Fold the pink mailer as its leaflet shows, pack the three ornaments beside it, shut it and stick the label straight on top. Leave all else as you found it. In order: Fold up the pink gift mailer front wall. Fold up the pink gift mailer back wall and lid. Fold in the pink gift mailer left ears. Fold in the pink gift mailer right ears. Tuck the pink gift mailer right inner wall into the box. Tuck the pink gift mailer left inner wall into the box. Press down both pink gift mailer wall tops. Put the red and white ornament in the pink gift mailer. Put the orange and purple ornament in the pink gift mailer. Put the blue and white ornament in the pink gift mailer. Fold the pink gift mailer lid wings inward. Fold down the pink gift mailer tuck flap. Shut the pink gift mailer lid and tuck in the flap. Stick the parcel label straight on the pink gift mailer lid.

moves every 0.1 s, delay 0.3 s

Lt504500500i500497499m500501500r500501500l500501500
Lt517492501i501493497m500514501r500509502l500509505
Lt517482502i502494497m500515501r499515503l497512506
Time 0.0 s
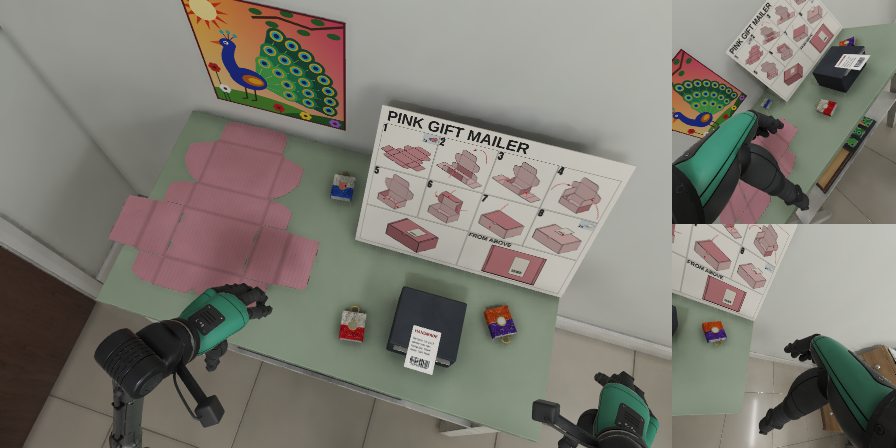C566 R586702260500600500565500576096t515488623i521606624m504606625r487607622l472604602e609671166 L458697287500600500435500424096t515512623i521394624m504394625r487393622l472396602e417719233

Lt512468503i503494497m499512501r496515502l496513505
Lt504467501i502494497m499514499r496515501l497513505
Lt501465496m500514499r498515500l498513504
Lt500465491m501514498r501514499l499513503
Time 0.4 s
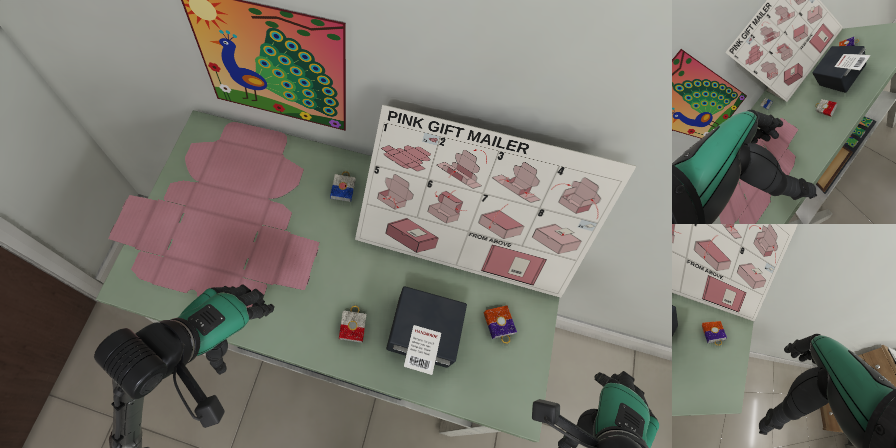C566 R586702260500600500564500576096t515488623i521606624m504606625r487607622l472604602e609671166 L458696287500600500435500424081t532495626i523391623m504408626r486407624l469408608e417719233

Lt500467487i501494497m501514497r502514499l500513502
Lt500470483m501513496r502514498l502513501
Lt500473480i501494497m501513496r502513497l503512500
Lt500476478i500494497m500512495r502513496l504512499
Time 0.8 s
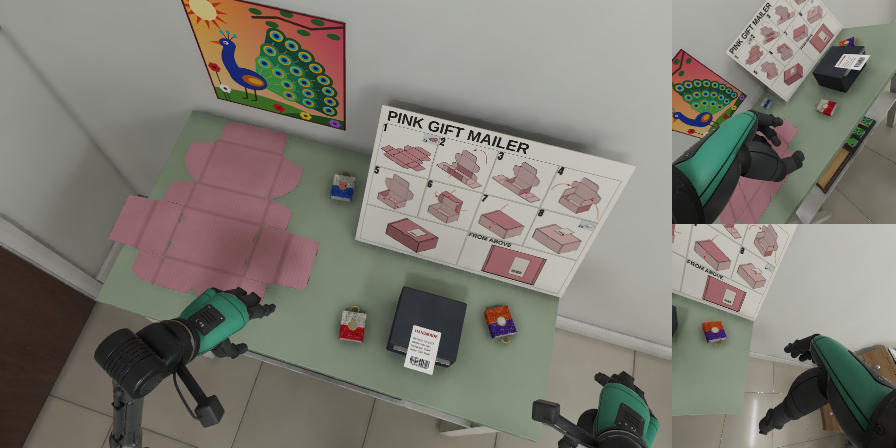C566 R586702260500600500564500576096t515488623i521606624m504606625r487607622l472604602e609671166 L458697287500600500435500424031t532452619i524388622m504425624r485424623l468425613e417719233

Lt499483482i500494497m500512494r502513495l505511499
Li500494497m500512494r501512495l505511498
Rt504500500i500503499m500499500r500499500l500499500 Li501495497m500511493r501512494l505511497
Rt517508501i501507497m500486501r500491501l500491505 Li501495496m500510492r501511493l504511497
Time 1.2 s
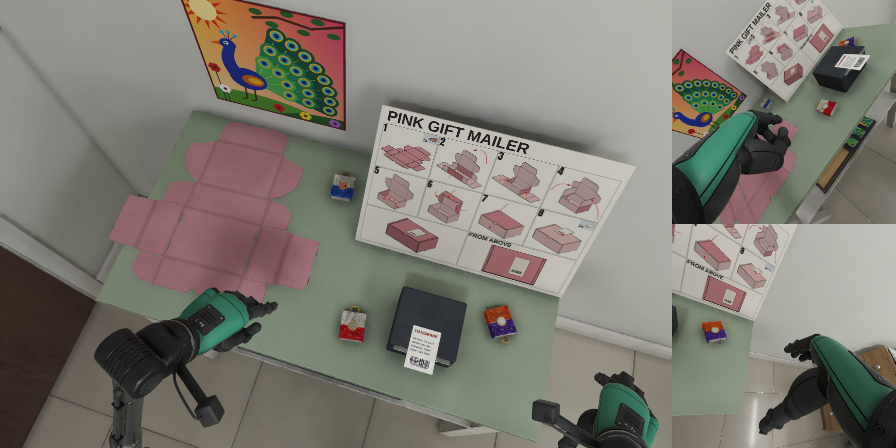C566 R586702260500600500564500576096t515488623i521606624m504606625r487607622l472604602e609671166 L458697287500600500435500424000t532419592i524381618m505443617r488443618l473441612e417719233

Rt517518502i502506497m500485501r499485503l497488506 Lt503501499i501495497m500510492r502511493l504511496
Rt512532503i503506497m499488501r496485502l496487505 Li500495497m501509492r502510492l504510496
Rt504533501i502506497m499486499r496485501l497487505 Lt504501499i500495496m501508491r501510492l505504498
Rt501535496m500486499r498485500l498487504 Lt504501499i500495496m500508491r501509491l506503498
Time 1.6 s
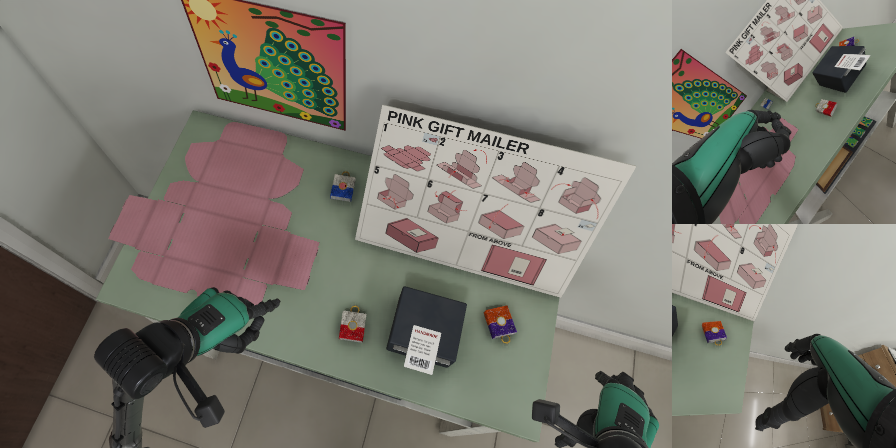C566 R586702260500600500564500576087t530499625i522609623m504593626r487596624l470595607e609671166 L458697287500600500435500424000t533418589i525378616m505456608r490457610l476454609e417719233

Rt501535491m501486498r501486499l499487503 Lt504500499i500495496m500507491r501508491l506501498
Rt500533487i501506497m501486497r502486498l500487502 Lt504500499m500506490r501508490l506501499
Rt500530483m501487496r502486498l502487501 Lt503499499m500506490r501507490l506501498
Rt499527480i501506497m501487496r502487497l503488500 Li501495496m500505490r501506490l505503498
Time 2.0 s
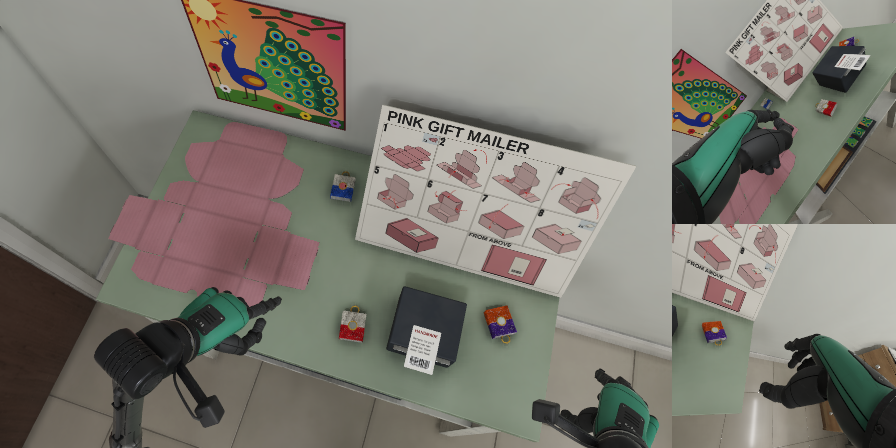C566 R586702260500600500564500576043t533537623i524611622m504579625r484580624l467580612e609671166 L458696287500600500435500424000t538419588i525375614m505465598r491468600l475457608e417719233

Rt499524478i500506497m500488495r502487496l504488499 Lt495500501i501495496m500504490r501505490l504501498
Rt499517482i500506497m500488494r502487495l505489499 Lt492500502i501495496r501503492l503502498
Ri500506497m500488494r501488495l505489498 Lt492500502i500495496m500500494r500501494
Ri500505497m500489493r501488494l505489497 Li500495496m500499496r500500495l503503497
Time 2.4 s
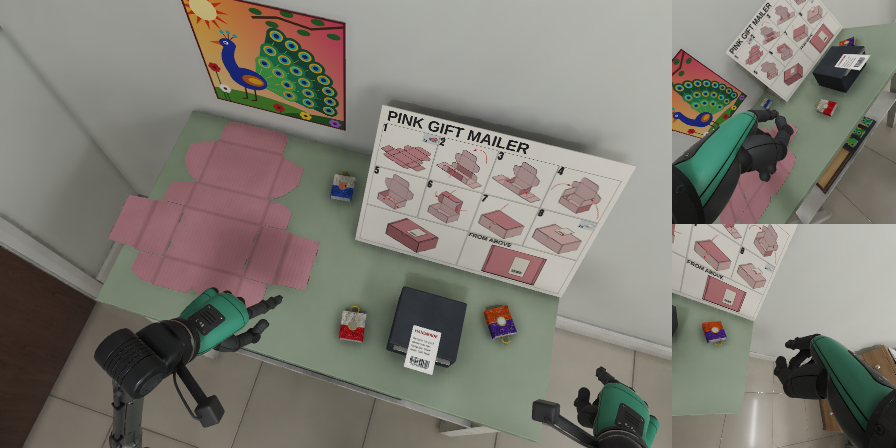C566 R586702260500600500564500576000t532576597i524616620m505561619r487561619l471562612e609671166 L458697287500600500435500424000t538418588i525372612m505472583r492476586l478460606e417719233

Ri501505496m500490492r501489493l504489497 Li500495496m500498496r500500496l503503497
Rt503499499i501505497m501490492r502489493l504489496 L503500500i501495496m500498496r500499496l503502497
Ri501505497m501491492r502490492l504490496 L507501501499502499500i501495496m500498497r500499496l503503497
Rt504499499i500505496m502492491r501490492l505496498 L512502502498503499500i501495496m500498497r500499496l504502497e506501507
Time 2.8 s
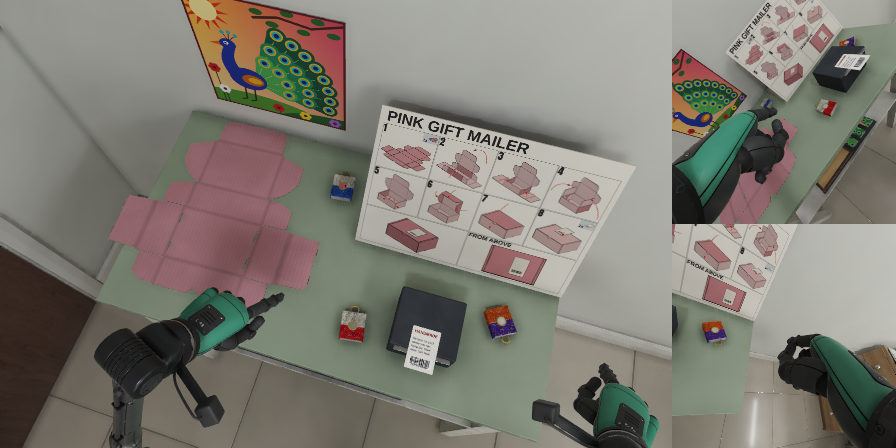C566 R586702260500600500564500576000t532582590i524621617m504549611r488547613l477551610e609671166 L458697287500600500435500424000t532418589i525367608m505471578r492476581l478463603e417719233

Rt504499499i500505496m500492491r501491491l506497498 L516502502497504498500i500496495m500498496r500499496l504502497e509501510
Rt504500499i500505496m500493491r501492491l506499498 L521502503497504498500i500496495m500498496r500499496l503501497e510501511
Rt504500499m499493490r501492490l506499499 L526503503496505498500i500496495m500498496r500498496l503501497e511499513
Rt503500499m500494490r501493490l506499498 L530503502496506498500m500498497r500498497l503501497e513499514
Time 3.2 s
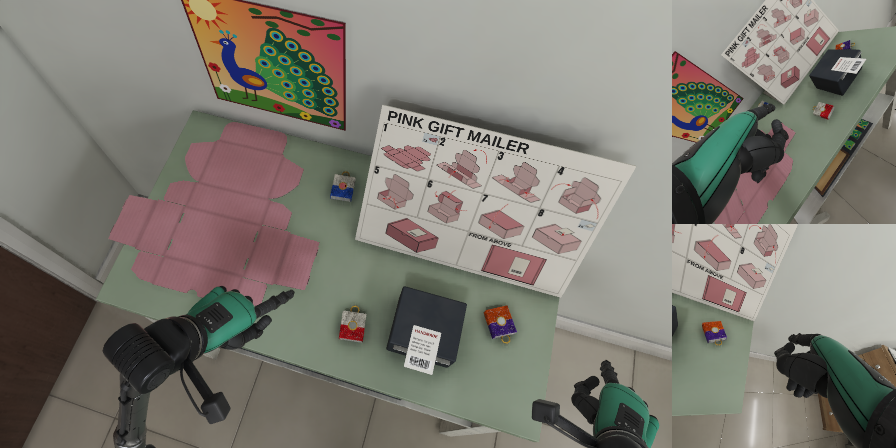C566 R586702261500600500564500576000t537581588i525624615m506536599r490533601l475544608e609671166 L463697288502600497431499427000t532418589i526363604m505468573r492475575l482466599e419719236

Rt496500501i501505496m500495490r501494490l504497498 L533502501495507498500m500497497r500498497l503501497e514498516
Rt492500502i501505496m500496491r501495491l503499499 L536501500495508499500i501496495m500497497r499498497l502501497e515496517
Ri501505496m500498493r501497492l503498498 L538502499495508500500i501496495m500497497r499498497l502501497e517495518
Ri500505496m500500495r500499494 L540501498495508500500m500497497r499498497l502500497e518494518
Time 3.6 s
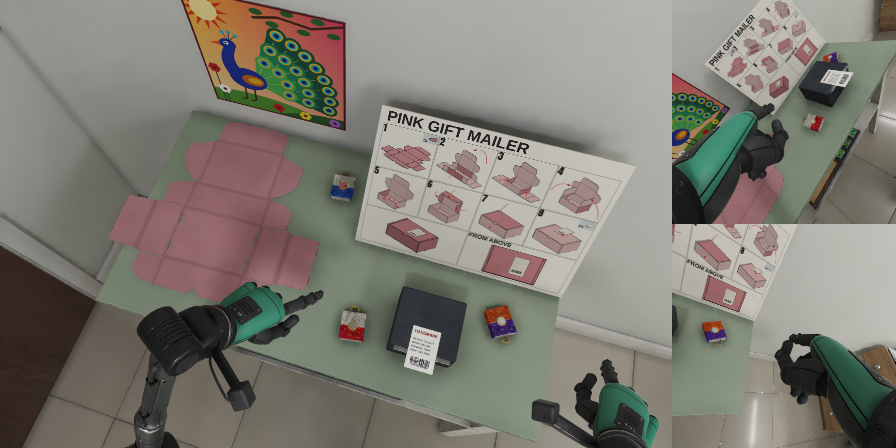C566 R586702261500600500564500576000t539582587i525627613m506530588r491526590l478541606e609671166 L474698288503600491426496433000t532418589i526361603m505465569r492473571l484468596e423718241

Ri500505496m500501496r500500496 L540500496495508501500i500496495m500497497r500498497l502501497e518492519
Ri500505496m500502496r500501496l503498498 L539499494495507502500i500496495r500498497l502501497e518490519
Ri501505496m500502496r500501496l503498498 L538499493496507504500r500497497l502501496e518488518
Ri501505496m500502497r500501496l503498498 L537499493496506505500i501496495r500497497
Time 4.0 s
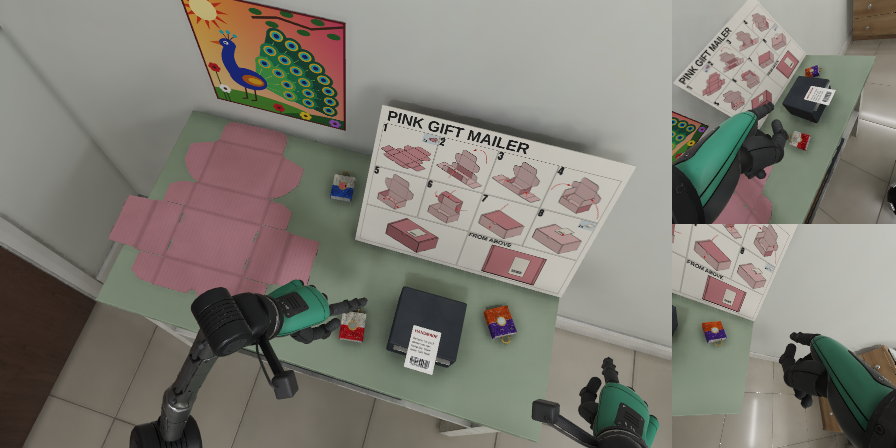C566 R586702260500600500565500576000t532582589i525631610m506528580r492523582l478539605e609671166 L490699287500599483419490442000t532418589i526360601m505461565r491470566l485469592e430715249

Ri501505496m500502497r500501496l503498498 L534499492497505505500i501496495r500497498l502501497
Ri500504495m500502496r500501496l503498497 L530500492497504506500i501496495r499497498l502501496e515484514
Ri500504495m500502496r500501496 L527501492498503507500i500496495r499497498e512481512
Ri500504495m500502496r500502496l503500498 L523501493498502508500i500496495r499497498e510480511
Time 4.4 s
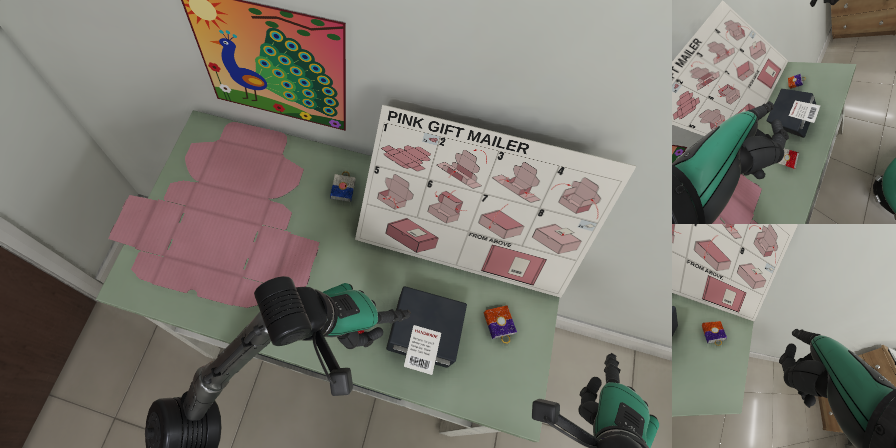C566 R586702261500600500564500576000t532582589i526636605m506531575r492524577l478536603e609671166 L504699284491597478415481450000t532418589i527358599m505460564r491467562l486470589e438708256

Rm500502497r500502497l503499497 L519502494499501508500r500498498l501500497e509480509
Rm500503497r500502497l503499497 L516503496499500508500l501500497e508481508
Ri501504495m500503497r499502497l503499497 L513502497500499507500l501500497e505482506
Rm500503497r499502497l503499497 L509502498500498507500i500500501l501500496e504483505
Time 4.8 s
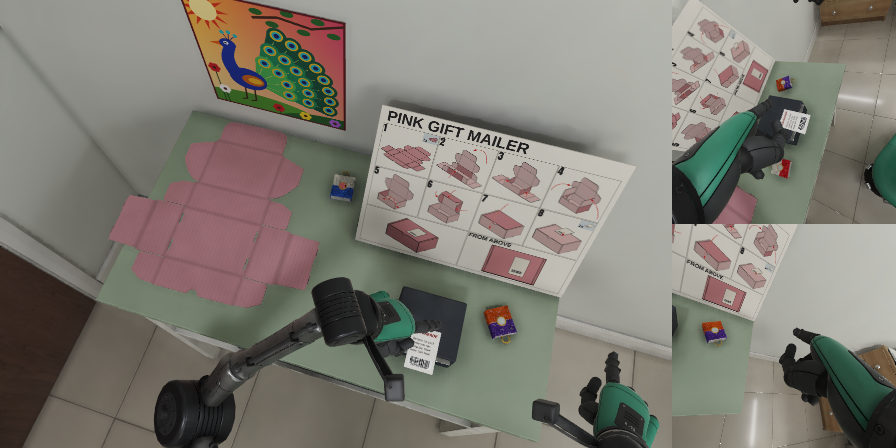C566 R586702260500600500564500576000t532582589i526638603m506534570r492526572l482534599e609671166 L514700281479595475417470454000t532418589i527354595m505460564r490463559l486471586e443701261

Ri501504495m500503497r500502497l502499497 L506502499500497507500e503484504
Ri500504495m500503497r500502497l502500497 L504502500500497506500i500501501l501501496e503485503
Ri500504495m500503497r500502497l502500497 L503502501500498505500i500502502l501501496e502487502
Ri500504495r500502497l502499497 L501501501501498504500l501501496e500490501
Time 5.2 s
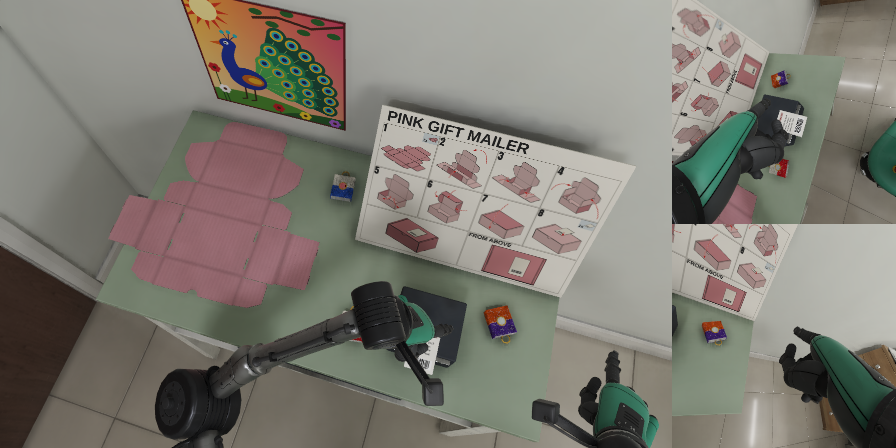C566 R586702261500600500564500576000t532582589i527639602m505538566r491529567l484531594e609671166 L518701280468591474423459452000t532418589i527355595m505460564r490462558l486471582e446693263

Ri501504495r500503497l502499497 L501501500501498504500l501500496e500491501
Rr499503497l502499497 L500501500500498503500l501500496
Ri501504495l502500497 Ll501500496
Ri500504495r499503498l501500497 Ll501500496
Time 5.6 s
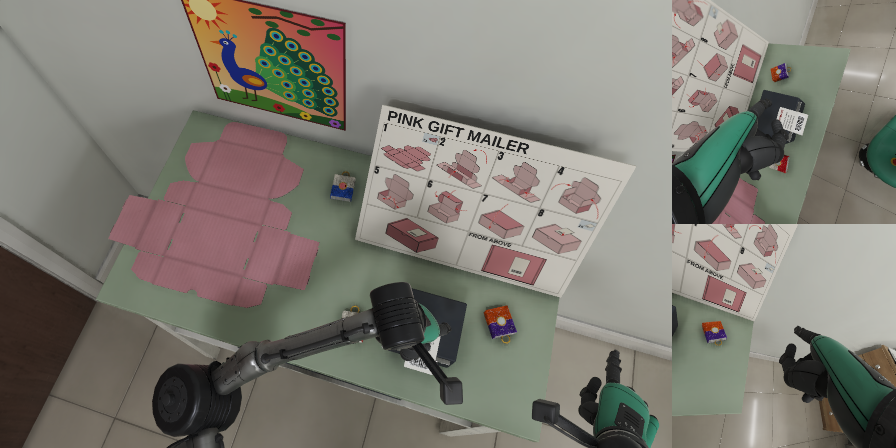C566 R586702261500600500564500576000t532582589i527641600m505540564r491532563l486530591e609671166 L518702280463589474427455449000t532418589i527357597m505460564r490462557l485472580e446689264

Ri500504495r500503498l501500497 L500500500l501500496
Ri500504495r500503498l502499497 Ll501500496
Ri500504495l502499496 Ll501500496
Ri500502497r500501499 Ll501500496
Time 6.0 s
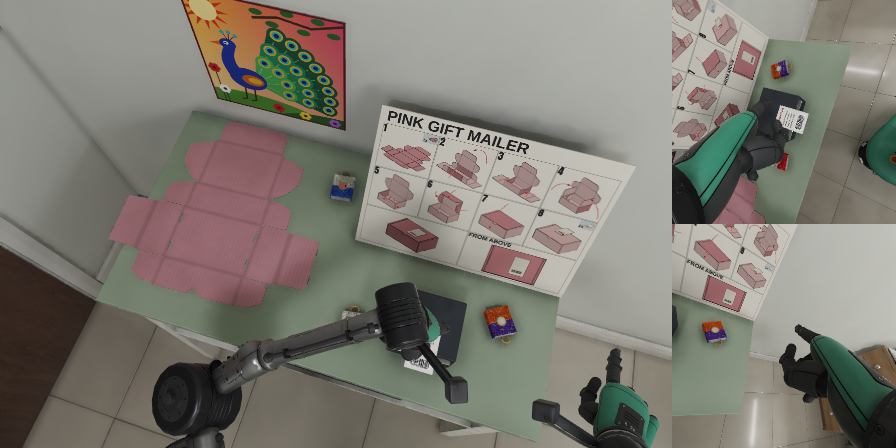C566 R586702261500600500564500576000t532582589i527643597m505540564r490536560l486530587e609671166 L518702280463589473427455449000t532418589i527357597m505460564r490462557l484472576e447688264

Rl501500497 Ll501500496 B500502501
Ri500499501l501500497 Ll501500496 B499507502
R499499500i500498503l501500497 Ll501499496 B499513504
Rl501500496 B498520506
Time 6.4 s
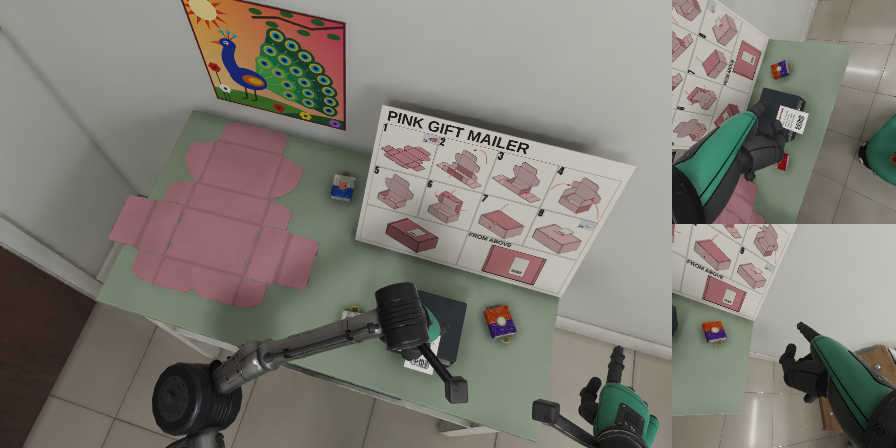C566 R586702261499600500564500576000t532582589i527646594m505540564r490538558l487529585e609671166 L518702280463589473427455449000t532418589i527357597m505460564r490462558l483472573e446688264

Ri500498502 Ll500499497 B497526509
Ri500500499l501500496 Ll500499497 B496532510
Ri500501499l501499496 Ll500499497 B496538512
Ri500500499l501499496 Ll501499497 B496543514
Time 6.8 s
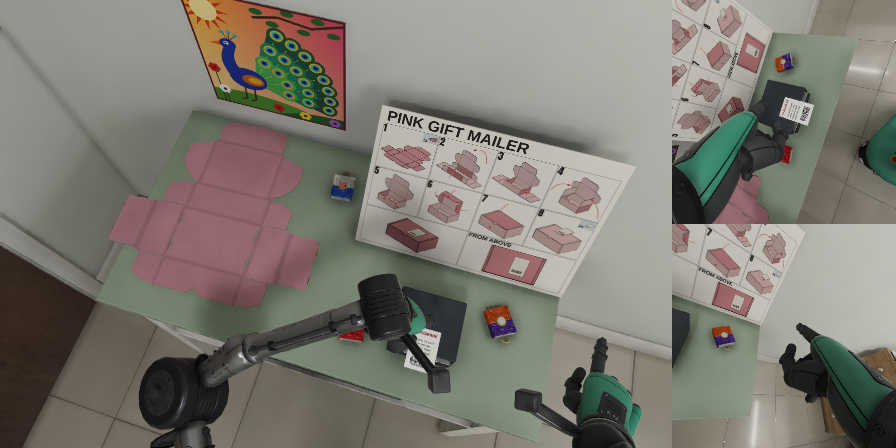C566 R578702266499600500563500578000t532582589i527644597m505540564r490538558l487529582e602671172 L510702285463589473428454447000t532418589i527357597m505460564r490462558l483471569e438688267

Ri500499501l502499496 Ll500499497 B495548516
Rl501500496 Ll500498497 B494552517
Rl501500496 Ll500498497 B494557518
Rl501500496 Ll500498497 B494560519
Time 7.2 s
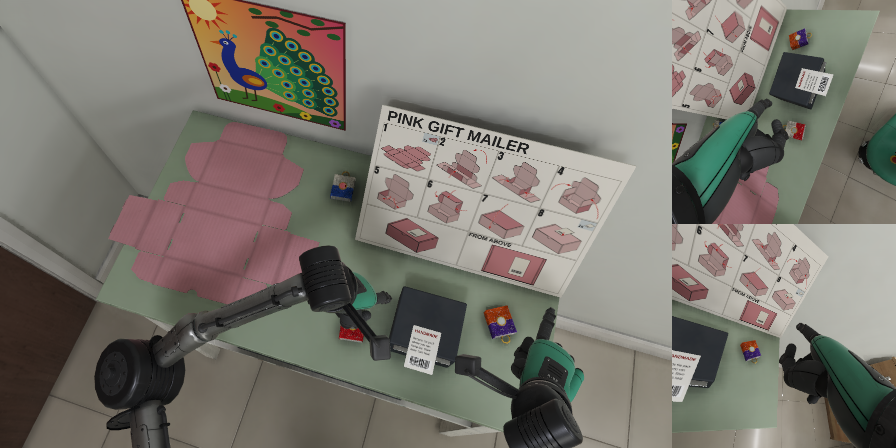C566 R559702279499600500560500580000t532582589i527643597m505540564r490538557l485529580e587671186 L490702295465589471430454445000t532418589i527357597m505460564r490463558l482470565e419688275

Rl501500496 Ll500498497 B493562520
Rl501500496 Ll500498497 B493564521
Rl501500496 Ll500498497 B493565521
Rl501500496 Ll500498497 B493566521
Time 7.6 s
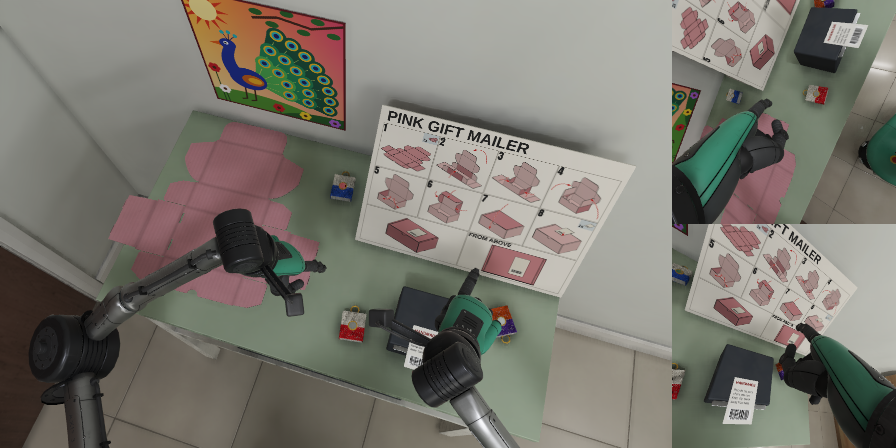C566 R532702295499600500556500583000t532582589i527643597m505540564r490538558l484528577e564671204 L461702308466589470433454441000t532418589i527357597m505460564r490463558l481468561e392688284

Rl501500496 B492565521
Rl500500496 Ll500498498 B493565521
Rl500500496 Ll500498498 B493564521
Rl501501496 Ll500498498 B493562520
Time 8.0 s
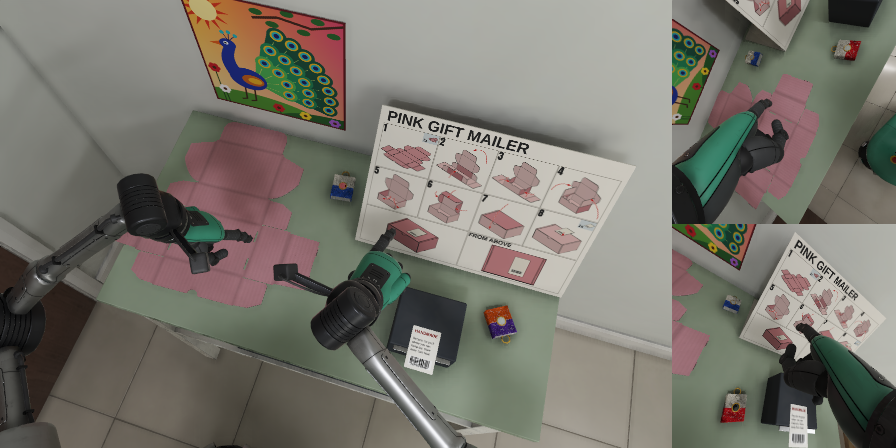C566 R496702314500600500550500587000t532582589i527643597m505540564r490538558l483528572e538671223 L425702321468589467437455437000t532418589i527357597m505460564r490463558l480466558e361688292

Rl501501497 Ll500498498 B493558519
Rl501501497 B494555518
Rl500501497 Ll500499499 B495551516
Rl500501497 B495547515
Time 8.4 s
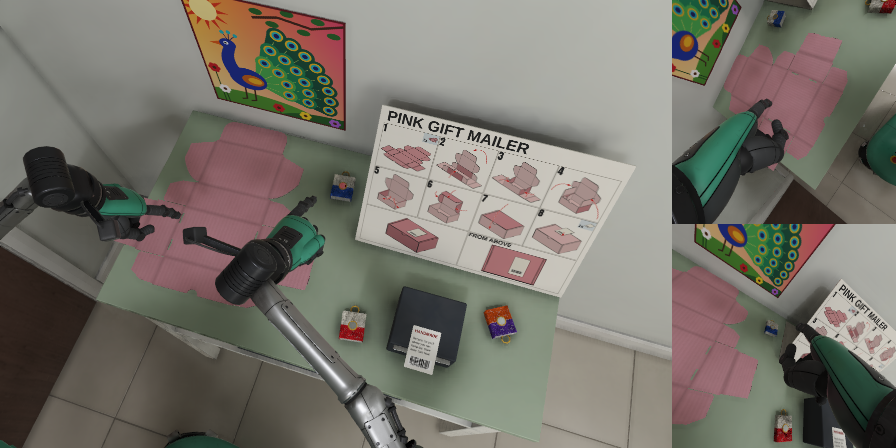C566 R465702327500600500545500589000t532582589i527643597m505540564r490538558l483529568e512671239 L394702331470589465441455433000t532418589i527357597m505460564r490463558l479463555e332688298

Rl500501497 B496542514
Rl500502497 B496536512
Rl500502497 B497530509
Rl500502497 B497524508
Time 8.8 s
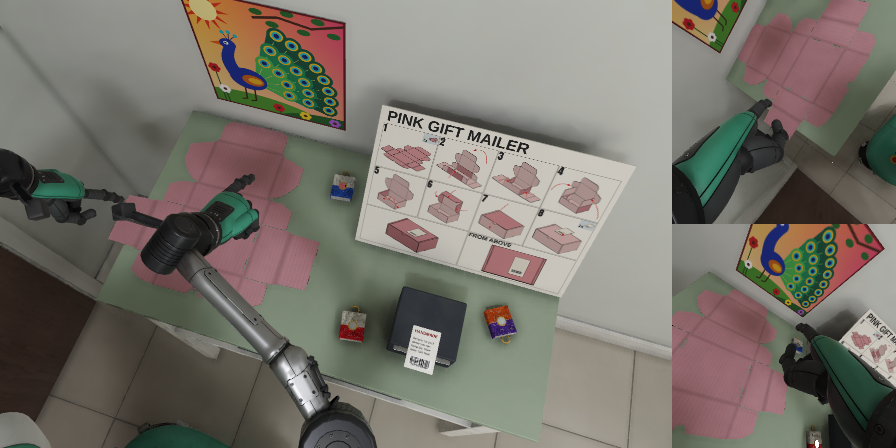C566 R444702336500600500542500591000t532582589i527643597m505540564r490538558l482530565e492671251 L373702336472589464443455431000t532418589i527357597m505460564r490463558l479463555e309688301

Rl500502497 B498518506
Rl500502497 B499512504
Rl500502497
Rl500502497
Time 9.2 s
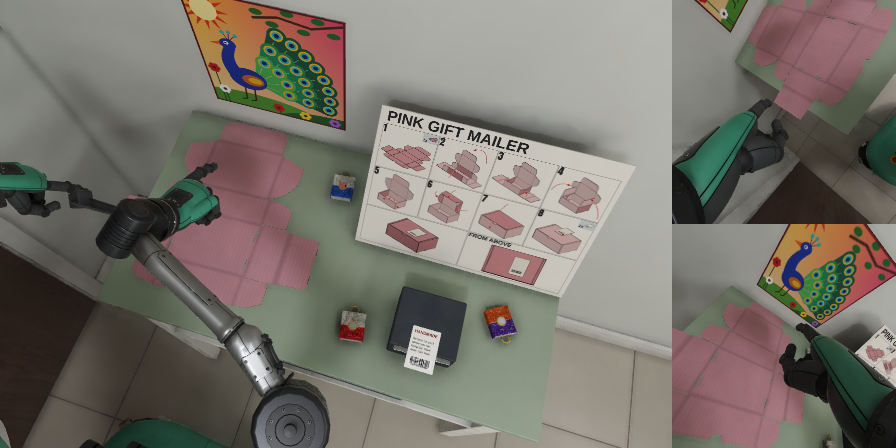C566 R431702340500600500540500592000t532582589i527643597m505540564r490538558l481532561e480671256 L360702339473589464445455430000t532418589i527357597m505460564r490463558l479463555e296688303

hold
Rl500502498
Rl500502498
Rl500502498
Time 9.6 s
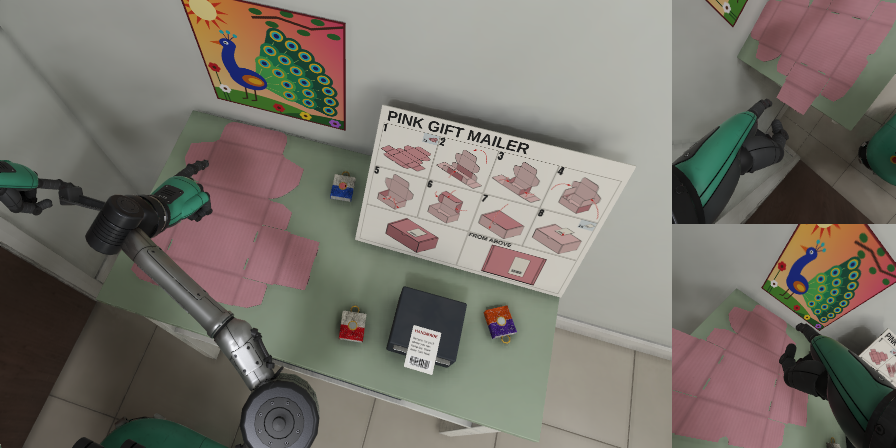C566 R430702340499600500539500592000t532582589i527643597m505540564r490538558l480534558e479671257 L359702339472589464445455430000t532418589i527357597m505460564r490463558l479463555e295688303

Rl500502498
Rl500502498
hold
hold
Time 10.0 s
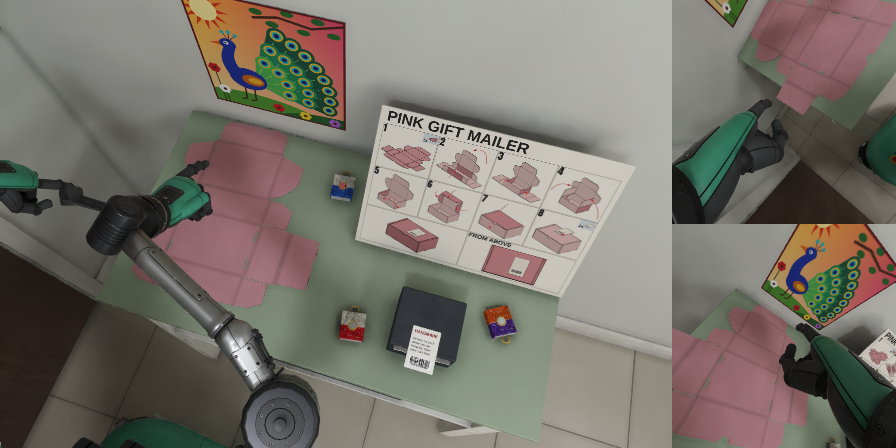C566 R429702341500600500539500592000t532582589i527643597m505540564r490538558l479537555e479671257 L358702340473589464445455430000t532418589i527357597m505460564r490463558l479463555e295688303

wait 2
R498501499500501502500
R496504499499502505500
R493507498498504509500e502503499
R489510498497505513500e502503499
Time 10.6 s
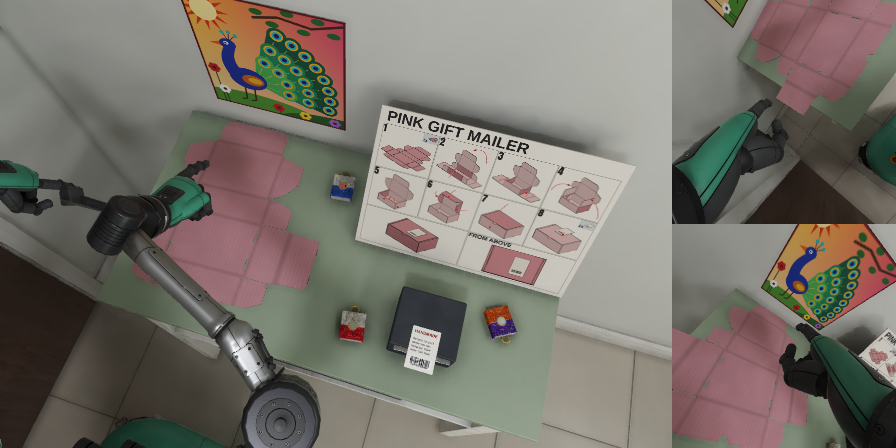C566 R429702340499600500540501592000t532582589i527643597m505540564r490538558l479538554e479671257 L358702340473589464445455430000t532418589i527357597m505460564r490463558l479463555e295688303

R486512497496507518500e503504499
R483513496495510522500e504508499
R481514495493513525500e504510499
R477513495491515528500e504510498
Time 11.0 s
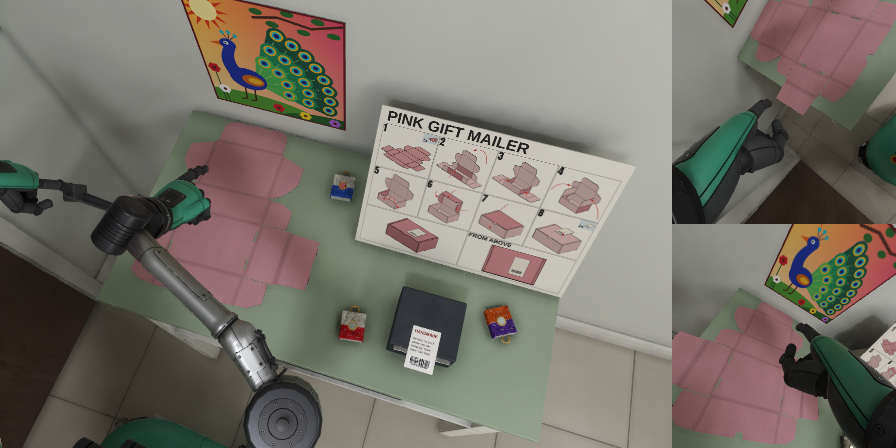C566 R425705340485599497544509589000t532582589i527643597m505540564r490538558l479538554e480673257 L358702340473589464445455430000t532418589i527357597m505460564r490463558l479463555e295688303

R475512494489518531500e505510497
R473509494486521535500e506511497
R472505495482524538500e506513497
R470499497479526541500e505514497
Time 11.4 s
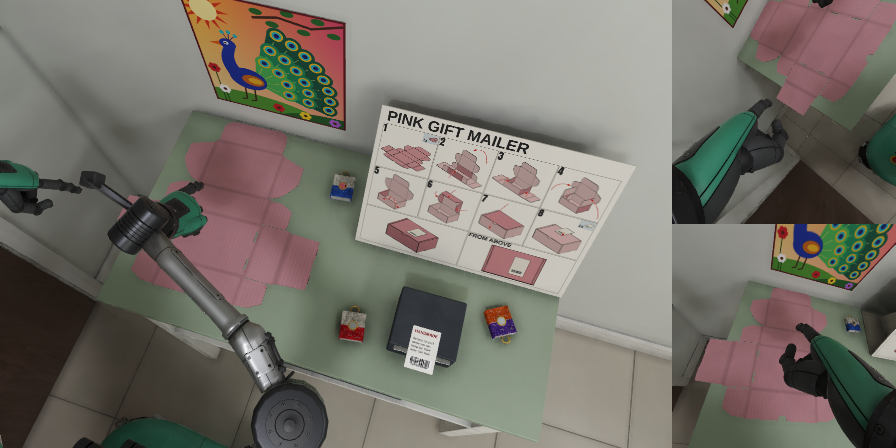C566 R414711338444583494552540575000t532582589i527643597m505540564r490538558l479538554e482677256 L358702340473589464445455430000t532418589i527357597m505460564r490463558l479463555e295688303

R468490498476527544500e505514496
R467479500474526547500e504513497
R468469504473525548500e504512497
R473460510473524549500e502511498
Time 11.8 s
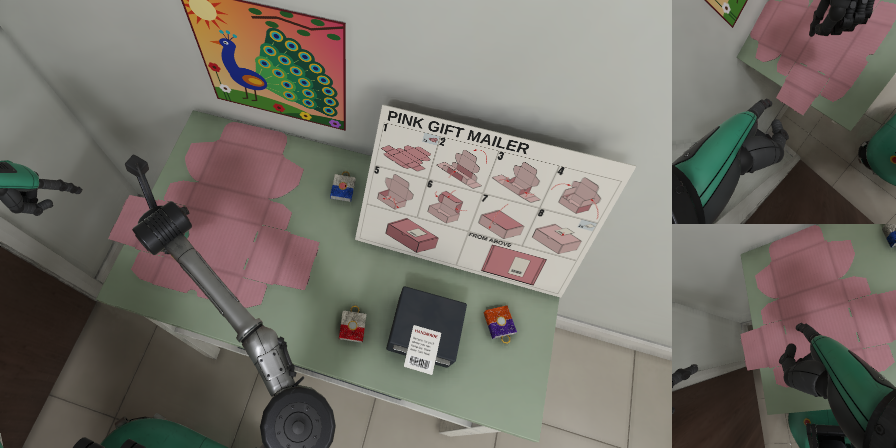C566 R400709337408539505537584540000t532582589i527643597m505540564r490538558l479538554e484682255 L358702340473589464445455430000t532418589i527357597m505460564r490463558l479463555e295688303

R480455515471524550500e502510498
R491454520469524550500e501510498
R502459525465525550500e501511498
R513465530462525551500e501511498
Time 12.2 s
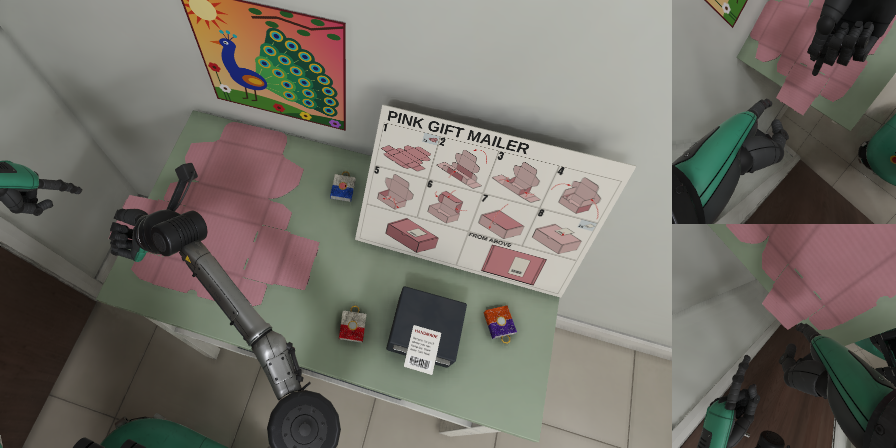C566 R389692342409480535479598500000t532582589i527643597m505540564r490538558l479538554e484686254 L358702340473589464445455430000t532418589i527357597m505460564r490463558l479463555e295688303

R523477533459524551500e501511498
R531491535456524550500e501512498
R535504534454524549500e501511498
R535516530455524547500
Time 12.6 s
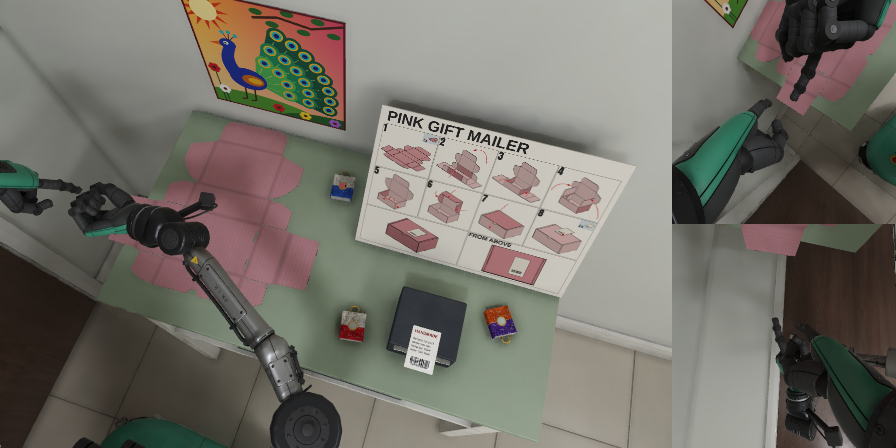C566 R393678353447459574423560478000t532582589i527643597m505540564r490538558l479538554e485689253 L358702339473589464445455430000t532418589i527357597m505460564r490463558l479463555e295688303

R534523525458525541500
R533525519462526533500e498503501
R535525512465527524500e498501501
R540528506465526517500e499500501
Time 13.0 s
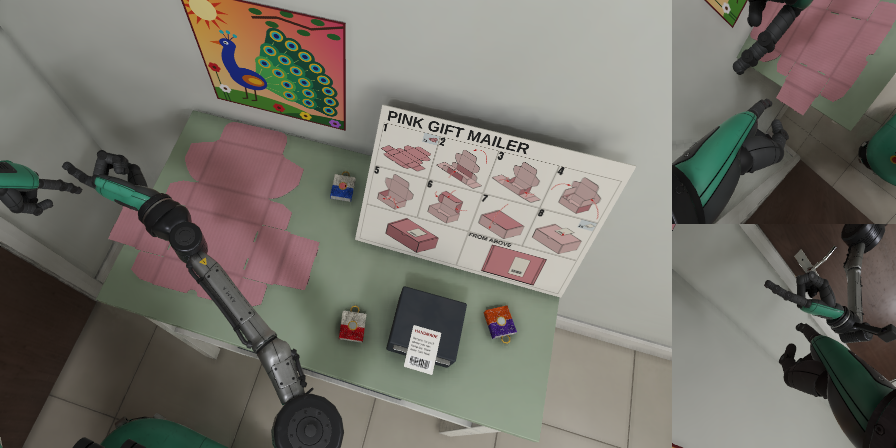C566 R411684369499503600402479500000t532582589i527643597m505540564r490538558l479538554e485692253 L358702340473589464445455430000t532418589i527357597m505460564r490463558l479463555e295688303

R547532500464526515500e501499500
R553539493462525516500e503501498
R553542484461523519500e505502495
R547540475461521520500e505502494
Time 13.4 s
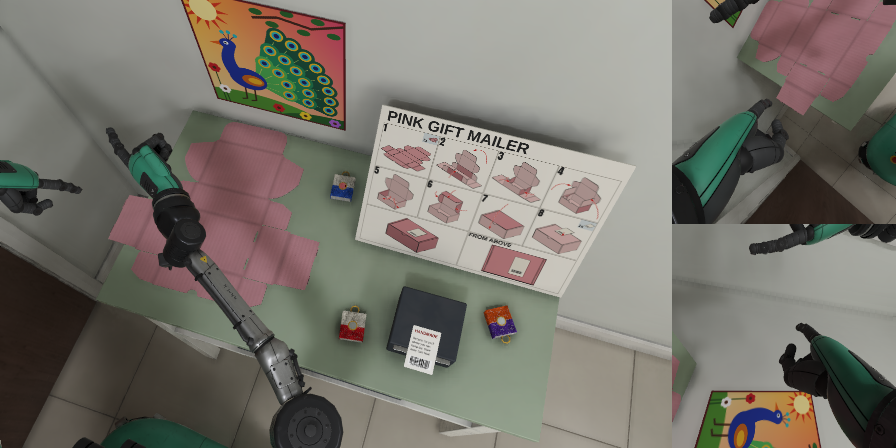C566 R425696372523548585417463543000t532582589i527643597m505540564r490538558l479538554e485692253 L358702339473589464445455430000t532418589i527357597m505460564r490463558l479463555e295688303

R538535468463518520500e505502494
R529529463465514519500e505503495
R525521462468512517500e506503494
R524513463472511513500e506501494
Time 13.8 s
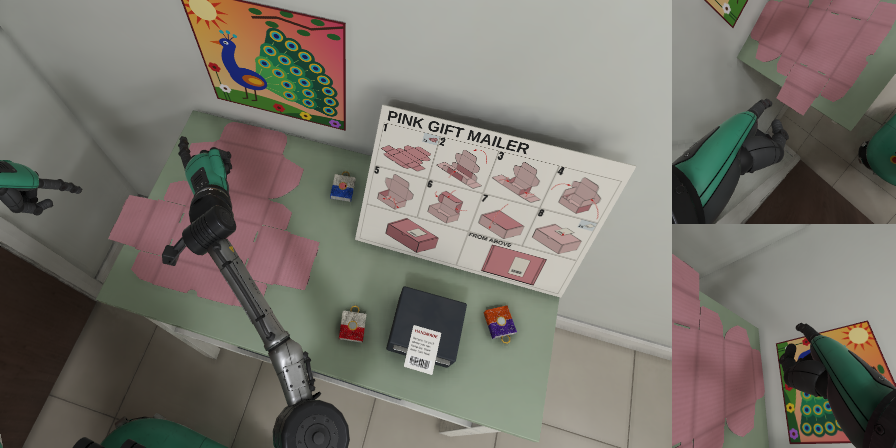C566 R446714362523589539446479581000t532582589i527643597m505540564r490538558l479538554e487693251 L359702340473589464445455430000t532418589i527357597m505460564r490463558l479463555e295688303

R526506466476512509500e507499493
R531502470481513505500e507500493
R535499475486514501500e508500492
R537497480490515497500e508499492
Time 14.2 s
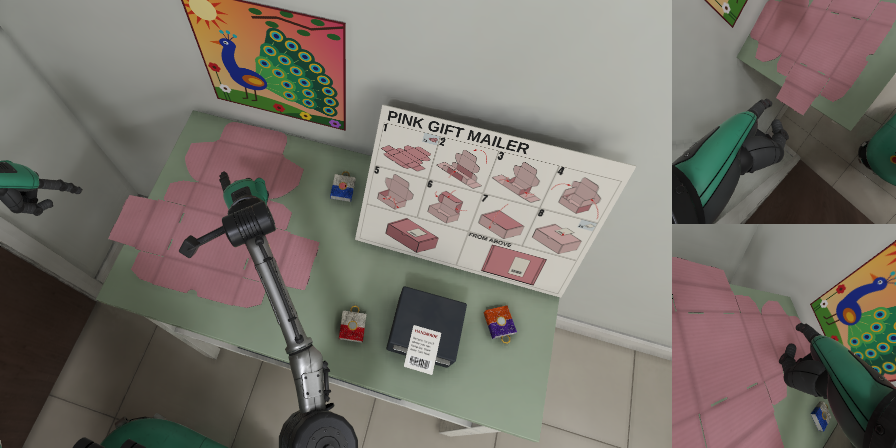C566 R455723345504600496462505592000t532582589i527643597m505540564r490538558l479538554e490694248 L358702340473589464445455430000t532418589i527357597m505460564r490463558l479463555e295688303

R534497484492515495500e507499493
R529497488495512495500e505499494
R521496492497509496500e503499496
R512497495498505497500
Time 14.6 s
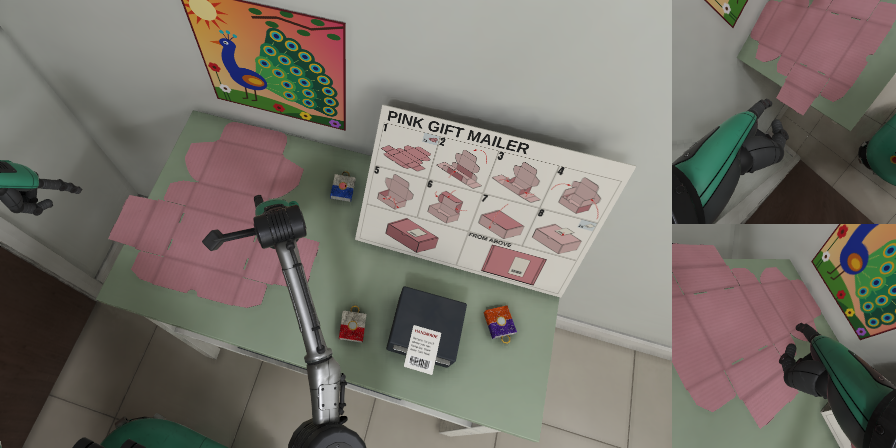C566 R468723334500597477481523596000t532582589i527643597m505540564r490538558l479538554e493695244 L358702339473589464445455430000t532418589i527357597m505460564r490463558l479463555e295688303

hold
R501500500
hold
hold
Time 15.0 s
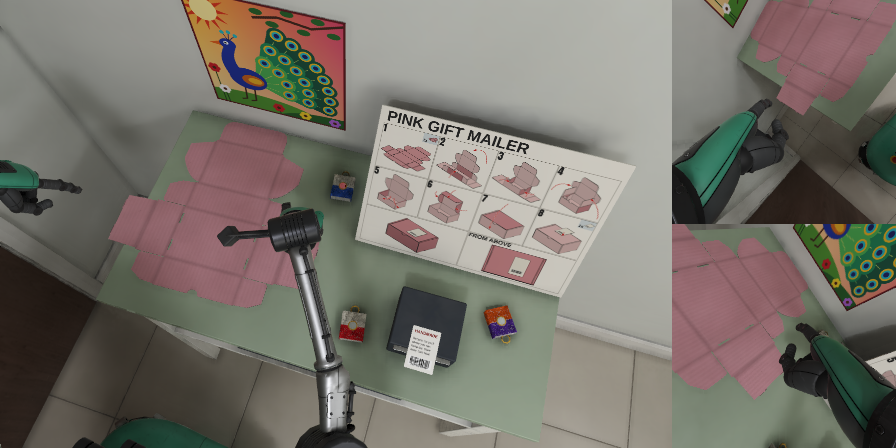C566 R476722331501596472493528596000t532582589i527643597m505540564r490538558l479538554e494695242 L358702339473589464445455430000t532418589i527357597m505460564r490463558l479463555e295688303

R499506500 L510505507e507497505
R499514500 L521511516500499500500e513493509
R500519500 L531519525e522494514
R501518500 L536526530501499500500e529500516
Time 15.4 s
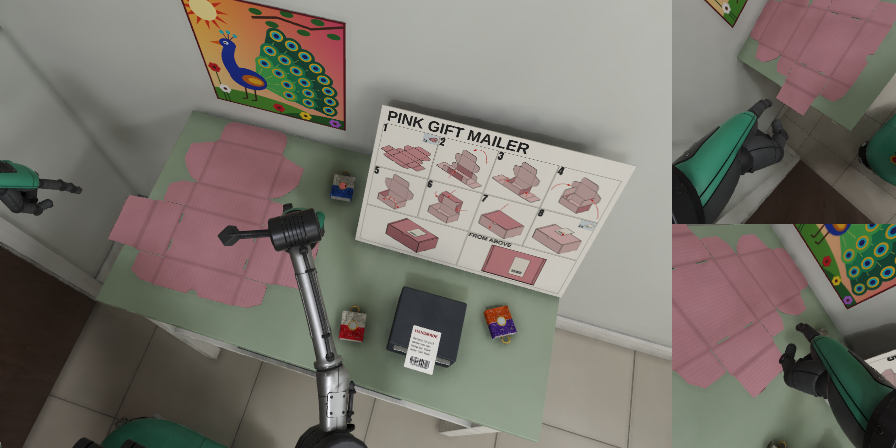C566 R476722331502596472493528596000t532582589i527643597m505540564r490538558l479538554e494695242 L360702340473589464445455430000t532418589i527357597m505460564r490463558l479463555e296688303

R500511500 L536534529501499500500
L531537524501499500500
L524535519501499500500
L518529514
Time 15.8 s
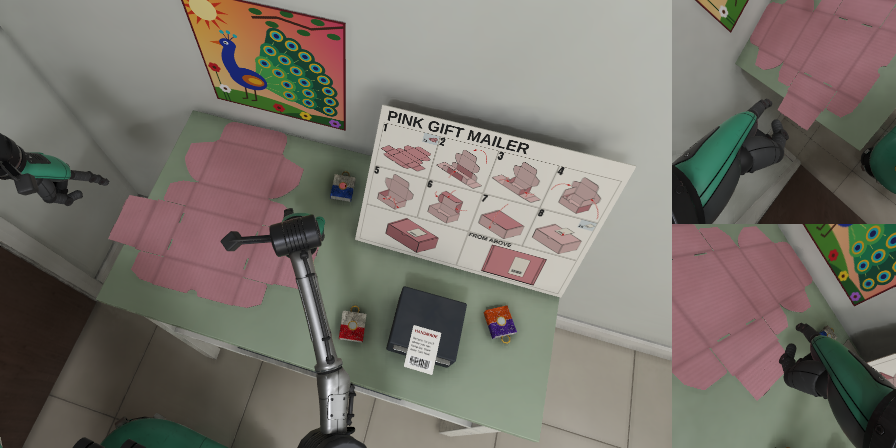C566 R476729331502596472493528596000t532582589i527643597m505540564r490538558l479538554e494698241 L373712351473589463447454429000t532418589i527357597m505460564r490463558l479463555e307687309

L510517508
hold
L500500500
hold
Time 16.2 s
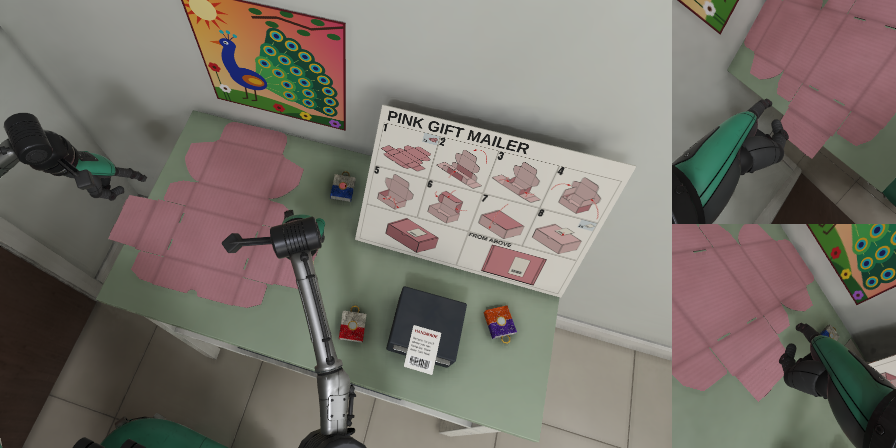C566 R476729331502596472493528596000t532582589i527643597m505540564r490538558l479538554e494698241 L381724357473589463447454429000t532418589i527357597m505460564r490463558l479463555e314691312

R501501500 L500501500
R502509500 L499508501
R502518499 L499517501
R503525498 L499524501
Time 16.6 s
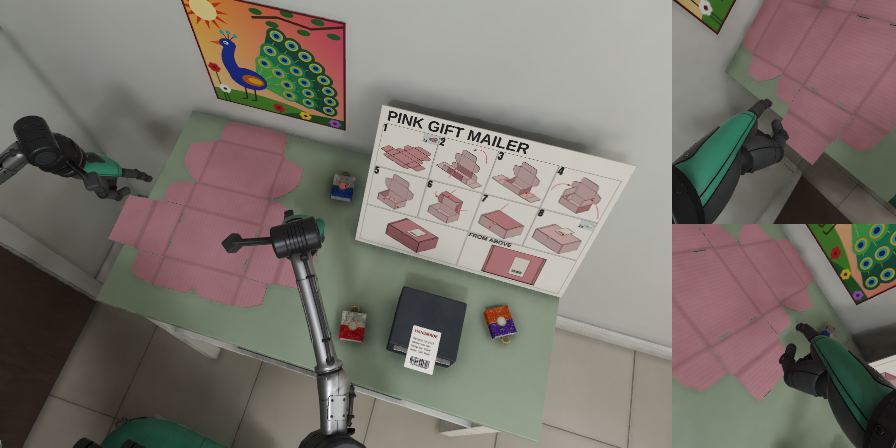C566 R476729331502596472493528596000t532582589i527643597m505540564r490538558l479538554e494698241 L381724357473589463447455428000t532418589i527357597m505460564r490463558l479463555e314692312

R503526498 L499525501
R502522499 L499521501
R499516499 L500516500
R496510497 L500512498
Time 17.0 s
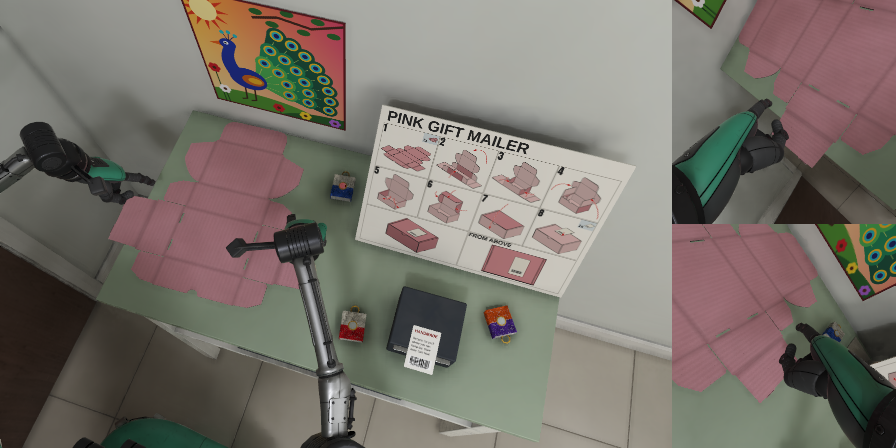C566 R477737331502596472493528596000t532582589i527643597m505540564r490538558l479538554e494702240 L381732358473589463447454428000t532418589i527357597m505460564r490463558l479463555e313695311

R494507495 L500509495
R492504494500501500500 L500505491
R490502493i501498502 L500502489
R491501493i502497504 L498501491i501502503e493497498
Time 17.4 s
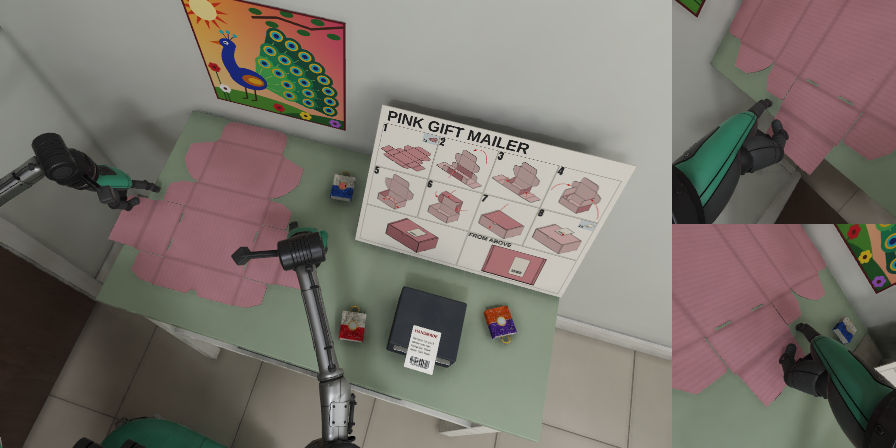C566 R476743330502596472493528596000t532582589i526644596m505540564r490538558l479538554e495704238 L381738358473589463447454428000t532418589i527357597m505460564r490463558l479463555e312697310

R492501493i503495506 L496500493i501503504
R491501490 L492500491i502505506
R488501486i503493507 L488501487i501506507
R484501482i503493507e506500491 L484501483
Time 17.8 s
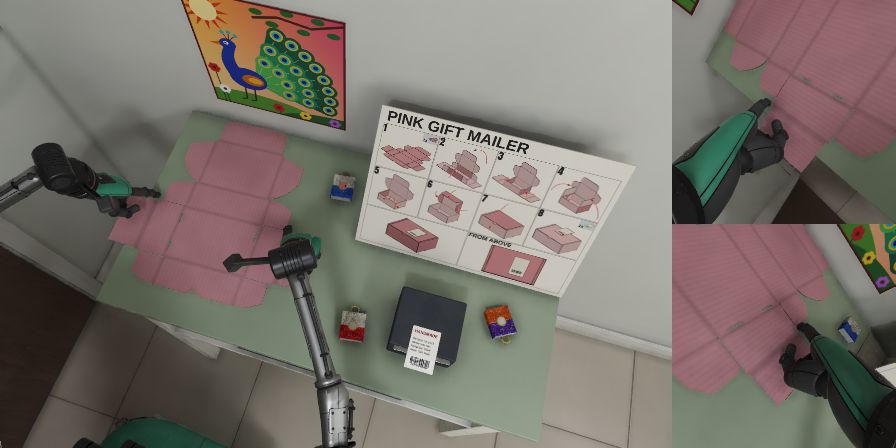C566 R473743328501596473494527596000t532582589i526645595m505540564r490538558l479538554e495705236 L380739354474589464447455428000t532418589i527355595m505460564r490463558l479463555e309696309

R480502479i502493507 L481501481499501501500i499504504
R477502475i500496505 L478503478i498499499
R476503473i498497503 L476506477i497496495
R474502472i497499502 L474508476i497496495
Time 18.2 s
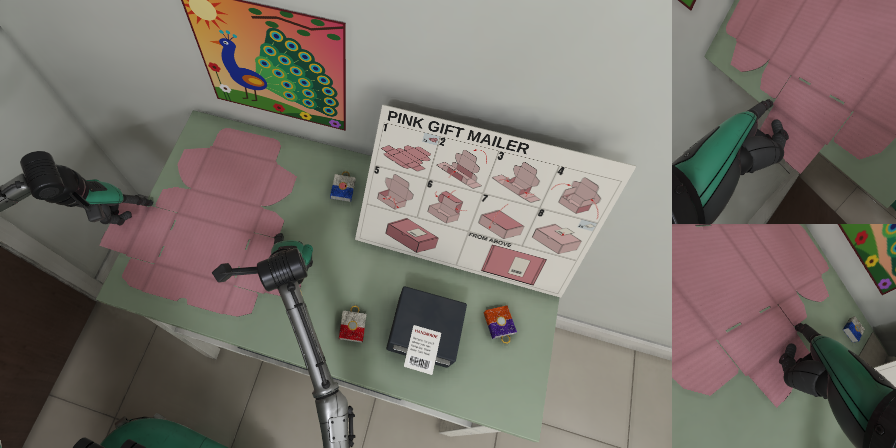C566 R466743321501597474494526596000t532582589i529642598m505540564r490538558l479538554e498705232 L374739348474590465447456428000t532418589i528358599m505460564r490463558l479463555e301696306

R473502471498500500500i497499501 L474508476i499496495
R473502471i499500500 L475505475i501500499
R474501471i502504495 L476502475
R476501473i506504495 L477500476i502501501
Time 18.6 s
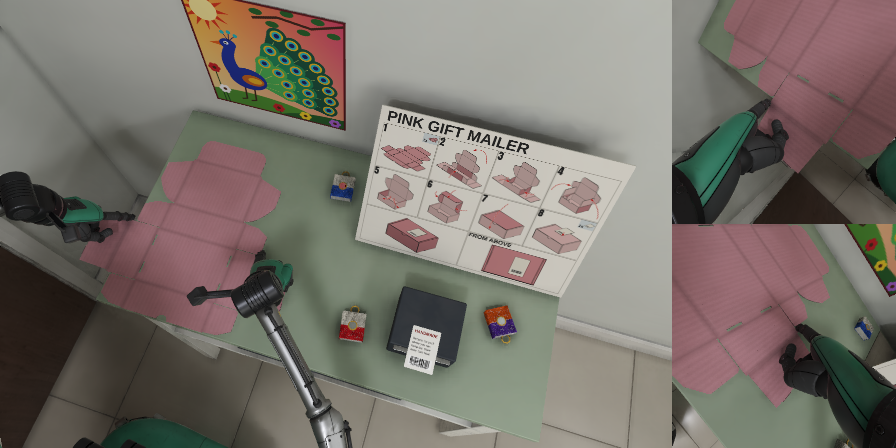C566 R456743310501597474495526597000t532582589i524644597m505540564r490538558l479538554e500707227 L364741338473589464447455428000t532418589i525353592m505460564r490463558l479463555e290695298

R479501476i509503495 L479500479499501500500i503496495
R482501481498500500500i510503495e501499499 L483499483i502496495
R485500484i507503495 L486500486i501497496
R490500489i501503495 L490500490i499500500
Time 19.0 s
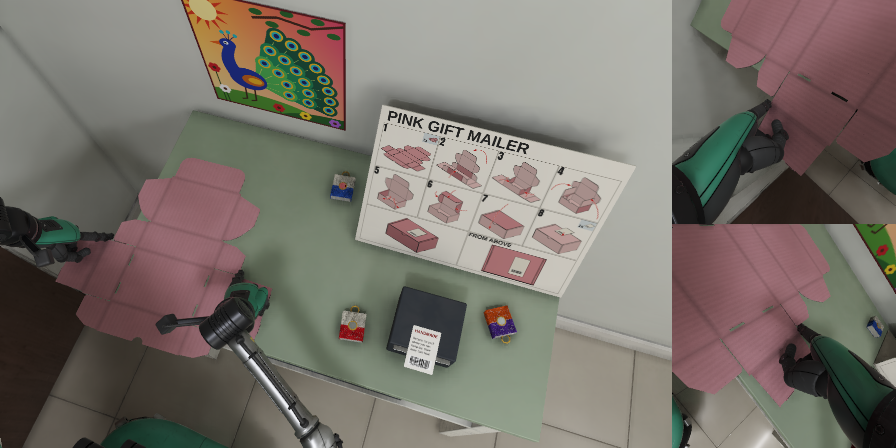C566 R447744301501597474495526596000t532582589i527647593m505540564r490538558l479538554e500709224 L356742330473589464447455428000t532418589i526356596m505460564r490463558l479463555e280691289

R493500493i495503496 L494500493
Ri493498504 Li500502502
Ri495494508 L499500499i500502503
Ri498495507 Li500503503
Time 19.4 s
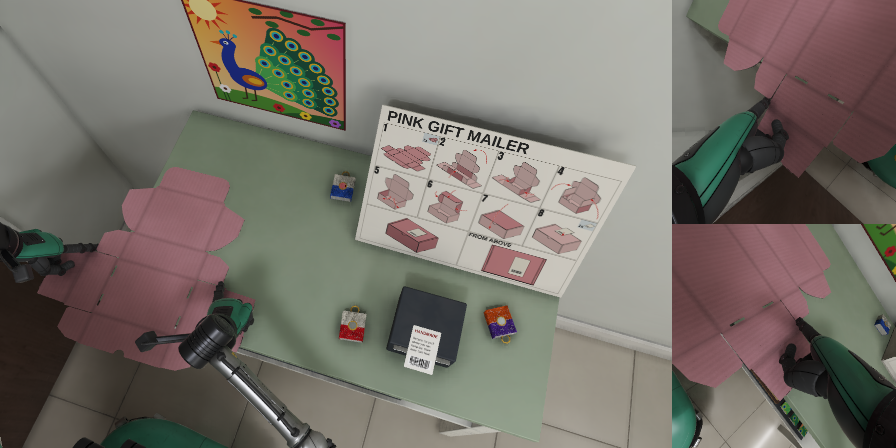C566 R442744295502596473495527596000t532582589i533649588m505540564r490538558l479538554e501708224 L350742325473589464446455429000t532418589i527353593m505460564r490463558l479463555e276688284

Ri498495507
Ri497490511
hold
Ri497491510
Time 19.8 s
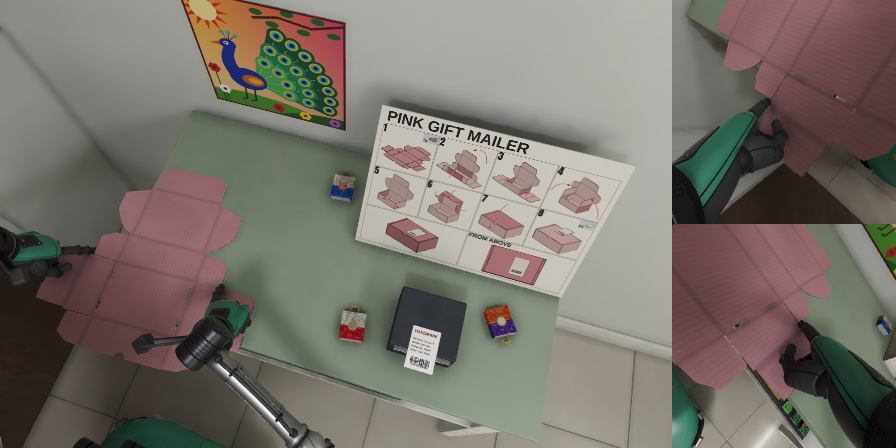C566 R441744295501596473495527596000t532582589i528647592m505540564r490538558l479538554e501708224 L350742324473589464446455429000t532418589i527356597m505460564r490463558l479463555e275688284

Ri498490510 Le501505500
Ri499491509
Ri500491509 Le500509499
Ri502493507 Le500510499
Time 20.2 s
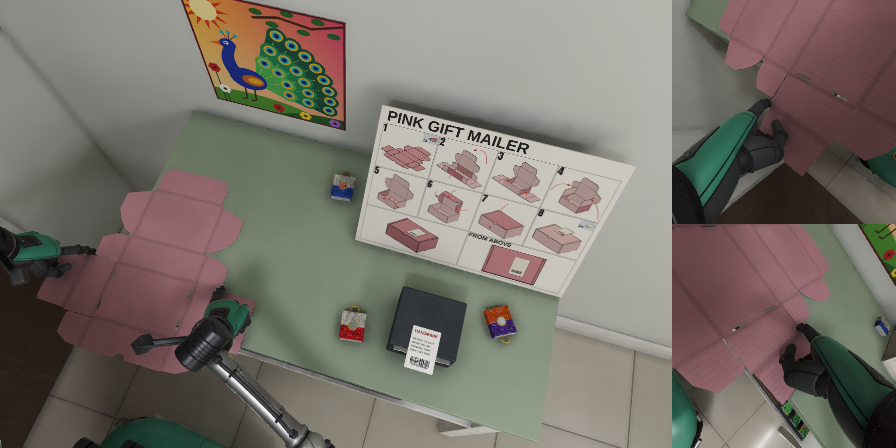C566 R441743295501597474495526596000t532582589i526644597m505540564r490538558l479538554e501708224 L350742324473589464446455429000t532418589i527357597m505460564r490463558l479463555e275688284

Ri503495506 Le501513499
Ri503496504 Le501513499
Ri503497503 Le502516499
Ri502499501 Le503519499
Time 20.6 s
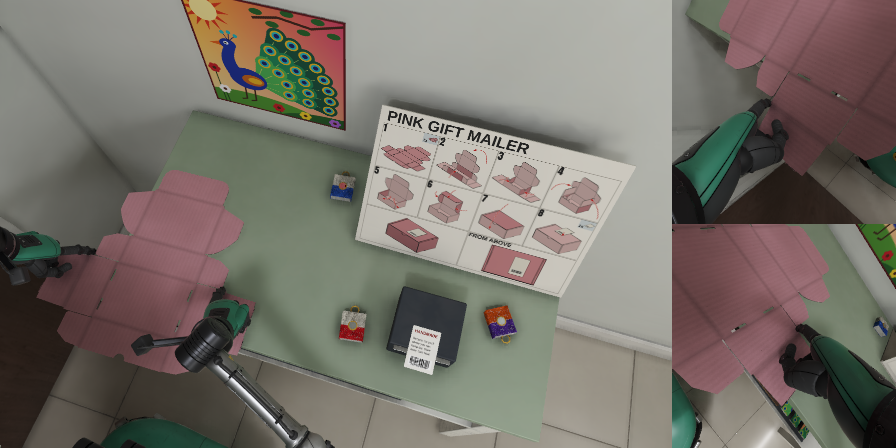C566 R441743295501597475495525597000t532582589i526642598m505540564r490538558l479538554e501708224 L350742324473589464446455429000t532418589i527357597m505460564r490463558l479463555e276692284

Le505522499
Ri500498501 Le507526498
Ri499500500 Le509531498
Le512534497
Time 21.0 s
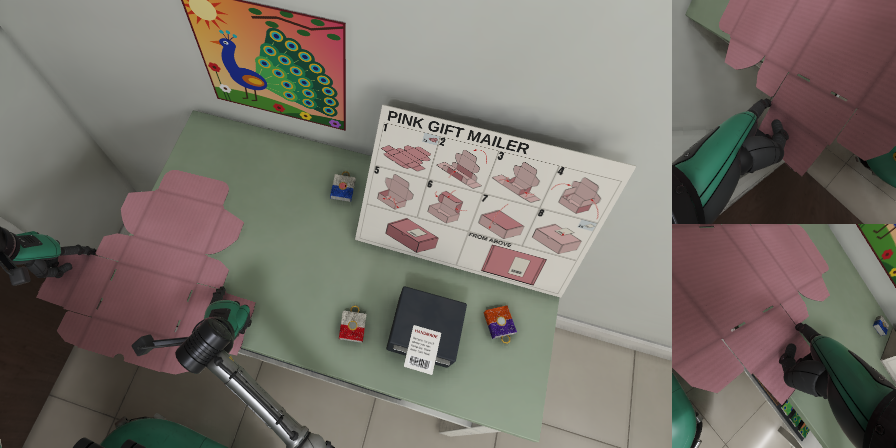C566 R442743295501597474495526597000t532582589i528644596m505540564r490538558l479538554e501708224 L350742324473589464446455429000t532418589i527357597m505460564r490463558l479463555e277700283

R499498500i498498502 L499497500e514532499
R499485501498498499500i499496505 L499484502e511516503
R496477504499493499500i499495505 L498477501501501498500e503502503
R491480512502483499500i500498502 L498480493505507491500e491500486
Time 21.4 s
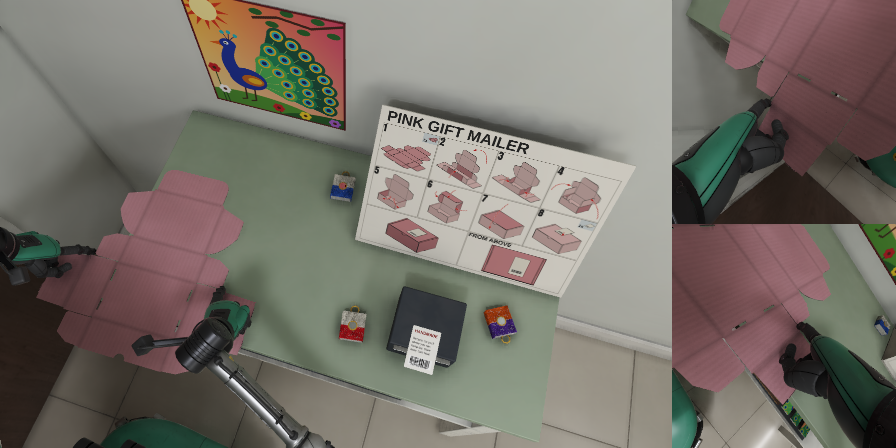C566 R441743295501596474495526596000t532582589i527645595m505540564r490538558l479538554e501708224 L350741324473589464446455429000t532418589i527357597m505460564r490463558l479463555e281712282

R486493517503474498500i501501499 L497493483509514485500e485515464
R482499520504469498500i501503497 L496504477510518481500e492535446
R482500521505468498500 L495513475510521478500
R482500522505467498500 L495519475510523475500
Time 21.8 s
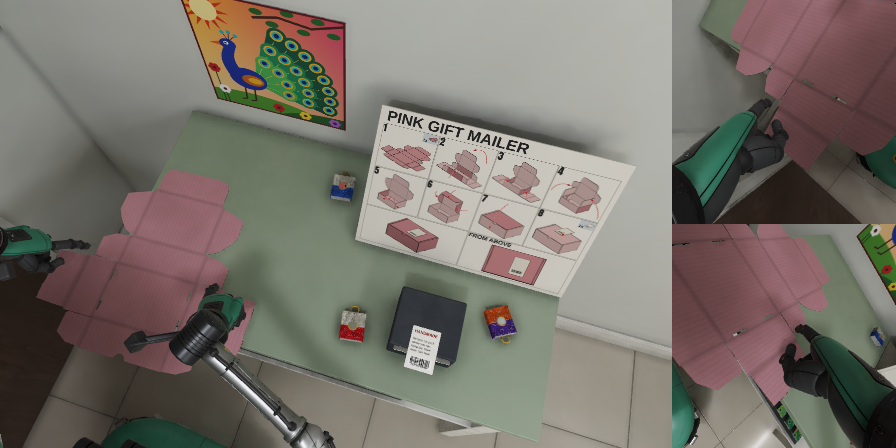C566 R439737298507597475480526595000t532582589i526641600m505540564r490538558l479538554e499706230 L350735323478593469438463431000t532418589i527357597m505460564r490463558l479463555e279715276

R482502521505466497500 L495522475510524474500
R482501521505465497500 L496523473512522474500
R482501522505465498500 L498524471515520474500
R483501522505465498500 L499523468517516477500
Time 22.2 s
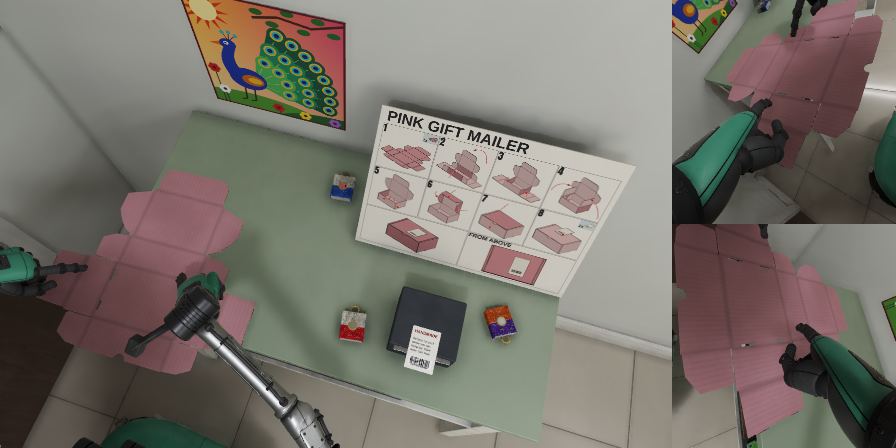C566 R432737307519597487440522577000t532582589i527643597m505540564r490538558l479538554e494706238 L349740314504599487413497450000t532418589i527357597m505460564r490463558l479463555e283734248

R483502521505466498500 L501522466516512479500
R484504520505468498500 L510524466513508479500e529496443
R486508518505471498500 L521528467510506478500e516485452
R492515512503481499500 L528531468506504478500e504479462
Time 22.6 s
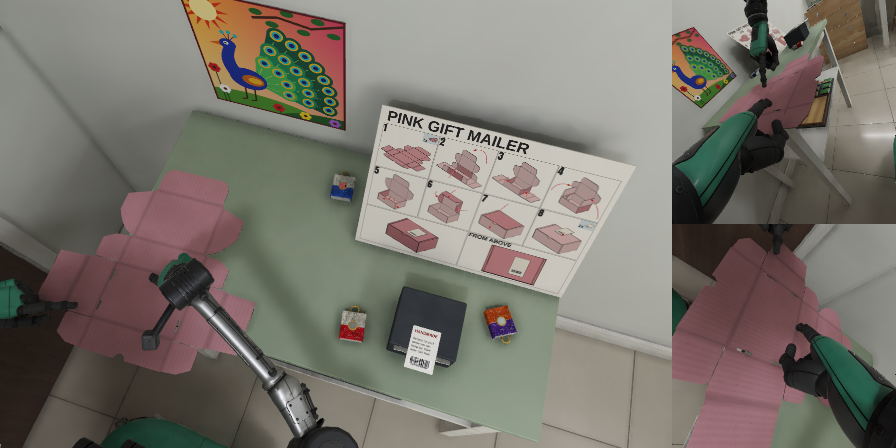C566 R425737317525597504411521541000t532582589i527643597m505540564r490538558l479538554e487706246 L349749302537593503410536477000t532418589i527357597m505460564r490463558l479463555e297741219

R497519505 L530530470504502479500e499480473
R500521500 L528530478503499483500e497487486
R500518499 L527530489503498488500e496496498
R500515499500500499500i502497503 L524525502502497492500e495504509
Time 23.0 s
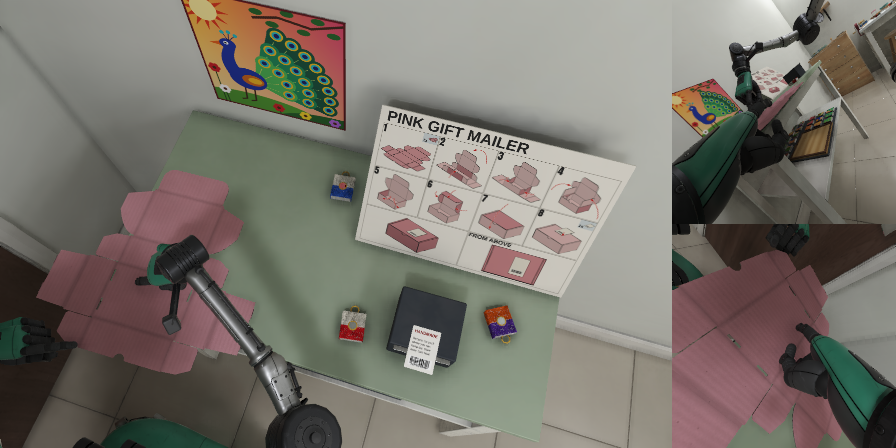C566 R421743324523596517403522510000t532582589i527643597m505540564r490538558l479538554e482707251 L359761288566574510427567489000t532418589i527357597m505460564r490463558l479463555e301734202

Ri504493509 L522517513501497495500e500511514
Ri508491511 L519506519499496498500
Ri509491511 L517496519499496500500
Ri509490512 L511486510497496500500
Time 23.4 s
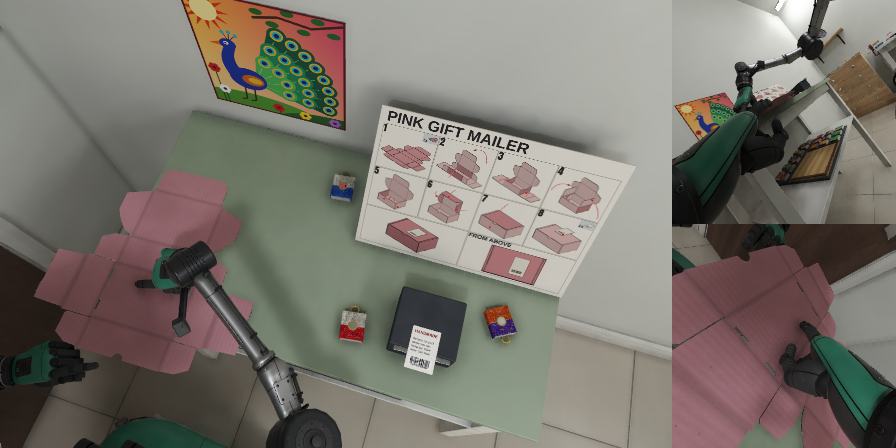C566 R421746324519596518402518510000t532582589i524649590m505540564r490538558l479538554e483710249 L369771286575565514436576488000t532418589i527357597m505460564r490463558l479463555e300735204

Ri509489512 L504479500494496500500
Ri509489512 L501475495488495500500
Ri509491510 L502474495484494501500
Ri508489511 L503475501482495501500i499498498
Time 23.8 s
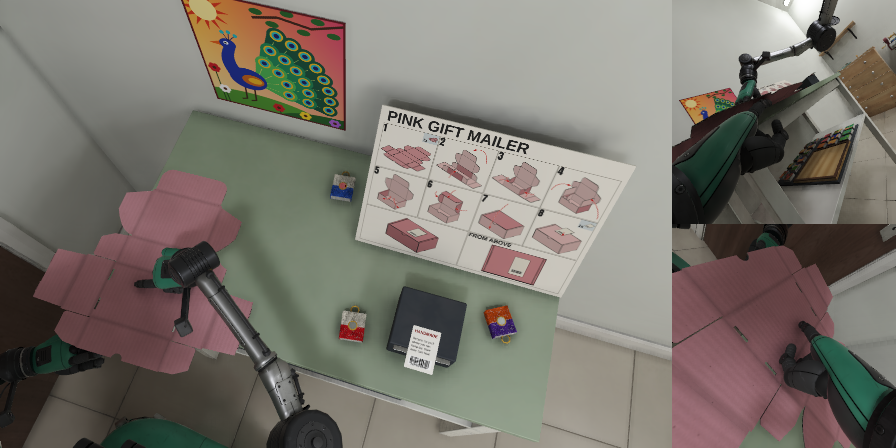C566 R420746324518597518402516511000t532582589i527648592m505540564r490538558l479538554e483710249 L375767291574565516438576481000t532418589i527358598m505460564r490463558l479463555e301736205

L504477508481498502500i497497498
L502480517484501506500i496497497
L499484523488504511500i495494494e470502547
Ri507489511 L494487526493504519500i495493492e467496555
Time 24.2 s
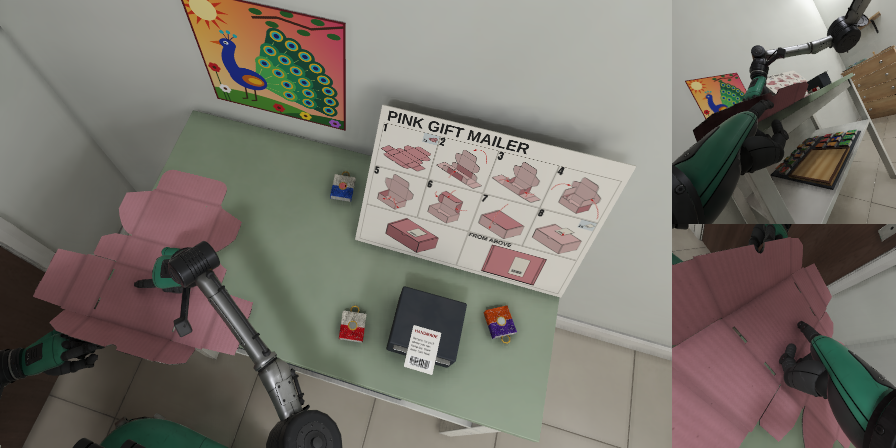C566 R420746324518597518402516512000t532582589i527647593m505540564r490538558l479538554e483710249 L376758290572569503437567460000t532418589i528359600m505460564r490463558l479463555e294732206

L491489526497503526500i495493491
L491491524500502527500i497496495l499500500
Ri509492509 L494494519501502522500i500497495l498499501
Ri510493508 L496499508500501508500i504497495
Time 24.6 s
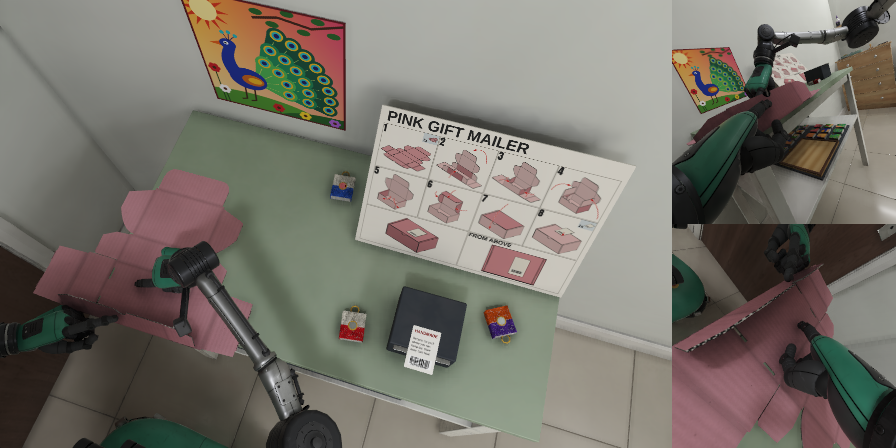C566 R420746324518597518402516512000t532582589i524646593m505540564r490538558l479538554e483710249 L374753299553585492421545458000t532418589i524353593m505460564r491463558l479463554e281730227

Ri510495507 L498505495499499492500i506500499l498498503
L498510485498497478500i506505506r499499501
Ri509491510 L496511478499496472500i504510512l500500502
L486509477503496478500i500509511l501501500
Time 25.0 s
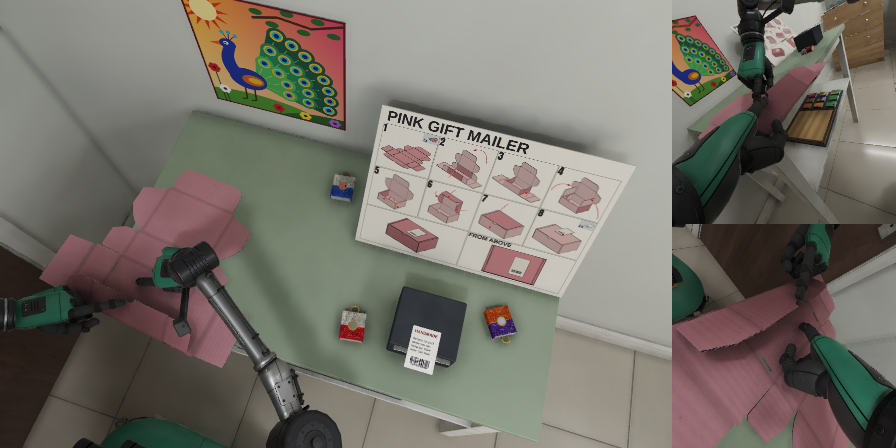C566 R421746324518597518402516513000t532582589i524647592m505540564r490538558l479538554e483710249 L372751303539592493415533460000t532418589i527350588m505460564r490463558l478462554e277727235

Ri509491510 L474506477507498487500i494507509l502501498
Ri509490511 L468503482509503496500i493502503r501500500
Ri509489511 L470500489509508500500i496498498
L480499495506508502500i500496496
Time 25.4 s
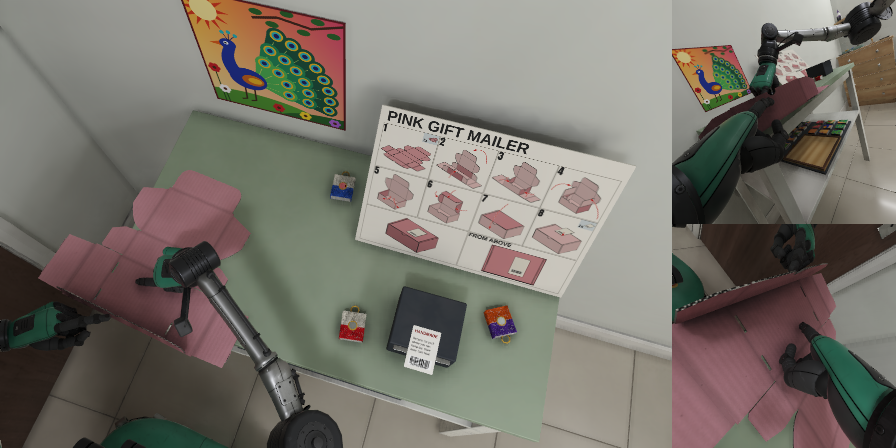C566 R421746324518597518402516512000t532582589i524647593m505540564r490538558l479538554e483710249 L369753295565576497431558457000t532418589i531360599m505460564r490462559l478462556e288729210

Ri509489511 Li501496496
Ri509491510
Ri509492509 L500501500
Ri510493508
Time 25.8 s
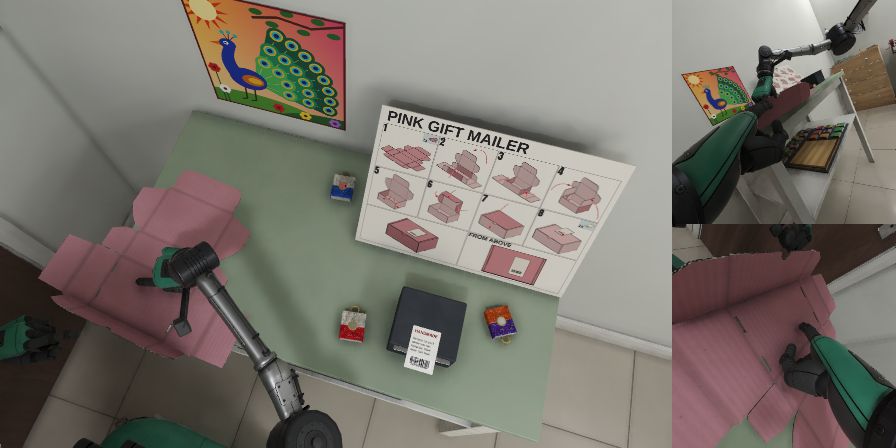C566 R420746324518597518402516512000t532582589i523646593m505540564r490538558l479538554e483710249 L359753291566575501429563469000t532418589i526358598m505460564r491462559l479462555e289727207

Ri510493508
R500504496499501494500 L496497503501502501500
R500496492499506494500 L487491509503505503500
R498488489500510493500i509492509 L476484517506508506500
R497483486503512492500i508491509 L466477523509511508500
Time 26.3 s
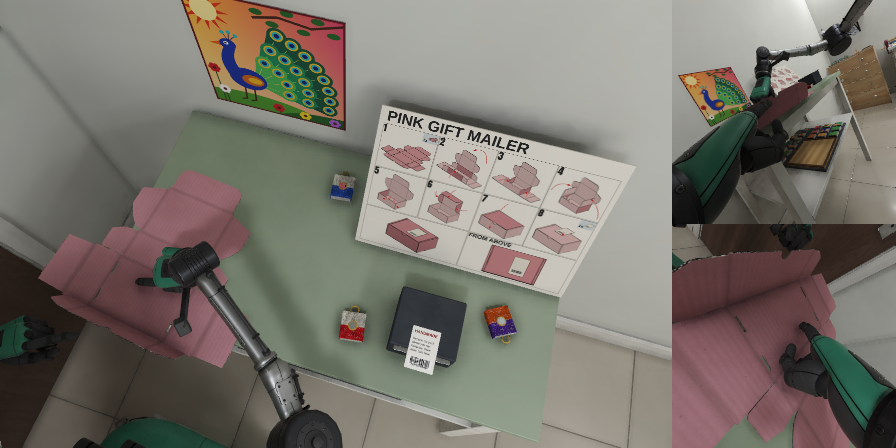C566 R421746324518597518402516513000t532582589i524647593m505540564r490538558l479538554e483710249 L358753291566576500428562470000t532418589i527356597m505460564r491462559l479462555e288727207

R495483481508513490500i502492508 L465474530510512509500
R492487476513513487500i496499501 L469476540510511508500
R489490474515513486500i493505496e504490500 L481483550507508506500e478493561
R488494476515511486500i495506494 L496493558e484491564
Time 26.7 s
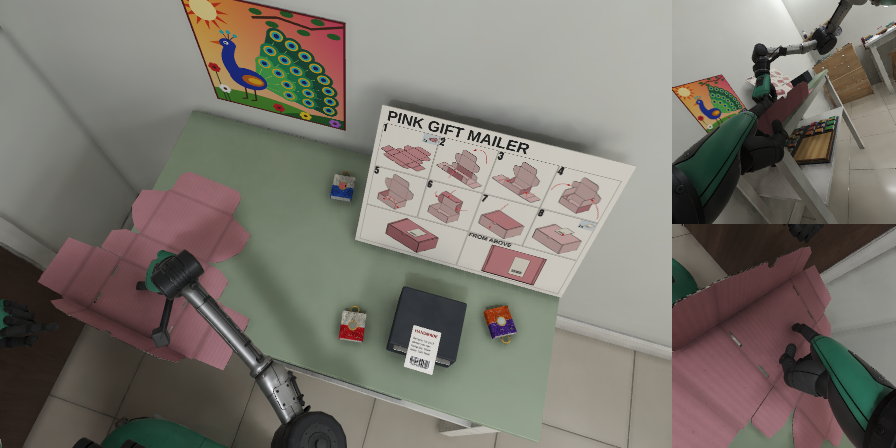C566 R419739317532593519409525533000t532582589i534637603m505540564r490538558l479538554e486707247 L345744302557582501418556490000t532418589i527356597m505460564r491462559l479462555e281727220

R491499481512509489500i497505495 L507501562501500500500e491491564
R495508489507505494500 L512504564e498491562
R499515496 L513505564501498498500e504491560
R500518499 L514507562501498498500
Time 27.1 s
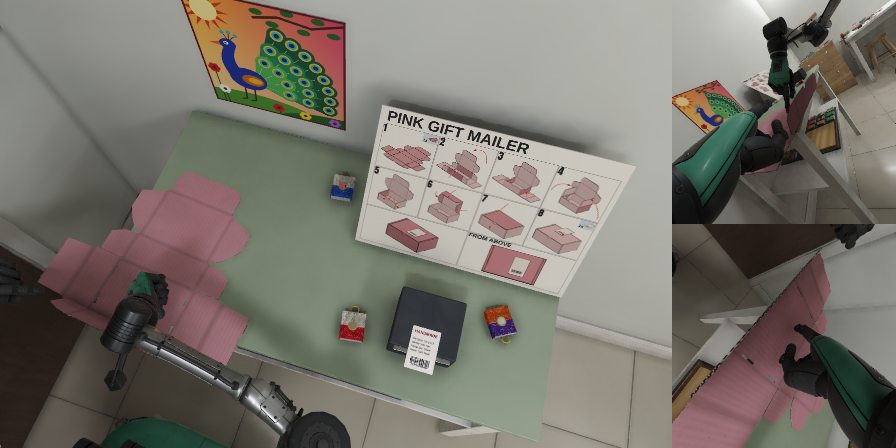C566 R416737309551581530420532551000t532582589i527643597m505540564r490538558l479538554e486704248 L344741326554584501416554497000t532418589i527356597m505460564r491462559l479462555e275724246

R501516499i501499501 L515512559501498498500
R501513500i507497503 L517518556501498497500
Ri510496505 L519524552501498496500
Ri510493508 L521528548500499496500
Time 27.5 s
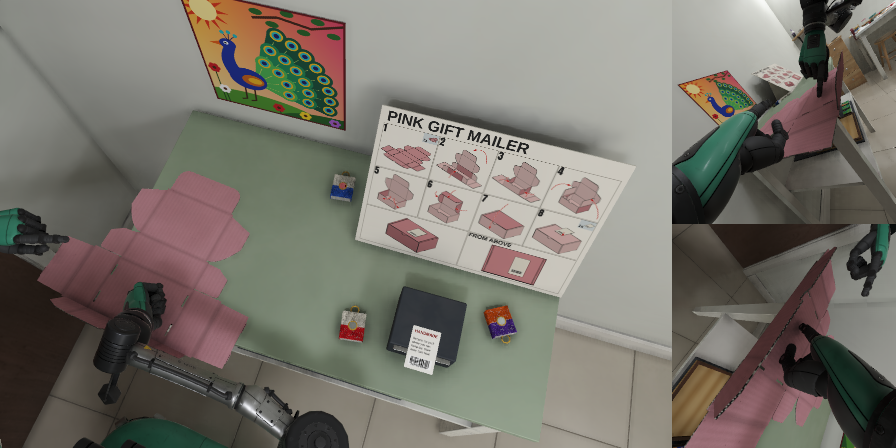C566 R416741308550581532420529552000t532582589i520647593m505540564r490538558l479538554e486707247 L349743348556583502417556496000t532418589i527356597m505460564r491462559l479462555e279721270

Ri509490511 L522530542500500496500
Ri509490511 L522533531501500495500
L520535519501500494500
L517535509501501494500
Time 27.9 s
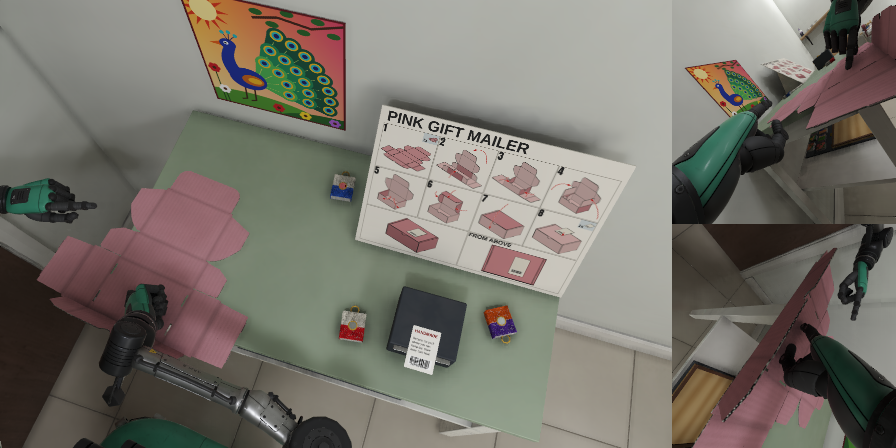C566 R415742308548582533419527552000t532582589i520646594m505540564r490538558l479538554e487708246 L357754369562579503421562495000t532418589i527356597m505460564r491462559l479462555e296726287

Ri509492509 L517529502501502495500
Ri510493508 L520521498501504498500
Ri510494508 L521510496500506501500
Ri510495507 L520499497500508504500
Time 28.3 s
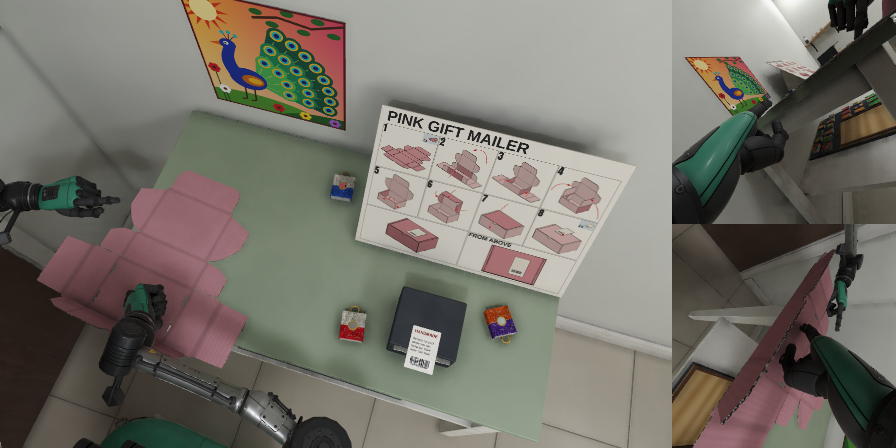C566 R415742308547582533419526552000t532582589i520645594m505540564r490538558l479538554e487708246 L363765372568574503426568497000t532418589i527356597m505460564r491462559l479462555e310728294

Ri510493508 L517490498500509505500
L511484500500508506500
Ri510496505 L509483500500506506500i500499498
Ri510494507 L513486497500504507500i501496495
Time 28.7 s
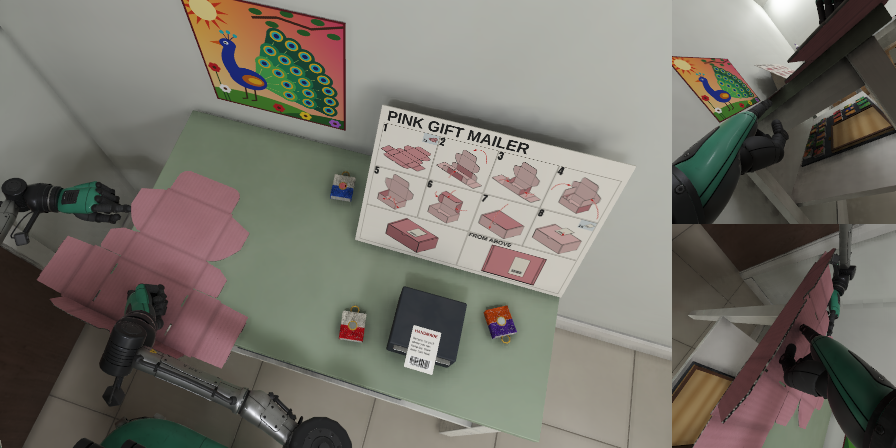C566 R415742309548582533419527552000t532582589i520646594m505540564r490538558l479538554e487708246 L371766370565576496424565505000t532418589i527357597m505460564r491462559l479462555e316727298

Ri510493508 L518490493501502508500
Ri510494506 L521493491501502509500i501497495e491501495
Ri510494507 L519491494505504506500i501497495
Ri510493508 L516484501510508499500i501497495
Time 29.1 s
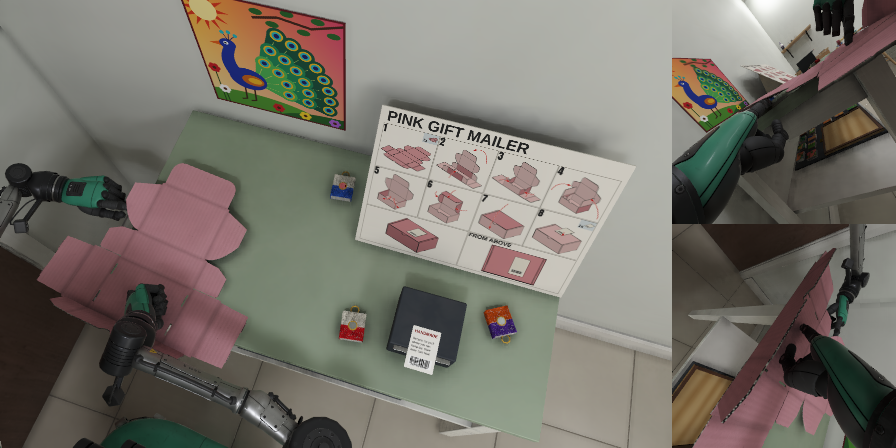C566 R415742309547582533419526552000t532582589i521646594m505540564r490538558l479538554e487708246 L377760368555583493418555511000t532418589i527354594m505460564r491462559l479462555e315726298

Ri509490511 L512479503513512491500i501496495
L510474500511516484500
L509473493507517483500i501497495
Ri509489511 L509475486503517486500i500498497
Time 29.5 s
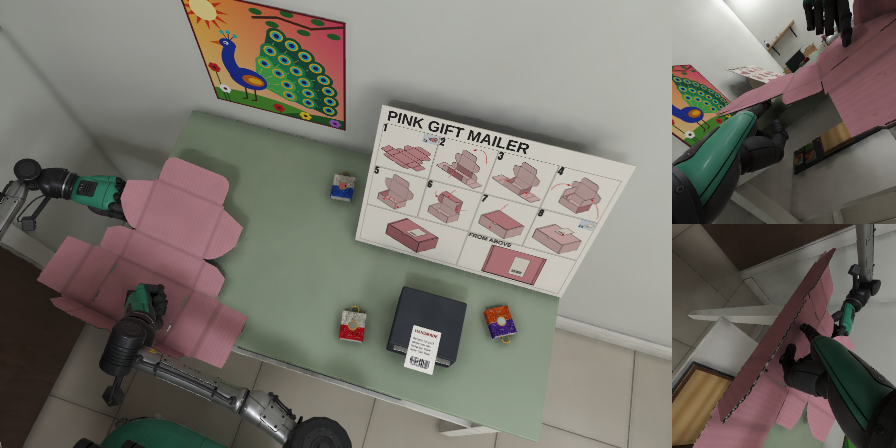C566 R415742309547582533419526552000t532582589i521646593m505540564r490538558l479538554e487708246 L383755367556583497420555526000t532418589i527353593m505460564r491462559l479462555e316724300

L507478479501516493500i499501501
L503479476500514501500i499505506
Ri509491510 L498480474502513508500i500506508
Ri509492509 L494480474506511513500i501510511
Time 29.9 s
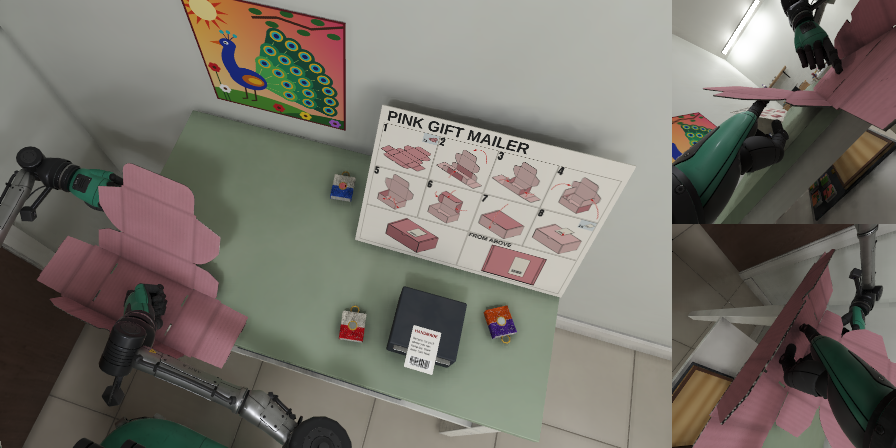C566 R415742309547582533419526552000t532582589i521645595m505540564r490538558l479538554e487708246 L387743360568572486441565548000t532418589i526352592m505460564r491462559l479462555e322722303

R504508500i510493508 L493482475510510515500i502509509
R506508499 L494485480513508513500i503506506e478493497
R508508498 L497492489509505507500i504499499e486494498
R509507498 L500501502499500499500i504491491
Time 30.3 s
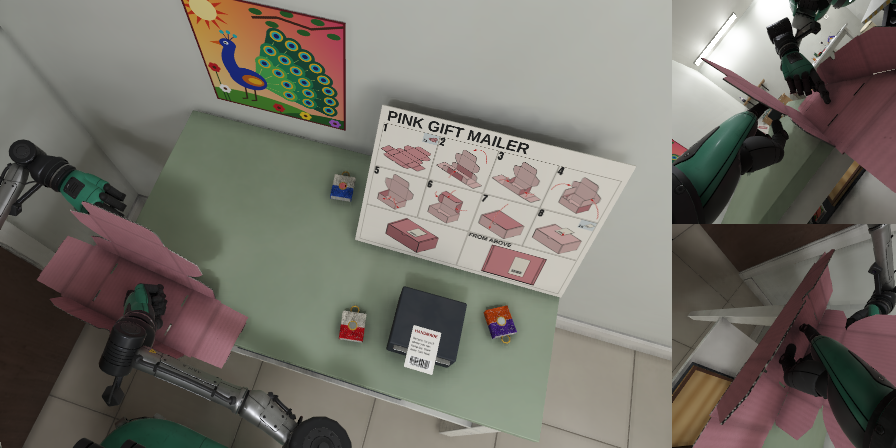C566 R415742309547582533419526552000t532582589i521646594m505540564r490538558l479538554e487708246 L385736351554583485439551560000t532418589i526362603m505460564r491462559l479462555e315721301

R509506498 L504510514491495492500i502490489
R510507498 L507518524487492486500i500491489
R510507498 L505523529488489486500i497496495
R511507497i509490512 L499527530491488491500i495496495
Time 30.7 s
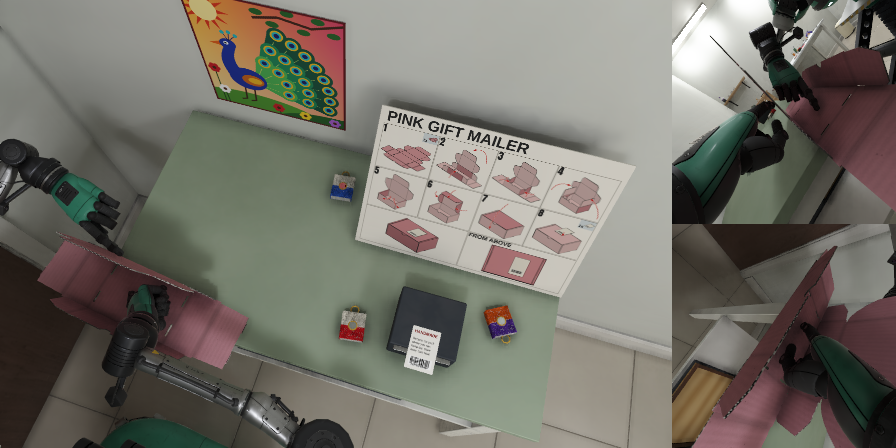C566 R417742308548582532419527552000t532582589i522648591m505540564r490538558l479538554e488708244 L384736350553584486439549562000t532418589i529356597m505460564r491462559l479462555e314720301

R509506497i509490512 L492527526493488497500i496496494
Ri509490512 L487524519495490503500i499497496
R504506499i509490512 L488518512497492506500i502500501
L493509506i503502504
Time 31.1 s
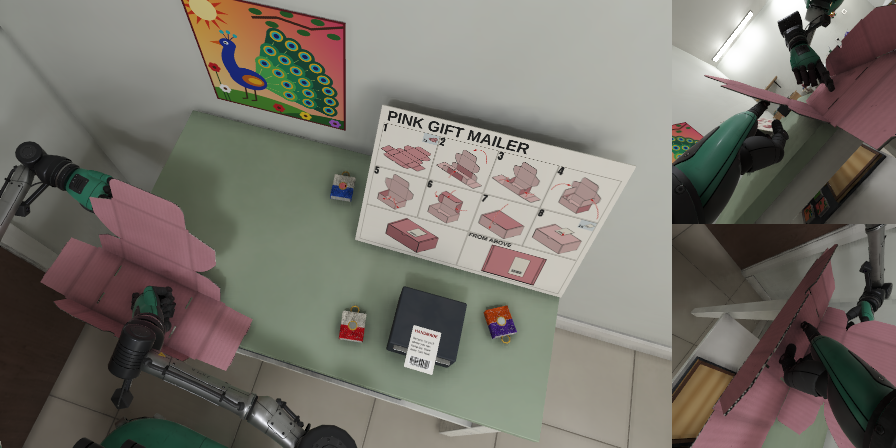C566 R420742307548582532419527552000t532582589i522649590m505540564r490538558l479538554e490707242 L384746362566573484437566542000t532418589i524352591m505460564r491462559l479462555e322720304

L498503502i502503505
hold
Li501502503
Li501500500
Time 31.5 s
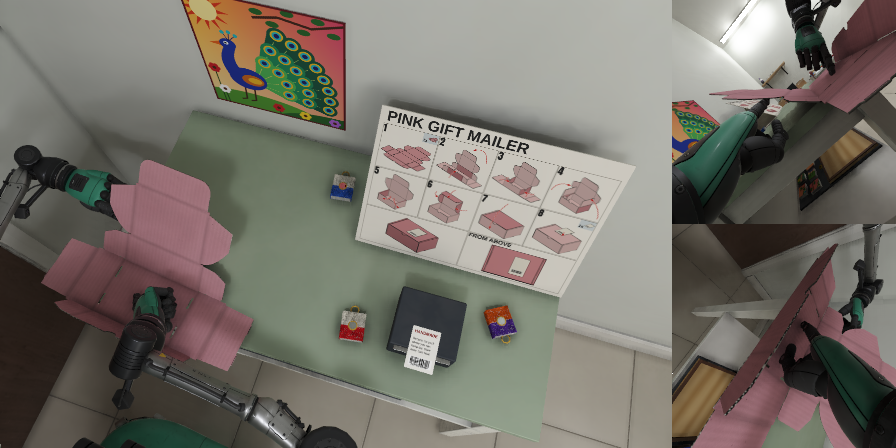C566 R420742307548581532419527552000t532582589i523649589m505540564r490538558l479538554e490707242 L381750365563576486432563538000t532418589i526354594m505460564r491462559l479462555e322720304

Ri509490512
hold
L493500502500500506500
L483500505500501513500
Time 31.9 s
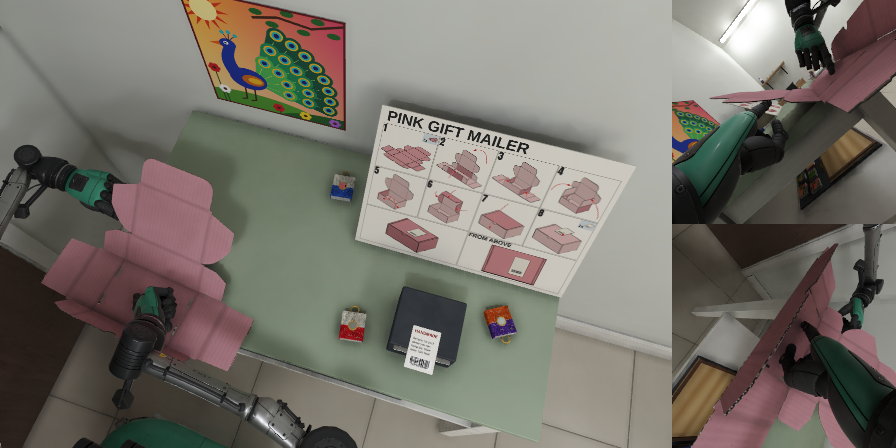C566 R420742307548581532419527552000t532582589i523649589m505540564r490538558l479538554e490707242 L381750365563576486432563538000t532418589i527355595m505460564r491462559l479462555e322720304

L473498507501503522500
L468497508503505529500
L473493505507507532500
L481489500511509531500
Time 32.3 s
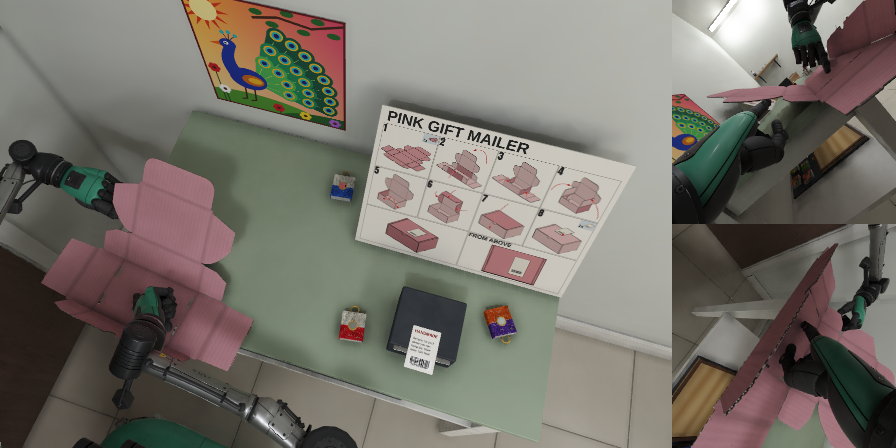C566 R420742307548581532419527552000t532582589i523649589m505540564r490538558l479538554e490707242 L375750366549586486423551540000t532418589i527354594m505460564r491462559l479462555e320716306

L488488494512508526500e482490499
L489490488510505520500
Ri509490512 L488494480506500512500
L487497473501496503500i500499499
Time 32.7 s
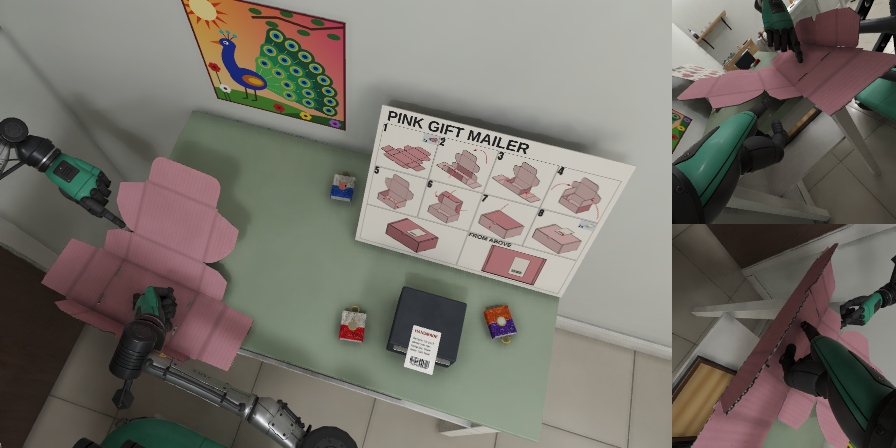C566 R420742307548582532419527552000t532582589i523649589m505540564r490538558l479538554e490707242 L365747367509600496415510552000t532418589i527354594m505460564r491462559l479462555e316709308

L488498471498493497500i500497496
L490497471497491494500i500496495
L497497471497490494500i501497495
L504497471497491494500i503497495
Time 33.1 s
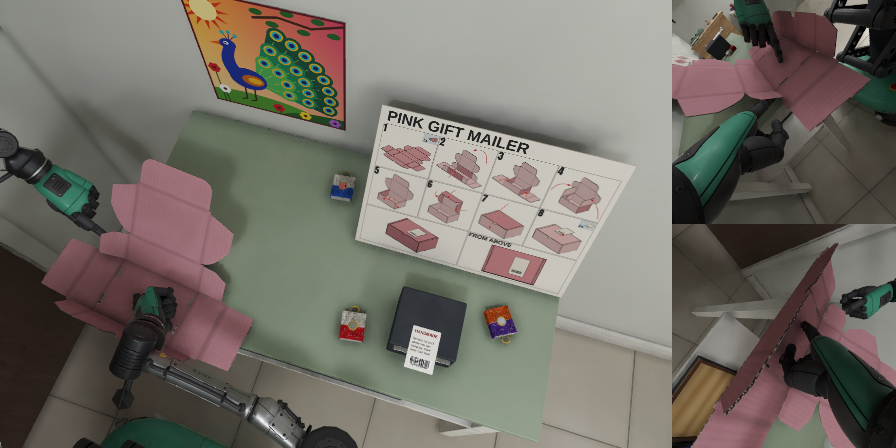C566 R420742307548582532419527552000t532582589i523649589m505540564r490538558l479538554e490707242 L359746357500600500413500549000t532418589i526354594m505460564r491462559l479462555e302711301

L505497475497493495500i504497495
L499498481498495496500i504497495
L481499489i502497495e479488485
L462500495499501500500i500498496e478482485
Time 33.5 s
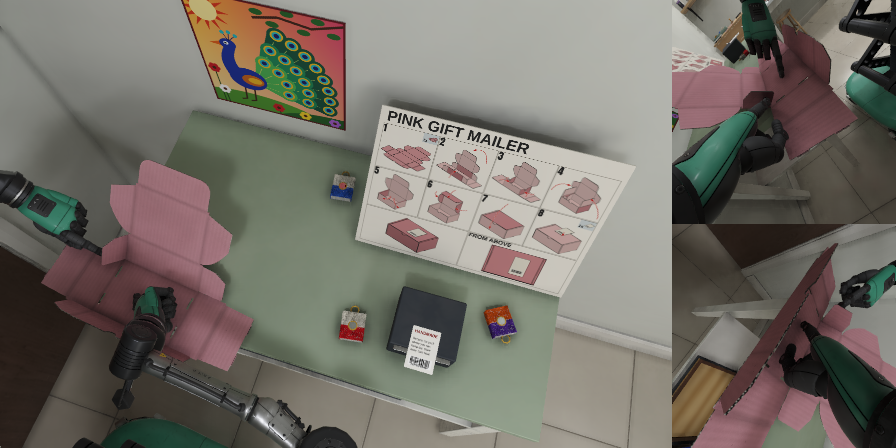C566 R420742307548582532419527552000t532582589i523649589m505540564r490538558l479538554e490707242 L359744346507600497408508538000t532418589i528352591m505460564r491462559l479462555e290711292

L455499487501503503500i498501501e471471479
Ri509490512 L459498470502504506500i497503504e464450471
L469498460503504507500e465421470
L477499459502503507500i499500500e480406474
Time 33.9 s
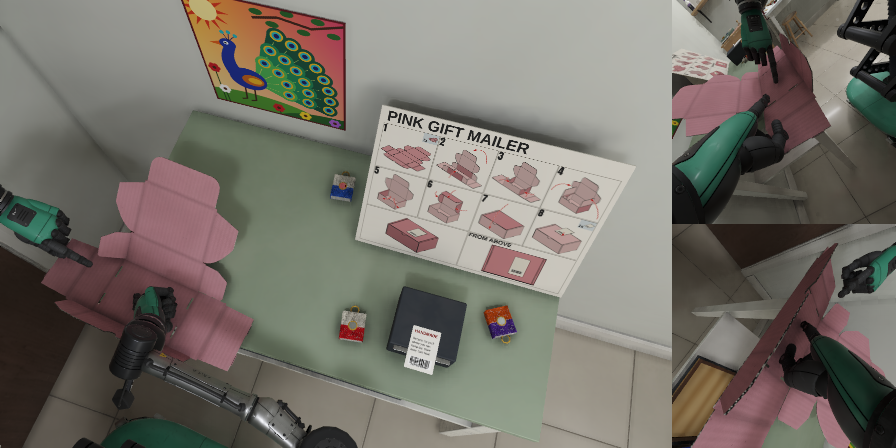C566 R420742307548582532419527552000t532582589i523649589m505540564r490538558l479538554e490707242 L347744341508600497408508537000t532418589i529351590m505460564r491462559l479462555e280704285

Ri509490512 L483503462501502505500e494418478
L494506465500500503500e501446483
L506507473500500501500e502473490
Ri509490512 L517504491499500499500
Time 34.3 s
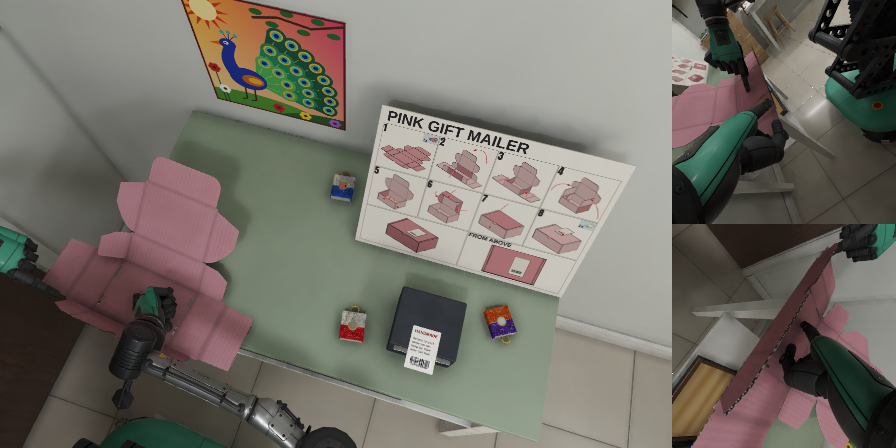C566 R420742307548581532419527552000t532582589i523649589m505540564r490538558l479538554e490707242 L336744325498600501409498541000t532418589i527355595m505460564r491462559l479462555e270671274

L522501509499500498500
L522499521498500496500
L519498524497500494500
L521497521497499493500i500498497
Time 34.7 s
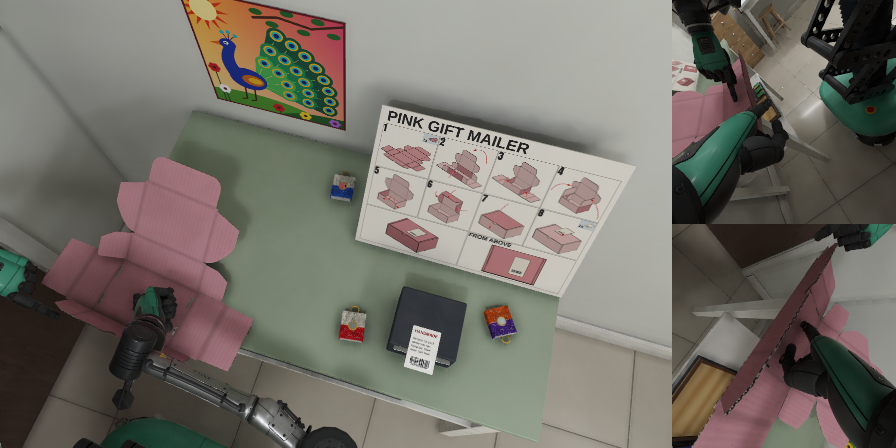C566 R420742307548581532419527552000t532582589i523649589m505540564r490538558l479538554e490707242 L342746321499600501409499541000t532418589i527355595m505460564r491462559l479462555e271669274

L523496515498499494500i500496495
L519495509499498496500
L506495508499495497500i498496495
L481494512499492498500i498497496
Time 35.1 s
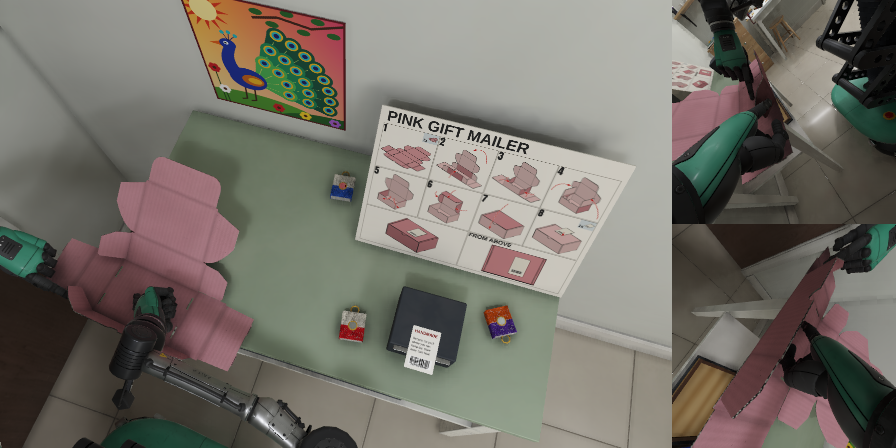C566 R420742307548581532419527552000t532582589i523649589m505540564r490538558l479538554e490707242 L350745328507600497409508541000t532418589i528355595m505460564r491462559l479462555e273695279

L463492515499490499500i498499498
L461492515500490500500i500501501
L470494513501492501500i501504506
L484497508i501505507
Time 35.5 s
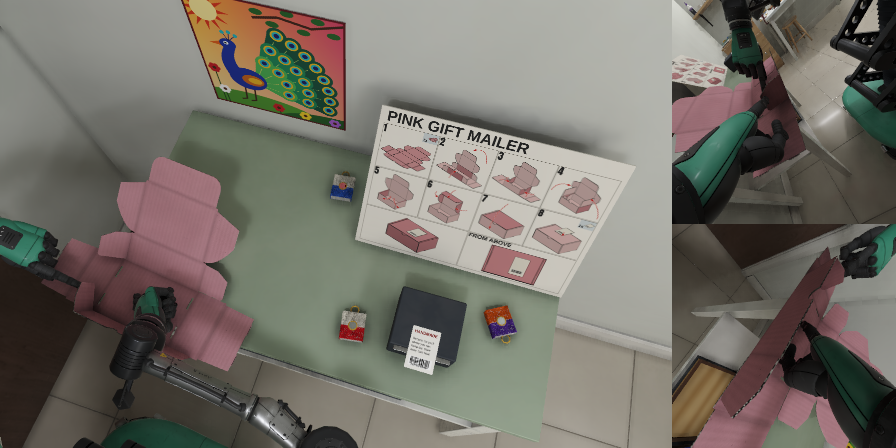C566 R420742307548582532419527552000t532582589i523649589m505540564r490538558l479538554e490707242 L344742332510599496406511532000t532418589i526351589m505460564r491462559l479462555e271688278

L494499503500498500500
Li500502502
Li500501501
L501500500t495508510i499507508m500500507r500502505l501501504
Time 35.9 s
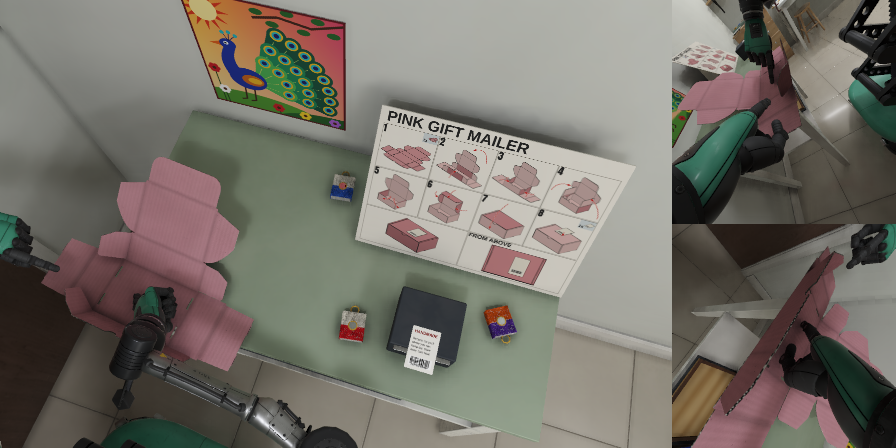C566 R420742307548582532419527552000t532582589i523649589m505540564r490538558l479538554e490707242 L336740336510599498403511524000t532418589i527356596m505460564r491462559l479462555e271674276

Lt493519520i498505506
Lt492522523i498506507m501499508l501501504
Lt496523518i499507507m501498508r500502504l501502503
Lt498528516i499508507m500498508r500502503
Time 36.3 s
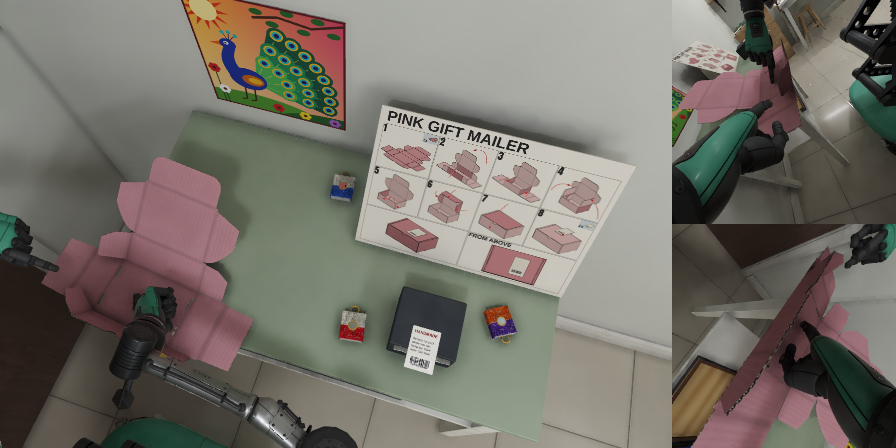C566 R420742307548582532419527552000t532582589i523649589m505540564r490538558l479538554e490707242 L336740336510599498403510524000t528424598i526361602m505461569r491464563l479463558e271674276

Lt500532513m500498508r500503503l501502502
Lt501534510m500498507r500502503l501502502
Lt501535505m500499506r500502502
Lt500536500m500500505
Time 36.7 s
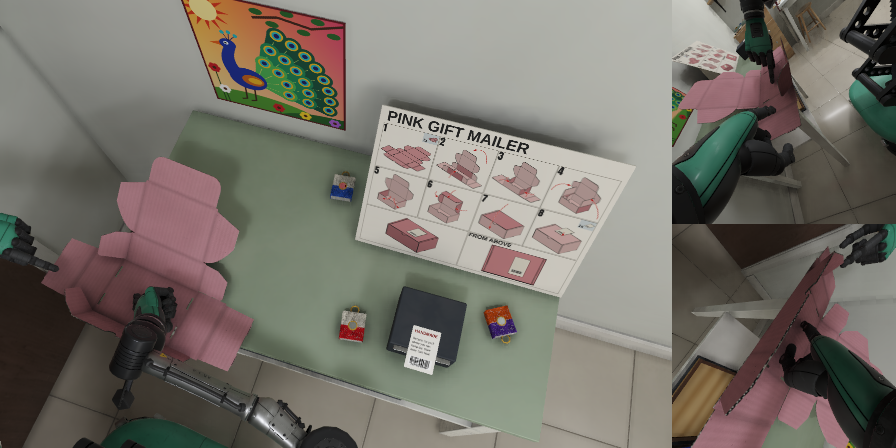C566 R420742307548582532419527552000t532582589i523649589m505540564r490538558l479538554e490707242 L336740336510599498403510524034t524463623i524369610m506458580r491466567l480465561e271674276

Lt498536496m500501504l501500500
Lt497535491m500501504
Lt497526491m500501504
Lt498519492m500501504
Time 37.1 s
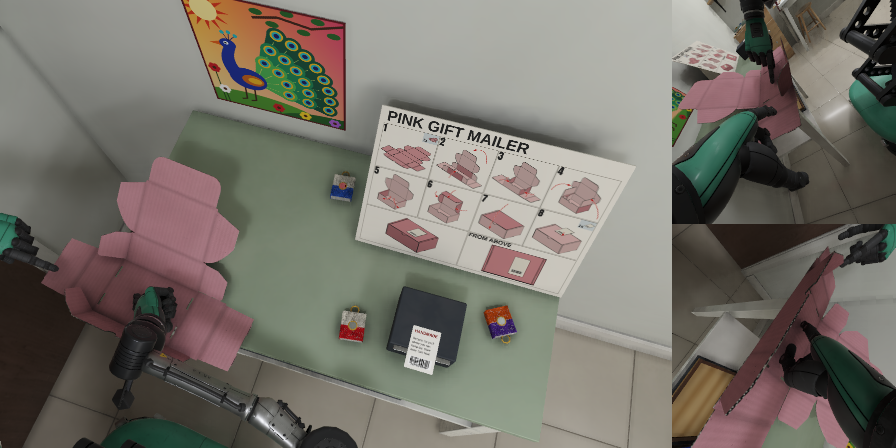C566 R420742307548582532419527552000t532582589i523649589m505540564r490538558l479538554e490707242 L336740336510599498403510524077t524506625i524370610m506458586r491468569l480467562e271674276

L502499501498499500500m500500504
L505498503494494502500m500500504
L508497505488488503500m500500504
L511496507483481504500m500500504e504560505
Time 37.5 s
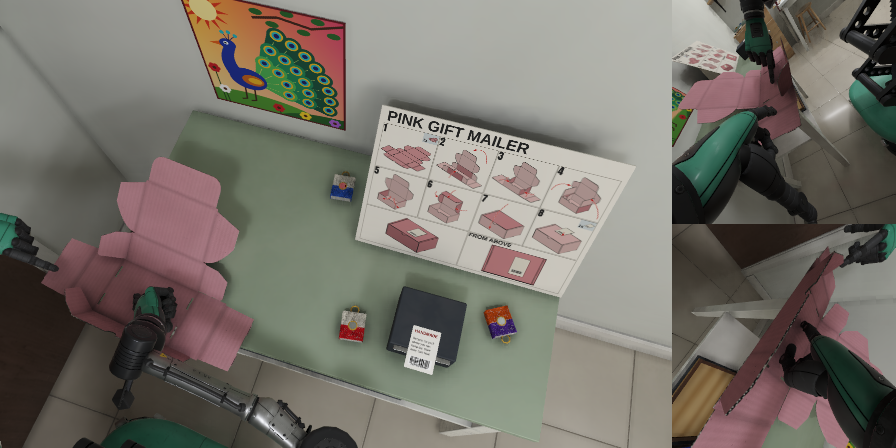C566 R420742307548581532419527552000t532582589i523649589m505540564r490538558l479538554e490707242 L337740336510599496403511523096t522525618i524369610m506459592r491468569l481467562e271675277

L514495509480476505500m500500504
L517493509478476506500m499500504
L517495508477475506500m499500504
L516495509477475506500m500500504
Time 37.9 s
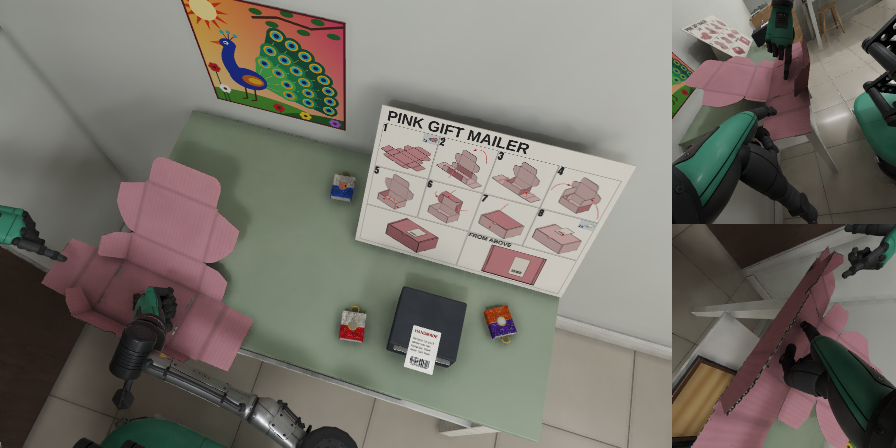C566 R420742307548581532419527552000t532582589i523649590m505540564r490538558l479538554e490707242 L341738338508597478400508498096t521526618i524369610m506459596r491468569l481467562e273694279

L515494508477475505500m500500504
L515494508477475505500m500499504
L515495507478475506500m500499504
L518498506479476506500m500499504
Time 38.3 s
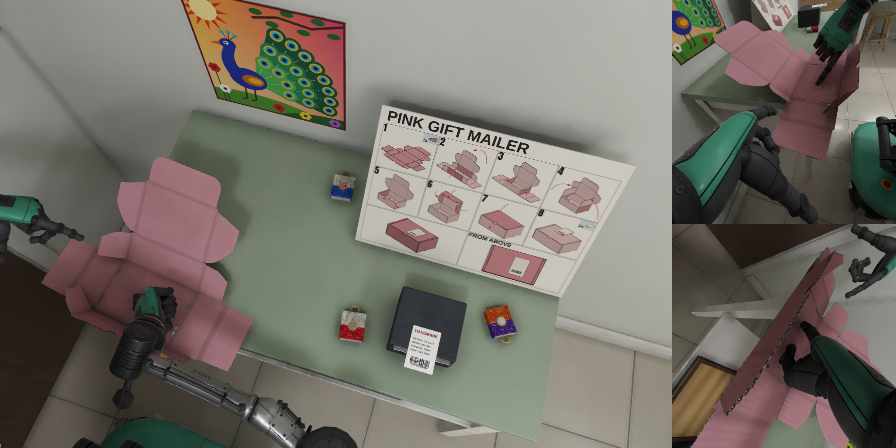C566 R420742307548582532419527552000t532582589i523649589m505540564r490538558l479538554e490707242 L348735340514584448409491461096t521527617i524369610m505459602r491468569l481467562e279703285

L522502501482480504500m500499504
L527508495489488502500m500499504
L530511490495495501500m500499504
L530509488m500499504
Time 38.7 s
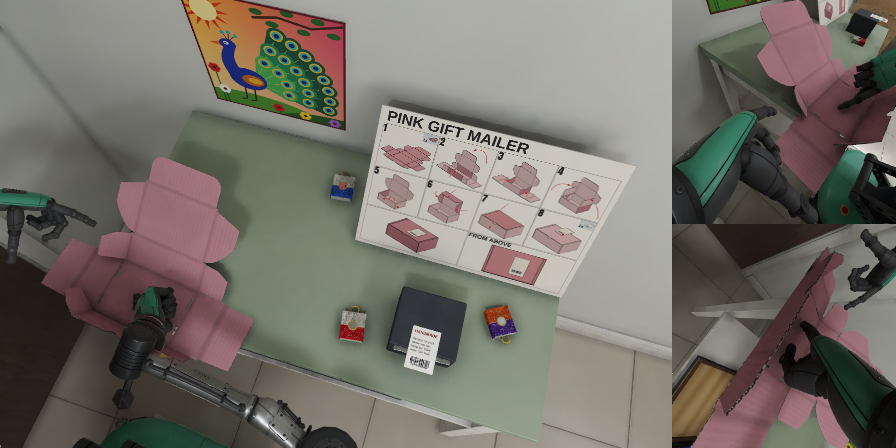C566 R420742307548582532419527552000t532582589i523649589m505540564r490538558l479538554e490707242 L355734341526570433424472442096t521527617i524369610m505458607r491468569l481467562e282705288

L528505488m500498504
L527501489m500498504
L526500489501499499500m500498504
L523500488502499497500m499498504
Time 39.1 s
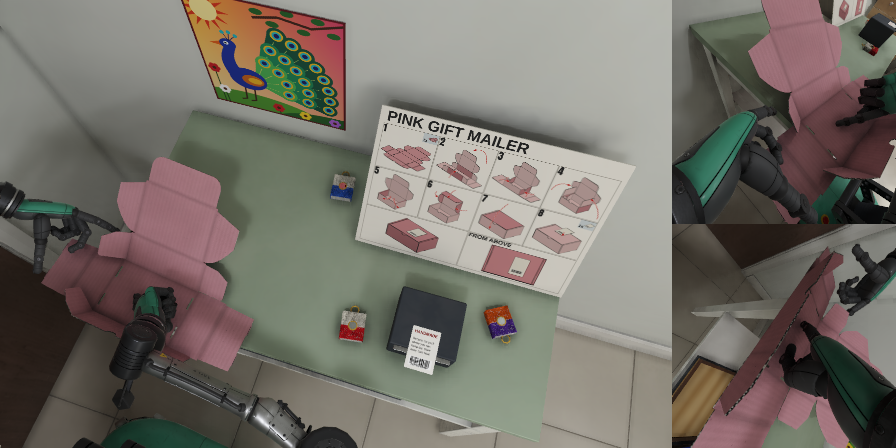C566 R420742307548582532419527552000t532582589i523649589m505540564r490538558l479538554e490707242 L367737336528567431427469440096t521527617i524369610m505456612r491468569l481467562e285709289

L518501485504498494500m499498504e491497492
L508502481507497488500m499498504
L502503477509494484500i503502502m500497504
L504502477510488484500i505505504m501497503e463451469
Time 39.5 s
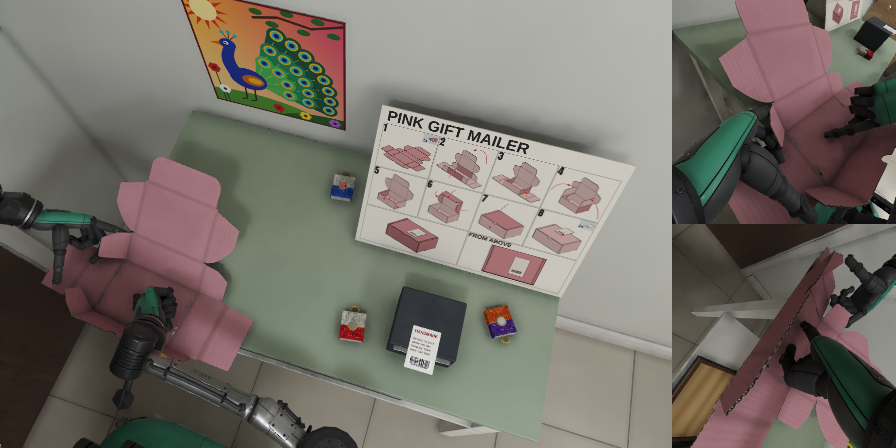C566 R420742307548582532419527552000t532582589i523649590m505540564r490538558l479538554e490707242 L376738331532568434426473438096t521527617i522369610m504453617r491468569l481467562e285710288

L510501477509482486500i506505505m501496504
Ri509490512 L515501481505477492500i506505504m501496504
L517502485500475497500i505503502e505427507
Ri509490512 L514504488498481499500i504502502m499497502
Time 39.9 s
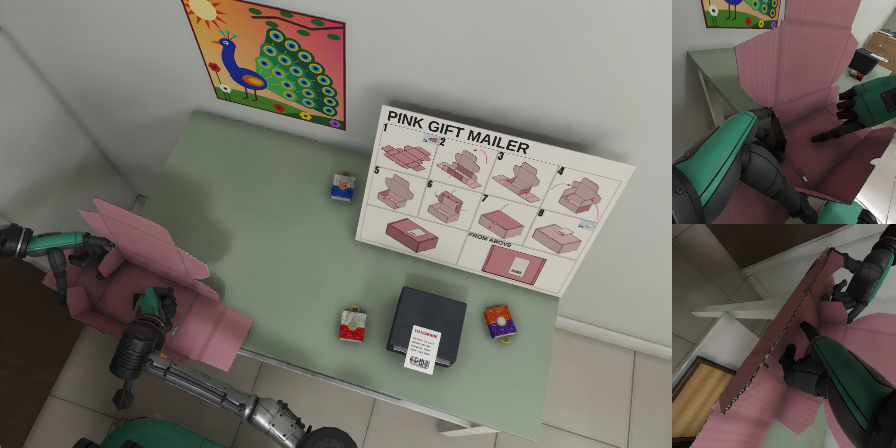C566 R420742307548582532419527552000t532582589i523648590m505540564r490538558l479538554e490707242 L379739322559566453438499421096t521528616i525371611m505449623r491468569l481467562e271691277

Ri509489511 L510508491497489500500t502504498i502498498m498498500
Ri509489511 L506514494496496501500t506505497i499495496m498498499
Ri509491509 L504517497496499501500t509505496i495495495m498499498
Ri509489511 L502515498497500502500t510507495i492499499m499500498
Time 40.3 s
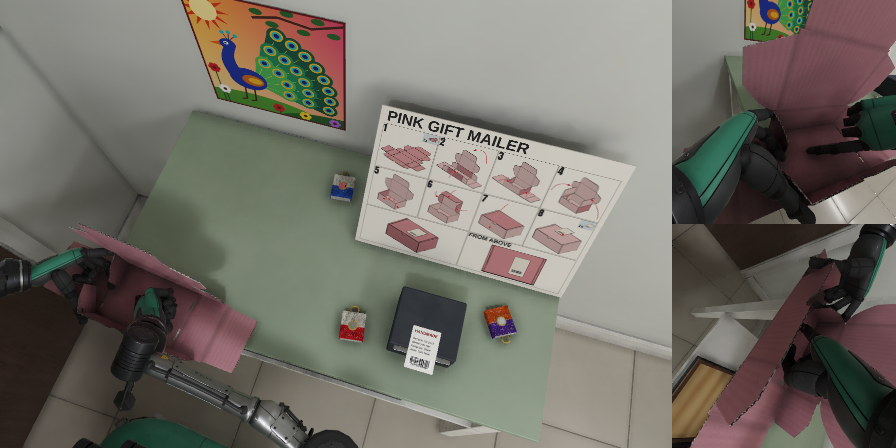C566 R420741307547582533418526552000t532582589i524645595m505540564r490538558l479538554e491707241 L384740319569564466459496409096t519528616i528368609m504449623r491468569l481467562e274669280

Ri509489511 Lt508504496i492501500m500497502r500500501
Ri509489511 Lt504500499i495500499m501498503
hold
R503508502i509489511 Lt496494504i499501501m500501502
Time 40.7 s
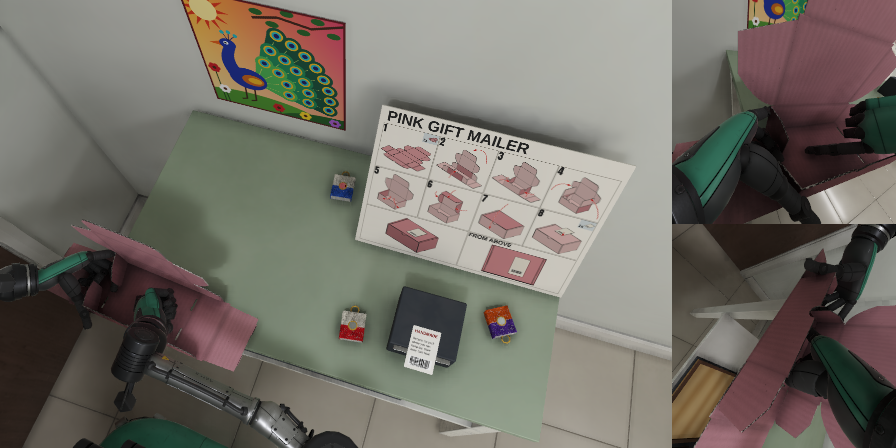C566 R420741307547582533418526552000t532582589i524645595m505540564r490538558l479538554e491707241 L385741319569564466459496409096t524534612i520365607m504452617r491468569l481467562e276669283

R503500501496500493500 Lt497494505m500502502r500500499l500499501
R504489500496498494500 Lt498495504i497499499m499503501l501499501
R515485497494497500500i509490509 Li496499499m500504501r499500499l501498502
R530487494492498508500i506495504
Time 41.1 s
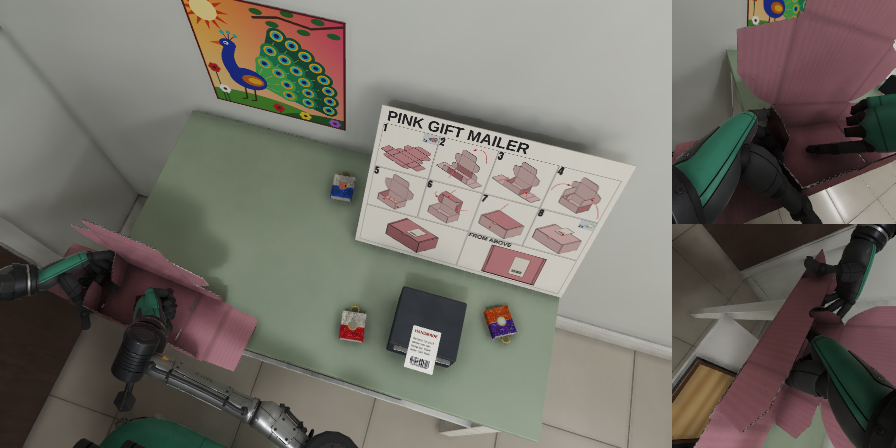C566 R420741306547582533418526551000t532582589i525644596m505540564r490538558l479538554e491707241 L385742320568564466459495409096t523534611i518367607m505453617r491468570l481467562e276668283

R546496493489499516500i498505495 Li497501500
R556505492487500522500i495508493 Lm499494505l500501500
R560510493487500524500i494507493 Lt499497502i497501500m498490506l499502501
R560512494488499522500i496504496 Lt499496503i497501500m498488507
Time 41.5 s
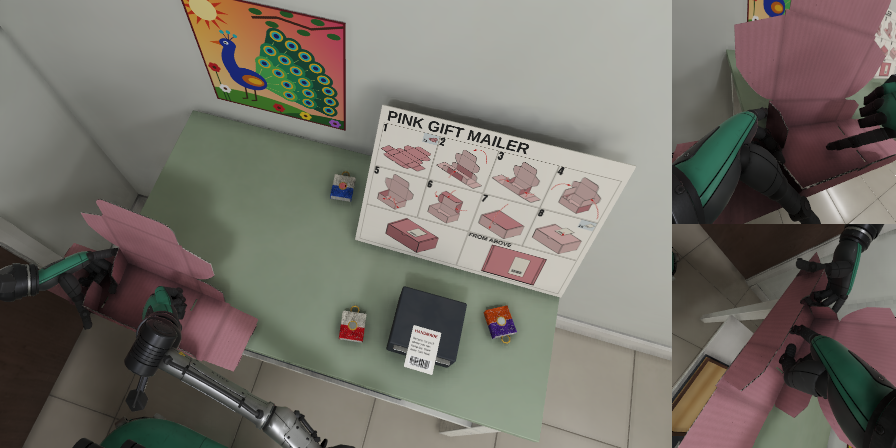C566 R430737304537589526414522546000t532582589i533636604m505540564r490538558l479538554e498705232 L385742319568565466459495409096t523534612i513365605m505456617r491468569l482465562e277667283

R558513495489497519500 L498511497m497488507l500502501
R556514498489495517500 Lm497488507r500500499l501501501
R548512511492494513500e499502504 Lt499498502m498488507l502499501
R536509526494494508500e493504525
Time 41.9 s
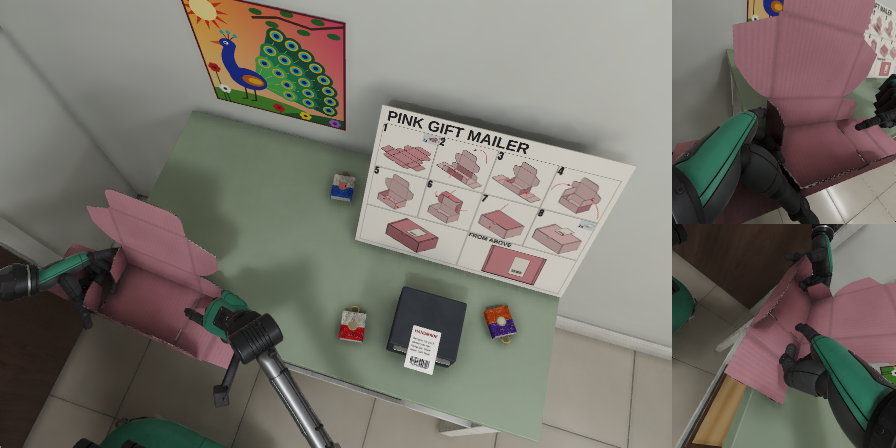C566 R453741299507599511410502543000t532582589i527643597m505540564r490538558l479538554e506704211 L385742319568564465459495409096t521531614i509366605m505454617r490468569l480467563e277667283

R516505534497494503500
R498503533 Lt500498501m500498503r500500501l500498499
R483502521 Lm501499503
R475501506500501499500 Lm501500502l500498499
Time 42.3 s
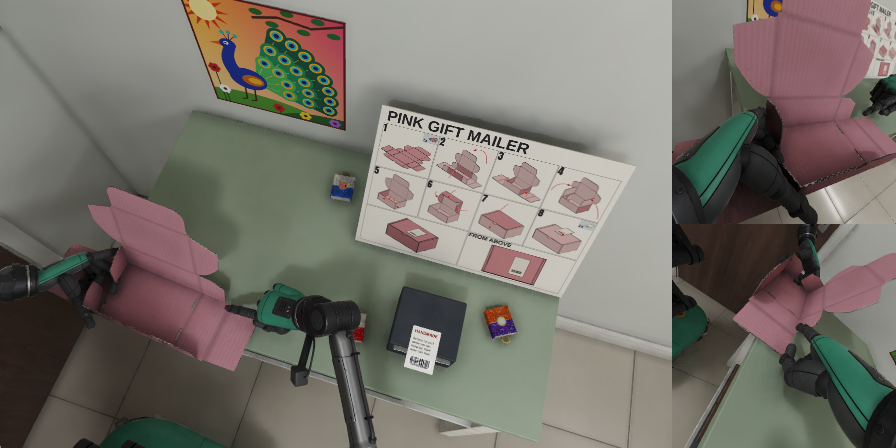C566 R467745306492600503407492535000t532582589i527643597m505540564r490538558l479538554e504706218 L385742319568564465459495409096t521527617i509365604m504453617r491468569l481467563e276668283

R474501491500503499500i500503497
R474503482500506499500i502510489 Li500501501m500498503r500500499l500499502
R477503479499508498500i503510489 Lm499497504l500500504
R480500479500509499500i504506491 Lm499496505l500501502
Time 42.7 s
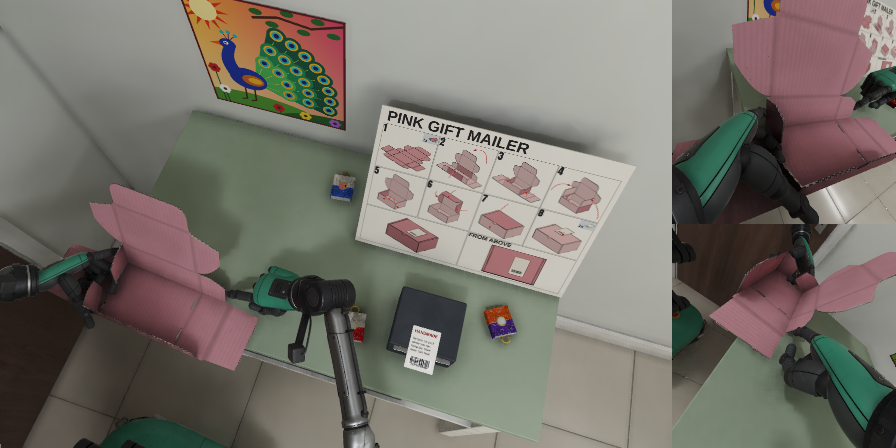C566 R459745308492600503407492537000t532582589i526641600m505540564r490538558l479538554e502707221 L385742319568565466460495409096t522529616i509365604m505455616r491468570l481465560e277667283

R477501483500509500500i504505493 Lm499494505l500502503
R473501489500509500500i503501498e504496491 Lm498493506r499500498l500502503
R472501497499510500500i500496505 Lm498491506r499500497
R472500504500511500500i498493509 Lm497490507l501500502
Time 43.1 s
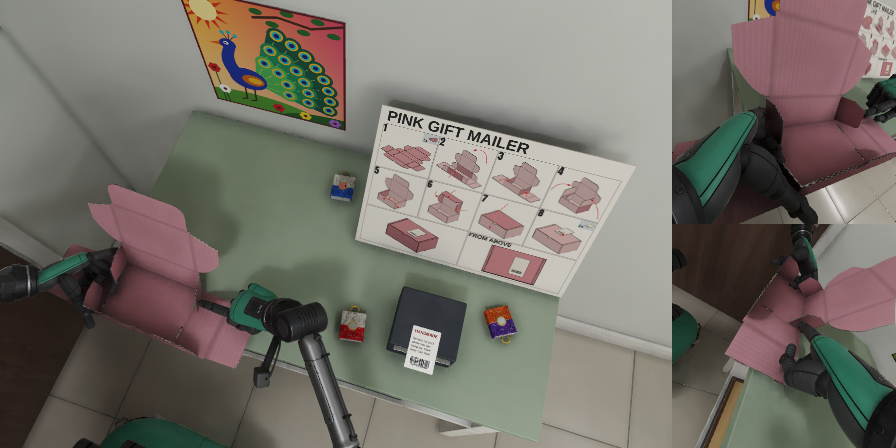C566 R449745301494600504413493548000t532582589i529649590m505540564r490538558l479538554e505707213 L385742319568564466460495409096t521529616i509365604m505455617r491468570l481467562e277667283

R477500510500511500500i495491511 Lm497488507r499500497l501498501
R484501512500509500500i493491509
R500501504500501500500i493493507
R515501491500493500500i496499501 Lm500496504r500500501l501499499
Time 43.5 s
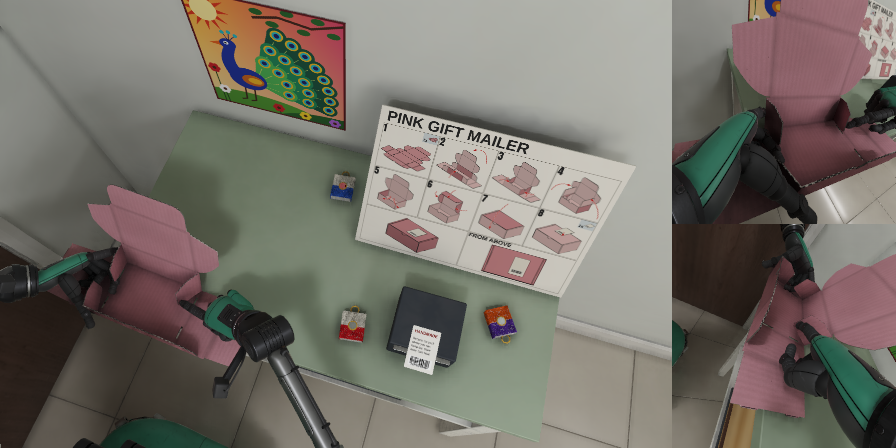C566 R440745301495600504420493559000t532582589i528642598m505540564r490538558l479538554e504707215 L385742319569564466460495409096t520529616i509365604m504454617r491468568l481467563e277667283

R531501482500487500500i501506494
R538500479499484501500i504508492 Lm501495505l501499499
R538501481499484500500i505506494 Lm501494505
R532500484499486500500i503502498 Lm501492506l501500500
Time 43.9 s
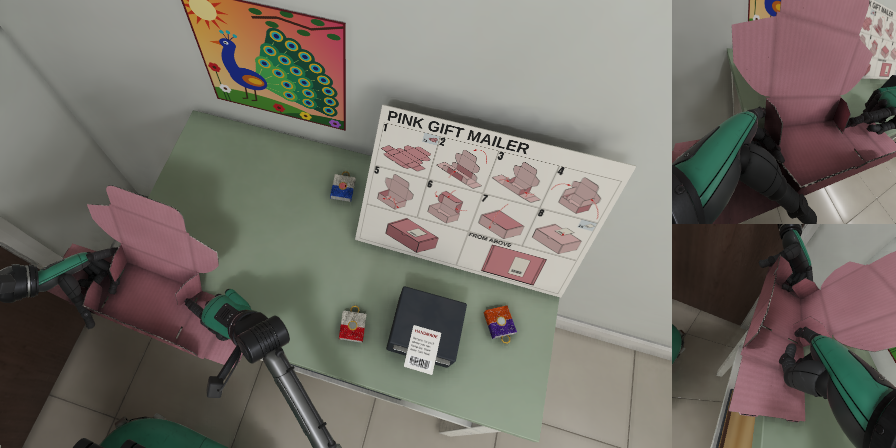C566 R444745299495600505416493555000t532582589i522638602m505540564r490538558l479538554e505706211 L385742319568564466460495409096t520529616i509364603m505454617r491467568l481466562e277667283

R520501491 Lm500491506l501500502
R509501497499497500500
hold
hold
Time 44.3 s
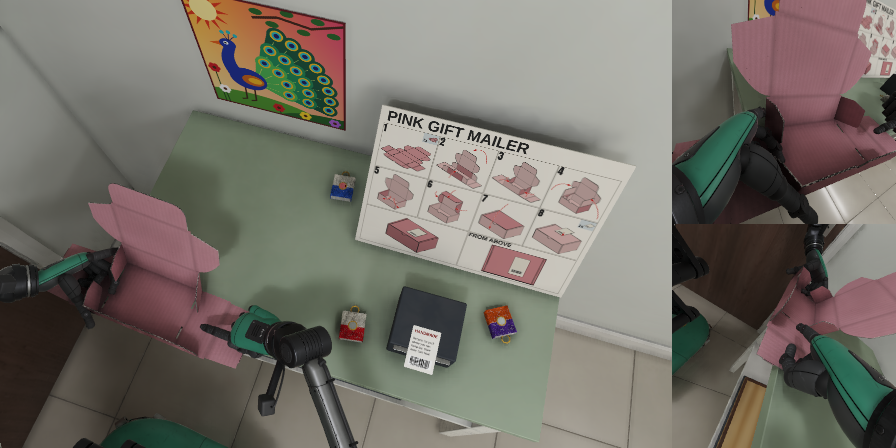C566 R457745292493600503408493539000t532582589i526644597m505540564r490538558l479538554e507703204 L385742319568565466459494409096t521529616i509364603m505455616r491468569l482466561e277666283

hold
hold
R501501502
R501502503
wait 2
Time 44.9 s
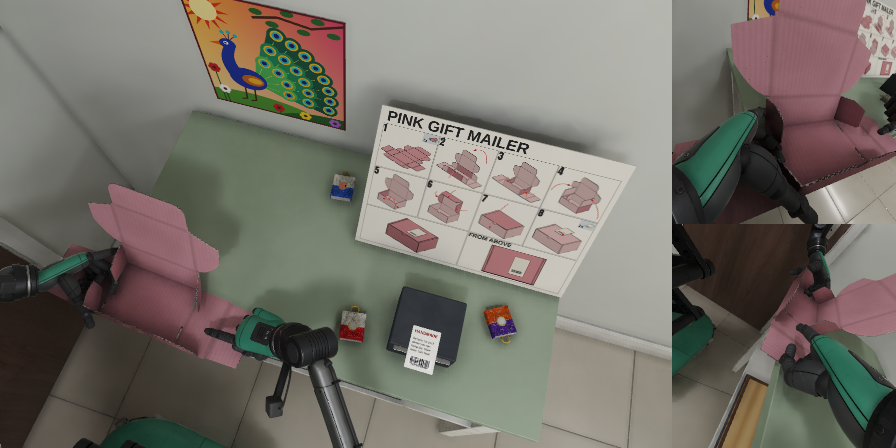C566 R457745291494600503408493538000t532582589i526644597m505540564r490538558l479538554e507703204 L385742319568565466459495409096t521528616i509364603m505455617r491468570l482466562e277666283

hold
Lt497502499i510505507m499495505r500501499l500500501
Lt497504497m499494505r500501498
Li509505506m498493505l499500502
Lt498504497m498490506
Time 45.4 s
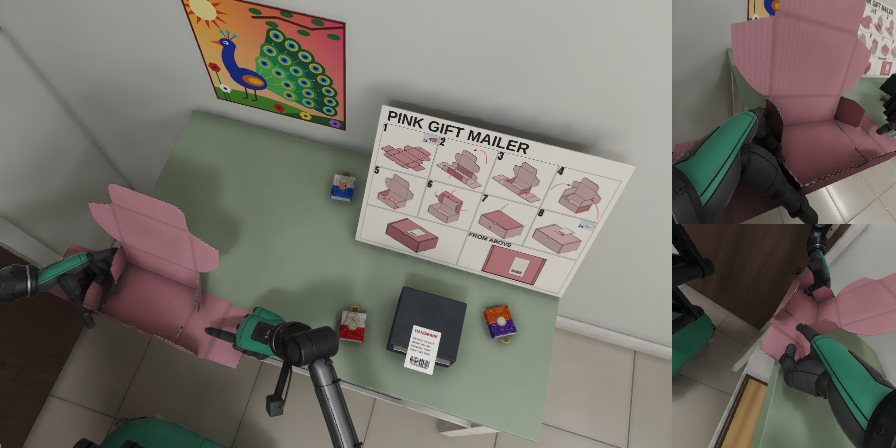C566 R457745292494600503408493538000t532582589i526644597m505540564r490538558l479538554e507704205 L385742319568565466460495409096t520528616i511364603m505455617r491468570l482466562e277666283

Lm497488507r499500499l500500503
Lm498488507
Lt499499501r500499500l501500503
hold
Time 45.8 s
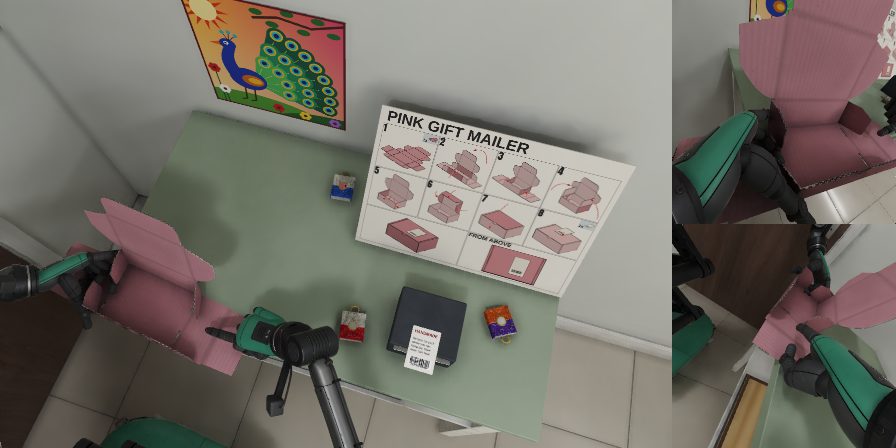C566 R457745292494600503408493538000t532582589i526644597m505540564r490538558l479538554e507704205 L385742319569564466460494408096t518533612i515367608m505456616r491468569l481466562e277666283

hold
hold
R500500489500501500500
R499501475500502500500
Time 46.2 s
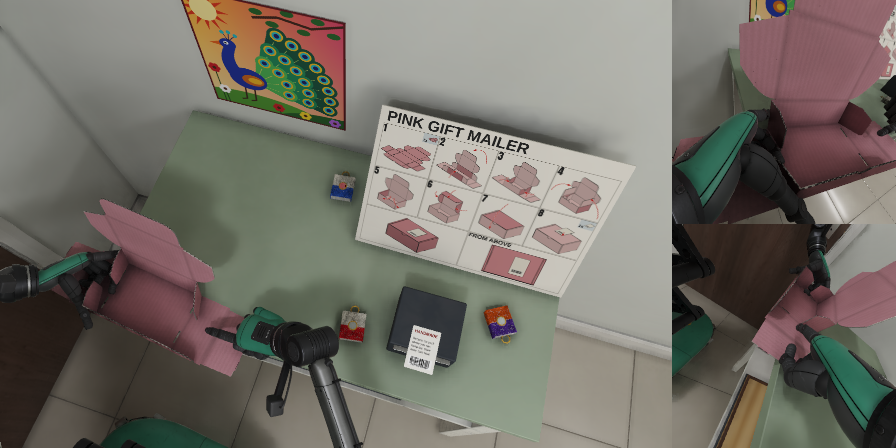C566 R457745292494600503408493538000t532582589i526644597m505540564r490538558l479538554e507704205 L385742319569564466460495408096t517531614i515367608m505455616r491468570l482467564e277666284

R496501461500503500500 Lt500499501i503504504m500495505l500499498
R490501458499504500500 Lt499499500m501493505l500499497
R481501469499503500500 Li503503503m501492506l500498496
R474501486500502501500 Lm501489507
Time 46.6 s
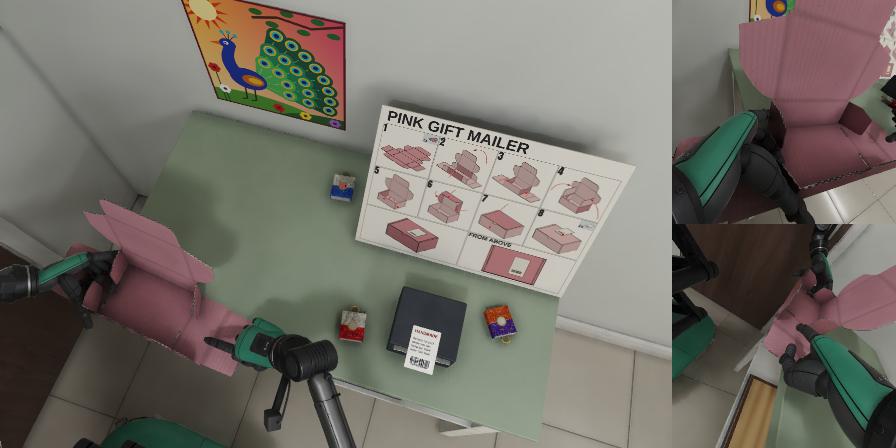C566 R456745280494600503409493541000t532582589i526644597m505540564r490538558l479538554e508700195 L385742319568565466460495408096t517530615i515368608m505456616r491468570l482466562e277666284

R476501505500501501500e500506511 Lm500488507l500499500
R483501520e499513525 Lt499500500m499488507l500501503
R492501528
R497501530
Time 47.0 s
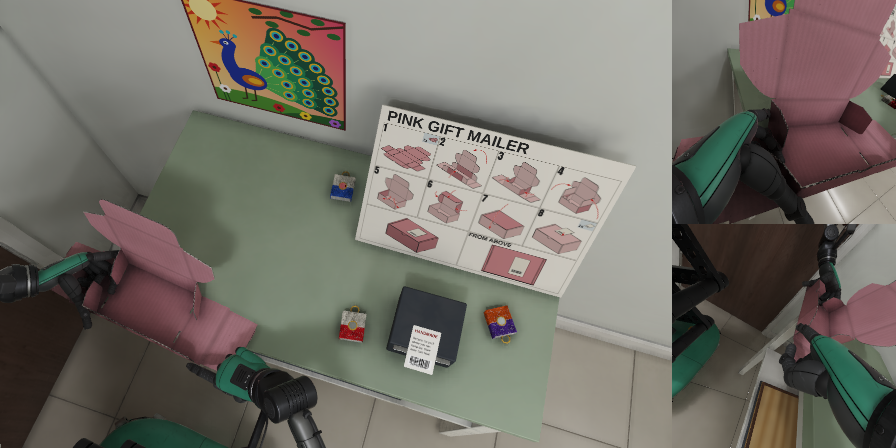C566 R447745276494600504410493544000t532582589i526644597m505540564r490538558l479538554e508697190 L385742319568565466460495409096t516532613i516368608m505455616r491467569l482464560e277666284

R495500530 Lm499496505l499501502
R489500528i498501499 Lt499501500m499494505r499501498l499502503
R481501522i497502497 Lm498493506r498501497l499502504
R475501514i497503495 Lt499500500m498490507l499501505
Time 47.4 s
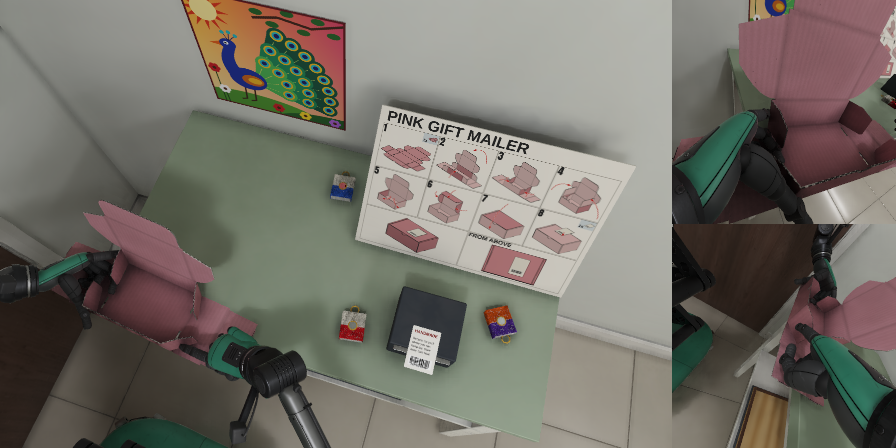C566 R445745286493600503410493544000t532582589i528643597m505540564r490538558l479538554e507703202 L385742319568565466460495409096t515532613i516368608m505455616r491468570l482466561e277666284

R474500506i498504494 Lm498488507r499500496l500499504
R480500500i500502496 Lr500499497l501497503
R498501500i503500500
R516501503i505496505
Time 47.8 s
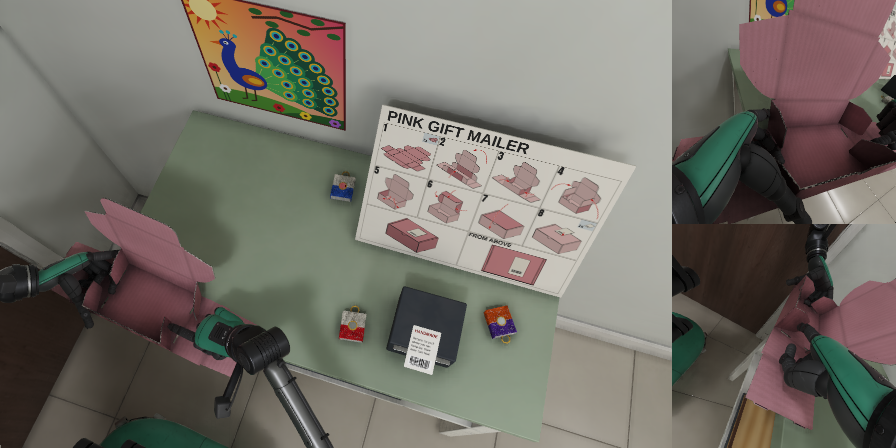C566 R436745292494600503410493544000t532582589i524645594m505540564r490538558l479538554e505707212 L385742319569565466460495408096t513532613i516368608m505456616r490468569l480468564e277666284

R531498504501500503500 Lm500495505r500500501l501499498
R537494502502500506500i501498504 Lt499500500m501494505l501499497
R536492500504500509500i499500501 Lm501493505l502499497
R529492499504500509500i498500500 Lt499499500m501491506
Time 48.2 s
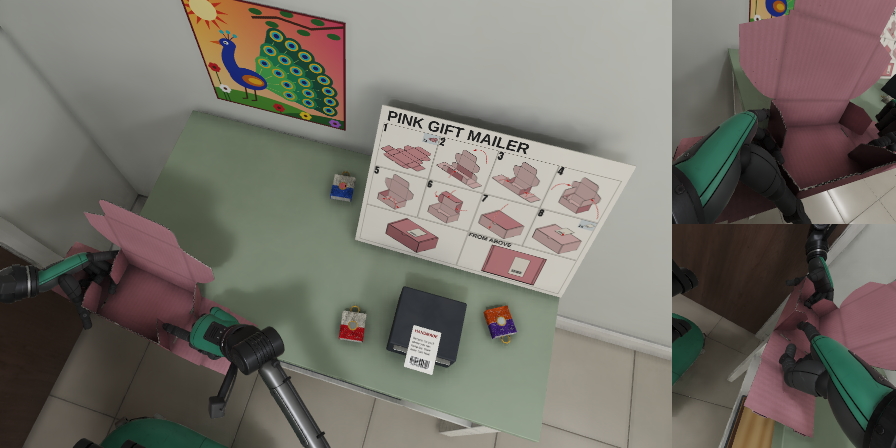C566 R442745292491600505411490544000t532582589i529643597m505540564r490538558l479538554e505707209 L385742319568565467460495408096t513532613i516368608m505456615r491467568l481466562e278665284

R517495499503500506500i499501498 Lm500488507r500501501l502500501
R506498500i500504495 Lt499499500m499488507l501501504
R501500501i500504495
Ri500504495
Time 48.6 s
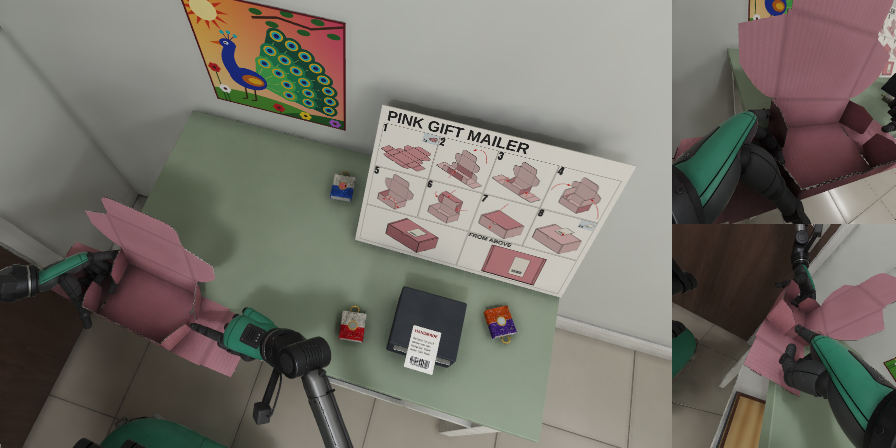C566 R452741292481598510412479543000t532582589i527642599m505540564r490538558l479538554e507704200 L385742319568565466460495409096t512533612i516368608m505456615r491468570l483465560e277666284

hold
R500501503499501499500
R501505511497502496500i500500499
R502508520495504492500i500499501e497502523
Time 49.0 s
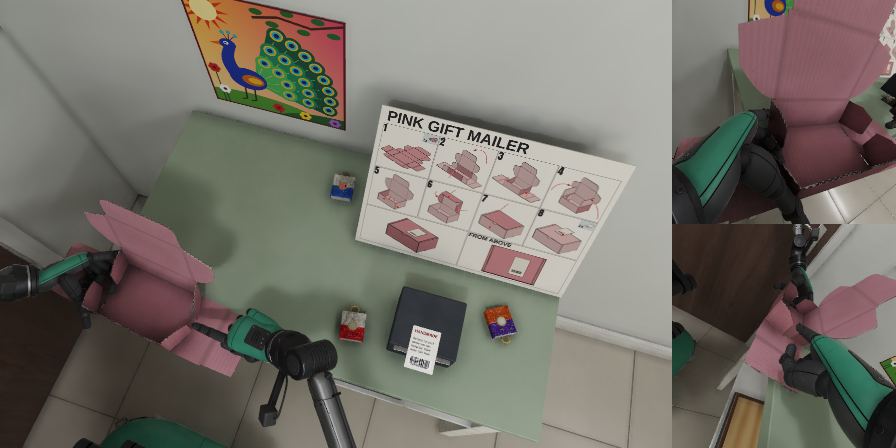C566 R452741292481598510412479543000t532582589i527646594m505540564r490538558l479538554e507704200 L385742319568565466460495409096t511532612i516368608m505455615r491469571l484466561e277666284

R496508521495505491500i500498502
R487506516496507492500i500498502
R479504507498508496500
R475501502500508499500
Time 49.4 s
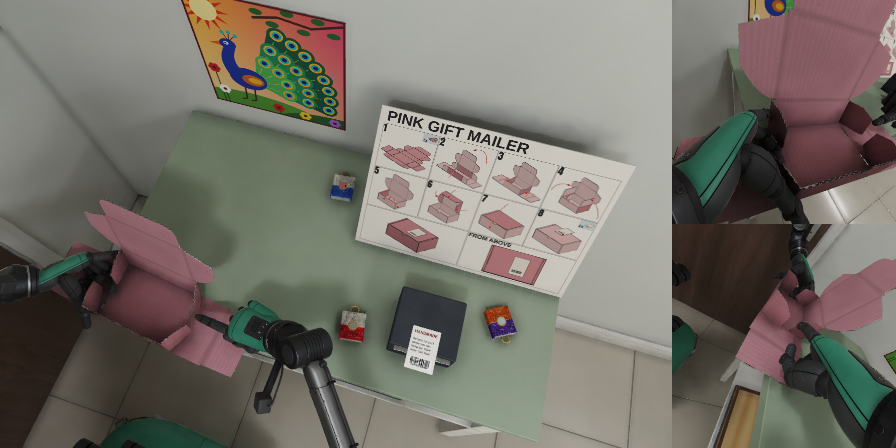C566 R451744298491600504413490549000t532582589i527645595m505540564r490538558l479538554e506705207 L385742319568565466460495409096t511532612i516368608m505455615r491469572l484466561e277665284

R475500503500509500500 Lt499500500m499496505r500499497l497500501
R476501508500510500500 Lt499501499m499495505l496499502
R481501513500509500500i500500501 Lm499494505r499499496l496498503
R486501513500508500500i499499502 Lt499501500m499492506r499500499l497498504
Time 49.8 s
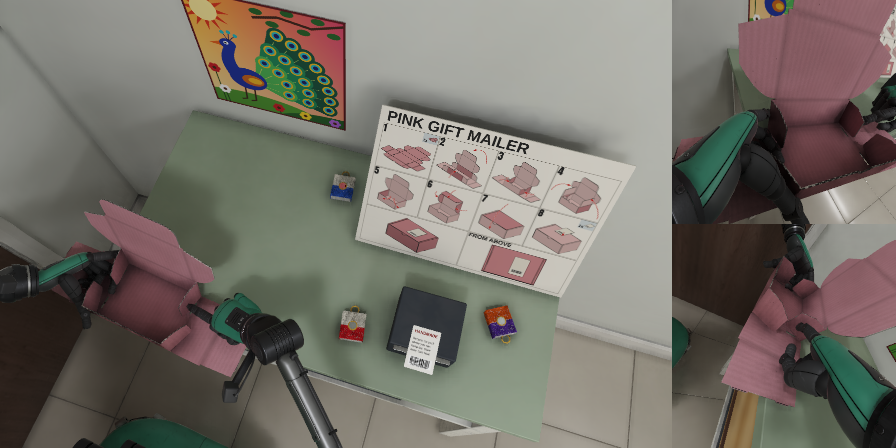C566 R443745299494600504419493558000t532582589i527643597m505540564r490538558l479538554e505706211 L385742319568565466460495409096t511532612i516368608m505455615r491468571l483466561e278665284

R493501509500505500500 Lt499500500m499490506l499499504
R499501503 Lm499488507l501500503
R508500495500496500500i499500499
R516500488500492500500i499502497
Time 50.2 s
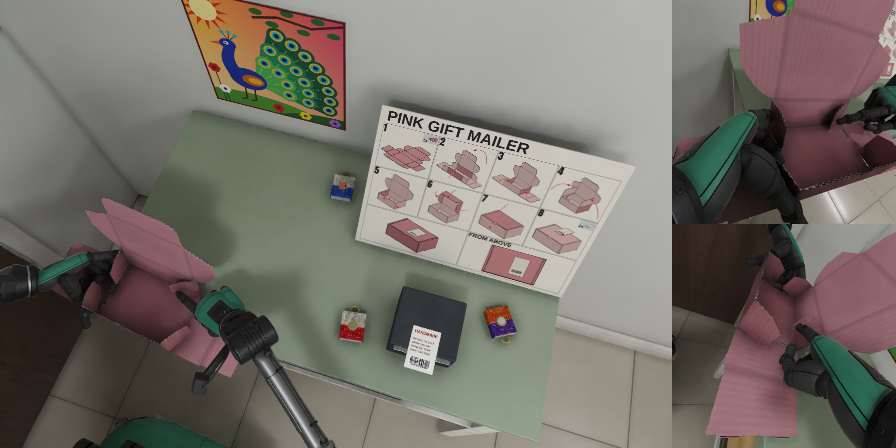C566 R437745303495600504426493567000t532582589i527642598m505540564r490538558l479538554e503708216 L385742319569565466460495408096t510532612i516368608m505456615r490468569l479465564e277666284

R524500486501488502500i500504495 Lm500496505l502501496
R528499488502486504500i501502498 Lt499500500m500495505l502501495
R528497497505485509500i501500500 Lm500493505l502501495
R524494505507487513500i500498502 Lm499490507l503501495
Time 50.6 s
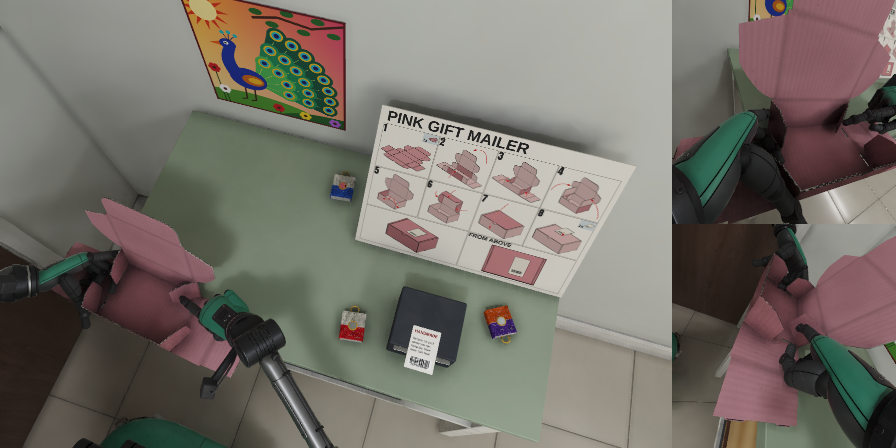C566 R443744299493600505420492559000t532582589i526644596m505540564r490538558l479538554e505706211 L385742319568565466460495409096t509534611i516368608m505455615r491468569l481466564e278665284

R513491510508493515500 Lt499500500m498488507l503501499
R503489511506498514500e500504498 Ll501500502
R499492508504500508500
R499497504501500503500
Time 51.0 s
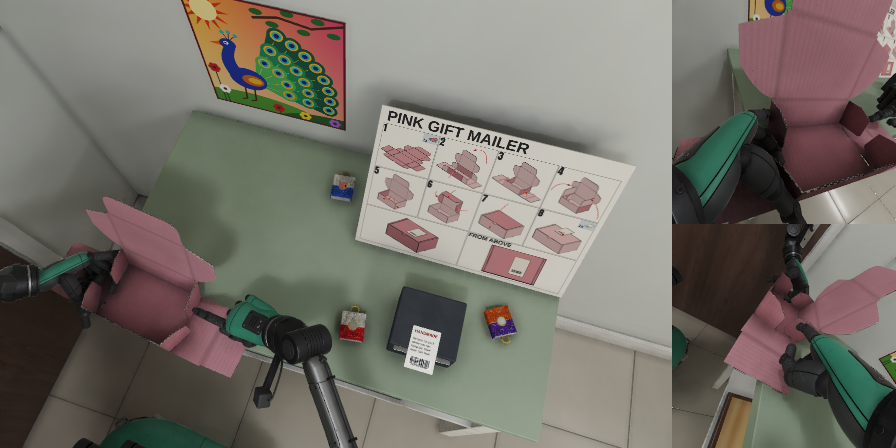C566 R451741300474596513414471543000t532582589i526643597m505540564r490538558l479538554e505707206 L385742319568565466460495409096t508533611i516368608m505456615r491468569l484467559e277666284

Lm500496504l497499504
Lm500495505r500499498l497499505
Lm501494505l497499506
Lm500493505r500500499l498499506
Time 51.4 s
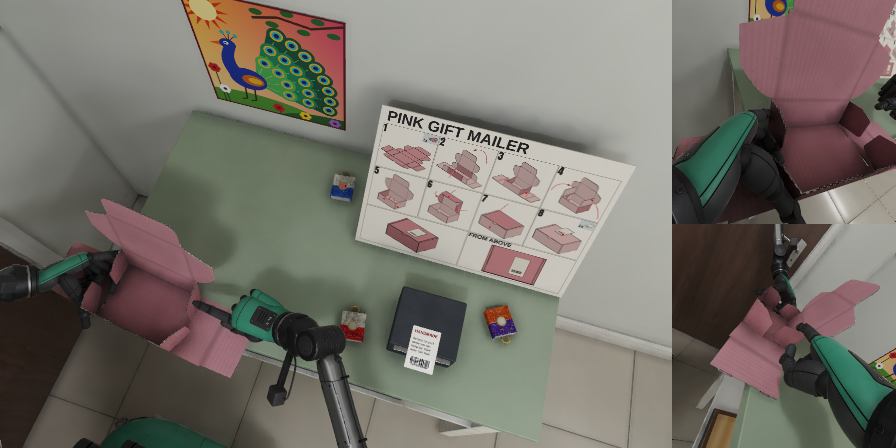C566 R450739301469594515416466542000t532582589i526643597m505540564r490538558l479538554e506707206 L385742319568565466460494408096t508533611i516368608m505455615r491468570l483467560e277666284

Lm500491506l499498506
Lt501500500m499490506l500498504
hold
hold
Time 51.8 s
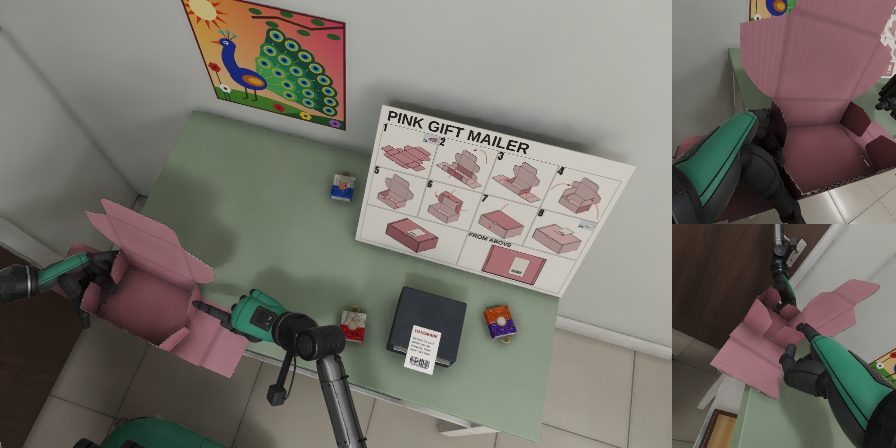C566 R450739301469594515416466542000t532582589i526643597m505540564r490538558l479538554e506707206 L385742319568565467460494408096t508533611i517368608m505455615r491468569l480466565e278665284

hold
R490503507501499501500
R481505512501498502500
R479509512501498503500
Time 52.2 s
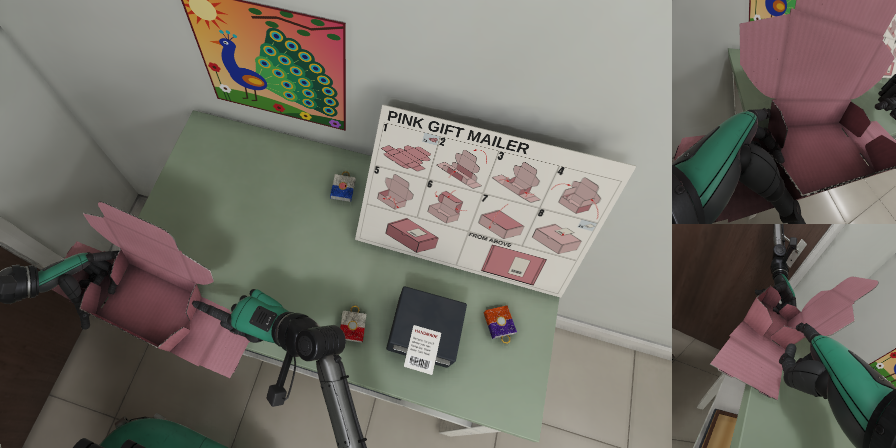C566 R450739301469594515416466542000t532582589i526643597m505540564r490538558l479538554e506707206 L385742319568565467460495408096t508533611i517368608m505454615r491468570l481466565e278665284

R484511509501498502500
R490512503500499501500
R494510498
R497509494
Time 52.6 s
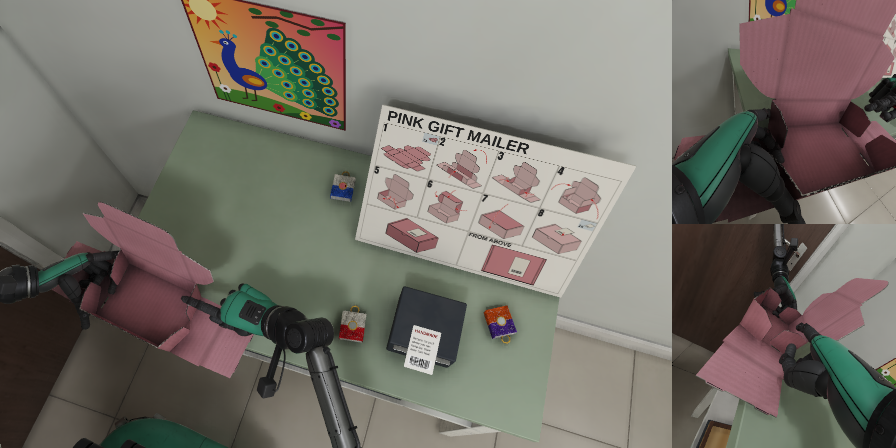C566 R442743305466593516416462539000t532582589i526643597m505540564r490538558l479538554e503711211 L385742319568565467460495408096t508533611i517368608m505454615r491468570l481466565e278665284

R497508493
R498505496
Ri501500501
Ri501499502
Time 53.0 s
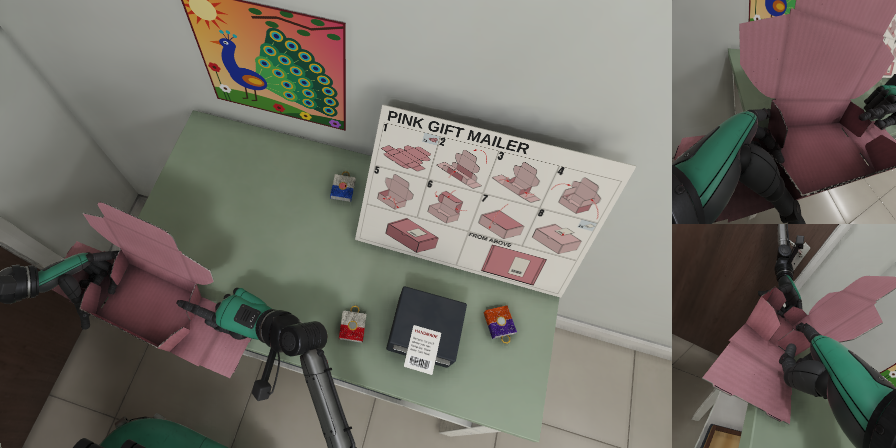C566 R441746303466593516416462539000t532582589i526644596m505540564r490538558l479538554e503712209 L385742319568565467460495408096t508533611i517368609m505454615r491468570l481466565e278665284

R501500501
R502496501i501497504
R503491500i500498502
R503487500i500501499
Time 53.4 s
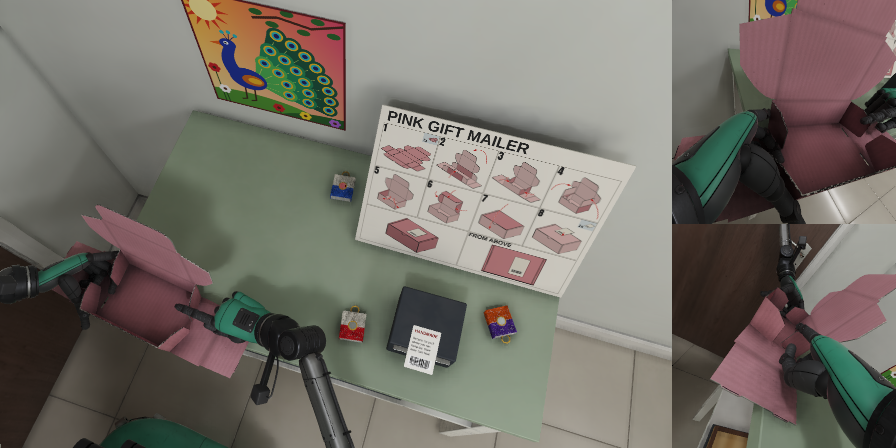C566 R441746302466593516416462539000t532582589i527643597m505540564r490538558l479538554e503712209 L385742319568565467460495408096t508533611i517368609m505454615r491468570l481466565e278665284

R503487500i499504495
R502492501i500504495
Ri500503496
Ri500500499
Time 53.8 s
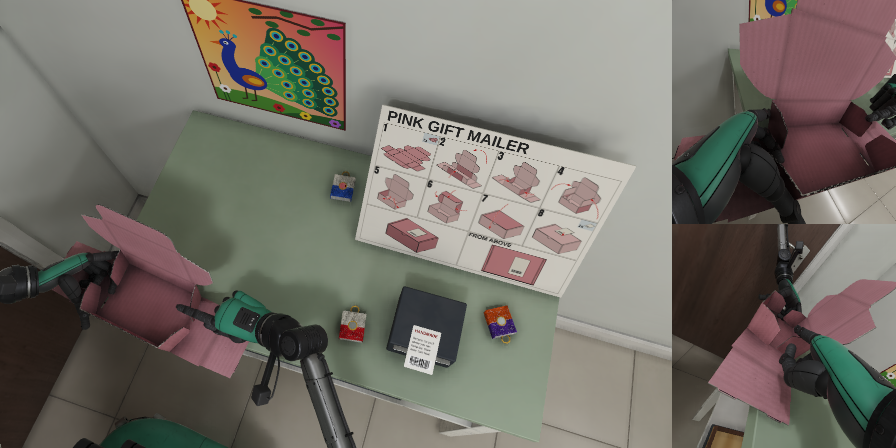C566 R442740301466593516416463539000t532582589i527644596m505540564r490538558l479538554e504711208 L385742319568565467460495408096t508533611i517368609m505454615r491468570l481466565e278665284

Ri500498501
R499500501500501499500i500498502
R492496499501504494500
R483490495502508488500
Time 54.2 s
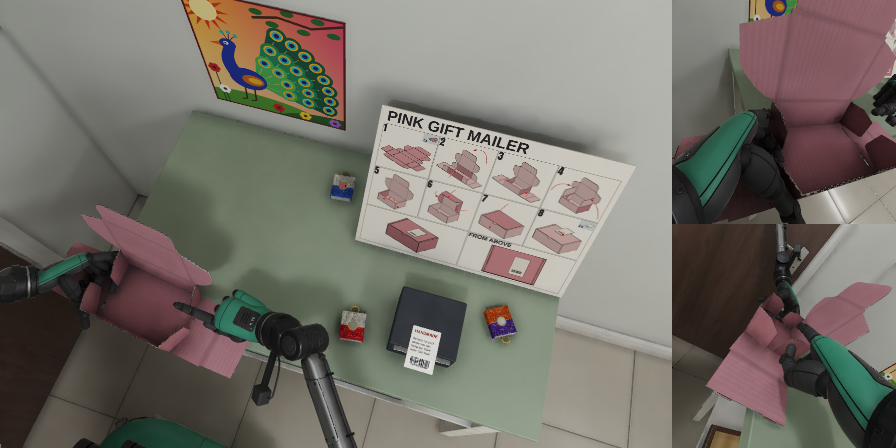C566 R442740301466593516416463539000t532582589i527645595m505540564r490538558l479538554e504710208 L385742319568565467460495408096t508533611i517368609m505454615r491468570l481466565e278665284

R473483491503513482500
R466479489503517478500
R459478493503518476500
R456479501502518475500
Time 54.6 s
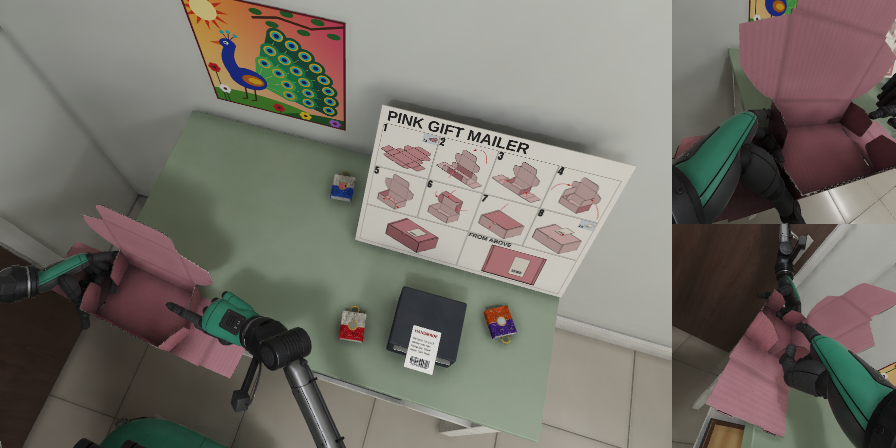C566 R437737299483596520416475547000t532582589i527643597m505540564r490538558l479538554e506706207 L385742319568565467460495408096t508533611i517368609m505454615r491468570l481466565e278665284

R454481514499516477500e465491587
R452484523497514478500e449483593
R451487527495512479500e436476586
R453490525495510481500e432475569
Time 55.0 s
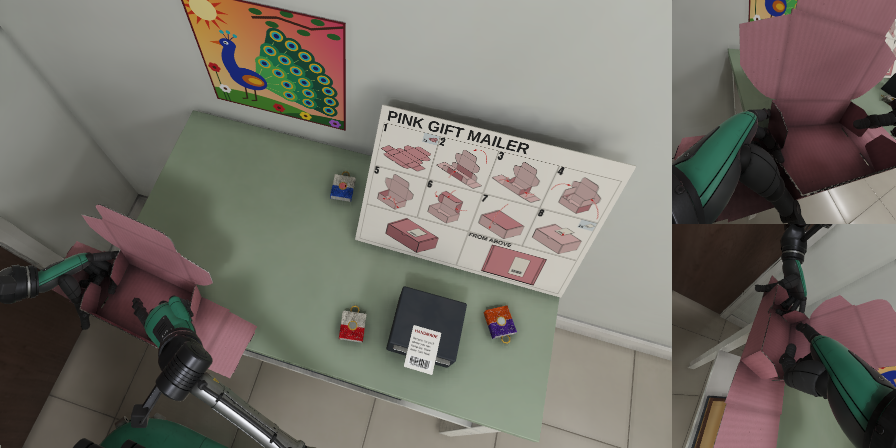C566 R419727300524595521427504568000t532582589i527643597m505540564r490538558l479538554e500702231 L385742319568565467460495408096t508533611i517368609m505454615r491468570l481466565e278665284

R464499520496507486500
R478510514498505491500
R491518509499502496500
R498520505
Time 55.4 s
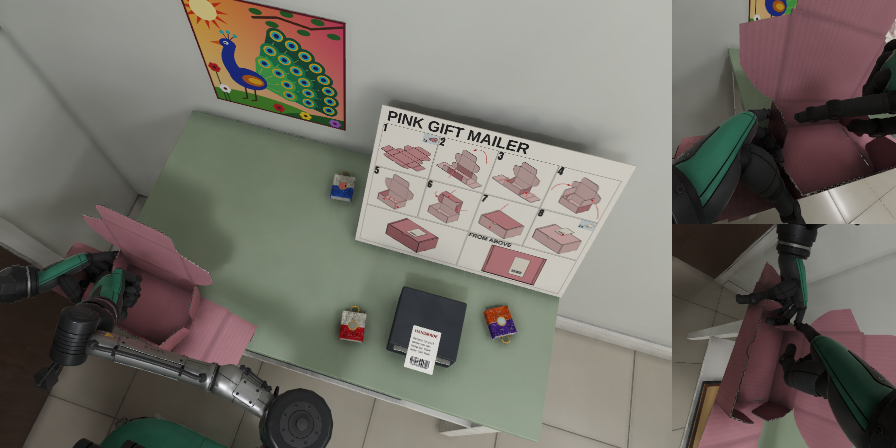C566 R404724308547588511438523575000t532582589i527643597m505540564r490538558l479538554e476693260 L385742319568565467460495408096t508533611i517368609m505454615r491468570l481466565e278665284

R505516502
R510510499
R513505498
R512503498i499500500
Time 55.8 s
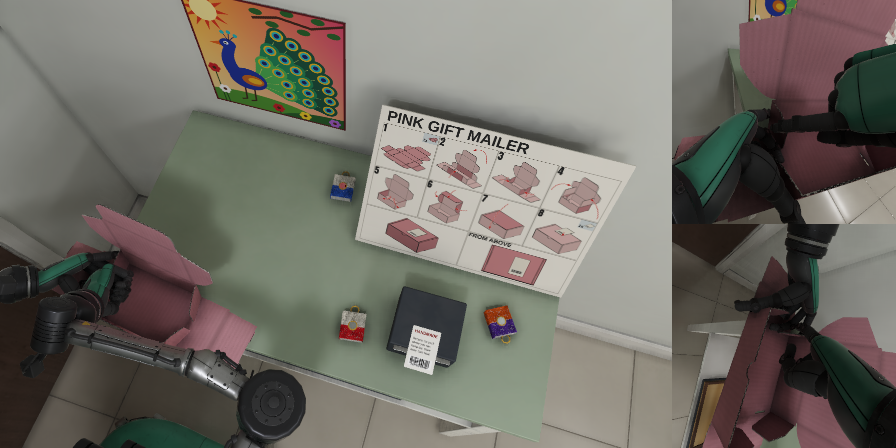C566 R403731310550586510441526576000t532582589i527643597m505540564r490538558l479538554e472695261 L385742319568565467460495408096t508533611i517368609m505454615r491468570l481466565e278665284

R508501499i499500501
Ri499499501
Ri499498502
Ri499498502
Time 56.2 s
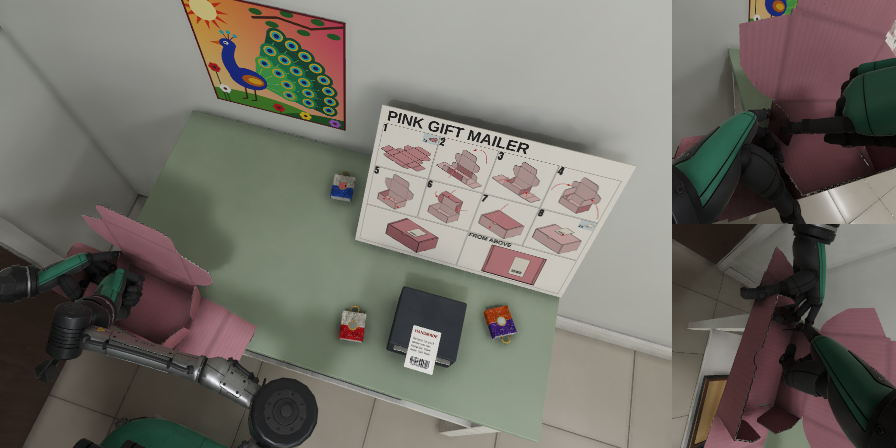C566 R406732308550586510441526576000t532582589i527644596m505540564r490538558l479538554e476696259 L385742319568565467460495408096t508533611i517368609m505454615r491468570l481466565e278665284

hold
Ri500499501
Ri501500500 Lt514494506i506510508m500498504l502501495
Ri502501499 Lt519494506l502500493
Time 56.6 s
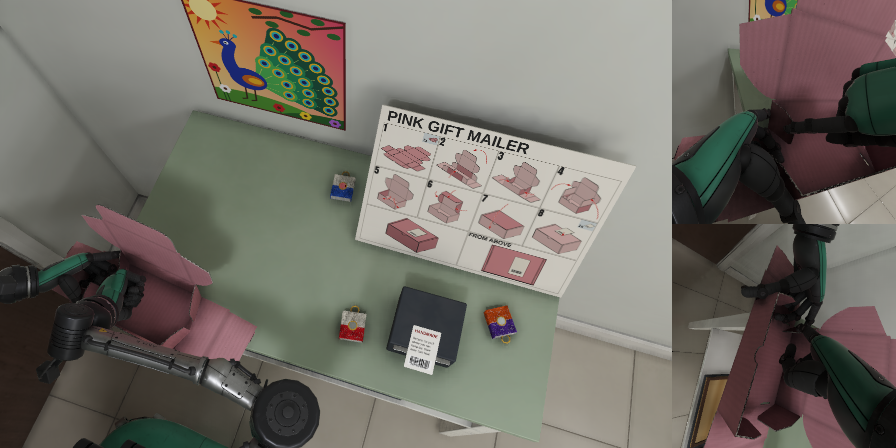C566 R406731308550586510441526576000t532582589i526643598m505540564r490538558l479538554e476696259 L385742319568565467460495408096t508533611i517368609m505454615r491468570l481466565e278665284

Ri502502498 Lt519496504m499498503l502500493
Ri501502498 Lt518500500m499495505l502499495
Ri499501499 Lt515502499m498493506l501500500
Ri497500500 Lm498491507l500501505
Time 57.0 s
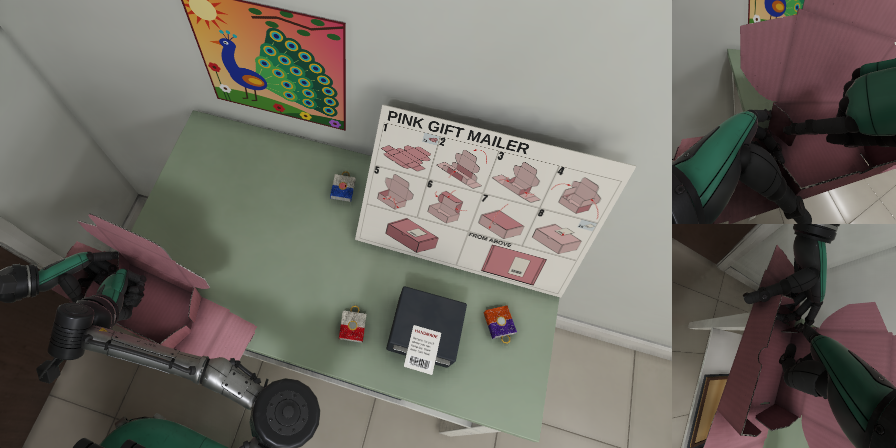C566 R406732308550586510441526576000t532582589i528644596m505540564r490538558l479538554e476696259 L385742319568565466459495409096t516526617i519373613m505456615r491468569l482466559e277667283

Ri496501498 Lm498488507l498500507
Ri496502496
Ri497502497
Ri499498502
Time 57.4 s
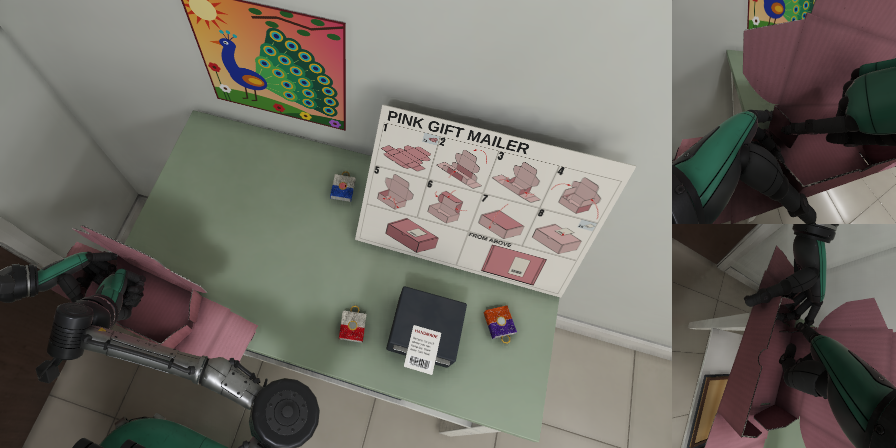C566 R406731308550586510441526576000t532582589i526645594m505540564r490538558l479538554e476696259 L384742319569564466459496409096t521526617i520374613m505456615r491468570l483467560e276668283

Ri502495507
Ri504493509
Ri506494507
Ri505494506
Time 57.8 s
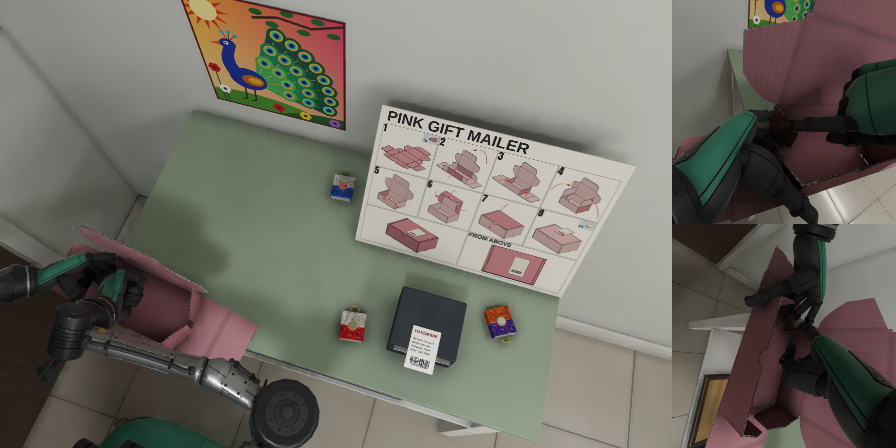C566 R406731308550586510441526576000t532582589i525645595m505540564r490538558l479538554e476696259 L384742319569564466459495409096t522527617i520373613m505455615r491468570l482466561e276667283

Ri502498502
Ri498502497
Ri493507492e495515499
Ri491508491e490531497
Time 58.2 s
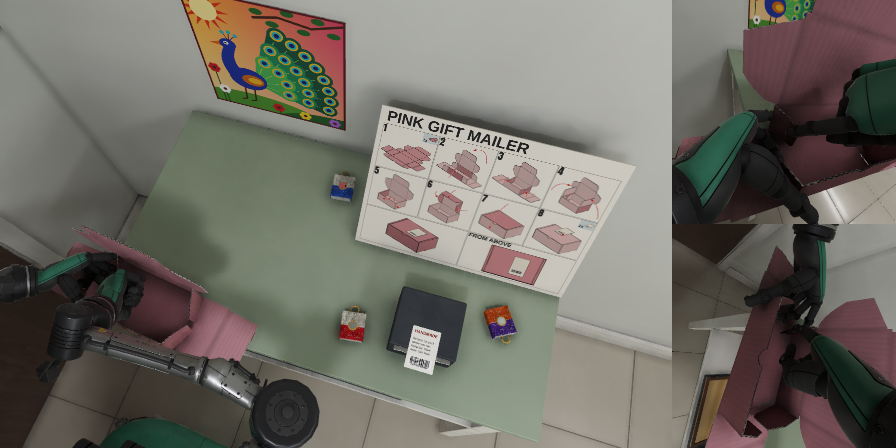C566 R406731308550586510441526576000t532582589i531639602m505540564r490538558l479538554e476696259 L384742319569564466460495409096t523527617i520373613m505455615r491468570l482466561e277667283

Ri491507490e486539496
Ri495503496e483538495
Ri501501498e481537493
Ri508503495e478535492
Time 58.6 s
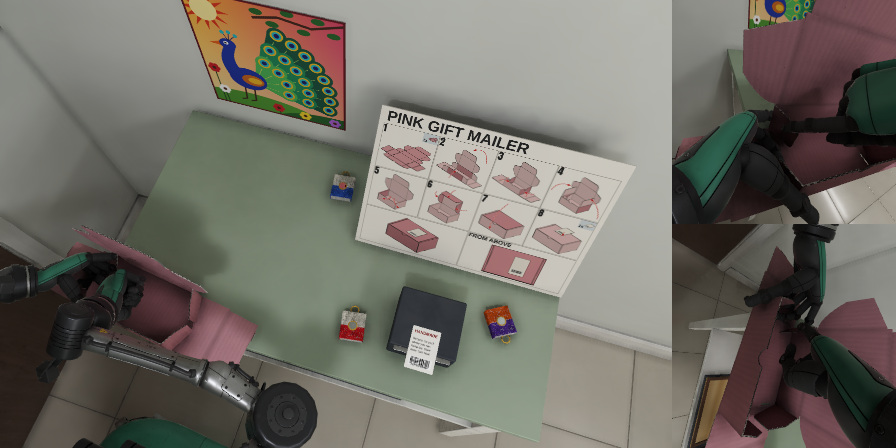C566 R406731308550586509440526576000t532582589i523648592m505540564r490538558l479538554e473706257 L384742319569565466460495409096t523528616i520373613m505455615r491468570l482466561e277667283

Ri511503495e476533491
Ri511503495e475530492
R498493500i503500500
R496483498i497497504e494491509
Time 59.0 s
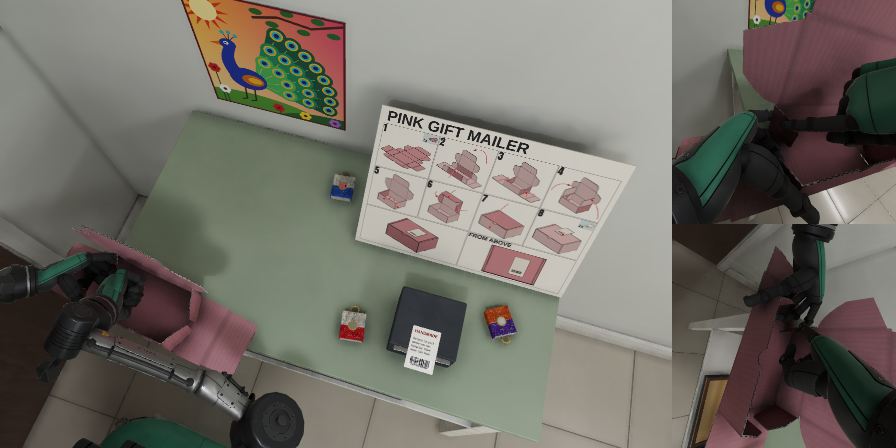C566 R406731308549586509440526576000t532582589i530649590m505540564r490538558l479538554e465721254 L384742319569564466460495409096t523528616i520373613m505455615r491468570l482466561e277667283

R502475491501499502500i494496506e512479508 Lt509499500m500497504l499500502
R514476482501497506500i496496505e529480499 Lt510499500m500496505l499500503
R531485473501495512500i498497504e554488477 Lt511499500m501495505l499499504
R546497468501493517500e573495450 Lm501493506l499499505
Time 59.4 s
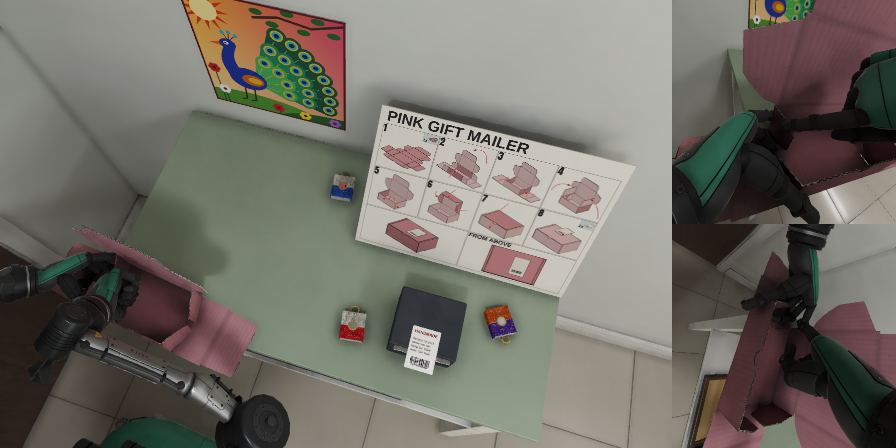C566 R406724305548587511439524576000t532582589i528646593m505540564r490538558l479538554e463721256 L384742319569564466460495409096t525528616i520373613m505456615r491468570l482466561e277667283

R555506467499491520500e574505424 Lt510500499m500491506l499498506
R559511469495488521500e558513410 Lm499490507
R559517474494487520500e539514406
R557525479495489517500e526506409
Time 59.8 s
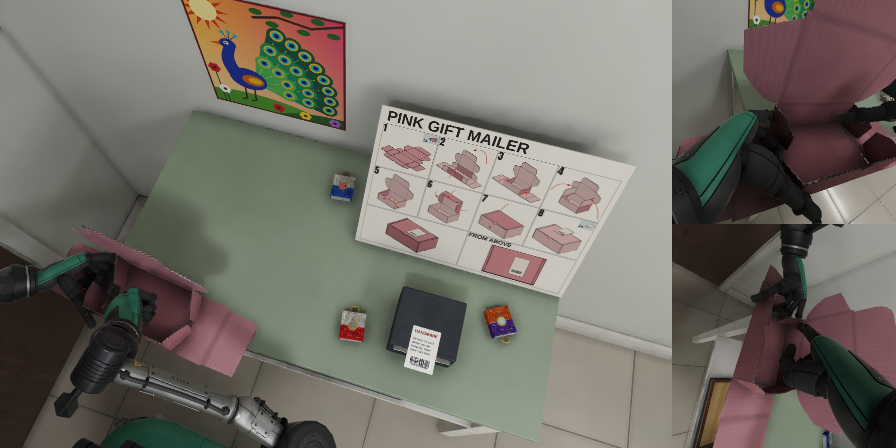C566 R420722294529594516429510570000t532582589i527644596m505540564r490538558l479538554e487719238 L384742319568565466459496409096t527527617i521373613m505456615r491468571l482466562e277667283

R556530484495489515500e517496421
R556530487494488514500e510491439
R543525488499492515500
R525519486505500517500
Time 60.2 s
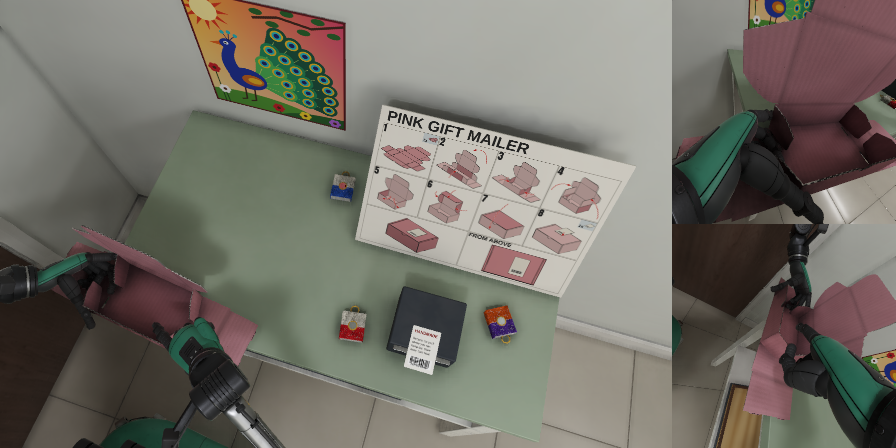C566 R442731284502599513418494557000t532582589i527644597m505540564r490538558l479538554e499721201 L384742319568565466460495409096t528528616i520373613m505455615r491468571l482466563e277667283

R513514485510505518500
R505510485513508517500
R500508486514510517500
R496508484515512518500
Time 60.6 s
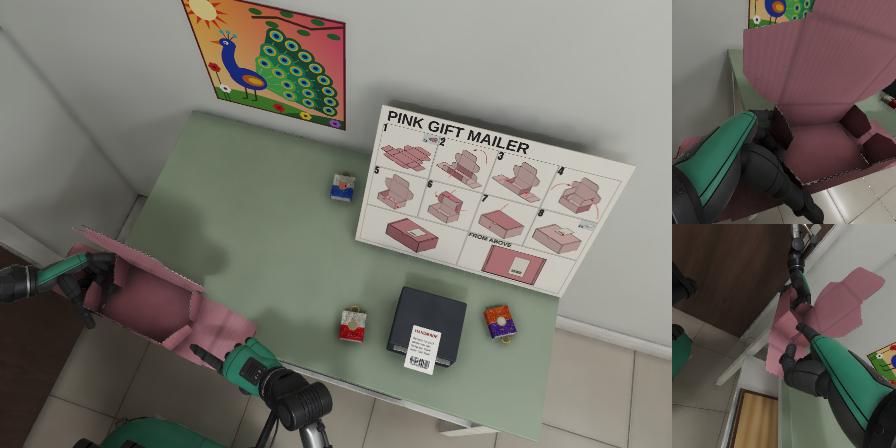C566 R454739277476594522421468552000t532582589i527644597m505540564r490538558l479538554e497720179 L384742319568565466460495409096t528529616i520373613m505455615r491468571l482466563e277666283

R496510482517513520500
R496511481519514521500
R495511481519515521500
R494510483518514520500
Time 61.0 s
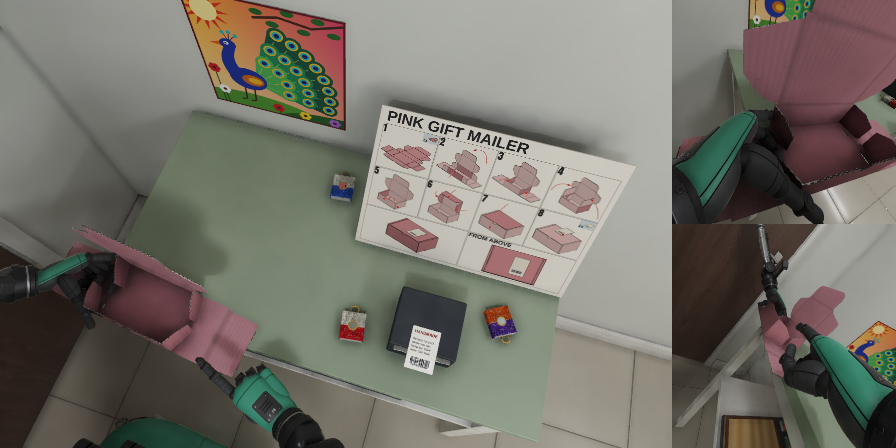C566 R452741271459577549443437553000t532582589i527644597m505540564r490538558l479538554e476731159 L384742319568565466460495409096t528529616i520373613m505455615r491468571l482466563e277666283

R494508486515511518500
R495506491511507513500
R497504497506503507500
hold
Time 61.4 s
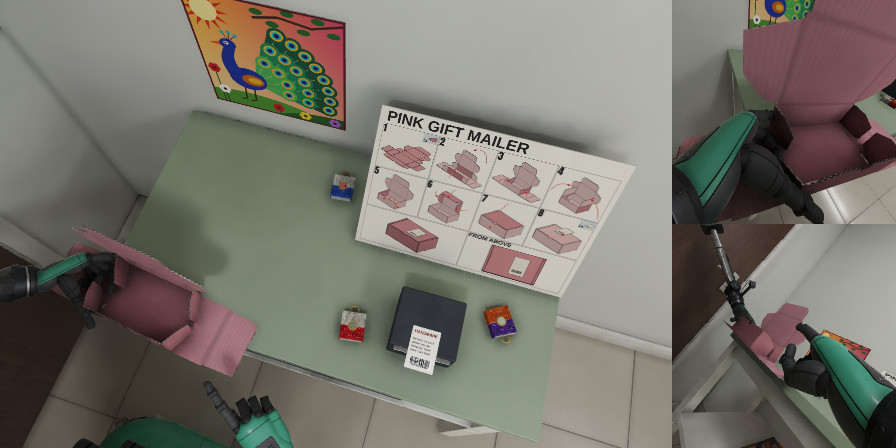C566 R450743265455553572469415543000t532582589i527644597m505540564r490538558l479538554e442738150 L384742319568565466460495409096t528529616i520373613m505455615r491468571l482466563e277667283

hold
R500500502499500500500
hold
hold
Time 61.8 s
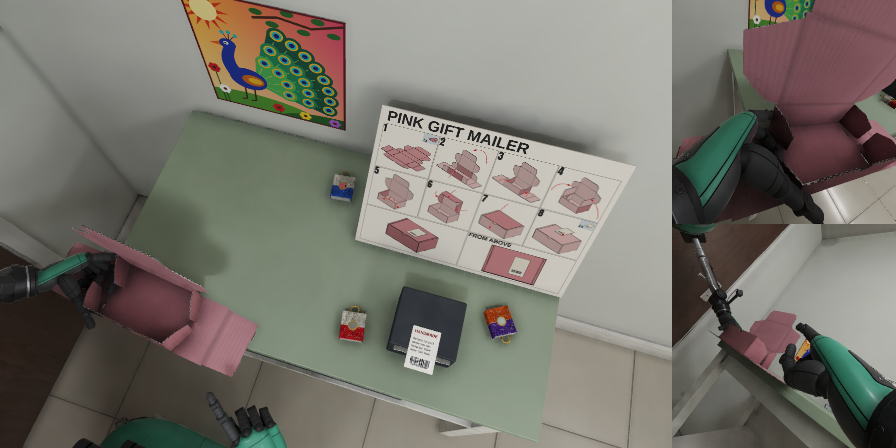C566 R449744264454546576475411539000t532582589i527644597m505540564r490538558l479538554e436738150 L384742319568565466460495409096t528529616i520373613m505455615r491468571l482466563e277666283

R501501502t500500501i499499501
Rt500490513i497493508m500500501
Rt495461533i492480518m500501505r500500502l500500501
Rt490429535i491471522m501502507r500501505
Rt487427523i491472518m501501506l500501504
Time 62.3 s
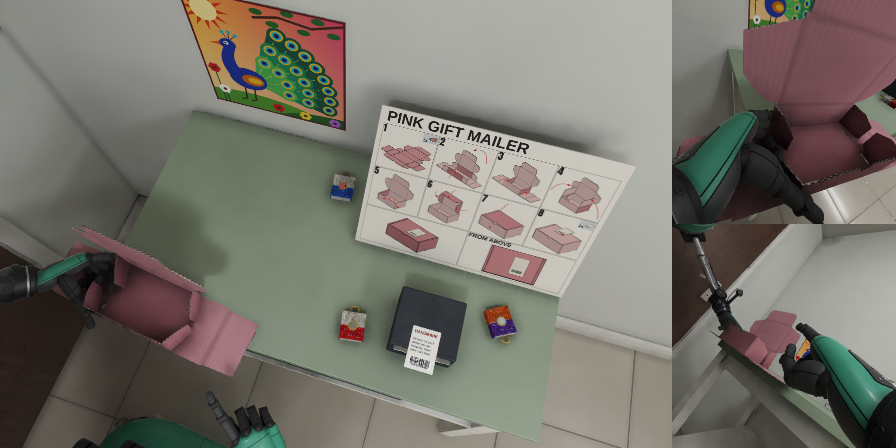C566 R449744264454547576475412540000t532581592i526642599m505540564r490538558l479538554e436738150 L384742319568565466460495409096t528529616i520373613m505455615r491468571l482466563e277666283

Rt487444505i495480511m500502506
Rt491466496
Ri500495502m500502503r500501501
Rr500501501l500500501
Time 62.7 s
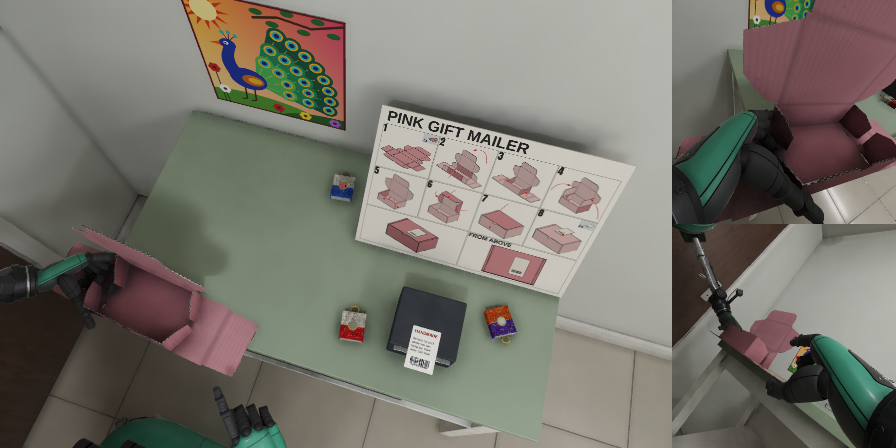C566 R449744264454547576475412540057t520505627i515611622m506542571r490539563l479539557e436738150 L384742319568565466460495409096t528529616i520373613m505455615r491468571l482466563e277666283

R500505502500501501500t500506500i500497501r500501503l500500501
R497516503502503502500t500513501i500491501l500500501e496499499
R494526504504505502500t500516501i500488501e495498497
R492531505504506502500t500513500i500488500e496498497
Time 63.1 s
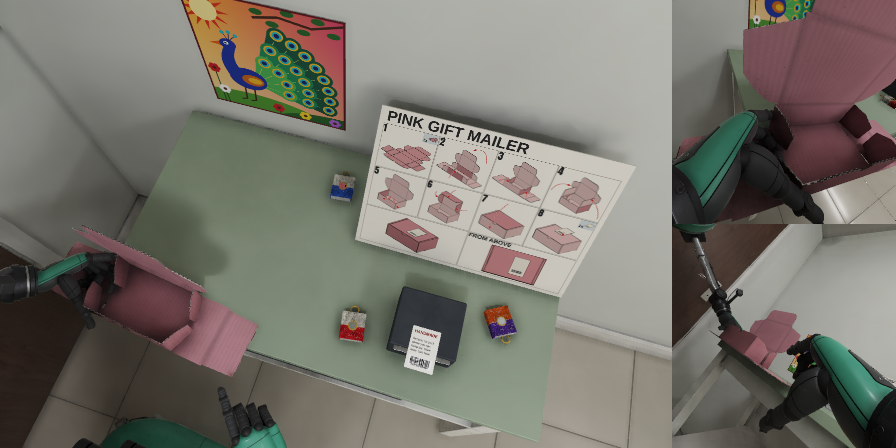C566 R449744264454547576476412540069t515490623i515604624m506544574r491539565l479539559e436738150 L384742319568565466460495409096t528529616i520373613m505455615r491468571l482466563e277666283

R492532507504507503500t500513500i500489500e496500500
R491529509504507503500t500507500i500488500e497502503
R491523513504506502500t500506500i500495500e499505506
R490513518502504501500t500503500i500495500e503507508
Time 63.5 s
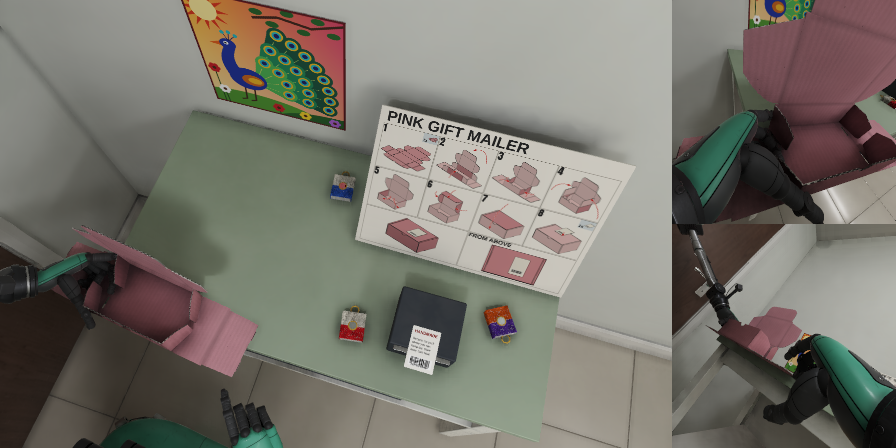C566 R446754265459541581481409537046t515506624i515591625m506544574r491540566l479539559e434738150 L384742319568565466460495409096t528529616i520373613m505455615r491468571l482466563e277666283

R491505522501503501500r500500499e502509511
R491501523501502500500t501510499i501489499m500500498r500501498l500501499e497510513
R492498522501501500500t500499500i500499500m500499500r499500500l501500500e492510515
R493493519500501500500t500499500i500501500m500500501e494507511
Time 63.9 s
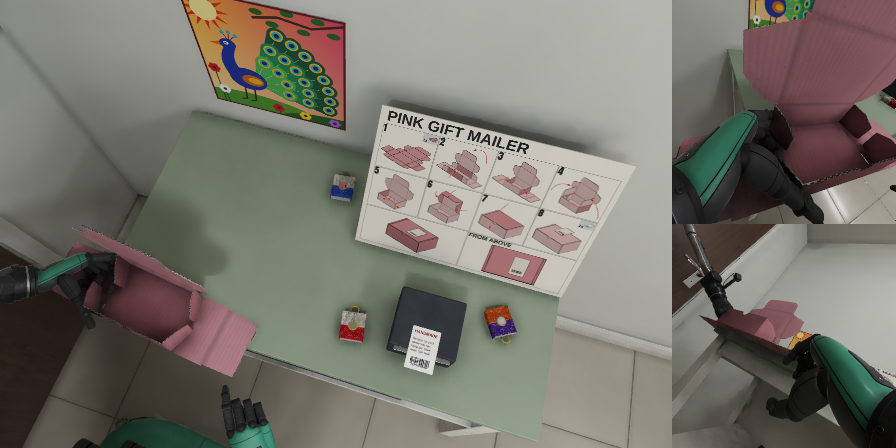C566 R442761272464536586486407533034t515514624i515581625m506544574r491540566l479539559e434741153 L384742319568565466460495409096t528529616i520373613m505455615r491468571l482466563e277666283

R494486515m500500501r500500501l500500501e500503504
R496478509498500500500
R497473505497498499500
R497471503495496498500
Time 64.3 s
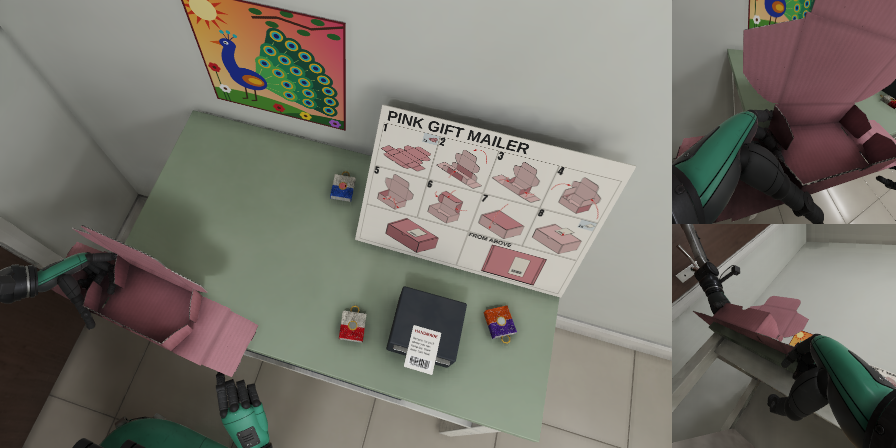C566 R439758280465535587487406532032t515515624i515579625m506544575r490540566l479539559e433744157 L384742319568565466460495409096t528529616i520373613m505455615r491468571l482466563e277666283

R497471504494493497500i499501500
R496472506492490496500i499502500
R495473510491487495500i500504500e569490509
R495475516491482494500i500505500e579489526
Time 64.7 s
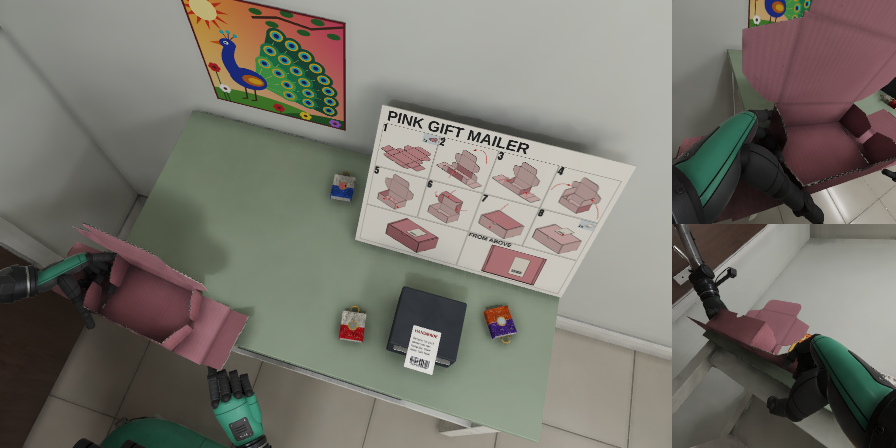C566 R438748281463540584483408537031t515514624i515577625m506544574r490540566l479539560e442742154 L384742319568565467460495409096t528529615i520372612m505455615r491468571l482466563e277667283

R497478521492478494500i500505500e575490543
R498480525494475495500e561494556 Lt509499500m499497504r500500497l500500499
R498482526496476497500e545497561 Lt510499499m499496504l500501498
R495481526497479498500e530499560 Lt511500499
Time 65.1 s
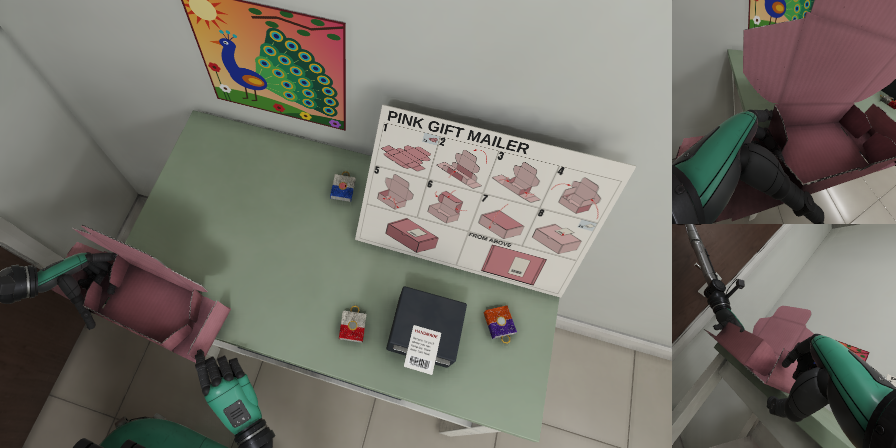C566 R435737286447554566465416542032t515514624i515580625m506544574r490540566l479539560e471738163 L384742319568565467460495409096t529528616i520373612m505455615r491468571l482466563e277666283

R490482524498483498500i500499500 Lm499494505r500500499
R484486520498487497500i501498500 Lm499492506l500500501
R480491516498492497500 Lm499491506l500500503
R478496514498495497500t500502500i500498500
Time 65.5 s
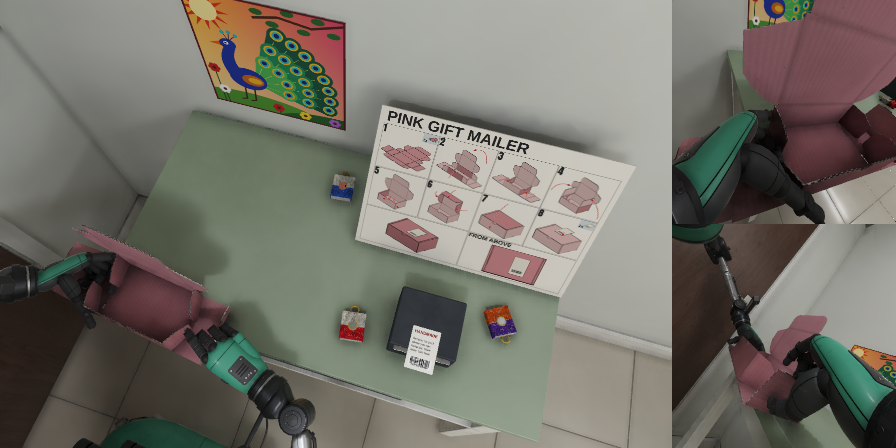C566 R432730293433559546452419534035t515513624i515582625m506544574r490540566l479539560e485737187 L385742319569564466459496409096t530527616i520373613m505456615r491468569l482466560e276668283

R479500513498497496500
R480503512497499494500t500502500
R479508510495499490500
R480511509492499484500t499510501
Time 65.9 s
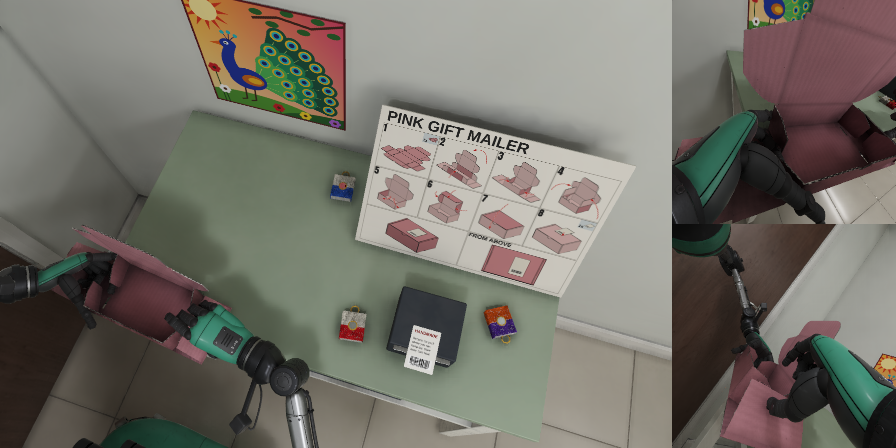C566 R424727299432563536444422530034t515512624i515579625m506544574r490540566l479539560e487736199 L385742319569564467459496409096t530528616i519373613m505456615r491468570l482467561e276668283

R486509509490500479500t500510500
R494506505487501474500t500506500 Lt509498500m500496505l499499501
R495507504486501472500 Lm500495505l498499502
R497507504486501473500 Ll498498503
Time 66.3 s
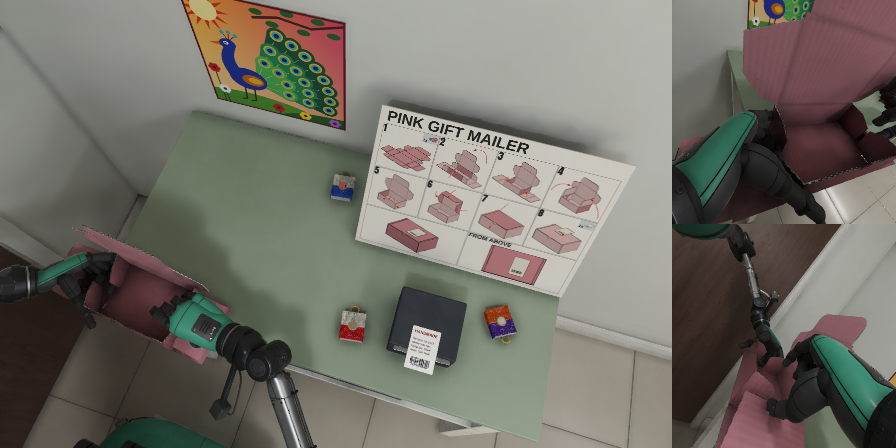C566 R418729302448582526427442537032t515514624i515579625m506544574r490540566l479539560e492730210 L385742319569564466459496409096t531528616i520373613m505455615r491468570l483467561e276668283

R501508503488501476500t500501500 Lm499493506l498498504
R507509501491501480500t500500501 Ll499498505
R509508500493500486500t500498500 Lm498492506r499500498
Rt500497500
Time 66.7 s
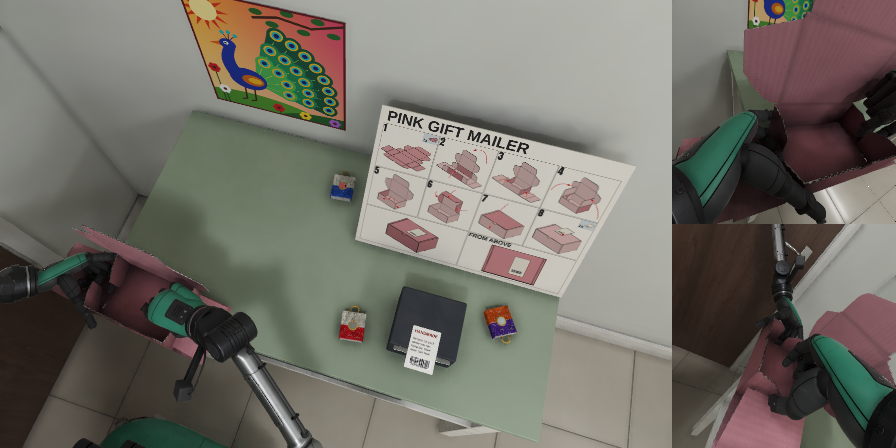C566 R417733302483598509413481545028t515519624i515579625m506544574r490540566l479539560e494720226 L384742319569564467459496409096t531527616i520373613m505455615r491468570l482466562e276668283

R502502501499500498500t500497500
Rt500497500
R501501502
R500496501
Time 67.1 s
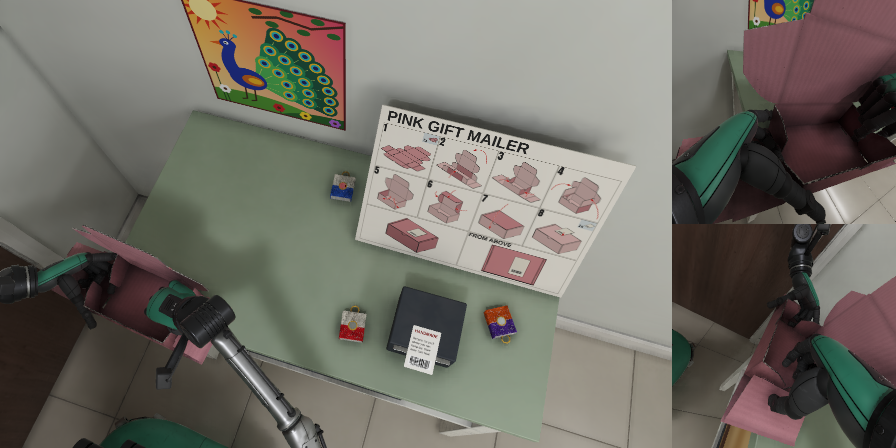C566 R420735301495600503412495546030t515517624i515579625m506544574r490540566l479539560e493717230 L385742319569564467459496409096t531527616i520373613m505455615r491468570l482465563e276667283

R499485499t500499500e502491504
R498473497
R498465496500500501500t501500500
R502467491502500505500
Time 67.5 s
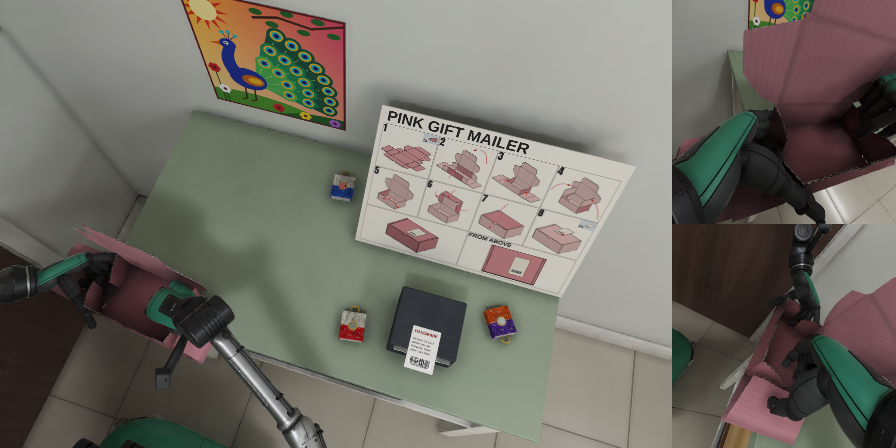C566 R420734301496600503412495547032t515514624i515579625m506544574r490540566l479539560e494716230 L385742319569564467460496409096t530527616i519373613m505455615r491468570l481465563e276667283

R511476483507501515500
R519487476512502524500
R522495474514502528500
R521499475514502527500e514501416
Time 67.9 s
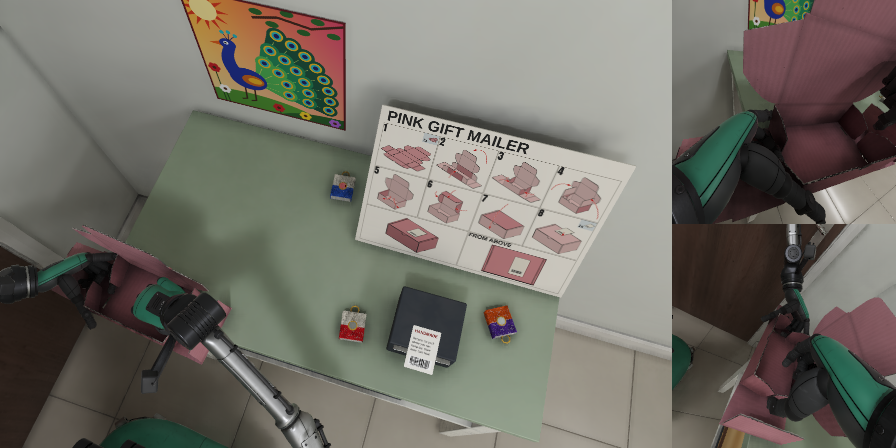C566 R420720298491599506412490546033t515514624i515579625m506544574r490540566l479539560e497713227 L385742319569564467459496409096t531528616i519373613m505455615r491468570l481465563e277667283

R517505478511503522500e508493426
R513509481509504517500e502491438
R510512482507504514500
R509513483507504513500
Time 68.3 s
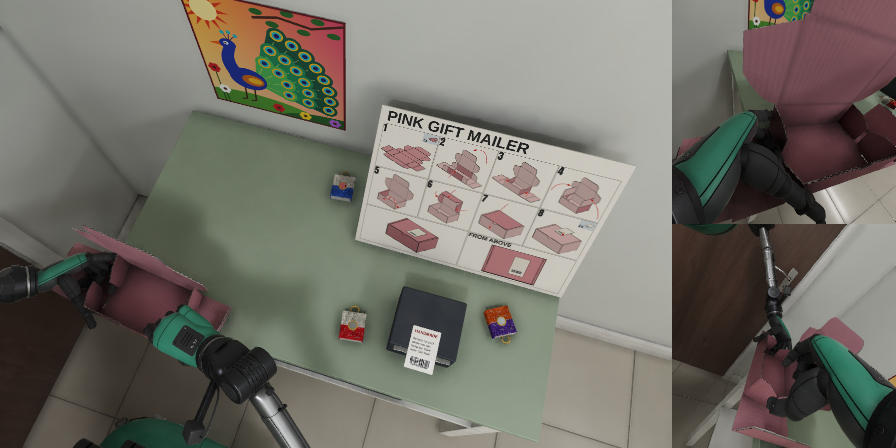C566 R427717286455585527426447542033t515514624i515579625m506544574r490540566l479539560e503715194 L385742319569564467460496409096t531528616i519373613m505455615r491468570l481465563e276667283

R509516482507505514500e475517453
R509519481508506514500e458536451
R509522480509507514500e441545451
R509524480509508513500e434540455
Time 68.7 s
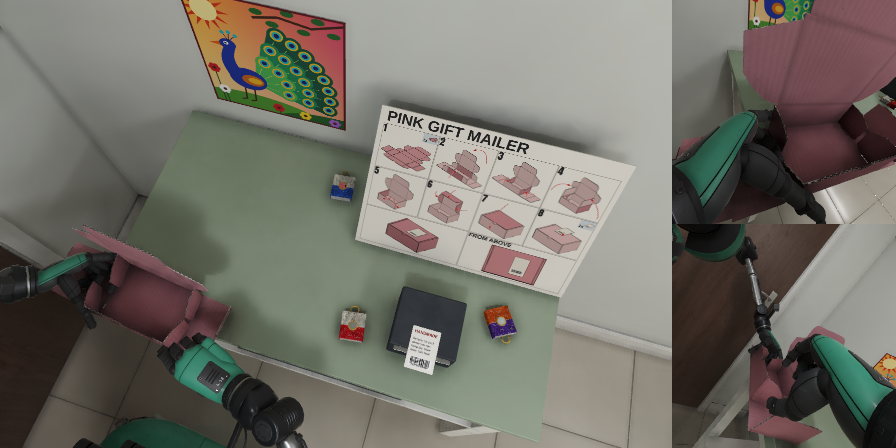C566 R430721280443573538439432540033t515514624i515579625m506544574r490540566l479539560e498716174 L385742319569564467460496409096t531528616i519373613m505455615r491468570l481465563e276667283

R507533481509515512500e422527452
R506545482509525509500e406514449
R504547485507528506500e405503458
R503542489505525504500e420497475
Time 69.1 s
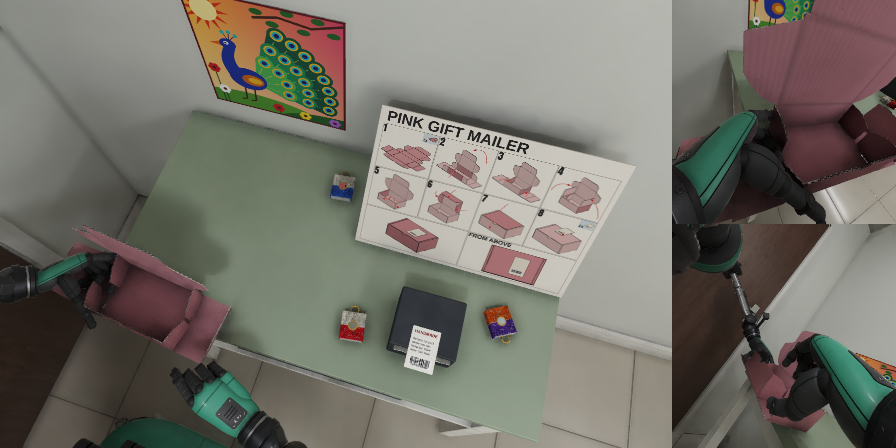C566 R433728272436555554457417535033t515514624i515579625m506544574r490540566l479539560e471731155 L385742319569564467460496409096t531528616i519373613m505455615r491468570l481465563e276667283

R501528495502515502500e451497489
R501514499500507501500e479499497
hold
hold
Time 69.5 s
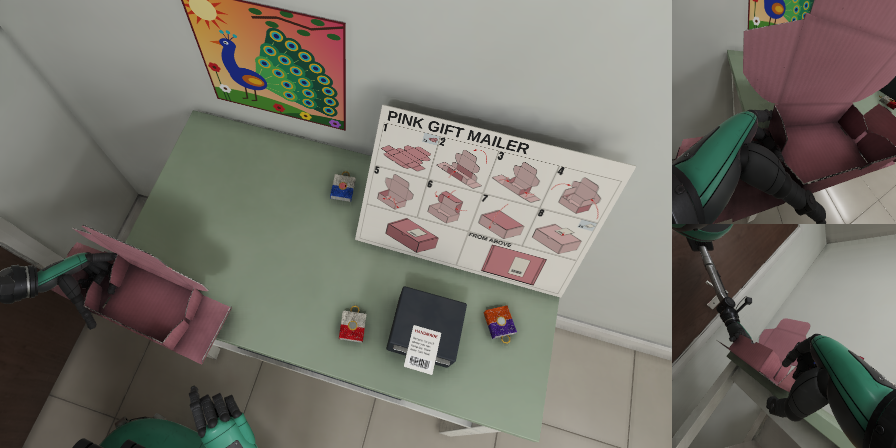C566 R435746266457543579479410538033t515514624i515579625m506544574r490540566l479539560e438732144 L385742319569564467460496409096t531528616i519373612m505455615r491468570l481465563e277667283

Lt502501499i501500500m500497504r500500499l500501499
Lt488503498i500498498l501502499
Lt488504497i501497497m501496504l501503498
Lt487501499m501494505l501502500
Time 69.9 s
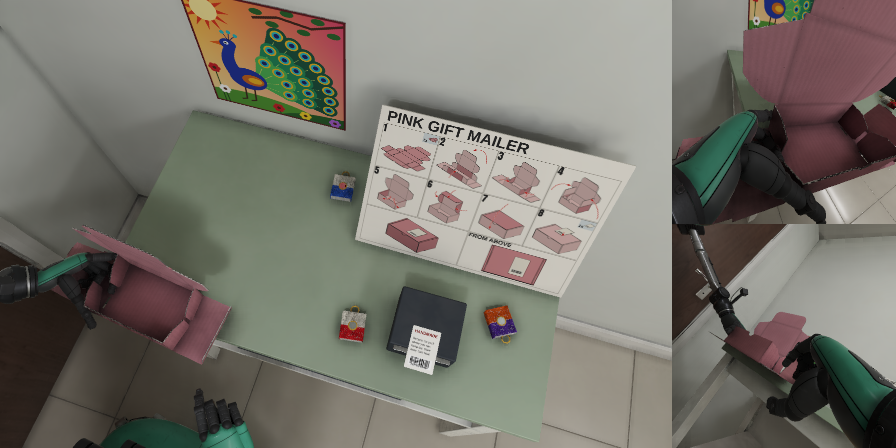C566 R435747266458544580480410539033t515514624i515579625m506544574r490540566l479539560e437732143 L385742319569565467460496409096t531528616i519372612m505455615r491468570l481465563e277667283

Lt489498501i502496497m501491507r500500499l501501501
Lt486497501i502495496m500488508l500500503
Lt485495501m499488507l500498504
Lt495497501i501499499l499497504
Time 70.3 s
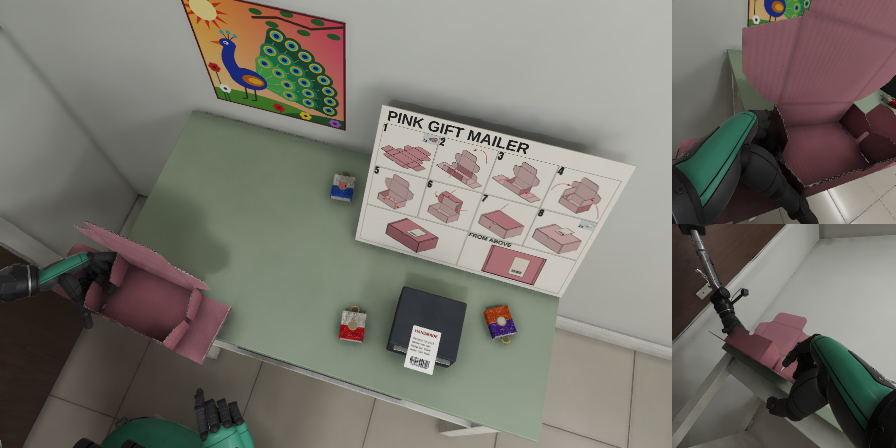C566 R435747266458544580480410539033t515514624i515579625m506544574r490540566l479539560e437732143 L385742320568565466459495409096t517532613i520370611m505457614r491468570l483468561e277666284

Lt503500500i501502502m498488507r499499497l499496503
Lt507501501i500505504l498497503
Lt508500501i500508506m497489507r498499496
Lt510499502i501510507r498500495l498499504
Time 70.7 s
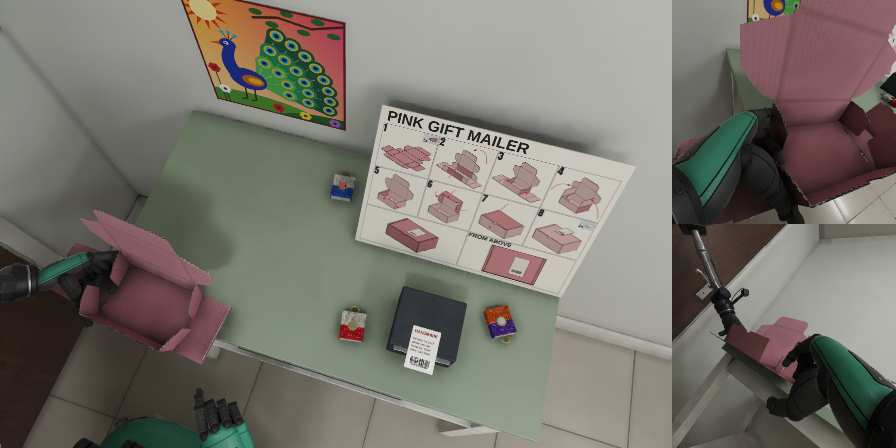C566 R435747266458544580480410539033t515514624i515579625m506544574r490540566l479539560e437732143 L385742319567565466459495409096t505527615i520367608m505455615r491468571l483466562e278665284

Lt511501501i501510507m498490507r499501498l499501505
Lt513500501i502507505m500491506r500501499l500501503
Lt513500500i503505503l501502502
Lt513503498i503503502m501491506r501500500l502502501
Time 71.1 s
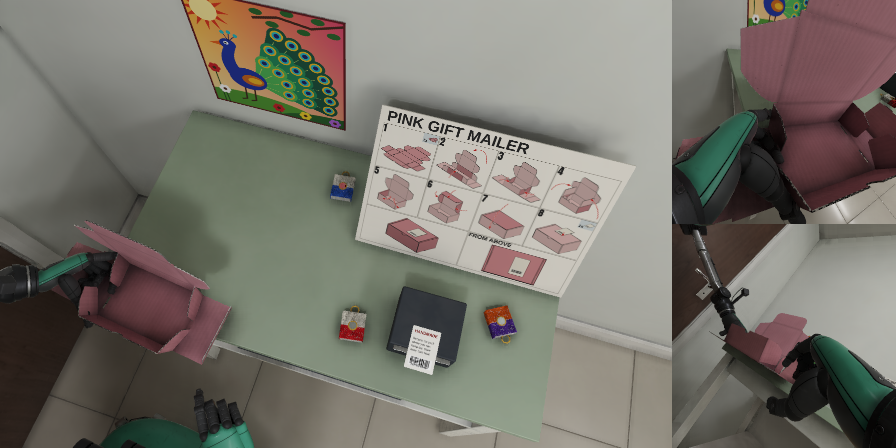C566 R435747266458544580480410539033t515514624i515579625m506544574r490540566l479539560e437732143 L385742319568565466459495409096t507528615i519373613m504454615r490467569l480465562e277666284

R500500501 Lt516499501i500496497m500498504l501500499
Lt514496504i499495496l502499498
Lt514496504i498495496l501497497
Lt514497502i499496496m499495505l501497499
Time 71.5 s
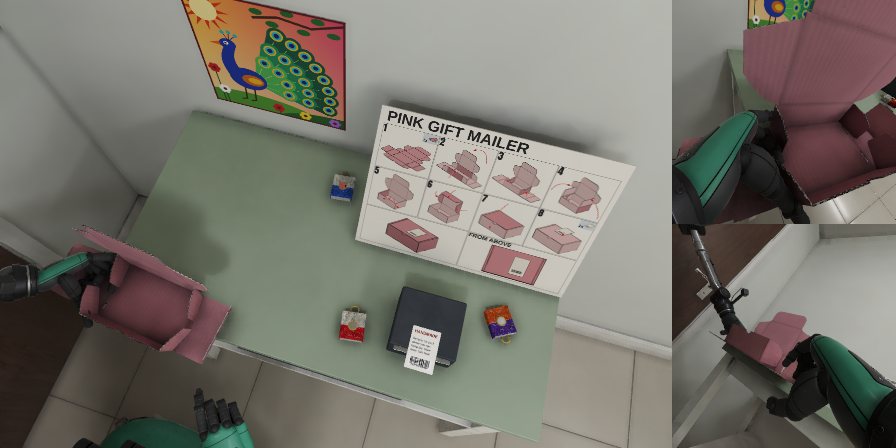C566 R435747266458544580480410539033t515514624i515579625m506544574r490540566l479539560e437732143 L384742319568565466459496409096t512530613i521373613m505455614r491468569l482467563e277667283

Lt515501498i500498498m499493506r498500499l499498501
Lt516503497i502500500m498492506r499500500l498500505
Lt516502497i504501501m498491506r499499499l497501506
hold
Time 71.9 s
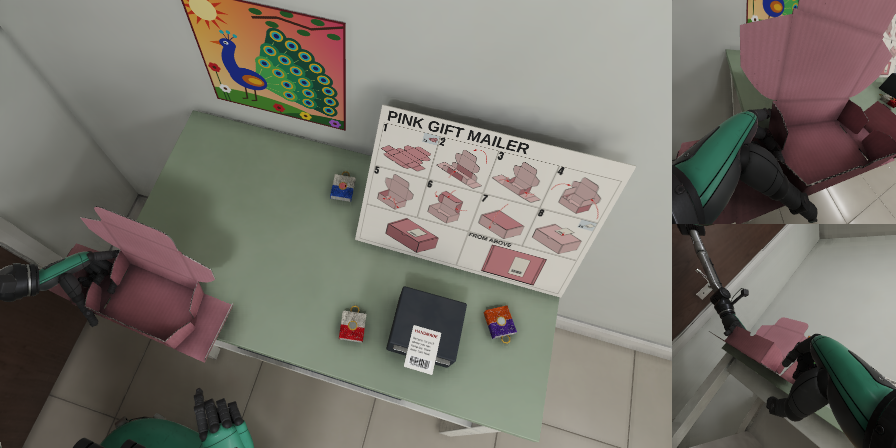C566 R435746266458544580480410539033t515514624i515579625m506544574r490540566l479539560e437732143 L385742319568565466458496409096t525525618i518367608m505455615r491468569l483464559e277667283

hold
hold
hold
R494492510501499500500
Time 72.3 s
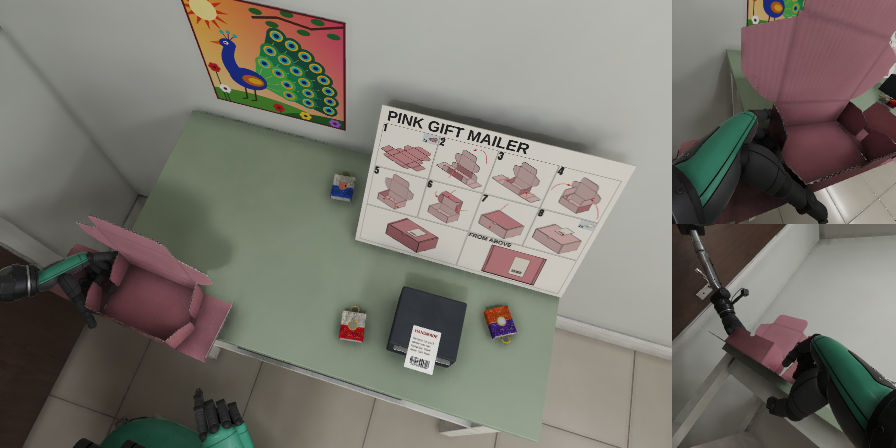C566 R435746266458544580480410539033t515514624i515579625m506544574r490540566l479539560e437732143 L385742319568565466459496409096t534528616i519369610m504454615r490468570l481466563e277667283

R487483518502498501500
R482475525504496502500
R480472528505494504500
R480473531505495504500e519521527
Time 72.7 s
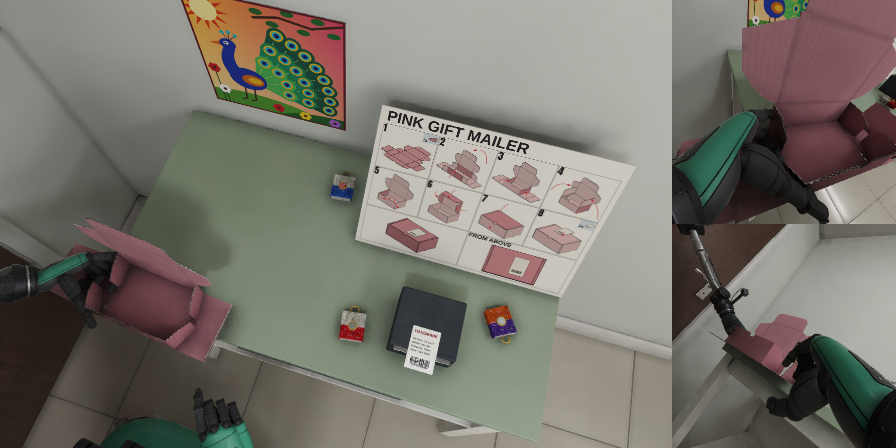C566 R432743269457542580480409537033t515514624i515579625m506544574r490540566l479539560e439734145 L385742319569565466459496409096t535528616i519369610m504454615r490467570l480466563e277667283

R482477532
R486484533500502500500
R491491533498505499500
R496496531496508498500
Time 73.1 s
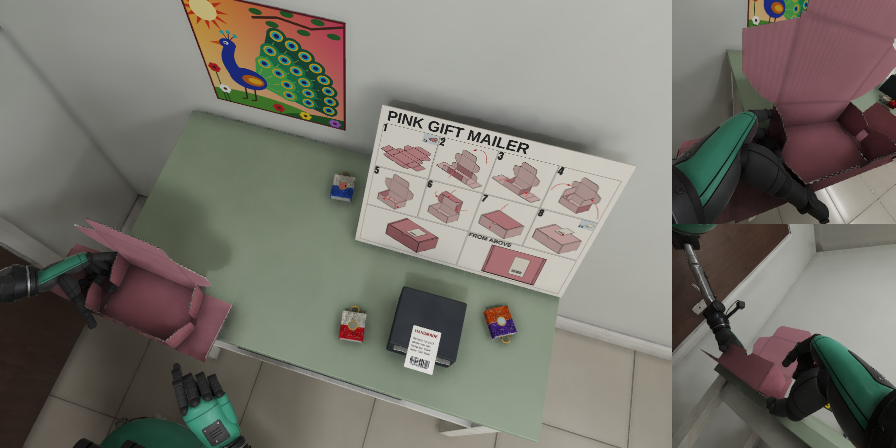C566 R425733280451536579481407530033t515514624i515579625m506544574r490540566l479539560e447742155 L385742319568565466459496409096t535528616i519369610m504454615r490467570l480466563e277667283

R499499528495509497500e533502521
R498499524495508497500e546495522
R495499521496507498500e568483530
R492499517497505499500
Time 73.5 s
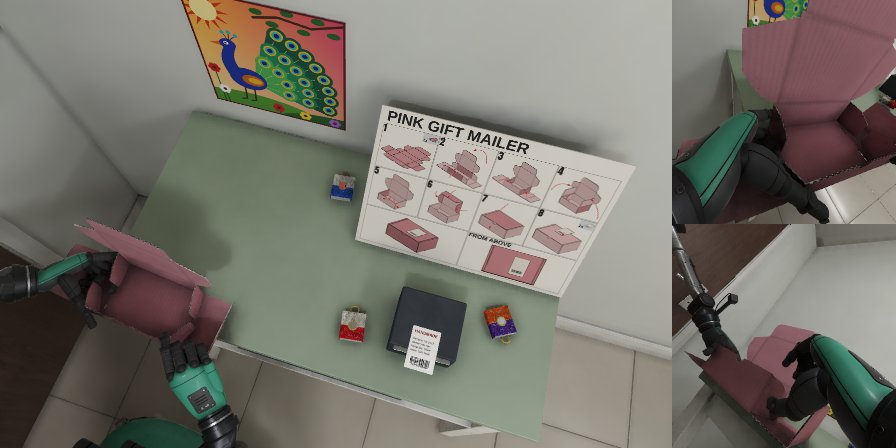C566 R422730292457540581482408535033t515514624i515579625m506544574r490540566l479539560e456745165 L385742319569565466459496409096t535528616i519369610m504454615r490467570l480466563e277667283

R492502513498504499500t500503500
R495503509t501504500
R497501504t502505500
R501499497502498501500t503505500e486508487
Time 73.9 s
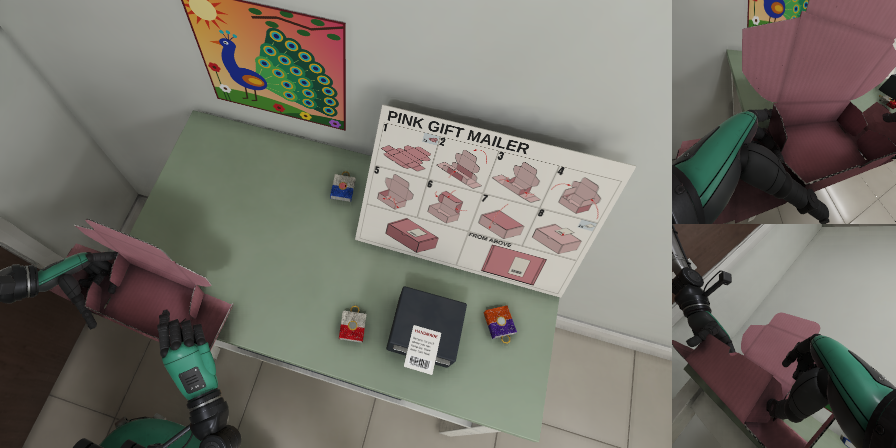C566 R420730300466545582482411542035t513511624i515579625m506544574r490540566l479539560e485735179 L385742319568565466459496409096t535528616i519369610m504454615r490467569l480466563e276667283

R506501492t504505500e496498484
R508504486502496502500e523474494
R508503478504493503500t501501500
R508504471506490504500t499499500
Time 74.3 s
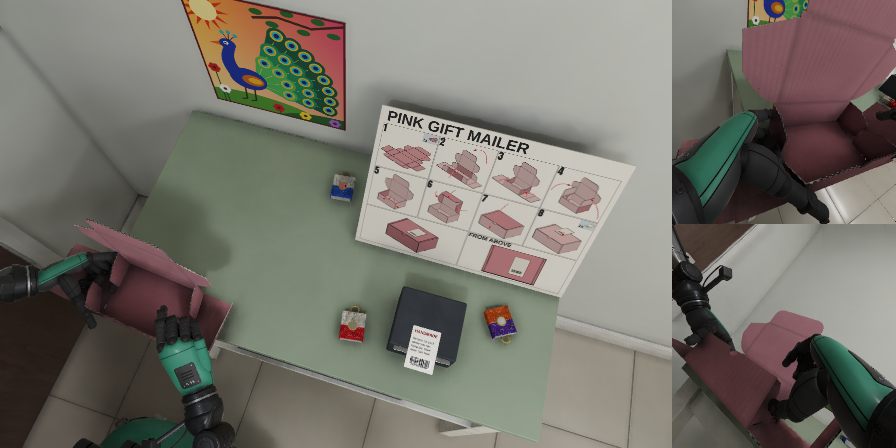C566 R420729299465544583482410540032t514514624i515579625m506544574r490540566l479539560e484735177 L385742319568565466459496409096t535528615i520369610m504454615r490467569l480466563e277667283

R507507466505490503500t499498500
R507513467502492502500
R510522473498499500500
R514529479496504498500
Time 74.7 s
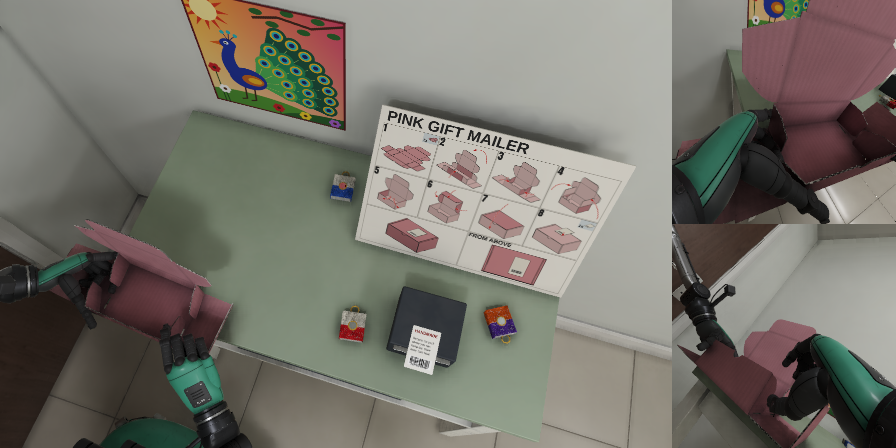C566 R422730289456537581482407533030t516516624i515579625m506544574r490540566l479539560e499715177 L385742319568565466459496409096t535528616i520369610m504454615r490467569l480466564e277667283

R516533481497504499500
R516533483499503500500
R514530485500502500500
R510523489500502500500
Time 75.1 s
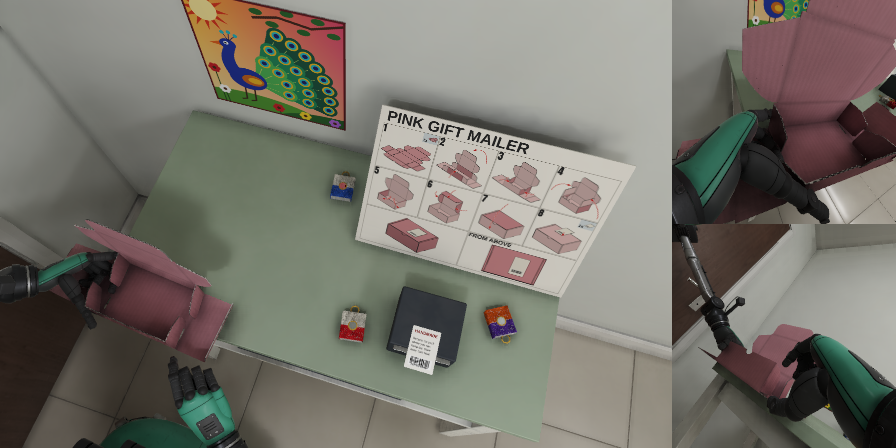C566 R427741276456539581481408534032t515515624i515579625m506544574r490540566l479539560e501706173 L385742319569565466459496409096t535528616i520369610m504454615r490467569l480466564e277667283

R506513495
hold
hold
hold
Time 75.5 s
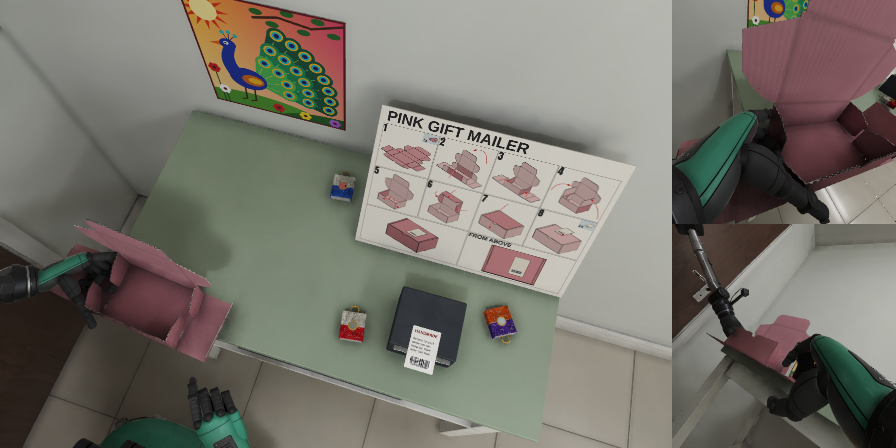C566 R431750271458539582482408534032t515515624i515579625m506544574r490540566l479539560e501707171 L385742319568565466459496409096t535528616i520369610m504454615r490467569l480466564e277667283

hold
R500501501
R501502502
R502507507498502498500
R504514514495506495500
R506522519491509493500
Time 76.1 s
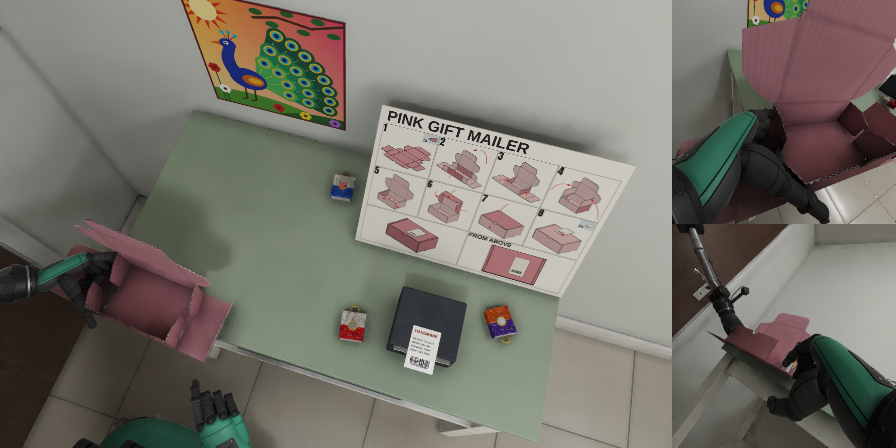C566 R432751271458539582482408535032t515515624i515579625m506544574r490540566l479539560e501707172 L385742319568565466459496409096t535528616i520369610m504454615r490467569l480466564e277667283

R508531521487510491500e490518495
R509538521483509489500e485523492
R507542517480507489500e481526490
R504544511479504491500e478527488
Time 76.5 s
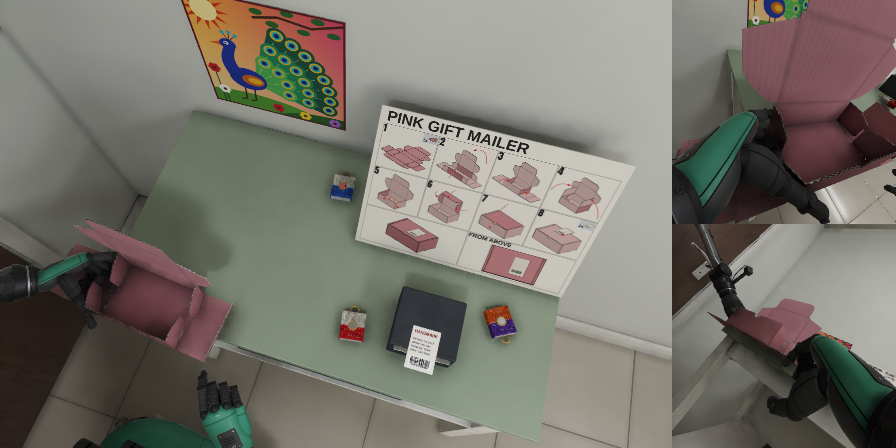C566 R435761278473554580478416549032t515515624i515579625m506544574r490540566l479539560e498712171 L385742319568565466459496409096t535528616i520369610m504454615r490467569l480466564e277667283

R499541503479499494500e474526486
R494535495480494498500e471524483
R490525489484491502500e468522481
R488515487490489505500e467519480
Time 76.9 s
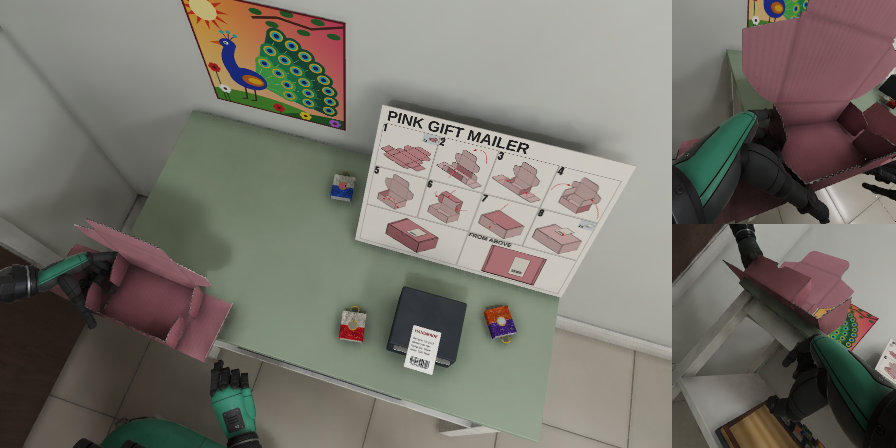C566 R436777281482575564472434569032t515515624i515579625m506544574r490540566l479539560e489723167 L385742319568565466459496409096t535528616i520369610m504454615r490467569l480466564e277667283

R489506486496488507500e469515482
R491497487501489509500e472511484
R494491489505491509500e475508486
R497489492506494508500e479505489
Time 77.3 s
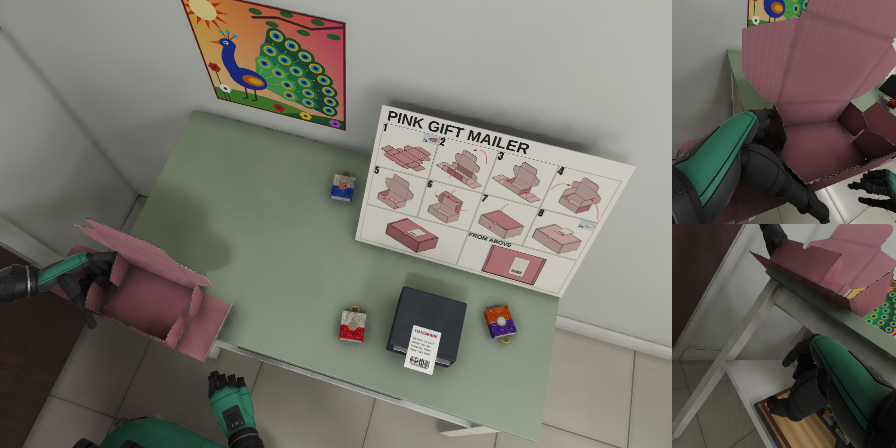C566 R430784275467581548464442573032t515515624i515579625m506544574r490540566l479539560e476731160 L385742319568565466459496409096t535528616i520369609m504454615r490467569l480466564e277667283

R499491495506496506500e485504493
R500495497e491502496
R501499500501499502500e496501499
R500500501
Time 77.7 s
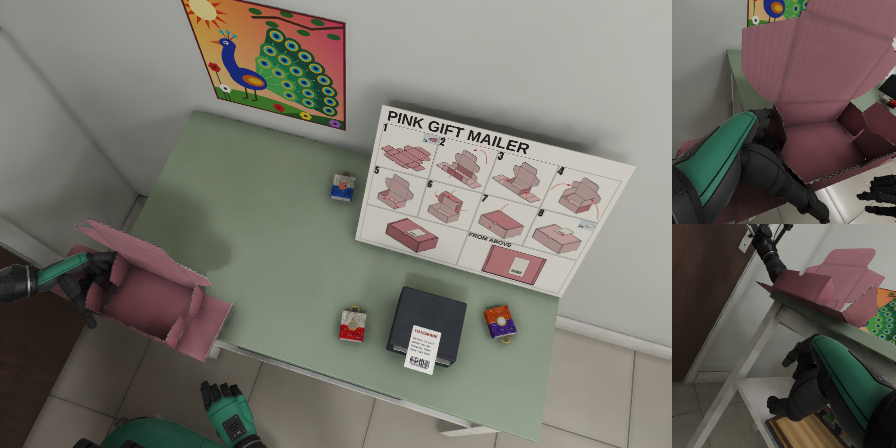C566 R429779271455573552465432565032t515515624i515579625m506544574r490540566l479539560e467733155 L385742319568565466459496409096t535528616i520369609m504454615r490467569l480466564e277667283

hold
hold
R502493507506503501500t500497500i500503500
R504485513512505503500t500492500i500508500
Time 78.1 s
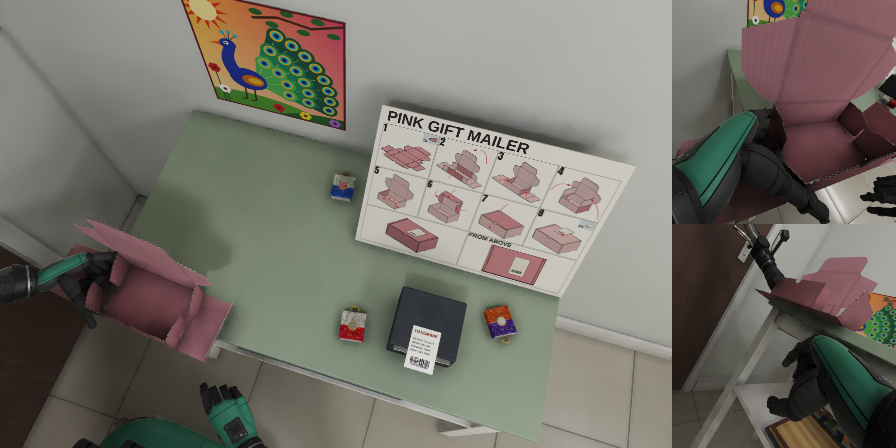C566 R429779271454572552465432564032t515515624i515579625m506544574r490540566l479539560e466734154 L385742319568565466459496409096t535528616i520369609m504454615r490467569l480466564e277667283

R505480516516507505500t500490500i500510500
R505478518517508505500
R505477519518508506500
R505478519518508505500
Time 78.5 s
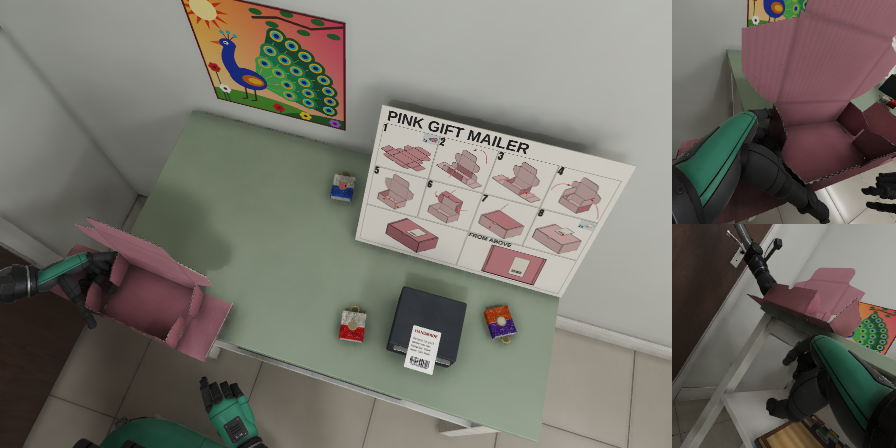C566 R430772276456560566473420554044t515507624i515587625m506544574r490540566l479539560e457738154 L385742319568565466459496409096t535528616i520369609m504454615r490467569l480466564e277667283

R505478517515507505500e472513511
R504477513511506504500e483508508
R503477508
R502477505500499499500
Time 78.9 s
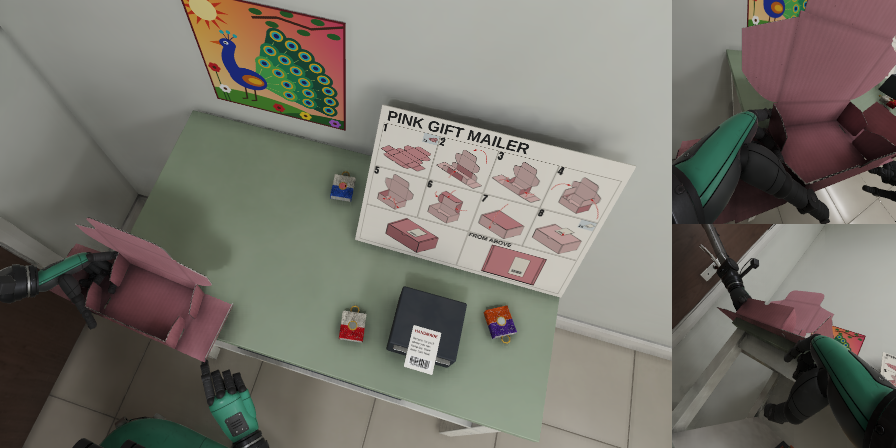C566 R433762283460540583483408536047t515504624i515589625m506544574r490540566l479539560e442744158 L385742319568565466459496409096t535528616i520369609m504454615r490467569l480466564e277667283

R501477503495495497500
R501476504493492496500
R500476506493490496500
R501477508493487496500e559487514
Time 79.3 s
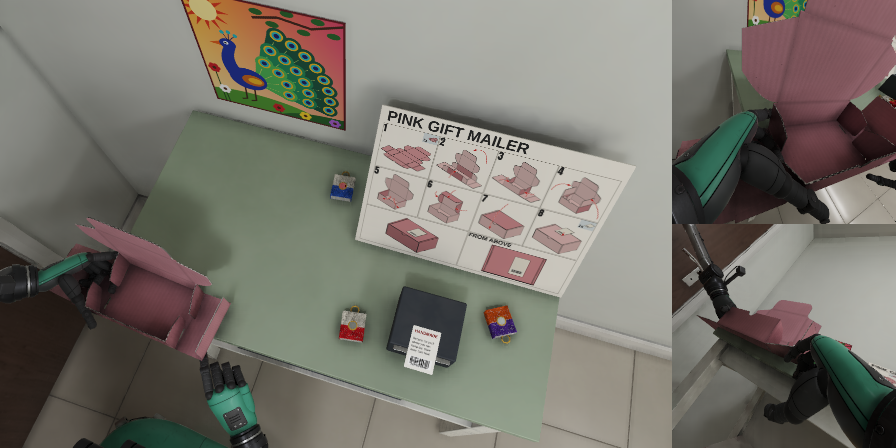C566 R433754285460540582482408536047t515504624i515588625m506544574r490540566l479539560e446744158 L385742319568565466459496409096t535528616i520369609m504454615r490467569l480466564e277667283

R507479508494485496500i500502500
R513480508495483496500
R512480511496482497500
R507478515497482498500
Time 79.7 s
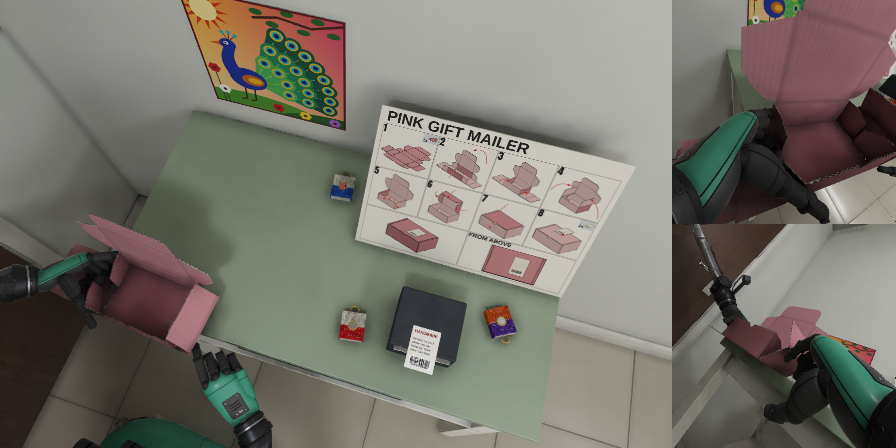C566 R434744286449550570470414540047t515504624i515588625m506544574r490540566l479539560e468739162 L385742319568565466459495409096t535528616i520368609m504454615r490467569l480466564e277667283

R500478517498484498500
R494479518498486498500
R488483519498487498500e517496541
R484486520498488497500
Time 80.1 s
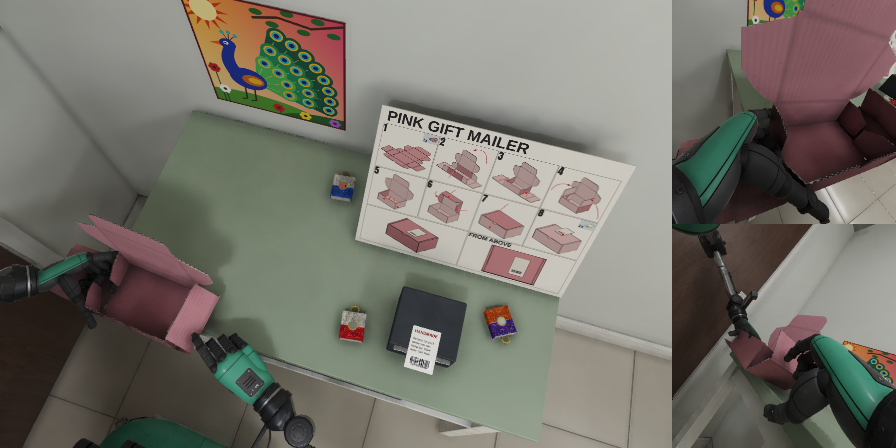C566 R436736290435555553457416535048t515504624i515590625m506544574r490540566l479539560e483735177 L385742319568565466459496409096t535528615i520368609m504454615r490467569l480466564e277667283

R482489519498490497500i500499500
R481490517498493497500
R481492515498495496500
R481494514498497495500
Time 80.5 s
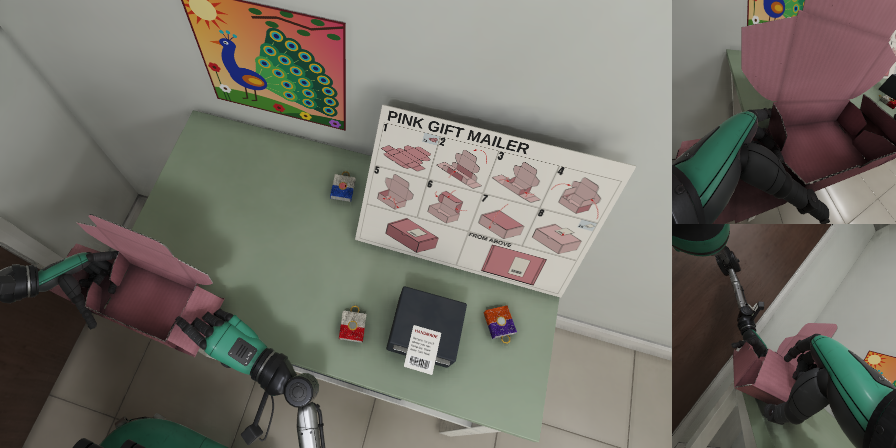C566 R430729297430559540448419529048t515504624i515590625m506544574r490540566l479539560e489734193 L385742319568565466459496409096t535528616i520368609m504454615r490467569l480466564e277667283

R481497513497498495500
R483498511497499496500t499502500
R489499507498499497500
R496500504500500499500
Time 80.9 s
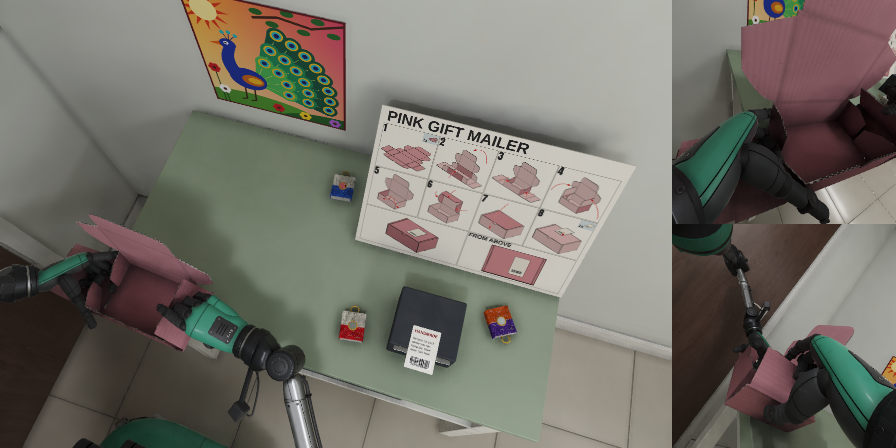C566 R421727303432565533441424528049t515503624i515589625m506544574r490540566l479539560e490733204 L385742319568565466459496409096t535528616i520368609m504454615r490467569l480466564e277667283

Rt499504501
R500502502t499505501
Rt500509501i501493501
R502502500502500505500t500522500i501479500m500500497r500500498l500500498
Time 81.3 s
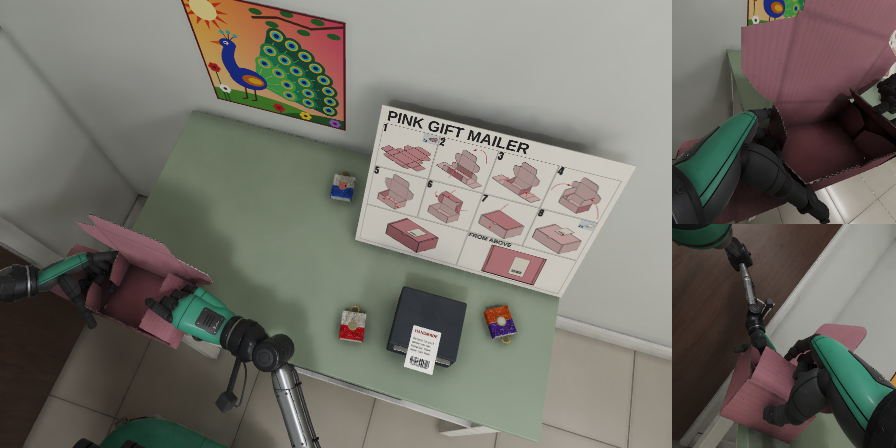C566 R419726304433567532439426529051t515502624i515591625m506544574r490540566l479539560e490733207 L385742319568565466459496409096t535528616i520368609m504454615r490467569l480466564e277667283

R503502499504500510500t502534496i503466496r500500497l501500497e491511490
R504504499504500510500t502539494i503463494m500500497
R502505500503499508500t503540494i503465494m500500497r500500497l501501497
R499505501502499504500t503539495i502467495m500500497r500500497
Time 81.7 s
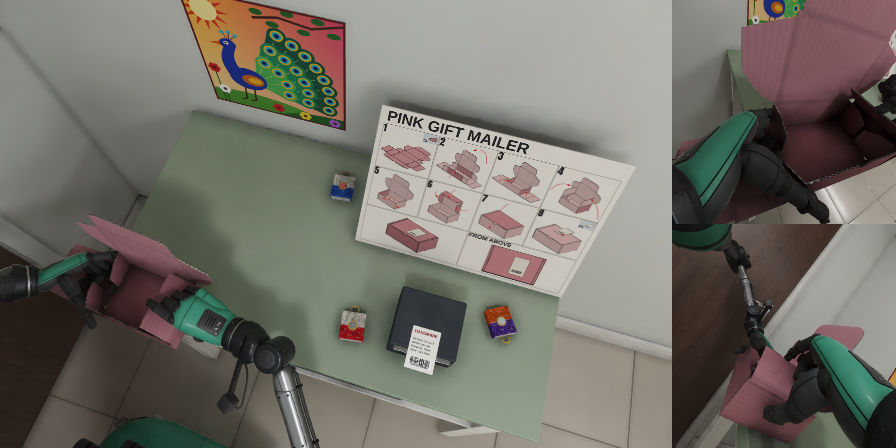C566 R420726303430562534444422527049t515502624i515588626m506544572r490540565l479539558e489734205 L385742319568565466459496409096t535528616i520368609m504454615r490467569l480466564e277667283

R496505502500499500500m500500497l500500498
R493506503497499493500m500500497r500500497l500500498
R491506505494499488500
R490506505491500482500t504538495i503471495m500500497r500500497l500501498
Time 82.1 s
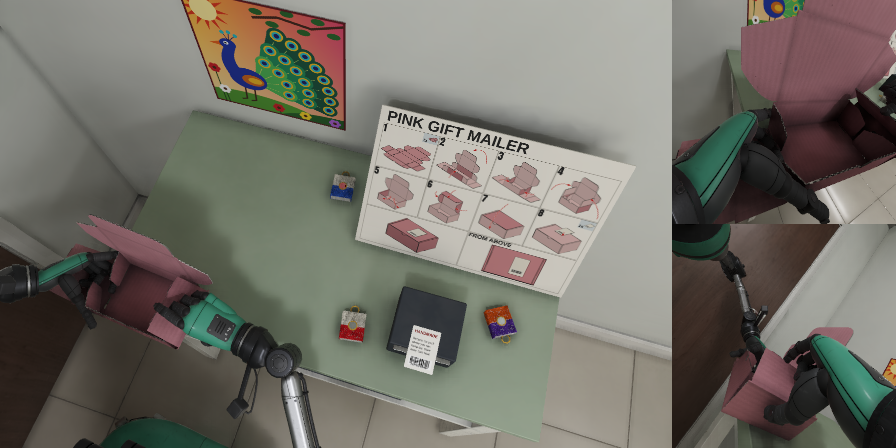C566 R422727302428560535446420526046t514503624i515584626m506544569r490540561l479540555e488735203 L385742319568565466459496409096t535528615i520368609m504454615r490467569l480466564e276667283

R489506505489500477500
R490506505488500474500m500500497r499501498l500501498
R491506505487500473500t504535496i502478496m500501498
R493507504488500474500t504530497i501483497m500501498
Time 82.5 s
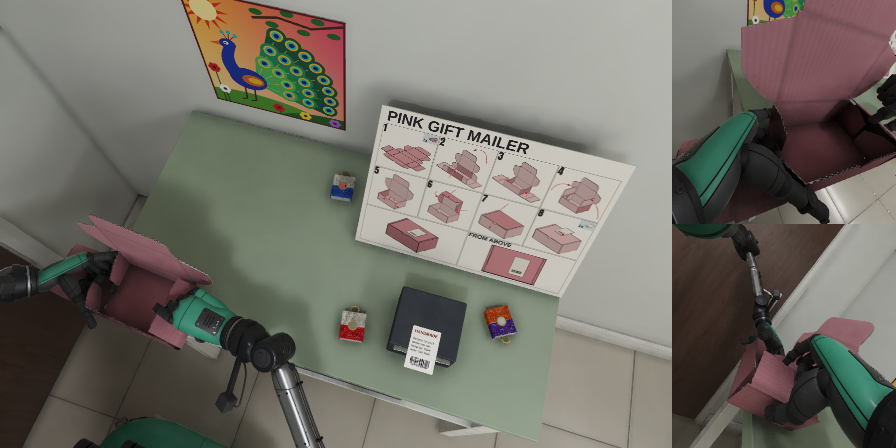C566 R420730303451584523424446536041t514505624i516578626m506544565r491540558l479541553e495726211 L385742319568565466459496409096t535528615i520368609m504454615r490467569l480466564e276667283

R497508503489500476500t504524498i500489498r500501499l500501499
R502509502491500480500t503516499i499498500
R506509501493500485500t503509500i499503501r500501499
R506506500496500491500t502502501i500504501r500502499
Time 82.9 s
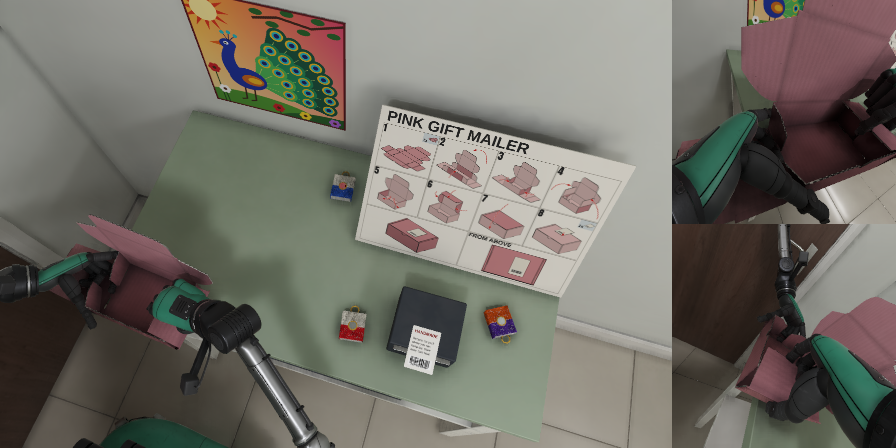C566 R420733303485599507411483542033t515512624i516575625m506545563r490541557l478542551e496716226 L385742319568565466459496409096t535528615i520368609m504454615r490467569l480466564e276667283

Rt501497500i500504500
Rt500494500i500503500m500500501r500501501l500499501
Rt499496500i500499500
R502504501499501501500t498501500m500500502r500499502
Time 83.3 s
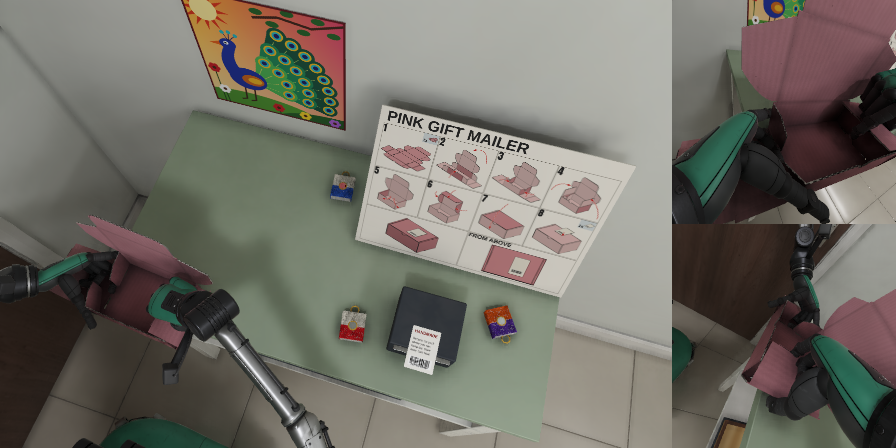C566 R421734303495600503410494542034t517514625i515582626m506545563r490543556l478542551e495713231 L385742319568564466459496409096t535528616i520368609m504454615r490467569l480466564e277667283

R501502501501501504500t498500500i500499500m500499503r500498502l501499502
R501500500503500509500t499496500i500504500m500500504r500499504l501499503
R500496500506500514500t500492500i500507500m500499508r500499504l501498506e507507479
R500493501508500518500m500500507r500497505
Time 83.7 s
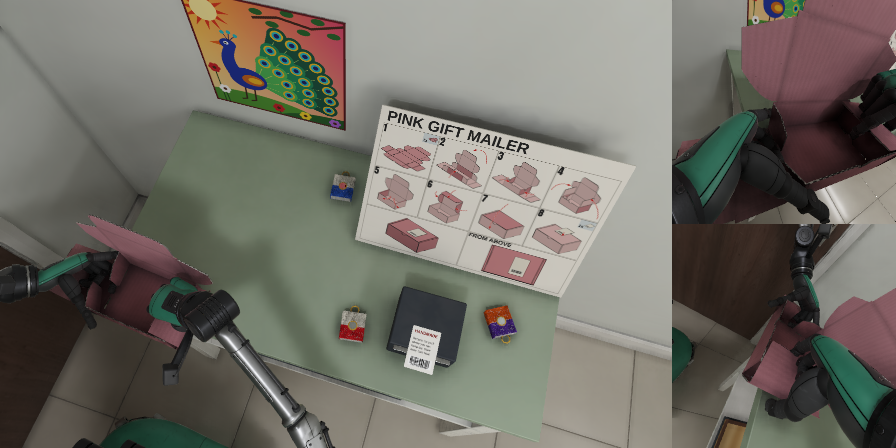C566 R421734303492600505410490543037t515512625i515583626m506544565r490541558l478541553e496713229 L385742319568565466459496409096t535528615i520368609m504454615r490467569l480466564e277667283

R500492501509500522500m500500506r500498504l500499504
R500492501510499524500m500500503r500499503
R501493500511499525500t500499500
R502494501511500525500r500501501
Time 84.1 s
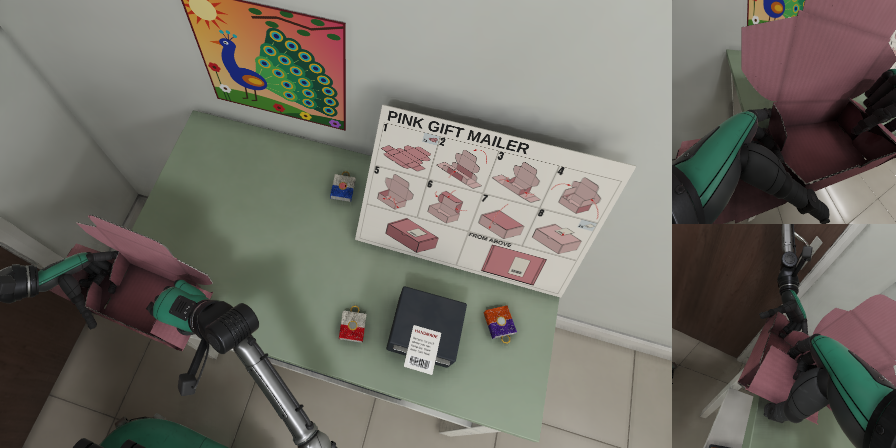C566 R420731303466593516416462540048t515504625i515590626m506544574r490539564l479539559e498717220 L385742319568565466459496409096t535528615i520368609m504454615r490467569l480466564e277667283

R503495500511500524500r500501501
R503496500510500523500
R503498500509500521500
R502500501507500518500t500502500
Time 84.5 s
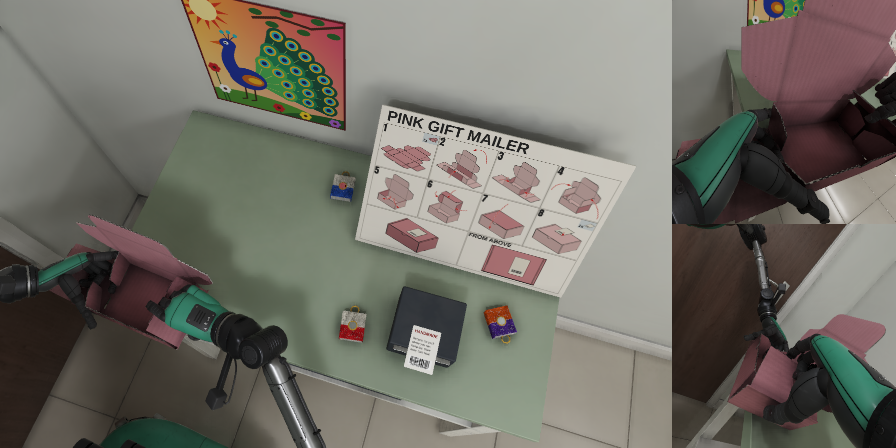C566 R420727302438573530434431531050t515502625i515590626m506544574r490540565l478539559e495727209 L385742319568565466459496409096t535528615i520368609m504454615r490467569l480466564e277667283

R501501502505500512500
R499501502503500507500
Rt500502499
R499501502500500502500
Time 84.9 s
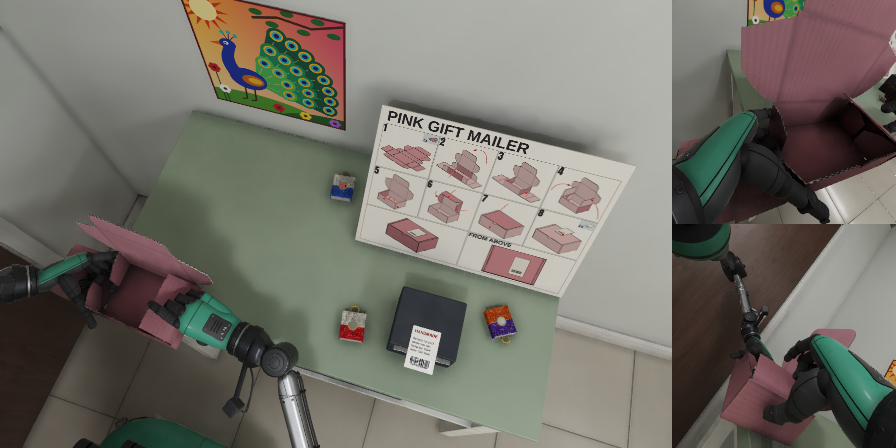C566 R420726302425555536450416523049t515503625i515590626m506544574r490540566l478539559e487736203 L385742319568565466459496409096t535528615i520368609m504454615r490467569l480466564e277667283

hold
hold
hold
R500501503500500499500t500504501i500499500
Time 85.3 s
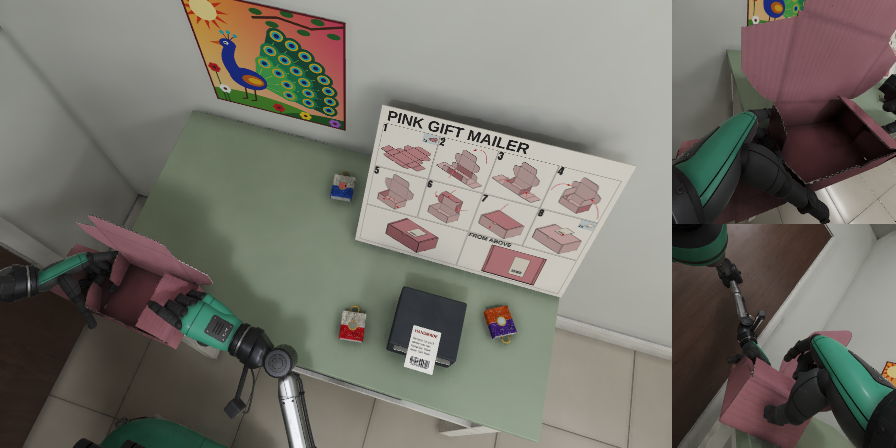C566 R420726303424553537452415523049t515503624i515590626m506544574r490540566l478539559e485738203 L385742319568565466459496409096t535528615i520368609m504454615r490467569l480466564e277667283

R500502504499500498500t500503501i500497500
R500503504498500497500
R500504502498500496500t500501500i500497500
R500504502498500495500i500496500
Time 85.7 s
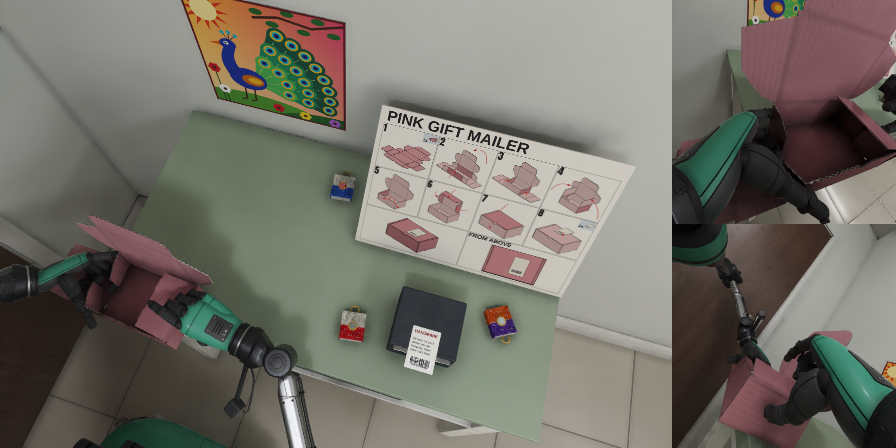C566 R420726303425555536451416523046t515505624i515588626m506544574r490540566l478539559e486737203 L385742319568565466459496409096t535528615i520368609m504454615r490467569l480466564e277667283

R500504502497500494500e510489504
R499504502496500492500i500496500
R499504502495500491500i500496500
R499504502495500490500i500496500
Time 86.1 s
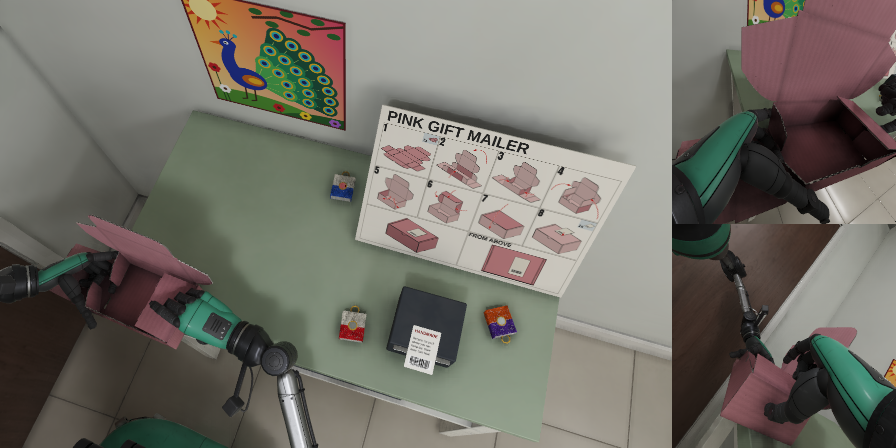C566 R420727303429562534444421526044t515505624i515584626m506544574r490540566l478539559e489734204 L385742319568565466459496409096t535528615i520368609m504454615r490467569l480466564e277667283

R499504502494500488500i500496500
R498504502494500486500i500495500
R498504503493500485500i500495500
R499504503492500484500i500494500
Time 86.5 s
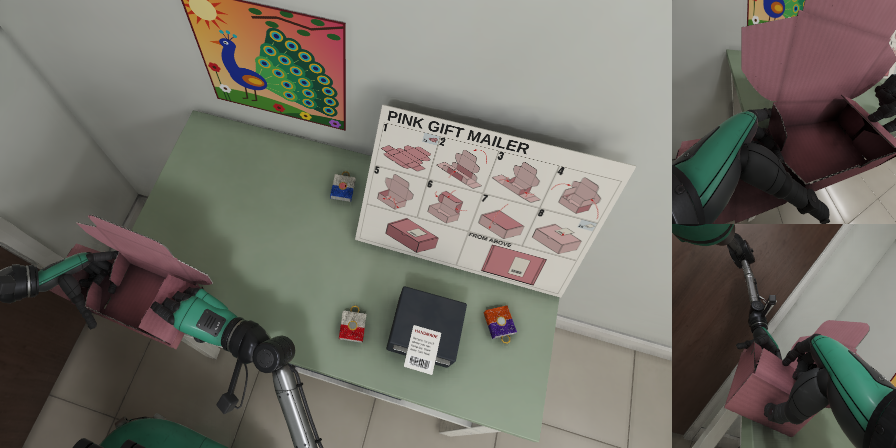C566 R419729303438572530435431531042t515505624i515580626m506544574r490540566l478539559e493729207 L385742319568565466459496409096t535528615i520368609m504454615r490467569l480466564e277667283

R499504503492500482500i500494500
R499504502492500482500t500507500i501493499
R499506502491500482500t500509500i501491498m500500498r500500499l501500499
R500507502491500482500m500500497r500500498
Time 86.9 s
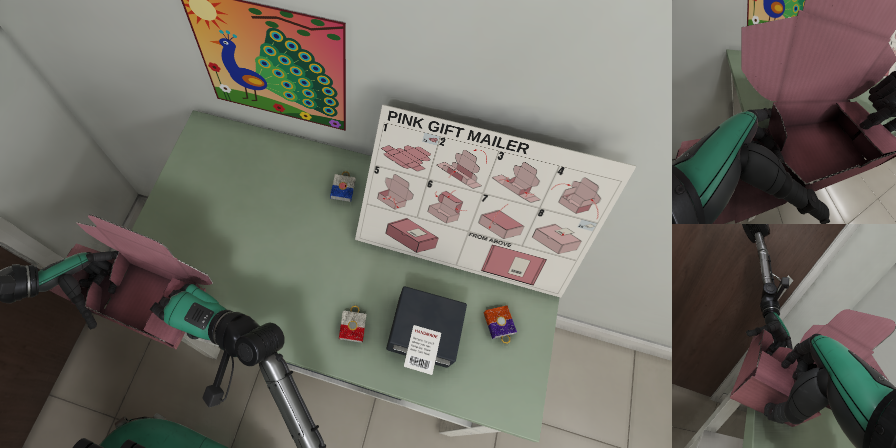C566 R419731303456587521421451537040t515506624i515577626m506544574r490540566l478539559e497721215 L385742319568565466459496409096t535528615i520368609m504454615r490467569l480466564e277667283

R501507502492500483500i501491499l500501498
R503506501493500486500m500500498r500501498
R504507501494500489500e500489513
R505508500496500491500
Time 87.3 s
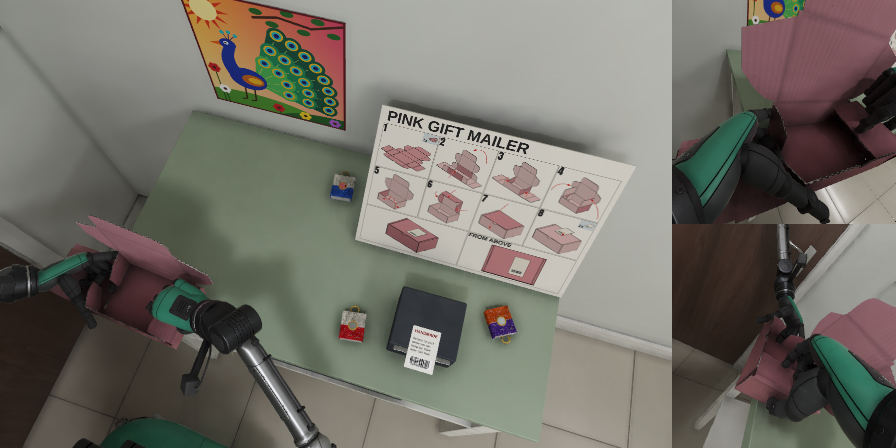C566 R419732303478597511412475541031t515514624i515577625m506544572r490540564l479539558e497715224 L385742319568565466459496409096t535528615i520368609m504454615r490467569l480466564e277667283

R506509500496500493500t500503500i501486499
R506509500497500495500t500504500i501483498m500500499r500500499l501500499
R507510500497500495500t500505500i501481498
Rt500505499i502479497m500500499
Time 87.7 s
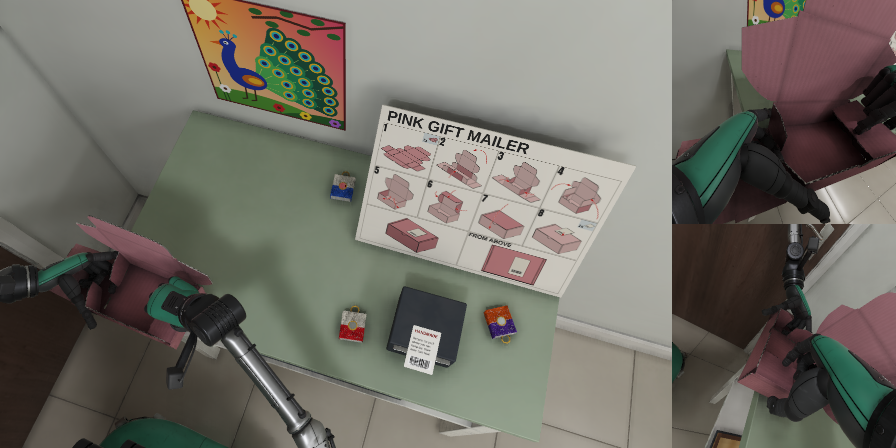C566 R420731303488599507410486542033t515515624i515582626m506544571r490541563l478540557e497711228 L385742319568564466459496409096t536528615i520368609m504453615r490467569l480466564e277667283

R506510502t500504499i502477497m500500499r500500499l500500499
Rt500504500i502475497m500500499
Rt500504500i502474497m500500498r500500499l500500499
Rt500504500i502473496r499500499
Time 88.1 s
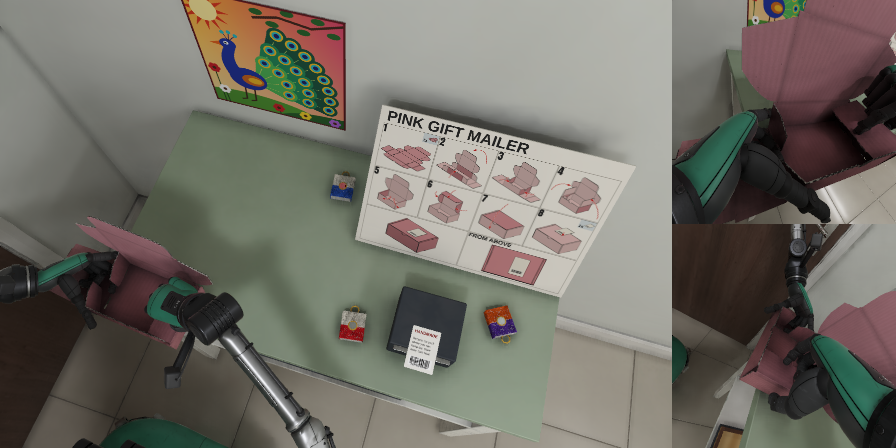C566 R421731302490599506410488542027t516521623i514583626m506544570r490541562l479540556e497711229 L385742319569564466459496409096t536527615i520368609m504453615r490467569l480465564e277667283

Rt501504499i503472495l500500499
Rt500504499i503471495m500500499r500501499
Rt500504499i503470495r500501499
Rt500506499i503469494r500501499
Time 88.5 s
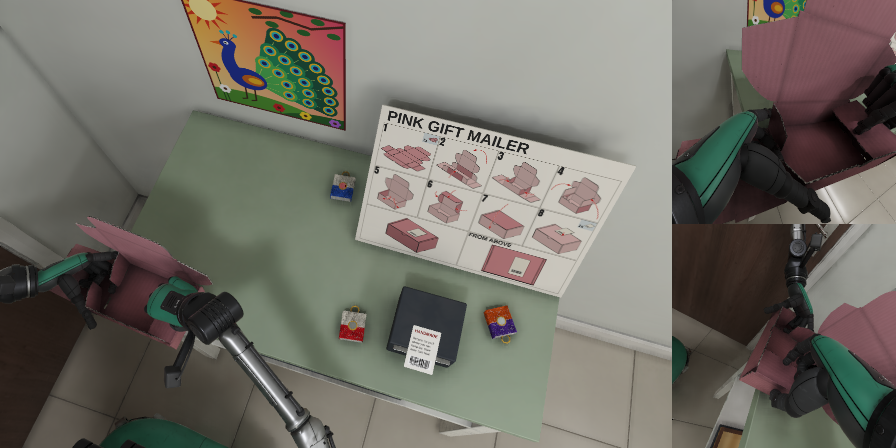C566 R421731302490599506410488542023t516525624i514583626m506544568r490541561l479540555e497711229 L385742319569564466459496409096t537527615i520368609m504453615r490467569l480465564e277667283

R505509501498501498500r500500499l500501499
R500504503501500504500t500502500i502475496m500500501r500500501l501500501
R496499504504500511500t499495501i501487499m500500504r500498503l500500502
R497498503506500516500t499492501i501500500m500500506r500499505
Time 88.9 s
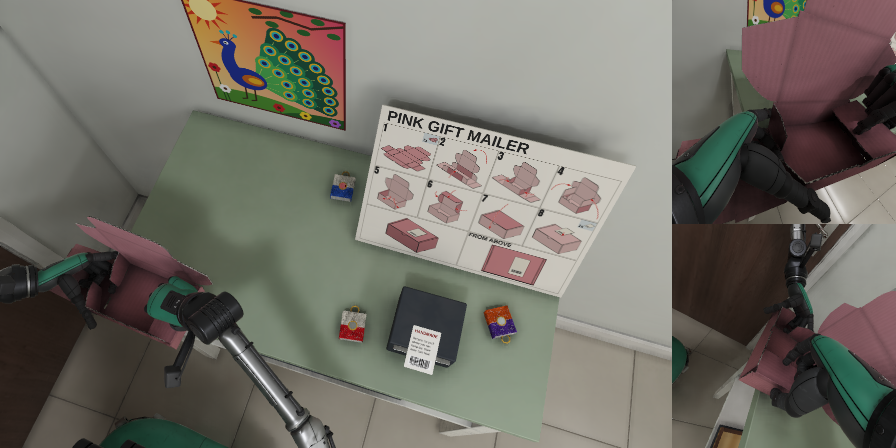C566 R421731302490599506410488542022t516526623i514582626m506544567r490542560l478540554e497711229 L385742319569564466459496409096t537527615i520368609m504453615r490467569l480465564e277667283

R500499502508500518500t499494500i500509501m500500506r500499505l501498503
R502500501509500519500t500494500m500500502r500500502l501499503
R502501501509500519500t500496500i500503500m500500501r500500502
R502502500508500519500t500499500
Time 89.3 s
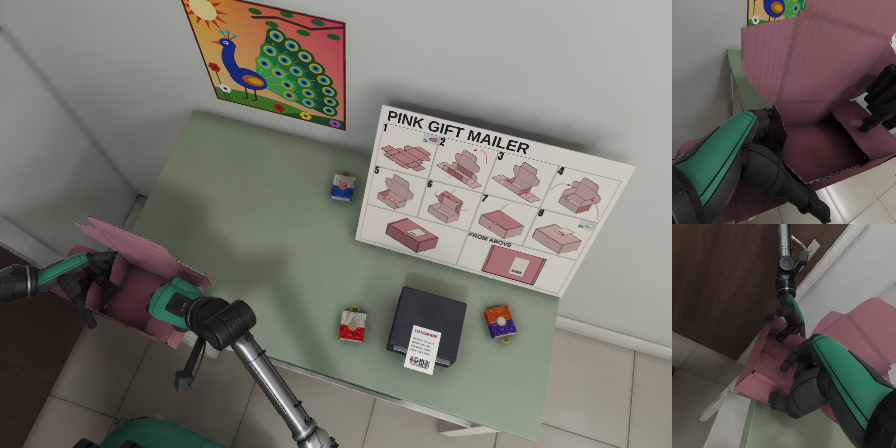C566 R419730303467593516416464540028t515517624i515577626m506543574r490540565l479539557e498716222 L385742319568565466459496409096t536528615i520368609m504453615r490467569l480466564e277667283

R503502500508500520500m500500501l500500501
R503502500508499520500t500502500
R503502500508500519500
R503502501507500516500t501503500
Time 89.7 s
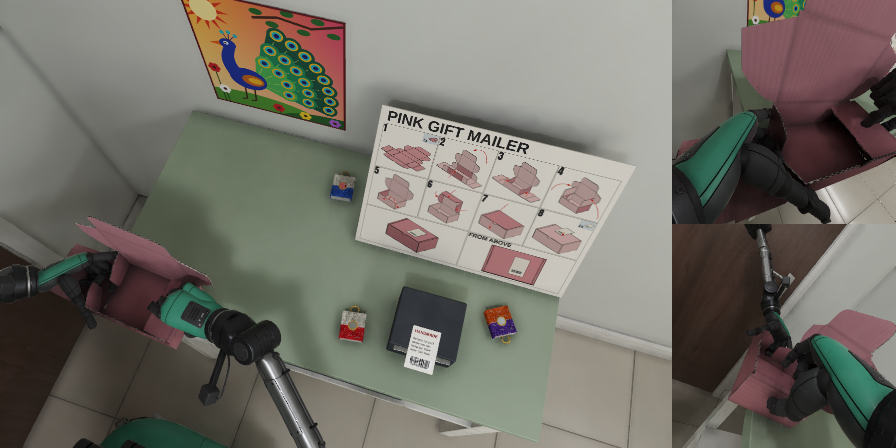C566 R419729303444579527429438534032t515514624i515578626m506543574r490540566l479539559e496724211 L385742319568565466459496409096t536528615i520368609m504453615r490467569l480466564e277667283

R502503501506500513500t501504500
R501503502504500509500
R499502502t500504500
hold
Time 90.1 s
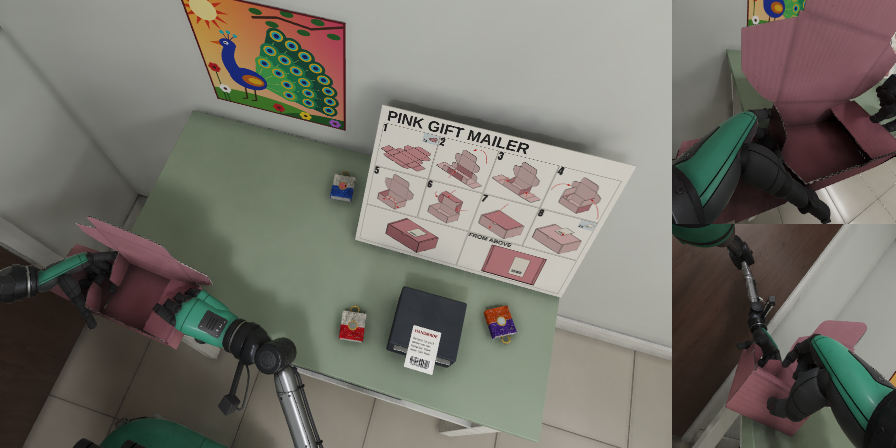C566 R420728303431565533441424527032t515514624i515578626m506543574r490540566l479539559e491732205 L385742319568565466459496409096t536528615i520368609m504453615r490467569l480466564e277667283

Rt500504500
Rt500501500i500497500
R499502502499500500500t500501500i500491500
R499503503499500499500t500504500i500497500
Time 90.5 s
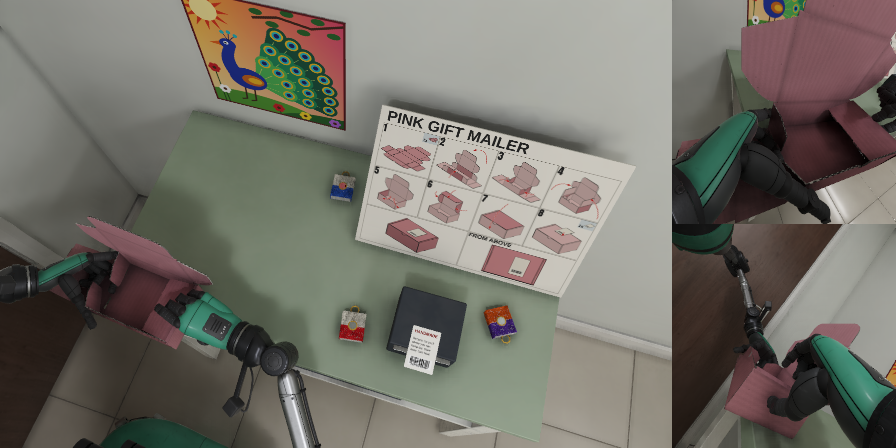C566 R420728303429562534444421526031t515515624i515578626m506543574r490540566l479539559e489734204 L385742319568565466459496409096t536528615i520368609m504453615r490467569l480466564e277667283

R499504502499500498500t500508499i500495499m500500498r500500498l500500499
R500505502499500498500l500501498e504496502
R500504502498500497500m500500497r500500497
R500504502498500496500
R499503502497499494500t500507500i500496500
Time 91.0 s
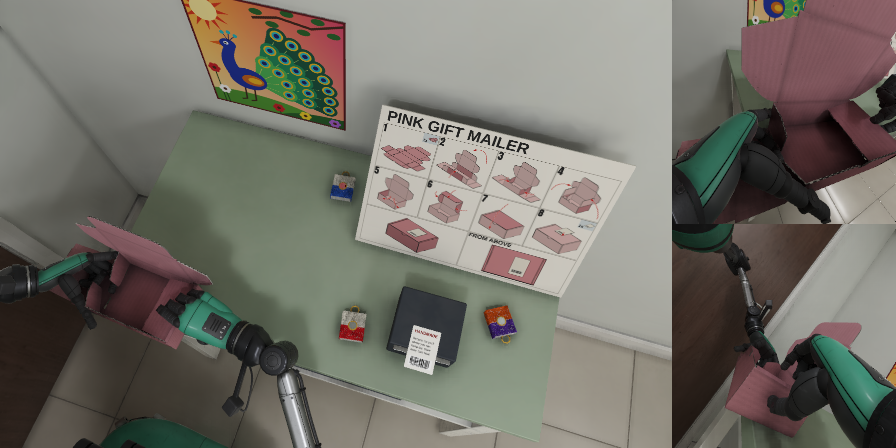C566 R420729303431564534442423527025t515518624i515572625m506543573r490540565l479539559e491732204 L385742319568565466459496409096t536528615i520368609m504453615r490467569l480466564e277667283

R499503502496499492500m500500499r500501499l501500499
R497502503494500488500t500505500i500496500
R496502504493500485500t500505499i500497499
R495502504492500483500
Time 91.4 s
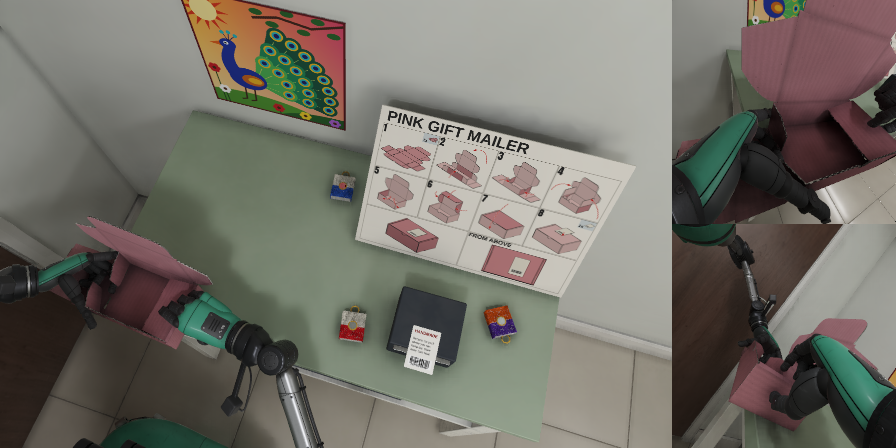C566 R421731303437571530436430530017t515523624i515568625m507543571r490540563l479540557e493729206 L385742319568565466459496409096t536528615i520368609m504453615r490467569l480466564e277667283

R495503504491500481500t500506499i500496499
R495504504491501481500
R495504505491501481500
R495505504491500481500i500499500
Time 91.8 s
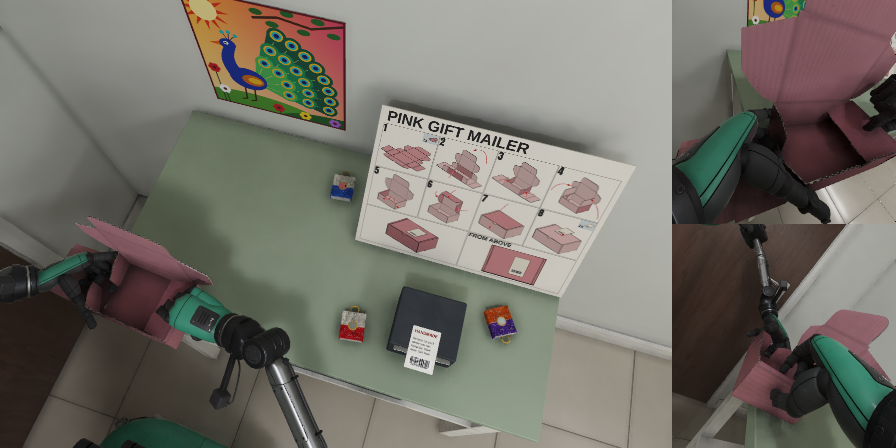C566 R420732303452585523423447536014t515525623i515565624m507543570r490541563l479540557e498721214 L385742319568565466459496409096t536528615i520368609m504453615r490467569l480466564e277667283

R495506504491500481500
R495507504491500482500t501505499i501499500r500500499e494484530
R496507504492500484500t501507499i501496500m500500499l500500499
R497505503495500489500t501509499m500500498r500500498
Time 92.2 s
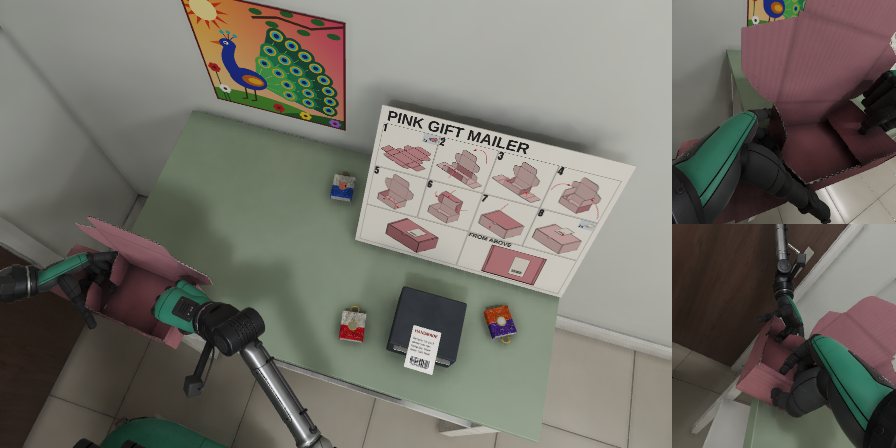C566 R419733303477597511413474542012t515526623i515563624m507543570r490541563l479540557e497715225 L385742319568565466459496409096t536528615i520368609m504453615r490467569l480466564e276667283

Rt501510498i500495499l500500498
Rt501512498i500494499m500500498r500501498
Rt501513497i500494498m500500497r500501497l500501498
Rt501509499i500499500m500500497l500501498
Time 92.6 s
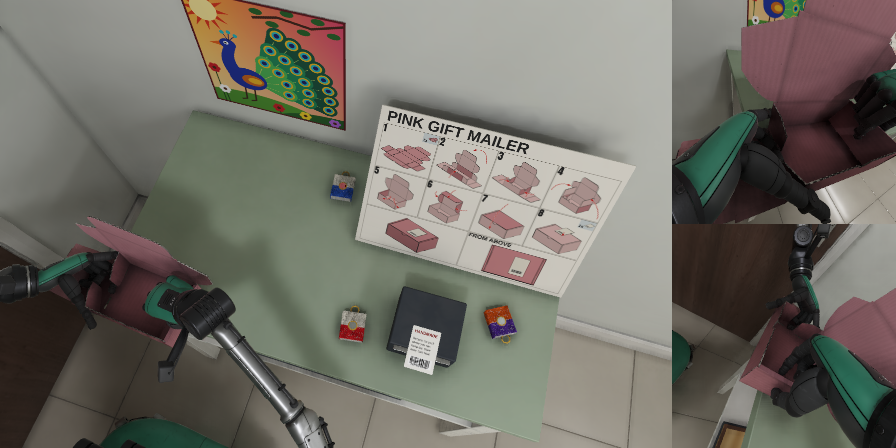C566 R419735303496600502410495543010t515527624i516561624m507543569r490541561l479540555e495710233 L385742319568565466459496409096t536528615i520368609m504453615r490467569l480466564e277667283

Rt501506499i500503501r499501497l500501498
Rt501504500i499505502m500501499r499501499
Rt501503500i499505501m500501500r500500501l500500501
Rt500502500m500500502r500499502
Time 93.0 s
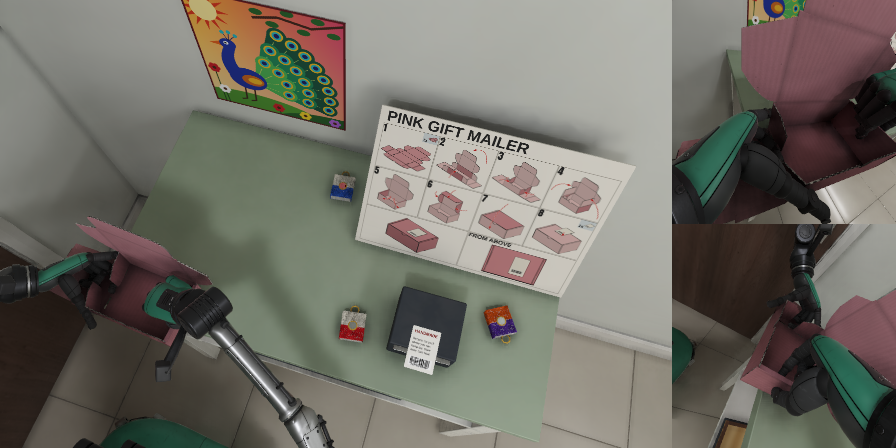C566 R419735303496600502410495543008t515528624i516559624m507543566r490542558l478541553e495710233 L385742319568565466459496409096t536528615i520368609m504453615r490467569l480466564e276667283

Rt500502500m500500503r500499503l501499502
R499502502i500501500m500500504r500499503l501499502
Rt500502499i500501500l501499503
Rm499500503r500500502
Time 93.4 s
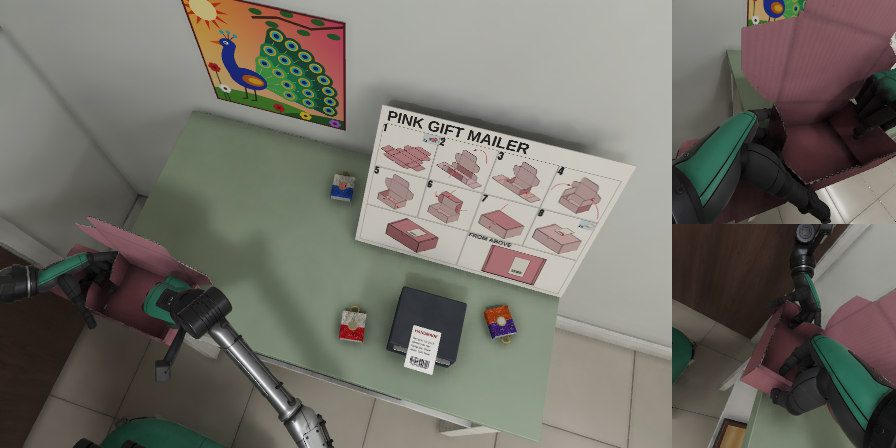C566 R419735304496600502410495543013t515526625i515564625m507544567r490541560l478541554e495710233 L385742319568565466459496409096t536528615i520368609m504453615r490467569l480466564e277667283

Ri500501500r500500502
Rt501502500m500500502l500500501
Rt501506499i500497499r500500502
R501501501t502516496i502487496m501500500r500500499
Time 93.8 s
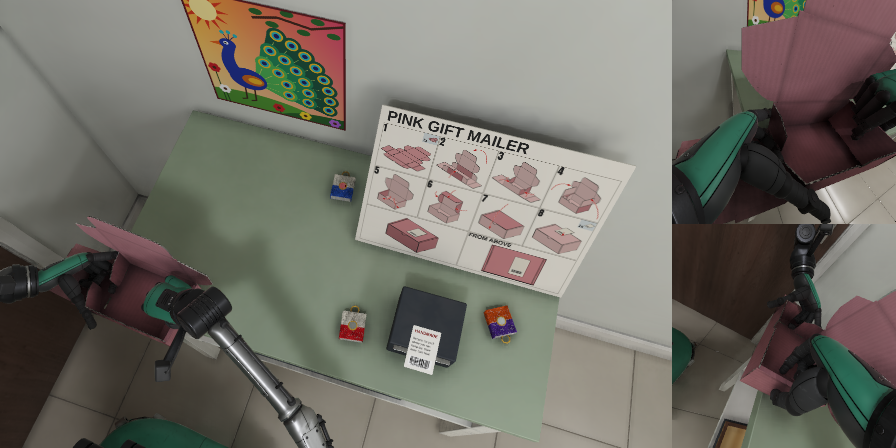C566 R419735304496600502410495543015t515525624i515565625m506544570r490541563l479540557e495711233 L385742319568565466459496409096t536528615i520368609m504453615r490467569l480466564e277667283

R503501501500500501500t503527491i504476491m500500497r500500498l500500498
R504500500t503531489i504475490r500500497
R503499500t503530488i502483493m499500497r500500497l501501498
R502499501500500501500t503530487i501490496m500500497r500500497l501501498 Li500503502m500499503r500501500l501501498
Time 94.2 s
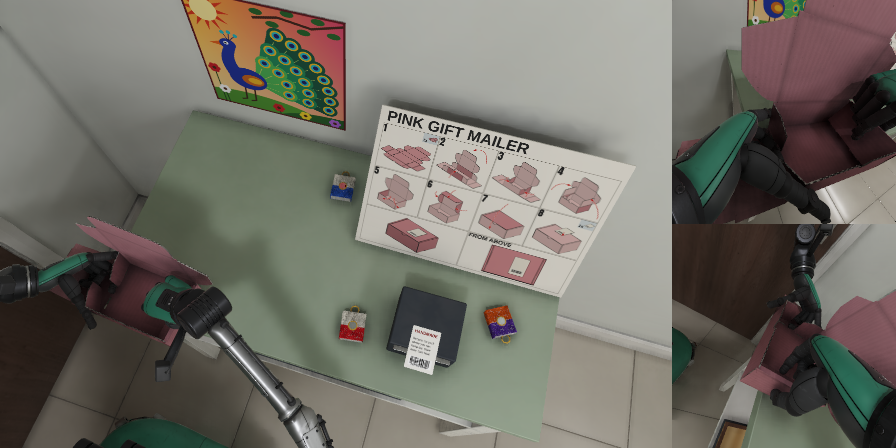C566 R419735303496600502410495543005t515529623i517555622m507544570r490541563l479540557e496711232 L385742319568565466459496409096t536528615i520368609m504453615r490467569l480466564e277667283

R502499500t503529487i499487494m500500497l501501498 Li500505504m501500503l503501497
R502499499i496486492m500500497r500501497l500500498 Li500507505m501501502l503501496
R503499500500499501500t504529487i500481491m500500497l500500498 Li502505504l503501497
R503499500t507529487m500501498l500500498 Lm500499503
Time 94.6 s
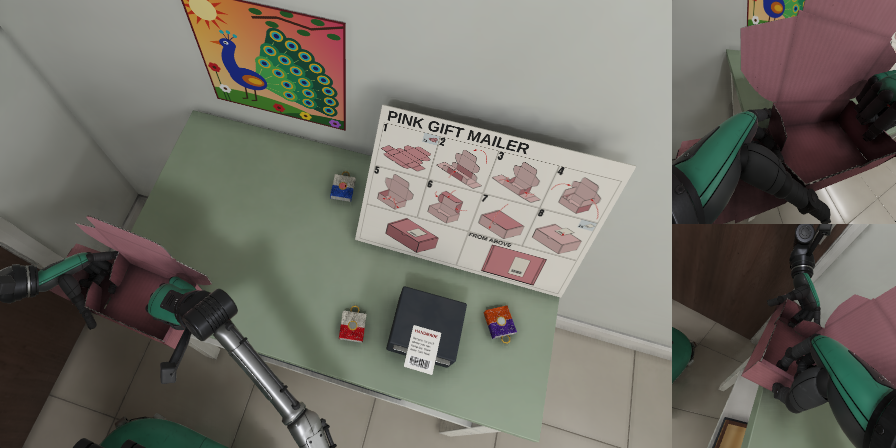C566 R421735303495600503410494543000t516535623i523550621m506544567r490541560l479541554e497711231 L385742319568565466459496409096t537528615i519369610m505454615r491468569l480466563e276668283

R503499500500500501500t507529487i504479490m500501498r499501498l500501498 Li503502502m499498504l501500502
R503499500i503477488 Li503501501m499496504l499499505
R503499501
R503498501501500500500 Li501499499m499496505l497499503
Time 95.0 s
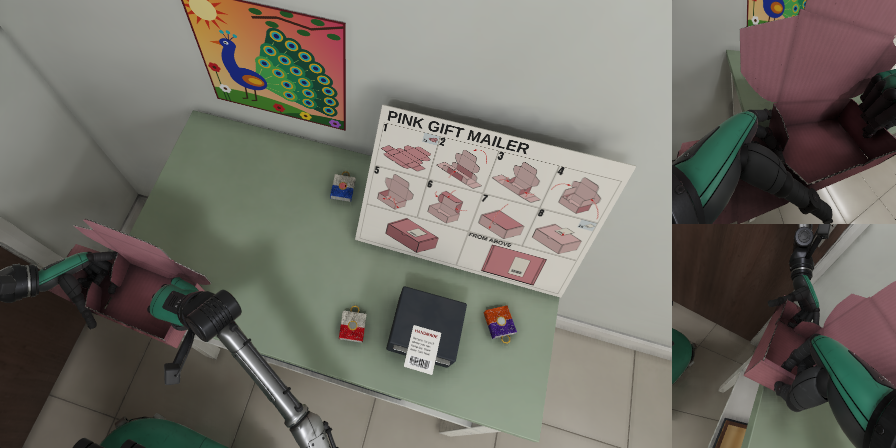C566 R421735303493600503410493543000t514538622i518553623m506544563r490542557l479541552e497711230 L385742319568565466459496409096t538529614i519371612m505455615r491469570l483467559e277667283

R503498501501500501500i505475486r500501500 Li501498499m499495505l497498504
Lr500500498l497498504
Lm499494505l498498504
Li502500500m499493505l499499503
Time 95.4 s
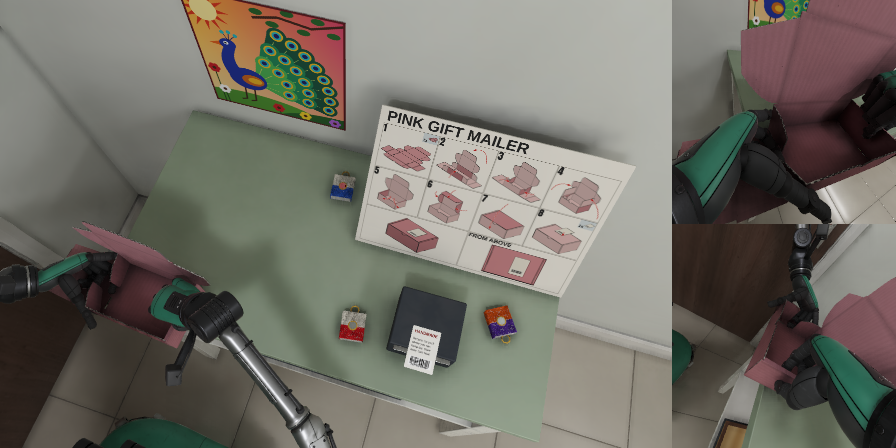C566 R422734302492600504410491543000t515539622i517554624m506545563r490542556l478542551e497711229 L385742319569564466459496409096t537528615i519370611m505455616r491468571l481466562e277667283

Li501502501l501501501
Rt508525488i505477488 L499509499i501503503l503502499
R503500505t507523489i504478489 L500502503t502499500i499504503m499494505
R504500511t507522490i504479490 L500494509i499504503l502502497
R505499517t507521491i504481491 L502493518i498504503m499493505l503501496
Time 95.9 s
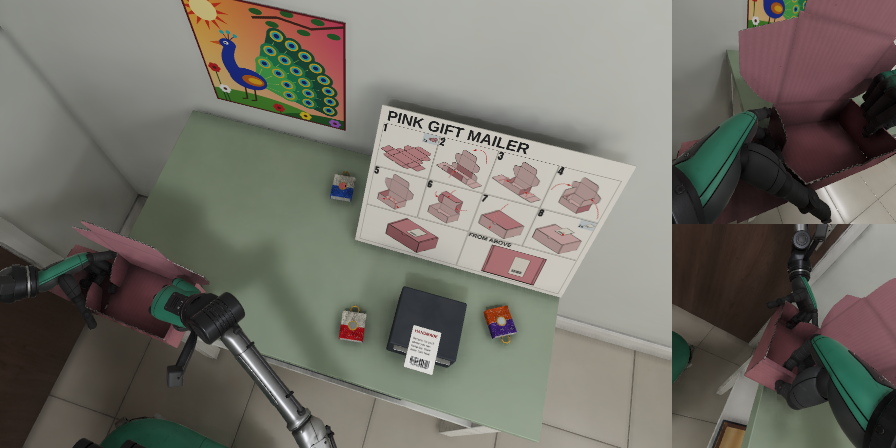C566 R422734302492600504410491543000t514539622i517554624m506545563r490543556l478542551e497711229 L385742319568565466459496409096t537528615i521370611m505454616r491468570l480465565e277667283

R505499520 L504496523t500499501i498504503m500495504l501500497
R504500518 L503500520t499499501m501499502l500499499
R503502514500501499500t507521491i503483492 L502500515500500500500
R501505508 L501499508
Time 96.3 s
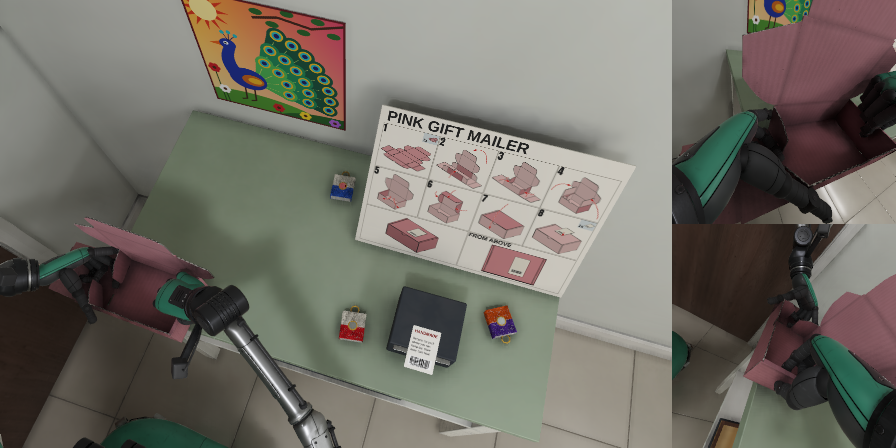C566 R424734308492600504410491543000t514538623i517553623m506545563r490543556l478542551e496711232 L386740325568564464459493409096t539527615i518373613m504448621r491468569l482467561e278668285

R500509504500500499500
R500511501499499499500i500482491
R500513501499499498500
R500517502
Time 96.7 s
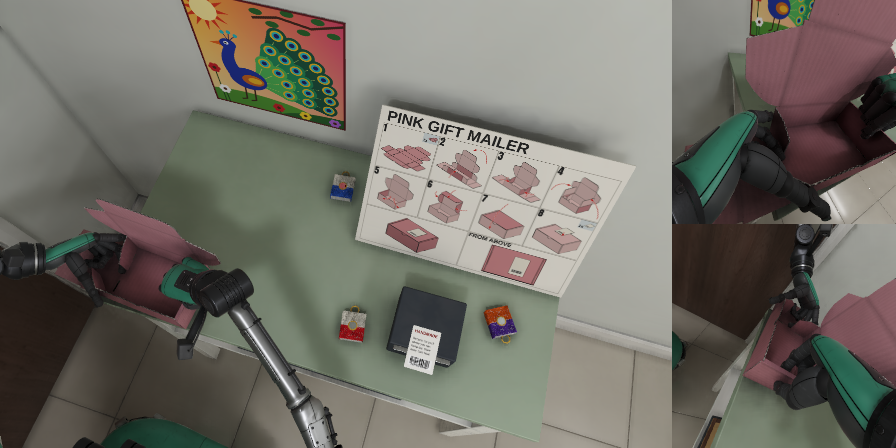C566 R425735312493600504410492543000t517538623i520553624m506545563r490543556l478542551e494711234 L387740329568564464459493409096t537527616i518375614m505448622r491468569l481467561e278670286

R500520502499499498500t501520491
R500517501
R501517501498500499500
Li504494496m499502500l501500501
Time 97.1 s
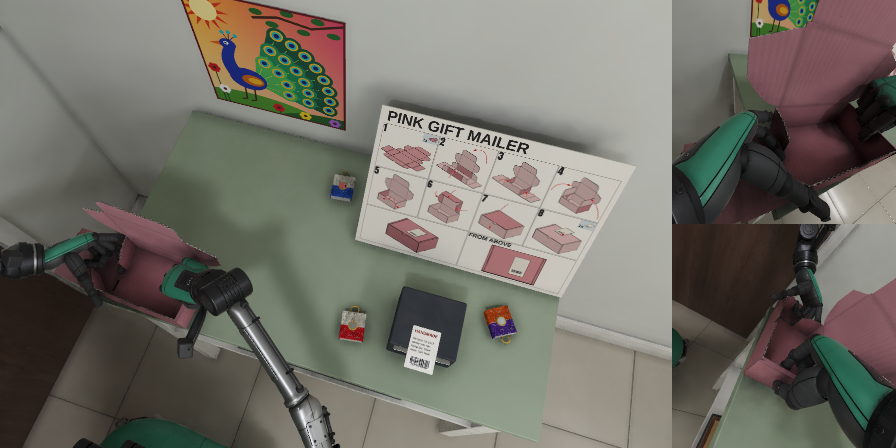C566 R425737313494600504410493542000t518537623i520552623m506546561r490543556l478542551e493711235 L387740328568564465459493409096t537527616i517374614m505448622r491468569l481467561e278670286

Li506494496
R502514500t501516494i500487494 Lt499500500i507493495
R502510500t500506498i499496498m500500501 Li503497498
R502505500499499500500t500499500i500501500 L501501502i498501501
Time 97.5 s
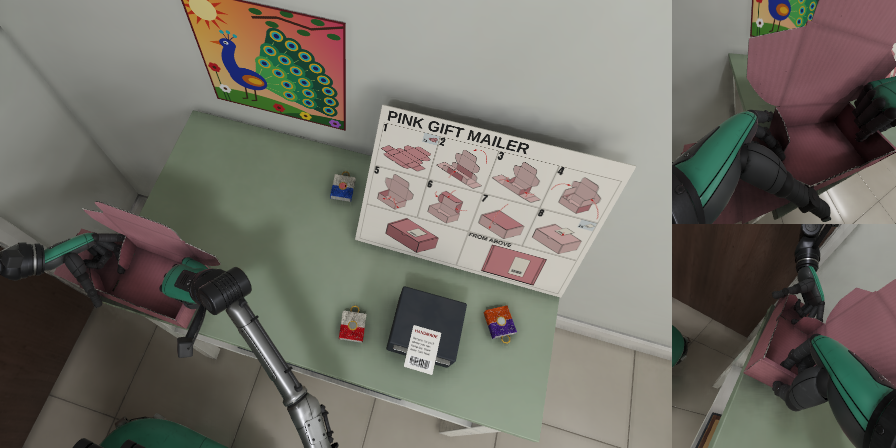C566 R424737313495600503410494542000t517537623i520552623m506546561r490543556l478542551e493711236 L387740328568564464459493409096t537527616i520370611m504450622r491468569l481467561e278670286

R503500499499498500500t500499500 Li496503502
R503495499499498500500t500498500i500501500
R501495500499499499500t500498500i500501500 Lt499500501
R497497501499500498500t500494500i500507500m500499502r500499502l500499501
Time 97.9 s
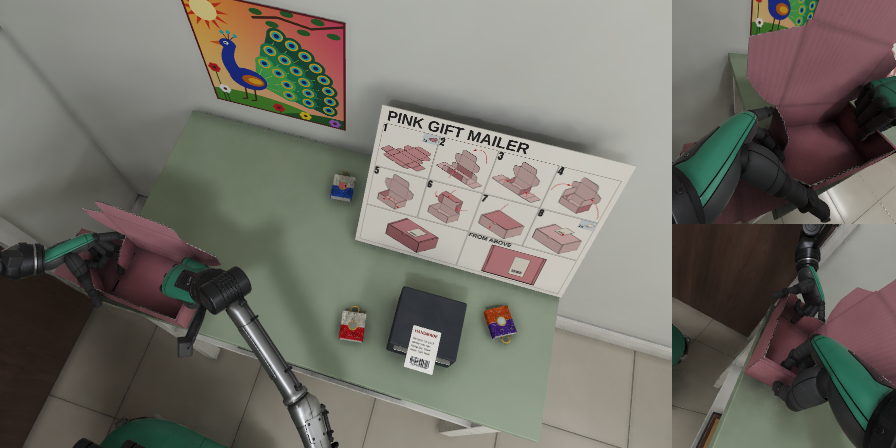C566 R425737313495600503409494541000t517536623i520554623m506546561r490543556l478542551e493711236 L387740328568564464459493409096t536527616i522368609m504450622r491468570l481467561e278670287

R496501501499500497500t499486501i498515502m500499506r500497503l500499504 Li500500501
R496501501499500497500t499481501i497521502r500498506l500499503
R496501501499500497500t499481501i497522502m500500506r500500505l501499505
R496501501499500498500t499482500i497521500m500500506r500500503l500500503
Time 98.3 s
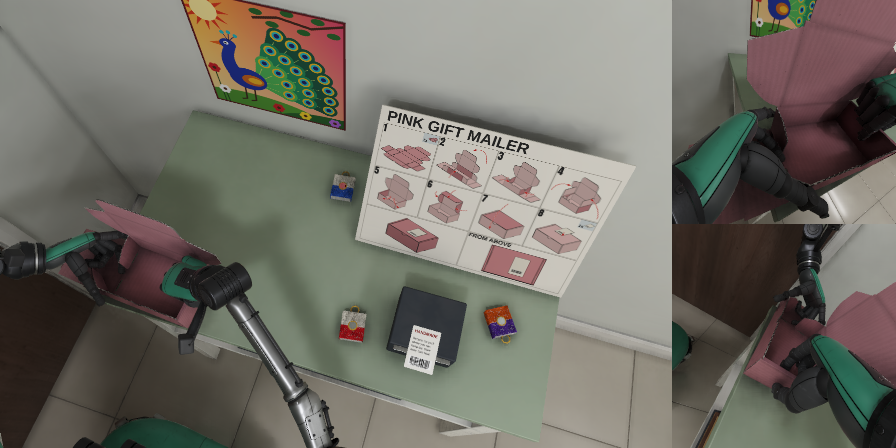C566 R425736313498600501409498540009t516529623i519561624m506545564r490542558l478541552e493710238 L387740329568564464459493409096t535525617i520370610m504450622r491468570l481467561e278670287

R496501501499500498500r500500502l500500503
R496501501499500497500m500499504r500500502l500500502 L499500500
R496501501499500497500r500500502 L493496501
R497501501499500497500m500499502r500500502 L486493503501499500500
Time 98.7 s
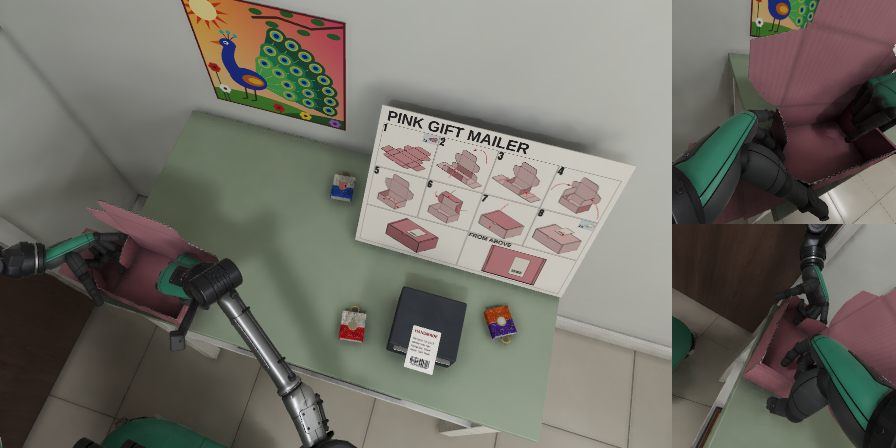C566 R423736313501600500408501540044t515507624i516587625m506544572r490541563l478540557e491709240 L387740329568564464459493409096t535526617i520372612m504450622r491468570l481467561e278670287

R497502501499500497500l501500501 L480492503502497501500
R497502501499500497500r500500501 L475494502503495502500i501498499e491486481
R498503500499500498500 L471493506503495502500i502498499e491486479
R498503500499500498500l500499501e499496504 L468489512503497501500i503498499e489496477
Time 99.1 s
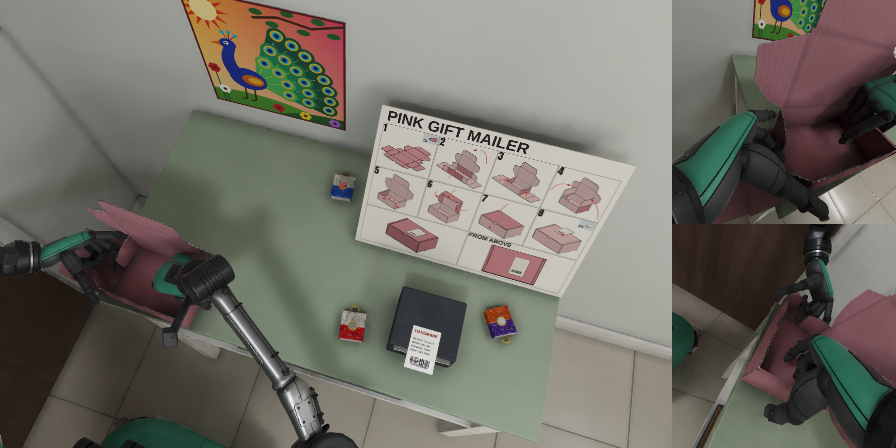C566 R422737314506600498409506540047t515504624i515589625m506543574r490541565l478540558e490708242 L382738330568565466460494408096t535526616i520372612m504450622r491468570l481467561e275671282

R498504500499500498500r500499501 L469487515503500499500i503499499e488504478
R497502501499500497500 L470485515503501499500e490505481
R498504501498500497500 L477489511e492504485
R498503501499500497500 L488494506501500500500e497503494
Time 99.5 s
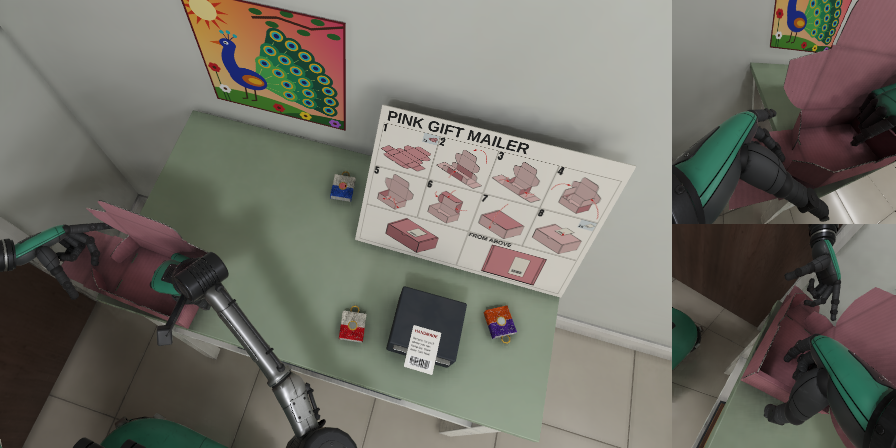C566 R421738314508600497409509540047t515504624i515589625m506543574r490541566l479539559e489707244 L371734334569567473465498406096t535526616i522370611m504450622r491468570l481467561e270668273

R498505501499500498500
R499505501
R500508500
R500509499
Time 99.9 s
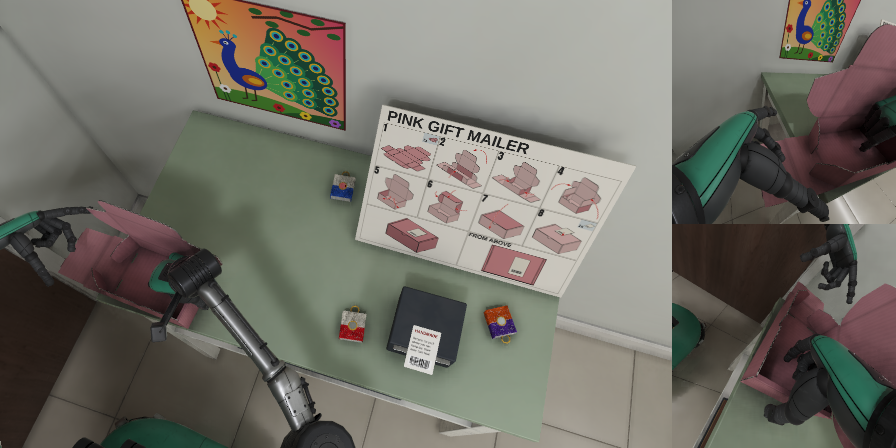C566 R420740315512599495409514540047t515504624i515589625m506543574r490540566l478539560e488706246 L364731338570567474465500406096t535526616i524370610m504450622r491468570l481467561e269669269

R501512499 L500500500
R501515499
R502516499i500503501
hold
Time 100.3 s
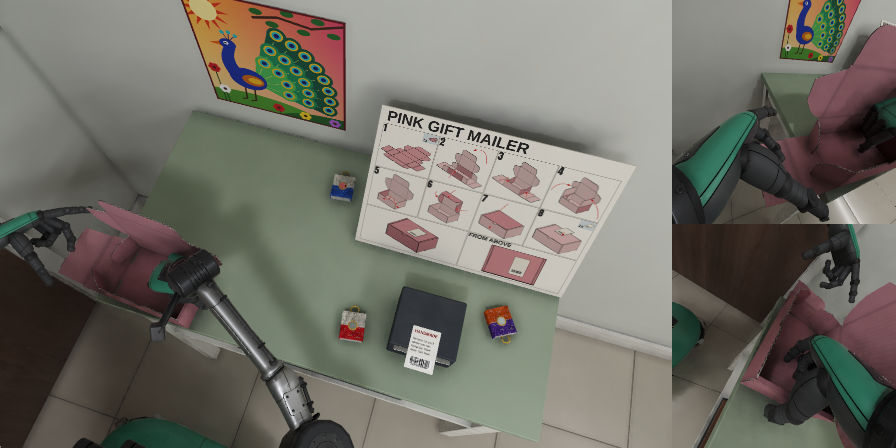C566 R420740315511599496409512540046t515504624i515587625m506543574r490540566l478539560e487707245 L364731337570567474465500406096t535526616i524370610m504450622r491468570l481467561e269669270

Ri500505501
Ri501506501
hold
Ri501507500
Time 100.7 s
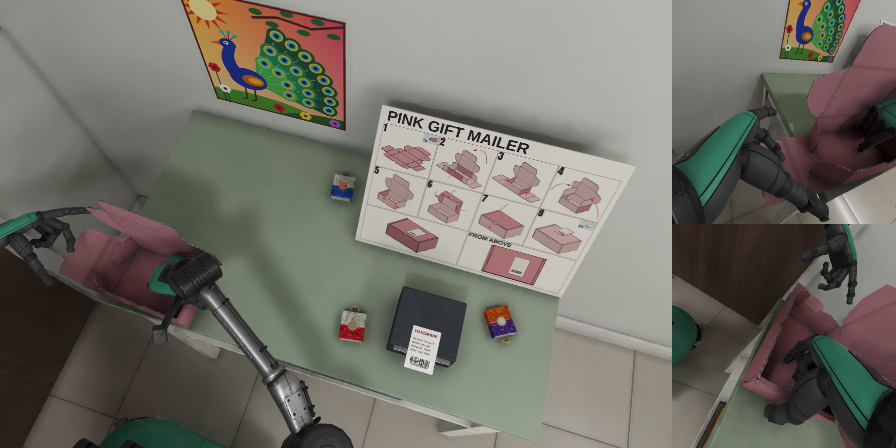C566 R420741315509600497409510540046t515504624i514586625m506543574r490540566l478539560e488708244 L364731337569567474465500406096t535526616i524370610m504450622r491468570l481467561e269669270

hold
Ri501508499 L500501503
L500501504
Ri501508500
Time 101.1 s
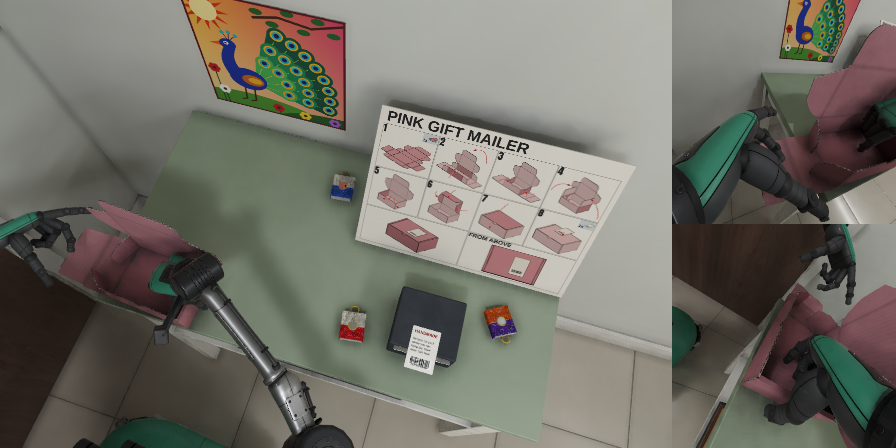C566 R420741315509600497409509540046t515504624i515587626m506543574r490540566l478539560e488708244 L364731337569567474465500406096t535526616i524370610m504450622r491468570l481467561e269669270

Ri501508500
Ri501509500
hold
Ri501510500 Lt498499501i499503502m501501498
Lt492495503i496510507m501508487r500499499l500499501
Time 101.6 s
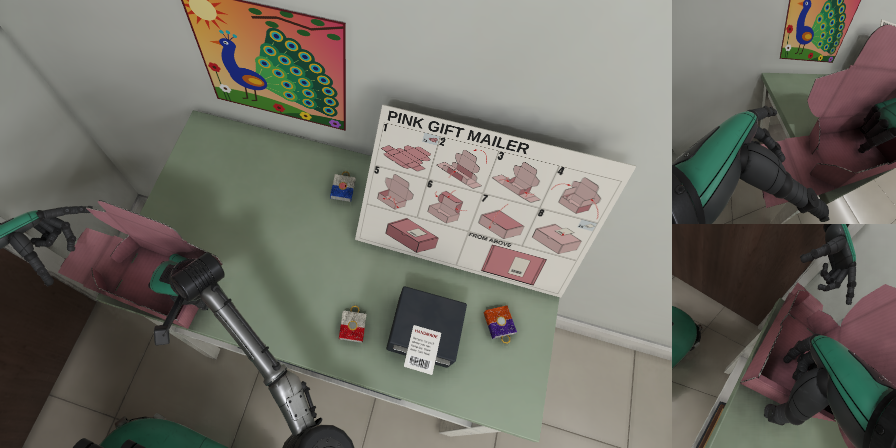C566 R420740315509600497409509540046t515504624i515587626m506543574r490540566l478539560e488708244 L364731338569567474465500406096t535526617i524370611m504451622r491468570l481467561e269670270

Ri501510499 Lt485491505i493518511m502511469r500498500l500498499
Ri501511499 Lt488489505i493520510m501505460r500496499l499498500
Lt487490504i495516507m501499469r499495496l499497498
Ri501511499 Lr499496498l499497500
Ri501511498 Ll500498500
Lm500498497r500498500l500499500
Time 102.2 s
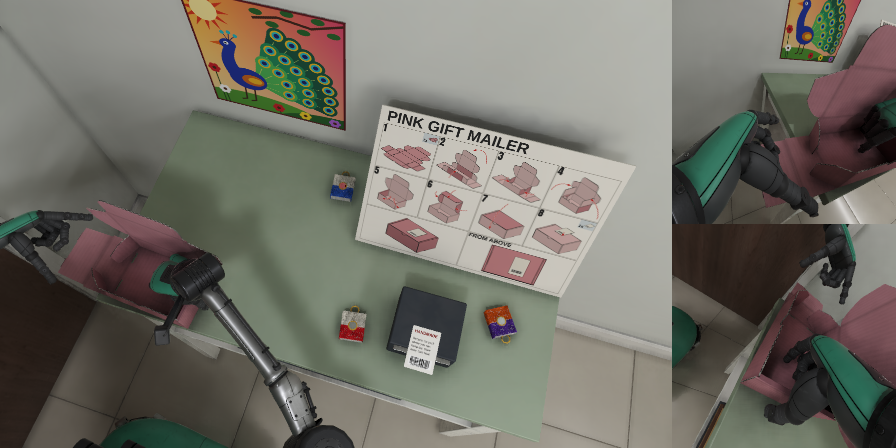C566 R420740315509600497409509540046t515504624i515588626m506543574r490540566l478539560e488708244 L364731338569567474465500406077t521516622i516390622m506460585r491465569l480465561e269670270

Ri501511498 Lr500498500l500499500
Ri501511499
Lr500499500l500499500
Ri501512499 Lr500499499l500499499
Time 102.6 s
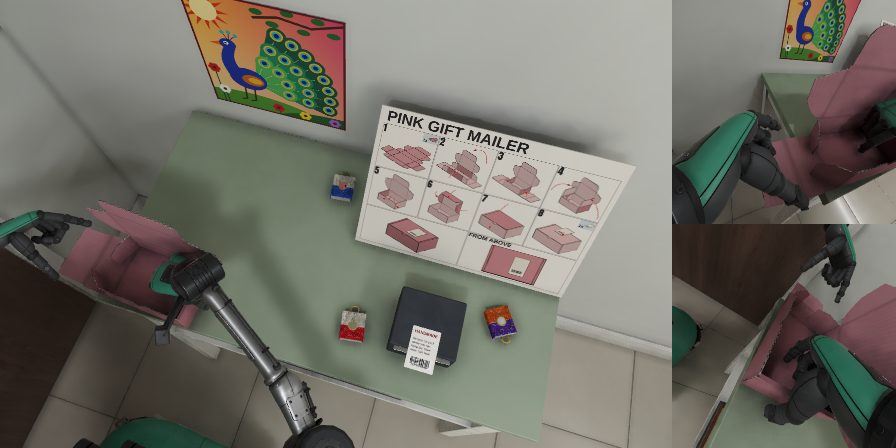C566 R420741315509600497409509540047t515504624i515588625m506543574r490540566l478539560e488708244 L364731338569567474465500406072t515512623i515395624m506456575r490461567l479462560e269670270

hold
Ri501512500
hold
hold
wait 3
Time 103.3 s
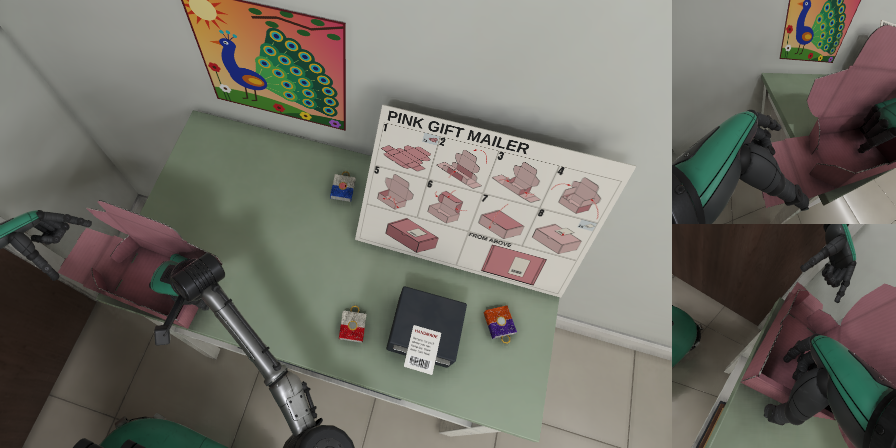C566 R420740315509600497409509540047t515504624i515588626m506543574r490540566l478539560e488708244 L364731338569567474465500406072t515512623i515395624m506456574r490460566l479461559e269670270

Ri500513498
L501502502t500497501i500510502
L505503501t500491501i500516502
L509504501t500489501i500517501
L511504501t500488500i500512500
L511504501t500489500i500511500
L511504501t500488500i500506500
Ri500514497 L511505500500501500500t500488500i500505500
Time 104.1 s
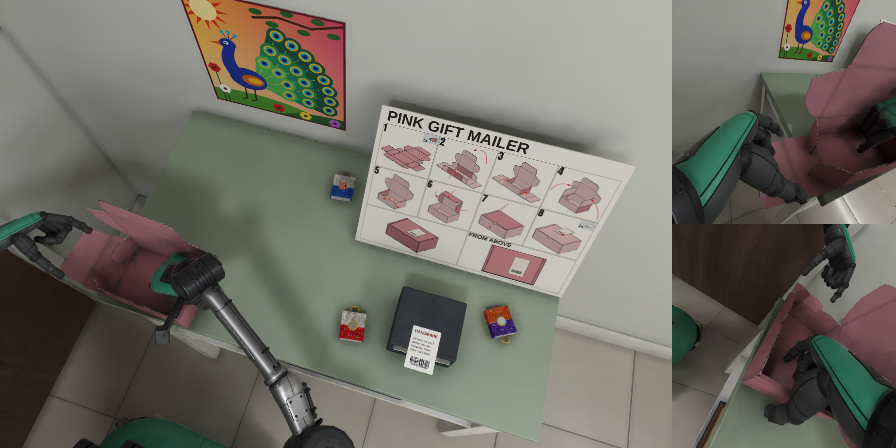C566 R420740315509600497409509540047t515504624i515589626m506543574r490540566l478539560e488708244 L366731337569567474465500406054t515502624i515412625m506456574r490460566l479461559e269671272

L512505500t500493500i500506500m500500499r500500499
L512504501t500501500i500501500m500501500r499500500
Ri501514498 L511504501t500498500r499500500
L510504500t500498500m500500501
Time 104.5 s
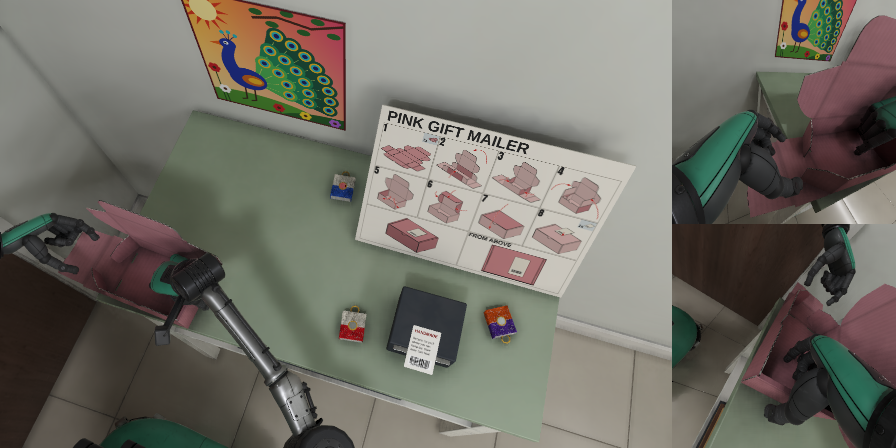C566 R420741315509600497409509540047t515504624i515589625m506543574r490540566l478539560e488708244 L371733336569567473464500407036t515488624i515420625m506456574r490460566l479461559e270673274

L509504499
L509504499r501500500e502504505
L508504499e502504505
Ri500513499 L508504499e502504505
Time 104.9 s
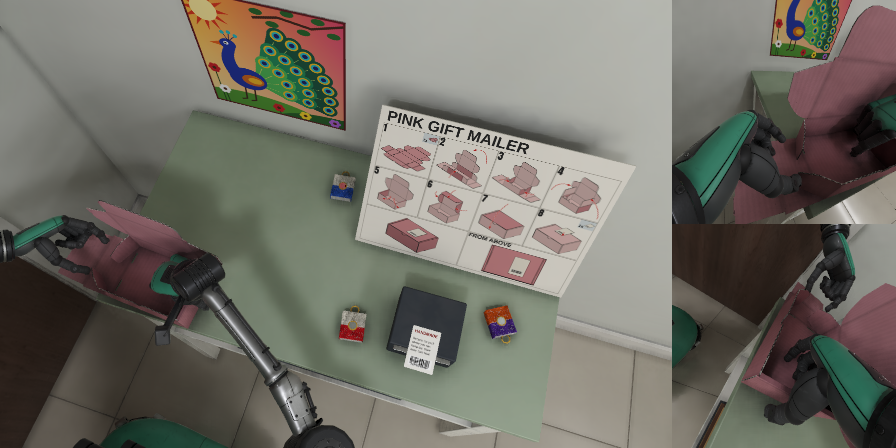C566 R420741315509600497409509540047t515504624i515589625m506543574r490540566l478539560e488708244 L376734335569567473464501407033t515486624i515420625m506457574r489460566l479461559e271676276

L508503499e503500506
L511504498e506493510
L516503497e514476517
Ri501514499 L520503495e525456524
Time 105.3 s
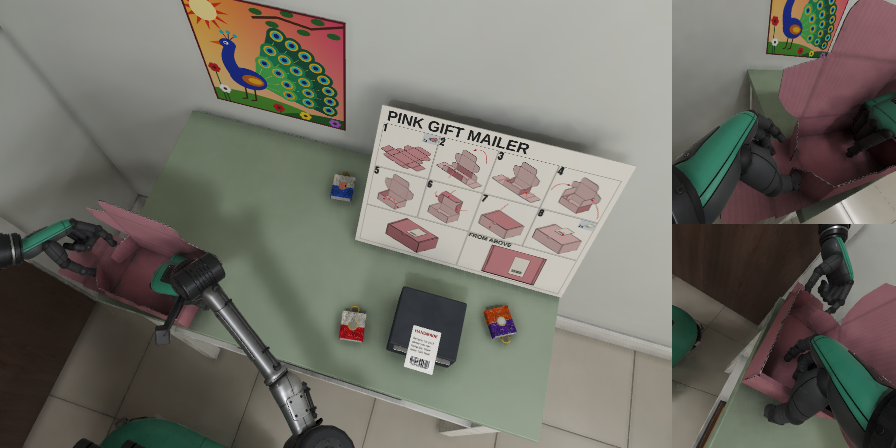C566 R420741315509600497409509540047t515504624i515589625m506543574r490540566l478539560e488708244 L379735334569567473464501407033t515486624i515420625m506456575r490460566l479461559e272677278

L523502494e537443528
L522502493t501500500e544444526
L519502492i500501500e543455520
L514502491e534468512
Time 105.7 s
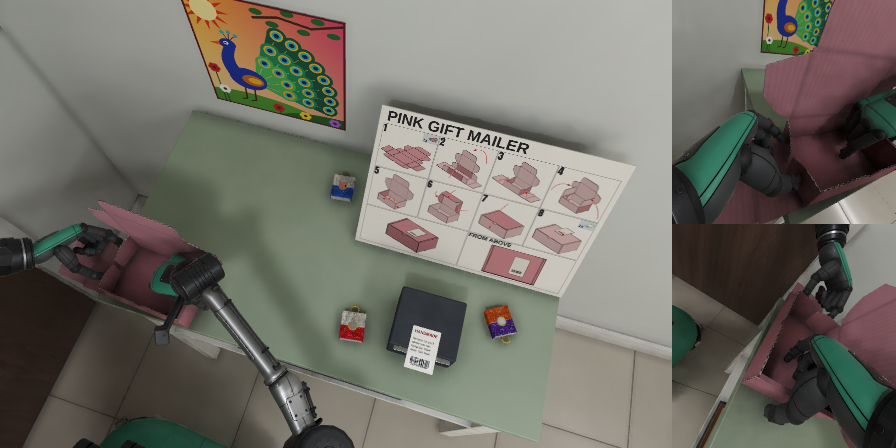C566 R420740315509600497409509540047t515504624i515588626m506543574r490540566l478539560e488708244 L386736332569567473463500407033t514486624i515420625m506456575r490460566l479461559e281662287

Ri500514497 L510502490e524479506
L506501491e516486503
L503501495t501501500e508492501
R499516500 L501501501e503498501
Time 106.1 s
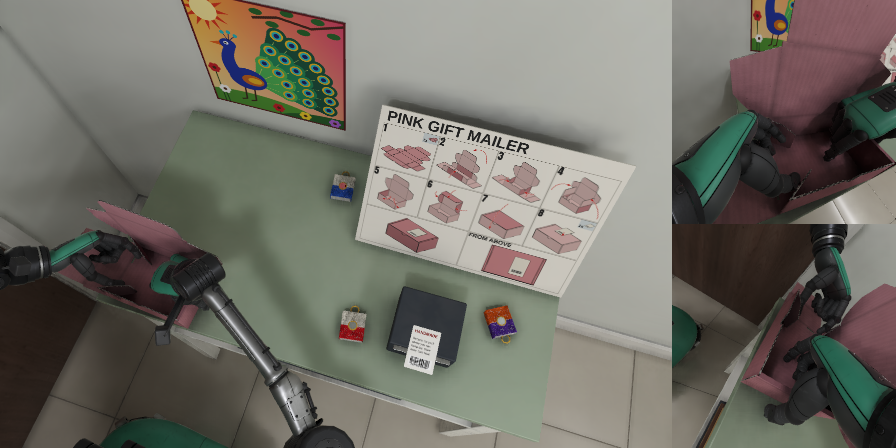C566 R421740315509600497409509540047t515504624i515589626m506543574r490540566l478539560e488708244 L393736327569567473464501407032t515485624i515421625m506456575r490460566l479461559e295648292

Ri500514498 L502502507e501503503
L504501513t501503500i500499500e501505504
L504501516e501507505
L503501515e501507505
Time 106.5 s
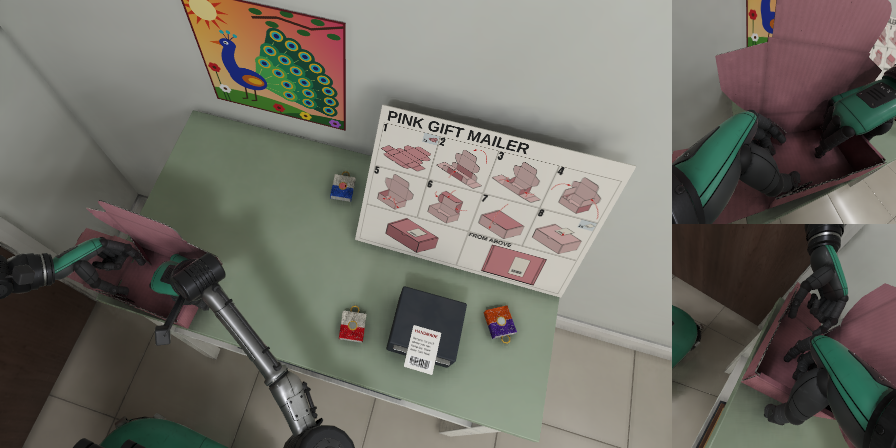C566 R420741315509600497409509540047t515504624i515589625m506543574r490540566l478539560e488708244 L394736326569567473464501407031t515485624i515422625m506456575r490460566l479461559e297646293

L502501510t499500500e500504503
L498501505e496503499
L488501502t499499500i500497500e483509492
L479500502e466519483
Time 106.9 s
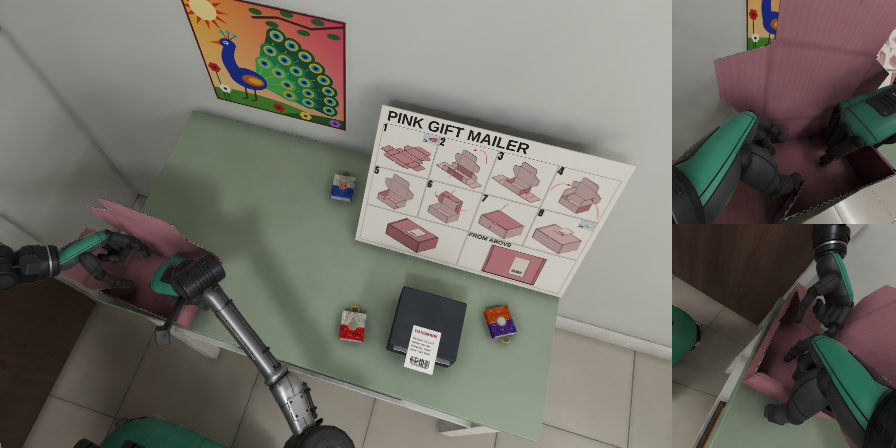C566 R420741315509600497409509540047t515504624i515589625m506543574r490540566l478539560e488708244 L396736330569567473464500407032t516487624i515423625m506456575r490460566l479461559e297649295

Ri501514498 L473498505i500498500e450541475
L470498509e444563467
L472497510500500500500i500500501e455564466
L479498506502500500500i500501500e472547471
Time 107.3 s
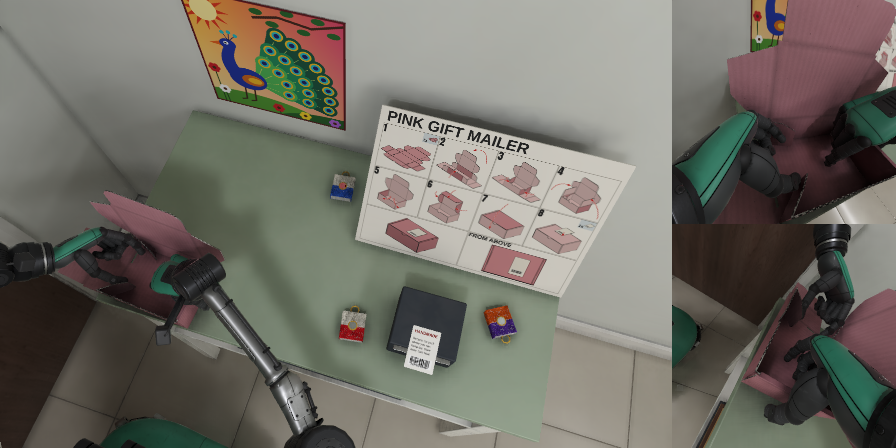C566 R420741315509600497409509540047t515504624i515590625m506543574r490540566l478539560e488708244 L390735331569567474464501407033t515486624i515420625m506456575r490460566l479461559e285657289

L487495502503501498500e487519481
L489494501503501498500e493498487
L486495502503500499500e494493487
L485495502504500499500e494495486
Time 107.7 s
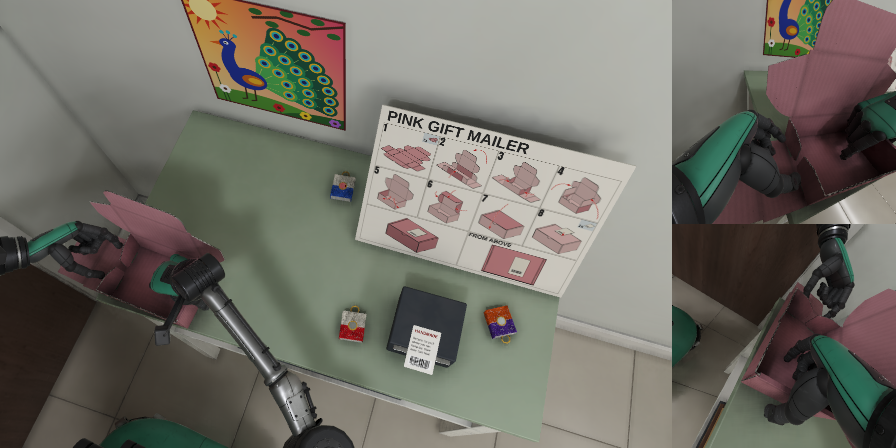C566 R420741315509600497409509540047t515504624i515589625m506543574r490540566l478539560e488708244 L380733333570567475464504407032t515486624i515421625m506456575r490460566l479461559e272675278

L484493501505500498500
L483491500507501497500
L482489498508501497500
L482488497509500496500
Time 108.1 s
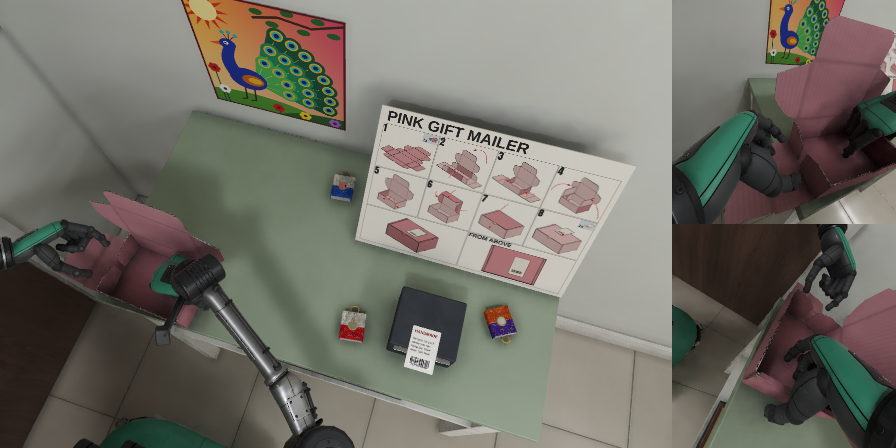C566 R420741315509600497409509540047t515504624i515590625m506543574r490540566l478539560e488708244 L374730333571567479464510407032t515486624i515421625m506456575r490460566l479461559e269673272

Ri500514499 L481488497509500496500
L480487497510500496500
L479486496511501496500
Ri500514497 L485491498508501497500
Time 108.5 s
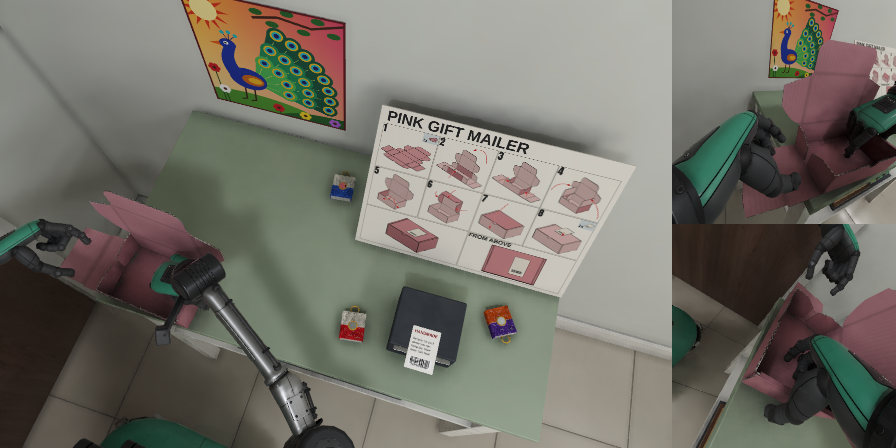C566 R420741315509600497409509540047t515504624i515590625m506543574r490540566l478539560e488708244 L368725332574565487465522409032t515486624i515421625m506456575r490460566l479461559e265674261

hold
L499502503
hold
hold
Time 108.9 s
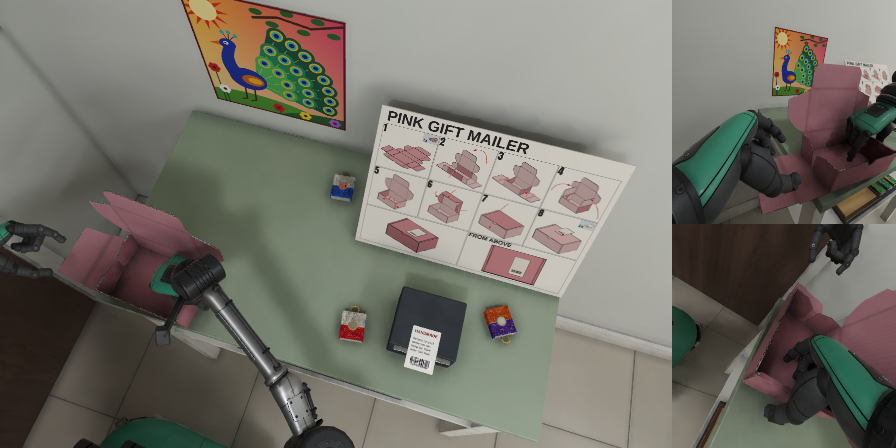C566 R420740314509600497409509540047t515504624i515589626m506543574r490540566l478539560e488708244 L361720330577563494465535413032t515486624i515421625m506456575r490460566l479461559e263678252

L500501502
hold
L499504504501499501500
L499509507503498504500
L498513510506497507500e500503503
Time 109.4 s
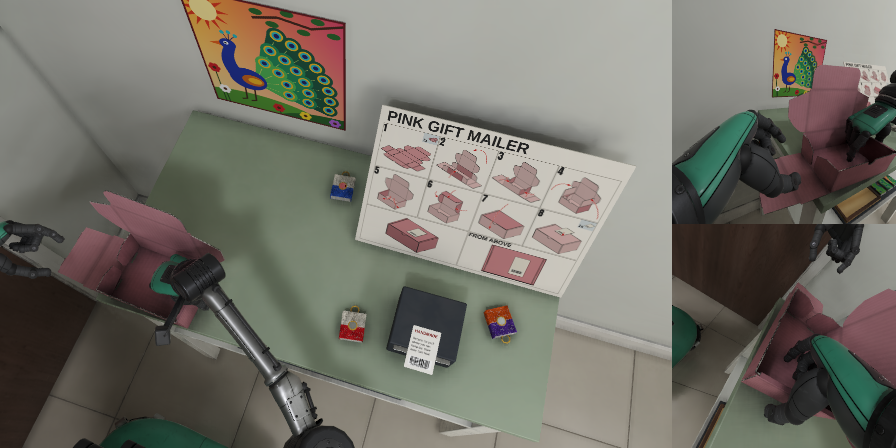C566 R420741315509600497409509540047t515504624i515589626m506543574r490540566l478539560e488708244 L361720330577563494465535413032t515486624i515421625m506456575r490460566l479461559e263678252

L498517513510497510500
Ri501514497 L497519516514496513500
L497520518517496514500
L498518520521496515500
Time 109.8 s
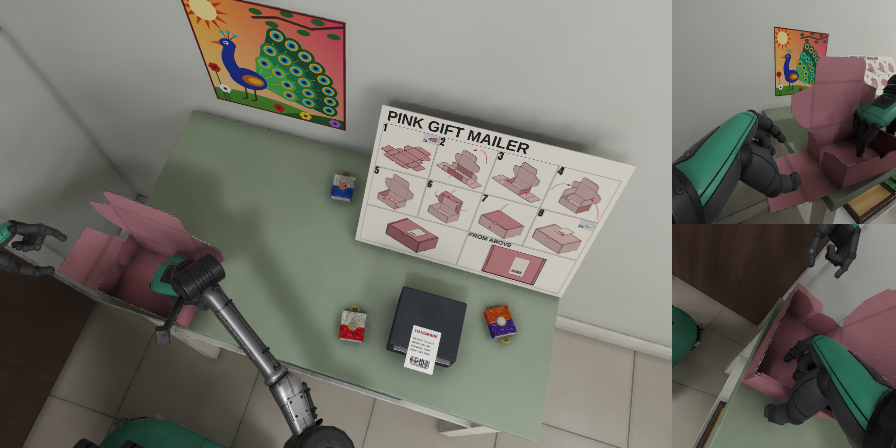C566 R420741315509600497409509540047t515504624i515589626m506543574r490540566l478539560e488708244 L360725334572570503465539415032t515486624i515421625m506456575r490460566l479461559e263679253

L500513521525497515500e503501515
L503507519528498513500e504500517
L508500515531500511500e504503516
Ri500513499 L513492509534501508500e504504516
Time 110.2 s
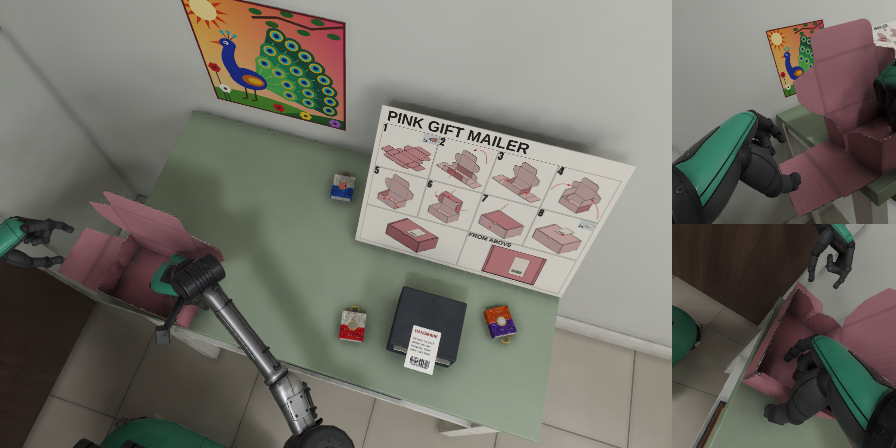C566 R420741315509600497409509540047t515504624i515590624m506543574r490540566l478539560e488708244 L359732342555579528459555427032t515486624i515421625m506456575r490460566l479461559e264679259

L515488503534503504500e505506516
L507488499529503499500e503501511
L490498496519503494500e502498504
L478505492510505490500e501492500
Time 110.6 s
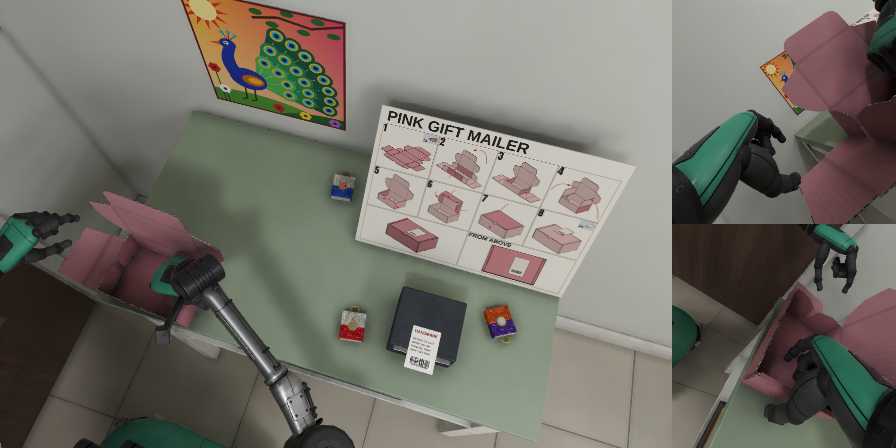C566 R420741315509600497409509540047t515504624i515590625m506543574r490540566l478539560e488708244 L363728346548563561452577458032t515486624i515421625m506456575r490460566l479461559e265681265

Ri500512499 L475511485505509490500e501490499
L479512478502514491500e500489498
L483514472499517492500e501491500
Ri501513499 L486513469496519494500e501490500
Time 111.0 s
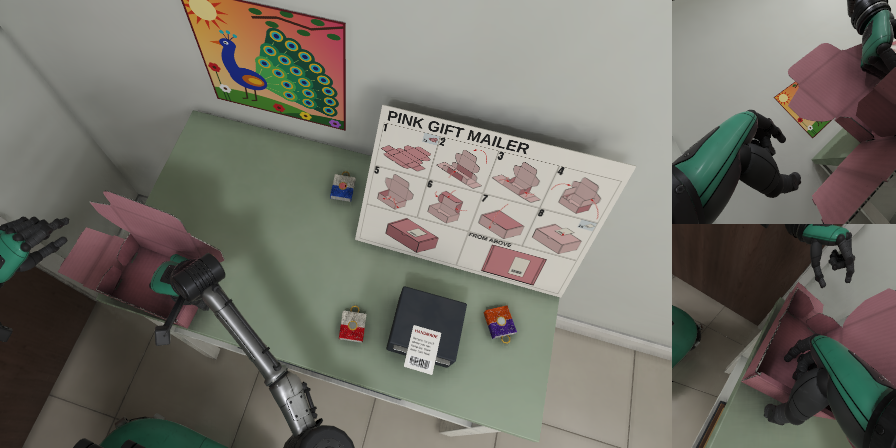C566 R420741315509600497409509540047t515504624i515589625m506543574r490540566l478539560e488708244 L357728341561543567460589480032t515486624i515421625m506456575r490460566l479461559e266678265

L487514468495519496500e502491502
L488512470494518497500
L490511474493516498500
L493509481494512499500
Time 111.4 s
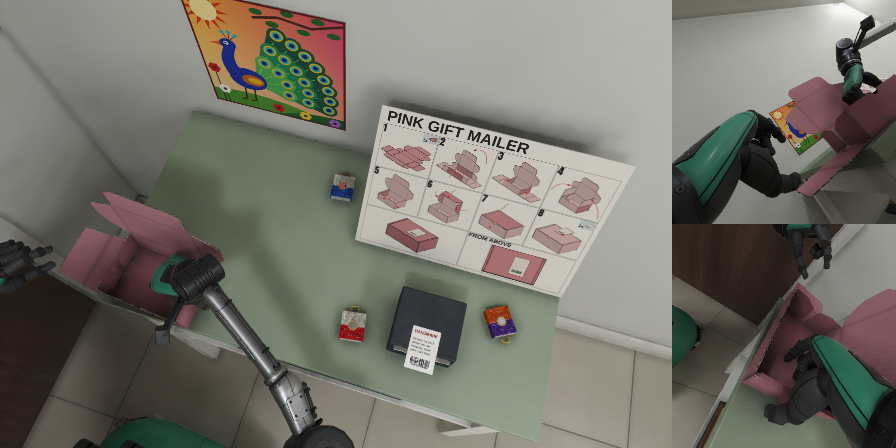C566 R420740315509600497409509540047t515504624i515589626m506543574r490540566l478539560e488708244 L352732326579539547463592487032t515486624i515421625m506456575r490460566l479461559e266674265

L495507488496508500500
L497504495497504500500
hold
hold
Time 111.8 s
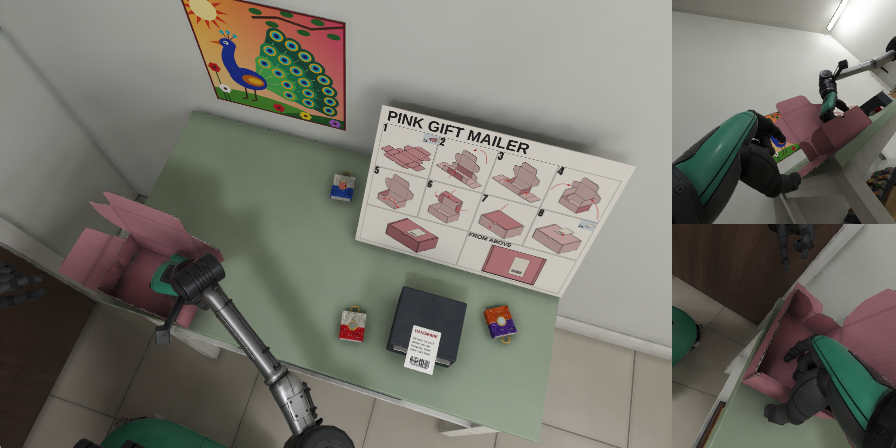C566 R420740315509600497409509540047t515504624i515589626m506543574r490540566l478539560e488708244 L350735318585540533462592487032t515486624i515421625m506456575r490460566l479461559e266672265

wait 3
L499502503
hold
hold
L500503502
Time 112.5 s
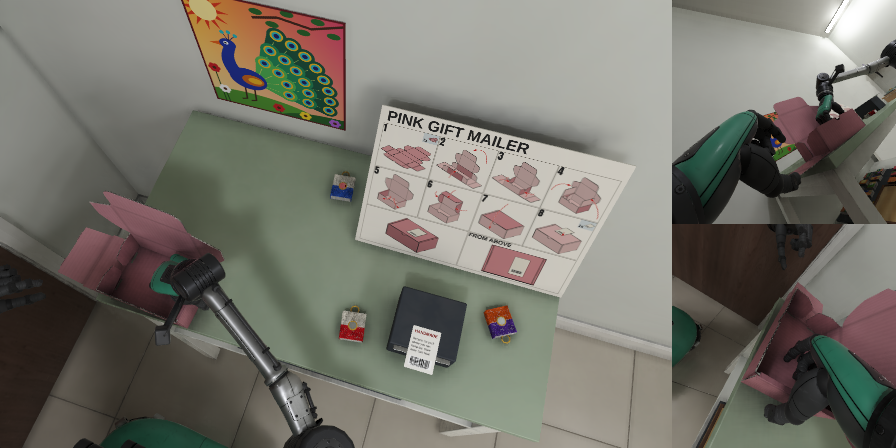C566 R420740315509600497409509540047t515504624i515589626m506543574r490540566l478539560e488708244 L349735318586541532462591486032t515486624i515421625m506456575r490460566l479461559e266672265

Ri500513498 L501513503
L502525504500501499500
L503534505
L503537506500502498500
Ri501513497 L503538506
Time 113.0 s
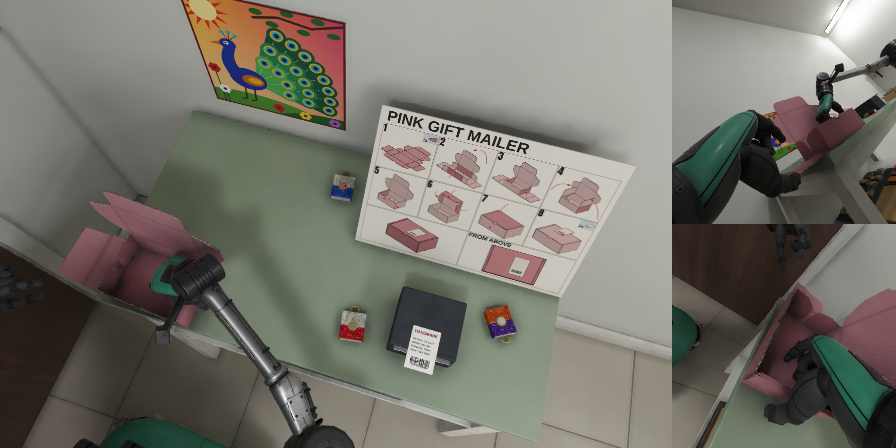C566 R420740315509600497409509540047t515504624i515589626m506543574r490540566l478539560e488708244 L349738318586541532462591486032t515486624i515421625m506456575r490460566l479461559e267676268

L503536507501502499500
L506529514501503499500
L509521522500505498500
L511512529500506499500
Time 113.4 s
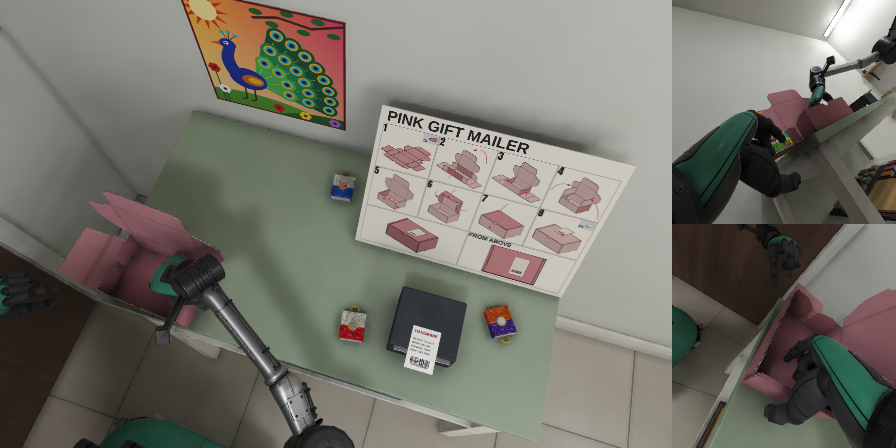C566 R420741315509600497409509540047t515504624i515590625m506543574r490540566l478539560e488708244 L351754320588538529464593488032t515486624i515421625m506456575r490460566l479461559e270690274

Ri500512499 L511505530500507499500
L510496527500506499500
Ri500512500 L510489520500505499500
L508482511500504500500
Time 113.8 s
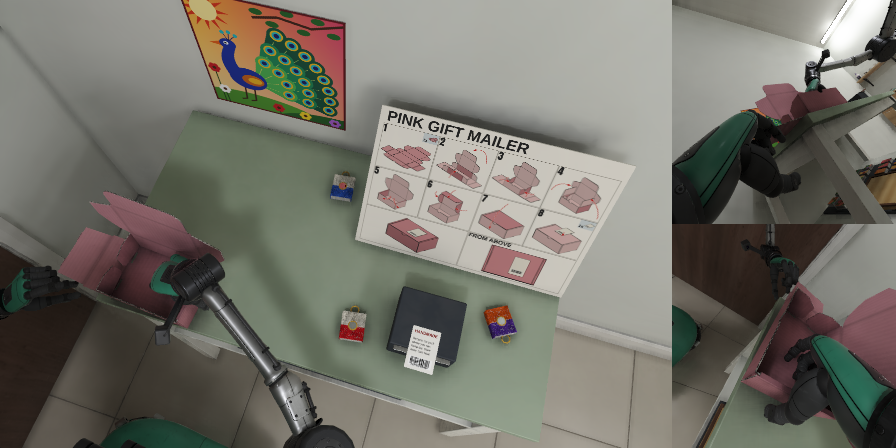C566 R420741315509600497409509540047t515504624i515590624m506543574r490540566l478539560e488708244 L355759329591535522466594492032t515486624i515421625m506456575r490460566l479461559e275701280

L507477504500503501500
L506474502499504503500
L506473502499506505500
L507473504499508508500
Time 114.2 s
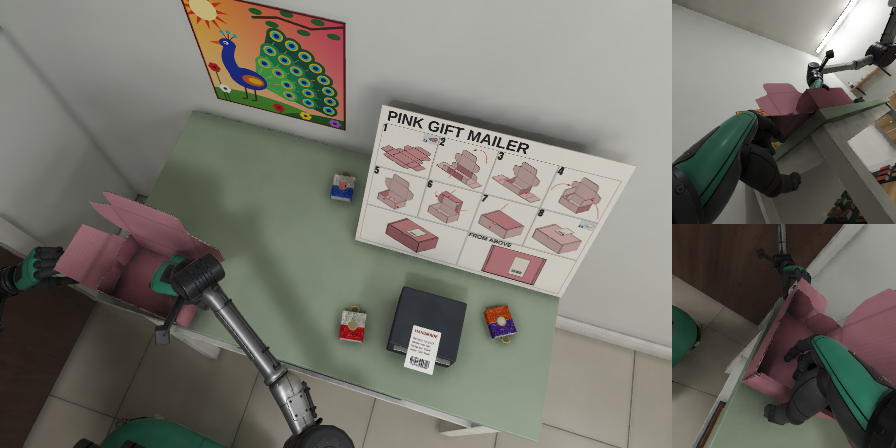C566 R420740315509600497409509540047t515504624i515589626m506543574r490540566l478539560e488708244 L359752334592535516466594495032t515486624i515421625m506456575r490460566l479461559e275700281

Ri501513498 L509474505499510510500
L512475506499514512500
L514476508499516513500
L517476509500516511500
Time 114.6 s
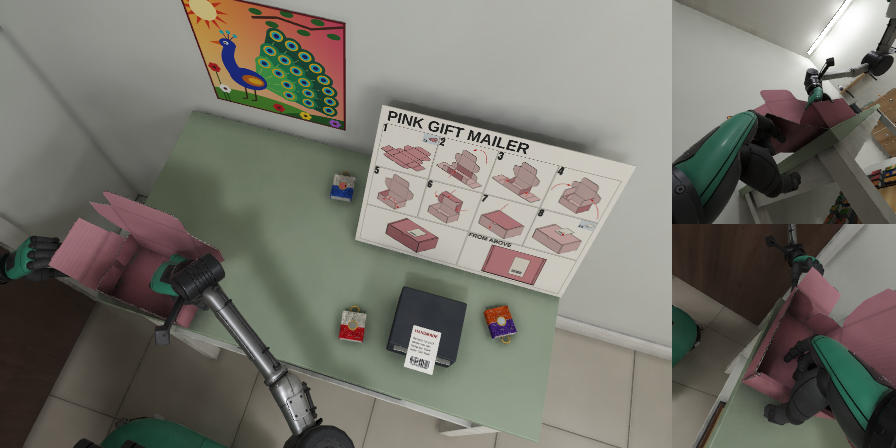C566 R420740315509600497409509540047t515504624i515589626m506543574r490540566l478539560e488708244 L362743333590542508458591497032t515486624i515421625m506456575r490460566l479461559e273693279

L520477507500514508500
L523480504500513505500
L524484502500511504500i500499500
L524489499501509503500
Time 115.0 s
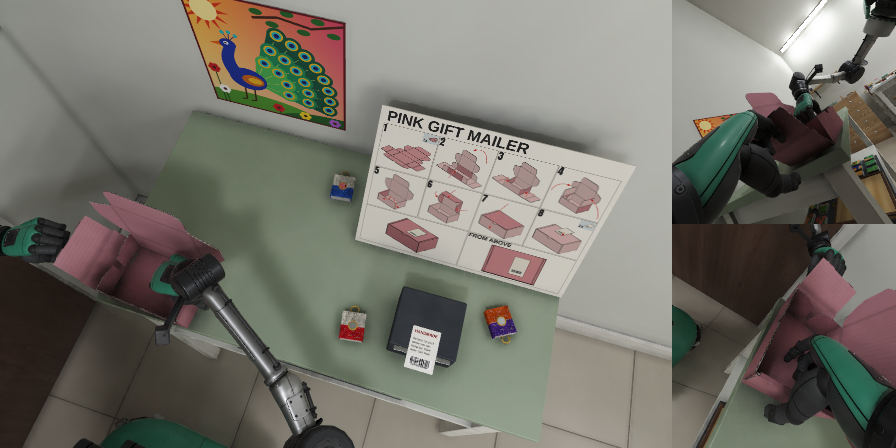C566 R420741315509600497409509540047t515504624i515589626m506543574r490540566l478539560e488708244 L368733335582556489444583508032t515486624i515421625m506456575r490460566l479461559e276693284

L524493496501507503500i500498500
L523497495501504503500
L523501494501503504500
L521504495502501506500
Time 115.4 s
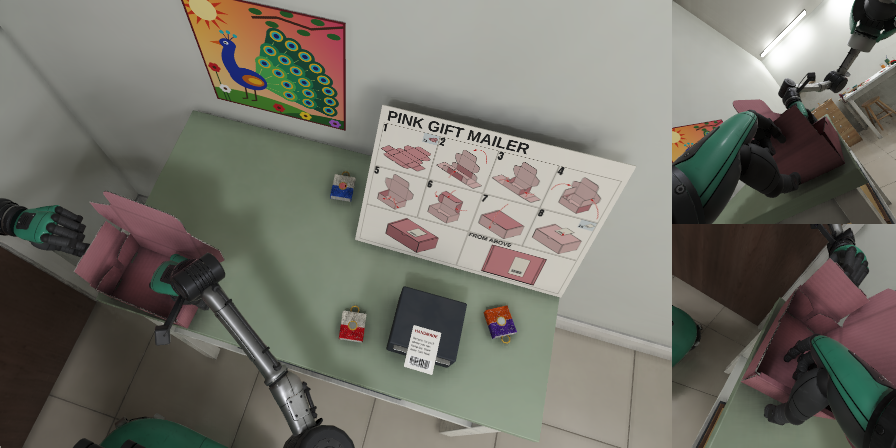C566 R420741315509600497409509540047t515504624i515589626m506543574r490540566l478539560e488708244 L378726333575562477441579519032t515486624i515421625m506456575r490460566l479461559e281696289

L519506495502500508500i500498501
L511504498
L504503500
Li500501500
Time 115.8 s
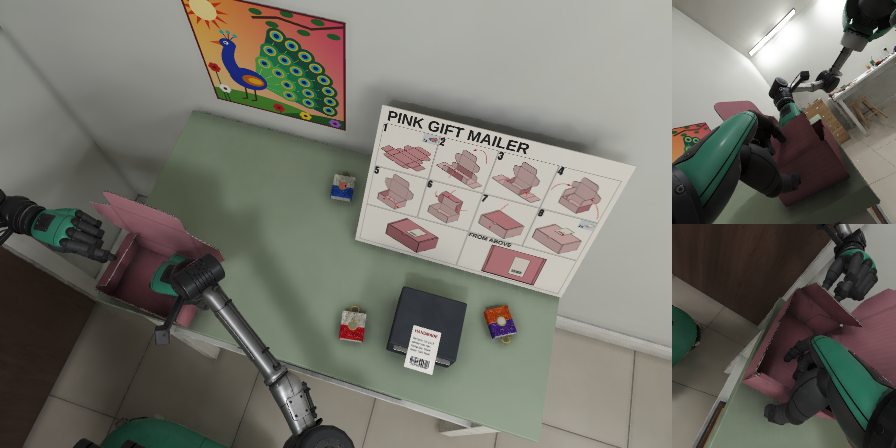C566 R420741315509600497409509540047t515504624i515589626m506543574r490540566l478539560e488708244 L386727330570567476437574522032t515486624i515420625m506456575r490460566l479461559e283696292

hold
hold
hold
Li500502499
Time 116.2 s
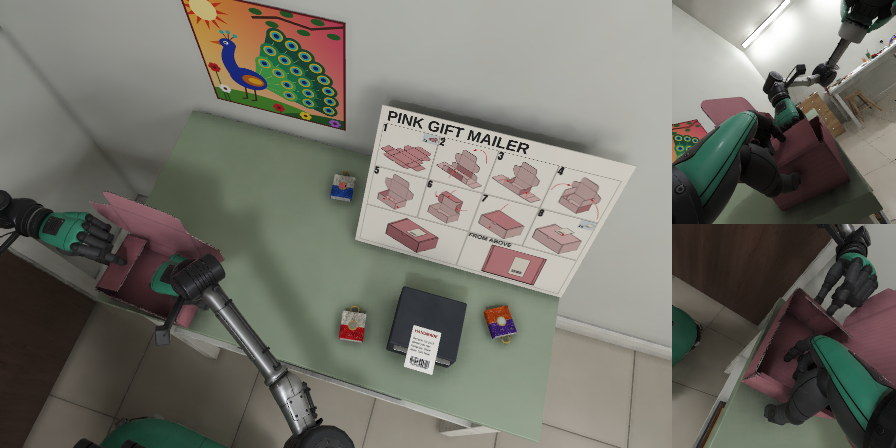C566 R420741315509600497409509540047t515504624i515589625m506543574r490540566l478539560e488708244 L388727329568569477434572522033t515486624i515419626m506456575r490460566l479461559e283696292

L500503502
hold
L500502502i500502500
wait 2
Ri500512498 L500503500t500495500i500506500
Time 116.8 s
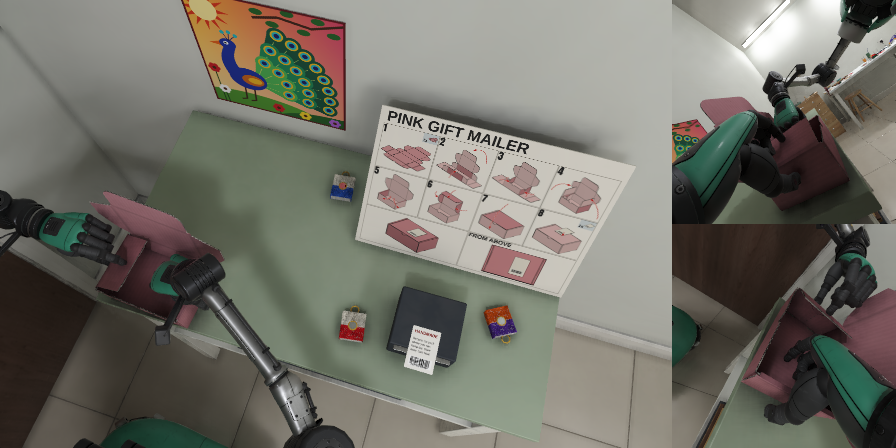C566 R420741315509600497409509540047t515504624i515589625m506543574r490540566l478539560e488708244 L388728329569569477434572522033t515486624i515420625m506456575r490460566l479461559e283696292

L500504499t500489500i500511500
L499505500500500501500t500489500i500512500
L499504502500500503500t501494499i501506499m500500499
L500504502501500504500m500500498r500500498l500500499
L500504502501500504500t501492499i501507499m500500497l500500498
L500504502501500505500
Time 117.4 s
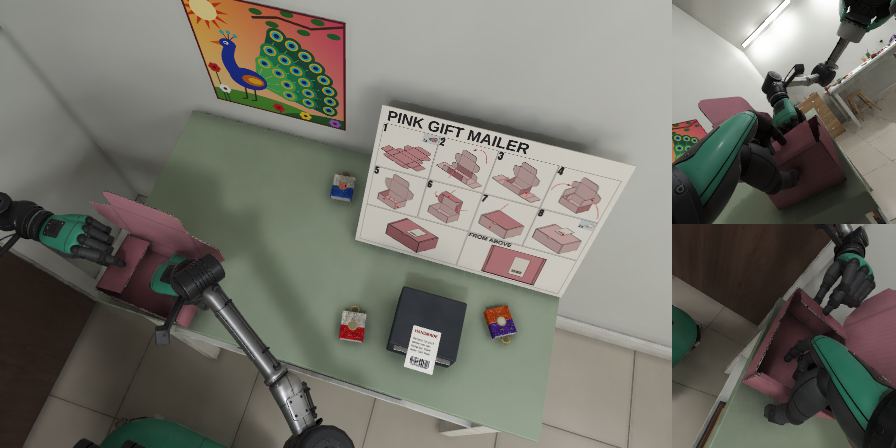C566 R420741315509600497409509540047t515504624i515589625m506543574r490540566l478539560e488708244 L387729329567570478433571522021t514478625i515429625m506456574r490460566l479461559e283696292

L500504502502500507500m500500498r499499498
Ri501512499 L501503501503500510500t501494499i501506499l500500499
L502503501504500513500i501506499
L504503501505500516500i500506499
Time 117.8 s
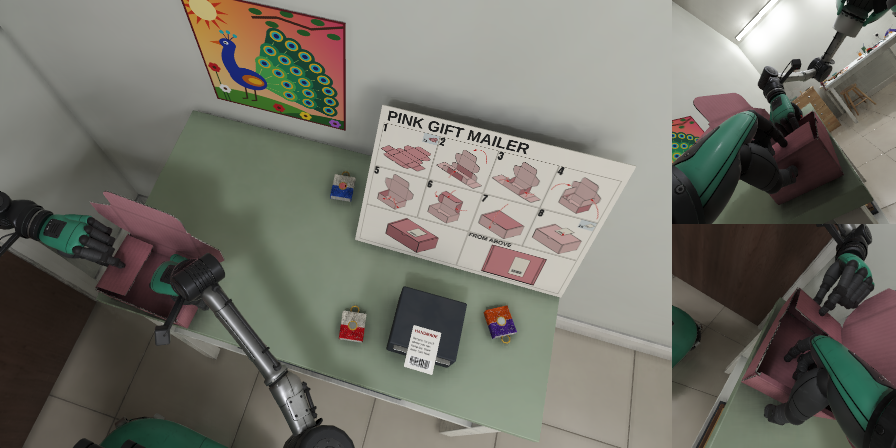C566 R420741315509600497409509540047t515504624i515589625m506543574r490540566l478539560e488708244 L387730329562576479428565524015t515474624i515432625m506457571r490460564l479461558e283695292

L504504500505500517500
L505504500505500518500t501496500m500500499
L505505500506500519500i500504499r500500499l501500499e509490510
L505506500506500519500t501496499e510490511
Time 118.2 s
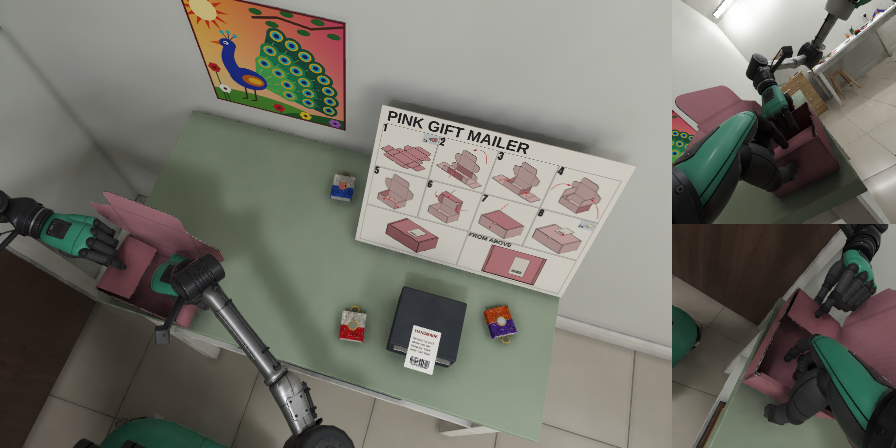C566 R420741315509600497409509540047t515504624i515589625m506543574r490540566l478539560e488708244 L388731329547587484418550528012t515472623i516435625m506456571r490459563l478461557e284692293

L505507501506500518500m500500499e512491512
L505508500505500518500t501495499r500499498l500499499
L505508501505500516500t501494499i500502500m500499498l500499498
L503506501503500511500m500500497r500499497
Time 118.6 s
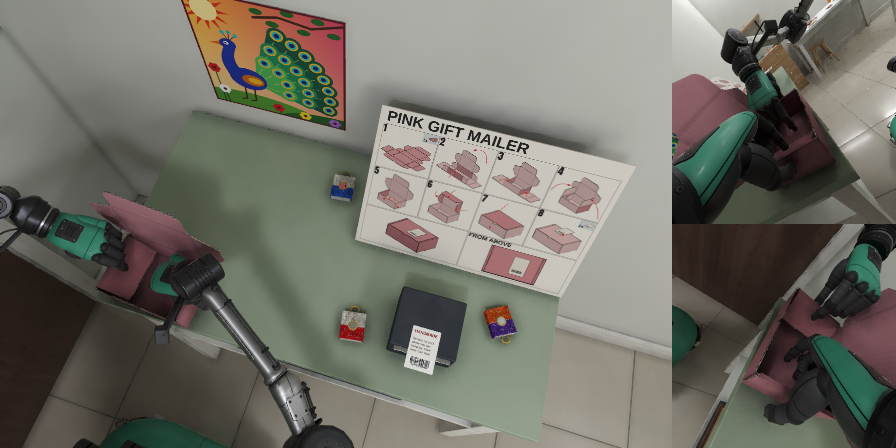C566 R420741315509600497409509540047t515504624i515589625m506543574r490540566l478539560e488708244 L388733328521598494408522531009t515471623i516437624m506457569r490459562l479461556e288689297

Lt501495499i500501500m500500497l500499498
L501503501t501496500i500499501m500500498
Lt501498500i500498501m500499500
Lt500495499i500499500m500500502r500500501l501501501
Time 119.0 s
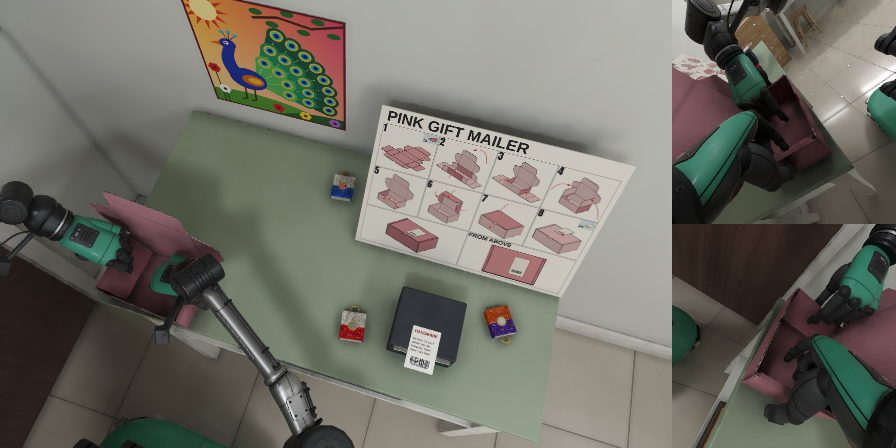C566 R420741315509600497409509540047t515504624i515589625m506543574r490540566l478539560e488708244 L388734328505600499405505532009t515471624i516438624m506456566r490458559l478459554e291687301

L499503502t501486496i501510497
L497503502t501485496i501512496
L496502503499500499500t502484495i502513496
L497501502t502485496i502510497
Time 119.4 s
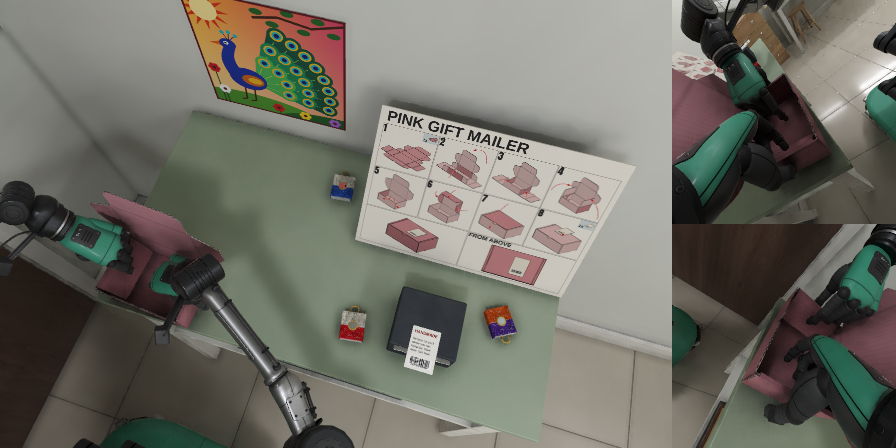C566 R420741315509600497409509540047t515504624i515589625m506543574r490540566l478539560e488708244 L389734328505600499405505532011t515472624i516436625m506456567r490458559l478459554e291687301

L497501502499501499500t502485495i501509497m500499499
L496501502499501499500t502485495i502512496r500500499l500500499
L495501503t502484495i502514495
Ri500512499 L495501503t503484495i503517494
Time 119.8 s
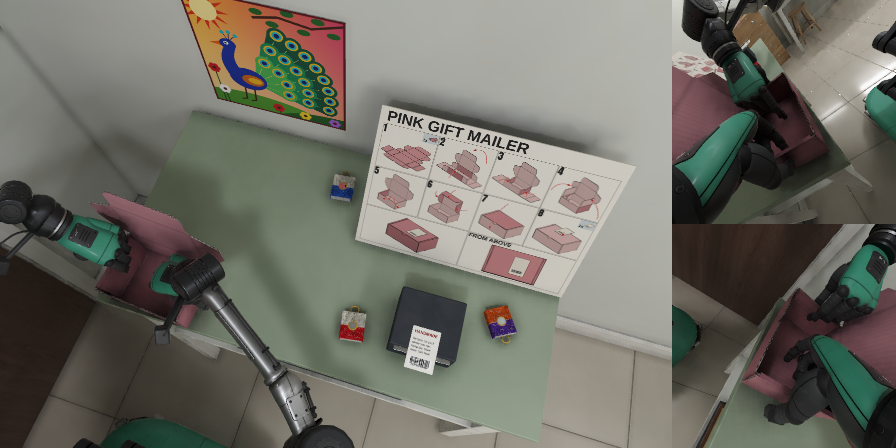C566 R420741315509600497409509540047t515504624i515589625m506543574r490540566l478539560e488708244 L387735329505600499406506532001t515465623i516441624m506456567r490458560l479460554e290687300

L495500503500500499500t503483494i503519493m500500499l500499499
Ri500510499 L496500503t503482493i504521492r500499499
L497500503499500499500t503479492i504521491
Ri501504500 L498499503t503478491i504522490m500500499
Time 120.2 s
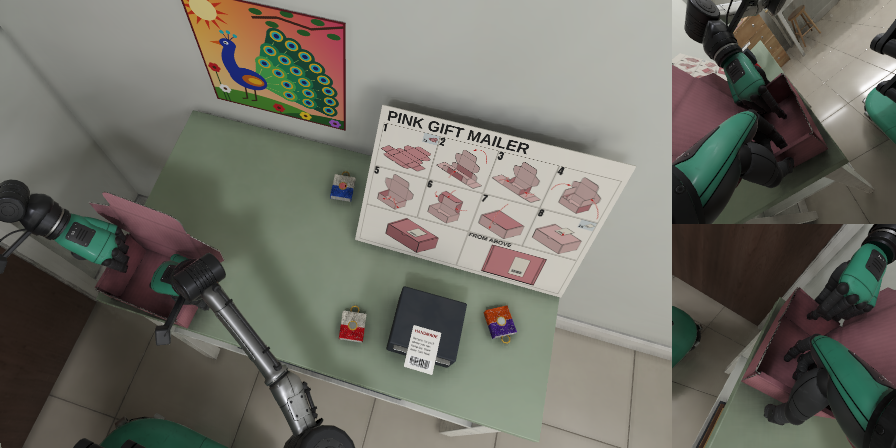C566 R420741315509600497409509540048t515504624i515592625m506543574r490540566l478539560e488708244 L386734329506600498406507533000t515464623i516441624m506456566r490458559l478460553e289687299

Ri501502500 Lt502476490i501523489r500500499
Ri501500500 L498499502500500499500t502475489i502525488l501500499
Ri501498500
Ri501497501 Lt504473488i504527487m500500499r500499499
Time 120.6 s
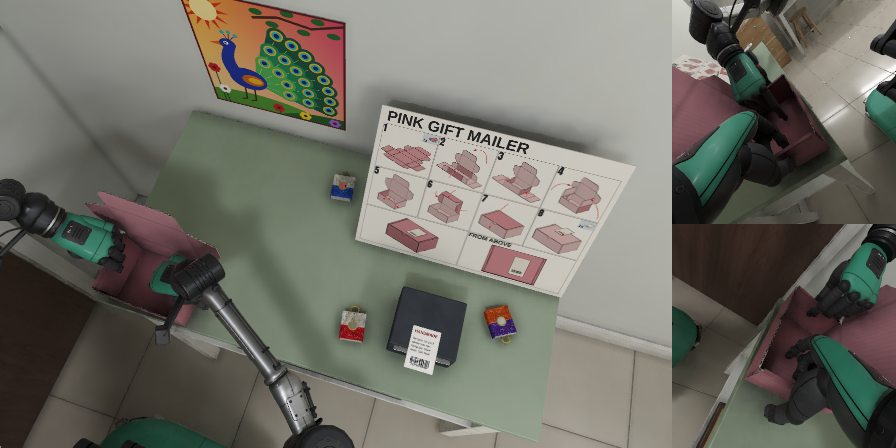C566 R420741315508600497409509540051t515504624i514597625m506543574r490540566l478539560e488708244 L385734329507600497406508533000t515464623i516442624m507456565r490458558l478459553e289687298

Ri501495501 Li504528486
Ri502494501 L500499501t504472487i504529485l500499499
Ri502493501
Ri502492501
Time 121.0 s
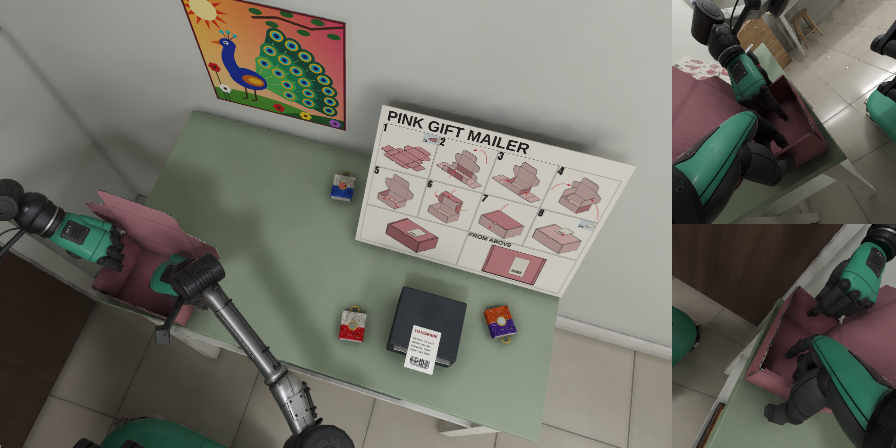C566 R420741315508600497409508540051t515504624i514596625m506543574r490540566l478539560e488708244 L385734329508600498406509532000t516463623i517442625m507456564r490457557l479459552e288687298

Ri502491502 L500499502
Ri502490502 Lt504471486i505523488m500499499r499500499
Ri502490502 L500498501
Ri502489501
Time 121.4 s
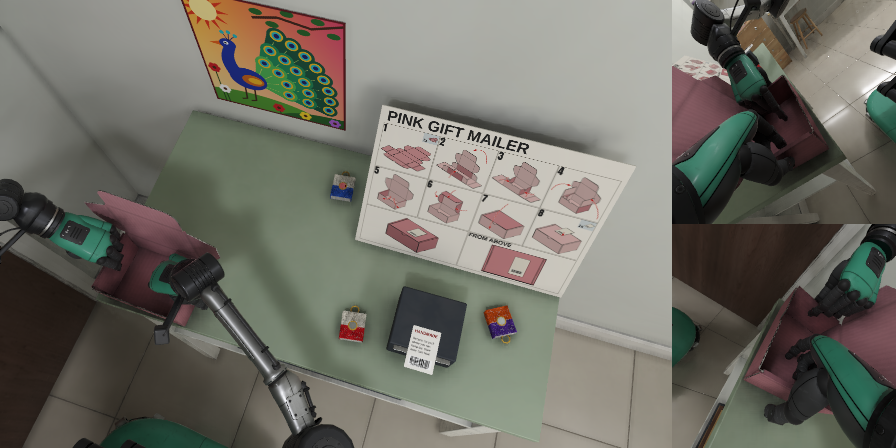C566 R419741315508600497409508540050t515504624i514595625m506543574r490540566l478539560e488708244 L384734330508600498406509532000t516461623i517447623m507456564r490457557l478458551e288687298

Ri502488501 L501498501
Ri502487501
hold
Ri502486501
Ri503486501
Ri503485501 L501500501t504474487i505523488
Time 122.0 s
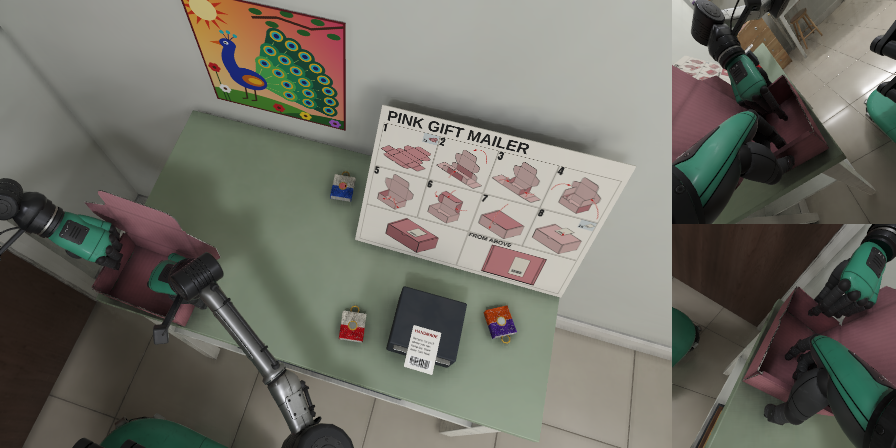C566 R419741315508600497409508540049t515504624i514593625m506543574r490540566l478539560e488708244 L384734330508600498406509532000t516461623i517446624m507455563r489457556l478458551e288687298

Ri503484501 L500504501500500501500t503475488i504522489
L500509501500499502500t503476489i504520490
Ri503483501 L499513501t503477490i504520491
Ri503482501 L498517500500499502500t503478490
L498521501500499503500i504519491
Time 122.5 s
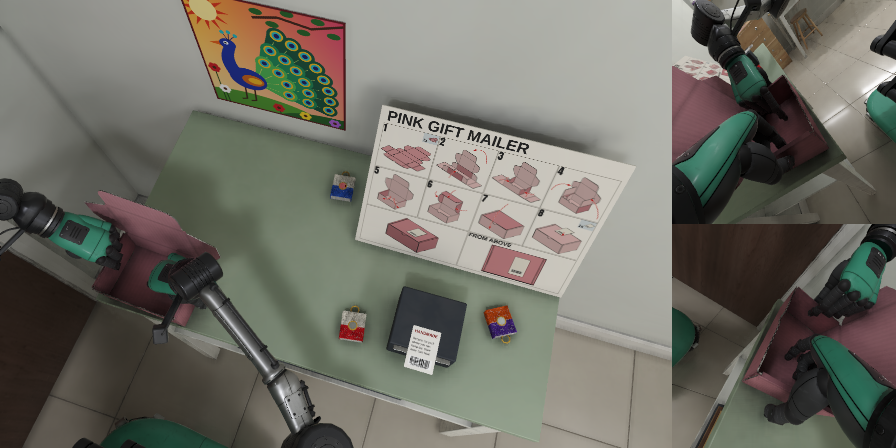C566 R419741315508600498409508540049t515504624i515593625m506543574r490540566l478539560e488708244 L384734330508600498406508532000t516461623i517446624m507455563r489457556l478458551e288687298

Ri503481501 L498523501t502480491i504521490
Ri503480501 L499520501
R505512499
R503504500i504479501
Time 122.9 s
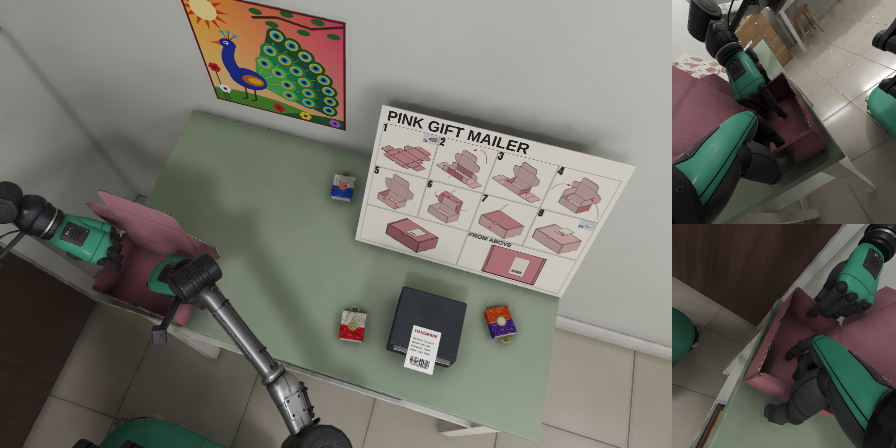C566 R419741315508600498409508541049t515504624i514593625m506543574r490540566l478539560e488708244 L384737330507600499405507531000t516459622i516445624m507455562r489457556l478458551e288688298

R504497501497500497500i504478501 L498515501
R506491501500500502500 L498513501
R508487500503500507500i500502500 L498511500
R510489498504500510500i498514500 L498509500
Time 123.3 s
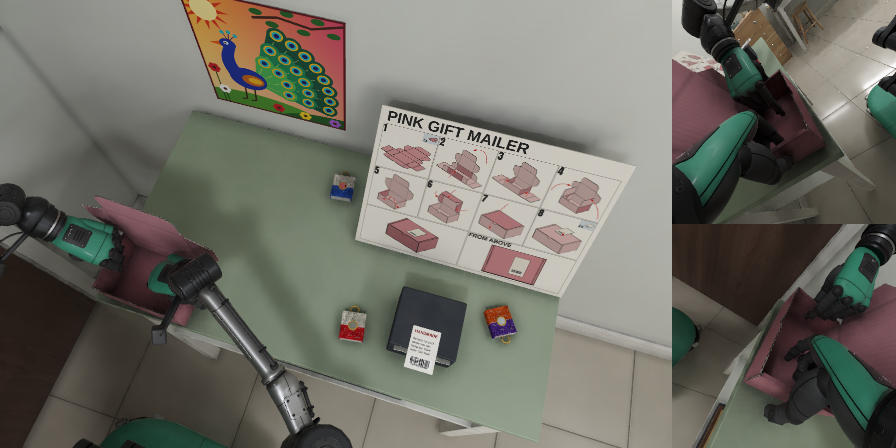C566 R420740315510599496409511540040t515504624i517576626m506543574r490540566l478539560e487708245 L384737330507600500405506531000t516460622i517445624m507454562r489457556l478458551e288688298

R510493498504500510500i497516500 L498507500
R506497499503500507500i498512499
hold
hold
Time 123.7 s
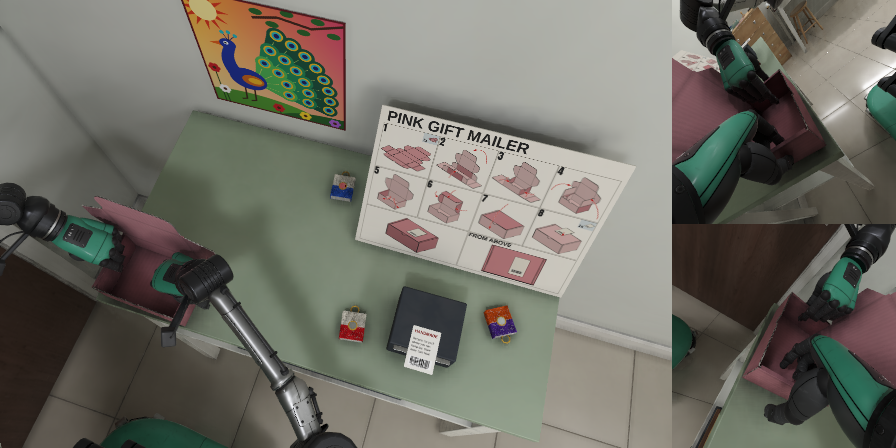C566 R422736314499600501409499541043t515504624i517581626m506543574r490540566l478539560e492710239 L384737330506600499405506531000t516460622i517445624m507455562r489457556l478458551e288688298

R500502501
Rt500507500i500495500
R501502500499500500500i500494500
R503503500t500507500i500494500
R504503499t500505500i500494500
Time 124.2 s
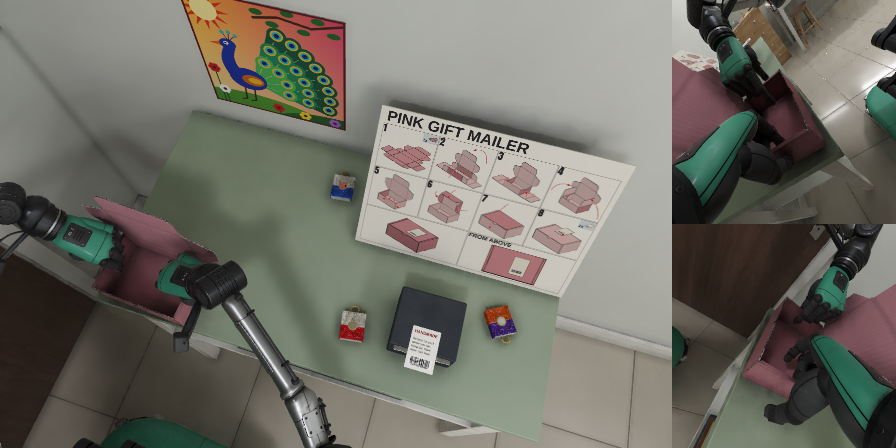C566 R423735314495600503409494541047t515504624i515589625m506544574r490540566l478539560e492710238 L384737330506600499405506531000t516460622i517444624m507455563r489457556l478458551e288688298

R504503499t500504500i500495500
Rt500504500i500495500
Ri499495500
Rt500503500i499495500
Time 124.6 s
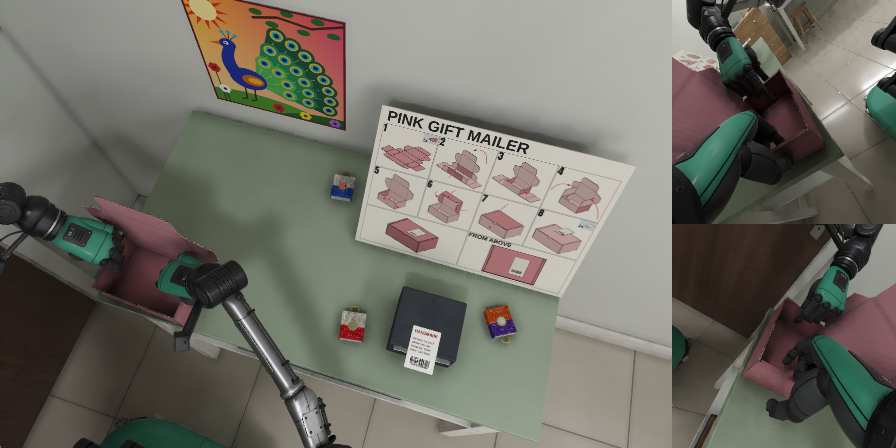C566 R424735314495600502409495541034t515513624i515580625m506544574r490540566l478539560e492710238 L384737330506600499405506531000t516460622i517444624m507455563r489457556l478458551e288688298

Rt500503500i500496500
Rt500504500i500495500
Rt500504500i500495500
Rt500504500
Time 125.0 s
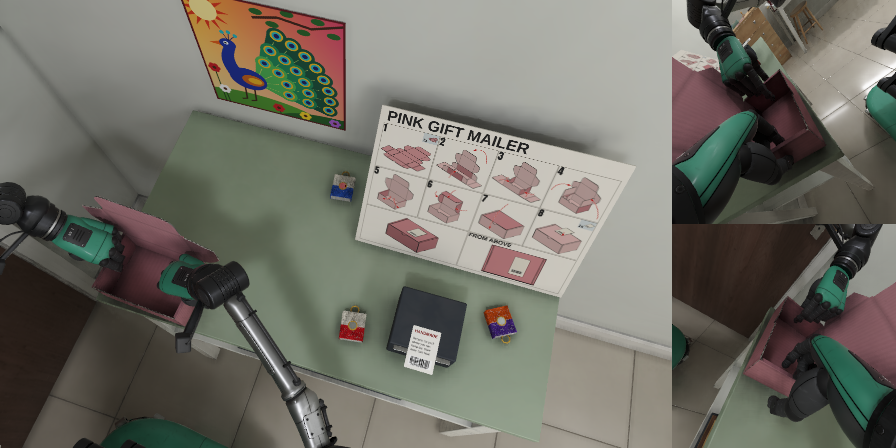C566 R424735314495600502409495541028t515517624i515575625m506544573r490540566l478539560e493710237 L384737330506600499405506531000t516460622i517444624m507455563r489457556l478458551e288688298

Rt500503500i500495500
Rt500503500i500495500
Rt500503500i500495500
Rt500503500i500495500
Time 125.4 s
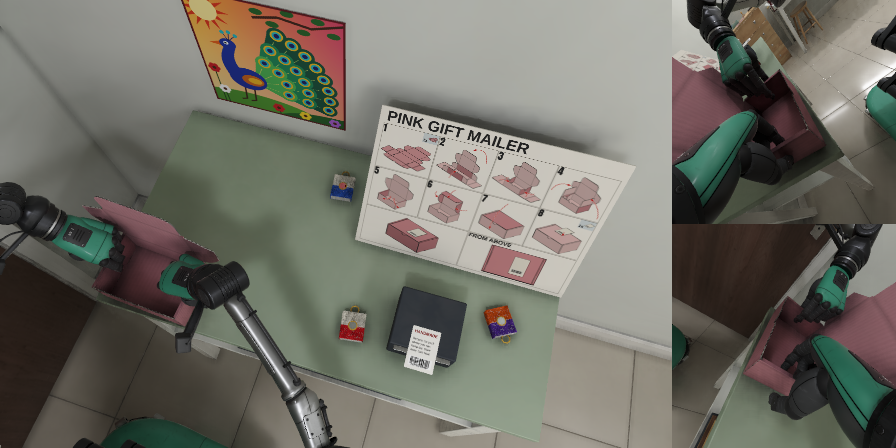C566 R424735314495600502409495541022t515520624i515570625m506544573r490540566l478539560e493710237 L384737330506600499405506531000t516460622i517444624m507455563r489457556l478458551e288688298

Rt500504500i500495500
Ri500495500
Rt500504500i501495500
Rt500504500i501495500
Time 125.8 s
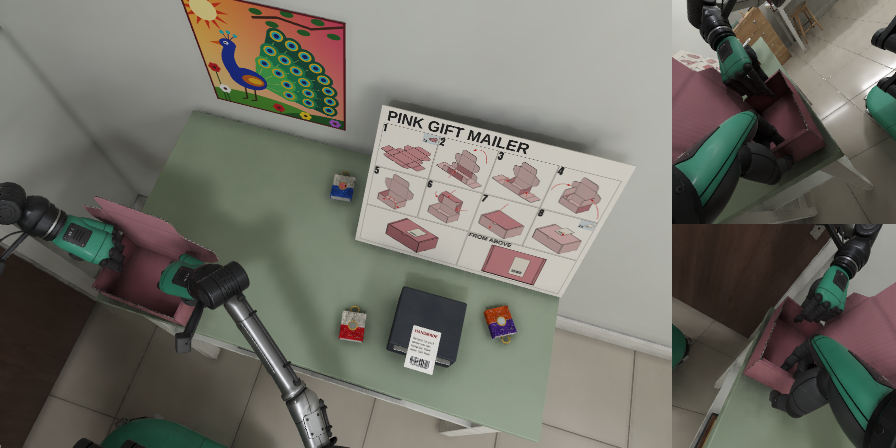C566 R424735314495600502409495541015t515524624i515564625m506544573r490540566l478539560e493710237 L384737330506600499405506531000t516460622i517444624m507455563r489457556l478458551e288688298

Rt500504500i501495500
Rt500504500i500495500
R501504501t500504500i500495500
R501507501t500504500i501495500
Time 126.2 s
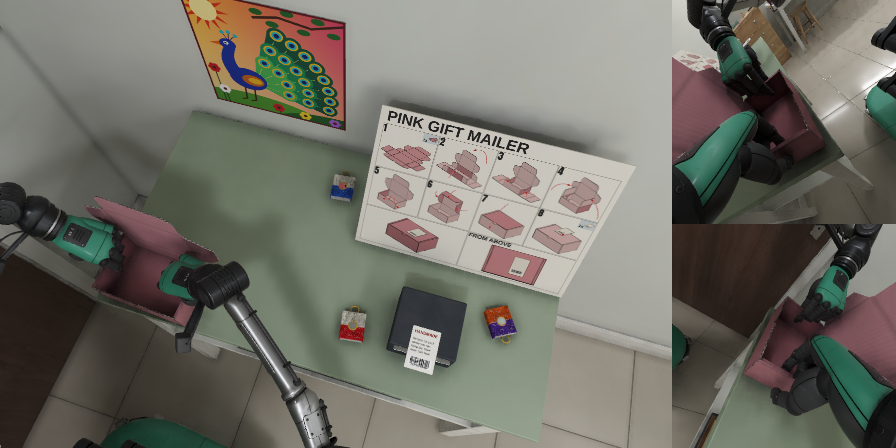C566 R424735314495600502409495541007t515529624i516558626m506544573r490540566l478539560e493710237 L384737330506600499405506531000t516460622i517444624m507455563r489457556l478458551e288688298

R502510500t500504500i500499499
R502512500t500504500i500500499
R503513500t500504500
R503513500t500504500
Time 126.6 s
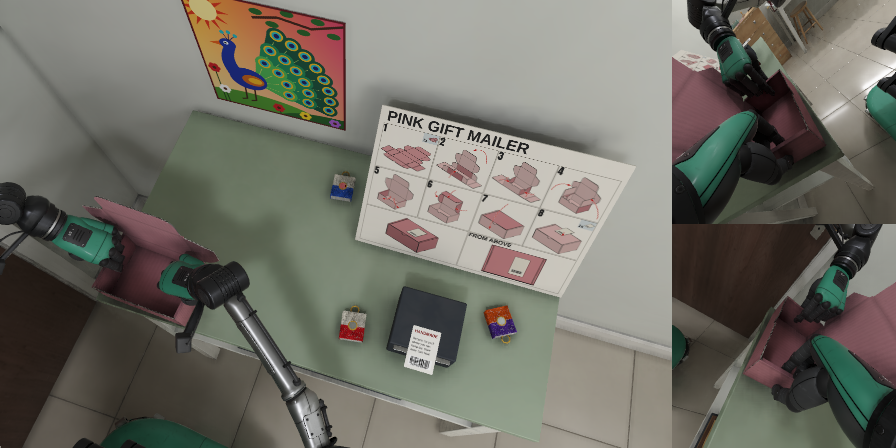C566 R424735314495600503409494541001t515533624i516555626m506544572r490540566l478539560e493710237 L384737330506600499405506531000t516460622i517444624m507455563r489457556l478458551e288688298

Rt500505498i501495498m500499504r500500499
Rt501512496i502487496m500499501r500500497l501500498
Rt502519493i504481492m500500499
R503509499t502517494i503484493m500501498r500500497l501501497 L498505501t502484494i503518492
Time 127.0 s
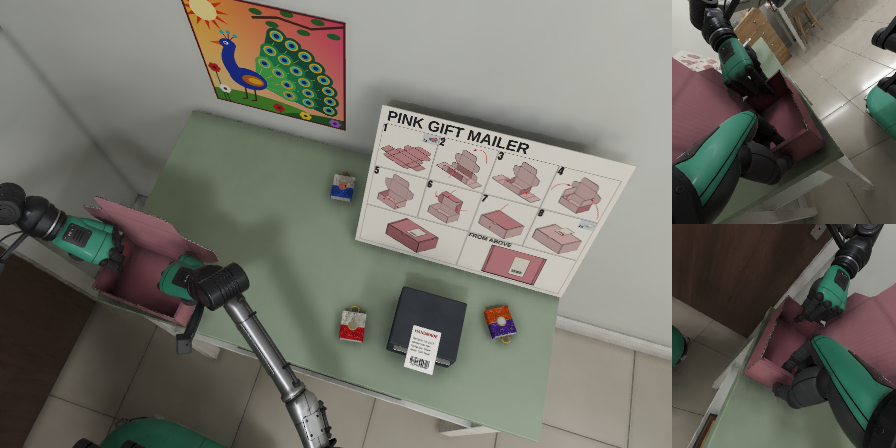C566 R424736314495600504409494540000t515536624i516555625m506544570r490540566l478539560e493711237 L384737330506600499405506531000t515459622i517444624m507455563r489457556l478458551e288688298

R503502499m500500498r500500497l501500497 L499499500t502486495i503516493
R504496501t502515495i503485494m500500498r500500497 L502493501t502488496i502515494
R508490503t502513495i503485494m500500498r500500497l500500498 L509489503t500489496i500514494
R515488505t501512496m500500498r500500497l500500498 L516490506t500490496
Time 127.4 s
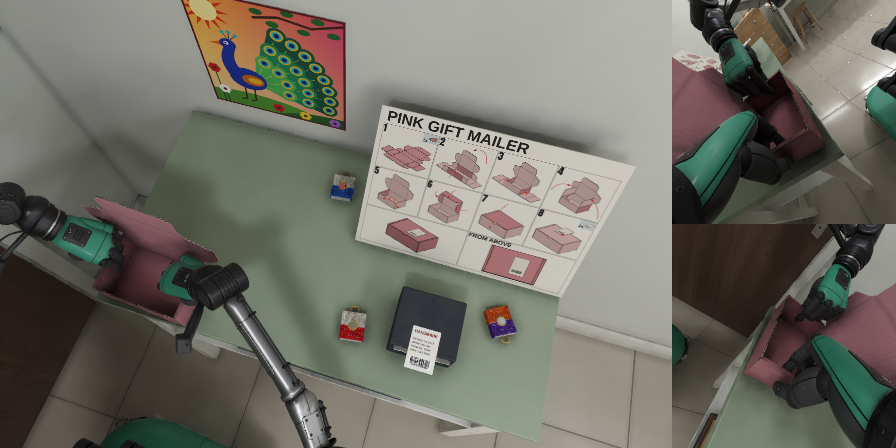C566 R424736314496600502409495541000t515538624i516554625m506546567r490540562l479539556e493711237 L384736330506600499405506531000t517460623i519444625m507455563r489457556l478458551e288688298

R522492507m500500498l500500498 L523495508i501513495
R526498510m500499498r500501497l500501498 L526499510i502512495
R528501511500501500500 L528501511500501500500i502512496
R528500510 L527501511
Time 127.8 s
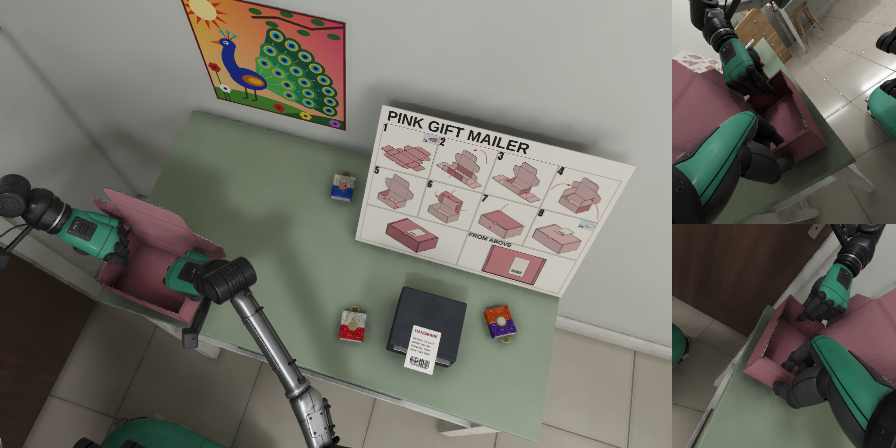C566 R429733315495600502409495541000t516537624i518553625m506546565r490540559l479539554e493709237 L390733332505600498405506531000t516460623i516444624m507455563r489457556l478458551e293687302

R528500510i500486494r500501499l500501499 L527500511t501490497i502511496
R527500510e503493500 L526500511
R526500509500501499500 L525500510
R522500507i503487495r499501499l500501499 L521501508501501500500
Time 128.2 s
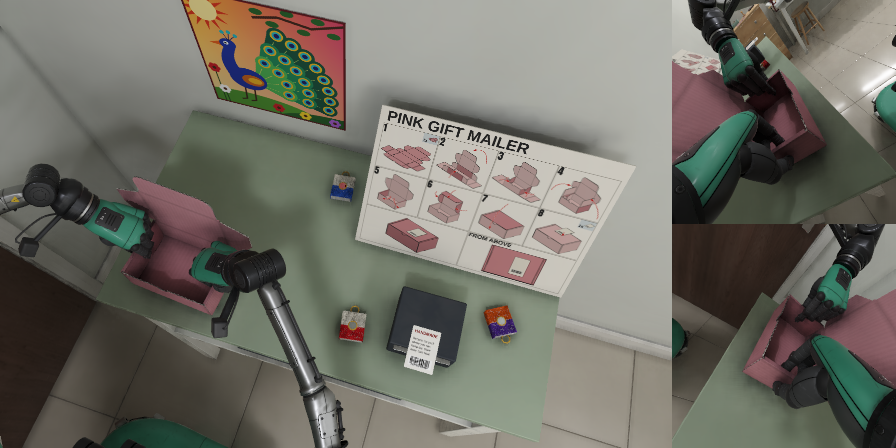C566 R442733320495600502409494542000t515537624i516553625m507545563r490541557l478541552e494708236 L403733337505600498405506532000t516460623i516444625m507455563r489457556l478458551e304688308

R513500504 L511500505
R504500501500500500500 L503500502
hold
Rt501511496i501485494r500501500
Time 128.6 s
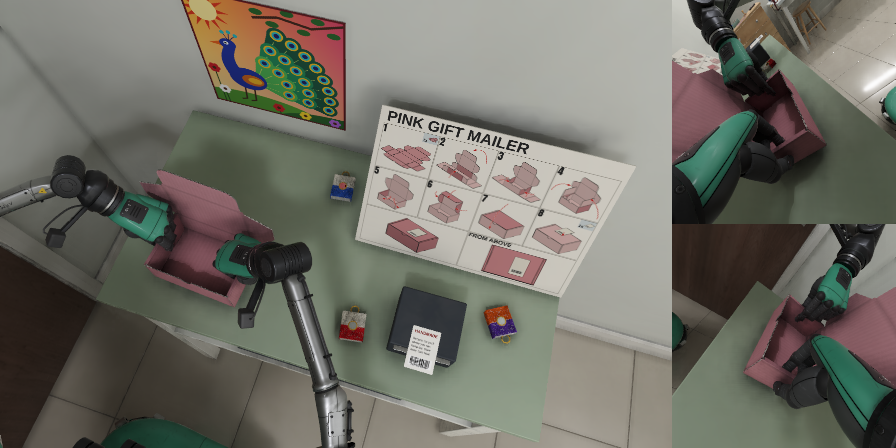C566 R449733323495600502410495542000t516537624i518554625m507545563r490542556l478542551e495706236 L410733339505600498406505533000t516460623i516444625m507455563r489457556l478458551e313688311

hold
hold
B500493503
B501479509
L501500499 B501463515
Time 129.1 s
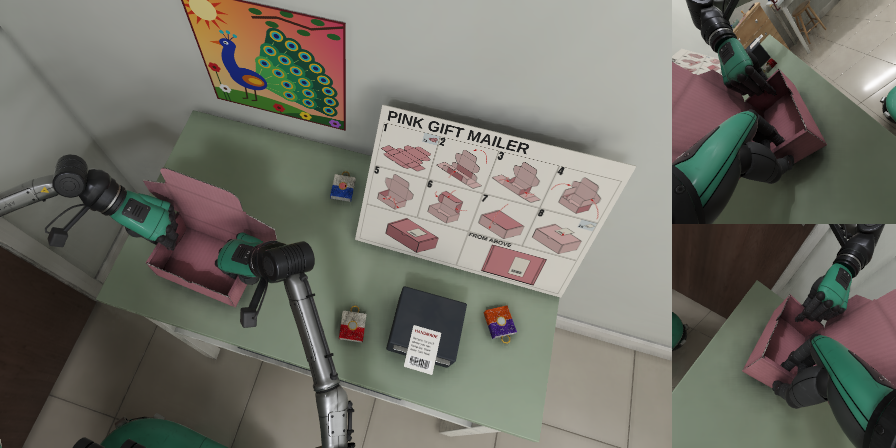C566 R449733323495600502410495542000t517537624i519553626m507545563r490542556l478542551e495706236 L410733340505600499406505533000t516460623i516444625m507455563r489457556l478458551e313688311

L504500498500500501500 B502456517
B501459515
B501471511
hold
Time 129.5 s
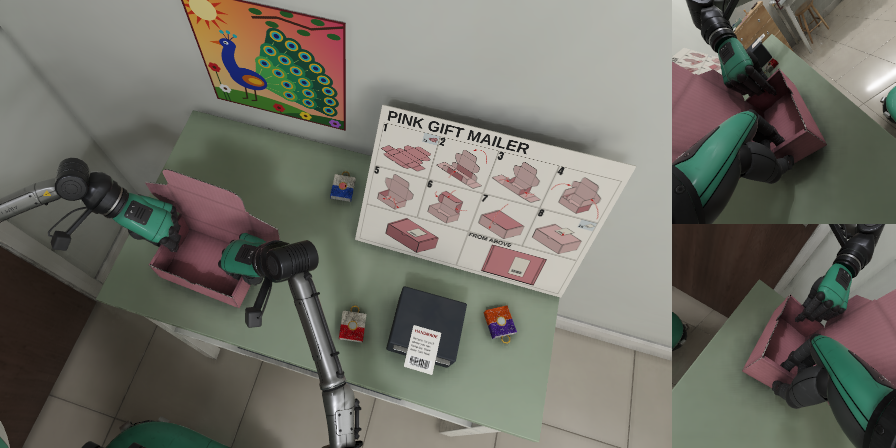C566 R457733321495600502408495539000t517537624i519553626m507545563r490543556l478542551e506706236 L417733336505600499405505530000t516460623i516443625m507455563r489457556l478458551e320688305

hold
L496500501
R500500500
hold
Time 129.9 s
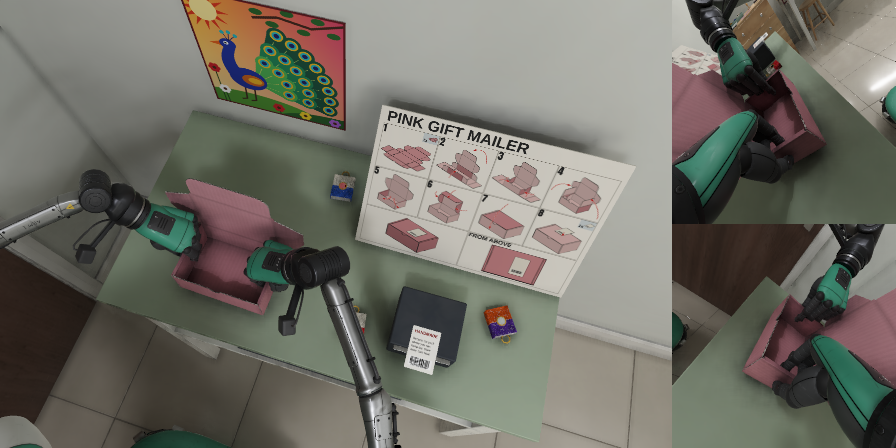C566 R461733320495600502407495537000t517537624i519553626m507545563r490543556l478542551e512706236 L421733334505600499404505528000t516460623i516443625m507455563r489457556l478458551e325688301

hold
hold
hold
hold
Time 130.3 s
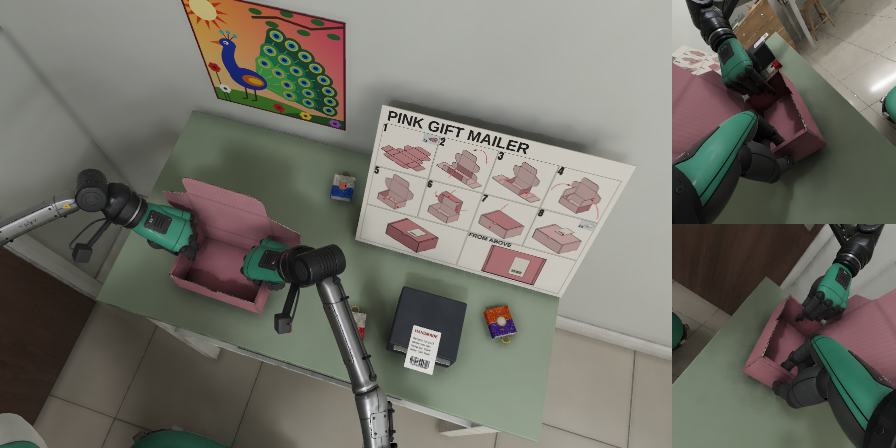C566 R461733320495600502407495537000t517537624i519553626m507545563r490543556l478542551e512706236 L421733334505600499404505528000t516460623i516443625m507455563r489457556l478458551e325688301

hold
R500504499t502512496 L500504500
R500508499 L500508500
R500511499 L500511500
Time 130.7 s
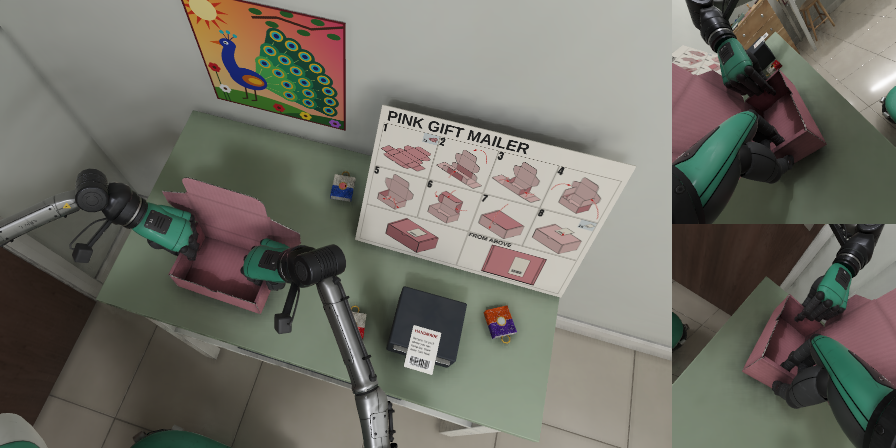C566 R461733320495600502407495537000t517537624i519553626m507545563r490543556l478542551e512706236 L421733334505600499404505528000t516460623i516443625m507455563r489457556l478458551e325688301

R500510500 L500510500
R500507499
hold
hold
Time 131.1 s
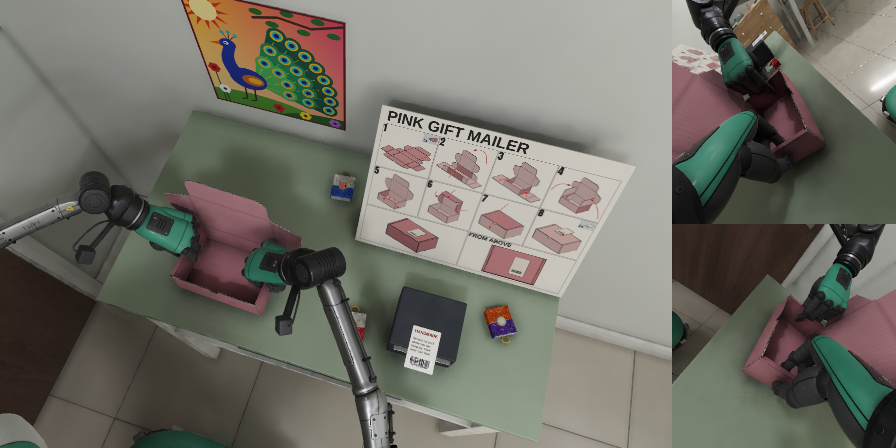C566 R461736320495600502407495537000t518537624i519553625m507545563r490543556l478542551e511707235 L421736334505600499404505528000t516460623i516444625m507455563r489457556l478458551e325690301

hold
Rt501506498i500492497 Lt500495498i501506498
Rt499500500i500499500 Lt500499500i500500501
Rt500499500i500501500 Lt500501500i500499500
Rt500498500i500502500 L500503500t500502500i500499500
Rt500498500i500502500 Lt500502500i500498499
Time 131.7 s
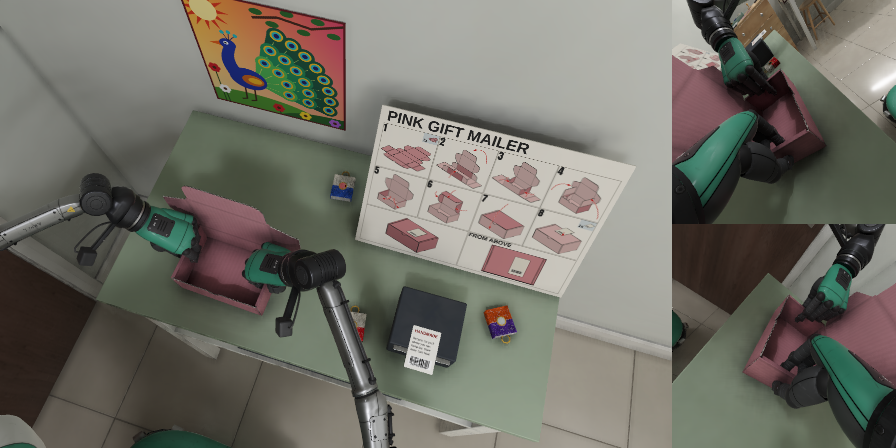C566 R461736319495600502407495538000t517536624i519553626m507545563r490543556l478542551e511708235 L421736334505600499404505528000t515460623i516443625m507455563r489457556l478458551e325690301

Rt500497500i500503500 Lt500503500i499497500
Rt500492500i499510500m500500504r500499502l501498502 Lt500510501i499491500m500500504r500502503l500502502
Rt499487500i498515500m500498508r500498506l500499503 Lt500514501i499489501m500501506r501503504l500501502
Rt499490500i497513500m500497510l501498506 Lm500502511r500502506l501502506
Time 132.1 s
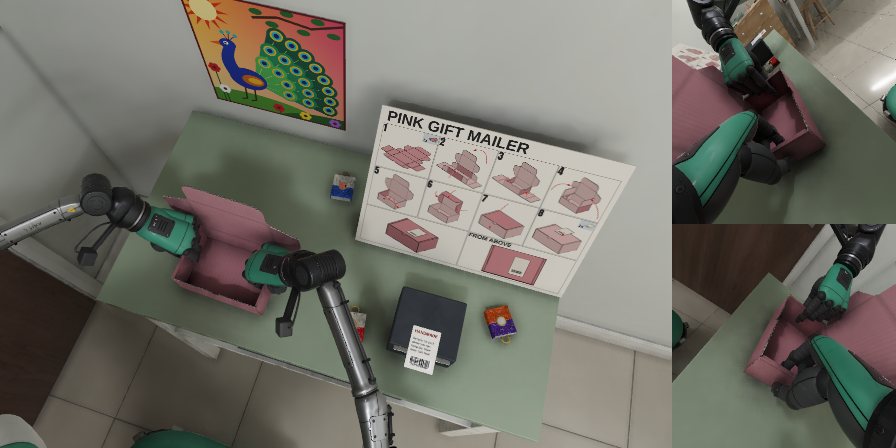C566 R461737319495600502407495537002t517534624i519556626m507545563r490543556l478542551e511708235 L421737334505600499404505528000t515463623i516440625m507454562r489457556l478458551e325690301

Rm500500510l500500504 Lt500507500m499501509r500500504l500500504
Rt499499500m499500509r500500502l500500502 Lt500503500i500498500m499500512r500500503l500501502
R499505501499500500500i499501499m499501510r500500502l500500502 Lm499499512r500500502l500500502
Rm499501510r500500502 Lm500498512r500500502
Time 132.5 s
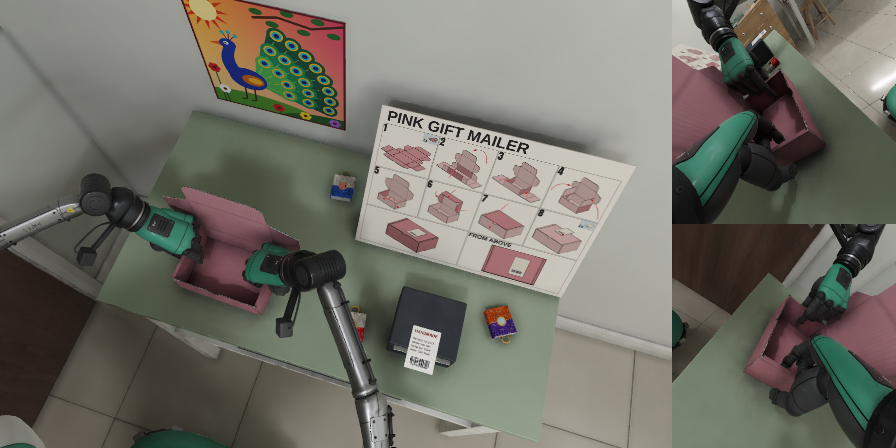C566 R461736319495600503407495538019t516522624i516571626m507542568r490541562l478540556e512707235 L421736334506600499404506528018t515476624i515430626m507457568r490460562l478460556e325690301

Ri499500500m500502511r500500502 Lr500500502
Rm500503510r500500502l501500501 Lm500496510r500500502l500500502
Rm500504510
R499502501m499505510 L501501500m499496509r500500501
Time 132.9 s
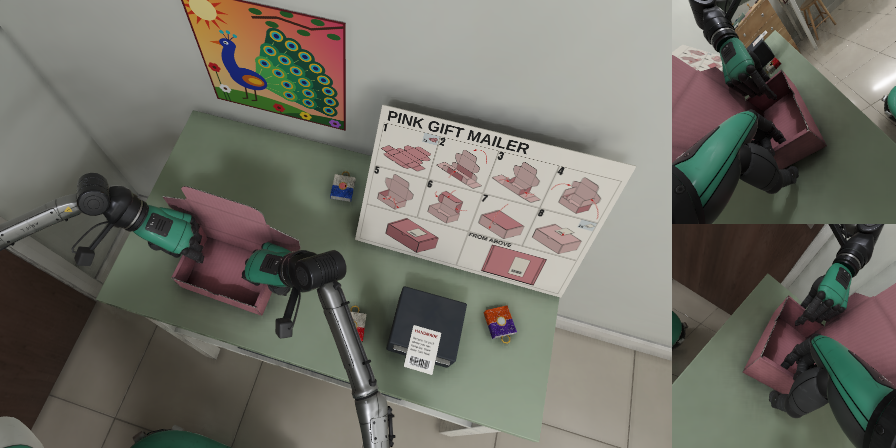C566 R461735319495600503408494538019t515522624i515572625m506541572r490541564l478540558e512707235 L420735334506600500404506527019t515478624i515429626m507458573r490460564l478460558e325690301

R499491501m499505510r500500501l500499501 L501491500l501501501
R501480500m499505509 L500479500m499496507
R504469499500499500500m500503504 L498469501m499497502
R516470491502498499500m500498494 L487468502m500501497
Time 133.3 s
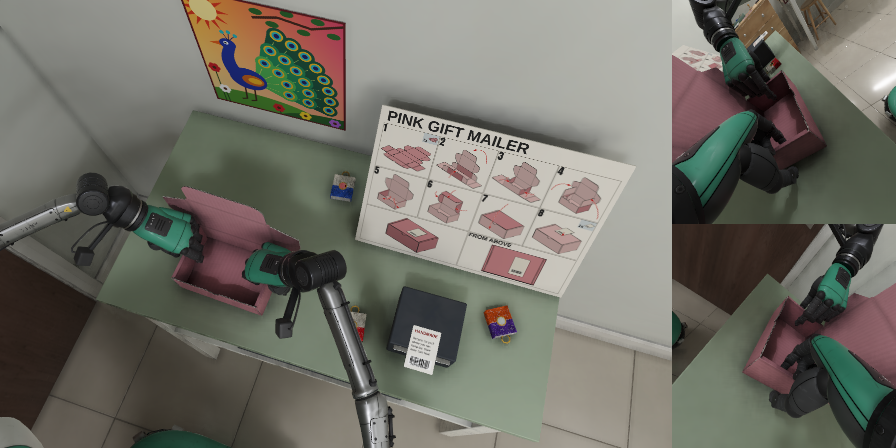C566 R461734319495600503408495538021t515522624i515572626m506544579r490540566l479540559e512707235 L420734334506600499404506527021t515478624i515429626m506456580r490460566l478460559e325689301

R533482482505495497500m501497492 L472476504m500502495
R547494476506492496500m500496495 L461484507500501500500m501502495
R553499474506491496500m500500498e521494465 L456488509
R554500474507491496500m500500498 L458491509m500501498
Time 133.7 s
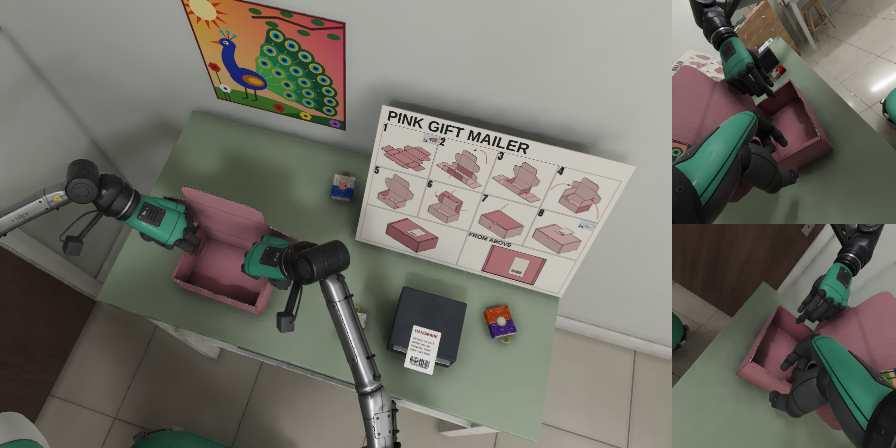C566 R466724317496600504407495536021t515522624i515571626m506546580r490540566l478539560e515703232 L417724335505600499404505528021t515478624i515429626m506454581r490460566l479461560e322685300

R554501474507491496500m500500498 L462492508m500501498
R548501477506492497500 L473494505499501501500
R539501482504494497500 Lm500500498
R526501488502496498500 Lm500500499
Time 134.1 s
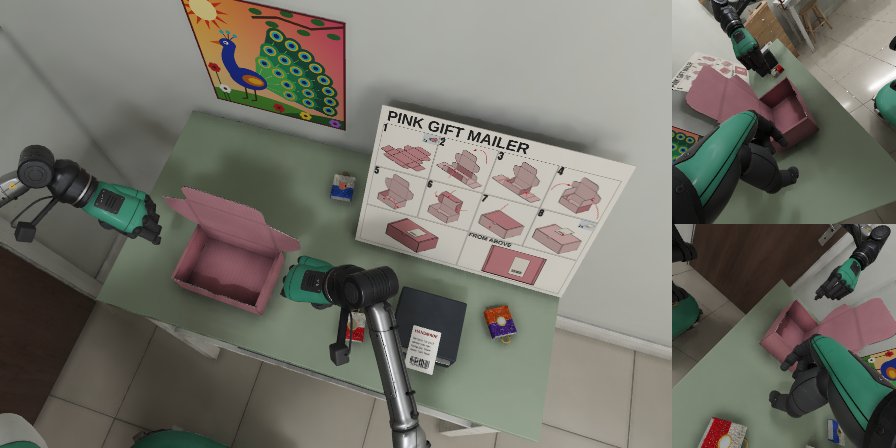C566 R490724306502599516403498522020t515522624i515571626m506544575r490540566l478539560e522701218 L398718339506600499404506529020t515478624i515429626m506456576r490460566l479461560e313684295

R512501494501498499500 L500501500
R503500498
hold
hold
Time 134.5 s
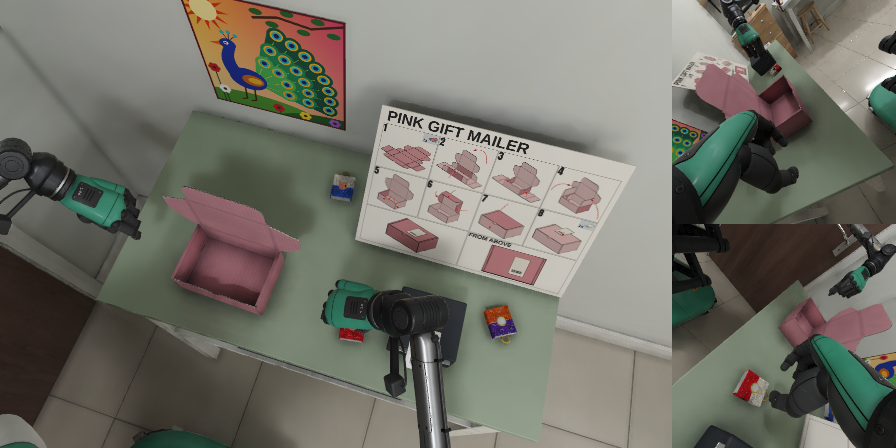C566 R501724300503598521401499516020t515522624i515571626m506543574r490540566l478539560e525700211 L395718340505600499405505529020t515478624i515429626m506456574r490460566l479461560e312684294

hold
hold
L501499498
R500499499 L501498498
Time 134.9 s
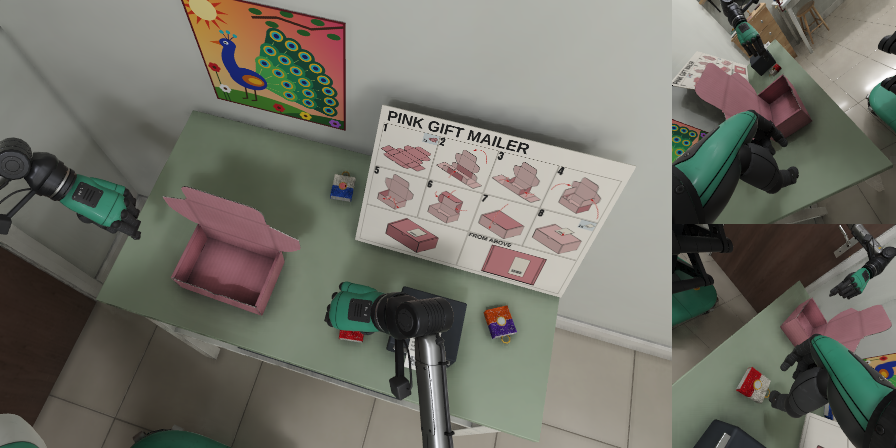C566 R501724300503598521401500516020t515522624i515571626m506543574r490540566l478539560e525700211 L395718340505600498405505529020t515478624i515429626m506456574r490460566l479461560e312684294

hold
L500499499
hold
hold
R500506499t500495500i500505500
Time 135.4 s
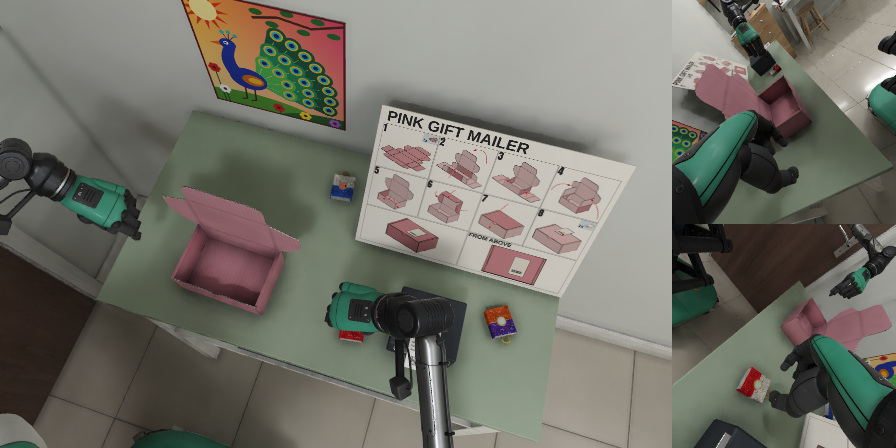C566 R501724300503598521401500516020t515522624i515571626m506543574r490540566l478539560e525700211 L395717339505600498405505529020t515478624i515429626m506456574r490460566l479461560e312684294

R500512499500499500500t500490500i500510500
R501518500500498500500t500485500i500515500
R501519500500498500500t500488500
R501520500
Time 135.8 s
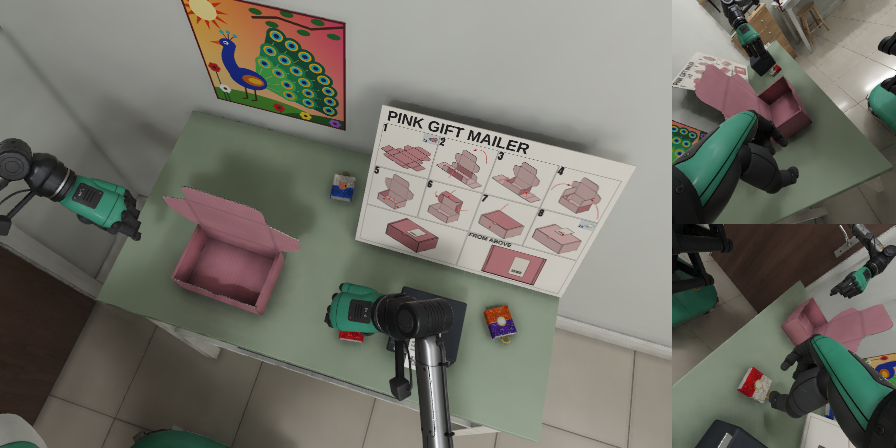C566 R501727300503598521401500515030t515516624i515578626m506543574r490540566l478539560e525701210 L395717339505600498405505529020t515478624i515429626m506456574r490460566l479461560e312684294

R501519500500499500500
R500516500e500501498
R500514500
R500512500
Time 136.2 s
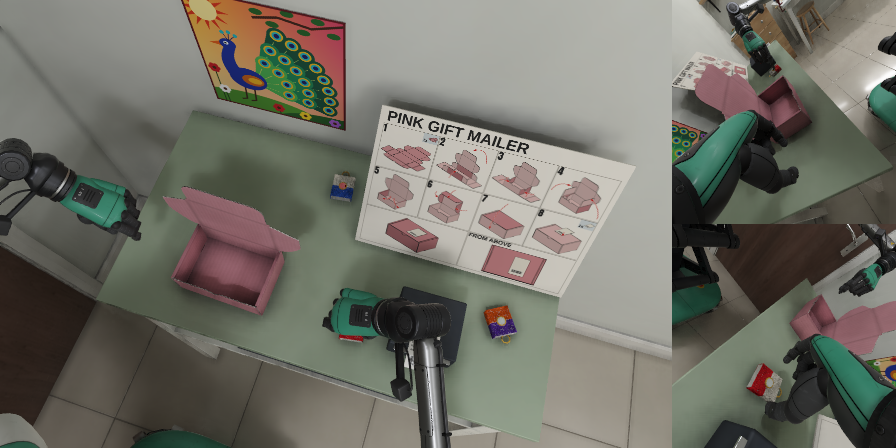C566 R502735300502598520401500513043t515507624i515587626m506543574r490540566l478539560e524703210 L395717339505600498405505529020t515478624i515429626m506456574r490460566l479461560e312684294

R500513499
R500511499
R500511499
R499507500
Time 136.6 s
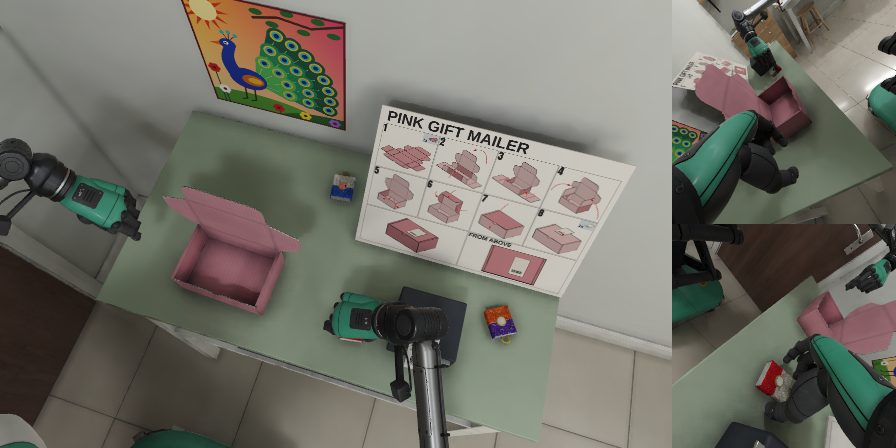C566 R502740300502598520401500513044t515507624i515587626m506543574r490540566l478539560e524704209 L395717339505600498405505529020t515478624i515429626m506456574r490460566l479461560e312684294

hold
Ri500501500
hold
Rt500504500i500498500
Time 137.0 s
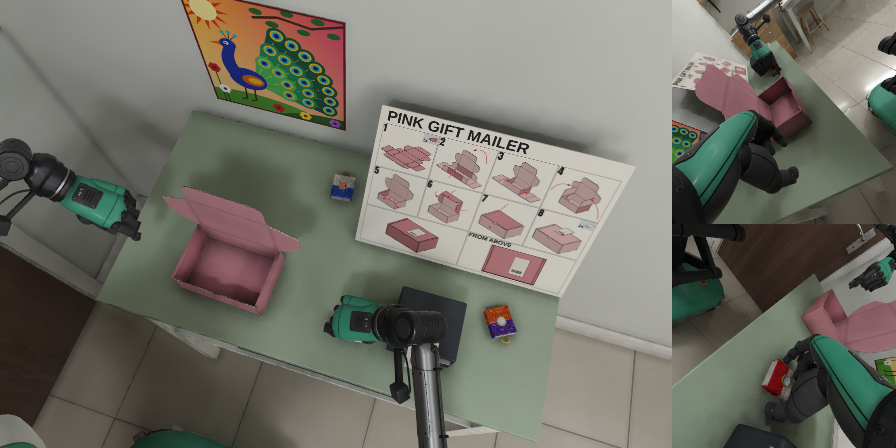C566 R502742300502598521401499513043t515506624i515586626m506543574r490540566l478539560e524705208 L395717339505600498405505529020t515478624i515429626m506456574r490460566l479461560e312684294

Rt500510500i500492500
Rt500512500i500489500
Rt500511500i500488500
Rt501510500i501488500
Rt501509500i501494500
Rt501503500i501494500
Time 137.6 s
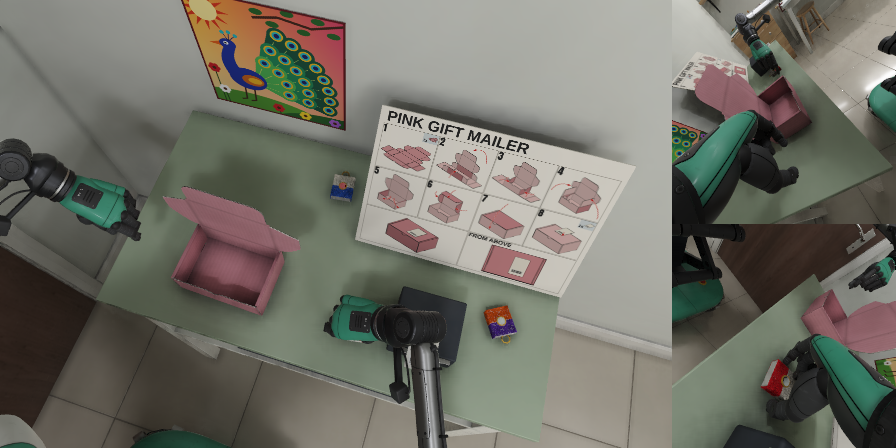C566 R501742300502598521401499513031t514515624i514579626m506543574r490540566l478539560e524705208 L395717339505600498405505529020t515478624i515429626m506456574r490460566l479461560e312684294

Rt501500499i501494499
Rt501506499i501488498m500500498r500500498l501501498
Rt501511498i502483497m500500497r500500497
R502500499t501513498i502485497m500500497l501500497
R501489499t501515497i502485497m500500497r500500497l500500497
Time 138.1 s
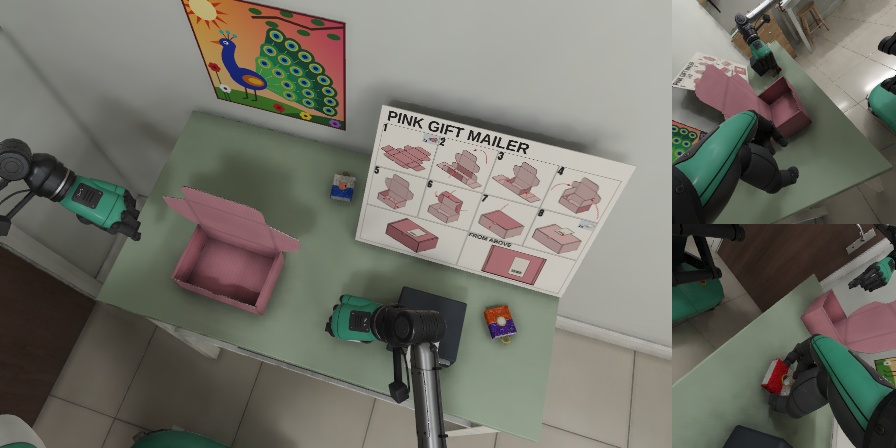C566 R501742300502598521401499513027t514518624i514576625m506543574r490540566l479539559e524705208 L395717339505600498405505529020t515478624i515429626m506456574r490460566l479461560e312684294

R501474500m500500497r500500497
R499459501m500500497l500500498
R494454502m500500497r500500497l501501498
R479462508500502500500
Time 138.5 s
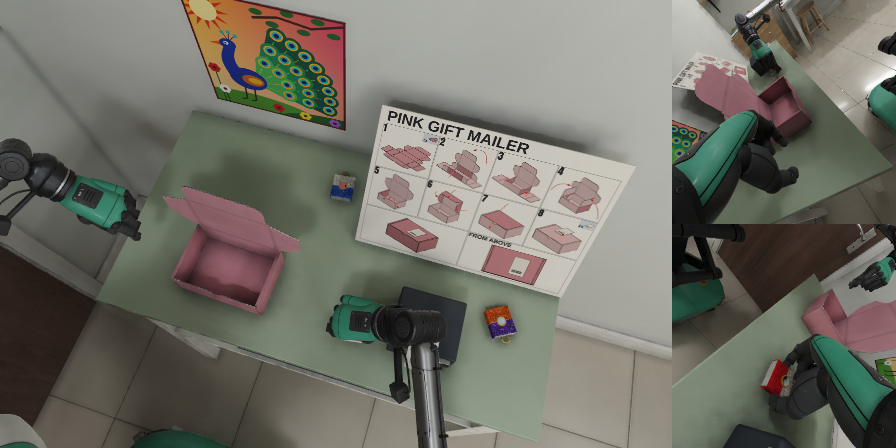C566 R502739300502598520401500513025t514518624i515574625m506543570r490540562l479540556e524703209 L395718339505600498405505529020t515478624i515429626m506456574r490460566l479461560e312684294

R462474515500505500500m500500497r500501497l500501498
R448487520500507500500e493499523
R442494522500507500500m500500497r500501498l500500498
R440498522500507500500
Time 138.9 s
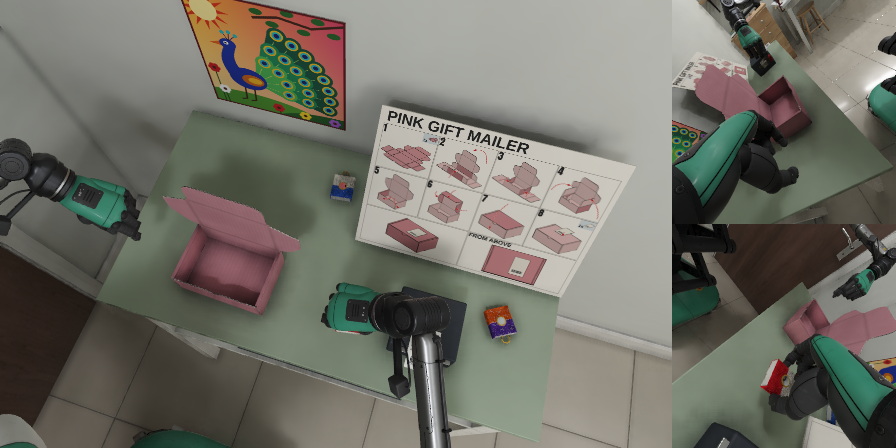C566 R496723302503598521401500515025t514519624i515574625m506543567r490540559l479541554e523701215 L395717339505600499405505529020t515478624i515429626m506456574r490460566l479461560e312684294

R440499523501508500500
R440499523501508500500t502514498m500501499r500501499l500501499
R440499523501508500500
R440499523501507501500e476498535
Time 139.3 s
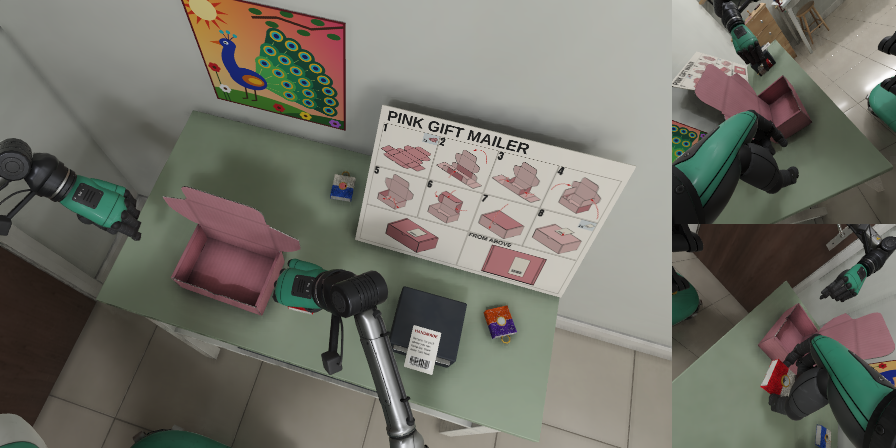C566 R473721311505598519403500525025t514519624i515574625m506543564r490541557l479541552e518702227 L395717339505600498405505529020t515478624i515429626m506456574r490460566l479461560e312684294

R443503522501507501500t501515498m500501500r499501499
R460514519501505500500
R479526515501503500500
R494533509
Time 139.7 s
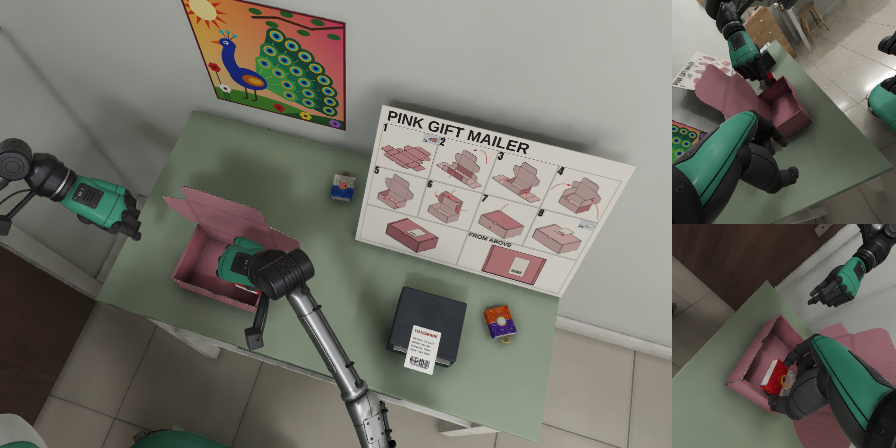C566 R449721321507598519406500535026t515518624i515574625m506544563r490542556l478542551e509702241 L395718339505600498405505529020t515478624i515429626m506456574r490460566l479461560e312684294

R500532504
R501529501
R501526500
R500521500
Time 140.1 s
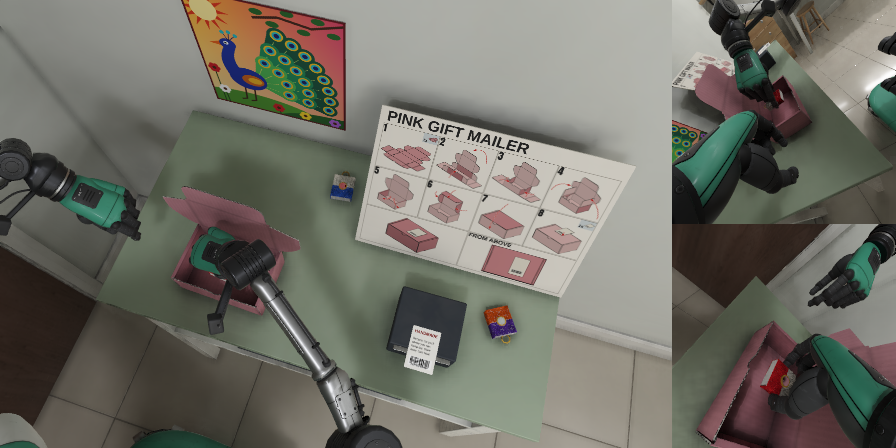C566 R441732327508598519408500539026t515518624i515574625m506545563r490543556l478542551e505706243 L395717339505600498405505529020t515478624i515429626m506456574r490460566l479461560e312684294

R500516500
R500508500
R500503499
hold
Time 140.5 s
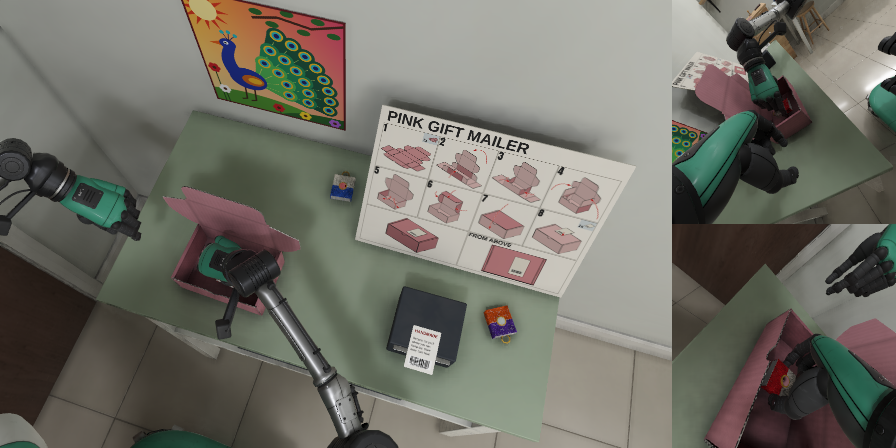C566 R441741327508598519408500539026t515518624i515574625m506545563r490543556l478542551e504710242 L395717339505600498405505529020t515478624i515429626m506456574r490460566l479461560e312684294

hold
Rt501511498i502489498
Rt500504500i500496500
Rt500499500i500501500
Rt500499500
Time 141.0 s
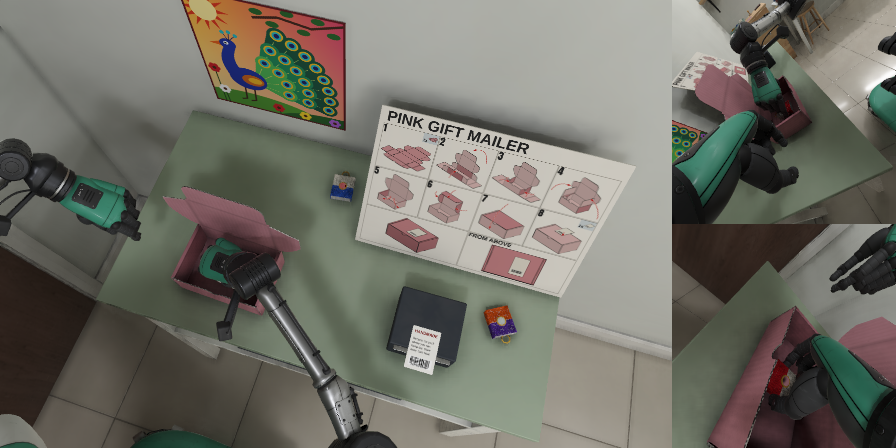C566 R441741327508598520408500539028t514517624i514575625m506545563r490543556l478542551e505710242 L395717339505600498405505529020t515478624i515429626m506456574r490460566l479461560e312684294

Rt500498500i500502500
Rt500497500i500502500
Rt500494500i500505500m500499502r500499501l500499501
Rt501494500i501506500m500499505r501497503
Rt502494500i501507500m500498507r500498506l501498505
Ri501507500m500499507r500499504l501499504
R500501500i501506501m500500506r500500503
R500491500t502497500r500500502l501498503
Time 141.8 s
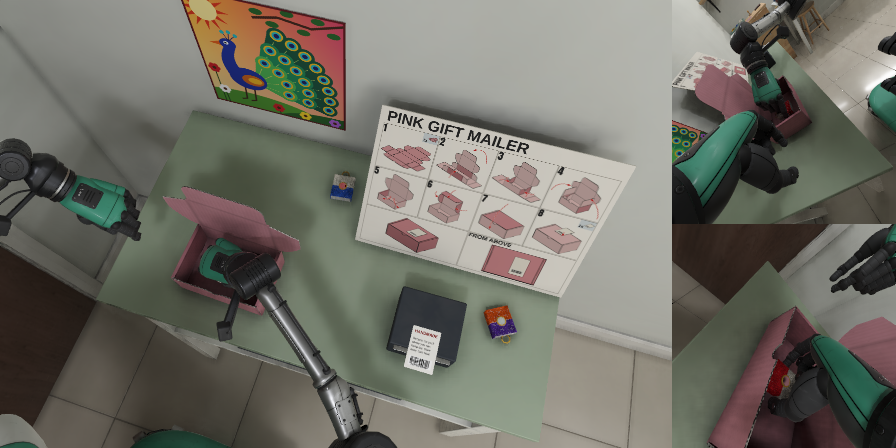C566 R441741327508598520408500539033t514513624i515579625m506544568r490540559l478540553e505710241 L395717339505600498405505529020t515478624i515429626m506456574r490460566l479461560e312684294

R500480500r500500502l501499503
R500471500t500501500i500499500m500500501r500500502e502485505
R500469499t499502500i499496500r500500502
R502467495t499503500r500500502l500500501
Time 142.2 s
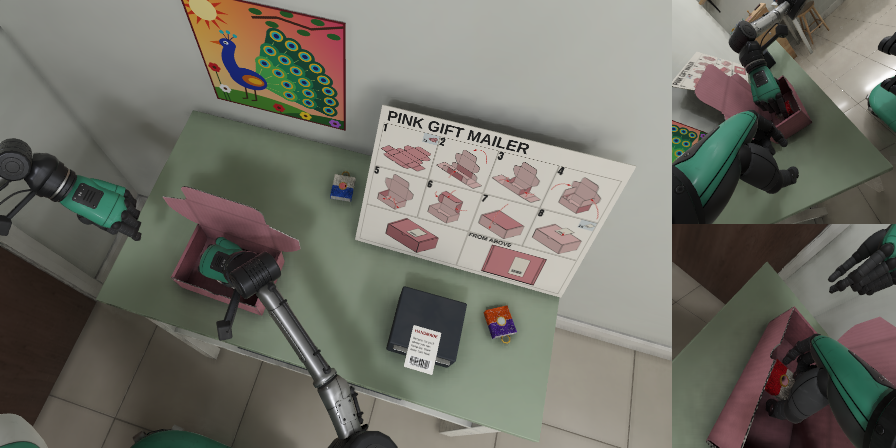C566 R441737327508598519408500539039t516510624i516585626m506544573r490540563l479538558e505709242 L395718339505600498405505529020t515478624i515429626m506456574r490460566l479461560e312684294

R505468491500502500500r500500502l500500501
R513472486500510500500l500500501
R520480482499520500500
R525487484500528500500
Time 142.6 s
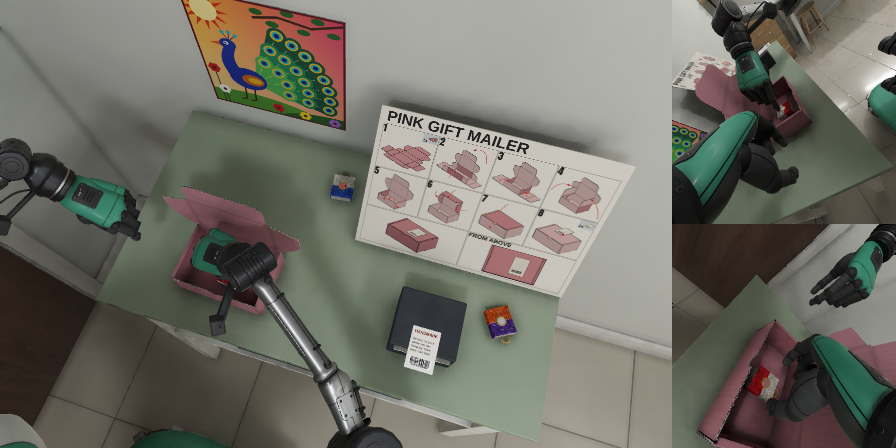C566 R443724325509598520409500541035t515513624i515581626m506543574r490540565l479539559e506703243 L395717339505600498405505529020t515478624i515429626m506456574r490460566l479461560e312684294

R525493487500532500500
R525496490500533500500
R524496491500534500500
R524496491500534500500
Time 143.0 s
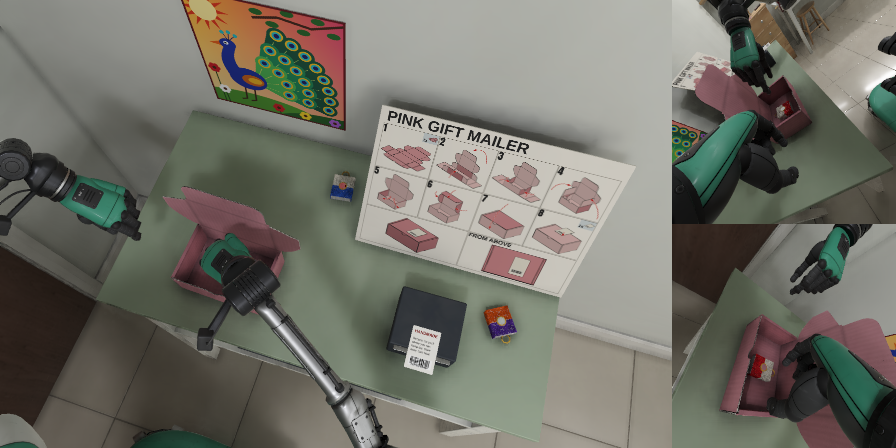C566 R452719319514598516427500569034t515513624i515581626m506543574r490540566l479539559e513701235 L395717339505600498405505529020t515478624i515429626m506456574r490460566l479461560e312684294

R525496490500534500500e506492494
R525496490499534500500
R525496491499534500500
R525496491500534500500
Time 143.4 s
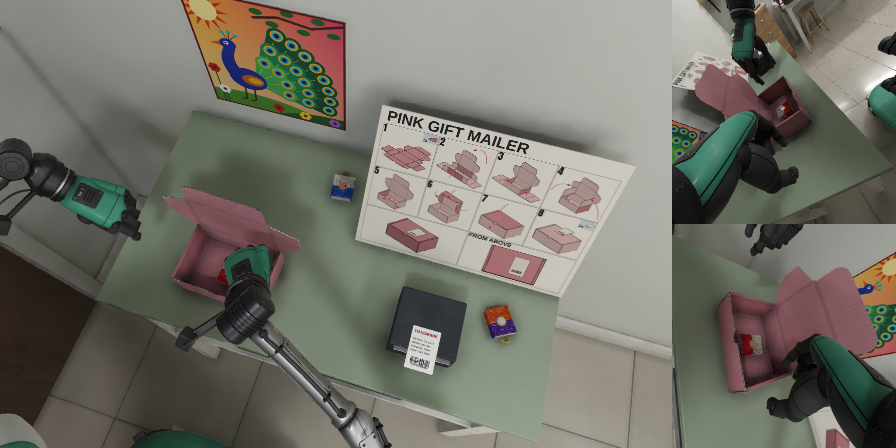C566 R463718314520598506473499596034t515513624i515581626m506543574r490540566l479539559e517699231 L395718339505600498405505529020t515478624i515429626m506456574r490460566l479461560e312684294

R526496491500534499500
R525496491499534499500
R525496491499533500500e498493506
R528496491499533500500e502483502
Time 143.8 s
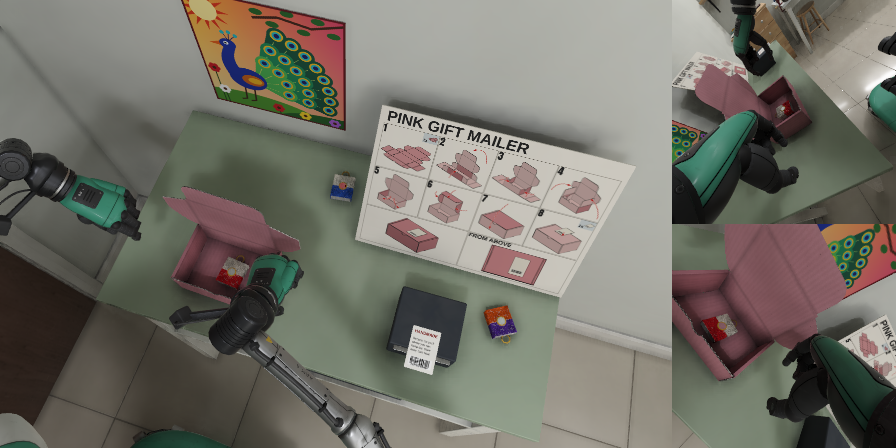C566 R474716310520598496521499598034t515513624i515581626m506543574r490540566l479539559e517697231 L395717339505600498405505529020t515478624i515429626m506456574r490460566l479461560e312684294

R534496491499533499500e506474497
R546497493499529499500e510472489
R558499495500524500500e513482480
R565501497500518500500e513493476
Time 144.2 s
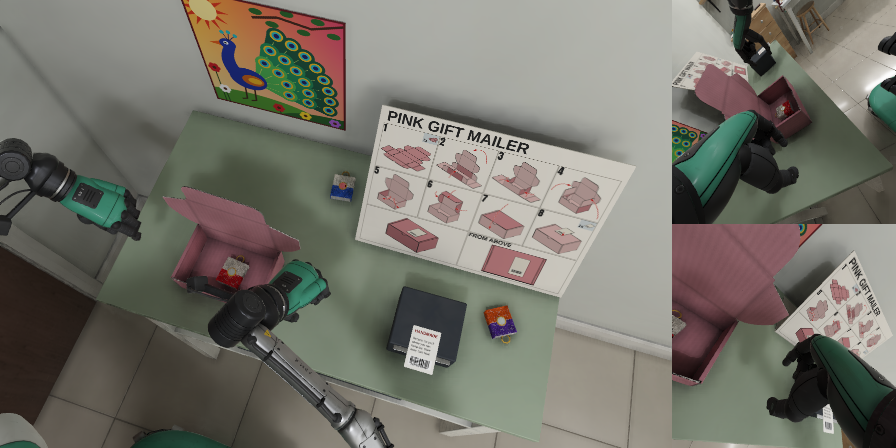C566 R484715306517598488558500581034t515513624i515581626m506543574r490540566l479539559e518691231 L395717339505600498405505529020t515478624i515429626m506456574r490460566l479461560e312684294

R566501498500514500500e510498478
R566501498500513500500e508499481
R565501499500513499500e506498486
R565502499500513499500
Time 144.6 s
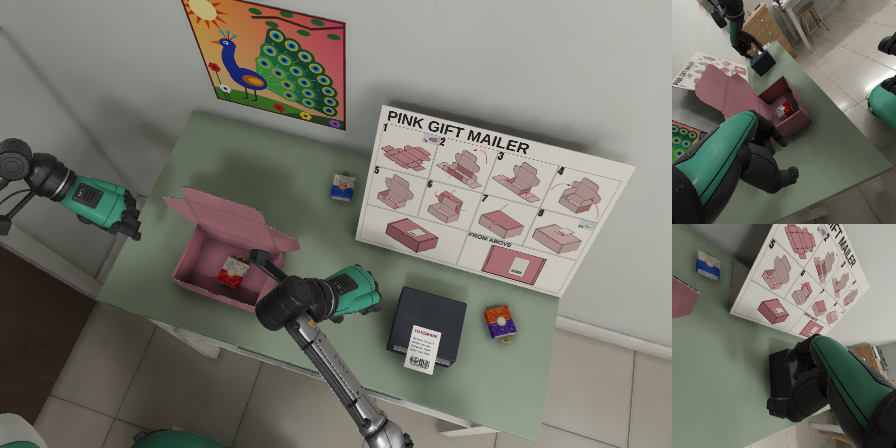C566 R512715304512598483580501560034t515513624i515581626m506543574r490540566l479539559e523687223 L395717339505600498405505529020t515478624i515429626m506456574r490460566l479461560e312684294

R566502499500512499500
R566501499500512499500
R566501498500513499500
R564501498501512499500
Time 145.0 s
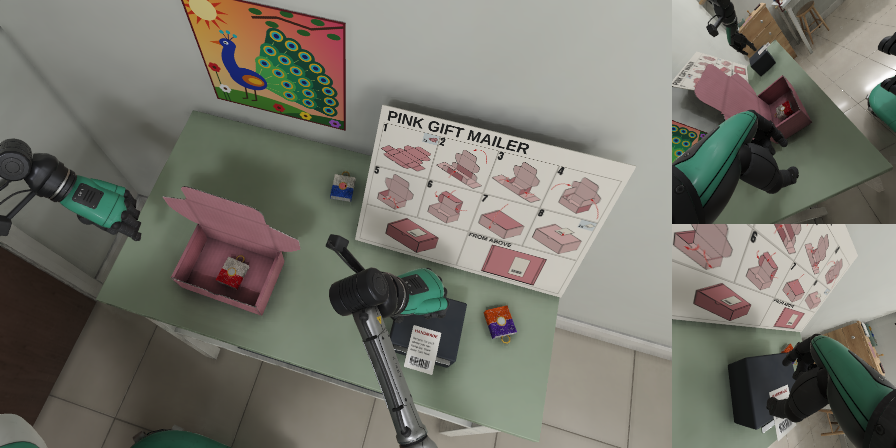C566 R535716303509598481589501546034t515513624i515581626m506543574r490540566l479539559e525686218 L395718339505600498405505529020t515478624i515429626m506456574r490460566l479461560e312684294

R560501499501511499500e497493510
R549501500501509499500e496492513
R537500500500507499500e494496513
R520499501500504499500
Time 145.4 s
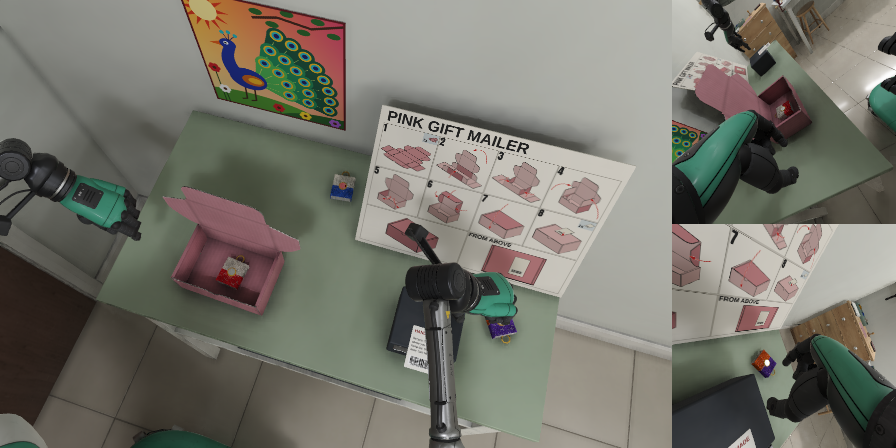C566 R561716302505598480595501530034t515513624i515581626m506543574r490540566l479539559e524685221 L395717339505600498405505529020t515478624i515429626m506456574r490460566l479461560e312684294

R507499500
hold
hold
hold
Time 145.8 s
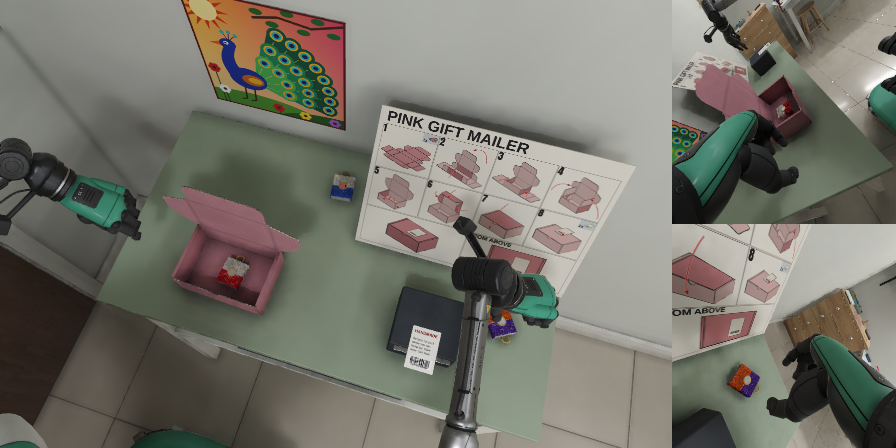C566 R572716302504598479597501523034t515513624i515581626m506543574r490540566l479539559e522684225 L395717339505600498405505529020t515478624i515429626m506456574r490460566l479461560e312684294

hold
R499499501
hold
hold
hold
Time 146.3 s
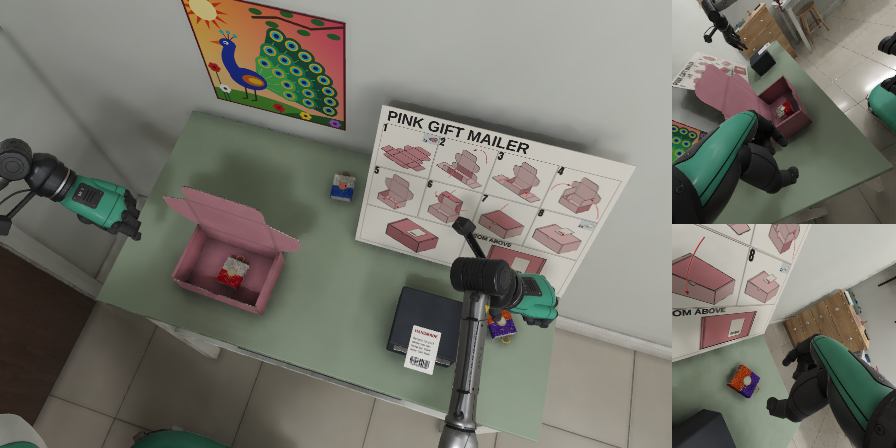C566 R572716302505598480597500523034t515513624i515581626m506543574r490540566l479539559e522684224 L395717339505600498405505529020t515478624i515429626m506456574r490460566l479461560e312684294

R500510501t500494500i500506499
R500521502t500493500
R501530503i500505500
R501531504
R500531504501501500500
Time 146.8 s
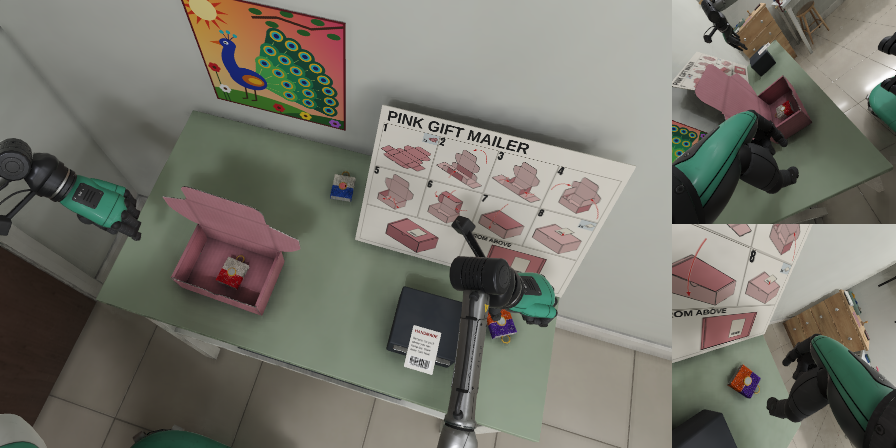C566 R571719302505598480597500523038t515511624i515584625m506543574r490540566l479539559e522685225 L395717339505600498405505529020t515478624i515429626m506456574r490460566l479461560e312684294

R500530503
R500526501
R500521501
R500518500
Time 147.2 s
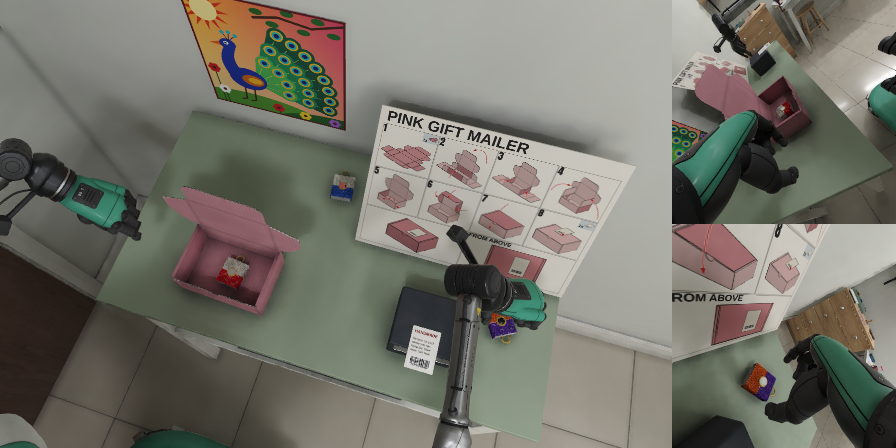C566 R572732304504598480597500523044t515506624i515587626m506543574r490540566l479539559e521690225 L395717339505600498405505529020t515478624i515429626m506456574r490460566l479461560e312684294

R500517500
R500511499
hold
hold
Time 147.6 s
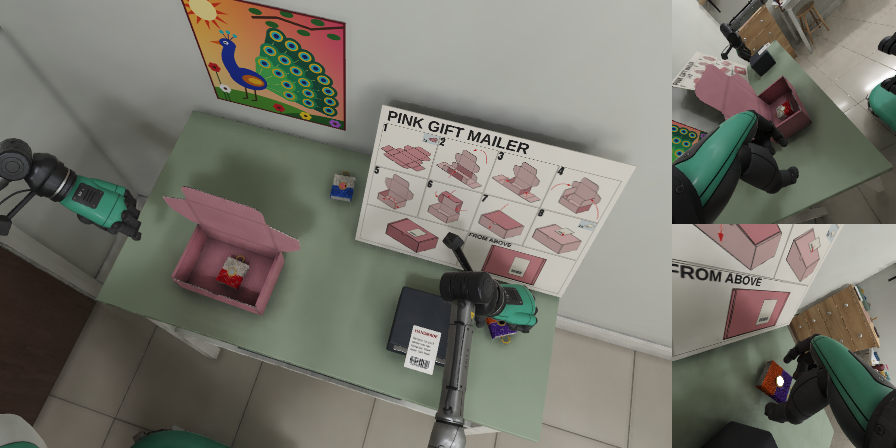C566 R572741304504598480597500522044t515506624i515587626m506543574r490540566l479539559e521693226 L395717339505600498405505529020t515478624i515429626m506456574r490460566l479461560e312684294

Rt500507500i500495500
Rt500513500i500490500
Rt500513500i500489500
Rt501511500i501489500
Rt501509500
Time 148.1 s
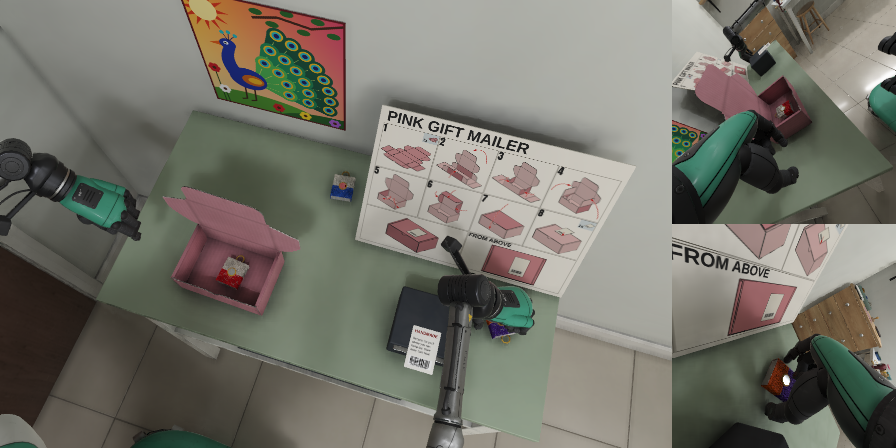C566 R572742304505598480597500522038t514511624i514584626m506543574r490540566l479539559e521694226 L395717339505600498405505529020t515478624i515429626m506456574r490460566l479461560e312684294

Rt501502500i501494499
Rt501507499i501489498m500500497r500500497l500501498
Rt502512497i502485497l501500497
R500494500i501487498m500500497r500500497
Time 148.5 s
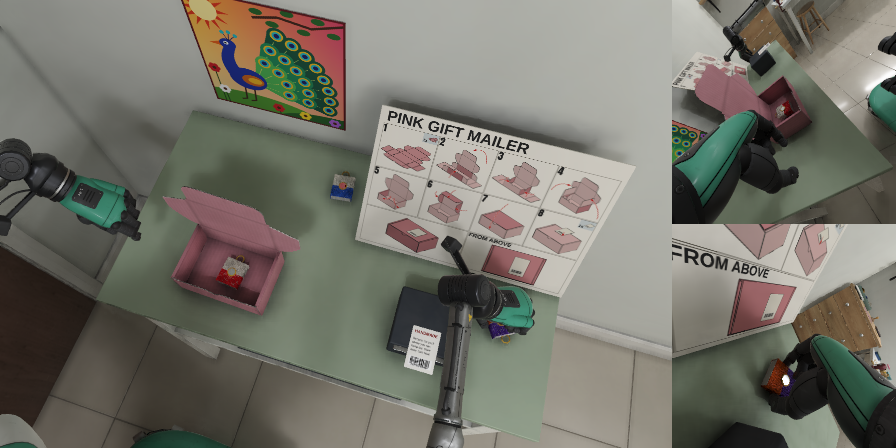C566 R572742304505598480597500522026t514519625i515577626m506543574r490540566l479539559e521694226 L395717339505600498405505529020t515478624i515429626m506456574r490460566l479461560e312684294

R500481500t502515498i502486498m500500497r500500497l501501497e502490500
R500466500t501514498m500500497r500500497l501500497
R500456500m500500497
R493454500499499500500i501485497m500500497r500500497l500500498
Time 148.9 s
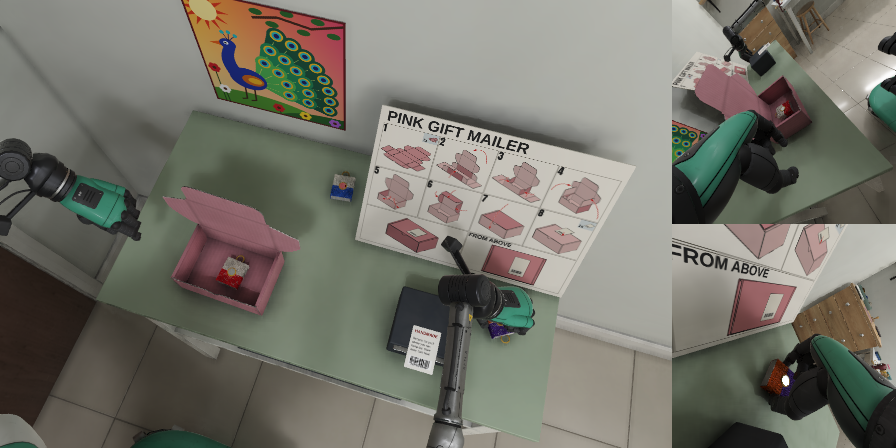C566 R572739304504598480597500522025t515519624i515575625m506543570r490540562l479539556e521692225 L395718339505600498405505529020t515478624i515429626m506456574r490460566l479461560e312684294

R482456500499497500500
R466467500500493500500m500500497r500501497l500501498
R450482499500490500500e507496484
R439495499500488500500e507499484
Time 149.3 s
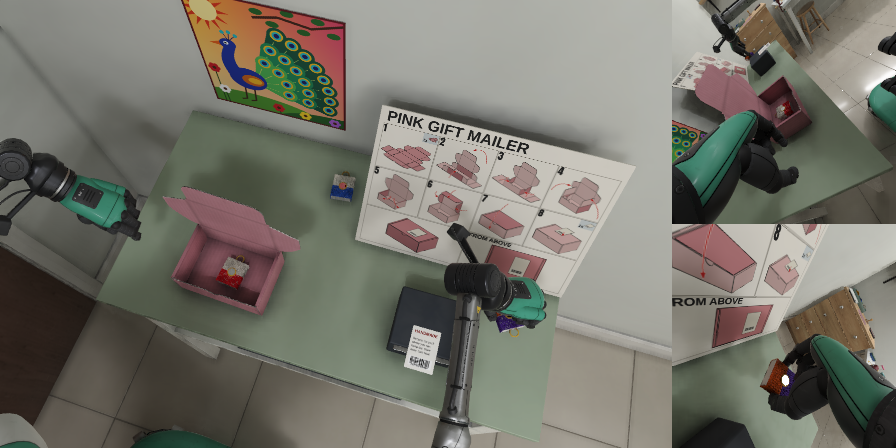C566 R570724304505598480597500523025t515519624i515575625m506544567r490540559l479539553e522686225 L395717339505600498405505529020t515478624i515429626m506456574r490460566l479461560e312684294

R434500499499487501500m500501498r499501499l500501499
R433501499499487501500
R433500500499487501500
R433500500500487501500t500514497m500501499r500502499l500501499
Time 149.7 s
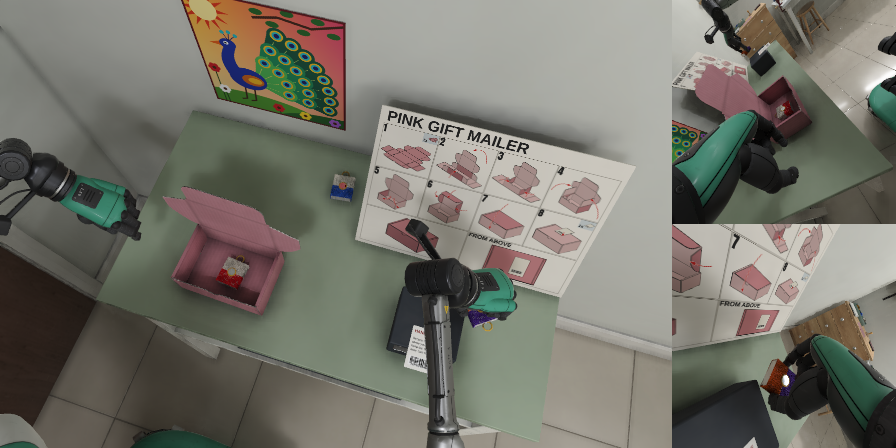C566 R546717305509598481592499539025t515519624i515574625m506544564r490541557l479540552e524686219 L395718339505600498405505529020t515478624i515429626m506456574r490460566l479461560e312684294

R433500499500487501500
R433500499499487501500e494500514
R434500499499487501500e492499518
R433500501499487501500e490500522
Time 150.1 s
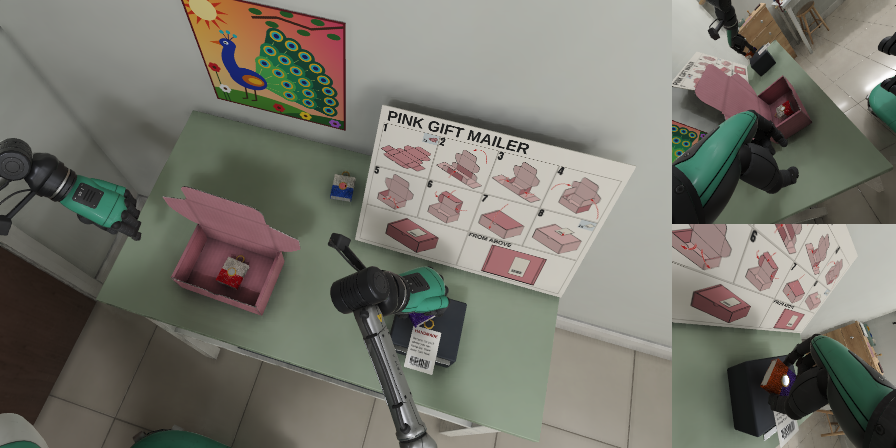C566 R520717305512598484583499555026t515519624i515574625m506545563r490543556l478542551e524688221 L395717339505600498405505529020t515478624i515429626m506456574r490460566l479461560e312684294

R433501502500487501500e487498525
R435500507500486501500e485485527
R438501512500486501500e481482530
R440503517499486500500e476490534
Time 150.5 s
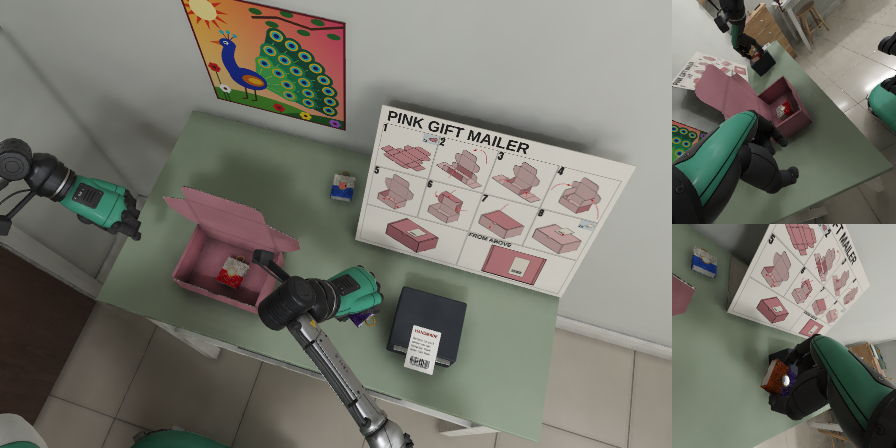C566 R493717305515598485572499570026t515519624i515574625m506545562r490543556l478542550e520687229 L395718339505600498405505529020t515478624i515429626m506456574r490460566l479461560e312684294

R441505522500485501500e472498535
R442505524500485501500e470500533
R443505525500485501500e468500531
R445506524500486500500e466501529
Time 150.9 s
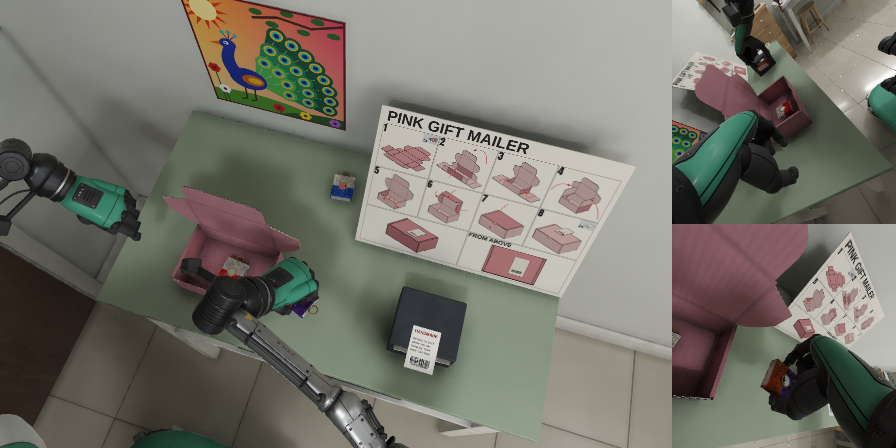C566 R471718311518598488559500581026t515519624i515574625m506545562r490543556l478542550e511682243 L395717339505600498405505529020t515478624i515429626m506456574r490460566l479461560e312684294

R448510524501487500500e467503525
R462517521501490500500
R482525515501494501500
R497531508
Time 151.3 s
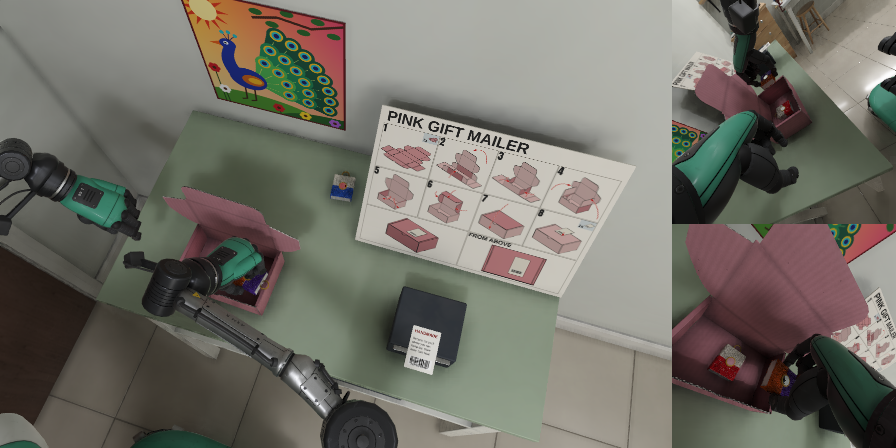C566 R449720322520598491541501591026t515519624i515574625m506545562r490543556l478542550e497683255 L395718339505600498405505529020t515478624i515429626m506456574r490460566l479461560e312684294

R502530503
R502525501
R501518500
R501511500
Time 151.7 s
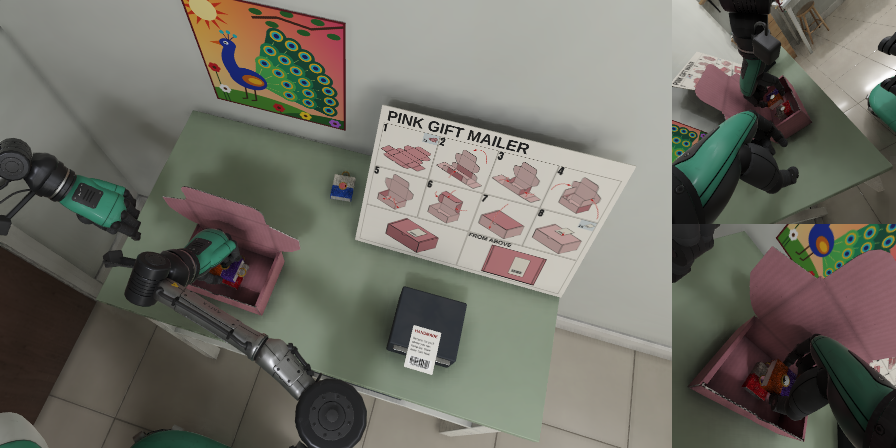C566 R441731327520598493534500594026t515519624i515574625m506545562r490543556l478542550e493688257 L395717339505600498405505529020t515478624i515429626m506456574r490460566l479461560e312684294

hold
R500502500
hold
hold
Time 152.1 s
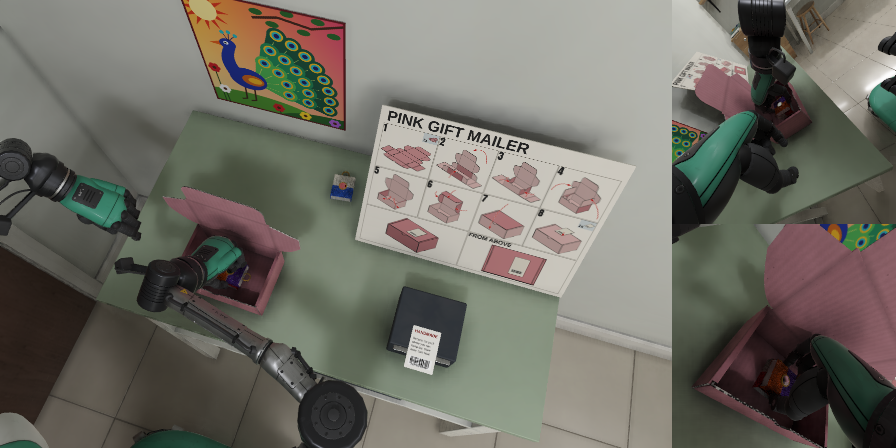C566 R441737327519598493534500594026t514519624i515574625m506545562r490543556l478542550e494691257 L395717339505600498405505529020t515478624i515429626m506456574r490460566l479461560e312684294

Rt501507499i501493499
Rt501500500i501500500
Rt500499500i500501500
Rt500499500i500502500
Rt500498500i500502500
Rt500497500i500503500
R500499499t501496500i500505500m500499504r500498504l500499503
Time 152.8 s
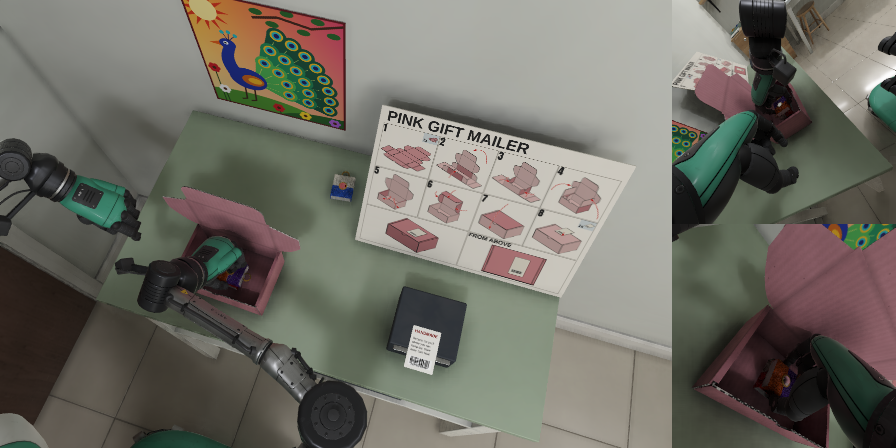C566 R441738327519598493534500594029t514517624i515576625m506545562r490543556l478542550e494691257 L395718339505600498405505529020t515478624i515429626m506456574r490460566l479461560e312684294

Ri500503500m500498507r500499503
Rm500499508r500498507l501498506
Rm500499507l500499503
R500493500m500500505r500500504
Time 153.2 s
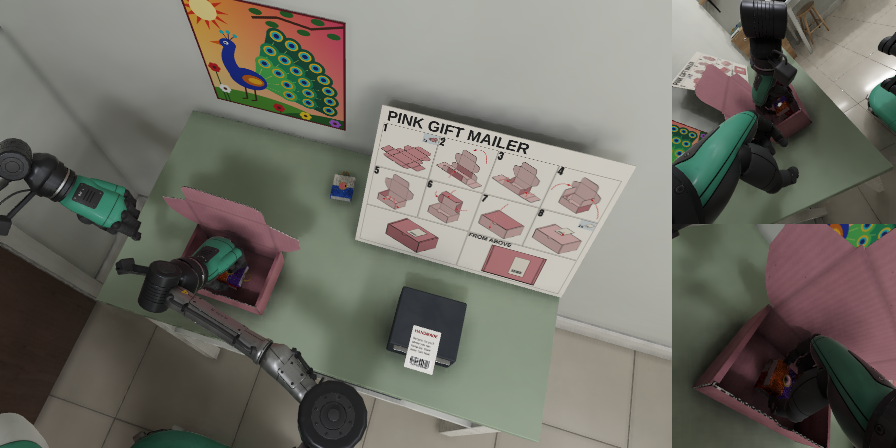C566 R441738327519598493534500594034t514513624i515581625m506544566r490542559l478541553e494691257 L395717339505600498405505529020t515478624i515429626m506456574r490460566l479461560e312684294

R500483500r500500502l500500502e500489501
R500473499r500500502
R501469498m500500501
R508469491500497498500r500500502l500500502
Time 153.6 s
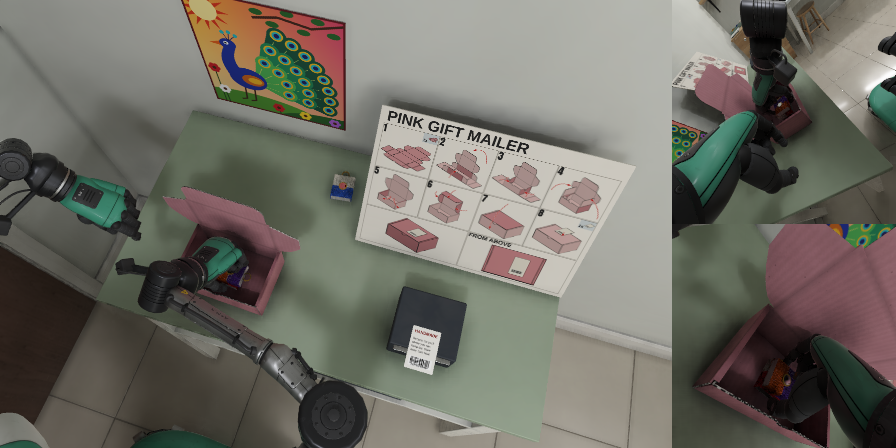C566 R441735327519598493534500594034t515513624i515581625m506543573r490541564l478540556e494689257 L395718339505600498405505529020t515478624i515429626m506456574r490460566l479461560e312684294

R518470480501492496500
R530476473502484492500
R539484472503477489500r500499500l501499501e545489461
R543491473504472486500e549492450
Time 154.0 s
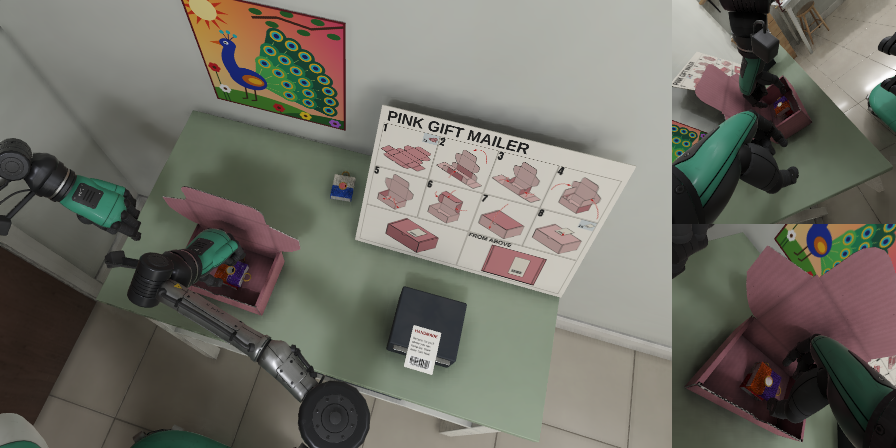C566 R443724325521598494531499595034t515513624i515581625m506543574r490541566l478540558e498684254 L395718339505600498405505529020t515478624i515429626m506456574r490460566l479461560e312684294

R544493474504470486500e547496442
R544494475504469485500e542500435
R545494477504470485500e536501429
R544494482504470486500e527501428
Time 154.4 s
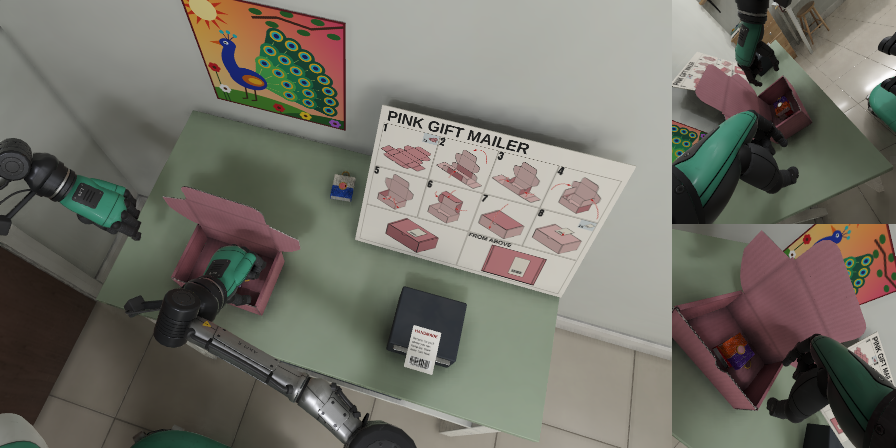C566 R462717313538592512492491599034t515513624i515581625m506543574r490540566l479539560e516681235 L395717339505600498405505529020t515478624i515429626m506456574r490460566l479461560e312684294

R543497492504470486500
R542498505504470486500
R542501517504470486500
R538502529504470488500
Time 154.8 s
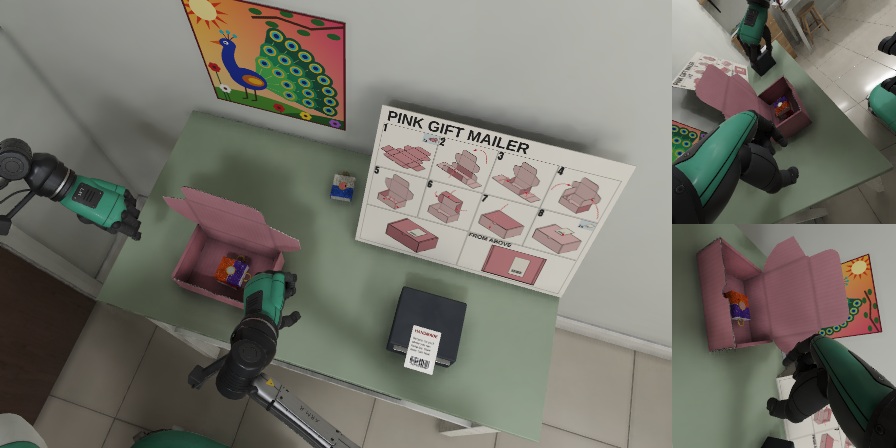C566 R480714307546581535450491586034t515513624i515581625m506543574r490540566l479539560e527681207 L395717339505600498405505529020t515478624i515429626m506456574r490460566l479461560e312684294

R533503541504472490500
R524502550503476494500
R515502555502481497500
R505502556501487499500e488501550
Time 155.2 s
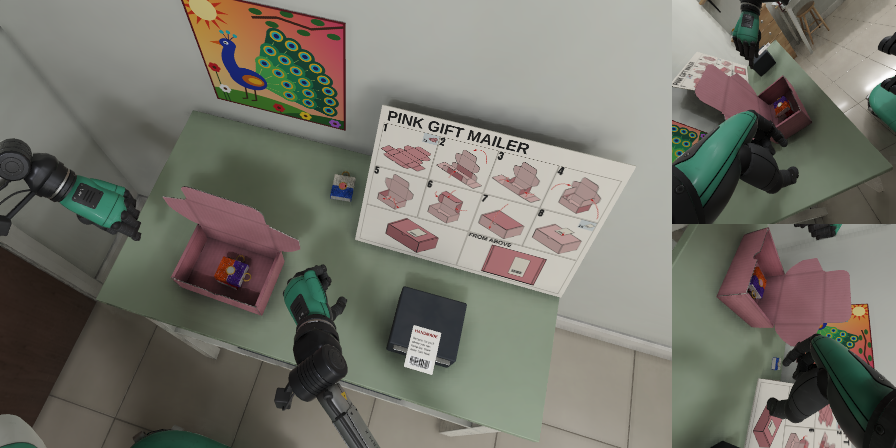C566 R493715316541572555421498562034t515513624i515581625m506543574r490540566l479539560e528682200 L395717339505600498405505529020t515478624i515429626m506456574r490460566l479461560e312684294

R495502554501495500500e484499552
R488501552501502500500
R484502550500506499500
R487501552500508499500
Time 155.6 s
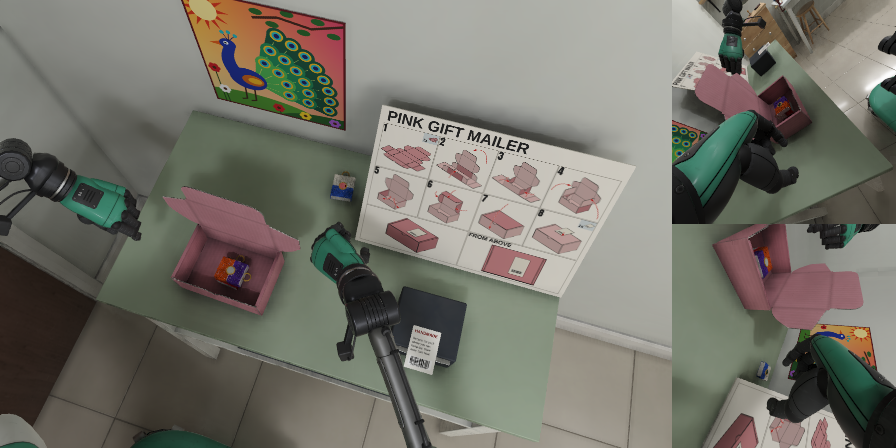C566 R498716341530570565409500542034t515513624i515581625m506543574r490540566l479539560e524683219 L395718339505600498405505529020t515478624i515429626m506456574r490460566l479461560e312684294

R494500555500509499500
R501500552501509499500e463498545
R505500543501508499500
R505499528501506499500
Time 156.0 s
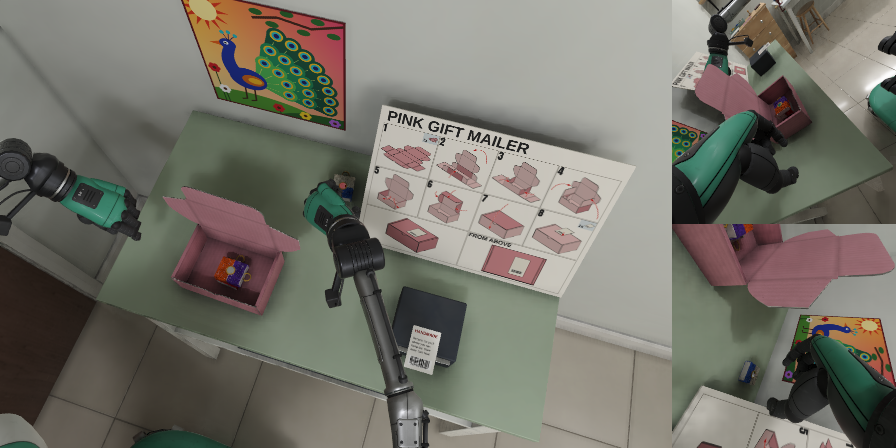C566 R495716359535570562413500549034t515513624i515581625m506543574r490540566l479539560e513683239 L395717339505600499405505529020t515478624i515429626m506456574r490460566l479461560e312684294

R502500512
hold
hold
R500500500500500500500
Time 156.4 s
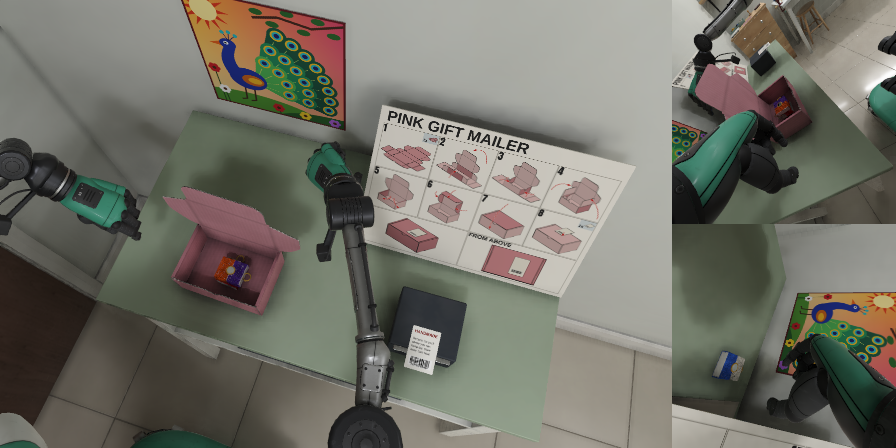C566 R497716375541570559418500557034t515513624i515581625m506543574r490540566l479539560e503683251 L395718339505600498405505529020t515478624i515429626m506456574r490460566l479461560e312684294

hold
hold
hold
hold
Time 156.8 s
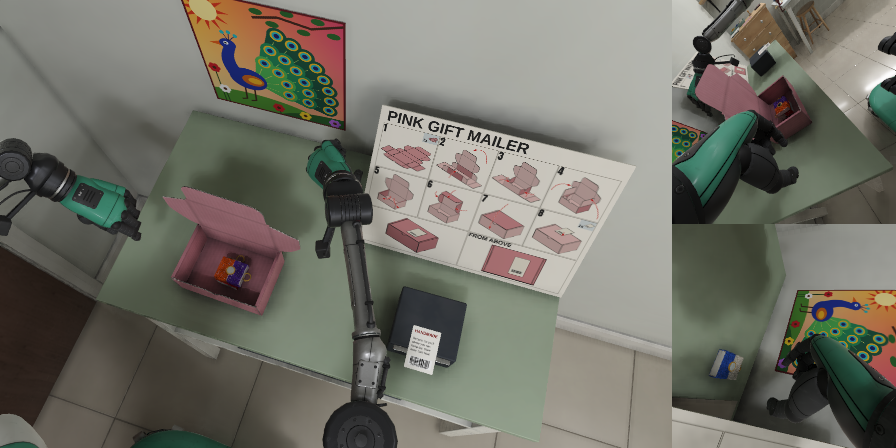C566 R497717375541569559418500558034t515513624i515581625m506543574r490540566l479539560e503683251 L395717339505600498405505529020t515478624i515429626m506456574r490460566l479461560e312684294

hold
R500499499
hold
R500499499
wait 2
R499510500500501500500t500498500i500503500
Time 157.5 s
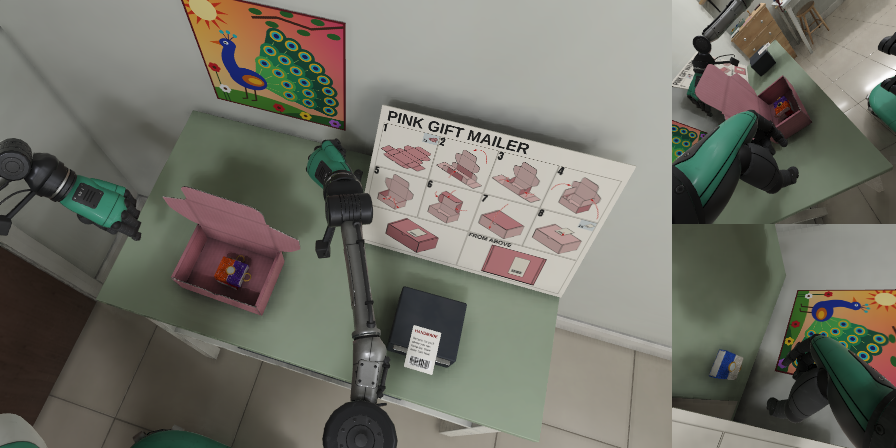C566 R497716374541569559418500557034t515513624i515581625m506543574r490540566l479539560e503683250 L395717339505600498405505529020t515478624i515429626m506456574r490460566l479461560e312684294

R499521500t500492500i500508500
R499530500t500491500i500509500
R499530501500501500500
R498532501
R498530501
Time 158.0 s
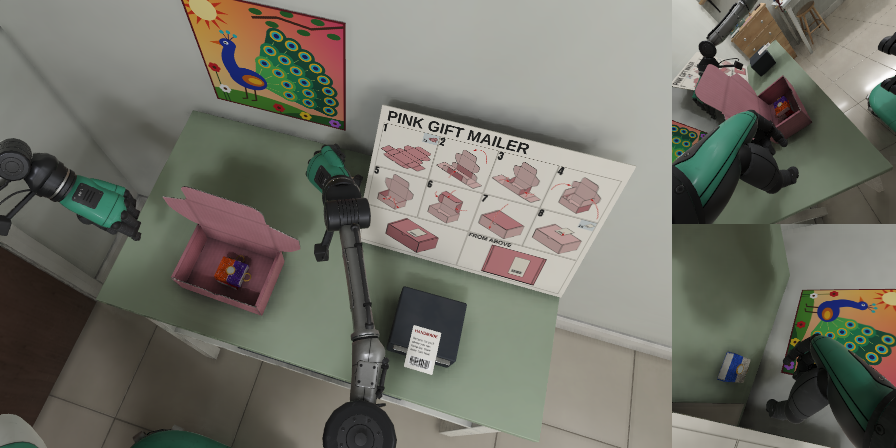C566 R497725375542570558419500558046t515505624i515589625m506543574r490540566l479539560e503686251 L395718339505600498405505529020t515478624i515429626m506456574r490460566l479461560e312684294

R499526500e497509501
R500521500
R500518500
R500517499
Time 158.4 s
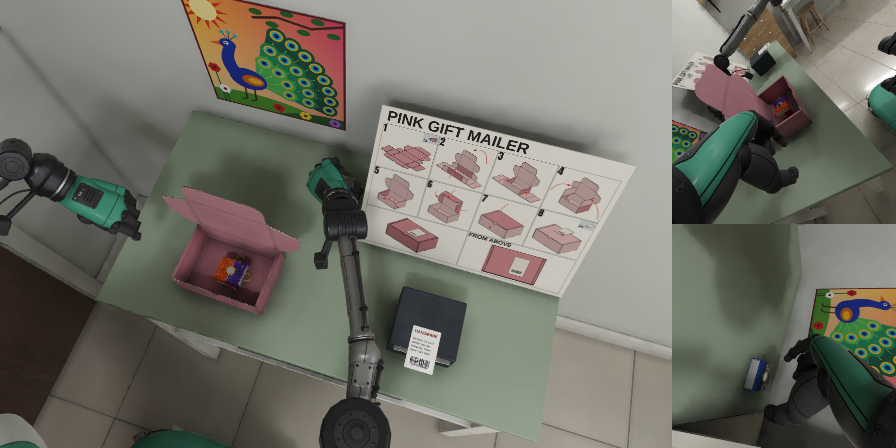C566 R496736375542570558419500559048t515504624i515590625m506543574r490540566l479539560e501691251 L395718339505600498405505529020t515478624i515429626m506456574r490460566l479461560e312684294

R500511499
hold
hold
hold
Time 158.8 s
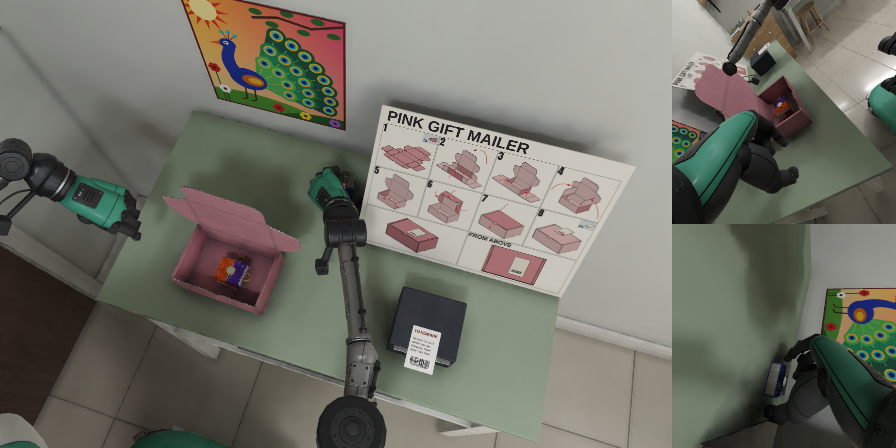C566 R497743375542570558419500559048t515504624i515590625m506543574r490540566l479539560e500694252 L395717339505600498405505529020t515478624i515429626m506456574r490460566l479461560e312684294

Rt500508500i500494500
Rt500513500i500488500
Rt500514500i500488500
Rt500511500i500488500
Rt500509500i500489500
Rt501500500i501497500
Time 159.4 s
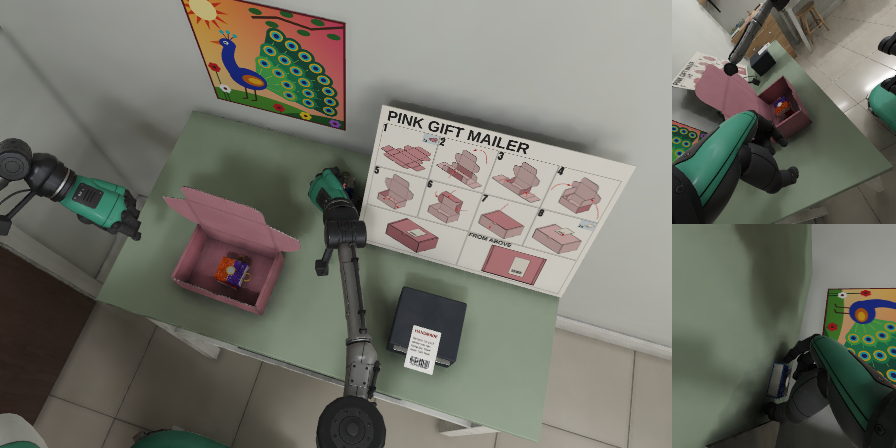C566 R497743375542570558419500559035t515512624i515582625m506543574r490540566l479539560e500694252 L395717339505600498405505529020t515478624i515429626m506456574r490460566l479461560e312684294

Rt501505499i501494499m500500498r500501498l500501498
Rt501511498i502488498m500500497r500500497l501500497
R500493500t501512498m500500497
R500481500t501515498i502485497m500500497r500500497l501500497
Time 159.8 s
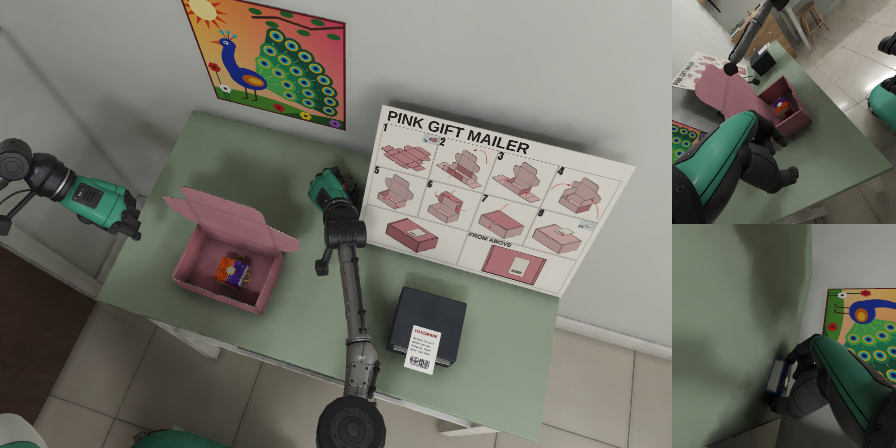C566 R496743375542570558419500559028t515516624i515576626m506543574r490540566l479539559e500694252 L395717339505600498405505529020t515478624i515429626m506456574r490460566l479461560e312684294

R500467500m500500497r500500497
R500458500i501485497m500500497l500500498
R500455498m500500497r500500497l500500498
R499455495e507476495
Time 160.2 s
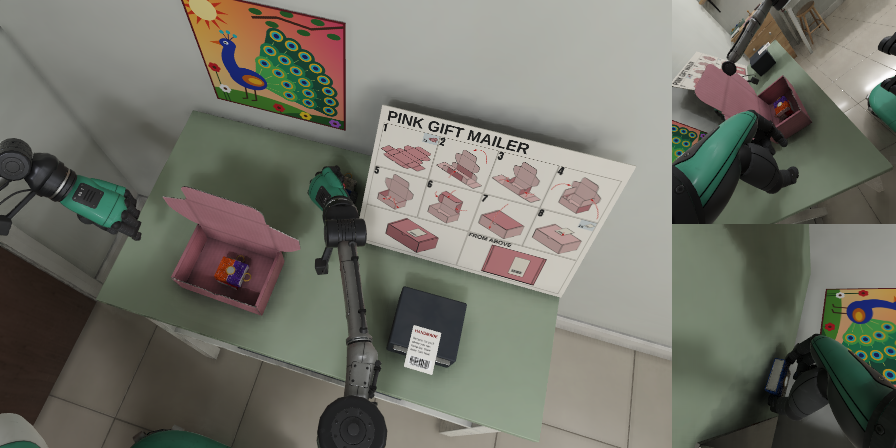C566 R496738375542570558419500559026t515518624i515575625m506543570r490540562l479539556e501691251 L395718339505600498405505529020t515478624i515429626m506456574r490460566l479461560e312684294

R496462485500498500500m500500497r500501497l500501498
R493475470500495500500
R494490456500492500500m500500497l500501498
R499497449500491501500m500501498r499501498
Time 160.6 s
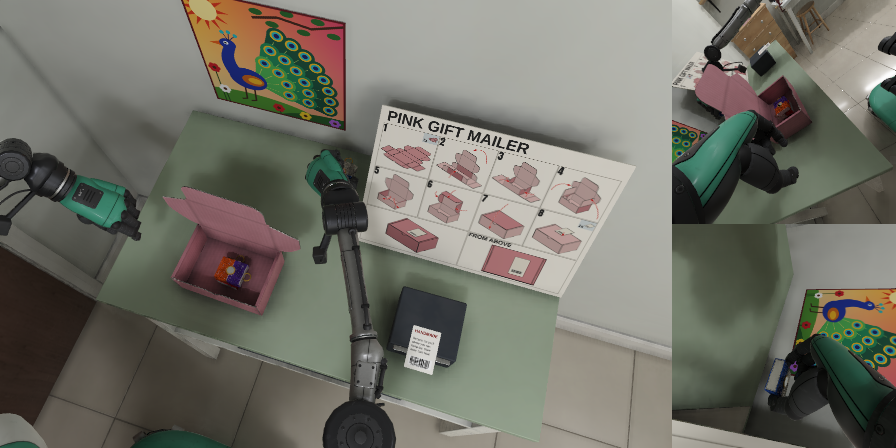C566 R496718373542569559419500558026t515518624i515575625m506544567r490540559l479540553e505682249 L395717339505600498405505529020t515478624i515429626m506456574r490460566l479461560e312684294

R506500446499491501500e533501453
R513500445499491500500e529501451
R514499444499494500500m500501499r500502499l500501499e525501448
R511498443499498501500e521500445
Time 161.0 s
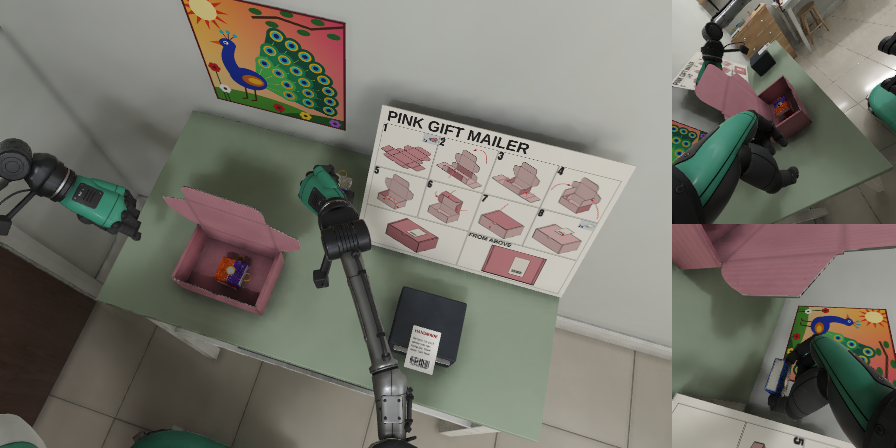C566 R495716353535569563413500549027t515518624i515575625m506544564r490541557l479541551e519682231 L395718339505600498405505529020t515478624i515429626m506456574r490460566l479461560e312684294

R503497441499505501500
R494498440499513501500
R482498445498520503500
R472498454496526508500
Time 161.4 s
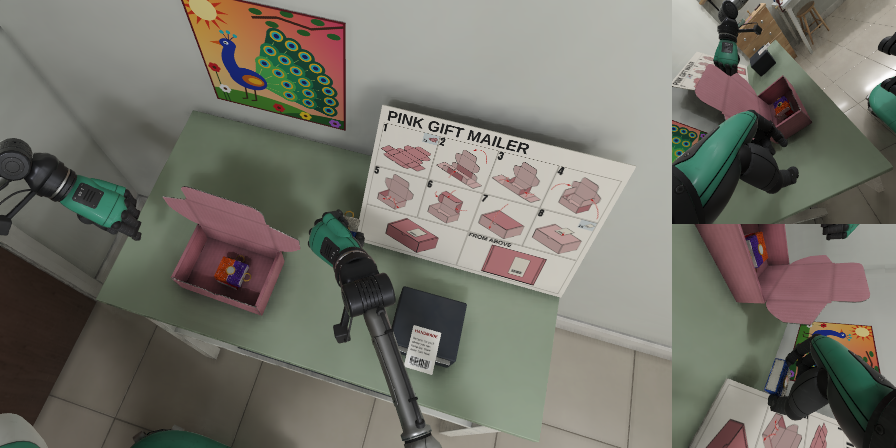C566 R498715334532569565411500545027t515518624i515575625m506545563r490543556l478541551e527681209 L395718339505600498405505529020t515478624i515429626m506456574r490460566l479461560e312684294

R463498466496528511500
R456499475496528512500
R450501488497522509500
R446505504499511503500t500515497e488495555
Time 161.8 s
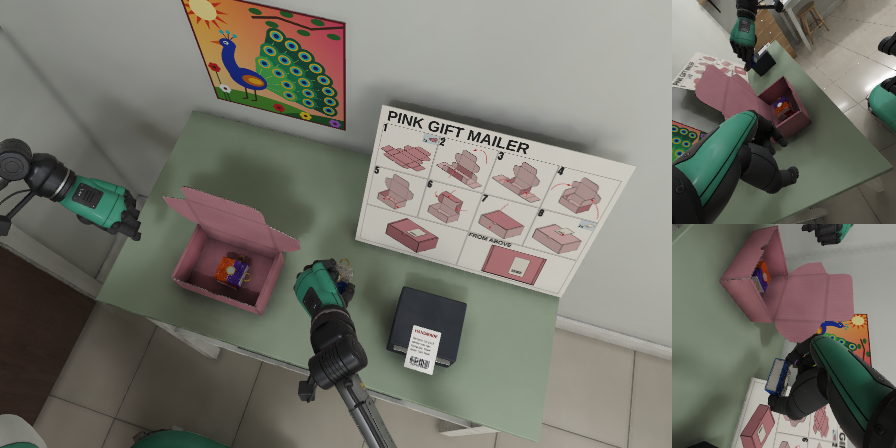C566 R489714311545575548431495572027t515518624i515575625m506545563r490543556l478542551e528681199 L395717339505600498405505529020t515478624i515429626m506456574r490460566l479461560e312684294

R444508517500500497500
R445509523501494493500
R447509525502492492500
R448508525502491491500e469499551
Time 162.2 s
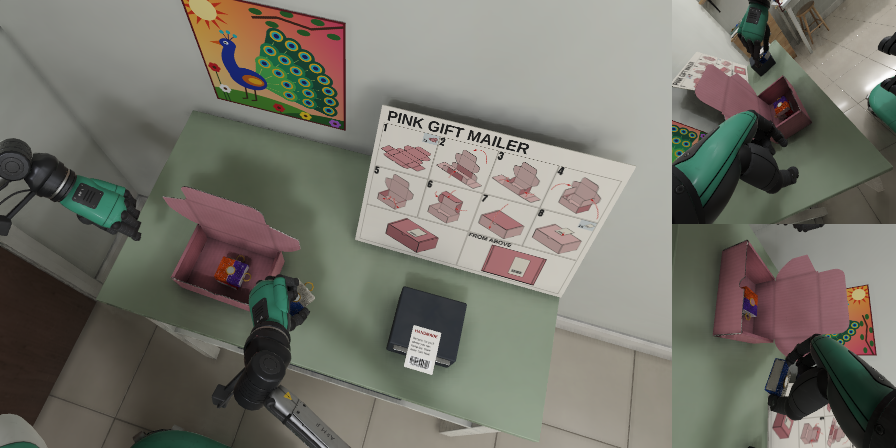C566 R471716309548579538447492584027t515518624i515575625m506545563r490543556l478542551e524680219 L395717339505600498405505529020t515478624i515429626m506456574r490460566l479461560e312684294

R454507522502491492500e470498542
R463505518502493494500e474499532
R476505512501495496500e482501520
R489501506
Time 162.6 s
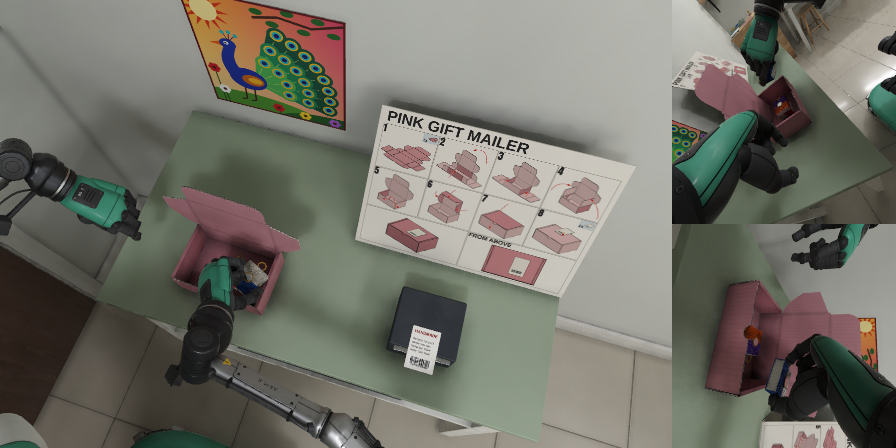C566 R447719321553572545436499577027t515518624i515575625m506545563r490543556l478542551e512680240 L395717339505600498405505529020t515478624i515429626m506456574r490460566l479461560e312684294

hold
hold
hold
hold
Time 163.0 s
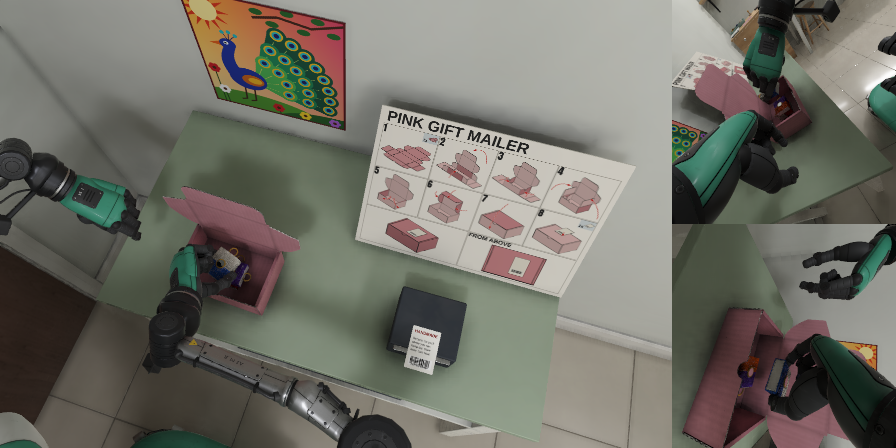C566 R441720325554569548433501574027t515518624i515575625m506545563r490543556l478542551e508680246 L395717339505600498405505529020t515478624i515429626m506456574r490460566l479461560e312684294

R500500500
R500500500
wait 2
R501505501500494500500
R502510503500488500500
R504515504500484500500
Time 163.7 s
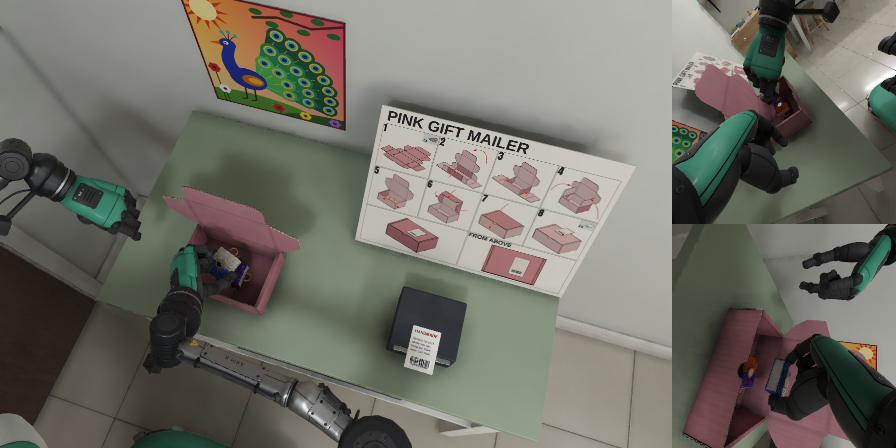C566 R441721325553569548433500574027t515518624i515575625m506545563r490543556l478542551e508680246 L395717339505600498405505529020t515478624i515429626m506456574r490460566l479461560e312684294

R504517504500483500500
R503519503500487501500
R501518501500493501500
R500515500500497500500
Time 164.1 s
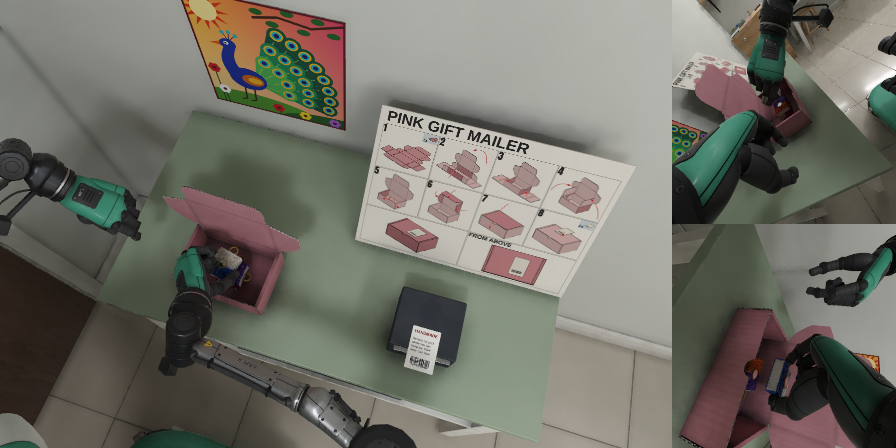C566 R442726326543569558420501559027t515518624i515575625m506545563r490543556l478542551e513683240 L395717339505600498405505529020t515478624i515429626m506456574r490460566l479461560e312684294

R500511500
hold
hold
hold
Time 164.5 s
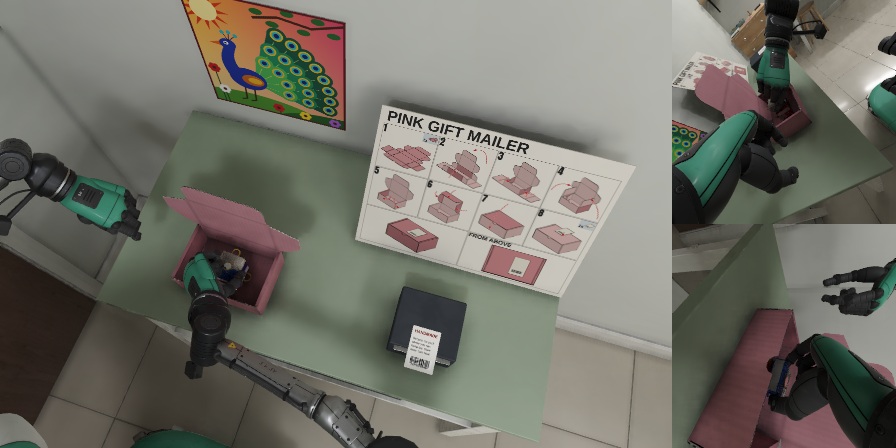C566 R442732327539569560416500554027t515518624i515575625m506545563r490543556l478542551e514686239 L395717339505600498405505529020t515478624i515429626m506456574r490460566l479461560e312684294

Rt500507499i501492499
Rt499500500i500499500
Rt500499500i500501500
Rt500499500i500502500
R500500500t500498500i500502500
Rt500497500i500502500
Rt500497500i500503500
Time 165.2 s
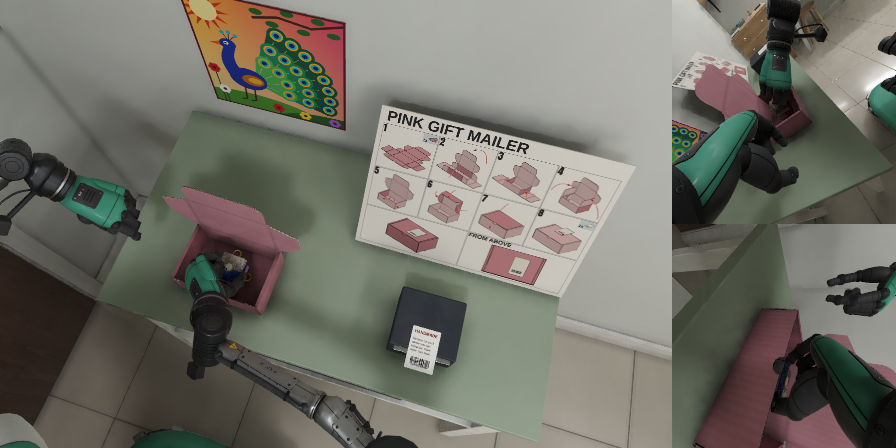C566 R442733327539569560416500554030t514516624i514577625m506545563r490543556l478542551e514686239 L395717339505600498405505529020t515478624i515429626m506456574r490460566l479461560e312684294

Rm500499504r500499504l500499503
Rt501499500m500498507
Ri501501500m500498507r500498507l501498506
R500493499m500500507l501499503
R500482499m500500505r500500503l500500502e501487499
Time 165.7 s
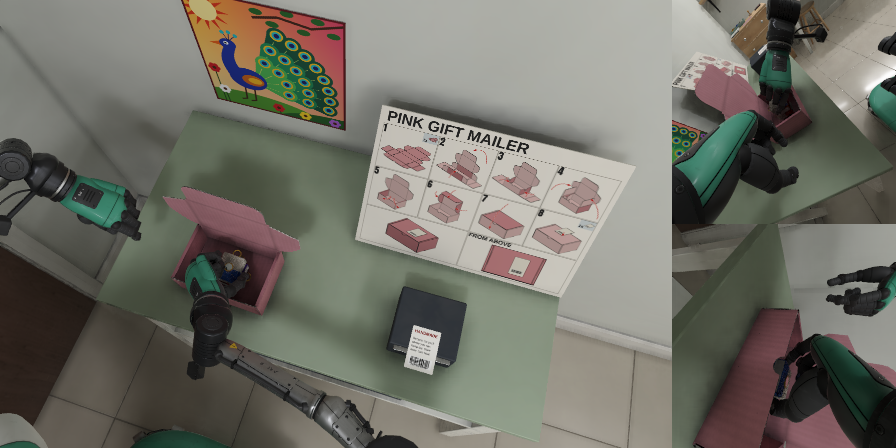C566 R442733327539569560416500554034t514513624i514580625m506544568r490542559l478540553e514686239 L395717339505600498405505529020t515478624i515429626m506456574r490460566l479461560e312684294

R505471494499499502500r500500502l500500502
R514465485497496505500r500500502
R524470482492492509500m500500501
R529478488488489513500r500500502l500500502e521493463
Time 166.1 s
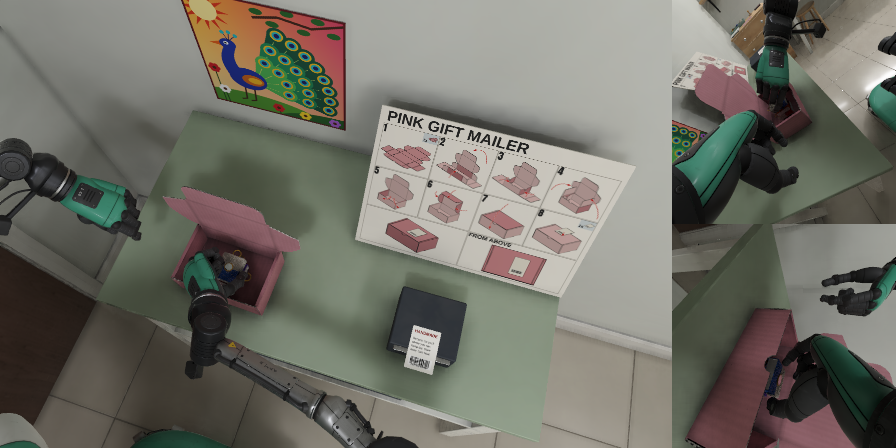C566 R443725325537571560415499553034t515513624i515581625m506543574r490541564l478540557e515682238 L395717339505600498405505529020t515478624i515429626m506456574r490460566l479461560e312684294

R532483495486486517500r500499501e516508469 L502500499
R532486498485485519500e512521476 L511502497
R533486499484484520500l501500501e505526489 L521504494
R535486498483483521500 L531505490
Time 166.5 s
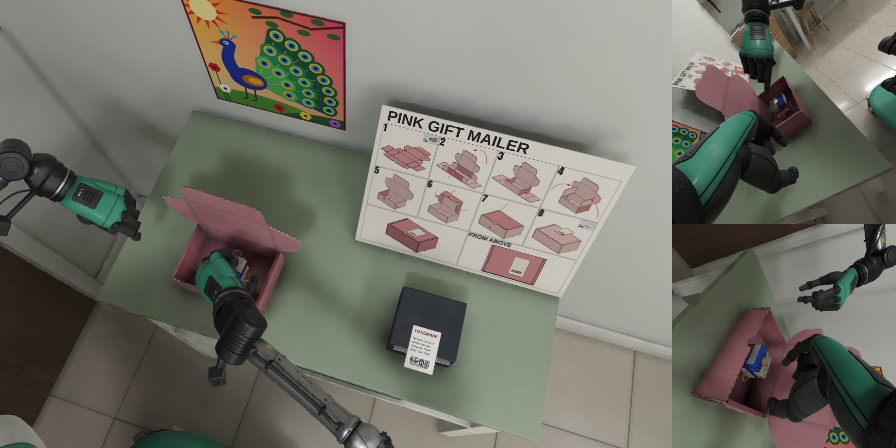C566 R454717320513584552409490539034t515513624i515581625m506543574r490540566l478539559e523679224 L396718339505600498405505529020t515478624i515429626m506456574r490460566l479461560e312684294

R537486498482482523500 L539507487
R533486498484483522500 L542510486
R527489498487485518500 L540513487500499499500e518501509
R518493499491490512500 L529518491
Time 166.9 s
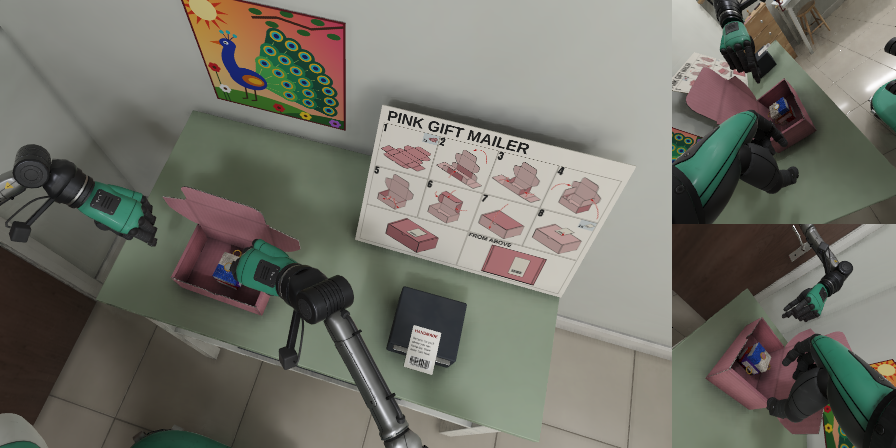C566 R466711318476592530408469522034t515513624i515581625m506543574r490540566l479539560e523688222 L409720335504600498405505529020t515478624i515429626m506456574r490460566l479461560e317685297

L514522495
R501500499 L504526499
L500525500
L500519501
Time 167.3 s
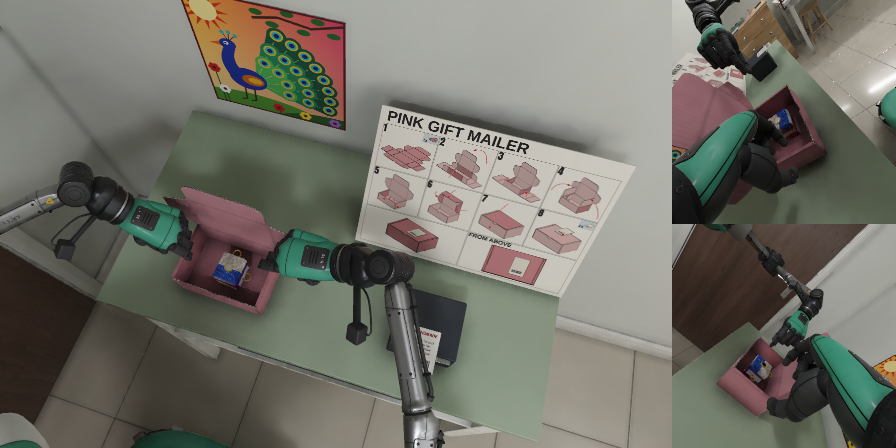C566 R472708317460590518411457515034t515513624i515581625m506543574r490540566l479539560e521690227 L419728331505600498404505528020t515478624i515429626m506456574r490460566l479461560e323686300

hold
L500502500
hold
hold
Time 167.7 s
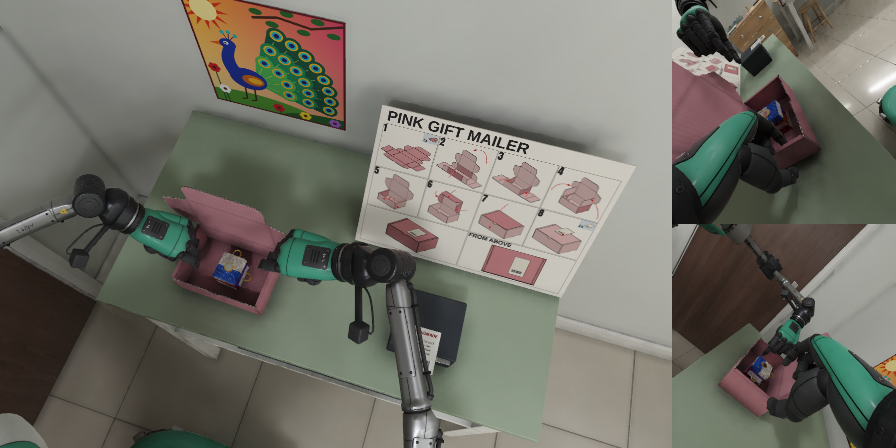C566 R472709317460590518411458515034t515513624i515581625m506543574r490540566l479539560e521690227 L419735332505600498404506528020t515478624i515429626m506456574r490460566l479461560e323689300

hold
hold
L499499500
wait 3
Rt500497500i500503500 Lt500496500i499504500
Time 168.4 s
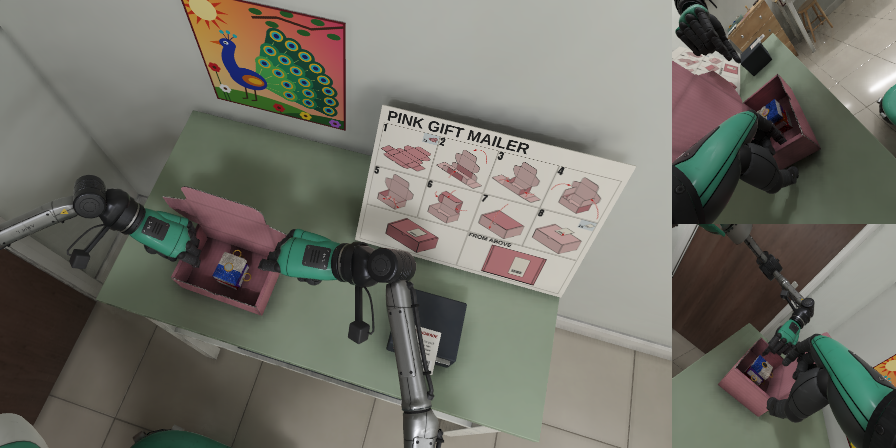C566 R472709317460590518411458515034t515513624i515581625m506543574r490540566l479539560e521690227 L419735332505600498404506528020t515478624i515429626m506456574r490460566l479461560e323689300

Rt500491500i500509500 Lt500495500i499506500
Rt500487500i500513500 Lt500495500i500506500
Lt500495500i501507500
Lt500496500i501507500
Lt500496500i501507500
Lt500496500i500507500
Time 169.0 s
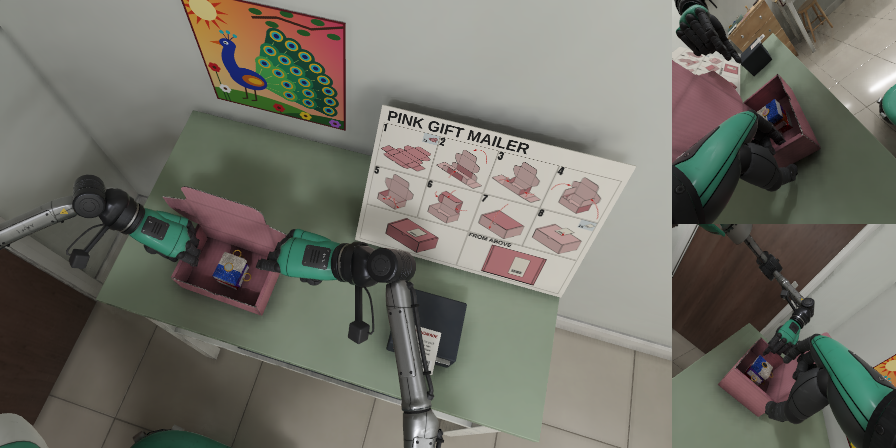C566 R472709317460590518411458515052t515502624i515593625m506543574r490540566l479539560e521690227 L419735332505600498404506528011t515472624i515435626m506456574r490460566l479461560e323689300

Lt500496500i501507500
Lt500496500i501507500
Lt500495500i501506499
Lt500495500
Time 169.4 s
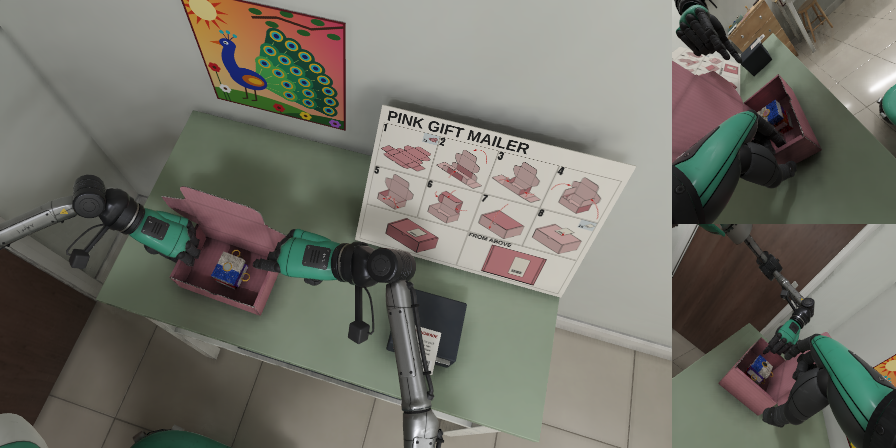C566 R472709317460590518411458515054t515499624i515594625m506543574r490540566l479539560e521690227 L419735332505600498404506528003t515467624i516443626m506456574r490460566l479461560e323689300

Lt500498499i500504499
Lt501491497i502509497m500500499r500500499l500500499
Lt502484494i503515494m500500497r500500497l501500497
R502500502500499501500 L500501500t502481493i503518492
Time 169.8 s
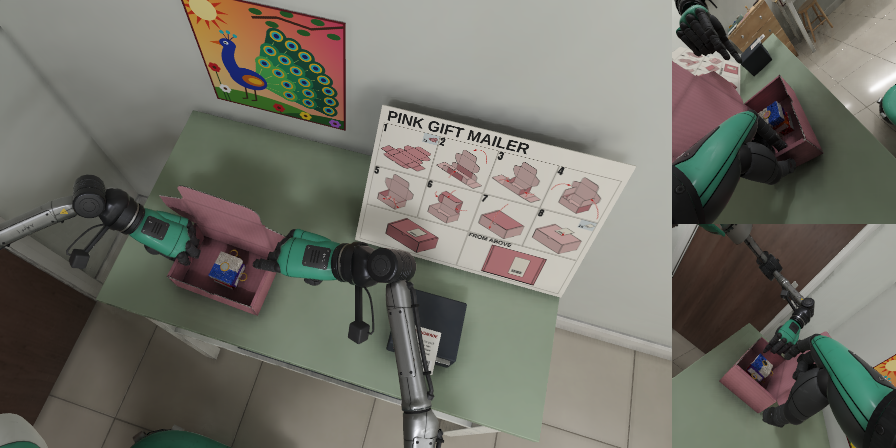C566 R472709317460590518411458515054t515499624i515594625m506543574r490540566l479539560e521690227 L419735332505600498404506528000t515466625i516448626m506456574r490460566l479461560e323689300

R512502509501496504500 L501504499m500500497r500500497
R520503517502492508500 L501508499i501518492m500500497r500500497l501500497
R521504524504490509500 L501511499t502483494m500500497
R516504527505489508500 L501514500t503483494i502517493m500500497r500500497
R501503525505491505500 L501515500m500500497r500500497l500500498
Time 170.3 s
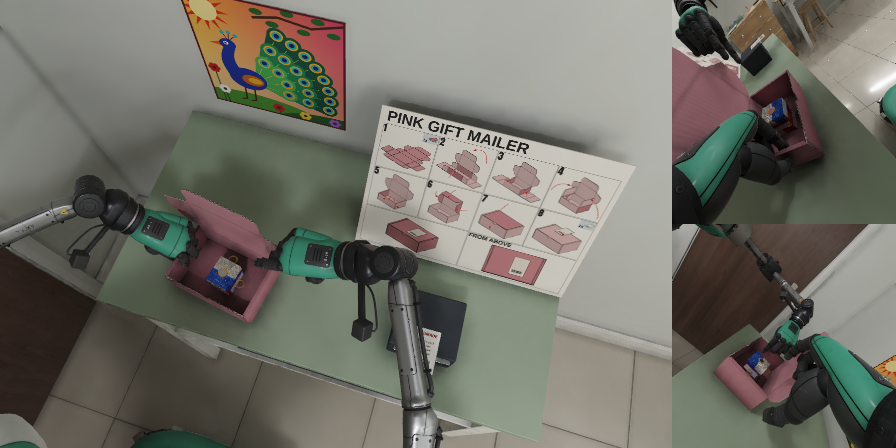C566 R476709320454587517413453510054t515499624i515594625m506543574r490540566l479539560e518692232 L419735332506600499404506528000t515464624i518449625m506456570r490460562l479461556e323689300

R484502521505494503500 Lt503483494i503517493m500500497l500500498
R473500516505499501500e491500510 Lt503482494i503517493m500500497r500499497
R471500513504502501500e500503500 Ll500499498
R477500508504510502500e514513484
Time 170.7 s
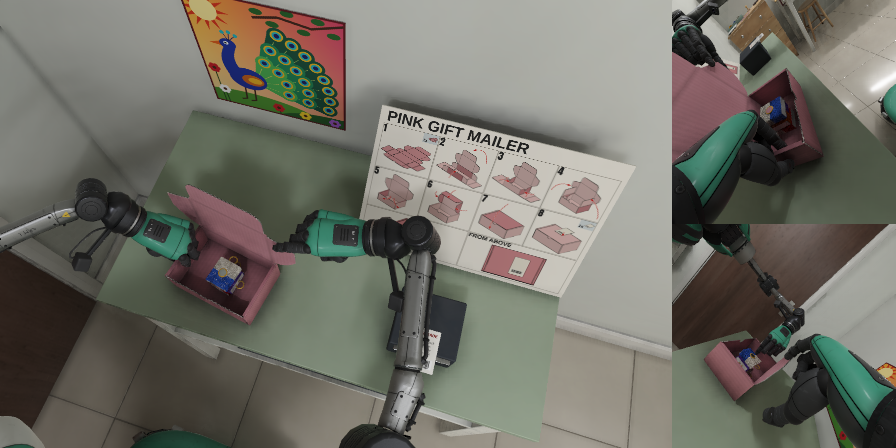C566 R477710330445582516417445495054t515499624i515594625m506543574r490540566l479539560e506692247 L420736331506600499404506528000t514466624i517450625m506456566r490460559l479461553e323690300

R486500503505519503500e527523466 Lm500499498r499499499
R494499497506527503500
R496499492506532503500i499500500 Lr500498499l500499500
R493499489504534504500
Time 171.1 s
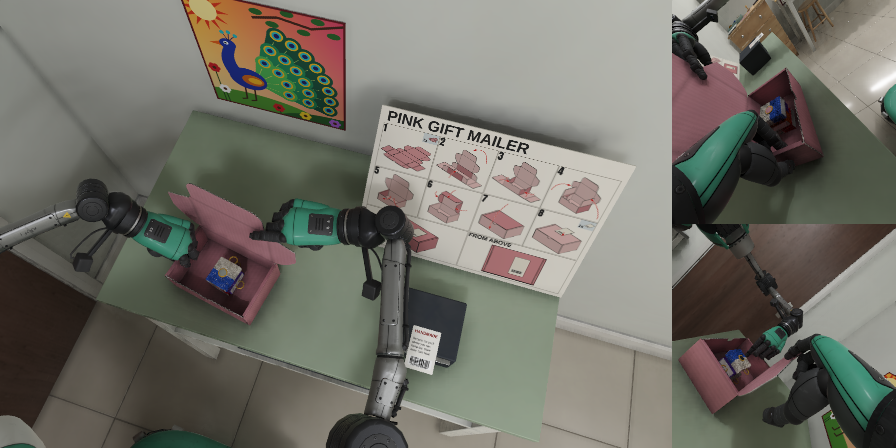C566 R467710333446579528418443502054t515499624i516594625m506543574r490540566l479539560e510696241 L420737331506600499404506528000t513466624i518451625m506456564r490459557l479460552e323690300

R490499489503534506500i495499500e526496446
R485498491506529514500i493498500m499501500
R481497494510521522500i493498499
R481498497514513525500i495500499
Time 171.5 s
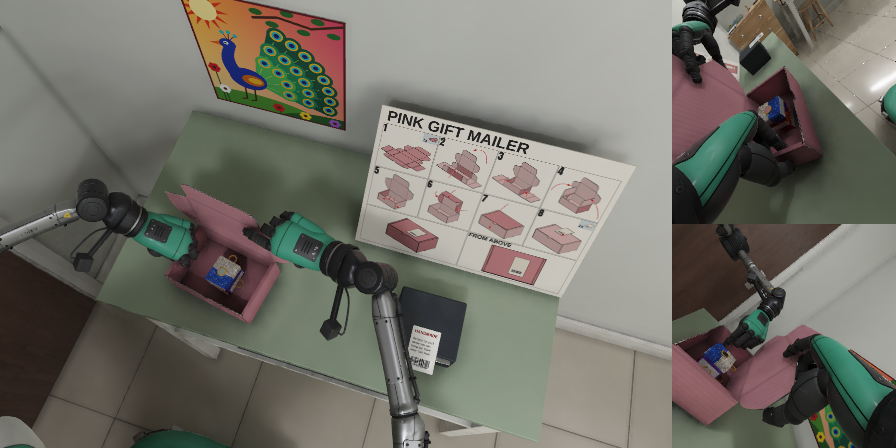C566 R465709330461575554429439534055t515499624i520595626m507543574r490540566l479539560e522699219 L420737331506600499404506528000t513467624i518452625m506455563r490457556l478459551e323690300

R484499500516509523500
R487501503517508520500m500500501
R489501507516509516500i501501500
R493502508513508511500t502501501i502501501
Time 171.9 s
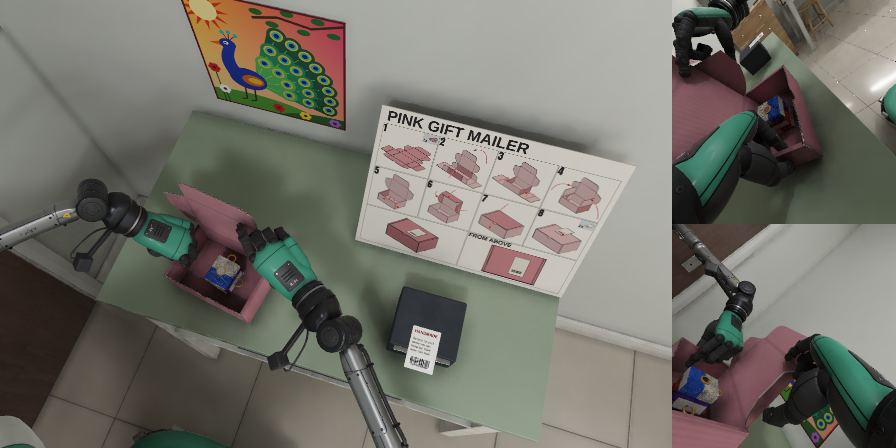C566 R457706329455551574459415534055t514499624i512593625m506544574r490540566l479539560e520715209 L420737332506600499404506528000t513467624i518452625m506455563r490457556l478459551e323690300

R497502507508505506500t503501501i503501501
R501502502503502502500i502500500
R505502493t502503501
R508501485
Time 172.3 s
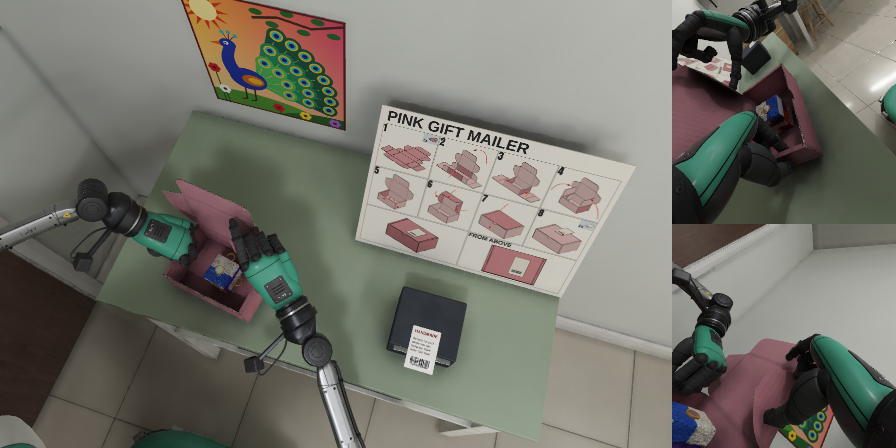C566 R455705331457530585477405521057t515498624i514595626m506544575r490540566l479539560e503737208 L420737332506600499404506528000t513467624i518452624m506455563r490457556l478459551e323690300

R509501482
R508500485t500502500 L499509500
hold
R501501499t499500499
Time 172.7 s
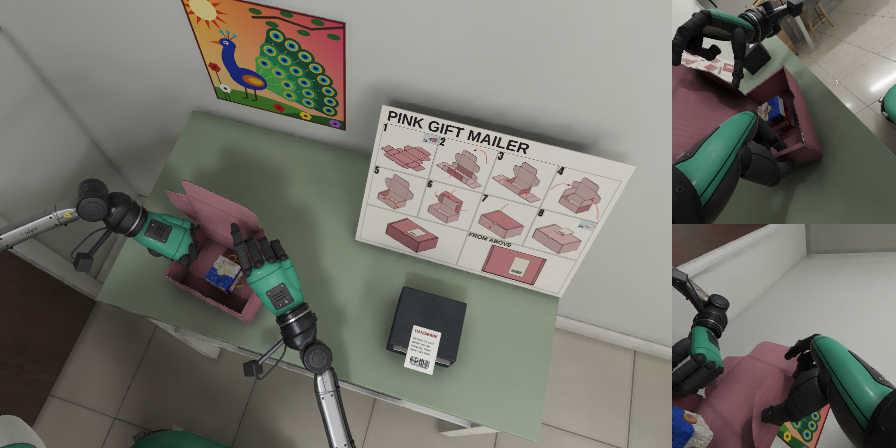C566 R457706326457529586477405521055t516500625i515594625m506544575r490540566l479539560e504737202 L420737331506600499404506528000t513467624i518452625m506455563r490457556l478459551e323690300

Rt499499499
hold
hold
Rt500499500
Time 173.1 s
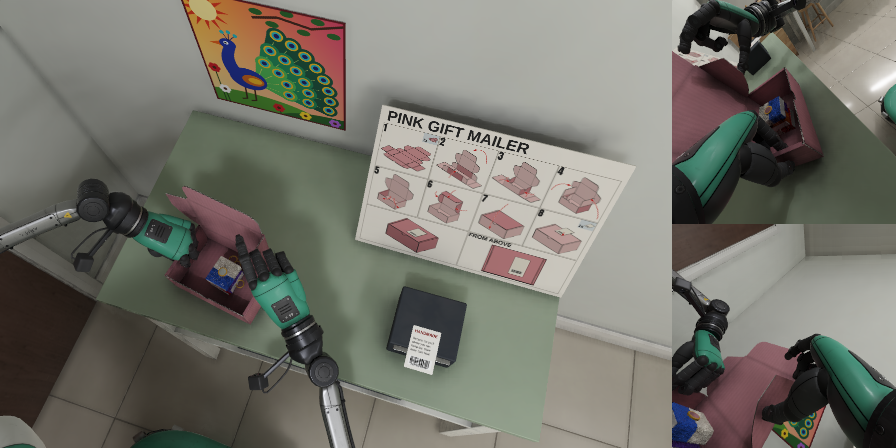C566 R458706323457529586477405521054t515500624i515594625m506544575r490540566l479539560e504738200 L420737331506600499404506528000t513467624i518452625m506455563r490457556l478459551e323690300

R500501502
hold
R500501502
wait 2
R503501490t500503500i500497500
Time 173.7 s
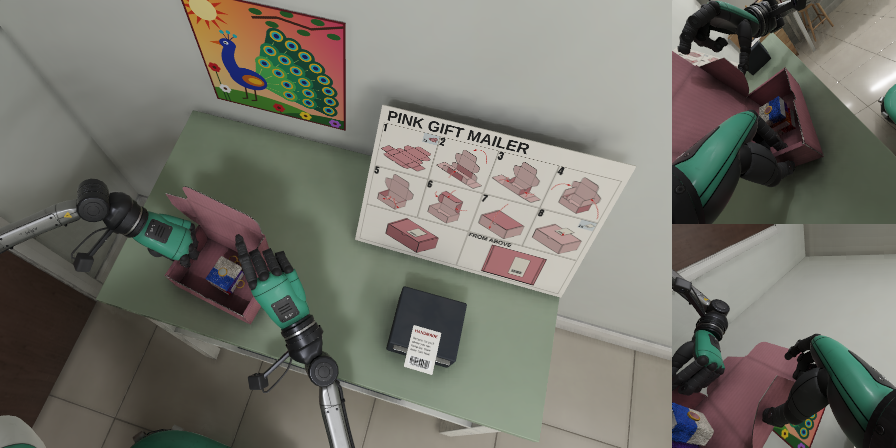C566 R458706323457529586477405521055t515499624i515594625m506544575r490540566l479539560e504738200 L420737331506600499404506528000t513467624i518452625m506455563r490457556l478459551e323690300

R505501477499500499500t500509500i500492500
R504502468496499494500t500513500i500487500
R501502469492498489500t500513500i500487500
R498502479490497485500t500512500i500487500
R496503489489497485500t500511500i500489500e539439497
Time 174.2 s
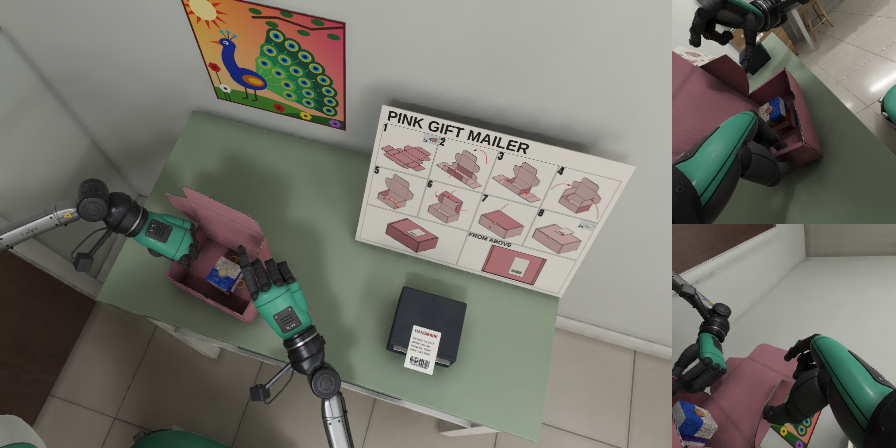C566 R460706314458534584472407524040t515509624i515584625m506544575r490540566l479539560e507735192 L420737331506600499404506528000t513467624i518452625m506455563r490457556l478459551e323690300

R496503495489497485500t500508500i500495500e532438505
R497503496490498486500t500501500i500497500e524441507
R498503496491498487500t500502500
R499503497492498489500t500501500i500496500m500500499
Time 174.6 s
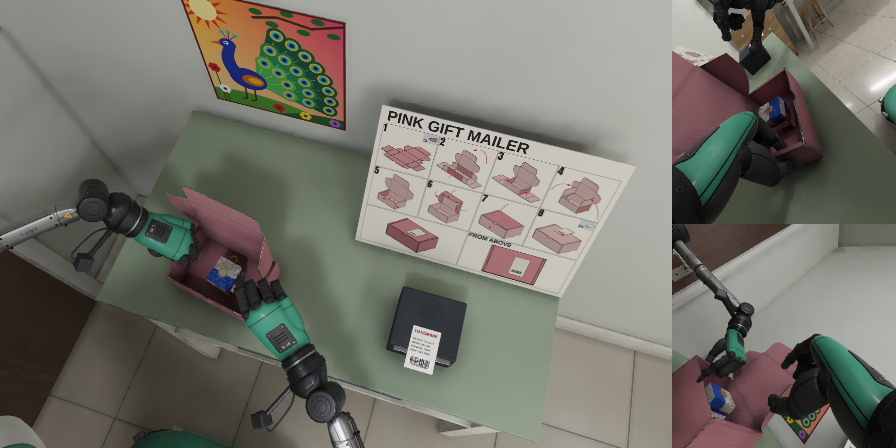C566 R458708308464555576452420536023t515521624i515573625m506544574r490540566l479539560e523712189 L420737331506600499404506528000t513467624i518452625m506455563r490457556l478459551e323690300

R498502497492498489500t501507499i501491499m500500498r500501498l500500498
R497502497492498489500t500501500i500499500m500499500r500501500l500499500e503484506
R495503497490498485500m500500501r500500501
R493505495485497480500l500500501
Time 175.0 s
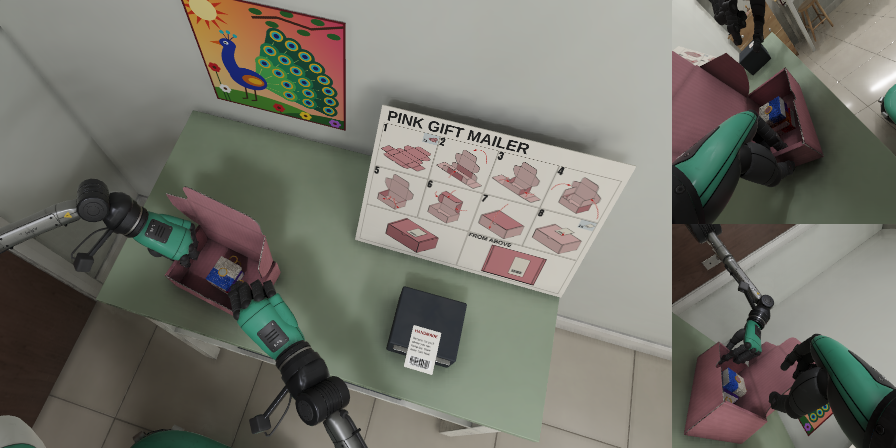C566 R457710306473568568439433542017t515524624i516567625m506544573r490540565l479539559e528694191 L420737331506600499404506528000t513467624i518452625m506455563r490457556l478459551e323690300

R492505494483496475500
R492506493482496473500
R493510497483496475500
R494515502485497478500
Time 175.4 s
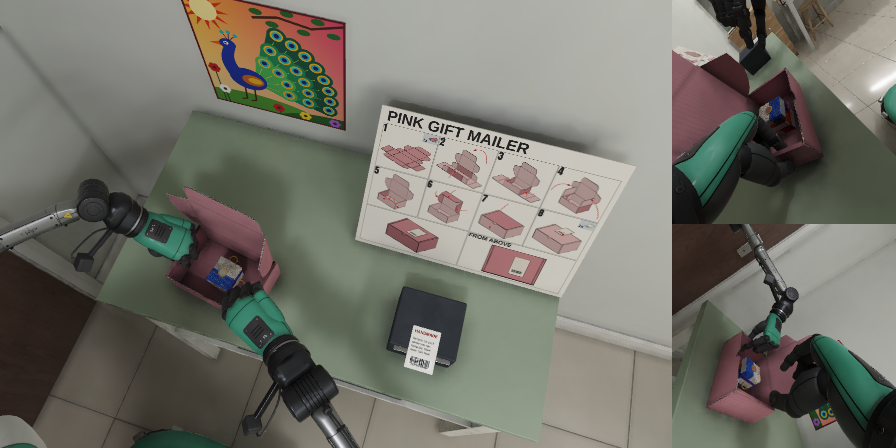C566 R456712303489583554424458549020t515522624i516571625m506544574r490540566l479539560e528691198 L420737331506600499404506528000t513467624i518452625m506455563r490457556l478459551e323690300

R497519509489498485500
R500522514
R503523515
R503522512500500500500
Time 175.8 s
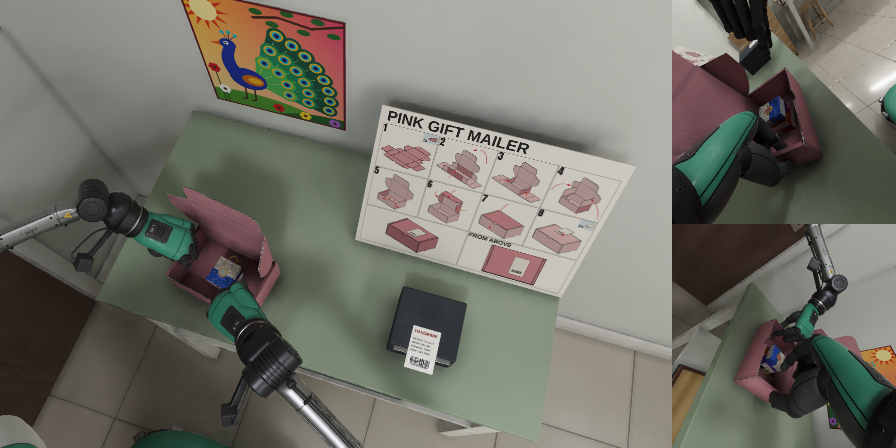C566 R455719304514592535414494551020t515522624i516571625m506544574r490540566l479539560e525691215 L420737331506600499404506528000t513467624i518452625m506455563r490457556l478459551e323690300

R503521508
R502521506e499504500
R502520505
R502519505
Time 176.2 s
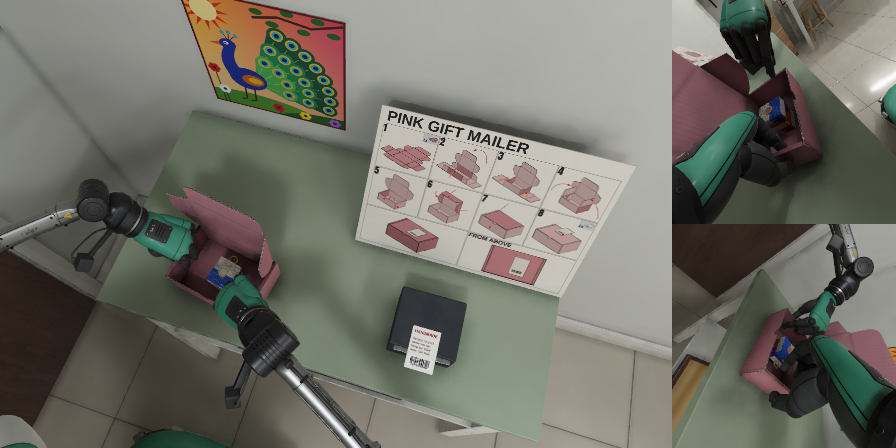C566 R456727308515593535414495551020t515522624i516571625m506544574r490540566l479539560e524695217 L420737331506600499404506528000t513467624i518452625m506455563r490457556l478459551e323690300

R502515504
R501508503
hold
hold
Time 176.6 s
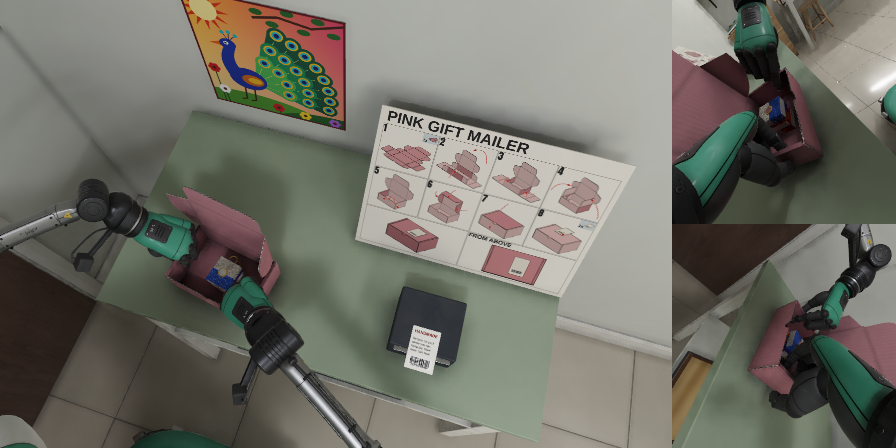C566 R457735309515593535414495551020t515522624i516571625m506544574r490540566l479539560e524696217 L420737331506600499404506528000t513467624i518452625m506455563r490457556l478459551e323690300

Rt500501500 Lt504481494i502514494l500499499
Rt500505500i500496500 Lt502491498i501507498
Lt500501500i500499500l500501500
Rt500505500i500495500 Ll500501501
Rt500504500i500495500 Lt500501500i500498501
Rt500504500i500495500 Lt501501500i500497501
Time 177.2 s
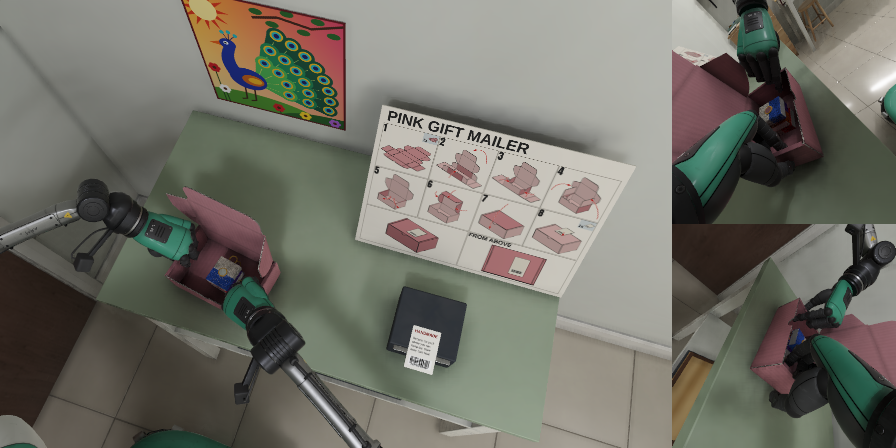C566 R457735309515592535414494551016t515525624i516568625m506544574r490540566l479539560e524697217 L420737331506600499404506528000t513468625i518452625m506455562r490457556l478458551e323690300

Rt500504500i500495500 Lt501502499i500496501
Rt500504500i500495500 Lt502508499i498485500m500501506r500501502l500500502
Rt500504500i500495500 Lt502513499i497475499m500502510r500502506l501501503
Rt500504500i499500500 Lt501516500i497474498m500502514r500501504
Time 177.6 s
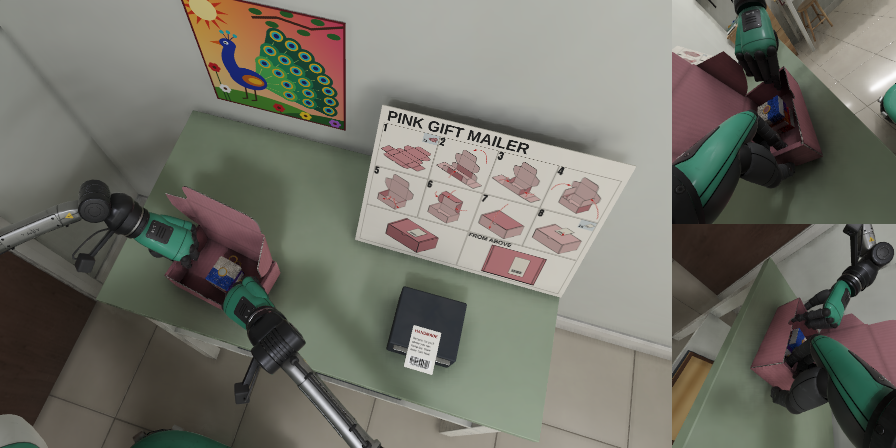C566 R457735310515592535414494551008t515530624i516563626m506544574r490540566l479539560e524697217 L420738331506600499404506529003t513470625i518451625m506454561r490457556l478459552e323691300

Rt500504500i500501499 Lt501516500i499479499m500501512r500501503l501501505
Rt500504500 L499508501499500501500t500517501i499485501m500500511r500500502
Rt499504500 Lt500517500i500485501m499501513l500501504
Rt500504500 Lt500515500i500487501m499500514r500500502l500500502
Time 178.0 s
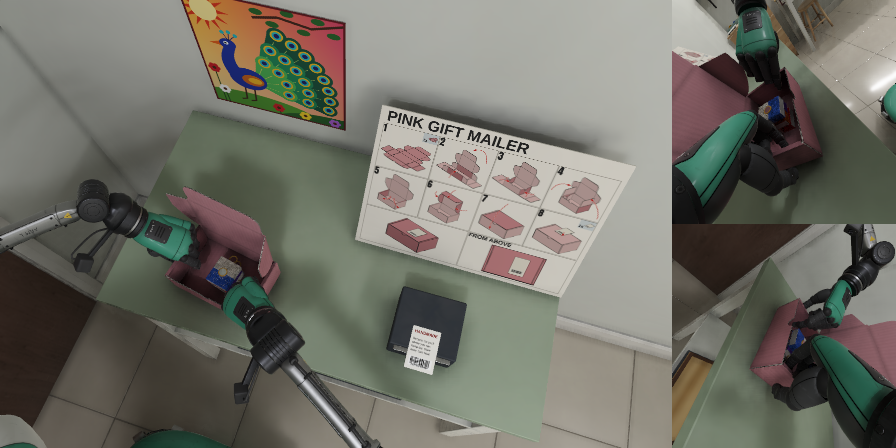C566 R456735309515592535414494551003t516535624i515561626m506544575r490540566l479539560e524697217 L420737331506600499404506528031t515486624i515423624m507457566r490459561l479460555e323690300

R500501501t500504500i500501500 Lt500508500m499498513r500500502
Rt500504500i499501500 Lt500501500i500496500m499497513
Rt500500499 Lt500497500m500496513r499500502
Rt500505498i500495499m500500499r500500499l500500499 Lt500496500m500495513
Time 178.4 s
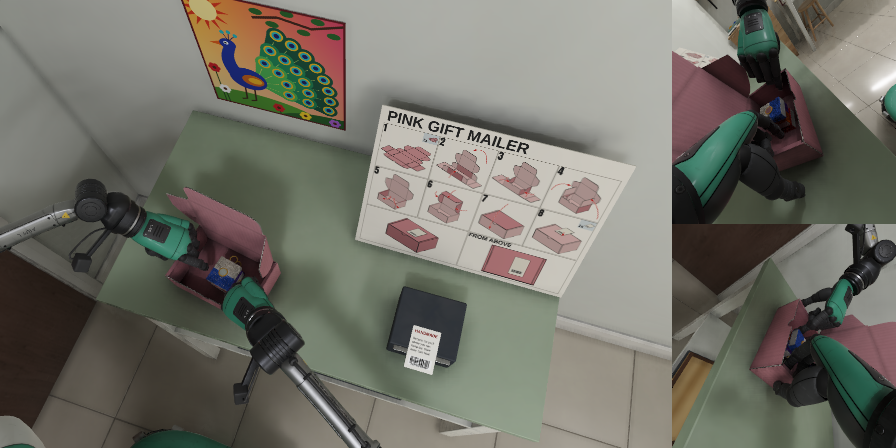C566 R456735309515592535414494551000t515539624i516562625m506544575r490540566l479539560e524697217 L419736331506600500404506528057t515505624i515407626m506460570r490459563l478461559e323690300

Rt501510496i502489497m500500497r500500497l500500497 Lm500494513
Rt502516494i503484495l501500497 L501512500m499493514r500501501
Rm500500497r500500497 Lm498493514
R500503502m500500497r500500497l501501497 Lm498492514
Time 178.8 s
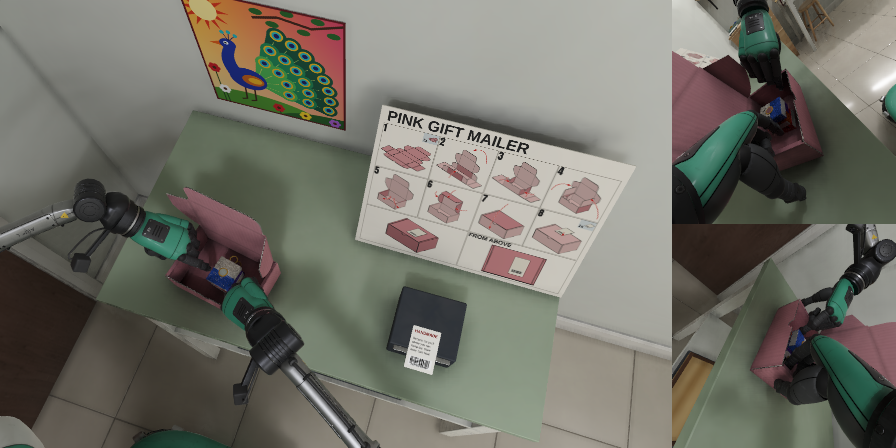C566 R456735309515592535414494551000t515542623i516560625m506544573r490540565l479539559e524697217 L419736332507600500404506528054t515501625i515406626m507460571r490459565l478461559e323690300

R499507502m500500497r500500497 Lm499492514
R498511502m500500497r500500497
R498514503m500500497r500500497l500500498
R498515503 L500507501m499495508
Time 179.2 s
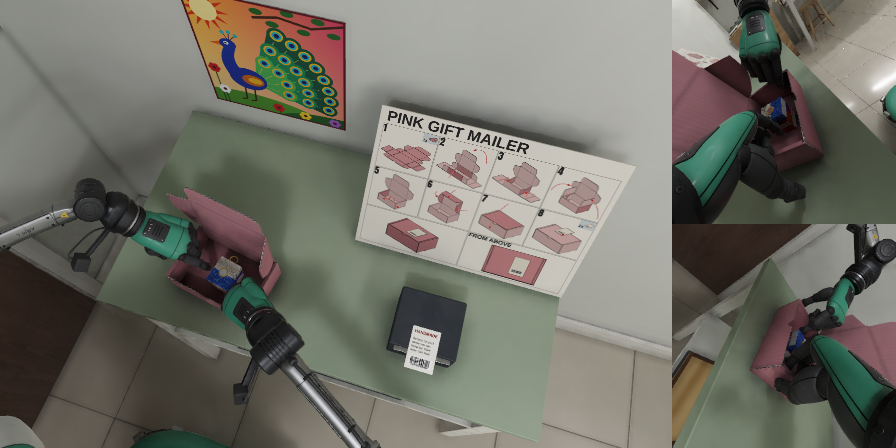C566 R456735309515592536414494551000t515542623i517558624m506544570r490540561l479540555e524697217 L420735332507600500404506528055t515501625i515406626m505457574r490460566l478461559e323690300

R499511502m500500497r500501497l500500498 L499494502m500499505r500499502
L498484501m500500503
Rt503515494m500500497l500501498 L496475499m500502497
L493469498m500505492
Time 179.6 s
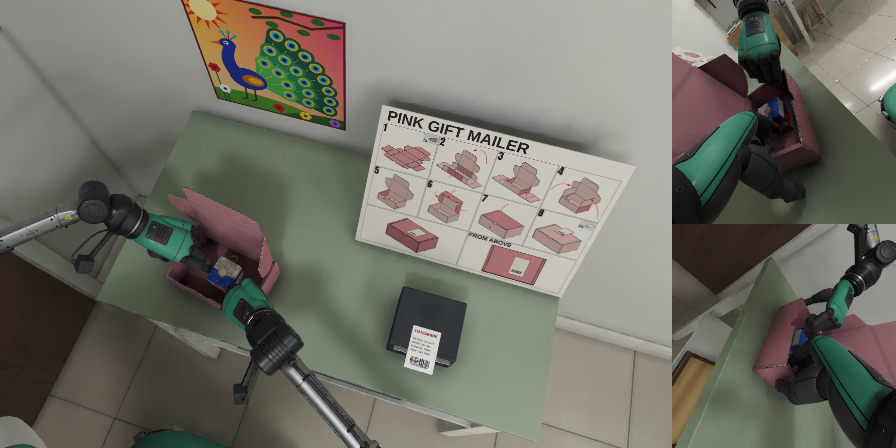C566 R456736310515592536414494551000t514542623i517557624m506545566r491540558l479540553e524698217 L420736331505600499404505529058t515501625i515406626m505450586r490460566l478461559e323690300

Rm500500498r499501499 L492468498500501499500m500504491
L490468503499504495500m501503494
L488469509497509490500m501502494
Rr500502499l500501500 L486471518495515483500
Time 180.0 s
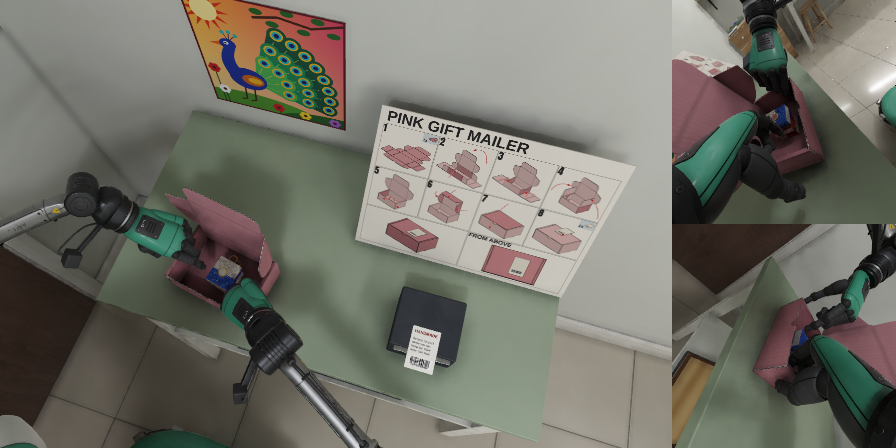C566 R455737310515592536414494551000t513541624i517557624m506545564r491541557l479541551e523698218 L418726330505600499404505529057t515501625i515406626m505453582r490460566l478461559e321686299

L485475525495520478500
L486482531494520477500
L490489536493518480500
L495496538496514483500
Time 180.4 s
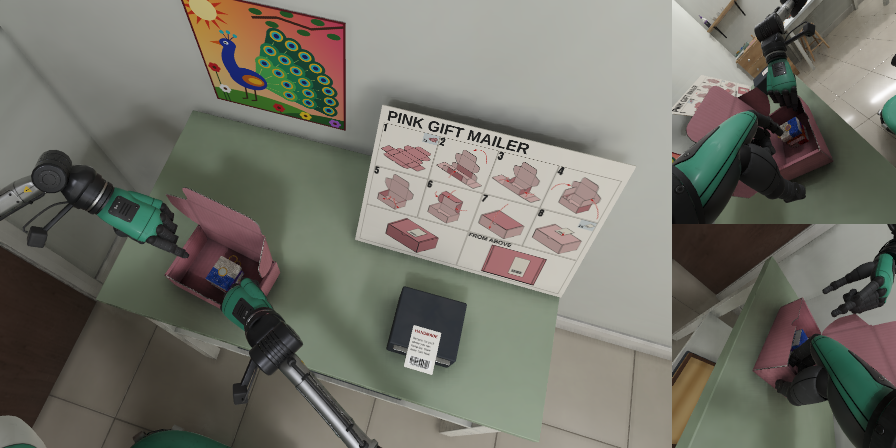C566 R455737310515592536414494551000t513541623i517557624m506545563r490542556l478542551e523698218 L413713334522597493412523542055t515501625i515406626m506456575r490460566l478461559e321688299

L502502538501507486500
L511505529505503489500
L522504513505502492500
L530502499504503495500
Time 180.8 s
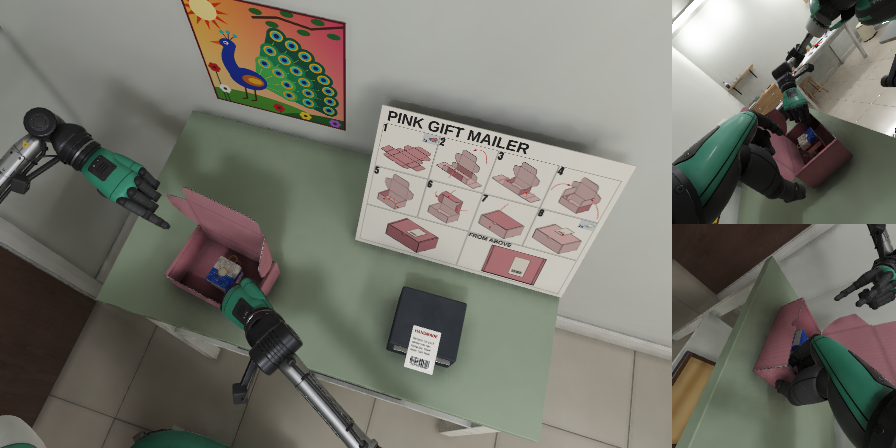C566 R455737310515592536414494551000t513541623i517557624m506545563r490543556l478542551e523698218 L411708348546587479434548558055t515501625i515406626m506456574r490460566l478461559e338690304

L532502491501503497500
L527501490498501497500
L517501492496494496500
L507501495497485495500
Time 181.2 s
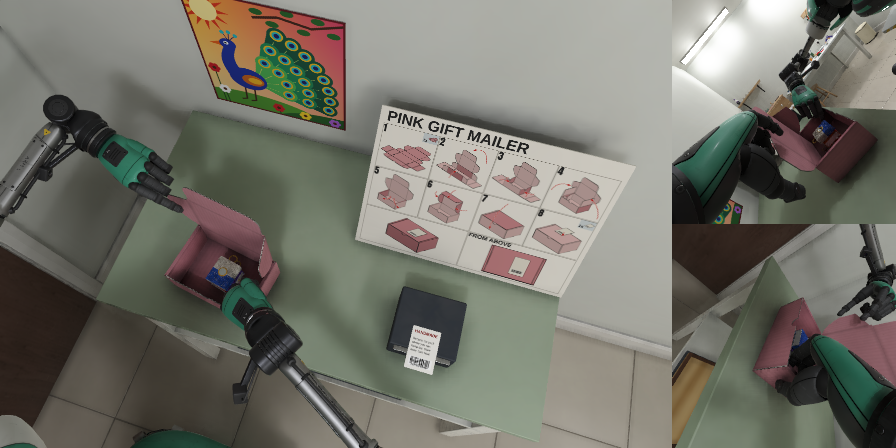C566 R455737310515592536414494551000t513541623i517557624m506545563r490543556l478542551e523698218 L422709351555582482442552563055t515501625i515406626m506456574r490460566l478461559e347690306

L499501494499477494500
L497500491500472494500
L497499488499469494500t501499500e434507472
L500499485497468492500
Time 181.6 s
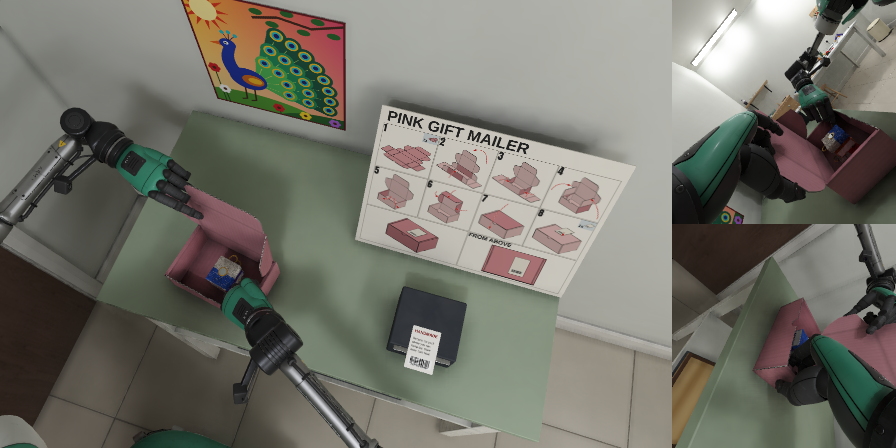C566 R455737310515592536414494551000t513541623i517557624m506545563r490543556l478542551e523698218 L426709348562578489436558550056t514502624i515406626m506456574r490460566l478461559e334696303

L504498483493474484500t501498500m499501501
L507497482491481475500t502498500
L510498485492487470500
L511499488495490469500
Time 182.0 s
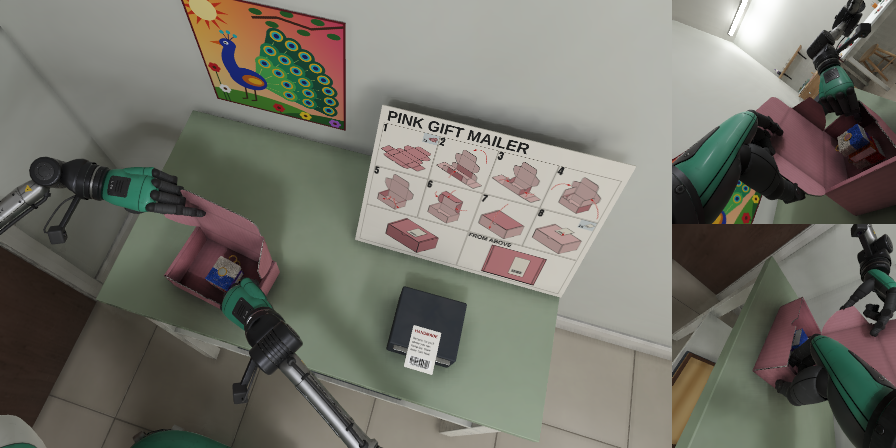C566 R455737310515592536414494551000t513541623i517557624m506545563r490543556l478542551e523698218 L426708344568573512427564522056t514502624i515406626m506456574r490460566l478461559e312699292

L512501494499491473500m501499499
L511502499501491479500
L508502502501494487500
L502502501t502498501
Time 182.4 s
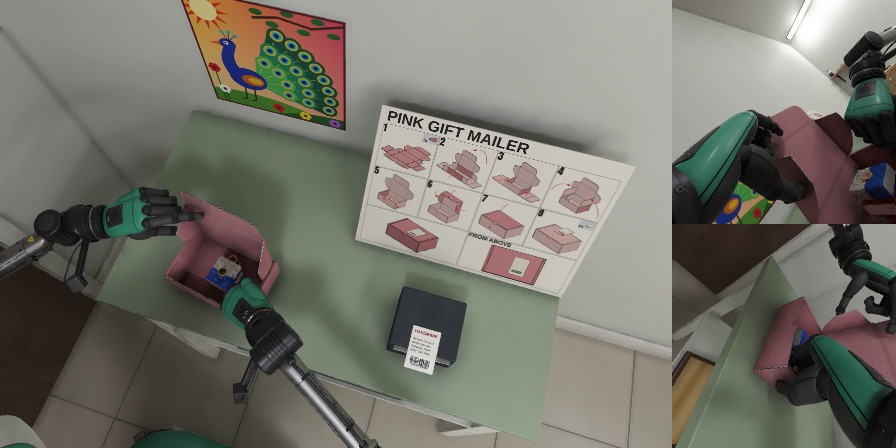C566 R455737310514592536414494551000t513541623i517557624m506545562r490543556l478542551e523698217 L430705338588543520455589504055t514501624i515406626m506457575r490460566l478461559e311719283

L490501498
L480499494
L476493486
L481486479500498500500
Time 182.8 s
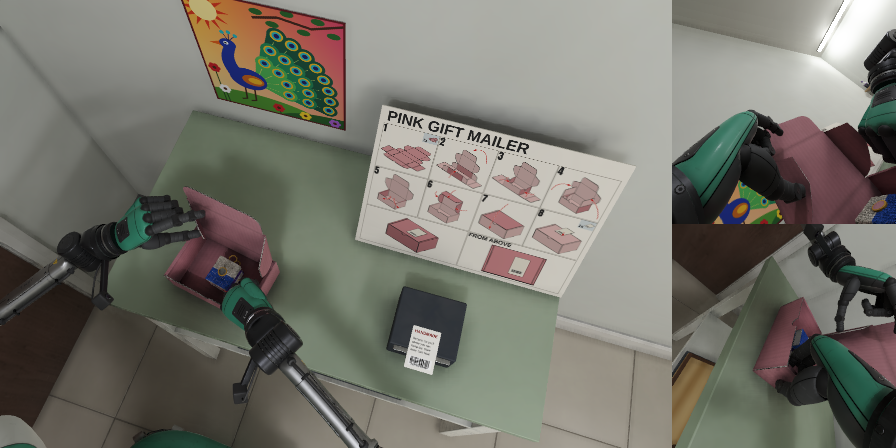C566 R455737310514592536414494551000t513541623i517557624m506545562r490543556l478542551e523698218 L431705337592529527469595502054t516500625i515406626m507456574r490460566l478461559e315728278

Rt505516494 L505482479497490499500t499501500
L530482484494482498500
L547484489492478498500
L549485491492476498500
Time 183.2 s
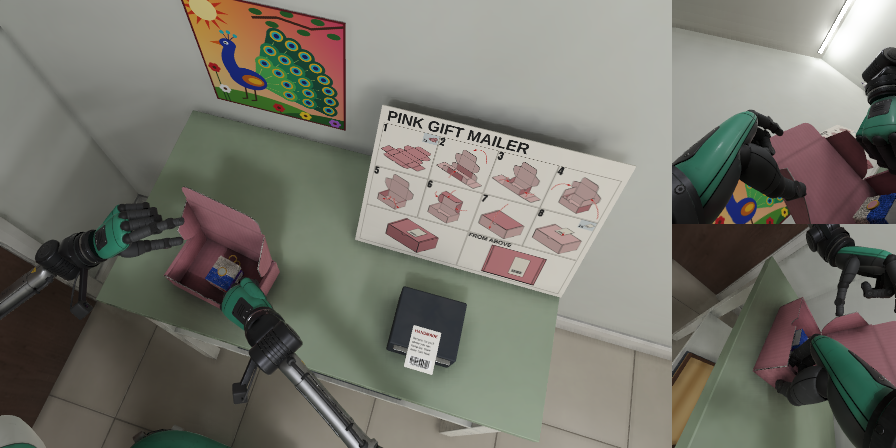C566 R455737310515592536414494551000t513541623i517557624m506545563r490543556l478542551e523698218 L425700330590529531469595499053t516499625i515406626m507456574r490460566l478461559e307726272

L544488492492478498500e560529508
L535490494494483499500e556522504
L521494497497490499500e536512502
L509498499e516505500
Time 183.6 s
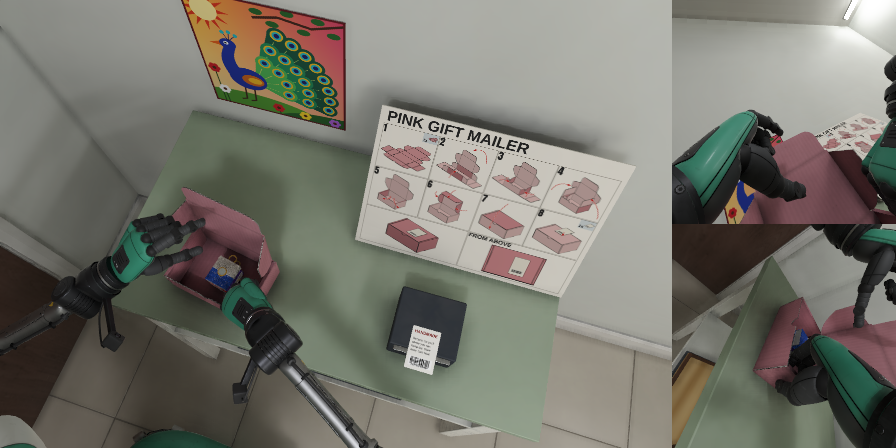C566 R455737310515592536414494551000t513541623i517557624m506545562r490543556l478542551e523698218 L441695327580532552474595482055t515500625i515406626m507456574r490460566l478461559e326738274

L502501501499499500500e503501500
Le501500500
hold
L501500502
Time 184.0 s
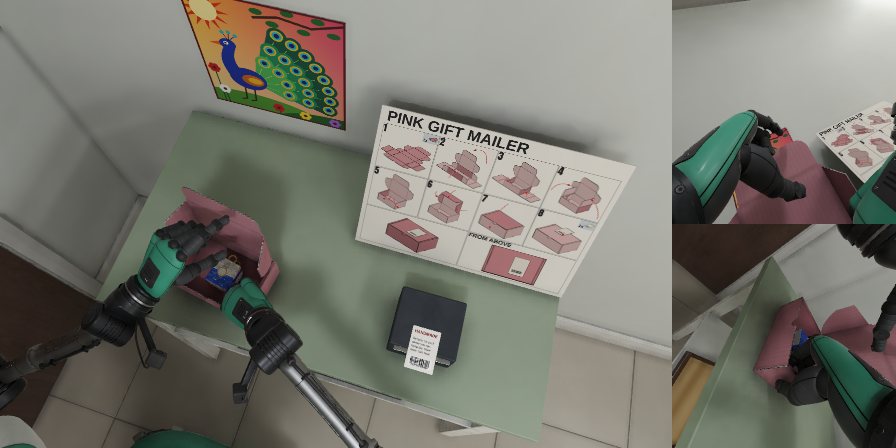C566 R455737310515592536414494551000t513541623i517557624m506545562r490543556l478542551e523698218 L448693325573534560477594475055t515500625i515406626m507456574r490460566l478461559e335741274

L503497510499499501500
L506495518498499502500
L509497524497499503500
L511503525496500503500
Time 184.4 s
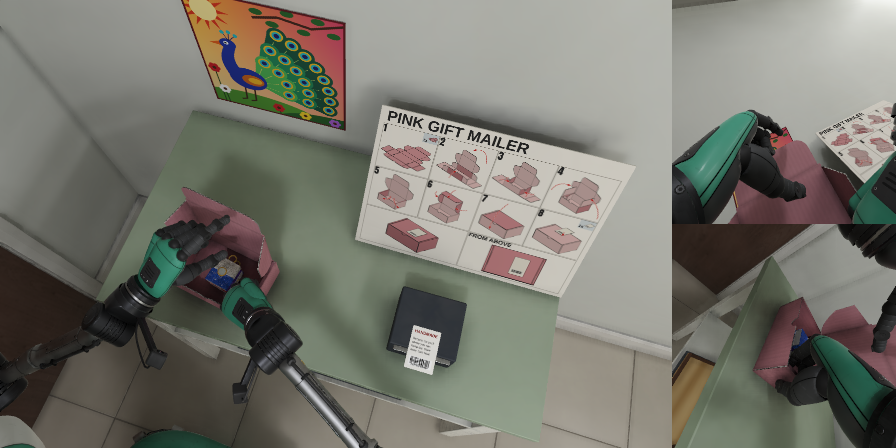C566 R455737310515592536414494551000t513541623i517557624m506545562r490543556l478542551e523698218 L448693326573534560477594474055t515500625i515406626m507456574r490460566l478461559e336740275

L508511518497500502500
L503517508
L498516497500500500500
L495512490501500499500
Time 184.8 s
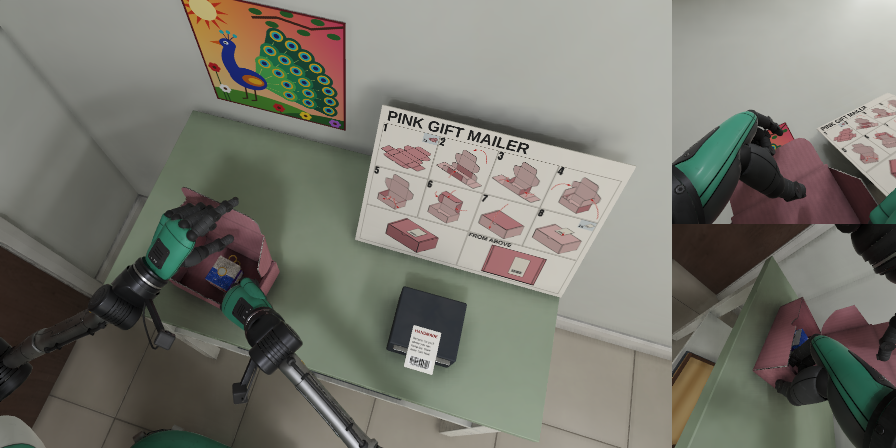C566 R455737310515592536414494551000t513541623i517557624m506545562r490543556l478542551e523698218 L452692335571539559474592470055t515500625i515406626m507456574r490460566l478461559e339736281

L493509485502500498500
L492508484503500498500
L493511485504500497500
L494515487504500497500i500504501e498517471
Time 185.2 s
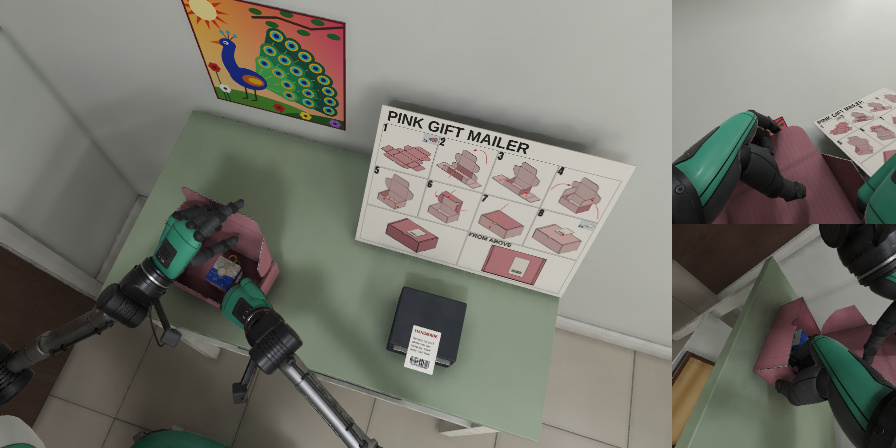C566 R455737310515592536414494551000t513541623i517557624m506545562r490543556l478542551e523698218 L451698333571538559474592471055t515500625i515405625m507456574r490460566l478461559e337741275

L493517489501500499500i500506501e493511478
L492517491497500503500i500510502e486502491
L490516493491499507500i500514503e478489508
L489515495486499511500i500517503
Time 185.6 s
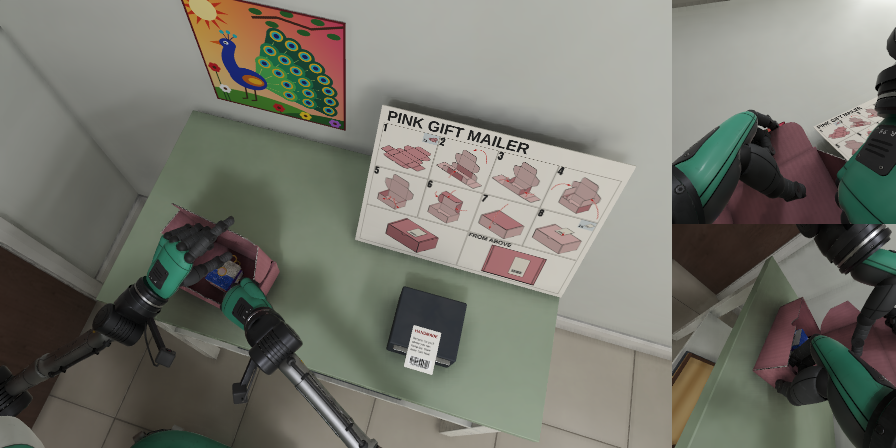C566 R455737310515592536414494551000t513541623i517557624m506545562r490543556l478542551e523698218 L447701325573532561478595476059t515500625i515396623m507456574r490460566l478461559e335747265

L491512497482500515500i500514502
L494512497479500518500
L497513501479500517500
L500510504484500513500i499511501m499500501
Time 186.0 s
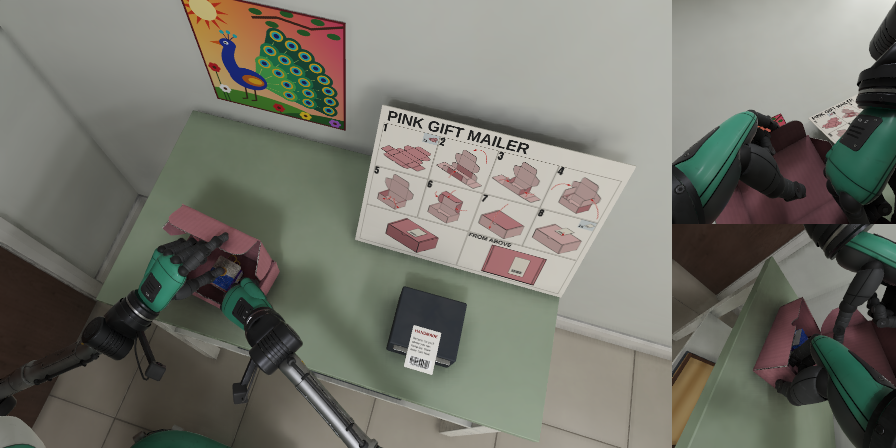C566 R455737310515592536414494551000t513541623i517557624m506545562r490543556l478542551e523698218 L443707322567550555466586462055t515500625i515404625m507457573r490460566l478461559e327740272

L500496503497500503500i499506500m500500501
L500482500508500494500
L500473501510500491500i499501500
L502472503508500493500i499498500e504498504
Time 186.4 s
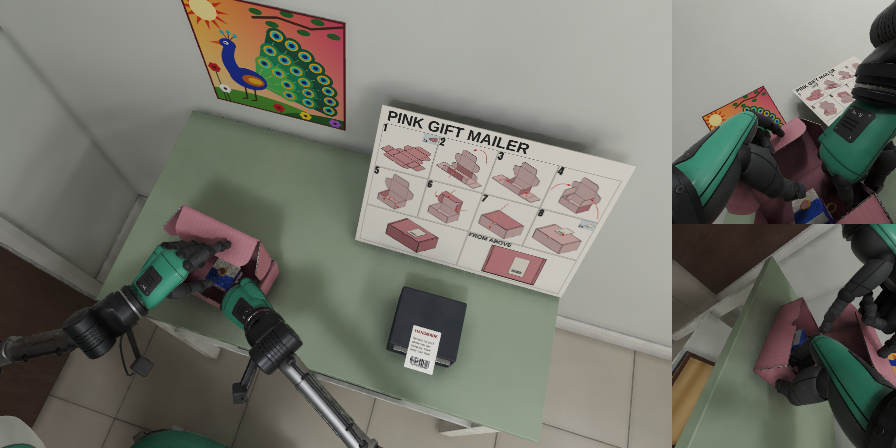C566 R455737310515592536414494551000t513541623i517557624m506545562r490543556l478542551e523698218 L442710321557570543453570447052t515500625i516410626m506456574r490460566l478461559e327732281

L502482503i500494500e503496505
Li501494500
Li501495499
hold
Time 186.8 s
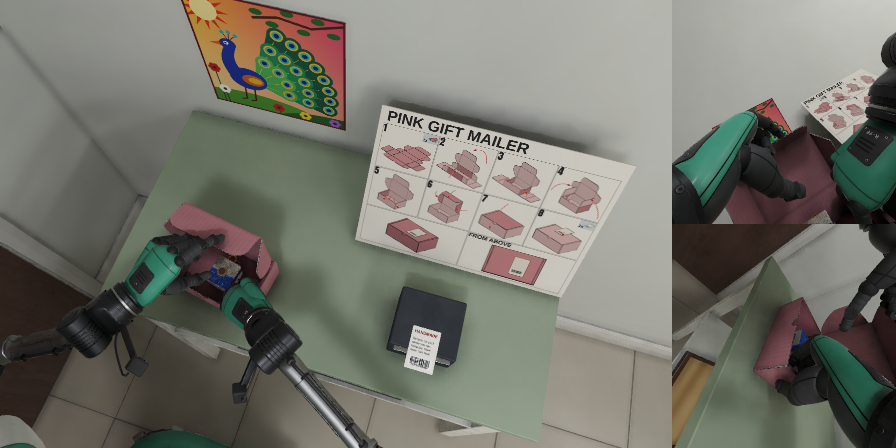C566 R455737310515592536414494551000t513541623i517557624m506545562r490543556l478542551e523698218 L443700322563558551461581456052t515500625i514411626m507456575r490460566l478461559e328732281

hold
hold
L501501502
hold
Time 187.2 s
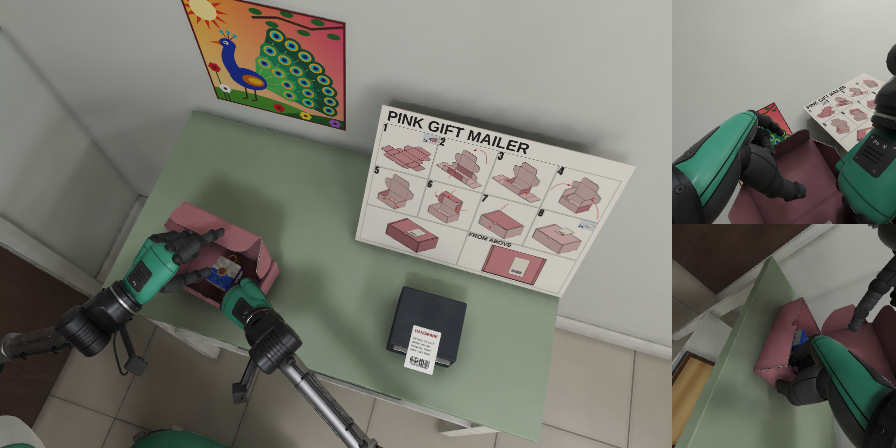C566 R455737310515592536414494551000t513541623i517557624m506545562r490543556l478542551e523698218 L443699322563558551461581456054t515500625i515406625m507456575r490460566l478461559e328732281

L501501502
hold
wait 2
R501505500t503508498i500494498 L494499502498502500500t500497499i500508500
R501502500t500499500i500499500 L487499503496504500500t500491499i500513500
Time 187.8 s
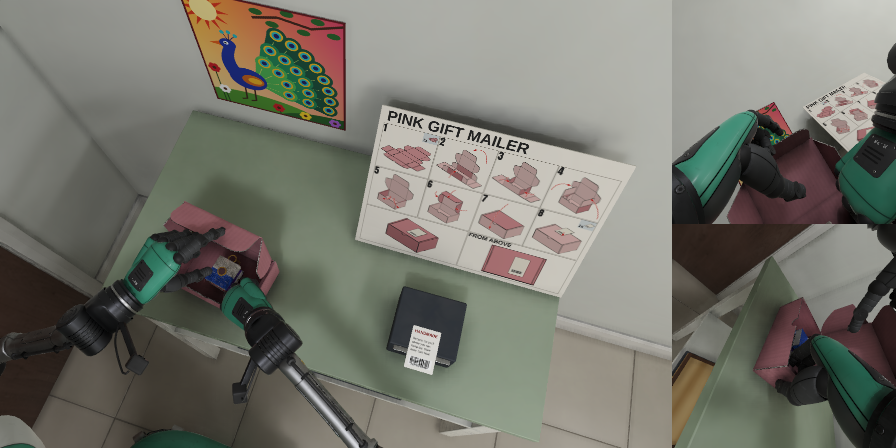C566 R455737310515592536414494551000t513541623i517557624m506545562r490543556l478542551e523698218 L443700322563558551461581456054t515500625i515406625m507456575r490460566l478461559e328733281

R501499500i500501500 L479497504495507501500t500490499i500514500
R500496500t500498500i500501500 L475497504494508501500t500488500i500513500
R500490499t500498500i500502500 L471495505493509501500t500488500i500512500
R498484496t500498500i500502500 L470496504491510501500t500489500i500505500
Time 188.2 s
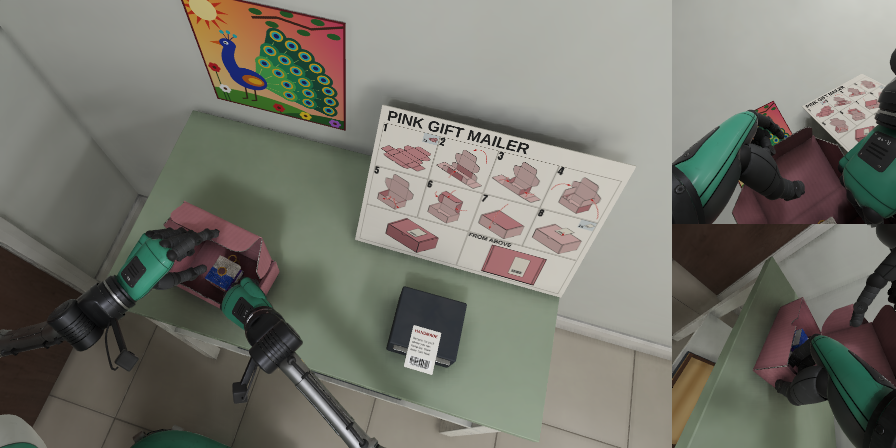C566 R455737310515593535414494551000t513539624i516559624m506545563r490543556l478542551e523698218 L437699323566561543457578454039t515492624i515419625m507456575r490460566l478461559e321728282

R496478491t501488500i500510500m500500503r500498504l501498502 L469495504491510501500t500490500i500504500
R495475488t501486501i499511501m500499504l500499503 L469496504491510501500t500501500m500500499
R498476488498504504500m500499508r500498507l501498506 L471498506490509501500t500497500i500509499m500500498r500500498l501500499
R504479490496509509500t501494500i499502500m500499508l500499504 L473499508488508501500t500501500i499500500m499500500r500500499l501500501
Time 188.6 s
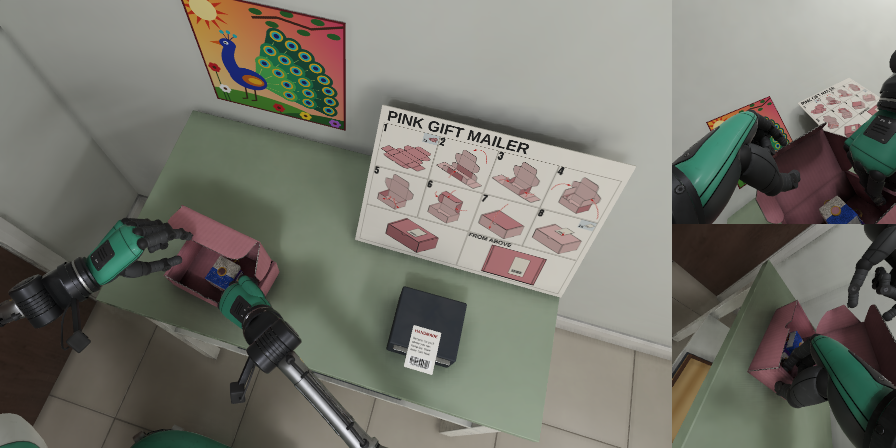C566 R454729308515592535414494551007t514533624i516565625m506545564r490542558l478541552e524696218 L425697325570566527450572452022t515479624i515427625m507456575r490460566l478461559e304713280

R511486494494514515500i499500500m500500506 L477503512485505501500t500499500i499500500
R518492497492518520500m500500503r500500502l500500502 L482507515482501501500t500492499i501505499m500500499r500500499l500500499
R521496499491521523500m500500502r500500502 L488511516479499501500t500497500i500500501m501500500r500500501l500501500
R522497499491521524500r500500502 L491512517479498501500t500494499i501505499m500500499r500501500l500500499
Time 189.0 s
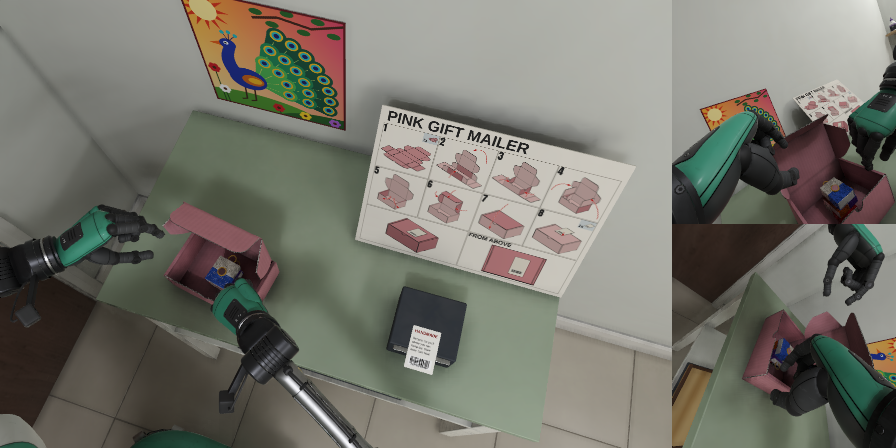C566 R456722304505596528424485563018t515524624i515570625m506543572r490541563l478540557e525693213 L415698328571570509445562445021t515479624i515430625m506456574r490460565l479461560e293695275

R521497499492521524500r500500502l500500501 L492513517479498501500t499502501i499497501m500500501r500500501l500500501
R522497499492521523500 L491513517480497501500
R522497498491522523500 L491513517480497501500t500502501
R522498498491522523500l501500501 L491513517480497501500
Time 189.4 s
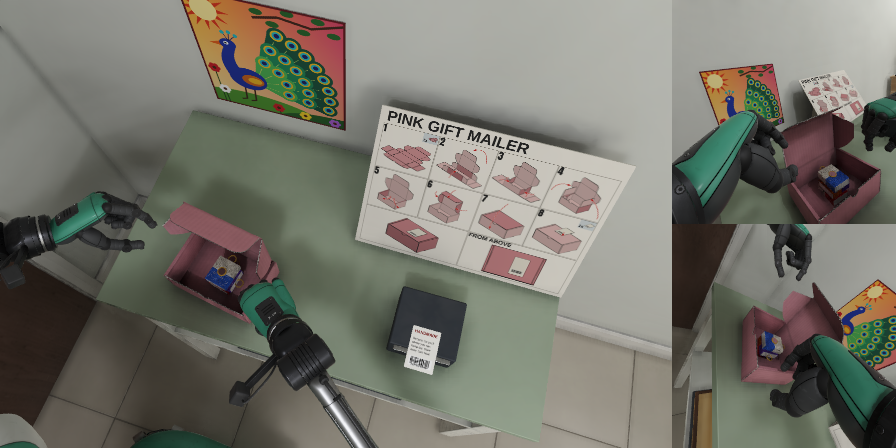C566 R463721303482596520449474582018t515524624i515571625m506543574r490541565l478540558e527693203 L411702334570571492446545429014t515474624i516433625m506456573r490460566l479461559e294696277

R521498498491521523500 L491513517480497501500e509504510
R520498499492521523500e501491479 L491513518480497502500e510503511
R516496507492521523500 L495512520482497502500
R511492519492521523500 L501511521484498501500
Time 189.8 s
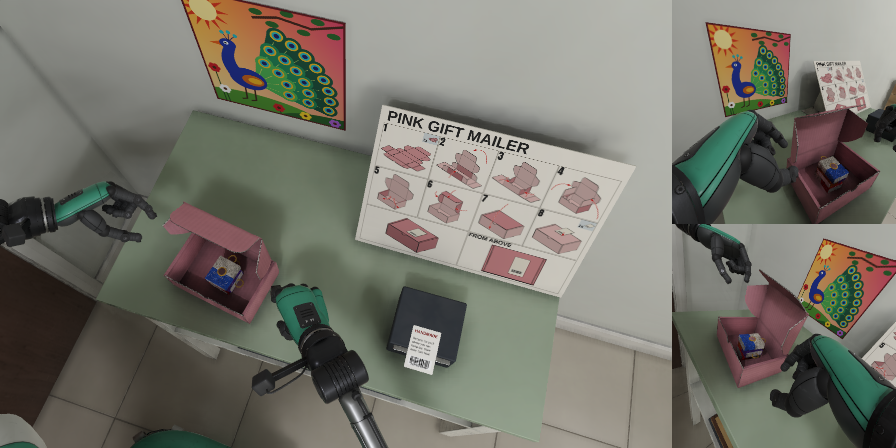C566 R471719302457588518486474595018t515524624i515571625m506543574r490541566l479540559e528691193 L408707340569568475448522418018t515476625i515430626m506456574r490460566l478461560e298699280

R505491529492519521500t500499500l500499500 L508508519489499501500
R502489535492518519500 L514504518495499501500
R500489533494516517500 L516501514499499500500
R499490528495513514500 L514500511
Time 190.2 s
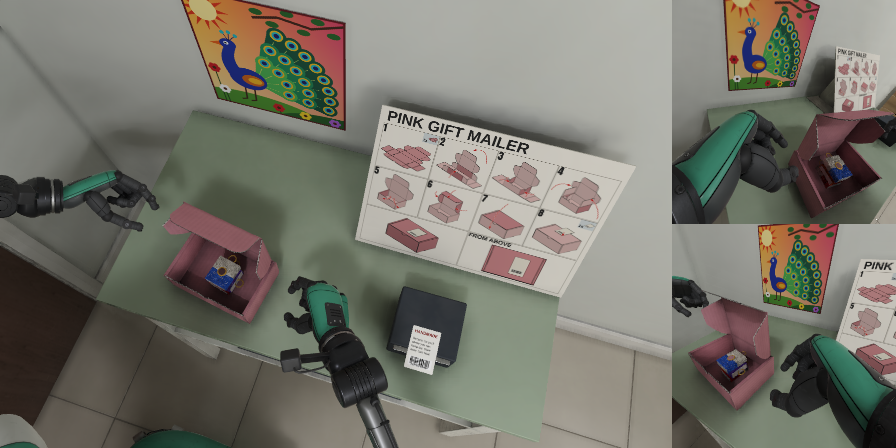C566 R475716311435572525524488596018t515524624i515571625m506543574r490541566l479539560e528691193 L408711349568562461450501414018t515476625i515430626m506456574r490460566l478461560e305702286

R499494517497509509500 L509499506
R499497507 L504499502
R499499501
hold
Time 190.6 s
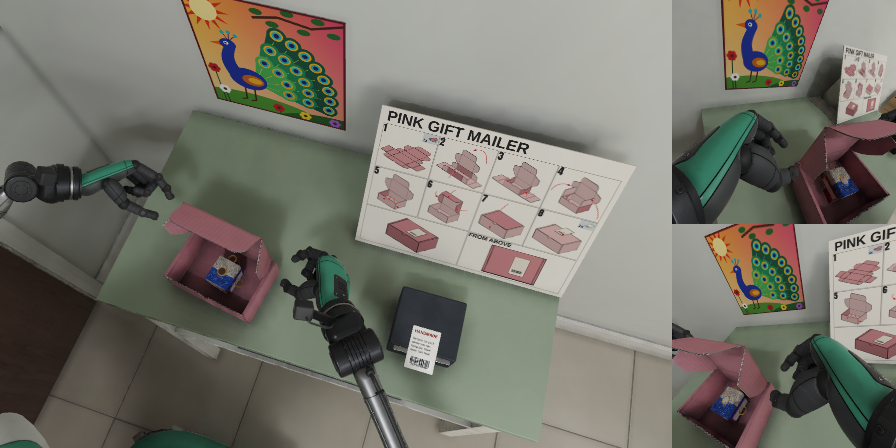C566 R475712321428561532540499592019t515523624i515571625m506543574r490541566l479539560e527694202 L414712353569561461450501413018t515476625i515430626m506456574r490460566l478461560e311704291

hold
hold
R500500499
R500499498 L499499499
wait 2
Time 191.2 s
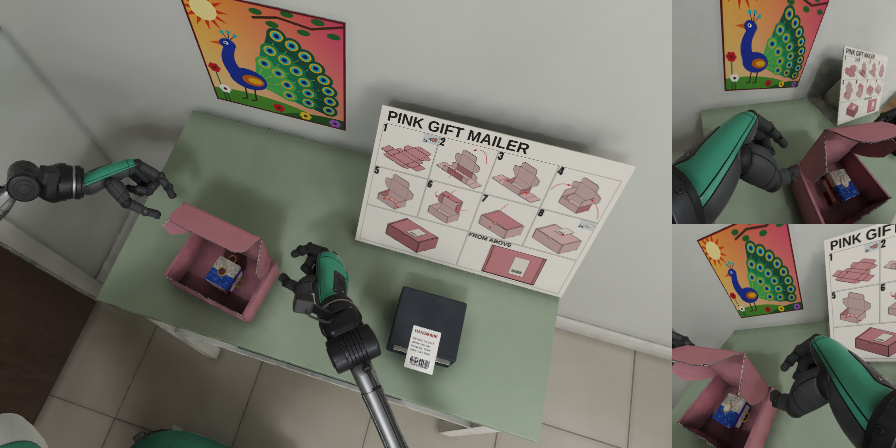C566 R475712321428562532540499591019t515523624i515571625m506543574r490541566l479539560e527694203 L414712353569561462450501413018t515476625i515430626m506456574r490460566l478461560e311704290

hold
R493500503 L507500497
R486499506 L514500493
R482499508 L518499491
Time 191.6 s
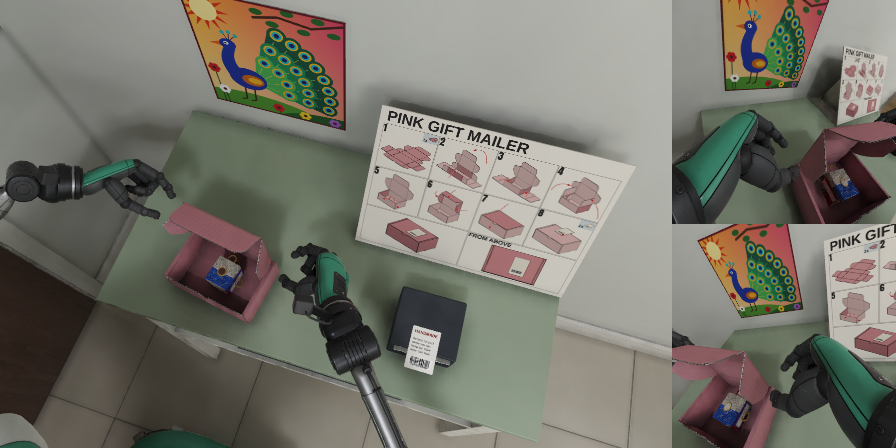C566 R475712321428562532540499591019t515523624i515571625m506543574r490541566l479539560e527694202 L413711352569561462451501413018t515476625i515430626m506456574r490460566l478461560e311704290

R482499509 L518499491
R482499509 L518500491
R482499509 L518500491
R482499508501500500500e496501515 L518500491501500500500
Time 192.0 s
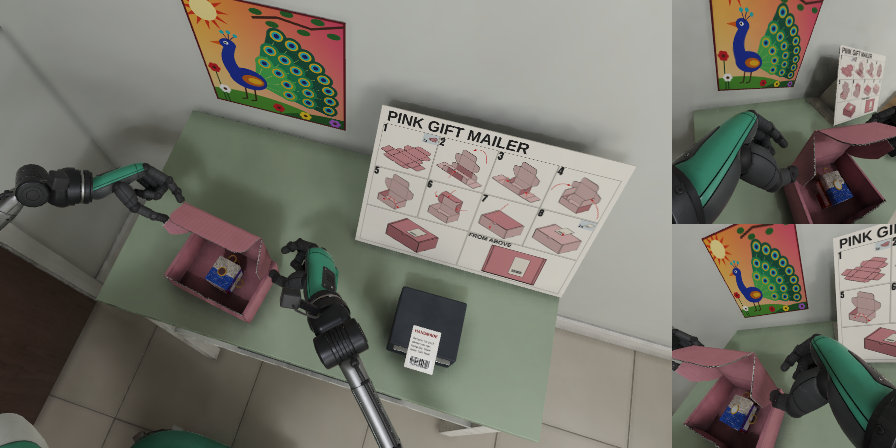C566 R468712324428562532540499592019t515523624i515571625m506543574r490541566l479539560e526695208 L420711349569562461450501413018t515476625i515430626m506456574r490460566l478461560e313704292

R482499508 L518500491
R482499508 L518500491e507498504
R483499508t501500501 L517499492
R489499505 L510499495
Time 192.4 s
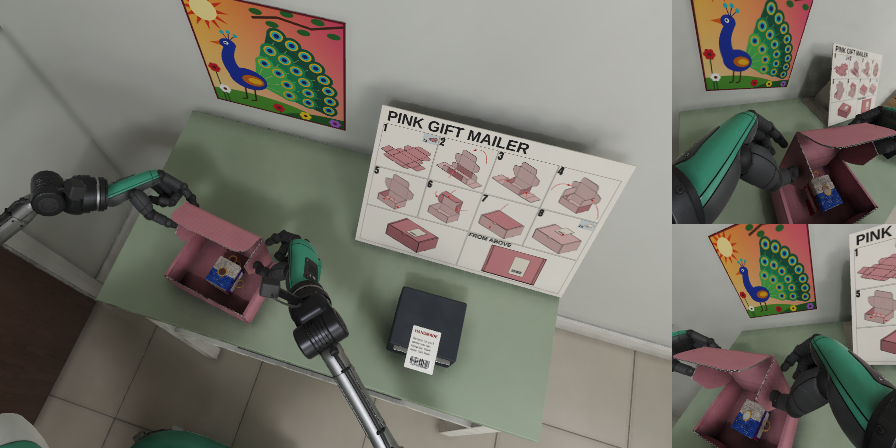C566 R460711328428561533540498592019t514523624i515571625m506543574r490541566l479539560e525696214 L428712345569562462450502413018t515476625i515430626m506456574r490460566l478461560e316705293

hold
Rt501501500 L501500499t500500499
hold
Rt500502500i500497500 Lt500499500i500504500
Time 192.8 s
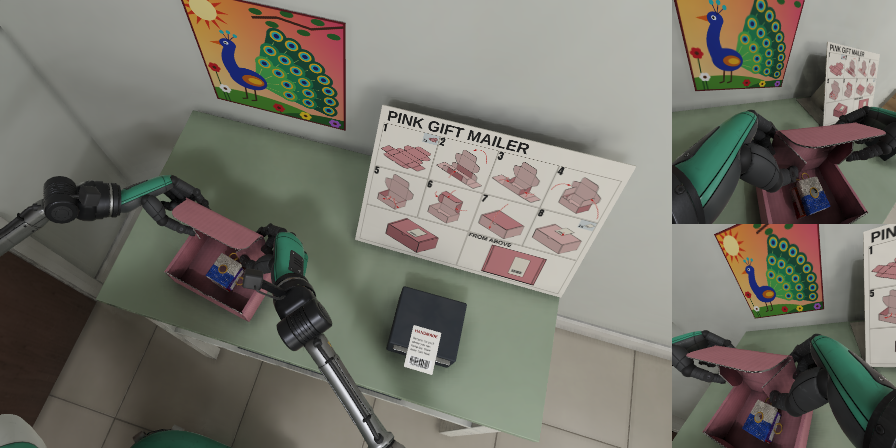C566 R457711330428561533541499591019t515523625i515571625m507543573r490541566l479539560e523697218 L431711344569562462451502413018t515476625i515430626m506456574r490460566l479461560e318705294

Ri500495500 Lt500501500i500506500
Ri500495500 Li500504500
Rt501505499i501497499 Lt501495499i501506498r500500499
Rt501511497i501492498m500500499r500500498l500501498 Lt502488498i502510497m500500498r500500497l501500497
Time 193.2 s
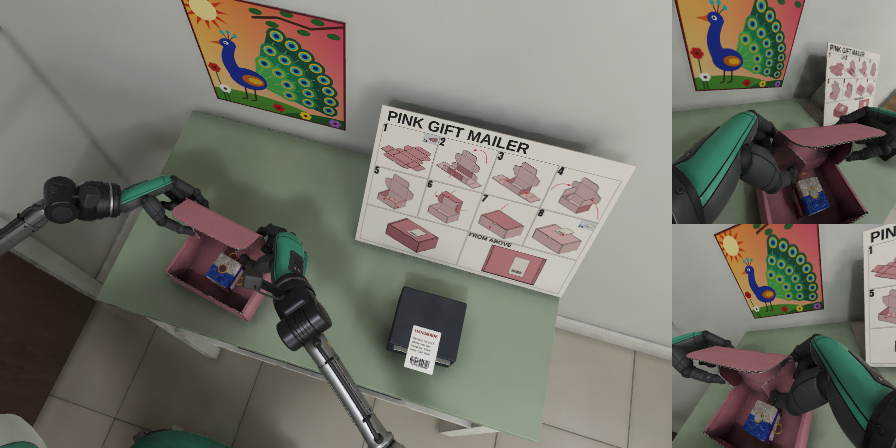C566 R457711330428561533541499591018t515524625i515569626m507543573r490541566l479539560e523697218 L431711344569562462451502413018t515477624i515431626m507457573r490460566l479461560e318705294

Rt501516496i502487496m500500497r500500497l501500497 Lt502484497i502514496m500500497
R499500500501500499500i502487497m500500497 L501500499501501499500t501488497m500500497r500500497
R499500501505501497500t500504499i501493498m500500497r500500497l501500497 L500500501505501497500t499495499i500505499m500500497r500500497l501500497
R499500501510501495500t500498501i500501501m500500497r500500497 L499500502509501495500t499501501i500499501m500500497
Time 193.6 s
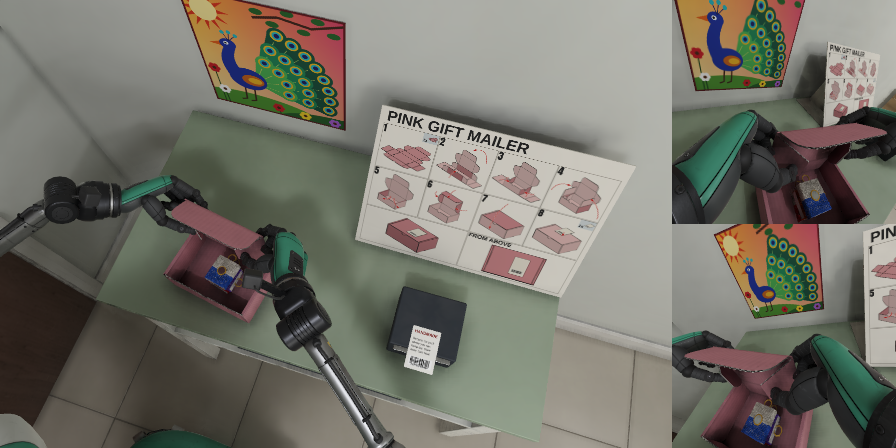C566 R457711330428561533540498591003t516534623i516562624m507543571r490541564l479539557e523697218 L431711343569562462450502413004t516467623i516441624m507457571r490460563l479461557e318705294

R498501497513500495500t499498501i499502501m500500497l500500498 L496501498512500493500m500500497r500500497
R496502493514498495500i499501501m500500497r500500497l500501498 L494502491513499493500t500500501i500500501m500500497r500499497l500499498
R494504490516497494500t500501500i500498500m500501498 L492504486516497492500t500497499i500503499
R493505489519496493500t501503499i501496499m500501498r500501498 L492505484518496490500t500497499i500504499m500499498
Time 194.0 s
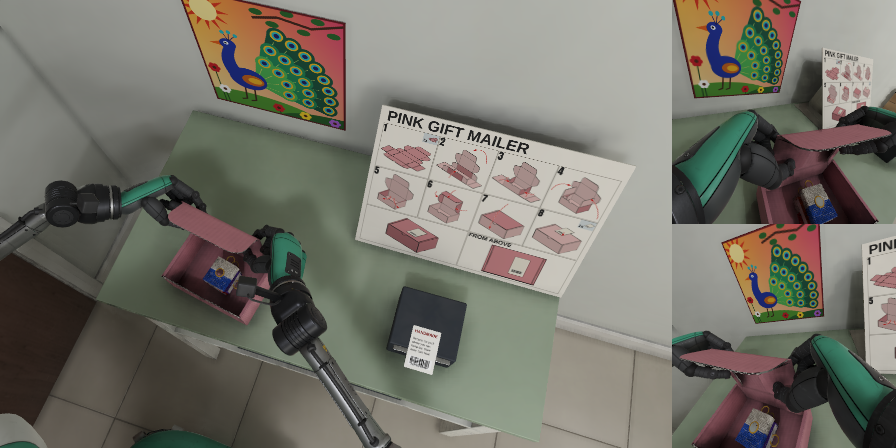C566 R457711330432561540541486590003t515534623i516561624m507543568r490540561l479539555e523699216 L431712344572561468450514415003t515467623i516441624m507457568r490460561l479461555e316707292

R493508488521495492500t501505499i501495498m500501498r500501498l500501498 L492508483519495490500t500496499i500506498m500499498r500499499l500499499
R493510488521494492500t501506499i501494498m500501498 L492510483520495490500t500496499i501506498r500499498l500499499
R494511489521495493500t500506498i500494498m500501498r499501498 L494512483520496490500t500495499i501507498m500499498l500499498
R495512491521495494500t500506498i501494498l500501499 L495512484519496491500t500494498i501508497r499499498
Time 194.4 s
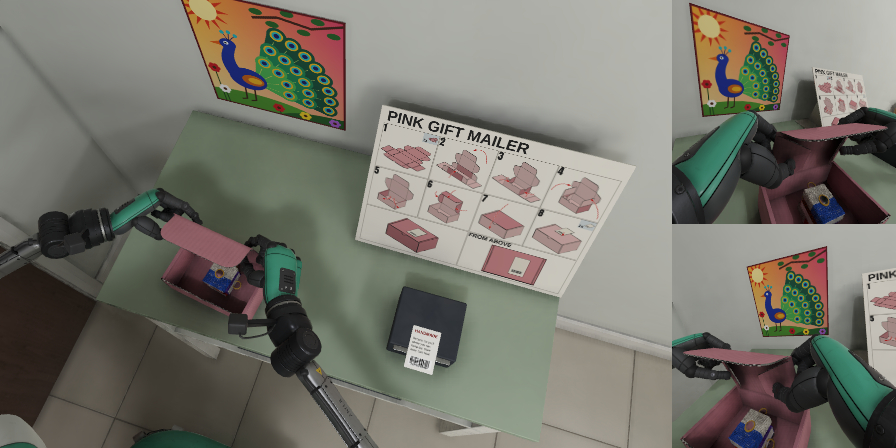C566 R454713326436556552533459585001t516535623i516559624m507544565r491541559l479540553e523706210 L428713339581557487458540418002t516466623i516442624m507456565r490459558l479459553e306709284

R497512493518496495500t500506498 L496512486517497492500t500493498i501509497
R498510495515497496500i501495499r500501499 L496511490514497493500r499499499
R499507497511498497500 L497508493510497495500t500494498i501507498
R500506498507499498500t500507498r500501499 L498507496506498497500
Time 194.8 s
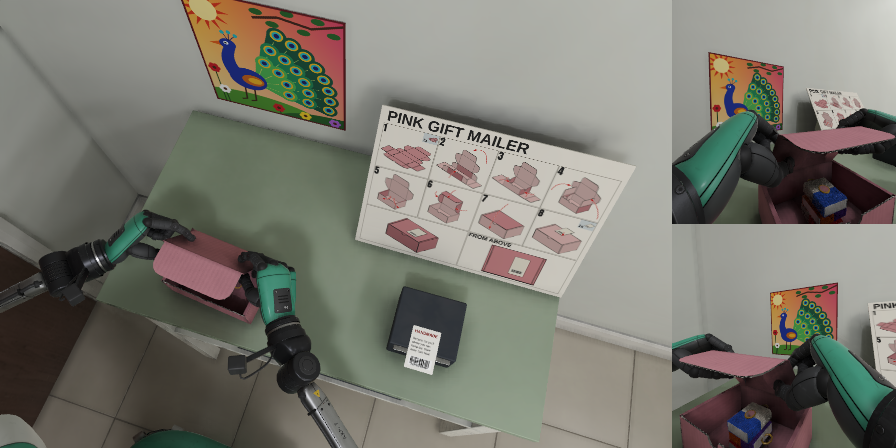C566 R452717323437547562522435572000t516538622i517556623m507545563r490542557l478542551e518720202 L426717333588547505469565431000t516462622i517445623m507455563r490458556l478458551e303720273

Ri500494498 L499504499503499499500t501493498
R500501500501500500500t500503500i500497500m500500499 L500502500i501508498
Rt500499501i500501501 Lt501495499i501506499
Rm500500501r500500501 Lt500493498i501507498
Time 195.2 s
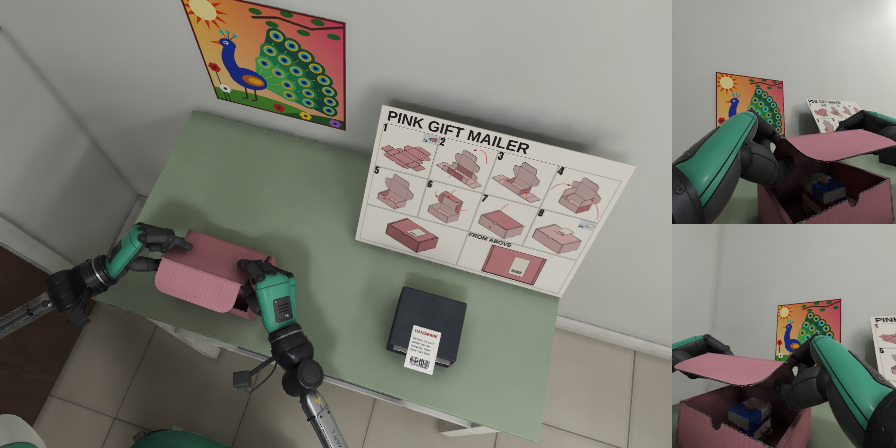C566 R452719322437542565519426565000t516539622i517556623m507545563r490543556l478542551e513727199 L425719331590541513475574438000t516462622i517446623m507455563r490458556l478458551e304727268

Rt500502500i500498500l500499501 Li501508497
Rm500499502 Lt501494498i501506498
Ri500497499r500500501 L500501501497500501500t500498499i500502499
Rt500504499i500497499 L499500502494500502500t500501500i500499500
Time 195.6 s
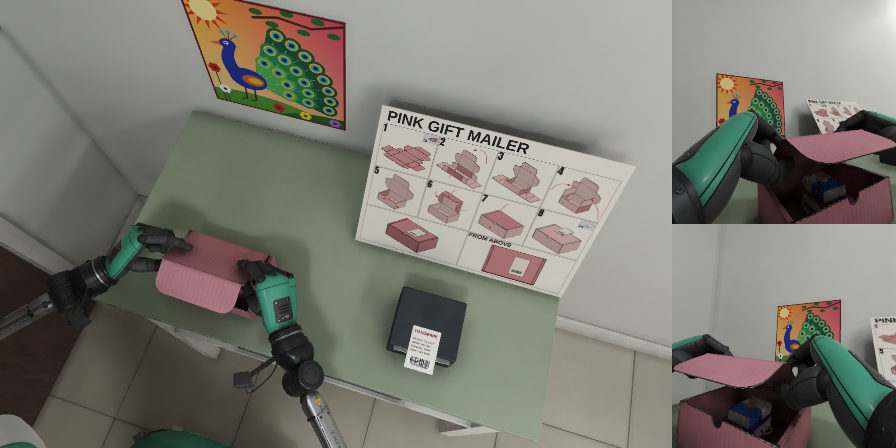C566 R452719322437542566519426565000t516538623i516557624m507545564r490543557l478541552e513728199 L425719331590541513475574438000t516462623i517446624m507455563r490458556l478458551e304727267

Rt501504499l501500501 L498499503492500503500t500502500i500498500
Rm500500501 L497499503491500503500t500502500i500498500
L496499503490500503500t500502500i500498500
Rt500502500 L493498503489500504500t500505500i499493500m500500502r500501501l500501501
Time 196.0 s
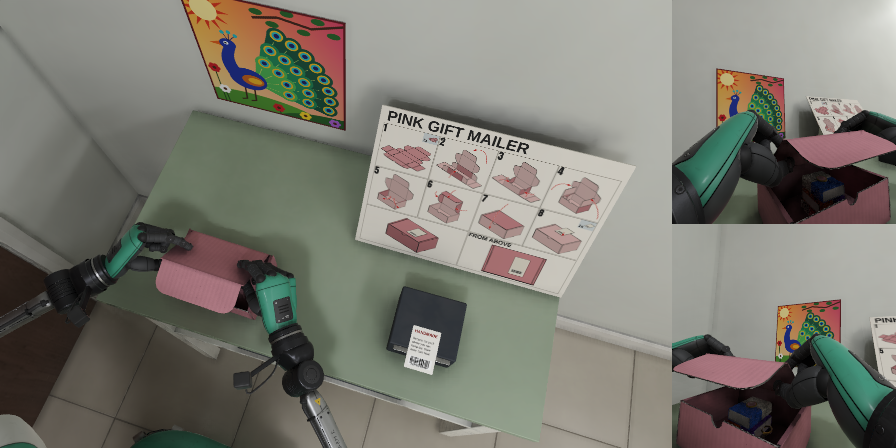C566 R452719322437542566519426565000t516539623i516556624m507544564r490543558l478541552e513728199 L425719332589544510473569433000t516464623i516444624m507455563r490458556l478458551e304725268

Ri500496499 L491498504489500504500t500514501i499485501m500499504r501503503l501502503
Ri501495499 L488498505489500504500t500522501i499481501m500501505r500502506l501502505
L484499507488500504500t500526500i499481501m499502507r500501505
Rt501503499i501494498 L478497508488500505500t500514500m499502507
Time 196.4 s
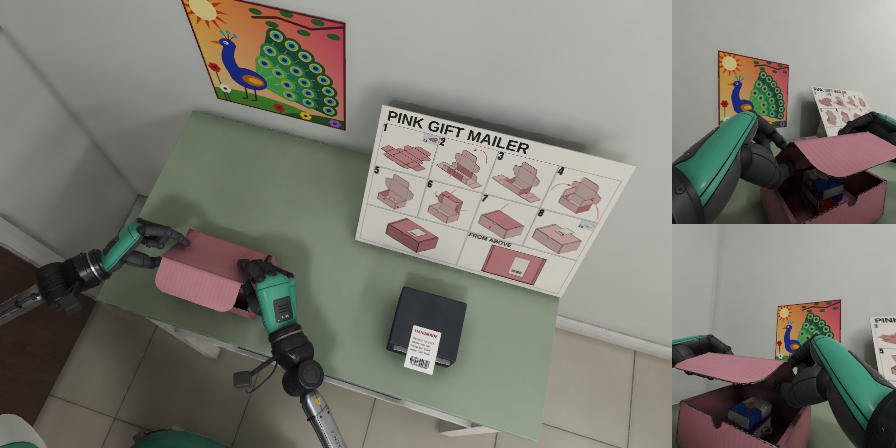C566 R452719322437542566519426565000t516539624i516557625m507544565r490543558l479541553e513728199 L421719333586550502469555422016t515475624i516433625m507454566r490460558l479460553e301719271

Rt501504499 L475488505493498509500t500503500r500500502l500500502
L476478500500496514500t499496500m500500503r500500502
L484469491508495520500r500500502l500500502
L493466486512494524500t500498500r500500502l500500502e497482504
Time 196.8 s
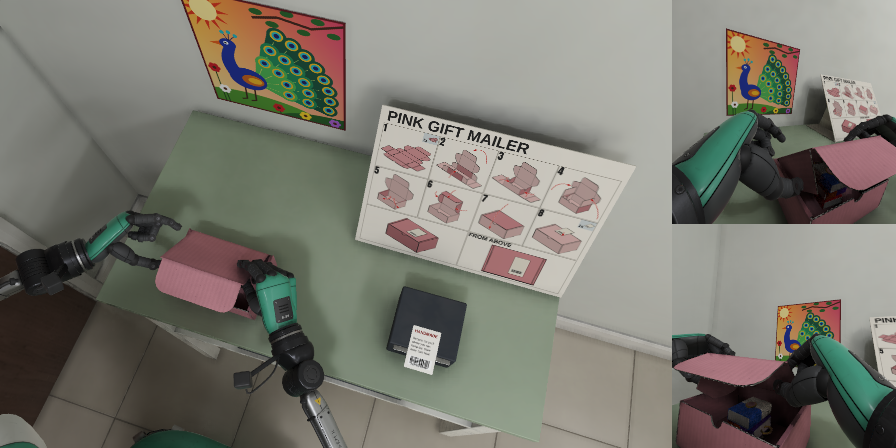C566 R452719322437542566519426565000t516539624i516556625m507544565r490543558l479541553e513728199 L413716336581559497466542416039t515492624i515418626m506457573r490460563l479461557e294705273

L506473485506492526500r500500502e515499523
L517484487497490527500r500500502e539515544
L527492488490490528500e563518559
L531496488487490528500
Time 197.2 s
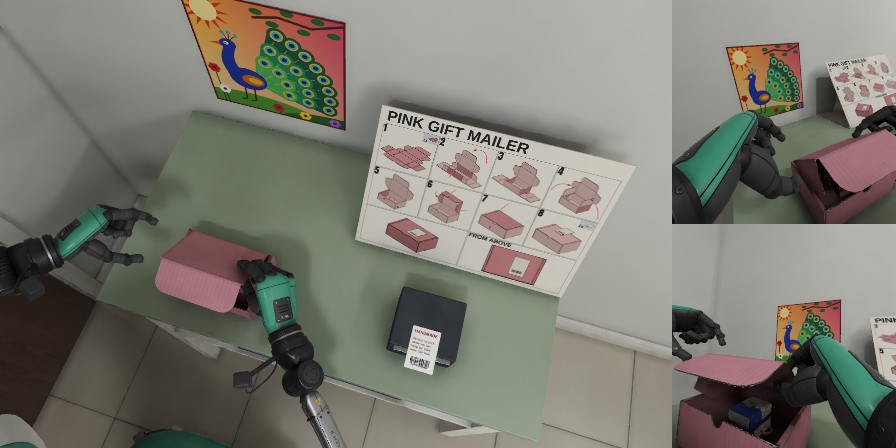C566 R452719322437542566519426565000t516539624i516556625m507544565r490543558l479541553e513728199 L410706331557582510461538416037t515489624i515418626m506457574r490460565l478461559e294698275

L533498487486490528500
L533500487486490528500
Rt500505498i501494498 L534501487488492525500e573469530
Rt500507498i501492498m500501499r500500499l500500499 L534503487490494520500e559463519
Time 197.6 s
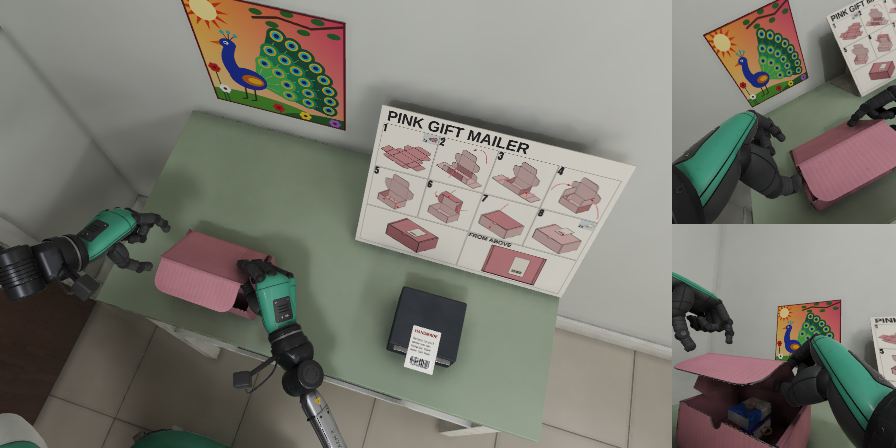C566 R452719322437542566519426565000t516539624i516556625m507544565r490543558l479541553e513728199 L420705326521598500465508407037t515489624i515418626m506457574r490460566l478461559e322702297

Rt500508497i501491497m500501498r500500498l500501499 L531505489494496513500e541469510
Rt501509497i502489496 L527508491497498506500e527480505
Rt501510496i502488495l500501499 L518512497496500502500e513488502
Rt501511496i502488495 L509516502493500501500e505497500
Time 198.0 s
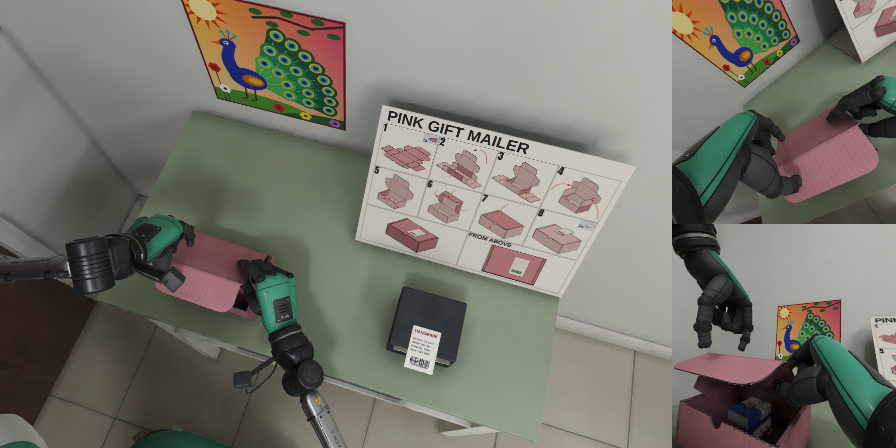C566 R452719322437542566519426565000t516539624i516556625m507545564r490543557l478541552e513728199 L432707320496599489473489404037t515489624i515418626m506457574r490460566l478461559e346689306

Rr500501499 L503515504496500500500
L501512503501500499500
Rt501507498i501493498m500500499 L500508502503500499500
Rt500504499i500496499
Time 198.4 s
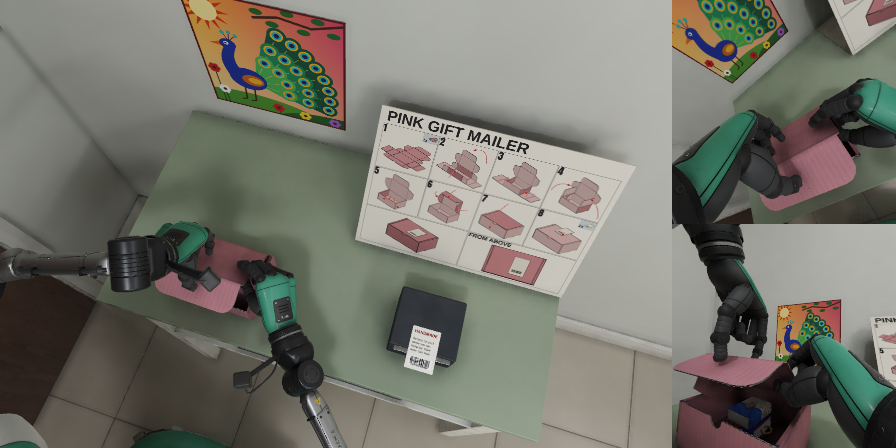C566 R452719322437542566519426565000t516539624i516555624m507545563r490543556l478542551e513727199 L436712320495598483473483405037t515489624i515418626m506457574r490460566l478461559e350687306

Rm500500501r500499501 L500500500
Rl501499501 Lt499499500
Rt501504499i501496499
R500500499t500501500i500499500m500500499l500500501
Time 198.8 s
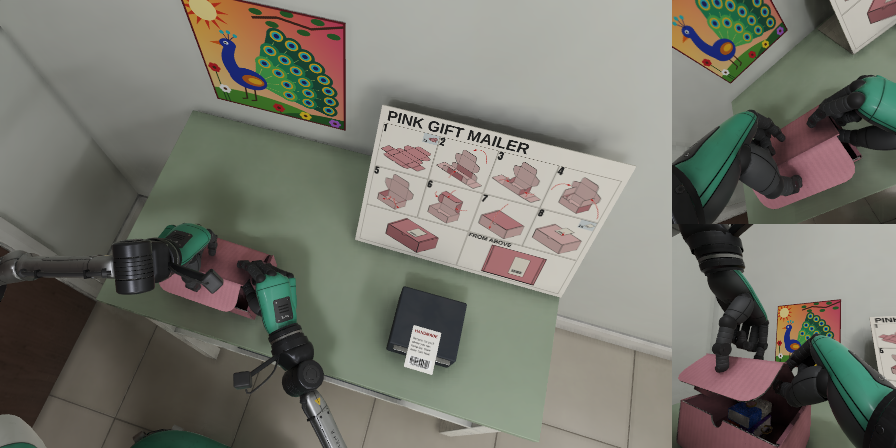C566 R452719322437542566519426565000t516538624i516556625m507545564r490542557l479541552e513728199 L436714321496599486473485405037t515489624i515418626m506457574r490460566l478461559e349688306

R500501499499500501500t500499500i500501500r500501499l500501499
R500502498497500501500t500499500
R500502498495502502500t500498500i500501500 Lt499498500
R501502497493503502500t500498500i500501500
R502502497492504503500t500494499i499504499m500500501r500500501l500499501
R505501497491506504500t500487500i499511499m500498504r500499502l500498504 Lt500499501
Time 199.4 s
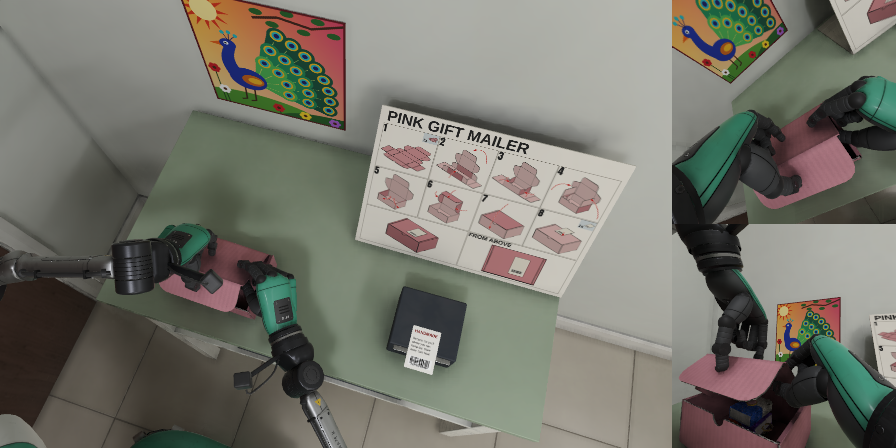C566 R452720321437543565520429567001t516536624i516559626m507545563r490543556l478542551e514726199 L436714321496599486473485405037t515489624i515418626m506457574r490460566l478461559e349688306

R506501497489507504500t500486499i499513499m500497505r500498506l501497504e510486500
R508499496488508505500t500488500m499499505r500499503l501498505e511484500 Lt501500500
R510498497488509506500t500497500i500502500m499500506r500498506l500500503e509485500
R515497497487510507500t500502501m499501506r500499505l500500503
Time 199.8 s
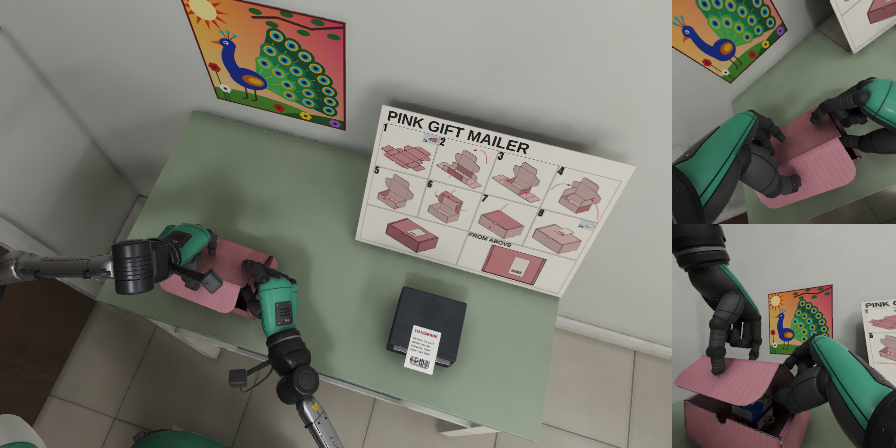C566 R454721320440549563531441575019t515523624i515571625m507543567r491542560l479540554e517722198 L436714321496599486473485405036t514488625i515418626m506457574r490460566l478461559e349688306

R519494497487509507500i500497501l500500503 Lt501500500
R523495498485506506500
R524495501485502504500 Lt501500500
R519497505489493497500m500500501
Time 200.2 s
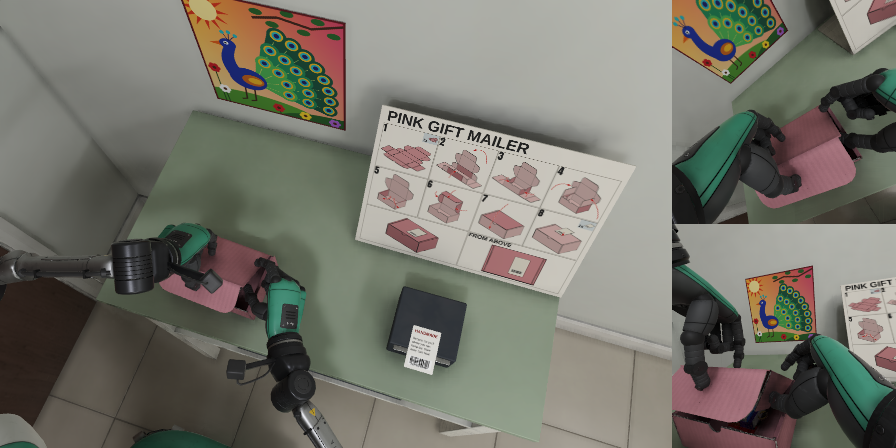C566 R461719318442554561546459579020t515523625i515571625m506543573r491540565l479539558e521715197 L436714321496599486473485405036t515488624i515418626m506457574r490460566l478461559e349688306

R511500508495483490500
R507501510499478487500 Lt501500500
R507500510500479487500
R506500510501480487500
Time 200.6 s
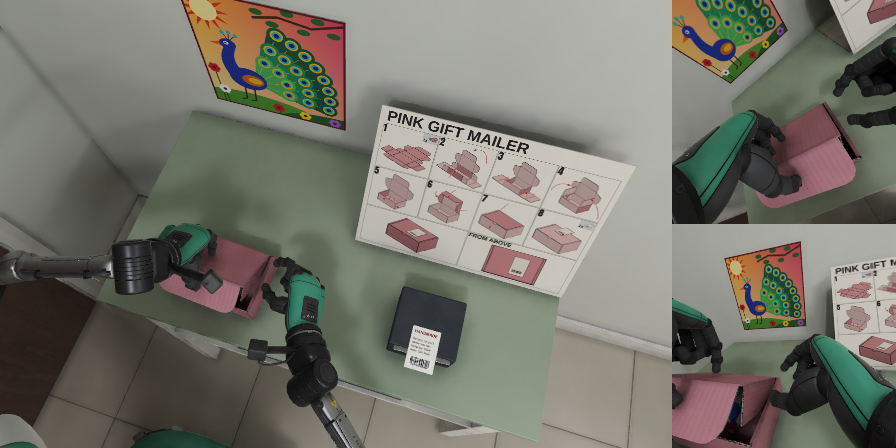C566 R467720319440564548536468588019t515523625i515570626m506543574r491540565l479539559e526703199 L436714321496599486473485405036t515488624i515418626m506457574r490460566l478461559e349688306

R505501510500478486500
R504502511500475485500
R504501512500472484500
R504502513500471483500
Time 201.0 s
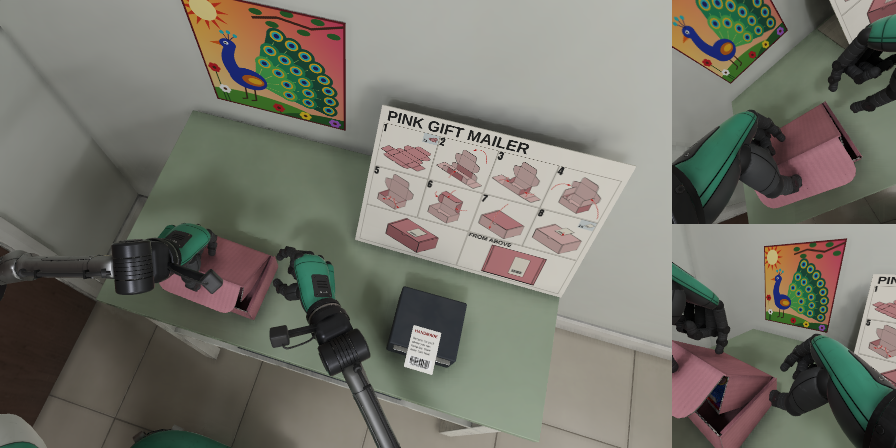C566 R470721323442577527498465594018t515523625i515570626m506543574r491540565l479539559e526696206 L436714321496599486473485405037t515489624i515418626m506457574r490460566l478461559e349688306

R504502513500471483500
R503502512500471483500
R503502510500474484500
R502502508500479487500
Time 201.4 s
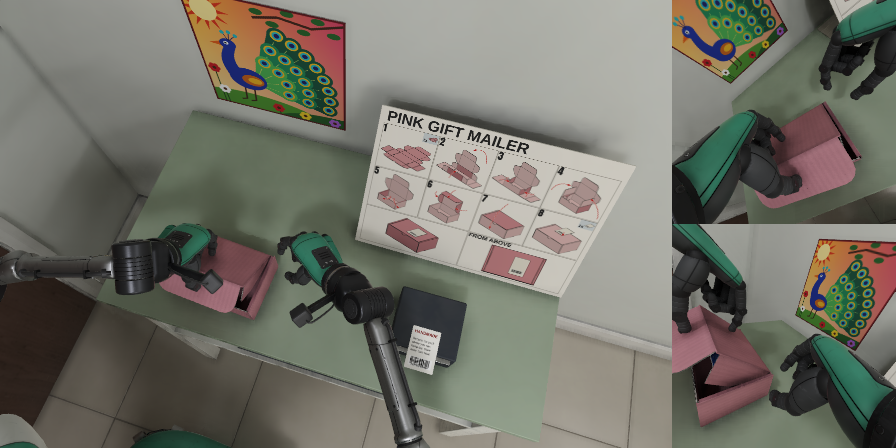C566 R472722327452588508459470586018t515523625i515570626m506543574r491540565l479539559e521699222 L436714321496599486473485405037t515489624i515418626m506457574r490460566l478461559e349688306

R502502505500486491500
R501500502500493495500
hold
Lt500499500
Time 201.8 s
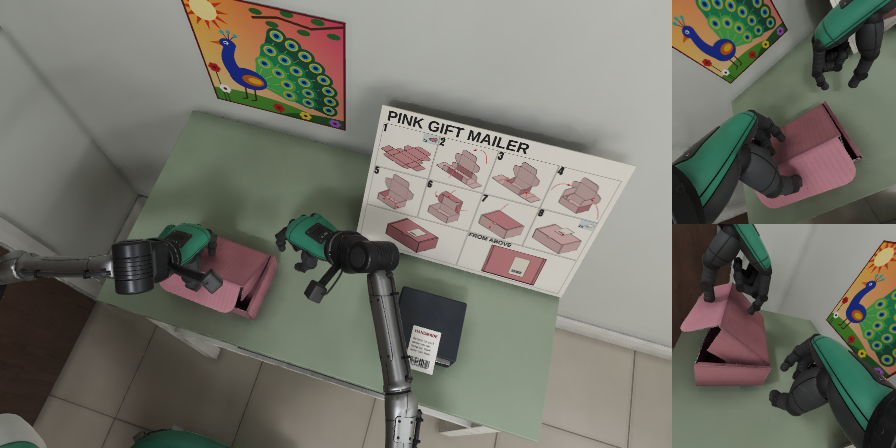C566 R473723330469595495429480568018t515523625i515570626m506543574r491540565l479539559e514697236 L436714321496599486473485405037t515489624i515418626m506457574r490460566l478461559e349688306

R500500500
hold
hold
R500500501
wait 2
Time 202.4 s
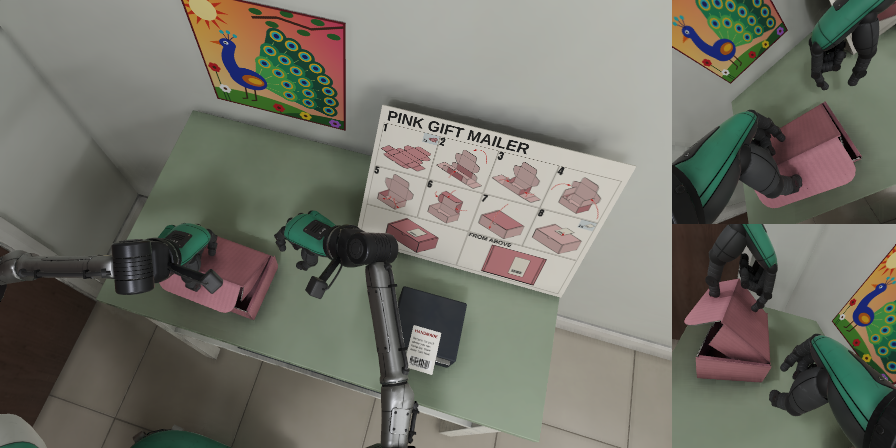C566 R473723330470595495429481568018t515523625i515570626m506543574r491540565l479539559e514696237 L436714321496599486473485405037t515489624i515418626m506457574r490460566l478461559e349688306

Lt499499500
hold
R499501500t500499500i500501500
R495504500t500493500i500507500
R490508501t500487500i500512500
R487511502500501500500t500483500i500516500
R486513502i500513499e499503501
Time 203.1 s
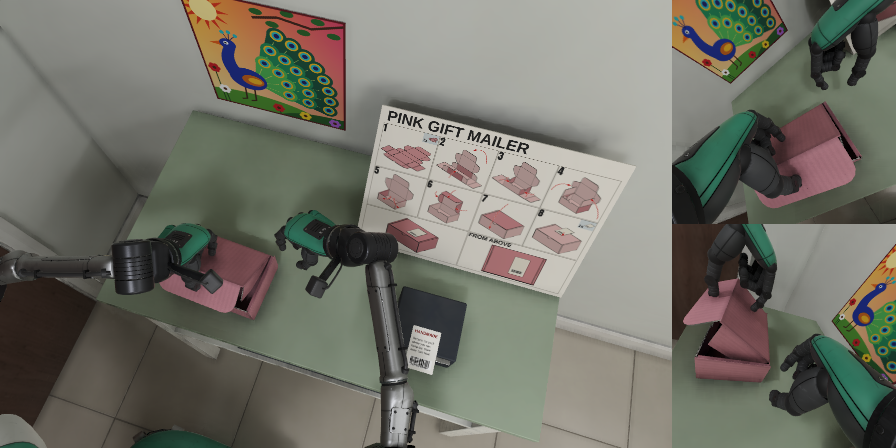C566 R473724331470595495429481568019t515523625i515571626m506543574r491540565l479539559e514697237 L436714321496599486473485405037t515489624i515418626m506457574r490460566l478461559e349688306

R485513502t500492499
R486512502
R486511501501501500500i500501500
R488509500 L500501500501501500500
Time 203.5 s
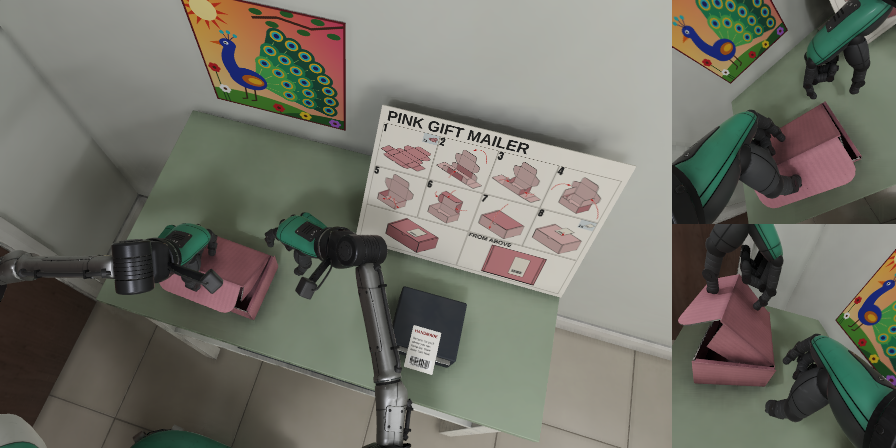C566 R467729332470595495429481568045t515506625i515589625m506543574r491540565l479539559e513698237 L436714321496599486473485405037t515489624i515418626m506457574r490460566l478461559e349688306

R490506498 L500504500504502499500t500499500
R492505497 L500507501506503498500
R492505497 L501509504
R493504497 L502509507501501500500
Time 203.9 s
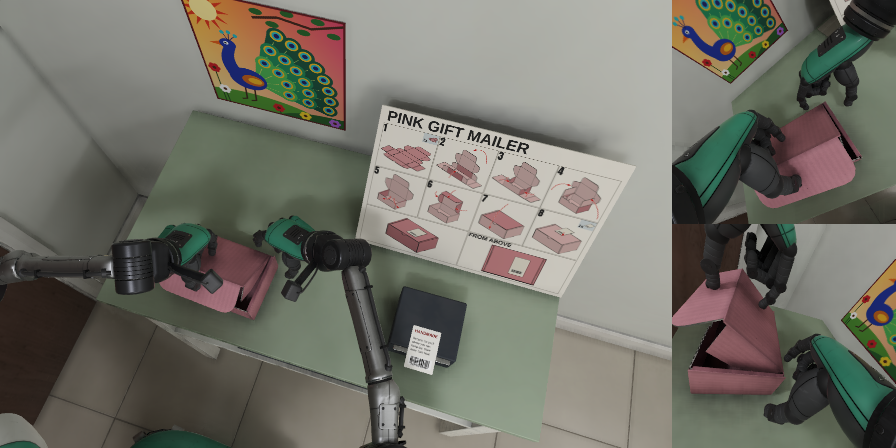C566 R462733332470595496430481569047t515504624i515590625m506543574r491540565l479539559e512700238 L436715321496599488472487405037t515489624i515418626m506457574r490460566l478461559e349688306

R495502498 L503508510498500501500
R498501499 L504507510496500501500t501499500
L503504507t501498500
Ri502499501 Lt502497500
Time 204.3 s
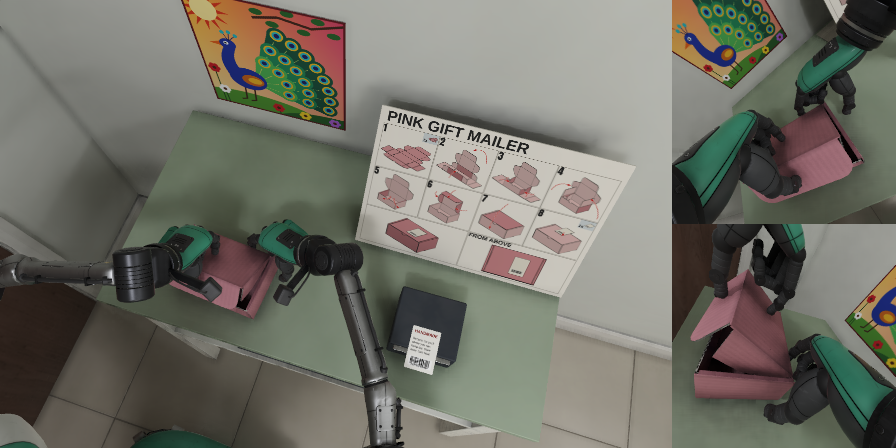C566 R460734331470595496430481569047t515504624i514590625m506543574r491540565l479539559e512701237 L437718323497600491470490405038t514490624i515418626m506457574r490460566l478461559e348690306

R499500499 Lt502494500
Ri502498501
L500501500501500500500t502493500
L499504498507501498500t502492500
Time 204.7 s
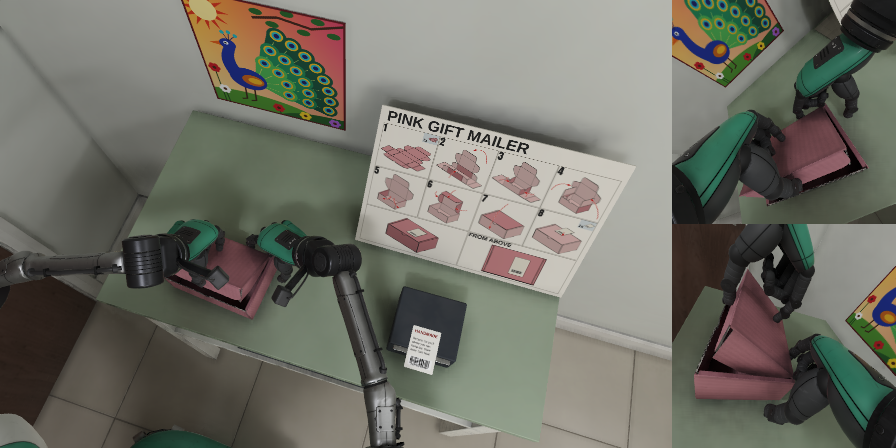C566 R460734331470595497431480569048t515504624i514590626m506543574r491540565l479539559e512701237 L438719325496599487470487406040t514493624i515418626m506457574r490460566l478461559e349690306

Ri502498500 L497507496514503496500t502491500
L495510492519503494500t503490500e479505497
L495512490520502493500t503490500
Ri502497500 L496510489515501494500t502490500
L497507489506500498500t502491500
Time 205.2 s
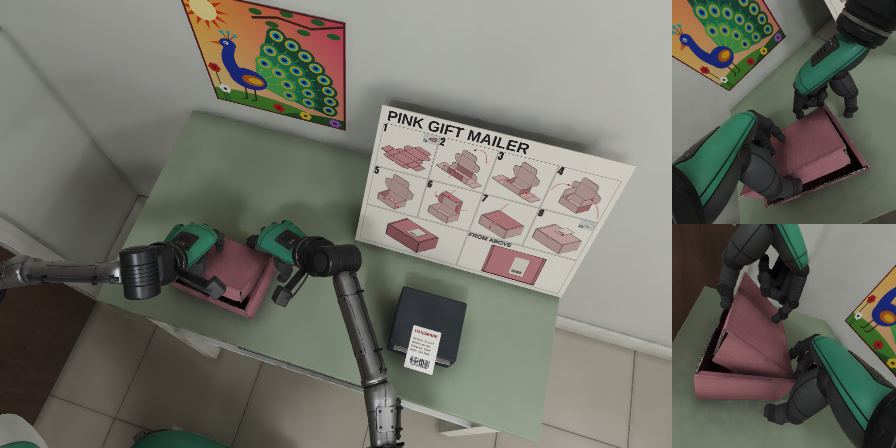C566 R460734331470595497431480569047t515504624i514590625m506543574r491540565l479539559e512701237 L437721324499600499467499406040t514492624i515418626m506457574r490460566l478461559e344692305

L499501493493499503500
R501499500 L501497495482500506500
R510494503500501500500 L500496496477500507500
R520487504501504502500 L499499494479500507500t500497499i501504500
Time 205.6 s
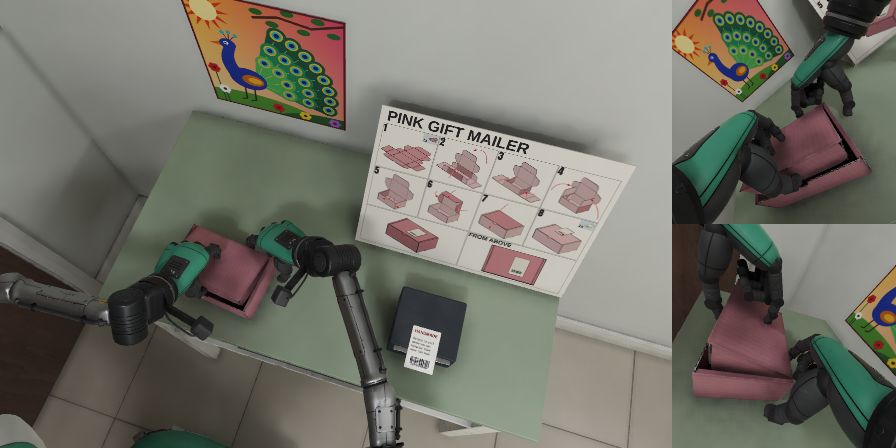C566 R460734331470595496430481569047t515504624i515588625m506543574r491540565l479539559e512701237 L436724320504599512466513407034t516485624i515416625m506457574r490460566l478461559e342694304

R526475495508507507500i500501500 L499504495485500505500t499496499i501502500
R527465481516509513500i499502500 L500508496491500503500t499494499i501507500m500500499r500500499
R527459469521510518500e531507435 L499509498496500502500t498506500i500503500m500499500r500499500
R527460463523511520500e526506428 L499509497497500501500t499507501m500500501e500500500
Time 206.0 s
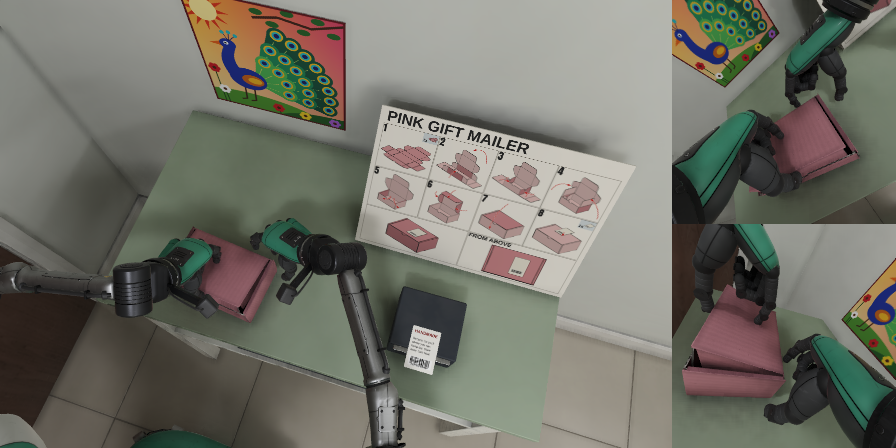C566 R465731332468595499433478571046t515504624i516587625m506543574r491540565l479539559e515700233 L435723318496599487466486407034t517484624i515414625m506457574r490460566l478461559e346693305

R530470458521511519500e519503424 L499506499498500501500i500502500m500500501
R534482457517511516500 L499506499
R529493465511509511500 L499504499r500501500
R521499476506506507500 L499501499i501503501
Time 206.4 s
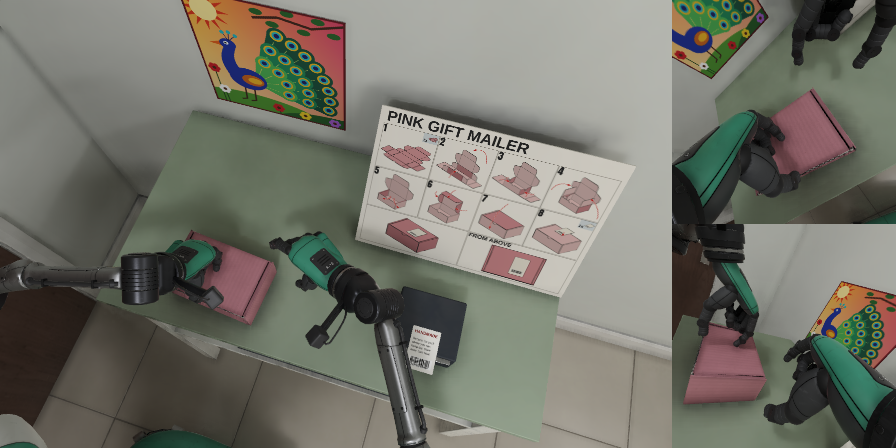C566 R476713318448578535456440567047t515504624i515589625m506543574r491540565l479539559e525703205 L435725317494598481467481408037t515488624i514417625m506456575r490459566l478461559e346693305

R515502483503503505500e501489475 L499498499
R514502484503502504500e500490479 L499495499
R514502484503503503500e498495479 L499492499
R513503483503503503500e496504479 L500490500i500499500
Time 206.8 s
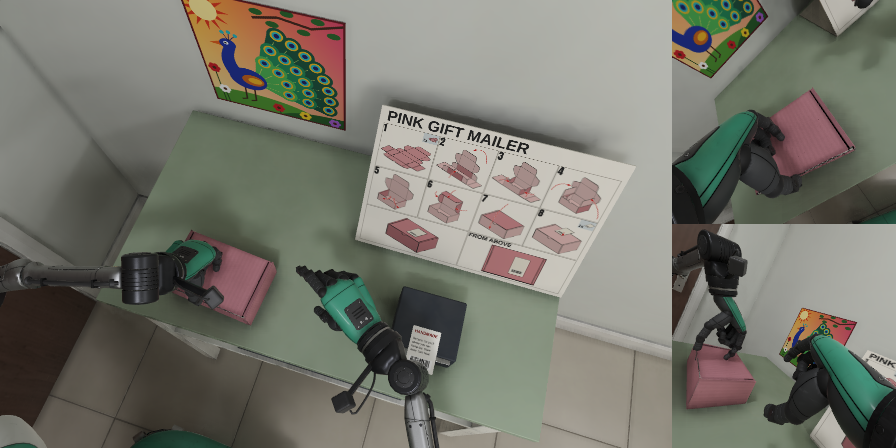C566 R485711308444567549470429563047t515504624i515589625m506543574r491540565l479539559e526699187 L435725317493598481467480408037t515489625i515417625m506456575r490460566l478461559e347693305

R514503482503503504500e493512478 L500490501500501500500
R515503481503503504500e491516478 L499491502500502500500
R517502481503504504500e488520476 L498489502500503500500
R517503480504504504500e485525477 L498489501500503500500i500499500
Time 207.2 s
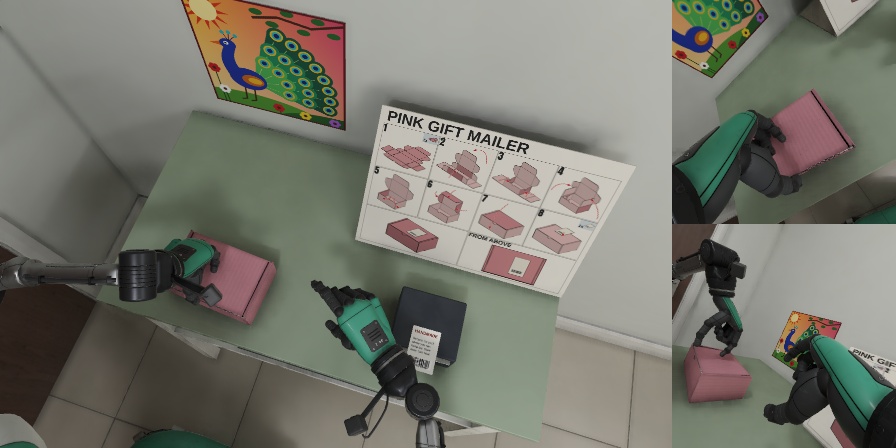C566 R491712301443562554476425561047t515504624i515589625m506543574r491540565l479539559e525700178 L435722317493598480467479408036t515489625i515419626m506456575r490460566l478461559e347692305

R518503479504504504500e482529480 L498489502500503500500
R524503473505505506500e472540476 L495490506500509500500
R535505461507508508500e456554473 L489493512500519500500
R543507452508511510500e444561476 L484494517500527500500
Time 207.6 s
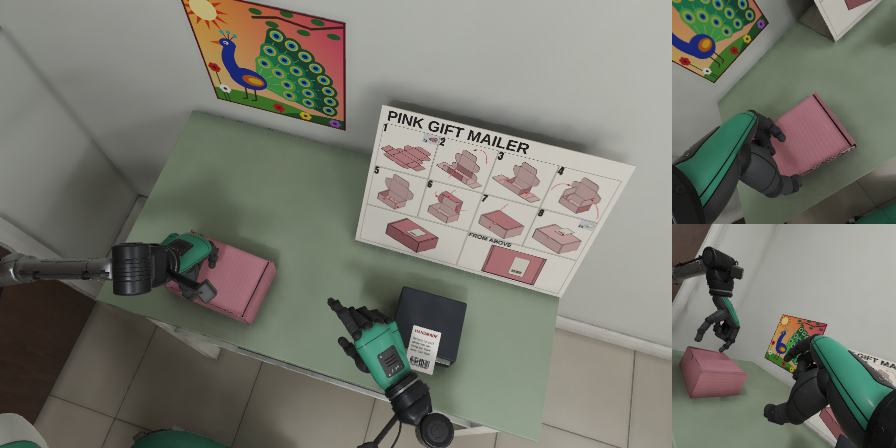C566 R499713292444555562484420557047t515504624i515589625m506543574r491540565l479539559e519709169 L434717318492598481463479410036t515489625i515418626m506456575r490460566l478461559e346689306

R545508448509511510500e440558488 L483495519500531500500
R542514456509509509500e447551505 L483495520500531500500
R537521470511507507500e461538516 L482494520500531499500
R526527489511505505500 L482495520500531499500
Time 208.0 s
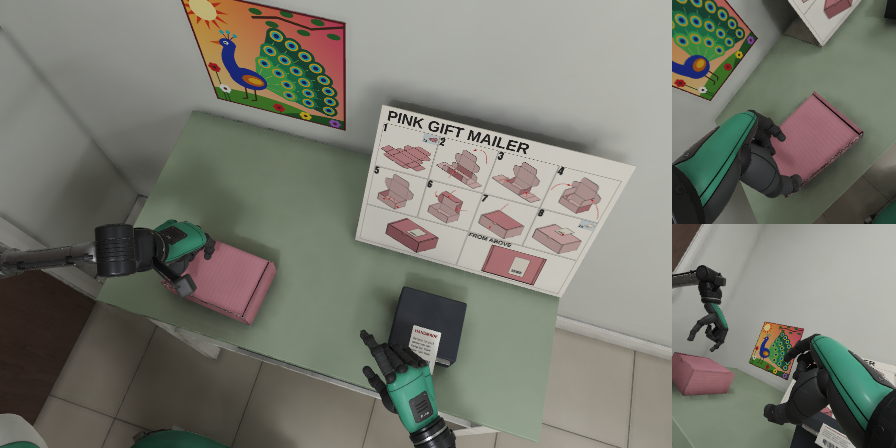C566 R515714274448541575502413549047t515504624i515589625m506543574r491540565l479539559e498731159 L429715324486598484435479427037t515489625i515418626m506456575r490460566l478461559e339689305

R514528505509502501500 L482495520500532500500
R505522512506500499500 L482495519500532500500
R502511508 L482495519500531500500
R500503503 L484495517500527500500
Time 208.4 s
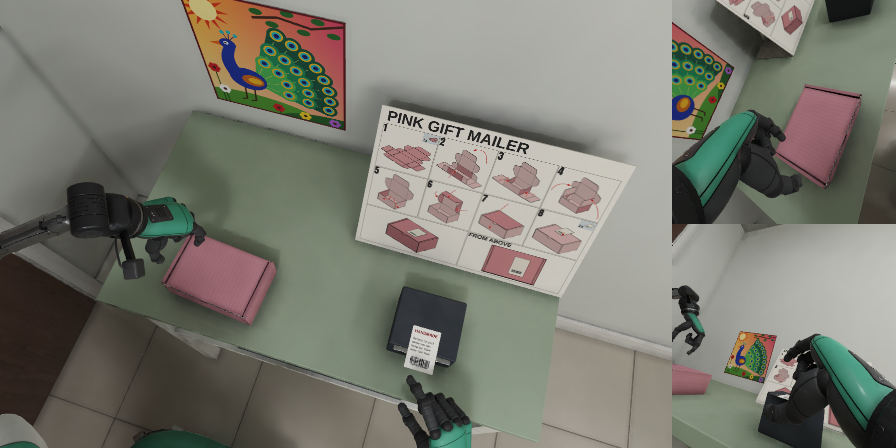C566 R526723268452526584511407535047t515504624i515589625m506543574r491540565l479539559e487743167 L422712332482598492410480462037t515489625i515418626m506456575r490460566l478461559e334690303

L487496513501523500500
L491497508501515500500
L496499504500507500500
hold
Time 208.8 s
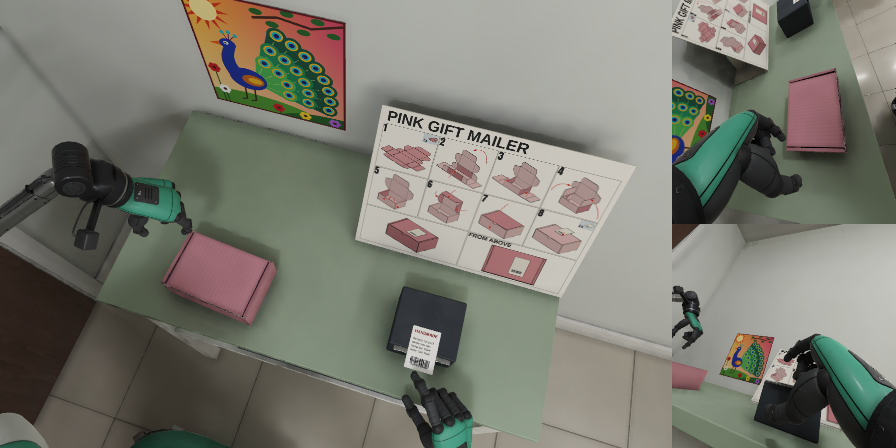C566 R527726270452524584510406533047t515504624i515589625m506543574r491540565l479539559e487744170 L416711339481598498402481495037t515489625i515418626m506456575r490460566l478461559e334690304

hold
hold
hold
hold
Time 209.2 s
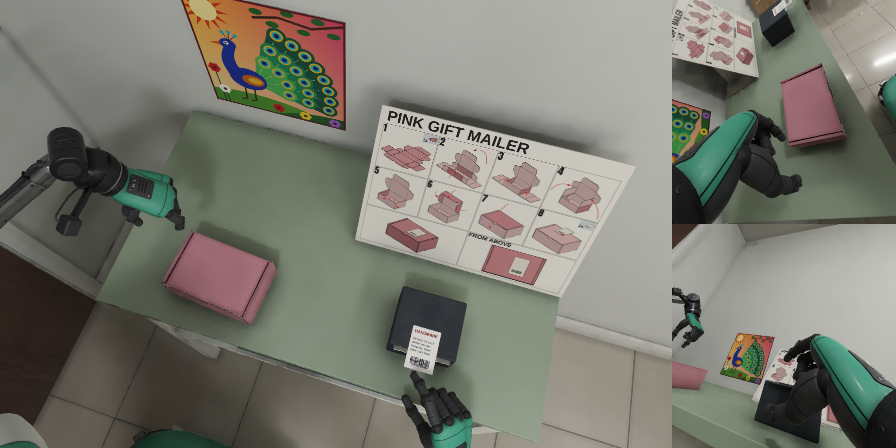C566 R527726270452525584510406533047t515504624i515589625m506543574r491540565l479539559e487744170 L414710341481598501402481505037t515489625i515418626m506456575r490460566l478461559e335690304

R500499499
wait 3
R502500502t500506500i500494500
R503500504
R504499505t500506500
R504499506t500505500i500495500
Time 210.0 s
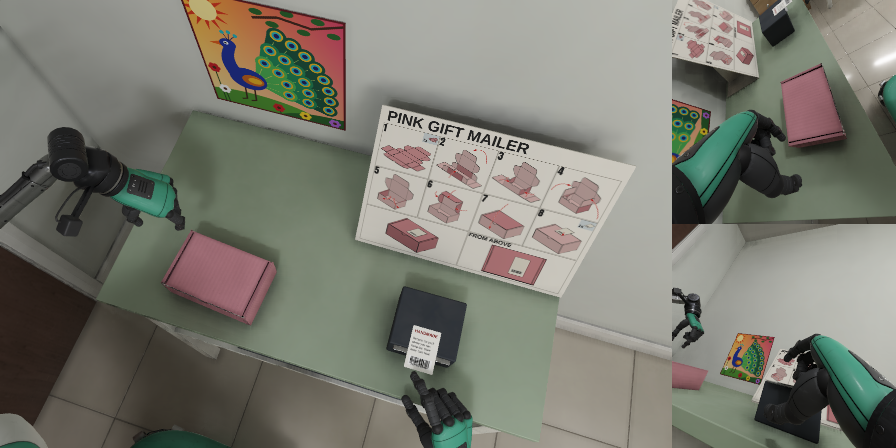C566 R527726270452525584510406533046t515505624i515588625m506543574r491540565l479539559e487744170 L414710341481598501402481505037t515489625i515418626m506456575r490460566l478461559e335690304

R504499506t500505500i500495500
R503499506i500495500
R503499506t500504500i500495500
R503499506t500503500i500495500
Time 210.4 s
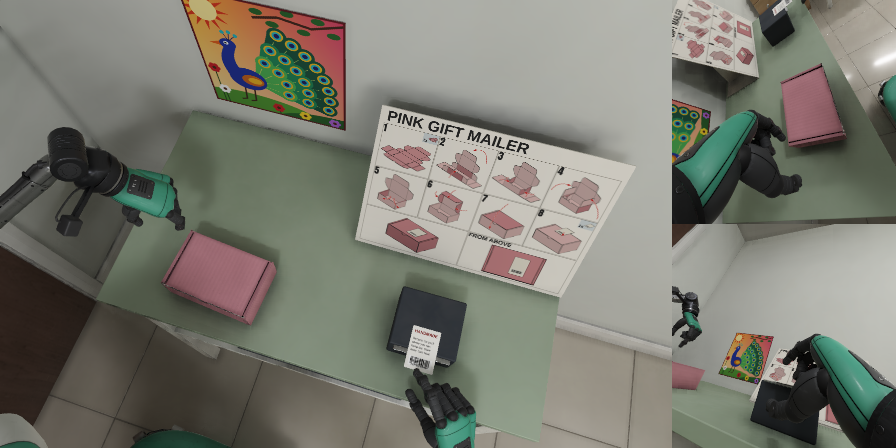C566 R529726272452525584510406533034t515513624i515580625m506543574r491540565l479539559e489744172 L414710341481598501402481505037t515489625i515418626m506456575r490460566l478461559e335690304

R503500505t500504500i500495500
R502500505t500504500i500495500
R501499505t500504500i500495500
R501499505t500504500i500495500
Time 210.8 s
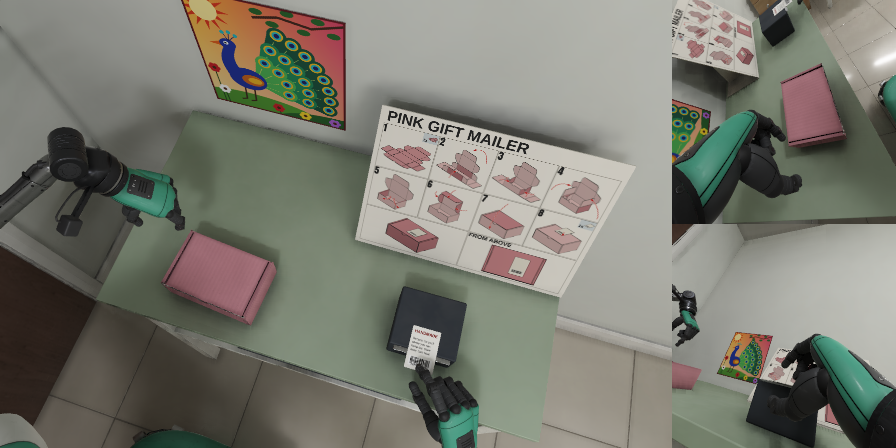C566 R530726275452525584510406533028t515516624i515575625m506543574r491540565l479539559e491744174 L414710341481598501402481505037t515489625i515418626m506456575r490460566l478461559e335690304

R501500505t500503500i500495500
R502500505t500504500i500495500
Ri500495500
Rt500504500i500495500
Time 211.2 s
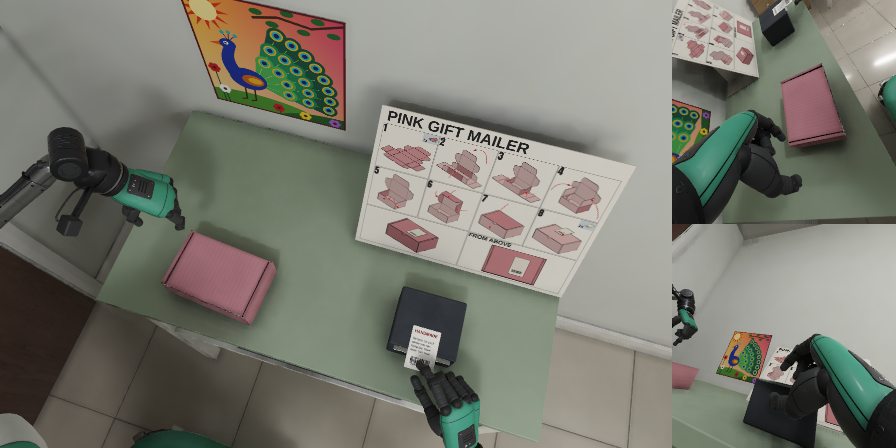C566 R530726277452524584510406533020t515521624i516569625m506543574r491540565l479539559e492744176 L414710341481598501402481505037t515489625i515418626m506456575r490460566l478461559e335690304

Rt500504500i500495500
Rt500504500i500495500
Rt500504500i500495500
Rt499504500i500495500
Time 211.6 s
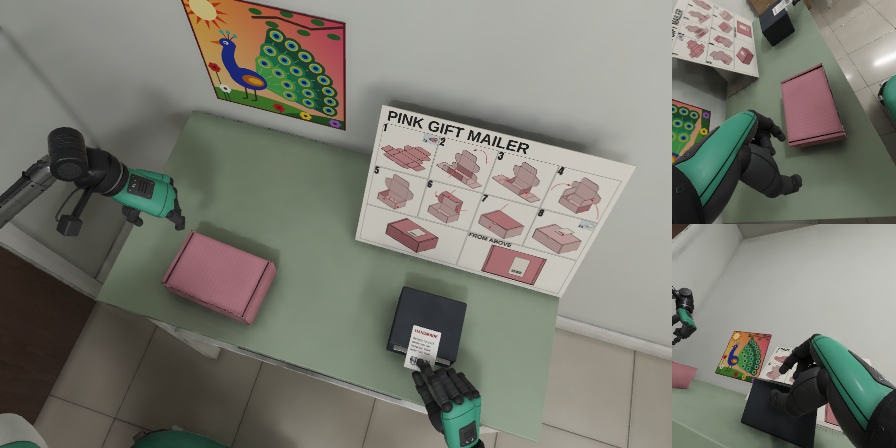C566 R531726278452525584510406533012t515526624i516563626m506543574r491540565l479539559e492744177 L414710341481598501402481505037t515489625i515418626m506456575r490460566l478461559e335690304

Rt499504500i500494500
Rt500504500i501494500
Rt500504500i501494500
Rt500504500i501495499
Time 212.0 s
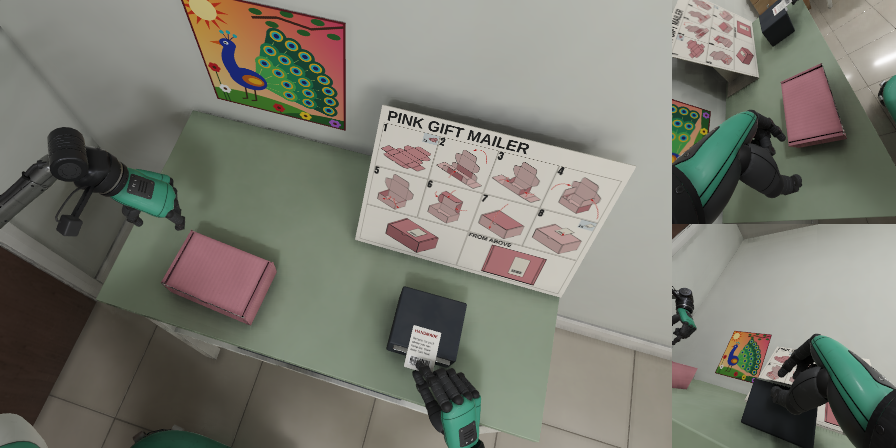C566 R531726278452525584510406533006t515530624i516557626m506543574r491540565l479539559e492744177 L414710341481598501402481505037t515489625i515418626m506456575r490460566l478461559e335690304

Rt500504500
Rt500504500
Rt500504500
Rt500505500
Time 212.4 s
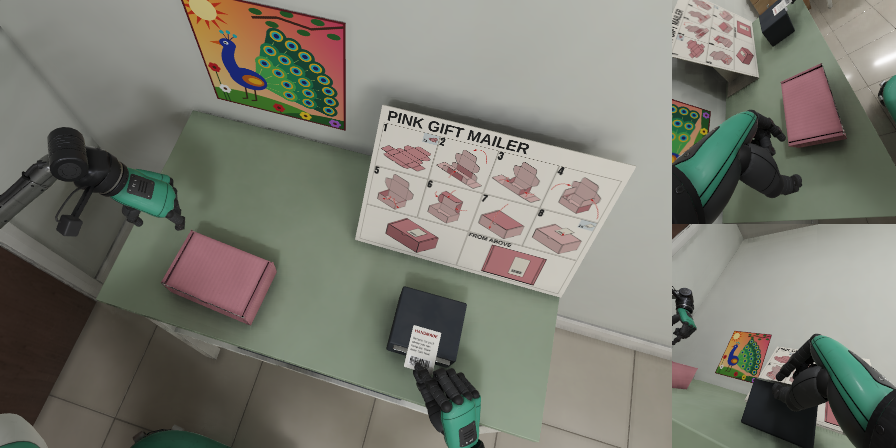C566 R531726277452525584510406533000t515535624i517550625m506543574r491540565l479539559e492744177 L414710341481598501402481505037t515489625i515418626m506456575r490460566l478461559e335690304

Rt500505500i500502501
Rt500505500
R499499500t500502499i500498499
R498493497t500504498i501492497m500500499e501497494
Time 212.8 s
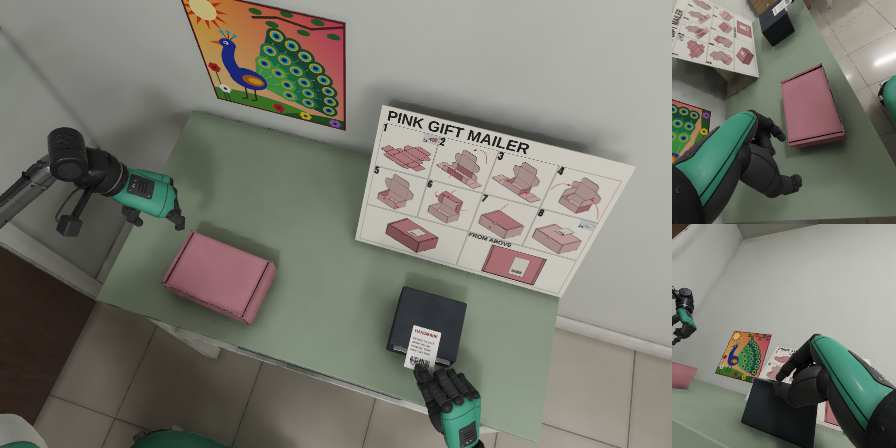C566 R531726277452524584510406533000t515538625i517552626m506543574r491540565l479539559e492744177 L414710341481598501402481505037t515489625i515418626m506456575r490460566l478461559e335690304

R497485493t501508497i502487495m500500497r500500497l501500497e500497491
R496474487t503511496e497499492 L500499499
R494467486499500501500m500500497e495500491
R482467496497501501500t502511496m500500497r499500497l500500498
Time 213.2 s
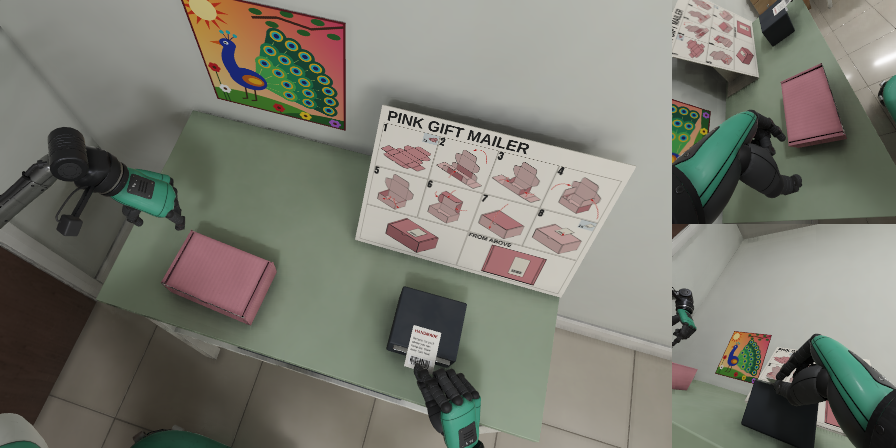C566 R530723277452525584510406533000t514539624i517551625m506543573r491540565l479539559e492743175 L414711341481598501402481504037t515489625i515418626m506456575r490460566l478461559e335690304

R468472509497502501500m500500497l500500498
R454482523498502501500m500500497r500500497l500501498
R447491532499503501500m500500497r500501497l501501498e488506497
R444497536499503501500m500500497l500501498e490505499
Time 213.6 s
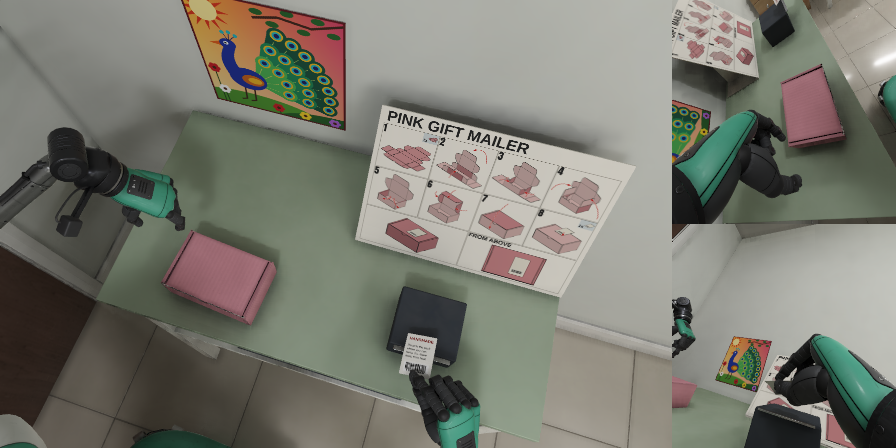C566 R521710276453527584512408536000t515540624i517550625m506543569r490540561l479539555e490743171 L414710341481598501402481505037t515489625i515418626m506456575r490460566l478461559e335690304

R443498536499503501500e494504502
R443497537499504500500t503510497m500500497r500501498l500501498e500503506
R443498537499504500500e507500509
R444499534499503500500
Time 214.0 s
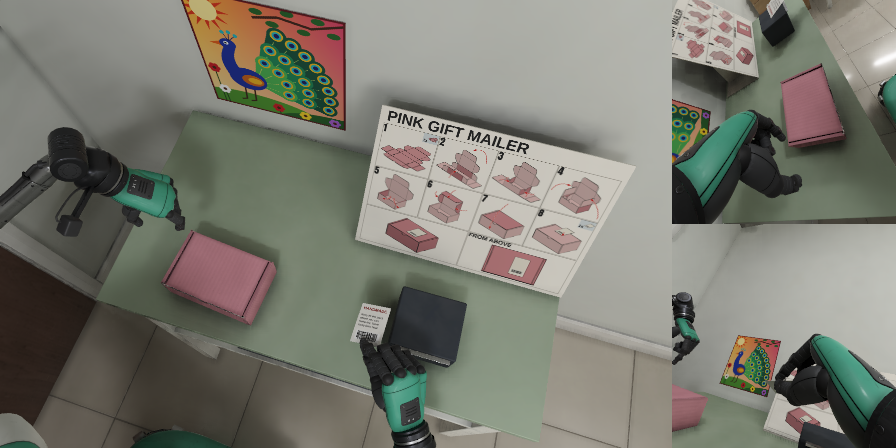C566 R499708291456528585514408538000t515540624i517550625m506543565r490541558l478541553e486745170 L414710341481598501402481505037t515489625i515418626m506456575r490460566l478461559e335690304

R445500530498503500500m500501499r499501499
R446501524498502501500
R447502518498501501500e556462519
R450505512e554458526
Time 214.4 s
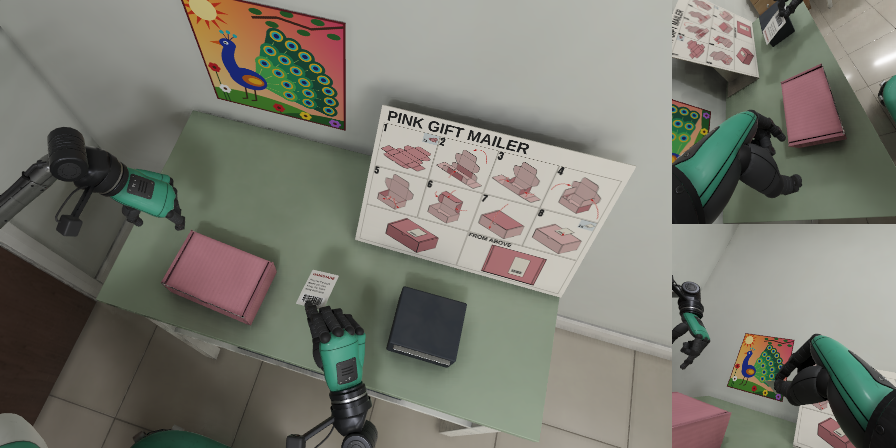C566 R476708305459530586516410539000t515540624i517550625m506544563r490542557l479541551e492744175 L414710341481598501402481505037t515489625i515418626m506456575r490460566l478461559e335690304

R455508509497501500500e536470530
R455508508497501501500e513491532
R455507508496500500500e500504533
R459506507497500500500e493510530
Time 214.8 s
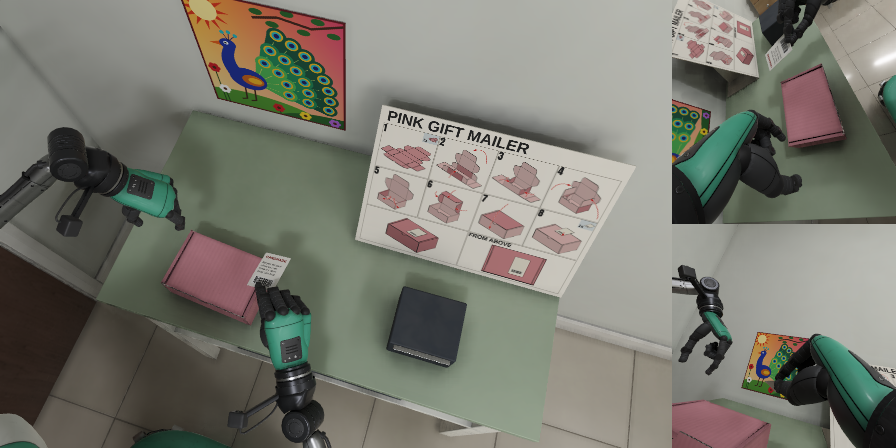C566 R459709310459531586518410541000t515540624i517550625m506544563r489542556l478542551e510730184 L414710341481598501402481504037t515489625i515418626m506456575r490460566l478461559e335690304

R466504505
R480502503499500500500 L500499500
R492500501
hold
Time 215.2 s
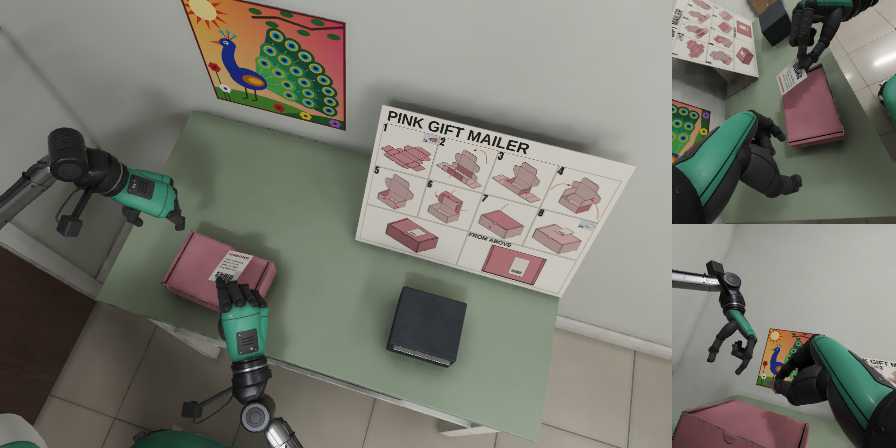C566 R442712313460534585519412544000t515540624i517550625m506544563r489542556l478542551e508734196 L414710341481598501402481505037t515489625i515418626m506456575r490460566l478461559e335690304

hold
R503508502497501507500 L509502495
R506515504494501513500t504510496m500501500r500501499 L519504490
R506519505493502514500 L528506485
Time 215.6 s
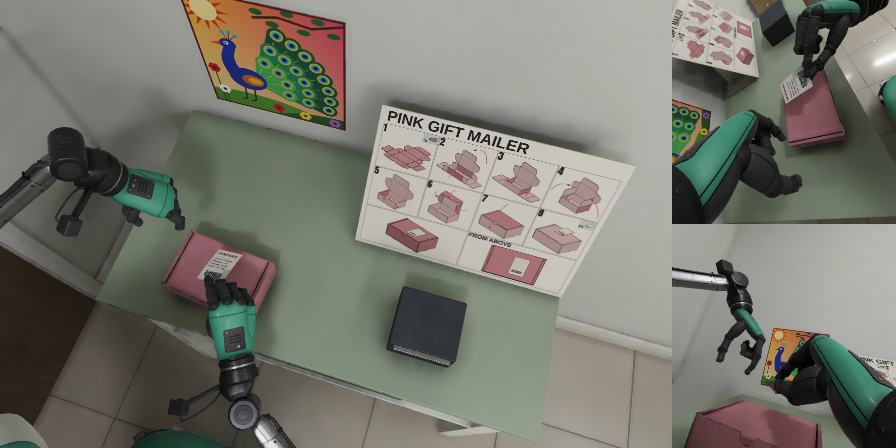C566 R440712314459534585519413545000t515540624i517550625m506544563r489542556l478542551e508734198 L414710341481598501402481504037t515489625i515418626m506456575r490460566l478461559e335690304

R505517503493501512500 L531506483
R503514502491501508500 L533507482e518500503
R501508501490501505500 L532507483e518499502
R500504500 L529505485
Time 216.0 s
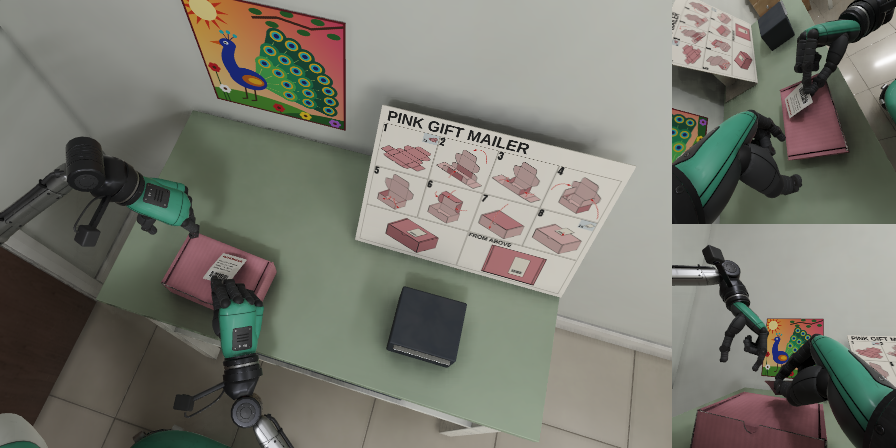C566 R442719315455534583534421551000t515540624i518550625m506545563r490543556l478542551e504738196 L424713336481598501402481505037t515489625i515418626m506456575r490460566l478461559e341691305

R500501499497500501500 L524506487
R500501500 L514514492
L505521497
L500522500
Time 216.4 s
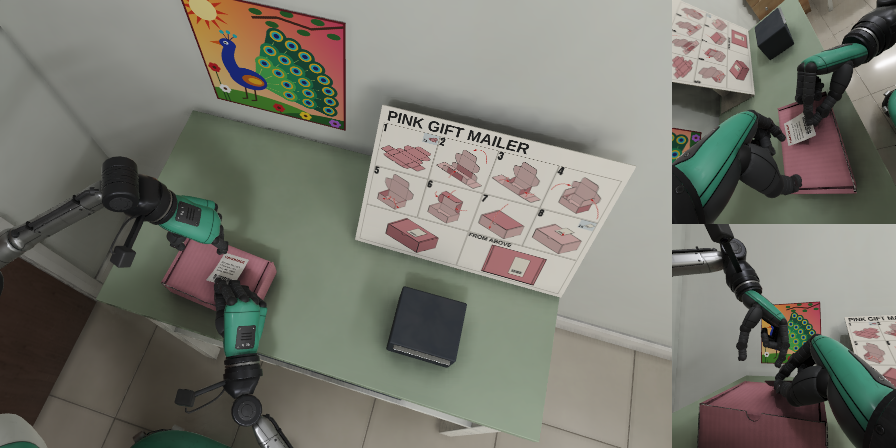C566 R442721315454539579539428558000t515540624i518550625m506545563r490543556l478542551e506736197 L437716329480598501402480505037t515489625i515418626m506456575r490460566l478461559e348691305

L499518500
R500499499 L500514499
L500513499
L499510500
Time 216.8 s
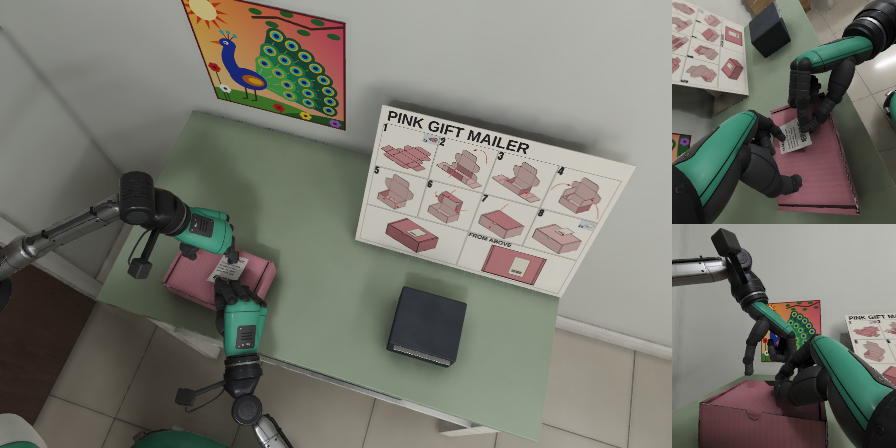C566 R442722316454539579539428558000t515540624i518550625m506545563r490543556l478542551e506736197 L437723328481598500402481504037t515489625i515418626m506456575r490460566l478461559e348695305

L498509500500501501500i500498500
L498508501i500497500
Li500496500
Rt504508498i501493497
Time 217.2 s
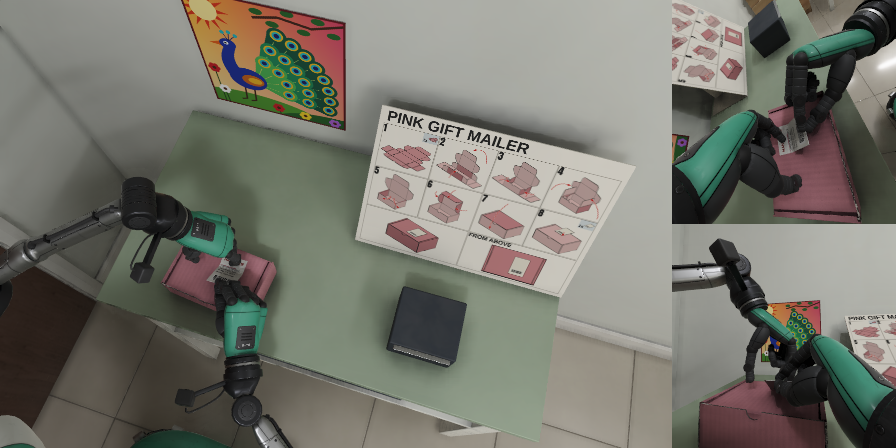C566 R442722315454539579539428558000t515540624i518550625m506545563r490543556l478542551e506735197 L438725328483599501402483505035t515489625i515420625m506456575r490460566l478461559e347696305

Rt501503499i500498499 Li500495501
Rt500499500i500501500
Ri500501500 Li500494501
Rt500498500i500502500
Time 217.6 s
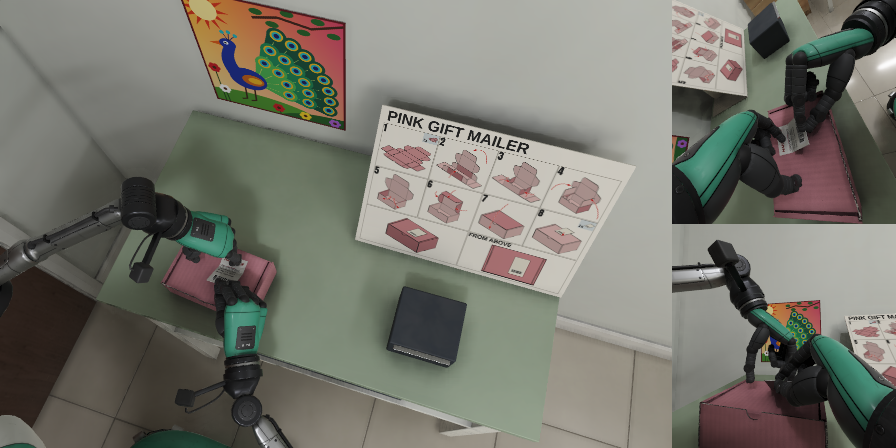C566 R442722315454539579539428558000t515539624i517551625m506545563r490543556l478542551e506736197 L438725328483599501402483505035t515489625i515420625m506456575r490460566l478461559e347696305

Rt501497500i500503500 Li500493501
Rt501494500i499508500m500500502r500499501l500499501 Li500493500
Rt501491500i498510500m500501504r500500503l500499504
Rt502490500m500499505r500499504l500499503 Li500492500
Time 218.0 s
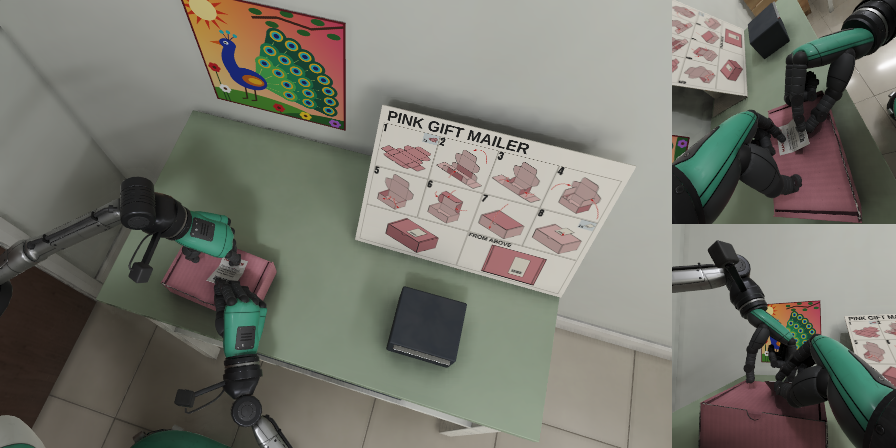C566 R442721315454539579539428558000t514537624i517552625m506545563r490543556l478542551e506735197 L438725328483599501402483505035t515489625i515420625m506456575r490460566l478461559e347696305

Rt503492500i499505501m500498507r500497504l501499506
Rt503494500r500498505
Rt504497500m500499504r500499505l501499504 Li500491501
Rm500500502r500500504l500500502 Li500491500
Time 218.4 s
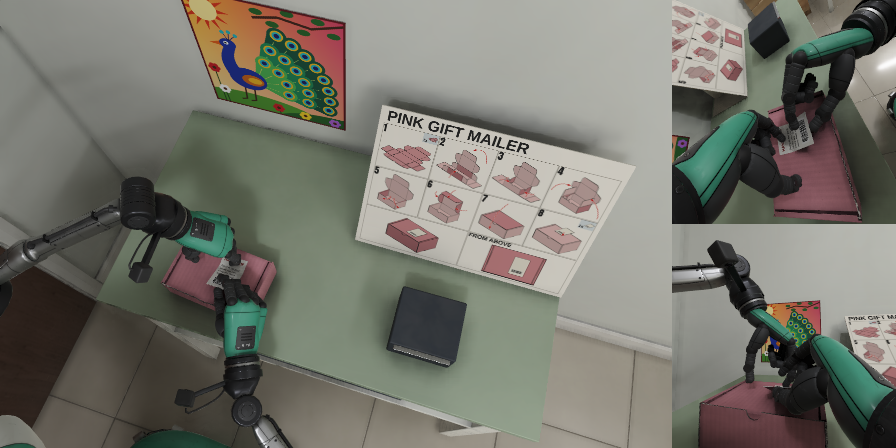C566 R442722315454539579539428558011t513527624i516562625m506544569r490541560l478540555e506735197 L438725328483599501402483505036t515489625i515420625m506456575r490460566l478461559e347696305

R501501501500500500500t500504501m500500502
R501501500t499505501m500500502l500500501 Li500491500
R499500496i499500500r500500501 Li500491500
R498499490t499504500
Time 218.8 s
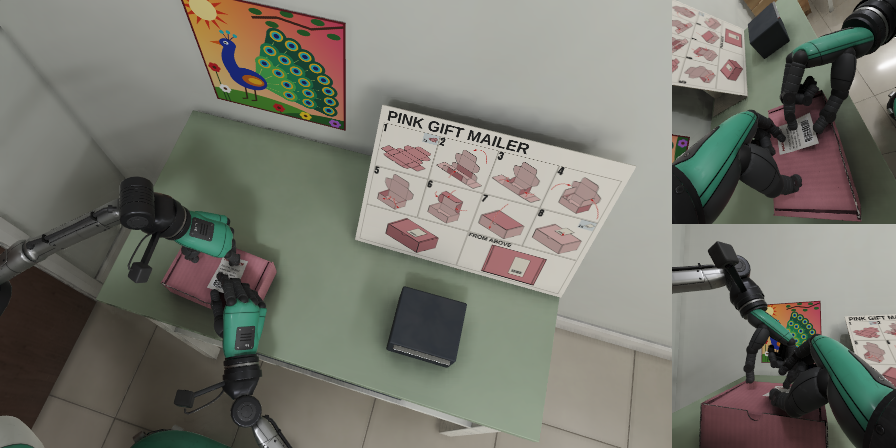C566 R442721315454539579538428558012t516526624i516563626m506543573r490540565l478539559e506735197 L437725328483599501402483505036t515489625i515419625m506456575r490460566l478461559e347696305

R497499487t499502500 Li500490500
R497499486
R502496484503500501500
R510493483505498501500 Li500490500
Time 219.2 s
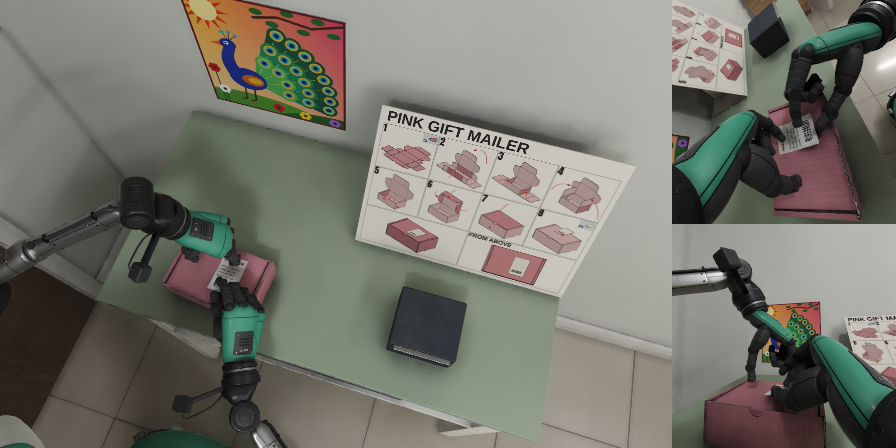C566 R441721311454539579539428558008t515530625i515563626m506543574r490540566l478539560e507735194 L437725328483599501402483505036t515489625i515419625m506456575r490460566l478461559e347696305

R524490484508496498500e508488468
R534489487509495495500e508485465 Li500490500
R532492491509495494500 L499505499
R524493495508496496500e481512474 L499501498i500489500
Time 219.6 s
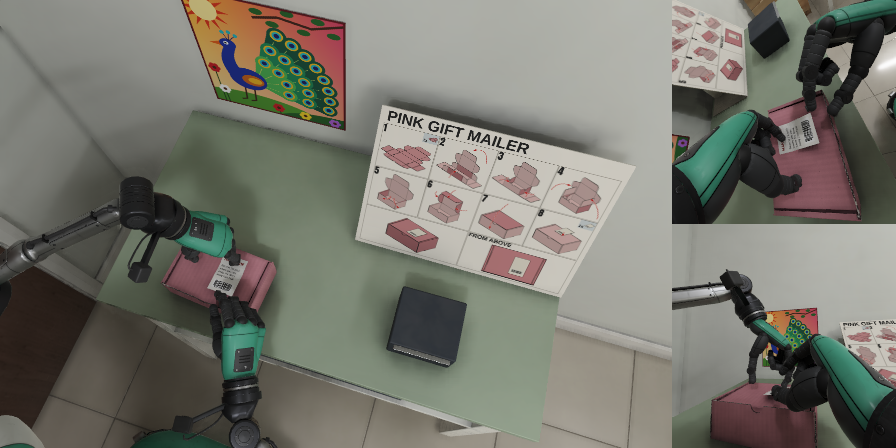C566 R445718305452534581537424554008t515531625i515563626m506543574r490540566l478539560e509732185 L437725328483599501402483505036t515489625i515418625m506456575r490460566l478461559e347696305

R522499498506498496500e483511481 L499498497
R523499498505498496500e510485492 L500495497
R523497496507497496500 L499493496i500496500
R531492494511495496500 L497494490i500506500
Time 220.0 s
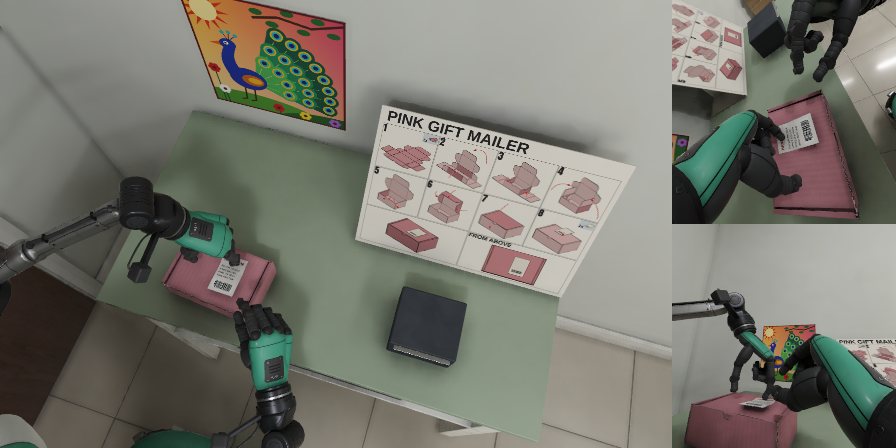C566 R457716301450529582527416547008t515531625i515563626m506543574r490540566l478539560e505733174 L437724328482598501402482505040t515488625i515410625m506456575r490460566l478461559e347696305

R541491492515492494500 L493499484i500509500
R543491491516491493500 L494507487i500508500
R536493492513492494500 L497512494i500504500
R522496495508496497500 L499504496i500502500e496499500
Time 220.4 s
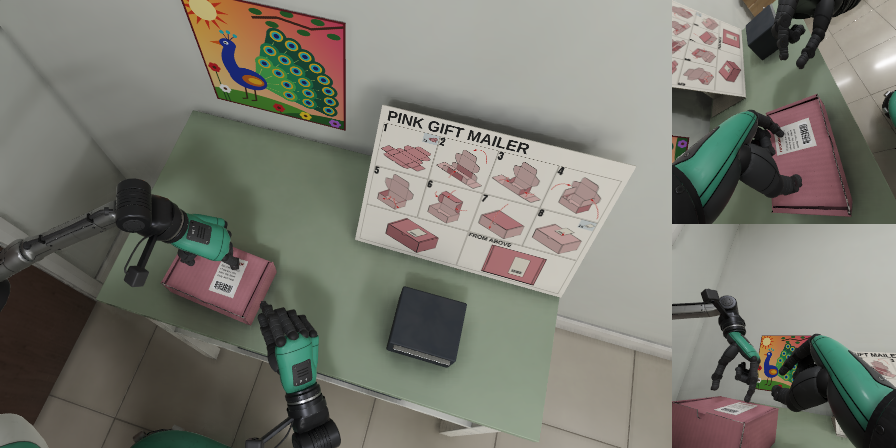C566 R469713299447521582519409536008t515531625i515563626m506543574r490540566l478539560e520712175 L436723324481598501402481505039t515489625i515413625m506456575r490460566l478461559e345696305

R509498498 L497492493
R501499500501500500500 L494491487
L492495482
L494506486
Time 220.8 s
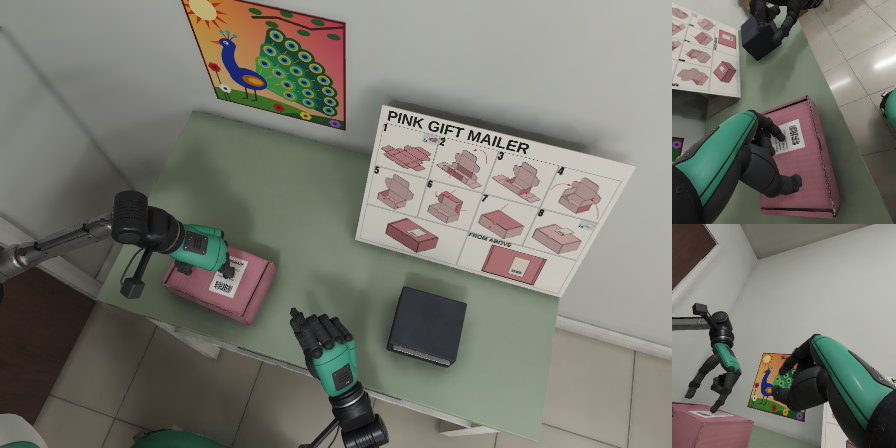C566 R479711297442515580511404525008t515531625i515563626m506543574r490540566l478539560e523704176 L434723321481598501402481505036t515488625i515418625m506456575r490460566l478461559e343696304

L497512494
L500502499
L500484500
L495472503
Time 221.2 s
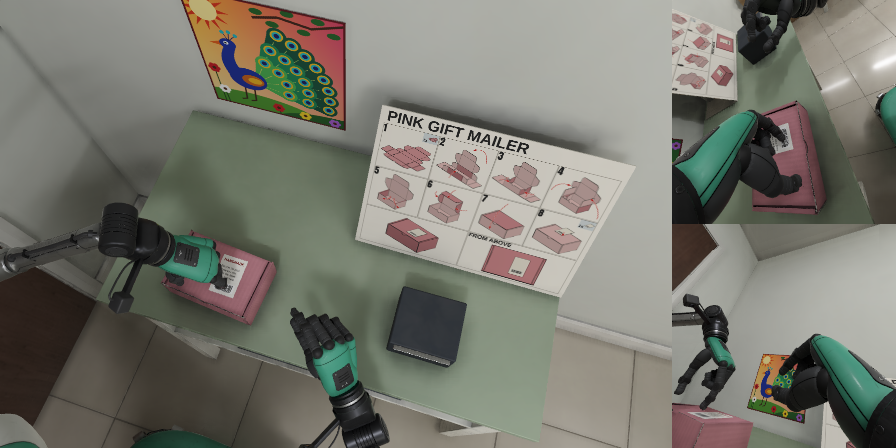C566 R479710297442514580511404525008t515531625i515563626m506543574r490540566l478539560e523704176 L432725316481598501402481505036t515488625i515418625m506456575r490460566l478461559e340697304

L487468506
L473472512
L461477518
L454480521e470491493
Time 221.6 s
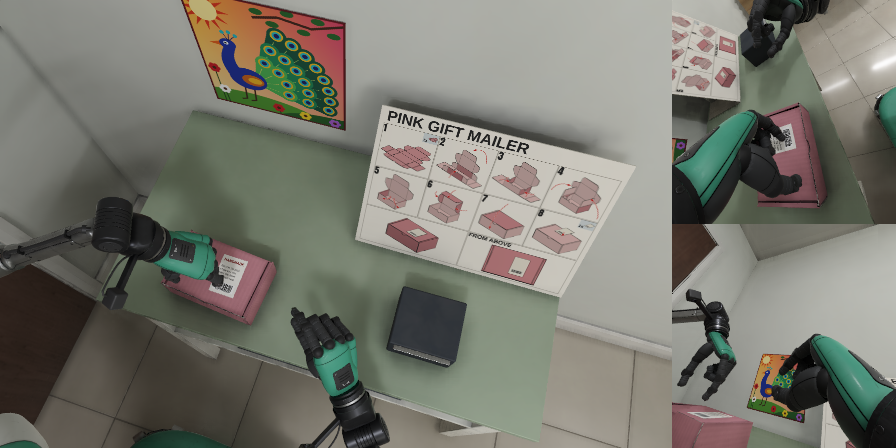C566 R479710297442514580511404525008t515531625i515563626m506543574r490540566l478539560e523704176 L429714318481598501402481505036t515488625i515418625m506456575r490460566l478461559e339693304

L453481521e471490492
L454481521e474491491
L456483520e478493492
L462485517e483493493
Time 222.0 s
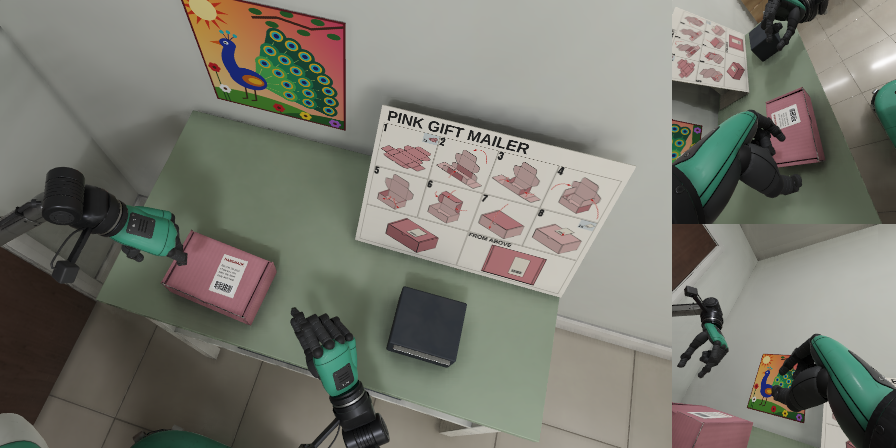C566 R479710297442514580511404525008t515531625i515563626m506543574r490540566l478539560e523704176 L413707326481598501402481505036t515488625i515418625m506456575r490460566l478461559e328690302

L470488514
L483491508
L493497503
hold
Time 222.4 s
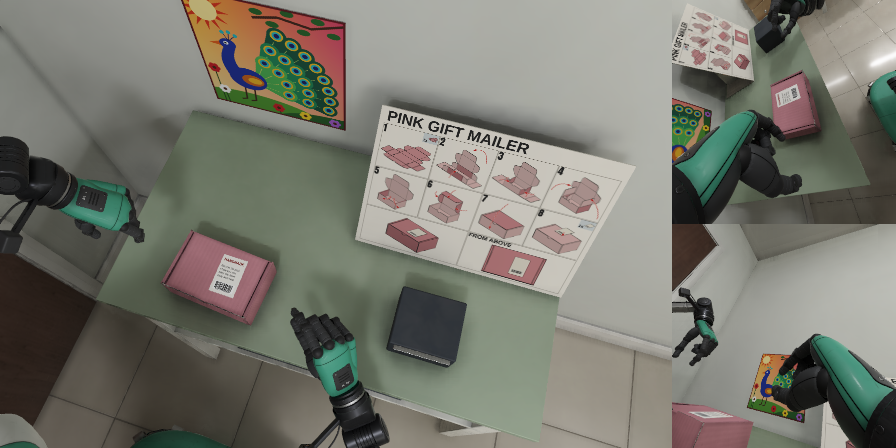C566 R479710297442514580511404525008t515531625i515563626m506543574r490540566l478539560e523704176 L398701333482598501402481506036t515488625i515418625m506456575r490460566l478461559e320687299

hold
hold
L500500500
hold
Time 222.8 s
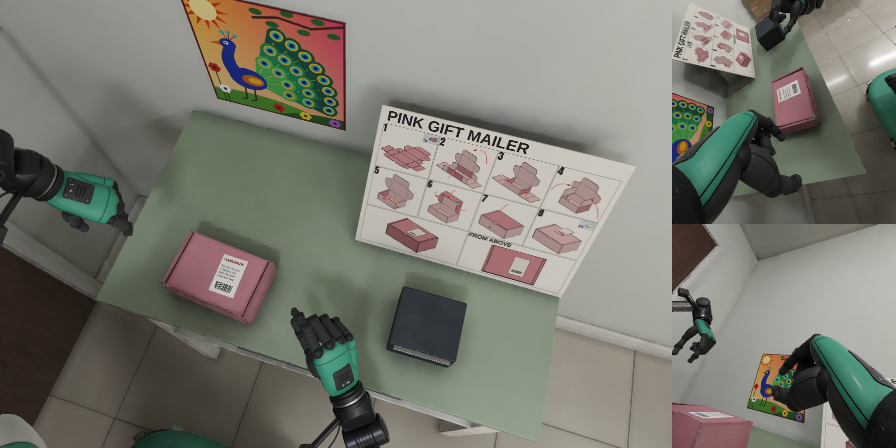C566 R479710297442514580511404525008t515531625i515563626m506543574r490540566l478539560e523704176 L396700334481598501402481505036t515488625i515418625m506456575r490460566l478461559e320687299

hold
hold
hold
hold
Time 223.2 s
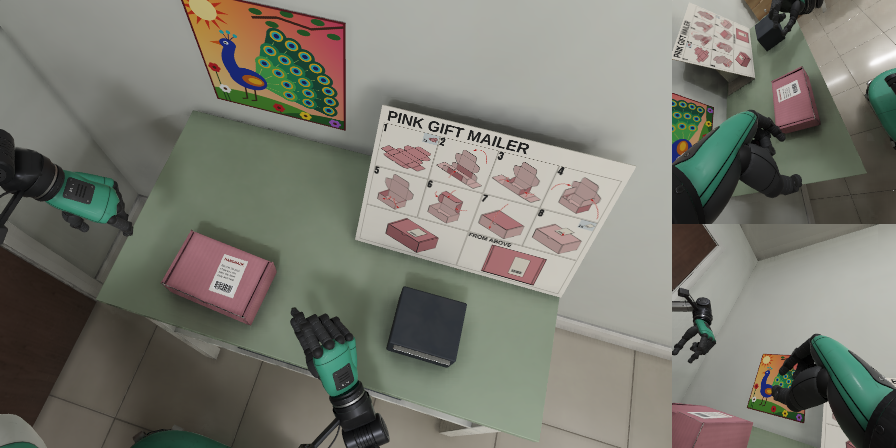C566 R479710297442514580511404525008t515531625i515563626m506543574r490540566l478539560e523704176 L396700334481598501402481505036t515488625i515418625m506456575r490460566l478461559e320687299

hold
hold
hold
hold
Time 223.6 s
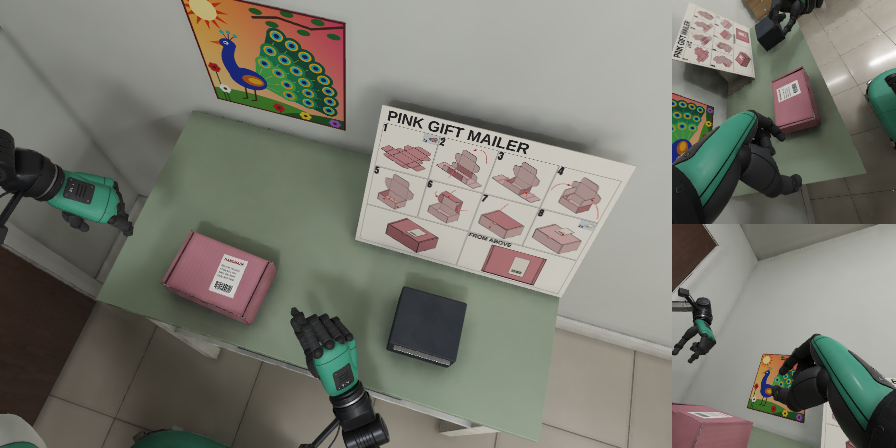C566 R479710297442514580511404525008t515531625i515563626m506543574r490540566l478539560e523704176 L396700334481598501402481505036t515488625i515418625m506456575r490460566l478461559e320687299

done
